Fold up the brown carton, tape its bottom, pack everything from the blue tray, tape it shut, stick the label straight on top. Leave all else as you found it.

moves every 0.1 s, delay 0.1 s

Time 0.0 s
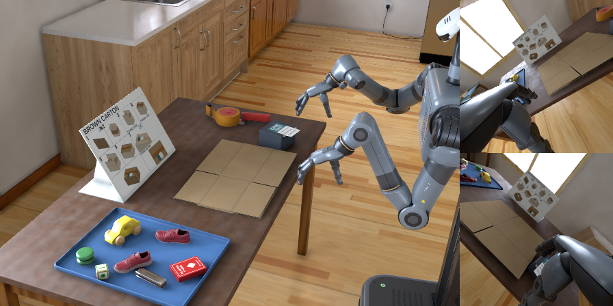C529 R582733750501600500403501522096t517487622i529606624m506607625r482607621e671735782 L572737635501600500598499478096t517513622i529394623m506393625r482393621e647759623

hold
Rt507504501i500503499m500501500
Rt537526501i501512494m500509498r500504499
Rt558556488i503527483m500525493r499513495
Rt549580467i504531477m500533487r497527485
Rt509586454i503523481m500529484r497530480
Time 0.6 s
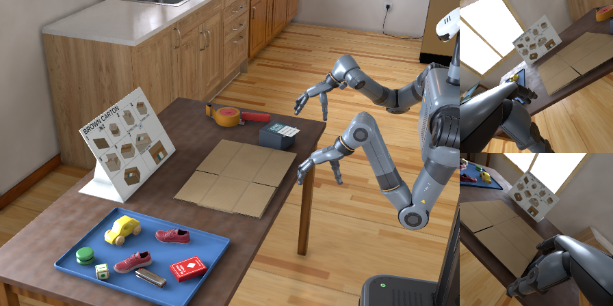C529 R582733750501600500403501522089t556513622i530617618m506619622r481612619e671735782 L572737635501600500598499478096t517513622i529394623m506393625r482393621e647759623

Rt482562464i501511489m500517488
Ri501505494m500511490r499509491
Rm500506494r500504495
Rt494504499i501506493m500503496
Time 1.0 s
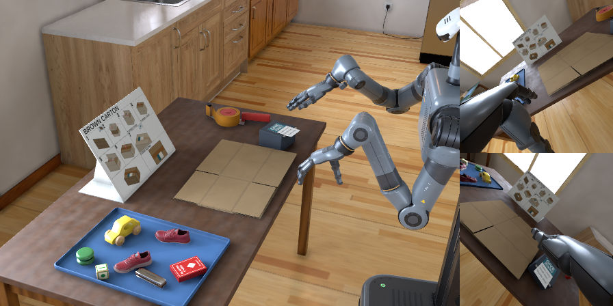C529 R582733750501600500403501522027t564600575i533637603m506650605r478642600e671735782 L572737635501600500598499478096t517513622i529394623m506393625r482393621e647759623

Lt507496501i500497499m500499500
Rt499501500 Lt537474501i501488494m500491498r500496499
Lt557444488i503473483m500475493r499487495
Ri500500499 Lt549420467i504469477m500463483r497473485
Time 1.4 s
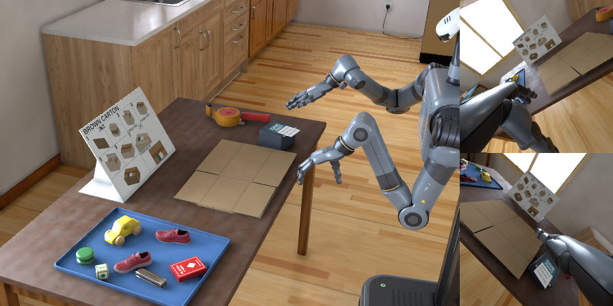C529 R582733750501600500403501522027t559603574i533641599m506653602r478644597e671735782 L572737635501600500598499478096t531505624i529390622m506390624r482392621e647759623

Rt499500500 Lt510414454i503477481m500471484r497471480
Lt482438464i501489489m500483488
Ri500504495 Li501495494m500491491r499489490
hold
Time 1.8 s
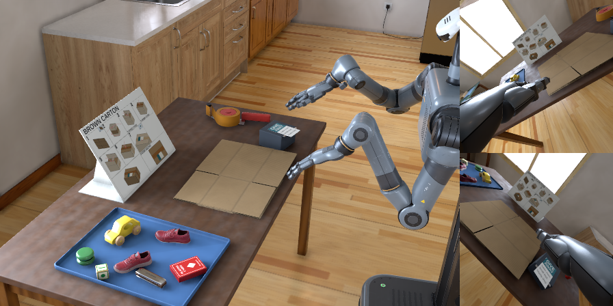C529 R582733750501600500403501522026t558603574i533638602m506653601r478644597e671735782 L572737635501600500598499478034t573408579i533363603m506352607r479361602e647759623

Lt494496499i501495494
Li501495494m500499499 B505500503
B517500509
B533501518
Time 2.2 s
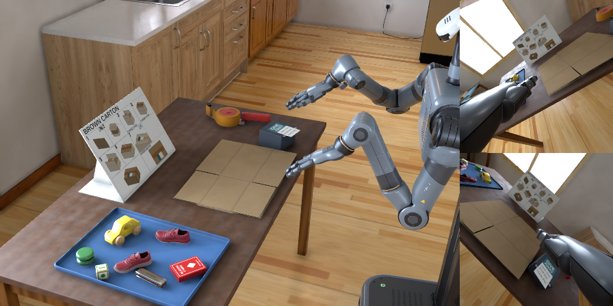C529 R582733750501600500402500522027t558603574i533640600m506653601r478644597e671735782 L572737635500600500598500478027t559397574i533361601m506347601r478356597e646759623

B546501525
R494503500 L495503500 B553501528
B553501527
R501499499 B547501525
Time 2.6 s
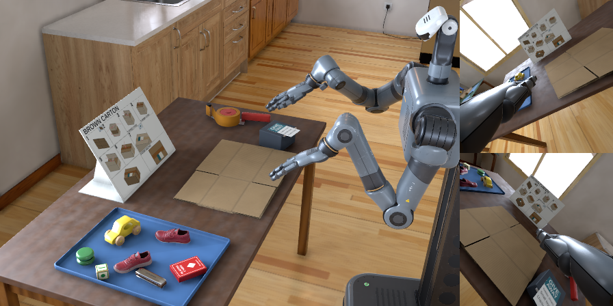C529 R559733746501600500401501516027t558603574i533640600m506653601r478644597e646735784 L557737631501600500599499484027t558397574i533360600m506347601r478356597e632759624

B536501519
R503499500 B520500510
hold
hold
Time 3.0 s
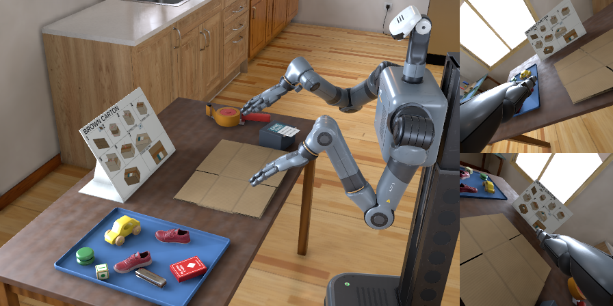C529 R538734741501600500400501510027t558603574i533640600m506653601r478644597e624734784 L543738626501600500600499490027t558397574i533360600m506347601r478356597e619759624

hold
L499500500
hold
hold
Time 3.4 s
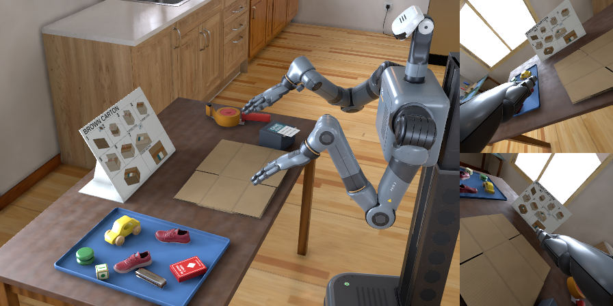C529 R540733741501600500401501510027t558603574i533640600m506653601r478644597e624735785 L544737627501600500600499490027t558397574i533360600m506347601r478356597e619759624

R501499500
hold
hold
hold
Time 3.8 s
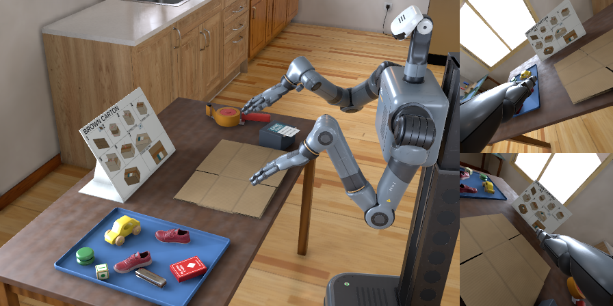C529 R540733741501600500401501510027t558603574i533640600m506653601r478644597e624735785 L544737627501600500600499490027t558397574i533360600m506347601r478356597e619759624

R499501502498502499500 L494497501502500499500e493496454
R498501503496505499500 L492497502503499495500e486485412
R497501502495506499500 L493499500503498492500e483478423
R497501503495506498500 L493499499503497491500e483480456
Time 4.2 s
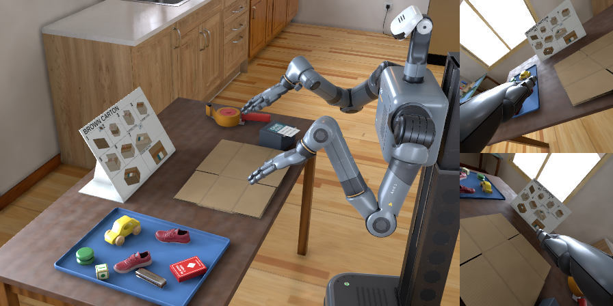C529 R539734742501600497401502513027t558603574i533640600m506653601r478644597e624735784 L542736627504600501599497491027t558397574i533360600m506347601r478356597e616757605

R495502509491510497500 L486495503505495488500e473472462
R491504514486516496500 L477493506508493481500e461459457
R488506516482519496500 L470492506511490477500e457455466
R486507517482520495500 L466492506513488477500e459461484
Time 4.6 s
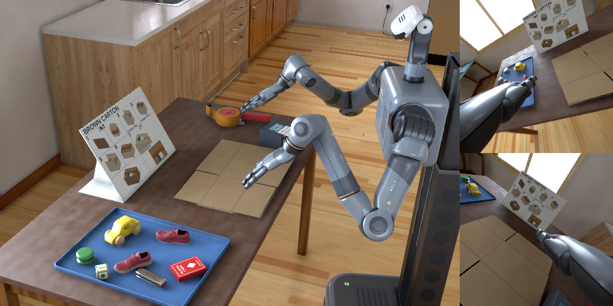C529 R537734745504598483404509528027t558603574i533640600m506653601r478644597e624738781 L537735629523597509597477496027t558397574i533360600m506347601r478356597e604744586

R487507519482521495500 L465494510514487479500e465467494
R487507520482521495500i500500499 L465497514515486481500e471470497
R486508521481521495500 L463501517516485483500e476472498
R486508520482521496500i500500499 L462505518518484485500e481476500
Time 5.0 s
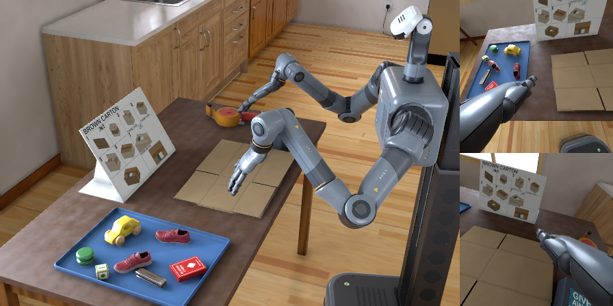C529 R531737752502590456418527551027t558603574i533640600m506653601r478644597e622742776 L523732634548581534584447506027t558397574i533360600m506347601r478356597e588728582

R486508520482521495500i501504495 L461509518519483487500e484482503
R486508521482520495500 L462512518520483488500e487494511
R486509521482521495500 L463516515521483488500
R487509519482521495500 L465519512520484487500
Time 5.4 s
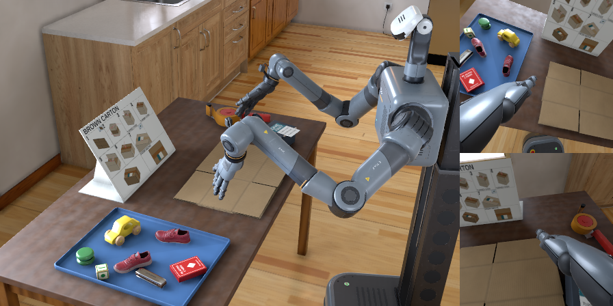C529 R524740760491574434439548563026t558603574i533639601m506653601r478644597e619744771 L507734642552556565569428507027t558397574i533360600m506347601r478356597e581721584

R488508518482521496500 L468521507518484486500
R488508517482521496500 L471522504517484484500
R489507515482520495500 L474523501516484483500
R491506514482520495500 L476523499515484482500
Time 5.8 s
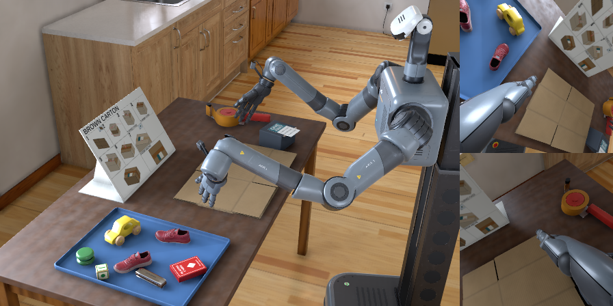C529 R518743767472555421464570562027t558603574i533639601m506653601r478644597e616746766 L493741646542524588551414498027t558397574i533360600m506347601r478356597e575722594

R493506512484518495500 L480521499513485484500
R495505509487515496500 L484517499510487487500
R497503505492510498500 L490511499506491491500
hold
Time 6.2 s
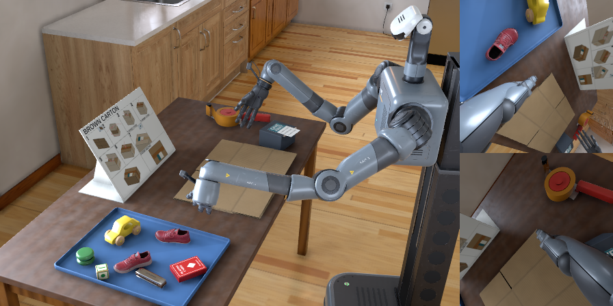C529 R514745772454539420484585550027t558603574i533640601m506653601r478644597e613747762 L483749646525497597531405489027t558397574i533360600m506347601r478356597e571720601

R500500500499501500500
hold
hold
R500507500501500500500
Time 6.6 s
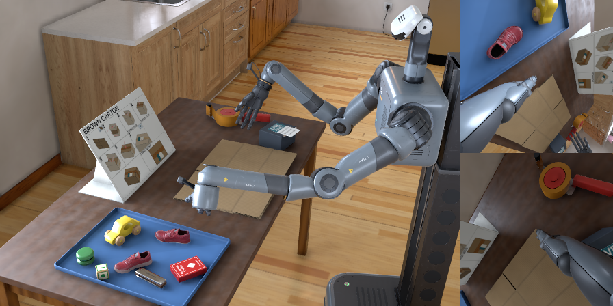C529 R514745773451536421487587548027t558603574i533640601m506653601r478644597e613747761 L482750646521494598528405488027t558397574i533360600m506347601r478356597e570719602

R500518500
R499529500 L500500500
R499534500
R499531498
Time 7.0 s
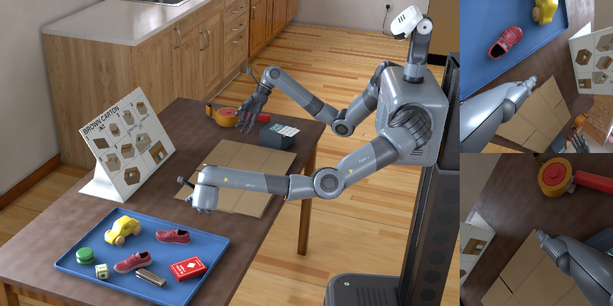C529 R513753773451537421487587548027t558603574i533640601m506653601r478644597e615749760 L482750646521494598528405488027t558397574i533360600m506347601r478356597e570719602

R498523495499500500500 L500500500
R496513490497500501500
R494505485495500502500
R493501481494501503500r500499501
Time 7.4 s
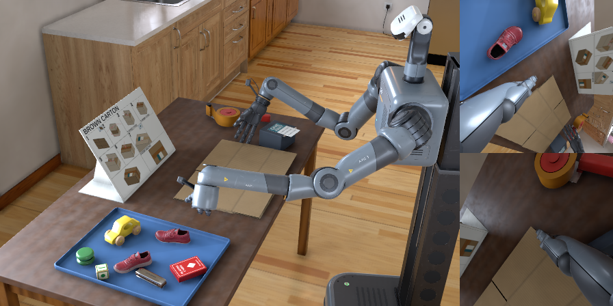C529 R512762771451535420486588546027t558603574i533640600m506653601r478645596e617751757 L482750646521494598528405488027t558397574i533360600m506347601r478356597e570719602

R491500477492500503500
R491500478491500503500r500499502
R492500481492500503500r500499502
R495501488494500502500
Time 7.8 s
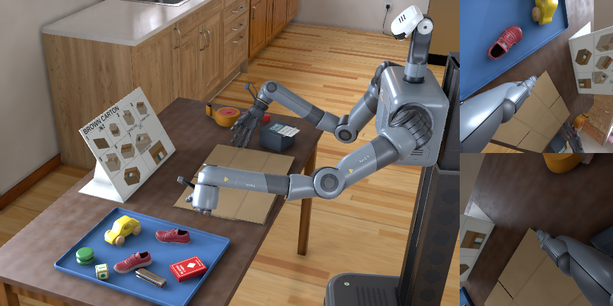C529 R509761762450525417483591538027t558603574i533640600m506653601r478644597e616752753 L482750646521494598528405488027t558397574i533360600m506347601r478356597e570719602

R498502493r500499501
hold
hold
L501501499
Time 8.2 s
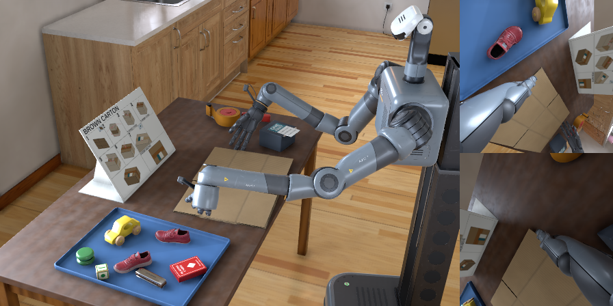C529 R508761759449522417481592535027t558603574i533640600m506653601r478644597e616752751 L482750646521494598528405488027t558397574i533360600m506347601r478356597e570719602

R504500498500498499500m500500501 L508505497500498500500
R510499497502495499500 L516509495500495500500
R517498495503494499500m500501500 L519512494500494500500
R523497493503495499500i500503496m500501499 L517512495501495500500
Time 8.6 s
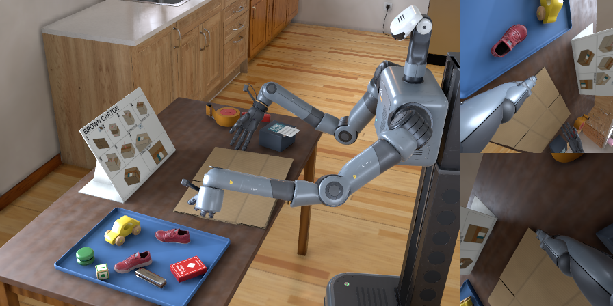C529 R510761759453524415481591536027t558603574i533640600m506652602r478644597e617752752 L485752645518495598528405490027t558397574i533360600m506347601r478356597e576726598

R526499492e523508501 L510511499
R526501492m500500499e530508506 L503512503
R520503494495500501500e525506504 L500510505
R513503496491500503500 L501509504
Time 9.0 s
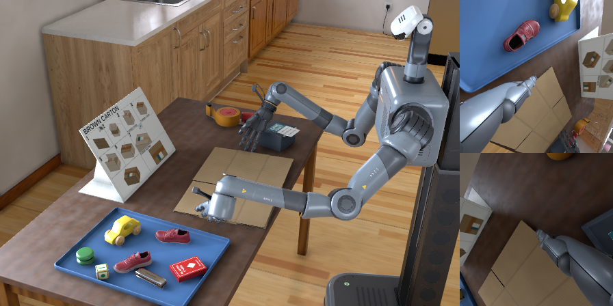C529 R520761755456527414480590538027t558603574i533640600m506653602r478644597e626755752 L490757644514494599529405490027t558397574i533360600m506347601r478356597e582732595

R506503498490500503500 L501508502
R502503498491499502500e505501500 L501506500
R500504498493499501500 L500504500
Rr500501499 Lr500500499
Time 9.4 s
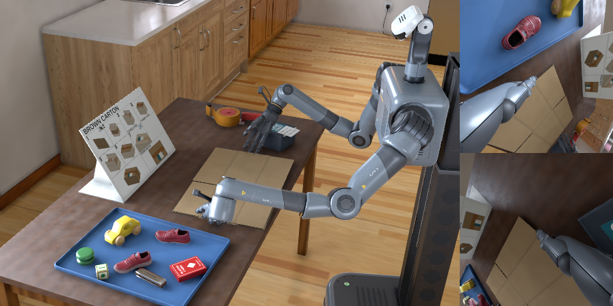C529 R524761754455515412476593528027t558603574i533640600m506652602r478644598e631756752 L490760645514494599529405490026t558397574i533360600m506348602r478356598e582733596

Lr500500499
L499503501500500499500m500498498r500498498
Lr500499498
Rr500501498 L501503504m500497497r500498497
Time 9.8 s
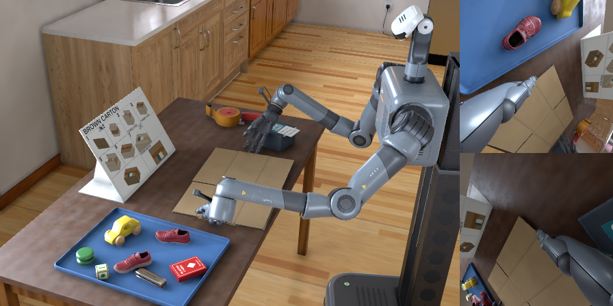C529 R524760755455514412476593527027t558603574i533640600m506652602r478644598e631756753 L490760645514495599530405491026t558397574i533360600m506349603r478357599e583733596

R498505497 L502503508r500498497
Rm500501500 L503503512m500497496r500499499
R498504497r500501499 L504503515
Rm500501499 L504503515m500497496
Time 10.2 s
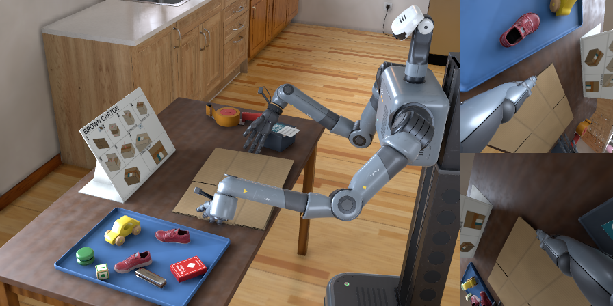C529 R524760754455514412476593527027t558603574i533640600m506652602r478644597e631756752 L491760648514495599530405491026t558397574i533360600m506348602r478356597e583734596

R498505497m500502498 L505503518
Rm500500499 L505501519m500499500r500500501
Rm500501499 L505498518r500500501
R498505498m500501498 L504494516m500502503
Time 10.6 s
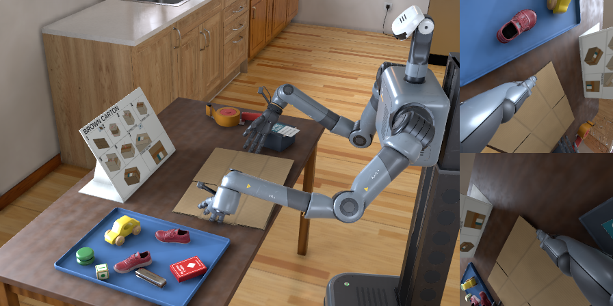C529 R524760754455514412476593527028t558603574i533640600m506654601r478645596e631756752 L492759651513499599531405495029t558397574i533360600m506343596r478351591e585735596

Rm500500499 L503491513
R498505498r500499501 L502488510m500505507r501506508
Rr500500501 L502484509m500507509r501507510
Rm500499500r500500501 L503482509m500508510r501508511
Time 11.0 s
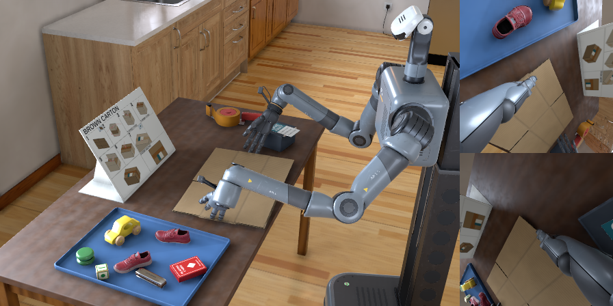C529 R524760754455515412476593528027t558603574i533640600m506653602r478644597e631757753 L493755654513499599530405495030t558397574i533360600m506340592r477348587e585736596

R498504496m500501498 L503482509m500508511r501509511
Rm500499500 L502481509m500511513r501510513
Rm500501498r500500499 L502478509m500511513r501509512
Rm500499499 L503474510r501511513
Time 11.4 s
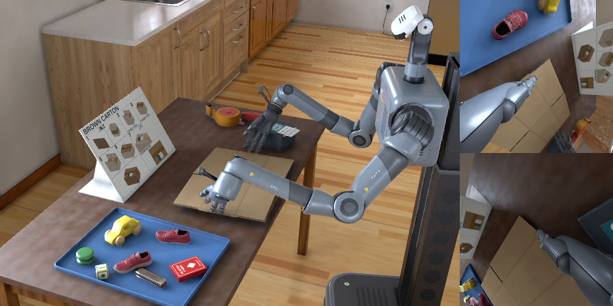C529 R524760754455515412477593528027t558603574i533640600m506653602r478644597e631756753 L493748654513500599531405496030t558397574i533360600m506341594r477350589e585735594

Rm500500497 L503472510m500511512r501511513
Rm500499499 L502474510m500511512r501512513
Rm500501496r500499500 L501480509m500510511r502513513
R497504495i500500499m500499498r500500499 L501489507m500511510
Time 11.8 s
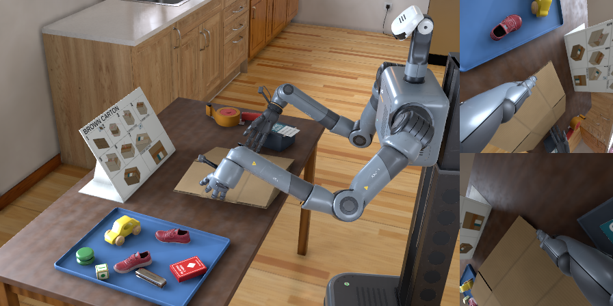C529 R524760755455516412477593529027t558603574i533640600m506653600r478645597e631756753 L493737655513499599530405495027t558397574i533360600m506347601r478355597e584732593

Rr500499500 Li500500499
Ri500500499r500500499 Lr501508507
Ri501504495m500500501r500499500 Li500500499
Rm500500502r500500499 L502499508i501496495m500505505
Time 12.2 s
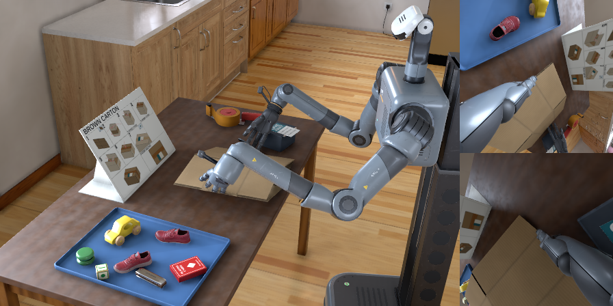C529 R524761755455516412477593529026t558603574i533638603m506653598r478645596e631756753 L493734655513499599530405495023t558397574i533362602m506352606r479361602e583732593

R497504494r500499499 L502492509m500504504r501505504
R497504493m500499502r500500497 L502483511m500503504r501504503
R497504492m500499502 L503475512m500502503r500503503
R496504490494500502500r500501496 L503469511m500501502r500502502
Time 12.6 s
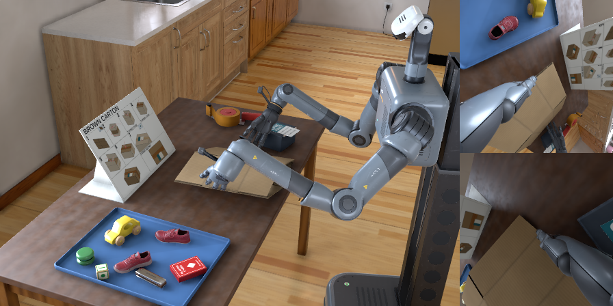C529 R524760754455516412477593529027t558603574i533639601m506654598r478646595e631756753 L493731656513498599530405494024t558397574i533361601m506353607r479361602e582731593

R494504486492500502500m500498504r500497501e504502498 L502464510505501498500m500501501r500501501
R493504480491499502500r500498502e505501503 L501458510506501498500m500498498r500501501e490488500
R491504473490499502500e503502496 L502453511507501497500m500498498r500500501
R489504467489499502500r500498504e499503487 L503450513508500497500m500500499r500500501
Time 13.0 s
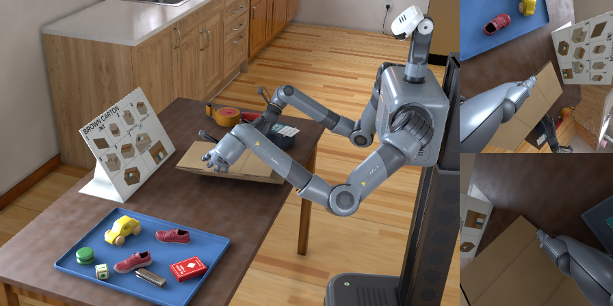C529 R523760751454514412476593527029t558603574i533639601m506656596r478647591e632756754 L494715659514494599529405491025t558397574i533361601m506351606r479360601e579727593

R487504460488499502500m500496505e500503489 L504452517509500497500m500501500r500499499
R486503457487499503500m500496506r500498504e500503491 L506457522511501497500m500499499
R488503462485499503500m500495506r500498504e501502493 L509468532512501496500m500499499
R491504471484499503500m500495506r500498503e503501496 L512481541511500496500m500499499r500498498
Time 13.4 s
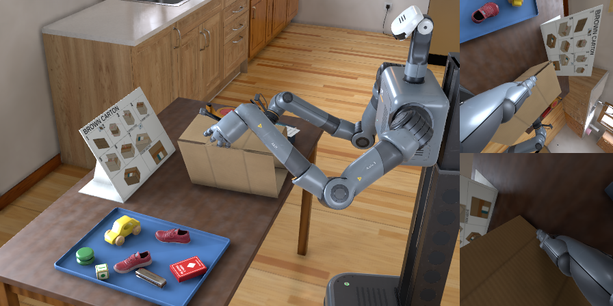C529 R518759737455503411473595518028t558603574i533640601m506655599r478646594e632757751 L496695665513483598526405480025t558397574i533360601m506350604r478358600e575723595

R495504484484499504500m500497503r500500501e505500502 L514494547509500497500m500497497
R498503496484500505500m500497503r500498502e507500505 L516504551507500498500r500497497
R502500508485500504500r500499501e506500504 L516511552504501498500m500497497
R504495514487500504500m500498502e504500502 L516516551r500498497
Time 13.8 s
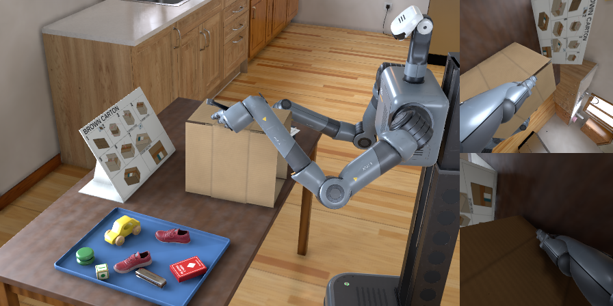C529 R516759729456483412467595498026t558603574i533640601m506652603r478643598e634757752 L502690684512471595523408469026t558397574i533360601m506348603r478357598e575728603

R505485519490500503500m500499501r500501499e502499503 L515520549501500499500m500498497r500498497
R507480523492500502500r500502499 L515523547
R507483523492500503500m500501499 L514526543m500497496
R506490521492500503500m500502498 L512527537
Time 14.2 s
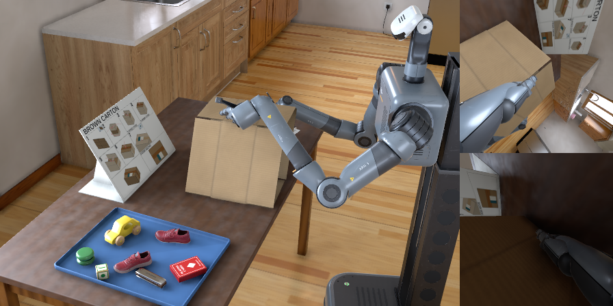C529 R519754737457468416464592484026t558603574i533640601m506650604r478644597e636757754 L508697705513469594521408467026t558397574i533360601m506348602r478356597e577733611

R505492518494500503500m500502498r500501499 L507517521499499501500r500498498
R505488516497500502500r500501498 L502502502499499503500
R507480515501500502500 L498484480498499505500
R508473516504501501500 L494473464498499506500
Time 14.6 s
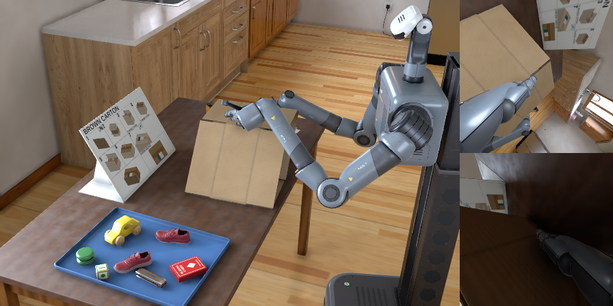C529 R521749746458459419460589476027t558603574i533640600m506653601r478645597e636757755 L512704715513469594523408467027t558397574i533360601m506346600r478355596e579736614

R508468516505501501500r500501498 L493471458497498508500m500500501r500501500
R509467516506501502500 L494478458496498509500m500501502r500501501
R509465514507502504500 L496491459496497512500m500502502r500501501
R510464511509502506500 L498505460495496516500
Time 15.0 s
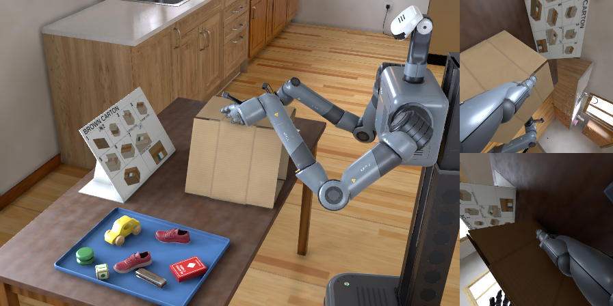C529 R525736752457464417458589483027t558603574i533640600m506653601r478642600e637755761 L509693698513475596534410472027t558397574i533360601m506345600r478355596e578732606

R508468499511503507500 L500517466495496517500
R505473487512504508500i500503496r500503497 L502524473495496517500
R502479476513504509500 L504530482494496517500
R501483470515504510500r500503496 L506534487494496516500
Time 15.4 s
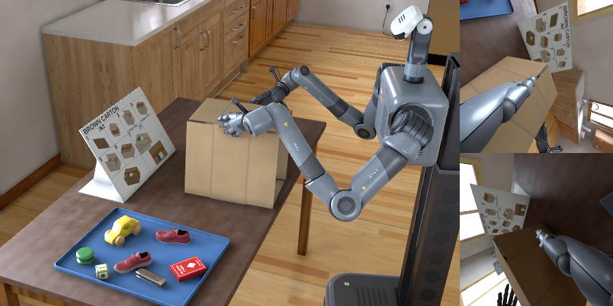C529 R528723752456473414449586499027t558603574i533640600m506653601r478643599e639753764 L509699684512486598556419482027t558397574i533360600m506347601r478356596e586736596

R500490466515504510500 L506534493495497515500
R499498465515505510500r500500499 L506533496495497515500
R498505465515505510500r500499501 L506532498496497514500
R498510465515505510500 L506532500496497513500
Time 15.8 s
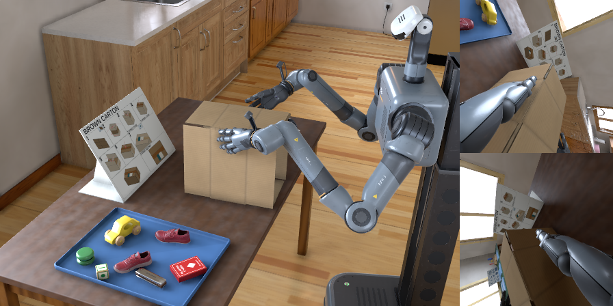C529 R528719739454487412438575521027t558603574i533640600m506653601r478645596e642755761 L511714680509497600575434492027t558397574i533360600m506347601r478356596e597743592

R499514466516504510500 L507532501496497512500
R500519468516504510500 L507531501496496512500
R501526471515505510500 L508530501496497512500
R502533474515505510500 L509529501496497512500i500497496
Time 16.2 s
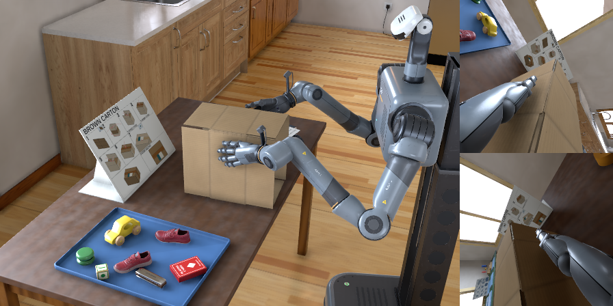C529 R527725724449500414429557541027t558603574i533640600m506653601r478644597e648758755 L514728679503505600586449499027t558397574i533360600m506347601r478356596e608749591

R503535477514505509500e524503478 L509528501496497511500i500497496
R503533478513504508500e521501487 L509525503497497510500
R502523481509503505500e512500491 L508518508498498506500i500497496
R499514484505501503500e504500494 L507510512499499503500i500497496
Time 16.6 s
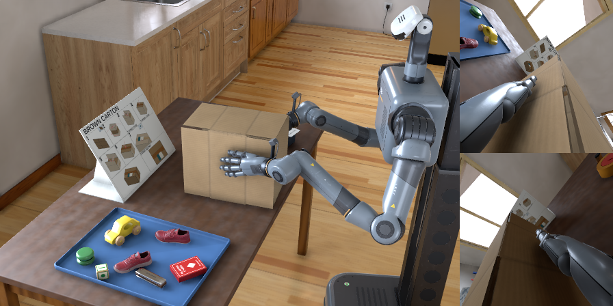C529 R528739714443510419426537556027t558603574i533640600m506653601r478644597e657759746 L517740680498511599594465506027t558397574i533360600m506347601r478356596e618753592

R498506489e499500499 L505504513i500497495
R498503491500500500500e497500502 L504502512i500498496
Ri500497503 L503501510i500500498m500502502r500501501
Ri500497503m500499501 L502501508i500503502m500502503
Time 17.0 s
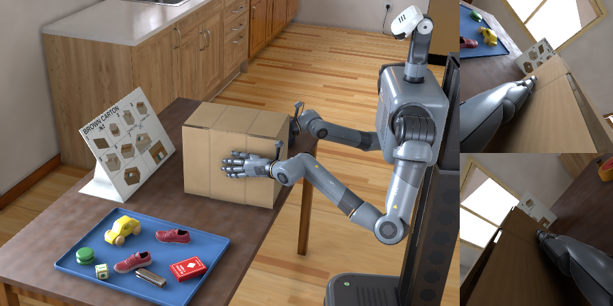C529 R528742709440512421427531560030t558603574i533643596m506655599r478645596e659759744 L519742684495512599595469509030t558397574i534356595m506345598r478354595e621755596

R498501496i500499500m500498502 L502501507501503499500i500503502
Ri500496503r500498502 Li500504502m500503504
R498500496i500499500m500497504 L501499506m500504505
R498493497i500496503m500496504 L501492505i500502499r500502503
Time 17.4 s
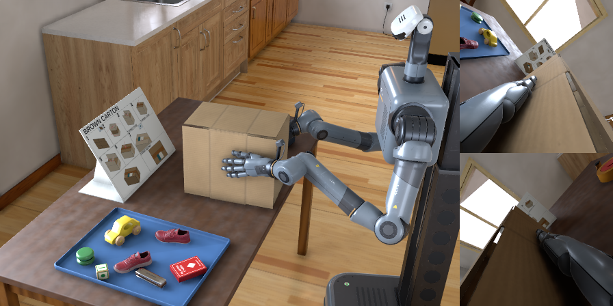C529 R527742709439513422427531561030t558603574i533644596m506655599r478645596e659759743 L520743684494513599595470510031t558397574i534355594m506344598r478354594e622755597

R497484498498497497500i500499499m500496504 L500483505501503496500i500503501m500505506
R492470500496496492500i500496502m500496504r500498503 L495470506499503491500i500501501r500503504
R487460501494496487500i500500497m500496504r500498503 L491460508498502487500i500501502m500505506r500504505
R483455502493496483500i500499498r500497504 L487455509496502482500m500506507
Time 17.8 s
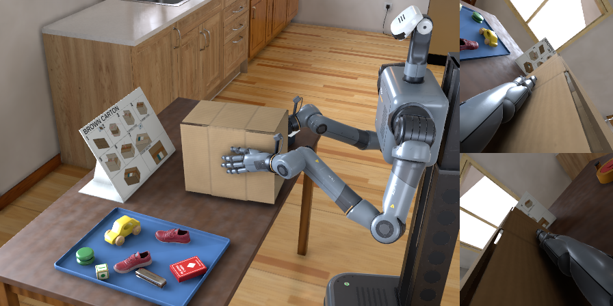C529 R526736710440515421429536560030t558603574i533644596m506654599r478646595e653760745 L518736684495514599593464510030t558397574i534356592m506345599r478354595e617755598

R481454503492496479500i500500497m500496505e424488515 L486455510495501478500i500501503
R481457503492496477500i500500499m500497504r501496505e422480512 L486459510494501476500m500506507r501504505
R483463503492495477500i500500502m500496506r501495505 L487465510494501476500
R485468502492495477500m500495506 L488468509495501476500i500502503m500506507
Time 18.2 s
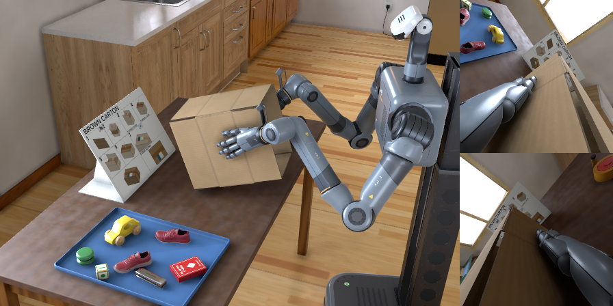C529 R519719713447524418443561555030t558603574i533643593m506655598r478647594e624755751 L512719687498523597578439516030t558397574i534356594m506345599r478355596e594746602

R486473501492496477500i500498504m500493508r501494506 L490474509495501475500m500506507r501505505
R487478500491496477500i500499502e453466505 L491480509496500475500i500501501
R488485500491496477500i500499502m500493508e464465516 L492486509496500476500i500502503m500506506r500504504e470466518
R489491500491496477500i500499502m500492509e472465519 L493492510496500476500r500503503e474464510
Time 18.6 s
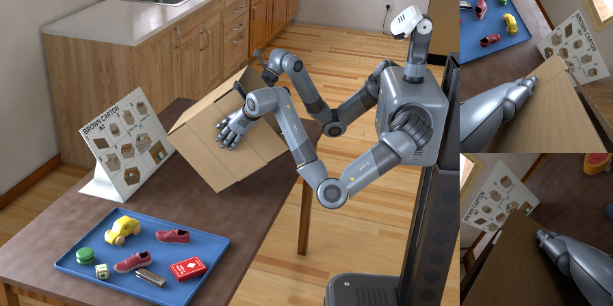C529 R513709715460533414468582547030t558603574i533643595m506655599r478646594e600742751 L507709688505532595551418525029t558397574i534356594m506346600r478356597e575731609

R490496500491496478500e478468518 L494497510497500475500m500507507e478462503
R491503499491496478500r501495506e483471516 L495504508498500475500i499504504m500508508e482464501
R492509498491497477500i500498502m500491510e486473514 L496509507498500475500e485467502
R492516497491497477500r501494507e489476512 L497517507498499475500i499504505e488471505
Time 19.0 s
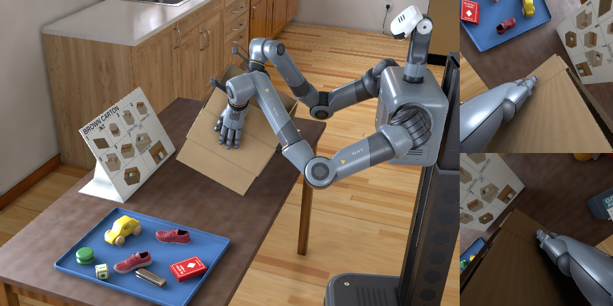C529 R509709717474537411497592539030t558603574i533644595m506655599r478646595e590728760 L503709690516537592519408534029t558397574i533356595m506346600r478356597e566715611

R493522497491498477500i500498502m500491510e491479510 L497523508498499476500m500508509e491475508
R494526497492498479500r501494507e494482508 L498527507499499478500e493482512
R496528497492499483500i500498503r501494508e496486507 L499528506500498481500i499504505
R497525496493500490500r501494507e500493507 L500525506501499487500
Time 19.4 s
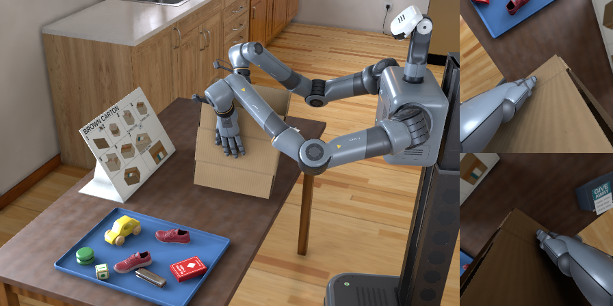C529 R507719718490537408529590533029t558603574i533643596m506654600r478645596e585717765 L501719691526536589487410541029t558397574i533356596m506347601r478356597e561703614

R499519495495500496500e503497508 L501520506502499493500
R501512496i500499502r501494506e504500507 L502513505i500503503
R502506497i500500501r501496504e506501508 L503507503504499500500m500509509
R503501503497501503500i500498502m500493507r500497502e509499514 L502501497504499502500
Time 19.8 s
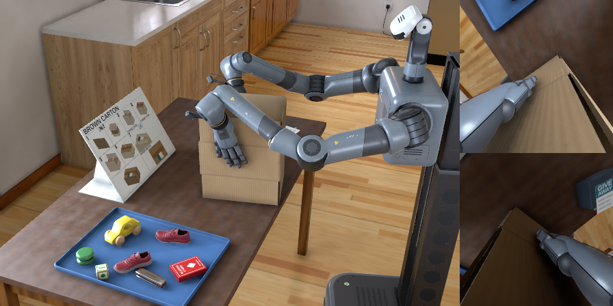C529 R506729718495536407538587531028t558603574i533642597m506652603r478642600e586714768 L501729691530535589476413543028t558397574i533358597m506347601r478356597e561704618

R505497509497501505500i500499500e512497520 L501498490504499503500i500502502
R506495512498501505500i500502497m500493506r500499499e514496521 L501497486504499503500i500501500m500506506
R506495513499501504500m500498501r500502496e513493520 L501496486503499503500i500498498m500504504r500498498
R504497508m500506494r499506493 L500498490m500496496
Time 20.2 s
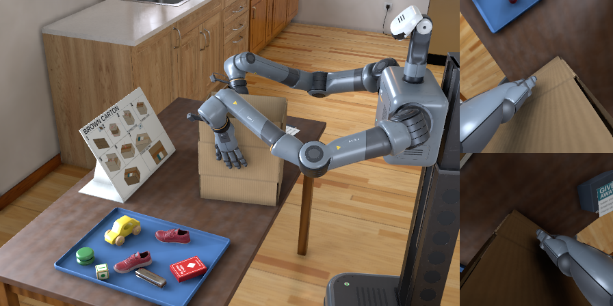C529 R508729722493534406534589530023t558603574i533639601m506645610r479637606e590712775 L501729687528534590480411540023t558397574i533360599m506354609r478359600e562707613

R502499503m500508492r499507492 L500499496501500501500i500498498m500493493r500498498
Rm500506494 Lm500493493r500499499
Ri500499500m500503497
Ri500503496 L500499499500501501500
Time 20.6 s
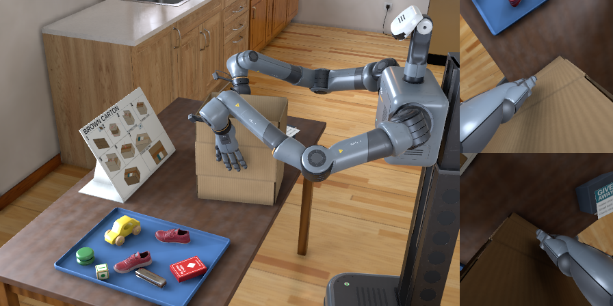C529 R509729724492533406532590529026t558603574i533640600m506652603r479641602e592711778 L501728684527533590481410539027t558397574i533358597m506349603r478356598e563708610

L502495494500504505500e500495491
L504490487499509510500e501489481
L506485482499514516500e503490477
Ri500499500 L508480480499517519500
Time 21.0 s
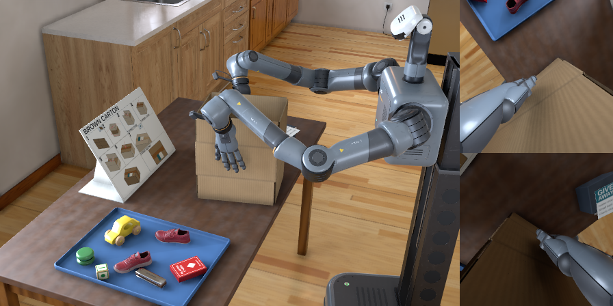C529 R509729724492533406532590529027t558603574i533640600m506653601r479641601e592711778 L502726682530536588491409540028t558397574i533357596m506347602r478356597e563705606

R500499500i500503496 L510476483499518521500
R500497500 L512474487499518521500
R501488500e499489505 L513472491498518521500
R501478501500500501500e499482508 L514472493498517520500
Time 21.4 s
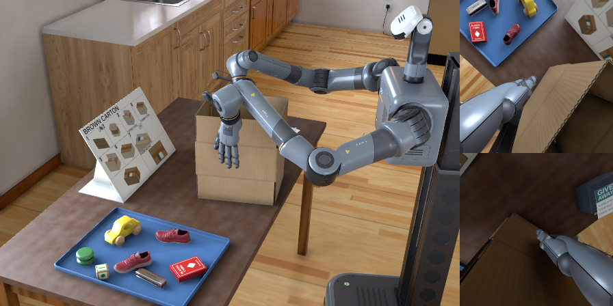C529 R509728724492533406532590529027t558603574i533640601m506653601r479641601e591711778 L506717674539548578529413539028t558397574i533357596m506347602r478356597e566703597

R500471504500498504500e500483507 L516471496499517520500
R499470508500496508500i500499500 L517471498499518521500
R498479515501492514500 L516473500499518521500
R497490521501489520500i500503496 L516474502499518520500
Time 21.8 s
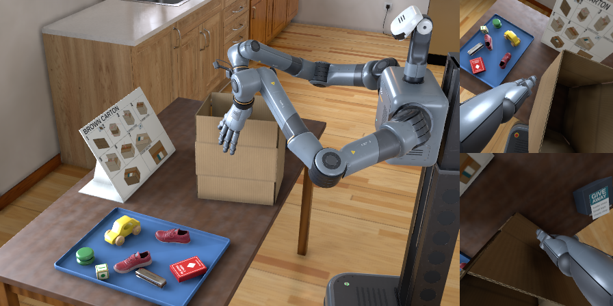C529 R508717726492533406526592530027t558603574i533639601m506653602r479641601e591704780 L513705672541563566564428529028t558397574i533357596m506347602r478356597e568700590

R496496525502488523500 L516478503499518520500
R494497525503487524500 L516481503499518520500
R492496524505487524500 L515485501499518521500
R491495521506486523500 L514490500499517520500
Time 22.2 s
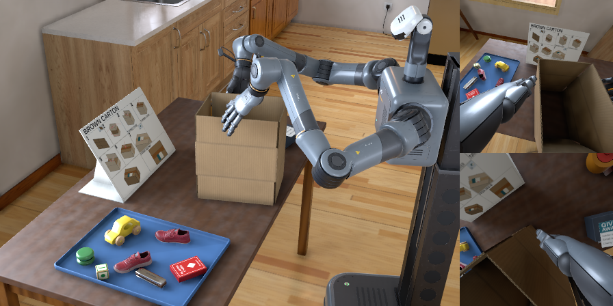C529 R507714736499534406490594534027t558603574i533639601m506653602r479641601e596704785 L519696672535576554588453509028t558397574i533357596m506347602r478356597e570698586

R488494519508485521500 L511494499499516518500
R484492517509485520500 L509498499499513515500
R479491513511484519500 L506500500499509510500
R477490509513483517500 L503500500500505505500
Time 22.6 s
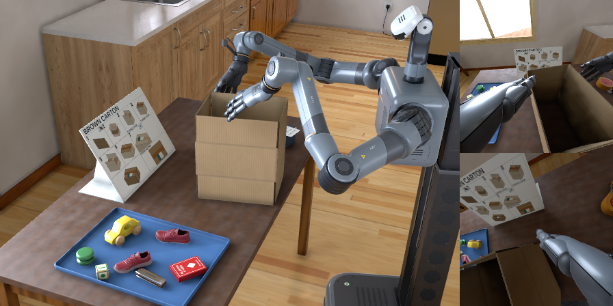C529 R502712744507545411453580537027t558603574i533640601m506653602r479641601e596703786 L524693672524586545597479488028t558397574i533357596m506347602r478356597e573699581

R474489505515483516500
R471489500515484516500
R470489495517485515500
R470490491518486515500
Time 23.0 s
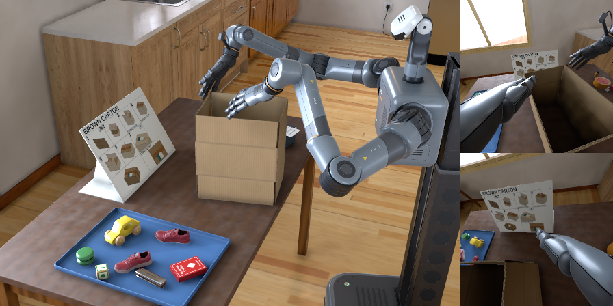C529 R491708748515564425427558535027t558603574i533640601m506653602r478641601e588696779 L525693672522587544597484484028t558397574i533357596m506347602r478356597e574700580

R470491487520487515500
R471492483521488514500
R472493479522490512500
R472494475523491511500
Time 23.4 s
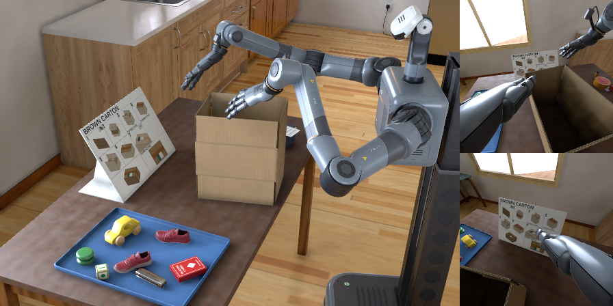C529 R478705744512585449410531531027t558603574i533640600m506653602r478641601e580688769 L525693672522587544597483484028t558397574i533357596m506347602r478356597e574700580

R473495471525492510500
R474496470525493508500
R478497472522495506500
R484498478518497504500
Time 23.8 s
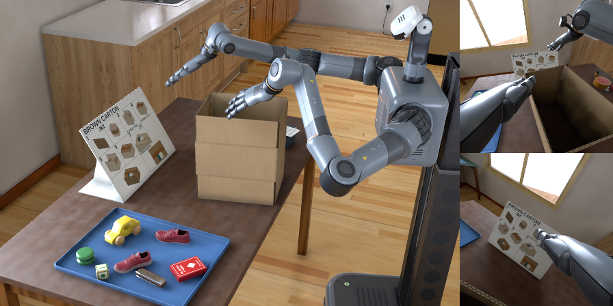C529 R466703734504599483404508525027t558603574i533640600m506653602r478641601e573682754 L525693672522587544597483484028t558397574i533357596m506347602r478356597e574700580

R491499488510498503500
R497499496
R500500501500500500500
hold
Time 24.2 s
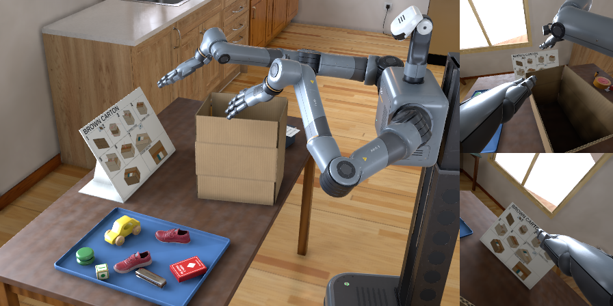C529 R461702728500600500403500522027t558603574i533640600m506653602r478641601e570679744 L525693671522587544597483484028t558397574i533357596m506347602r478356597e574700580

hold
hold
hold
Rt503498501i500501498r500502498
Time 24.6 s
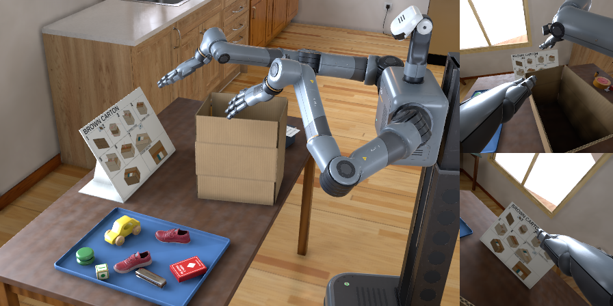C529 R461702729500600500403500523027t558603574i533640600m506653602r478641601e570679744 L525693672522587544597483484028t558397574i533357596m506347602r478356597e574700580

Rt519481511i499494506m500494506
Rt521453530i498482515m500483514r501495504
Rt499425543i497473518m500469519r502479516
Rt456412538i498481512m500465514r503476516
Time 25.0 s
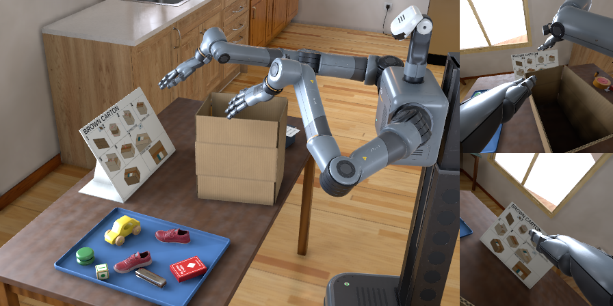C529 R461702729500600500403500523037t576584586i532630609m506645609r479641601e570679744 L525693672522587544597483484028t558397574i533357596m506347602r478356597e574700580

Rt442430519i499487506m500473508r503475513
Rt459465504r502483507
Rt483482496
Rt491492497
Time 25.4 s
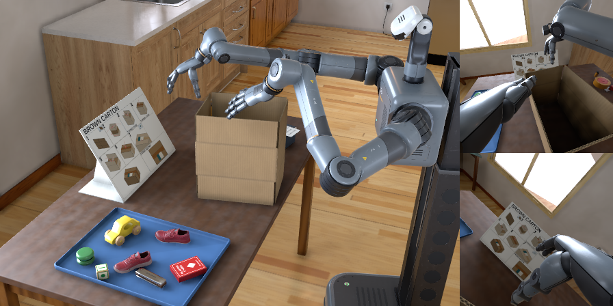C529 R461702729500600500403500523096t526495625i529607623m506609624r482610620e570679744 L525693672522587544597483484028t558397574i533357596m506347602r478356597e574700580

R500499500
R500494500e500494501 L500495500e501492498
R500487499e500487501 L500487500e501485498
R501482500e500483501 L501482500e500482499
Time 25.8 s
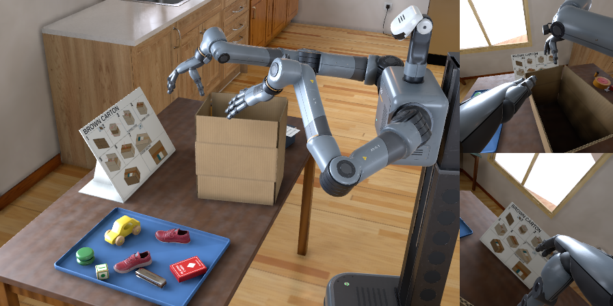C529 R461702729501600500403501523096t518487622i529606623m506608624r482607621e570678744 L525693672522587544597483484028t558397574i533357596m506347602r478356597e574699580

R501485500e500486501 L501486500e500486500
L500492500
hold
hold
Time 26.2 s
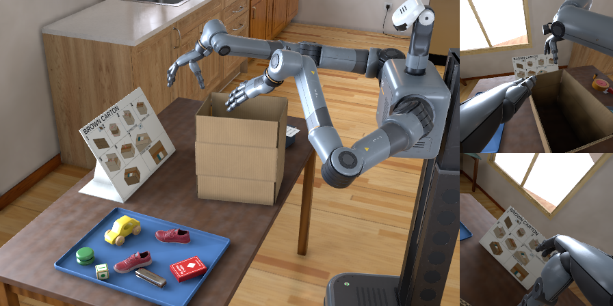C529 R461695729500600500403500523096t517487622i529606623m506608624r482607621e570672744 L525687672522587544597483484028t558397574i533357596m506347602r478356597e574693580

R500499500
hold
hold
B500500502
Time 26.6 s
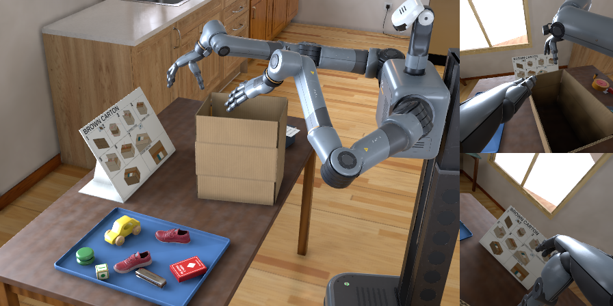C529 R461696729500600500403500523096t517487622i529606623m506608624r482607621e570672744 L525687672522587544597483484028t558397574i533357596m506347602r478356597e574693580

B500500507
B500500515
B500500525
R500499497 L501500498 B500500534
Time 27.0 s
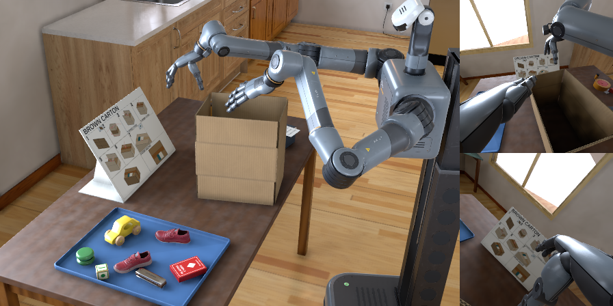C529 R460696725500600500402500521096t517487622i529606623m506608624r482607621e569672742 L525687670522587545598483486028t558397574i533357596m506347602r478356597e576693578

B500500541
B500500547
L500499499 B500500553
B500500559
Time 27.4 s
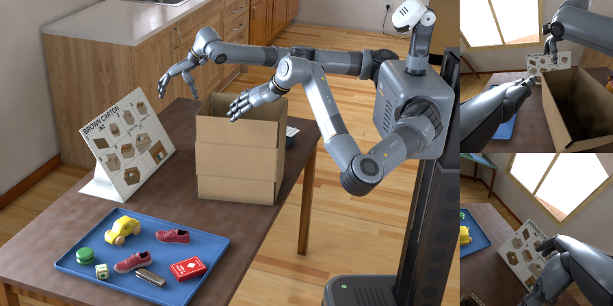C529 R456696701501600500400501509096t517487622i529606623m506608624r482607621e562672731 L527687654516587547599483497028t558397574i533357596m506347602r478356597e588693569

R501499499 B500500565
R501499498 L501500499 B500500570
B501500575
L501500499 B501500579
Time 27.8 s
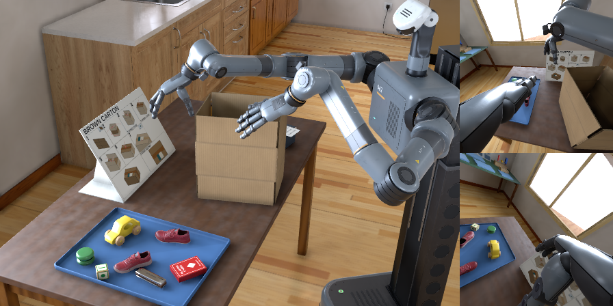C529 R455696663501600500400501491096t517487622i529606623m506608624r482607621e553672711 L533687629507587549597483516028t558397574i533357596m506347602r478356597e610693558

R500500499 B500500581
B500500583
B500500585
B500500585
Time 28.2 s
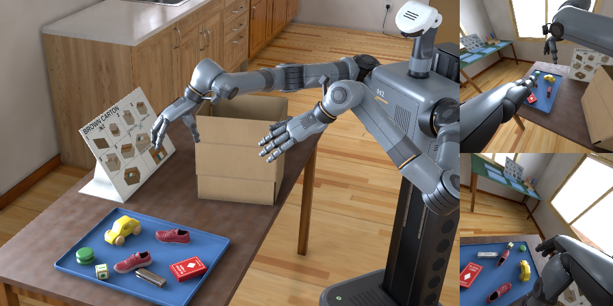C529 R464696614501600500406501467096t517487622i529606623m506608624r482607621e548672685 L548687600495587550591483538028t558397574i533357596m506347602r478356597e639693549

B500500585
B501500583
B501500582
B500500579
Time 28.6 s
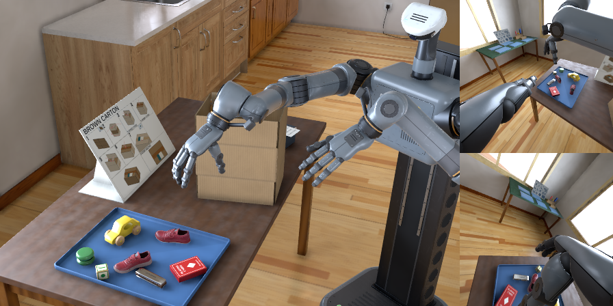C529 R485696568500600500417501445096t517487622i529606623m506608624r482607621e549672657 L570687575483587547579483560028t558397574i533357596m506347602r478356597e671693548

B500500576
B500500570
B500500565
R499500502 B500500559
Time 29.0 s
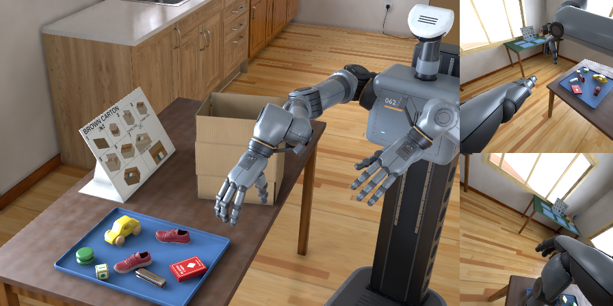C529 R514696531500600500431501427096t517487622i529606623m506608624r482607621e556672633 L595687558473587542563483576028t558397574i533357596m506347602r478356597e699693554

B501500553
L499500501 B501500546
B500500539
R498500501 B500500531
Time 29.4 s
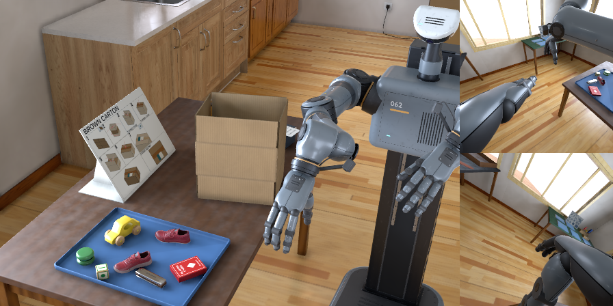C529 R539696510500600500444500417096t517487622i529606623m506608624r482607621e564672617 L615687549466587537550483585028t558397574i533357596m506347602r478356597e718693563

B500500523
R498499501 L499499501 B500500515
R498500501 L498500501 B500500508
B497500502
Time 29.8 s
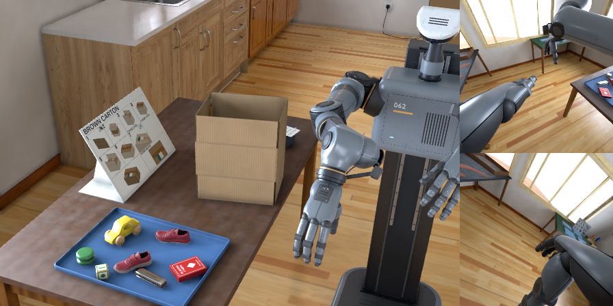C529 R552696501500600500450500413096t517487622i529606623m506608624r482607621e569672610 L625687546464587534543483589028t558397574i533357596m506347602r478356597e727693567

B488500500
L500499501 B475500499
B464500499
B455500498
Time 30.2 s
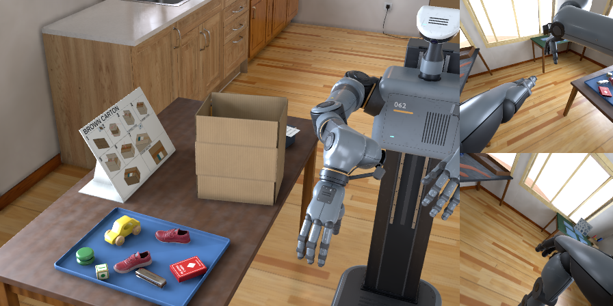C529 R554697504501600501451501413096t517487622i529606623m506608624r482607621e571672614 L626688549464587534543483589028t558397574i533357596m506347602r478356597e729693573

B446500498
B439500499
B436500499
B434500500
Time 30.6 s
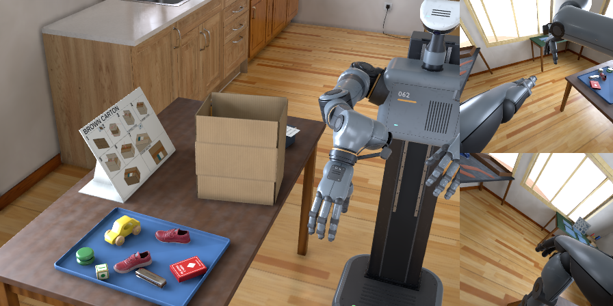C529 R563696526500600500451501413096t517487622i529606623m506608624r482607621e579672635 L635687571464587534543483589028t558397574i533357596m506347602r478356597e737693593

B434500500
B436500500
B440500500
B447500500
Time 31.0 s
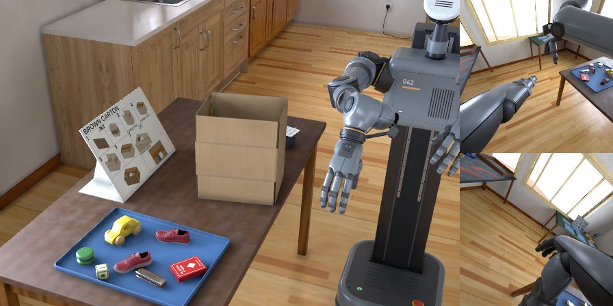C529 R574696553500600500451500413096t517487622i529606623m506608624r482607621e590672662 L646687598464587534543483589028t558397574i533357596m506347602r478356597e748693620

B454500500
B465500500
B476500501
B487500501
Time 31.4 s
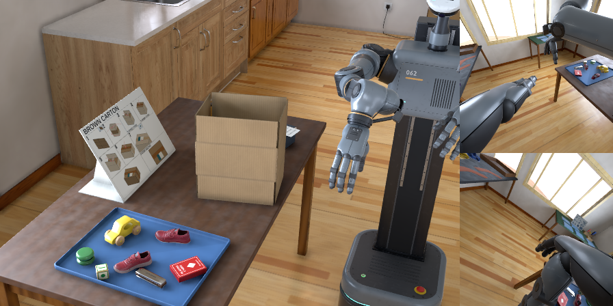C529 R582695572500600500451500413096t517487622i529606623m506608624r482607621e597672680 L654686617463587534543484589028t558397574i533357596m506347602r478356597e756693638

B496500498
B500500491
B500500481
R498500501 B500500469
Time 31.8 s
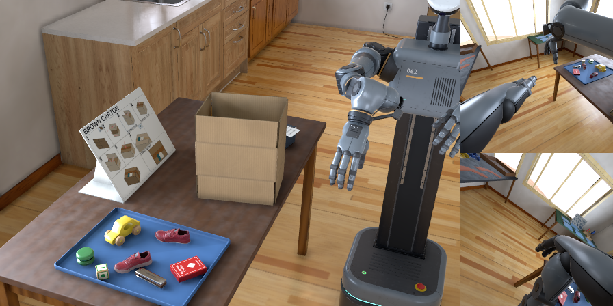C529 R581696575500600500450500413096t517487622i529606623m506608624r482607621e598672684 L654687619464587534544483588028t558397574i533357596m506347602r478356597e756693641

R498498503 L498498503 B500500458
B500500449
R498500501 B500500442
L499501500 B500500435
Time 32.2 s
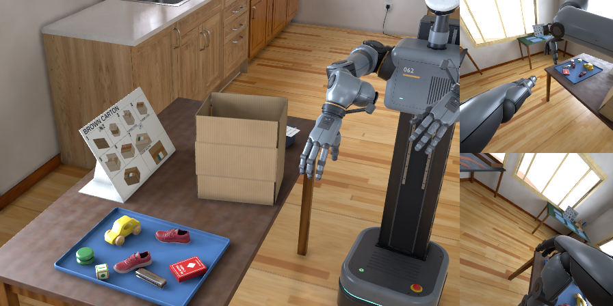C529 R561696589500600500440500420096t517487622i529606623m506608624r482607621e591672695 L639687625468587538554483583028t558397574i533357596m506347602r478356597e743693633

R499500501 B500500430
B500500424
B500500421
B500500419
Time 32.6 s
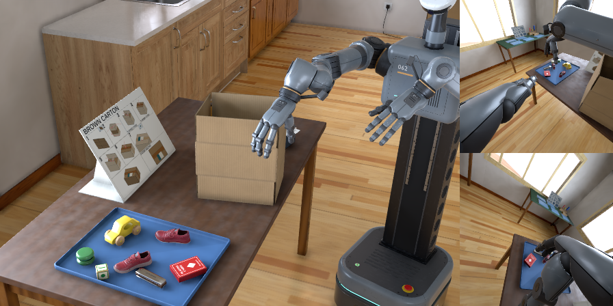C529 R531696619500600500425500434096t517487622i529606623m506608624r482607621e582672716 L614687637477587544569483570028t558397574i533357596m506347602r478356597e718693625

R500500501 L500499501 B500500418
B500500420
B500500422
B500500427
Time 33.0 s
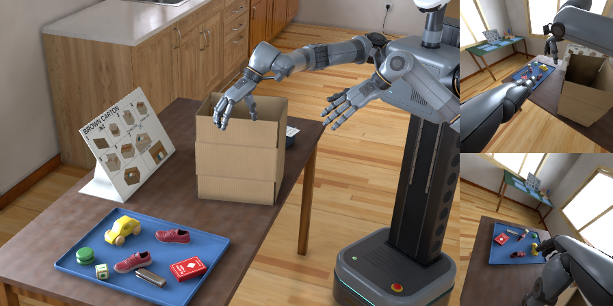C529 R504696661500600500411501453096t517487622i529606623m506608624r482607621e577672743 L589687659488587548584483551028t558397574i533357596m506347602r478356597e687693621

L501500500 B500500432
R501499499 B500500439
L501500499 B499500448
R502499498 B499500456
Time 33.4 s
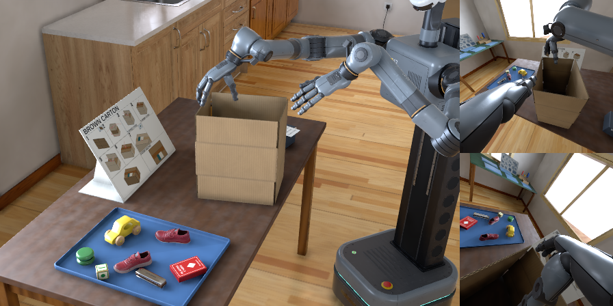C529 R490696701501600500404501473096t517487622i529606623m506608624r482607621e578672766 L573687681498587550593483533028t558397574i533357596m506347602r478356597e661693624

R502499498 B500500465
B501500475
R500500498 L500500498 B500500486
R500501497
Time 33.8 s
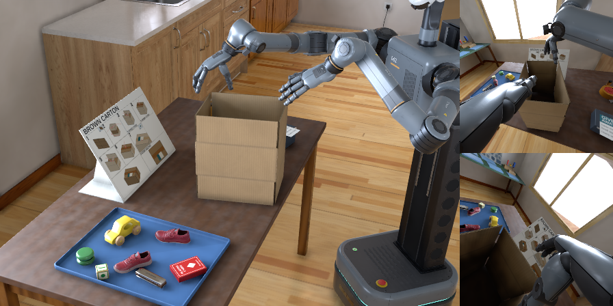C529 R486696722500600500401500483096t517487622i529606623m506608624r482607621e581672778 L566687695503587549596483523028t558397574i533357596m506347602r478356597e648693628

L502500498
hold
hold
hold
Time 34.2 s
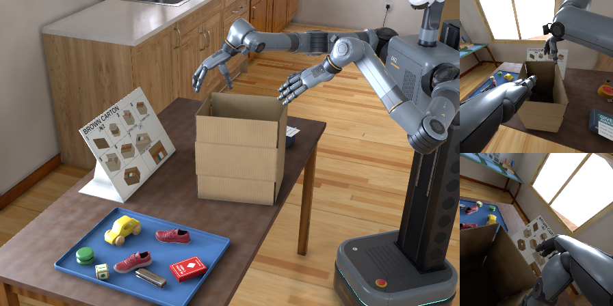C529 R486696723500600500401500484096t517487622i529606623m506608624r482607621e581672778 L567687695504587550596483522028t558397574i533357596m506347602r478356597e647693628

hold
hold
hold
hold
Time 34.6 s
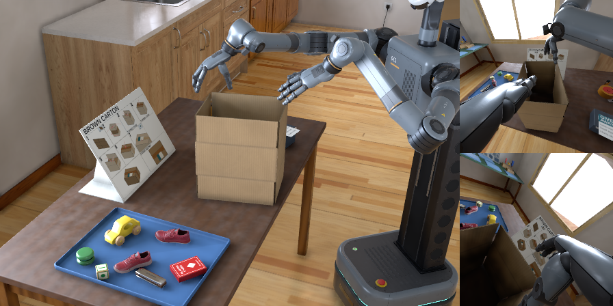C529 R486696723500600500401500484096t517487622i529606623m506608624r482607621e581672778 L566687695504587550596483522028t558397574i533357596m506347602r478356597e647693628

hold
hold
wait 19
L501500500499500501500
L504503502496502504500
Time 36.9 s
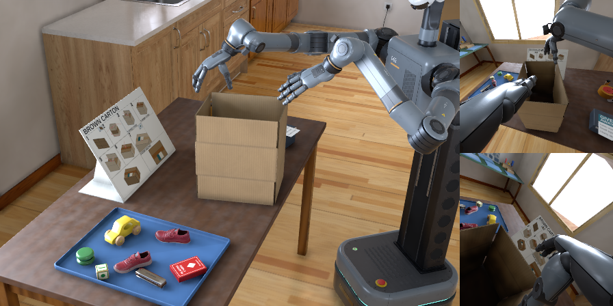C529 R486696723500600500401500484096t517487622i529606623m506608624r482607621e581672778 L566687695504587549596483522028t558397574i533357596m506347602r478356597e647693628

L507506504492505509500
L513508506487508513500
L519509507484510515500
L526505510483512515500
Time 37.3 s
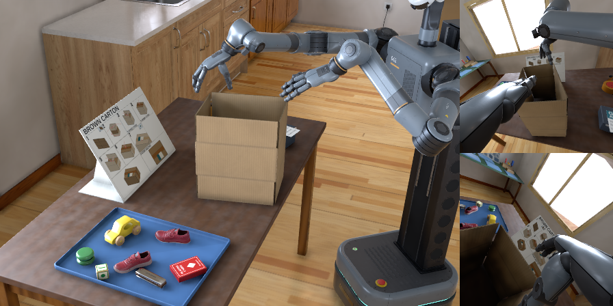C529 R486696723501600500401501484096t517487622i529606623m506608624r482607621e581672778 L570690696494593536599501515028t558397574i533357596m506347602r478356597e651694627

L530500513483513513500
L523496513486512508500
L514495513489510505500e487511509
L508495513490509504500e468541529
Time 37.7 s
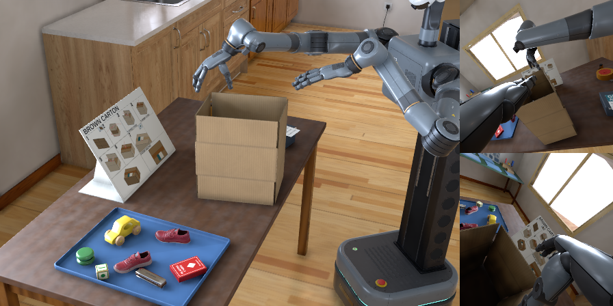C529 R486696723500600500401500484096t517487622i529606623m506608624r482607621e581672778 L580690700483597516598518495028t558397574i533357596m506347602r478356597e656693624

L504500509490510503500e467555539
L499511502490512503500e489538524
L494523493492512503500e514522503
L491532482496510501500
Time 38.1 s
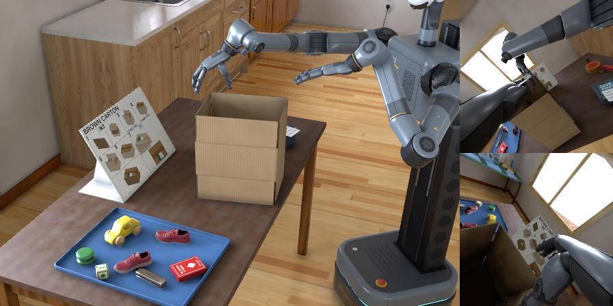C529 R486696724501600500401501484096t517487622i529606623m506608624r482607621e581672778 L581692703479598505595522476028t558397574i533357596m506347602r478356597e647710635

L491536475500507500500
L492532476502504499500
L494523484502502499500
L497512493
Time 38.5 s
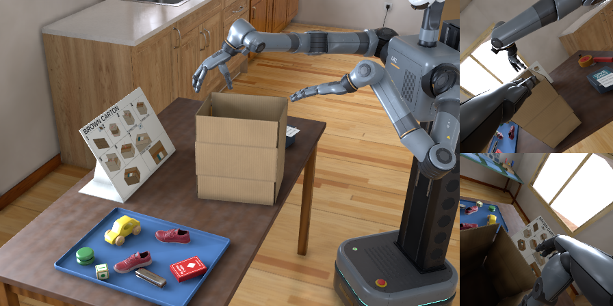C529 R486696723500600500401500484096t517487622i529606623m506608624r482607621e581672778 L577706693480598507592521467028t558397574i533357596m506347602r478356597e660718633

hold
hold
hold
hold
hold
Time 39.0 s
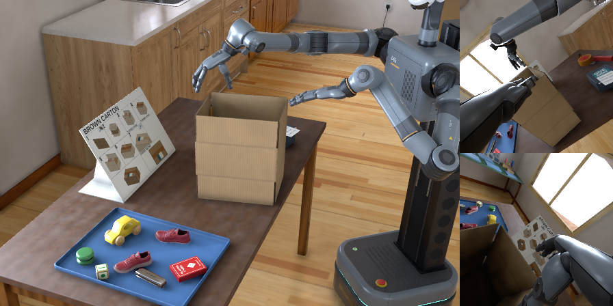C529 R486696723500600500401500484096t517487622i529606623m506608624r482607621e581672778 L577708692480598507592521467028t558397574i533357596m506347602r478356597e663720633

hold
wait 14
R499503496500499500500 L503498503498500495500
R497507492500498500500 L506498508496499491500
R497512489500498501500 L505502510496498488500
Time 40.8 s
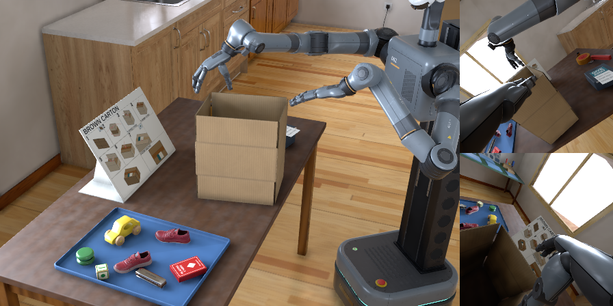C529 R486697722501600500401501483096t517487622i529606623m506608624r482607621e581672777 L578707693485599505593516467028t558397574i533357596m506347602r478356597e661719632

R499518489500498501500 L503509511496498488500
R505524492500498500500 L495519509497499491500
R512525495 L486526507
R522520496 L477523506500500499500
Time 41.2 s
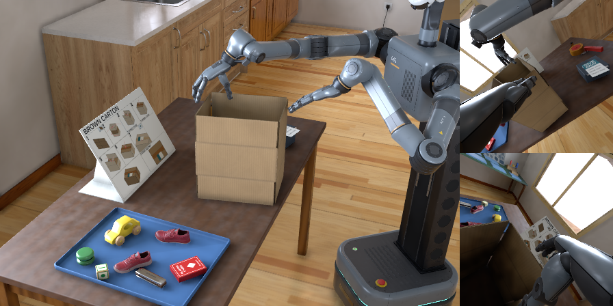C529 R487705718500600500402500480096t517487622i529606623m506608624r482607621e582675775 L578713697499600500595501468028t558397574i533357596m506347602r478356597e653715634

R530513496 L470517505
R534512496i500499501 L468515505
R534515496e500518525 L468519504m500499499
R531520495i499494502e501515521 L471525503
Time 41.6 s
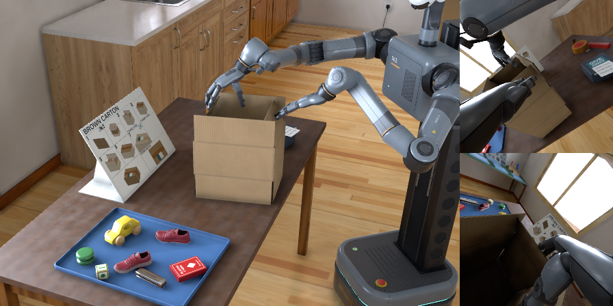C529 R499711716499600500402499481096t517487622i530612621m506608624r482607621e580685788 L566720700499600500595501468028t558397574i533357596m506347602r478356597e648716637

R527525496i499491504 L476529502m500499499
R522529496i499490504 L484527501m500500499
R518533497i499490504 L491523499
R511531498i499490503 L501511493
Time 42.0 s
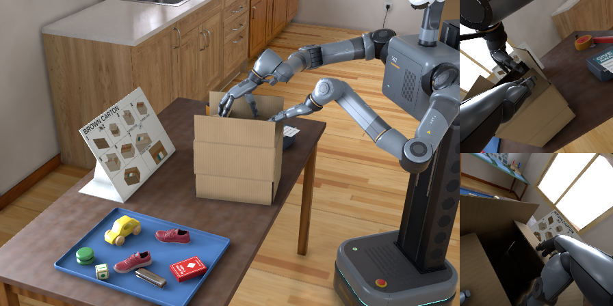C529 R510721715499600500402499481096t517487622i529608623m506609624r482607621e581693796 L557731700498600501595502468028t558397574i533357596m506346600r478356597e646718641

R505525499m500498501 L510500485500500498500
R502516499m500496501 L520490474502501499500m500501502
R502509499i500502499 L529486466504503501500
R501504499i501505499 L532487461507504503500
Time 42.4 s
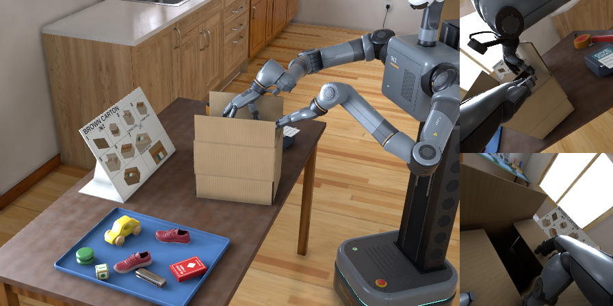C529 R512729715499600500402499480096t517488622i528600625m506610624r482607621e582698798 L563730693499600502594502467028t558397574i533357596m506346600r478356597e652719637

Ri501506499m500495502 L529491460510505504500
Rt500498499 L519494463513505504500
Rm500495501 L508496467514505505500
Rt501498499m500495501 L500497470516505506500
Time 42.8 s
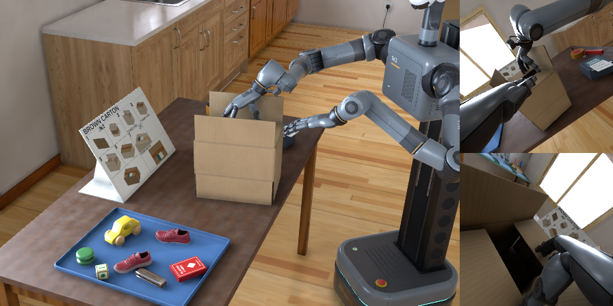C529 R513729715499600500402499480096t516488622i529605624m506608625r482607621e582698798 L573726677493598518591514461028t558397574i533357596m506347601r478356597e673719630

Rt501499500 L496497472517505506500
Rt501501501 L494497474517505505500
Rt502502501 L493498477517505505500
L488498482517505506500
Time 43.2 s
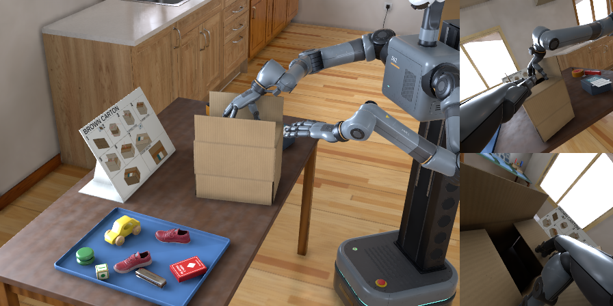C529 R513729715499600500402499480096t516488622i529605624m506606625r482607621e582698798 L571724666486589543586532460028t558397574i533357596m506347601r478356597e680723631

Rt502502500 L481499489517505506500
Rt502502500m500497500 L475498496517504505500
L472498501517504505500
Rt502503500m500498500 L471498503517503506500
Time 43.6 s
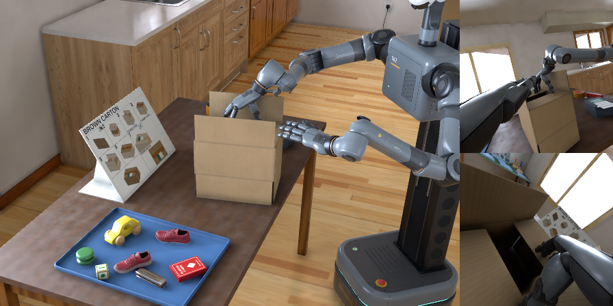C529 R513729715500600500402500480096t517489622i529605624m506605625r482607621e582698798 L563723663483574565580549465028t558397574i533357596m506347601r478356597e673728636

Rm500499500 L470499503517503506500
L468499505517503506500
Rm500499500 L468498507516503506500
Rt500501501m500500501 L479499505510501503500
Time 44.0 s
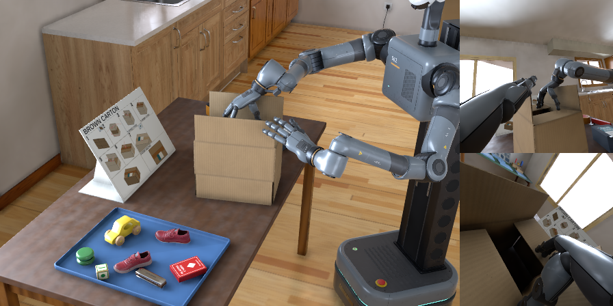C529 R513729715500600500402500480096t518491621i529605624m506606624r482607621e582698798 L550721666481553583573564476028t558397574i533357596m506347601r478356597e659731644

L492500502
hold
Rm500501500
Rm500501500
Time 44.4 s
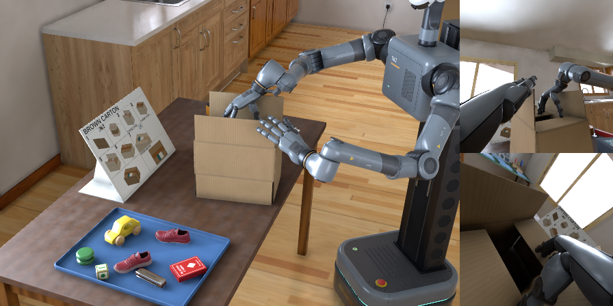C529 R513729715500600500402500480096t518491622i529605624m506606625r482607621e582698798 L546721667480548586571567479028t558397574i533357596m506347601r478356597e653730647

Rt499501500 L499501500
Rm500502500 L499501500
Rm500502499 L499502500
Rm500502499
Rm500502499
L499500500
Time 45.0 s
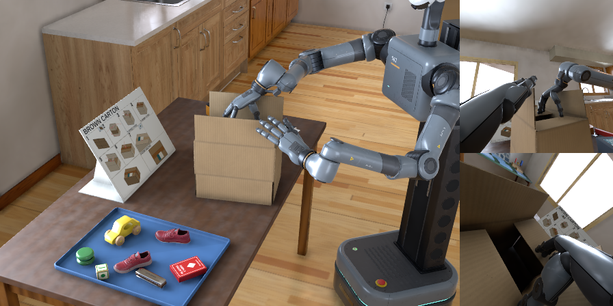C529 R513730715500600500402500480096t518491622i529605624m506607624r482607621e582698798 L546721667480548586572567479028t558397574i533357596m506347601r478356597e654730647

Rm500502500
L495500502501500501500
L478499509507501503500
L461498517512501504500
L454499522514501504500
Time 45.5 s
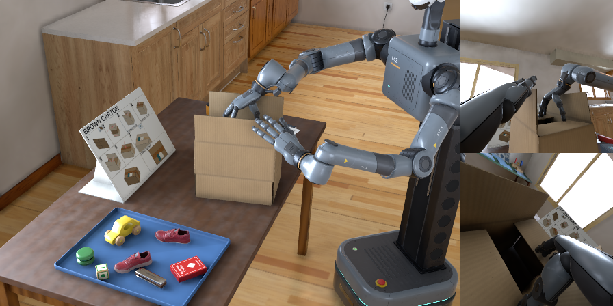C529 R513729714500600500402500480096t517492622i529605624m506608624r482607621e582698798 L540721669480541589569570483028t558397574i533357596m506347601r478356597e649729649

L459501523512501504500
L473504523508500503500
L486508523504500501500
L496512522
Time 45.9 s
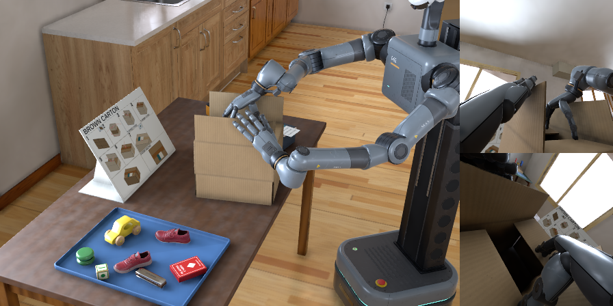C529 R513730715500600500402500480096t518491622i529605624m506607624r482607621e582698798 L526721679479526594566575494028t558397574i533357596m506347601r478356597e633721659

L501514522498500501500
L503516519492500501500
L502517514487501500500
L502517507484502499500t498499500
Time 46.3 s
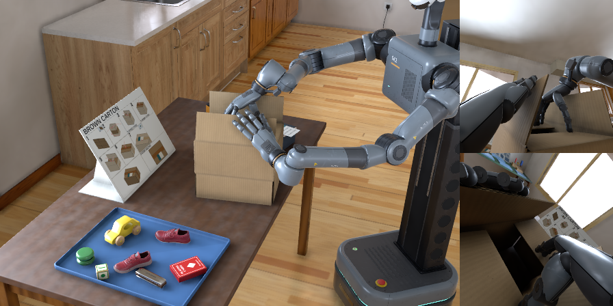C529 R513729715500600500402500480096t517491622i529605624m506608624r482607621e582698798 L526725688479531593564576489028t559397574i533357596m506347601r478356597e633724662

Rm500500501 L501514501482502500500
Rt501501500 L500509497481502500500
Rm500499500 L500508495480502499500
L499508493479502499500t498500501m500501501
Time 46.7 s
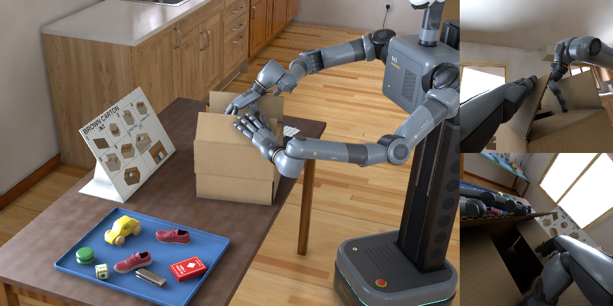C529 R513729715500600500402500480096t517491622i529605624m506608625r482607621e582698798 L527730687482554582564570468029t559397573i533356595m506346600r478356597e634723660

R498502500t502501500 L499508492479502499500t500501501i500501502
R498498500 L500506491480502499500t499500501i500502503
R498494501 L501505489480502498500m500503503
R497488502500501500500 L502503488479502498500i500502503m500504504
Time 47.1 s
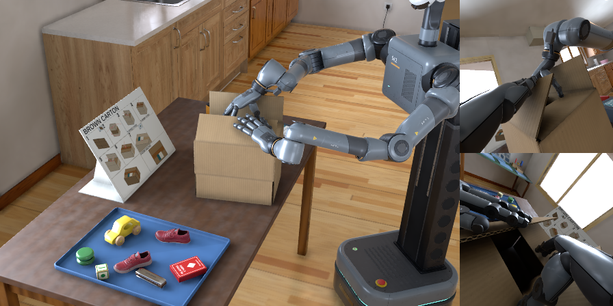C529 R513729715500600500402500480096t518492622i529605624m506608624r482607621e582698798 L527731684484574565562559448031t558397574i534355593m506345599r478356597e633719656

R498485502 L504501488479502498500t499500500m500504505
R499483502500501500500t499500500 L505501488480502498500t500500499i499504505m500504504e501488487
R499482502500501500500t499497500 L505500488480503498500m500504505
R499480502500501500500t498496500 L505500487480503498500i499505506m500505506
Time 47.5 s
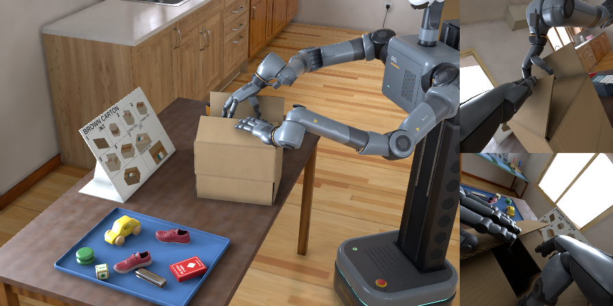C529 R513722716500600500402500482096t518492622i529605624m506607624r482607621e582696798 L528731679486590542560541432031t557397574i534353592m506345598r478356597e633714651

R500480501500501500500t499496500 L506502487480502498500i499506507m500504505
R500475503500502500500 L506505488483501498500i499506507m500505506
R500469506500503500500e497484501 L506508490487501498500i499508508m500506507
R501463513500503500500e497482506 L505513491491501498500i499508508m500506507
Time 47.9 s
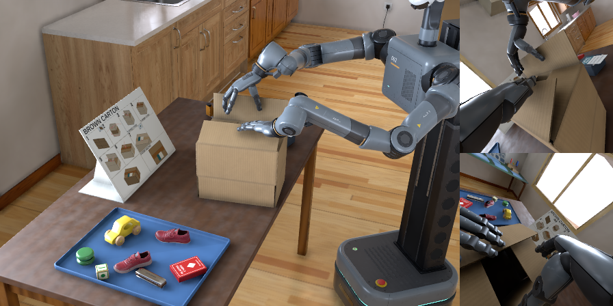C529 R513712717499600499401499484096t518488622i529605624m506607624r482607621e581692797 L530730674488597520559523423030t558397574i534355594m506345599r478356597e633710648

R502463521501503499500e499483512 L505518492m500506507
R504472533500502499500t497499499 L504520496
R506482542500502500500t497498499 L502520498i499505506
R506492542500502500500t499499500 L502517500
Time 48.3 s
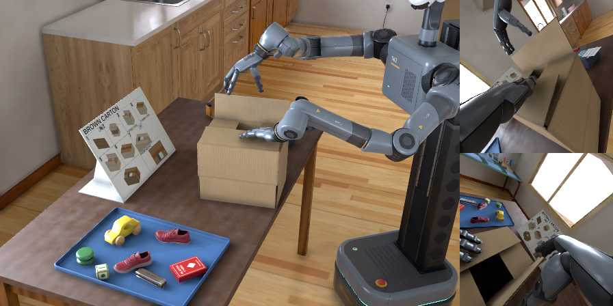C529 R514699728500600500401500488096t517488622i529605624m506607624r482607621e580686803 L531736671488598516558520421027t558397574i533359598m506347602r478356597e634711647

R505496533500502500500 L502514500
R503500517t501501500 L501511499m500504504
L501510498i500503503
R498501499501500499500
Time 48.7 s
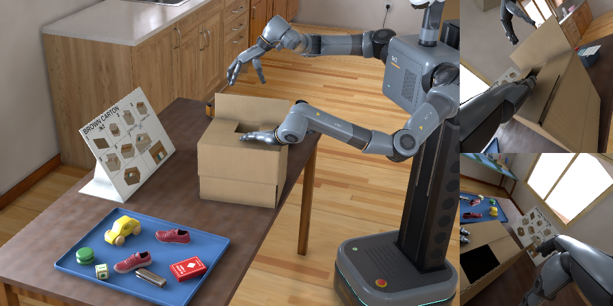C529 R516697740499600499400499490096t517487621i529605624m506607624r482607621e583687815 L531738672487598516558521421027t558397574i533359598m506347601r478356597e635713647

R498501499 Li500503503
L501508499m500506506
Lm500506507
Li500503503
R498501499
R497501499 Lm500507507
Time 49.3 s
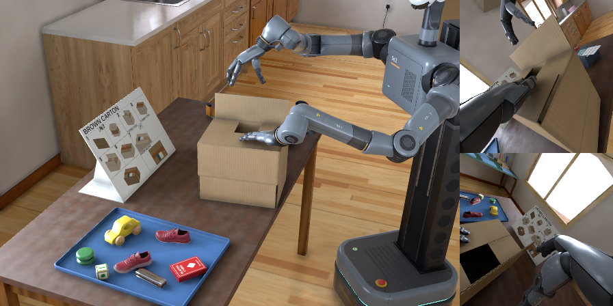C529 R516697740500600500400500491096t517487621i529605624m506607624r482607621e582687814 L531738672487598517558521421028t558397574i533358597m506346600r478356597e635713647

Lm500507508
Li499503504m500507508
hold
Li500503503
R503504498500502500500
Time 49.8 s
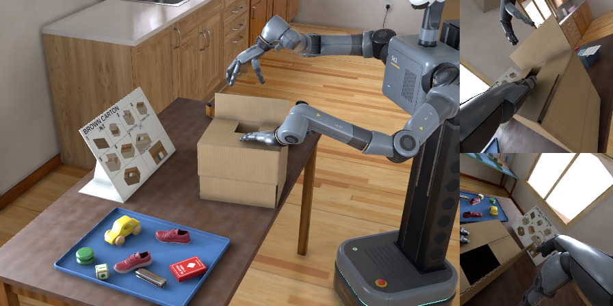C529 R516697740500600500400500491096t517487621i529605624m506607624r482607621e582687814 L532738672487598517558521421028t558397574i533358597m506346600r478356597e635713647

R511507495500506500500 Li500502503
R513513491500506500500
R509521490500504500500
R502525483500501499500 Li499505505m500508508
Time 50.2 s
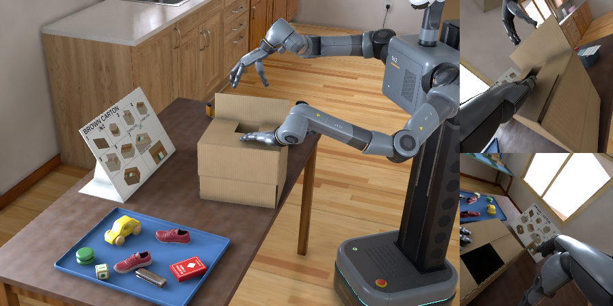C529 R520699738499600500400499497096t517487621i529605624m506607624r482607621e582688813 L532738672487598517558521421029t558397574i533357597m506346600r478356597e635713647

R494522473500496499500 Li500503502m500509509
R489519465500493500500e495500476 Li499505505m500508508
R487520463500491500500 Li500501501m500508508
R488525464500489500500
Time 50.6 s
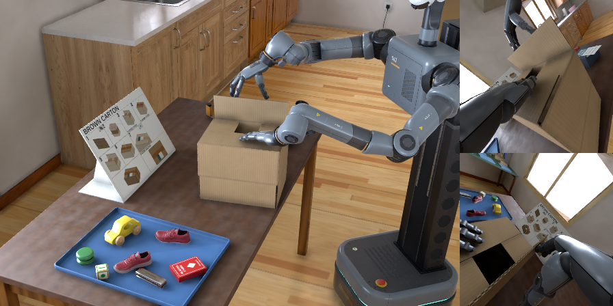C529 R519708728500600500400500493096t517487621i529604624m506607624r482607621e581691807 L531738672487598517558521422027t558397574i533359598m506347601r478356597e635713647

R488530467500489500500i500503499
R489530469500491499500 L501508500i500501500
R491528473500493499500i500504498 L501508500i500501500
R493525480499495500500i500503499
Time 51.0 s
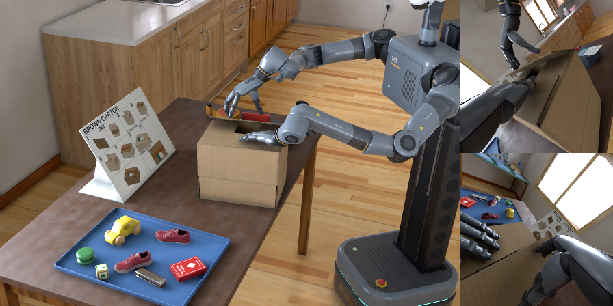C529 R514718714500600500402500480096t517487621i529605624m506607624r482607621e581693797 L531738672487598517559522422028t558397574i533358597m506347601r478356597e636714647

R495522487 L500506499497503497500i500502502
R497517493 L500502496497505497500i500501502
R498512497i500501500 L499496492497506497500m500508509
R499507499i500499500 L501493496497506497500i500501502m500508509
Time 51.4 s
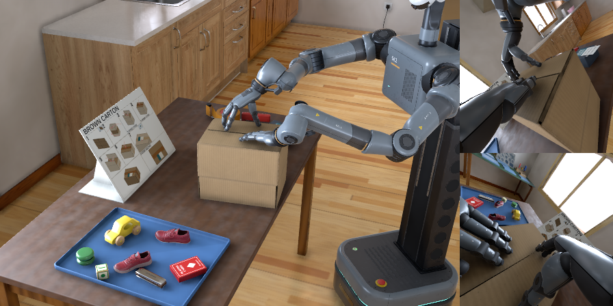C529 R512726708499600500403499476096t517487621i529608623m506606624r482607621e582696792 L531738671488598517557521420028t558397574i533358597m506347601r478356597e634712647

Rm500502501 L503491506497506498500i500499499m500507507
Ri500499501 L505495518
L506501526499502499500m500504504
R499507500i500498501 L505508523i500499499m500502502
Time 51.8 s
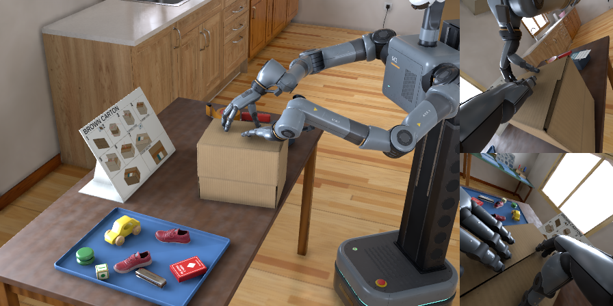C529 R512726708498600499403498476096t517487621i529608623m506606625r482607621e582696792 L533734673490598515551518416024t558397574i533358597m506354608r478356597e632710648

R499507500m500502500 L503514514
L502515505m500500501
L502517501m500499500
Rt500500499 L501515499m500502501
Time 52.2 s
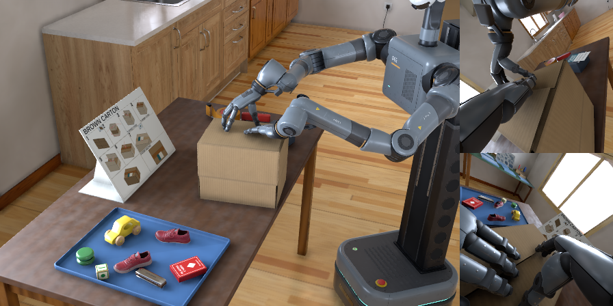C529 R512726708498600499403497476096t517487621i529606623m506608625r482607621e582696792 L535737680489598516551519416027t558397574i533357596m506349604r478356597e635714649

Rt500498499 Lm500506506
Rt500497498 Lm500503503
Rt500498500m500499500 Lm500507507
Rt500501501 Lm500503502r500502502
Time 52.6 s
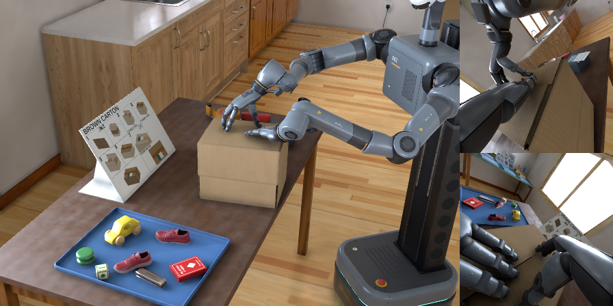C529 R512727708498600499403497476096t517486620i529606623m506608624r482607621e582696792 L535738680488598518551521417029t558397574i533357596m506347601r478355596e636715648

Rt500502502e501504497 Lm500507507
Rm500498501e504514492 Lm500503502
Rt500502501e508523487 Lm500507506r500502502
Rt500502501e510525484 Lm500503501
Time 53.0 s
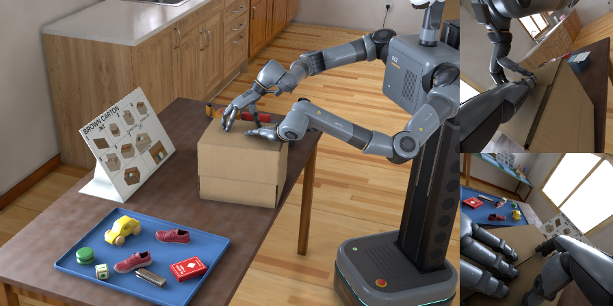C529 R512727708498600499403498476096t517486621i529606623m506609624r482607621e582699791 L535738680488598518551522417028t558397574i533357596m506347601r478355596e636715648

R498507500501499498500t501503501m500497501e511523483 Lm500507505
Re510519484 Lm500504502
Lm500503501r500503503
R498507501m500497501 Li500501501m500504503r500503504
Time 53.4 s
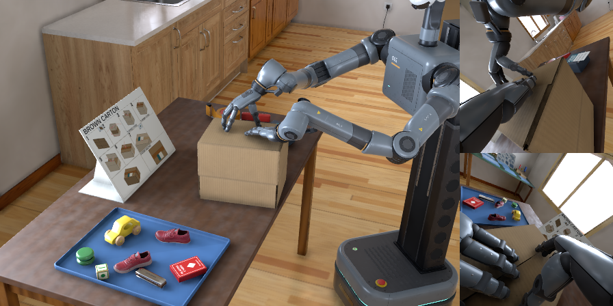C529 R512726708498600500403498476096t517486622i529606624m506608624r482607621e587708784 L535739680488598518551521416029t558397574i533356596m506346599r478355596e636715648

L499507500m500504503
Rt500503501 Li500502502m500504504
Rm500496501 Li500502503m500504505
R498503503t500510502i500495501m500493500r500495500 Li500502503
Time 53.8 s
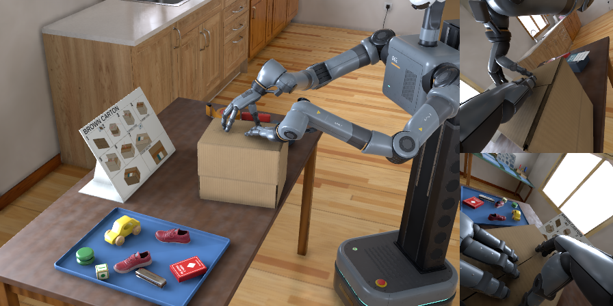C529 R512726708498600500403498476096t517487622i529606624m506608624r482607621e587708783 L535739680489598517551521416029t558397574i533356595m506346597r478355596e636715648

R498496507t500515502i499490501m500488500r501490500 Li500503503m500504506
R498487515499498497500t500514502i499488501m500487501r501489500
R499480526498495496500i499488500m500487501r501489500 Lm500505507r500504504
R500480537498491494500i499489500m500488500r501489500
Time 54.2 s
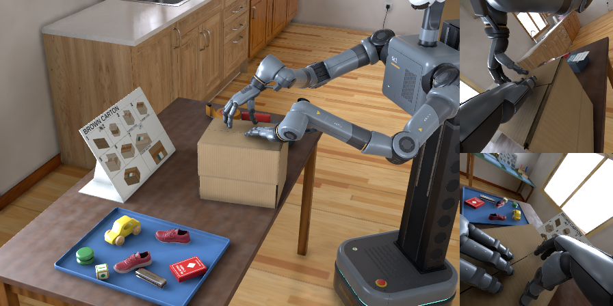C529 R512723712500600499404500473078t517501624i528594625m506596625r483596621e586708785 L535739680488598517550521416029t558397574i533356595m506346598r478355597e636715648

R501485546497487493500i499489499m500489499r501489500 Li500503504m500505507
R502491551497485493500t499496499i500498500m500499500
R504497553497485493500t500514500i499491500m500495500r500495500 Lm500506507
R504503553497485493500t500501499i500498500m500496500 Lm500506508
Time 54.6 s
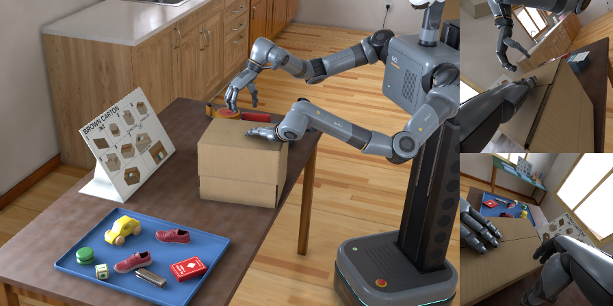C529 R514717731510599496411507455066t517502625i527584625m506586625r484584621e586709799 L535738680488598518550521416029t558397574i533357596m506346600r478356597e636715648

R504509552498486494500t500504499r500498500 Li500503503m500506508
R505513551498486495500t500497499i500499500
R505518549498487496500t500513499i499492499m500495499
R505522549498488497500t500503500i500501500m500499500
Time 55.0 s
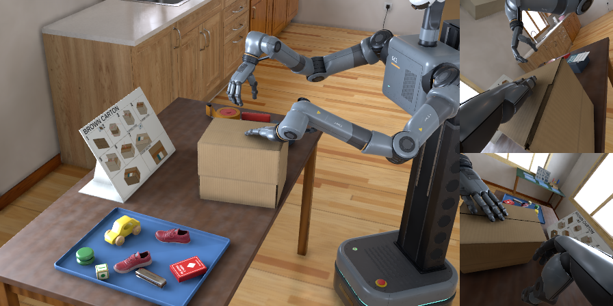C529 R517720753519598495423512437056t517508624i526579625m506581624r484581621e590712814 L535738680488598518550522416028t558397574i533358597m506346601r478356597e636715648

R504524548498488499500t500505500i500501500
R503525548498488500500t500498500i500505501m500503501 Lr500502503
R502525547497488501500 Lm500506506
R502525548497487503500i500502500m500501500
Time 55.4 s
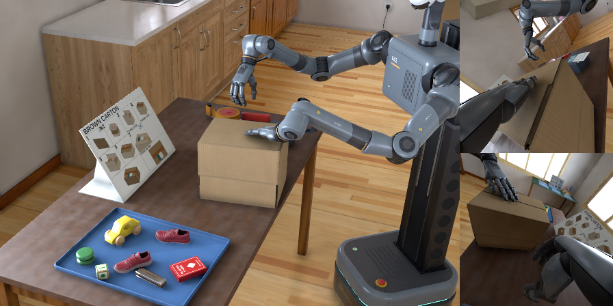C529 R519730774520598495436510424051t517513624i527580625m506581625r484581621e598717825 L535738680488598518550522416028t558397574i533358597m506346601r478356597e636715648

R502524548498487504500 Lm500507506r500502502
R501523548498487505500 Lm500505505
R501523549498488506500 Lm500505504
R502522549499490506500 Li500501501m500505504r500502502
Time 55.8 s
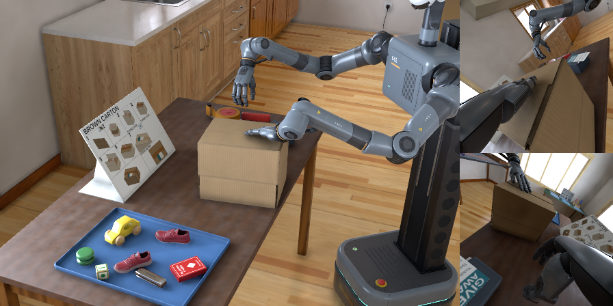C529 R521740795514599494452502413052t517513624i527581625m506581625r484581621e605719834 L535738680488598518550522416027t558397574i533358597m506347602r478356597e636715648

R503522548500492505500 Lm500505504
R503523548501493505500 Li500500501m500504503
R504524547502492505500 Lm500503502
R506525545502491505500 Li500500501m500502501
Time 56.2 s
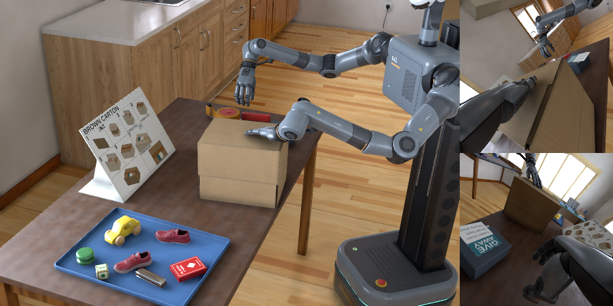C529 R522749816507600495463498407052t517512624i527581625m506581625r484581621e610719841 L535738680488598518550522416028t558397574i533358597m506347602r478356597e636715648

R507527544503489504500 Li499503503m500503501
R508527541503488503500 Li499504504m500501499
R507523533503490503500 Li500500499m500500498
R504516522502493502500 Lm500500498
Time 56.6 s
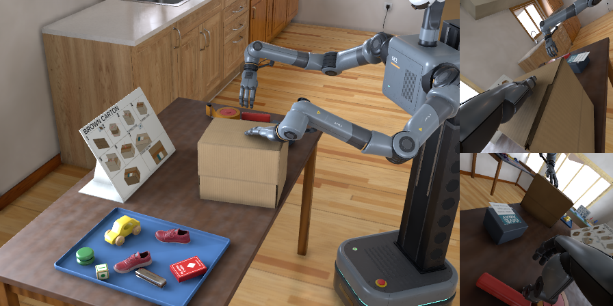C529 R526760834501600498478499402052t517512624i527581625m506581625r484581621e613717844 L535738680488598518550522416028t558397574i533358598m506346599r478356597e636715648

R502508510 Lm500499497
R499503502501499500500 Lm500502502
Li500501499m500500501r500503504
Li500501500m500502504
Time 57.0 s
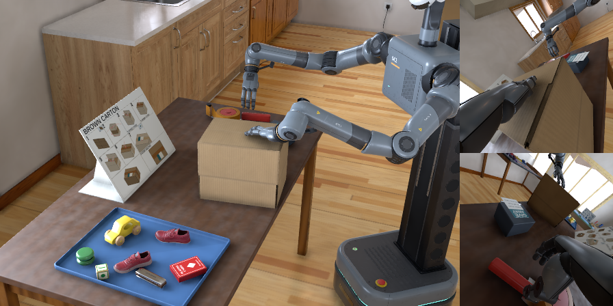C529 R527763839500600500483500401052t517512624i527581625m506581625r484581621e612717844 L535739680489598518550521416029t558397574i533357596m506346598r478355596e636715648

R499500502 Li499504503m500502505
R500501508 Li500502499r500503503
R500501514500501500500 Li500501498m500503504r500502502
R499501516 Lr500502503
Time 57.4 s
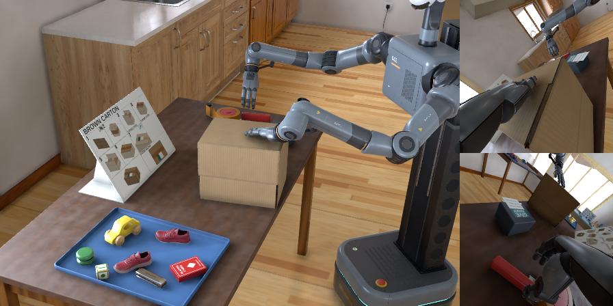C529 R527763841500600500483500402052t517512624i527581625m506581625r484581621e612716845 L535739680489598518550521416030t558397574i533357595m506345599r478355596e636715648

R499500513500501500500 Li500498496r501504504
R499501506 Li500500501m500505506r500503504
Li500498499r500503503
Li500499501m500506507
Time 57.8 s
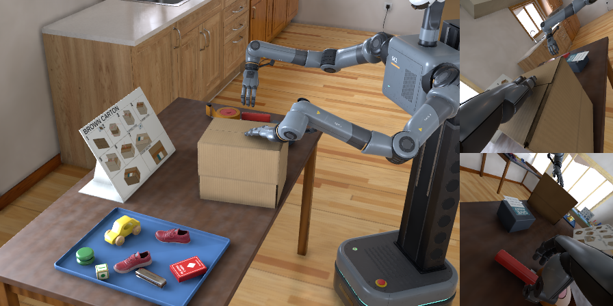C529 R527763845499600500481500402052t517512624i527581625m506581625r484581621e612714845 L535739680488598517550521416030t558397574i534356593m506344598r478355596e636715648

Li500501502m500507508r501504504
R499506498t500505500i500495500m500495500r500495500 Li500502504m500507508r501504504
R498516493500501499500 Li500502503m500507508r500503502
R498525489500502499500t500505500i500495500m500495500r500495500
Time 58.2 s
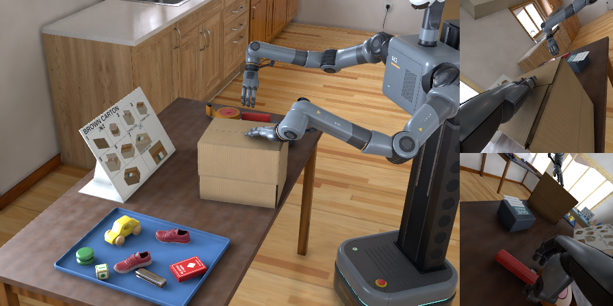C529 R527764845500600500481500402047t517515624i526578625m506579625r485579621e612715845 L535738680488598517550521416029t558397574i533356595m506346600r478357599e636715648

R497529489t500504500i500495500m500495500r500495500 Lr500502501
R498529491t499500500i500499500m500499500 Lm500507508r500502501
R498525495t500506499i500497499m500498499 Lr500502500
R499520498t500501500i500499500m500499500 Li500501501r500501499
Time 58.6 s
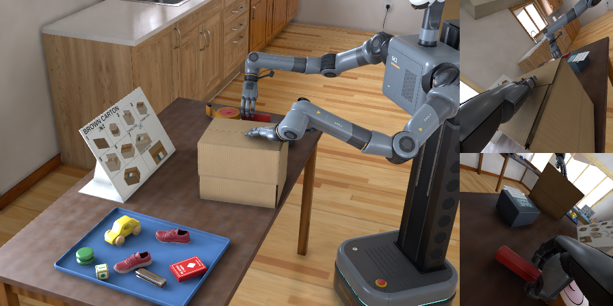C529 R527776840500600500480500402039t517518624i526574625m506574625r485573621e611718842 L535738680488598518550521416029t558397574i533357596m506346600r478357599e636715648

R499516500t500503500i500498500 Lr500500498
R499511500t501508499i500495500m500497500 Lm500507508r500502500
Rt500500501i500500501m500499500 Lr501504502
R499502500t500498500i500502500 Lr501504503
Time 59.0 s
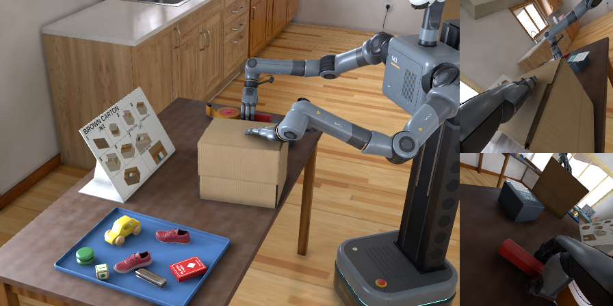C529 R527782840500600500480500402030t517525623i526570624m506572624r485573621e610720839 L535738680488598518550521416029t558397574i533357596m506346600r478355594e636715648

Rm500501500 Li500502502m500507507r500503503
hold
Rt500505500i500495500m500495500r500494500 Lm500508508r500503504
Rt500505500i500496500m500495500 Li500502502m500509509
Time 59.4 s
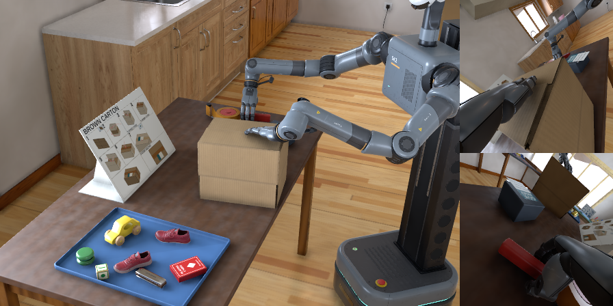C529 R526782840500600500480500402035t517521623i526573624m506572624r485572621e610720839 L535738680488598518550521416029t558397574i533357596m506346600r478355593e636715649

Ri500496500m500495500r501494500 Li500502503m500509510r501503505
Rt500504500i500495500m500495500r501494500
Rm500495500r501494500 Lm500509510r501503505
Rt500503500i500495500m500495500r500499500 Lr501503505
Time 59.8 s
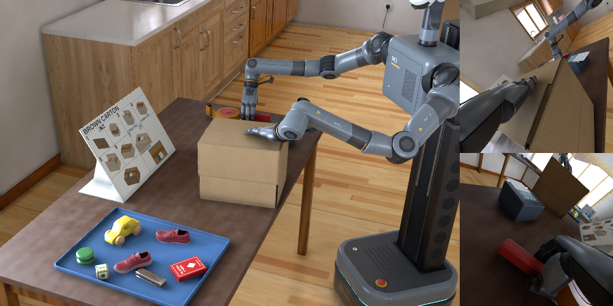C529 R527782840500600500480500402022t517527623i525566625m506565625r486565622e610720839 L535738680488598518550521416029t558397574i533357597m506346601r478355595e636715648

R499501500500501500500t500499500i500495500m500498500 Li500501501m500510510r501504505
Ri500495500m500501500r500501499 Lr501504505
Rt500505499i500498499m500498499r500498499
Rt502518495i499493497m500494498r500497499 Lr501504505
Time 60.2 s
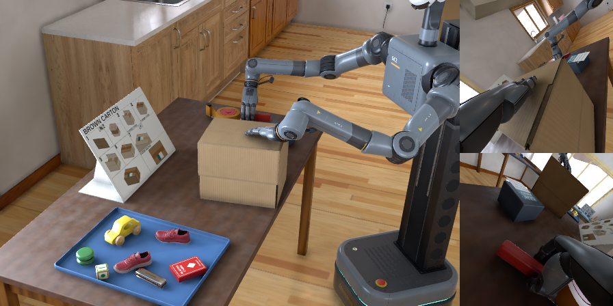C529 R527782840500600500479500402020t517526624i525562625m506564625r486564621e610720840 L535738680488598518550522416028t558397574i533357597m506347601r478356597e636715648

Rt503529490i499487495m500491497r500497499 Lr501503504
Rt504532487i499484494m500490496r500496499 Lr500502503
Rt504531488
Ri499483494 Lr501503503
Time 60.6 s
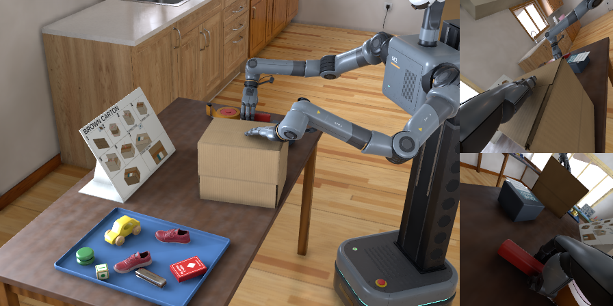C529 R527782841500600500479500402016t517529623i525562624m506562625r486563621e610720840 L535738680488598518550522416028t558397574i533357597m506347601r478356598e636715648

Rr500496499 Lr501505505
Lr501504504
Lr500501501
R498497499499501499500
R498490498494504496500 Lm500510510
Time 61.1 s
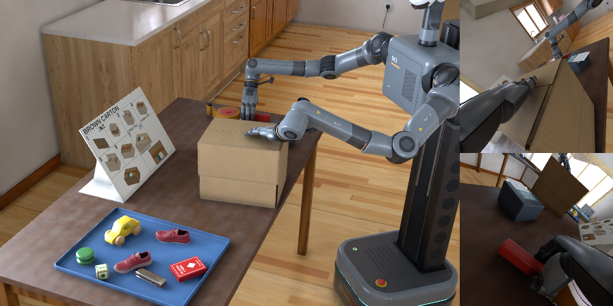C529 R527782841500600499479499402016t517529623i525562624m506562624r486563621e610720840 L535738680488598518550522416028t558397574i533357597m506347601r478357599e636715648

R497480497489508494500 Lr500501501
R497473497486511492500 Li500501500
R497469497483513491500m500489495r500494498 Lr500501501
R498469497482513490500
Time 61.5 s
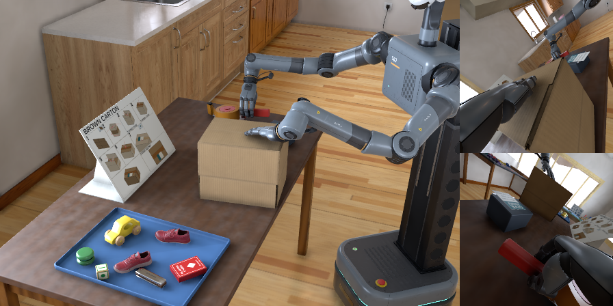C529 R526775839507599486468489406016t517530623i525562625m506563625r486564621e607717839 L535738680488598518550522416028t558397574i533358597m506347601r478356598e636715648

R498469497482513490500 Li500502502r500501501
R498470497482514490500
R498471498482514490500
R498473499482513491500
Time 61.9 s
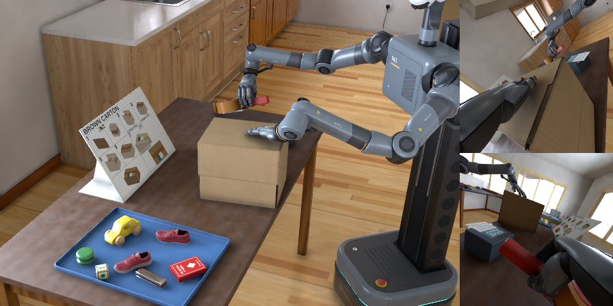C529 R526761837516589458448472420016t517530623i525562625m506563625r486563621e606713840 L535738680488598518550522416028t558397574i533358596m506347601r478356597e636715648

R498475498483513491500
R499477498483514491500 Lm500511511
R500478498482514490500 Li500501502
R500479498482514490500e521515507
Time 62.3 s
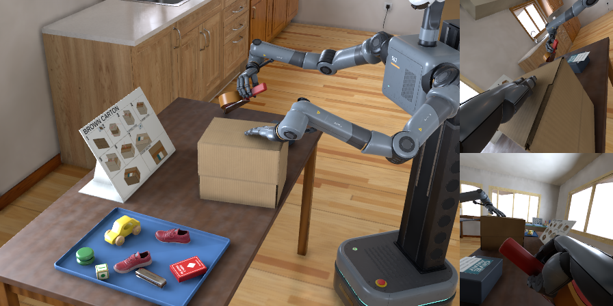C529 R526749835517573434428463441016t517530623i525562625m506562625r486562621e610716842 L535738680488598518550522416028t558397574i533358596m506347601r478356597e636715648

R499481497483514491500e523516506
R499482497483514491500e524519503 Li500500501
R500481497482514491500e525520501
R500479497482514491500 Li500500501
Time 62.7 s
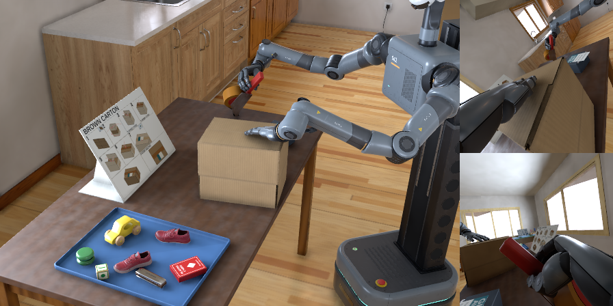C529 R526740834510552415413463467016t518530623i525562625m506562625r486561621e619723845 L535738680488598518550522416028t558397574i533357597m506347601r478355597e636715648

R501478497482514491500 Li500500499
R501478496483514491500 Li500500499
R501478496483514491500 Li500501500m500511511
R501478495483514491500 Li500499499
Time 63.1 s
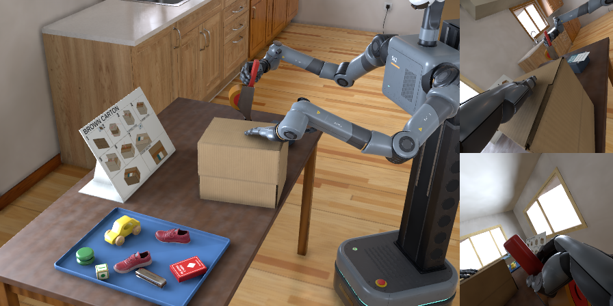C529 R526730832496527404404471495016t518529623i525562625m506561624r486560620e631731844 L535738680488598518550522416028t558397574i533358597m506347601r478355597e636715648

R501480495484513492500t501531488i499482493m500491496r500499500
R501483496487511494500 Lr501502502
R500489497491507496500 Li500499498
R499495498496503498500 Li500499497
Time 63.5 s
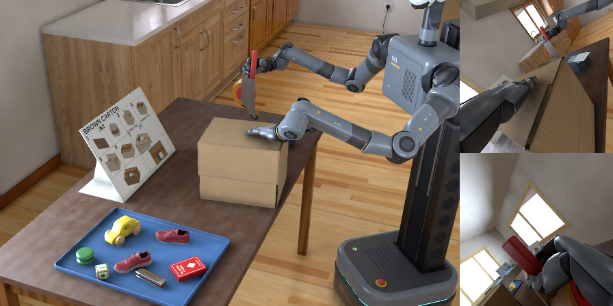C529 R526721830480507402403485519016t518529623i525562625m506561624r486560620e642737843 L535738680488598518550522416028t558397574i533357596m506347601r478355596e636715648

Li500499499r501502503
R499500499500500500500 Li500499499r501503503
Lr501503503
Li500498497
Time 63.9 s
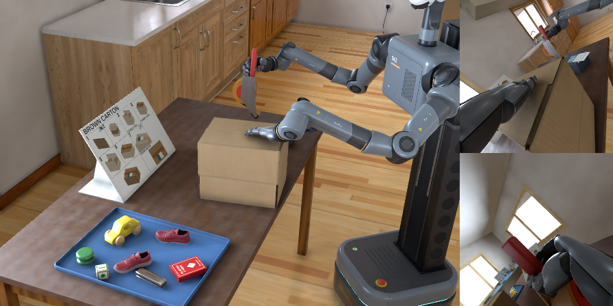C529 R526719830477503403403488523016t518529623i525562625m506561624r486561620e644737842 L535738680488598518550522416029t558397574i533357596m506347601r478356597e636715648

R496499494499501499500 Li500499498r501503504
R490496482497502495500
R483492469495503493500
R478488459495503492500e495493507 Li500499499
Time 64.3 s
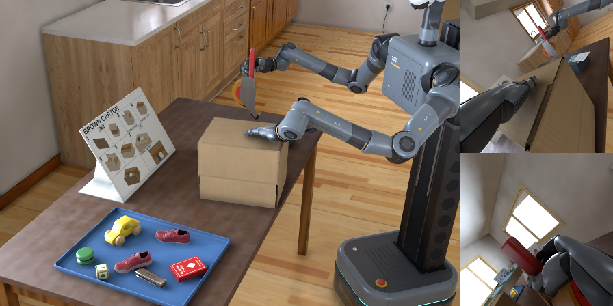C529 R523718825475501403403493525016t517529623i525562625m506561624r486561620e644737843 L535738680488598518550522416028t558397574i533357597m506347601r478356597e636715648

R474486454496503492500e489489509
R473486453497503493500e482489507
R472485453499502496500 Li500498497
R472485453501501498500 Li500499498r501502503
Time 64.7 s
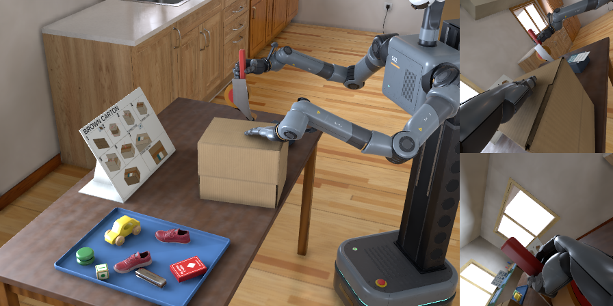C529 R513713806471499404404505529016t517529623i525562625m506562624r486561621e639734845 L535738680488598518550522416029t558397574i533356596m506347601r478356597e636715648

R472485453502501500500
R471485453503501502500 Lr501501502
R471486454504500504500 Li500499499
R471486454504500505500 Lr501502502
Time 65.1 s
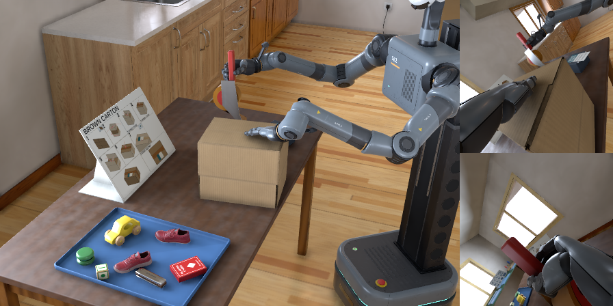C529 R501706786471502404404503529016t517529623i525562625m506562624r486561621e626730842 L535738680488598518550522416028t558397574i533357597m506347601r478356598e636715648

R472486453505500506500
R472485452505499508500 Li500498497
R473485453505499510500 Li500499498r500501500
R473485453506499511500 Lr500500499
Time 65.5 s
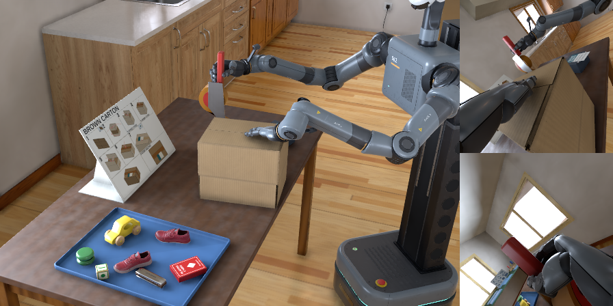C529 R490701766472505404404492527016t517529623i525562625m506562624r486561621e611729830 L535738680488598518550522416029t558397574i533356596m506347601r478357599e636715648

R474486452506499511500
R475485452505499510500 Li500499499r500500498
R476485451503499508500 Lr500500498
R478485450502500505500 Lr500499497
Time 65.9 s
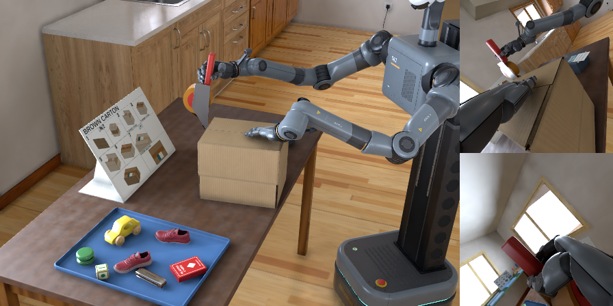C529 R480694746474508404406476524016t517529623i525562625m506562624r486561621e598723817 L535738680488598518550522416028t558397574i533357597m506347601r478357599e636715648

R481485449502500503500 Li500498498r500498496
R485484448 Lr500497495
R490485450 Lr500497494
R496491453500501499500 Lr500496493
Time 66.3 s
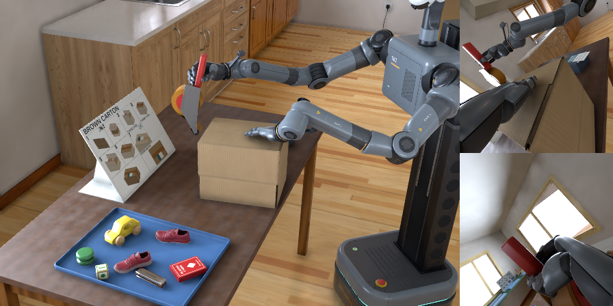C529 R473688724474508404407472522016t517529623i525562625m506561624r486561621e589715800 L535738680488598518550522416029t558397574i533356595m506347601r478356598e636715648

R500499461500501497500 Lr500496492
R502509473499501494500 Lm500512511
R501513484498501489500 Lr500497493
R501511492498501483500 Lr500500499
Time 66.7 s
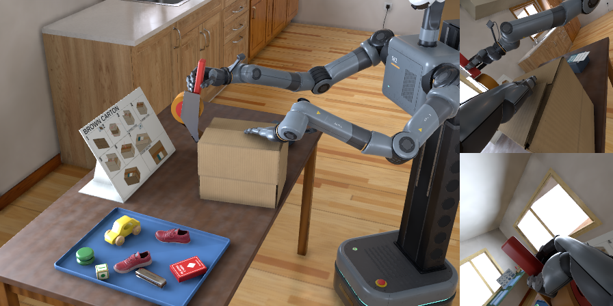C529 R473688710474509404405479524016t517529623i525562625m506561624r486561621e589713784 L535739680488598518550522416029t558397574i533356595m506346600r478352590e636715648

R501504497497502479500e502498490 Li500500499m500513513r501504507
R501500499497503476500e497493499 Li500499499r501505509
R500499500498504477500e494490501 Li500500499m500513513
R500499499498503480500t508531488i499487495r501492497 Li500500499r500504505
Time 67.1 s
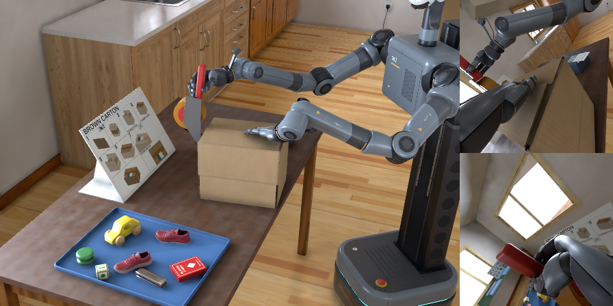C529 R474690709474513404404510528016t511528623i525558624m506563625r486567622e590712779 L535738680488598518550522416029t558397574i533356596m506347601r478353593e636715649

R499499499498502485500t511532488i499489496 Li500501500
Rt514532488i499491496 Li500501501r500504505
hold
R501500499t516533487r501488496
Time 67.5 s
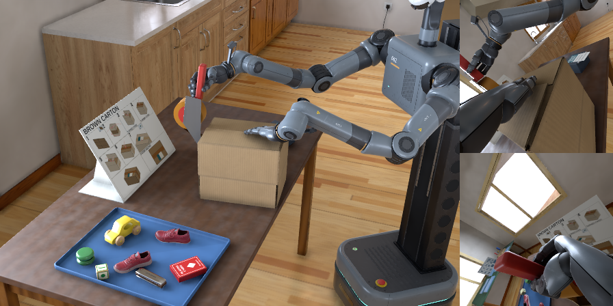C529 R473690709473516405408524530016t508528623i524556623m506563625r485570622e588709778 L535738680488598518550522416028t558397574i533357596m506348602r478354594e636715648

Lr501505505
Rt518533487
R503498497 Lr501505505
R509495494500500499500
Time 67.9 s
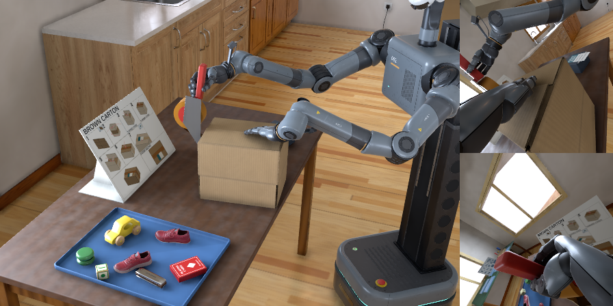C529 R474690710473516405408524530016t509528623i524557623m506563625r485571622e588709778 L534738680488598518550522416028t558397574i533358596m506348602r478355595e636715648

R518492492501500504500t519534487i499492497r500489496e504513509 Lr501505506
R528490490503500511500e509522514
R534490489504500515500e514528511 Lr501505506
R537491488504499518500t520534486r500490497e517529507 Lm500511511
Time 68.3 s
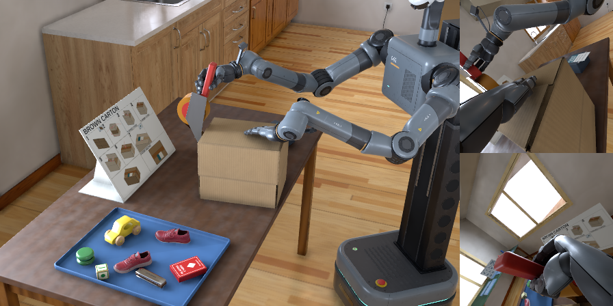C529 R482687707470517406406509532016t510527623i524557623m506564625r485571622e591715782 L534738680488598518550522416027t558397574i533358596m506348602r478356597e636715648

R537493489504499519500e517526511
R537495489503499520500e517524511
R537497489503498520500e518523509
R536500489504497520500e518521507 Lm500510511
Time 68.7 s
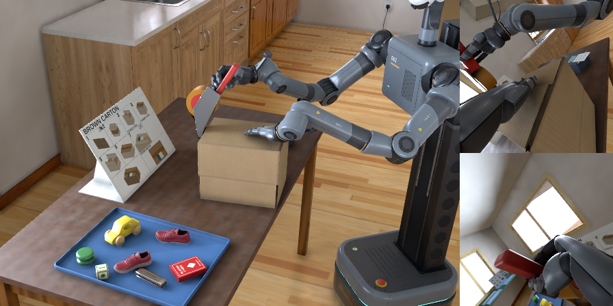C529 R497684703466513407408476531017t512527623i524557623m506564625r485571621e598726786 L534738680488598518550522416028t558397574i533358596m506348602r478356597e636715648

R533502489504497518500t519534485r500491497e519519503
R528503491503498515500e518517498 Lm500510510
R520504494502498510500e514512497 Lm500514513
hold
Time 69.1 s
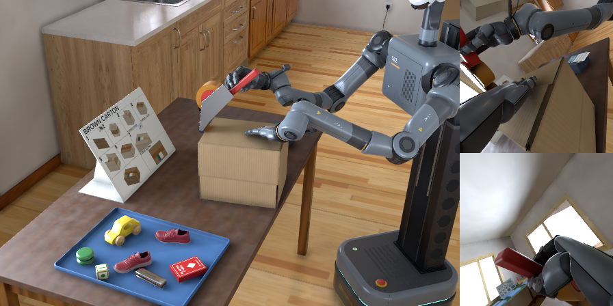C529 R509684700465509407418450526017t516527624i525558624m506564625r485570621e606735787 L535738680487597518550522416028t558397574i533358596m506347602r478356597e636715648

R502503498 Lm500511511
Rt514533486i499489496r500493498 Lm500511510
Lr500502502
R501505498500500498500 Lm500510510r500501502
R508506497500500500500 Lr500501502
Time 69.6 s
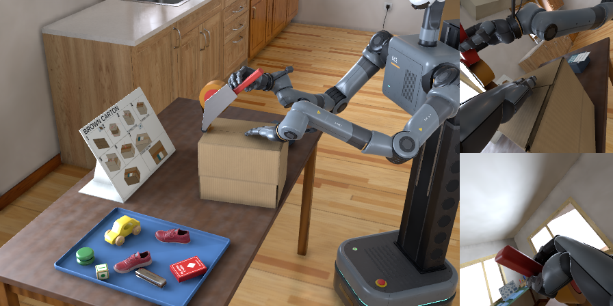C529 R511684699466508406419447525017t517528624i525559624m506564625r485569621e608736786 L535738680488598518550522416028t558397574i533358596m506347602r478358599e636715648

R517508496501500502500
R524509494501499504500 Lr500501501
R527511494501499504500 Lm499510510
R527511494501500505500
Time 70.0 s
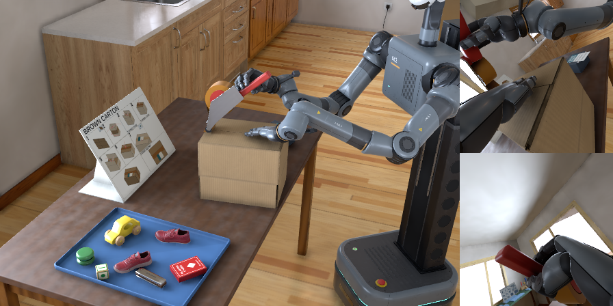C529 R518686698465508406423441524017t518528624i525559624m506564625r485569621e613740785 L535738680488598518550522416028t558397574i533357596m506347601r478357599e636715648

R525511494501500505500
R521510494501500503500 Lm499511510
R514508496501499501500t512533487m500488495r500493498 Lr500500499
Lr500500499
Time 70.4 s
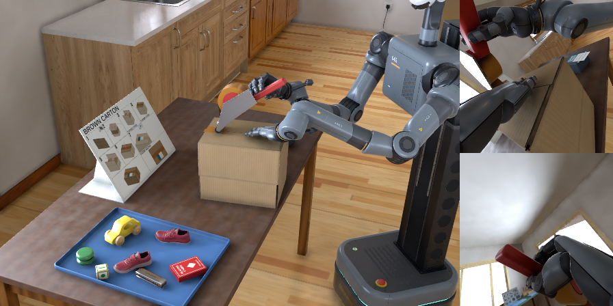C529 R530689696465506407429433522017t518528624i525559624m506564625r485568621e624745782 L535738680488598518550522416028t558397574i533357596m506347601r478357599e636715648

Lr500500499
R498502499499500498500 Lm499512511r500500498
Lr500499498
Lm499512512r500499497
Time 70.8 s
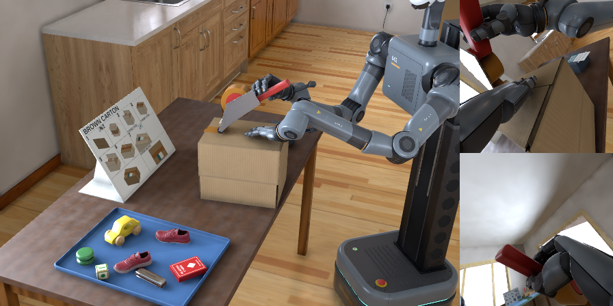C529 R532689695465506406430432521017t518528624i525559624m506564625r486568621e625746782 L535738680488598518550522416028t558397574i533357596m506347601r478357599e636715648

L500507499r500499497
Rt511533486 L499503500r500498495
L499499500497499496500m499511511r500497494
L498494499r500497495
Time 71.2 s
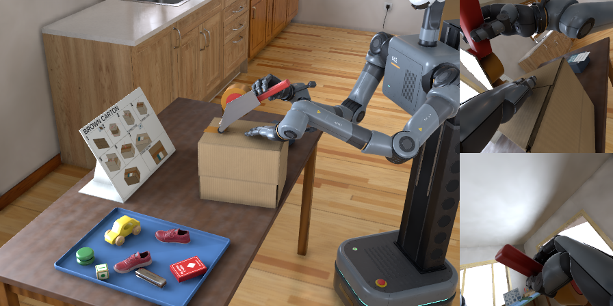C529 R532689695465506406430432521017t518528624i525559624m506564625r486568621e626746782 L535738680488598517550521416027t558397574i533358596m506348602r478356598e635715649

L495491493m499508508r500500501
L490492484m499507506
L486495475m499506505
L483498469m499502502
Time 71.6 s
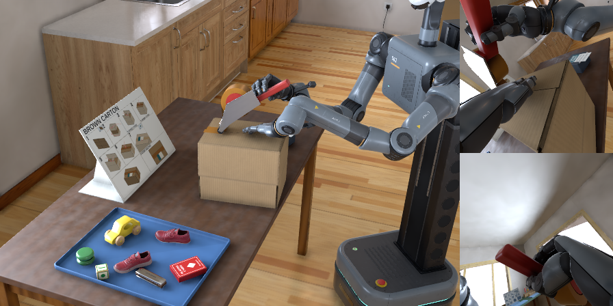C529 R532689695465506406430432521017t518528624i525559624m506564625r486568621e625746782 L533734678491598516551518416024t558397574i533358596m506356610r478355596e633711649

L483501469
Rt510533487i499489496m500487495 L486506476m499498499
L490511483m499497498
L494514490m499497497
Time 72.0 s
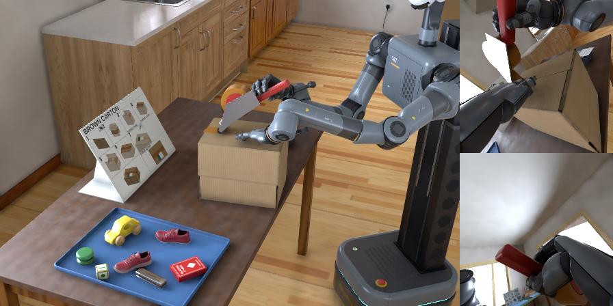C529 R532689695465506406430432521017t518528624i525559624m506564625r486568621e625746782 L527734666491598516551518416024t558397574i533358596m506355610r478356597e626702651

L497515496m499498498
L498515499m499501501
L498513500m499502501
Lm499503503
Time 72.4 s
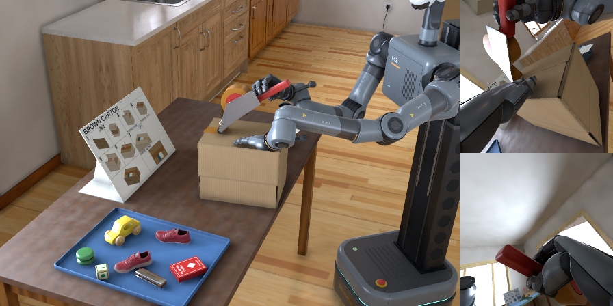C529 R532689695465506406430432521017t518528624i525559624m506564625r486568621e626746782 L525738663489598517551520416029t558397574i533357596m506345600r478356597e625701653

Lm499504504
Lm499504504
Lm499504505
Li500502502m499503504r500502502
Re496500506 Li500502503m499504505
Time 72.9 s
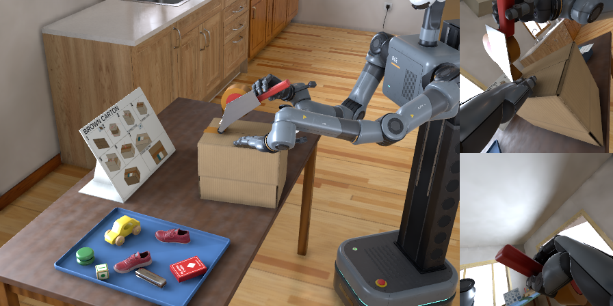C529 R532689695465506406430432521017t518528624i525559624m506564625r486568621e626746782 L525739663489598518550521416030t558397574i533356595m506345598r478355596e625701653

Rt509533486i499490496 Lm499505506r500502503
R497503500e493499510
Li500503504m499506507r500503503
Lm499506507
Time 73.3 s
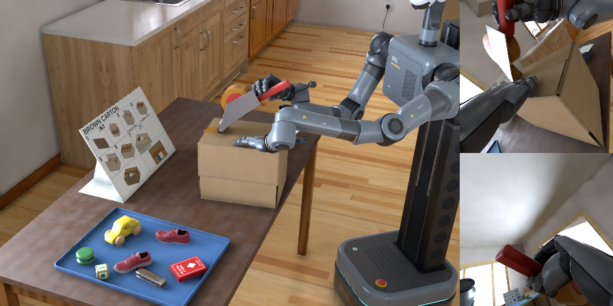C529 R532689695465506406430432522017t517528624i525559624m506564625r486568621e624746784 L525739663488598518550521416030t558397574i533356595m506345598r478355596e625702653

R498502499500500498500e490497514 Lm499506508
Re486496519 Li500503504m499507508
Lm499507508r500502503
Re482492524 L499508500i499505505m499506507
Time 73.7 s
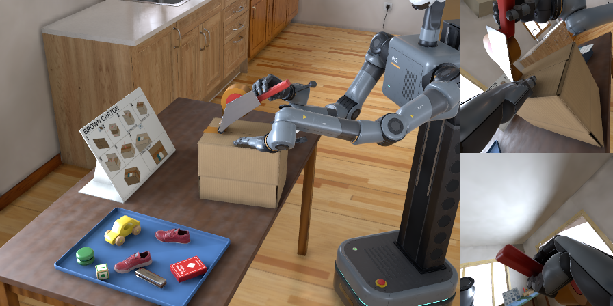C529 R532689695464507407430432522017t517528624i525560624m506564625r485568621e621745787 L525739663488598518550521416029t558397574i533357596m506345599r478356596e625701653

R497503499e472486535 Li499505505m499507508
Re469481538 Li500502501m499507507
Re471477534 Li500501500m499506506r500501501
R496503499e472473531 Lm499506507
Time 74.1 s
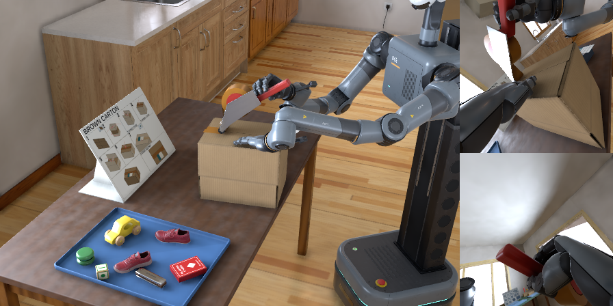C529 R532689695465506407430431522017t517528624i525560624m506564625r486568621e612740799 L525738663488598518550522416028t558397574i533359598m506347601r478357598e625702653

Re473471527 L499510499496499497500i500501499m499507507
Re474468524 Li500501499m499507507r500501500
R498503499e479470519 Li500501499m499507507
R504505498500500499500e490484511 Li500501498m499507508
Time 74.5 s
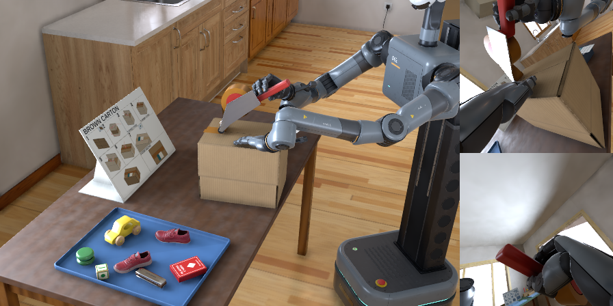C529 R532689695465506407430432522017t517528624i525560624m506564625r485568621e600727811 L525738663488598518550522416028t558397574i533358598m506347601r478356598e625702653

R513509495501501501500e501499504 Lm499507508
R522512492501501503500e509512499 Lm499508508r500500501
R526513492501501504500e513517497 Li500499497m499508509r500500501
R528514491501501505500e512515497 Li500500499m499509509r500501502
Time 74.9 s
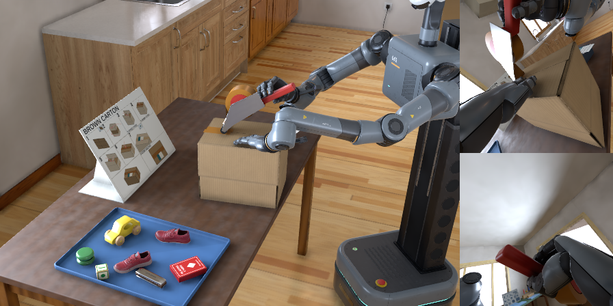C529 R538692694464506407434428521017t517528624i525560624m506564625r485569621e598724814 L525739663488598518550522416028t558397574i533358595m506346600r478356597e625702653

R528515491501501505500e510511498 Li500500501m499510510
R528517491501500506500t510532487i499490497m500486494 Li500498500m499510511
R528518491502500507500 Li500498501m499510511r500501501
R528519492502500507500 Li500501502m499511511
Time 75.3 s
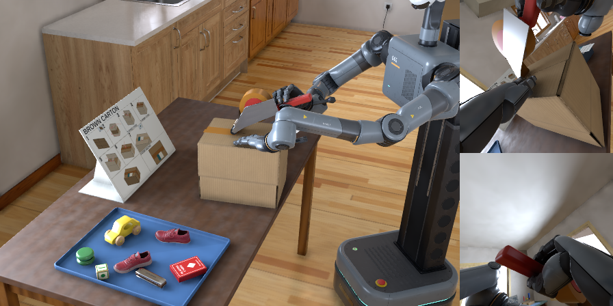C529 R551698691462504408443421520017t516528624i525559624m506564625r485569621e602729813 L525739663488598518550521416029t558397574i533357594m506346599r478355597e625702653

R528520492502500507500e503503499 Lm499511511
R527520491502500507500e501502498 Li500501501m499511511
R527519491502500507500e502504497 Li500501502m499511511r500501501
R527520491502499507500 Lm499511512
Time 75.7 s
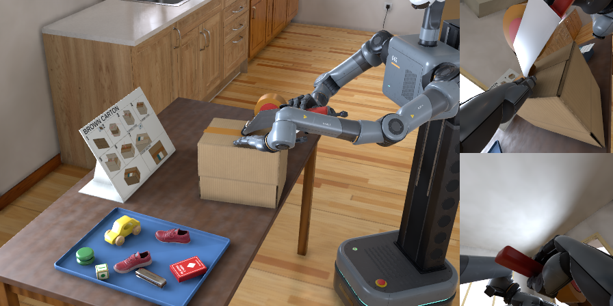C529 R564705687461502408455412517017t516528624i525559624m506564625r485569621e603730813 L525739663488598518550522416029t558397574i533357595m506346600r478356597e625702653

R526520492502499508500 Lm499512512
R525523492502500509500 Lm499512512
R524524492502500509500 Lm499512512
R523526492503500510500 Li500501501m499512512
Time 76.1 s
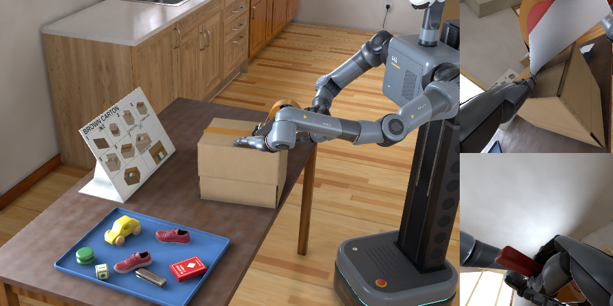C529 R576713684461499408469406514017t516528624i525559624m506564625r485569621e604732812 L525738663488598518550522416029t558397574i533357596m506347601r478356597e625702653

R522527493503500511500 Lm499512512
R521527493503499511500 Lm499512512
R521527493503499511500 Li500501500m499512512
R518526494503500511500 Lm499512512
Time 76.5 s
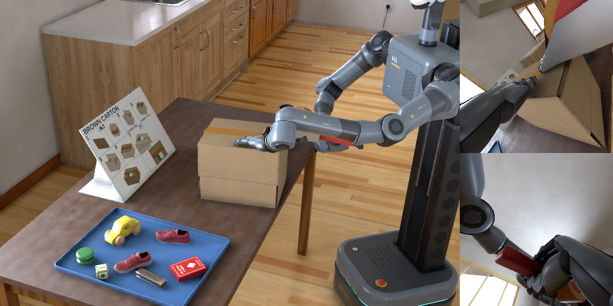C529 R587724681461496408488401509017t516528624i525559624m506564625r485569621e605733809 L525738663488598518550522416029t558397574i533357596m506347601r478356597e625702653

R515525495503500511500i499492497m500486493 Lm499512512
R512524496504500511500 Li500502502m499513512
R510524496504500511500 Lm499513512
R506523497503499510500 Lm499513512
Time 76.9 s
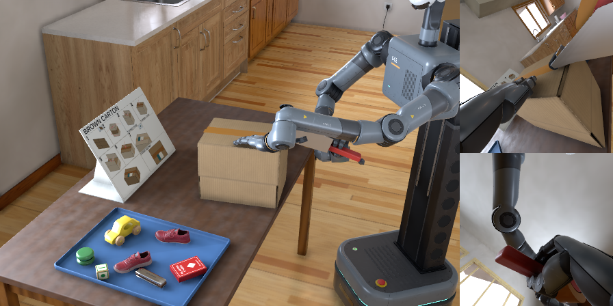C529 R595735679462493408509400504017t516528624i525559624m506564624r485569621e605734805 L525738663488598518550522416028t558397574i533358596m506347601r478356597e625702653

R503521498503499509500 Lm499513513r500500499
R500518499503500508500 Li500501502m499513513
R498516499503500508500 Lm499513513
R497515500503500507500 Lm499513513
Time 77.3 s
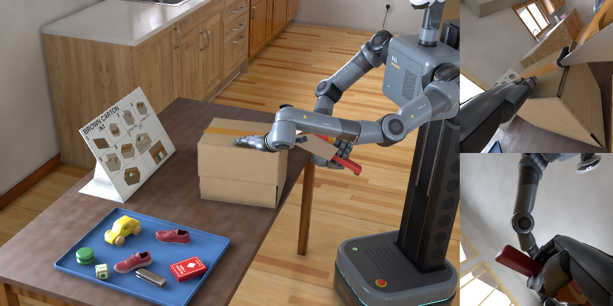C529 R597743679464492407526403499017t516528624i525559624m506564624r485569621e604733802 L525738663487598518550522416028t558397574i533358597m506347601r478356597e625702653

R497515500503500506500 Li500500501m499513513r500500501
R498514500502500505500 Lm499513513
R498515499502499505500e495496492 Li500500499m499513513
R497516500502499504500e496496491 Li500503503m499513513
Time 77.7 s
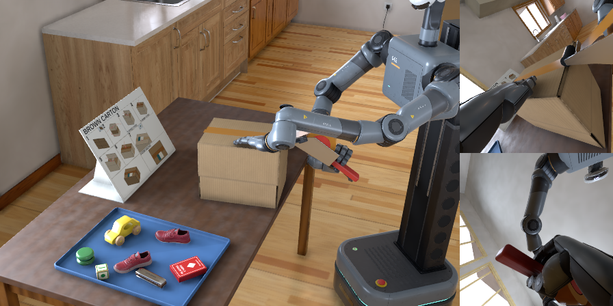C529 R597749679465491407538408495017t517528624i525560624m506564624r486568620e602732800 L525738663488598518550522417029t558397574i533357597m506347601r478356597e625702653

R495517500502500503500 Li499504504m499513512
R496518500501500502500 Li500500499m499512512
R497519500501500501500 Li500499498m499512511r500500499
R497520500e503504489 Li500498497m499512511
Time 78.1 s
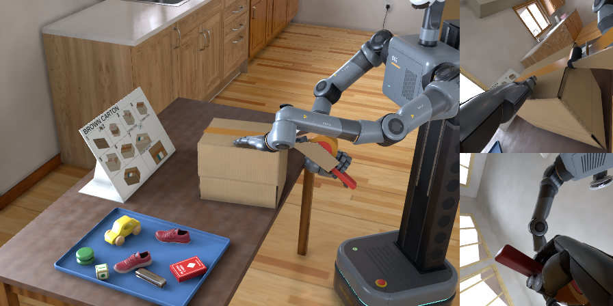C529 R597757679467491406545411492017t517528624i525560624m506564624r486568620e602731797 L525738663487597518551522417027t558397574i533359599m506348603r478356598e625702653

R496519500500500499500e502502487 Li500499497m499512511
R496516500500500499500e502502488 Li500499497m499512511r500499500
R495512500500500499500 Li500499497m499512511
R495507500 Li500499497m499512512
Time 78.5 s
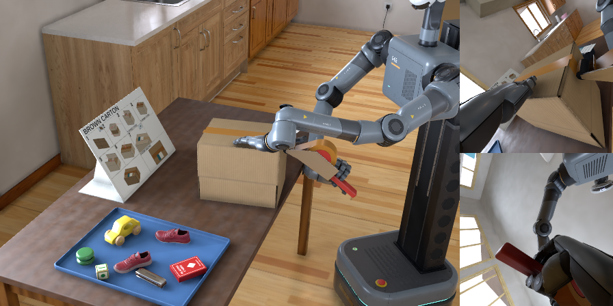C529 R597765679467491406547412492017t519528624i525560624m506563624r486567620e603733792 L525738663488598518551522417028t558397574i533358598m506347601r478356596e625702653

Li500499497m499512512
R496499500500501498500 Li500499496m499512512
Li500499495m499513513
Rt506533487i499490497m500487495 Lm499513513
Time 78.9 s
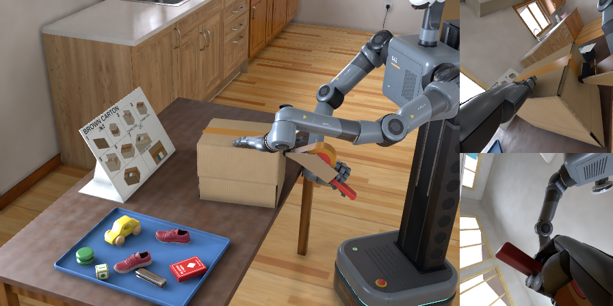C529 R597767679467492406548413491017t519528624i525560624m506563624r486566620e603733791 L525738663488598518551522417029t558397574i533356596m506346600r478355597e625702653

R496498500 Li500501501m499514513
R499492499500500497500 Li500501503m499514514
R502484498500499496500 Lm499514514
R505476498500499495500 Li500502503m499514514
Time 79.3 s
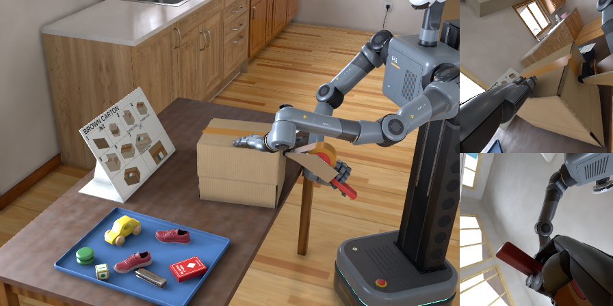C529 R598766679467492406547412491017t519529624i525561624m506563624r486566620e603733791 L525738663488598518551522417029t558397574i533357595m506346600r478355597e625702653

R506471498500499494500t504532487i499488496 Li500501502m499514514
R508468497500499493500 Li500500501m499515514
R508465497500500493500 Li500501502m499515514
R508466498499502495500t500530487i499485495r500500501 Li500500501m499515514
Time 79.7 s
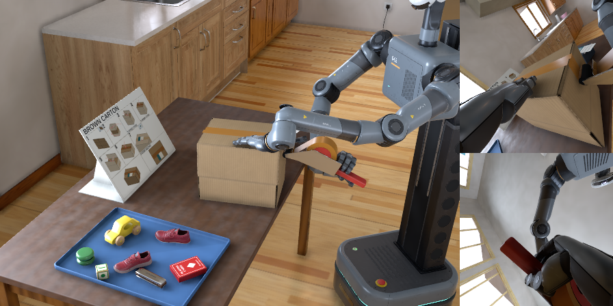C529 R602755678468495405541409491016t522530624i525562625m506561624r486562619e600729797 L525738663488598518551522417028t558397574i533357596m506346601r478355597e625702653

R509469501499505499500t495529488i499483494m500492496 Lm499515514
R509472504499511505500t490529487i499481493m500497498r500500501 Lm499514513
R506474507498517509500t488529488r500499500 Lm499514513
R501474512498522507500 Li500500499m499515513
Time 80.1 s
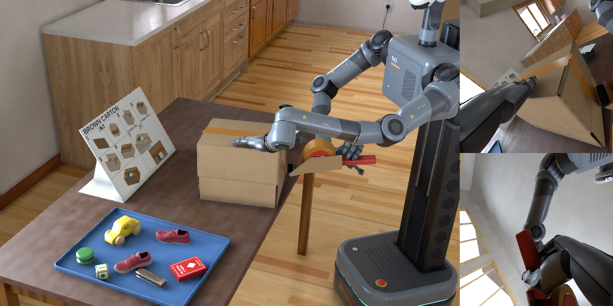C529 R605742678460495409538408488013t530531623i525564626m506556622r486562620e600729803 L525738663487598518551522417028t558397574i533357596m506347601r478355597e625702653

R495471515497523502500t488529488m500495498r500498500e527521518 Lm499515514
R486467518495522497500 Li500499499m499515514
R479463519493521492500t488529488 Li500500501m499515514
R475461519492518488500 Li500501501m499515514
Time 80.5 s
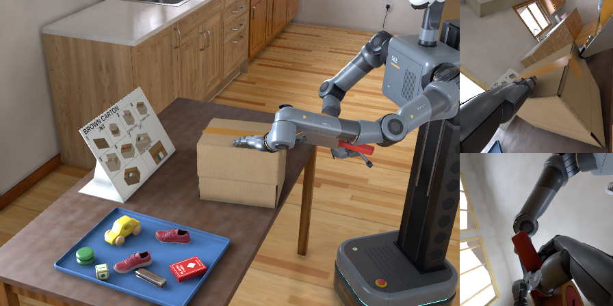C529 R602729685432491427534408480014t526531623i525564626m506559623r486560620e610737811 L525738663488598518551522417029t558397574i533356595m506347601r478355597e625702653

R473459519491516485500t489529487r500498500 Li500500499m499515515
R472459519490513483500 Li500500499m499515515
R469461520489512481500 Li500501501m499515515
R466467523489510480500t492529488i499483494r500498499 Lm499515514
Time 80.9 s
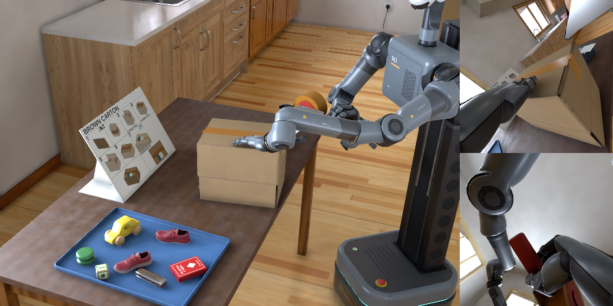C529 R590712694416500446507401488016t521530623i525564625m506561624r486559620e621744812 L525738663488598518551522417029t558397574i533357595m506347601r478355597e625702653

R462471526489508480500 Lm499514514
R460474528489506480500 Lm499515514
R458474529489505480500 Lm499515514
R458473528489504480500 Lm499516514
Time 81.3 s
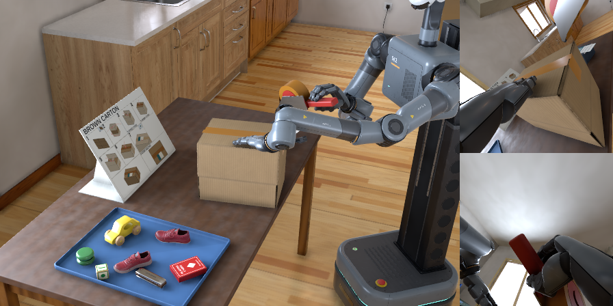C529 R574700706413520455475403505016t518530623i525564625m506561624r486559620e629748809 L525738663488598518551522417028t558397574i533357596m506346601r478355597e625702653

R457472528489503480500 Lm499515514
R457472528489502480500e489497478 Lm499515514
R458472528489501481500e471489486 Lm499515514
R458471528489500482500e466485487 Lm499515514
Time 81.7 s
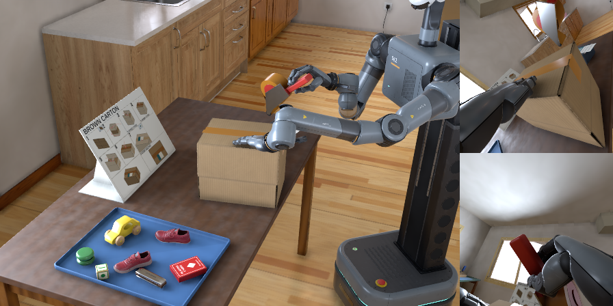C529 R556690718420539454447418523016t517530623i525564625m506561624r486560620e629749800 L525738663487598518551522417028t558397574i533357596m506347601r478355597e625702653

R458472529489499482500e465482488 Lm499515514
R458478529489498482500e469482491 Lm499515514
R456486529489496482500e475484492 Lm499515514
R455499530488494482500e484489497 Lm499515514
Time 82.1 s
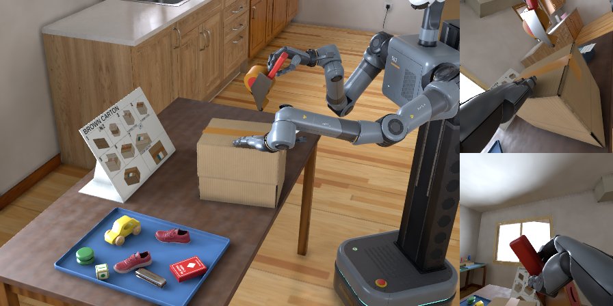C529 R539680731434551445426441533016t515530623i525563625m506562624r486562621e616743796 L525738663487598518551522417028t558397574i533357596m506347601r478355597e625702653

R456512531487493483500e491494503 Lm499515514
R457522532486492485500t500529488m500489495e497499509 Lm499516514
R461525529486491488500 Lm499516514
R475517518491494493500 Lm499515514
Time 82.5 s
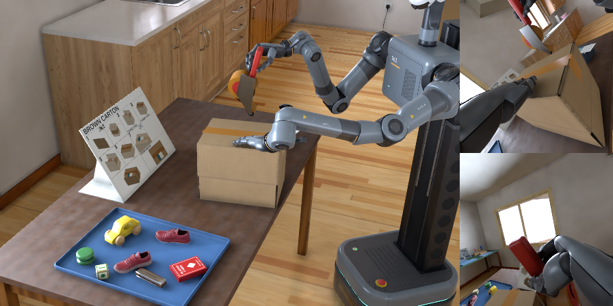C529 R522684743455553428411469533016t513530623i525562625m506562625r486563621e611740796 L525738663487598518551522417028t558397574i533357596m506347601r478355597e625702653

R491505505t502529488i499486495 Lm499516515
Lm499516515
R499499498 Lm499515514
Rt504529488r501493498 Lm499516515
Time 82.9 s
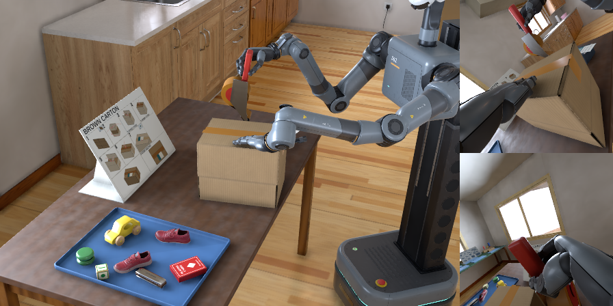C529 R516689748463550421407478530016t513530623i525562625m506562625r486563621e612740798 L525738663487598518551522417028t558397574i533357596m506347601r478355597e625702653

Lm499516515
R492508506497498499500 Lm499516515
R481525518491493496500 Li500500501m499516515
R475540527485491496500 Lm499516515
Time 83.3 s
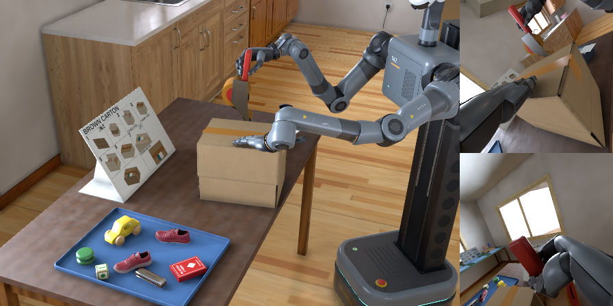C529 R515690748464548420407479529016t514529623i525562625m506562624r486562621e612740799 L525738663487598518551522417028t558397574i533357596m506347601r478355597e625702653

R479546530482492500500 Lm499516515
R487549528482493503500t504530489m500490496 Lm499516515
R496549523483495506500 Li500500499m499516515
R500543518490496508500 Lm499516514
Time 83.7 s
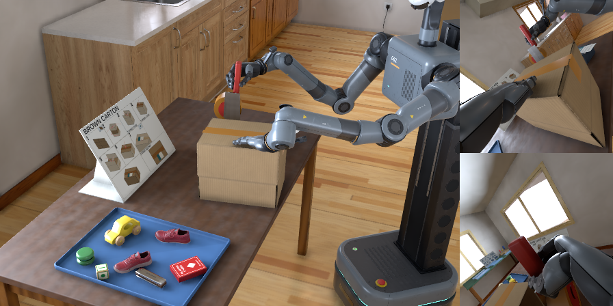C529 R507708759476528407403486521016t514529623i525562625m506562624r486562621e620745804 L525738663487598518551522417028t558397574i533357597m506347601r478355597e625702653

R500532513500494509500 Li500501500m499516515
R499522508509490509500 Li500499499m499516514
R499518505516487509500 Li500499498m499515514
R498516504519486510500 Lm499515514
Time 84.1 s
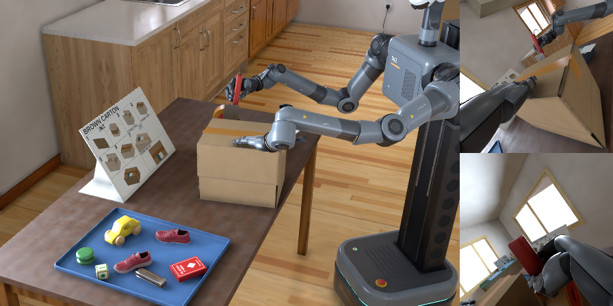C529 R508722765483522404404475511016t515529623i525562625m506561624r486561620e625746812 L525738663487597518551522417027t558397574i533358598m506348602r478355597e625702653

R498518504520486510500 Li500498496m499515514
R498520503520486510500 Li500500499m499515514
R498522502520487510500 Li500500501m499515514
R498524502520487510500t503530488i499484494m500491496r500495498 Li500501502m499515514
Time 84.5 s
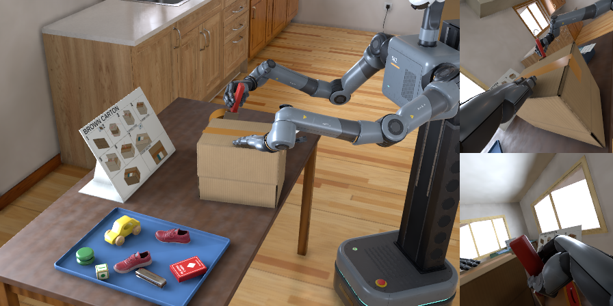C529 R508731767498547412409463483016t516529623i525563625m506561624r486560620e617739820 L525738663487598518551522417029t558397574i533357595m506347601r478355597e625702653

R498528503520487509500 Lm499515514
R498529503520486509500 Lm499515514
R498528502520486509500 Lm499515514
R499528501519487509500 Lm499515514
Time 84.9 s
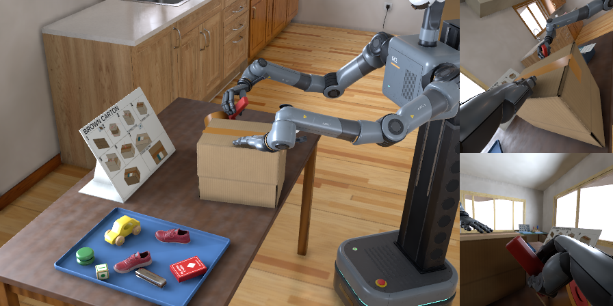C529 R508742769505571429421459453016t516529623i525563625m506561624r486560620e610733822 L525738663487598518551522417028t558397574i533357596m506347601r478355597e625702653

R499529501519487509500 Lm499515514
R499530501519486509500 Lm499515514
R500531501519486509500 Lm499515514
R500531501518487509500 Lm499515514
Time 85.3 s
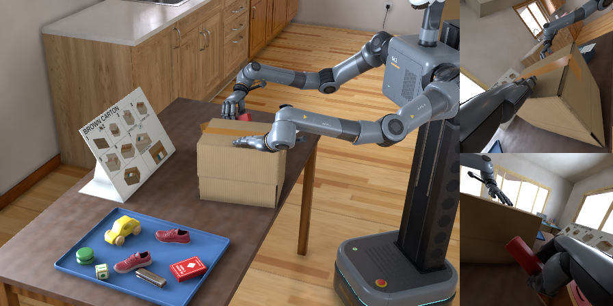C529 R508756771506589454439467428016t516529623i525563625m506561624r486560620e605728822 L525738663487598518551522417028t558397574i533357596m506347601r478355597e625702653

R500530501517488508500 Lm499515514
R500526501514490507500 Lm499515514
R500521501511492506500 Lm499515514
R500517500509493505500 Lm499516514
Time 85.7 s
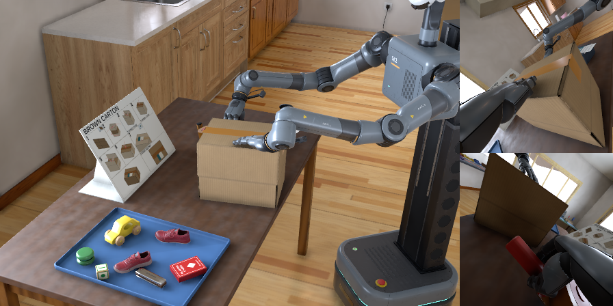C529 R509768773500598479457481412016t516530623i525563625m506561624r486560620e603727820 L525738663487598518551522417028t558397574i533357596m506347601r478355597e625702653

R500516500509493504500 Lm499515514
R499516500508494504500 Lm499515514
R499516500508494504500 Lm499515514
R500515500507494503500 Lm499515514
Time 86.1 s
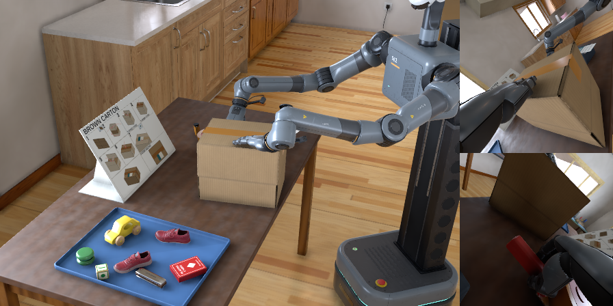C529 R509776774494600493467492406016t517530623i525563625m506561624r486560620e602727819 L525738663487598518551522417028t558397574i533357596m506347601r478355597e625702653

R500512500506495503500 Lm499515514
R500509500504496502500 Lm499515514
Rt503530488i499482493m500492497r500497499 Lm499515514
R499502499 Lm499515514
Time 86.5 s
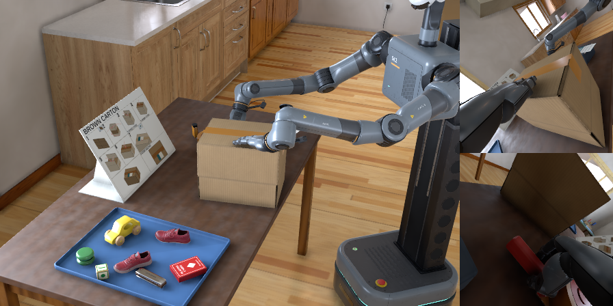C529 R509781774490599502474499403016t517530623i525563625m506561624r486559620e602727818 L525738663487598518551522417028t558397574i533357596m506347601r478355597e625702653

Lm499515514
Lm499515514
Lm499515514
Lm499515514
R499502499500500499500 Lm499515514
Lm499515514
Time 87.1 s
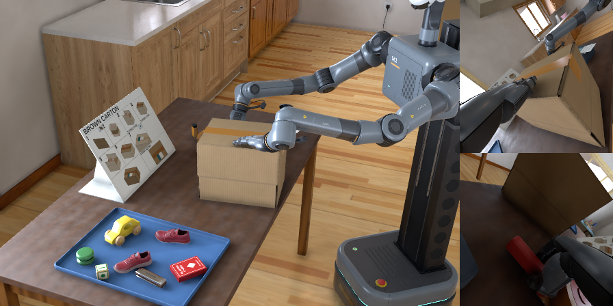C529 R509781774490599502474499403016t517529623i525563625m506561624r486559619e602727818 L525738663487598518551522417028t558397574i533357596m506347601r478355597e625702653

Lm499515514
Lm499516514
Lm499516514
R499501500t501523492i499487495m500495498r500498499 L501509499m499515514
Rt500508498i500495499m500498500r500499500 L501504499m499516515
Rt500499500i500501500m500501500r500501500 L502498499m499516515
Rt500499500i500501500r500502500 L503490499497500496500m499515514
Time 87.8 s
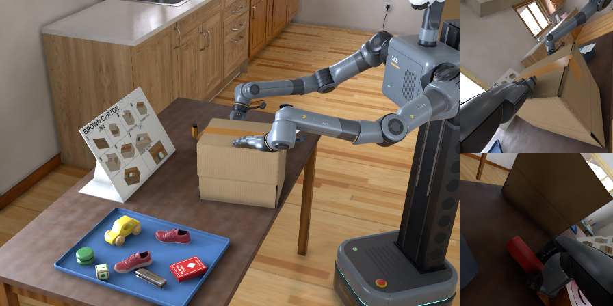C529 R509781774490599502474499403017t517529624i525563625m506561624r486559619e602727818 L525738663488598518551522417028t558397574i533357596m506348602r478355597e625702653

Rt500499500i500502500m500502500r500502500 L507483501499500496500m499512511
Rt500499500i500502500m500503500r500503500 L517480506504501494500m499511509
R501496500t500496499i501505499m500506500r499507501 L529481510510502492500m499503502e515509485
R501486500t500490499i501510499m500511500r499511501 L540486512515503491500m500491492e523518481
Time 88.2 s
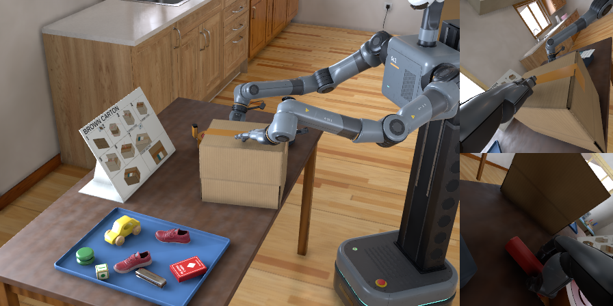C529 R508782774490600502474499403022t517526624i525566625m506563624r486561619e602727818 L528731665493598520552521417021t558397574i533357596m506362615r478355597e627702650

R502476500499500499500t500487500i501514500m500515501r499515501 L547490513518503491500m500488490
R508467503497502496500t499485500i501516500m500517501r498519501 L551495513520503491500m500490491
R516463506494503493500t499484500i502516500m500518500r499515501 L552498512521503492500m500493492
R527467511489505488500t500483500i502516500m500518500r499517500 L553502511521502492500
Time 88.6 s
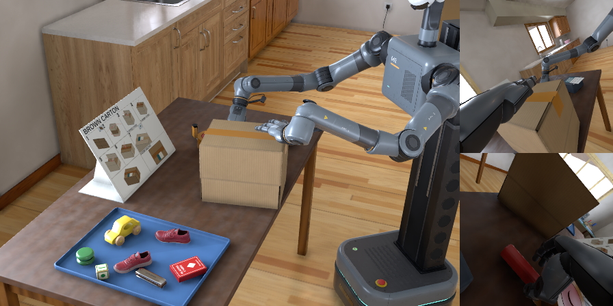C529 R510772774493600500473498404051t517513623i527581625m506580625r485578621e602726821 L547727671506590543552534422026t558397574i533357596m506352606r478355597e639712643

R536473514486507483500t501486501i502516500m500518500r498519500 L553506512520500490500
R538478515484509479500t500485499i501512500m500515500r498518499 L551512514519497488500m500499499
R536481515484510478500t500490498 L547517516517494486500
R533482515485511477500i500504499 L541526521514490483500
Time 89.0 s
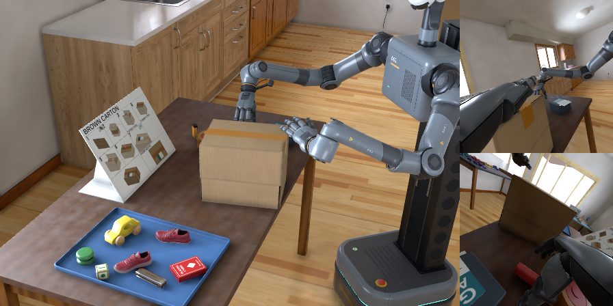C529 R524760779513597482462488408093t517493623i529602625m506603625r482602621e609728830 L569728677516573566558548434028t558397574i533357596m506347601r478355597e658727641

R529482515486511477500 L532532525511488480500
R525481516486512477500 L524537530511488478500e542518511
R521481516486512478500 L516538533511490477500
R518479518487513477500 L512538535511492477500
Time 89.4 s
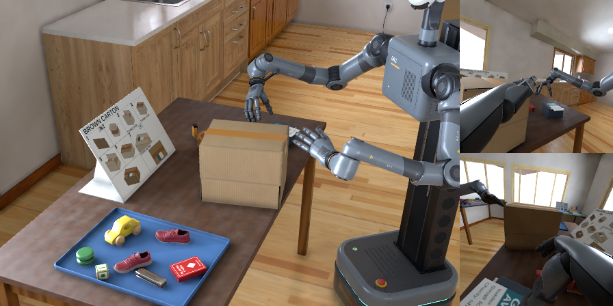C529 R538751785538582458443485419096t517487622i529606623m506607625r482606621e618731835 L584741688521554581580539454028t558397574i533357596m506347601r478355597e679738645

R517476520487513477500 L510535534512493478500
R516472524487512478500 L508527528511496483500
R517469526486512479500 L506517519508498489500
R518466528486511478500 L504509510504499494500
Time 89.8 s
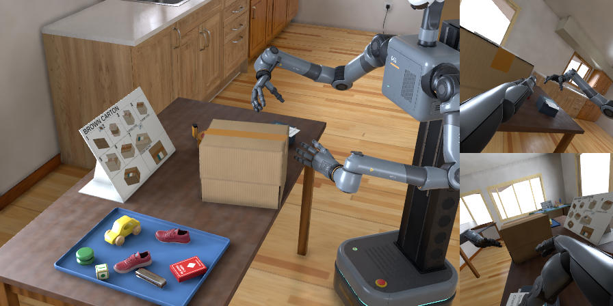C529 R546739793551557436425493435096t517487622i529606623m506607625r482606621e626732840 L588754702526532591593518467028t558397574i533357596m506347601r478355597e686743652

R520465528486510478500 L501503503
R524463528486510478500
R528464526486509479500
R532467522487509478500
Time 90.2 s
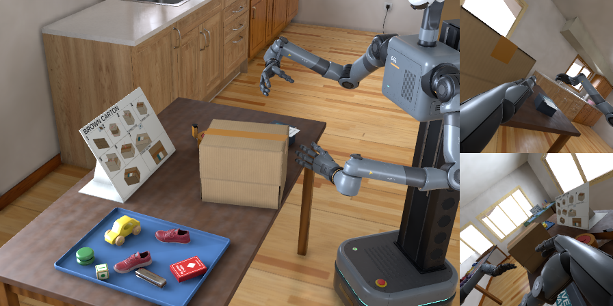C529 R554723804552525418415508448096t517487622i529606623m506607625r482606621e636732845 L589757704527527592594514468028t558397574i533357596m506347601r478355597e687744653

R537470518487509477500
R543475511489509476500
R546481505491510477500
R542488499493510480500
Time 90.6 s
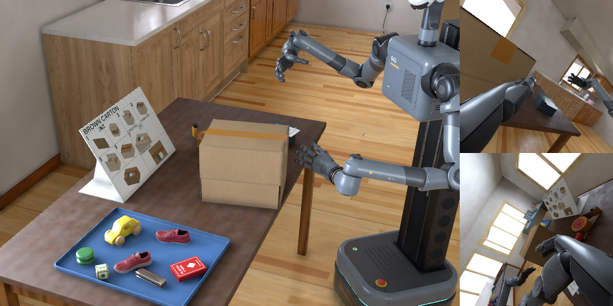C529 R570709811542494410414528458096t517487622i529606623m506607625r482606621e656733849 L589756704527527592594514468028t558397574i533357596m506347601r478355597e687744653

R533493496495508484500
R518497497497504491500
R505500499
hold
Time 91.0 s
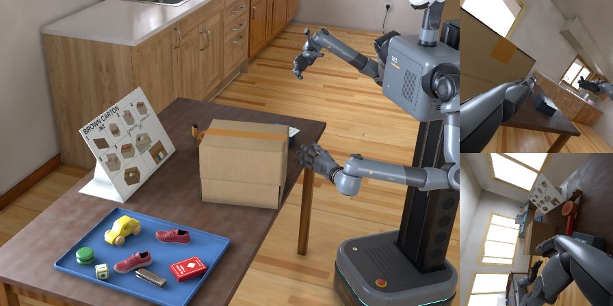C529 R584705810528479406418545466096t517487622i529606623m506607625r482606621e676732847 L590756704527527592594514468028t558397574i533357596m506347601r478355597e687744653

hold
hold
hold
R501499500 L501499500
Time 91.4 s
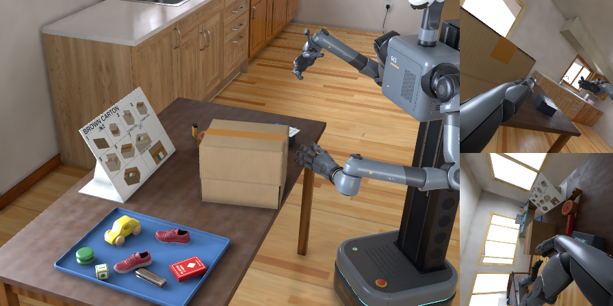C529 R583705810528479406418545465096t517487622i529606623m506607625r482606621e675732847 L589756704527527592594514468028t558397574i533357596m506347601r478355597e687744653

R501499501 L502499500
hold
hold
hold
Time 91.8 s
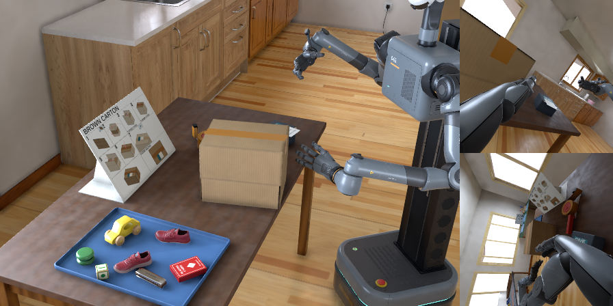C529 R584705811528479406418545465096t517487622i529606623m506607625r482606621e676732847 L590756704527527592594514468028t558397574i533357596m506347601r478355597e688744653

hold
B500500501
B500500507
B500500519
R500500499 L500500499 B500500534
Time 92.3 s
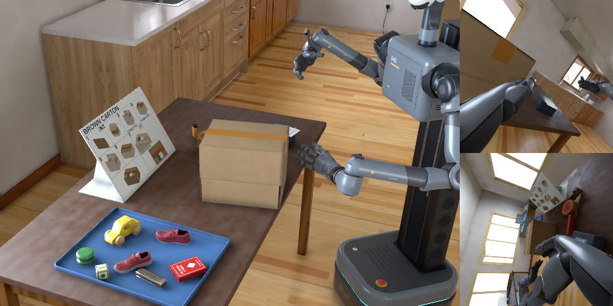C529 R583705810529479407418545464096t517487622i529606623m506607625r482606621e675732847 L590756703526527593594514469028t558397574i533357596m506347601r478355597e688744653

B500500548
R500499498 B500500558
B500500566
R500500499 L501500499 B500500571
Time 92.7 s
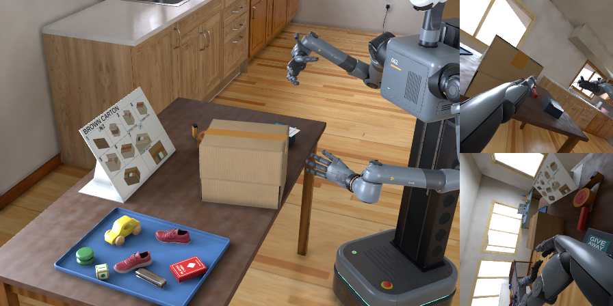C529 R575704793543479412424545453096t517487622i529606623m506607625r482606621e663732844 L598756689512527595598514483028t558397574i533357596m506347601r478355597e700744654

B500500576
B500500577
B500500576
B500500572
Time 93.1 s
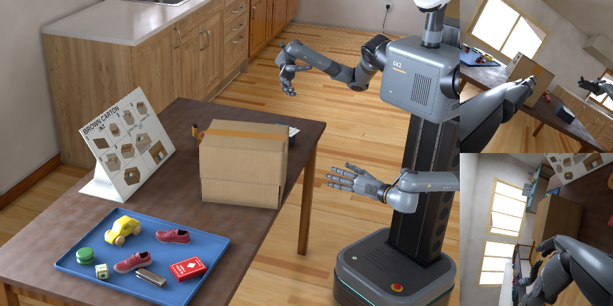C529 R568705767561479424437545437096t517487622i529606623m506607625r482606621e643732836 L614756670491527596599514505028t558397574i533357596m506347601r478355597e721744658

B500500565
B500500556
B500500544
L499499501 B500500532
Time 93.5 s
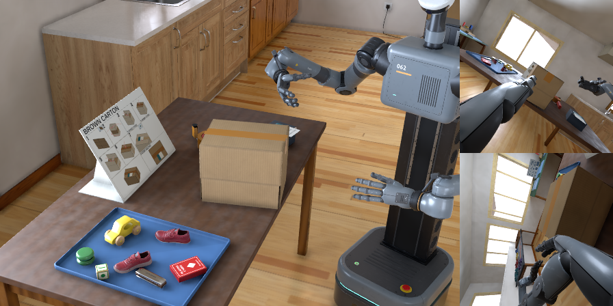C529 R567705744574479436450545426096t517487622i529606623m506607625r482606621e626732825 L630756658473527592596514524028t558397574i533357596m506347601r478355597e738744667

R500500501 B500500518
B502500506
R500500502 L499500501 B508500499
R499500501 B518500498
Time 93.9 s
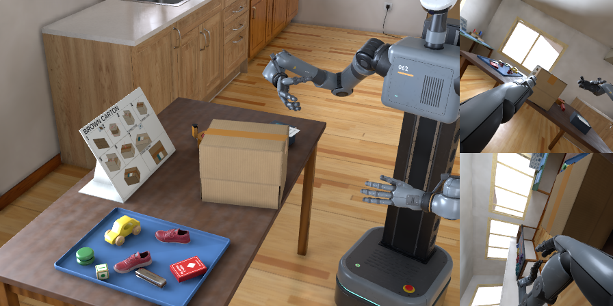C529 R567704738577479440453545424096t517487622i529606623m506607625r482606621e621732821 L634756655469527591595514528028t558397574i533357596m506347601r478355597e743744670

B529500499
B539500500
B548500500
B555500500
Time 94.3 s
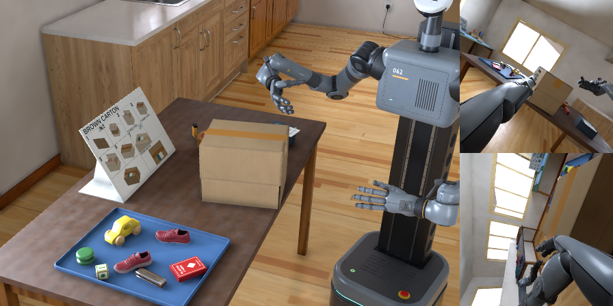C529 R559704728577479440453545424096t517487622i529606623m506607625r482606621e615732812 L625756645469527591595514528028t558397574i533357596m506347601r478355597e736744661

B561500500
B566500500
B567500500
B568500500
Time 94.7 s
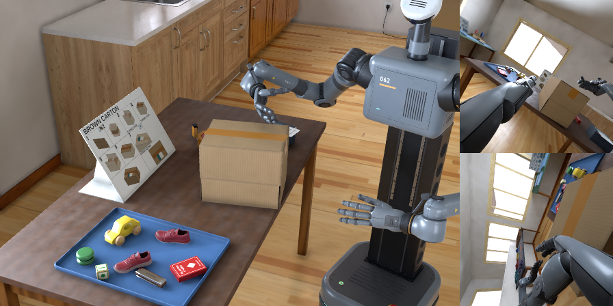C529 R542704707577479440453545424096t517487622i529606623m506607625r482606621e599732793 L608756624469527591595514528028t558397574i533357596m506347601r478355597e720744641

B566500499
B563500499
B558500499
B552500500
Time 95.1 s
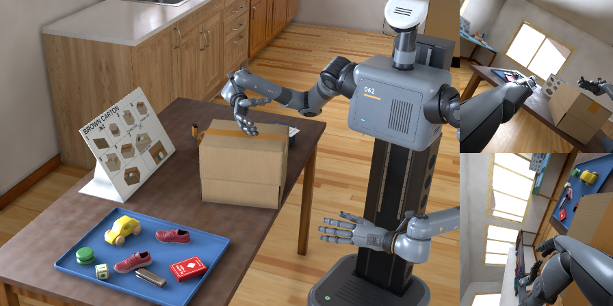C529 R524705685577479440453545424096t517487622i529606623m506607625r482606621e581732770 L590756602469527591595514528028t558397574i533357596m506347601r478355597e702744618

B544500500
B534500500
B524500500
B513500500
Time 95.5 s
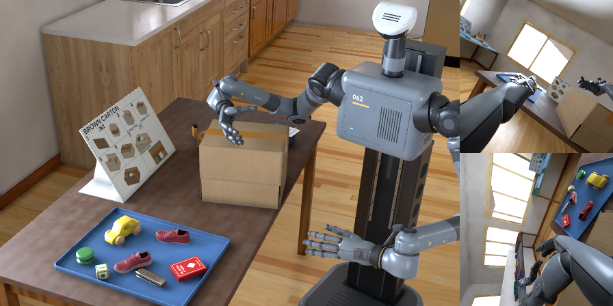C529 R513705671577479440453545424096t517487622i529606623m506607625r482606621e569732755 L579756588469527591595514528028t558397574i533357596m506347601r478355597e689744603

B504500498
B500500490
B499500478
R500500501 B500500464
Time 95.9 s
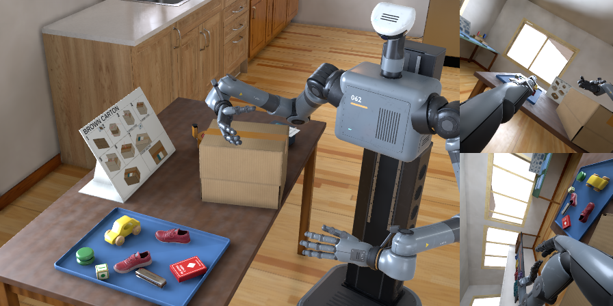C529 R512704672576479438452545425096t517487622i529606623m506607625r482606621e567732753 L576756587471527592595514526028t558397574i533357596m506347601r478355597e687744600

L498500500 B500500453
B500500444
R500500501 L500500501500501500500 B500500437
B500500430
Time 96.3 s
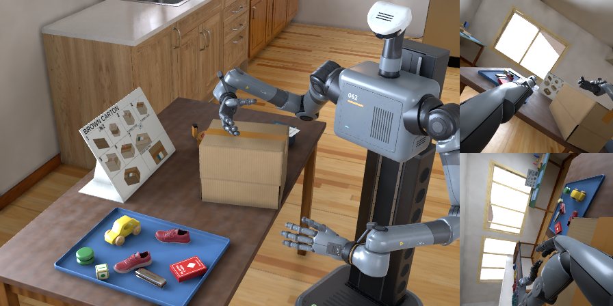C529 R512705690566479428441545433096t517487622i529606623m506607625r482606621e577732761 L563756597484527595598514512028t558397574i533357596m506347601r478355597e676744594

R500500501 B500500425
L499500500 B500500421
B500500420
B500500421
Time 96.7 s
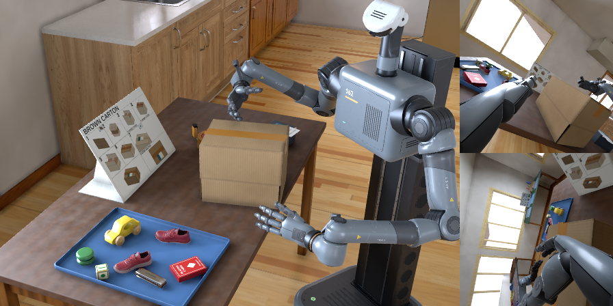C529 R517705717548479415428545448096t517487622i529606623m506607625r482606621e596732771 L546756614507527596598514489028t558397574i533357596m506347601r478355597e656744586

B500500424
B500500429
B500500435
B500500443
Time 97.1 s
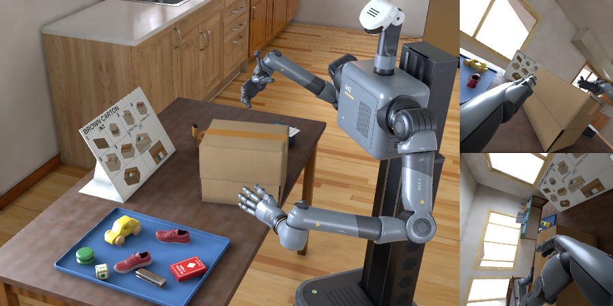C529 R529705742528479406418545465096t517487622i529606623m506607625r482606621e618732777 L534756635528527592594514468028t558397574i533357596m506347601r478355597e634744584

B500500453
R500499499 B500500464
L501500499 B500500477
R499500498 B500500489
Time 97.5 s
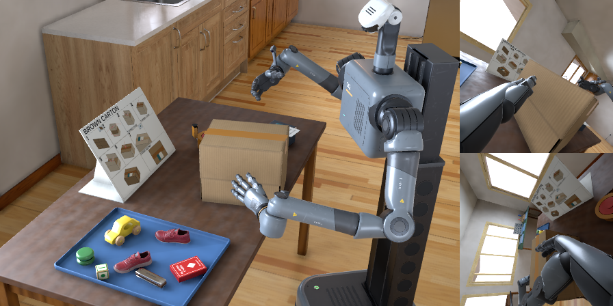C529 R538704755516479404414545476096t517487622i529606623m506607625r482606621e633732779 L529756649540527588588514456028t558397574i533357596m506347601r478355597e620744585

L500500498500499500500
hold
hold
hold
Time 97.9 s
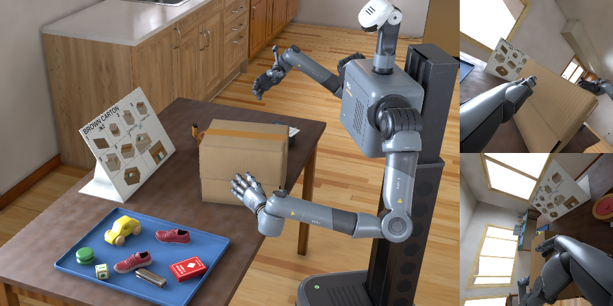C529 R538705756515479403414545477096t517487622i529606623m506607625r482606621e634732779 L529756650540527588588514455028t558397574i533357596m506347601r478355597e619744585

hold
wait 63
R499510495 L505500507500498500500
R497522489 L509500513500497500500
R495532485499500500500 L510500513500497500500
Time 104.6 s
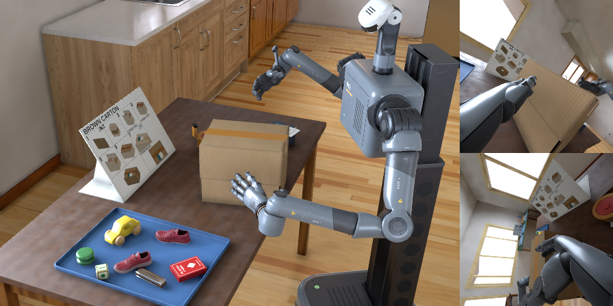C529 R538706755515479403414545477096t517487622i529606623m506607625r482606621e635732778 L530756651539527588589514456028t558397574i533357596m506347601r478355597e620744585

R494538482 L507500510
R493541481500499499500 L504500505500499500500
R493542480 L501500502
R494542480501499500500
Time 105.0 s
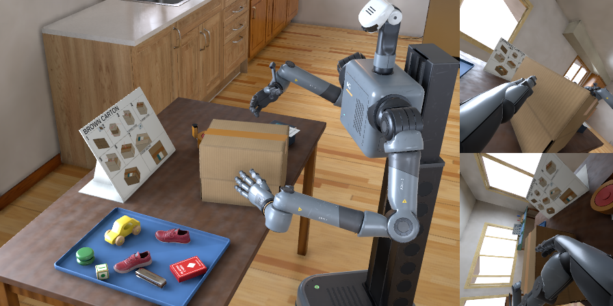C529 R536721748516478404414545476096t517487622i529606623m506607625r482606621e635736773 L533756655536527589590514459028t558397574i533357596m506347601r478355597e624745586

R494540481501498500500
R495534484501498500500
R496526487501498500500
R498514493
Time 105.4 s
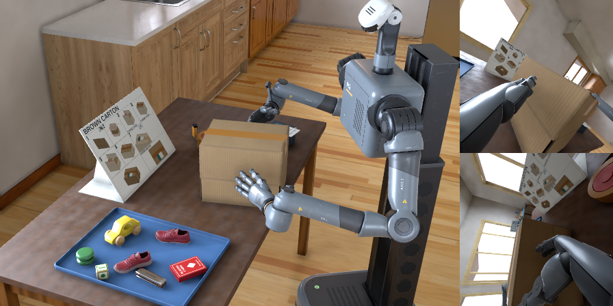C529 R533738740518478404415545473096t517487622i529606623m506607625r482606621e633740768 L533756655536527589590514459028t558397574i533357596m506347601r478355597e624745586

R499505498
R500500500
hold
hold
hold
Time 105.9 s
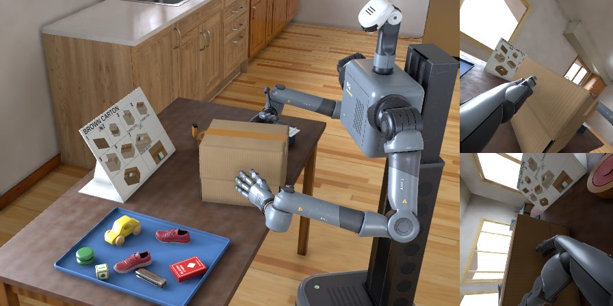C529 R533742738519479404415545473096t517487622i529606623m506607625r482606621e632741768 L533756655536527589590514459028t558397574i533357596m506347601r478355597e624745586

L500501500
R500499501
hold
R500500501
hold
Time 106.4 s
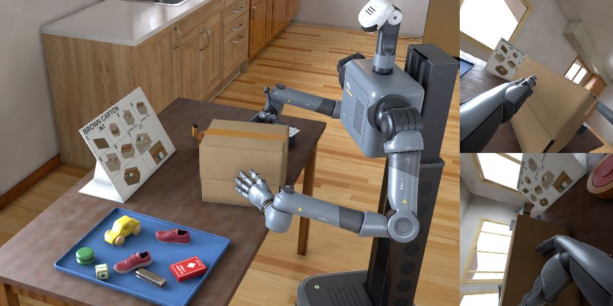C529 R533742738519479404415545473096t517487622i529606623m506607625r482606621e632741768 L533756655536527589590514459028t558397574i533357596m506347601r478355597e624745586

hold
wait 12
R498500491 L501500509
R497500483 L503500517
R497500481 L504500520
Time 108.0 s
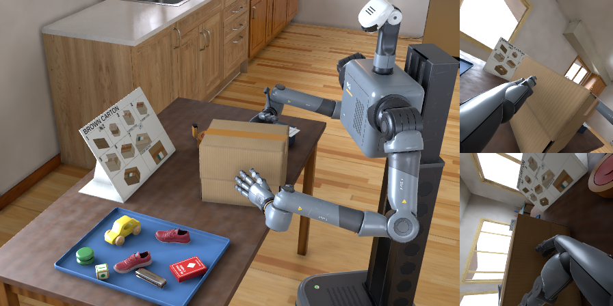C529 R532742736519479404415545473096t517487622i529606623m506607625r482606621e632741768 L533757658536527589590514459028t558397574i533357596m506347601r478355597e624745587

R497500483 L503500519
R498500487 L503500515
R499500492 L502499510
Rm500502500
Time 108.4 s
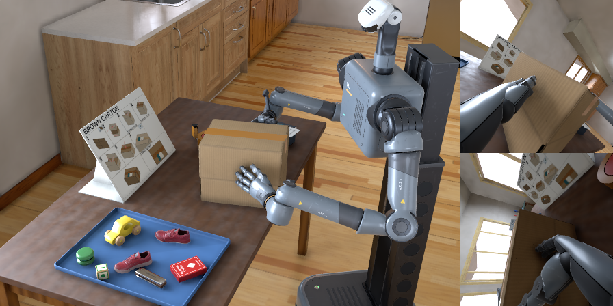C529 R531742730519479404415545474096t517487622i529606623m506605625r482606621e632742766 L534757664535527590591514460029t558397574i533356595m506346599r478355597e624746589

Rm500504500
R500499496 Li500503503
Rm500505500 L502500504500503501500i500503504m500503504
Rm500506500
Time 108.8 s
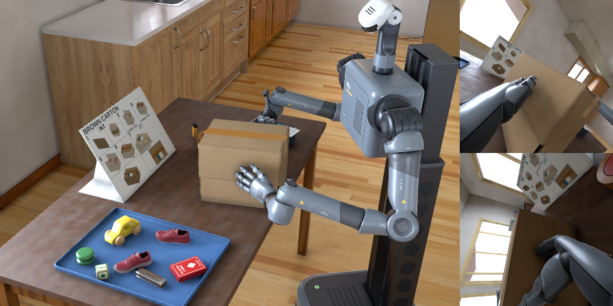C529 R531742730518480404415546474096t517487622i529606623m506604625r482606621e633742766 L534757665534527590591514462030t558397574i534356594m506345598r478355597e625746589

Lm500504505
Rm500507500 Lm500505506
R501496496m500507499 L502495503499504499500m500505506
R500487496m500508499 L502483502499504496500i499504504m500505506
R499477495 L501470500498504493500m500506507
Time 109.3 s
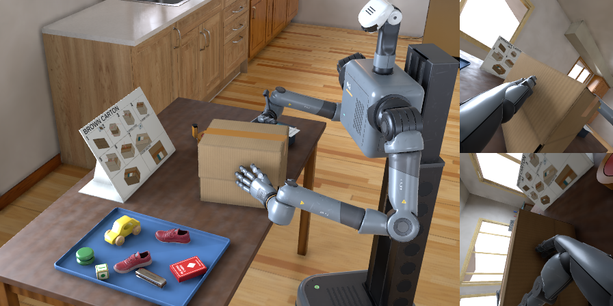C529 R531742730518480404415546475096t517487622i529606623m506606625r482606621e633742766 L534756664534527590592513462030t558397574i534356595m506345599r478355597e626746589

R499470493499499501500 L499459498497504487500i499504505
R498469491 L497453497496505481500
R497472490498499500500 L496454497496505478500m500505506
R496477490498500500500m500500501 L494457497496505477500i500502502
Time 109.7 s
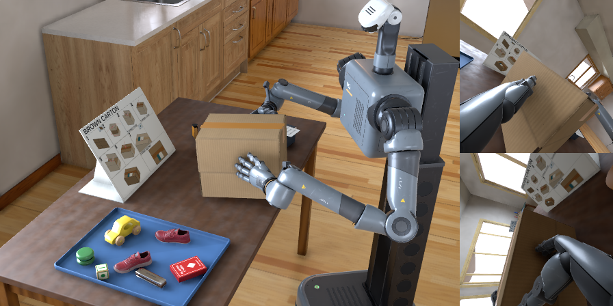C529 R530731728517480403415546476096t517487622i529606623m506611624r482606621e633741768 L532740662539523589592495461028t558397574i533358598m506347601r478355597e621742581

R496482490 L492462498495505476500
R497486489m500499501 L490467498495505476500m500503504
R497490489498499501500 L488471498496504476500
R496495489m500500501 L486476499496504476500i500502502m500504505
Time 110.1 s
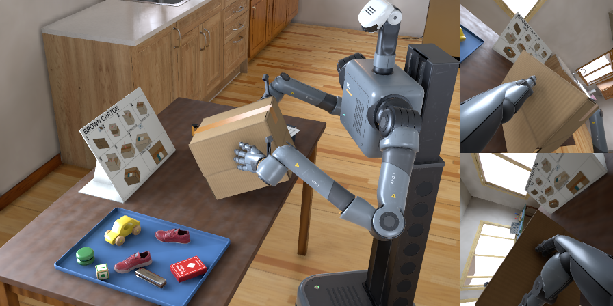C529 R528724726515480403414546477096t517487622i529606623m506609624r482606621e631740769 L528724660547514587583461461028t558397574i533358597m506347601r478355597e607734574

R496499489 L485481499496504475500i500502502m500505505
R496503489499499500500m500501500 L484487499496504476500m500504504
R497507489499500500500 L482492500496504476500i500502501
R497511490 L480496501497504476500m500504503
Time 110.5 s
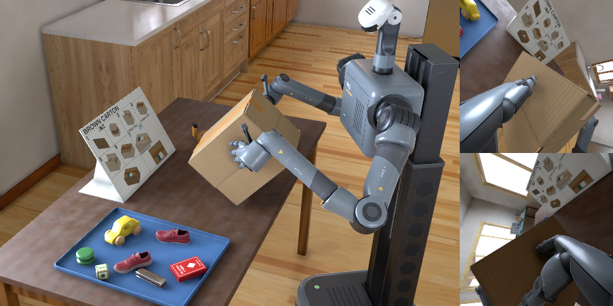C529 R526724722514480403414546478096t517487622i529606623m506607625r482606621e630741769 L521716658550503586563431465028t558397574i533358597m506347602r478355597e593725572

R497516490 L479502501497504476500m500504504
R496520490499500501500 L479508501497504476500i500501501
R496525490 L478515501496503476500i500500501m500506505
R497528490 L479519502497503478500i500500501m500505505
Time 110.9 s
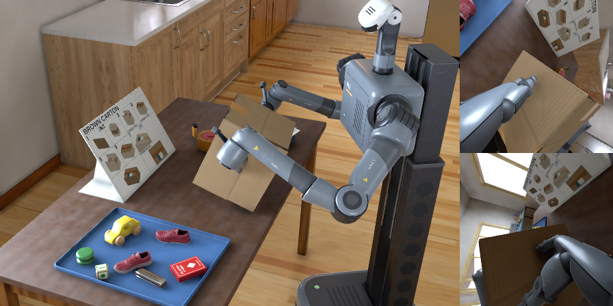C529 R525730719513480403414546479096t517487622i529606623m506606625r482606621e630742767 L512717656551491585534411470028t558397574i533358596m506347601r478355597e580719576

R498527492499499500500 L484521502498502483500i500501502m500506506
R499523493 L490519503500501489500i500503503m500505505
R500517495m500502500 L496514503501501494500i499503504m500506506
R501510496 L500509503
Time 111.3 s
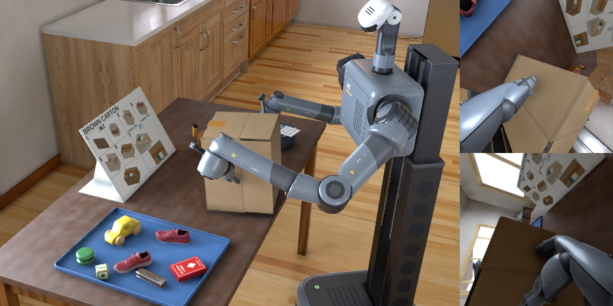C529 R523742717512480403414546480096t517487622i529606623m506607625r482606621e630744764 L504726656549484586510403476028t558397574i533357596m506348602r478355597e571716582

Rm500504500
R501502497499499500500 L502502504m500503504
Rm500505500 Li500501501
R500501497m500506499 Lm500501502
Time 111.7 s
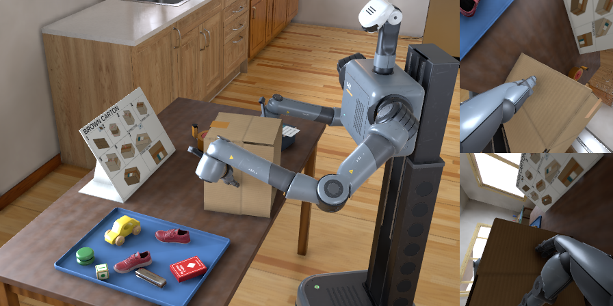C529 R523744717512480403413545480096t517487622i529606623m506605625r482606621e630744763 L503728656549485586510403477025t558397574i533359599m506351605r478355597e570716583

hold
Rm500507499 Li500500499m500499500
Li500499499m500498499
Rm500508499 Li500498498m500498498
Li500498498m500498497
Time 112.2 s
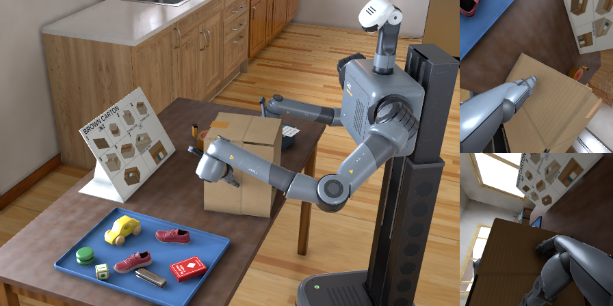C529 R523744717512479403413545480096t517487622i529606623m506605625r482606621e630744763 L504728656549485586510403477026t558397574i533359598m506349604r478355597e570716583

Rm500508499 L501501504504501499500i500499498
R500501498m500509499 L501501500504501500500m500498497
R501501501 L501501494505501501500i500499499
R501501502m500509499 L504503488506501507500m500497496
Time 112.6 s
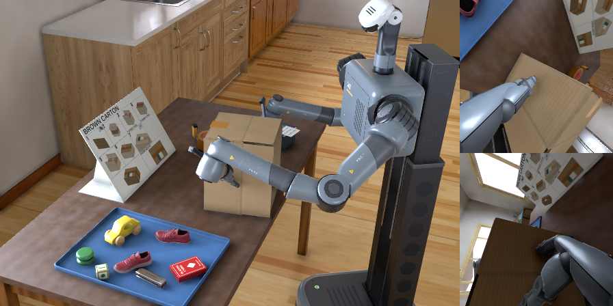C529 R523744717512479403413545480096t517487622i529606623m506608625r482606621e630744763 L504728655550485585510403476027t558397574i533358596m506349605r478355597e571716583

R501501502m500504499 L509505484507501514500m500497495
R501500502m500496500 L515508485507500521500i500501501m500500499
Rm500494501 L518510488507500526500m500501500
Rm500494501 L519513491508500528500
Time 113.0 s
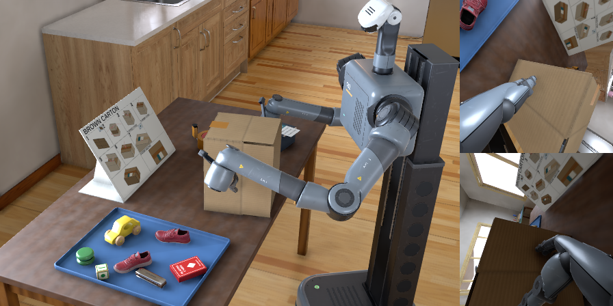C529 R524744718513479403413545479096t517487622i529606623m506611624r482606621e630744763 L508731649553490584533411468026t558397574i533357596m506351606r478355597e578720579

L518515493508500528500m500495494
L517517495508500527500
L515517496507500527500
L513519497507500527500
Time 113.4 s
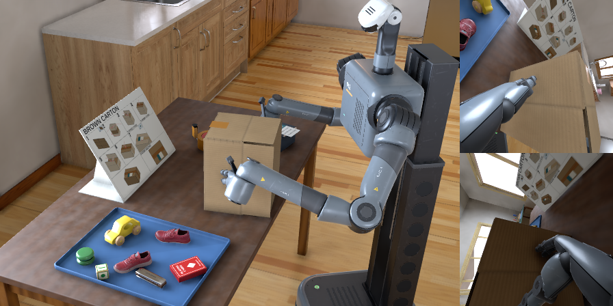C529 R524744718513479403413545479096t517487622i529606623m506607625r482606621e630744763 L516738647555503584566436459026t558397574i533358597m506350606r478355597e593728575

L510521498507500528500
L509523499508501528500m500501500
L508523499507501527500
L506524501507500527500m500496495
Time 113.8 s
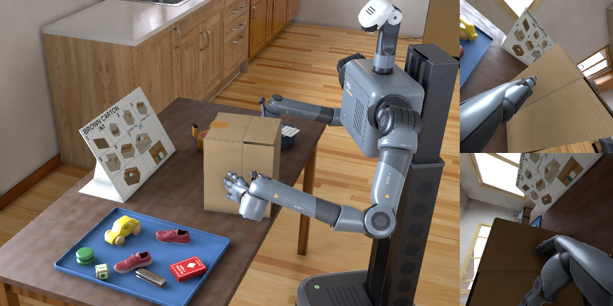C529 R524744718513479403413545479096t517487622i529606623m506607625r482606621e630744763 L520748646551517584585473454026t558397574i533358597m506352607r478355597e604736578

L504523504507500527500
R500500499 L503519508506500523500
R499500497 L503515512504500517500
R499500496 L503509512502500510500m500501500
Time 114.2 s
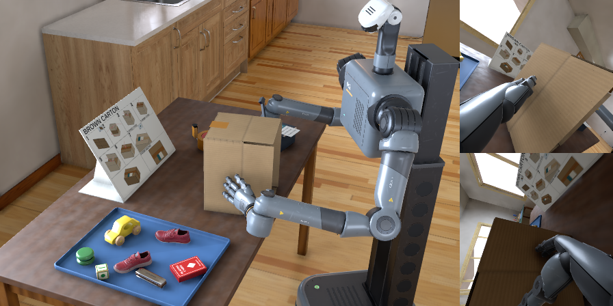C529 R524744718513479403413545479096t517487622i529606623m506607625r482606621e630744763 L522757648543526587588509454027t558397574i533358597m506350605r478355597e610743586

R499500496 L503503511
R500499496 L503500508m500497496
hold
Rm500504500 Lm500498496
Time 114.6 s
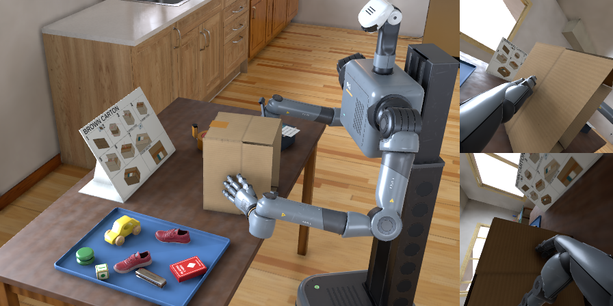C529 R523744717512479403413546480096t517487622i529606623m506604625r482606621e630744763 L522759651539528588589515456028t558397574i533358597m506348602r478355597e612745589

R500500497 Lm500499497
Rm500505500 Lm500499498
L502498504m500500498
R500493496 L501490503500503497500m500503501
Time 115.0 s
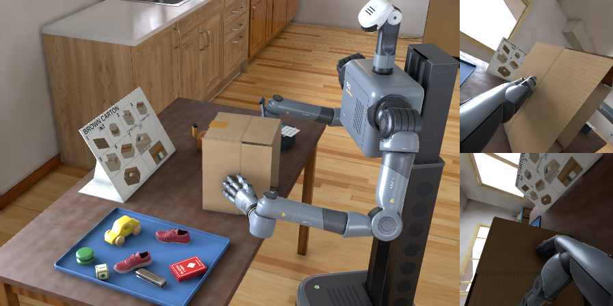C529 R523744717512479403413546480096t517487622i529606623m506606625r482606621e630744763 L522759651539528588589514456029t558397574i533357596m506346601r478355597e613745589

R500484495m500504499 L501479502499504494500m500501498
R499478494 L500468500497504489500
R498478492m500503500 L498462498495504483500i500501502m500504502
R496481491499500501500 L496462496494504479500m500501501
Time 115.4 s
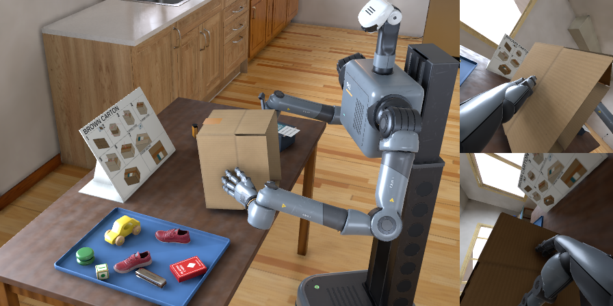C529 R523738716512480403413546480096t517487622i529606623m506609624r482606621e630744764 L522749650543525587589502455029t558397574i534356595m506346598r478355597e611743586

R496487490m500501501 L494467496494504477500m500501502
R496492490499500500500 L492471497494503476500i500502502
R496495490m500500501 L490475498494503476500m500502503
R497499490m500499500 L489480498494504476500m500502504
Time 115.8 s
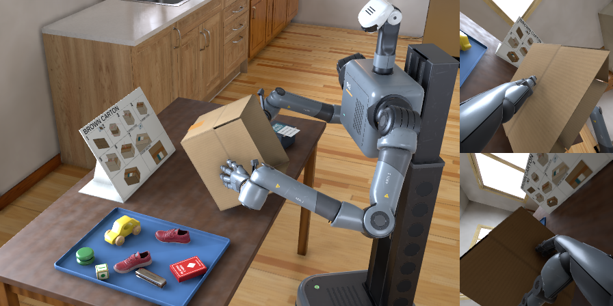C529 R521734713510480403413546482096t517487622i529606623m506609624r482606621e629744765 L518736648551516585584468455030t558397574i534355594m506346597r478355597e603736578

R496502490499500501500 L487483498494504476500i500503504
R496506490 L485487499494504476500i499505505m500503505
R497509490 L484491500494503476500i499504505
R497512490499500500500 L483496501493503476500i499504504
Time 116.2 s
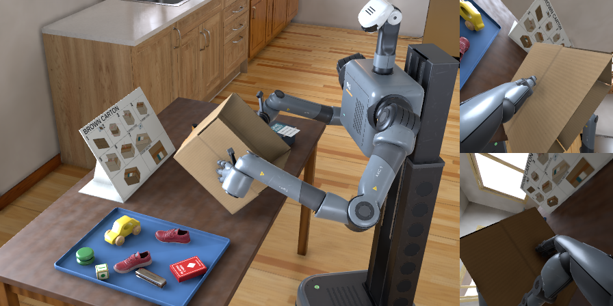C529 R519735710509480403413546483096t517487622i529606623m506606624r482606621e627745764 L512730646556504583566438458029t558397574i533357595m506345599r478355597e591727575

R496515490 L481500501493503477500i499504504
R496519489 L479504501494503476500m500504505
R496521489499500501500 L479508502494503476500
R496524490m500503501 L478514503494503476500i499504504m500504504
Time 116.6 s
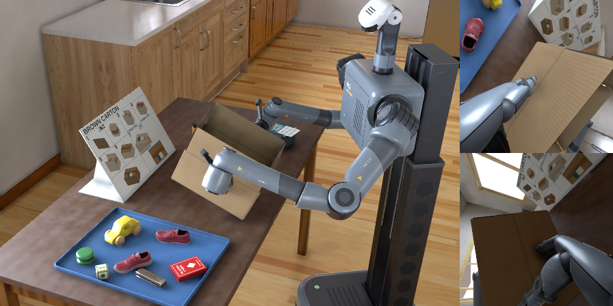C529 R517743707508479402413546484096t517487622i529606623m506606624r482606621e627746762 L503731644557493582540415466028t558397574i533358597m506346600r478355597e577719579

R496528490499500500500 L478519503495503477500i499504504m500504505
R497528491 L481521503496502481500i499504504
R498526492 L487520504497502486500i499504505
R500519493m500502500 L494515504499502491500m500503503
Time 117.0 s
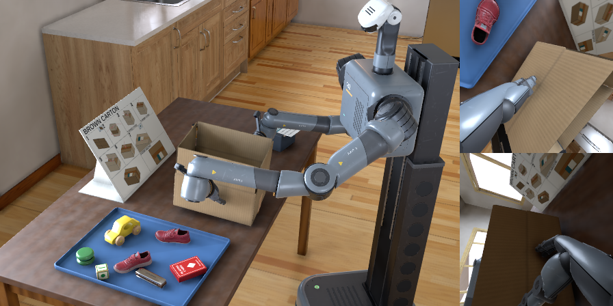C529 R515754705506479402413546485096t517487622i529606623m506607625r482606621e626748758 L493739644554485582512404474027t558397574i533359598m506347602r478355597e562711591

R501513494 L499510504i500503504m500502502
R501507495 L502505504i500501502m500502502
Rm500504499
R500501496m500505499 Li500499499
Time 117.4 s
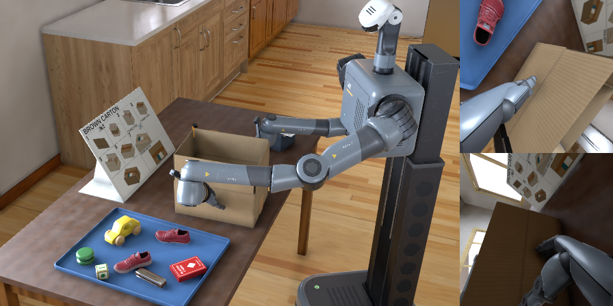C529 R516759704506479402412545485096t517487622i529606623m506605625r482606621e625748756 L492743644554484582508403476026t558397574i533359599m506349604r478355597e557708598

Lm500500499
Rm500506499 L502501504i500499498
R500501500m500507499 L500499500
R500500506 L496496495503501499500i500500499m500501501
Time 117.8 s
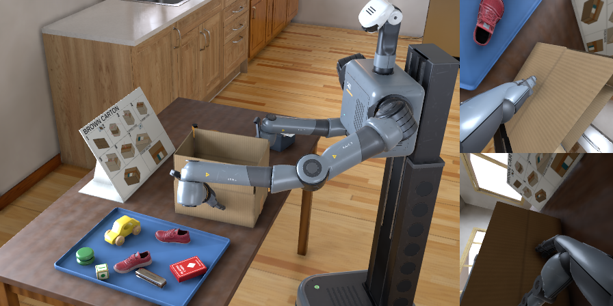C529 R516759704506479402412545485096t517487622i529606623m506605625r482606621e625748756 L492743644554484582508403476026t558397574i533359599m506349603r478355597e558708598

R500495515500499500500m500506499 L493490486502501502500i500499499
R502488524501499501500m500499500 L492482478500501507500m500499499
R503479529505499504500m500496501 L494480476497503513500i500499499
R501472532510500508500 L496482478495505519500m500498499
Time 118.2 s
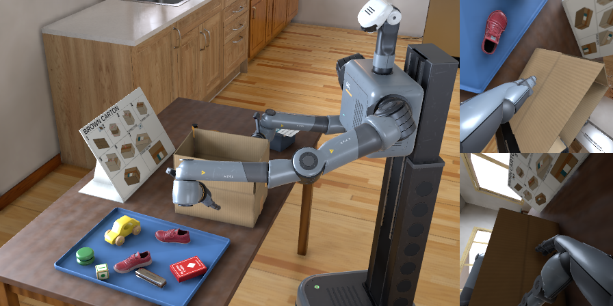C529 R516756712507480402412545484096t517487622i529606623m506610624r482606621e625747759 L489738638557487581515404475027t558397574i533358597m506349603r478355597e555703599

R497472533516501512500 L498486481493507524500m500499499
R492476533521502515500m500499500 L499490482491507526500m500499499e516500468
R489480533523502515500 L501493481490507526500
R488484533524503514500 L504496479490507525500
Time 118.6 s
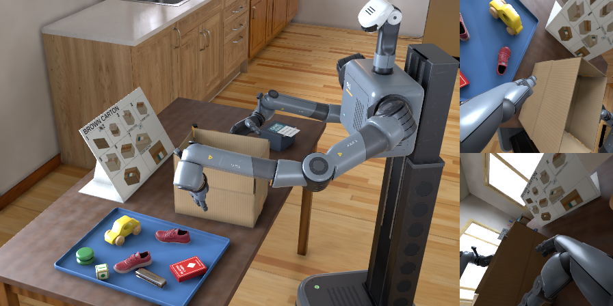C529 R514746726507508401405530496096t517487622i529606623m506607625r482606621e625743768 L488734629564519575546413483028t558397574i533358597m506347601r478355597e559702589

R487489534525505514500 L507499476490507525500
R487492534525506513500 L509501473490507525500
R487493533525505512500 L509504471488507524500
R486495534525506511500 L508506470486507523500
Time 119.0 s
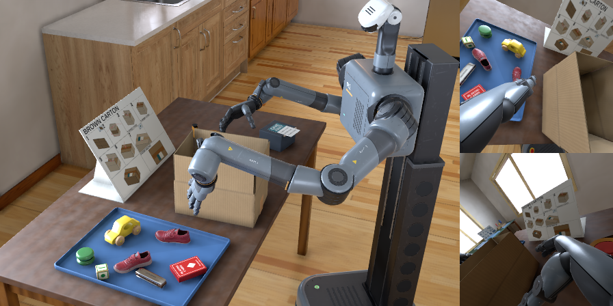C529 R508743741495544410401509510096t517487622i529606623m506607625r482606621e623738775 L491735618557553562574433489028t558397574i533358597m506347601r478355597e570704575

R485496534525507510500 L503504471485506523500
R485496535526507510500 L497502473484505522500
R486494534527507509500e496494508 L491500476483503521500
R487492532527507507500e495495507 L487498479482500520500
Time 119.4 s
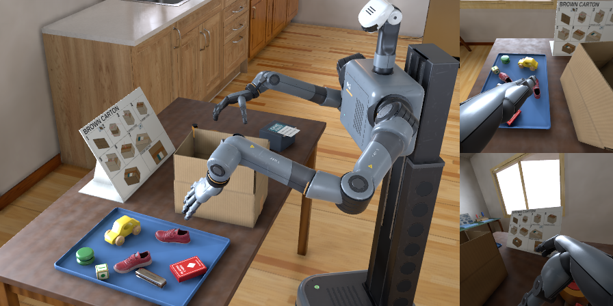C529 R501742757479572434402488519096t517487622i529606623m506607625r482606621e622734781 L491737605538582542591460495028t558397574i533358597m506347601r478355597e581704565

R488488531527507505500 L485497480480498520500
R490486529527507503500 L484497481479496519500
R492487526527508501500 L485499484481494516500
R493488525528508501500 L487500486483493513500
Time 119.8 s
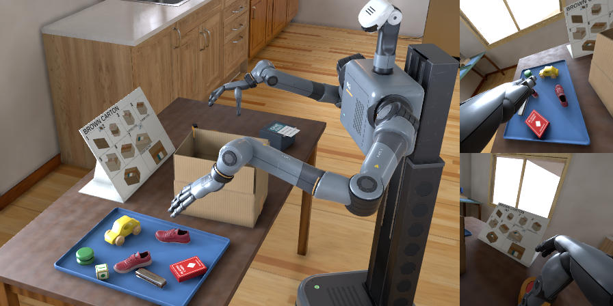C529 R496737771468590470406474521096t517487622i529606623m506607625r482606621e619731785 L483737595511598515599488507028t558397574i533358597m506347601r478355597e587702562

R493489522525507501500 L492501490488495508500
R494492517520505500500 L496501494493497504500
R497496511513503500500
hold
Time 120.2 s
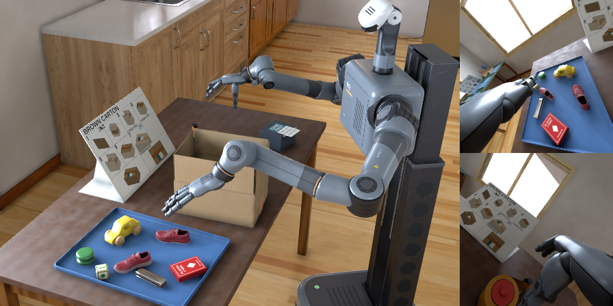C529 R493733781467594505408466519096t517487622i529606623m506607625r482606621e615728788 L480737591500600500599500515028t558397574i533358597m506347601r478355597e588703561

R500500501
hold
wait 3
R500501499
hold
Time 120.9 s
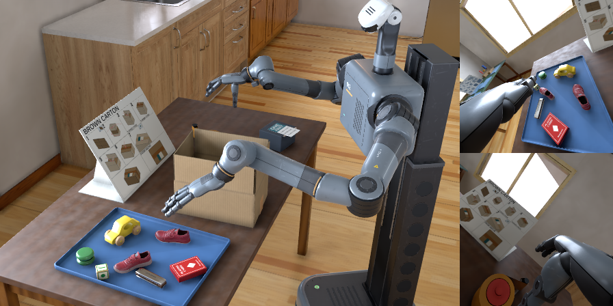C529 R493733782466594507408466519096t517487622i529606623m506607625r482606621e615728788 L480737591500600500599500514028t558397574i533358597m506347601r478355597e588703561

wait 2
Lt506503502i500502502m500501501
Lt520523515i499511512m500509509r500503503
Lt519552533i498520518m500522517r501511510
Lt493578544i497527520m500534519r503524518
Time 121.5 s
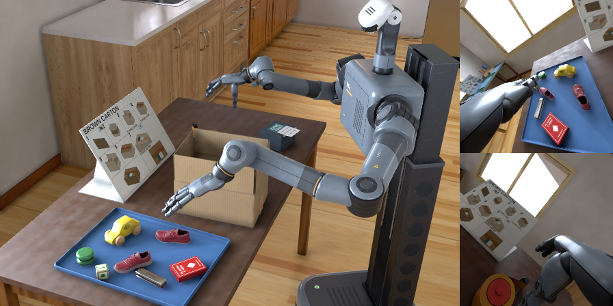C529 R493734782466594507408466519096t517487622i529606623m506607625r482606621e615728788 L480737591500600500599500514031t567403577i533361601m506350604r478356598e588703561

Lt449588535i497525515m500531512r503526517
Lt446563517m500522506r502518510
Lt460536501m500511503r501514506
Lt483516496i500503501r501509503
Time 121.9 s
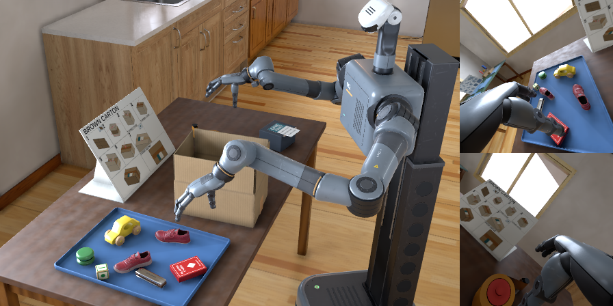C529 R493734782466594507408466519096t517487622i529606623m506607625r482606621e615728788 L480737591500600500599500514091t536497625i529391622m506388623r481384618e588703561

Lt491507498
R500499500 L500499500t496503499m500501500r500502501
R500494500e500493500 L500494500e501492499
R500486500e500486500 L500486500e501484499
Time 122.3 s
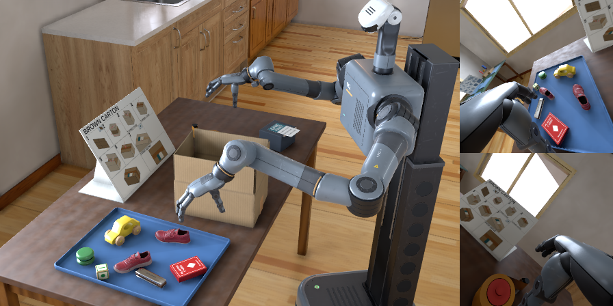C529 R493734782466594507408466519096t517487622i529606623m506607625r482606621e615728788 L480737591500600500599500514096t517513622i529394623m506393625r482393621e588703561

R501479500e500480500 L500479500e500479499
R501474500e499478501 L501475500e500478500
R500474500e498477502 L500474500e500477500
R500477500e499478501 L500477500e500479500
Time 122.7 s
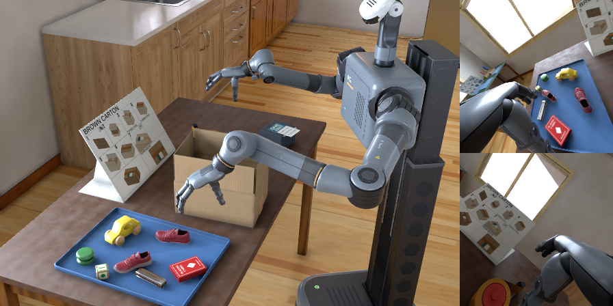C529 R493725782466594507408466519096t517487622i529606623m506607625r482606621e615720789 L480729591500600500599500515096t517513622i529394623m506393625r482393621e587695561

R500480500e500480500 L500480500e500480500
R500480500e500480500 L500480500e500480500
R500480500e500480500 L500479500e500480500
R500481500e500480499 L500480500e501480500
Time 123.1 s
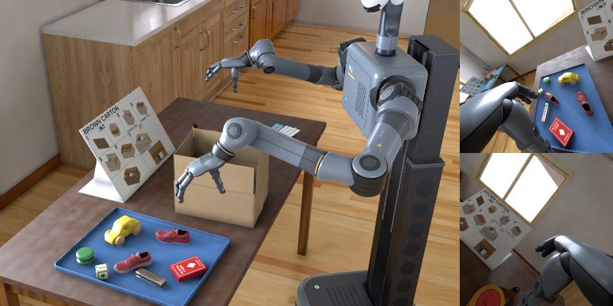C529 R493716782466594507408466519096t517487622i529606623m506607625r482606621e614711789 L480719591500600500599500514096t517513622i529394623m506393625r482393621e587686561

R500481500e501480499 L500481500e501480500
R500483500e501480499 L500484500e501480500
R501490500e502485499 L500490500e501486500
hold
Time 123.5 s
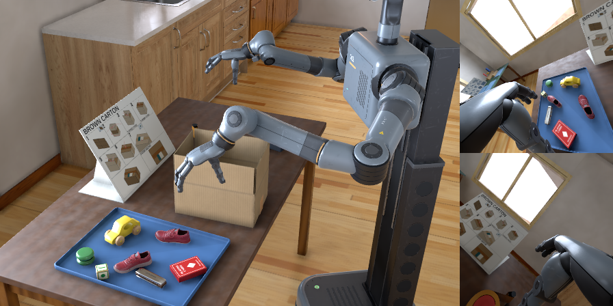C529 R493707782466594507408466519096t517487622i529606623m506607625r482606621e615702789 L480711591500600500599500514096t517513622i529394623m506393625r482393621e587677561

R500500500
hold
hold
hold
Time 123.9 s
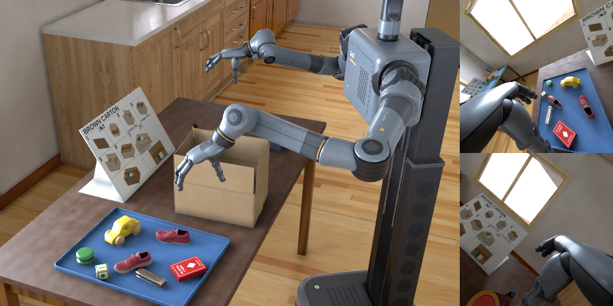C529 R493707782466594507408466519096t517487622i529606623m506607625r482606621e615701788 L480710591500600500599500514096t517513622i529394623m506393625r482393621e588676561

B500500502
B500500508
B500500518
B500500530
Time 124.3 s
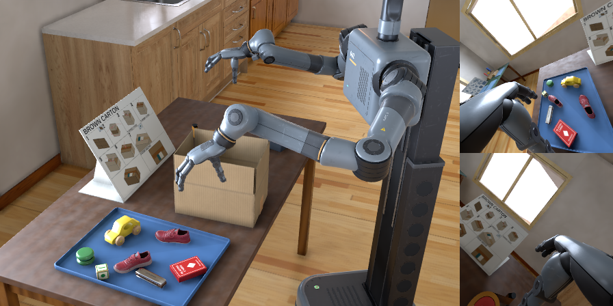C529 R492707780466594506408466518096t517487622i529606623m506607625r482606621e614701788 L481710589500600500599500516096t517513622i529394623m506393625r482393621e588676561

R500499498 L501500498 B500500540
R500499498 B500500549
R500499498 L501500498 B500500557
B500500563
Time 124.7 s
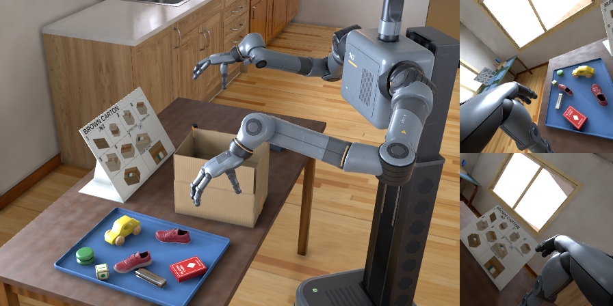C529 R480707761466594502406466506096t517487622i529606623m506607625r482606621e602701786 L494710570500600500596500528096t517513622i529394623m506393625r482393621e602676557

R500500499 B500500569
L501500499 B500500573
B500500578
R500499500 B500500581
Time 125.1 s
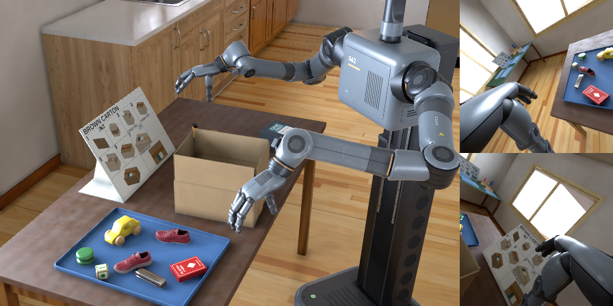C529 R466707728466594495407466487096t517487622i529606623m506607625r482606621e582701777 L519710544500600500588500547096t517513622i529394623m506393625r482393621e627676553

B500500583
B500500582
B500500580
B500500578
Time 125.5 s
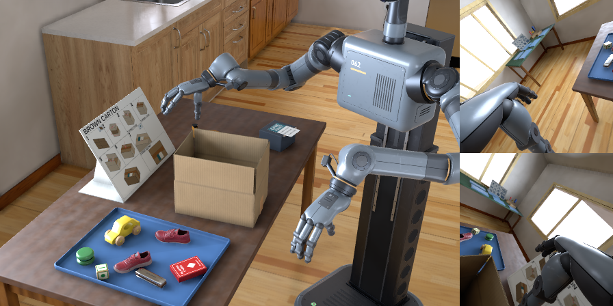C529 R460707686468594487413466465096t517487622i529606623m506607625r482606621e560701762 L556710520500600500574500567096t517513622i529394623m506393625r482393621e658676555

B500500574
B500500568
B500500561
L499499501 B500500553
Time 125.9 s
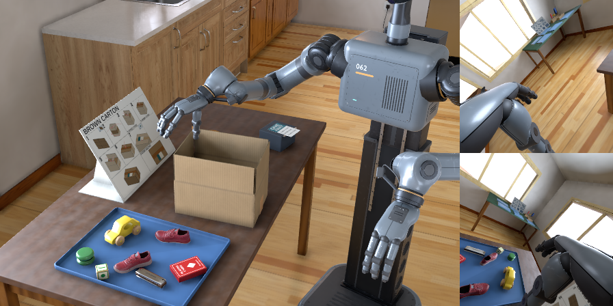C529 R463707648472594481423466447096t517487622i529606623m506607625r482606621e543701743 L592710507500600500558500581096t517513622i529394623m506393625r482393621e685676563

B500500545
B500500536
R499500502 B500500526
L499500501 B500500516
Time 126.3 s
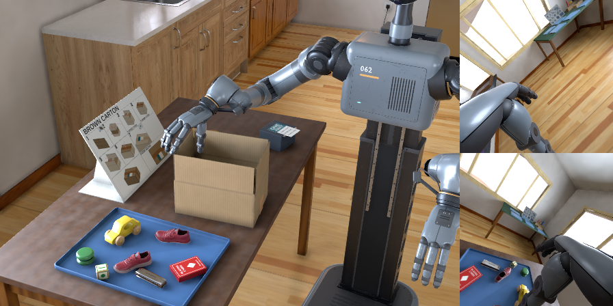C529 R468707627474594477430466437096t517487622i529606623m506607625r482606621e535701730 L614710503500600500547500588096t517513622i529394623m506393625r482393621e701676572

R499500502 L498500501 B501500507
B505500501
B514500499
B525500498
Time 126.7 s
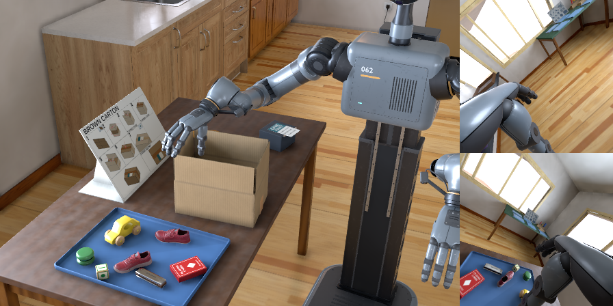C529 R468706623475594476431465436096t517487622i529606623m506607625r482606621e534701727 L617710502500600500545500589096t517513622i529394623m506393625r482393621e703676573

B535500498
L498503495 B544500498
B552500498
B558500498
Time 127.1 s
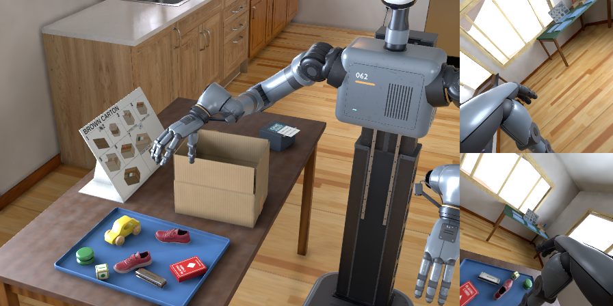C529 R461707609475594476431466436096t517487622i529606623m506607625r482606621e527701715 L608710487500600500546500589096t517513622i529394623m506393625r482393621e697676560

B563500497
B566500497
B568500497
B567500498
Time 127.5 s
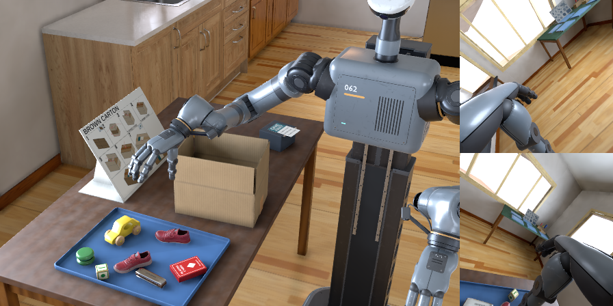C529 R447707586475594477431466437096t517487622i529606623m506607625r482606621e515701692 L594710463500600500546500589096t517513622i529394623m506393625r482393621e683676536

B566500498
B563500498
B559500498
B552500498
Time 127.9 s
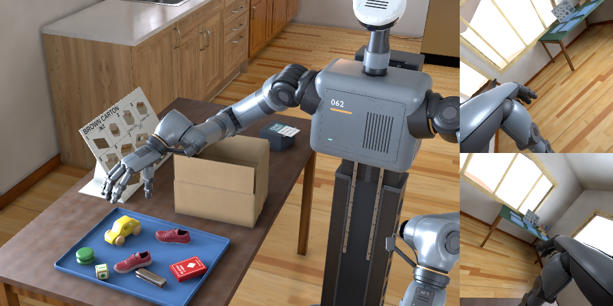C529 R434707562475594477430466437096t517487622i529606623m506607625r482606621e502701667 L580710438500600500547500588096t517513622i529394623m506393625r482393621e669676510

B544500498
B535500498
B526500499
B516500499
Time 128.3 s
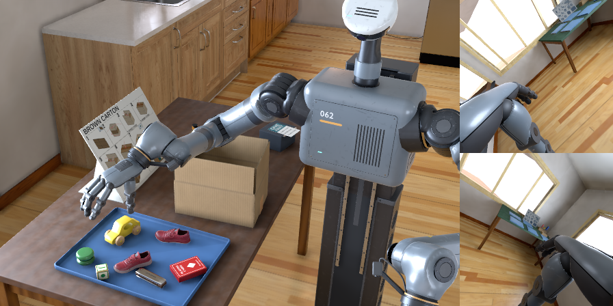C529 R425707546475594477430466437096t517487622i529606623m506607625r482606621e493701650 L571710422500600501547499588096t517513622i529394623m506393625r482393621e660676493

hold
B500500496
B499500490
B499500482
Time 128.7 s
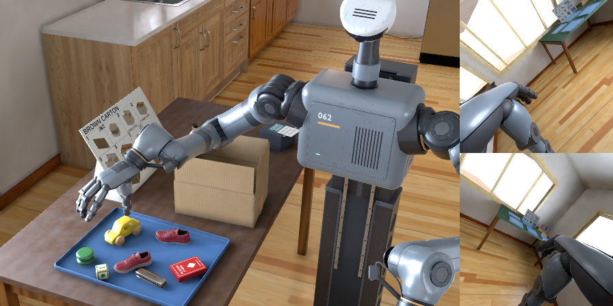C529 R424707546474594477429466438096t517487622i529606623m506607625r482606621e492701647 L568710421500600500548500588096t517513622i529394623m506393625r482393621e657676489

B500500475
R499501500 L498501499 B500500469
L498501500 B500500462
R500500502 B500500455
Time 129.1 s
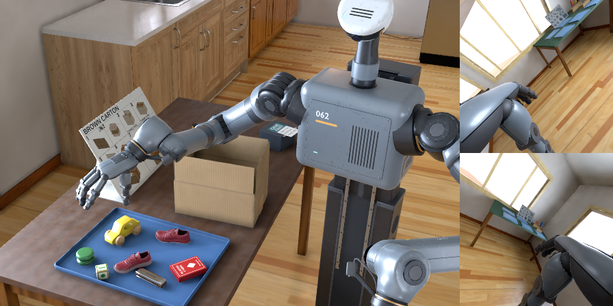C529 R420707559473594480425466444096t517487622i529606623m506607625r482606621e496701654 L554710423500600500555500584096t517513622i529394623m506393625r482393621e650676485

B500500450
L499499501 B500500445
B500500440
R500500500500501500500 B500500435
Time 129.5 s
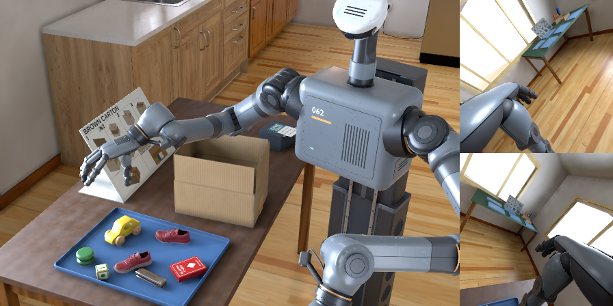C529 R417707586470594484417466456096t517487622i529606623m506607625r482606621e505701667 L528710431500600500567500574096t517513622i529394623m506393625r482393621e633676477

B500500430
B500500426
L500499501 B500500423
R500500501 B500500420
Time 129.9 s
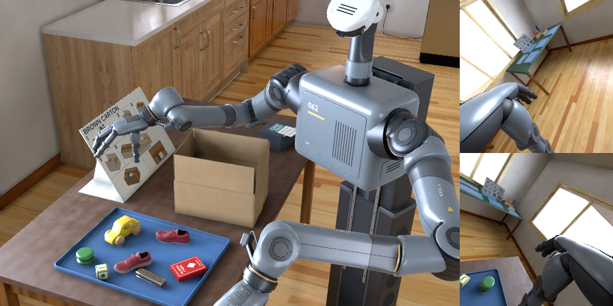C529 R418707623467594491409466475096t517487622i529606623m506607625r482606621e521701683 L495710447500600500581500559096t517513622i529394623m506393625r482393621e607676471

B500500417
B500500416
B500500415
L500500500 B501500413
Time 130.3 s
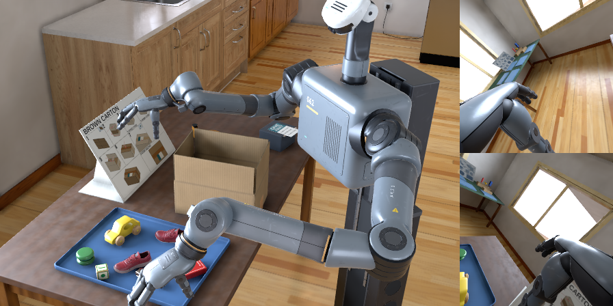C529 R430707664466594499406466498096t517487622i529606623m506607625r482606621e544701697 L461710475500600500593500537096t517513622i529394623m506393625r482393621e576676471

B501500413
B500500414
B499500414
L501499500500501501500 B500500417
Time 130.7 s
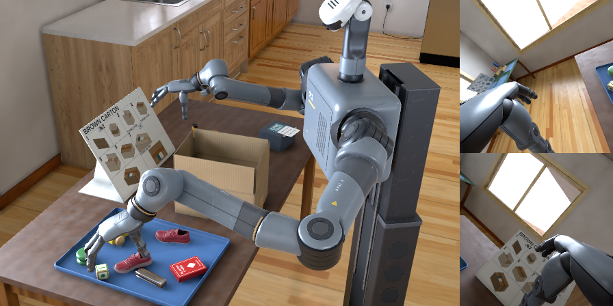C529 R452707703467594508409466522096t517487622i529606623m506607625r482606621e571701705 L433710512500600500599500512096t517513622i529394623m506393625r482393621e544676478

R502499500 B500500419
L501500499500500500500 B500500420
B500500424
B500500428
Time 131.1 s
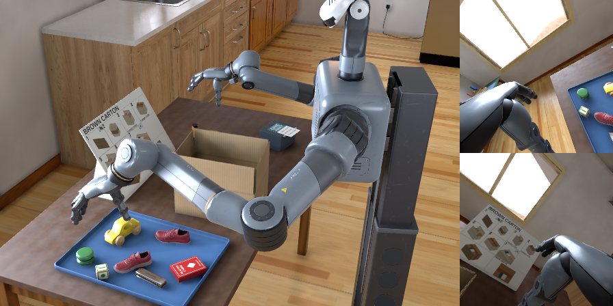C529 R482707733469594516417466543096t517487622i529606623m506607625r482606621e598701707 L418710552500600500599500487096t517513622i529394623m506393625r482393621e517676493

B500500431
B500500436
B500500442
R499500499 B500500447
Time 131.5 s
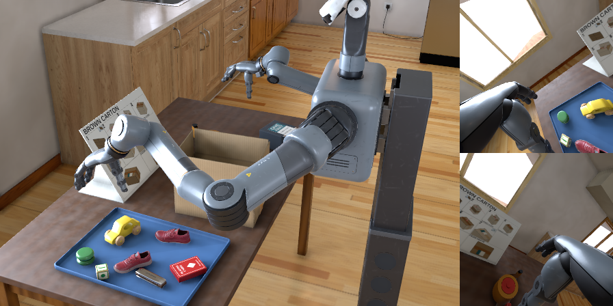C529 R511707752473594521427466559096t517487622i529606623m506607625r482606621e620701703 L413710587500600500595500468096t517513622i529394623m506393625r482393621e497676510

L500500499 B500500452
L500500499 B500500458
B500500464
R499499500 L500500499 B500500471
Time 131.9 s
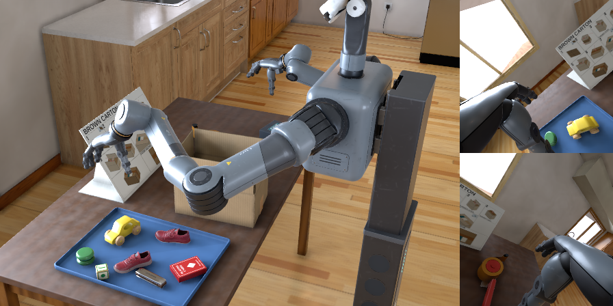C529 R533707761476594525436466569096t517487622i529606623m506607625r482606621e635701697 L413710612500600500589500455096t517513622i529394623m506393625r482393621e486676524

B500500478
L499500498 B500500485
R499500499500499500500 B500500491
hold
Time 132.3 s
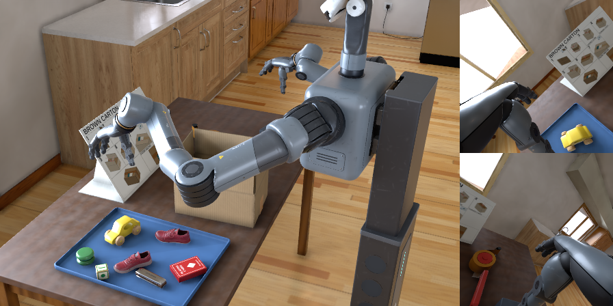C529 R543707765478594526440466572096t517487622i529606623m506607625r482606621e642701694 L414710622500600500586500450096t517513622i529394623m506393625r482393621e481676532

hold
hold
L505510491500492498500t500496501i499509501m500504499r500505500
L511521481501482496500t500491502i499515502m500510500r501510500
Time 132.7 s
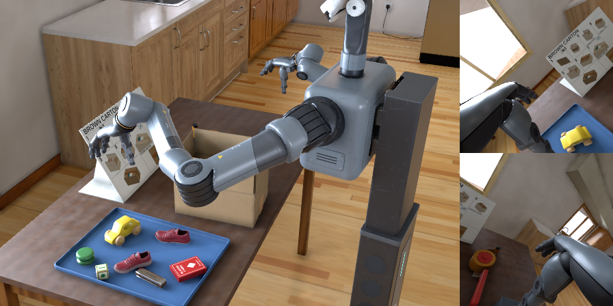C529 R543707764478594526440466572096t517487622i529606623m506607625r482606621e643701694 L414710622500600500587500450096t517513622i529395623m506393625r482393621e480676533

L517532471501475496500t500489501i499515501m500512500r501511500
L520537465501471496500t499487500i499512500m500513500r501511500
L522541462501469496500t499488500i500504500m500512500r501512500
L522542461501470496500t500495500i500504500m500505500r501510500
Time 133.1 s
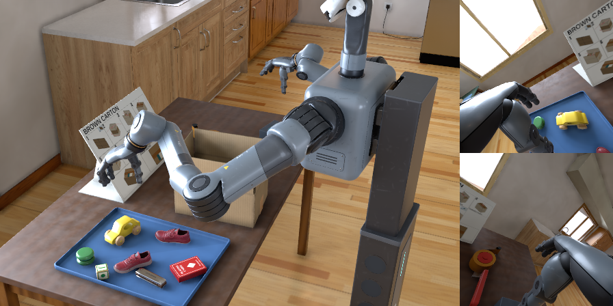C529 R543707764478594526440466572096t517487622i529606623m506607625r482606621e643701694 L422725609506600503599495487070t517498624i527413625m506409624r483408621e486681526

L522542462500471498500t500494500m500505500r500505500
R501500500 L523544463499470499500i500502500m500501500r500502500e519515487
R501500500 L522545466498470499500t500488500i500505500m500503500r500501500
L521546467498470500500t500499500i500501500m500501500
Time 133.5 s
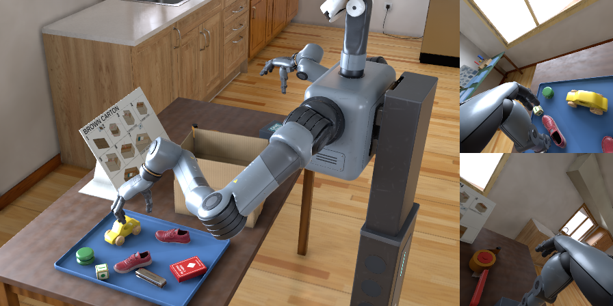C529 R543707764478594526440466572096t517487622i529606623m506607625r482606621e643701694 L432743593506600506595492531059t517491624i527416625m506414625r484415621e495688518

L520548468497469501500m500502500
L518547471495470502500m500501500
L514542478495474503500e511522512
L511534484496478502500e507517513
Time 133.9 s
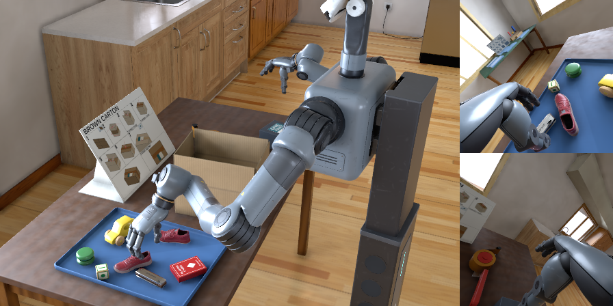C529 R543707764478594526440466572096t517487622i529606623m506607625r482606621e643701694 L440763580502600503572497569057t517490624i527417625m506416625r484415621e503698519

L506519491497487501500
hold
hold
hold
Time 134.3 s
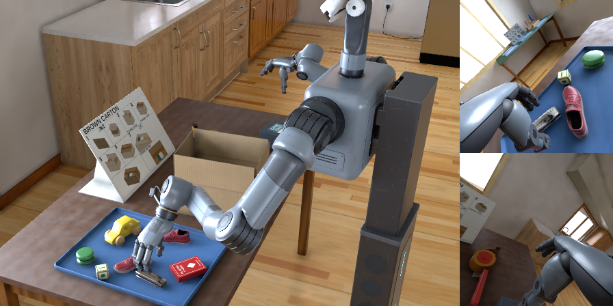C529 R543707765478594526440466572096t517487622i529606623m506607625r482606621e643701694 L442770577500600500560500580058t517490624i527417625m506416625r484415621e505703522

hold
hold
hold
L499499500
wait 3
L500507495t500495500i500505500m500506500r500505500
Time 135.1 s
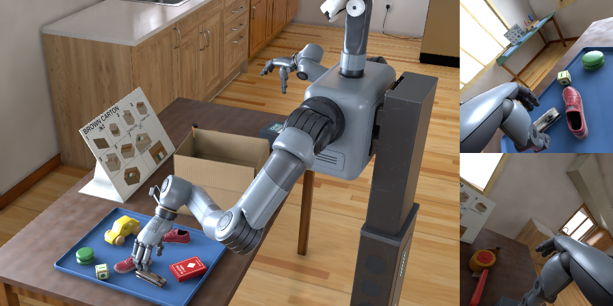C529 R543707764478594526440466572096t517487622i529606623m506607625r482606621e643701694 L442770577500600500560500580058t517490624i527417625m506416625r484415621e505703522

L499515490m500510500r501510500
L499521488t500495500i500505500m500505500r500505500
L499521491t500496500i500505500m500505500r500505500
L500519494t500496500i500505500
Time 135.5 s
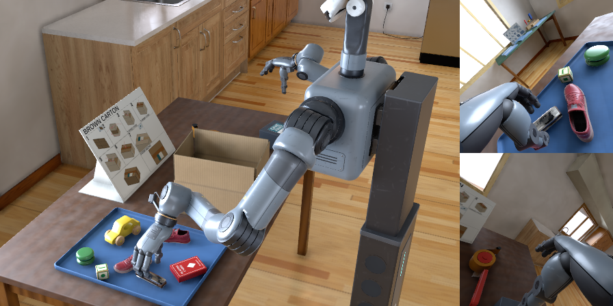C529 R543707764478594526440466572096t517487622i529606623m506607625r482606621e643701694 L442775573500600500560500580047t517486624i526421625m506423625r485423621e506703522

L500515498t500496500m500502500
L500508500t500498500m500501500
L500502500t500493499i500504499m500502499
Lt500499500i500501500m500501500
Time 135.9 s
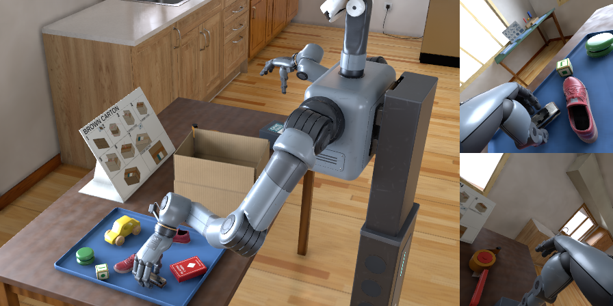C529 R543707765478594526440466572096t517487622i529606623m506607625r482606621e643701694 L441782572500600500560500580039t517482624i526426625m506426625r485425621e507705523

Li500499500m500499500
Lt500499500i500502500m500502500r500503500
Lt500496500i500505500m500505500r500506500
hold
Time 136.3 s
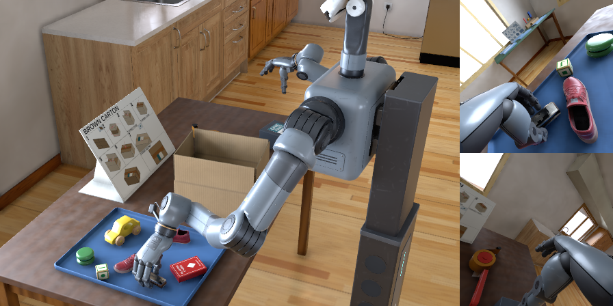C529 R543707764478594526440466572096t517487622i529606623m506607625r482606621e643701694 L441782572500600500560500580034t517479623i526428625m506428624r485427621e507705523

Lt500496500i500504500m500504500r501506500
Lt500496500i500505500m500505500r501506500
Lt500499500r501506500
Lt500502500i500499500m500505500r501506500
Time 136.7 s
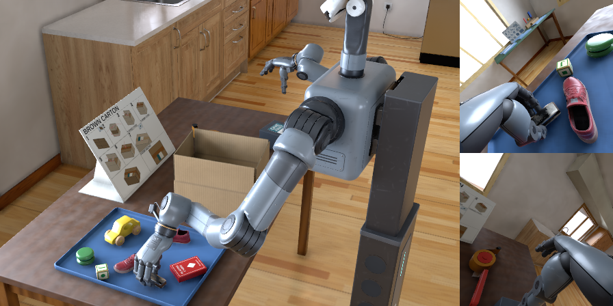C529 R543707764478594526440466572096t517487622i529606623m506607625r482606621e643701694 L441782572500600500560500580025t517476624i525433625m506434625r486435621e507705523

Lt501493499i500503499m500500499r500503500
Lt501484497i499507498m500501499r500502499
Lt501479494i499510497m500502498r500502499
Lt501481495m500504499r500503499
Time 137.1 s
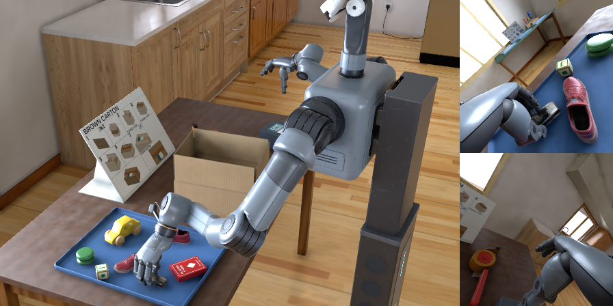C529 R543707764478594526440466572096t517487622i529606623m506607625r482606621e643701694 L441782572500600500560500580024t517474624i525434625m506435624r486437622e507705523

Li499512497m500505499
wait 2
Lt501481495
L501499500500501500500
L502489501501502499500
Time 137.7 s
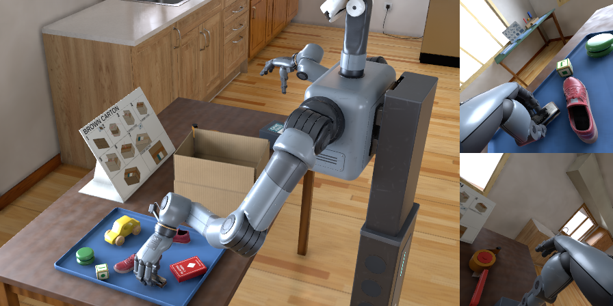C529 R543707764478594526440466572096t517487622i529606623m506607625r482606621e643701694 L441782572500600500560500580023t517474624i525434625m506435624r486437622e507705523

L504478502501503498500e498490489
L511470504502509493500e497483483
L520466508503517487500
L526466513504524483500
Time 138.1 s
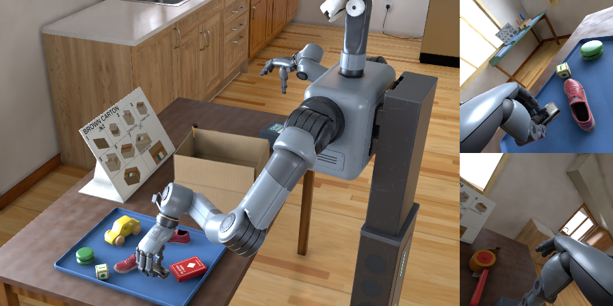C529 R543707765478594526440466572096t517487622i529606623m506607625r482606621e643701694 L445772573508600502568493573023t517474624i525434625m506435624r486437622e507701518

L530467518505528481500
L530465523505531481500
L528464527505532482500
L525463531504533484500e484484501
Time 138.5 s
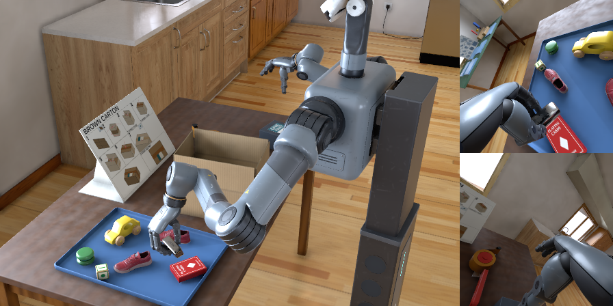C529 R543707764478594526440466572096t517487622i529606623m506607625r482606621e643701694 L458757582534594500587469538023t517474624i525434625m506435624r486437622e505692511

L524463534504534485500e481487508
L524463537504535486500
L522463539504535487500
L522464542503535488500
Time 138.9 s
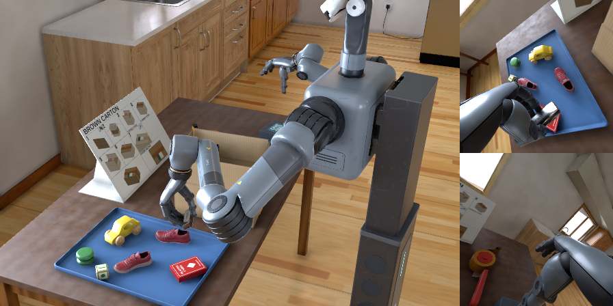C529 R543707764478594526440466572096t517487622i529606623m506607625r482606621e643701694 L469741596549586483586449491023t517474624i525434625m506435624r486437622e498687514

L521465544503535489500
L521466546503535490500e471494542
L521468546502535491500e469485545
L522471547502535492500e470479548
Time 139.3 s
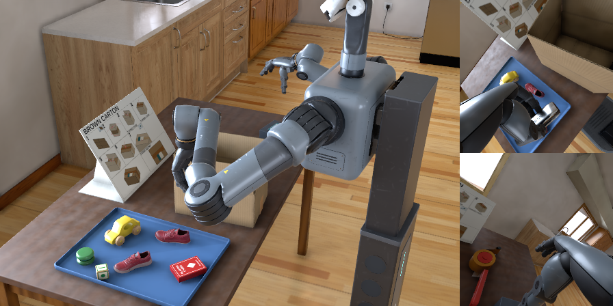C529 R543707764478594526440466572096t517487622i529606623m506607625r482606621e643701694 L478726614547579461561439450023t517474624i525434625m506435624r486437622e487686529

L523473548502536492500e473477553
L523477549502535492500e479477556
L524480550502535492500e484474559
L525486549501535492500e493482561
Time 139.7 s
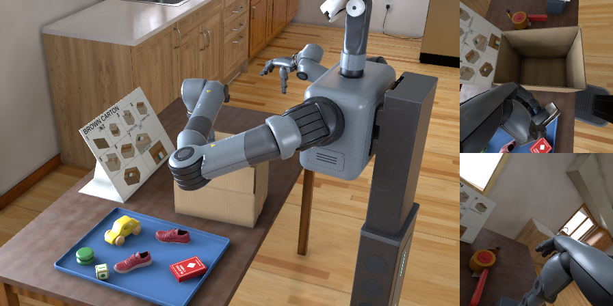C529 R543707764478594526440466572096t517487622i529606623m506607625r482606621e643701694 L488716634530575441519435426023t517474624i525434625m506435624r486437622e476677552

L525492548501534493500
L525501545501532493500
L524512539501529494500
L516530526501519496500
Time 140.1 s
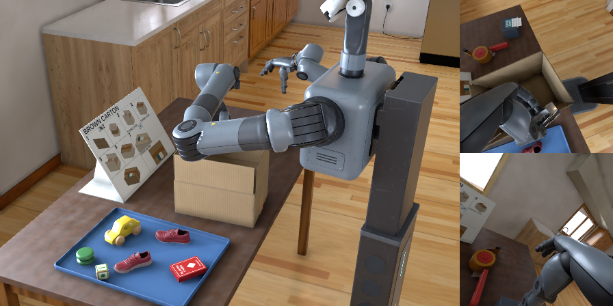C529 R543707765478594526440466572096t517487622i529606623m506607625r482606621e643701694 L497714654506574433474436427023t517474624i525434625m506435624r486437622e476672578

L509546514501510498500
R499499499 L503558504501504499500
L499563499
R499500499 L499564498
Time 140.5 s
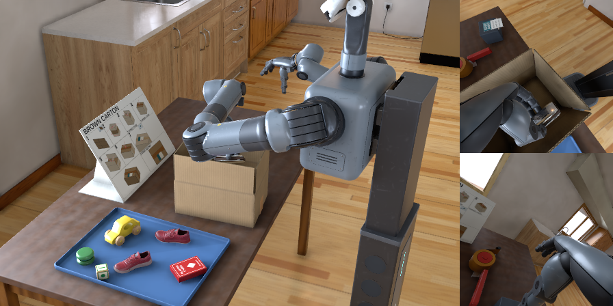C529 R543707765478594526440466572096t517487622i529606623m506607625r482606621e643701694 L501734660498574433462437432023t517474624i525434625m506435624r486437622e481678588

L500563499
R501500500 L500561500e514519505
L500556500e514516507
L500546499
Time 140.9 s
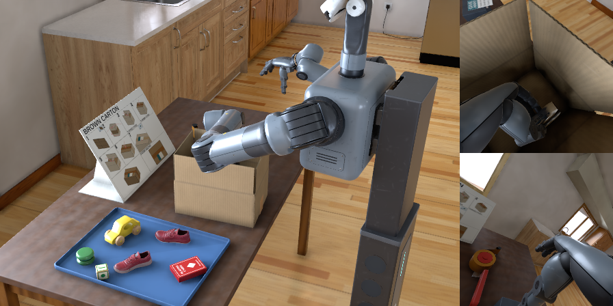C529 R543707765478594526440466572096t517487622i529606623m506607625r482606621e643701694 L501761660499574433462437432023t517474624i525434625m506435624r486437622e487688590

L499536499
L499526500
L500517500
L500508500
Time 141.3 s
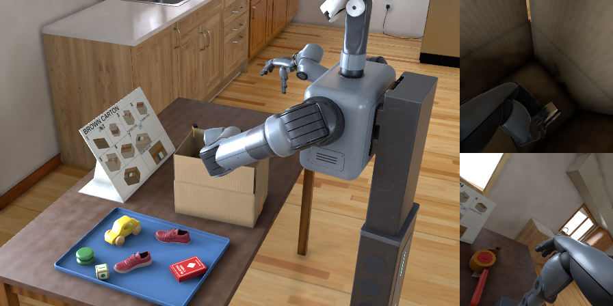C529 R543707764478594526440466572096t517487622i529606623m506607625r482606621e643701694 L501775660499574433462437432023t517474624i525434625m506435624r486437622e493693593

hold
L500500499
L500500499
hold
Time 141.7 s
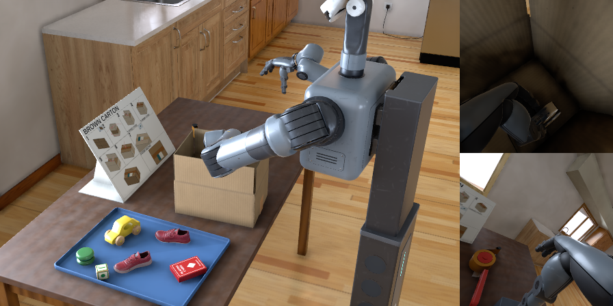C529 R543707764478594526440466572096t517487622i529606623m506607625r482606621e643701694 L501776660499574433462438432023t517474624i525434625m506435624r486437622e494694593

hold
hold
L501500500
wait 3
Lt501490498i500506499m500502499r500502499
Lt500499500i500501500m500501500r500501500
Lt500501500i500499500m500499500r500499500
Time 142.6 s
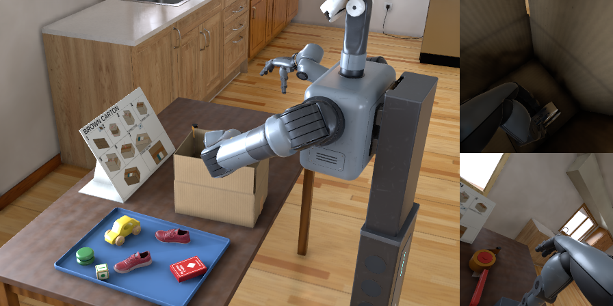C529 R543707764478594526440466572096t517487622i529606623m506607625r482606621e643701694 L501776660499574433462438431023t517474624i525434625m506435624r486437622e494694593

Lt500501500i500498500m500498500r500498500
Lt500501500i500498500m500497500r500497500
Lt500502500i500497500m500497500r500497500
Lt500508500i501492500m500492500r499490500
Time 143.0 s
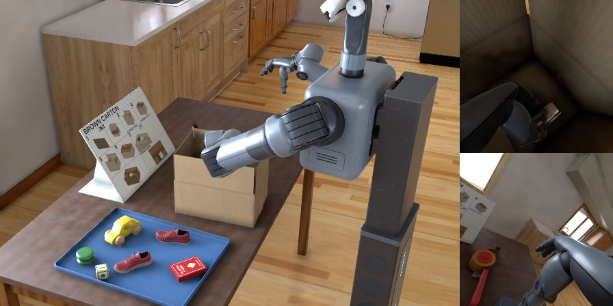C529 R543707764478594526440466572096t517487622i529606623m506607625r482606621e643701694 L501776660499574433462438431028t517477624i525432625m506433625r486434622e494694593

Lt500512500i501487500m500487500r499487499
Lt500515500i501484500m500484500r498483499
Lt500517500i502484500m500483500r499486500
Lt500517500i502484500m500483500r498482500
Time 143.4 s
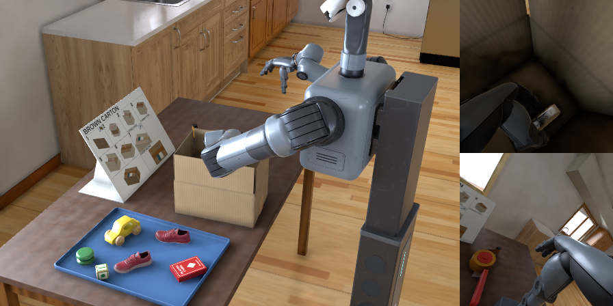C529 R543707764478594526440466572096t517487622i529606623m506607625r482606621e643701694 L501776660499574433462438431053t517488624i527418625m506419625r484420621e494694593

Lt500514500i501488500m500484500r499484500
Li501490499m500482499r499486500
Lt501505499i501490498m500483499r499485498
L501504500t501506498i501491497m500483498r499485498
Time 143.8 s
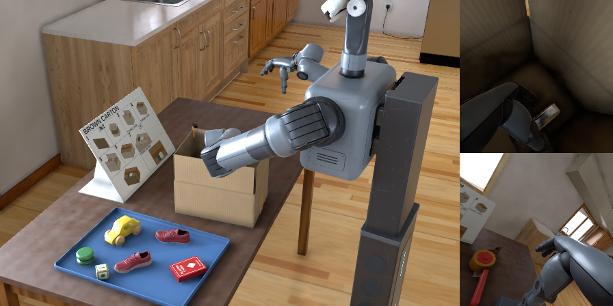C529 R543706764478594526440466572096t517487622i529606623m506607625r482606621e643701694 L501775660498575434463438431080t516503625i528404626m506407625r483409622e493694593

Lt501507498i501492497m500483498r498484497
L501505500t501507498i501493498m500482498r498483497
L501504500t501508498m500482498r498483496
L501500500m500482498r498482496
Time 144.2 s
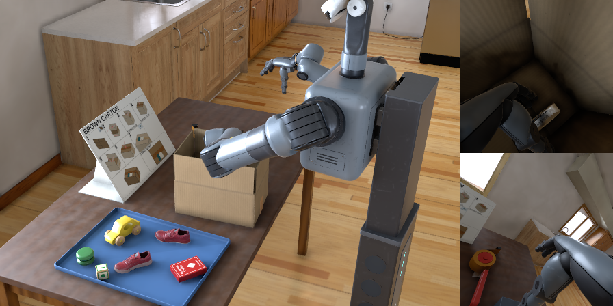C529 R543707764478594526440466572096t517487622i529606623m506607625r482606621e643701694 L501775660498575434463438431087t517504624i529398624m506403624r483405622e493694593

L502493500t500508498m500482498r498483496
L502480500t500508498i500503501m500485497r499486496
L501463501i500504501r500497499
L501448502i500504501m500506501r501508502
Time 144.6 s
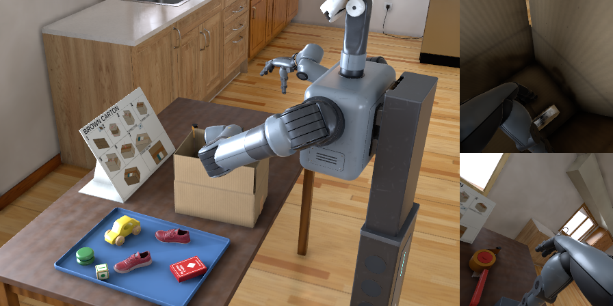C529 R543707765478594526440466572096t517487622i529606623m506607625r482606621e643701694 L501771660498575434463438431096t517510623i529395624m506387623r481388618e491692592

R500499499 L500440501t500498501m500512503r501511503e483477496
L500438501t500495501m500511502
L500437501t500495501m500507500r500504501
L500437500m500503500
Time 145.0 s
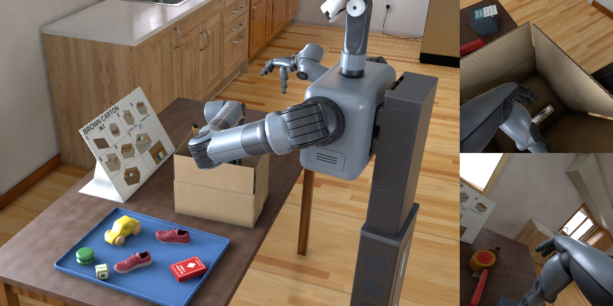C529 R543707764478594526440466572096t517487622i529606623m506607625r482606621e643701694 L501746661498575434462438431096t517510623i529399625m506396624r482397621e485684589

L500436500
L495441496500496501500
L486450489502490502500
L472463480505482504500
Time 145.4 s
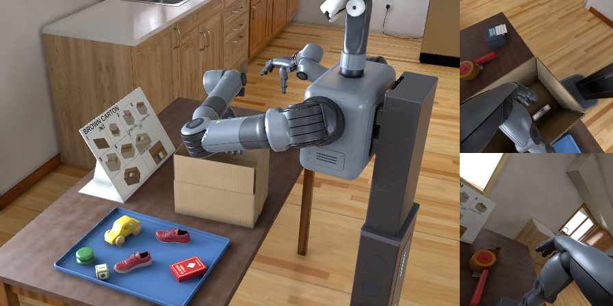C529 R543707765478594526440466572096t517487622i529606623m506607625r482606621e643701694 L501720661499575434464438430092t517507623i529399625m506399624r483399621e480675588

L458478473508474506500
L449492469510469507500e488497442
L445502468510468507500e494500440
L445510471510468507500e500502445
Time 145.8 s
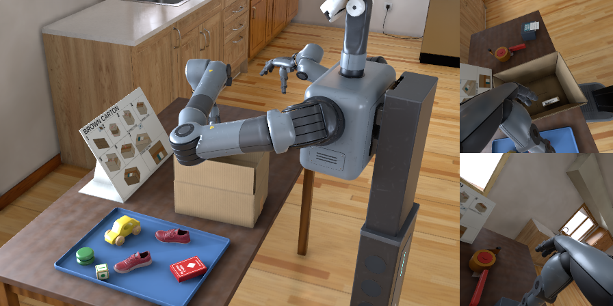C529 R543707765478594526440466572096t517487622i529606623m506607625r482606621e643701694 L485709651514583446497445416092t517507623i529399625m506399624r483399621e474671568

L446516475510468508500
R501500501 L446521478510468508500
L446526479510469508500
L447531480509470507500
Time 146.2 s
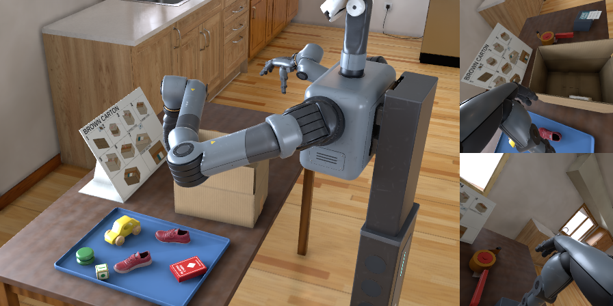C529 R543707765478594526440466572096t517487622i529606623m506607625r482606621e643701694 L462715640525592469543460419092t517507623i529399625m506399624r483399621e475673547

L449533482508474507500
L450535484506480506500
L451538485504487504500
L453541487502494502500
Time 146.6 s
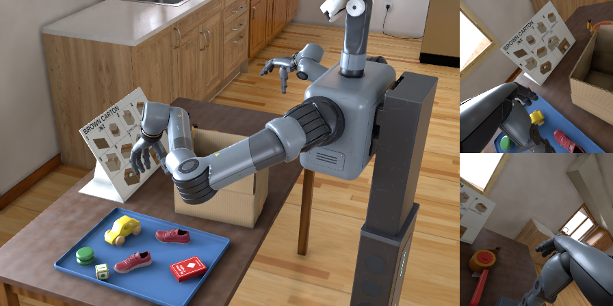C529 R543707764478594526440466572096t517487622i529606623m506607625r482606621e643701694 L439729632524596490574475438092t517507623i529399625m506399624r483399621e479678538

L455544488501498501500
L460541489
L468535490
L479524493
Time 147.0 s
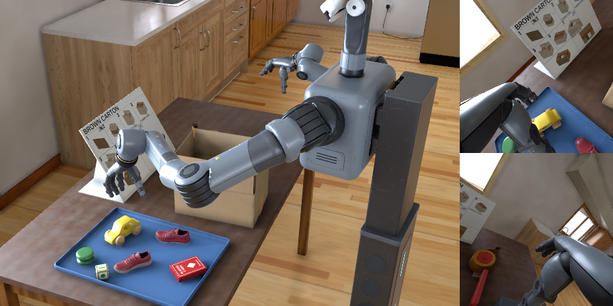C529 R543707765478594526440466572096t517487622i529606623m506607625r482606621e643701694 L420746626524597493578477442092t517507623i529399625m506399624r483399621e480683543

L491511498
hold
hold
hold
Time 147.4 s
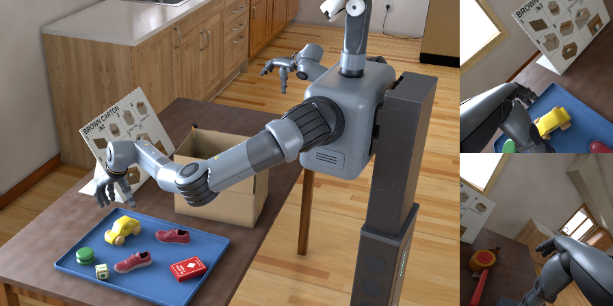C529 R543707765478594526440466572096t517487622i529606623m506607625r482606621e643701694 L414752624523597493578477442092t517507623i529399625m506399624r483399621e480685546

hold
hold
L500501501
hold
hold
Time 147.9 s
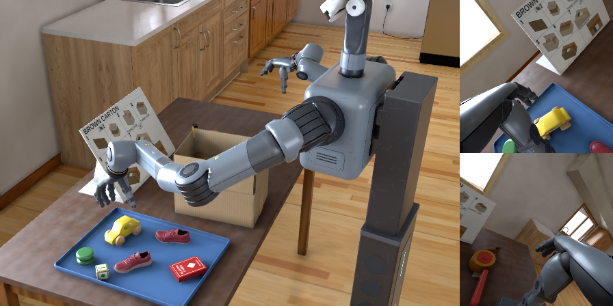C529 R543707765478594526440466572096t517487622i529606623m506607625r482606621e643701694 L414753625523597493578477442092t517507623i529399625m506399624r483399621e480685546

hold
L500510501500502500500t499493500i499506500m500505500r501506500
L500521501500503500500r501510500
L500528501500503500500t500494500i500505500m500505500r500505500
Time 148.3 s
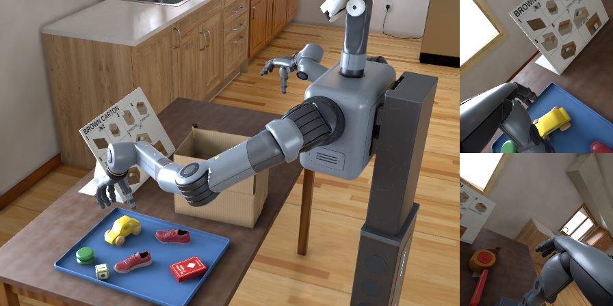C529 R543707764478594526440466572096t517487622i529606623m506607625r482606621e643701694 L414756625523597493577477441084t517503623i528403625m506402624r483402621e480686547

L499530502500502500500t500496500i500505500m500505500r500504500
L500530501i500501500m500501500
L501528500t500493501i500503500m500501500e503507510
L500524499t500499500m500503500r500501500
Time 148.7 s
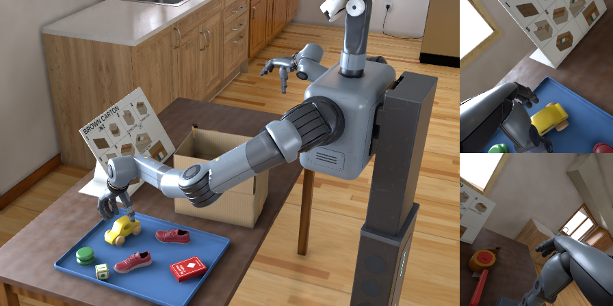C529 R543707765478594526440466572096t517487622i529606623m506607625r482606621e643701694 L414768626523597492576477439075t517498623i528407625m506406624r483408621e482690553

L499518500m500503500
L500509500t500502500
L501503500
hold
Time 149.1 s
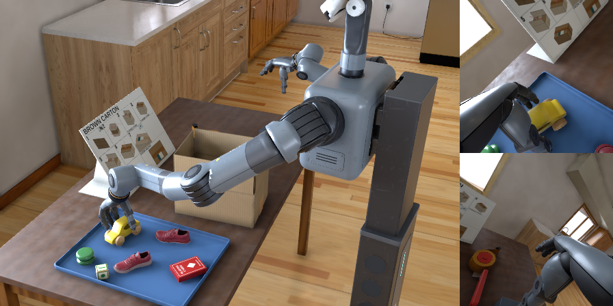C529 R543707765478594526440466572096t517487622i529606623m506607625r482606621e643701694 L414775626523597492576477439072t517497624i528409625m506409624r483409621e483692556

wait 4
L499499499
hold
hold
hold
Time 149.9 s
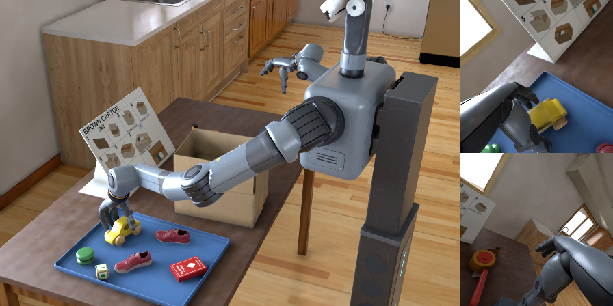C529 R543707765478594526440466572096t517487622i529606623m506607625r482606621e643701694 L414775625523597492576477439072t517497624i528409625m506409624r483409621e483692556

Lt500496500i500505500m500505500r500505500
hold
Lt500496500i500505500m500505500r500505500
Lt500496500i500505500m500505500r500505500
Lt500496500i500505500m500505500r500505500
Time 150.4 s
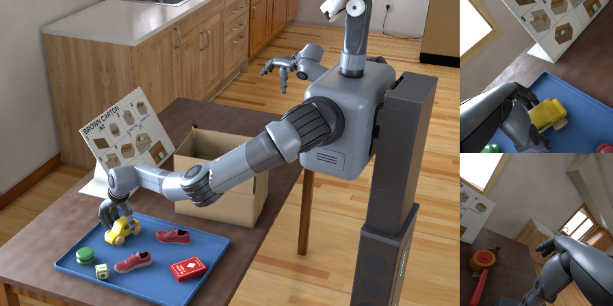C529 R543707765478594526440466572096t517487622i529606623m506607625r482606621e643701694 L414775625523597492576477439063t517494624i527414625m506414624r484414621e483692556

Lt500496500i500505500m500505500r500505500
Lt500496500i500505500m500505500r500505500
Lt500496500i500505500m500505500r500505500
Lt500496500i500505500m500505500r500505500
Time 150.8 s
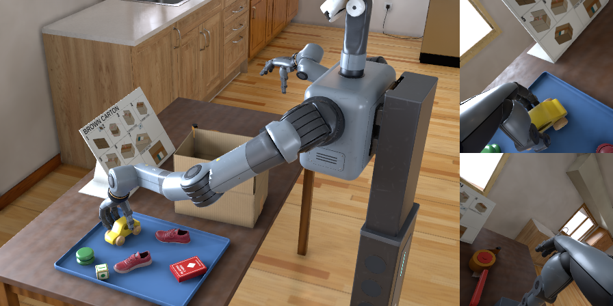C529 R543707765478594526440466572096t517487622i529606623m506607625r482606621e643701694 L414775625523597492576477439052t517489624i527421625m506420625r484420621e483692556

Lt500496500i500505500m500505500r500505500
Lt500496500i500505500m500505500r500505500
Lt500496500i500505500m500505500r500505500
Lt500495500i500505500m500505500r500505500
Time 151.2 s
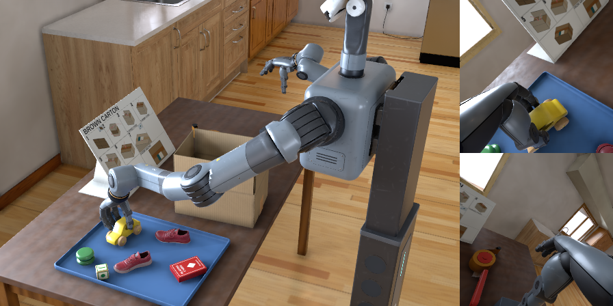C529 R543707765478594526440466572096t517487622i529606623m506607625r482606621e643701694 L414774625523597492576477439041t517484624i526427625m506426625r485426621e483692556

Lt499500500i500501500m500505500r500502500
Lm500505500r500499500
Lt500498500i500501500m500501500r500501500
Lt501490499i500505499m500501499
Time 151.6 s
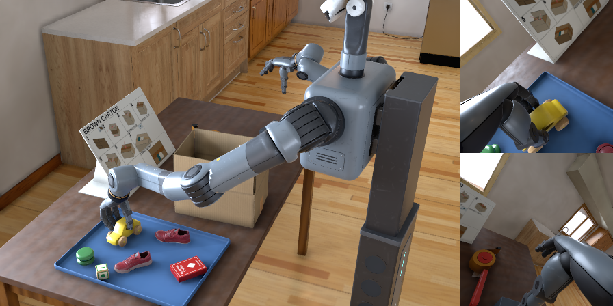C529 R543707765478594526440466572096t517487622i529606623m506607625r482606621e643701694 L414774625523597492576477439038t517485624i526429625m506432625r485428621e483692556

Lt501482497i499509498m500502499r500502499
L500500500500501500500t502479495i499511497m500505498r500503499
Lt502480496
Li499512497m500507498
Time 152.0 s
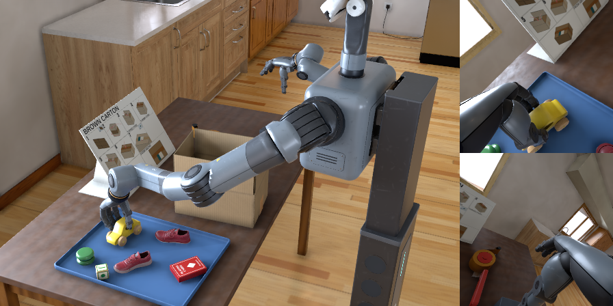C529 R543707765478594526440466572096t517487622i529606623m506607625r482606621e643701694 L414774625523597492575477439034t516482623i526430625m506431625r485430620e483692556

Lr500501500
hold
hold
L501489500
L501476500
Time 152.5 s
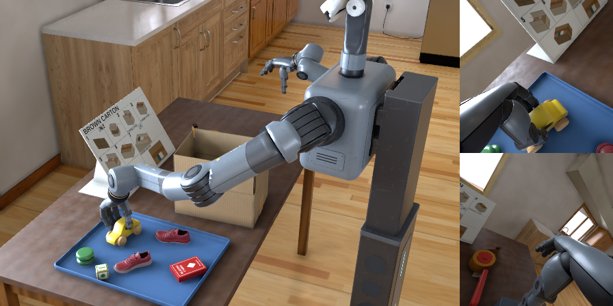C529 R543707765478594526440466572096t517487622i529606623m506607625r482606621e643701694 L414774625523597492575477438034t516481623i526430625m506431625r486432620e483692556

L505463498501499499500
L512455495503499497500
L523452493505498495500
L533451492506497493500e503482458
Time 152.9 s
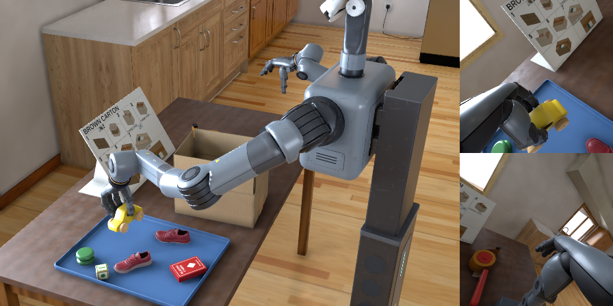C529 R543707765478594526440466572096t517487622i529606623m506607625r482606621e643701694 L418758624525597495576477439034t516481623i526430625m506431625r486432620e481688547

L540453495506497492500
L542454501505498491500
L544456508504498490500
L546458513504498490500
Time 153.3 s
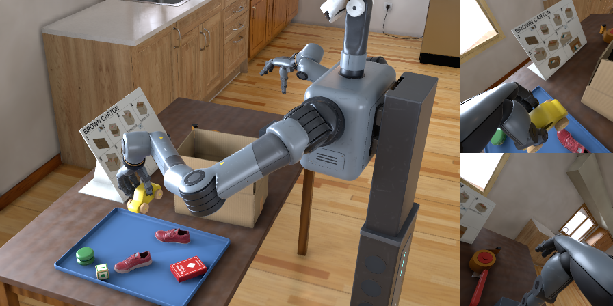C529 R543707764478594526440466572096t517487622i529606623m506607625r482606621e643701694 L435738624535594504576474440034t516481623i526430625m506431625r486432620e483681531

L547461518502498490500
L547465522501498490500
L547467527500498490500
L548471531499498490500
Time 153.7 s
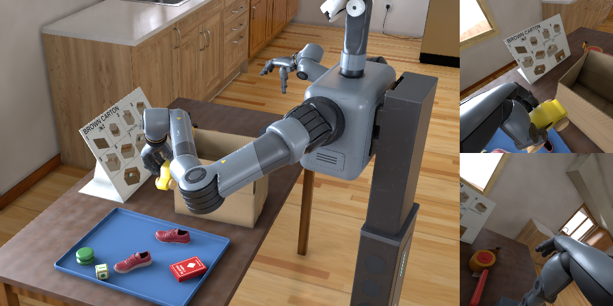C529 R543707764478594526440466572096t517487622i529606623m506607625r482606621e643701694 L455722632547588508574466442034t516481623i526430625m506431625r486432620e483678528

L548474534497498491500e488498527
L548478536496499492500
L547482537495498493500
L548486538493498493500
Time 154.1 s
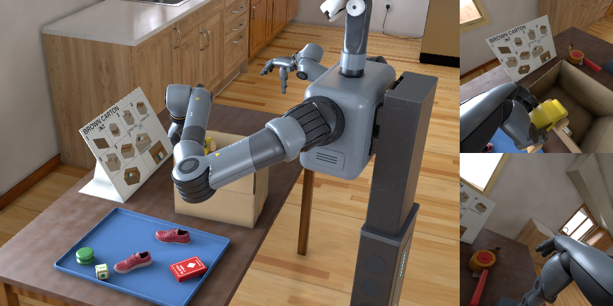C529 R543707765478594526440466572096t517487622i529606623m506607625r482606621e643700694 L476711647557582506570455445034t516481623i526430625m506431625r486432620e479677539

L549490540491497494500
L549496540490497496500
L548505538489496497500
L546514535487495499500
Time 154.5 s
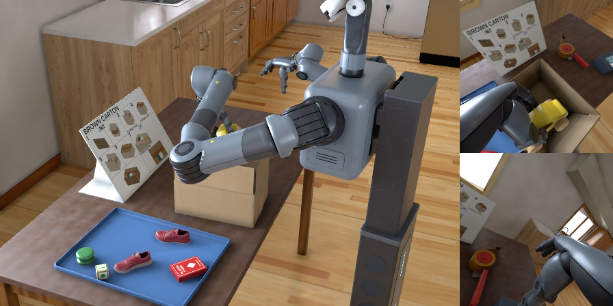C529 R543707765478594526440466572096t517487622i529606623m506607625r482606621e643701694 L497708663563577498569442456034t516481623i526430625m506431625r486432620e476678561

L537528527489495500500
L525541517492497500500
R499500499 L512554507496498500500t504481496r500501500
L502561501e509520499
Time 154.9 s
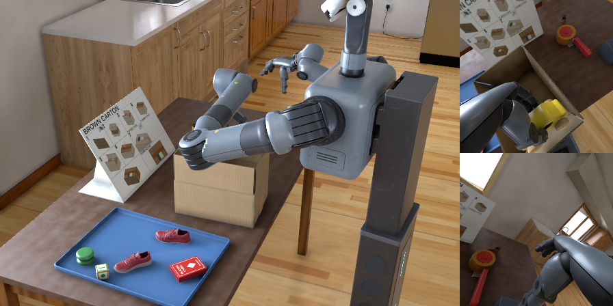C529 R543707765478594526440466572096t517487622i529606623m506607625r482606621e643701694 L511722674564576489570436469034t516481623i526430625m506431625r486432620e480680581

L499563498e508520495
R500499499 L499563499e511521496
L499561500e513521499
L500556500e513519501
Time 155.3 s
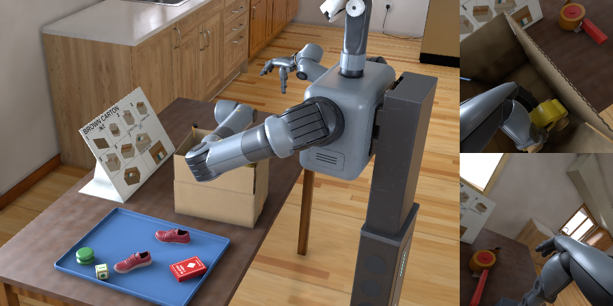C529 R543707764478594526440466572096t517487622i529606623m506607625r482606621e643701694 L511749674564576489571436470034t518481623i526430625m506431625r486433620e484689580

R501500500 L500548499e511516502
L499536499
L498526499
L500518499
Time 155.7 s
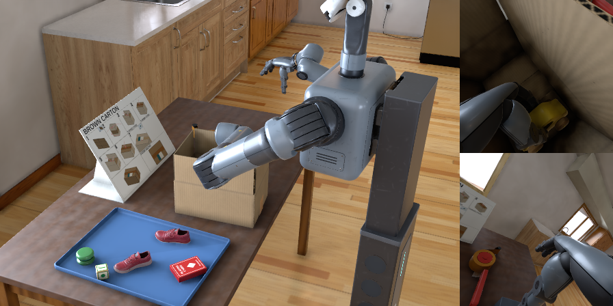C529 R543707765478594526440466572096t517487622i529606623m506607625r482606621e643701694 L511768674564576490571436470034t518481623i526430625m506431625r486433620e489696581

L500508500t502482496i499513497r500501500
L500502500500500500500
hold
hold
L500500499t501491499i499507499m500504499
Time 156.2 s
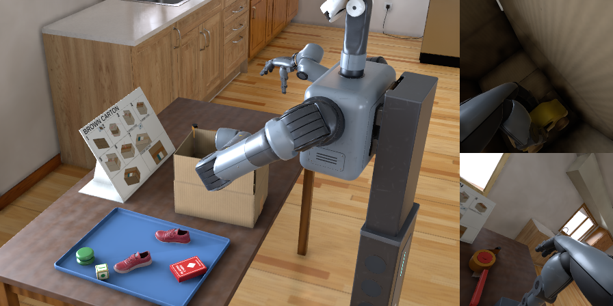C529 R543707765478594526440466572096t517487622i529606623m506607625r482606621e643701694 L511771674564576490571436470034t518481623i526430625m506431625r486433620e491697582

Lt500499500i500501500m500501500
Lt500501500i500499500m500499500r500499500
Lt500501500i500498500m500498500r500498500
Lt500501500i500498500m500498500r500497500
Lt500502500i500498500m500497500r500497500
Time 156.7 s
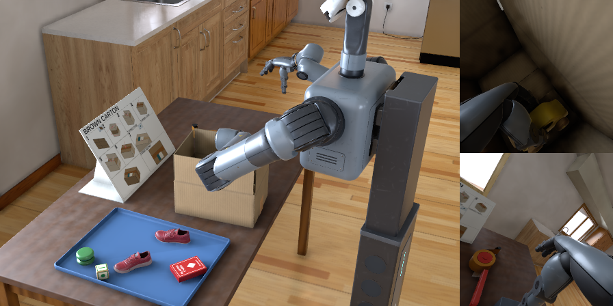C529 R543707765478594526440466572096t517487622i529606623m506607625r482606621e643701694 L511772674564576490571436470038t517483624i526427625m506429625r486432620e490698582

Lt500508500i501492500m500490500r499488500
Lt500512500i501487500m500485500r499487501
Lt500514500i501484499m500483499r499485501
Lm500489499r499487500
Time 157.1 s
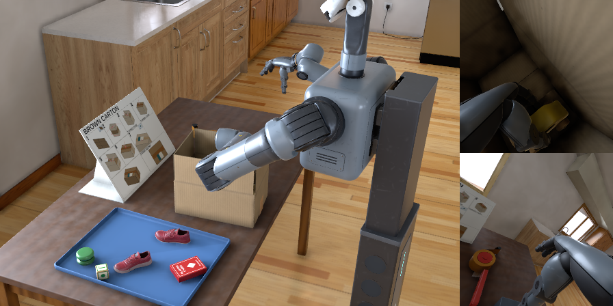C529 R543707765478594526440466572096t517487622i529606623m506607625r482606621e643701694 L511771674564576490571436470055t517491624i527419625m506419625r485421621e490698582

hold
Lt499500500i500499500
L500499500r500499500
L500498500
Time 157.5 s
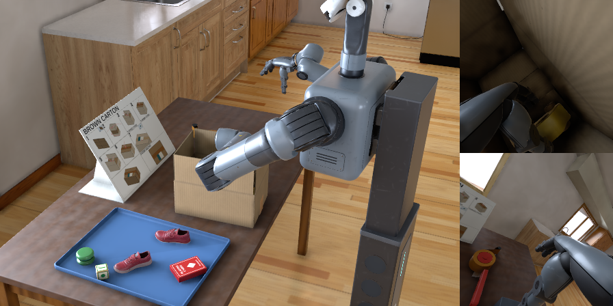C529 R543707765478594526440466572096t517487622i529606623m506607625r482606621e643701694 L511772674564576490571436470075t517500624i528409624m506408624r483409621e490698582

L500494500t500499500
L500489500
L500478500
L500464499
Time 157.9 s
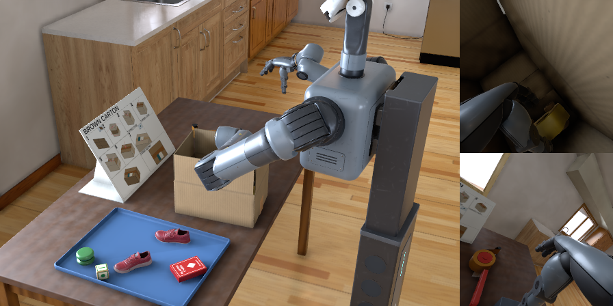C529 R543707765478594526440466572096t517487622i529606623m506607625r482606621e643701694 L511769674564576490571436470073t517498624i528409625m506408624r483408621e490697581

L500452500
L500443500e485479499
L500439500
R500500500 L500437500
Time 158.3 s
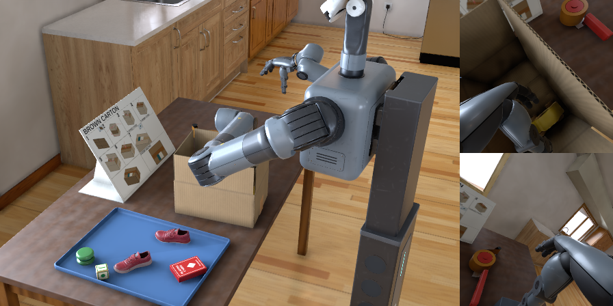C529 R543707764478594526440466572096t517487622i529606623m506607625r482606621e643701694 L511750674564576490571436470073t517498624i528409625m506408624r483408621e485691580

L500439499
L499440499
L494445493501503502500
L487457484502507505500
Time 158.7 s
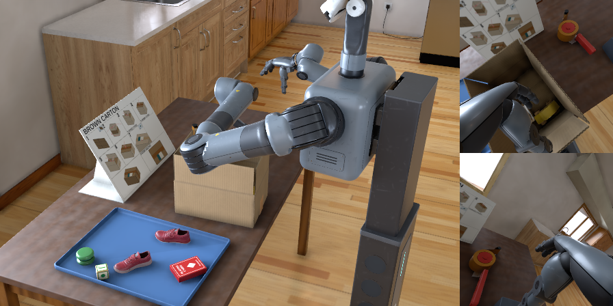C529 R543707765478594526440466572096t517487622i529606623m506607625r482606621e643701694 L511723673564576490571437469073t517498624i528409625m506408624r483408621e480682581

L477470473504511508500e487483473
L468484463507515510500e487487455
L462496456508517512500
R499499499 L460505455508517513500
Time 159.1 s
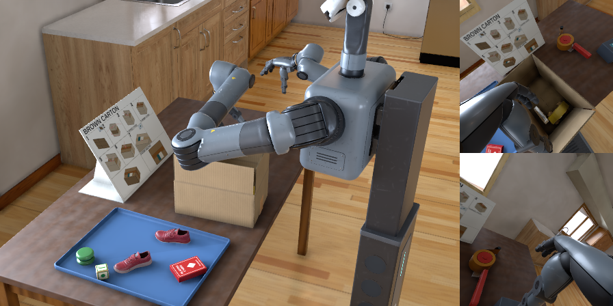C529 R543707765478594526440466572096t517487622i529606623m506607625r482606621e643701694 L501710663553584487572447455073t517498624i528409625m506408624r483408621e475675569

L460511457508517513500
R501500500 L461515459508517512500
L461520460508517512500
L461524461508517513500
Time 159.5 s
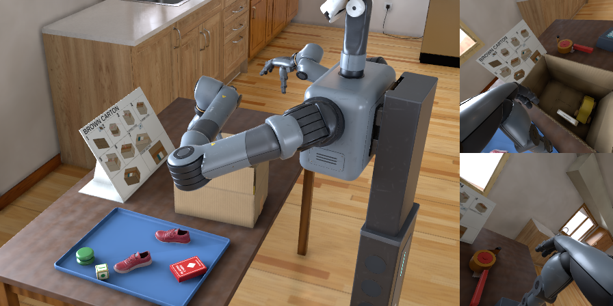C529 R543707764478594526440466572096t517487622i529606623m506607625r482606621e643701694 L484714644532594487566468432073t517498624i528409625m506408624r483408621e476673543

L462527462508516513500e522489448
L462529462508516512500e523485454
L462531463507514510500e521485463
L464532464506511509500
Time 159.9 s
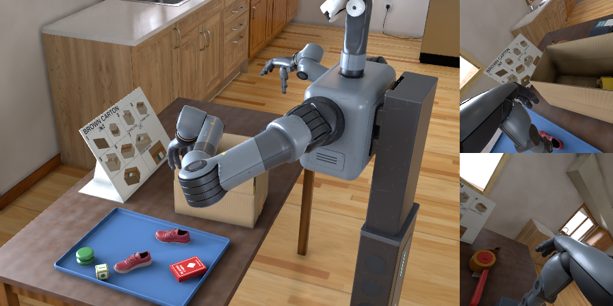C529 R543707764478594526440466572096t517487622i529606623m506607625r482606621e643701694 L466726627512599493551488414073t517498624i528409625m506408624r483408621e485669520

L464534465505509507500
L463535465503506504500
L464535465501503502500
L464535464
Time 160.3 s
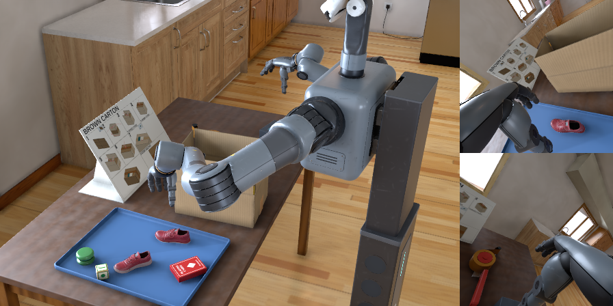C529 R543707764478594526440466572096t517487622i529606623m506607625r482606621e643701694 L450740612501600500539499408073t517498624i528409625m506408624r483408621e491665511

L465536464
L466535464
L469532466
L474525472500500501500
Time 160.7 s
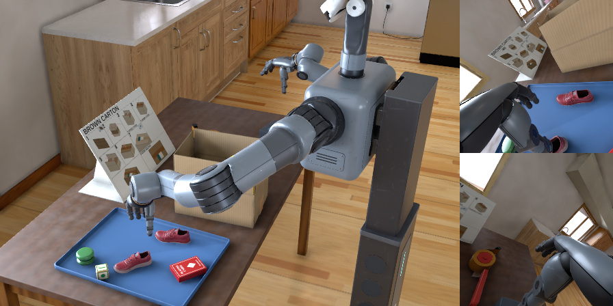C529 R543707764478594526440466572096t517487622i529606623m506607625r482606621e643701694 L435755597501600500538499407073t517498624i528409625m506408624r483408621e491666511

L483517481
L493507492
hold
hold
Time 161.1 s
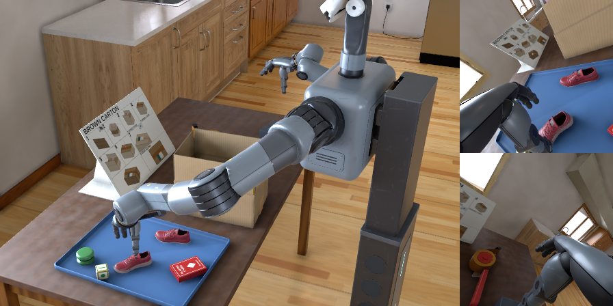C529 R543707764478594526440466572096t517487622i529606623m506607625r482606621e643701694 L427763588500600500538500407073t517498624i528409625m506408624r483408621e491669513

hold
hold
Le504508498
L500500500e509517496
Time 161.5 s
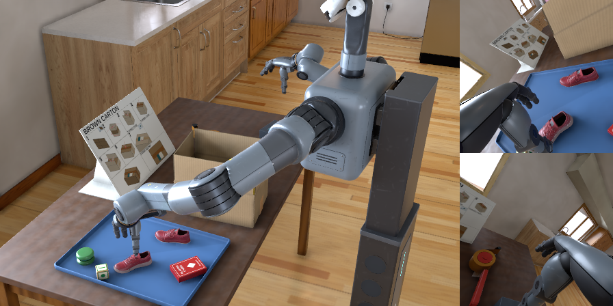C529 R543707764478594526440466572096t517487622i529606623m506607625r482606621e643701694 L428763588500600500538500407073t517498624i528409625m506408624r483408621e491669513

R500500500 Le511520496
Le512522497
Le513523498
Le512523500
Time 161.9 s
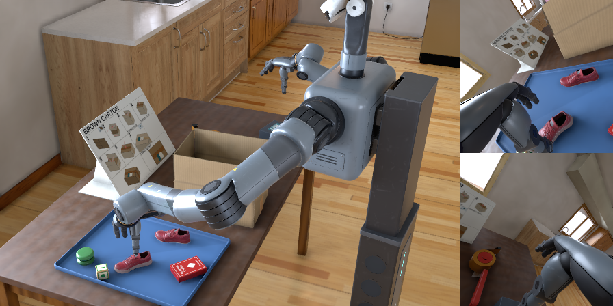C529 R543707764478594526440466572096t517487622i529606623m506607625r482606621e643701694 L428763588500600500538500407073t517498624i528409625m506408624r483408621e495677512

hold
hold
hold
L500511500500499500500t500498500i500503500m500502500r500502500
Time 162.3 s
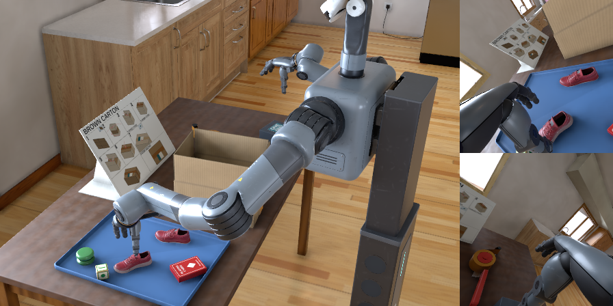C529 R543707764478594526440466572096t517487622i529606623m506607625r482606621e643701694 L428763588500600500538500407073t517498624i528409625m506408624r483408621e498683511

L500523500500498500500t500493500i499506500m500505500r501508500
L501531500t500495500m500505500r500505500
L500532500500499501500t500496500i499506500m500505500r500505500
L501529500t500496500m500505500r500504500
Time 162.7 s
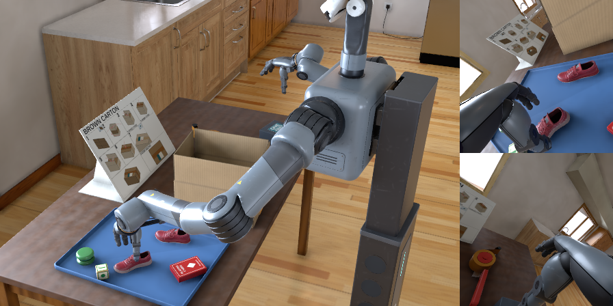C529 R543707764478594526440466572096t517487622i529606623m506607625r482606621e643701694 L428771588500600500540500408063t517493624i527414625m506412624r484414621e498688514

L501521500t500496500i500503500m500505500
L500511500500500500500t500499500m500501500
Lt500493500i500505500m500502500
Lt500499500i500501500m500501500
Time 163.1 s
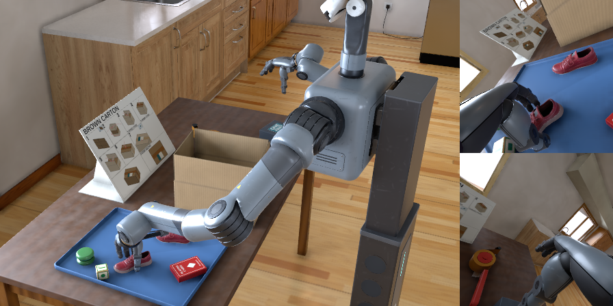C529 R543707764478594526440466572096t517487622i529606623m506607625r482606621e643701694 L428781588500600500540500408055t517490624i527418625m506417624r484418621e499692518

Lt500494500i500503500m500503500
Lt500499500i500503500r500503500
Lt500496500i500505500m500505500r500505500
Lt500496500i500505500m500505500r500505500
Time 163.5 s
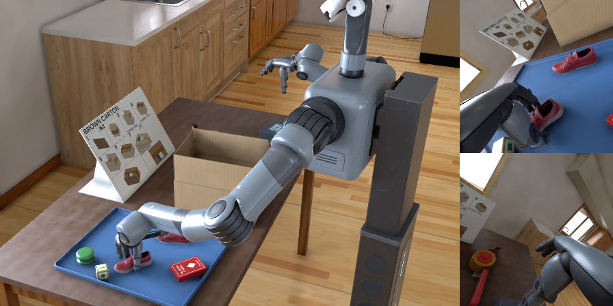C529 R543707764478594526440466572096t517487622i529606623m506607625r482606621e643701694 L428781588500600500540500408047t517485624i526423625m506420624r484420621e499693518

Li500505500m500505500r500505500
Lt500496500i500505500m500505500r500505500
Lt500496500i500505500m500505500r500505500
Lt500496500i500505500m500505500r500505500
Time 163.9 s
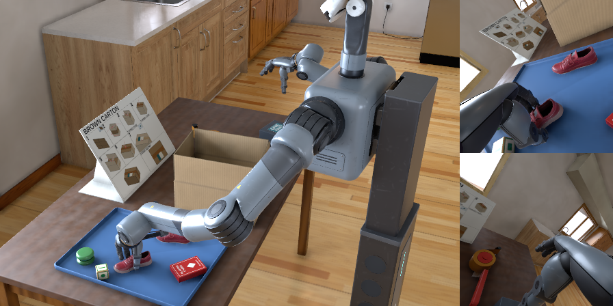C529 R543707764478594526440466572096t517487622i529606623m506607625r482606621e643701694 L428781588500600500540500408036t517480624i526429625m506427624r485426621e499692518

Lt500496500i500505500m500505500r500505500
Lt500495500i500505500m500505500r500505500
Lt500495500i500505500m500505500r500505500
Lt500500499i500505500m500505500r500505500
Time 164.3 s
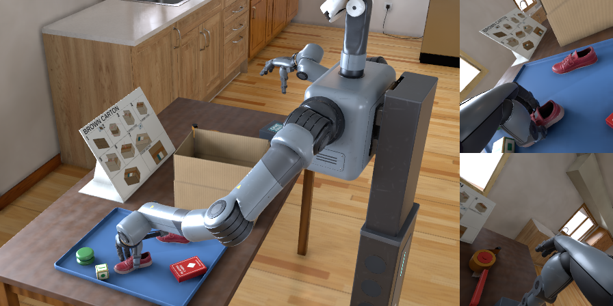C529 R543707764478594526440466572096t517487622i529606623m506607625r482606621e643701694 L428781588500600500540500408026t517476624i525435625m506433625r486432621e499692518

Lt500493498i500503499m500501499r501506500
Lt501485497i500505498m500502499
Lt502479495i499508497m500502498r500503499
Lt501481495m500503498r500504499
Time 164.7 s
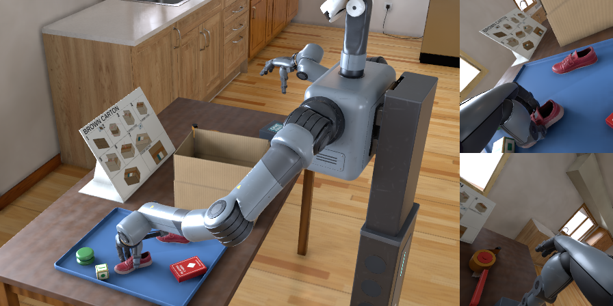C529 R543707764478594526440466572096t517487622i529606623m506607625r482606621e643701694 L428781588500600500540500408022t517474623i525436625m506434624r486437622e499692518

Lt501482495i499511497m500505499
hold
Lm500505499r500504498
Lr500504498
L500498500
L500488500
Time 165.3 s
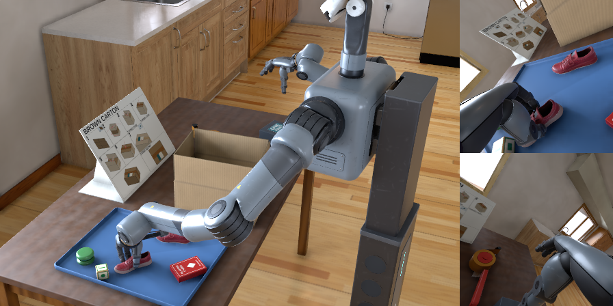C529 R543707764478594526440466572096t517487622i529606623m506607625r482606621e643701694 L428781588500600500540500408019t517472623i525437625m506436624r486438621e499693518

L501477501
L505465507
L509457515501501499500r500502499
L515455525501504497500
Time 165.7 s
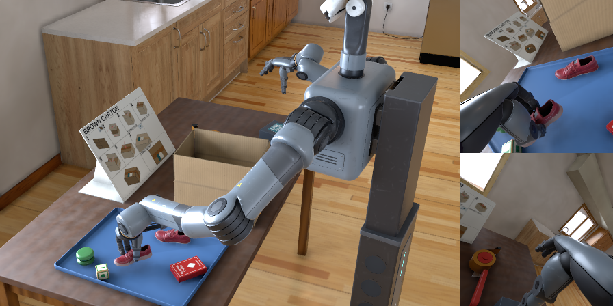C529 R543707764478594526440466572096t517487622i529606623m506607625r482606621e643701694 L428772589500600500540500408019t517472623i525437625m506436624r486438621e499688514

L519456534501507495500
L522458539500511493500
L523460541499515491500
L524461543497518491500
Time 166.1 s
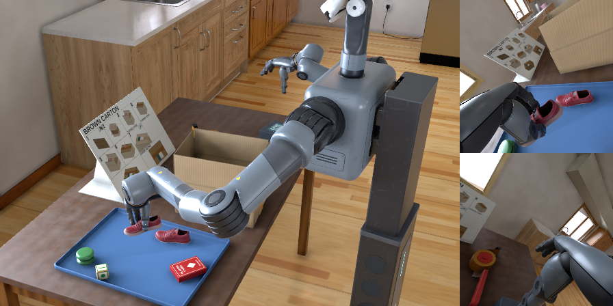C529 R543707764478594526440466572096t517487622i529606623m506607625r482606621e643701694 L436753602506600500531498405019t517472623i525437624m506436624r486438621e495683514

L525463545494520493500
L527465546491520497500
L528465548488520500500
L529466548484518504500
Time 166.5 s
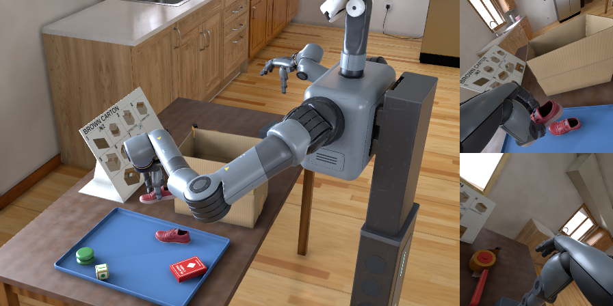C529 R543707764478594526440466572096t517487622i529606623m506607625r482606621e643701694 L447737621514598489503488401019t517472623i525437624m506436624r486438621e485681527

L530468549481517508500
L531471550479515513500
L531474550478513517500
L531476549481509518500
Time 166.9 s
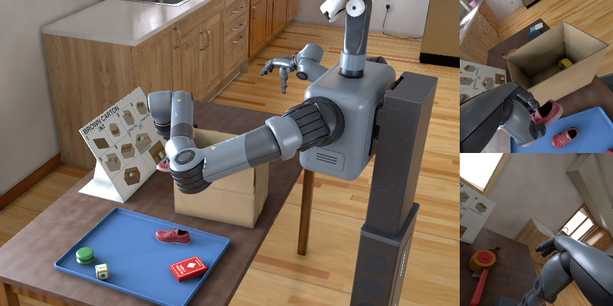C529 R543707764478594526440466572096t517487622i529606623m506607625r482606621e643701694 L459724641498592461481461410019t517472623i525437624m506436624r486437621e475677553

L530481547485507517500
L528491542491504511500
R499499499 L523504536496501505500
L515526524
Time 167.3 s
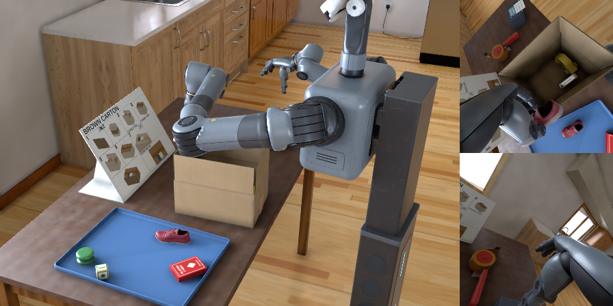C529 R543707765478594526440466572096t517487622i529606623m506607625r482606621e643701694 L471716661473577442484437424019t517472623i525437625m506436624r486437621e476669582

L507545512e509514512
L502557504
L500561500
R501500500 L500563499501501500500
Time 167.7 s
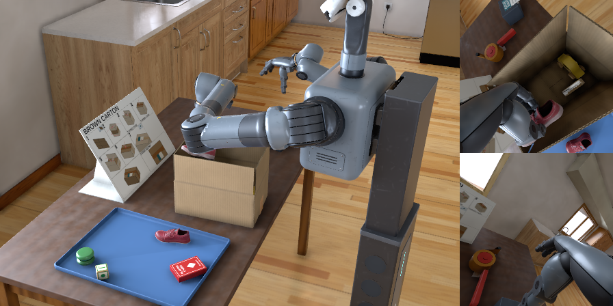C529 R543707765478594526440466572096t517487622i529606623m506607625r482606621e643701694 L475732668472576441485436425019t517472623i525437625m506436624r486437621e481675590

L500563500
L501560500
L500555499
L500546499
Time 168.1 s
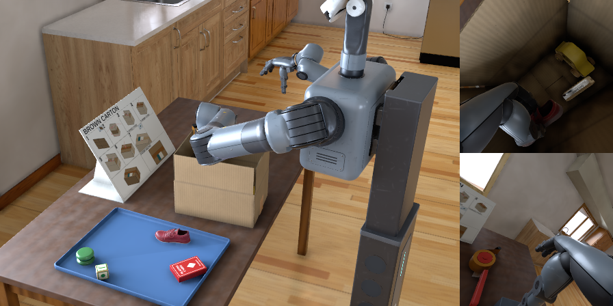C529 R543707765478594526440466572096t517487622i529606623m506607625r482606621e643701694 L476758668472575441485435425019t517472623i525437625m506436624r486437621e487685593

L500536499
L500526499
L500517499
L500509499
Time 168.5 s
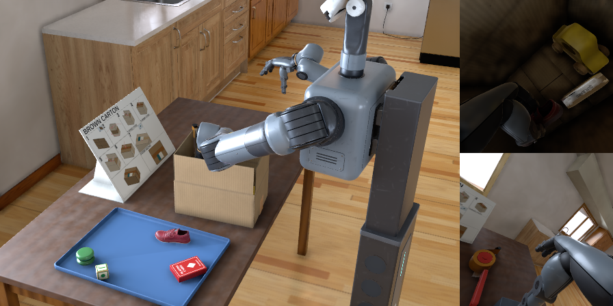C529 R543707765478594526440466572096t517487622i529606623m506607625r482606621e643701694 L476774668472576441485436425019t517472623i525437625m506436624r486437621e493691596

hold
hold
hold
Lt501492498i500505498m500502499r500501500
Lt500499500i500501500m500501500r500501500
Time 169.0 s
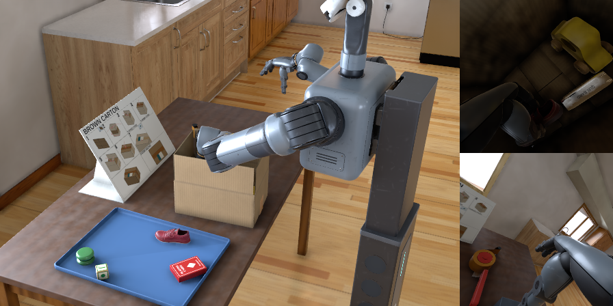C529 R543707765478594526440466572096t517487622i529606623m506607625r482606621e643701694 L476777667472576441485436425019t517472623i525437625m506436624r486437621e494692596

Lt500501500i500499500m500499500r500499500
Lt500501500i500498500m500498500r500498500
Lt500501500i500498500m500498500r500497500
Lt500502500i500498500m500497500r500497500
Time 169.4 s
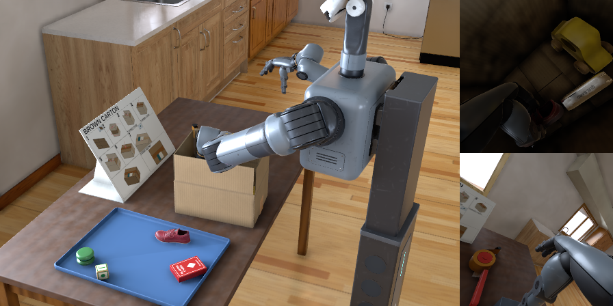C529 R543707765478594526440466572096t517487622i529606623m506607625r482606621e643701694 L476777668472576441485436425024t517475624i525435625m506434625r486436621e494692596

Lt500509500i501489500m500491500r499490500
Lt500513500i502482500m500486500r499486500
Lt500517500i502480499m500484500r499488501
Lt500516500i502484500m500484500r498483500
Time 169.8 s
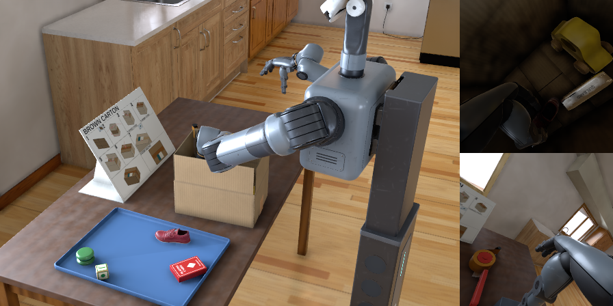C529 R543707765478594526440466572096t517487622i529606623m506607625r482606621e643701694 L476777667472576441485436425042t517483624i526424625m506424625r485426621e494692596

Lt500510500
Li501491500
Li501491500
Li501490499
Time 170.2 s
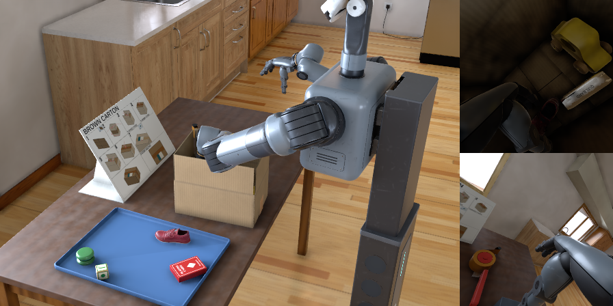C529 R543707764478594526440466572096t517487622i529606623m506607625r482606621e643701694 L476776667472576442485436425070t517498624i527415625m506409625r483409621e494692596

L500501501i501489499
L500500501i501487498
L500495501i501487498
L501488501i501488498e493492498
R500500500 L501474502i501492499
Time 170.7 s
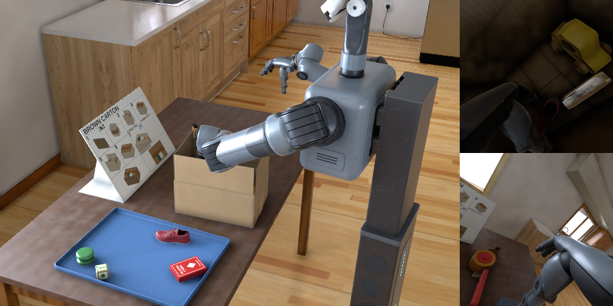C529 R543707764478594526440466572096t517487622i529606623m506607625r482606621e643701694 L476775668472576442485436424073t517498624i528408624m506409625r483409621e493691596

L501457502i500503501
L501445502i499507501
L501439502i499507501
R499500500 L500437501
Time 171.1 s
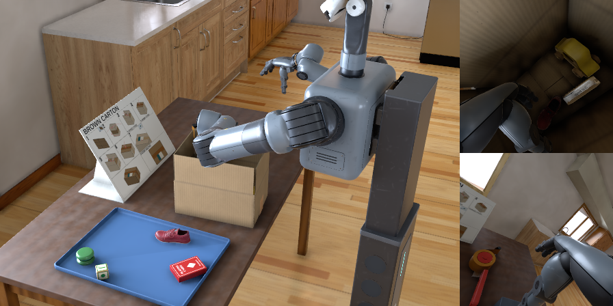C529 R543707765478594526440466572096t517487622i529606623m506607625r482606621e643701694 L476759669471576442485437424075t517498624i528405624m506409625r483409621e487685593

R499500500 L500436500i500502500e486474497
L500435500e487471498
L499436499
L497443493504499497500
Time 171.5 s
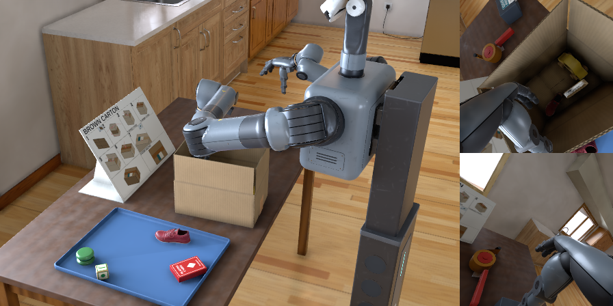C529 R543707765478594526440466572096t517487622i529606623m506607625r482606621e643701694 L476731669471576442485437424073t517498624i528409625m506409625r483409621e481674591

L493455482511499494500
L485471467519499490500
L478489451525498487500
L474507443528498486500
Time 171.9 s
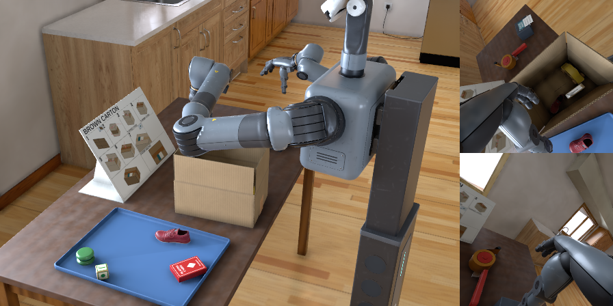C529 R543707765478594526440466572096t517487622i529606623m506607625r482606621e643701694 L473712663478587455481451415073t517498624i528409624m506409625r483409621e475671576

L474521442527498487500
L477533447522499489500
R502501501 L480542455515499492500
R502501502 L483550463509499495500
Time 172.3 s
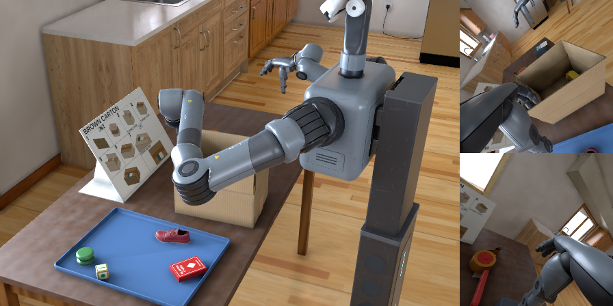C529 R543706764478594526439466572096t517487622i529606623m506607625r482606621e643701694 L463719640496600491477491403073t517498624i528409624m506408625r483409621e481680537

L486555470
L488559474501500499500
L490560479
L493556484
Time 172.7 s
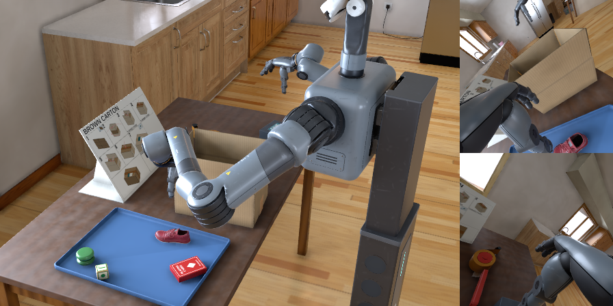C529 R543707765478594526440466572096t517487622i529606623m506607625r482606621e643701694 L457742626500600500478500403073t517498624i528409624m506409625r483409621e489687525

L495547488
L497532493500500501500
R500500500 L499515496
hold
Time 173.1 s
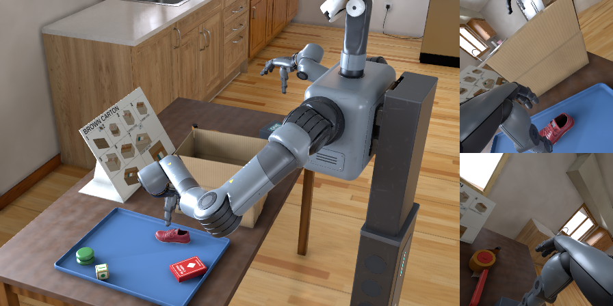C529 R543707765478594526440466572096t517487622i529606623m506607625r482606621e643701694 L455762621500600500477500403073t517498624i528409624m506409625r483409621e493693526

R499500499
hold
hold
hold
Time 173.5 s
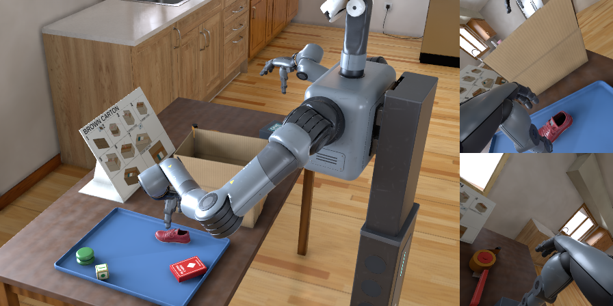C529 R543707764478594526440466572096t517487622i529606623m506607625r482606621e643701694 L455763620500600500478500403073t517498624i528409624m506409625r483409621e493693526

hold
R501500501 L500499501
hold
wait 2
L501506500500496500500t500495500i499506500m500505500r500505500
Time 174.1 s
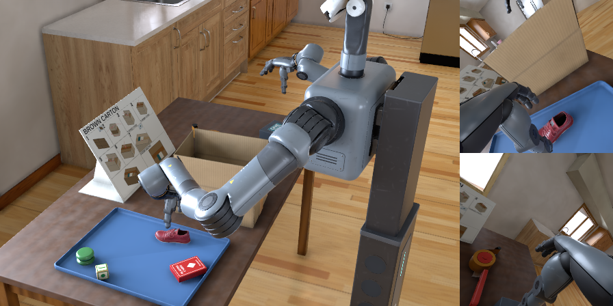C529 R543707765478594526440466572096t517487622i529606623m506607625r482606621e643701694 L455763621500600500478500403073t517498624i528409624m506409625r483409621e493693526

L501513501500492500500t500490500m500510500
L502519501500492500500t500496500i499506500m500505500r500505500
L501523501500493500500t500496500i500505500m500505500r500505500
L501526501500495500500t501500500i500501500m500501500r500505500
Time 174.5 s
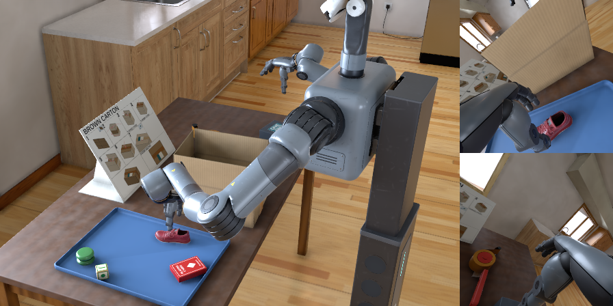C529 R543707765478594526440466572096t517487622i529606623m506607625r482606621e643701694 L455768621500600500486500401059t517491624i527415625m506416625r484414621e495695526

L500525500t500493500i500504500m500503500
L500522500t500497500i500501500m500501500
L500517500t500495500i500504500m500503500
L500509500t500501500i500499500m500500499
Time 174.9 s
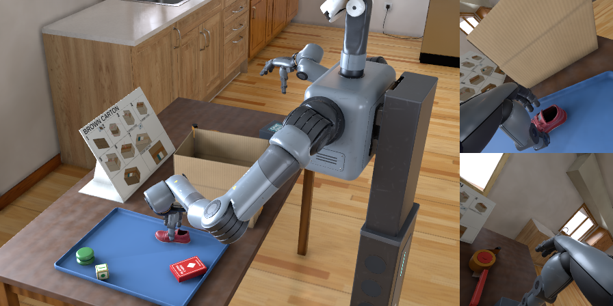C529 R543707765478594526440466572096t517487622i529606623m506607625r482606621e643701694 L455778621500600500490500400052t517487624i527419625m506418625r484418621e497700529

L500503500i500499500
Li500499500m500499500
hold
Lt500498500i500503500m500502500r500503500
Lt500495500i500505500m500505500r500505500
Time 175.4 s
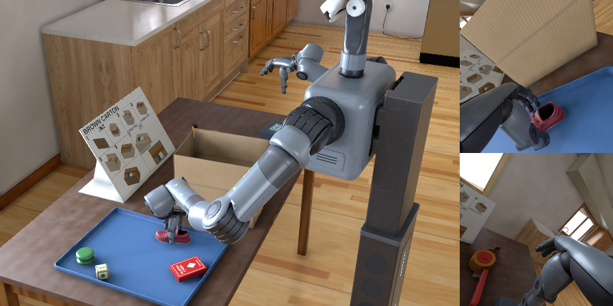C529 R543707765478594526440466572096t517487622i529606623m506607625r482606621e643701694 L455781621500600500490500400053t517488624i527419625m506418624r484419621e497701530

Lm500505500r500505500
Lt500496500i500505500m500505500r500505500
Lt500496500i500505500m500505500r500505500
Lt500496500i500505500m500505500r500505500
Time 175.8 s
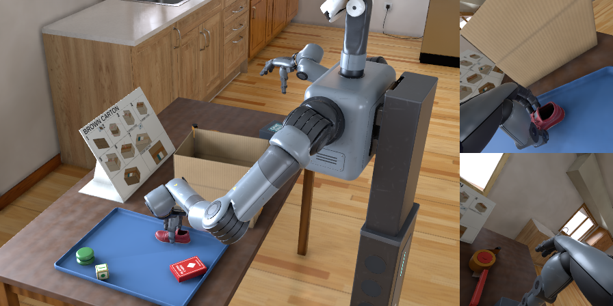C529 R543707765478594526440466572096t517487622i529606623m506607625r482606621e643701694 L455781621500600500490500400041t517483624i526425625m506425624r485425621e497701530

Lt500496500i500504500m500505500r500505500
Lt500495500i500504500m500505500r500505500
Lt500495500i500504500m500505500r500505500
Lt500500499i500504500m500505500r500501500
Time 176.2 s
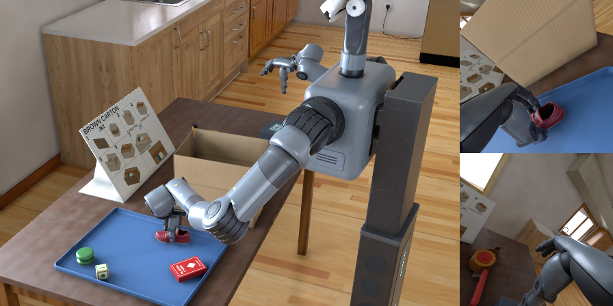C529 R543707765478594526440466572096t517487622i529606623m506607625r482606621e643701694 L455781621500600500490500400031t517478624i526430625m506431624r485431621e497701530

Li500504500m500505500
Lt500501500i500504500m500499500
Li500505500r500499500
Li500505500m500498500
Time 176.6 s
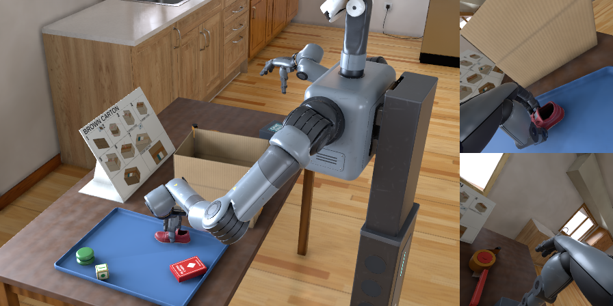C529 R543707765478594526440466572096t517487622i529606623m506607625r482606621e643701694 L455781621500600500490500400029t517480624i525436625m506433625r485431621e497701530

Li500505500
Lt500494499i500501499m500501499r500501500
Lt501486497i500504498m500503499r500502499
Lt501480495i499507497m500505498r500503499
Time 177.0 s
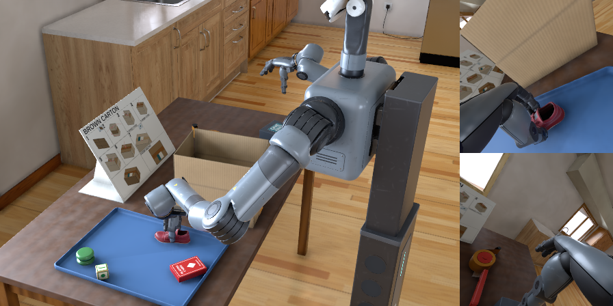C529 R543707765478594526440466572096t517487622i529606623m506607625r482606621e643701694 L455781621500600500490500400026t517478624i525438625m506433624r485431621e497701530

Lt501481496i499510497m500505499r500503499
Li499511497m500505499
hold
Lt502484496m500505498
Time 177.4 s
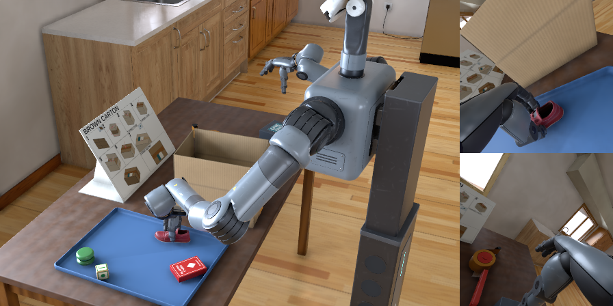C529 R543707765478594526440466572096t517487622i529606623m506607625r482606621e643701694 L455781621500600500490500400022t517474623i525438625m506434624r486432621e497701530

hold
L500498500
L500488500
L501476501500499500500e495489491
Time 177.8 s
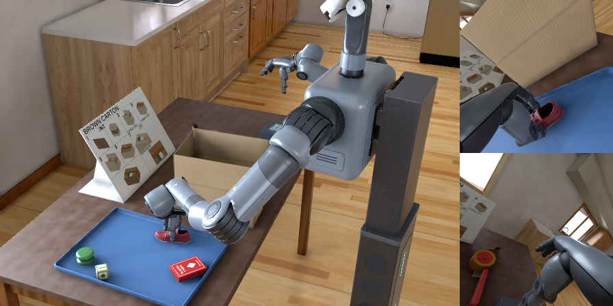C529 R543707765478594526440466572096t517487622i529606623m506607625r482606621e643701694 L455780621500600500490500400021t517474623i525439624m506435624r486432621e497701530

L502464503499497499500
L504454506498495497500
L507447511496493495500
L509444516494490494500
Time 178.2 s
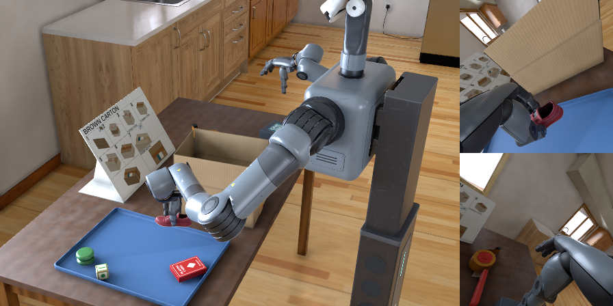C529 R543707765478594526440466572096t517487622i529606623m506607625r482606621e643701694 L457763623503600498496498400021t517474623i525439624m506435624r486432621e495695526

R500500500 L511444519493488493500
L513445522493486492500
L516447525493485491500
L517450528492485490500
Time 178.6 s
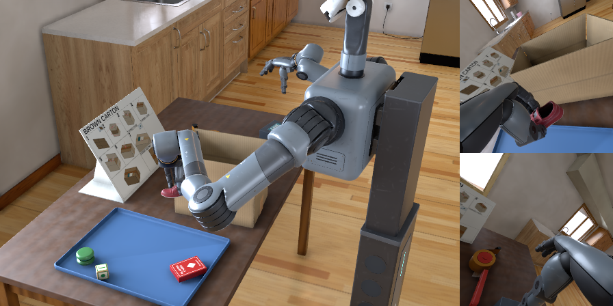C529 R543707765478594526440466572096t517487622i529606623m506607625r482606621e643701694 L462740631515598489514487402021t517474623i525439624m506435624r486432621e489690528

L519452532492484490500
L521455535491483490500
L524461537491483489500
L526465540490481488500
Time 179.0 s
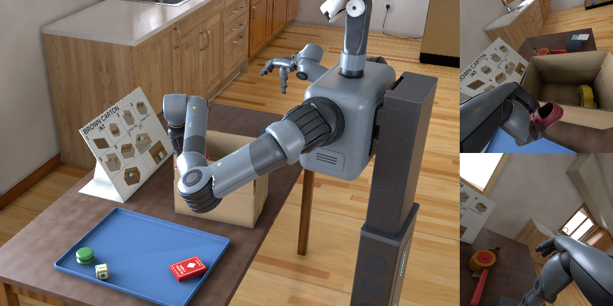C529 R543707765478594526440466572096t517487622i529606623m506607625r482606621e643701694 L471719645532593483534472410021t517474623i525439624m506435624r486432621e482687542

L528472544489479488500
L529479546489478487500
L530489547488476486500
L529500545488475486500
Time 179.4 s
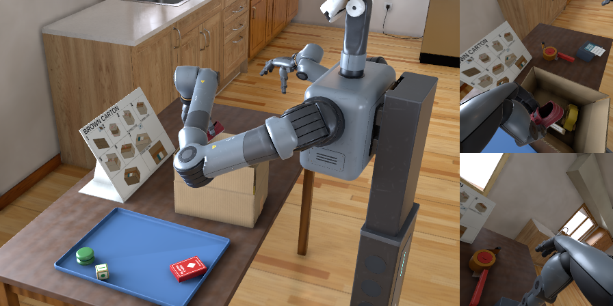C529 R543707765478594526440466572096t517487622i529606623m506607625r482606621e643701694 L484708664555582483552450430021t517474623i525439624m506435624r486432621e478683565

L526515539488476486500
L520528531490479488500
L512542518493486492500
R499499499 L505553508497492496500e511516503
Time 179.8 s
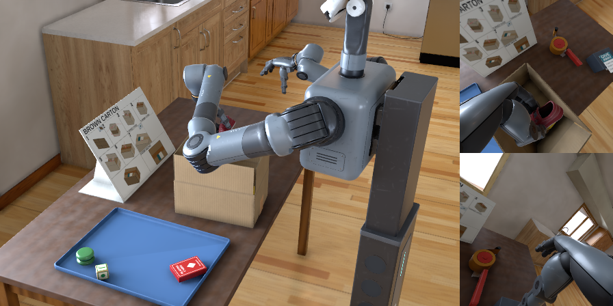C529 R543707765478594526440466572096t517487622i529606623m506607625r482606621e643701694 L495716680574567491558430459021t517474623i525439624m506435624r486432621e482684584

L501558502e510517497
L500560500e511519497
L500561499e512519499
R501500500 L500560500e513517502
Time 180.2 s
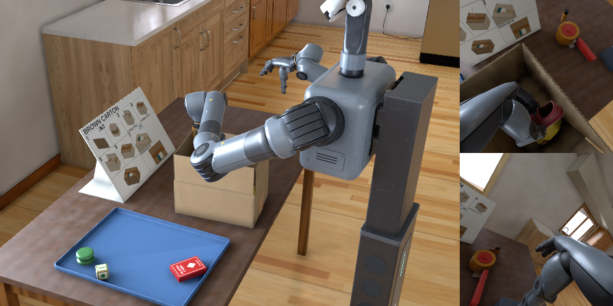C529 R543707764478594526440466572096t517487622i529606623m506607625r482606621e643701694 L496741681576565493558428463021t517474623i525439625m506435624r486432621e487691585

L500557500e514514505
L500552499
L500543499
L500534499
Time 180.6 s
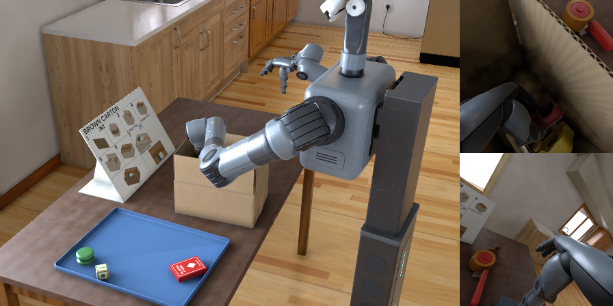C529 R543707764478594526440466572096t517487622i529606623m506607625r482606621e643701694 L496765681576565493558428463021t517474623i525439625m506435624r486432621e493698587

L499523500
L499516500
L500508500
hold
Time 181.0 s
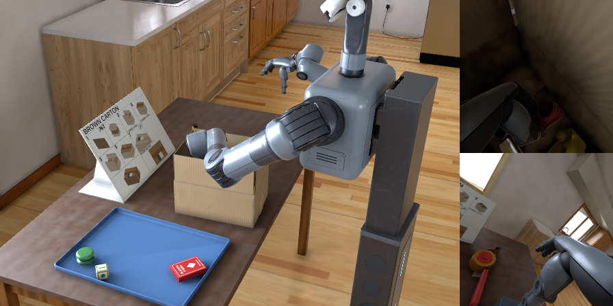C529 R543707765478594526440466572096t517487622i529606623m506607625r482606621e643701694 L496774681576565493558428462021t517474623i525439625m506435624r486432621e497700590

L500500500500499500500
hold
Lt502488497i499508497m500503499r500501500
L500499500t501496499i500503499m500501500
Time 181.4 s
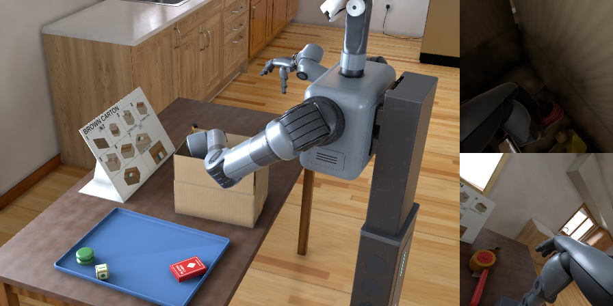C529 R543707764478594526440466572096t517487622i529606623m506607625r482606621e643701694 L496775681576565494559428463021t517474623i525439624m506435624r486432621e498700590

Lt500501500i500499500m500499500r500499500
Lt500501500i500499500m500499500r500498500
Lt500501500i500498500m500498500r500497500
Lt500502500i500498500m500498500r500497500
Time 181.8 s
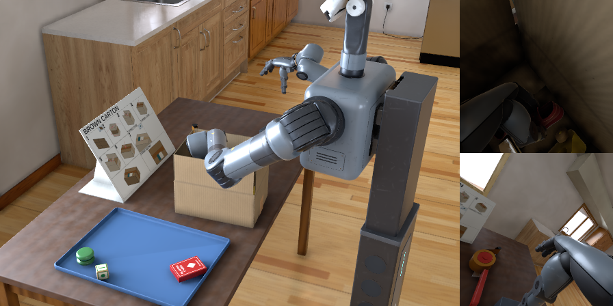C529 R543707764478594526440466572096t517487622i529606623m506607625r482606621e643701694 L496774681576565494559428463025t517476623i525437625m506433624r485431621e498700590

Lt500505500i501493500m500494500r500495500
Lt500511500i501484500m500488500r499490500
Lt500514500i502482500m500484500r499487500
Lt500516500i502482500m500483500r499485501
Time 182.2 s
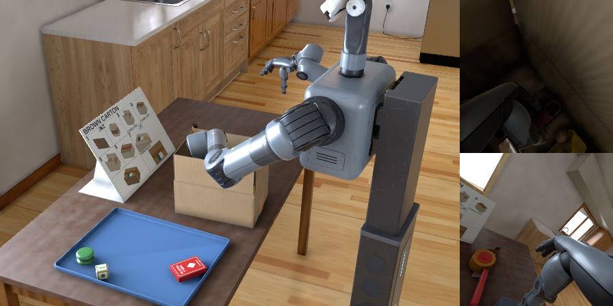C529 R543707764478594526440466572096t517487622i529606623m506607625r482606621e643701694 L496774681576565494559428463044t517484624i526424625m506423624r485422621e498700590

Lt500517500i502484500m500483500r499484500
Lt500514500i502484500m500483500r498483500
Lt500513499i501491500m500488500r499486499
Lt500507499m500490499r499488499
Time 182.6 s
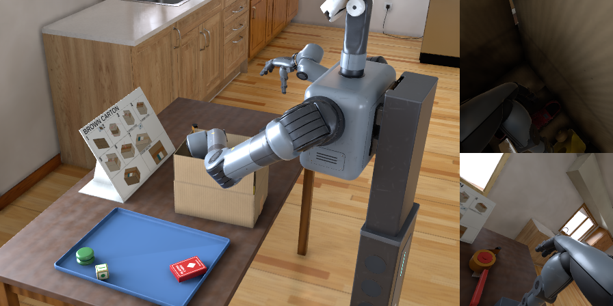C529 R543707764478594526440466572096t517487622i529606623m506607625r482606621e643701694 L496774682576565494559428463085t517504624i528402625m506403625r483406622e498700590

Li500496500r499488498
Lm500494500r499488498
Lm500494500r499487498
Lr499485497
Lm500494499r498483496
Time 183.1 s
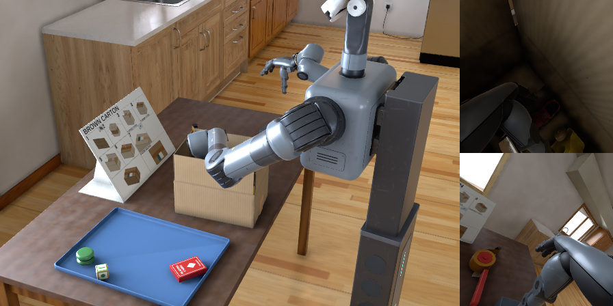C529 R543707764478594526440466572096t517487622i529606623m506607625r482606621e643701694 L496773681576565494559428463095t516509623i529397624m506399625r483404622e497700590

Lm500494499r498482496
Lr498481495
L498503499m500494499r498480494
L498501499r498479494
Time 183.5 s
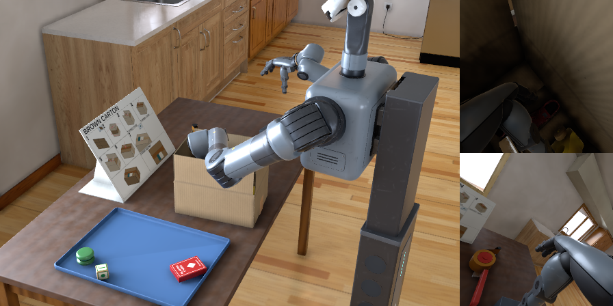C529 R544707764478594526440466572096t517487622i529606623m506607625r482606621e643701693 L496773682575565494559428463096t516509623i529397624m506396625r483402623e497700590

L497494499m500496499r498479493
L497485499m500498499
L498468499m500503500
L499451499m500505501r499494497e483489489
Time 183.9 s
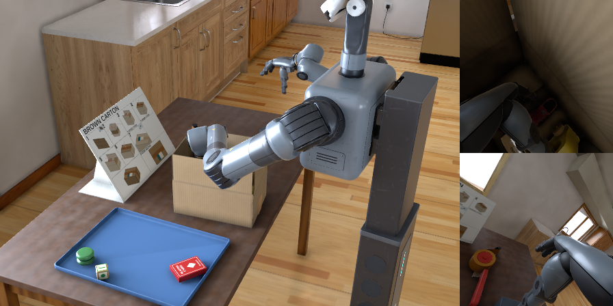C529 R543707765478594526440466572096t517487622i529606623m506607625r482606621e643701694 L496768681576565493559428463096t516509623i529397624m506392624r481383617e496700589

R500499499 L500440499r501511504
R501499500 L501436500r501515505
L501435500r501514504
L500435500
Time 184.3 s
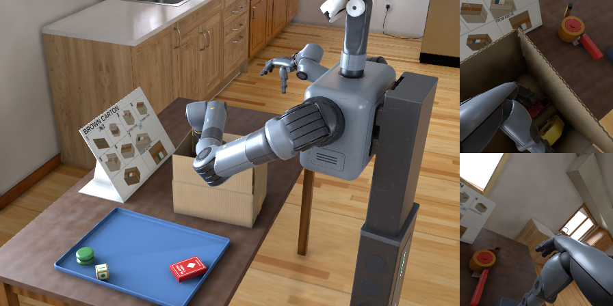C529 R543707765478594526440466572096t517487622i529606623m506607625r482606621e643701694 L496743681575565494559428463096t516510623i529397624m506397625r482393620e489694584

L499436498
L498439494500502501500e486477500
R500500499 L493451482501504504500
L486464468503506507500
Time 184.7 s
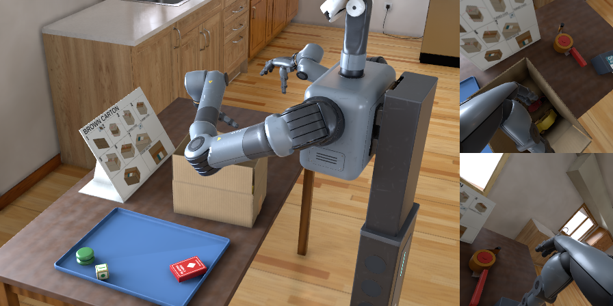C529 R543707765478594526440466572096t517487622i529606623m506607625r482606621e643701694 L495716680574567493560430462096t517509623i529397624m506397625r482397621e484686584

L479477453504508510500
R499499498 L475489444505509512500
L474498441506510513500
L475505441506511513500
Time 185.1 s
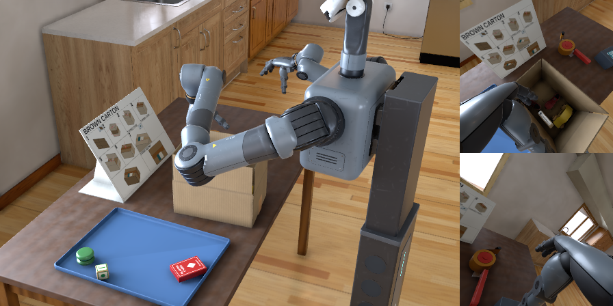C529 R543707764478594526440466572096t517487622i529606623m506607625r482606621e643701694 L486708659561579491565443450096t517509623i529397624m506397625r482397621e478684567

R501500501 L476512444505511513500
R501500501 L478518445505510514500
L481525447505510513500
L484531448505510512500
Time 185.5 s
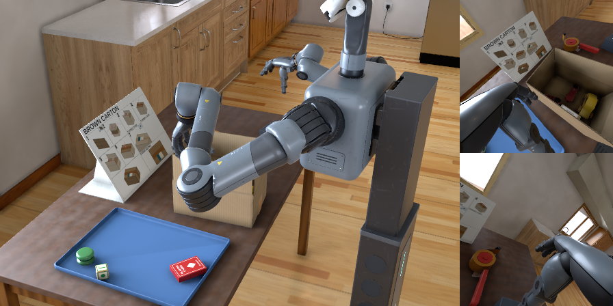C529 R543707765478594526440466572096t517487622i529606623m506607625r482606621e643701694 L475715635542590490567462436096t517509623i529397624m506397625r482397621e481684539

L487536450505509512500
L490541451505508512500
L493544454504507511500
L496547456504507510500
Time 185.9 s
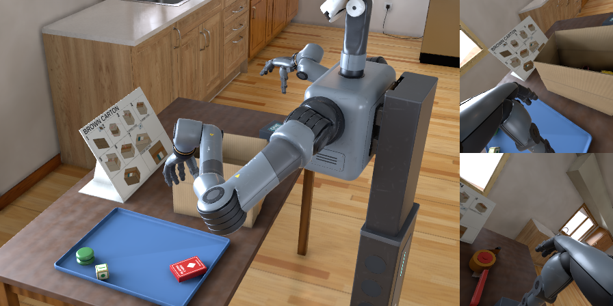C529 R543707764478594526440466572096t517487622i529606623m506607625r482606621e643701694 L469731613524597493562479425096t517509623i529397624m506397625r482397621e495681513

L499549459504507509500
L502552460503506509500
L504553461503506509500
L505552464504506508500
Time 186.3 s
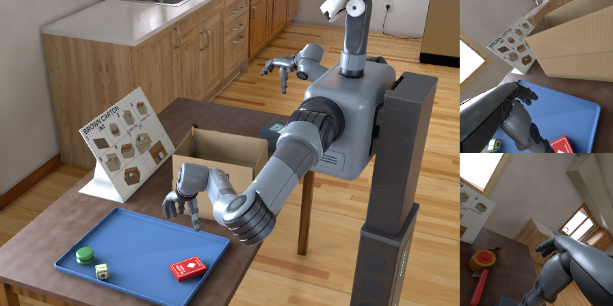C529 R543707765478594526440466572096t517487622i529606623m506607625r482606621e643701694 L468752596509599496556491418096t517509623i529397624m506397625r482397621e510677499

L506545469503505506500
L505536476502503505500
L503521487
hold
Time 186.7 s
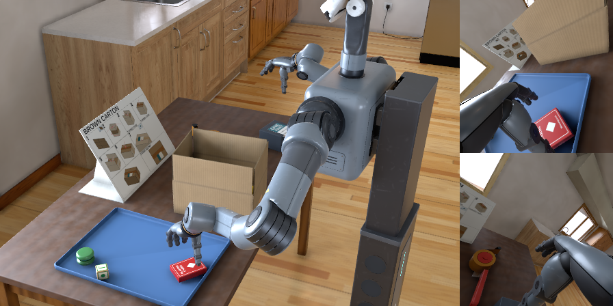C529 R543707764478594526440466572096t517487622i529606623m506607625r482606621e643701694 L470770583501600500551499414096t517509623i529397624m506397625r482397621e521680494

hold
L500499501500500500500
L500501500t500494501i500504500m500502500r500504500
L499507499t500492501i499506500m500508500r501506500
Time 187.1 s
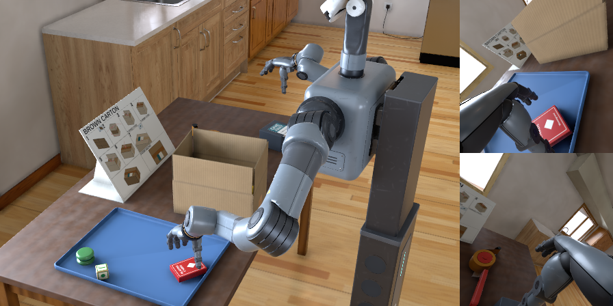C529 R543707765478594526440466572096t517487622i529606623m506607625r482606621e643701694 L470770583500600500551500414095t517509623i529397625m506397625r482397621e522681494

L499514498500501500500i499505500m500510500r501506500
L499519498t500496500i500505500m500505500r501506501
L500521498500501500500t500499500i500502500m500499500
L500518499t500493501i500505501m500501500r500503500
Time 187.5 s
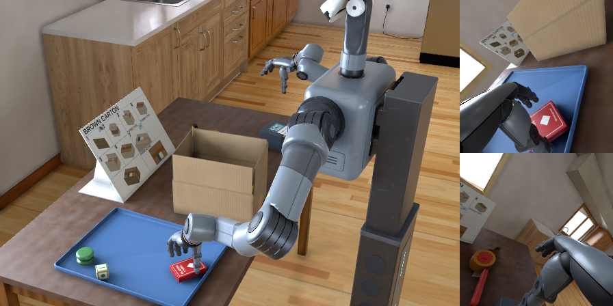C529 R543707765478594526440466572096t517487622i529606623m506607625r482606621e643701694 L470777583500600500550500414079t517501624i528405625m506405625r483405621e522684496

L501513499t500499500i500501500m500501500
L500507499t500494501i500504501m500503500
L500502500t500489500i500507500m500504500
Lt500502500i500499500m500500499
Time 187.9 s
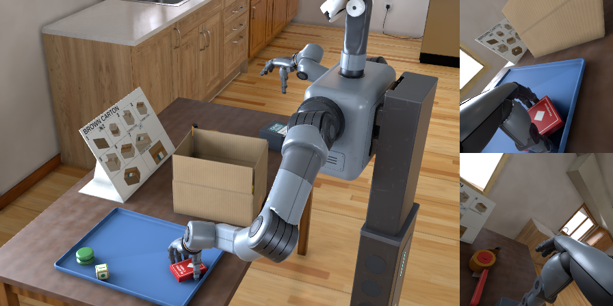C529 R543707764478594526440466572096t517487622i529606623m506607625r482606621e643701694 L470782582500600500550500413072t517496625i528409625m506407625r483407621e523687497

Lt500499500i500501500m500501500r500505500
Lt500508499i500496499m500499500r500499500
Lt500505499r500499500
L500500499t500504499
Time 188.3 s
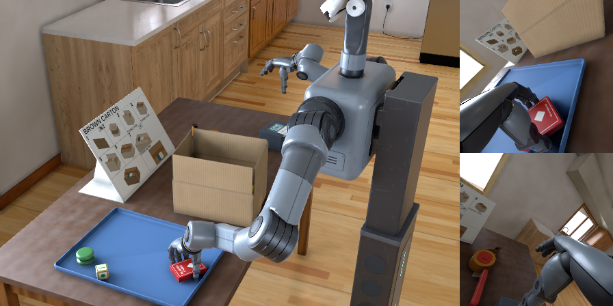C529 R543707765478594526440466572096t517487622i529606623m506607625r482606621e643701694 L470782582500600500550500413072t517497624i528409625m506408625r483408621e523688497

Lr500499500
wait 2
Lt500495500i499506500m500505500r500505500
hold
Lt500495500i499506500m500505500r500505500
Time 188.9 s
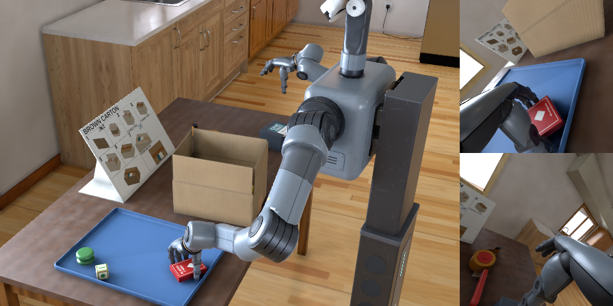C529 R543707765478594526440466572096t517487622i529606623m506607625r482606621e643701694 L470782582500600500550500413073t517498624i528408624m506409625r483408621e523687497

Lt500495500i499506500m500505500r500505500
Lt500495500i499506500m500505500r500505500
Lt500501500i500501500m500501500r500505500
Lt500493500i500504500m500501500r500501500
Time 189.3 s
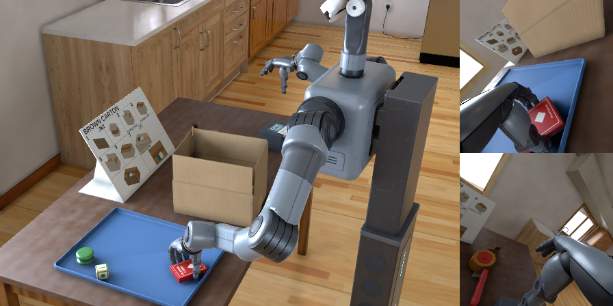C529 R543707765478594526440466572096t517487622i529606623m506607625r482606621e643701694 L470782582500600500550500413063t517494624i527415624m506414625r484414621e523687497

Lt501484500i499507500m500502500r500501500
Lt501478499i499510500m500505499r500502500
Lt501480499
Lt501480498i499512499m500506499
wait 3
L500489501
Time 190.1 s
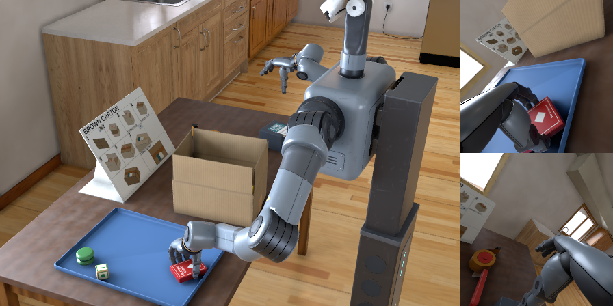C529 R543707765478594526440466572096t517487622i529606623m506607625r482606621e643701694 L470782582500600500550500413061t517493624i527416625m506415624r484415621e523687497

L499476504
L496463511501500500500
L494454520501500499500
L492450529501501498500
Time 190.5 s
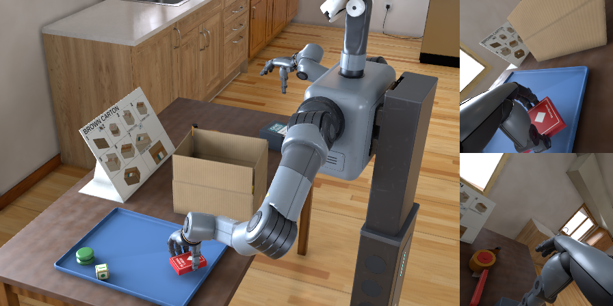C529 R543707764478594526440466572096t517487622i529606623m506607625r482606621e643701694 L469773584500600500550500413061t517493624i527416625m506415624r484415621e521682495

L493451534501502498500e472480507
L493451538502503498500
L495453540502503497500
L497455543501505497500
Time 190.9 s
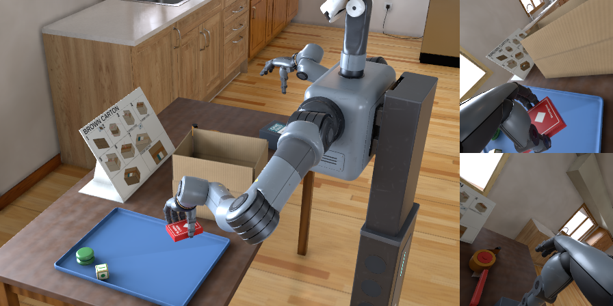C529 R543707765478594526440466572096t517487622i529606623m506607625r482606621e643701694 L466752598503600502548501412061t517493624i527416625m506415624r484415621e510674498

L499457545501506498500
L502460547501507498500
L504463549501509497500
L506466552500511498500
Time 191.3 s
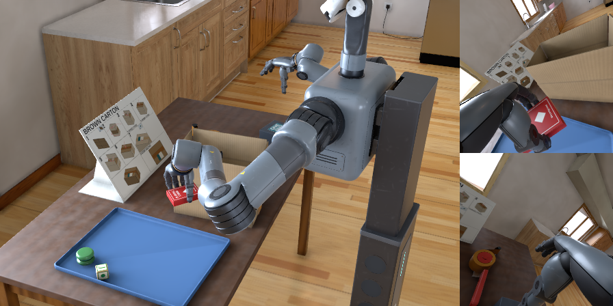C529 R543707764478594526440466572096t517487622i529606623m506607625r482606621e643701694 L466734617507600503541500409061t517493624i527416625m506415624r484415621e498676508

L508470553499512498500
L510473555498514499500
L512476557497516500500
L515481559495518501500
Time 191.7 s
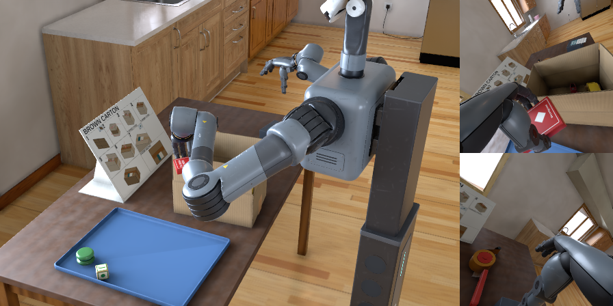C529 R543707764478594526440466572096t517487622i529606623m506607625r482606621e643701694 L469721640510599500523497403061t517493624i527416625m506415624r484415621e484681528

L516484560493519502500
L516488561491522504500
L516493559490523506500
L513506549490521507500
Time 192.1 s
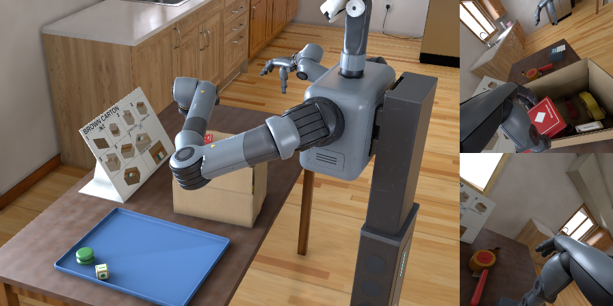C529 R543707764478594526440466572096t517487622i529606623m506607625r482606621e643701694 L475714665506599486494486401061t517493624i527416625m506415624r484415621e475678560

L510520538492517507500
L505538521495510505500
R499499498 L501551507
L498560499
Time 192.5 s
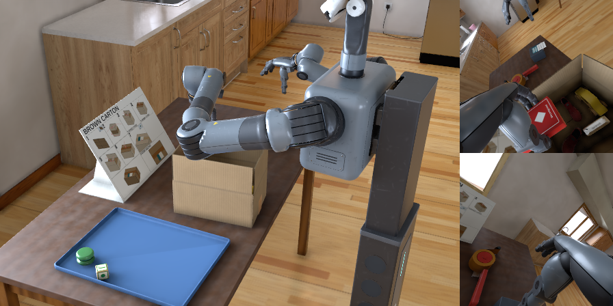C529 R543707765478594526440466572096t517487622i529606623m506607625r482606621e643701694 L480722682493596473472472408061t517493624i527416625m506415624r484415621e479675585

L498563498501500500500
L499563499e512522502
L500561500e513520504
R501500501 L501559500e516520507
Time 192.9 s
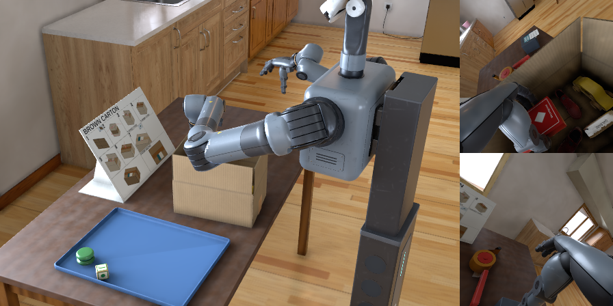C529 R543707764478594526440466572096t517487622i529606623m506607625r482606621e643701694 L479748682492596473471472409061t517493624i527416625m506415624r484415621e484685586

R501500500 L501554500e517519509
L500544499e515514509
L499534499
L500524500
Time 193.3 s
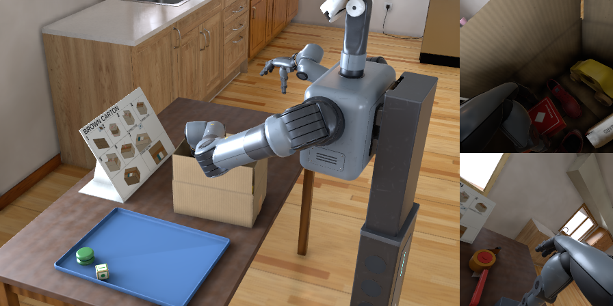C529 R543707765478594526440466572096t517487622i529606623m506607625r482606621e643701694 L479771682492596473471472409061t517493624i527416625m506415624r484415621e490692590

L500517500
L500508500
hold
hold
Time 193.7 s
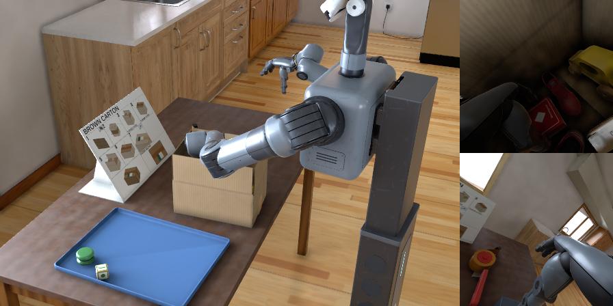C529 R543707765478594526440466572096t517487622i529606623m506607625r482606621e643701694 L479779682492596473471472408061t517493624i527416625m506415624r484415621e494694593

L499499499
hold
hold
Lt501490500i500506500m500503500r500501500
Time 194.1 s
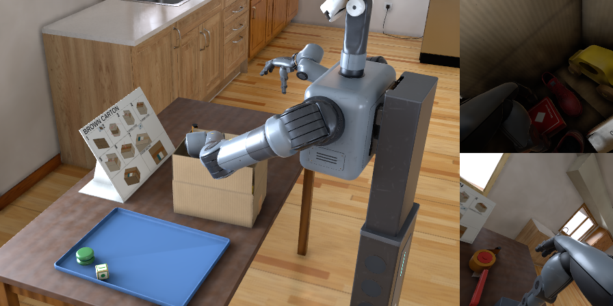C529 R543707765478594526440466572096t517487622i529606623m506607625r482606621e643701693 L479779682492596473471472408062t517493624i527415625m506415625r484414621e494694593

Lt501500500i500501500m500501500r500501500
Lt500501500i500499500m500499500r500499500
Lt500501500i500498500m500498500r500498500
Lt500501500i500498500m500497500r500497500
Lt500502500i500497500m500497500r500497500
Lt500504500i501494500m500495500r500495500
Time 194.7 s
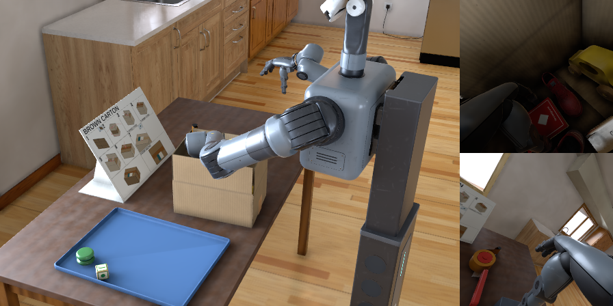C529 R543707765478594526440466572096t517487622i529606623m506607625r482606621e643701694 L479779682492596473471472408066t517495624i527413625m506412625r484412621e494694593

hold
hold
hold
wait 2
L500488500t500495500i499505500m500505500r500505500
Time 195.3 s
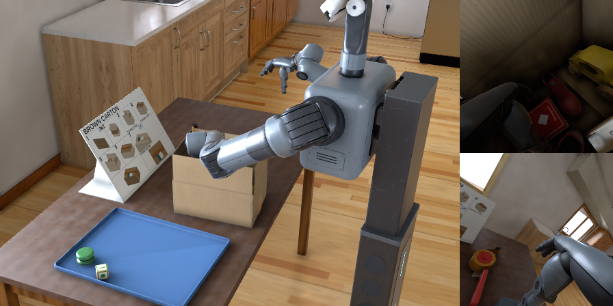C529 R543707765478594526440466572096t517487622i529606623m506607625r482606621e643701694 L479779682492596473471472408074t517499624i528408625m506408625r483408621e494694593

L500475500i500503500m500501500
L500459500t500498500m500501500r500501500
L500447499t500497500i500502500m500501500r500501500
L500440499t500491500i500506500m500504500
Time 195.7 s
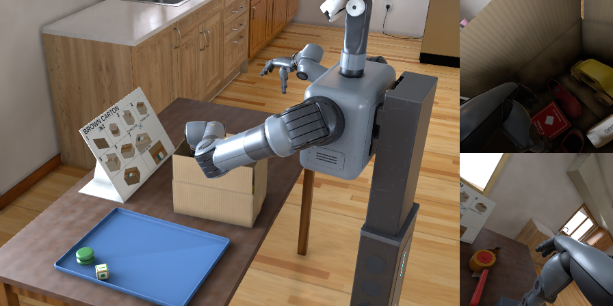C529 R543707765478594526440466572096t517487622i529606623m506607625r482606621e643701694 L479766682492596474471472408068t517495624i527411625m506410625r484411621e490692589

L501437499t500498500i500501500m500501500e481476491
L501435500t500502500i500499500m500501500
L500435500i500499500
L500436499t500502500
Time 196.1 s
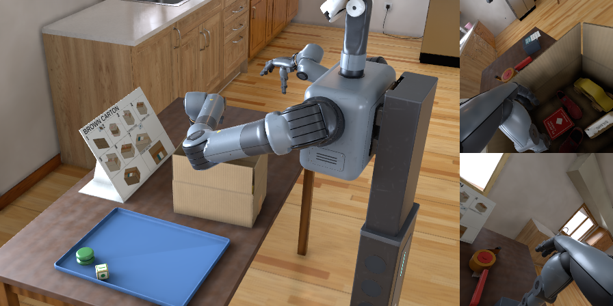C529 R543707765478594526440466572096t517487622i529606623m506607625r482606621e643701694 L479739682491596474471473408063t517492624i527413625m506412625r484412621e482683585

L498438498
L492450488500498499500
L485465476501497497500
L475484462502495496500
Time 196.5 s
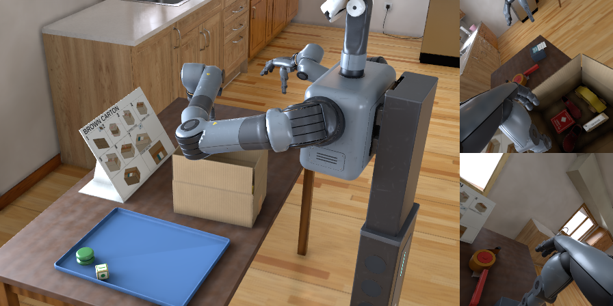C529 R543707765478594526440466572096t517487622i529606623m506607625r482606621e643701694 L477715679493596474473473408064t517493624i527413625m506413625r484412621e477673582

R498499499 L466498451502493496500e491500451
L463507446502492495500
L464510446502492495500
R501500500 L465514448502491496500
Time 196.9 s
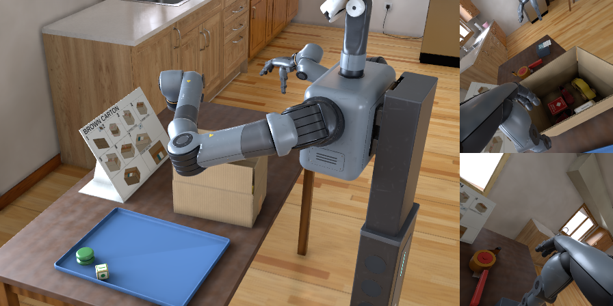C529 R543707764478594526440466572096t517487622i529606623m506607625r482606621e643701694 L463714658501598478481479404064t517493624i527413625m506413625r484412621e474673563

R502500500 L465516450502491497500
L464519450502491497500
L464522451502490498500
L464525451502489499500
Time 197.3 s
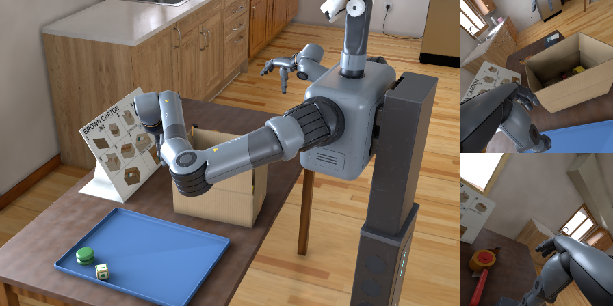C529 R543707764478594526440466572096t517487622i529606623m506607625r482606621e643701694 L449721636508598482493483402064t517493624i527413625m506413625r484412621e477675543

L465527453502489499500
L466530454501489500500e510500477
L467532455500489501500
L467534456499489501500
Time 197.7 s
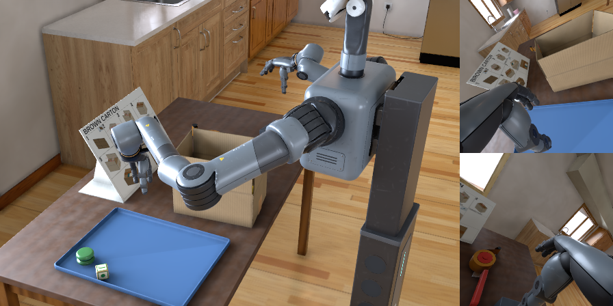C529 R543707764478594526440466572096t517487622i529606623m506607625r482606621e643701694 L434734616512598486509485402064t517493624i527413625m506413625r484412621e482676530

L468535457499490502500
L468536457499490503500
L469537457498490503500
L470536458497490504500
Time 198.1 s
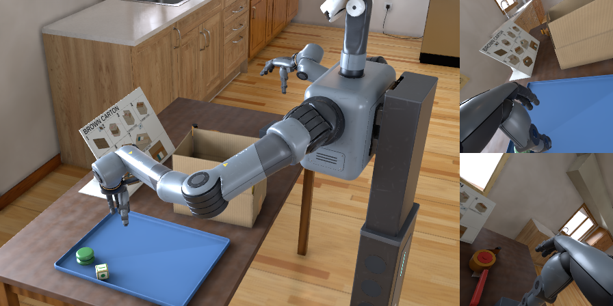C529 R543707764478594526440466572096t517487622i529606623m506607625r482606621e643701693 L420749597511598487525484404064t517493624i527413625m506413625r484412621e485679525

L471536458497490504500
L475530464497492504500
L481523472497494503500
L489512484
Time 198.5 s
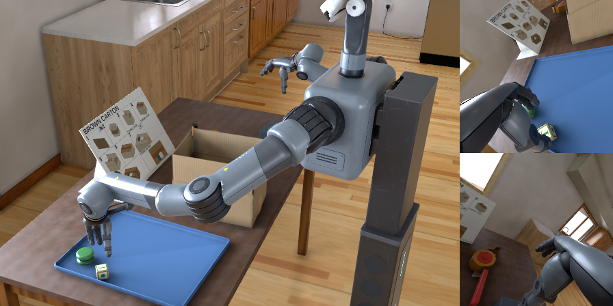C529 R543707764478594526440466572096t517487622i529606623m506607625r482606621e643701694 L408763580509598484538482409064t517493624i527413625m506413625r484412621e486683527

hold
L500499501500500501500
hold
L500500500
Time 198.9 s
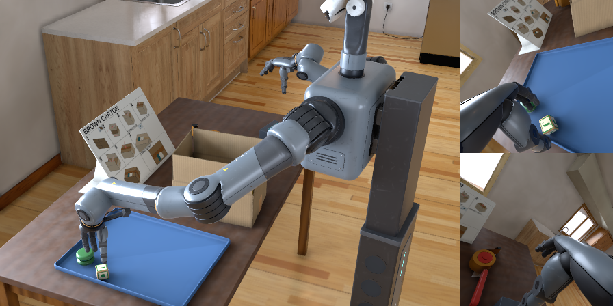C529 R543707764478594526440466572096t517487622i529606623m506607625r482606621e643701694 L407765578508598483540482410064t517493624i527413625m506413625r484412621e486685528

L499501499500501500500t500497500i500503500m500503500r500503500
L499508499500504500500t500492500i499505500m500508500r501508500
L499516498500507500500t500495500i499505500m500505500r500505500
L499524498500507500500t500496500i500505500m500505500r500505500
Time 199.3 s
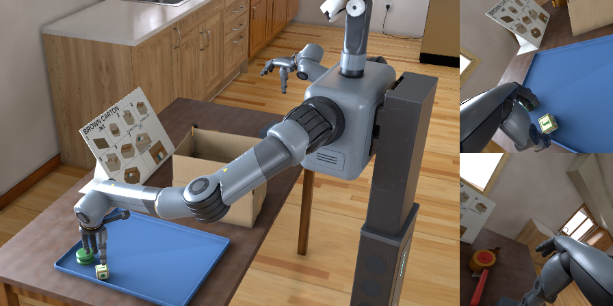C529 R543707764478594526440466572096t517487622i529606623m506607625r482606621e643701694 L406767577507598483536482409055t517489624i527417625m506418625r484418621e486685529

L499528498500506500500t500497500i500505500m500504500r500504500
L499526499t500496500m500504500
L500520500t500499500i500501500m500501500r500502500
L500510500t500493499i500504499m500502499
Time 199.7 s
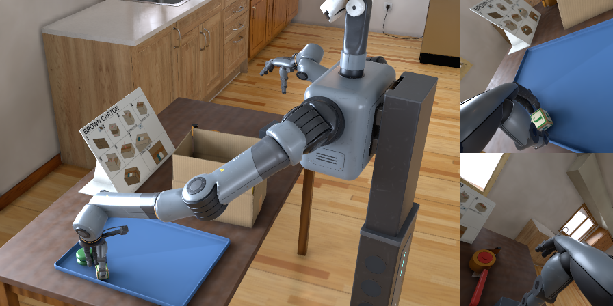C529 R543707764478594526440466572096t517487622i529606623m506607625r482606621e643701694 L406778576506598483530482406046t517485624i526422625m506422625r485422621e485690538

L500503500t500499500i500501500m500501500
Lt500495500i500503500m500502500
Lt500502500i500499500m500500501
Lt500499500i500502500m500502500r500503500
Lt500496500i500504500m500505500r500505500
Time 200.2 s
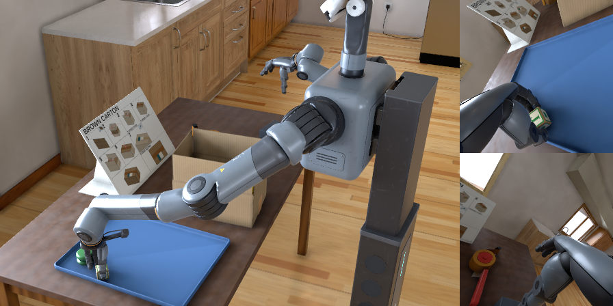C529 R543707764478594526440466572096t517487622i529606623m506607625r482606621e643701694 L406780576506598483530482406040t517481623i526425624m506424625r485422621e485691541

Lt500496500r500505500
Lt500496500i500504500m500505500r500505500
Lt500496500i500504500m500505500r500505500
Lt500501500i500504500m500501500r500505500
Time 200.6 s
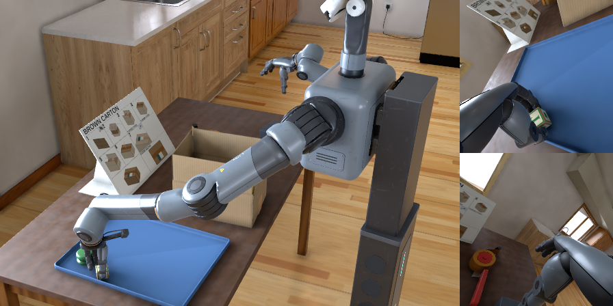C529 R543707764478594526440466572096t517487622i529606623m506607625r482606621e643701694 L406780576506598483530482406033t517479624i526429624m506429625r485428621e485691541

Lt500494499i500502500m500501499r500504500
Lt501486497i500504499m500503499r500503500
Lt502480495i499507498m500505498
Lt502483496i499509498
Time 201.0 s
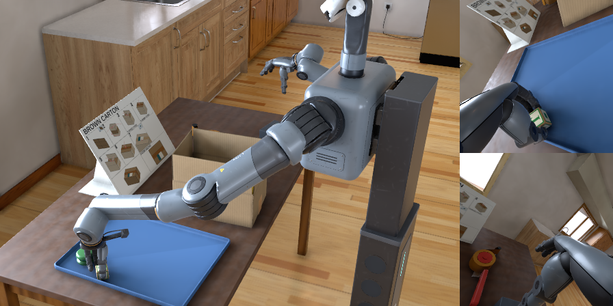C529 R543707764478594526440466572096t517487622i529606623m506607625r482606621e643701694 L406780576506598483530482406031t517477623i526430625m506429625r486434621e485691541

Lt501483496i499511498m500508498r500502500
hold
hold
L500489500500501500500t502483496
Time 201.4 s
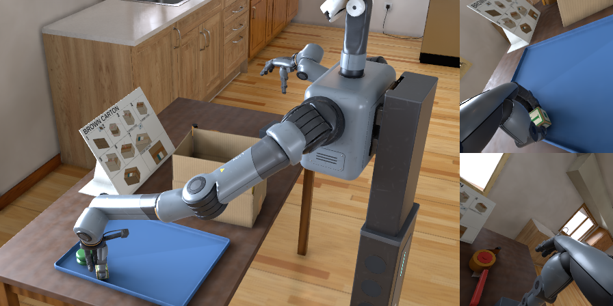C529 R543707764478594526440466572096t517487622i529606623m506607625r482606621e643701694 L406780576506598483530482406029t516476623i526430625m506429625r486436621e485691541

L502477502e500489480
L509468510502503500500e502485473
L518466519503506499500
L525465528504508498500
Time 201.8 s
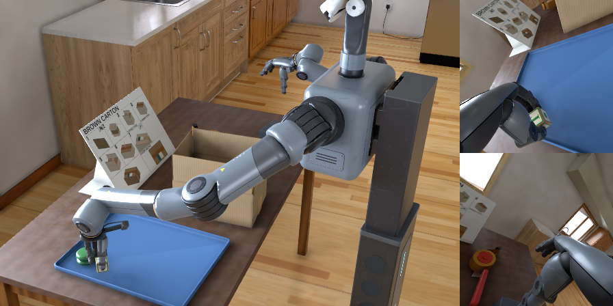C529 R543707764478594526440466572096t517487622i529606623m506607625r482606621e643701694 L407772578505598483528483405029t516476623i526430625m506429625r486436621e485687533

L531465536505510497500
L533465539504511497500
L533464539503510498500
L533465539502509498500
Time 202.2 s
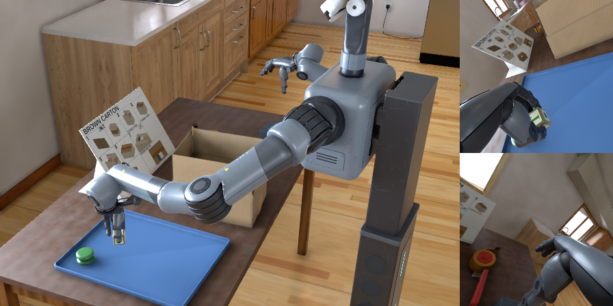C529 R543707764478594526440466572096t517487622i529606623m506607625r482606621e643701693 L420757593506599488514488402029t516476623i526430625m506429625r486436621e487682525

L534465539501509499500e495489499
L534465540500509499500
L533467539499508499500
L534468541499508499500t503483496i499510497
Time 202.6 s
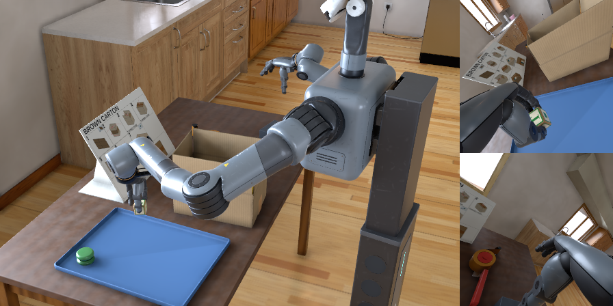C529 R543707764478594526440466572096t517487622i529606623m506607625r482606621e643701694 L434742610506599489500489401029t516476623i526430625m506429625r486436621e485678524

L534470542498508500500
L535471543498508501500
L535473544498507501500
L535475545497506501500
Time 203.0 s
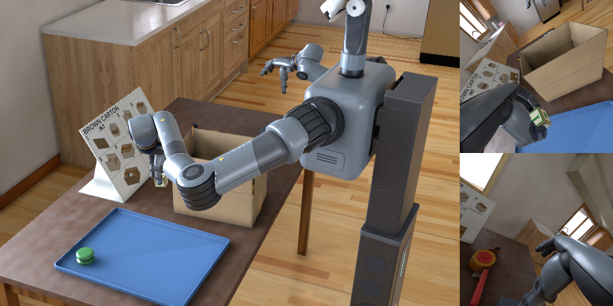C529 R543707764478594526440466572096t517487622i529606623m506607625r482606621e643701694 L449728628504599485488486402029t517476623i526430625m506430625r486436621e481677532

L535478546497506501500
L535481547497506502500e489497542
L535483548497506502500e490493546
L536485549497506502500e493493551
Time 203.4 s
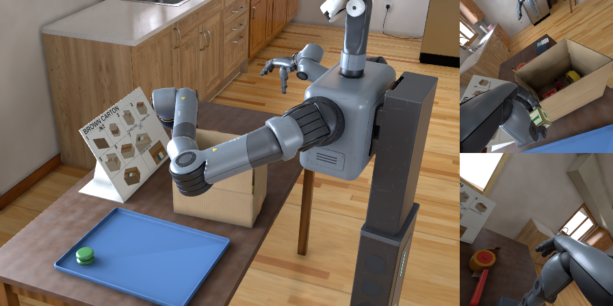C529 R543707764478594526440466572096t517487622i529606623m506607625r482606621e643701694 L464719647500598481480481404029t517476623i526430625m506430625r486436621e476677548

L536489550497505503500e498496554
L533497546497504503500
L529507540497504503500
L519525527498503502500
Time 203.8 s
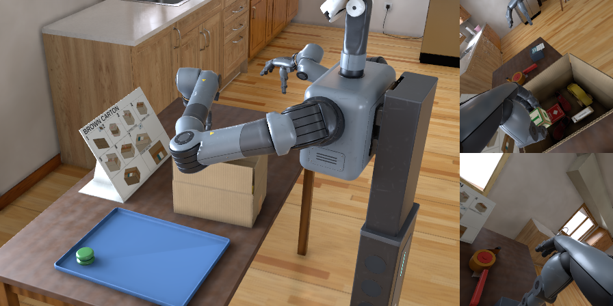C529 R543707765478594526440466572096t517487622i529606623m506607625r482606621e643701694 L478714668495597475473475407029t517476623i526430625m506430625r486436621e475674570

L510542514
R498499499 L502555504
L499561500
L499562499
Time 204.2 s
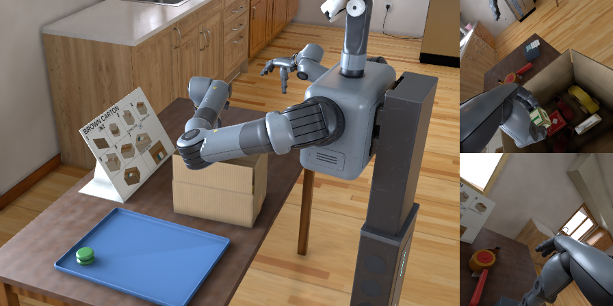C529 R543707765478594526440466572096t517487622i529606623m506607625r482606621e643701694 L484731676492596473471472408029t517476623i526430625m506430625r486436621e479680579

L500562499
R502500500 L501559500
L501554500e512516506
L500544499
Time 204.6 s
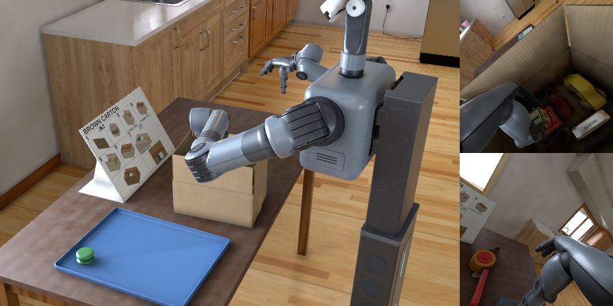C529 R543707765478594526440466572096t517487622i529606623m506607625r482606621e643701694 L484757676493596473471472408029t517476623i526430625m506430625r486436621e485690580

R500500500 L499534499
L499524500
L500517500
L500508500
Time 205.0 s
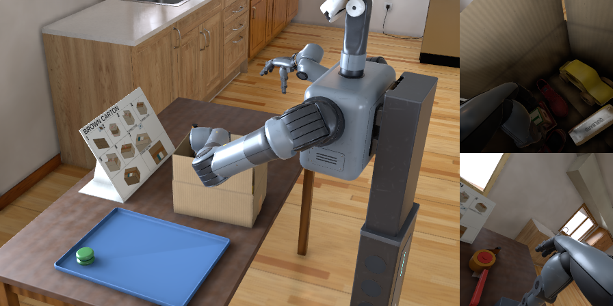C529 R543707765478594526440466572096t517487622i529606623m506607625r482606621e643701694 L484772676493596473471472408029t517476623i526430625m506430625r486436621e489695583

hold
L500501499
hold
Lt502487497i499508498m500505498
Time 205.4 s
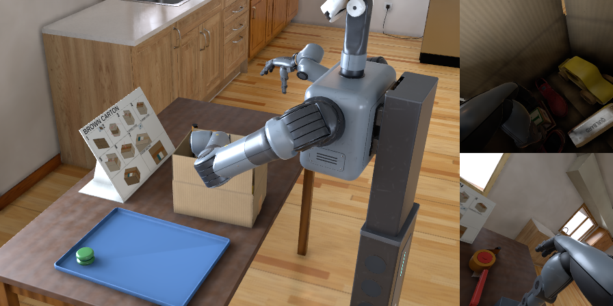C529 R543707764478594526440466572096t517487622i529606623m506607625r482606621e643701694 L484774676492596474471473408029t517476623i526430624m506430625r486436621e490696583

Lt501496499i500503499m500502499
Lt500501500i500499500m500499500r500499500
Lt500501500m500498500r500498500
Lt500501500i500498500m500498500r500497500
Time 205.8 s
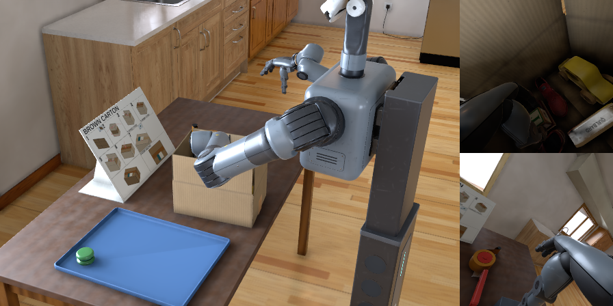C529 R543707765478594526440466572096t517487622i529606623m506607625r482606621e643701694 L484775676492596474471473408032t517478623i526430624m506430625r486436621e490696583

Lt500501500i500497500m500497500r500497500
Lt500505500i501494500m500494500r499493500
Lt500510500i501489500m500490500r499489500
Lt500515500i501486500m500486500r498483500
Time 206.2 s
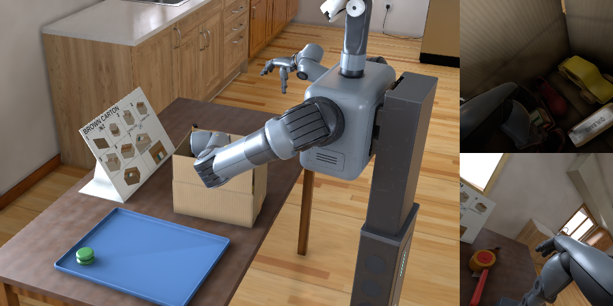C529 R543707765478594526440466572096t517487622i529606623m506607625r482606621e643701694 L484775676492596474471473408038t517480623i526426624m506425625r485431621e490696583

Lt500517500i502484500m500484500r498479500
Lt500516500i501486500m500485500r498483500
Lt500510500r499488500
Li501495500m500493500
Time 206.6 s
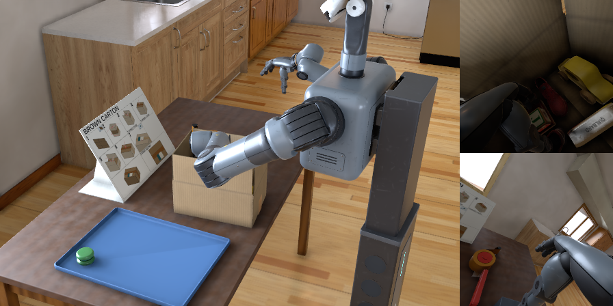C529 R543707765478594526440466572096t517487622i529606623m506607625r482606621e643701694 L484775676492596474471473408076t517500624i528407625m506408625r483408621e490696583

Lm500494500
hold
L500500500i500501500m500495500
L500498500m500495500
L500492500m500500499
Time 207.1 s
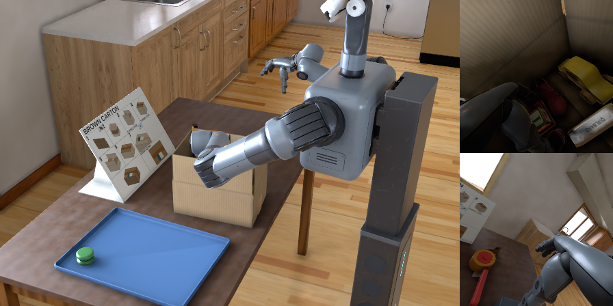C529 R543707764478594526440466572096t517487622i529606623m506607625r482606621e643701694 L484774676492596474471473408086t517504624i528402625m506401625r483402621e489696583

L500483500m500502500
L500470499
L500457499
L500446500m500501500
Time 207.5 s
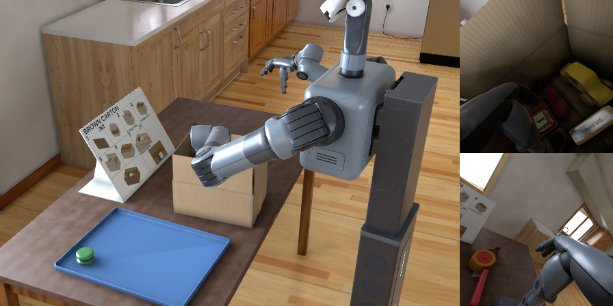C529 R543707765478594526440466572096t517487622i529606623m506607625r482606621e643701694 L484767676492596474471473408085t517504624i528403625m506402624r483402621e487693581

L499440500
L500439500e485475497
L500438500499500500500
L500438500
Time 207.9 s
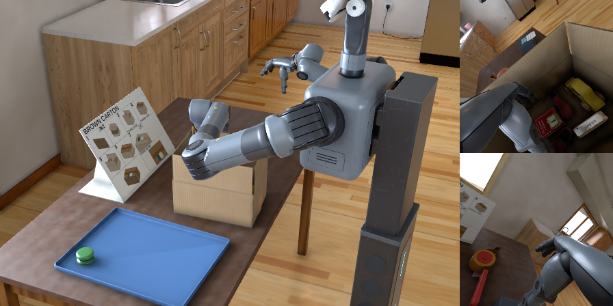C529 R543707765478594526440466572096t517487622i529606623m506607625r482606621e643701694 L484742676492596474471473408085t517504624i528403625m506402624r483402621e481685578

L499440498499499500500
L493450492500494499500
L485463483500487499500
L474481471500478498500
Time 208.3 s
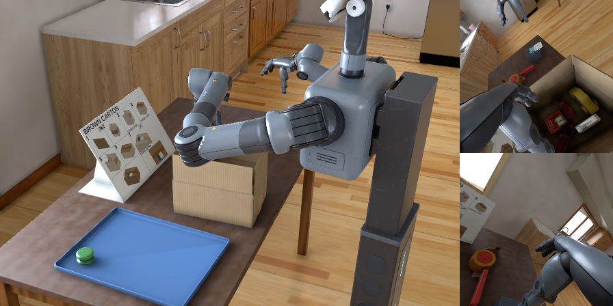C529 R543707765478594526440466572096t517487622i529606623m506607625r482606621e643701694 L483718675493596474475473407085t517504624i528403625m506402624r483402621e477675577

L464495461501470498500
R498499499 L459504456501466498500
L459507457501465498500
R501500500 L460511460501464499500e503501460
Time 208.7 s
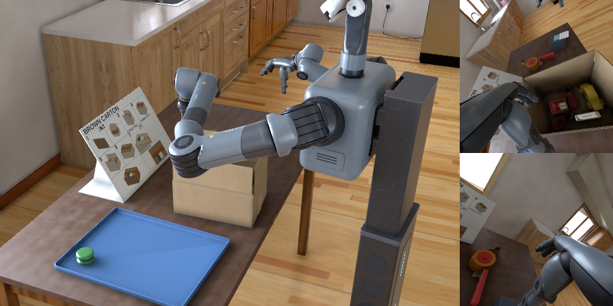C529 R543707764478594526440466572096t517487622i529606623m506607625r482606621e643701694 L470713660506597475513474404085t517504624i528403625m506402624r483402621e475675561

L460513463500464500500
L460514465500465501500
L460516467500465502500
L461519468500465503500
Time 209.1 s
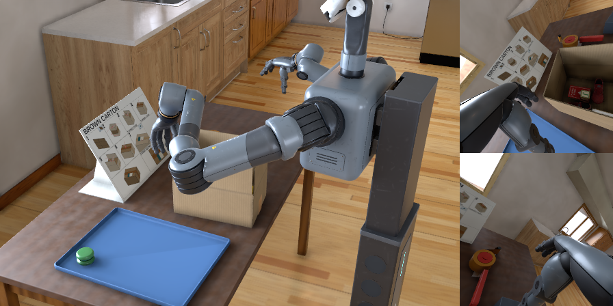C529 R543707765478594526440466572096t517487622i529606623m506607625r482606621e643701694 L452718644518597483560475424085t517504624i528403625m506402624r483402621e477676545

L460521469500465504500
L460523470499465506500
L460526471499466507500
L460529472499469507500
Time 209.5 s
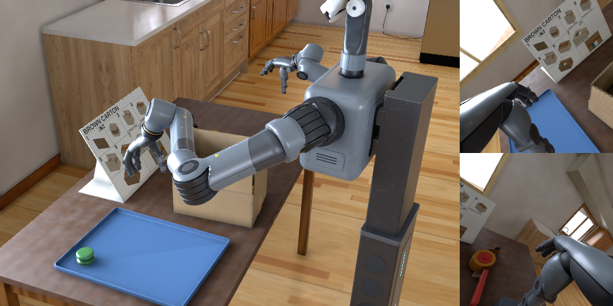C529 R543707764478594526440466572096t517487622i529606623m506607625r482606621e643701694 L435727630519598493591480465085t517504624i528403625m506402624r483402621e479680539

L460531472498473507500
L459532472498480506500e502507506
L459534472499487504500e501505505
L459535471500493503500e501506505
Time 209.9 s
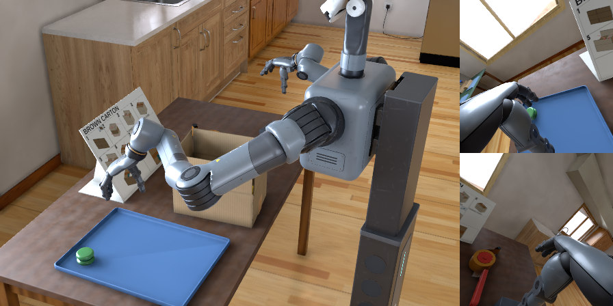C529 R543707765478594526440466572096t517487622i529606623m506607625r482606621e643701694 L417740618512599497599488504085t517504624i528403625m506402624r483402621e481684540

L460537470e501507507
L461536468e501506509
L463535468e499506513
L469530472
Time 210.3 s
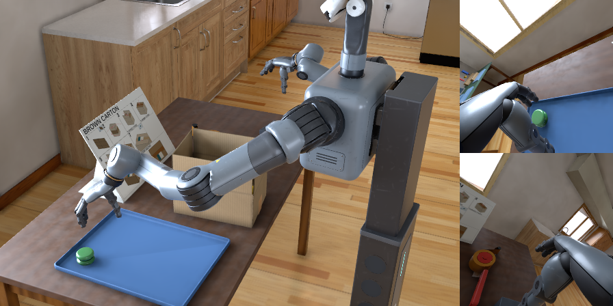C529 R543707764478594526440466572096t517487622i529606623m506607625r482606621e643701694 L400755604510599497599490511085t517504624i528403625m506402624r483402621e481686543

L477522479
L487511489
L496504497
hold
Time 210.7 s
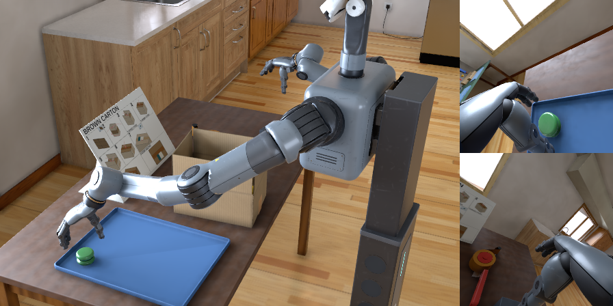C529 R543707764478594526440466572096t517487622i529606623m506607625r482606621e643701694 L390765595510599497599490511085t517504624i528403625m506402624r483402621e481688548

hold
hold
hold
L500500501
R500500500
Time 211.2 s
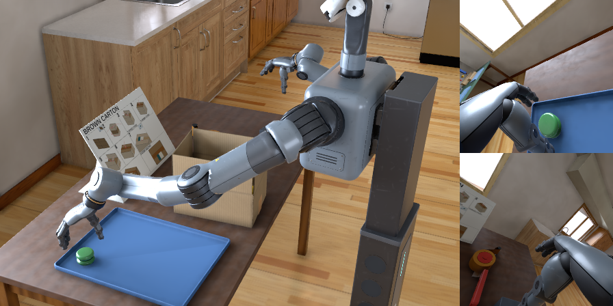C529 R543707764478594526440466572096t517487622i529606623m506607625r482606621e643701694 L390765595509600497599491511085t517504624i528403625m506402624r483402621e481688549

L500500501
hold
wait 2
L500510498t500494500i500505500m500505500r500504500
L500520497t500490500r501510500
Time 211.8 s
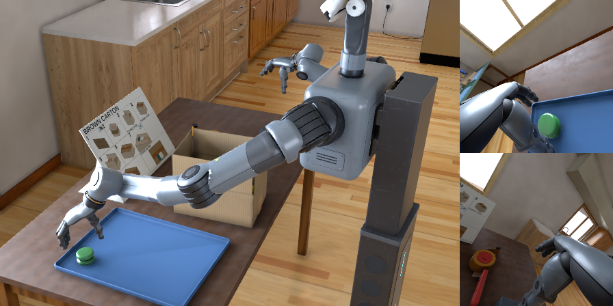C529 R543707765478594526440466572096t517487622i529606623m506607625r482606621e643701694 L390765595509600497599491510084t517504624i528403625m506403624r483403621e481689549

L500527497t500495500i500505500m500505500
L499528498t500496500i500505500m500505500r500504500
L499525499m500505500r500502500
L499518500t500495500m500501500
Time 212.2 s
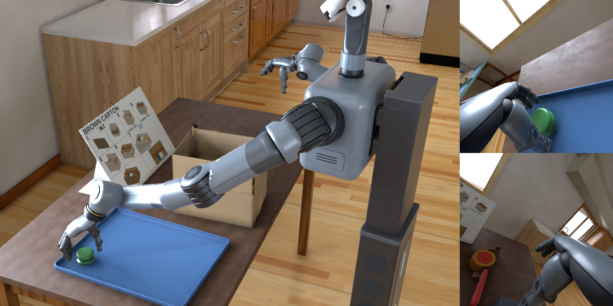C529 R543707764478594526440466572096t517487622i529606623m506607625r482606621e643701694 L390777594510599497599490510069t517496624i527411625m506410624r484412621e483692555

L500509500t500499500i500501500m500502500
L500503500t500496500i500503500m500502500
Lt500501500i500501500m500501500
hold
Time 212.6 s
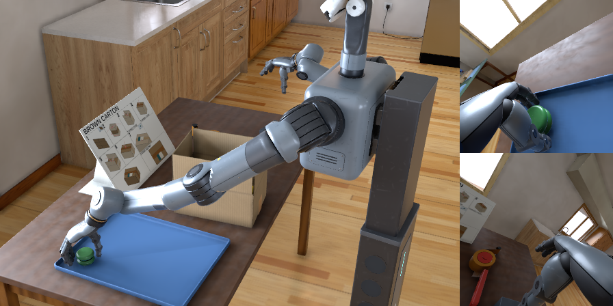C529 R543707765478594526440466572096t517487622i529606623m506607625r482606621e643701694 L390781594510600497599491510063t517492624i527413625m506412624r484413621e484694560

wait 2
Lt500496500i500505500m500505500r500504500
hold
Lt500496500i500505500m500505500r500504500
Lt500496500i500505500m500505500r500505500
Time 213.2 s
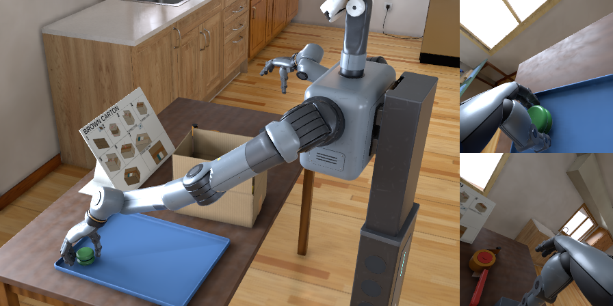C529 R543707765478594526440466572096t517487622i529606623m506607625r482606621e643701694 L390781594509600497599491510057t517491624i527417625m506417625r484416621e484694560

Lt500496500i500505500m500505500r500505500
Lt500496500i500505500m500505500r500505500
Lt500496500i500505500m500505500r500505500
Lt500496500i500505500m500505500r500506499
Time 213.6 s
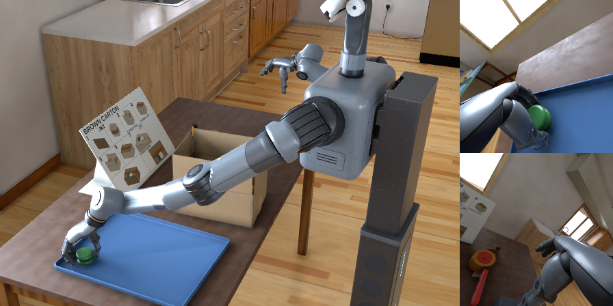C529 R543707765478594526440466572096t517487622i529606623m506607625r482606621e643701694 L390781594509600497599491510047t517487624i526423625m506423625r485422621e484694560

Lt500501500i500499500m500505500r501506499
Lt500494499i500502499m500501499
Lt500487498i500506499m500501499
Lt501481497i499510499m500503499r500501500
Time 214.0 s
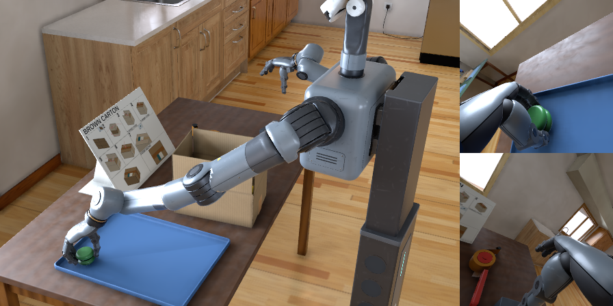C529 R543707765478594526440466572096t517487622i529606623m506607625r482606621e643701694 L389781594509600497599491510042t517484623i526425624m506425624r485428621e484694560

Lt501484498i499509499m500505499
Lt502483497i499512498m500508498r500503500
Lm500509498r500504500
hold
hold
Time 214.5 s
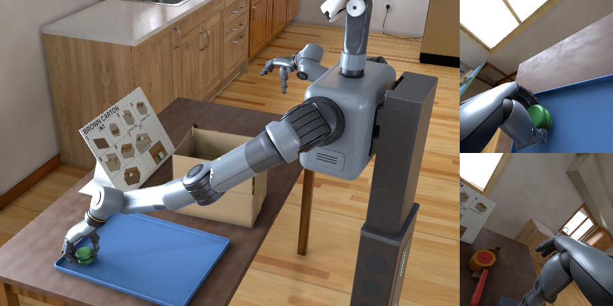C529 R543707765478594526440466572096t517487622i529606623m506607625r482606621e643701694 L389781594509600497599491510039t516481623i526427625m506425624r485431621e484694560

L501490500
L503478502499502500500
L509468510499508500500
L518465518498515499500e495485467
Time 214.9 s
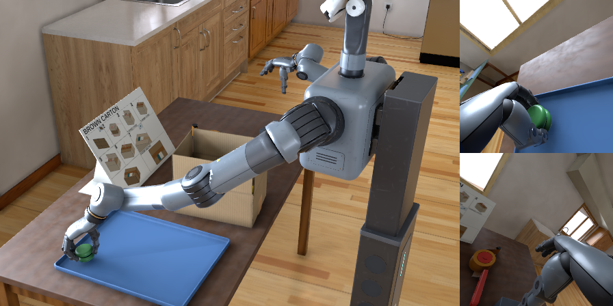C529 R543707765478594526440466572096t517487622i529606623m506607625r482606621e643701694 L390776594509600497599491510039t516482623i526427625m506425625r486433620e483693555

L527464528497521499500e496483470
L533466536497526498500e497484477
L536467539497526498500e497485484
L537466539497525498500e496485490
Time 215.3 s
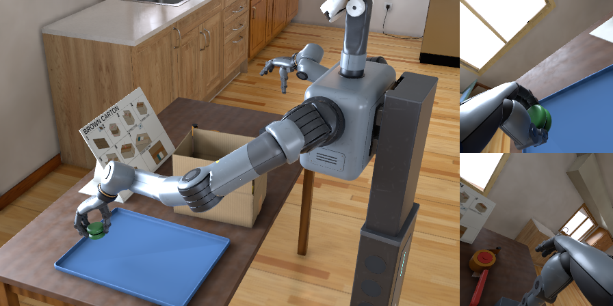C529 R543707764478594526440466572096t517487622i529606623m506607625r482606621e643701694 L400761605508599490598490481039t516482623i526427625m506425625r486433620e482687543

L537466539497523498500e495486495
L537466539498522499500e494487500
L537466540498522499500e493487504
L537466540498521499500
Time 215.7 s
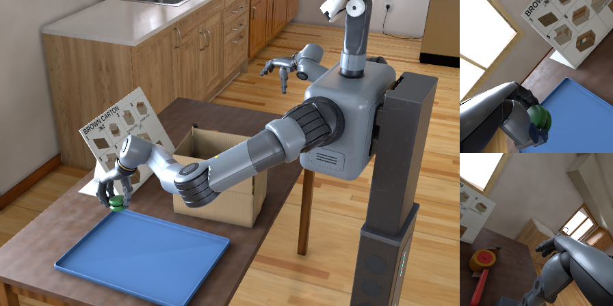C529 R543707764478594526440466572096t517487622i529606623m506607625r482606621e643701694 L416747621505599484586488450039t516482623i526427625m506425625r486433620e480681540

L537467539497520498500
L537466539497520498500
L537467539498521499500
L538469540498521499500
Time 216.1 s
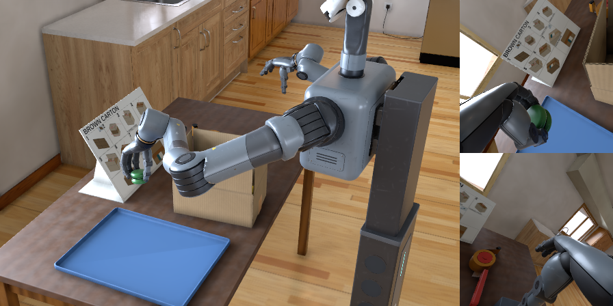C529 R543707765478594526440466572096t517487622i529606623m506607625r482606621e643701694 L431733638501598479566484427039t516482623i526427625m506425625r486433620e477676545

L538471540497521499500
L539472541497521499500t503483497e493487530
L539474541498522499500
L540476542497524499500
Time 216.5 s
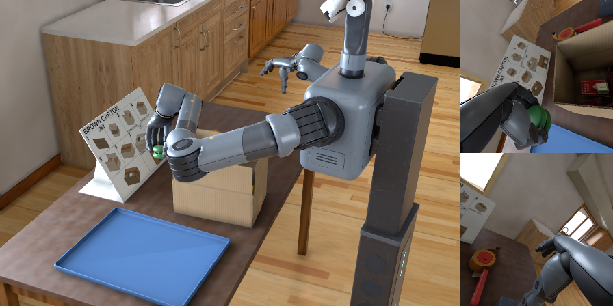C529 R543707764478594526440466572096t517487622i529606623m506607625r482606621e643701694 L447720655494597476540480411039t517482623i526427625m506425625r486433620e474672556

L541482542497526499500
L541488542497527499500
L538499539497528499500
L534512534497526499500
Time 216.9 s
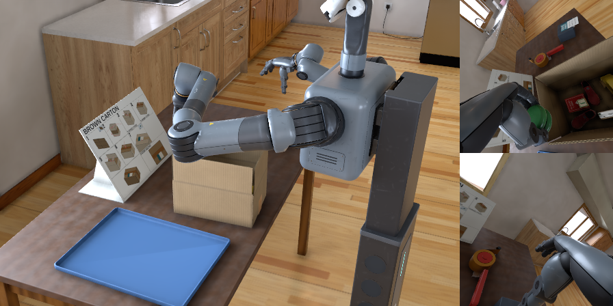C529 R543707765478594526440466572096t517487622i529606623m506607625r482606621e643701694 L464712673486596475504476403039t517482623i526427625m506426625r486433620e473668573

L523531523498518499500
L512546512499511499500
L504557504e509521505
R499499499 L500560500e509522501
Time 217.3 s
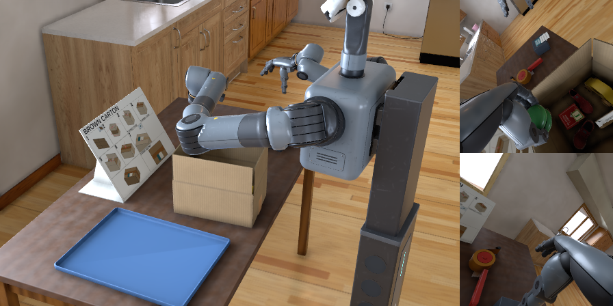C529 R543707765478594526440466572096t517487622i529606623m506607625r482606621e643701694 L475724684481595476475472407039t517482623i526427625m506426625r486433620e478672585

R499500499 L499562498
L499562499
R501500500 L500559500
L500553500
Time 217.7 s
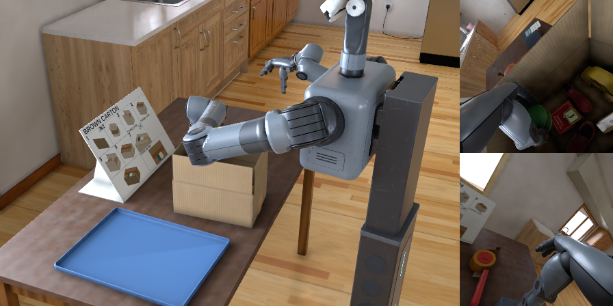C529 R543707764478594526440466572096t517487622i529606623m506607625r482606621e643701694 L475750684481595476475472407039t517482623i526427625m506426625r486433620e483682587

L500543500
L500533500
L500525499
L499517499
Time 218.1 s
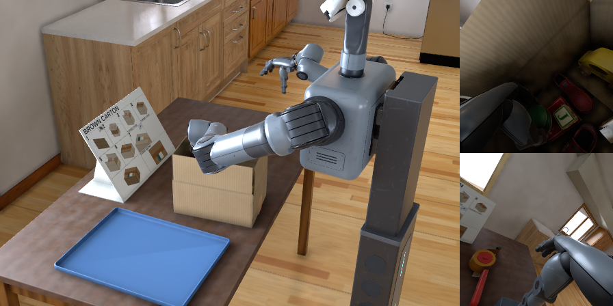C529 R543707764478594526440466572096t517487622i529606623m506607625r482606621e643701694 L475769684481595476475472407039t517482623i526427625m506426625r486433620e489690590

L500508500
L500502500
hold
hold
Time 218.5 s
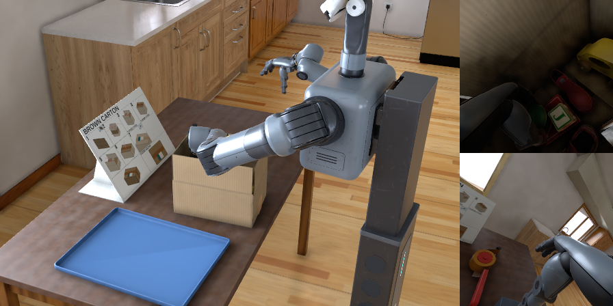C529 R543707764478594526440466572096t517487622i529606623m506607625r482606621e643701694 L475774684481595477475472407039t517482623i526427625m506426625r486433620e491692591

hold
hold
L500499499
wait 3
Lt501491499i500506499m500504499
Lt499500500i500501500m500501500
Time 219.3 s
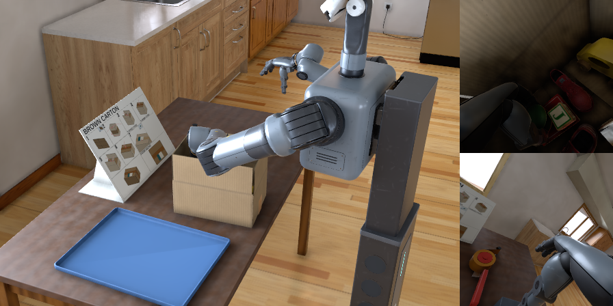C529 R543707764478594526440466572096t517487622i529606623m506607625r482606621e643701694 L475774684481595477475472407039t517482623i526427625m506426625r486433620e491692591

Lt500501500i500499500m500499500r500499500
Lt500501500i500498500m500498500r500498500
Lt501502500i500498500m500497500r500497500
Lt500502500i500497500m500497500r500496500
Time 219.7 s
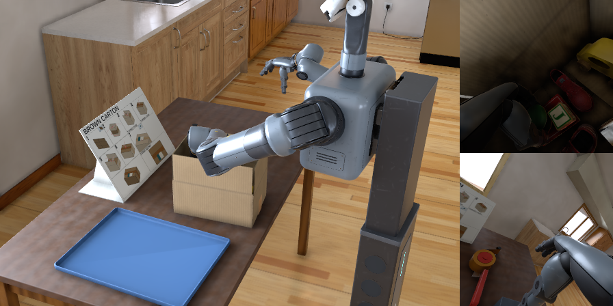C529 R543707764478594526440466572096t517487622i529606623m506607625r482606621e643701694 L475774684481595477475472407043t517484624i526424625m506424625r485431621e491692591

Lt500505500i501494500m500495500r499490500
Lr499489500
hold
hold
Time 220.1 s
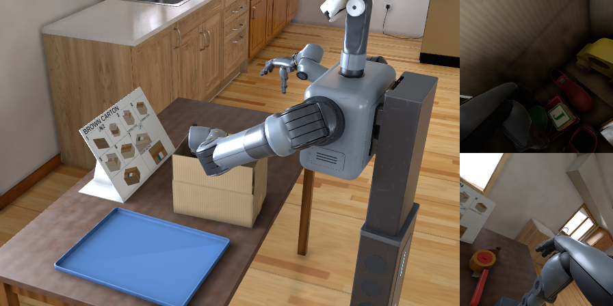C529 R543707764478594526440466572096t517487622i529606623m506607625r482606621e643701694 L475774684481595477475472407053t517489624i527419625m506419625r485421621e491692591

hold
Lt500499500
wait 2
R487496499498499498500 L501489500
R472491498497498497500 L501477499e488490493
R457487496496497496500 L501464498e484485489
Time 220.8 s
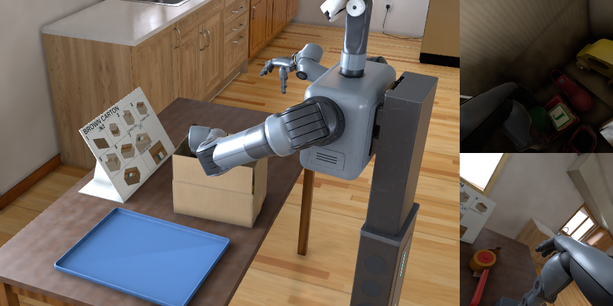C529 R541706764478594525439467572096t517487622i529606623m506607625r482606621e642700695 L475772684481595477475472407053t517488624i527418625m506418625r484419621e490691590

R449485495495497495500 L502456498e484483488
R447483495495497495500 L503448499e485481490
R448484494495497496500 L503447499e486478492
R449484495496497496500 L502445500e488478495
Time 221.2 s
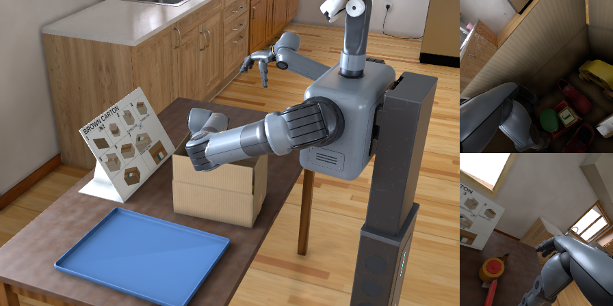C529 R521701762485597518434477571096t517487622i529606623m506607625r482606621e625695711 L476754684480595477475473407053t517488624i527418625m506418625r484419621e483684586

R448484495496497496500 L501445500e490478497
R448484495496497497500 L500446500
R447483494496497497500 L500447500
R447484494496497496500 L501449501502501500500
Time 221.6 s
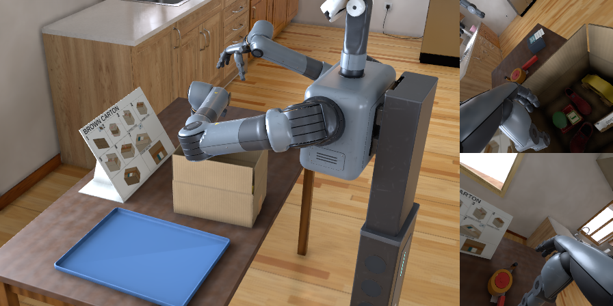C529 R499694760490599511430486570096t517487622i529606623m506607625r482606621e602688719 L477731684480595477475473407053t517488624i527418625m506418625r484419621e478675584

R448484494496496496500 L503455502506502501500
R450485495496496496500 L505467503513503501500
R455487495496497497500 L509480504519503500500
R468491495497498498500 L512489502523500498500
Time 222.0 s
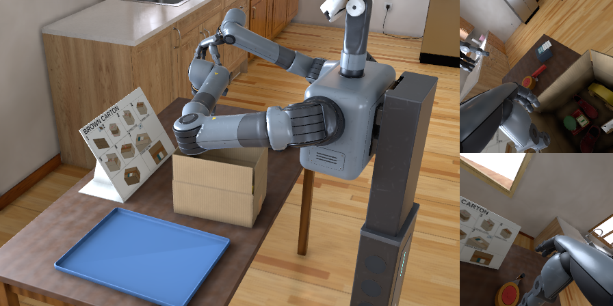C529 R478688758497600504426496567096t517487622i529606623m506607625r482606621e577679720 L478712685479597488472482406053t517488624i527418625m506418625r484419621e476669580

R482494496498498499500 L515491500525495497500
R493498499 L517490498523489495500
L516486498520484494500
R501500501 L511481498516479494500
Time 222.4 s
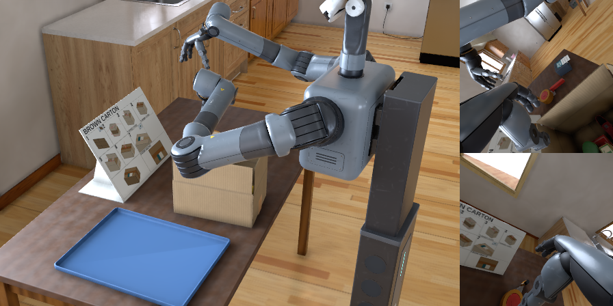C529 R468685756500600500424500565096t517487622i529606623m506607625r482606621e566673717 L483707686482596519479516403053t517488624i527418625m506418625r484419621e477680567

L506476497511476494500
L501472492504476492500
L498472488498478490500
L497479485495484489500
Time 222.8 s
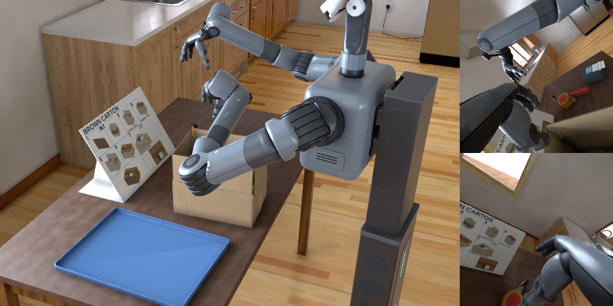C529 R468685757500600500424500565096t517487622i529606623m506607625r482606621e567673717 L486697685483594529514532406053t517488624i527418625m506418625r484419621e481689565

L499488485493491489500
L499496490495496492500
hold
R499500499 L499500499
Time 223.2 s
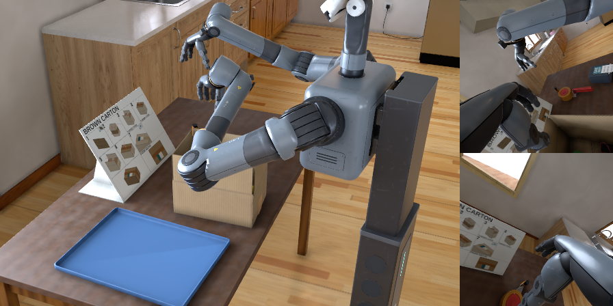C529 R468685757500600500424500565096t517487622i529606623m506607625r482606621e567673717 L486691679493598520533521408053t517488624i527418625m506418625r484419621e480687567

L500500500
R500500500
hold
L501500500
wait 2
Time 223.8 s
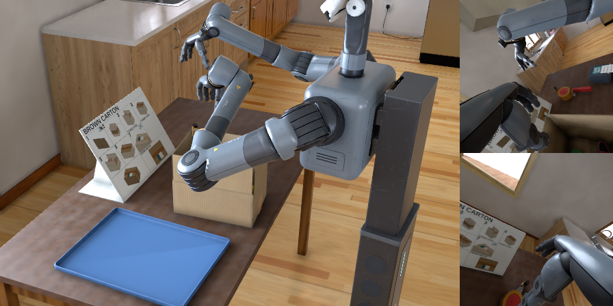C529 R468685757500600500424500565096t517487622i529606623m506607625r482606621e566673717 L486691679493598520533521408053t517488624i527418625m506418625r484419621e480687566

R501499500
hold
hold
Lt504498501i500496500m500499500
Lt529483499i502481498m500488502r500495501
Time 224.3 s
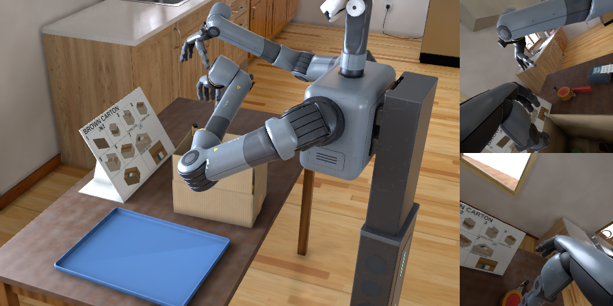C529 R468685757500600500424500565096t517487622i529606623m506607625r482606621e567673717 L486691679493598520533521408053t517488624i527418625m506418625r484419621e480687567

Lt550460486i504461489m500463499r498482501
Lt547440469i505455481m500444486r496456491
Lt518432457i504462476m500451480r495453483
Lt486445463r496460476
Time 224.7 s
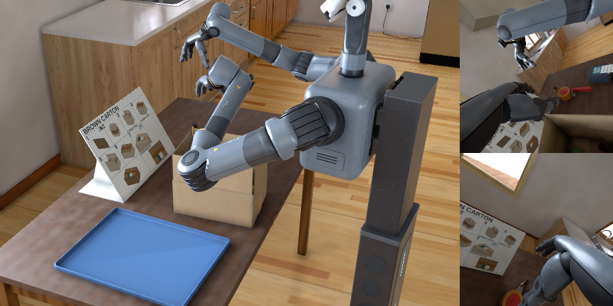C529 R468685757500600500424500565096t517487622i529606623m506607625r482606621e567673717 L486691679493598520533521408051t575439603i531373611m506370619r481385618e480687567

Lt482470480i501490490m500489491
Lt489490493m500492492
Lt496498499i500498498
R499500499 Lt498499499
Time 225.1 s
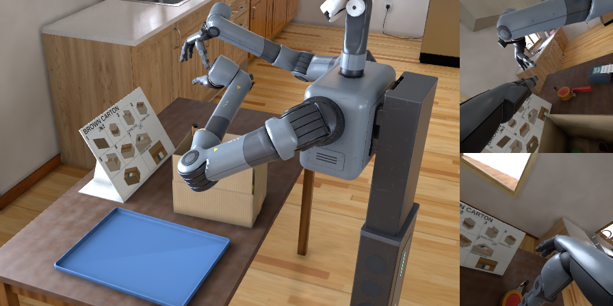C529 R468685757500600500424500565096t517487622i529606623m506607625r482606621e567673717 L486691679493598520533521408028t560398574i533358597m506349603r478356597e480687567

B500500505
B500500512
B500500520
B500500527
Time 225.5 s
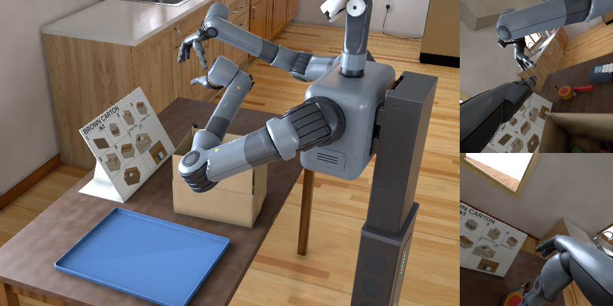C529 R465685754500600500423500563096t517487622i529606623m506607625r482606621e565673717 L485691677493598519535521409028t558397574i533357596m506347601r478356597e480687565

R499500498 L499500498 B500500533
R499500498 B500500539
B499500544
B499500548
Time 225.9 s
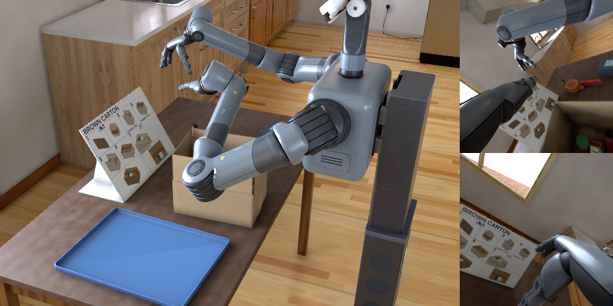C529 R449685740500600500416500555096t517487622i529606623m506607625r482606621e554673714 L477691665491598519544521413028t558397574i533357596m506347601r478356597e484687555

R500499499 B500500553
L500499499 B500500559
R499500499 L499500499 B500500564
B499500569
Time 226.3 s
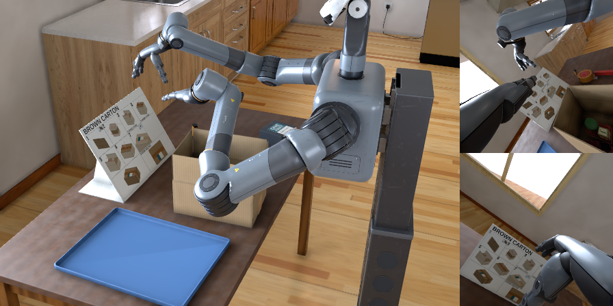C529 R428685715500600500409500541096t517487622i529606623m506607625r482606621e536673707 L467691646488598517558521421028t558397574i533357596m506347601r478356597e492687539

B499500572
R501499499 B500500576
R501499499500499500500 B500500579
L500500499 B499500582
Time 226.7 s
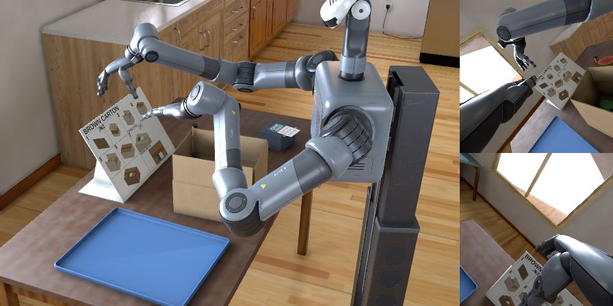C529 R406685677500600500402500520096t517487622i529606623m506607625r482606621e514673693 L460691618484598514574521436028t558397574i533357596m506347601r478356597e507687519

B499500583
R501499499 B500500586
B500500586
B499500587
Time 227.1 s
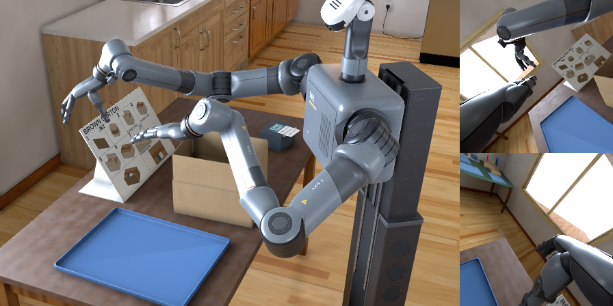C529 R392685628500600500400500494096t517487622i529606623m506607625r482606621e493673671 L459691585481598510587521456028t558397574i533357596m506347601r478356597e529687501

B499500588
B500500587
B500500586
B499500584
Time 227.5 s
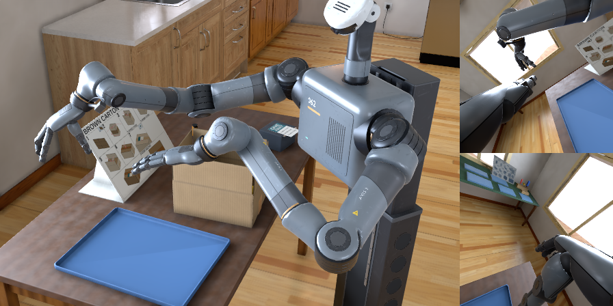C529 R391685577500600500405500469096t517487622i529606623m506607625r482606621e477673643 L467691551480598505596521479028t558397574i533357596m506347601r478356597e556687488

B499500583
B500500580
B500500577
B499500574
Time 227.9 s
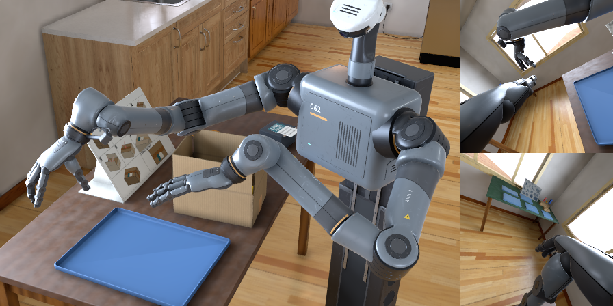C529 R402685529500600500415500447096t517487622i529606623m506607625r482606621e470673614 L482691523479598500598521503028t558397574i533357596m506347601r478356597e583687483

B499500569
R500499502 B500500565
B500500561
B499500557
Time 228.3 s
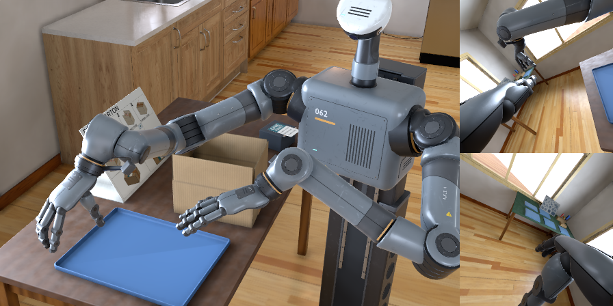C529 R420685492500600500428500431096t517487622i529606623m506607625r482606621e469673589 L499691502480598495595521523028t558397574i533357596m506347601r478356597e608687484

L499500501 B499500551
B500500546
B500500540
R499500501 B500500534
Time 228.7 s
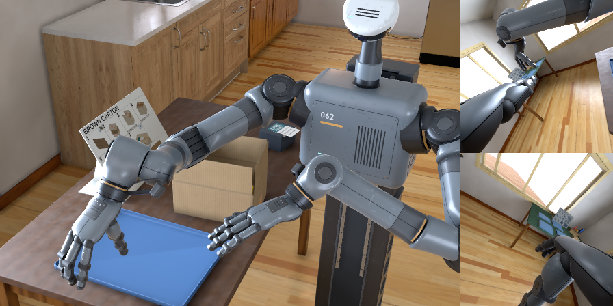C529 R438685468500600500439500420096t517487622i529606623m506607625r482606621e472673570 L515691490481598492590521537028t558397574i533357596m506347601r478356597e625687488

R499500501500501500500 B500500528
B500500522
R499500501 B500500516
R499500502 L499500501 B500500509
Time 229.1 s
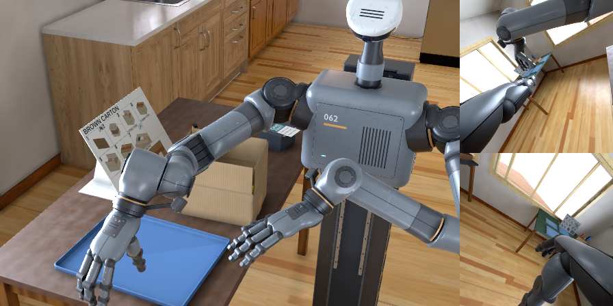C529 R449685456500600500445500416096t517487622i529606623m506607625r482606621e475673559 L523691484481598491587521544028t558397574i533357596m506347601r478356597e635687492

B499500502
B495500493
R499499501 B488500483
B481501472
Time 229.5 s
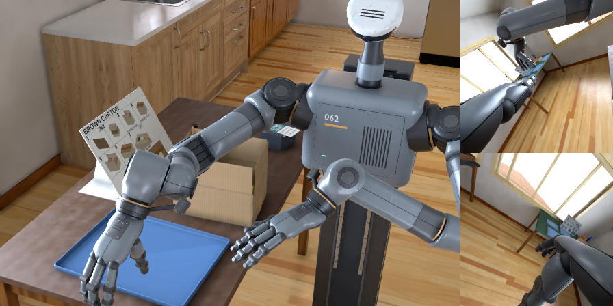C529 R449685457500600500445500416096t517487622i529606623m506607625r482606621e475673559 L523691484481598491587521544028t558397574i533357596m506347601r478356597e636687493

R500497505 L500498504 B473501462
R499498505 B467502454
L500498504 B461502447
R500498503 B456503440
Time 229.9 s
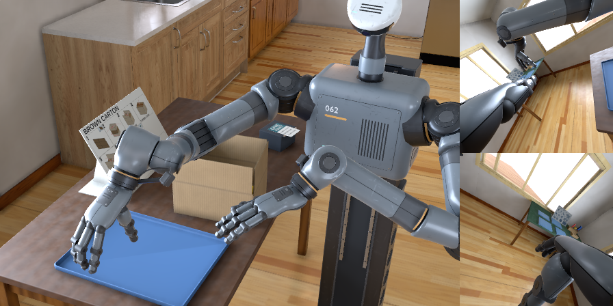C529 R438685487500600500435500424096t517487622i529606623m506607625r482606621e477673581 L515691505480598493592521533028t558397574i533357596m506347601r478356597e629687499

L501499501 B450503434
L501499502 B447504428
B444504425
R501499502 B442504422
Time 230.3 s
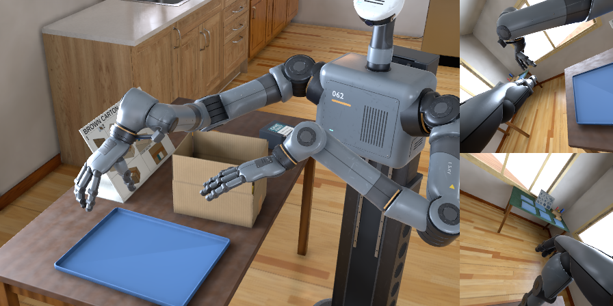C529 R428685541500600500421500439096t517487622i529606623m506607625r482606621e485673623 L508691542479598497597521514028t558397574i533357596m506347601r478356597e618687511

B441504422
B441505420
B441505420
B443504424
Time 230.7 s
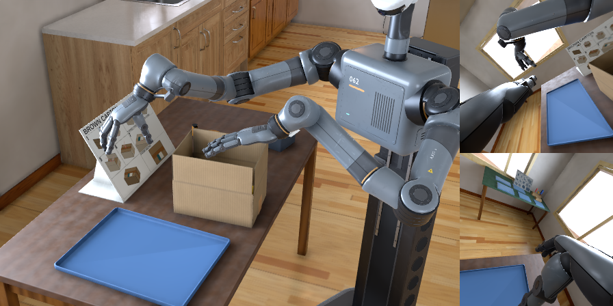C529 R432685604500600500409500459096t517487622i529606623m506607625r482606621e507673670 L510691586479598502597521490028t558397574i533357596m506347601r478356597e609687530

R501499500 B446504429
B449504431
B454503437
B458503446
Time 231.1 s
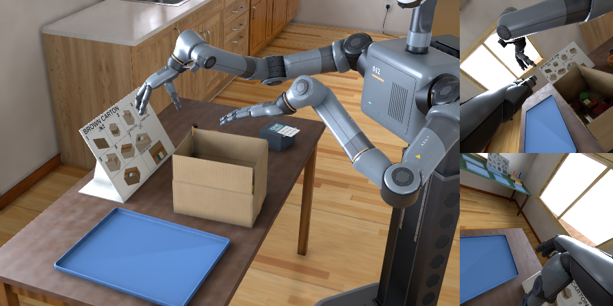C529 R449685659500600500402500480096t517487622i529606623m506607625r482606621e536673708 L521691625480598507593521469028t558397574i533357596m506347601r478356597e605687548

R499500497 B464502454
L499500497 B471502461
R499501497 B478501472
R498502497 L498501497 B485501480
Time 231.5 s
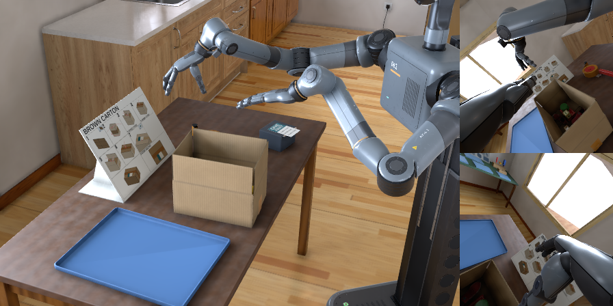C529 R465684691500600500400500494096t517487622i529606623m506607625r482606621e561673729 L532690647481598509588521457028t558397574i533357596m506347601r478356597e605687561

B493501490
R498501497 L498501497e500497497
R497501497
L499501499
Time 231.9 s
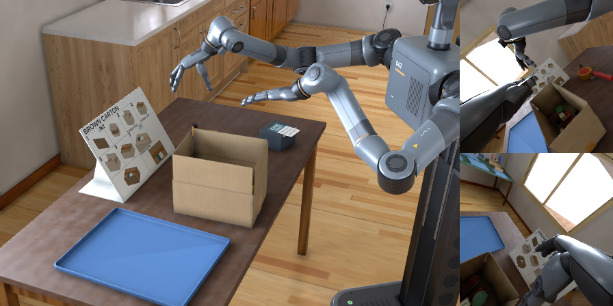C529 R468685695500600500400500496096t517487622i529606623m506607625r482606621e567673733 L534691650481598510587521455028t558397574i533357596m506347601r478356597e606687563

hold
hold
hold
hold
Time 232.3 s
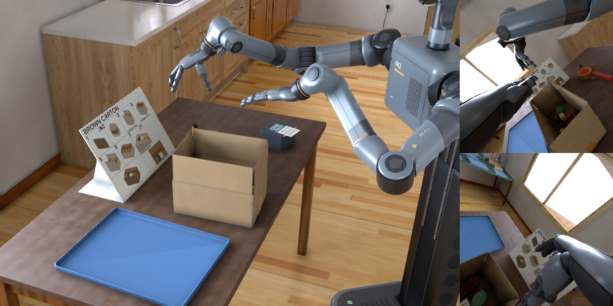C529 R468685695500600500400500496096t517487622i529606623m506607625r482606621e567673733 L534691650481598510587521455028t558397574i533357596m506347601r478356597e605686563

hold
hold
B500500500
R501501500 L501502500
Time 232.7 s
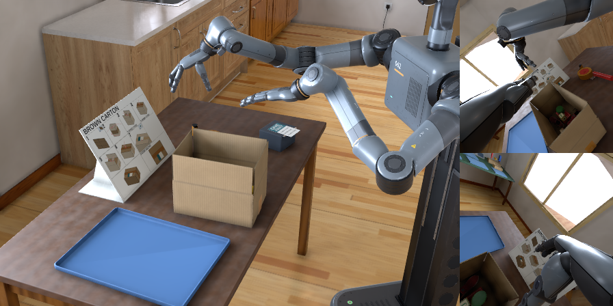C529 R468685695500600500400500496096t517487622i529606623m506607625r482606621e567673733 L534691650482598510587521455028t558397574i533357596m506347601r478356597e605687563

R501507500e500508500 L501507500e500508500
R500515500e500516500 L500515500e499516500
R499523500e500522500 L499522500e499522500
R499526500e501524500 L499526500e501524500
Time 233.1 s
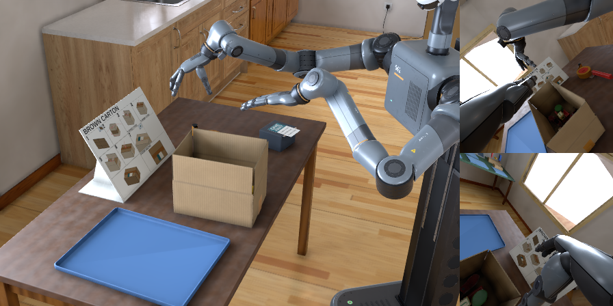C529 R468690696500600500400500496096t517487622i529606623m506607625r482606621e567677733 L534696650482598510587521454028t558397574i533357596m506347601r478356597e605690563

R500527500e501524500 L500527500e502524500
R501523500e501522500 L501523500e501522500
R501520500e500520500 L501520500e500520500
R501519500e500520500 L500519500e500520500
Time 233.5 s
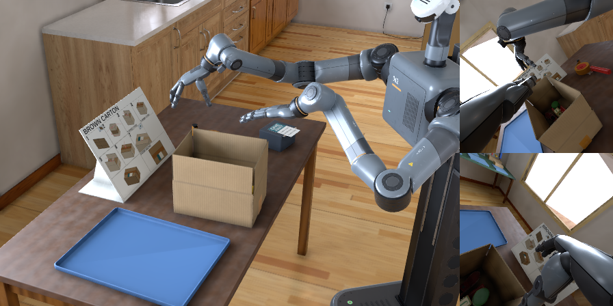C529 R468700696500600500400500496096t517487622i529606623m506607625r482606621e567687733 L534706650482598510587521455028t558397574i533357596m506347601r478356597e606700563

R500520500e500520500 L500520500e500520500
R500520500e500520500 L500520500e500520500
R500519500e500519500 L500519500e500520500
R500518500e500519500 L500518500e499519500
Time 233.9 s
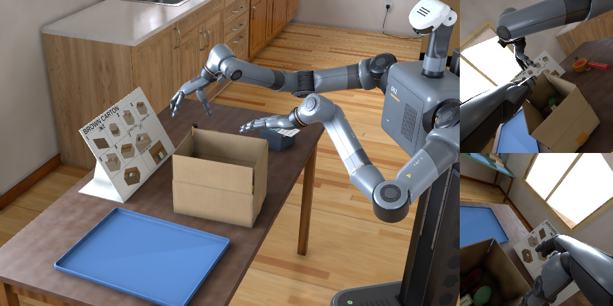C529 R468709695500600500400500496096t517487622i529606623m506607625r482606621e567696733 L534715650482598510587521455028t558397574i533357596m506347601r478356597e606709563

R500514500e499517499 L501514500e498517500
R500508500e499511499 L501508499e498511500
L500501500
hold
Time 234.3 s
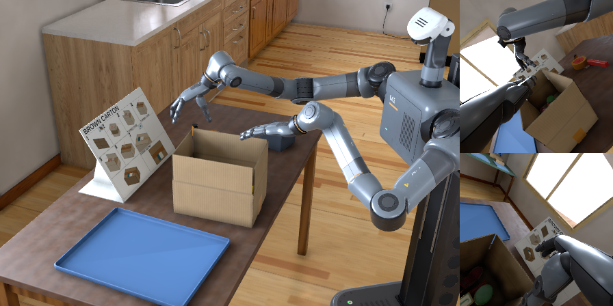C529 R468714695500600500400500496096t517487622i529606623m506607625r482606621e567702733 L534720650482598510587521455028t558397574i533357596m506347601r478356597e605716563

R501499500
hold
hold
L508505501
L520512503499500500500
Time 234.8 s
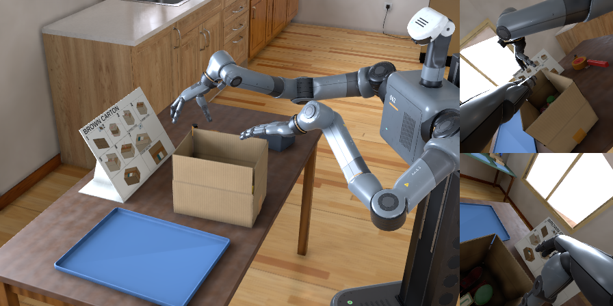C529 R468714695500600500400500496096t517487622i529606623m506607625r482606621e567702733 L534720650482598510587521455028t558397574i533357596m506347601r478356597e605716563

L533519505
L541523507
L539523507500500500500
L533519505501501500500
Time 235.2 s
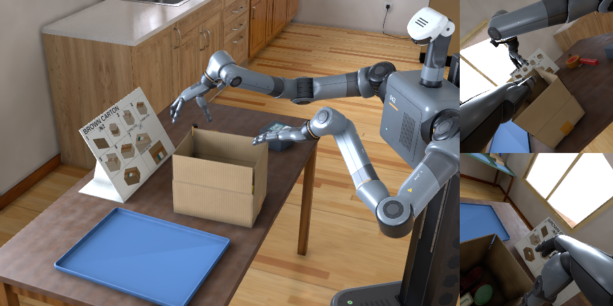C529 R468714696500600500400500496096t517487622i529606623m506607625r482606621e567702733 L546727653481598509587521454028t558397574i533357596m506347601r478356597e611721561

L521512503
hold
hold
hold
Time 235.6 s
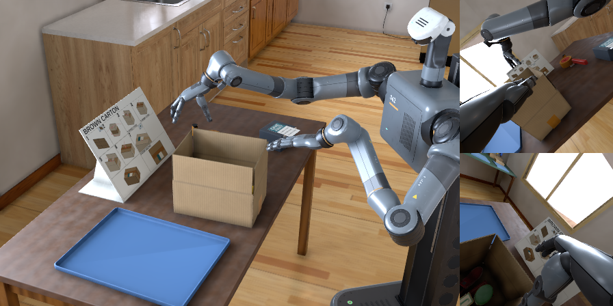C529 R468714695500600500400500496096t517487622i529606623m506607625r482606621e567702733 L556733654481598510586521454028t558397574i533357596m506347601r478356597e616726560

L500500500
hold
R501502500 L501500500499500498500
R500510500 L503499501497500495500
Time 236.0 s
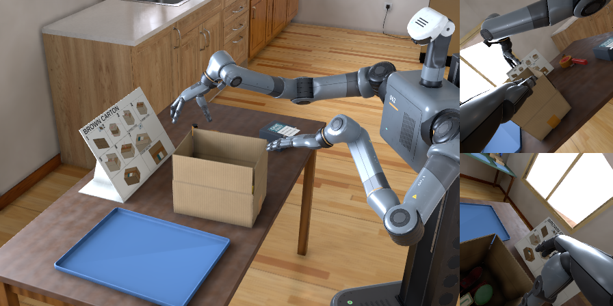C529 R468714695500600500400500496096t517487622i529606623m506607625r482606621e567702733 L556733654482598510586521454028t558397574i533357596m506347601r478356597e616726560

R500519500 L504499503495500491500
R501529501 L503503504494499489500
R503534500 L499511505494499489500
R509534497 L492521506496500493500
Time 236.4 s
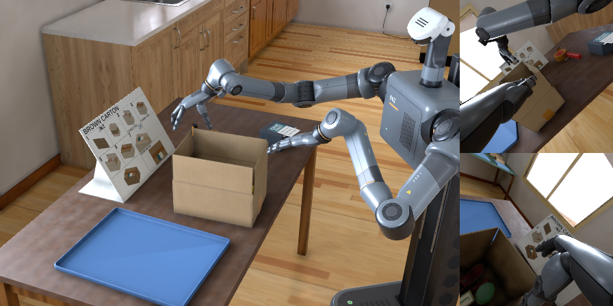C529 R468723696500600500400500496096t517487622i529606623m506607625r482606621e568706734 L557734655495600503588506454028t558397574i533357596m506347601r478356597e611723563

R516528495 L484526506498500497500
R524519492 L477522507
R530512491 L471516509
R532513490 L469516511
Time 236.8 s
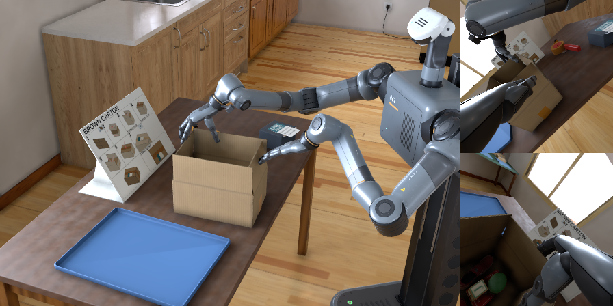C529 R476733693499600500400499496096t517487622i529607623m506607625r482606621e574714737 L550743658499600500589500454028t558397574i533357596m506347602r478356597e608724568

R532518489i500498501 L469520511
R528522490i500496502 L473525509
R525527491 L479528506e496501509
R520532492i499494503 L486526504
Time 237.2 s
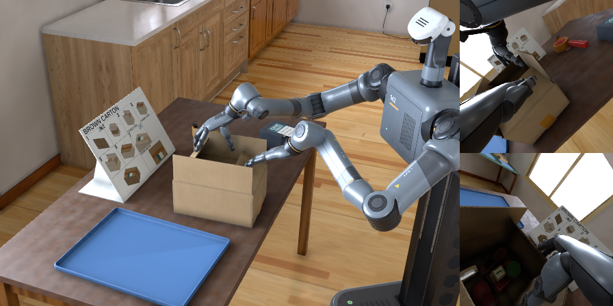C529 R489740689498600500400498497096t517487622i529610622m506607625r482606621e581722742 L538752662499600500589501454028t558397574i533357596m506348602r478356597e604724574

R515535494i499494502e513511505 L493519500m500499499
R509532496500499498500i499494502 L503508493
R505524498m500498500 L511497483501501499500
R503515498 L520489471503502499500
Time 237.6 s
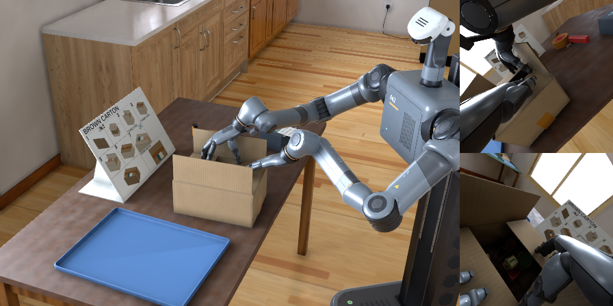C529 R495752687499600500400498497096t517487622i529601625m506609624r482606621e587727744 L537757661499600500588501453029t558397574i533357596m506346600r478356597e605725574

Ri500504499m500496501 L525485462505503501500m500501501
R501505499i501506498 L525488457508504502500
Rm500495501 L521492457511505502500
L510495463514505502500
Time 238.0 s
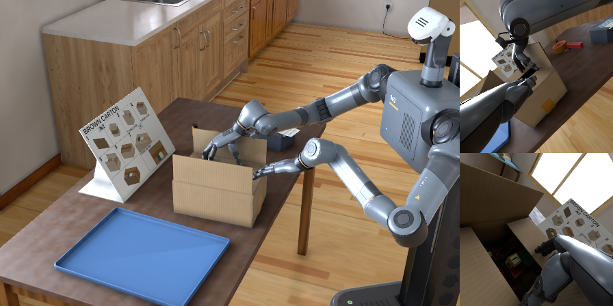C529 R495754687499600500400499496096t516488622i529603625m506609624r482606621e588728744 L547752645497599510586508449028t558397574i533357596m506347601r478356597e618725558

Rt501498499i500503499m500495501 L501496469516505502500
L495497472517506502500
Rt502498500m500495502 L492497474517506503500
L489498476518505503500
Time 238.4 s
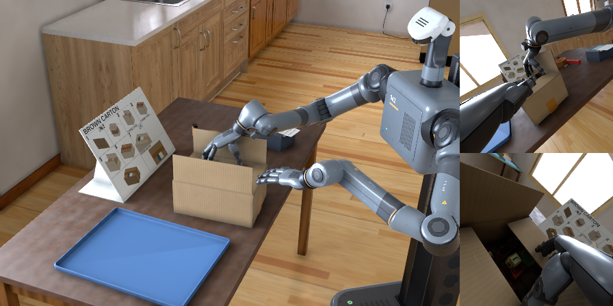C529 R495754687499600500400499496096t516487622i529605624m506608624r482606621e588728744 L547750632495594534580524446028t558397574i533357596m506347602r478356597e635722545

L487498480518504502500
L483498487518504502500
L479498494518504503500
L475498502518504503500
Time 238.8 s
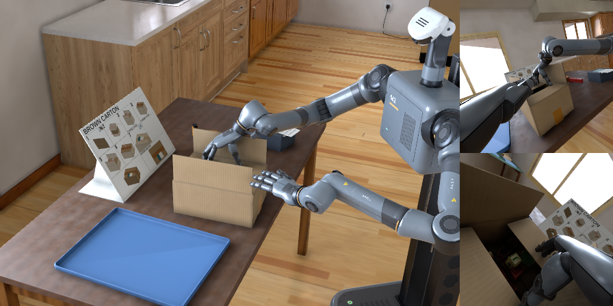C529 R495754687499600500400499496096t517487622i529606624m506606625r482606621e588728744 L541749626493582558575542450028t558397574i533357596m506347601r478356597e639717540

L473498506518504503500
L472498508518504503500
L471498509518504503500
Rt501500500m500498500 L468498512518503504500
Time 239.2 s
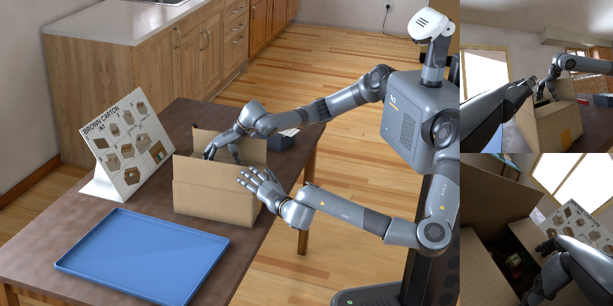C529 R495754687499600500400499496096t517487622i529606624m506606625r482606621e588728744 L529747629494563578570558459028t558397574i533357596m506347601r478356597e632728551

L471498513515502503500
L484499508508501501500
hold
Rm500499500 L500500500
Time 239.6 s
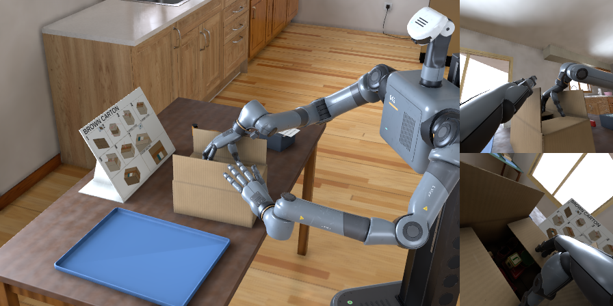C529 R495754687499600500400499496096t517486621i529606624m506606625r482606621e588728744 L520746633495548588567567468028t558397574i533357596m506347601r478356597e623735565

Rt501501500 L500500500500500500500
hold
hold
Rt501499500m500499501
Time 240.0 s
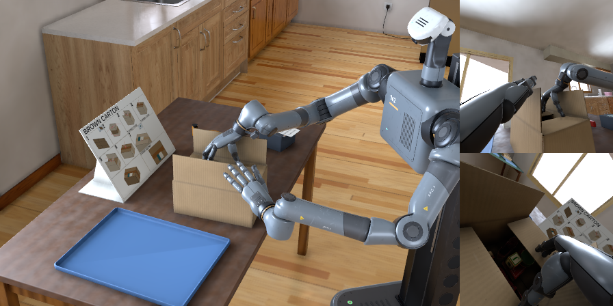C529 R495754687499600500400499496096t517487621i529606624m506606625r482606621e588728744 L520746633494548588567567468028t558397574i533357596m506347601r478356597e623735565

Rt501497499
Rt500496498m500500501 L499501499
Rt500495497
Rt500496498
Rt500498499
hold
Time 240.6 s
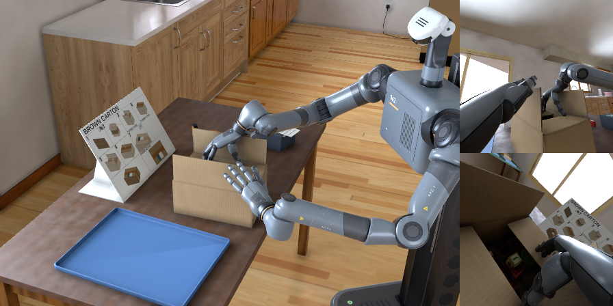C529 R495754687499600500400499496096t517483619i529606624m506606625r482606621e588728744 L520746633494548588567567468028t558397574i533357596m506347601r478356597e623735565

Rm500500499
Rm500501499 L486499508505500501500
Rt500501500 L468498519511500502500
L461499527514501502500
Rt499500500 L463501528513501502500
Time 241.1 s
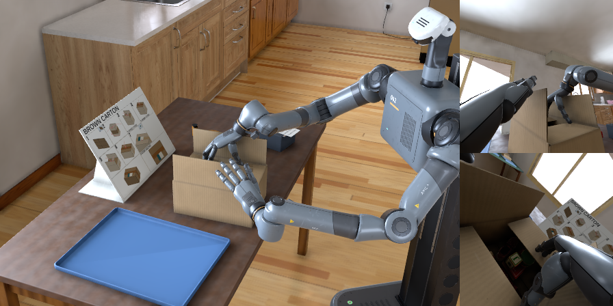C529 R496754686499600500400499496096t517483619i529606624m506607624r482606621e588728744 L511745638494538592566571475028t558397574i533357596m506347601r478356597e617735573

Rt500499500 L472503526510500501500
L484506524506500501500
Rm500501501 L495510523
L502513522
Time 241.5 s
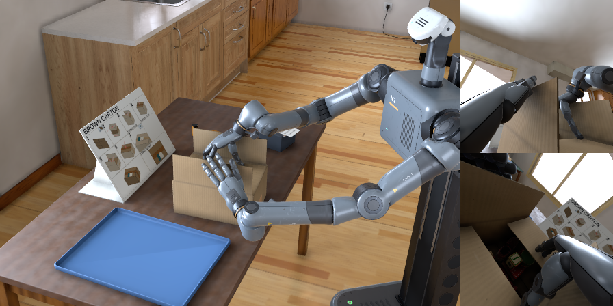C529 R495754686499600500400499496096t517482619i529606624m506607624r482606621e588728744 L502746649494525597563576484028t558397574i533357596m506347601r478356597e601727590

Rt500501500 L505515519496500501500t499500500
L506518516490501502500t499500501
L504517511486501502500e505506492
Rt499499500 L502516504483502502500
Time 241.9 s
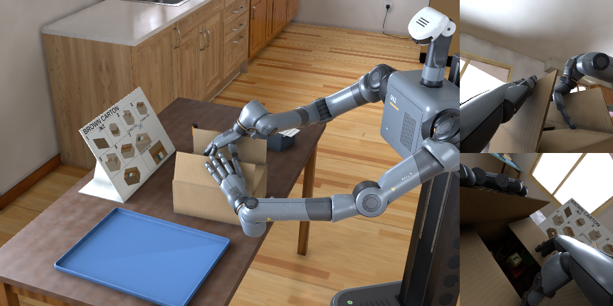C529 R496754686499600500400499496096t517483619i529606624m506607625r482606621e588728744 L504751657495533594561576477029t559397574i533357596m506346600r478356597e601728594

L501514498481502502500
L500510496480502502500t498499500
Rt500501500 L500509495480502502500m500502503
Rm500501499 L499508493480502502500t498499500m500503504
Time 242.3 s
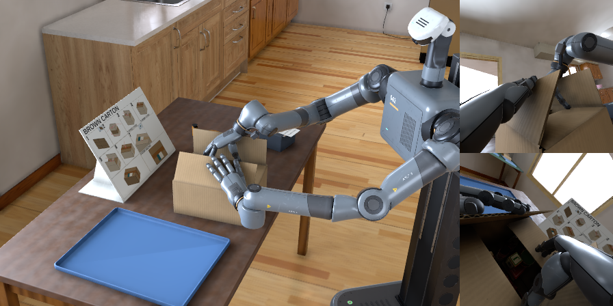C529 R496754686499600500400499496096t516482619i529606624m506607625r482606621e588728744 L504755656496556583558569456030t559397574i533356595m506345599r478356597e602728588

R498502501 L498508491480502502500m500504505
R498498502t500499500 L498507490479502502500m500504504
R498493502 L500505489479502501500t501500500i500503503m500504505e496485480
R498489502500501499500 L501504488480502501500i499504504m500506507e496483480
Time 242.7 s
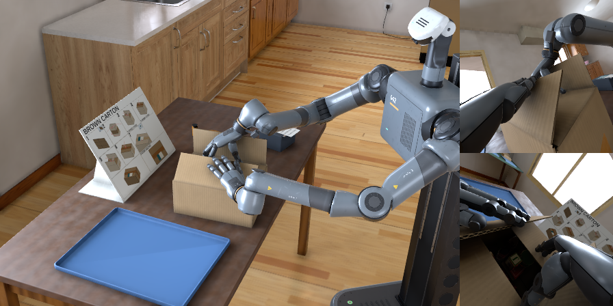C529 R496753687499600500400499496096t517483619i529606624m506608624r482606621e588728744 L504756652495576565552557437031t558397574i534354593m506344597r478356597e601724582

R498485502t500501501m500499500 L502503486480502501500i499505505
R499482501500501500500t500504503m500499501 L503502486480502501500t501500500i499506507m500507509
R499481500500502500500 L504502486479502501500t499500500i499507509m500508509
R499482500 L504500488479502501500t499500500i499507509m500507507
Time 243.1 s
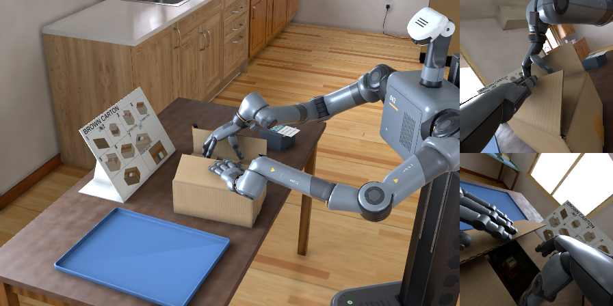C529 R495746687500600500400500498096t517486621i529606624m506607624r482606621e586726744 L504755647493591542549540422030t560397574i534355593m506346601r478356597e599717575

R500479502500501500500 L504502489481502501500t499500500i499505506m500505505
R500473504500502500500 L504505490484502501500t497499500i499505505
R501467508500502500500 L505510491488502500500t498499500
R503461514500502500500 L505515492t499500500
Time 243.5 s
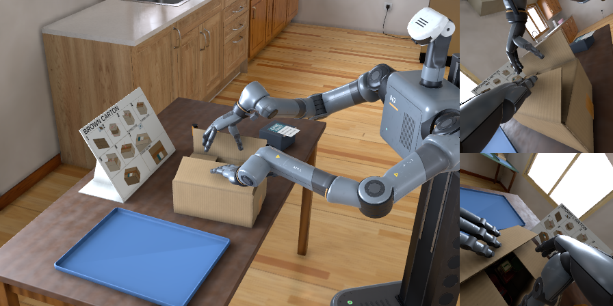C529 R495736688500600499400500500096t517487622i529606624m506607625r482606621e584723744 L505755642491597520546522414027t558397574i533357596m506349604r478356597e597711571

R507464523501503500500 L505519493496501499500t501500500i499505505m500502502
R511476534500503500500 L504522496t501500500i499504505
R513487540500503500500 L503521498
R512494538e518497523 L503520499t499500500
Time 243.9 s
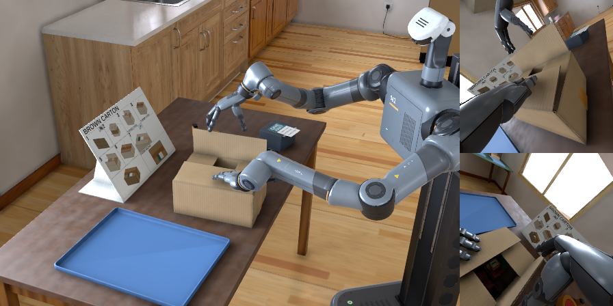C529 R499723700499600500400499505096t517487621i529606624m506607625r482606621e584719748 L506760640491598518545520413028t559397574i533358597m506347601r478356597e598712570

R508497528500502499500 L502516498t501500500
R504499512 Lt499500500
R500501502 L502509498497500498500i500503504
Lm500505506
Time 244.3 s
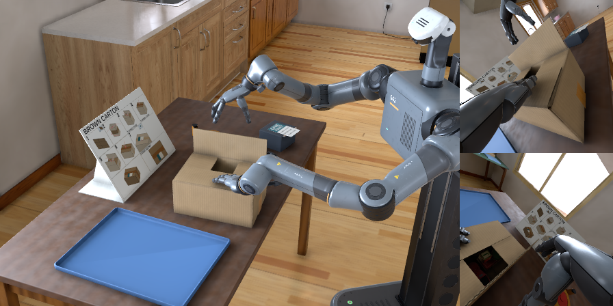C529 R503721710500600499400500507096t517487621i529606624m506607625r482606621e590719755 L506763640490598518545521413029t558397574i533358597m506346600r478356597e599713571

hold
Li499507507m500506507
Li499507507m500507508
Li499506506
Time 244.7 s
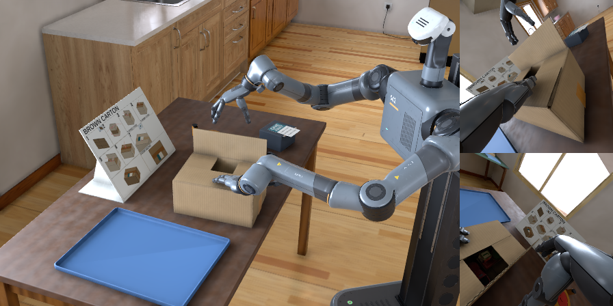C529 R502722710500600500400500507096t517487621i529606624m506607625r482606621e590719755 L506763640490598518545521413029t558397574i533358597m506346600r478355596e599714571

R498501500 Li499503503
Li500502502m500507507
hold
Lm500507508
Lm500508508
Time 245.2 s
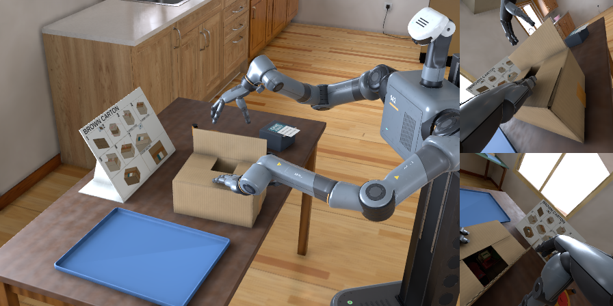C529 R502722710500600500400500507096t517487621i529606624m506607625r482606621e590719755 L506763640490598518545521413029t558397574i533357597m506346600r478356597e599714571

Lm500508509
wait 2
R500511502 Lm500509509
R499521501500499500500
R496525491500497500500 Lm500509510
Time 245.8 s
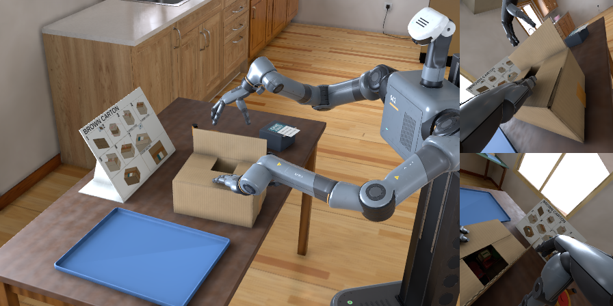C529 R502725710500600500400500507096t517487621i529606624m506607625r482606621e590719756 L506763640490598518545521413029t558397574i533357597m506346600r478356597e599714571

R491523479500495500500 Lm500509510
R487521469501493500500
R485520464500491500500 Li500503502
R485523464500490500500
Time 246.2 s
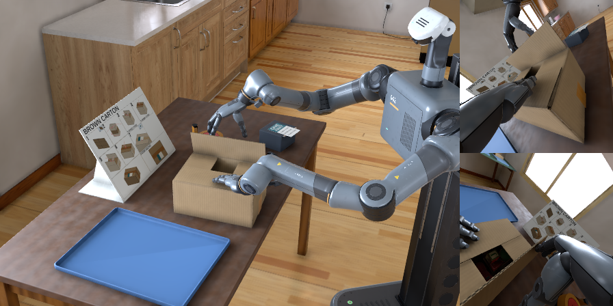C529 R499733701499600500400499499096t517487621i529605624m506607625r482606621e590722752 L506763641490598518545521413028t558397574i533358597m506346601r478356597e599714571

R486528466500490499500
R487529468500490499500 L502509497i499503503
R488528471499492500500i500502499
R491526478499495500500
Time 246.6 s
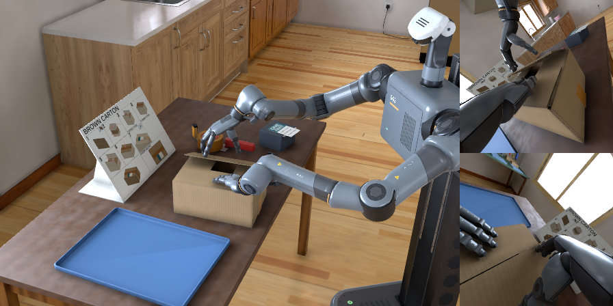C529 R493744688500600500401500486096t517487621i529605624m506607625r482606621e585724745 L506763640490598518545521413028t558397574i533358597m506346601r478356597e599714571

R494523485500497499500i500502499 L501507498m500509509
R497518492 L502502499
R498513496500499499500i500503499 L503497501i500502503m500510509
R499509498 L505493508i500502503m500509509
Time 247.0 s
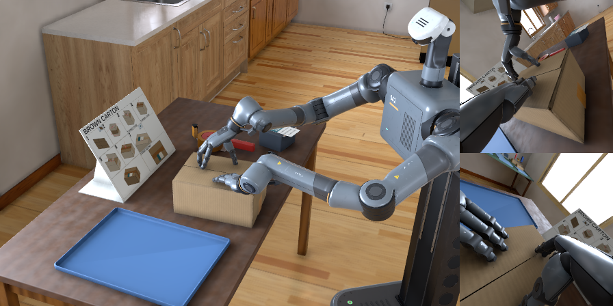C529 R491751682499600500401499483096t517487622i529604624m506607625r482606621e584726741 L506762641490598518545520413026t558397574i533360598m506348602r478356597e599713571

Rm500501500 L507492517i500499500m500508507
L509498525i500497497m500506505
L508504528m500504503e496499507
L507511521m500501501
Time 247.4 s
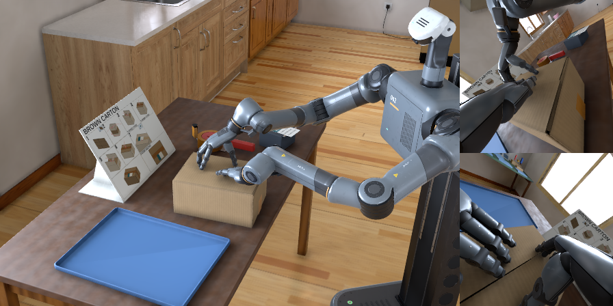C529 R491751682498600500402498483096t516487621i529606624m506607624r482606621e584727740 L510759648491598516545518413023t558397574i533359598m506356609r478356597e598712572

Rt501501501 L505516510m500500501
L503517502m500499500
L503517500m500501501
Lm500501501
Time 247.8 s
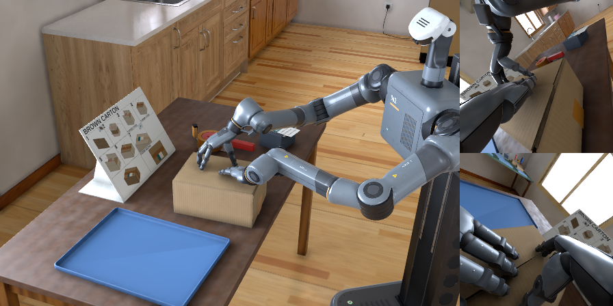C529 R491751682498600500402498483096t516487622i529606623m506608624r482606621e584727740 L511762652490598518545520413028t558397574i533358597m506348602r478356597e598714573

Rm500499501 L501510500
Lm500504505
Lr500502502
R500505501t501505502i500497501m500496501r500496500 Lm500505506r500502503
R499498505t500510502i499492502m500491501r501491500
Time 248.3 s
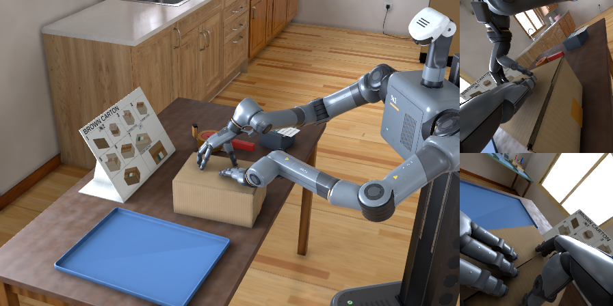C529 R491751682498600500402498482096t517487622i529606623m506608624r482606621e584727740 L512763652489598518545521413029t558397574i533357595m506345599r478354595e599715573

R499489511499498498500t500515501i499488501m500487500r501487500 Lm500506507r500503504
R499480522499495497500t500514501i499490500m500489500r501487500 Li500501502r500502502
R499476533498491497500t500510500i499493499m500489500r501487500 L501508501r500501501
R500479543497488496500t500510500i499493499m500488500r501489500 Lm500507508r500502502
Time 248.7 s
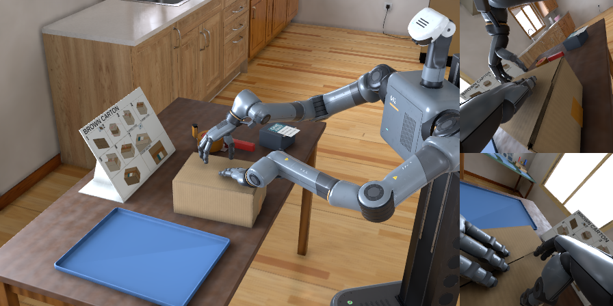C529 R491745688501600499403501477073t517504624i528592625m506595625r483591621e584725743 L511763652489598519545521413029t558397574i533356596m506346600r478354596e599715572

R501486551496485496500t500504500i499490500m500488500r501495500 Li500503504r500503504
R503494554495485497500t500503500i500496500m500495500r500496500 Li499504504r500504504
R505502554494485498500t500503500i500496500m500497500 Lm500507508
R506510554495486499500i500497500 Li500503502
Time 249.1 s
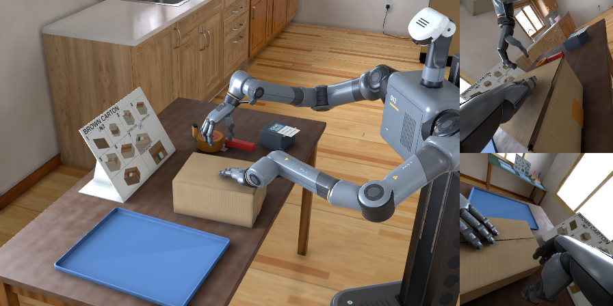C529 R493740709506600494410503457057t517510624i527584625m506583625r484582621e589719754 L511763652489598519545522413028t558397574i533358597m506347601r478356597e599715572

R507515553495486500500t500504500m500497500 Li500501500
R507517552497486501500t501515498i499491499m500494499 Lm500506506r500503503
R507517552499485503500t500502500i500498500m500499500 Li500499500r500503504
R508518551500485503500t500496500i500502500m500502500 Lr500504504
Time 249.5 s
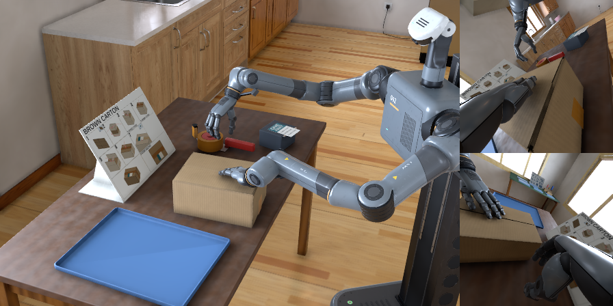C529 R496746732507599489421499438041t517520623i526577625m506578624r484581621e596718762 L511763652489598519545522413028t558397574i533358596m506347601r478356597e599715572

R508518551502485503500 Li500501501m500507507r500503504
R509518550503484503500 Li500500499
R510519549504484503500 Li500500499m500507508
R511521548505485503500 Li500501501
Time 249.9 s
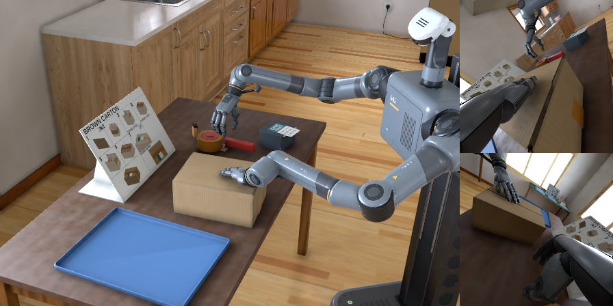C529 R501753753504600492438497422051t517513624i527581625m506581625r484581621e597715764 L511763652489598519545522413029t558397574i533357596m506347601r478356597e599715573

R512523546505486503500 Li500501501
R510521539504488503500
R508517530504490502500 Li500501501m500508508
R504509517503494501500 Li500500501r500503503
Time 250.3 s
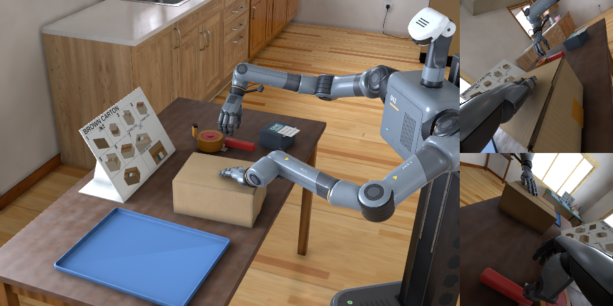C529 R506761772501600498454498411051t517513624i527581625m506581625r484581621e595712764 L511763652489598519545522413028t558397574i533357596m506346601r478356597e599715572

R501504506 Lm500508508
Li500501501
Li500500501
Lm500508509
Li500501501
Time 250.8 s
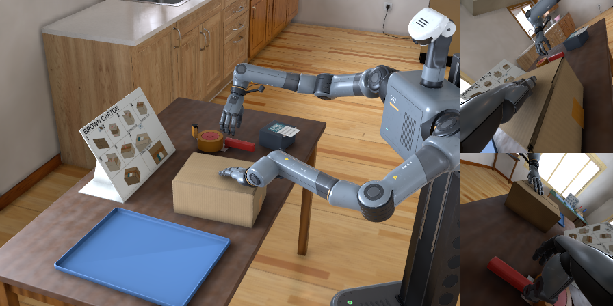C529 R506763774500600500457500410051t517513624i527581625m506581625r484581621e594711764 L511763652489598519545522413028t558397574i533357596m506347601r478356597e599715573

R499507500t500505500i500495500m500495500r500495500 Li500501500
R500518501
R501526502t500505500i500495500m500495500r500495500 Li500501501
R501530501t500504500i500496500m500495500r500496500 Li500500501
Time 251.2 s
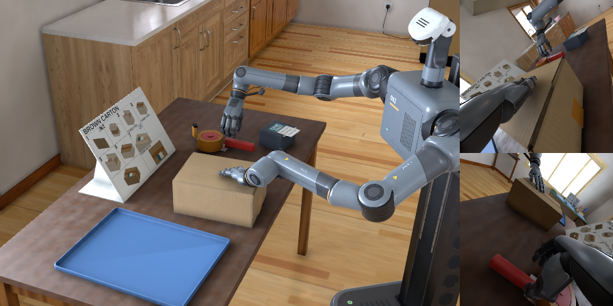C529 R507767774500600500457500410043t517517624i526576625m506577625r485577621e594712763 L511763652489598519545522413028t558397574i533358596m506347601r478356597e599715573

R501529500m500499500r500497500 Li500501502
R500525501t500511498i499493499m500497499 Li500501501m500508508
R499520501t500501500i500499500m500499500
R499516500 Lm500508508
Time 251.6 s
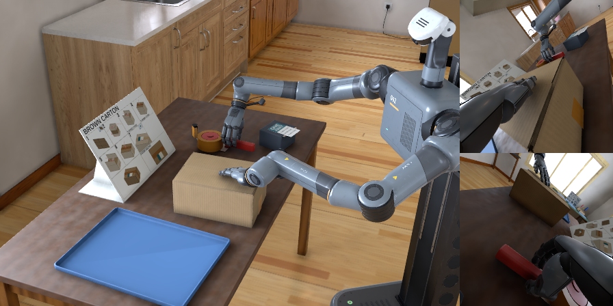C529 R508778775500600500457500410031t517524623i526570624m506573624r485573621e592715760 L511763652489598519545522413028t558397574i533358597m506347601r478356597e599715572

R499511500
hold
hold
hold
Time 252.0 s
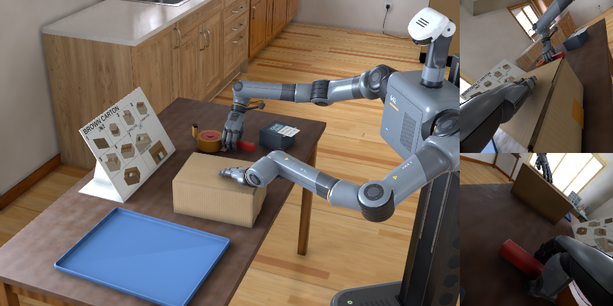C529 R507782775500600500457500410035t517521624i526572625m506573625r485573621e590715758 L511763652489598519545522413028t558397574i533358597m506347601r478356597e599715572

Rt500505500i500495500m500495500r500495500
hold
Rt500505500i499494500m500495500r500495500
Rt500504500i499494500m500495500r500496500 Li500500501m500509509
Rt500504500i499494500m500495500r500496500
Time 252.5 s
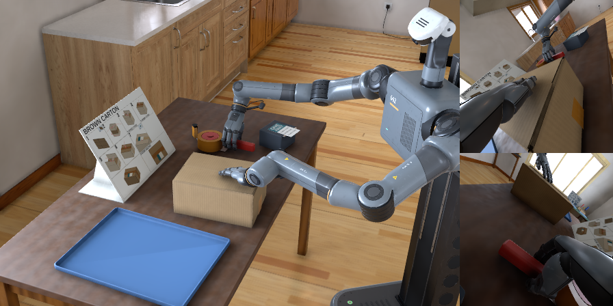C529 R508782775500600500457500410026t517526624i525567625m506568625r485569621e590715758 L511763652489598519545522413028t558397574i533358597m506347601r478356597e599715573

Rt500504500i499494500m500495500r500496500
Rt499500500i500499500m500495500r500496500 Li500502502
Rt501511497i499493498m500497499r501493500 Li500503503
Rt502524492i499487495m500495497 Li500502502
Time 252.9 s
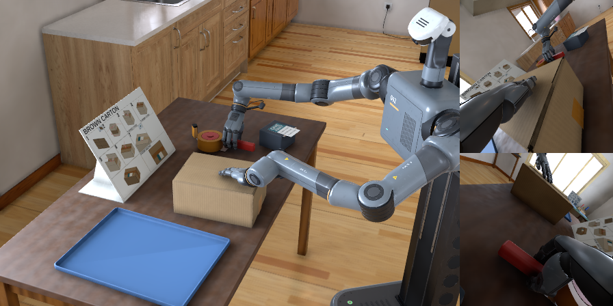C529 R507782775500600500457500410020t517527624i525563625m506563625r486564621e590715758 L511763652489598519545522413028t558397574i533357597m506347601r478356597e599715573

Rt504533486i499482493m500493496r500496498 Li500500499r500502502
Rt504532487r500494498 Li500499498
Rt504532487i499482493m500492497 Li500499499
Rr500495498 Lm500508509
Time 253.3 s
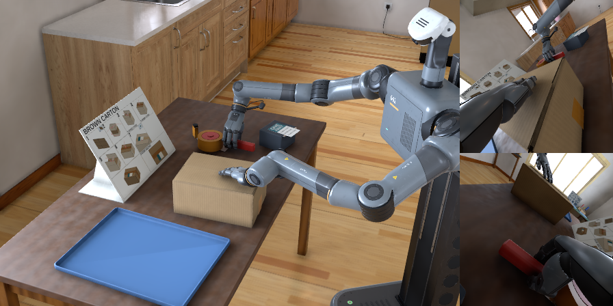C529 R508782775500600500457500409016t517529623i525561625m506562624r486562621e590715759 L511763653489598519545522413028t558397574i533357596m506347601r478356597e599715573

hold
Li500501501
R499496499497502499500
R500488497492505497500 Lm500508508
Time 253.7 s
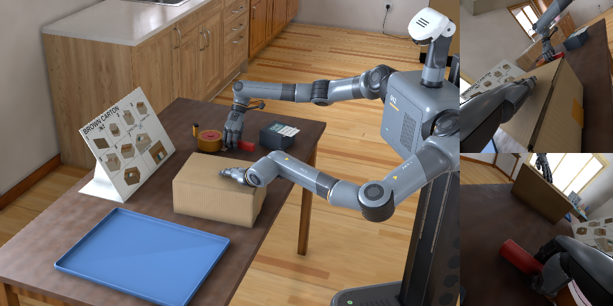C529 R508782775500600500457500410016t517529623i525562625m506562624r486562621e590715758 L511763652489598519545522413029t558397574i533357596m506347601r478356597e599715572

R501477496487509495500
R503470495483511493500
R503465494480512493500 Lm500509509
R503465495479513493500 Lr501503503
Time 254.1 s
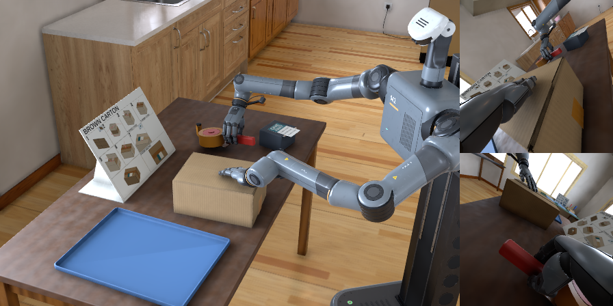C529 R509773772506598483447489416016t517530623i525562625m506563625r486563621e590713760 L511763652489598519545522413028t558397574i533357596m506347601r478356597e599715572

R503467496479513493500
R502469496479513493500e511497509 Lr501503504
R501470497480513493500
R501472498480514492500
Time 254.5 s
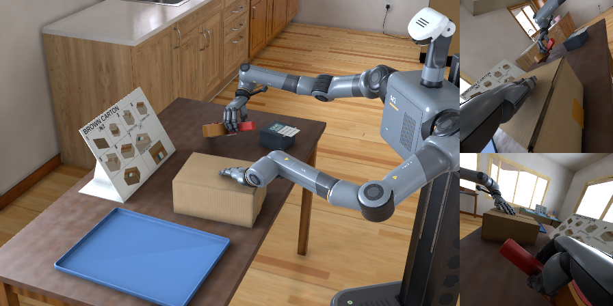C529 R510758769510587452430472434016t517530623i525562625m506563625r486562621e593712763 L511763653489598519545522413028t558397574i533357596m506347601r478356597e599715572

R500475498479514493500
R499477498479513493500
R499478498479513493500
R499480498480514493500
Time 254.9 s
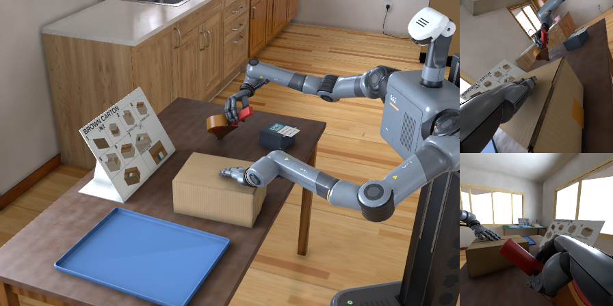C529 R511746767507568427415465460016t517530623i525562625m506562625r486562621e600714766 L511763653489598519545522413028t558397574i533357596m506347601r478356597e599715573

R500481498480514493500
R500479497480514493500
R500477497480514493500 Lr501502503
R500476497480514494500
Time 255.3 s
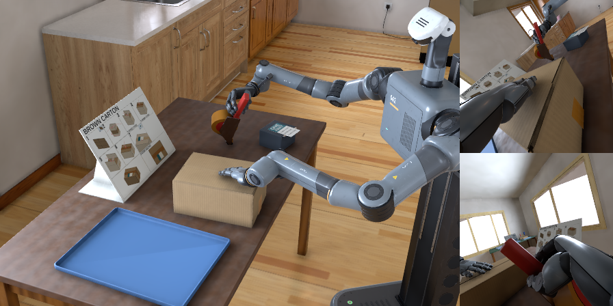C529 R510736765496544410406468489016t518530623i525562625m506562625r486561621e610721768 L511763653489598519545522413028t558397574i533357596m506347601r478356597e599715572

R500476496480514494500e532512502
R501476496480514493500 Lr501505506
R501479496481512494500i498480492r500498499 Lr501506506
R500483497485511495500 Lr500502501
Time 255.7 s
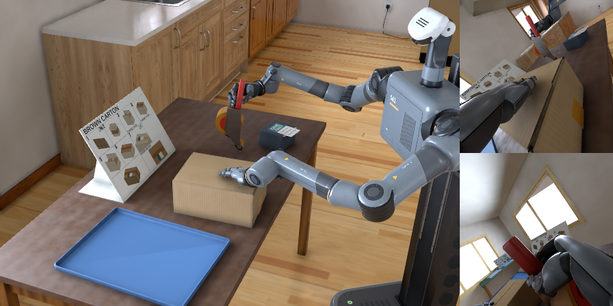C529 R510725763479517404404479517016t518530623i525562625m506562624r486560620e624726769 L511763653489598519545522413028t558397574i533357596m506347601r478356598e599715572

R500489497490507497500 Lr500501500
R500495498495503499500 Lr500501500
Lr500501501
Lr501502503
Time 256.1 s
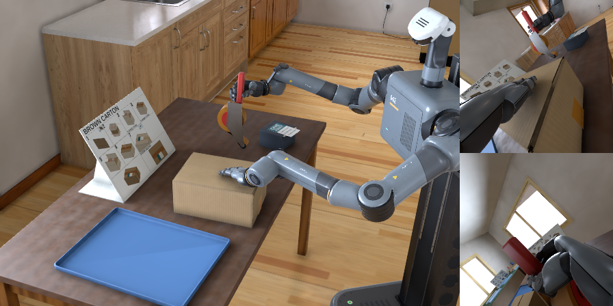C529 R511719762469503405405488530016t518530623i525562625m506562624r486561620e631728769 L511763653489598519545522413028t558397574i533357596m506347601r478356596e599715573

Lm500508509
hold
R497500499
R488497492500502500500r500499500
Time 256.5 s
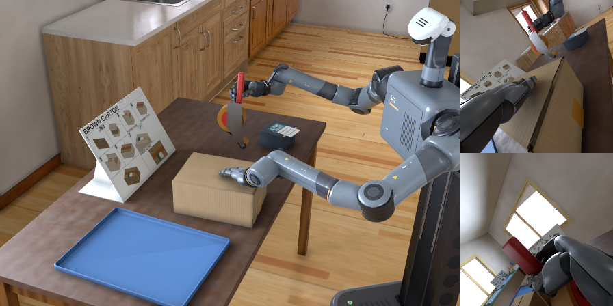C529 R510719762469503405405488530016t518530623i525562625m506562624r486561620e631728769 L511763652489598519545522413028t558397574i533357596m506347601r478355596e599715572

R478494483499503499500
R468491475499503499500
R460489472500503499500e475490503 Lr501503503
R456486471502503501500
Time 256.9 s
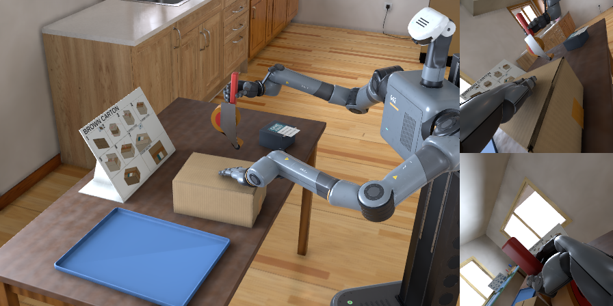C529 R502717755466502406406490533016t518530623i525562625m506562624r486561620e627728768 L511763652489598519545522413028t558397574i533357596m506347601r478355596e599715572

R455486471503502502500
R456486470504501504500
R457487469505500505500 Lm499508508
R458489467506500506500
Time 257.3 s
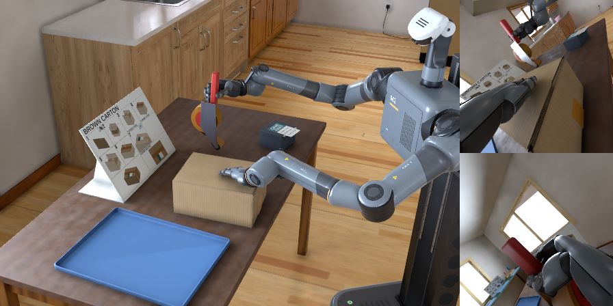C529 R484711742464505407407486535016t518530623i525562625m506562624r486561620e611724767 L511763652489598519545522413028t558397574i533357596m506347601r478356596e599715572

R460490464506500506500
R463492460505500505500e465492479 Lm499508509
R467494457503500504500e469492479 Lr501503504
R471497454
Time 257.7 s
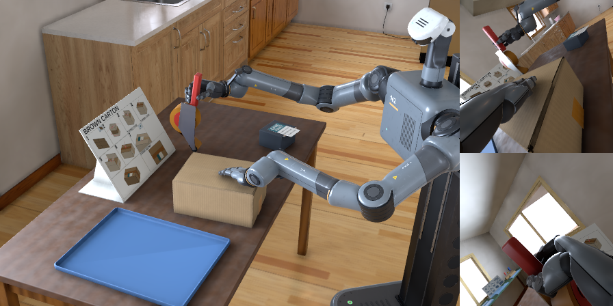C529 R467707727465509407408476532016t518530623i525562625m506562624r486561620e594721758 L511763652489598519545522413028t558397574i533357596m506347601r478356596e599715572

R475500452t502531487
R480502451 Lm499509509r501504504
R484503449 Lr501503503
R488508453 Lm499508508r501503503
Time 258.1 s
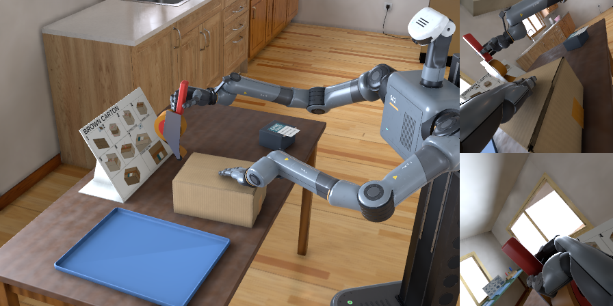C529 R457706707465509407409474532016t517530623i525562625m506562624r486561620e584719749 L511763652489598519545522413028t558397574i533357596m506347601r478356597e599715572

R492512458500500499500
R495517470499500495500
R498517482498501491500e496488507
R499511493498501490500e497477518 Lm499509508
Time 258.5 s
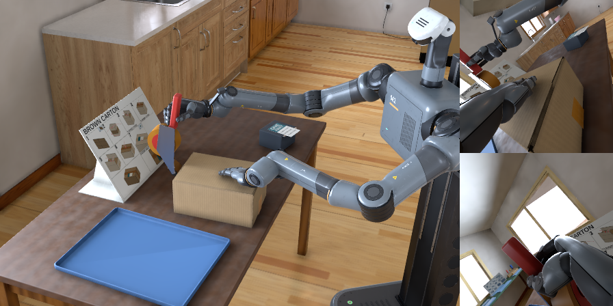C529 R453711689465510407408477532016t517530623i525562625m506562624r486561620e580719742 L511763652489598519545522413028t558397574i533357596m506347601r478356597e599715573

R500505500498501490500e498477518
R501502500497501489500e500489509
R501502498497501487500 Lm499510510
R500500498496502483500 Lr501503504
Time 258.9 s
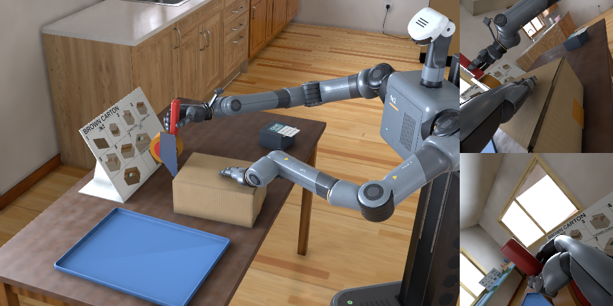C529 R453715687465513407406493534016t515530623i525562625m506563625r486564621e579712748 L511763653489598519545522413028t558397574i533357596m506347601r478356597e599715573

R499499500495504479500t506531488i499482493m500490496r500493498 Lm499509510
R499498501495504480500 Lm499510510
R500498501496503483500t511532488i499486494r501490496 Lm499510510
R500499500498502490500t514533487i499488495 Lm499509510r501503503
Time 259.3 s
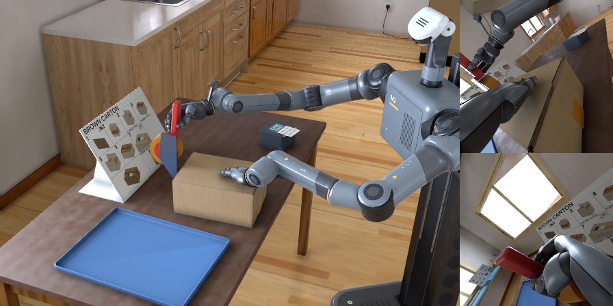C529 R453715687465517408409519538016t509528623i524558624m506564625r485570622e579715746 L511763653489598519545522413028t558397574i533357596m506347601r478356597e599715573

Lm499509510
Rt517534487i499490496r501489496
Lm499509509
R502500499t518534486 Lm499509509
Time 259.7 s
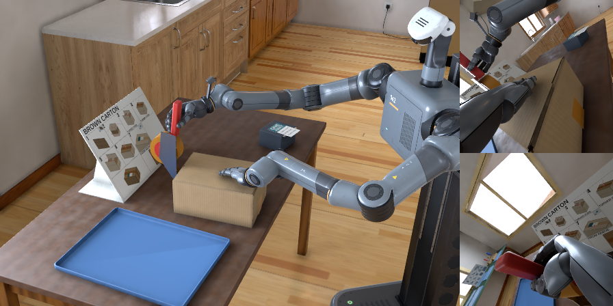C529 R453714687464518408412525540016t508528623i524557623m506564625r485571622e579715745 L511763653489597519545522413028t558397574i533357596m506347601r478356597e599715572

R507497496499500498500t518534486r500490497 Lm499509509r501502502
R514494493500500500500 Lm499509509
R524491490502500507500t520535486i499490496r500490497 Lm499509509
R533489488504500513500e523524509 Lm499509509
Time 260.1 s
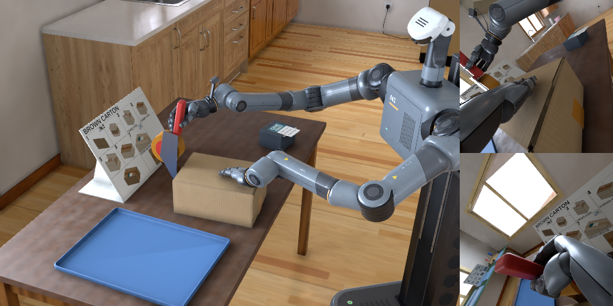C529 R457713685463519409411521540016t509528623i524557623m506564625r485573622e580716746 L511763653489597519544522413028t558397574i533357596m506347601r478356597e599715572

R537490487505500517500e527529504 Lm499509509
R537492487505499519500t521535485r500489497
R536495487505499519500 Lm499509509
R536497487506499519500 Lm499509509r501503503
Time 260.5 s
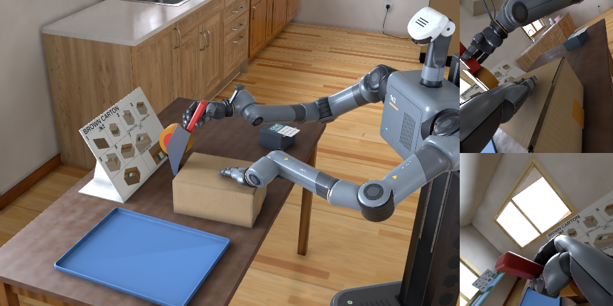C529 R472709680458516410409490540017t511528623i524557623m506564625r485572622e591729747 L511763653489597519545522413028t558397574i533357596m506347601r478356597e599715573

R535499488506498520500 Lm499509510
R533501489505498519500 Lm499509510r501503504
R528503490504498516500t519535485r500490497 Lm499509510
R521505493504498511500 Lm499508509r501503504
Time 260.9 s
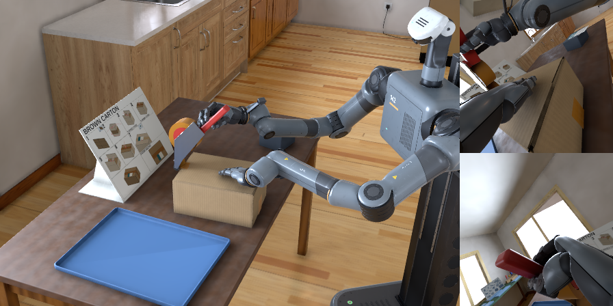C529 R486708676456511411417458536017t514528624i525558624m506564625r485571621e603741742 L511763652489597519545522413028t558397574i533357596m506347601r478356597e599715572

R511504496502499505500 Lm499508508
Lm499508509
Lm499508509
Lm499508508
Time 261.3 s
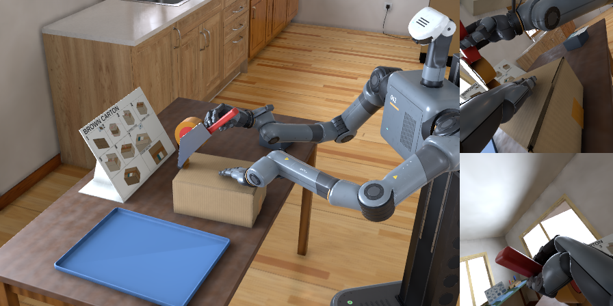C529 R490708674456509411421449534018t517528624i525559624m506564625r485569621e608745739 L511763652489598519545522413029t558397574i533357596m506346601r478356597e599715573

R500503500 Lm499509509r501503503
R506505499500499499500 Lm499510509r501503503
R514507496500499502500 Lm499508507r501502502
R521508494501500504500 Lm499507507
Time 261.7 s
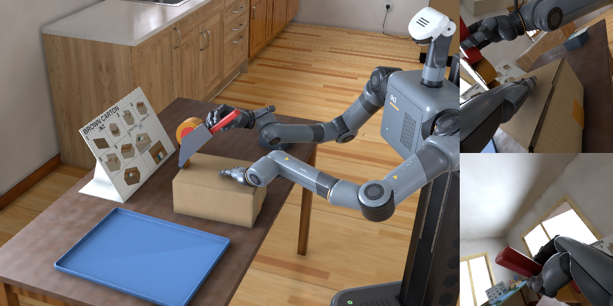C529 R493709674456509410422447532018t517527624i525559624m506564625r485569621e609745740 L511763653489597519545522413028t558397574i533357596m506348603r478357599e599715573

R525510493502500505500 Lm499507506
R527510493502499505500 Lm499507506r501500501
R527510492501499505500 Lm499506505r501500500
R523509493501499504500 Lm499505503
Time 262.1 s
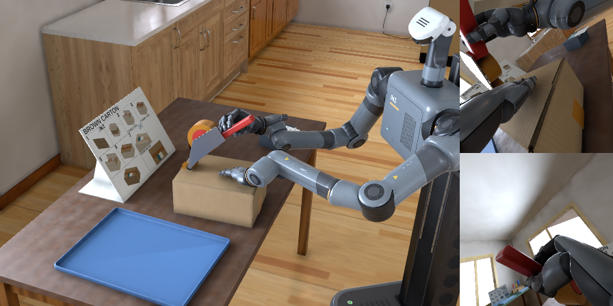C529 R504712670456508411428437530018t518528624i525559624m506564625r485568621e619749737 L511763653489597519545522413028t558397574i533357596m506348603r478357599e599715573

R517508495501500503500 Lm499504502r501501501
R508505498 Lm499504502r500500499
Lm499506504
Lm499506505r500500499
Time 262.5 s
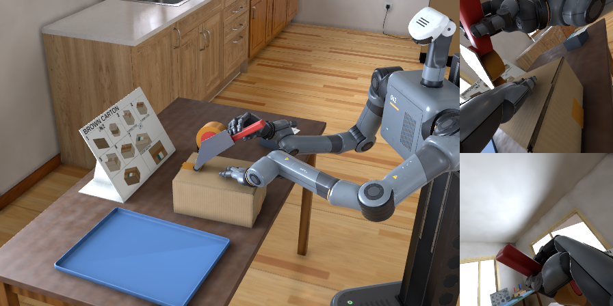C529 R511713669455506411432433529017t519528624i525560624m506564625r486568620e626752735 L511763653489598519545522413028t558397574i533357596m506347600r478356598e599715573

Rt512534485m500489495r500494498 Lm499505504
L501508500m499505505r500500499
L502505501m499505505r500500499
L502500502m499505506r500500498
L501495501m499505506r500500498
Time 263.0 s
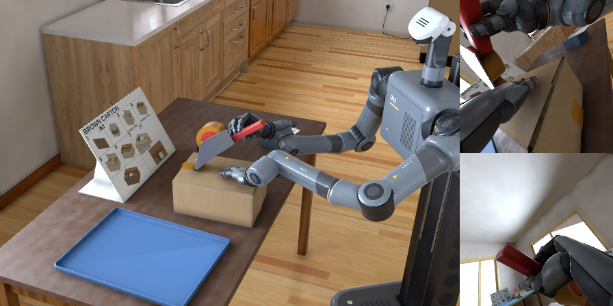C529 R510713668456506411432433529017t519528624i525559624m506564624r486568620e626752735 L512763653489598518545521413028t558397574i533357596m506348600r478356598e599715573

Rt511534485 L498491498m499503505r500499497
L492491489m499503505r500497494
L487493479r500496495
L482496472m500497498r500497496
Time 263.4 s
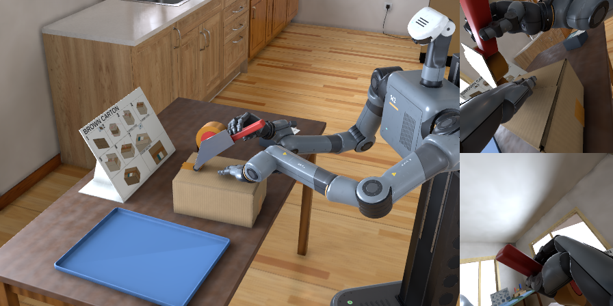C529 R510713669456506411432433529017t519528624i525559624m506564624r486568620e626752735 L510759650492598516545518412026t558397574i533357596m506352606r478357599e597712573

L481500471m500495495r500498498
Rt510534486 L483505475r500498497
L487510482
L492513489r500498497
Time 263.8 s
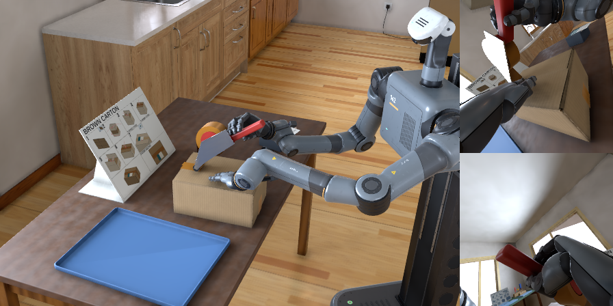C529 R510713669456506411432433529017t519528624i525559624m506564624r486568620e626752735 L503760639492598516545518412028t558397574i533357596m506347602r478356598e596710573

L496513495r500498497
L499513498r500499499
L499513499r500499499
Lm500503504r500500499
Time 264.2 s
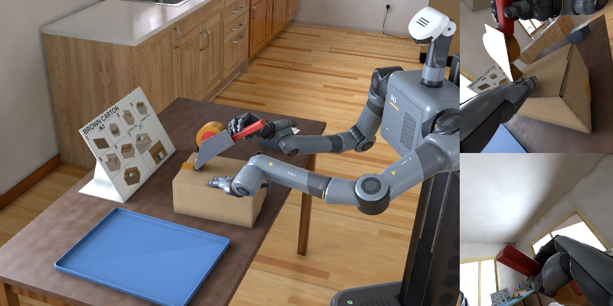C529 R511713669456506411432433529017t518528624i525559624m506564624r486568620e626752735 L501763637490598517544520412030t558397574i534356595m506344598r478355596e596711575

Lm500504505
Li500503504m500505506
Lm500506507r500501500
R500502500t509534486i499488496 Li500504504m500506507
R506505497500500500500 Li500503503m500507508r500501500
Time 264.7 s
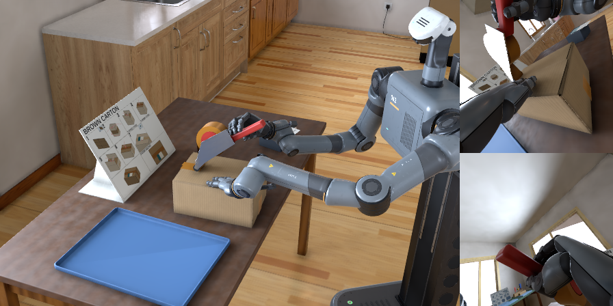C529 R511713669456506411432433529017t518528624i525559624m506564624r486568620e626752735 L501764637489598519544521413030t558397574i534356595m506344598r478355596e596712575

R514508494501500502500 Li500504504r500501499
R522511492501501504500 Lm500507508r500500499
R527513490502501505500 Lm500508509r500500498
R528514489502501505500 Li499504505r500499496
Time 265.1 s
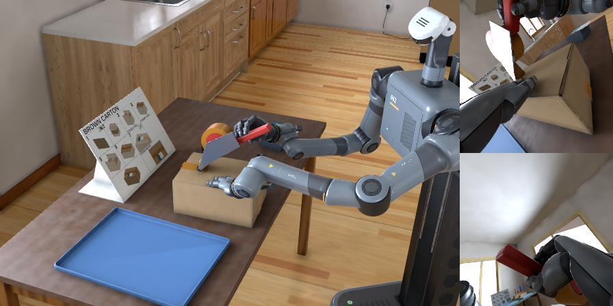C529 R517716667455506411436429528017t518528624i525560624m506564625r485569620e632753733 L501763637489598519544522413029t558397574i533357595m506345599r478356597e596712575

R528515489502501505500 Lm500508509r500498495
R528517489502500506500e530502486 Lr500497493
R528518490502500507500e528501487 Lm500509510r500501500
R527520490502500508500 Lm500510511r500503505
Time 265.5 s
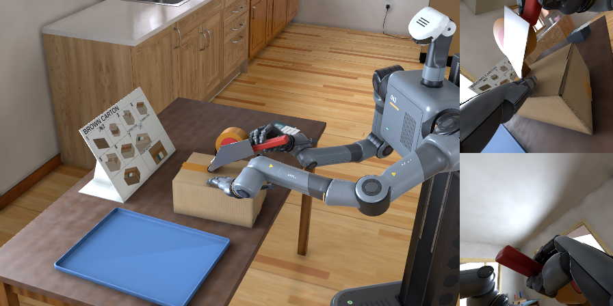C529 R530722662453504412445421526017t517528624i525560624m506564625r485569620e645754727 L501763637489598519544522413029t558397574i533357596m506345599r478354592e596712575

R527520490502499508500
R527520489502499507500e520495502 Lm500510511r500502504
R527519489502500507500e516494509 Lm500510511r500501501
R526520490502500507500e514494510 Lr500501501
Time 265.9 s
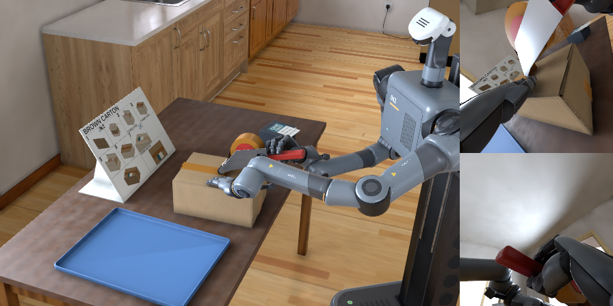C529 R543729658452501412457412522017t517528624i525559624m506564625r485569620e655753725 L501763637489598519544522413029t558397574i533357596m506346600r478356597e596712575

R526521491503499508500 Lm500510510
R524523491503499509500 Lm500511511r500501502
R523525491503500509500
R522526491503500510500 Lm500511511r500500501
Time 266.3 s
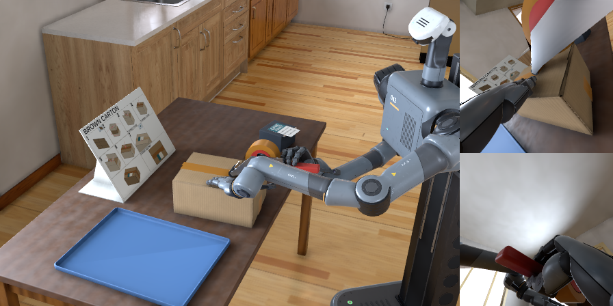C529 R555738654452498412472406517017t517528624i525559624m506564625r485569620e660751728 L501763637489598519544522413029t558397574i533357597m506346600r478356597e596712575

R522526492504499511500
R521527492504499511500 Lm500511511r500499499
R519527492504500510500
R517526493504500511500 Lm500512511
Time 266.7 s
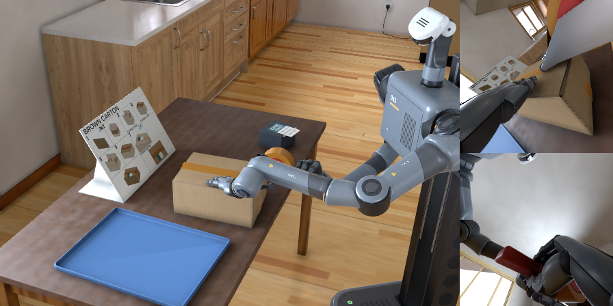C529 R565749650453495412490401511017t517528624i525559624m506564625r485569620e661751727 L501763637489598519544522413028t558397574i533357597m506346600r478356597e596712575

R515525494504499511500
R512525495504499511500 Lm500512512
R509524496504500510500 Lm500512512
R505522497504500509500 Lm500513513
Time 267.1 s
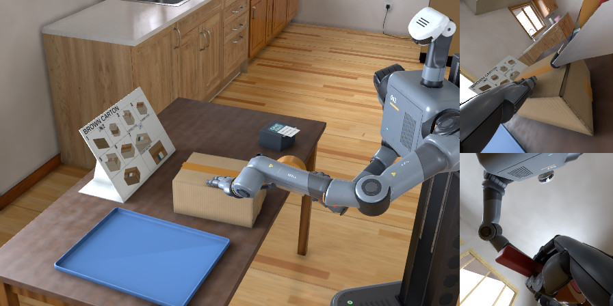C529 R573759647454492411510401504017t517528624i525559624m506564625r485569620e657752727 L501763637489598519544522413028t558397574i533358597m506347600r478355597e596712575

R502519498504499508500
R500518499504499508500
R499516500503500507500
R498515500503500507500
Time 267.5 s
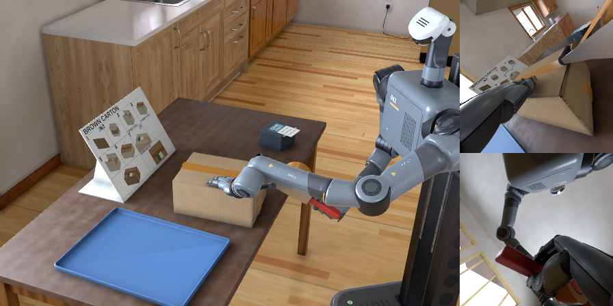C529 R575768647456490411525403498017t517528624i525559624m506564624r485569620e652753727 L501763637489598519544522413028t558397574i533358597m506347601r478355597e596712575

R497515500503499506500
R496515500503499505500 Lm500513513
R497515500503500504500
R497516501503500504500
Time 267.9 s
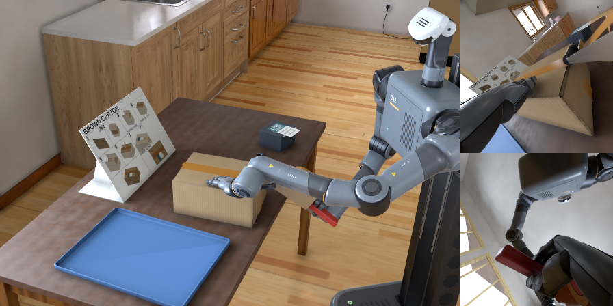C529 R575774647458489410537407494017t518528624i525560624m506564624r486568620e646755726 L501763637489598519544522413028t558397574i533358597m506347601r478355597e596712575

R497516501502500503500 Li500503503
R497518500502500502500
R497519500
R496520500500500500500
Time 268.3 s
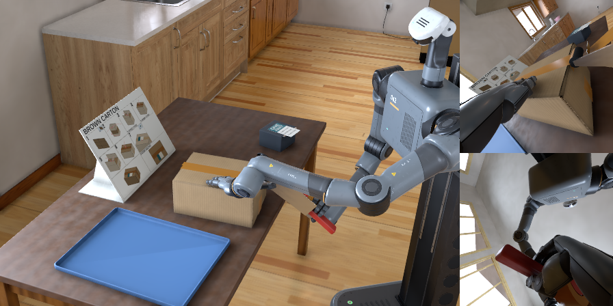C529 R575781647458489410544411490017t519528624i525560624m506564624r486567620e641755725 L501763637489597519544522413028t558397574i533358597m506347601r478355597e596712575

R495519500500500500500e484501496 Li500502502m500514513
R495516500t507534486i499488496r500496499e486500498
R496512501501500499500e491500497 Lm500514514
Re496500497
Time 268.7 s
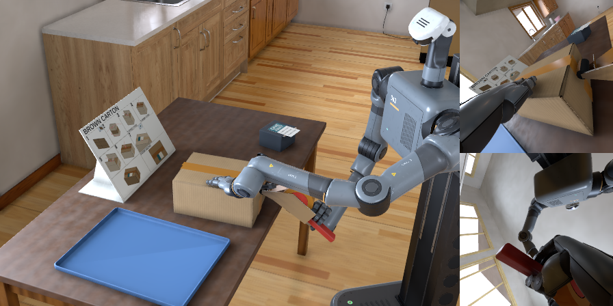C529 R575789647459489409546412490017t519528624i525560625m506563624r486567620e635756723 L501763637489598519544522413028t558397574i533358597m506347601r478355597e596712575

R496501500
hold
L500511498m500513513
R497498500
R500492499500500497500t506534485
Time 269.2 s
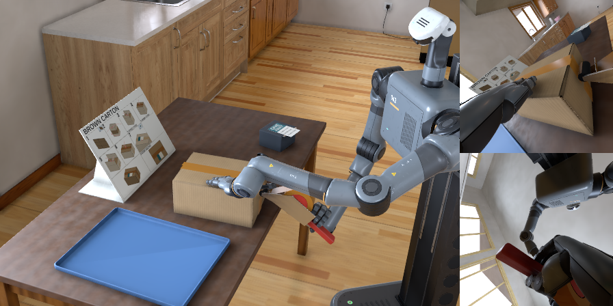C529 R575791647459490409547412489017t519528624i525560625m506563624r486567620e633756722 L501763637489597519544522413028t558397574i533358597m506346601r478355597e596712575

R502484498500500496500 Lm500513513
R505477497500500495500
R507472497500499494500
R508468497499499493500t504532486i499485494m500489495r500497500
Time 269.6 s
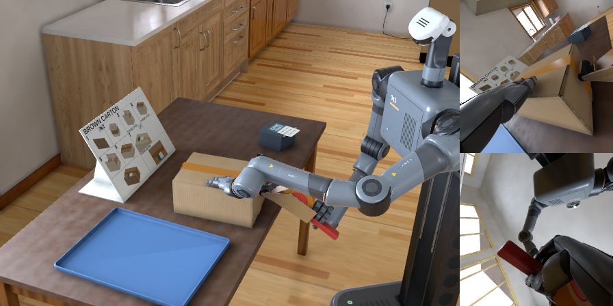C529 R577785646459492409544411488017t520529623i525561625m506563624r486566620e640755726 L501763637489597519544522413028t558397574i533358596m506346601r478355597e596712575

R509465496498499493500 Li500502503
R510464496496499496500t500530487i499482493
R512462495494498499500
R513458494490496505500t492530487i498479492m500497499r500499500 L500510498
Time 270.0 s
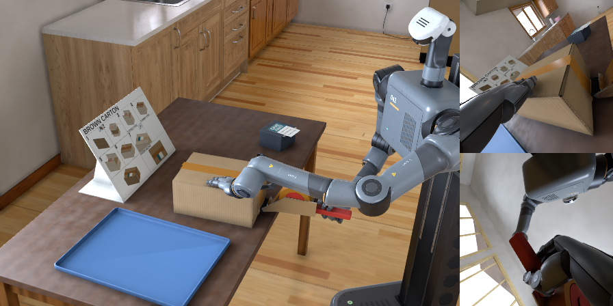C529 R581772644460494409536407491013t529531623i525564626m506557622r486563619e650753731 L501763637489597520544522413029t558397574i533357597m506346601r478355597e596712575

R512454495487496510500 L500509498
R505451496486496510500t490531487r500499500 L500505498m500514512
R497451497486496508500 L500499498
R489450499488496504500t490531487r500499500 L500491498m500514512
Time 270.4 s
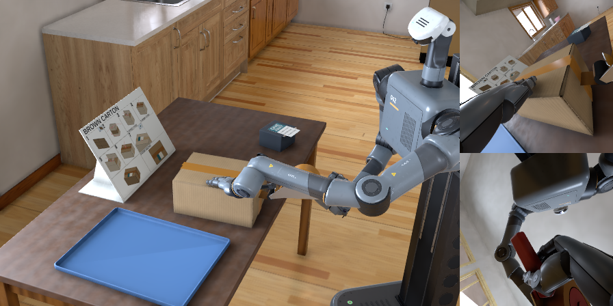C529 R586752642466475409544411508013t528531623i525564626m506558622r486562619e653752731 L501763637489598519544522413028t558397574i533358597m506347602r478355597e596712575

R483450501490496500500 L500484495496499500500i500500499
R478453503492496496500t491531487m500496499 L501480489497497506500i500498498e506492480
R473456506493496493500 L500479483498495512500m500501501
R467461510494497490500 L500482476500492518500i500499499m500490492
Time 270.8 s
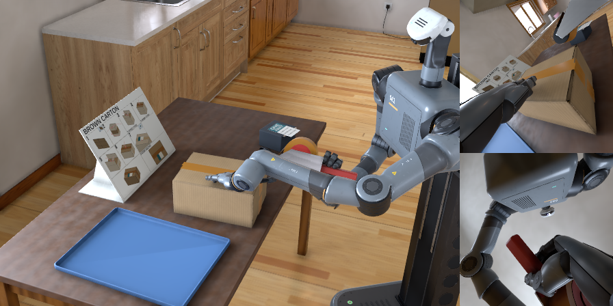C529 R580730643471461413542413525015t523531623i525564625m506560623r486561619e649754728 L500756635486598515545520413021t558397574i533358598m506360613r478355597e597709570

R462465513495497487500 L500485471501490520500m500488489
R459469514496497485500t495531487i499481493m500493498r500499500 L499486468503487519500m500491491
R457470515497497484500 L499485468505484516500i500500499
R457471516497498483500 L499485470506481509500i500500499
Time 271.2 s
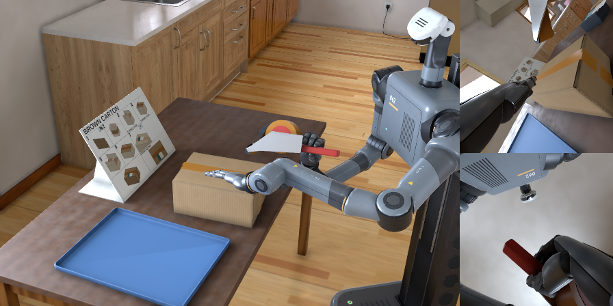C529 R564715648468459414523409534016t518530623i525564625m506561623r486561619e643755727 L499749623459590512550534420026t558397574i533359599m506349603r478355597e609713557

R457471516498499482500e490502495 L499484471505478502500i500501500
R457470518499499481500e490501497 L499482473503477496500i500497496
R459471520499498480500 L500481475501477491500
R462473525500499479500 L501479475499478488500i501495494
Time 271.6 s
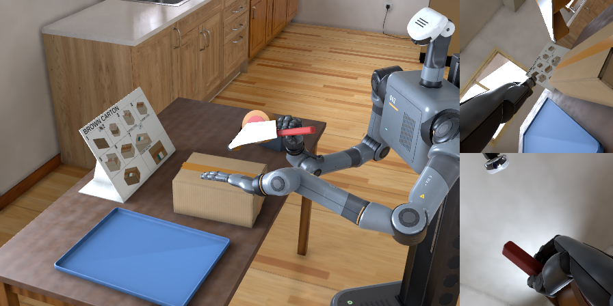C529 R545702655461466414496408539016t516530623i525563625m506561624r486561620e638755725 L499742610452587504570541441025t558397574i533362602m506348602r478355597e617722555

R467476527500500480500 L502480477499481488500
R481486518500500488500 L502487486499489492500
R494495506 L502495495499496497500i500501500
R500499500501501500500t501531487r500498500
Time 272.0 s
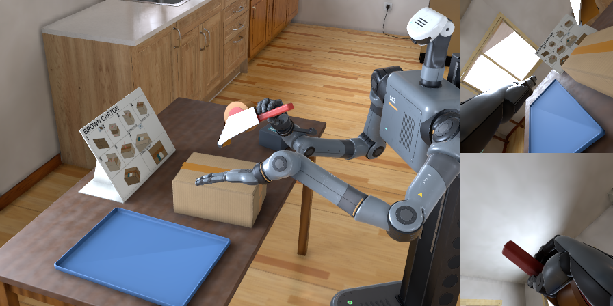C529 R532694664456476414471413540016t516530623i525563625m506562624r486561620e635755728 L499735601466594493588529462027t558397574i533360600m506348601r478355597e614719556

Li500497496
hold
hold
R500500500
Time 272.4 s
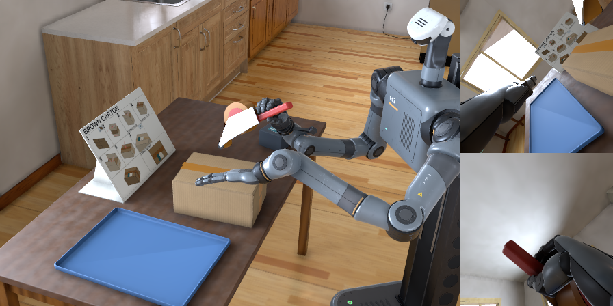C529 R531694664455476414470413540016t516530623i525563625m506562624r486560620e635755727 L500735600467594492588528462026t558397574i533361601m506348601r478355597e614719556

R501499500502500502500
Li500501500
Li500497496
hold
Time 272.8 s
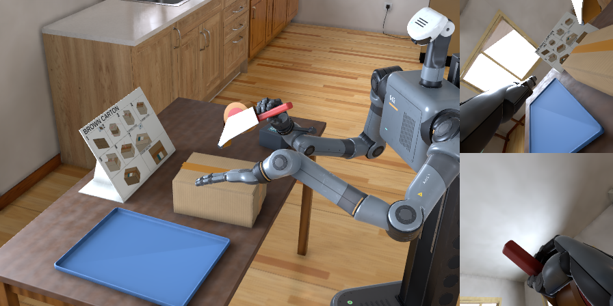C529 R531694664455477414471412539016t516530623i525563625m506562624r486560620e635755728 L500735600467594492588528462026t558397574i533361601m506348601r478355597e614719556

hold
R487490515500500491500 L503489485501493492500
R473480531500500481500i499481493m500493498r500498499 L507479469503487485500i500501500
R469476539501500477500 L510476464506488481500i500497496
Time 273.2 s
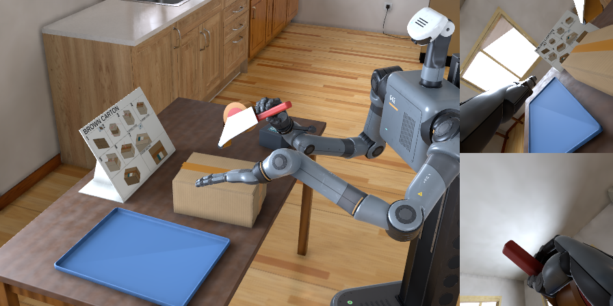C529 R529692667454479414466414539016t517530623i525563625m506561624r486560620e634754729 L500734598471595491591524466026t558397574i533360600m506348601r478355597e613718556

R469476541501500476500 L512480465509491480500
R469477541501501476500 L511484471510495483500
R469477541501502477500 L509490478510497487500
R469477542500503477500 L505495487507499493500
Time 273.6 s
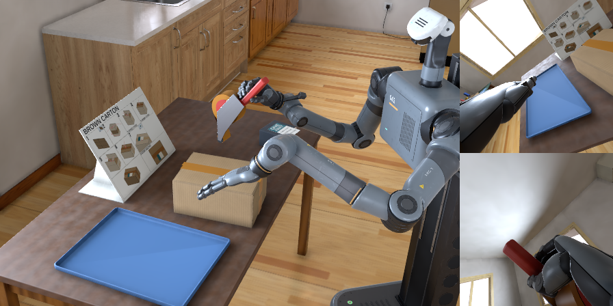C529 R515684683450497414438431538016t516530623i525563625m506562624r486560620e625749741 L506725584498600501598502480026t558397574i533360600m506348601r478355597e610709553

R469479543500503478500 L502497495503500497500i500501500
R470481544500503479500 Li500497496
R470482545500503480500t502531487
R471484545500503481500
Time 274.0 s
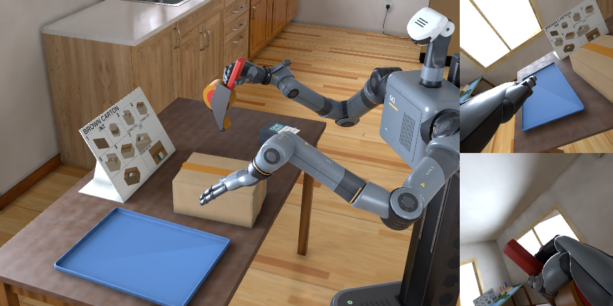C529 R502677701449514415420456540016t516530623i525563625m506562625r486561620e614734759 L507724581505600507598496481026t558397574i533362602m506348601r478355597e610707552

R471487546500503482500
R473491546499502484500
R476496545498500486500 Li500501500
R484504536497494488500
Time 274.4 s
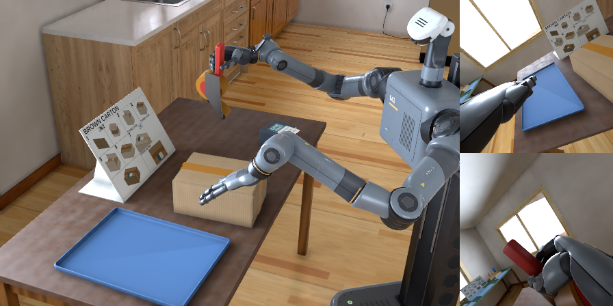C529 R489673721453527416412480543016t515530623i525563625m506562625r486562620e609712772 L507724581505600507598496481027t558397574i533360600m506348601r478355597e610707552

R495512522496488490500 Li500497496
R508519503495482494500t505531487m500491495
R518523487495478499500
R522528481495476502500
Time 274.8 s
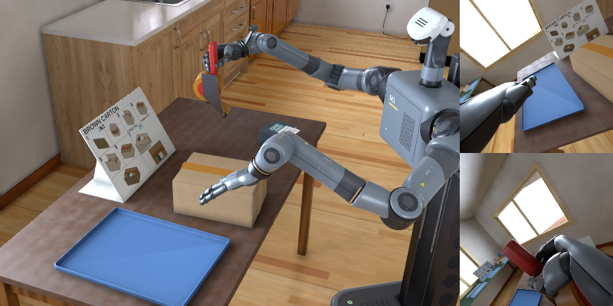C529 R487678730472527408404495528016t515530623i525563625m506563625r486563621e606706773 L507724581505600507598496481026t558397574i533361601m506348601r478355596e610707552

R522530481494476503500
R522532482494476504500
R520533484494477505500
R517529487495480506500
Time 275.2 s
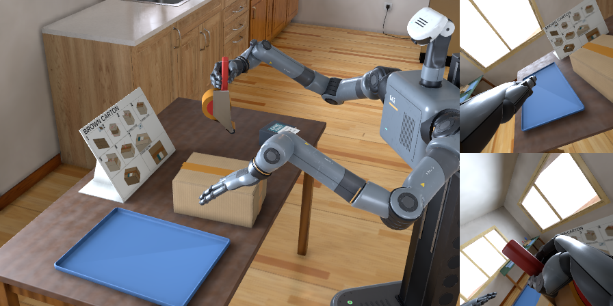C529 R497691722505517402400493494016t515530623i525563625m506563625r486562620e603718766 L507724581505600507598496481026t558397574i533360601m506348601r478355597e610707552

R513522489496484505500
R508512493498490503500
Rt506531487m500491496
R501499500
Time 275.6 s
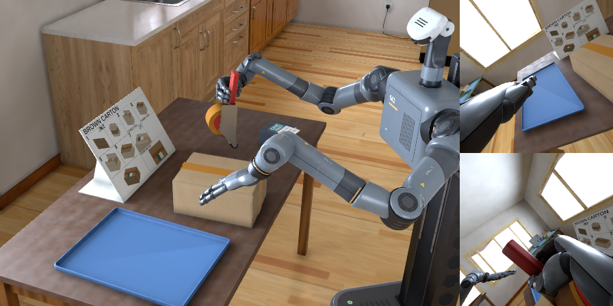C529 R503700718527512404405485472016t515530623i525563625m506563624r486562620e599724759 L507724581505600507598496481026t558397574i533360601m506348601r478355596e610707552

hold
R501499500500500500500
hold
B500500498
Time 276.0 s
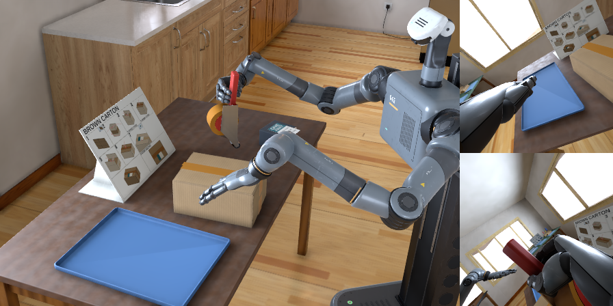C529 R504700718527512404405485471016t517530623i525563625m506562624r486561620e599724759 L507724581505600507598496481026t558397574i533360601m506348601r478355596e610707552

B500500492
B500500484
B500500474
L500499502 B500500465
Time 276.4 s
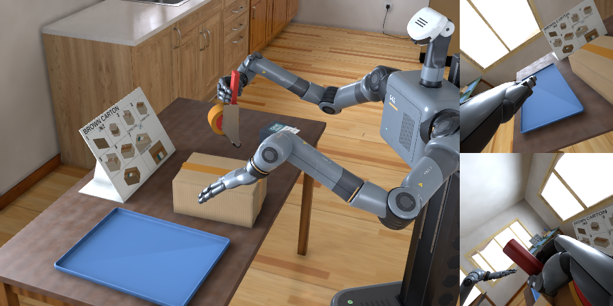C529 R505700721525512404405486473016t517530623i525563625m506562624r486561620e601724761 L506724584506600507598496479026t558397574i533360601m506348601r478355597e607707554

R501499502 B500500457
B500500450
B500500445
L501499501 B500500438
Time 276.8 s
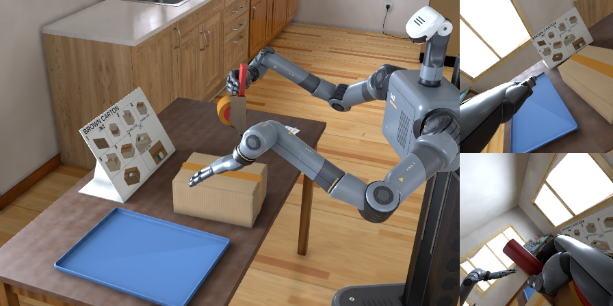C529 R513700740513511402402486485016t517530623i525563625m506562624r486561620e614724768 L497724604506600506594496467026t558397574i533360600m506348601r478355596e595707562

R501498501500501500500 B500500433
B500500427
B500500423
R502499500500500501500 B500500419
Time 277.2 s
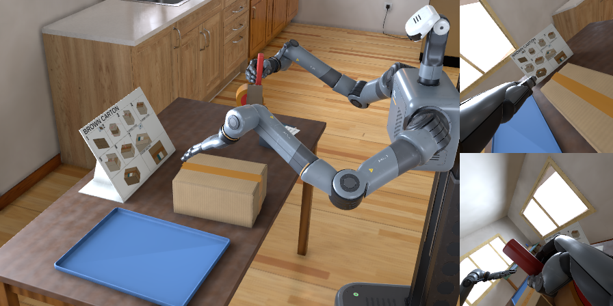C529 R532700769493511401401486505016t517530623i525563625m506562624r486561620e636724776 L490724638508600505586496450026t558397574i533360600m506348601r478355596e577707577

B500500417
L501500500i500501500 B500500416
Li500497496 B500500416
R501498499 B500500416
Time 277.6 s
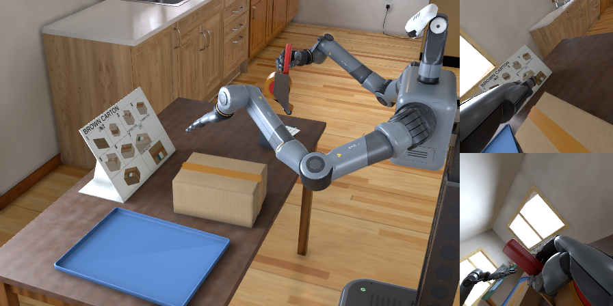C529 R562700798469511405405486529016t517530623i525563625m506562624r486561620e665724780 L490724682508600503572496430026t558397574i533361601m506348601r478355596e559707601

B500500417
B500500419
B500500423
Li500501500 B500500427
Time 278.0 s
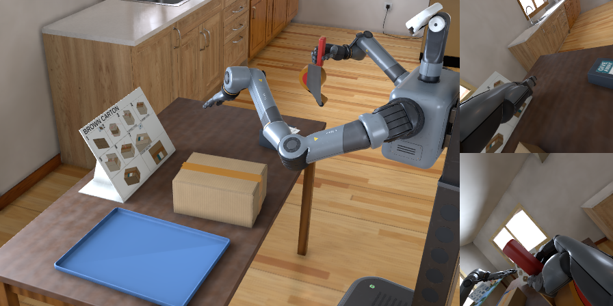C529 R599700819447511416415486551016t517530623i525563625m506562624r486561620e694724776 L500724724509600501552496415026t558397574i533360600m506348601r478355596e548707629

Li500497496 B500500432
B500500437
R499498499 L499499498 B500500443
B500500451
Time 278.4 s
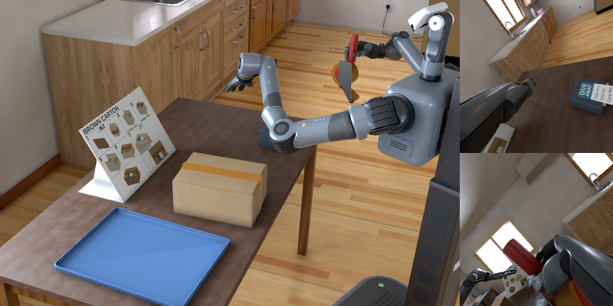C529 R634700830431511429428486568016t517530623i525563625m506562624r486561620e718724768 L517724757509600499534496406026t558397574i533361601m506348601r478355596e544707654

Rt506531487i499481493m500492497 B500500458
R498498498 Li500501500 B500500466
L499500498i500497496 B500500473
B500500482
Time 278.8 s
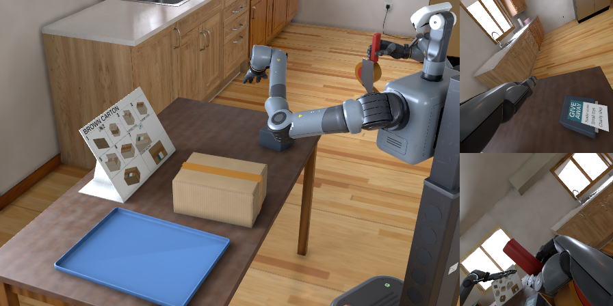C529 R656700832422511438437486577016t518530623i525563625m506562624r486560620e731724760 L531724776509600498521496402026t558397574i533361601m506348601r478355596e545707670

R499499499 B500500490
L499499498 B503500498
B512500501
R498499500 Li500501500 B525500501
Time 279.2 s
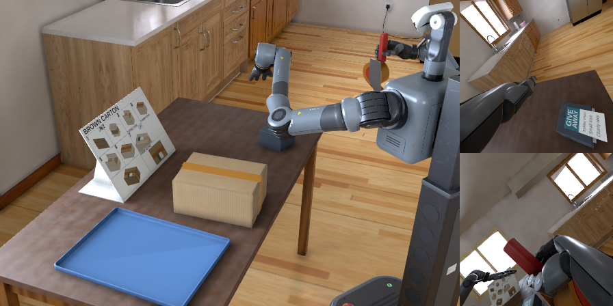C529 R662700833420511441440485579016t518530623i525563625m506562624r486560620e734724758 L535724780508600497517496402027t558397574i533360600m506348601r478355597e545707675

R497501503500499500500 B538500500
Li500497496 B548500500
B556500501
Rt503531488i499480493 B560500501
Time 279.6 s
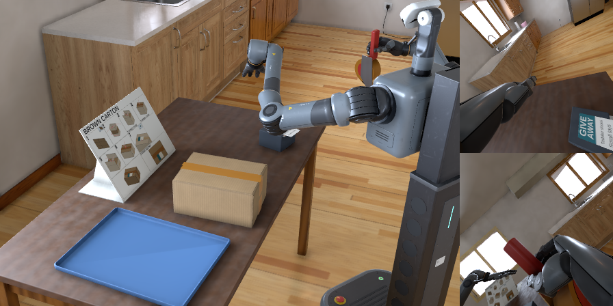C529 R653700845420511441440485578016t518530623i525563625m506562624r486560620e726724771 L527724792508600498517496402025t558397574i533362603m506348601r478355597e537707687

B560500500
B558500500
B552500500
B544500500
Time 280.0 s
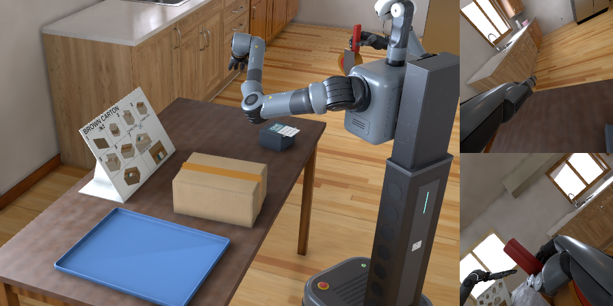C529 R639700867421511440439486578016t518530623i525563625m506562625r486560620e711724792 L512724814509600497518496402026t558397574i533360601m506348601r478355597e522707708

B532500500
B519500500
R503496495 L502497496 B507500502
B501500509
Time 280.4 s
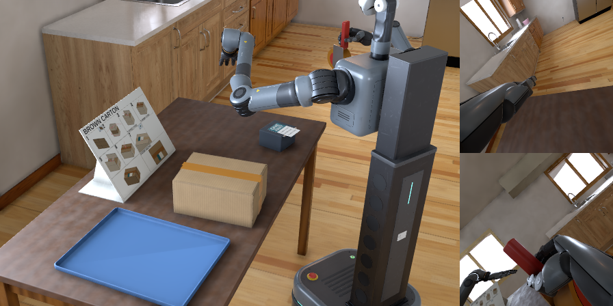C529 R630701880421511440439486578016t517530623i525563625m506562625r486560620e703724805 L504725827509600497518495402026t558397574i533360601m506348601r478355596e514707720

B499500522
R498498499 L499500498 B499500537
L496502499500499500500 B500500551
B501500561
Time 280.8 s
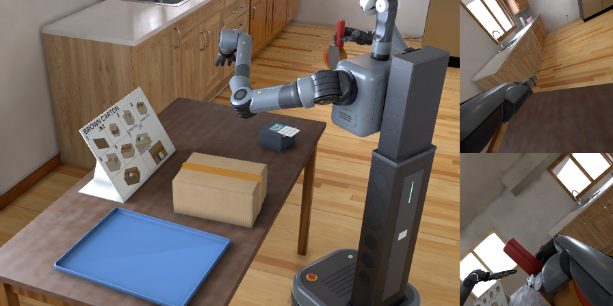C529 R622700878424511436435485575016t517530623i525563625m506562625r486560620e698724808 L499724819508600498523496403026t558397574i533360601m506348601r478355596e514707713

R498498498 L498499498 B500500567
B500500572
L501498498 B500500576
R500499499 B500500576
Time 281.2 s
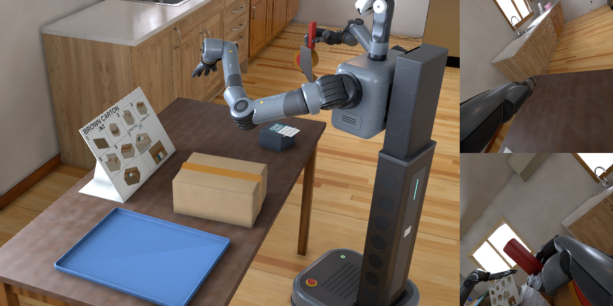C529 R588700872438511422422486561016t517530623i525563625m506562625r486560620e677724818 L478724790509600499542496409026t558397574i533360601m506348601r478355597e515707690

B500500573
B500500568
R501498499 B500500560
L502499500 B500500549
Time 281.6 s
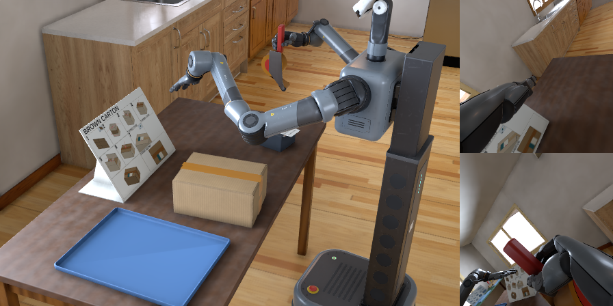C529 R553700858456511411411486542016t517530623i525563625m506562625r486560620e651724825 L464724753509600502561496421026t558397574i533360600m506348601r478355597e521707664

R502498500 B500500537
R502499501 L501499501 B500500524
R502499502 L501499502 B500500510
R503499502
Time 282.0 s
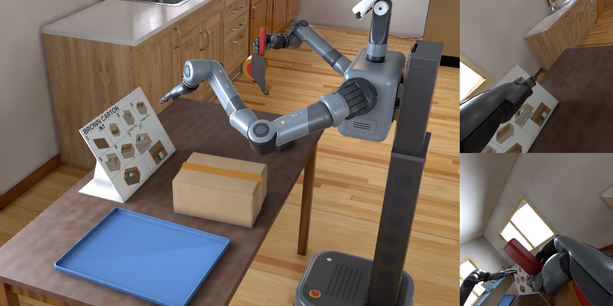C529 R535700847467511406406485531016t517530623i525563625m506562625r486560620e637724826 L460724732508600503570496429026t558397574i533360600m506348601r478355597e527707650

hold
L501499500
hold
L500500499i500501500
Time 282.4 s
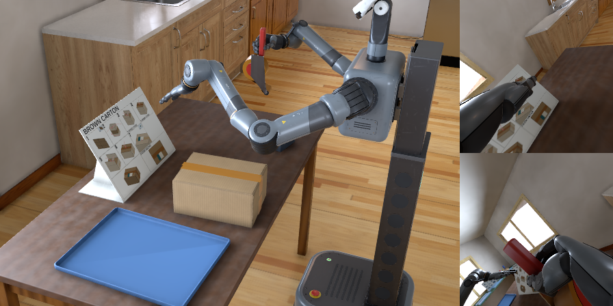C529 R536700847467511406406485531016t517530623i525563625m506562625r486560620e637724826 L460724733508600502570496429026t558397574i533360600m506348601r478355596e527707651

Li500497496
hold
hold
R496509489499499500500
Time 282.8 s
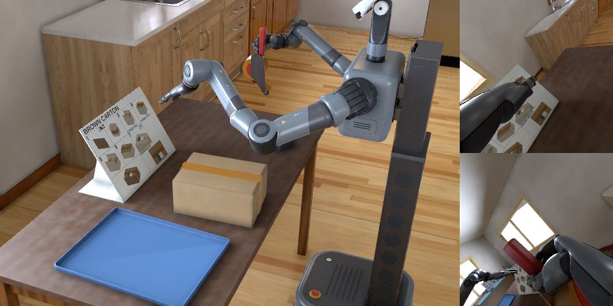C529 R536700847467511406406486531016t517530623i525563625m506562625r486560620e637724826 L460724733508600503570496429026t558397574i533361601m506348601r478355596e527707651

R492519478498499499500
R488529469497499499500 Li500501500
R486533465497499500500 Li500497496
R486533468500497501500
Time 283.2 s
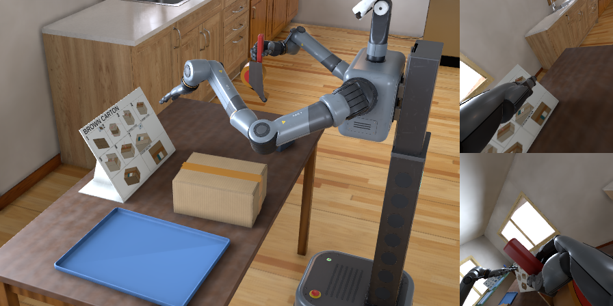C529 R533708839469508405406488530016t517530624i525563625m506562625r486560620e638729822 L460724733508600502570496429026t558397574i533361601m506348601r478355596e527707651

R489528475504495503500
R493521487510491505500
R496515497515488508500
R498514502518486510500 Li500501500
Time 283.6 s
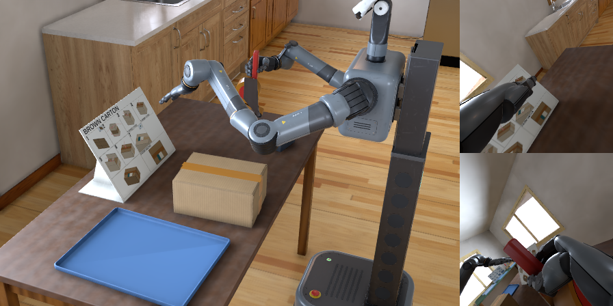C529 R528720829476512404404483522016t517530624i525563625m506562625r486560620e634734818 L460724733508600503570496429027t558397574i533360600m506348601r478355597e527707651

R499515503519485510500 Li500497496
R499517503520485509500
R499520503520485510500
R500522503519485510500
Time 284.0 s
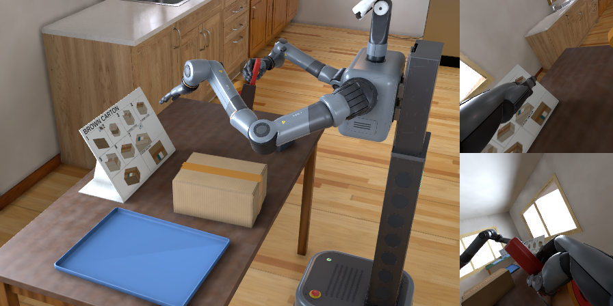C529 R528728830493535407406467494016t518530624i525563625m506562625r486560620e621727821 L460724733508600503570496429026t558397574i533360601m506348601r478355596e527707651

R500522503519486510500t503530488i498479492
R500522502520486510500 Li500501500
R500524502520485510500
R500525502519485510500 Li500497496
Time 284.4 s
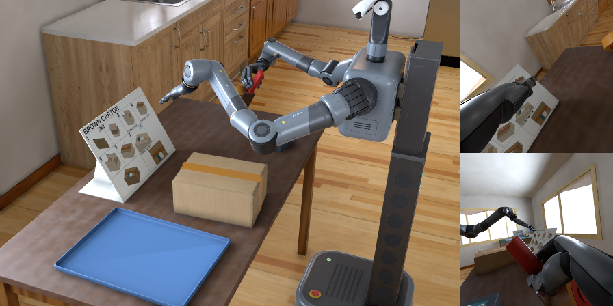C529 R528739832505560420416459464016t518530624i525564626m506562625r486560620e610719823 L460724733508600503570496429026t558397574i533361601m506348601r478355597e527707651

R500526502519485510500
R500527501519485510500
R500527501519485510500
R501528501519485511500
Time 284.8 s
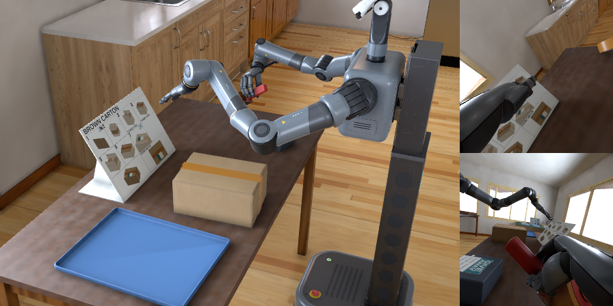C529 R528751834511580442433462436016t518530624i525564626m506562625r486560620e602714822 L460724733508600503570496429026t558397574i533361601m506348601r478355596e527707651

R501528501519486511500
R501528501518487509500t501530488
R501526502516487508500
R501522501513489507500
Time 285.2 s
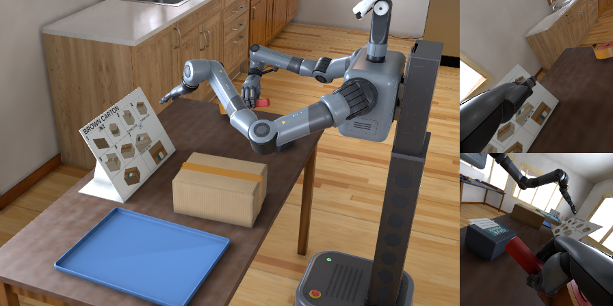C529 R529764835508595468454475415016t518530624i525564626m506562625r486560620e602716820 L460724733508600503570496429026t558397574i533360601m506348601r478355597e527707651

R501518500511491507500
R501516500509492506500
R501514501509493505500
R502514501509493505500
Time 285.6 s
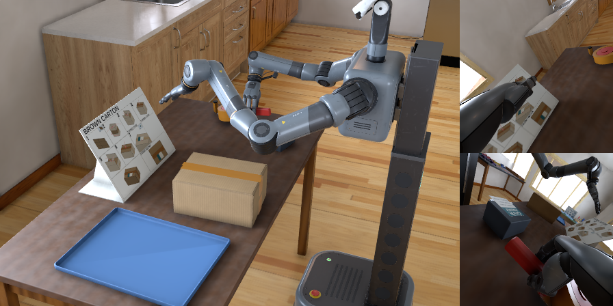C529 R529774836502599486469487406016t517530623i525564626m506562625r486561620e604720819 L460724733508600503570496429026t558397574i533360601m506348601r478355597e527707651

R501514501508493505500
R501512500507494504500
R501509500506495503500e506502502
R501505500503497502500
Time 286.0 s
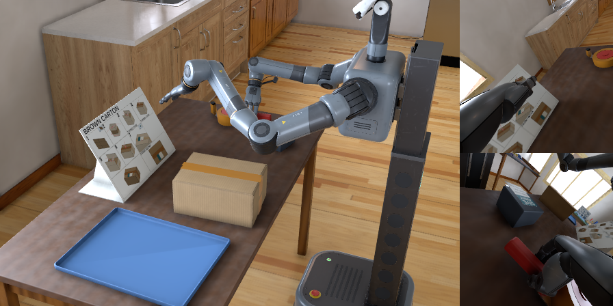C529 R529780837496600498479498402016t517530623i525564626m506562625r486561620e607723819 L460724733508600503570496429026t558397574i533360601m506348601r478355597e527707651

hold
hold
R500501499t501523492i499484494m500494498r500498500 L504502486500499497500
Rt500508498i500494498m500498499r500499500 L508505471500498494500
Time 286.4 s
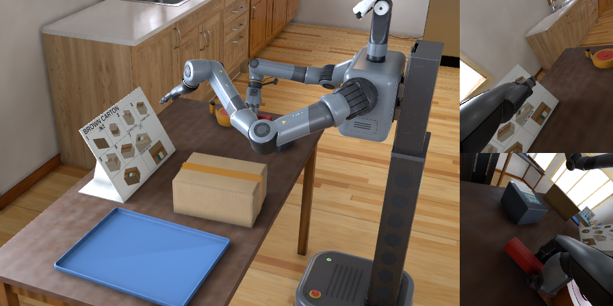C529 R529781837494600501481500402016t517530624i525563626m506562624r486560620e608723819 L460724733508600503570496429026t558397574i533360600m506348601r478355596e527707651

Rt500499500i500501500m500501500r500501500 L511507457502499492500
Ri500502500m500502500r500502500 L512508450504501491500
R500498500t500500499i500502500m500503500r500503500 L512508446507504491500
R500496500t500499499i500502500m500503500r500503500 L512507446509507493500
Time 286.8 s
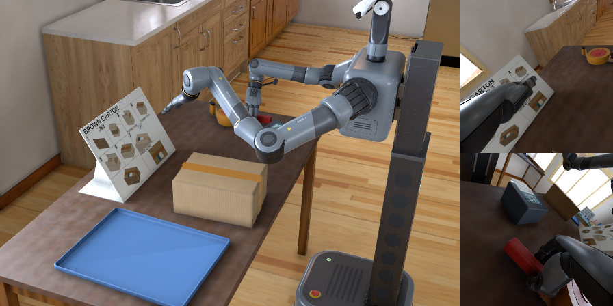C529 R529781837494600501481500402020t517527624i525565625m506563624r486561620e608723819 L465727717518598506570491429026t558397574i533360600m506348601r478355597e532710638

R500485500t500496500i501506500m500505500r499506500 L511509446509509498500
R501474500501501500500t500490500i501510499m500510500r499511501 L510511445508509503500
R503463497502505499500t500490500i501510499m500511500r499512501 L510515447506509509500
R503460492504510499500 L510520450503508512500
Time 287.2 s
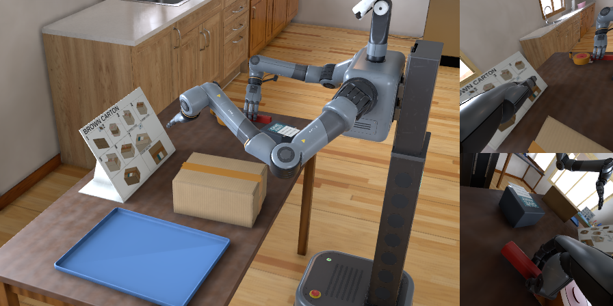C529 R529775837494600501481500402031t517523624i526571625m506569624r485568620e610722820 L469731694522596516561499421026t558397574i533360600m506348601r478355596e544714622

R500466486506517500500t499497500i500502500 L511525453500506514500i500501500
R497476482507523501500r500502500 L511528456499505516500i500497496
R494484479506526503500 L510528463499504514500
R491487478506527505500t500501500 L508524470499503511500
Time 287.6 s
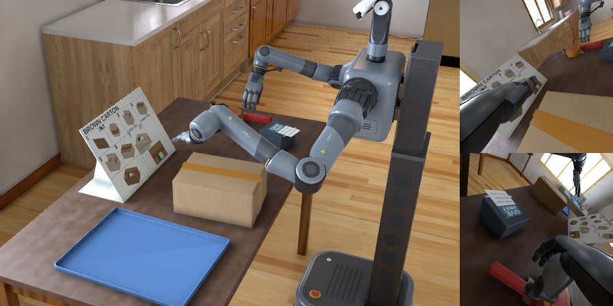C529 R529761832496599511458509410045t517516623i526577625m506577624r485576621e620725822 L473741673503599517551513415026t558397574i533362602m506348601r478355596e561719610

R491489477507528505500 L504515482499502507500
R493489476507527505500 L501507493499501503500
R494490475507527506500 L500502499499500501500i500501500
R495490475506527507500 L500501500i500497496
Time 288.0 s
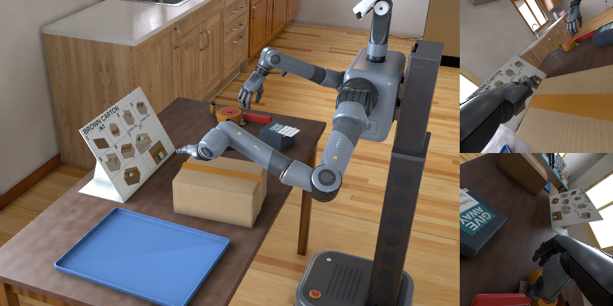C529 R526756822496597524425513435044t517517623i526577625m506577624r485577621e628731820 L475748665492598516547518413026t558397574i533360600m506348601r478355596e570723607

R496489475506526508500
R497489475506526509500
R498490477505526510500
R499491480504525512500
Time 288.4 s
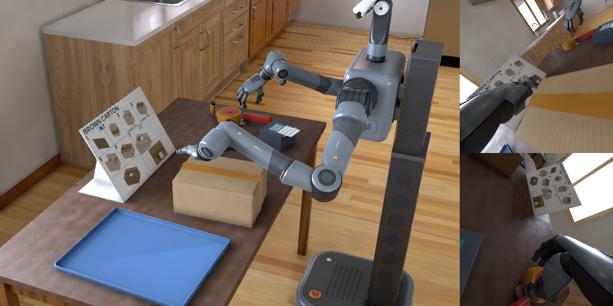C529 R524751812496594534405507471044t517517623i526577625m506577624r485577621e629737814 L475748665492598515547517413026t558397574i533360600m506348601r478355596e570723607

R501492483504524514500 Li500501500
R504493484503524515500 Li500497496
R507495487502522517500
R510497490501520520500
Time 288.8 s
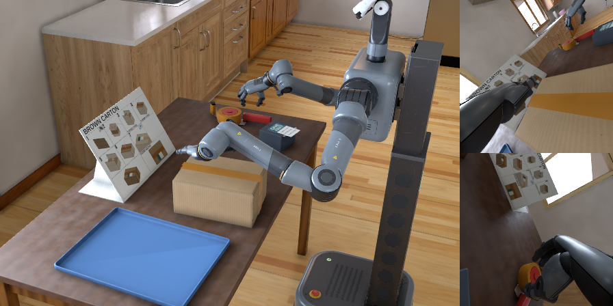C529 R524747804492591541401488507044t517517623i526577625m506577624r485577621e630744805 L475748665492598515547517413026t558397574i533362602m506348601r478355596e570723607

R514500492500518522500
R519503493500515524500 Li500501500
R524506494500511525500
R529509493501507527500e559499484 Li500497496
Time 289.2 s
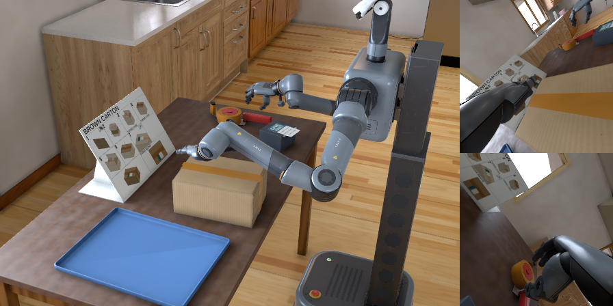C529 R529747800474586545416457533044t517517623i526577625m506577624r485577621e642750795 L475748665492598515547517413026t558397574i533361601m506348601r478355596e570723607

R534512492501503528500e566489489
R537514490502499527500e565481495
R534515489502496523500e553476502
R528514490502495517500
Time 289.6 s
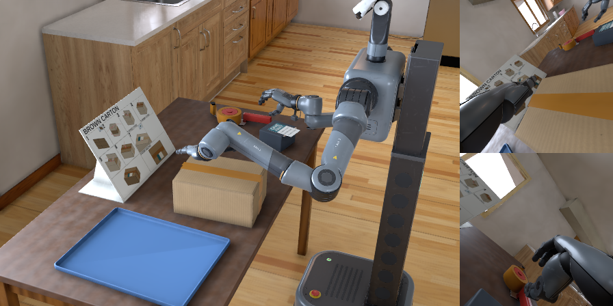C529 R542749797445569548442428537044t517517623i526577625m506577624r485577621e668747790 L475748665492598515547517413026t558397574i533361601m506348601r478355596e570723607

R515509495501496509500 L500500500
hold
R500501501500500500500
hold
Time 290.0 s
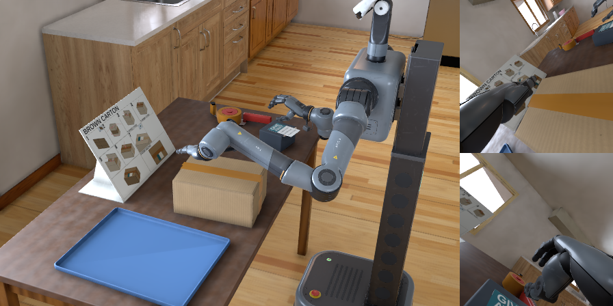C529 R549753794432558546453418533044t517517623i526577625m506577624r485577621e678740792 L475748665492598515547517413026t558397574i533361601m506348601r478355596e570723607

B500500499
B500500491
B500500476
L500500501 B500500457
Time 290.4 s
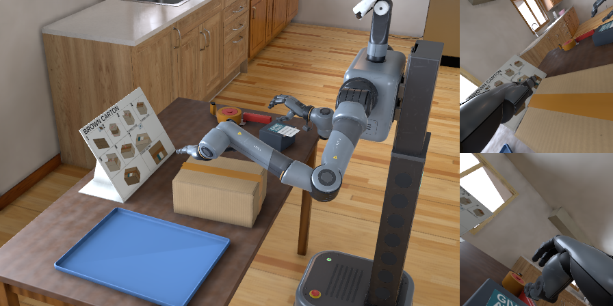C529 R550753794433558547453418533044t517517623i526577625m506577624r485577621e678740792 L475748665492598515546517413026t558397574i533361601m506348601r478355597e570723607

R501501502 L500500502 B500500443
L500500503 B500500435
R501500501 B500500431
B500500430
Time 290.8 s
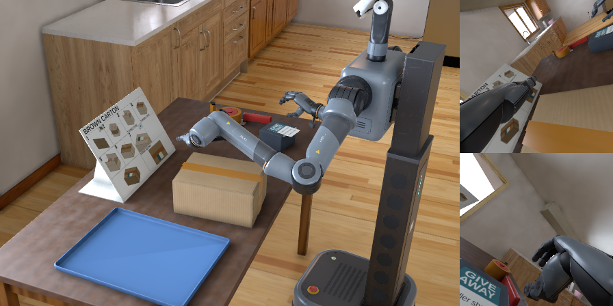C529 R564753806441558556458418540044t517517623i526577625m506577624r485577621e691740785 L471748691494598516533517407026t558397574i533360601m506348601r478355597e555723618

L500499500i500497496 B500500435
B500500444
B500500458
L500500499 B500500473
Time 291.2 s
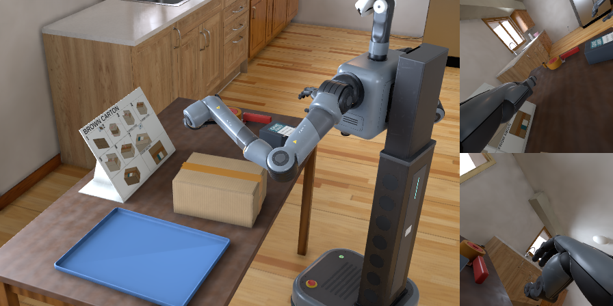C529 R585753818453558566467418548044t517517623i526577625m506577624r485577621e705740772 L471748723497599517514517403026t558397574i533360600m506348601r478355596e540723636

L500500498 B499500490
R499500499 L499500497 B491500500
B477500503
R501498498 B461500502
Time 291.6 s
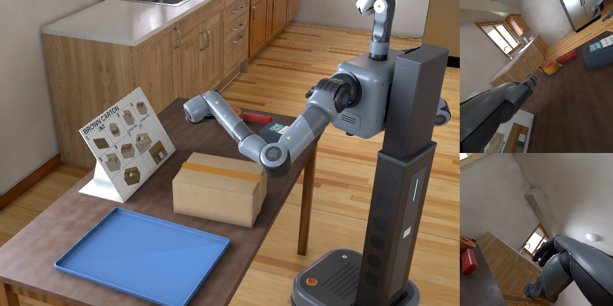C529 R591753820456558569469419549044t517517623i526577625m506577624r485577621e709740768 L472748730498599517509517402026t558397574i533360600m506348601r478355596e537723639

R504497496501500501500 B450500501
B444500501
B442500500
R499500501 Li500501500 B446500500
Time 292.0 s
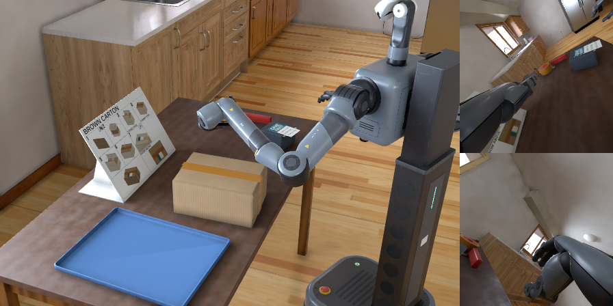C529 R604753805455557569470418549044t517517623i526577625m506577624r485577621e722740754 L486748715498598517510517402026t558397574i533360600m506348601r478355596e551723625

Li500497496 B454500500
B467500500
B482500500
B494500504
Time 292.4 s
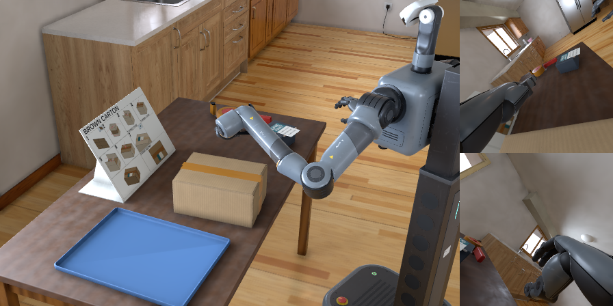C529 R619752791455557569470418548044t517517623i526577625m506577624r485577621e736740740 L501747700498598518510518402026t558397574i533361601m506348601r478355596e565723611

B500500516
Li500501500 B501500533
L500500497i500497496 B501500550
R500499497 L501499496 B500500562
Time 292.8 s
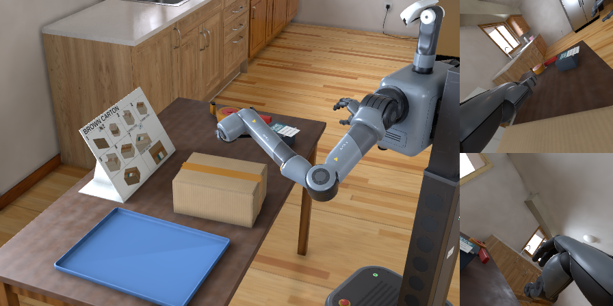C529 R614753789453557567467418547044t517517623i526577625m506577624r485577621e734740742 L500748693497599517514517402026t558397574i533361601m506348601r478355596e569723606

B500500568
R499500500 L500500500 B500500570
B500500565
R500500500 Li500501500 B500500557
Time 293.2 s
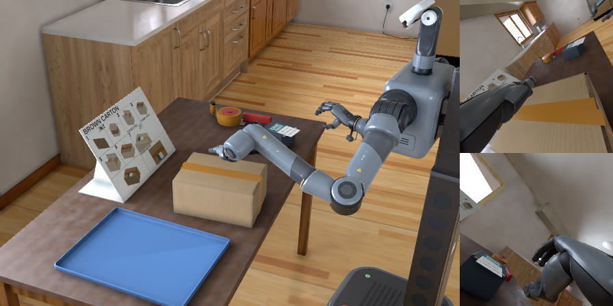C529 R593753776441557556459418540044t517517623i526577625m506577624r485577621e720740754 L500748660494598516533517407027t558397574i533360600m506348601r478355596e585723588

Li500497496 B500500543
L500500501 B500500527
R501500502 B500500510
L500500503
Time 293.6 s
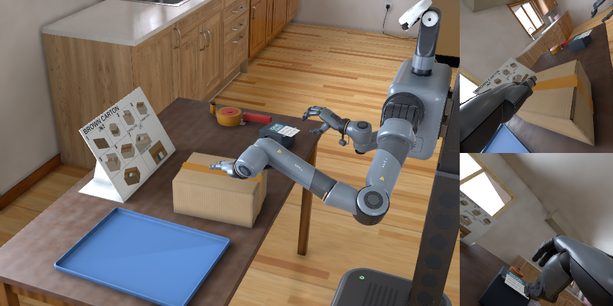C529 R580753765433557548454418534044t517517623i526577625m506577624r485577621e709741761 L504748637492598516545518413026t558397574i533361601m506348601r478355597e598723578

Li500501500
Li500497496
hold
hold
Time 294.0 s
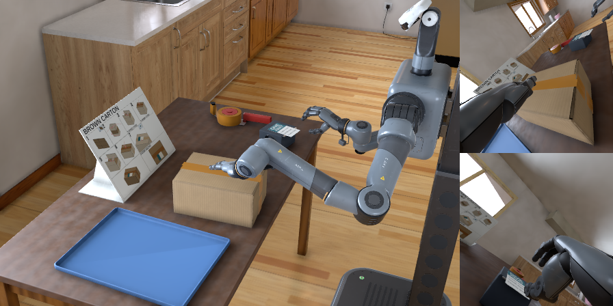C529 R580753766433557548454418534044t517517623i526577625m506577624r485577621e709740761 L504748638492598515545517412026t558397574i533362602m506348601r478355596e598723578

R497510503t500503500i500497500m500497500r500497500
R494521507t500505500i500495500m500495500r500495500
R491528511 Li500501500
R488529513t500504500i500495500m500495500r500495500
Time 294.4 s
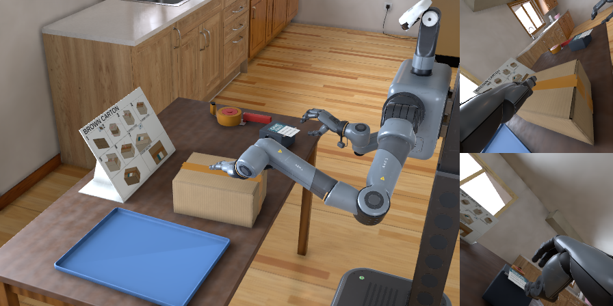C529 R579757767433557548454418534039t517519624i526574625m506574624r485574621e708741762 L504748638492598515545517412027t558397574i533360600m506348601r478355596e598723578

R485525513t500504500 Li500497496
R484517513t501506499i500497500m500499500
R484509513t500501500i500499500m500499500
R485504511t500503500i500497500m500498500
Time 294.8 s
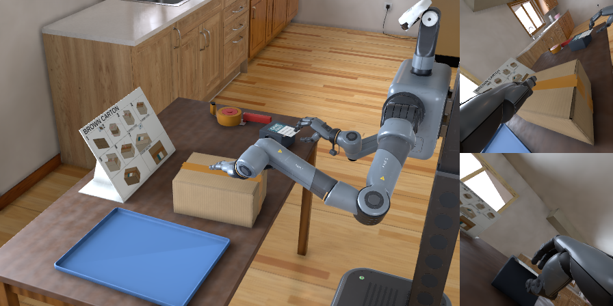C529 R573767772433557548454418534029t517525623i526569625m506570624r485570621e701743764 L504748638492598515545517412026t558397574i533361601m506348601r478355596e598723578

R488502509t500509498i500494499m500496499
R492501506t500499500i500501500m500500501
R496499503m500501500
hold
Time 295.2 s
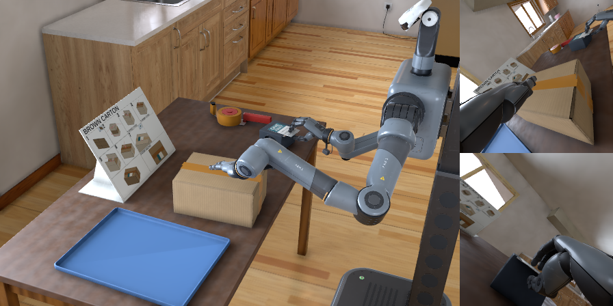C529 R568769776433557548454418534020t517530622i525565624m506568624r485570621e696745765 L504748638492598515545517412026t558397574i533360601m506348601r478355596e598723578

R500500500
hold
Rt500502500i500498500m500498500r500498500
Rt500504500i500495500m500496500r500496500
Rt500504500m500496500r500496500
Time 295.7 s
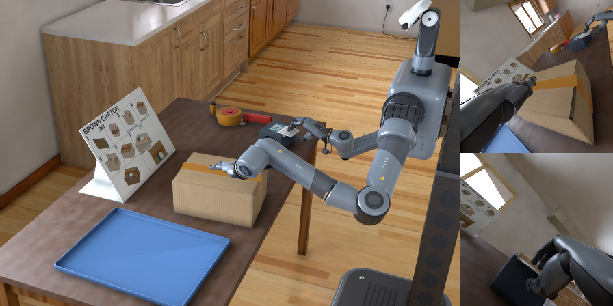C529 R567769777433557548454418534026t517526623i525568625m506568624r485568621e696745765 L504748638492598515545517412026t558397574i533360600m506348601r478355596e598723578

Rt500504500i500495500m500496500r500496500
Rt500503500i500495500m500496500r500496500
Rt500503500i500495500m500496500r500496500
Rt500503500i500495500m500496500r500496500
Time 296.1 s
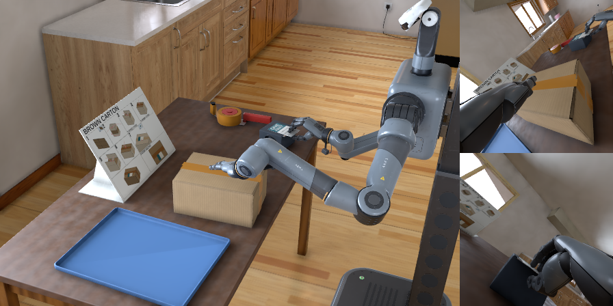C529 R567769777433557548454418534015t517530623i525561625m506562624r486563621e696745765 L504748638492598515545517412026t558397574i533360600m506348601r478355597e598723578

Rt500503500i500499500m500496500r500496500
Rt500503500m500501500r500496500
Rt500503501i500501500m500501500r500495500
Rt500504500r500495500
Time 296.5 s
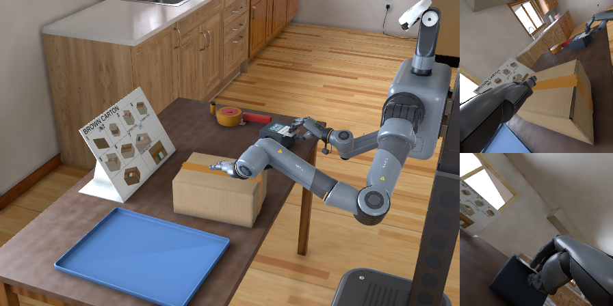C529 R567769777433557548454418534010t517534623i525560625m506561625r486558621e696745765 L504748638492598515545517412026t558397574i533360600m506348601r478355597e598723578

Rt500505500r500499500 Li500501500
Rt500505500r500501500 Li500497496
Rt500504500
Rt500501500i500498500r500499500
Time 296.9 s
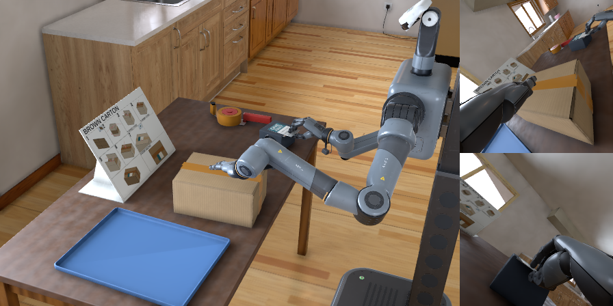C529 R567769776433557548454418534006t517539624i525561625m506561625r486558621e696745765 L504748638492598515545517412026t558397574i533361602m506348601r478355597e598723578

Rt500505498i500495498m500498499r500498499
Rt501509496i499492497m500497498r500497499
Rt501512495i499492497m500496498r500497499 Li500501500
Rt501509497 Li500497496
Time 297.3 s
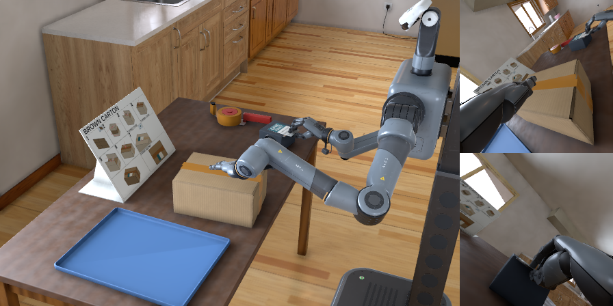C529 R567768777433557548454418534001t517542622i525559624m506560624r486557621e696745765 L504748638492598515545517412026t558397574i533360600m506348601r478355597e598723578

R500502500500500499500i499492498r500497499
Rt501506498r500496499
hold
hold
R502498499 Li500501500
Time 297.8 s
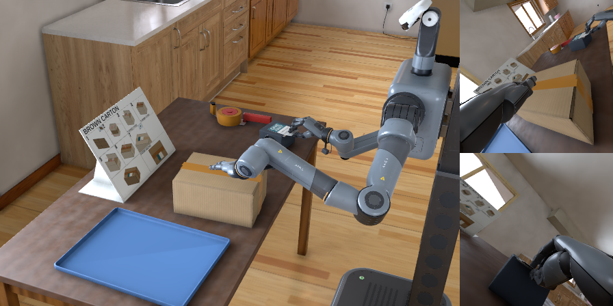C529 R567768777433557548454418533000t517543622i525559625m506560624r487557621e696745765 L504748638492598515545517412027t558397574i533360600m506348601r478355596e598723578

R504494498 Li500497496
R508487495
R512479491t500507497m500498500r500496498
R515470488r500497499
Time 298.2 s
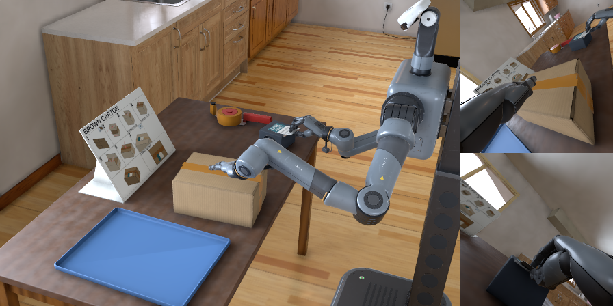C529 R568766776434558548453418533000t517543622i524557624m506558623r487556621e698744765 L504748638492599515545517412026t558397574i533360601m506348601r478355597e598723578

R514464488r500500501 L498500501500502500500i500501500
R507462486r500501501 L490504504500507499500i500497496
R497465481500499500500r500499500e496505494 L482506506500512498500
R481472475500498501500 L471509510501518498500
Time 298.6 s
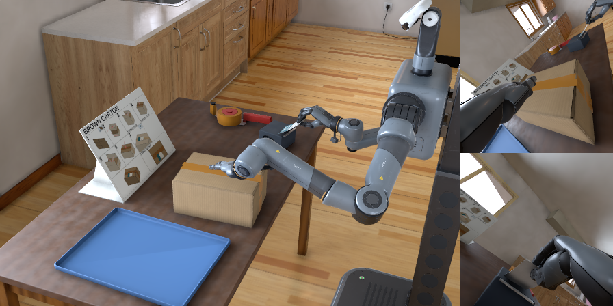C529 R574751771434558548453418534000t517544622i524556624m506558624r487554621e704743762 L503748639493599516541517411026t558397574i533362602m506348601r478355596e595722580

R468480471500498501500 L464511513503522499500
R460485468500497500500 L464511514504522501500
R459486466500497500500 L469510512505519503500i500501500
R459486466500497500500 L481505507504513503500
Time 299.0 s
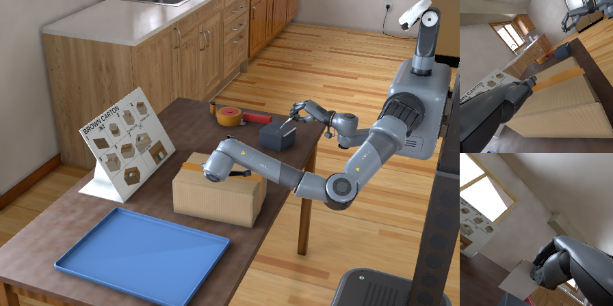C529 R562742759432558546452418532000t517544622i524556624m506558624r487553620e690751757 L489753644500598521513520403027t558397574i533360600m506348601r478355597e575719593

R460486466500497500500 L492502503502507502500i500497496
R460486466500497500500e451504487 L497501500
R460486466500497501500e447497501
R459486467500496501500e442490512
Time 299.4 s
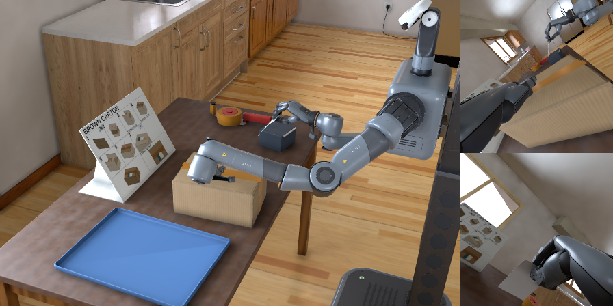C529 R544736744431558543451418530000t517544622i524556624m506558624r487553620e669755749 L484754646500597525500525403026t558397574i533361601m506348601r478355596e567716602

R459487468500496500500e440484515
R459486467499497500500e439478512
R460486466499497500500e441473508
R459486466500497500500e444470502
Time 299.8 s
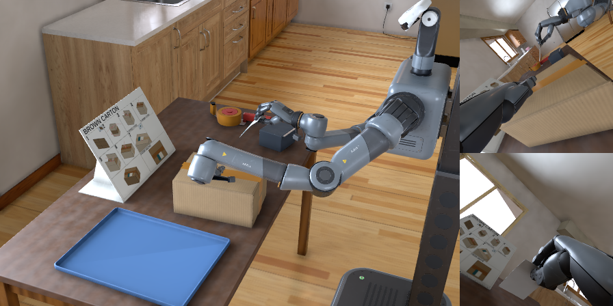C529 R526730729428557540450418528000t517544622i524556624m506558624r487553620e643749754 L484754646500597524500524403026t558397574i533360601m506348601r478355596e567716602

R460486467500497499500t501506498m500497499e452473489
R461486467500496499500e462478478
R463488465500496500500e468480472
R472493462499495500500e475482474
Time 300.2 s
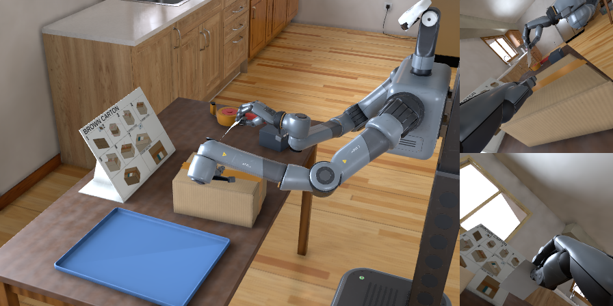C529 R509724715427557537449418525000t517544622i524556624m506558624r487553620e622737750 L484754646500597524500524403026t558397574i533360600m506348601r478355597e567716602

R482499458499494500500e478480482
R495507454499493500500e481480491
R505512452500493500500e484481494
R508513458500493500500e487483494
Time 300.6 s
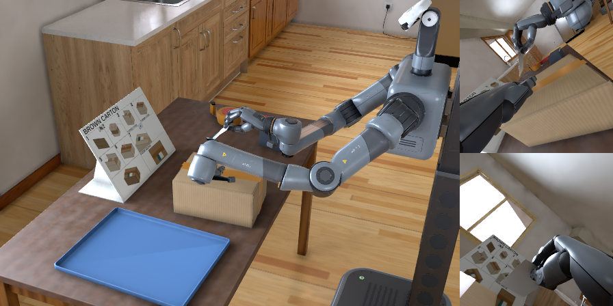C529 R500724696424557531447418522000t517544622i524556624m506558624r487553620e611728741 L484754646500597524500524403026t558397574i533360600m506348601r478355597e567716602

R507510467499494500500e489485495
R504506482e494492497
hold
hold
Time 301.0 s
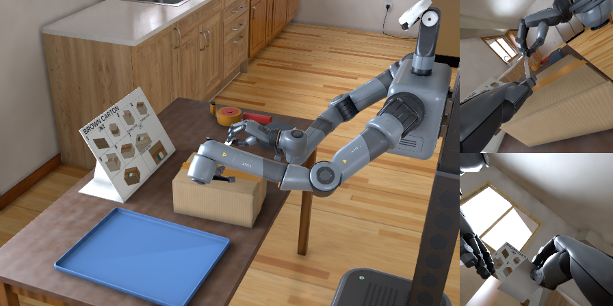C529 R503728682422557525446418518000t517544622i524556624m506558624r487552620e607722739 L484754646500597524500524403026t558397574i533360600m506348601r478355597e567716602

hold
Li500501500
R500501500 Li500497496
R500506500e498497501
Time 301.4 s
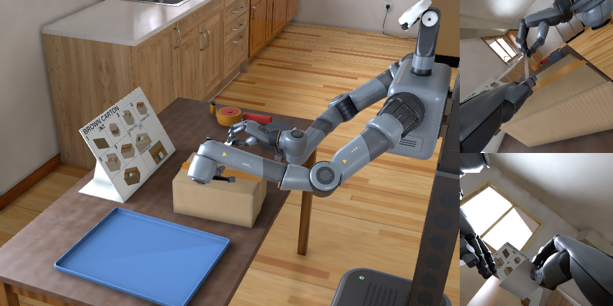C529 R503728682422557525446418518000t517544622i524556624m506558624r487552620e607722739 L484754646500597524500524403026t558397574i533361601m506348601r478355596e567716602

R501513499e496494502
R502519499e496494501
R503523499e497495500
R505524499e497496499 Li500501500
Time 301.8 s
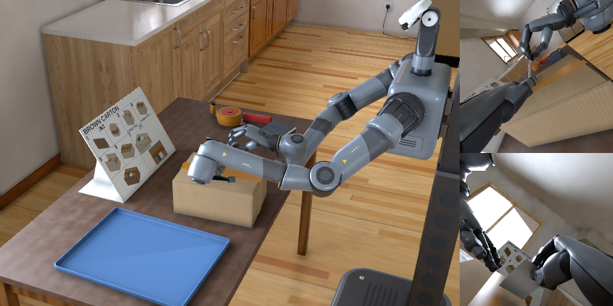C529 R503734682422557525446418518000t517544622i524556624m506558624r487552620e606721739 L484754646500597524500524403026t558397574i533360600m506348601r478355596e567716602

R505524498e498497498 L501500501i500497496
R505522498e498497497 L500501506500501500500
R505518499e497496497 L500503514500503500500
R503511499e497495498 L500506529500506500500
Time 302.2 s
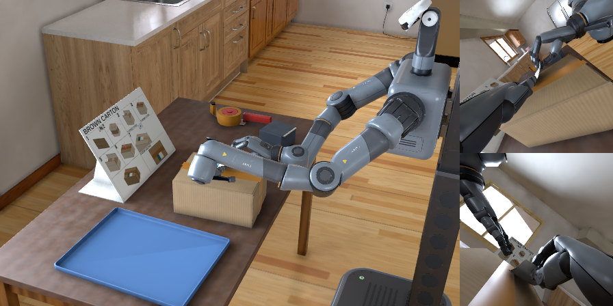C529 R505744681422557525446418518000t517544622i524556624m506558624r487552620e605719739 L484755647500597524500524403026t558397574i533361601m506348601r478355597e567716602

R501506500e497496499 L500509541500508500500
Re497497499 L500512541500508501500i500501500
L500516533500506501500i500497496
L501517519500504500500
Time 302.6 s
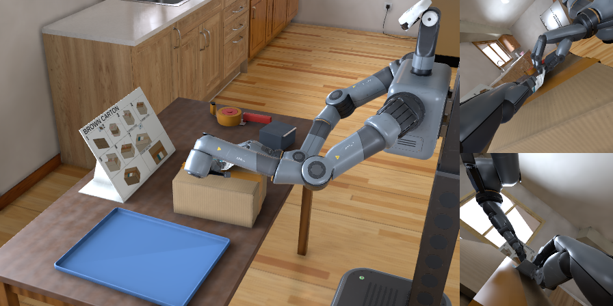C529 R506747681422557525446418518000t517544622i524556624m506558624r487553620e604717738 L484759661503597524490524404026t558397574i533361601m506348601r478355596e563716612

L501517507
R501500500t501505499i500495498m500497499 L500514501
L501513500i500502502m500501502
Rt501506498 L501511501t499499500i500500499m500501502
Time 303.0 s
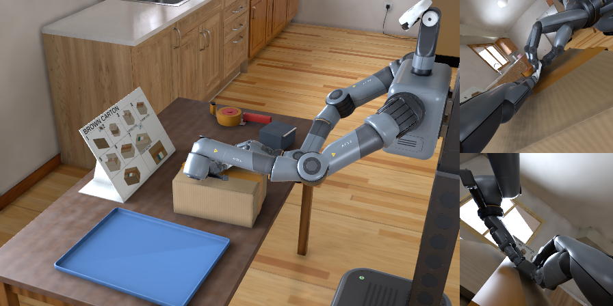C529 R506747681422557525446418518000t517543622i524556624m506558624r487552620e604717738 L484764666504597526487526404029t558397574i533357596m506346599r478355596e561716617

Rt501507497i500495498 Lm500502503r500499499
Lt501500500i500503503m500503504
Rm500497499 Li500501500
Rt501506498i500496499m500498499 Lt502501500i500504503m500505505
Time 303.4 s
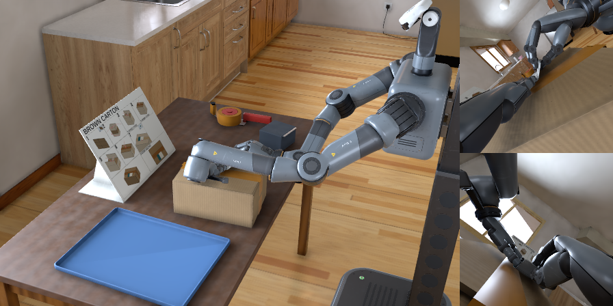C529 R506747681422557525446418518000t517543622i524555624m506557623r487553620e604717738 L484765666504596528487528405029t557396574i533356595m506344598r478354595e561717618

Rt500502500i500499500m500499500 Li500501499m500505506
Rt500499500i500501500m500501500r500501500 Li500504502
Rt500499500i500502500m500502500r500502500 Li500501498m500505506
Rt500498500i500502500m500503500r500503500 Lm500505506
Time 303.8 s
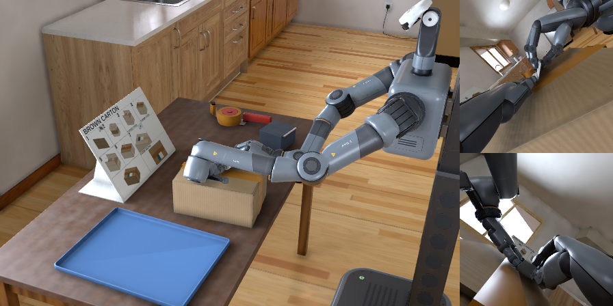C529 R506747681422557525446418518000t516541623i524556624m506557624r487553620e604717738 L484765666504596528486528405030t558397574i534356595m506345598r478354595e561717618

Rt500498500i500503500m500503500r500503500 Li500501499r500501502
Rt500493500i501506500m500506500r499507500 Lm500506507
Rt501490500m500505501r499509500 Lt500500501i500501501m500507508
Rt501490500i500504501m500503501r499507501 Li500501502m500508509r500501501
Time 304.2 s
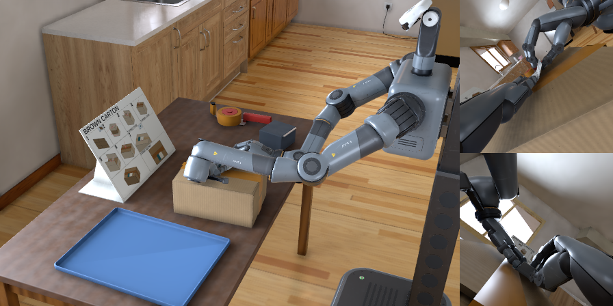C529 R506747681422557525446418518007t516537623i525559624m506561623r486557620e604717738 L484765667503596528486528405030t559397574i534357592m506344598r478354595e561717618

Rt501492500i500502501 Lm500509509
Lt501500500i500501503m500509510r500501501
Ri500501500 Lt500500499m500510510r500502502
Li500502503m500509510r500503503
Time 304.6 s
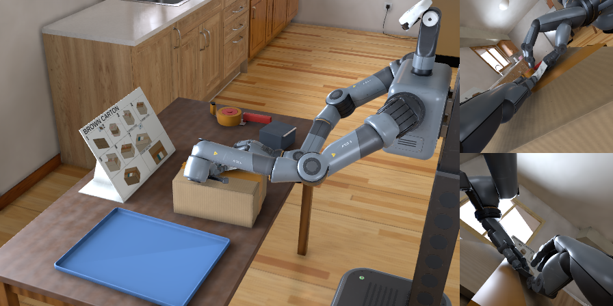C529 R506747681422557525446418518020t517527623i525564625m506564624r486564621e604717738 L484765667503596528486528405030t559397574i533356593m506345598r478354595e561717618

Lr500504503
Lt498499500i500502503m500509510
Rt500499500 Lt497499501i500502503m500510511r500504503
R503500499 Lt498499500i500502504r500501501
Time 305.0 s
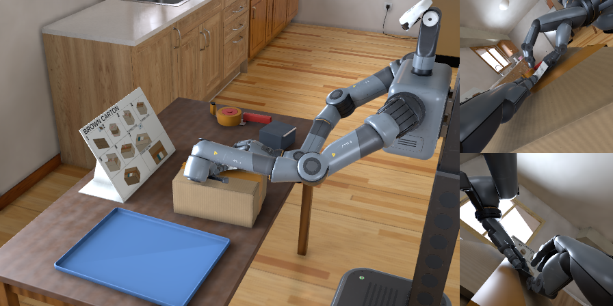C529 R506747681422557525446418518021t517527623i525564625m506564624r486564621e604717738 L484765667503596528486528405030t560398574i533357595m506346599r478356596e561717618

R506499497t500500501e498496502 Lt501500500i500503504m500511511r500499500
R511498495t499500501e496493502 Lt501500500m500511511
R516496493500500500500e497495503 Li500503503m500511512r500501502
R515496495t500501500 Li500503503
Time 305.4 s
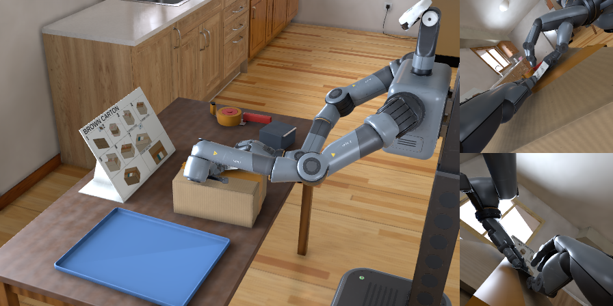C529 R509747680422557525446418518021t517527624i525564625m506564624r486564621e603716739 L484765667503596528486529405029t559397574i533357596m506346600r478355596e561717618

R510498498t500502500 Lt499500500r500500501
R505500499 Lt501500500i500503503
Lt499500500m500511511
Li499503504r500499499
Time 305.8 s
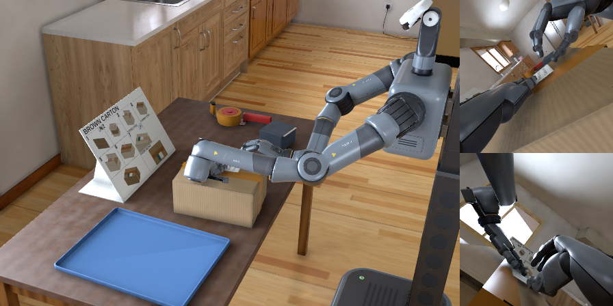C529 R514745678422557525446418518019t517529624i525564625m506564624r486564621e603716741 L484765667503596528486528405029t559397574i533357596m506346600r478355597e561717618

Lm500512511r500501500
Lr500499498
Lr500501500
R497501501 Lm500512512
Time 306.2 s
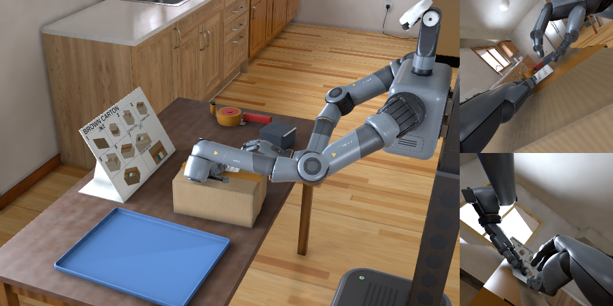C529 R514745678422557525446418518019t517529624i525564625m506564624r486564621e603716740 L484765667503596528486528405028t558397574i533357596m506347601r478355596e561717618

hold
R497501500
hold
hold
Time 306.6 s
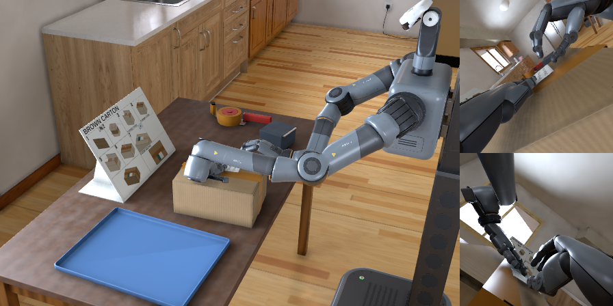C529 R514745679422557525446418518019t517529624i525564625m506564624r486564621e603716740 L484765667503596528486528405028t558397574i533357596m506347601r478356597e561717618

hold
R506493507t500496499i500504500m500505500r500505500 Lm500512513
R514484516t500490499i501510500m500510500r499510500 L500507498
R520478527t500485500i501514500m500515500r499513500e502491538 L501502498m500513513
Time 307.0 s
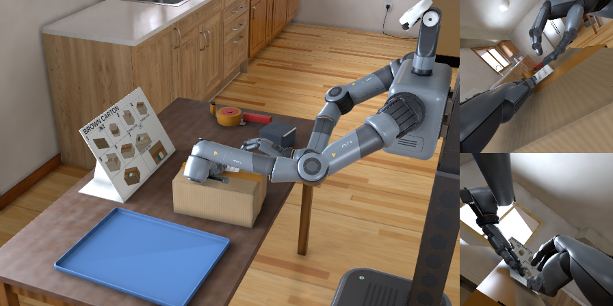C529 R516743680422557525446418518023t517527624i525567625m506567624r486567621e603716742 L484765667503596528486529405029t558397574i533357596m506346601r478356597e561717618

R523476535t500483500i502516500m500516500r499515500e505489544 L503498497m500511511
R522474539t500487500i501512500m500512500r499512500e509488546 L510495495m500511511
R520472539r499508500e512488544 L518495492m500511510
R517471536e512486539 L519501491i500498498m500511509
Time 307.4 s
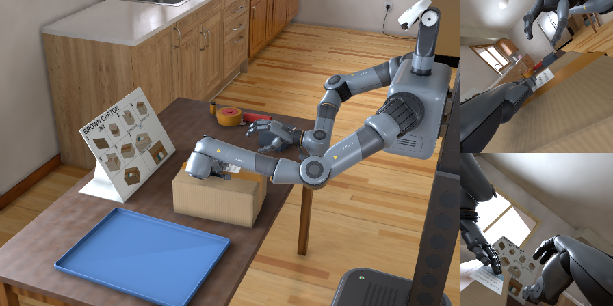C529 R525733695422558525445418518059t517509624i527584625m506585625r484584621e605711760 L487762666503597526487526404025t558397574i533360600m506351607r478356597e563718614

R513474531e512485533 L516509493i500498497m500509507
R507483522 L509514496i500498497m500507506
R502491512 L505516498m500506505
R500497505 Lm500505505
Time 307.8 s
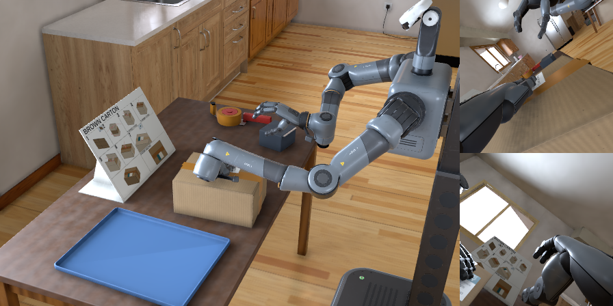C529 R530723707422558525445418518062t517507623i527586625m506586625r484586621e610706774 L491763664503596527488527405027t558397574i533358597m506350604r478356597e568722608

L504506499m500506506
L509498498i500501501
L515492497i500500501
L519494494
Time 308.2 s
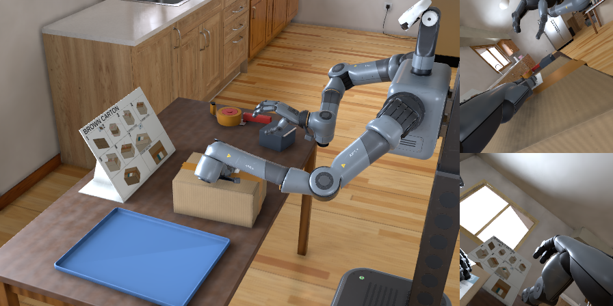C529 R530723707422558525445418518062t517507623i527586625m506586625r484586621e611705775 L493763663503596527488527404027t558397574i533358596m506349604r478356597e570723607

L520500492m500504504
R500500499 L514508493m500503503
L507513497i500500499m500502502
L503514499i500499499m500502502
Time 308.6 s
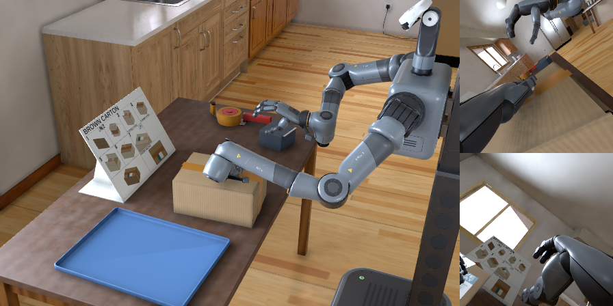C529 R530722707422557525446418518062t517507623i527586625m506586625r484586621e611705775 L500763661503597526487526404027t558397574i533357597m506349604r478356597e575725601

L503511500i500500499
L503504500m500505506r500501501
L503496499m500506507r500501502
L502487492496499500500i500501502m500506507
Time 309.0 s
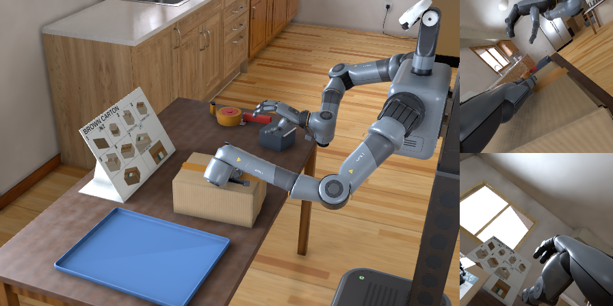C529 R530723707422557525446418518062t517507623i527586625m506586625r484586621e611706775 L500764661503596527488527405029t558397574i533357596m506346600r478356596e576726601

L502479483497497500500i500500501
L502475469499494500500m500502502r500500499
L502475459499491500500m500497497
L502475453499488500500m500496495r500499499
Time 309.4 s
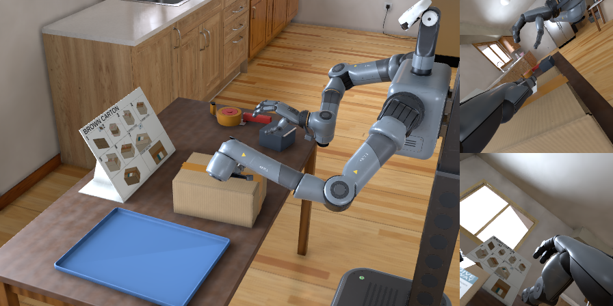C529 R530723707422558525445418518062t517507623i527586625m506586625r484586621e611706775 L501755652502597525494525403026t558397574i533357597m506351606r478357597e578724595

L502475452500488500500
L502476452500488500500m500498498
L502477453500489500500e517487477
L501480459500491499500
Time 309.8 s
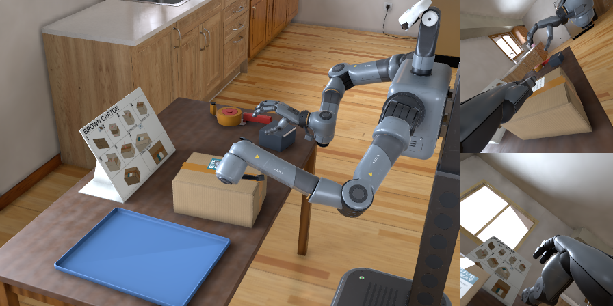C529 R530723707422558525445418518062t517507623i527586625m506586625r484586621e611706775 L501745631497597524512525404028t558397574i533357597m506347601r478355597e587720584

L501485469500493499500
L500492483500495500500
Lm500500499
hold
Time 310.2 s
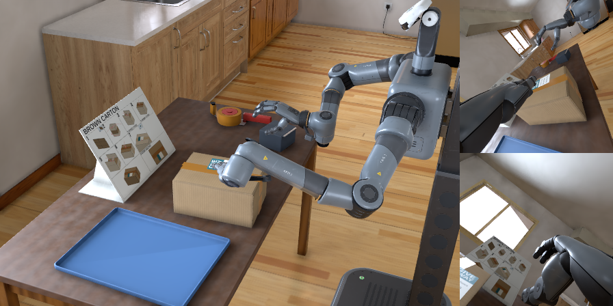C529 R530723707422558525445418518062t517507623i527586625m506586625r484586621e611706775 L501739620494597524521525405028t558397574i533357597m506347602r478355597e591717578

Lm500500499
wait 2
R501500500 Lm500500501
R502499500
hold
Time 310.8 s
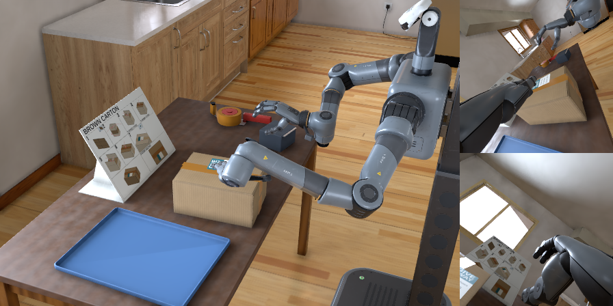C529 R530723707422558525446418518062t517507623i527586625m506586625r484586621e611706775 L501739620495597524520525405028t558397574i533357597m506347601r478355597e591717578

hold
hold
hold
hold
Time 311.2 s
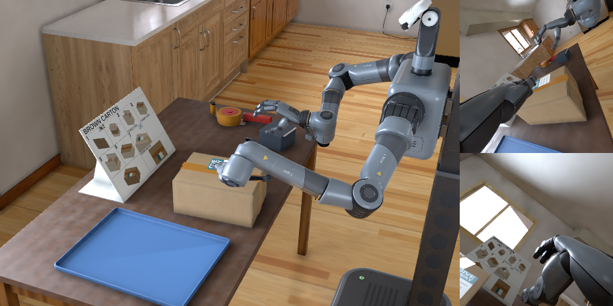C529 R531722707422558525445418518062t517507623i527586625m506586625r484586621e611706775 L501739620495597524520525405028t558397574i533357597m506347602r478355597e591717578

hold
hold
hold
hold
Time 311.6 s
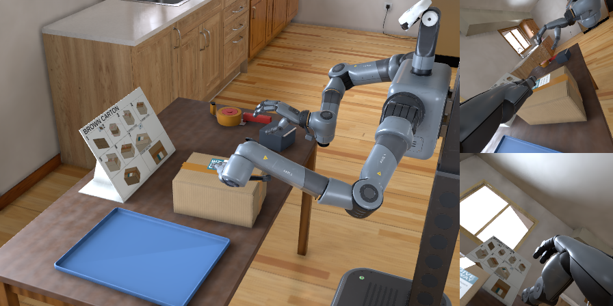C529 R530722707422558525445418518062t517507623i527586625m506586625r484586621e611706775 L501739620495597524520525405028t558397574i533357597m506347602r478355597e591717578

done
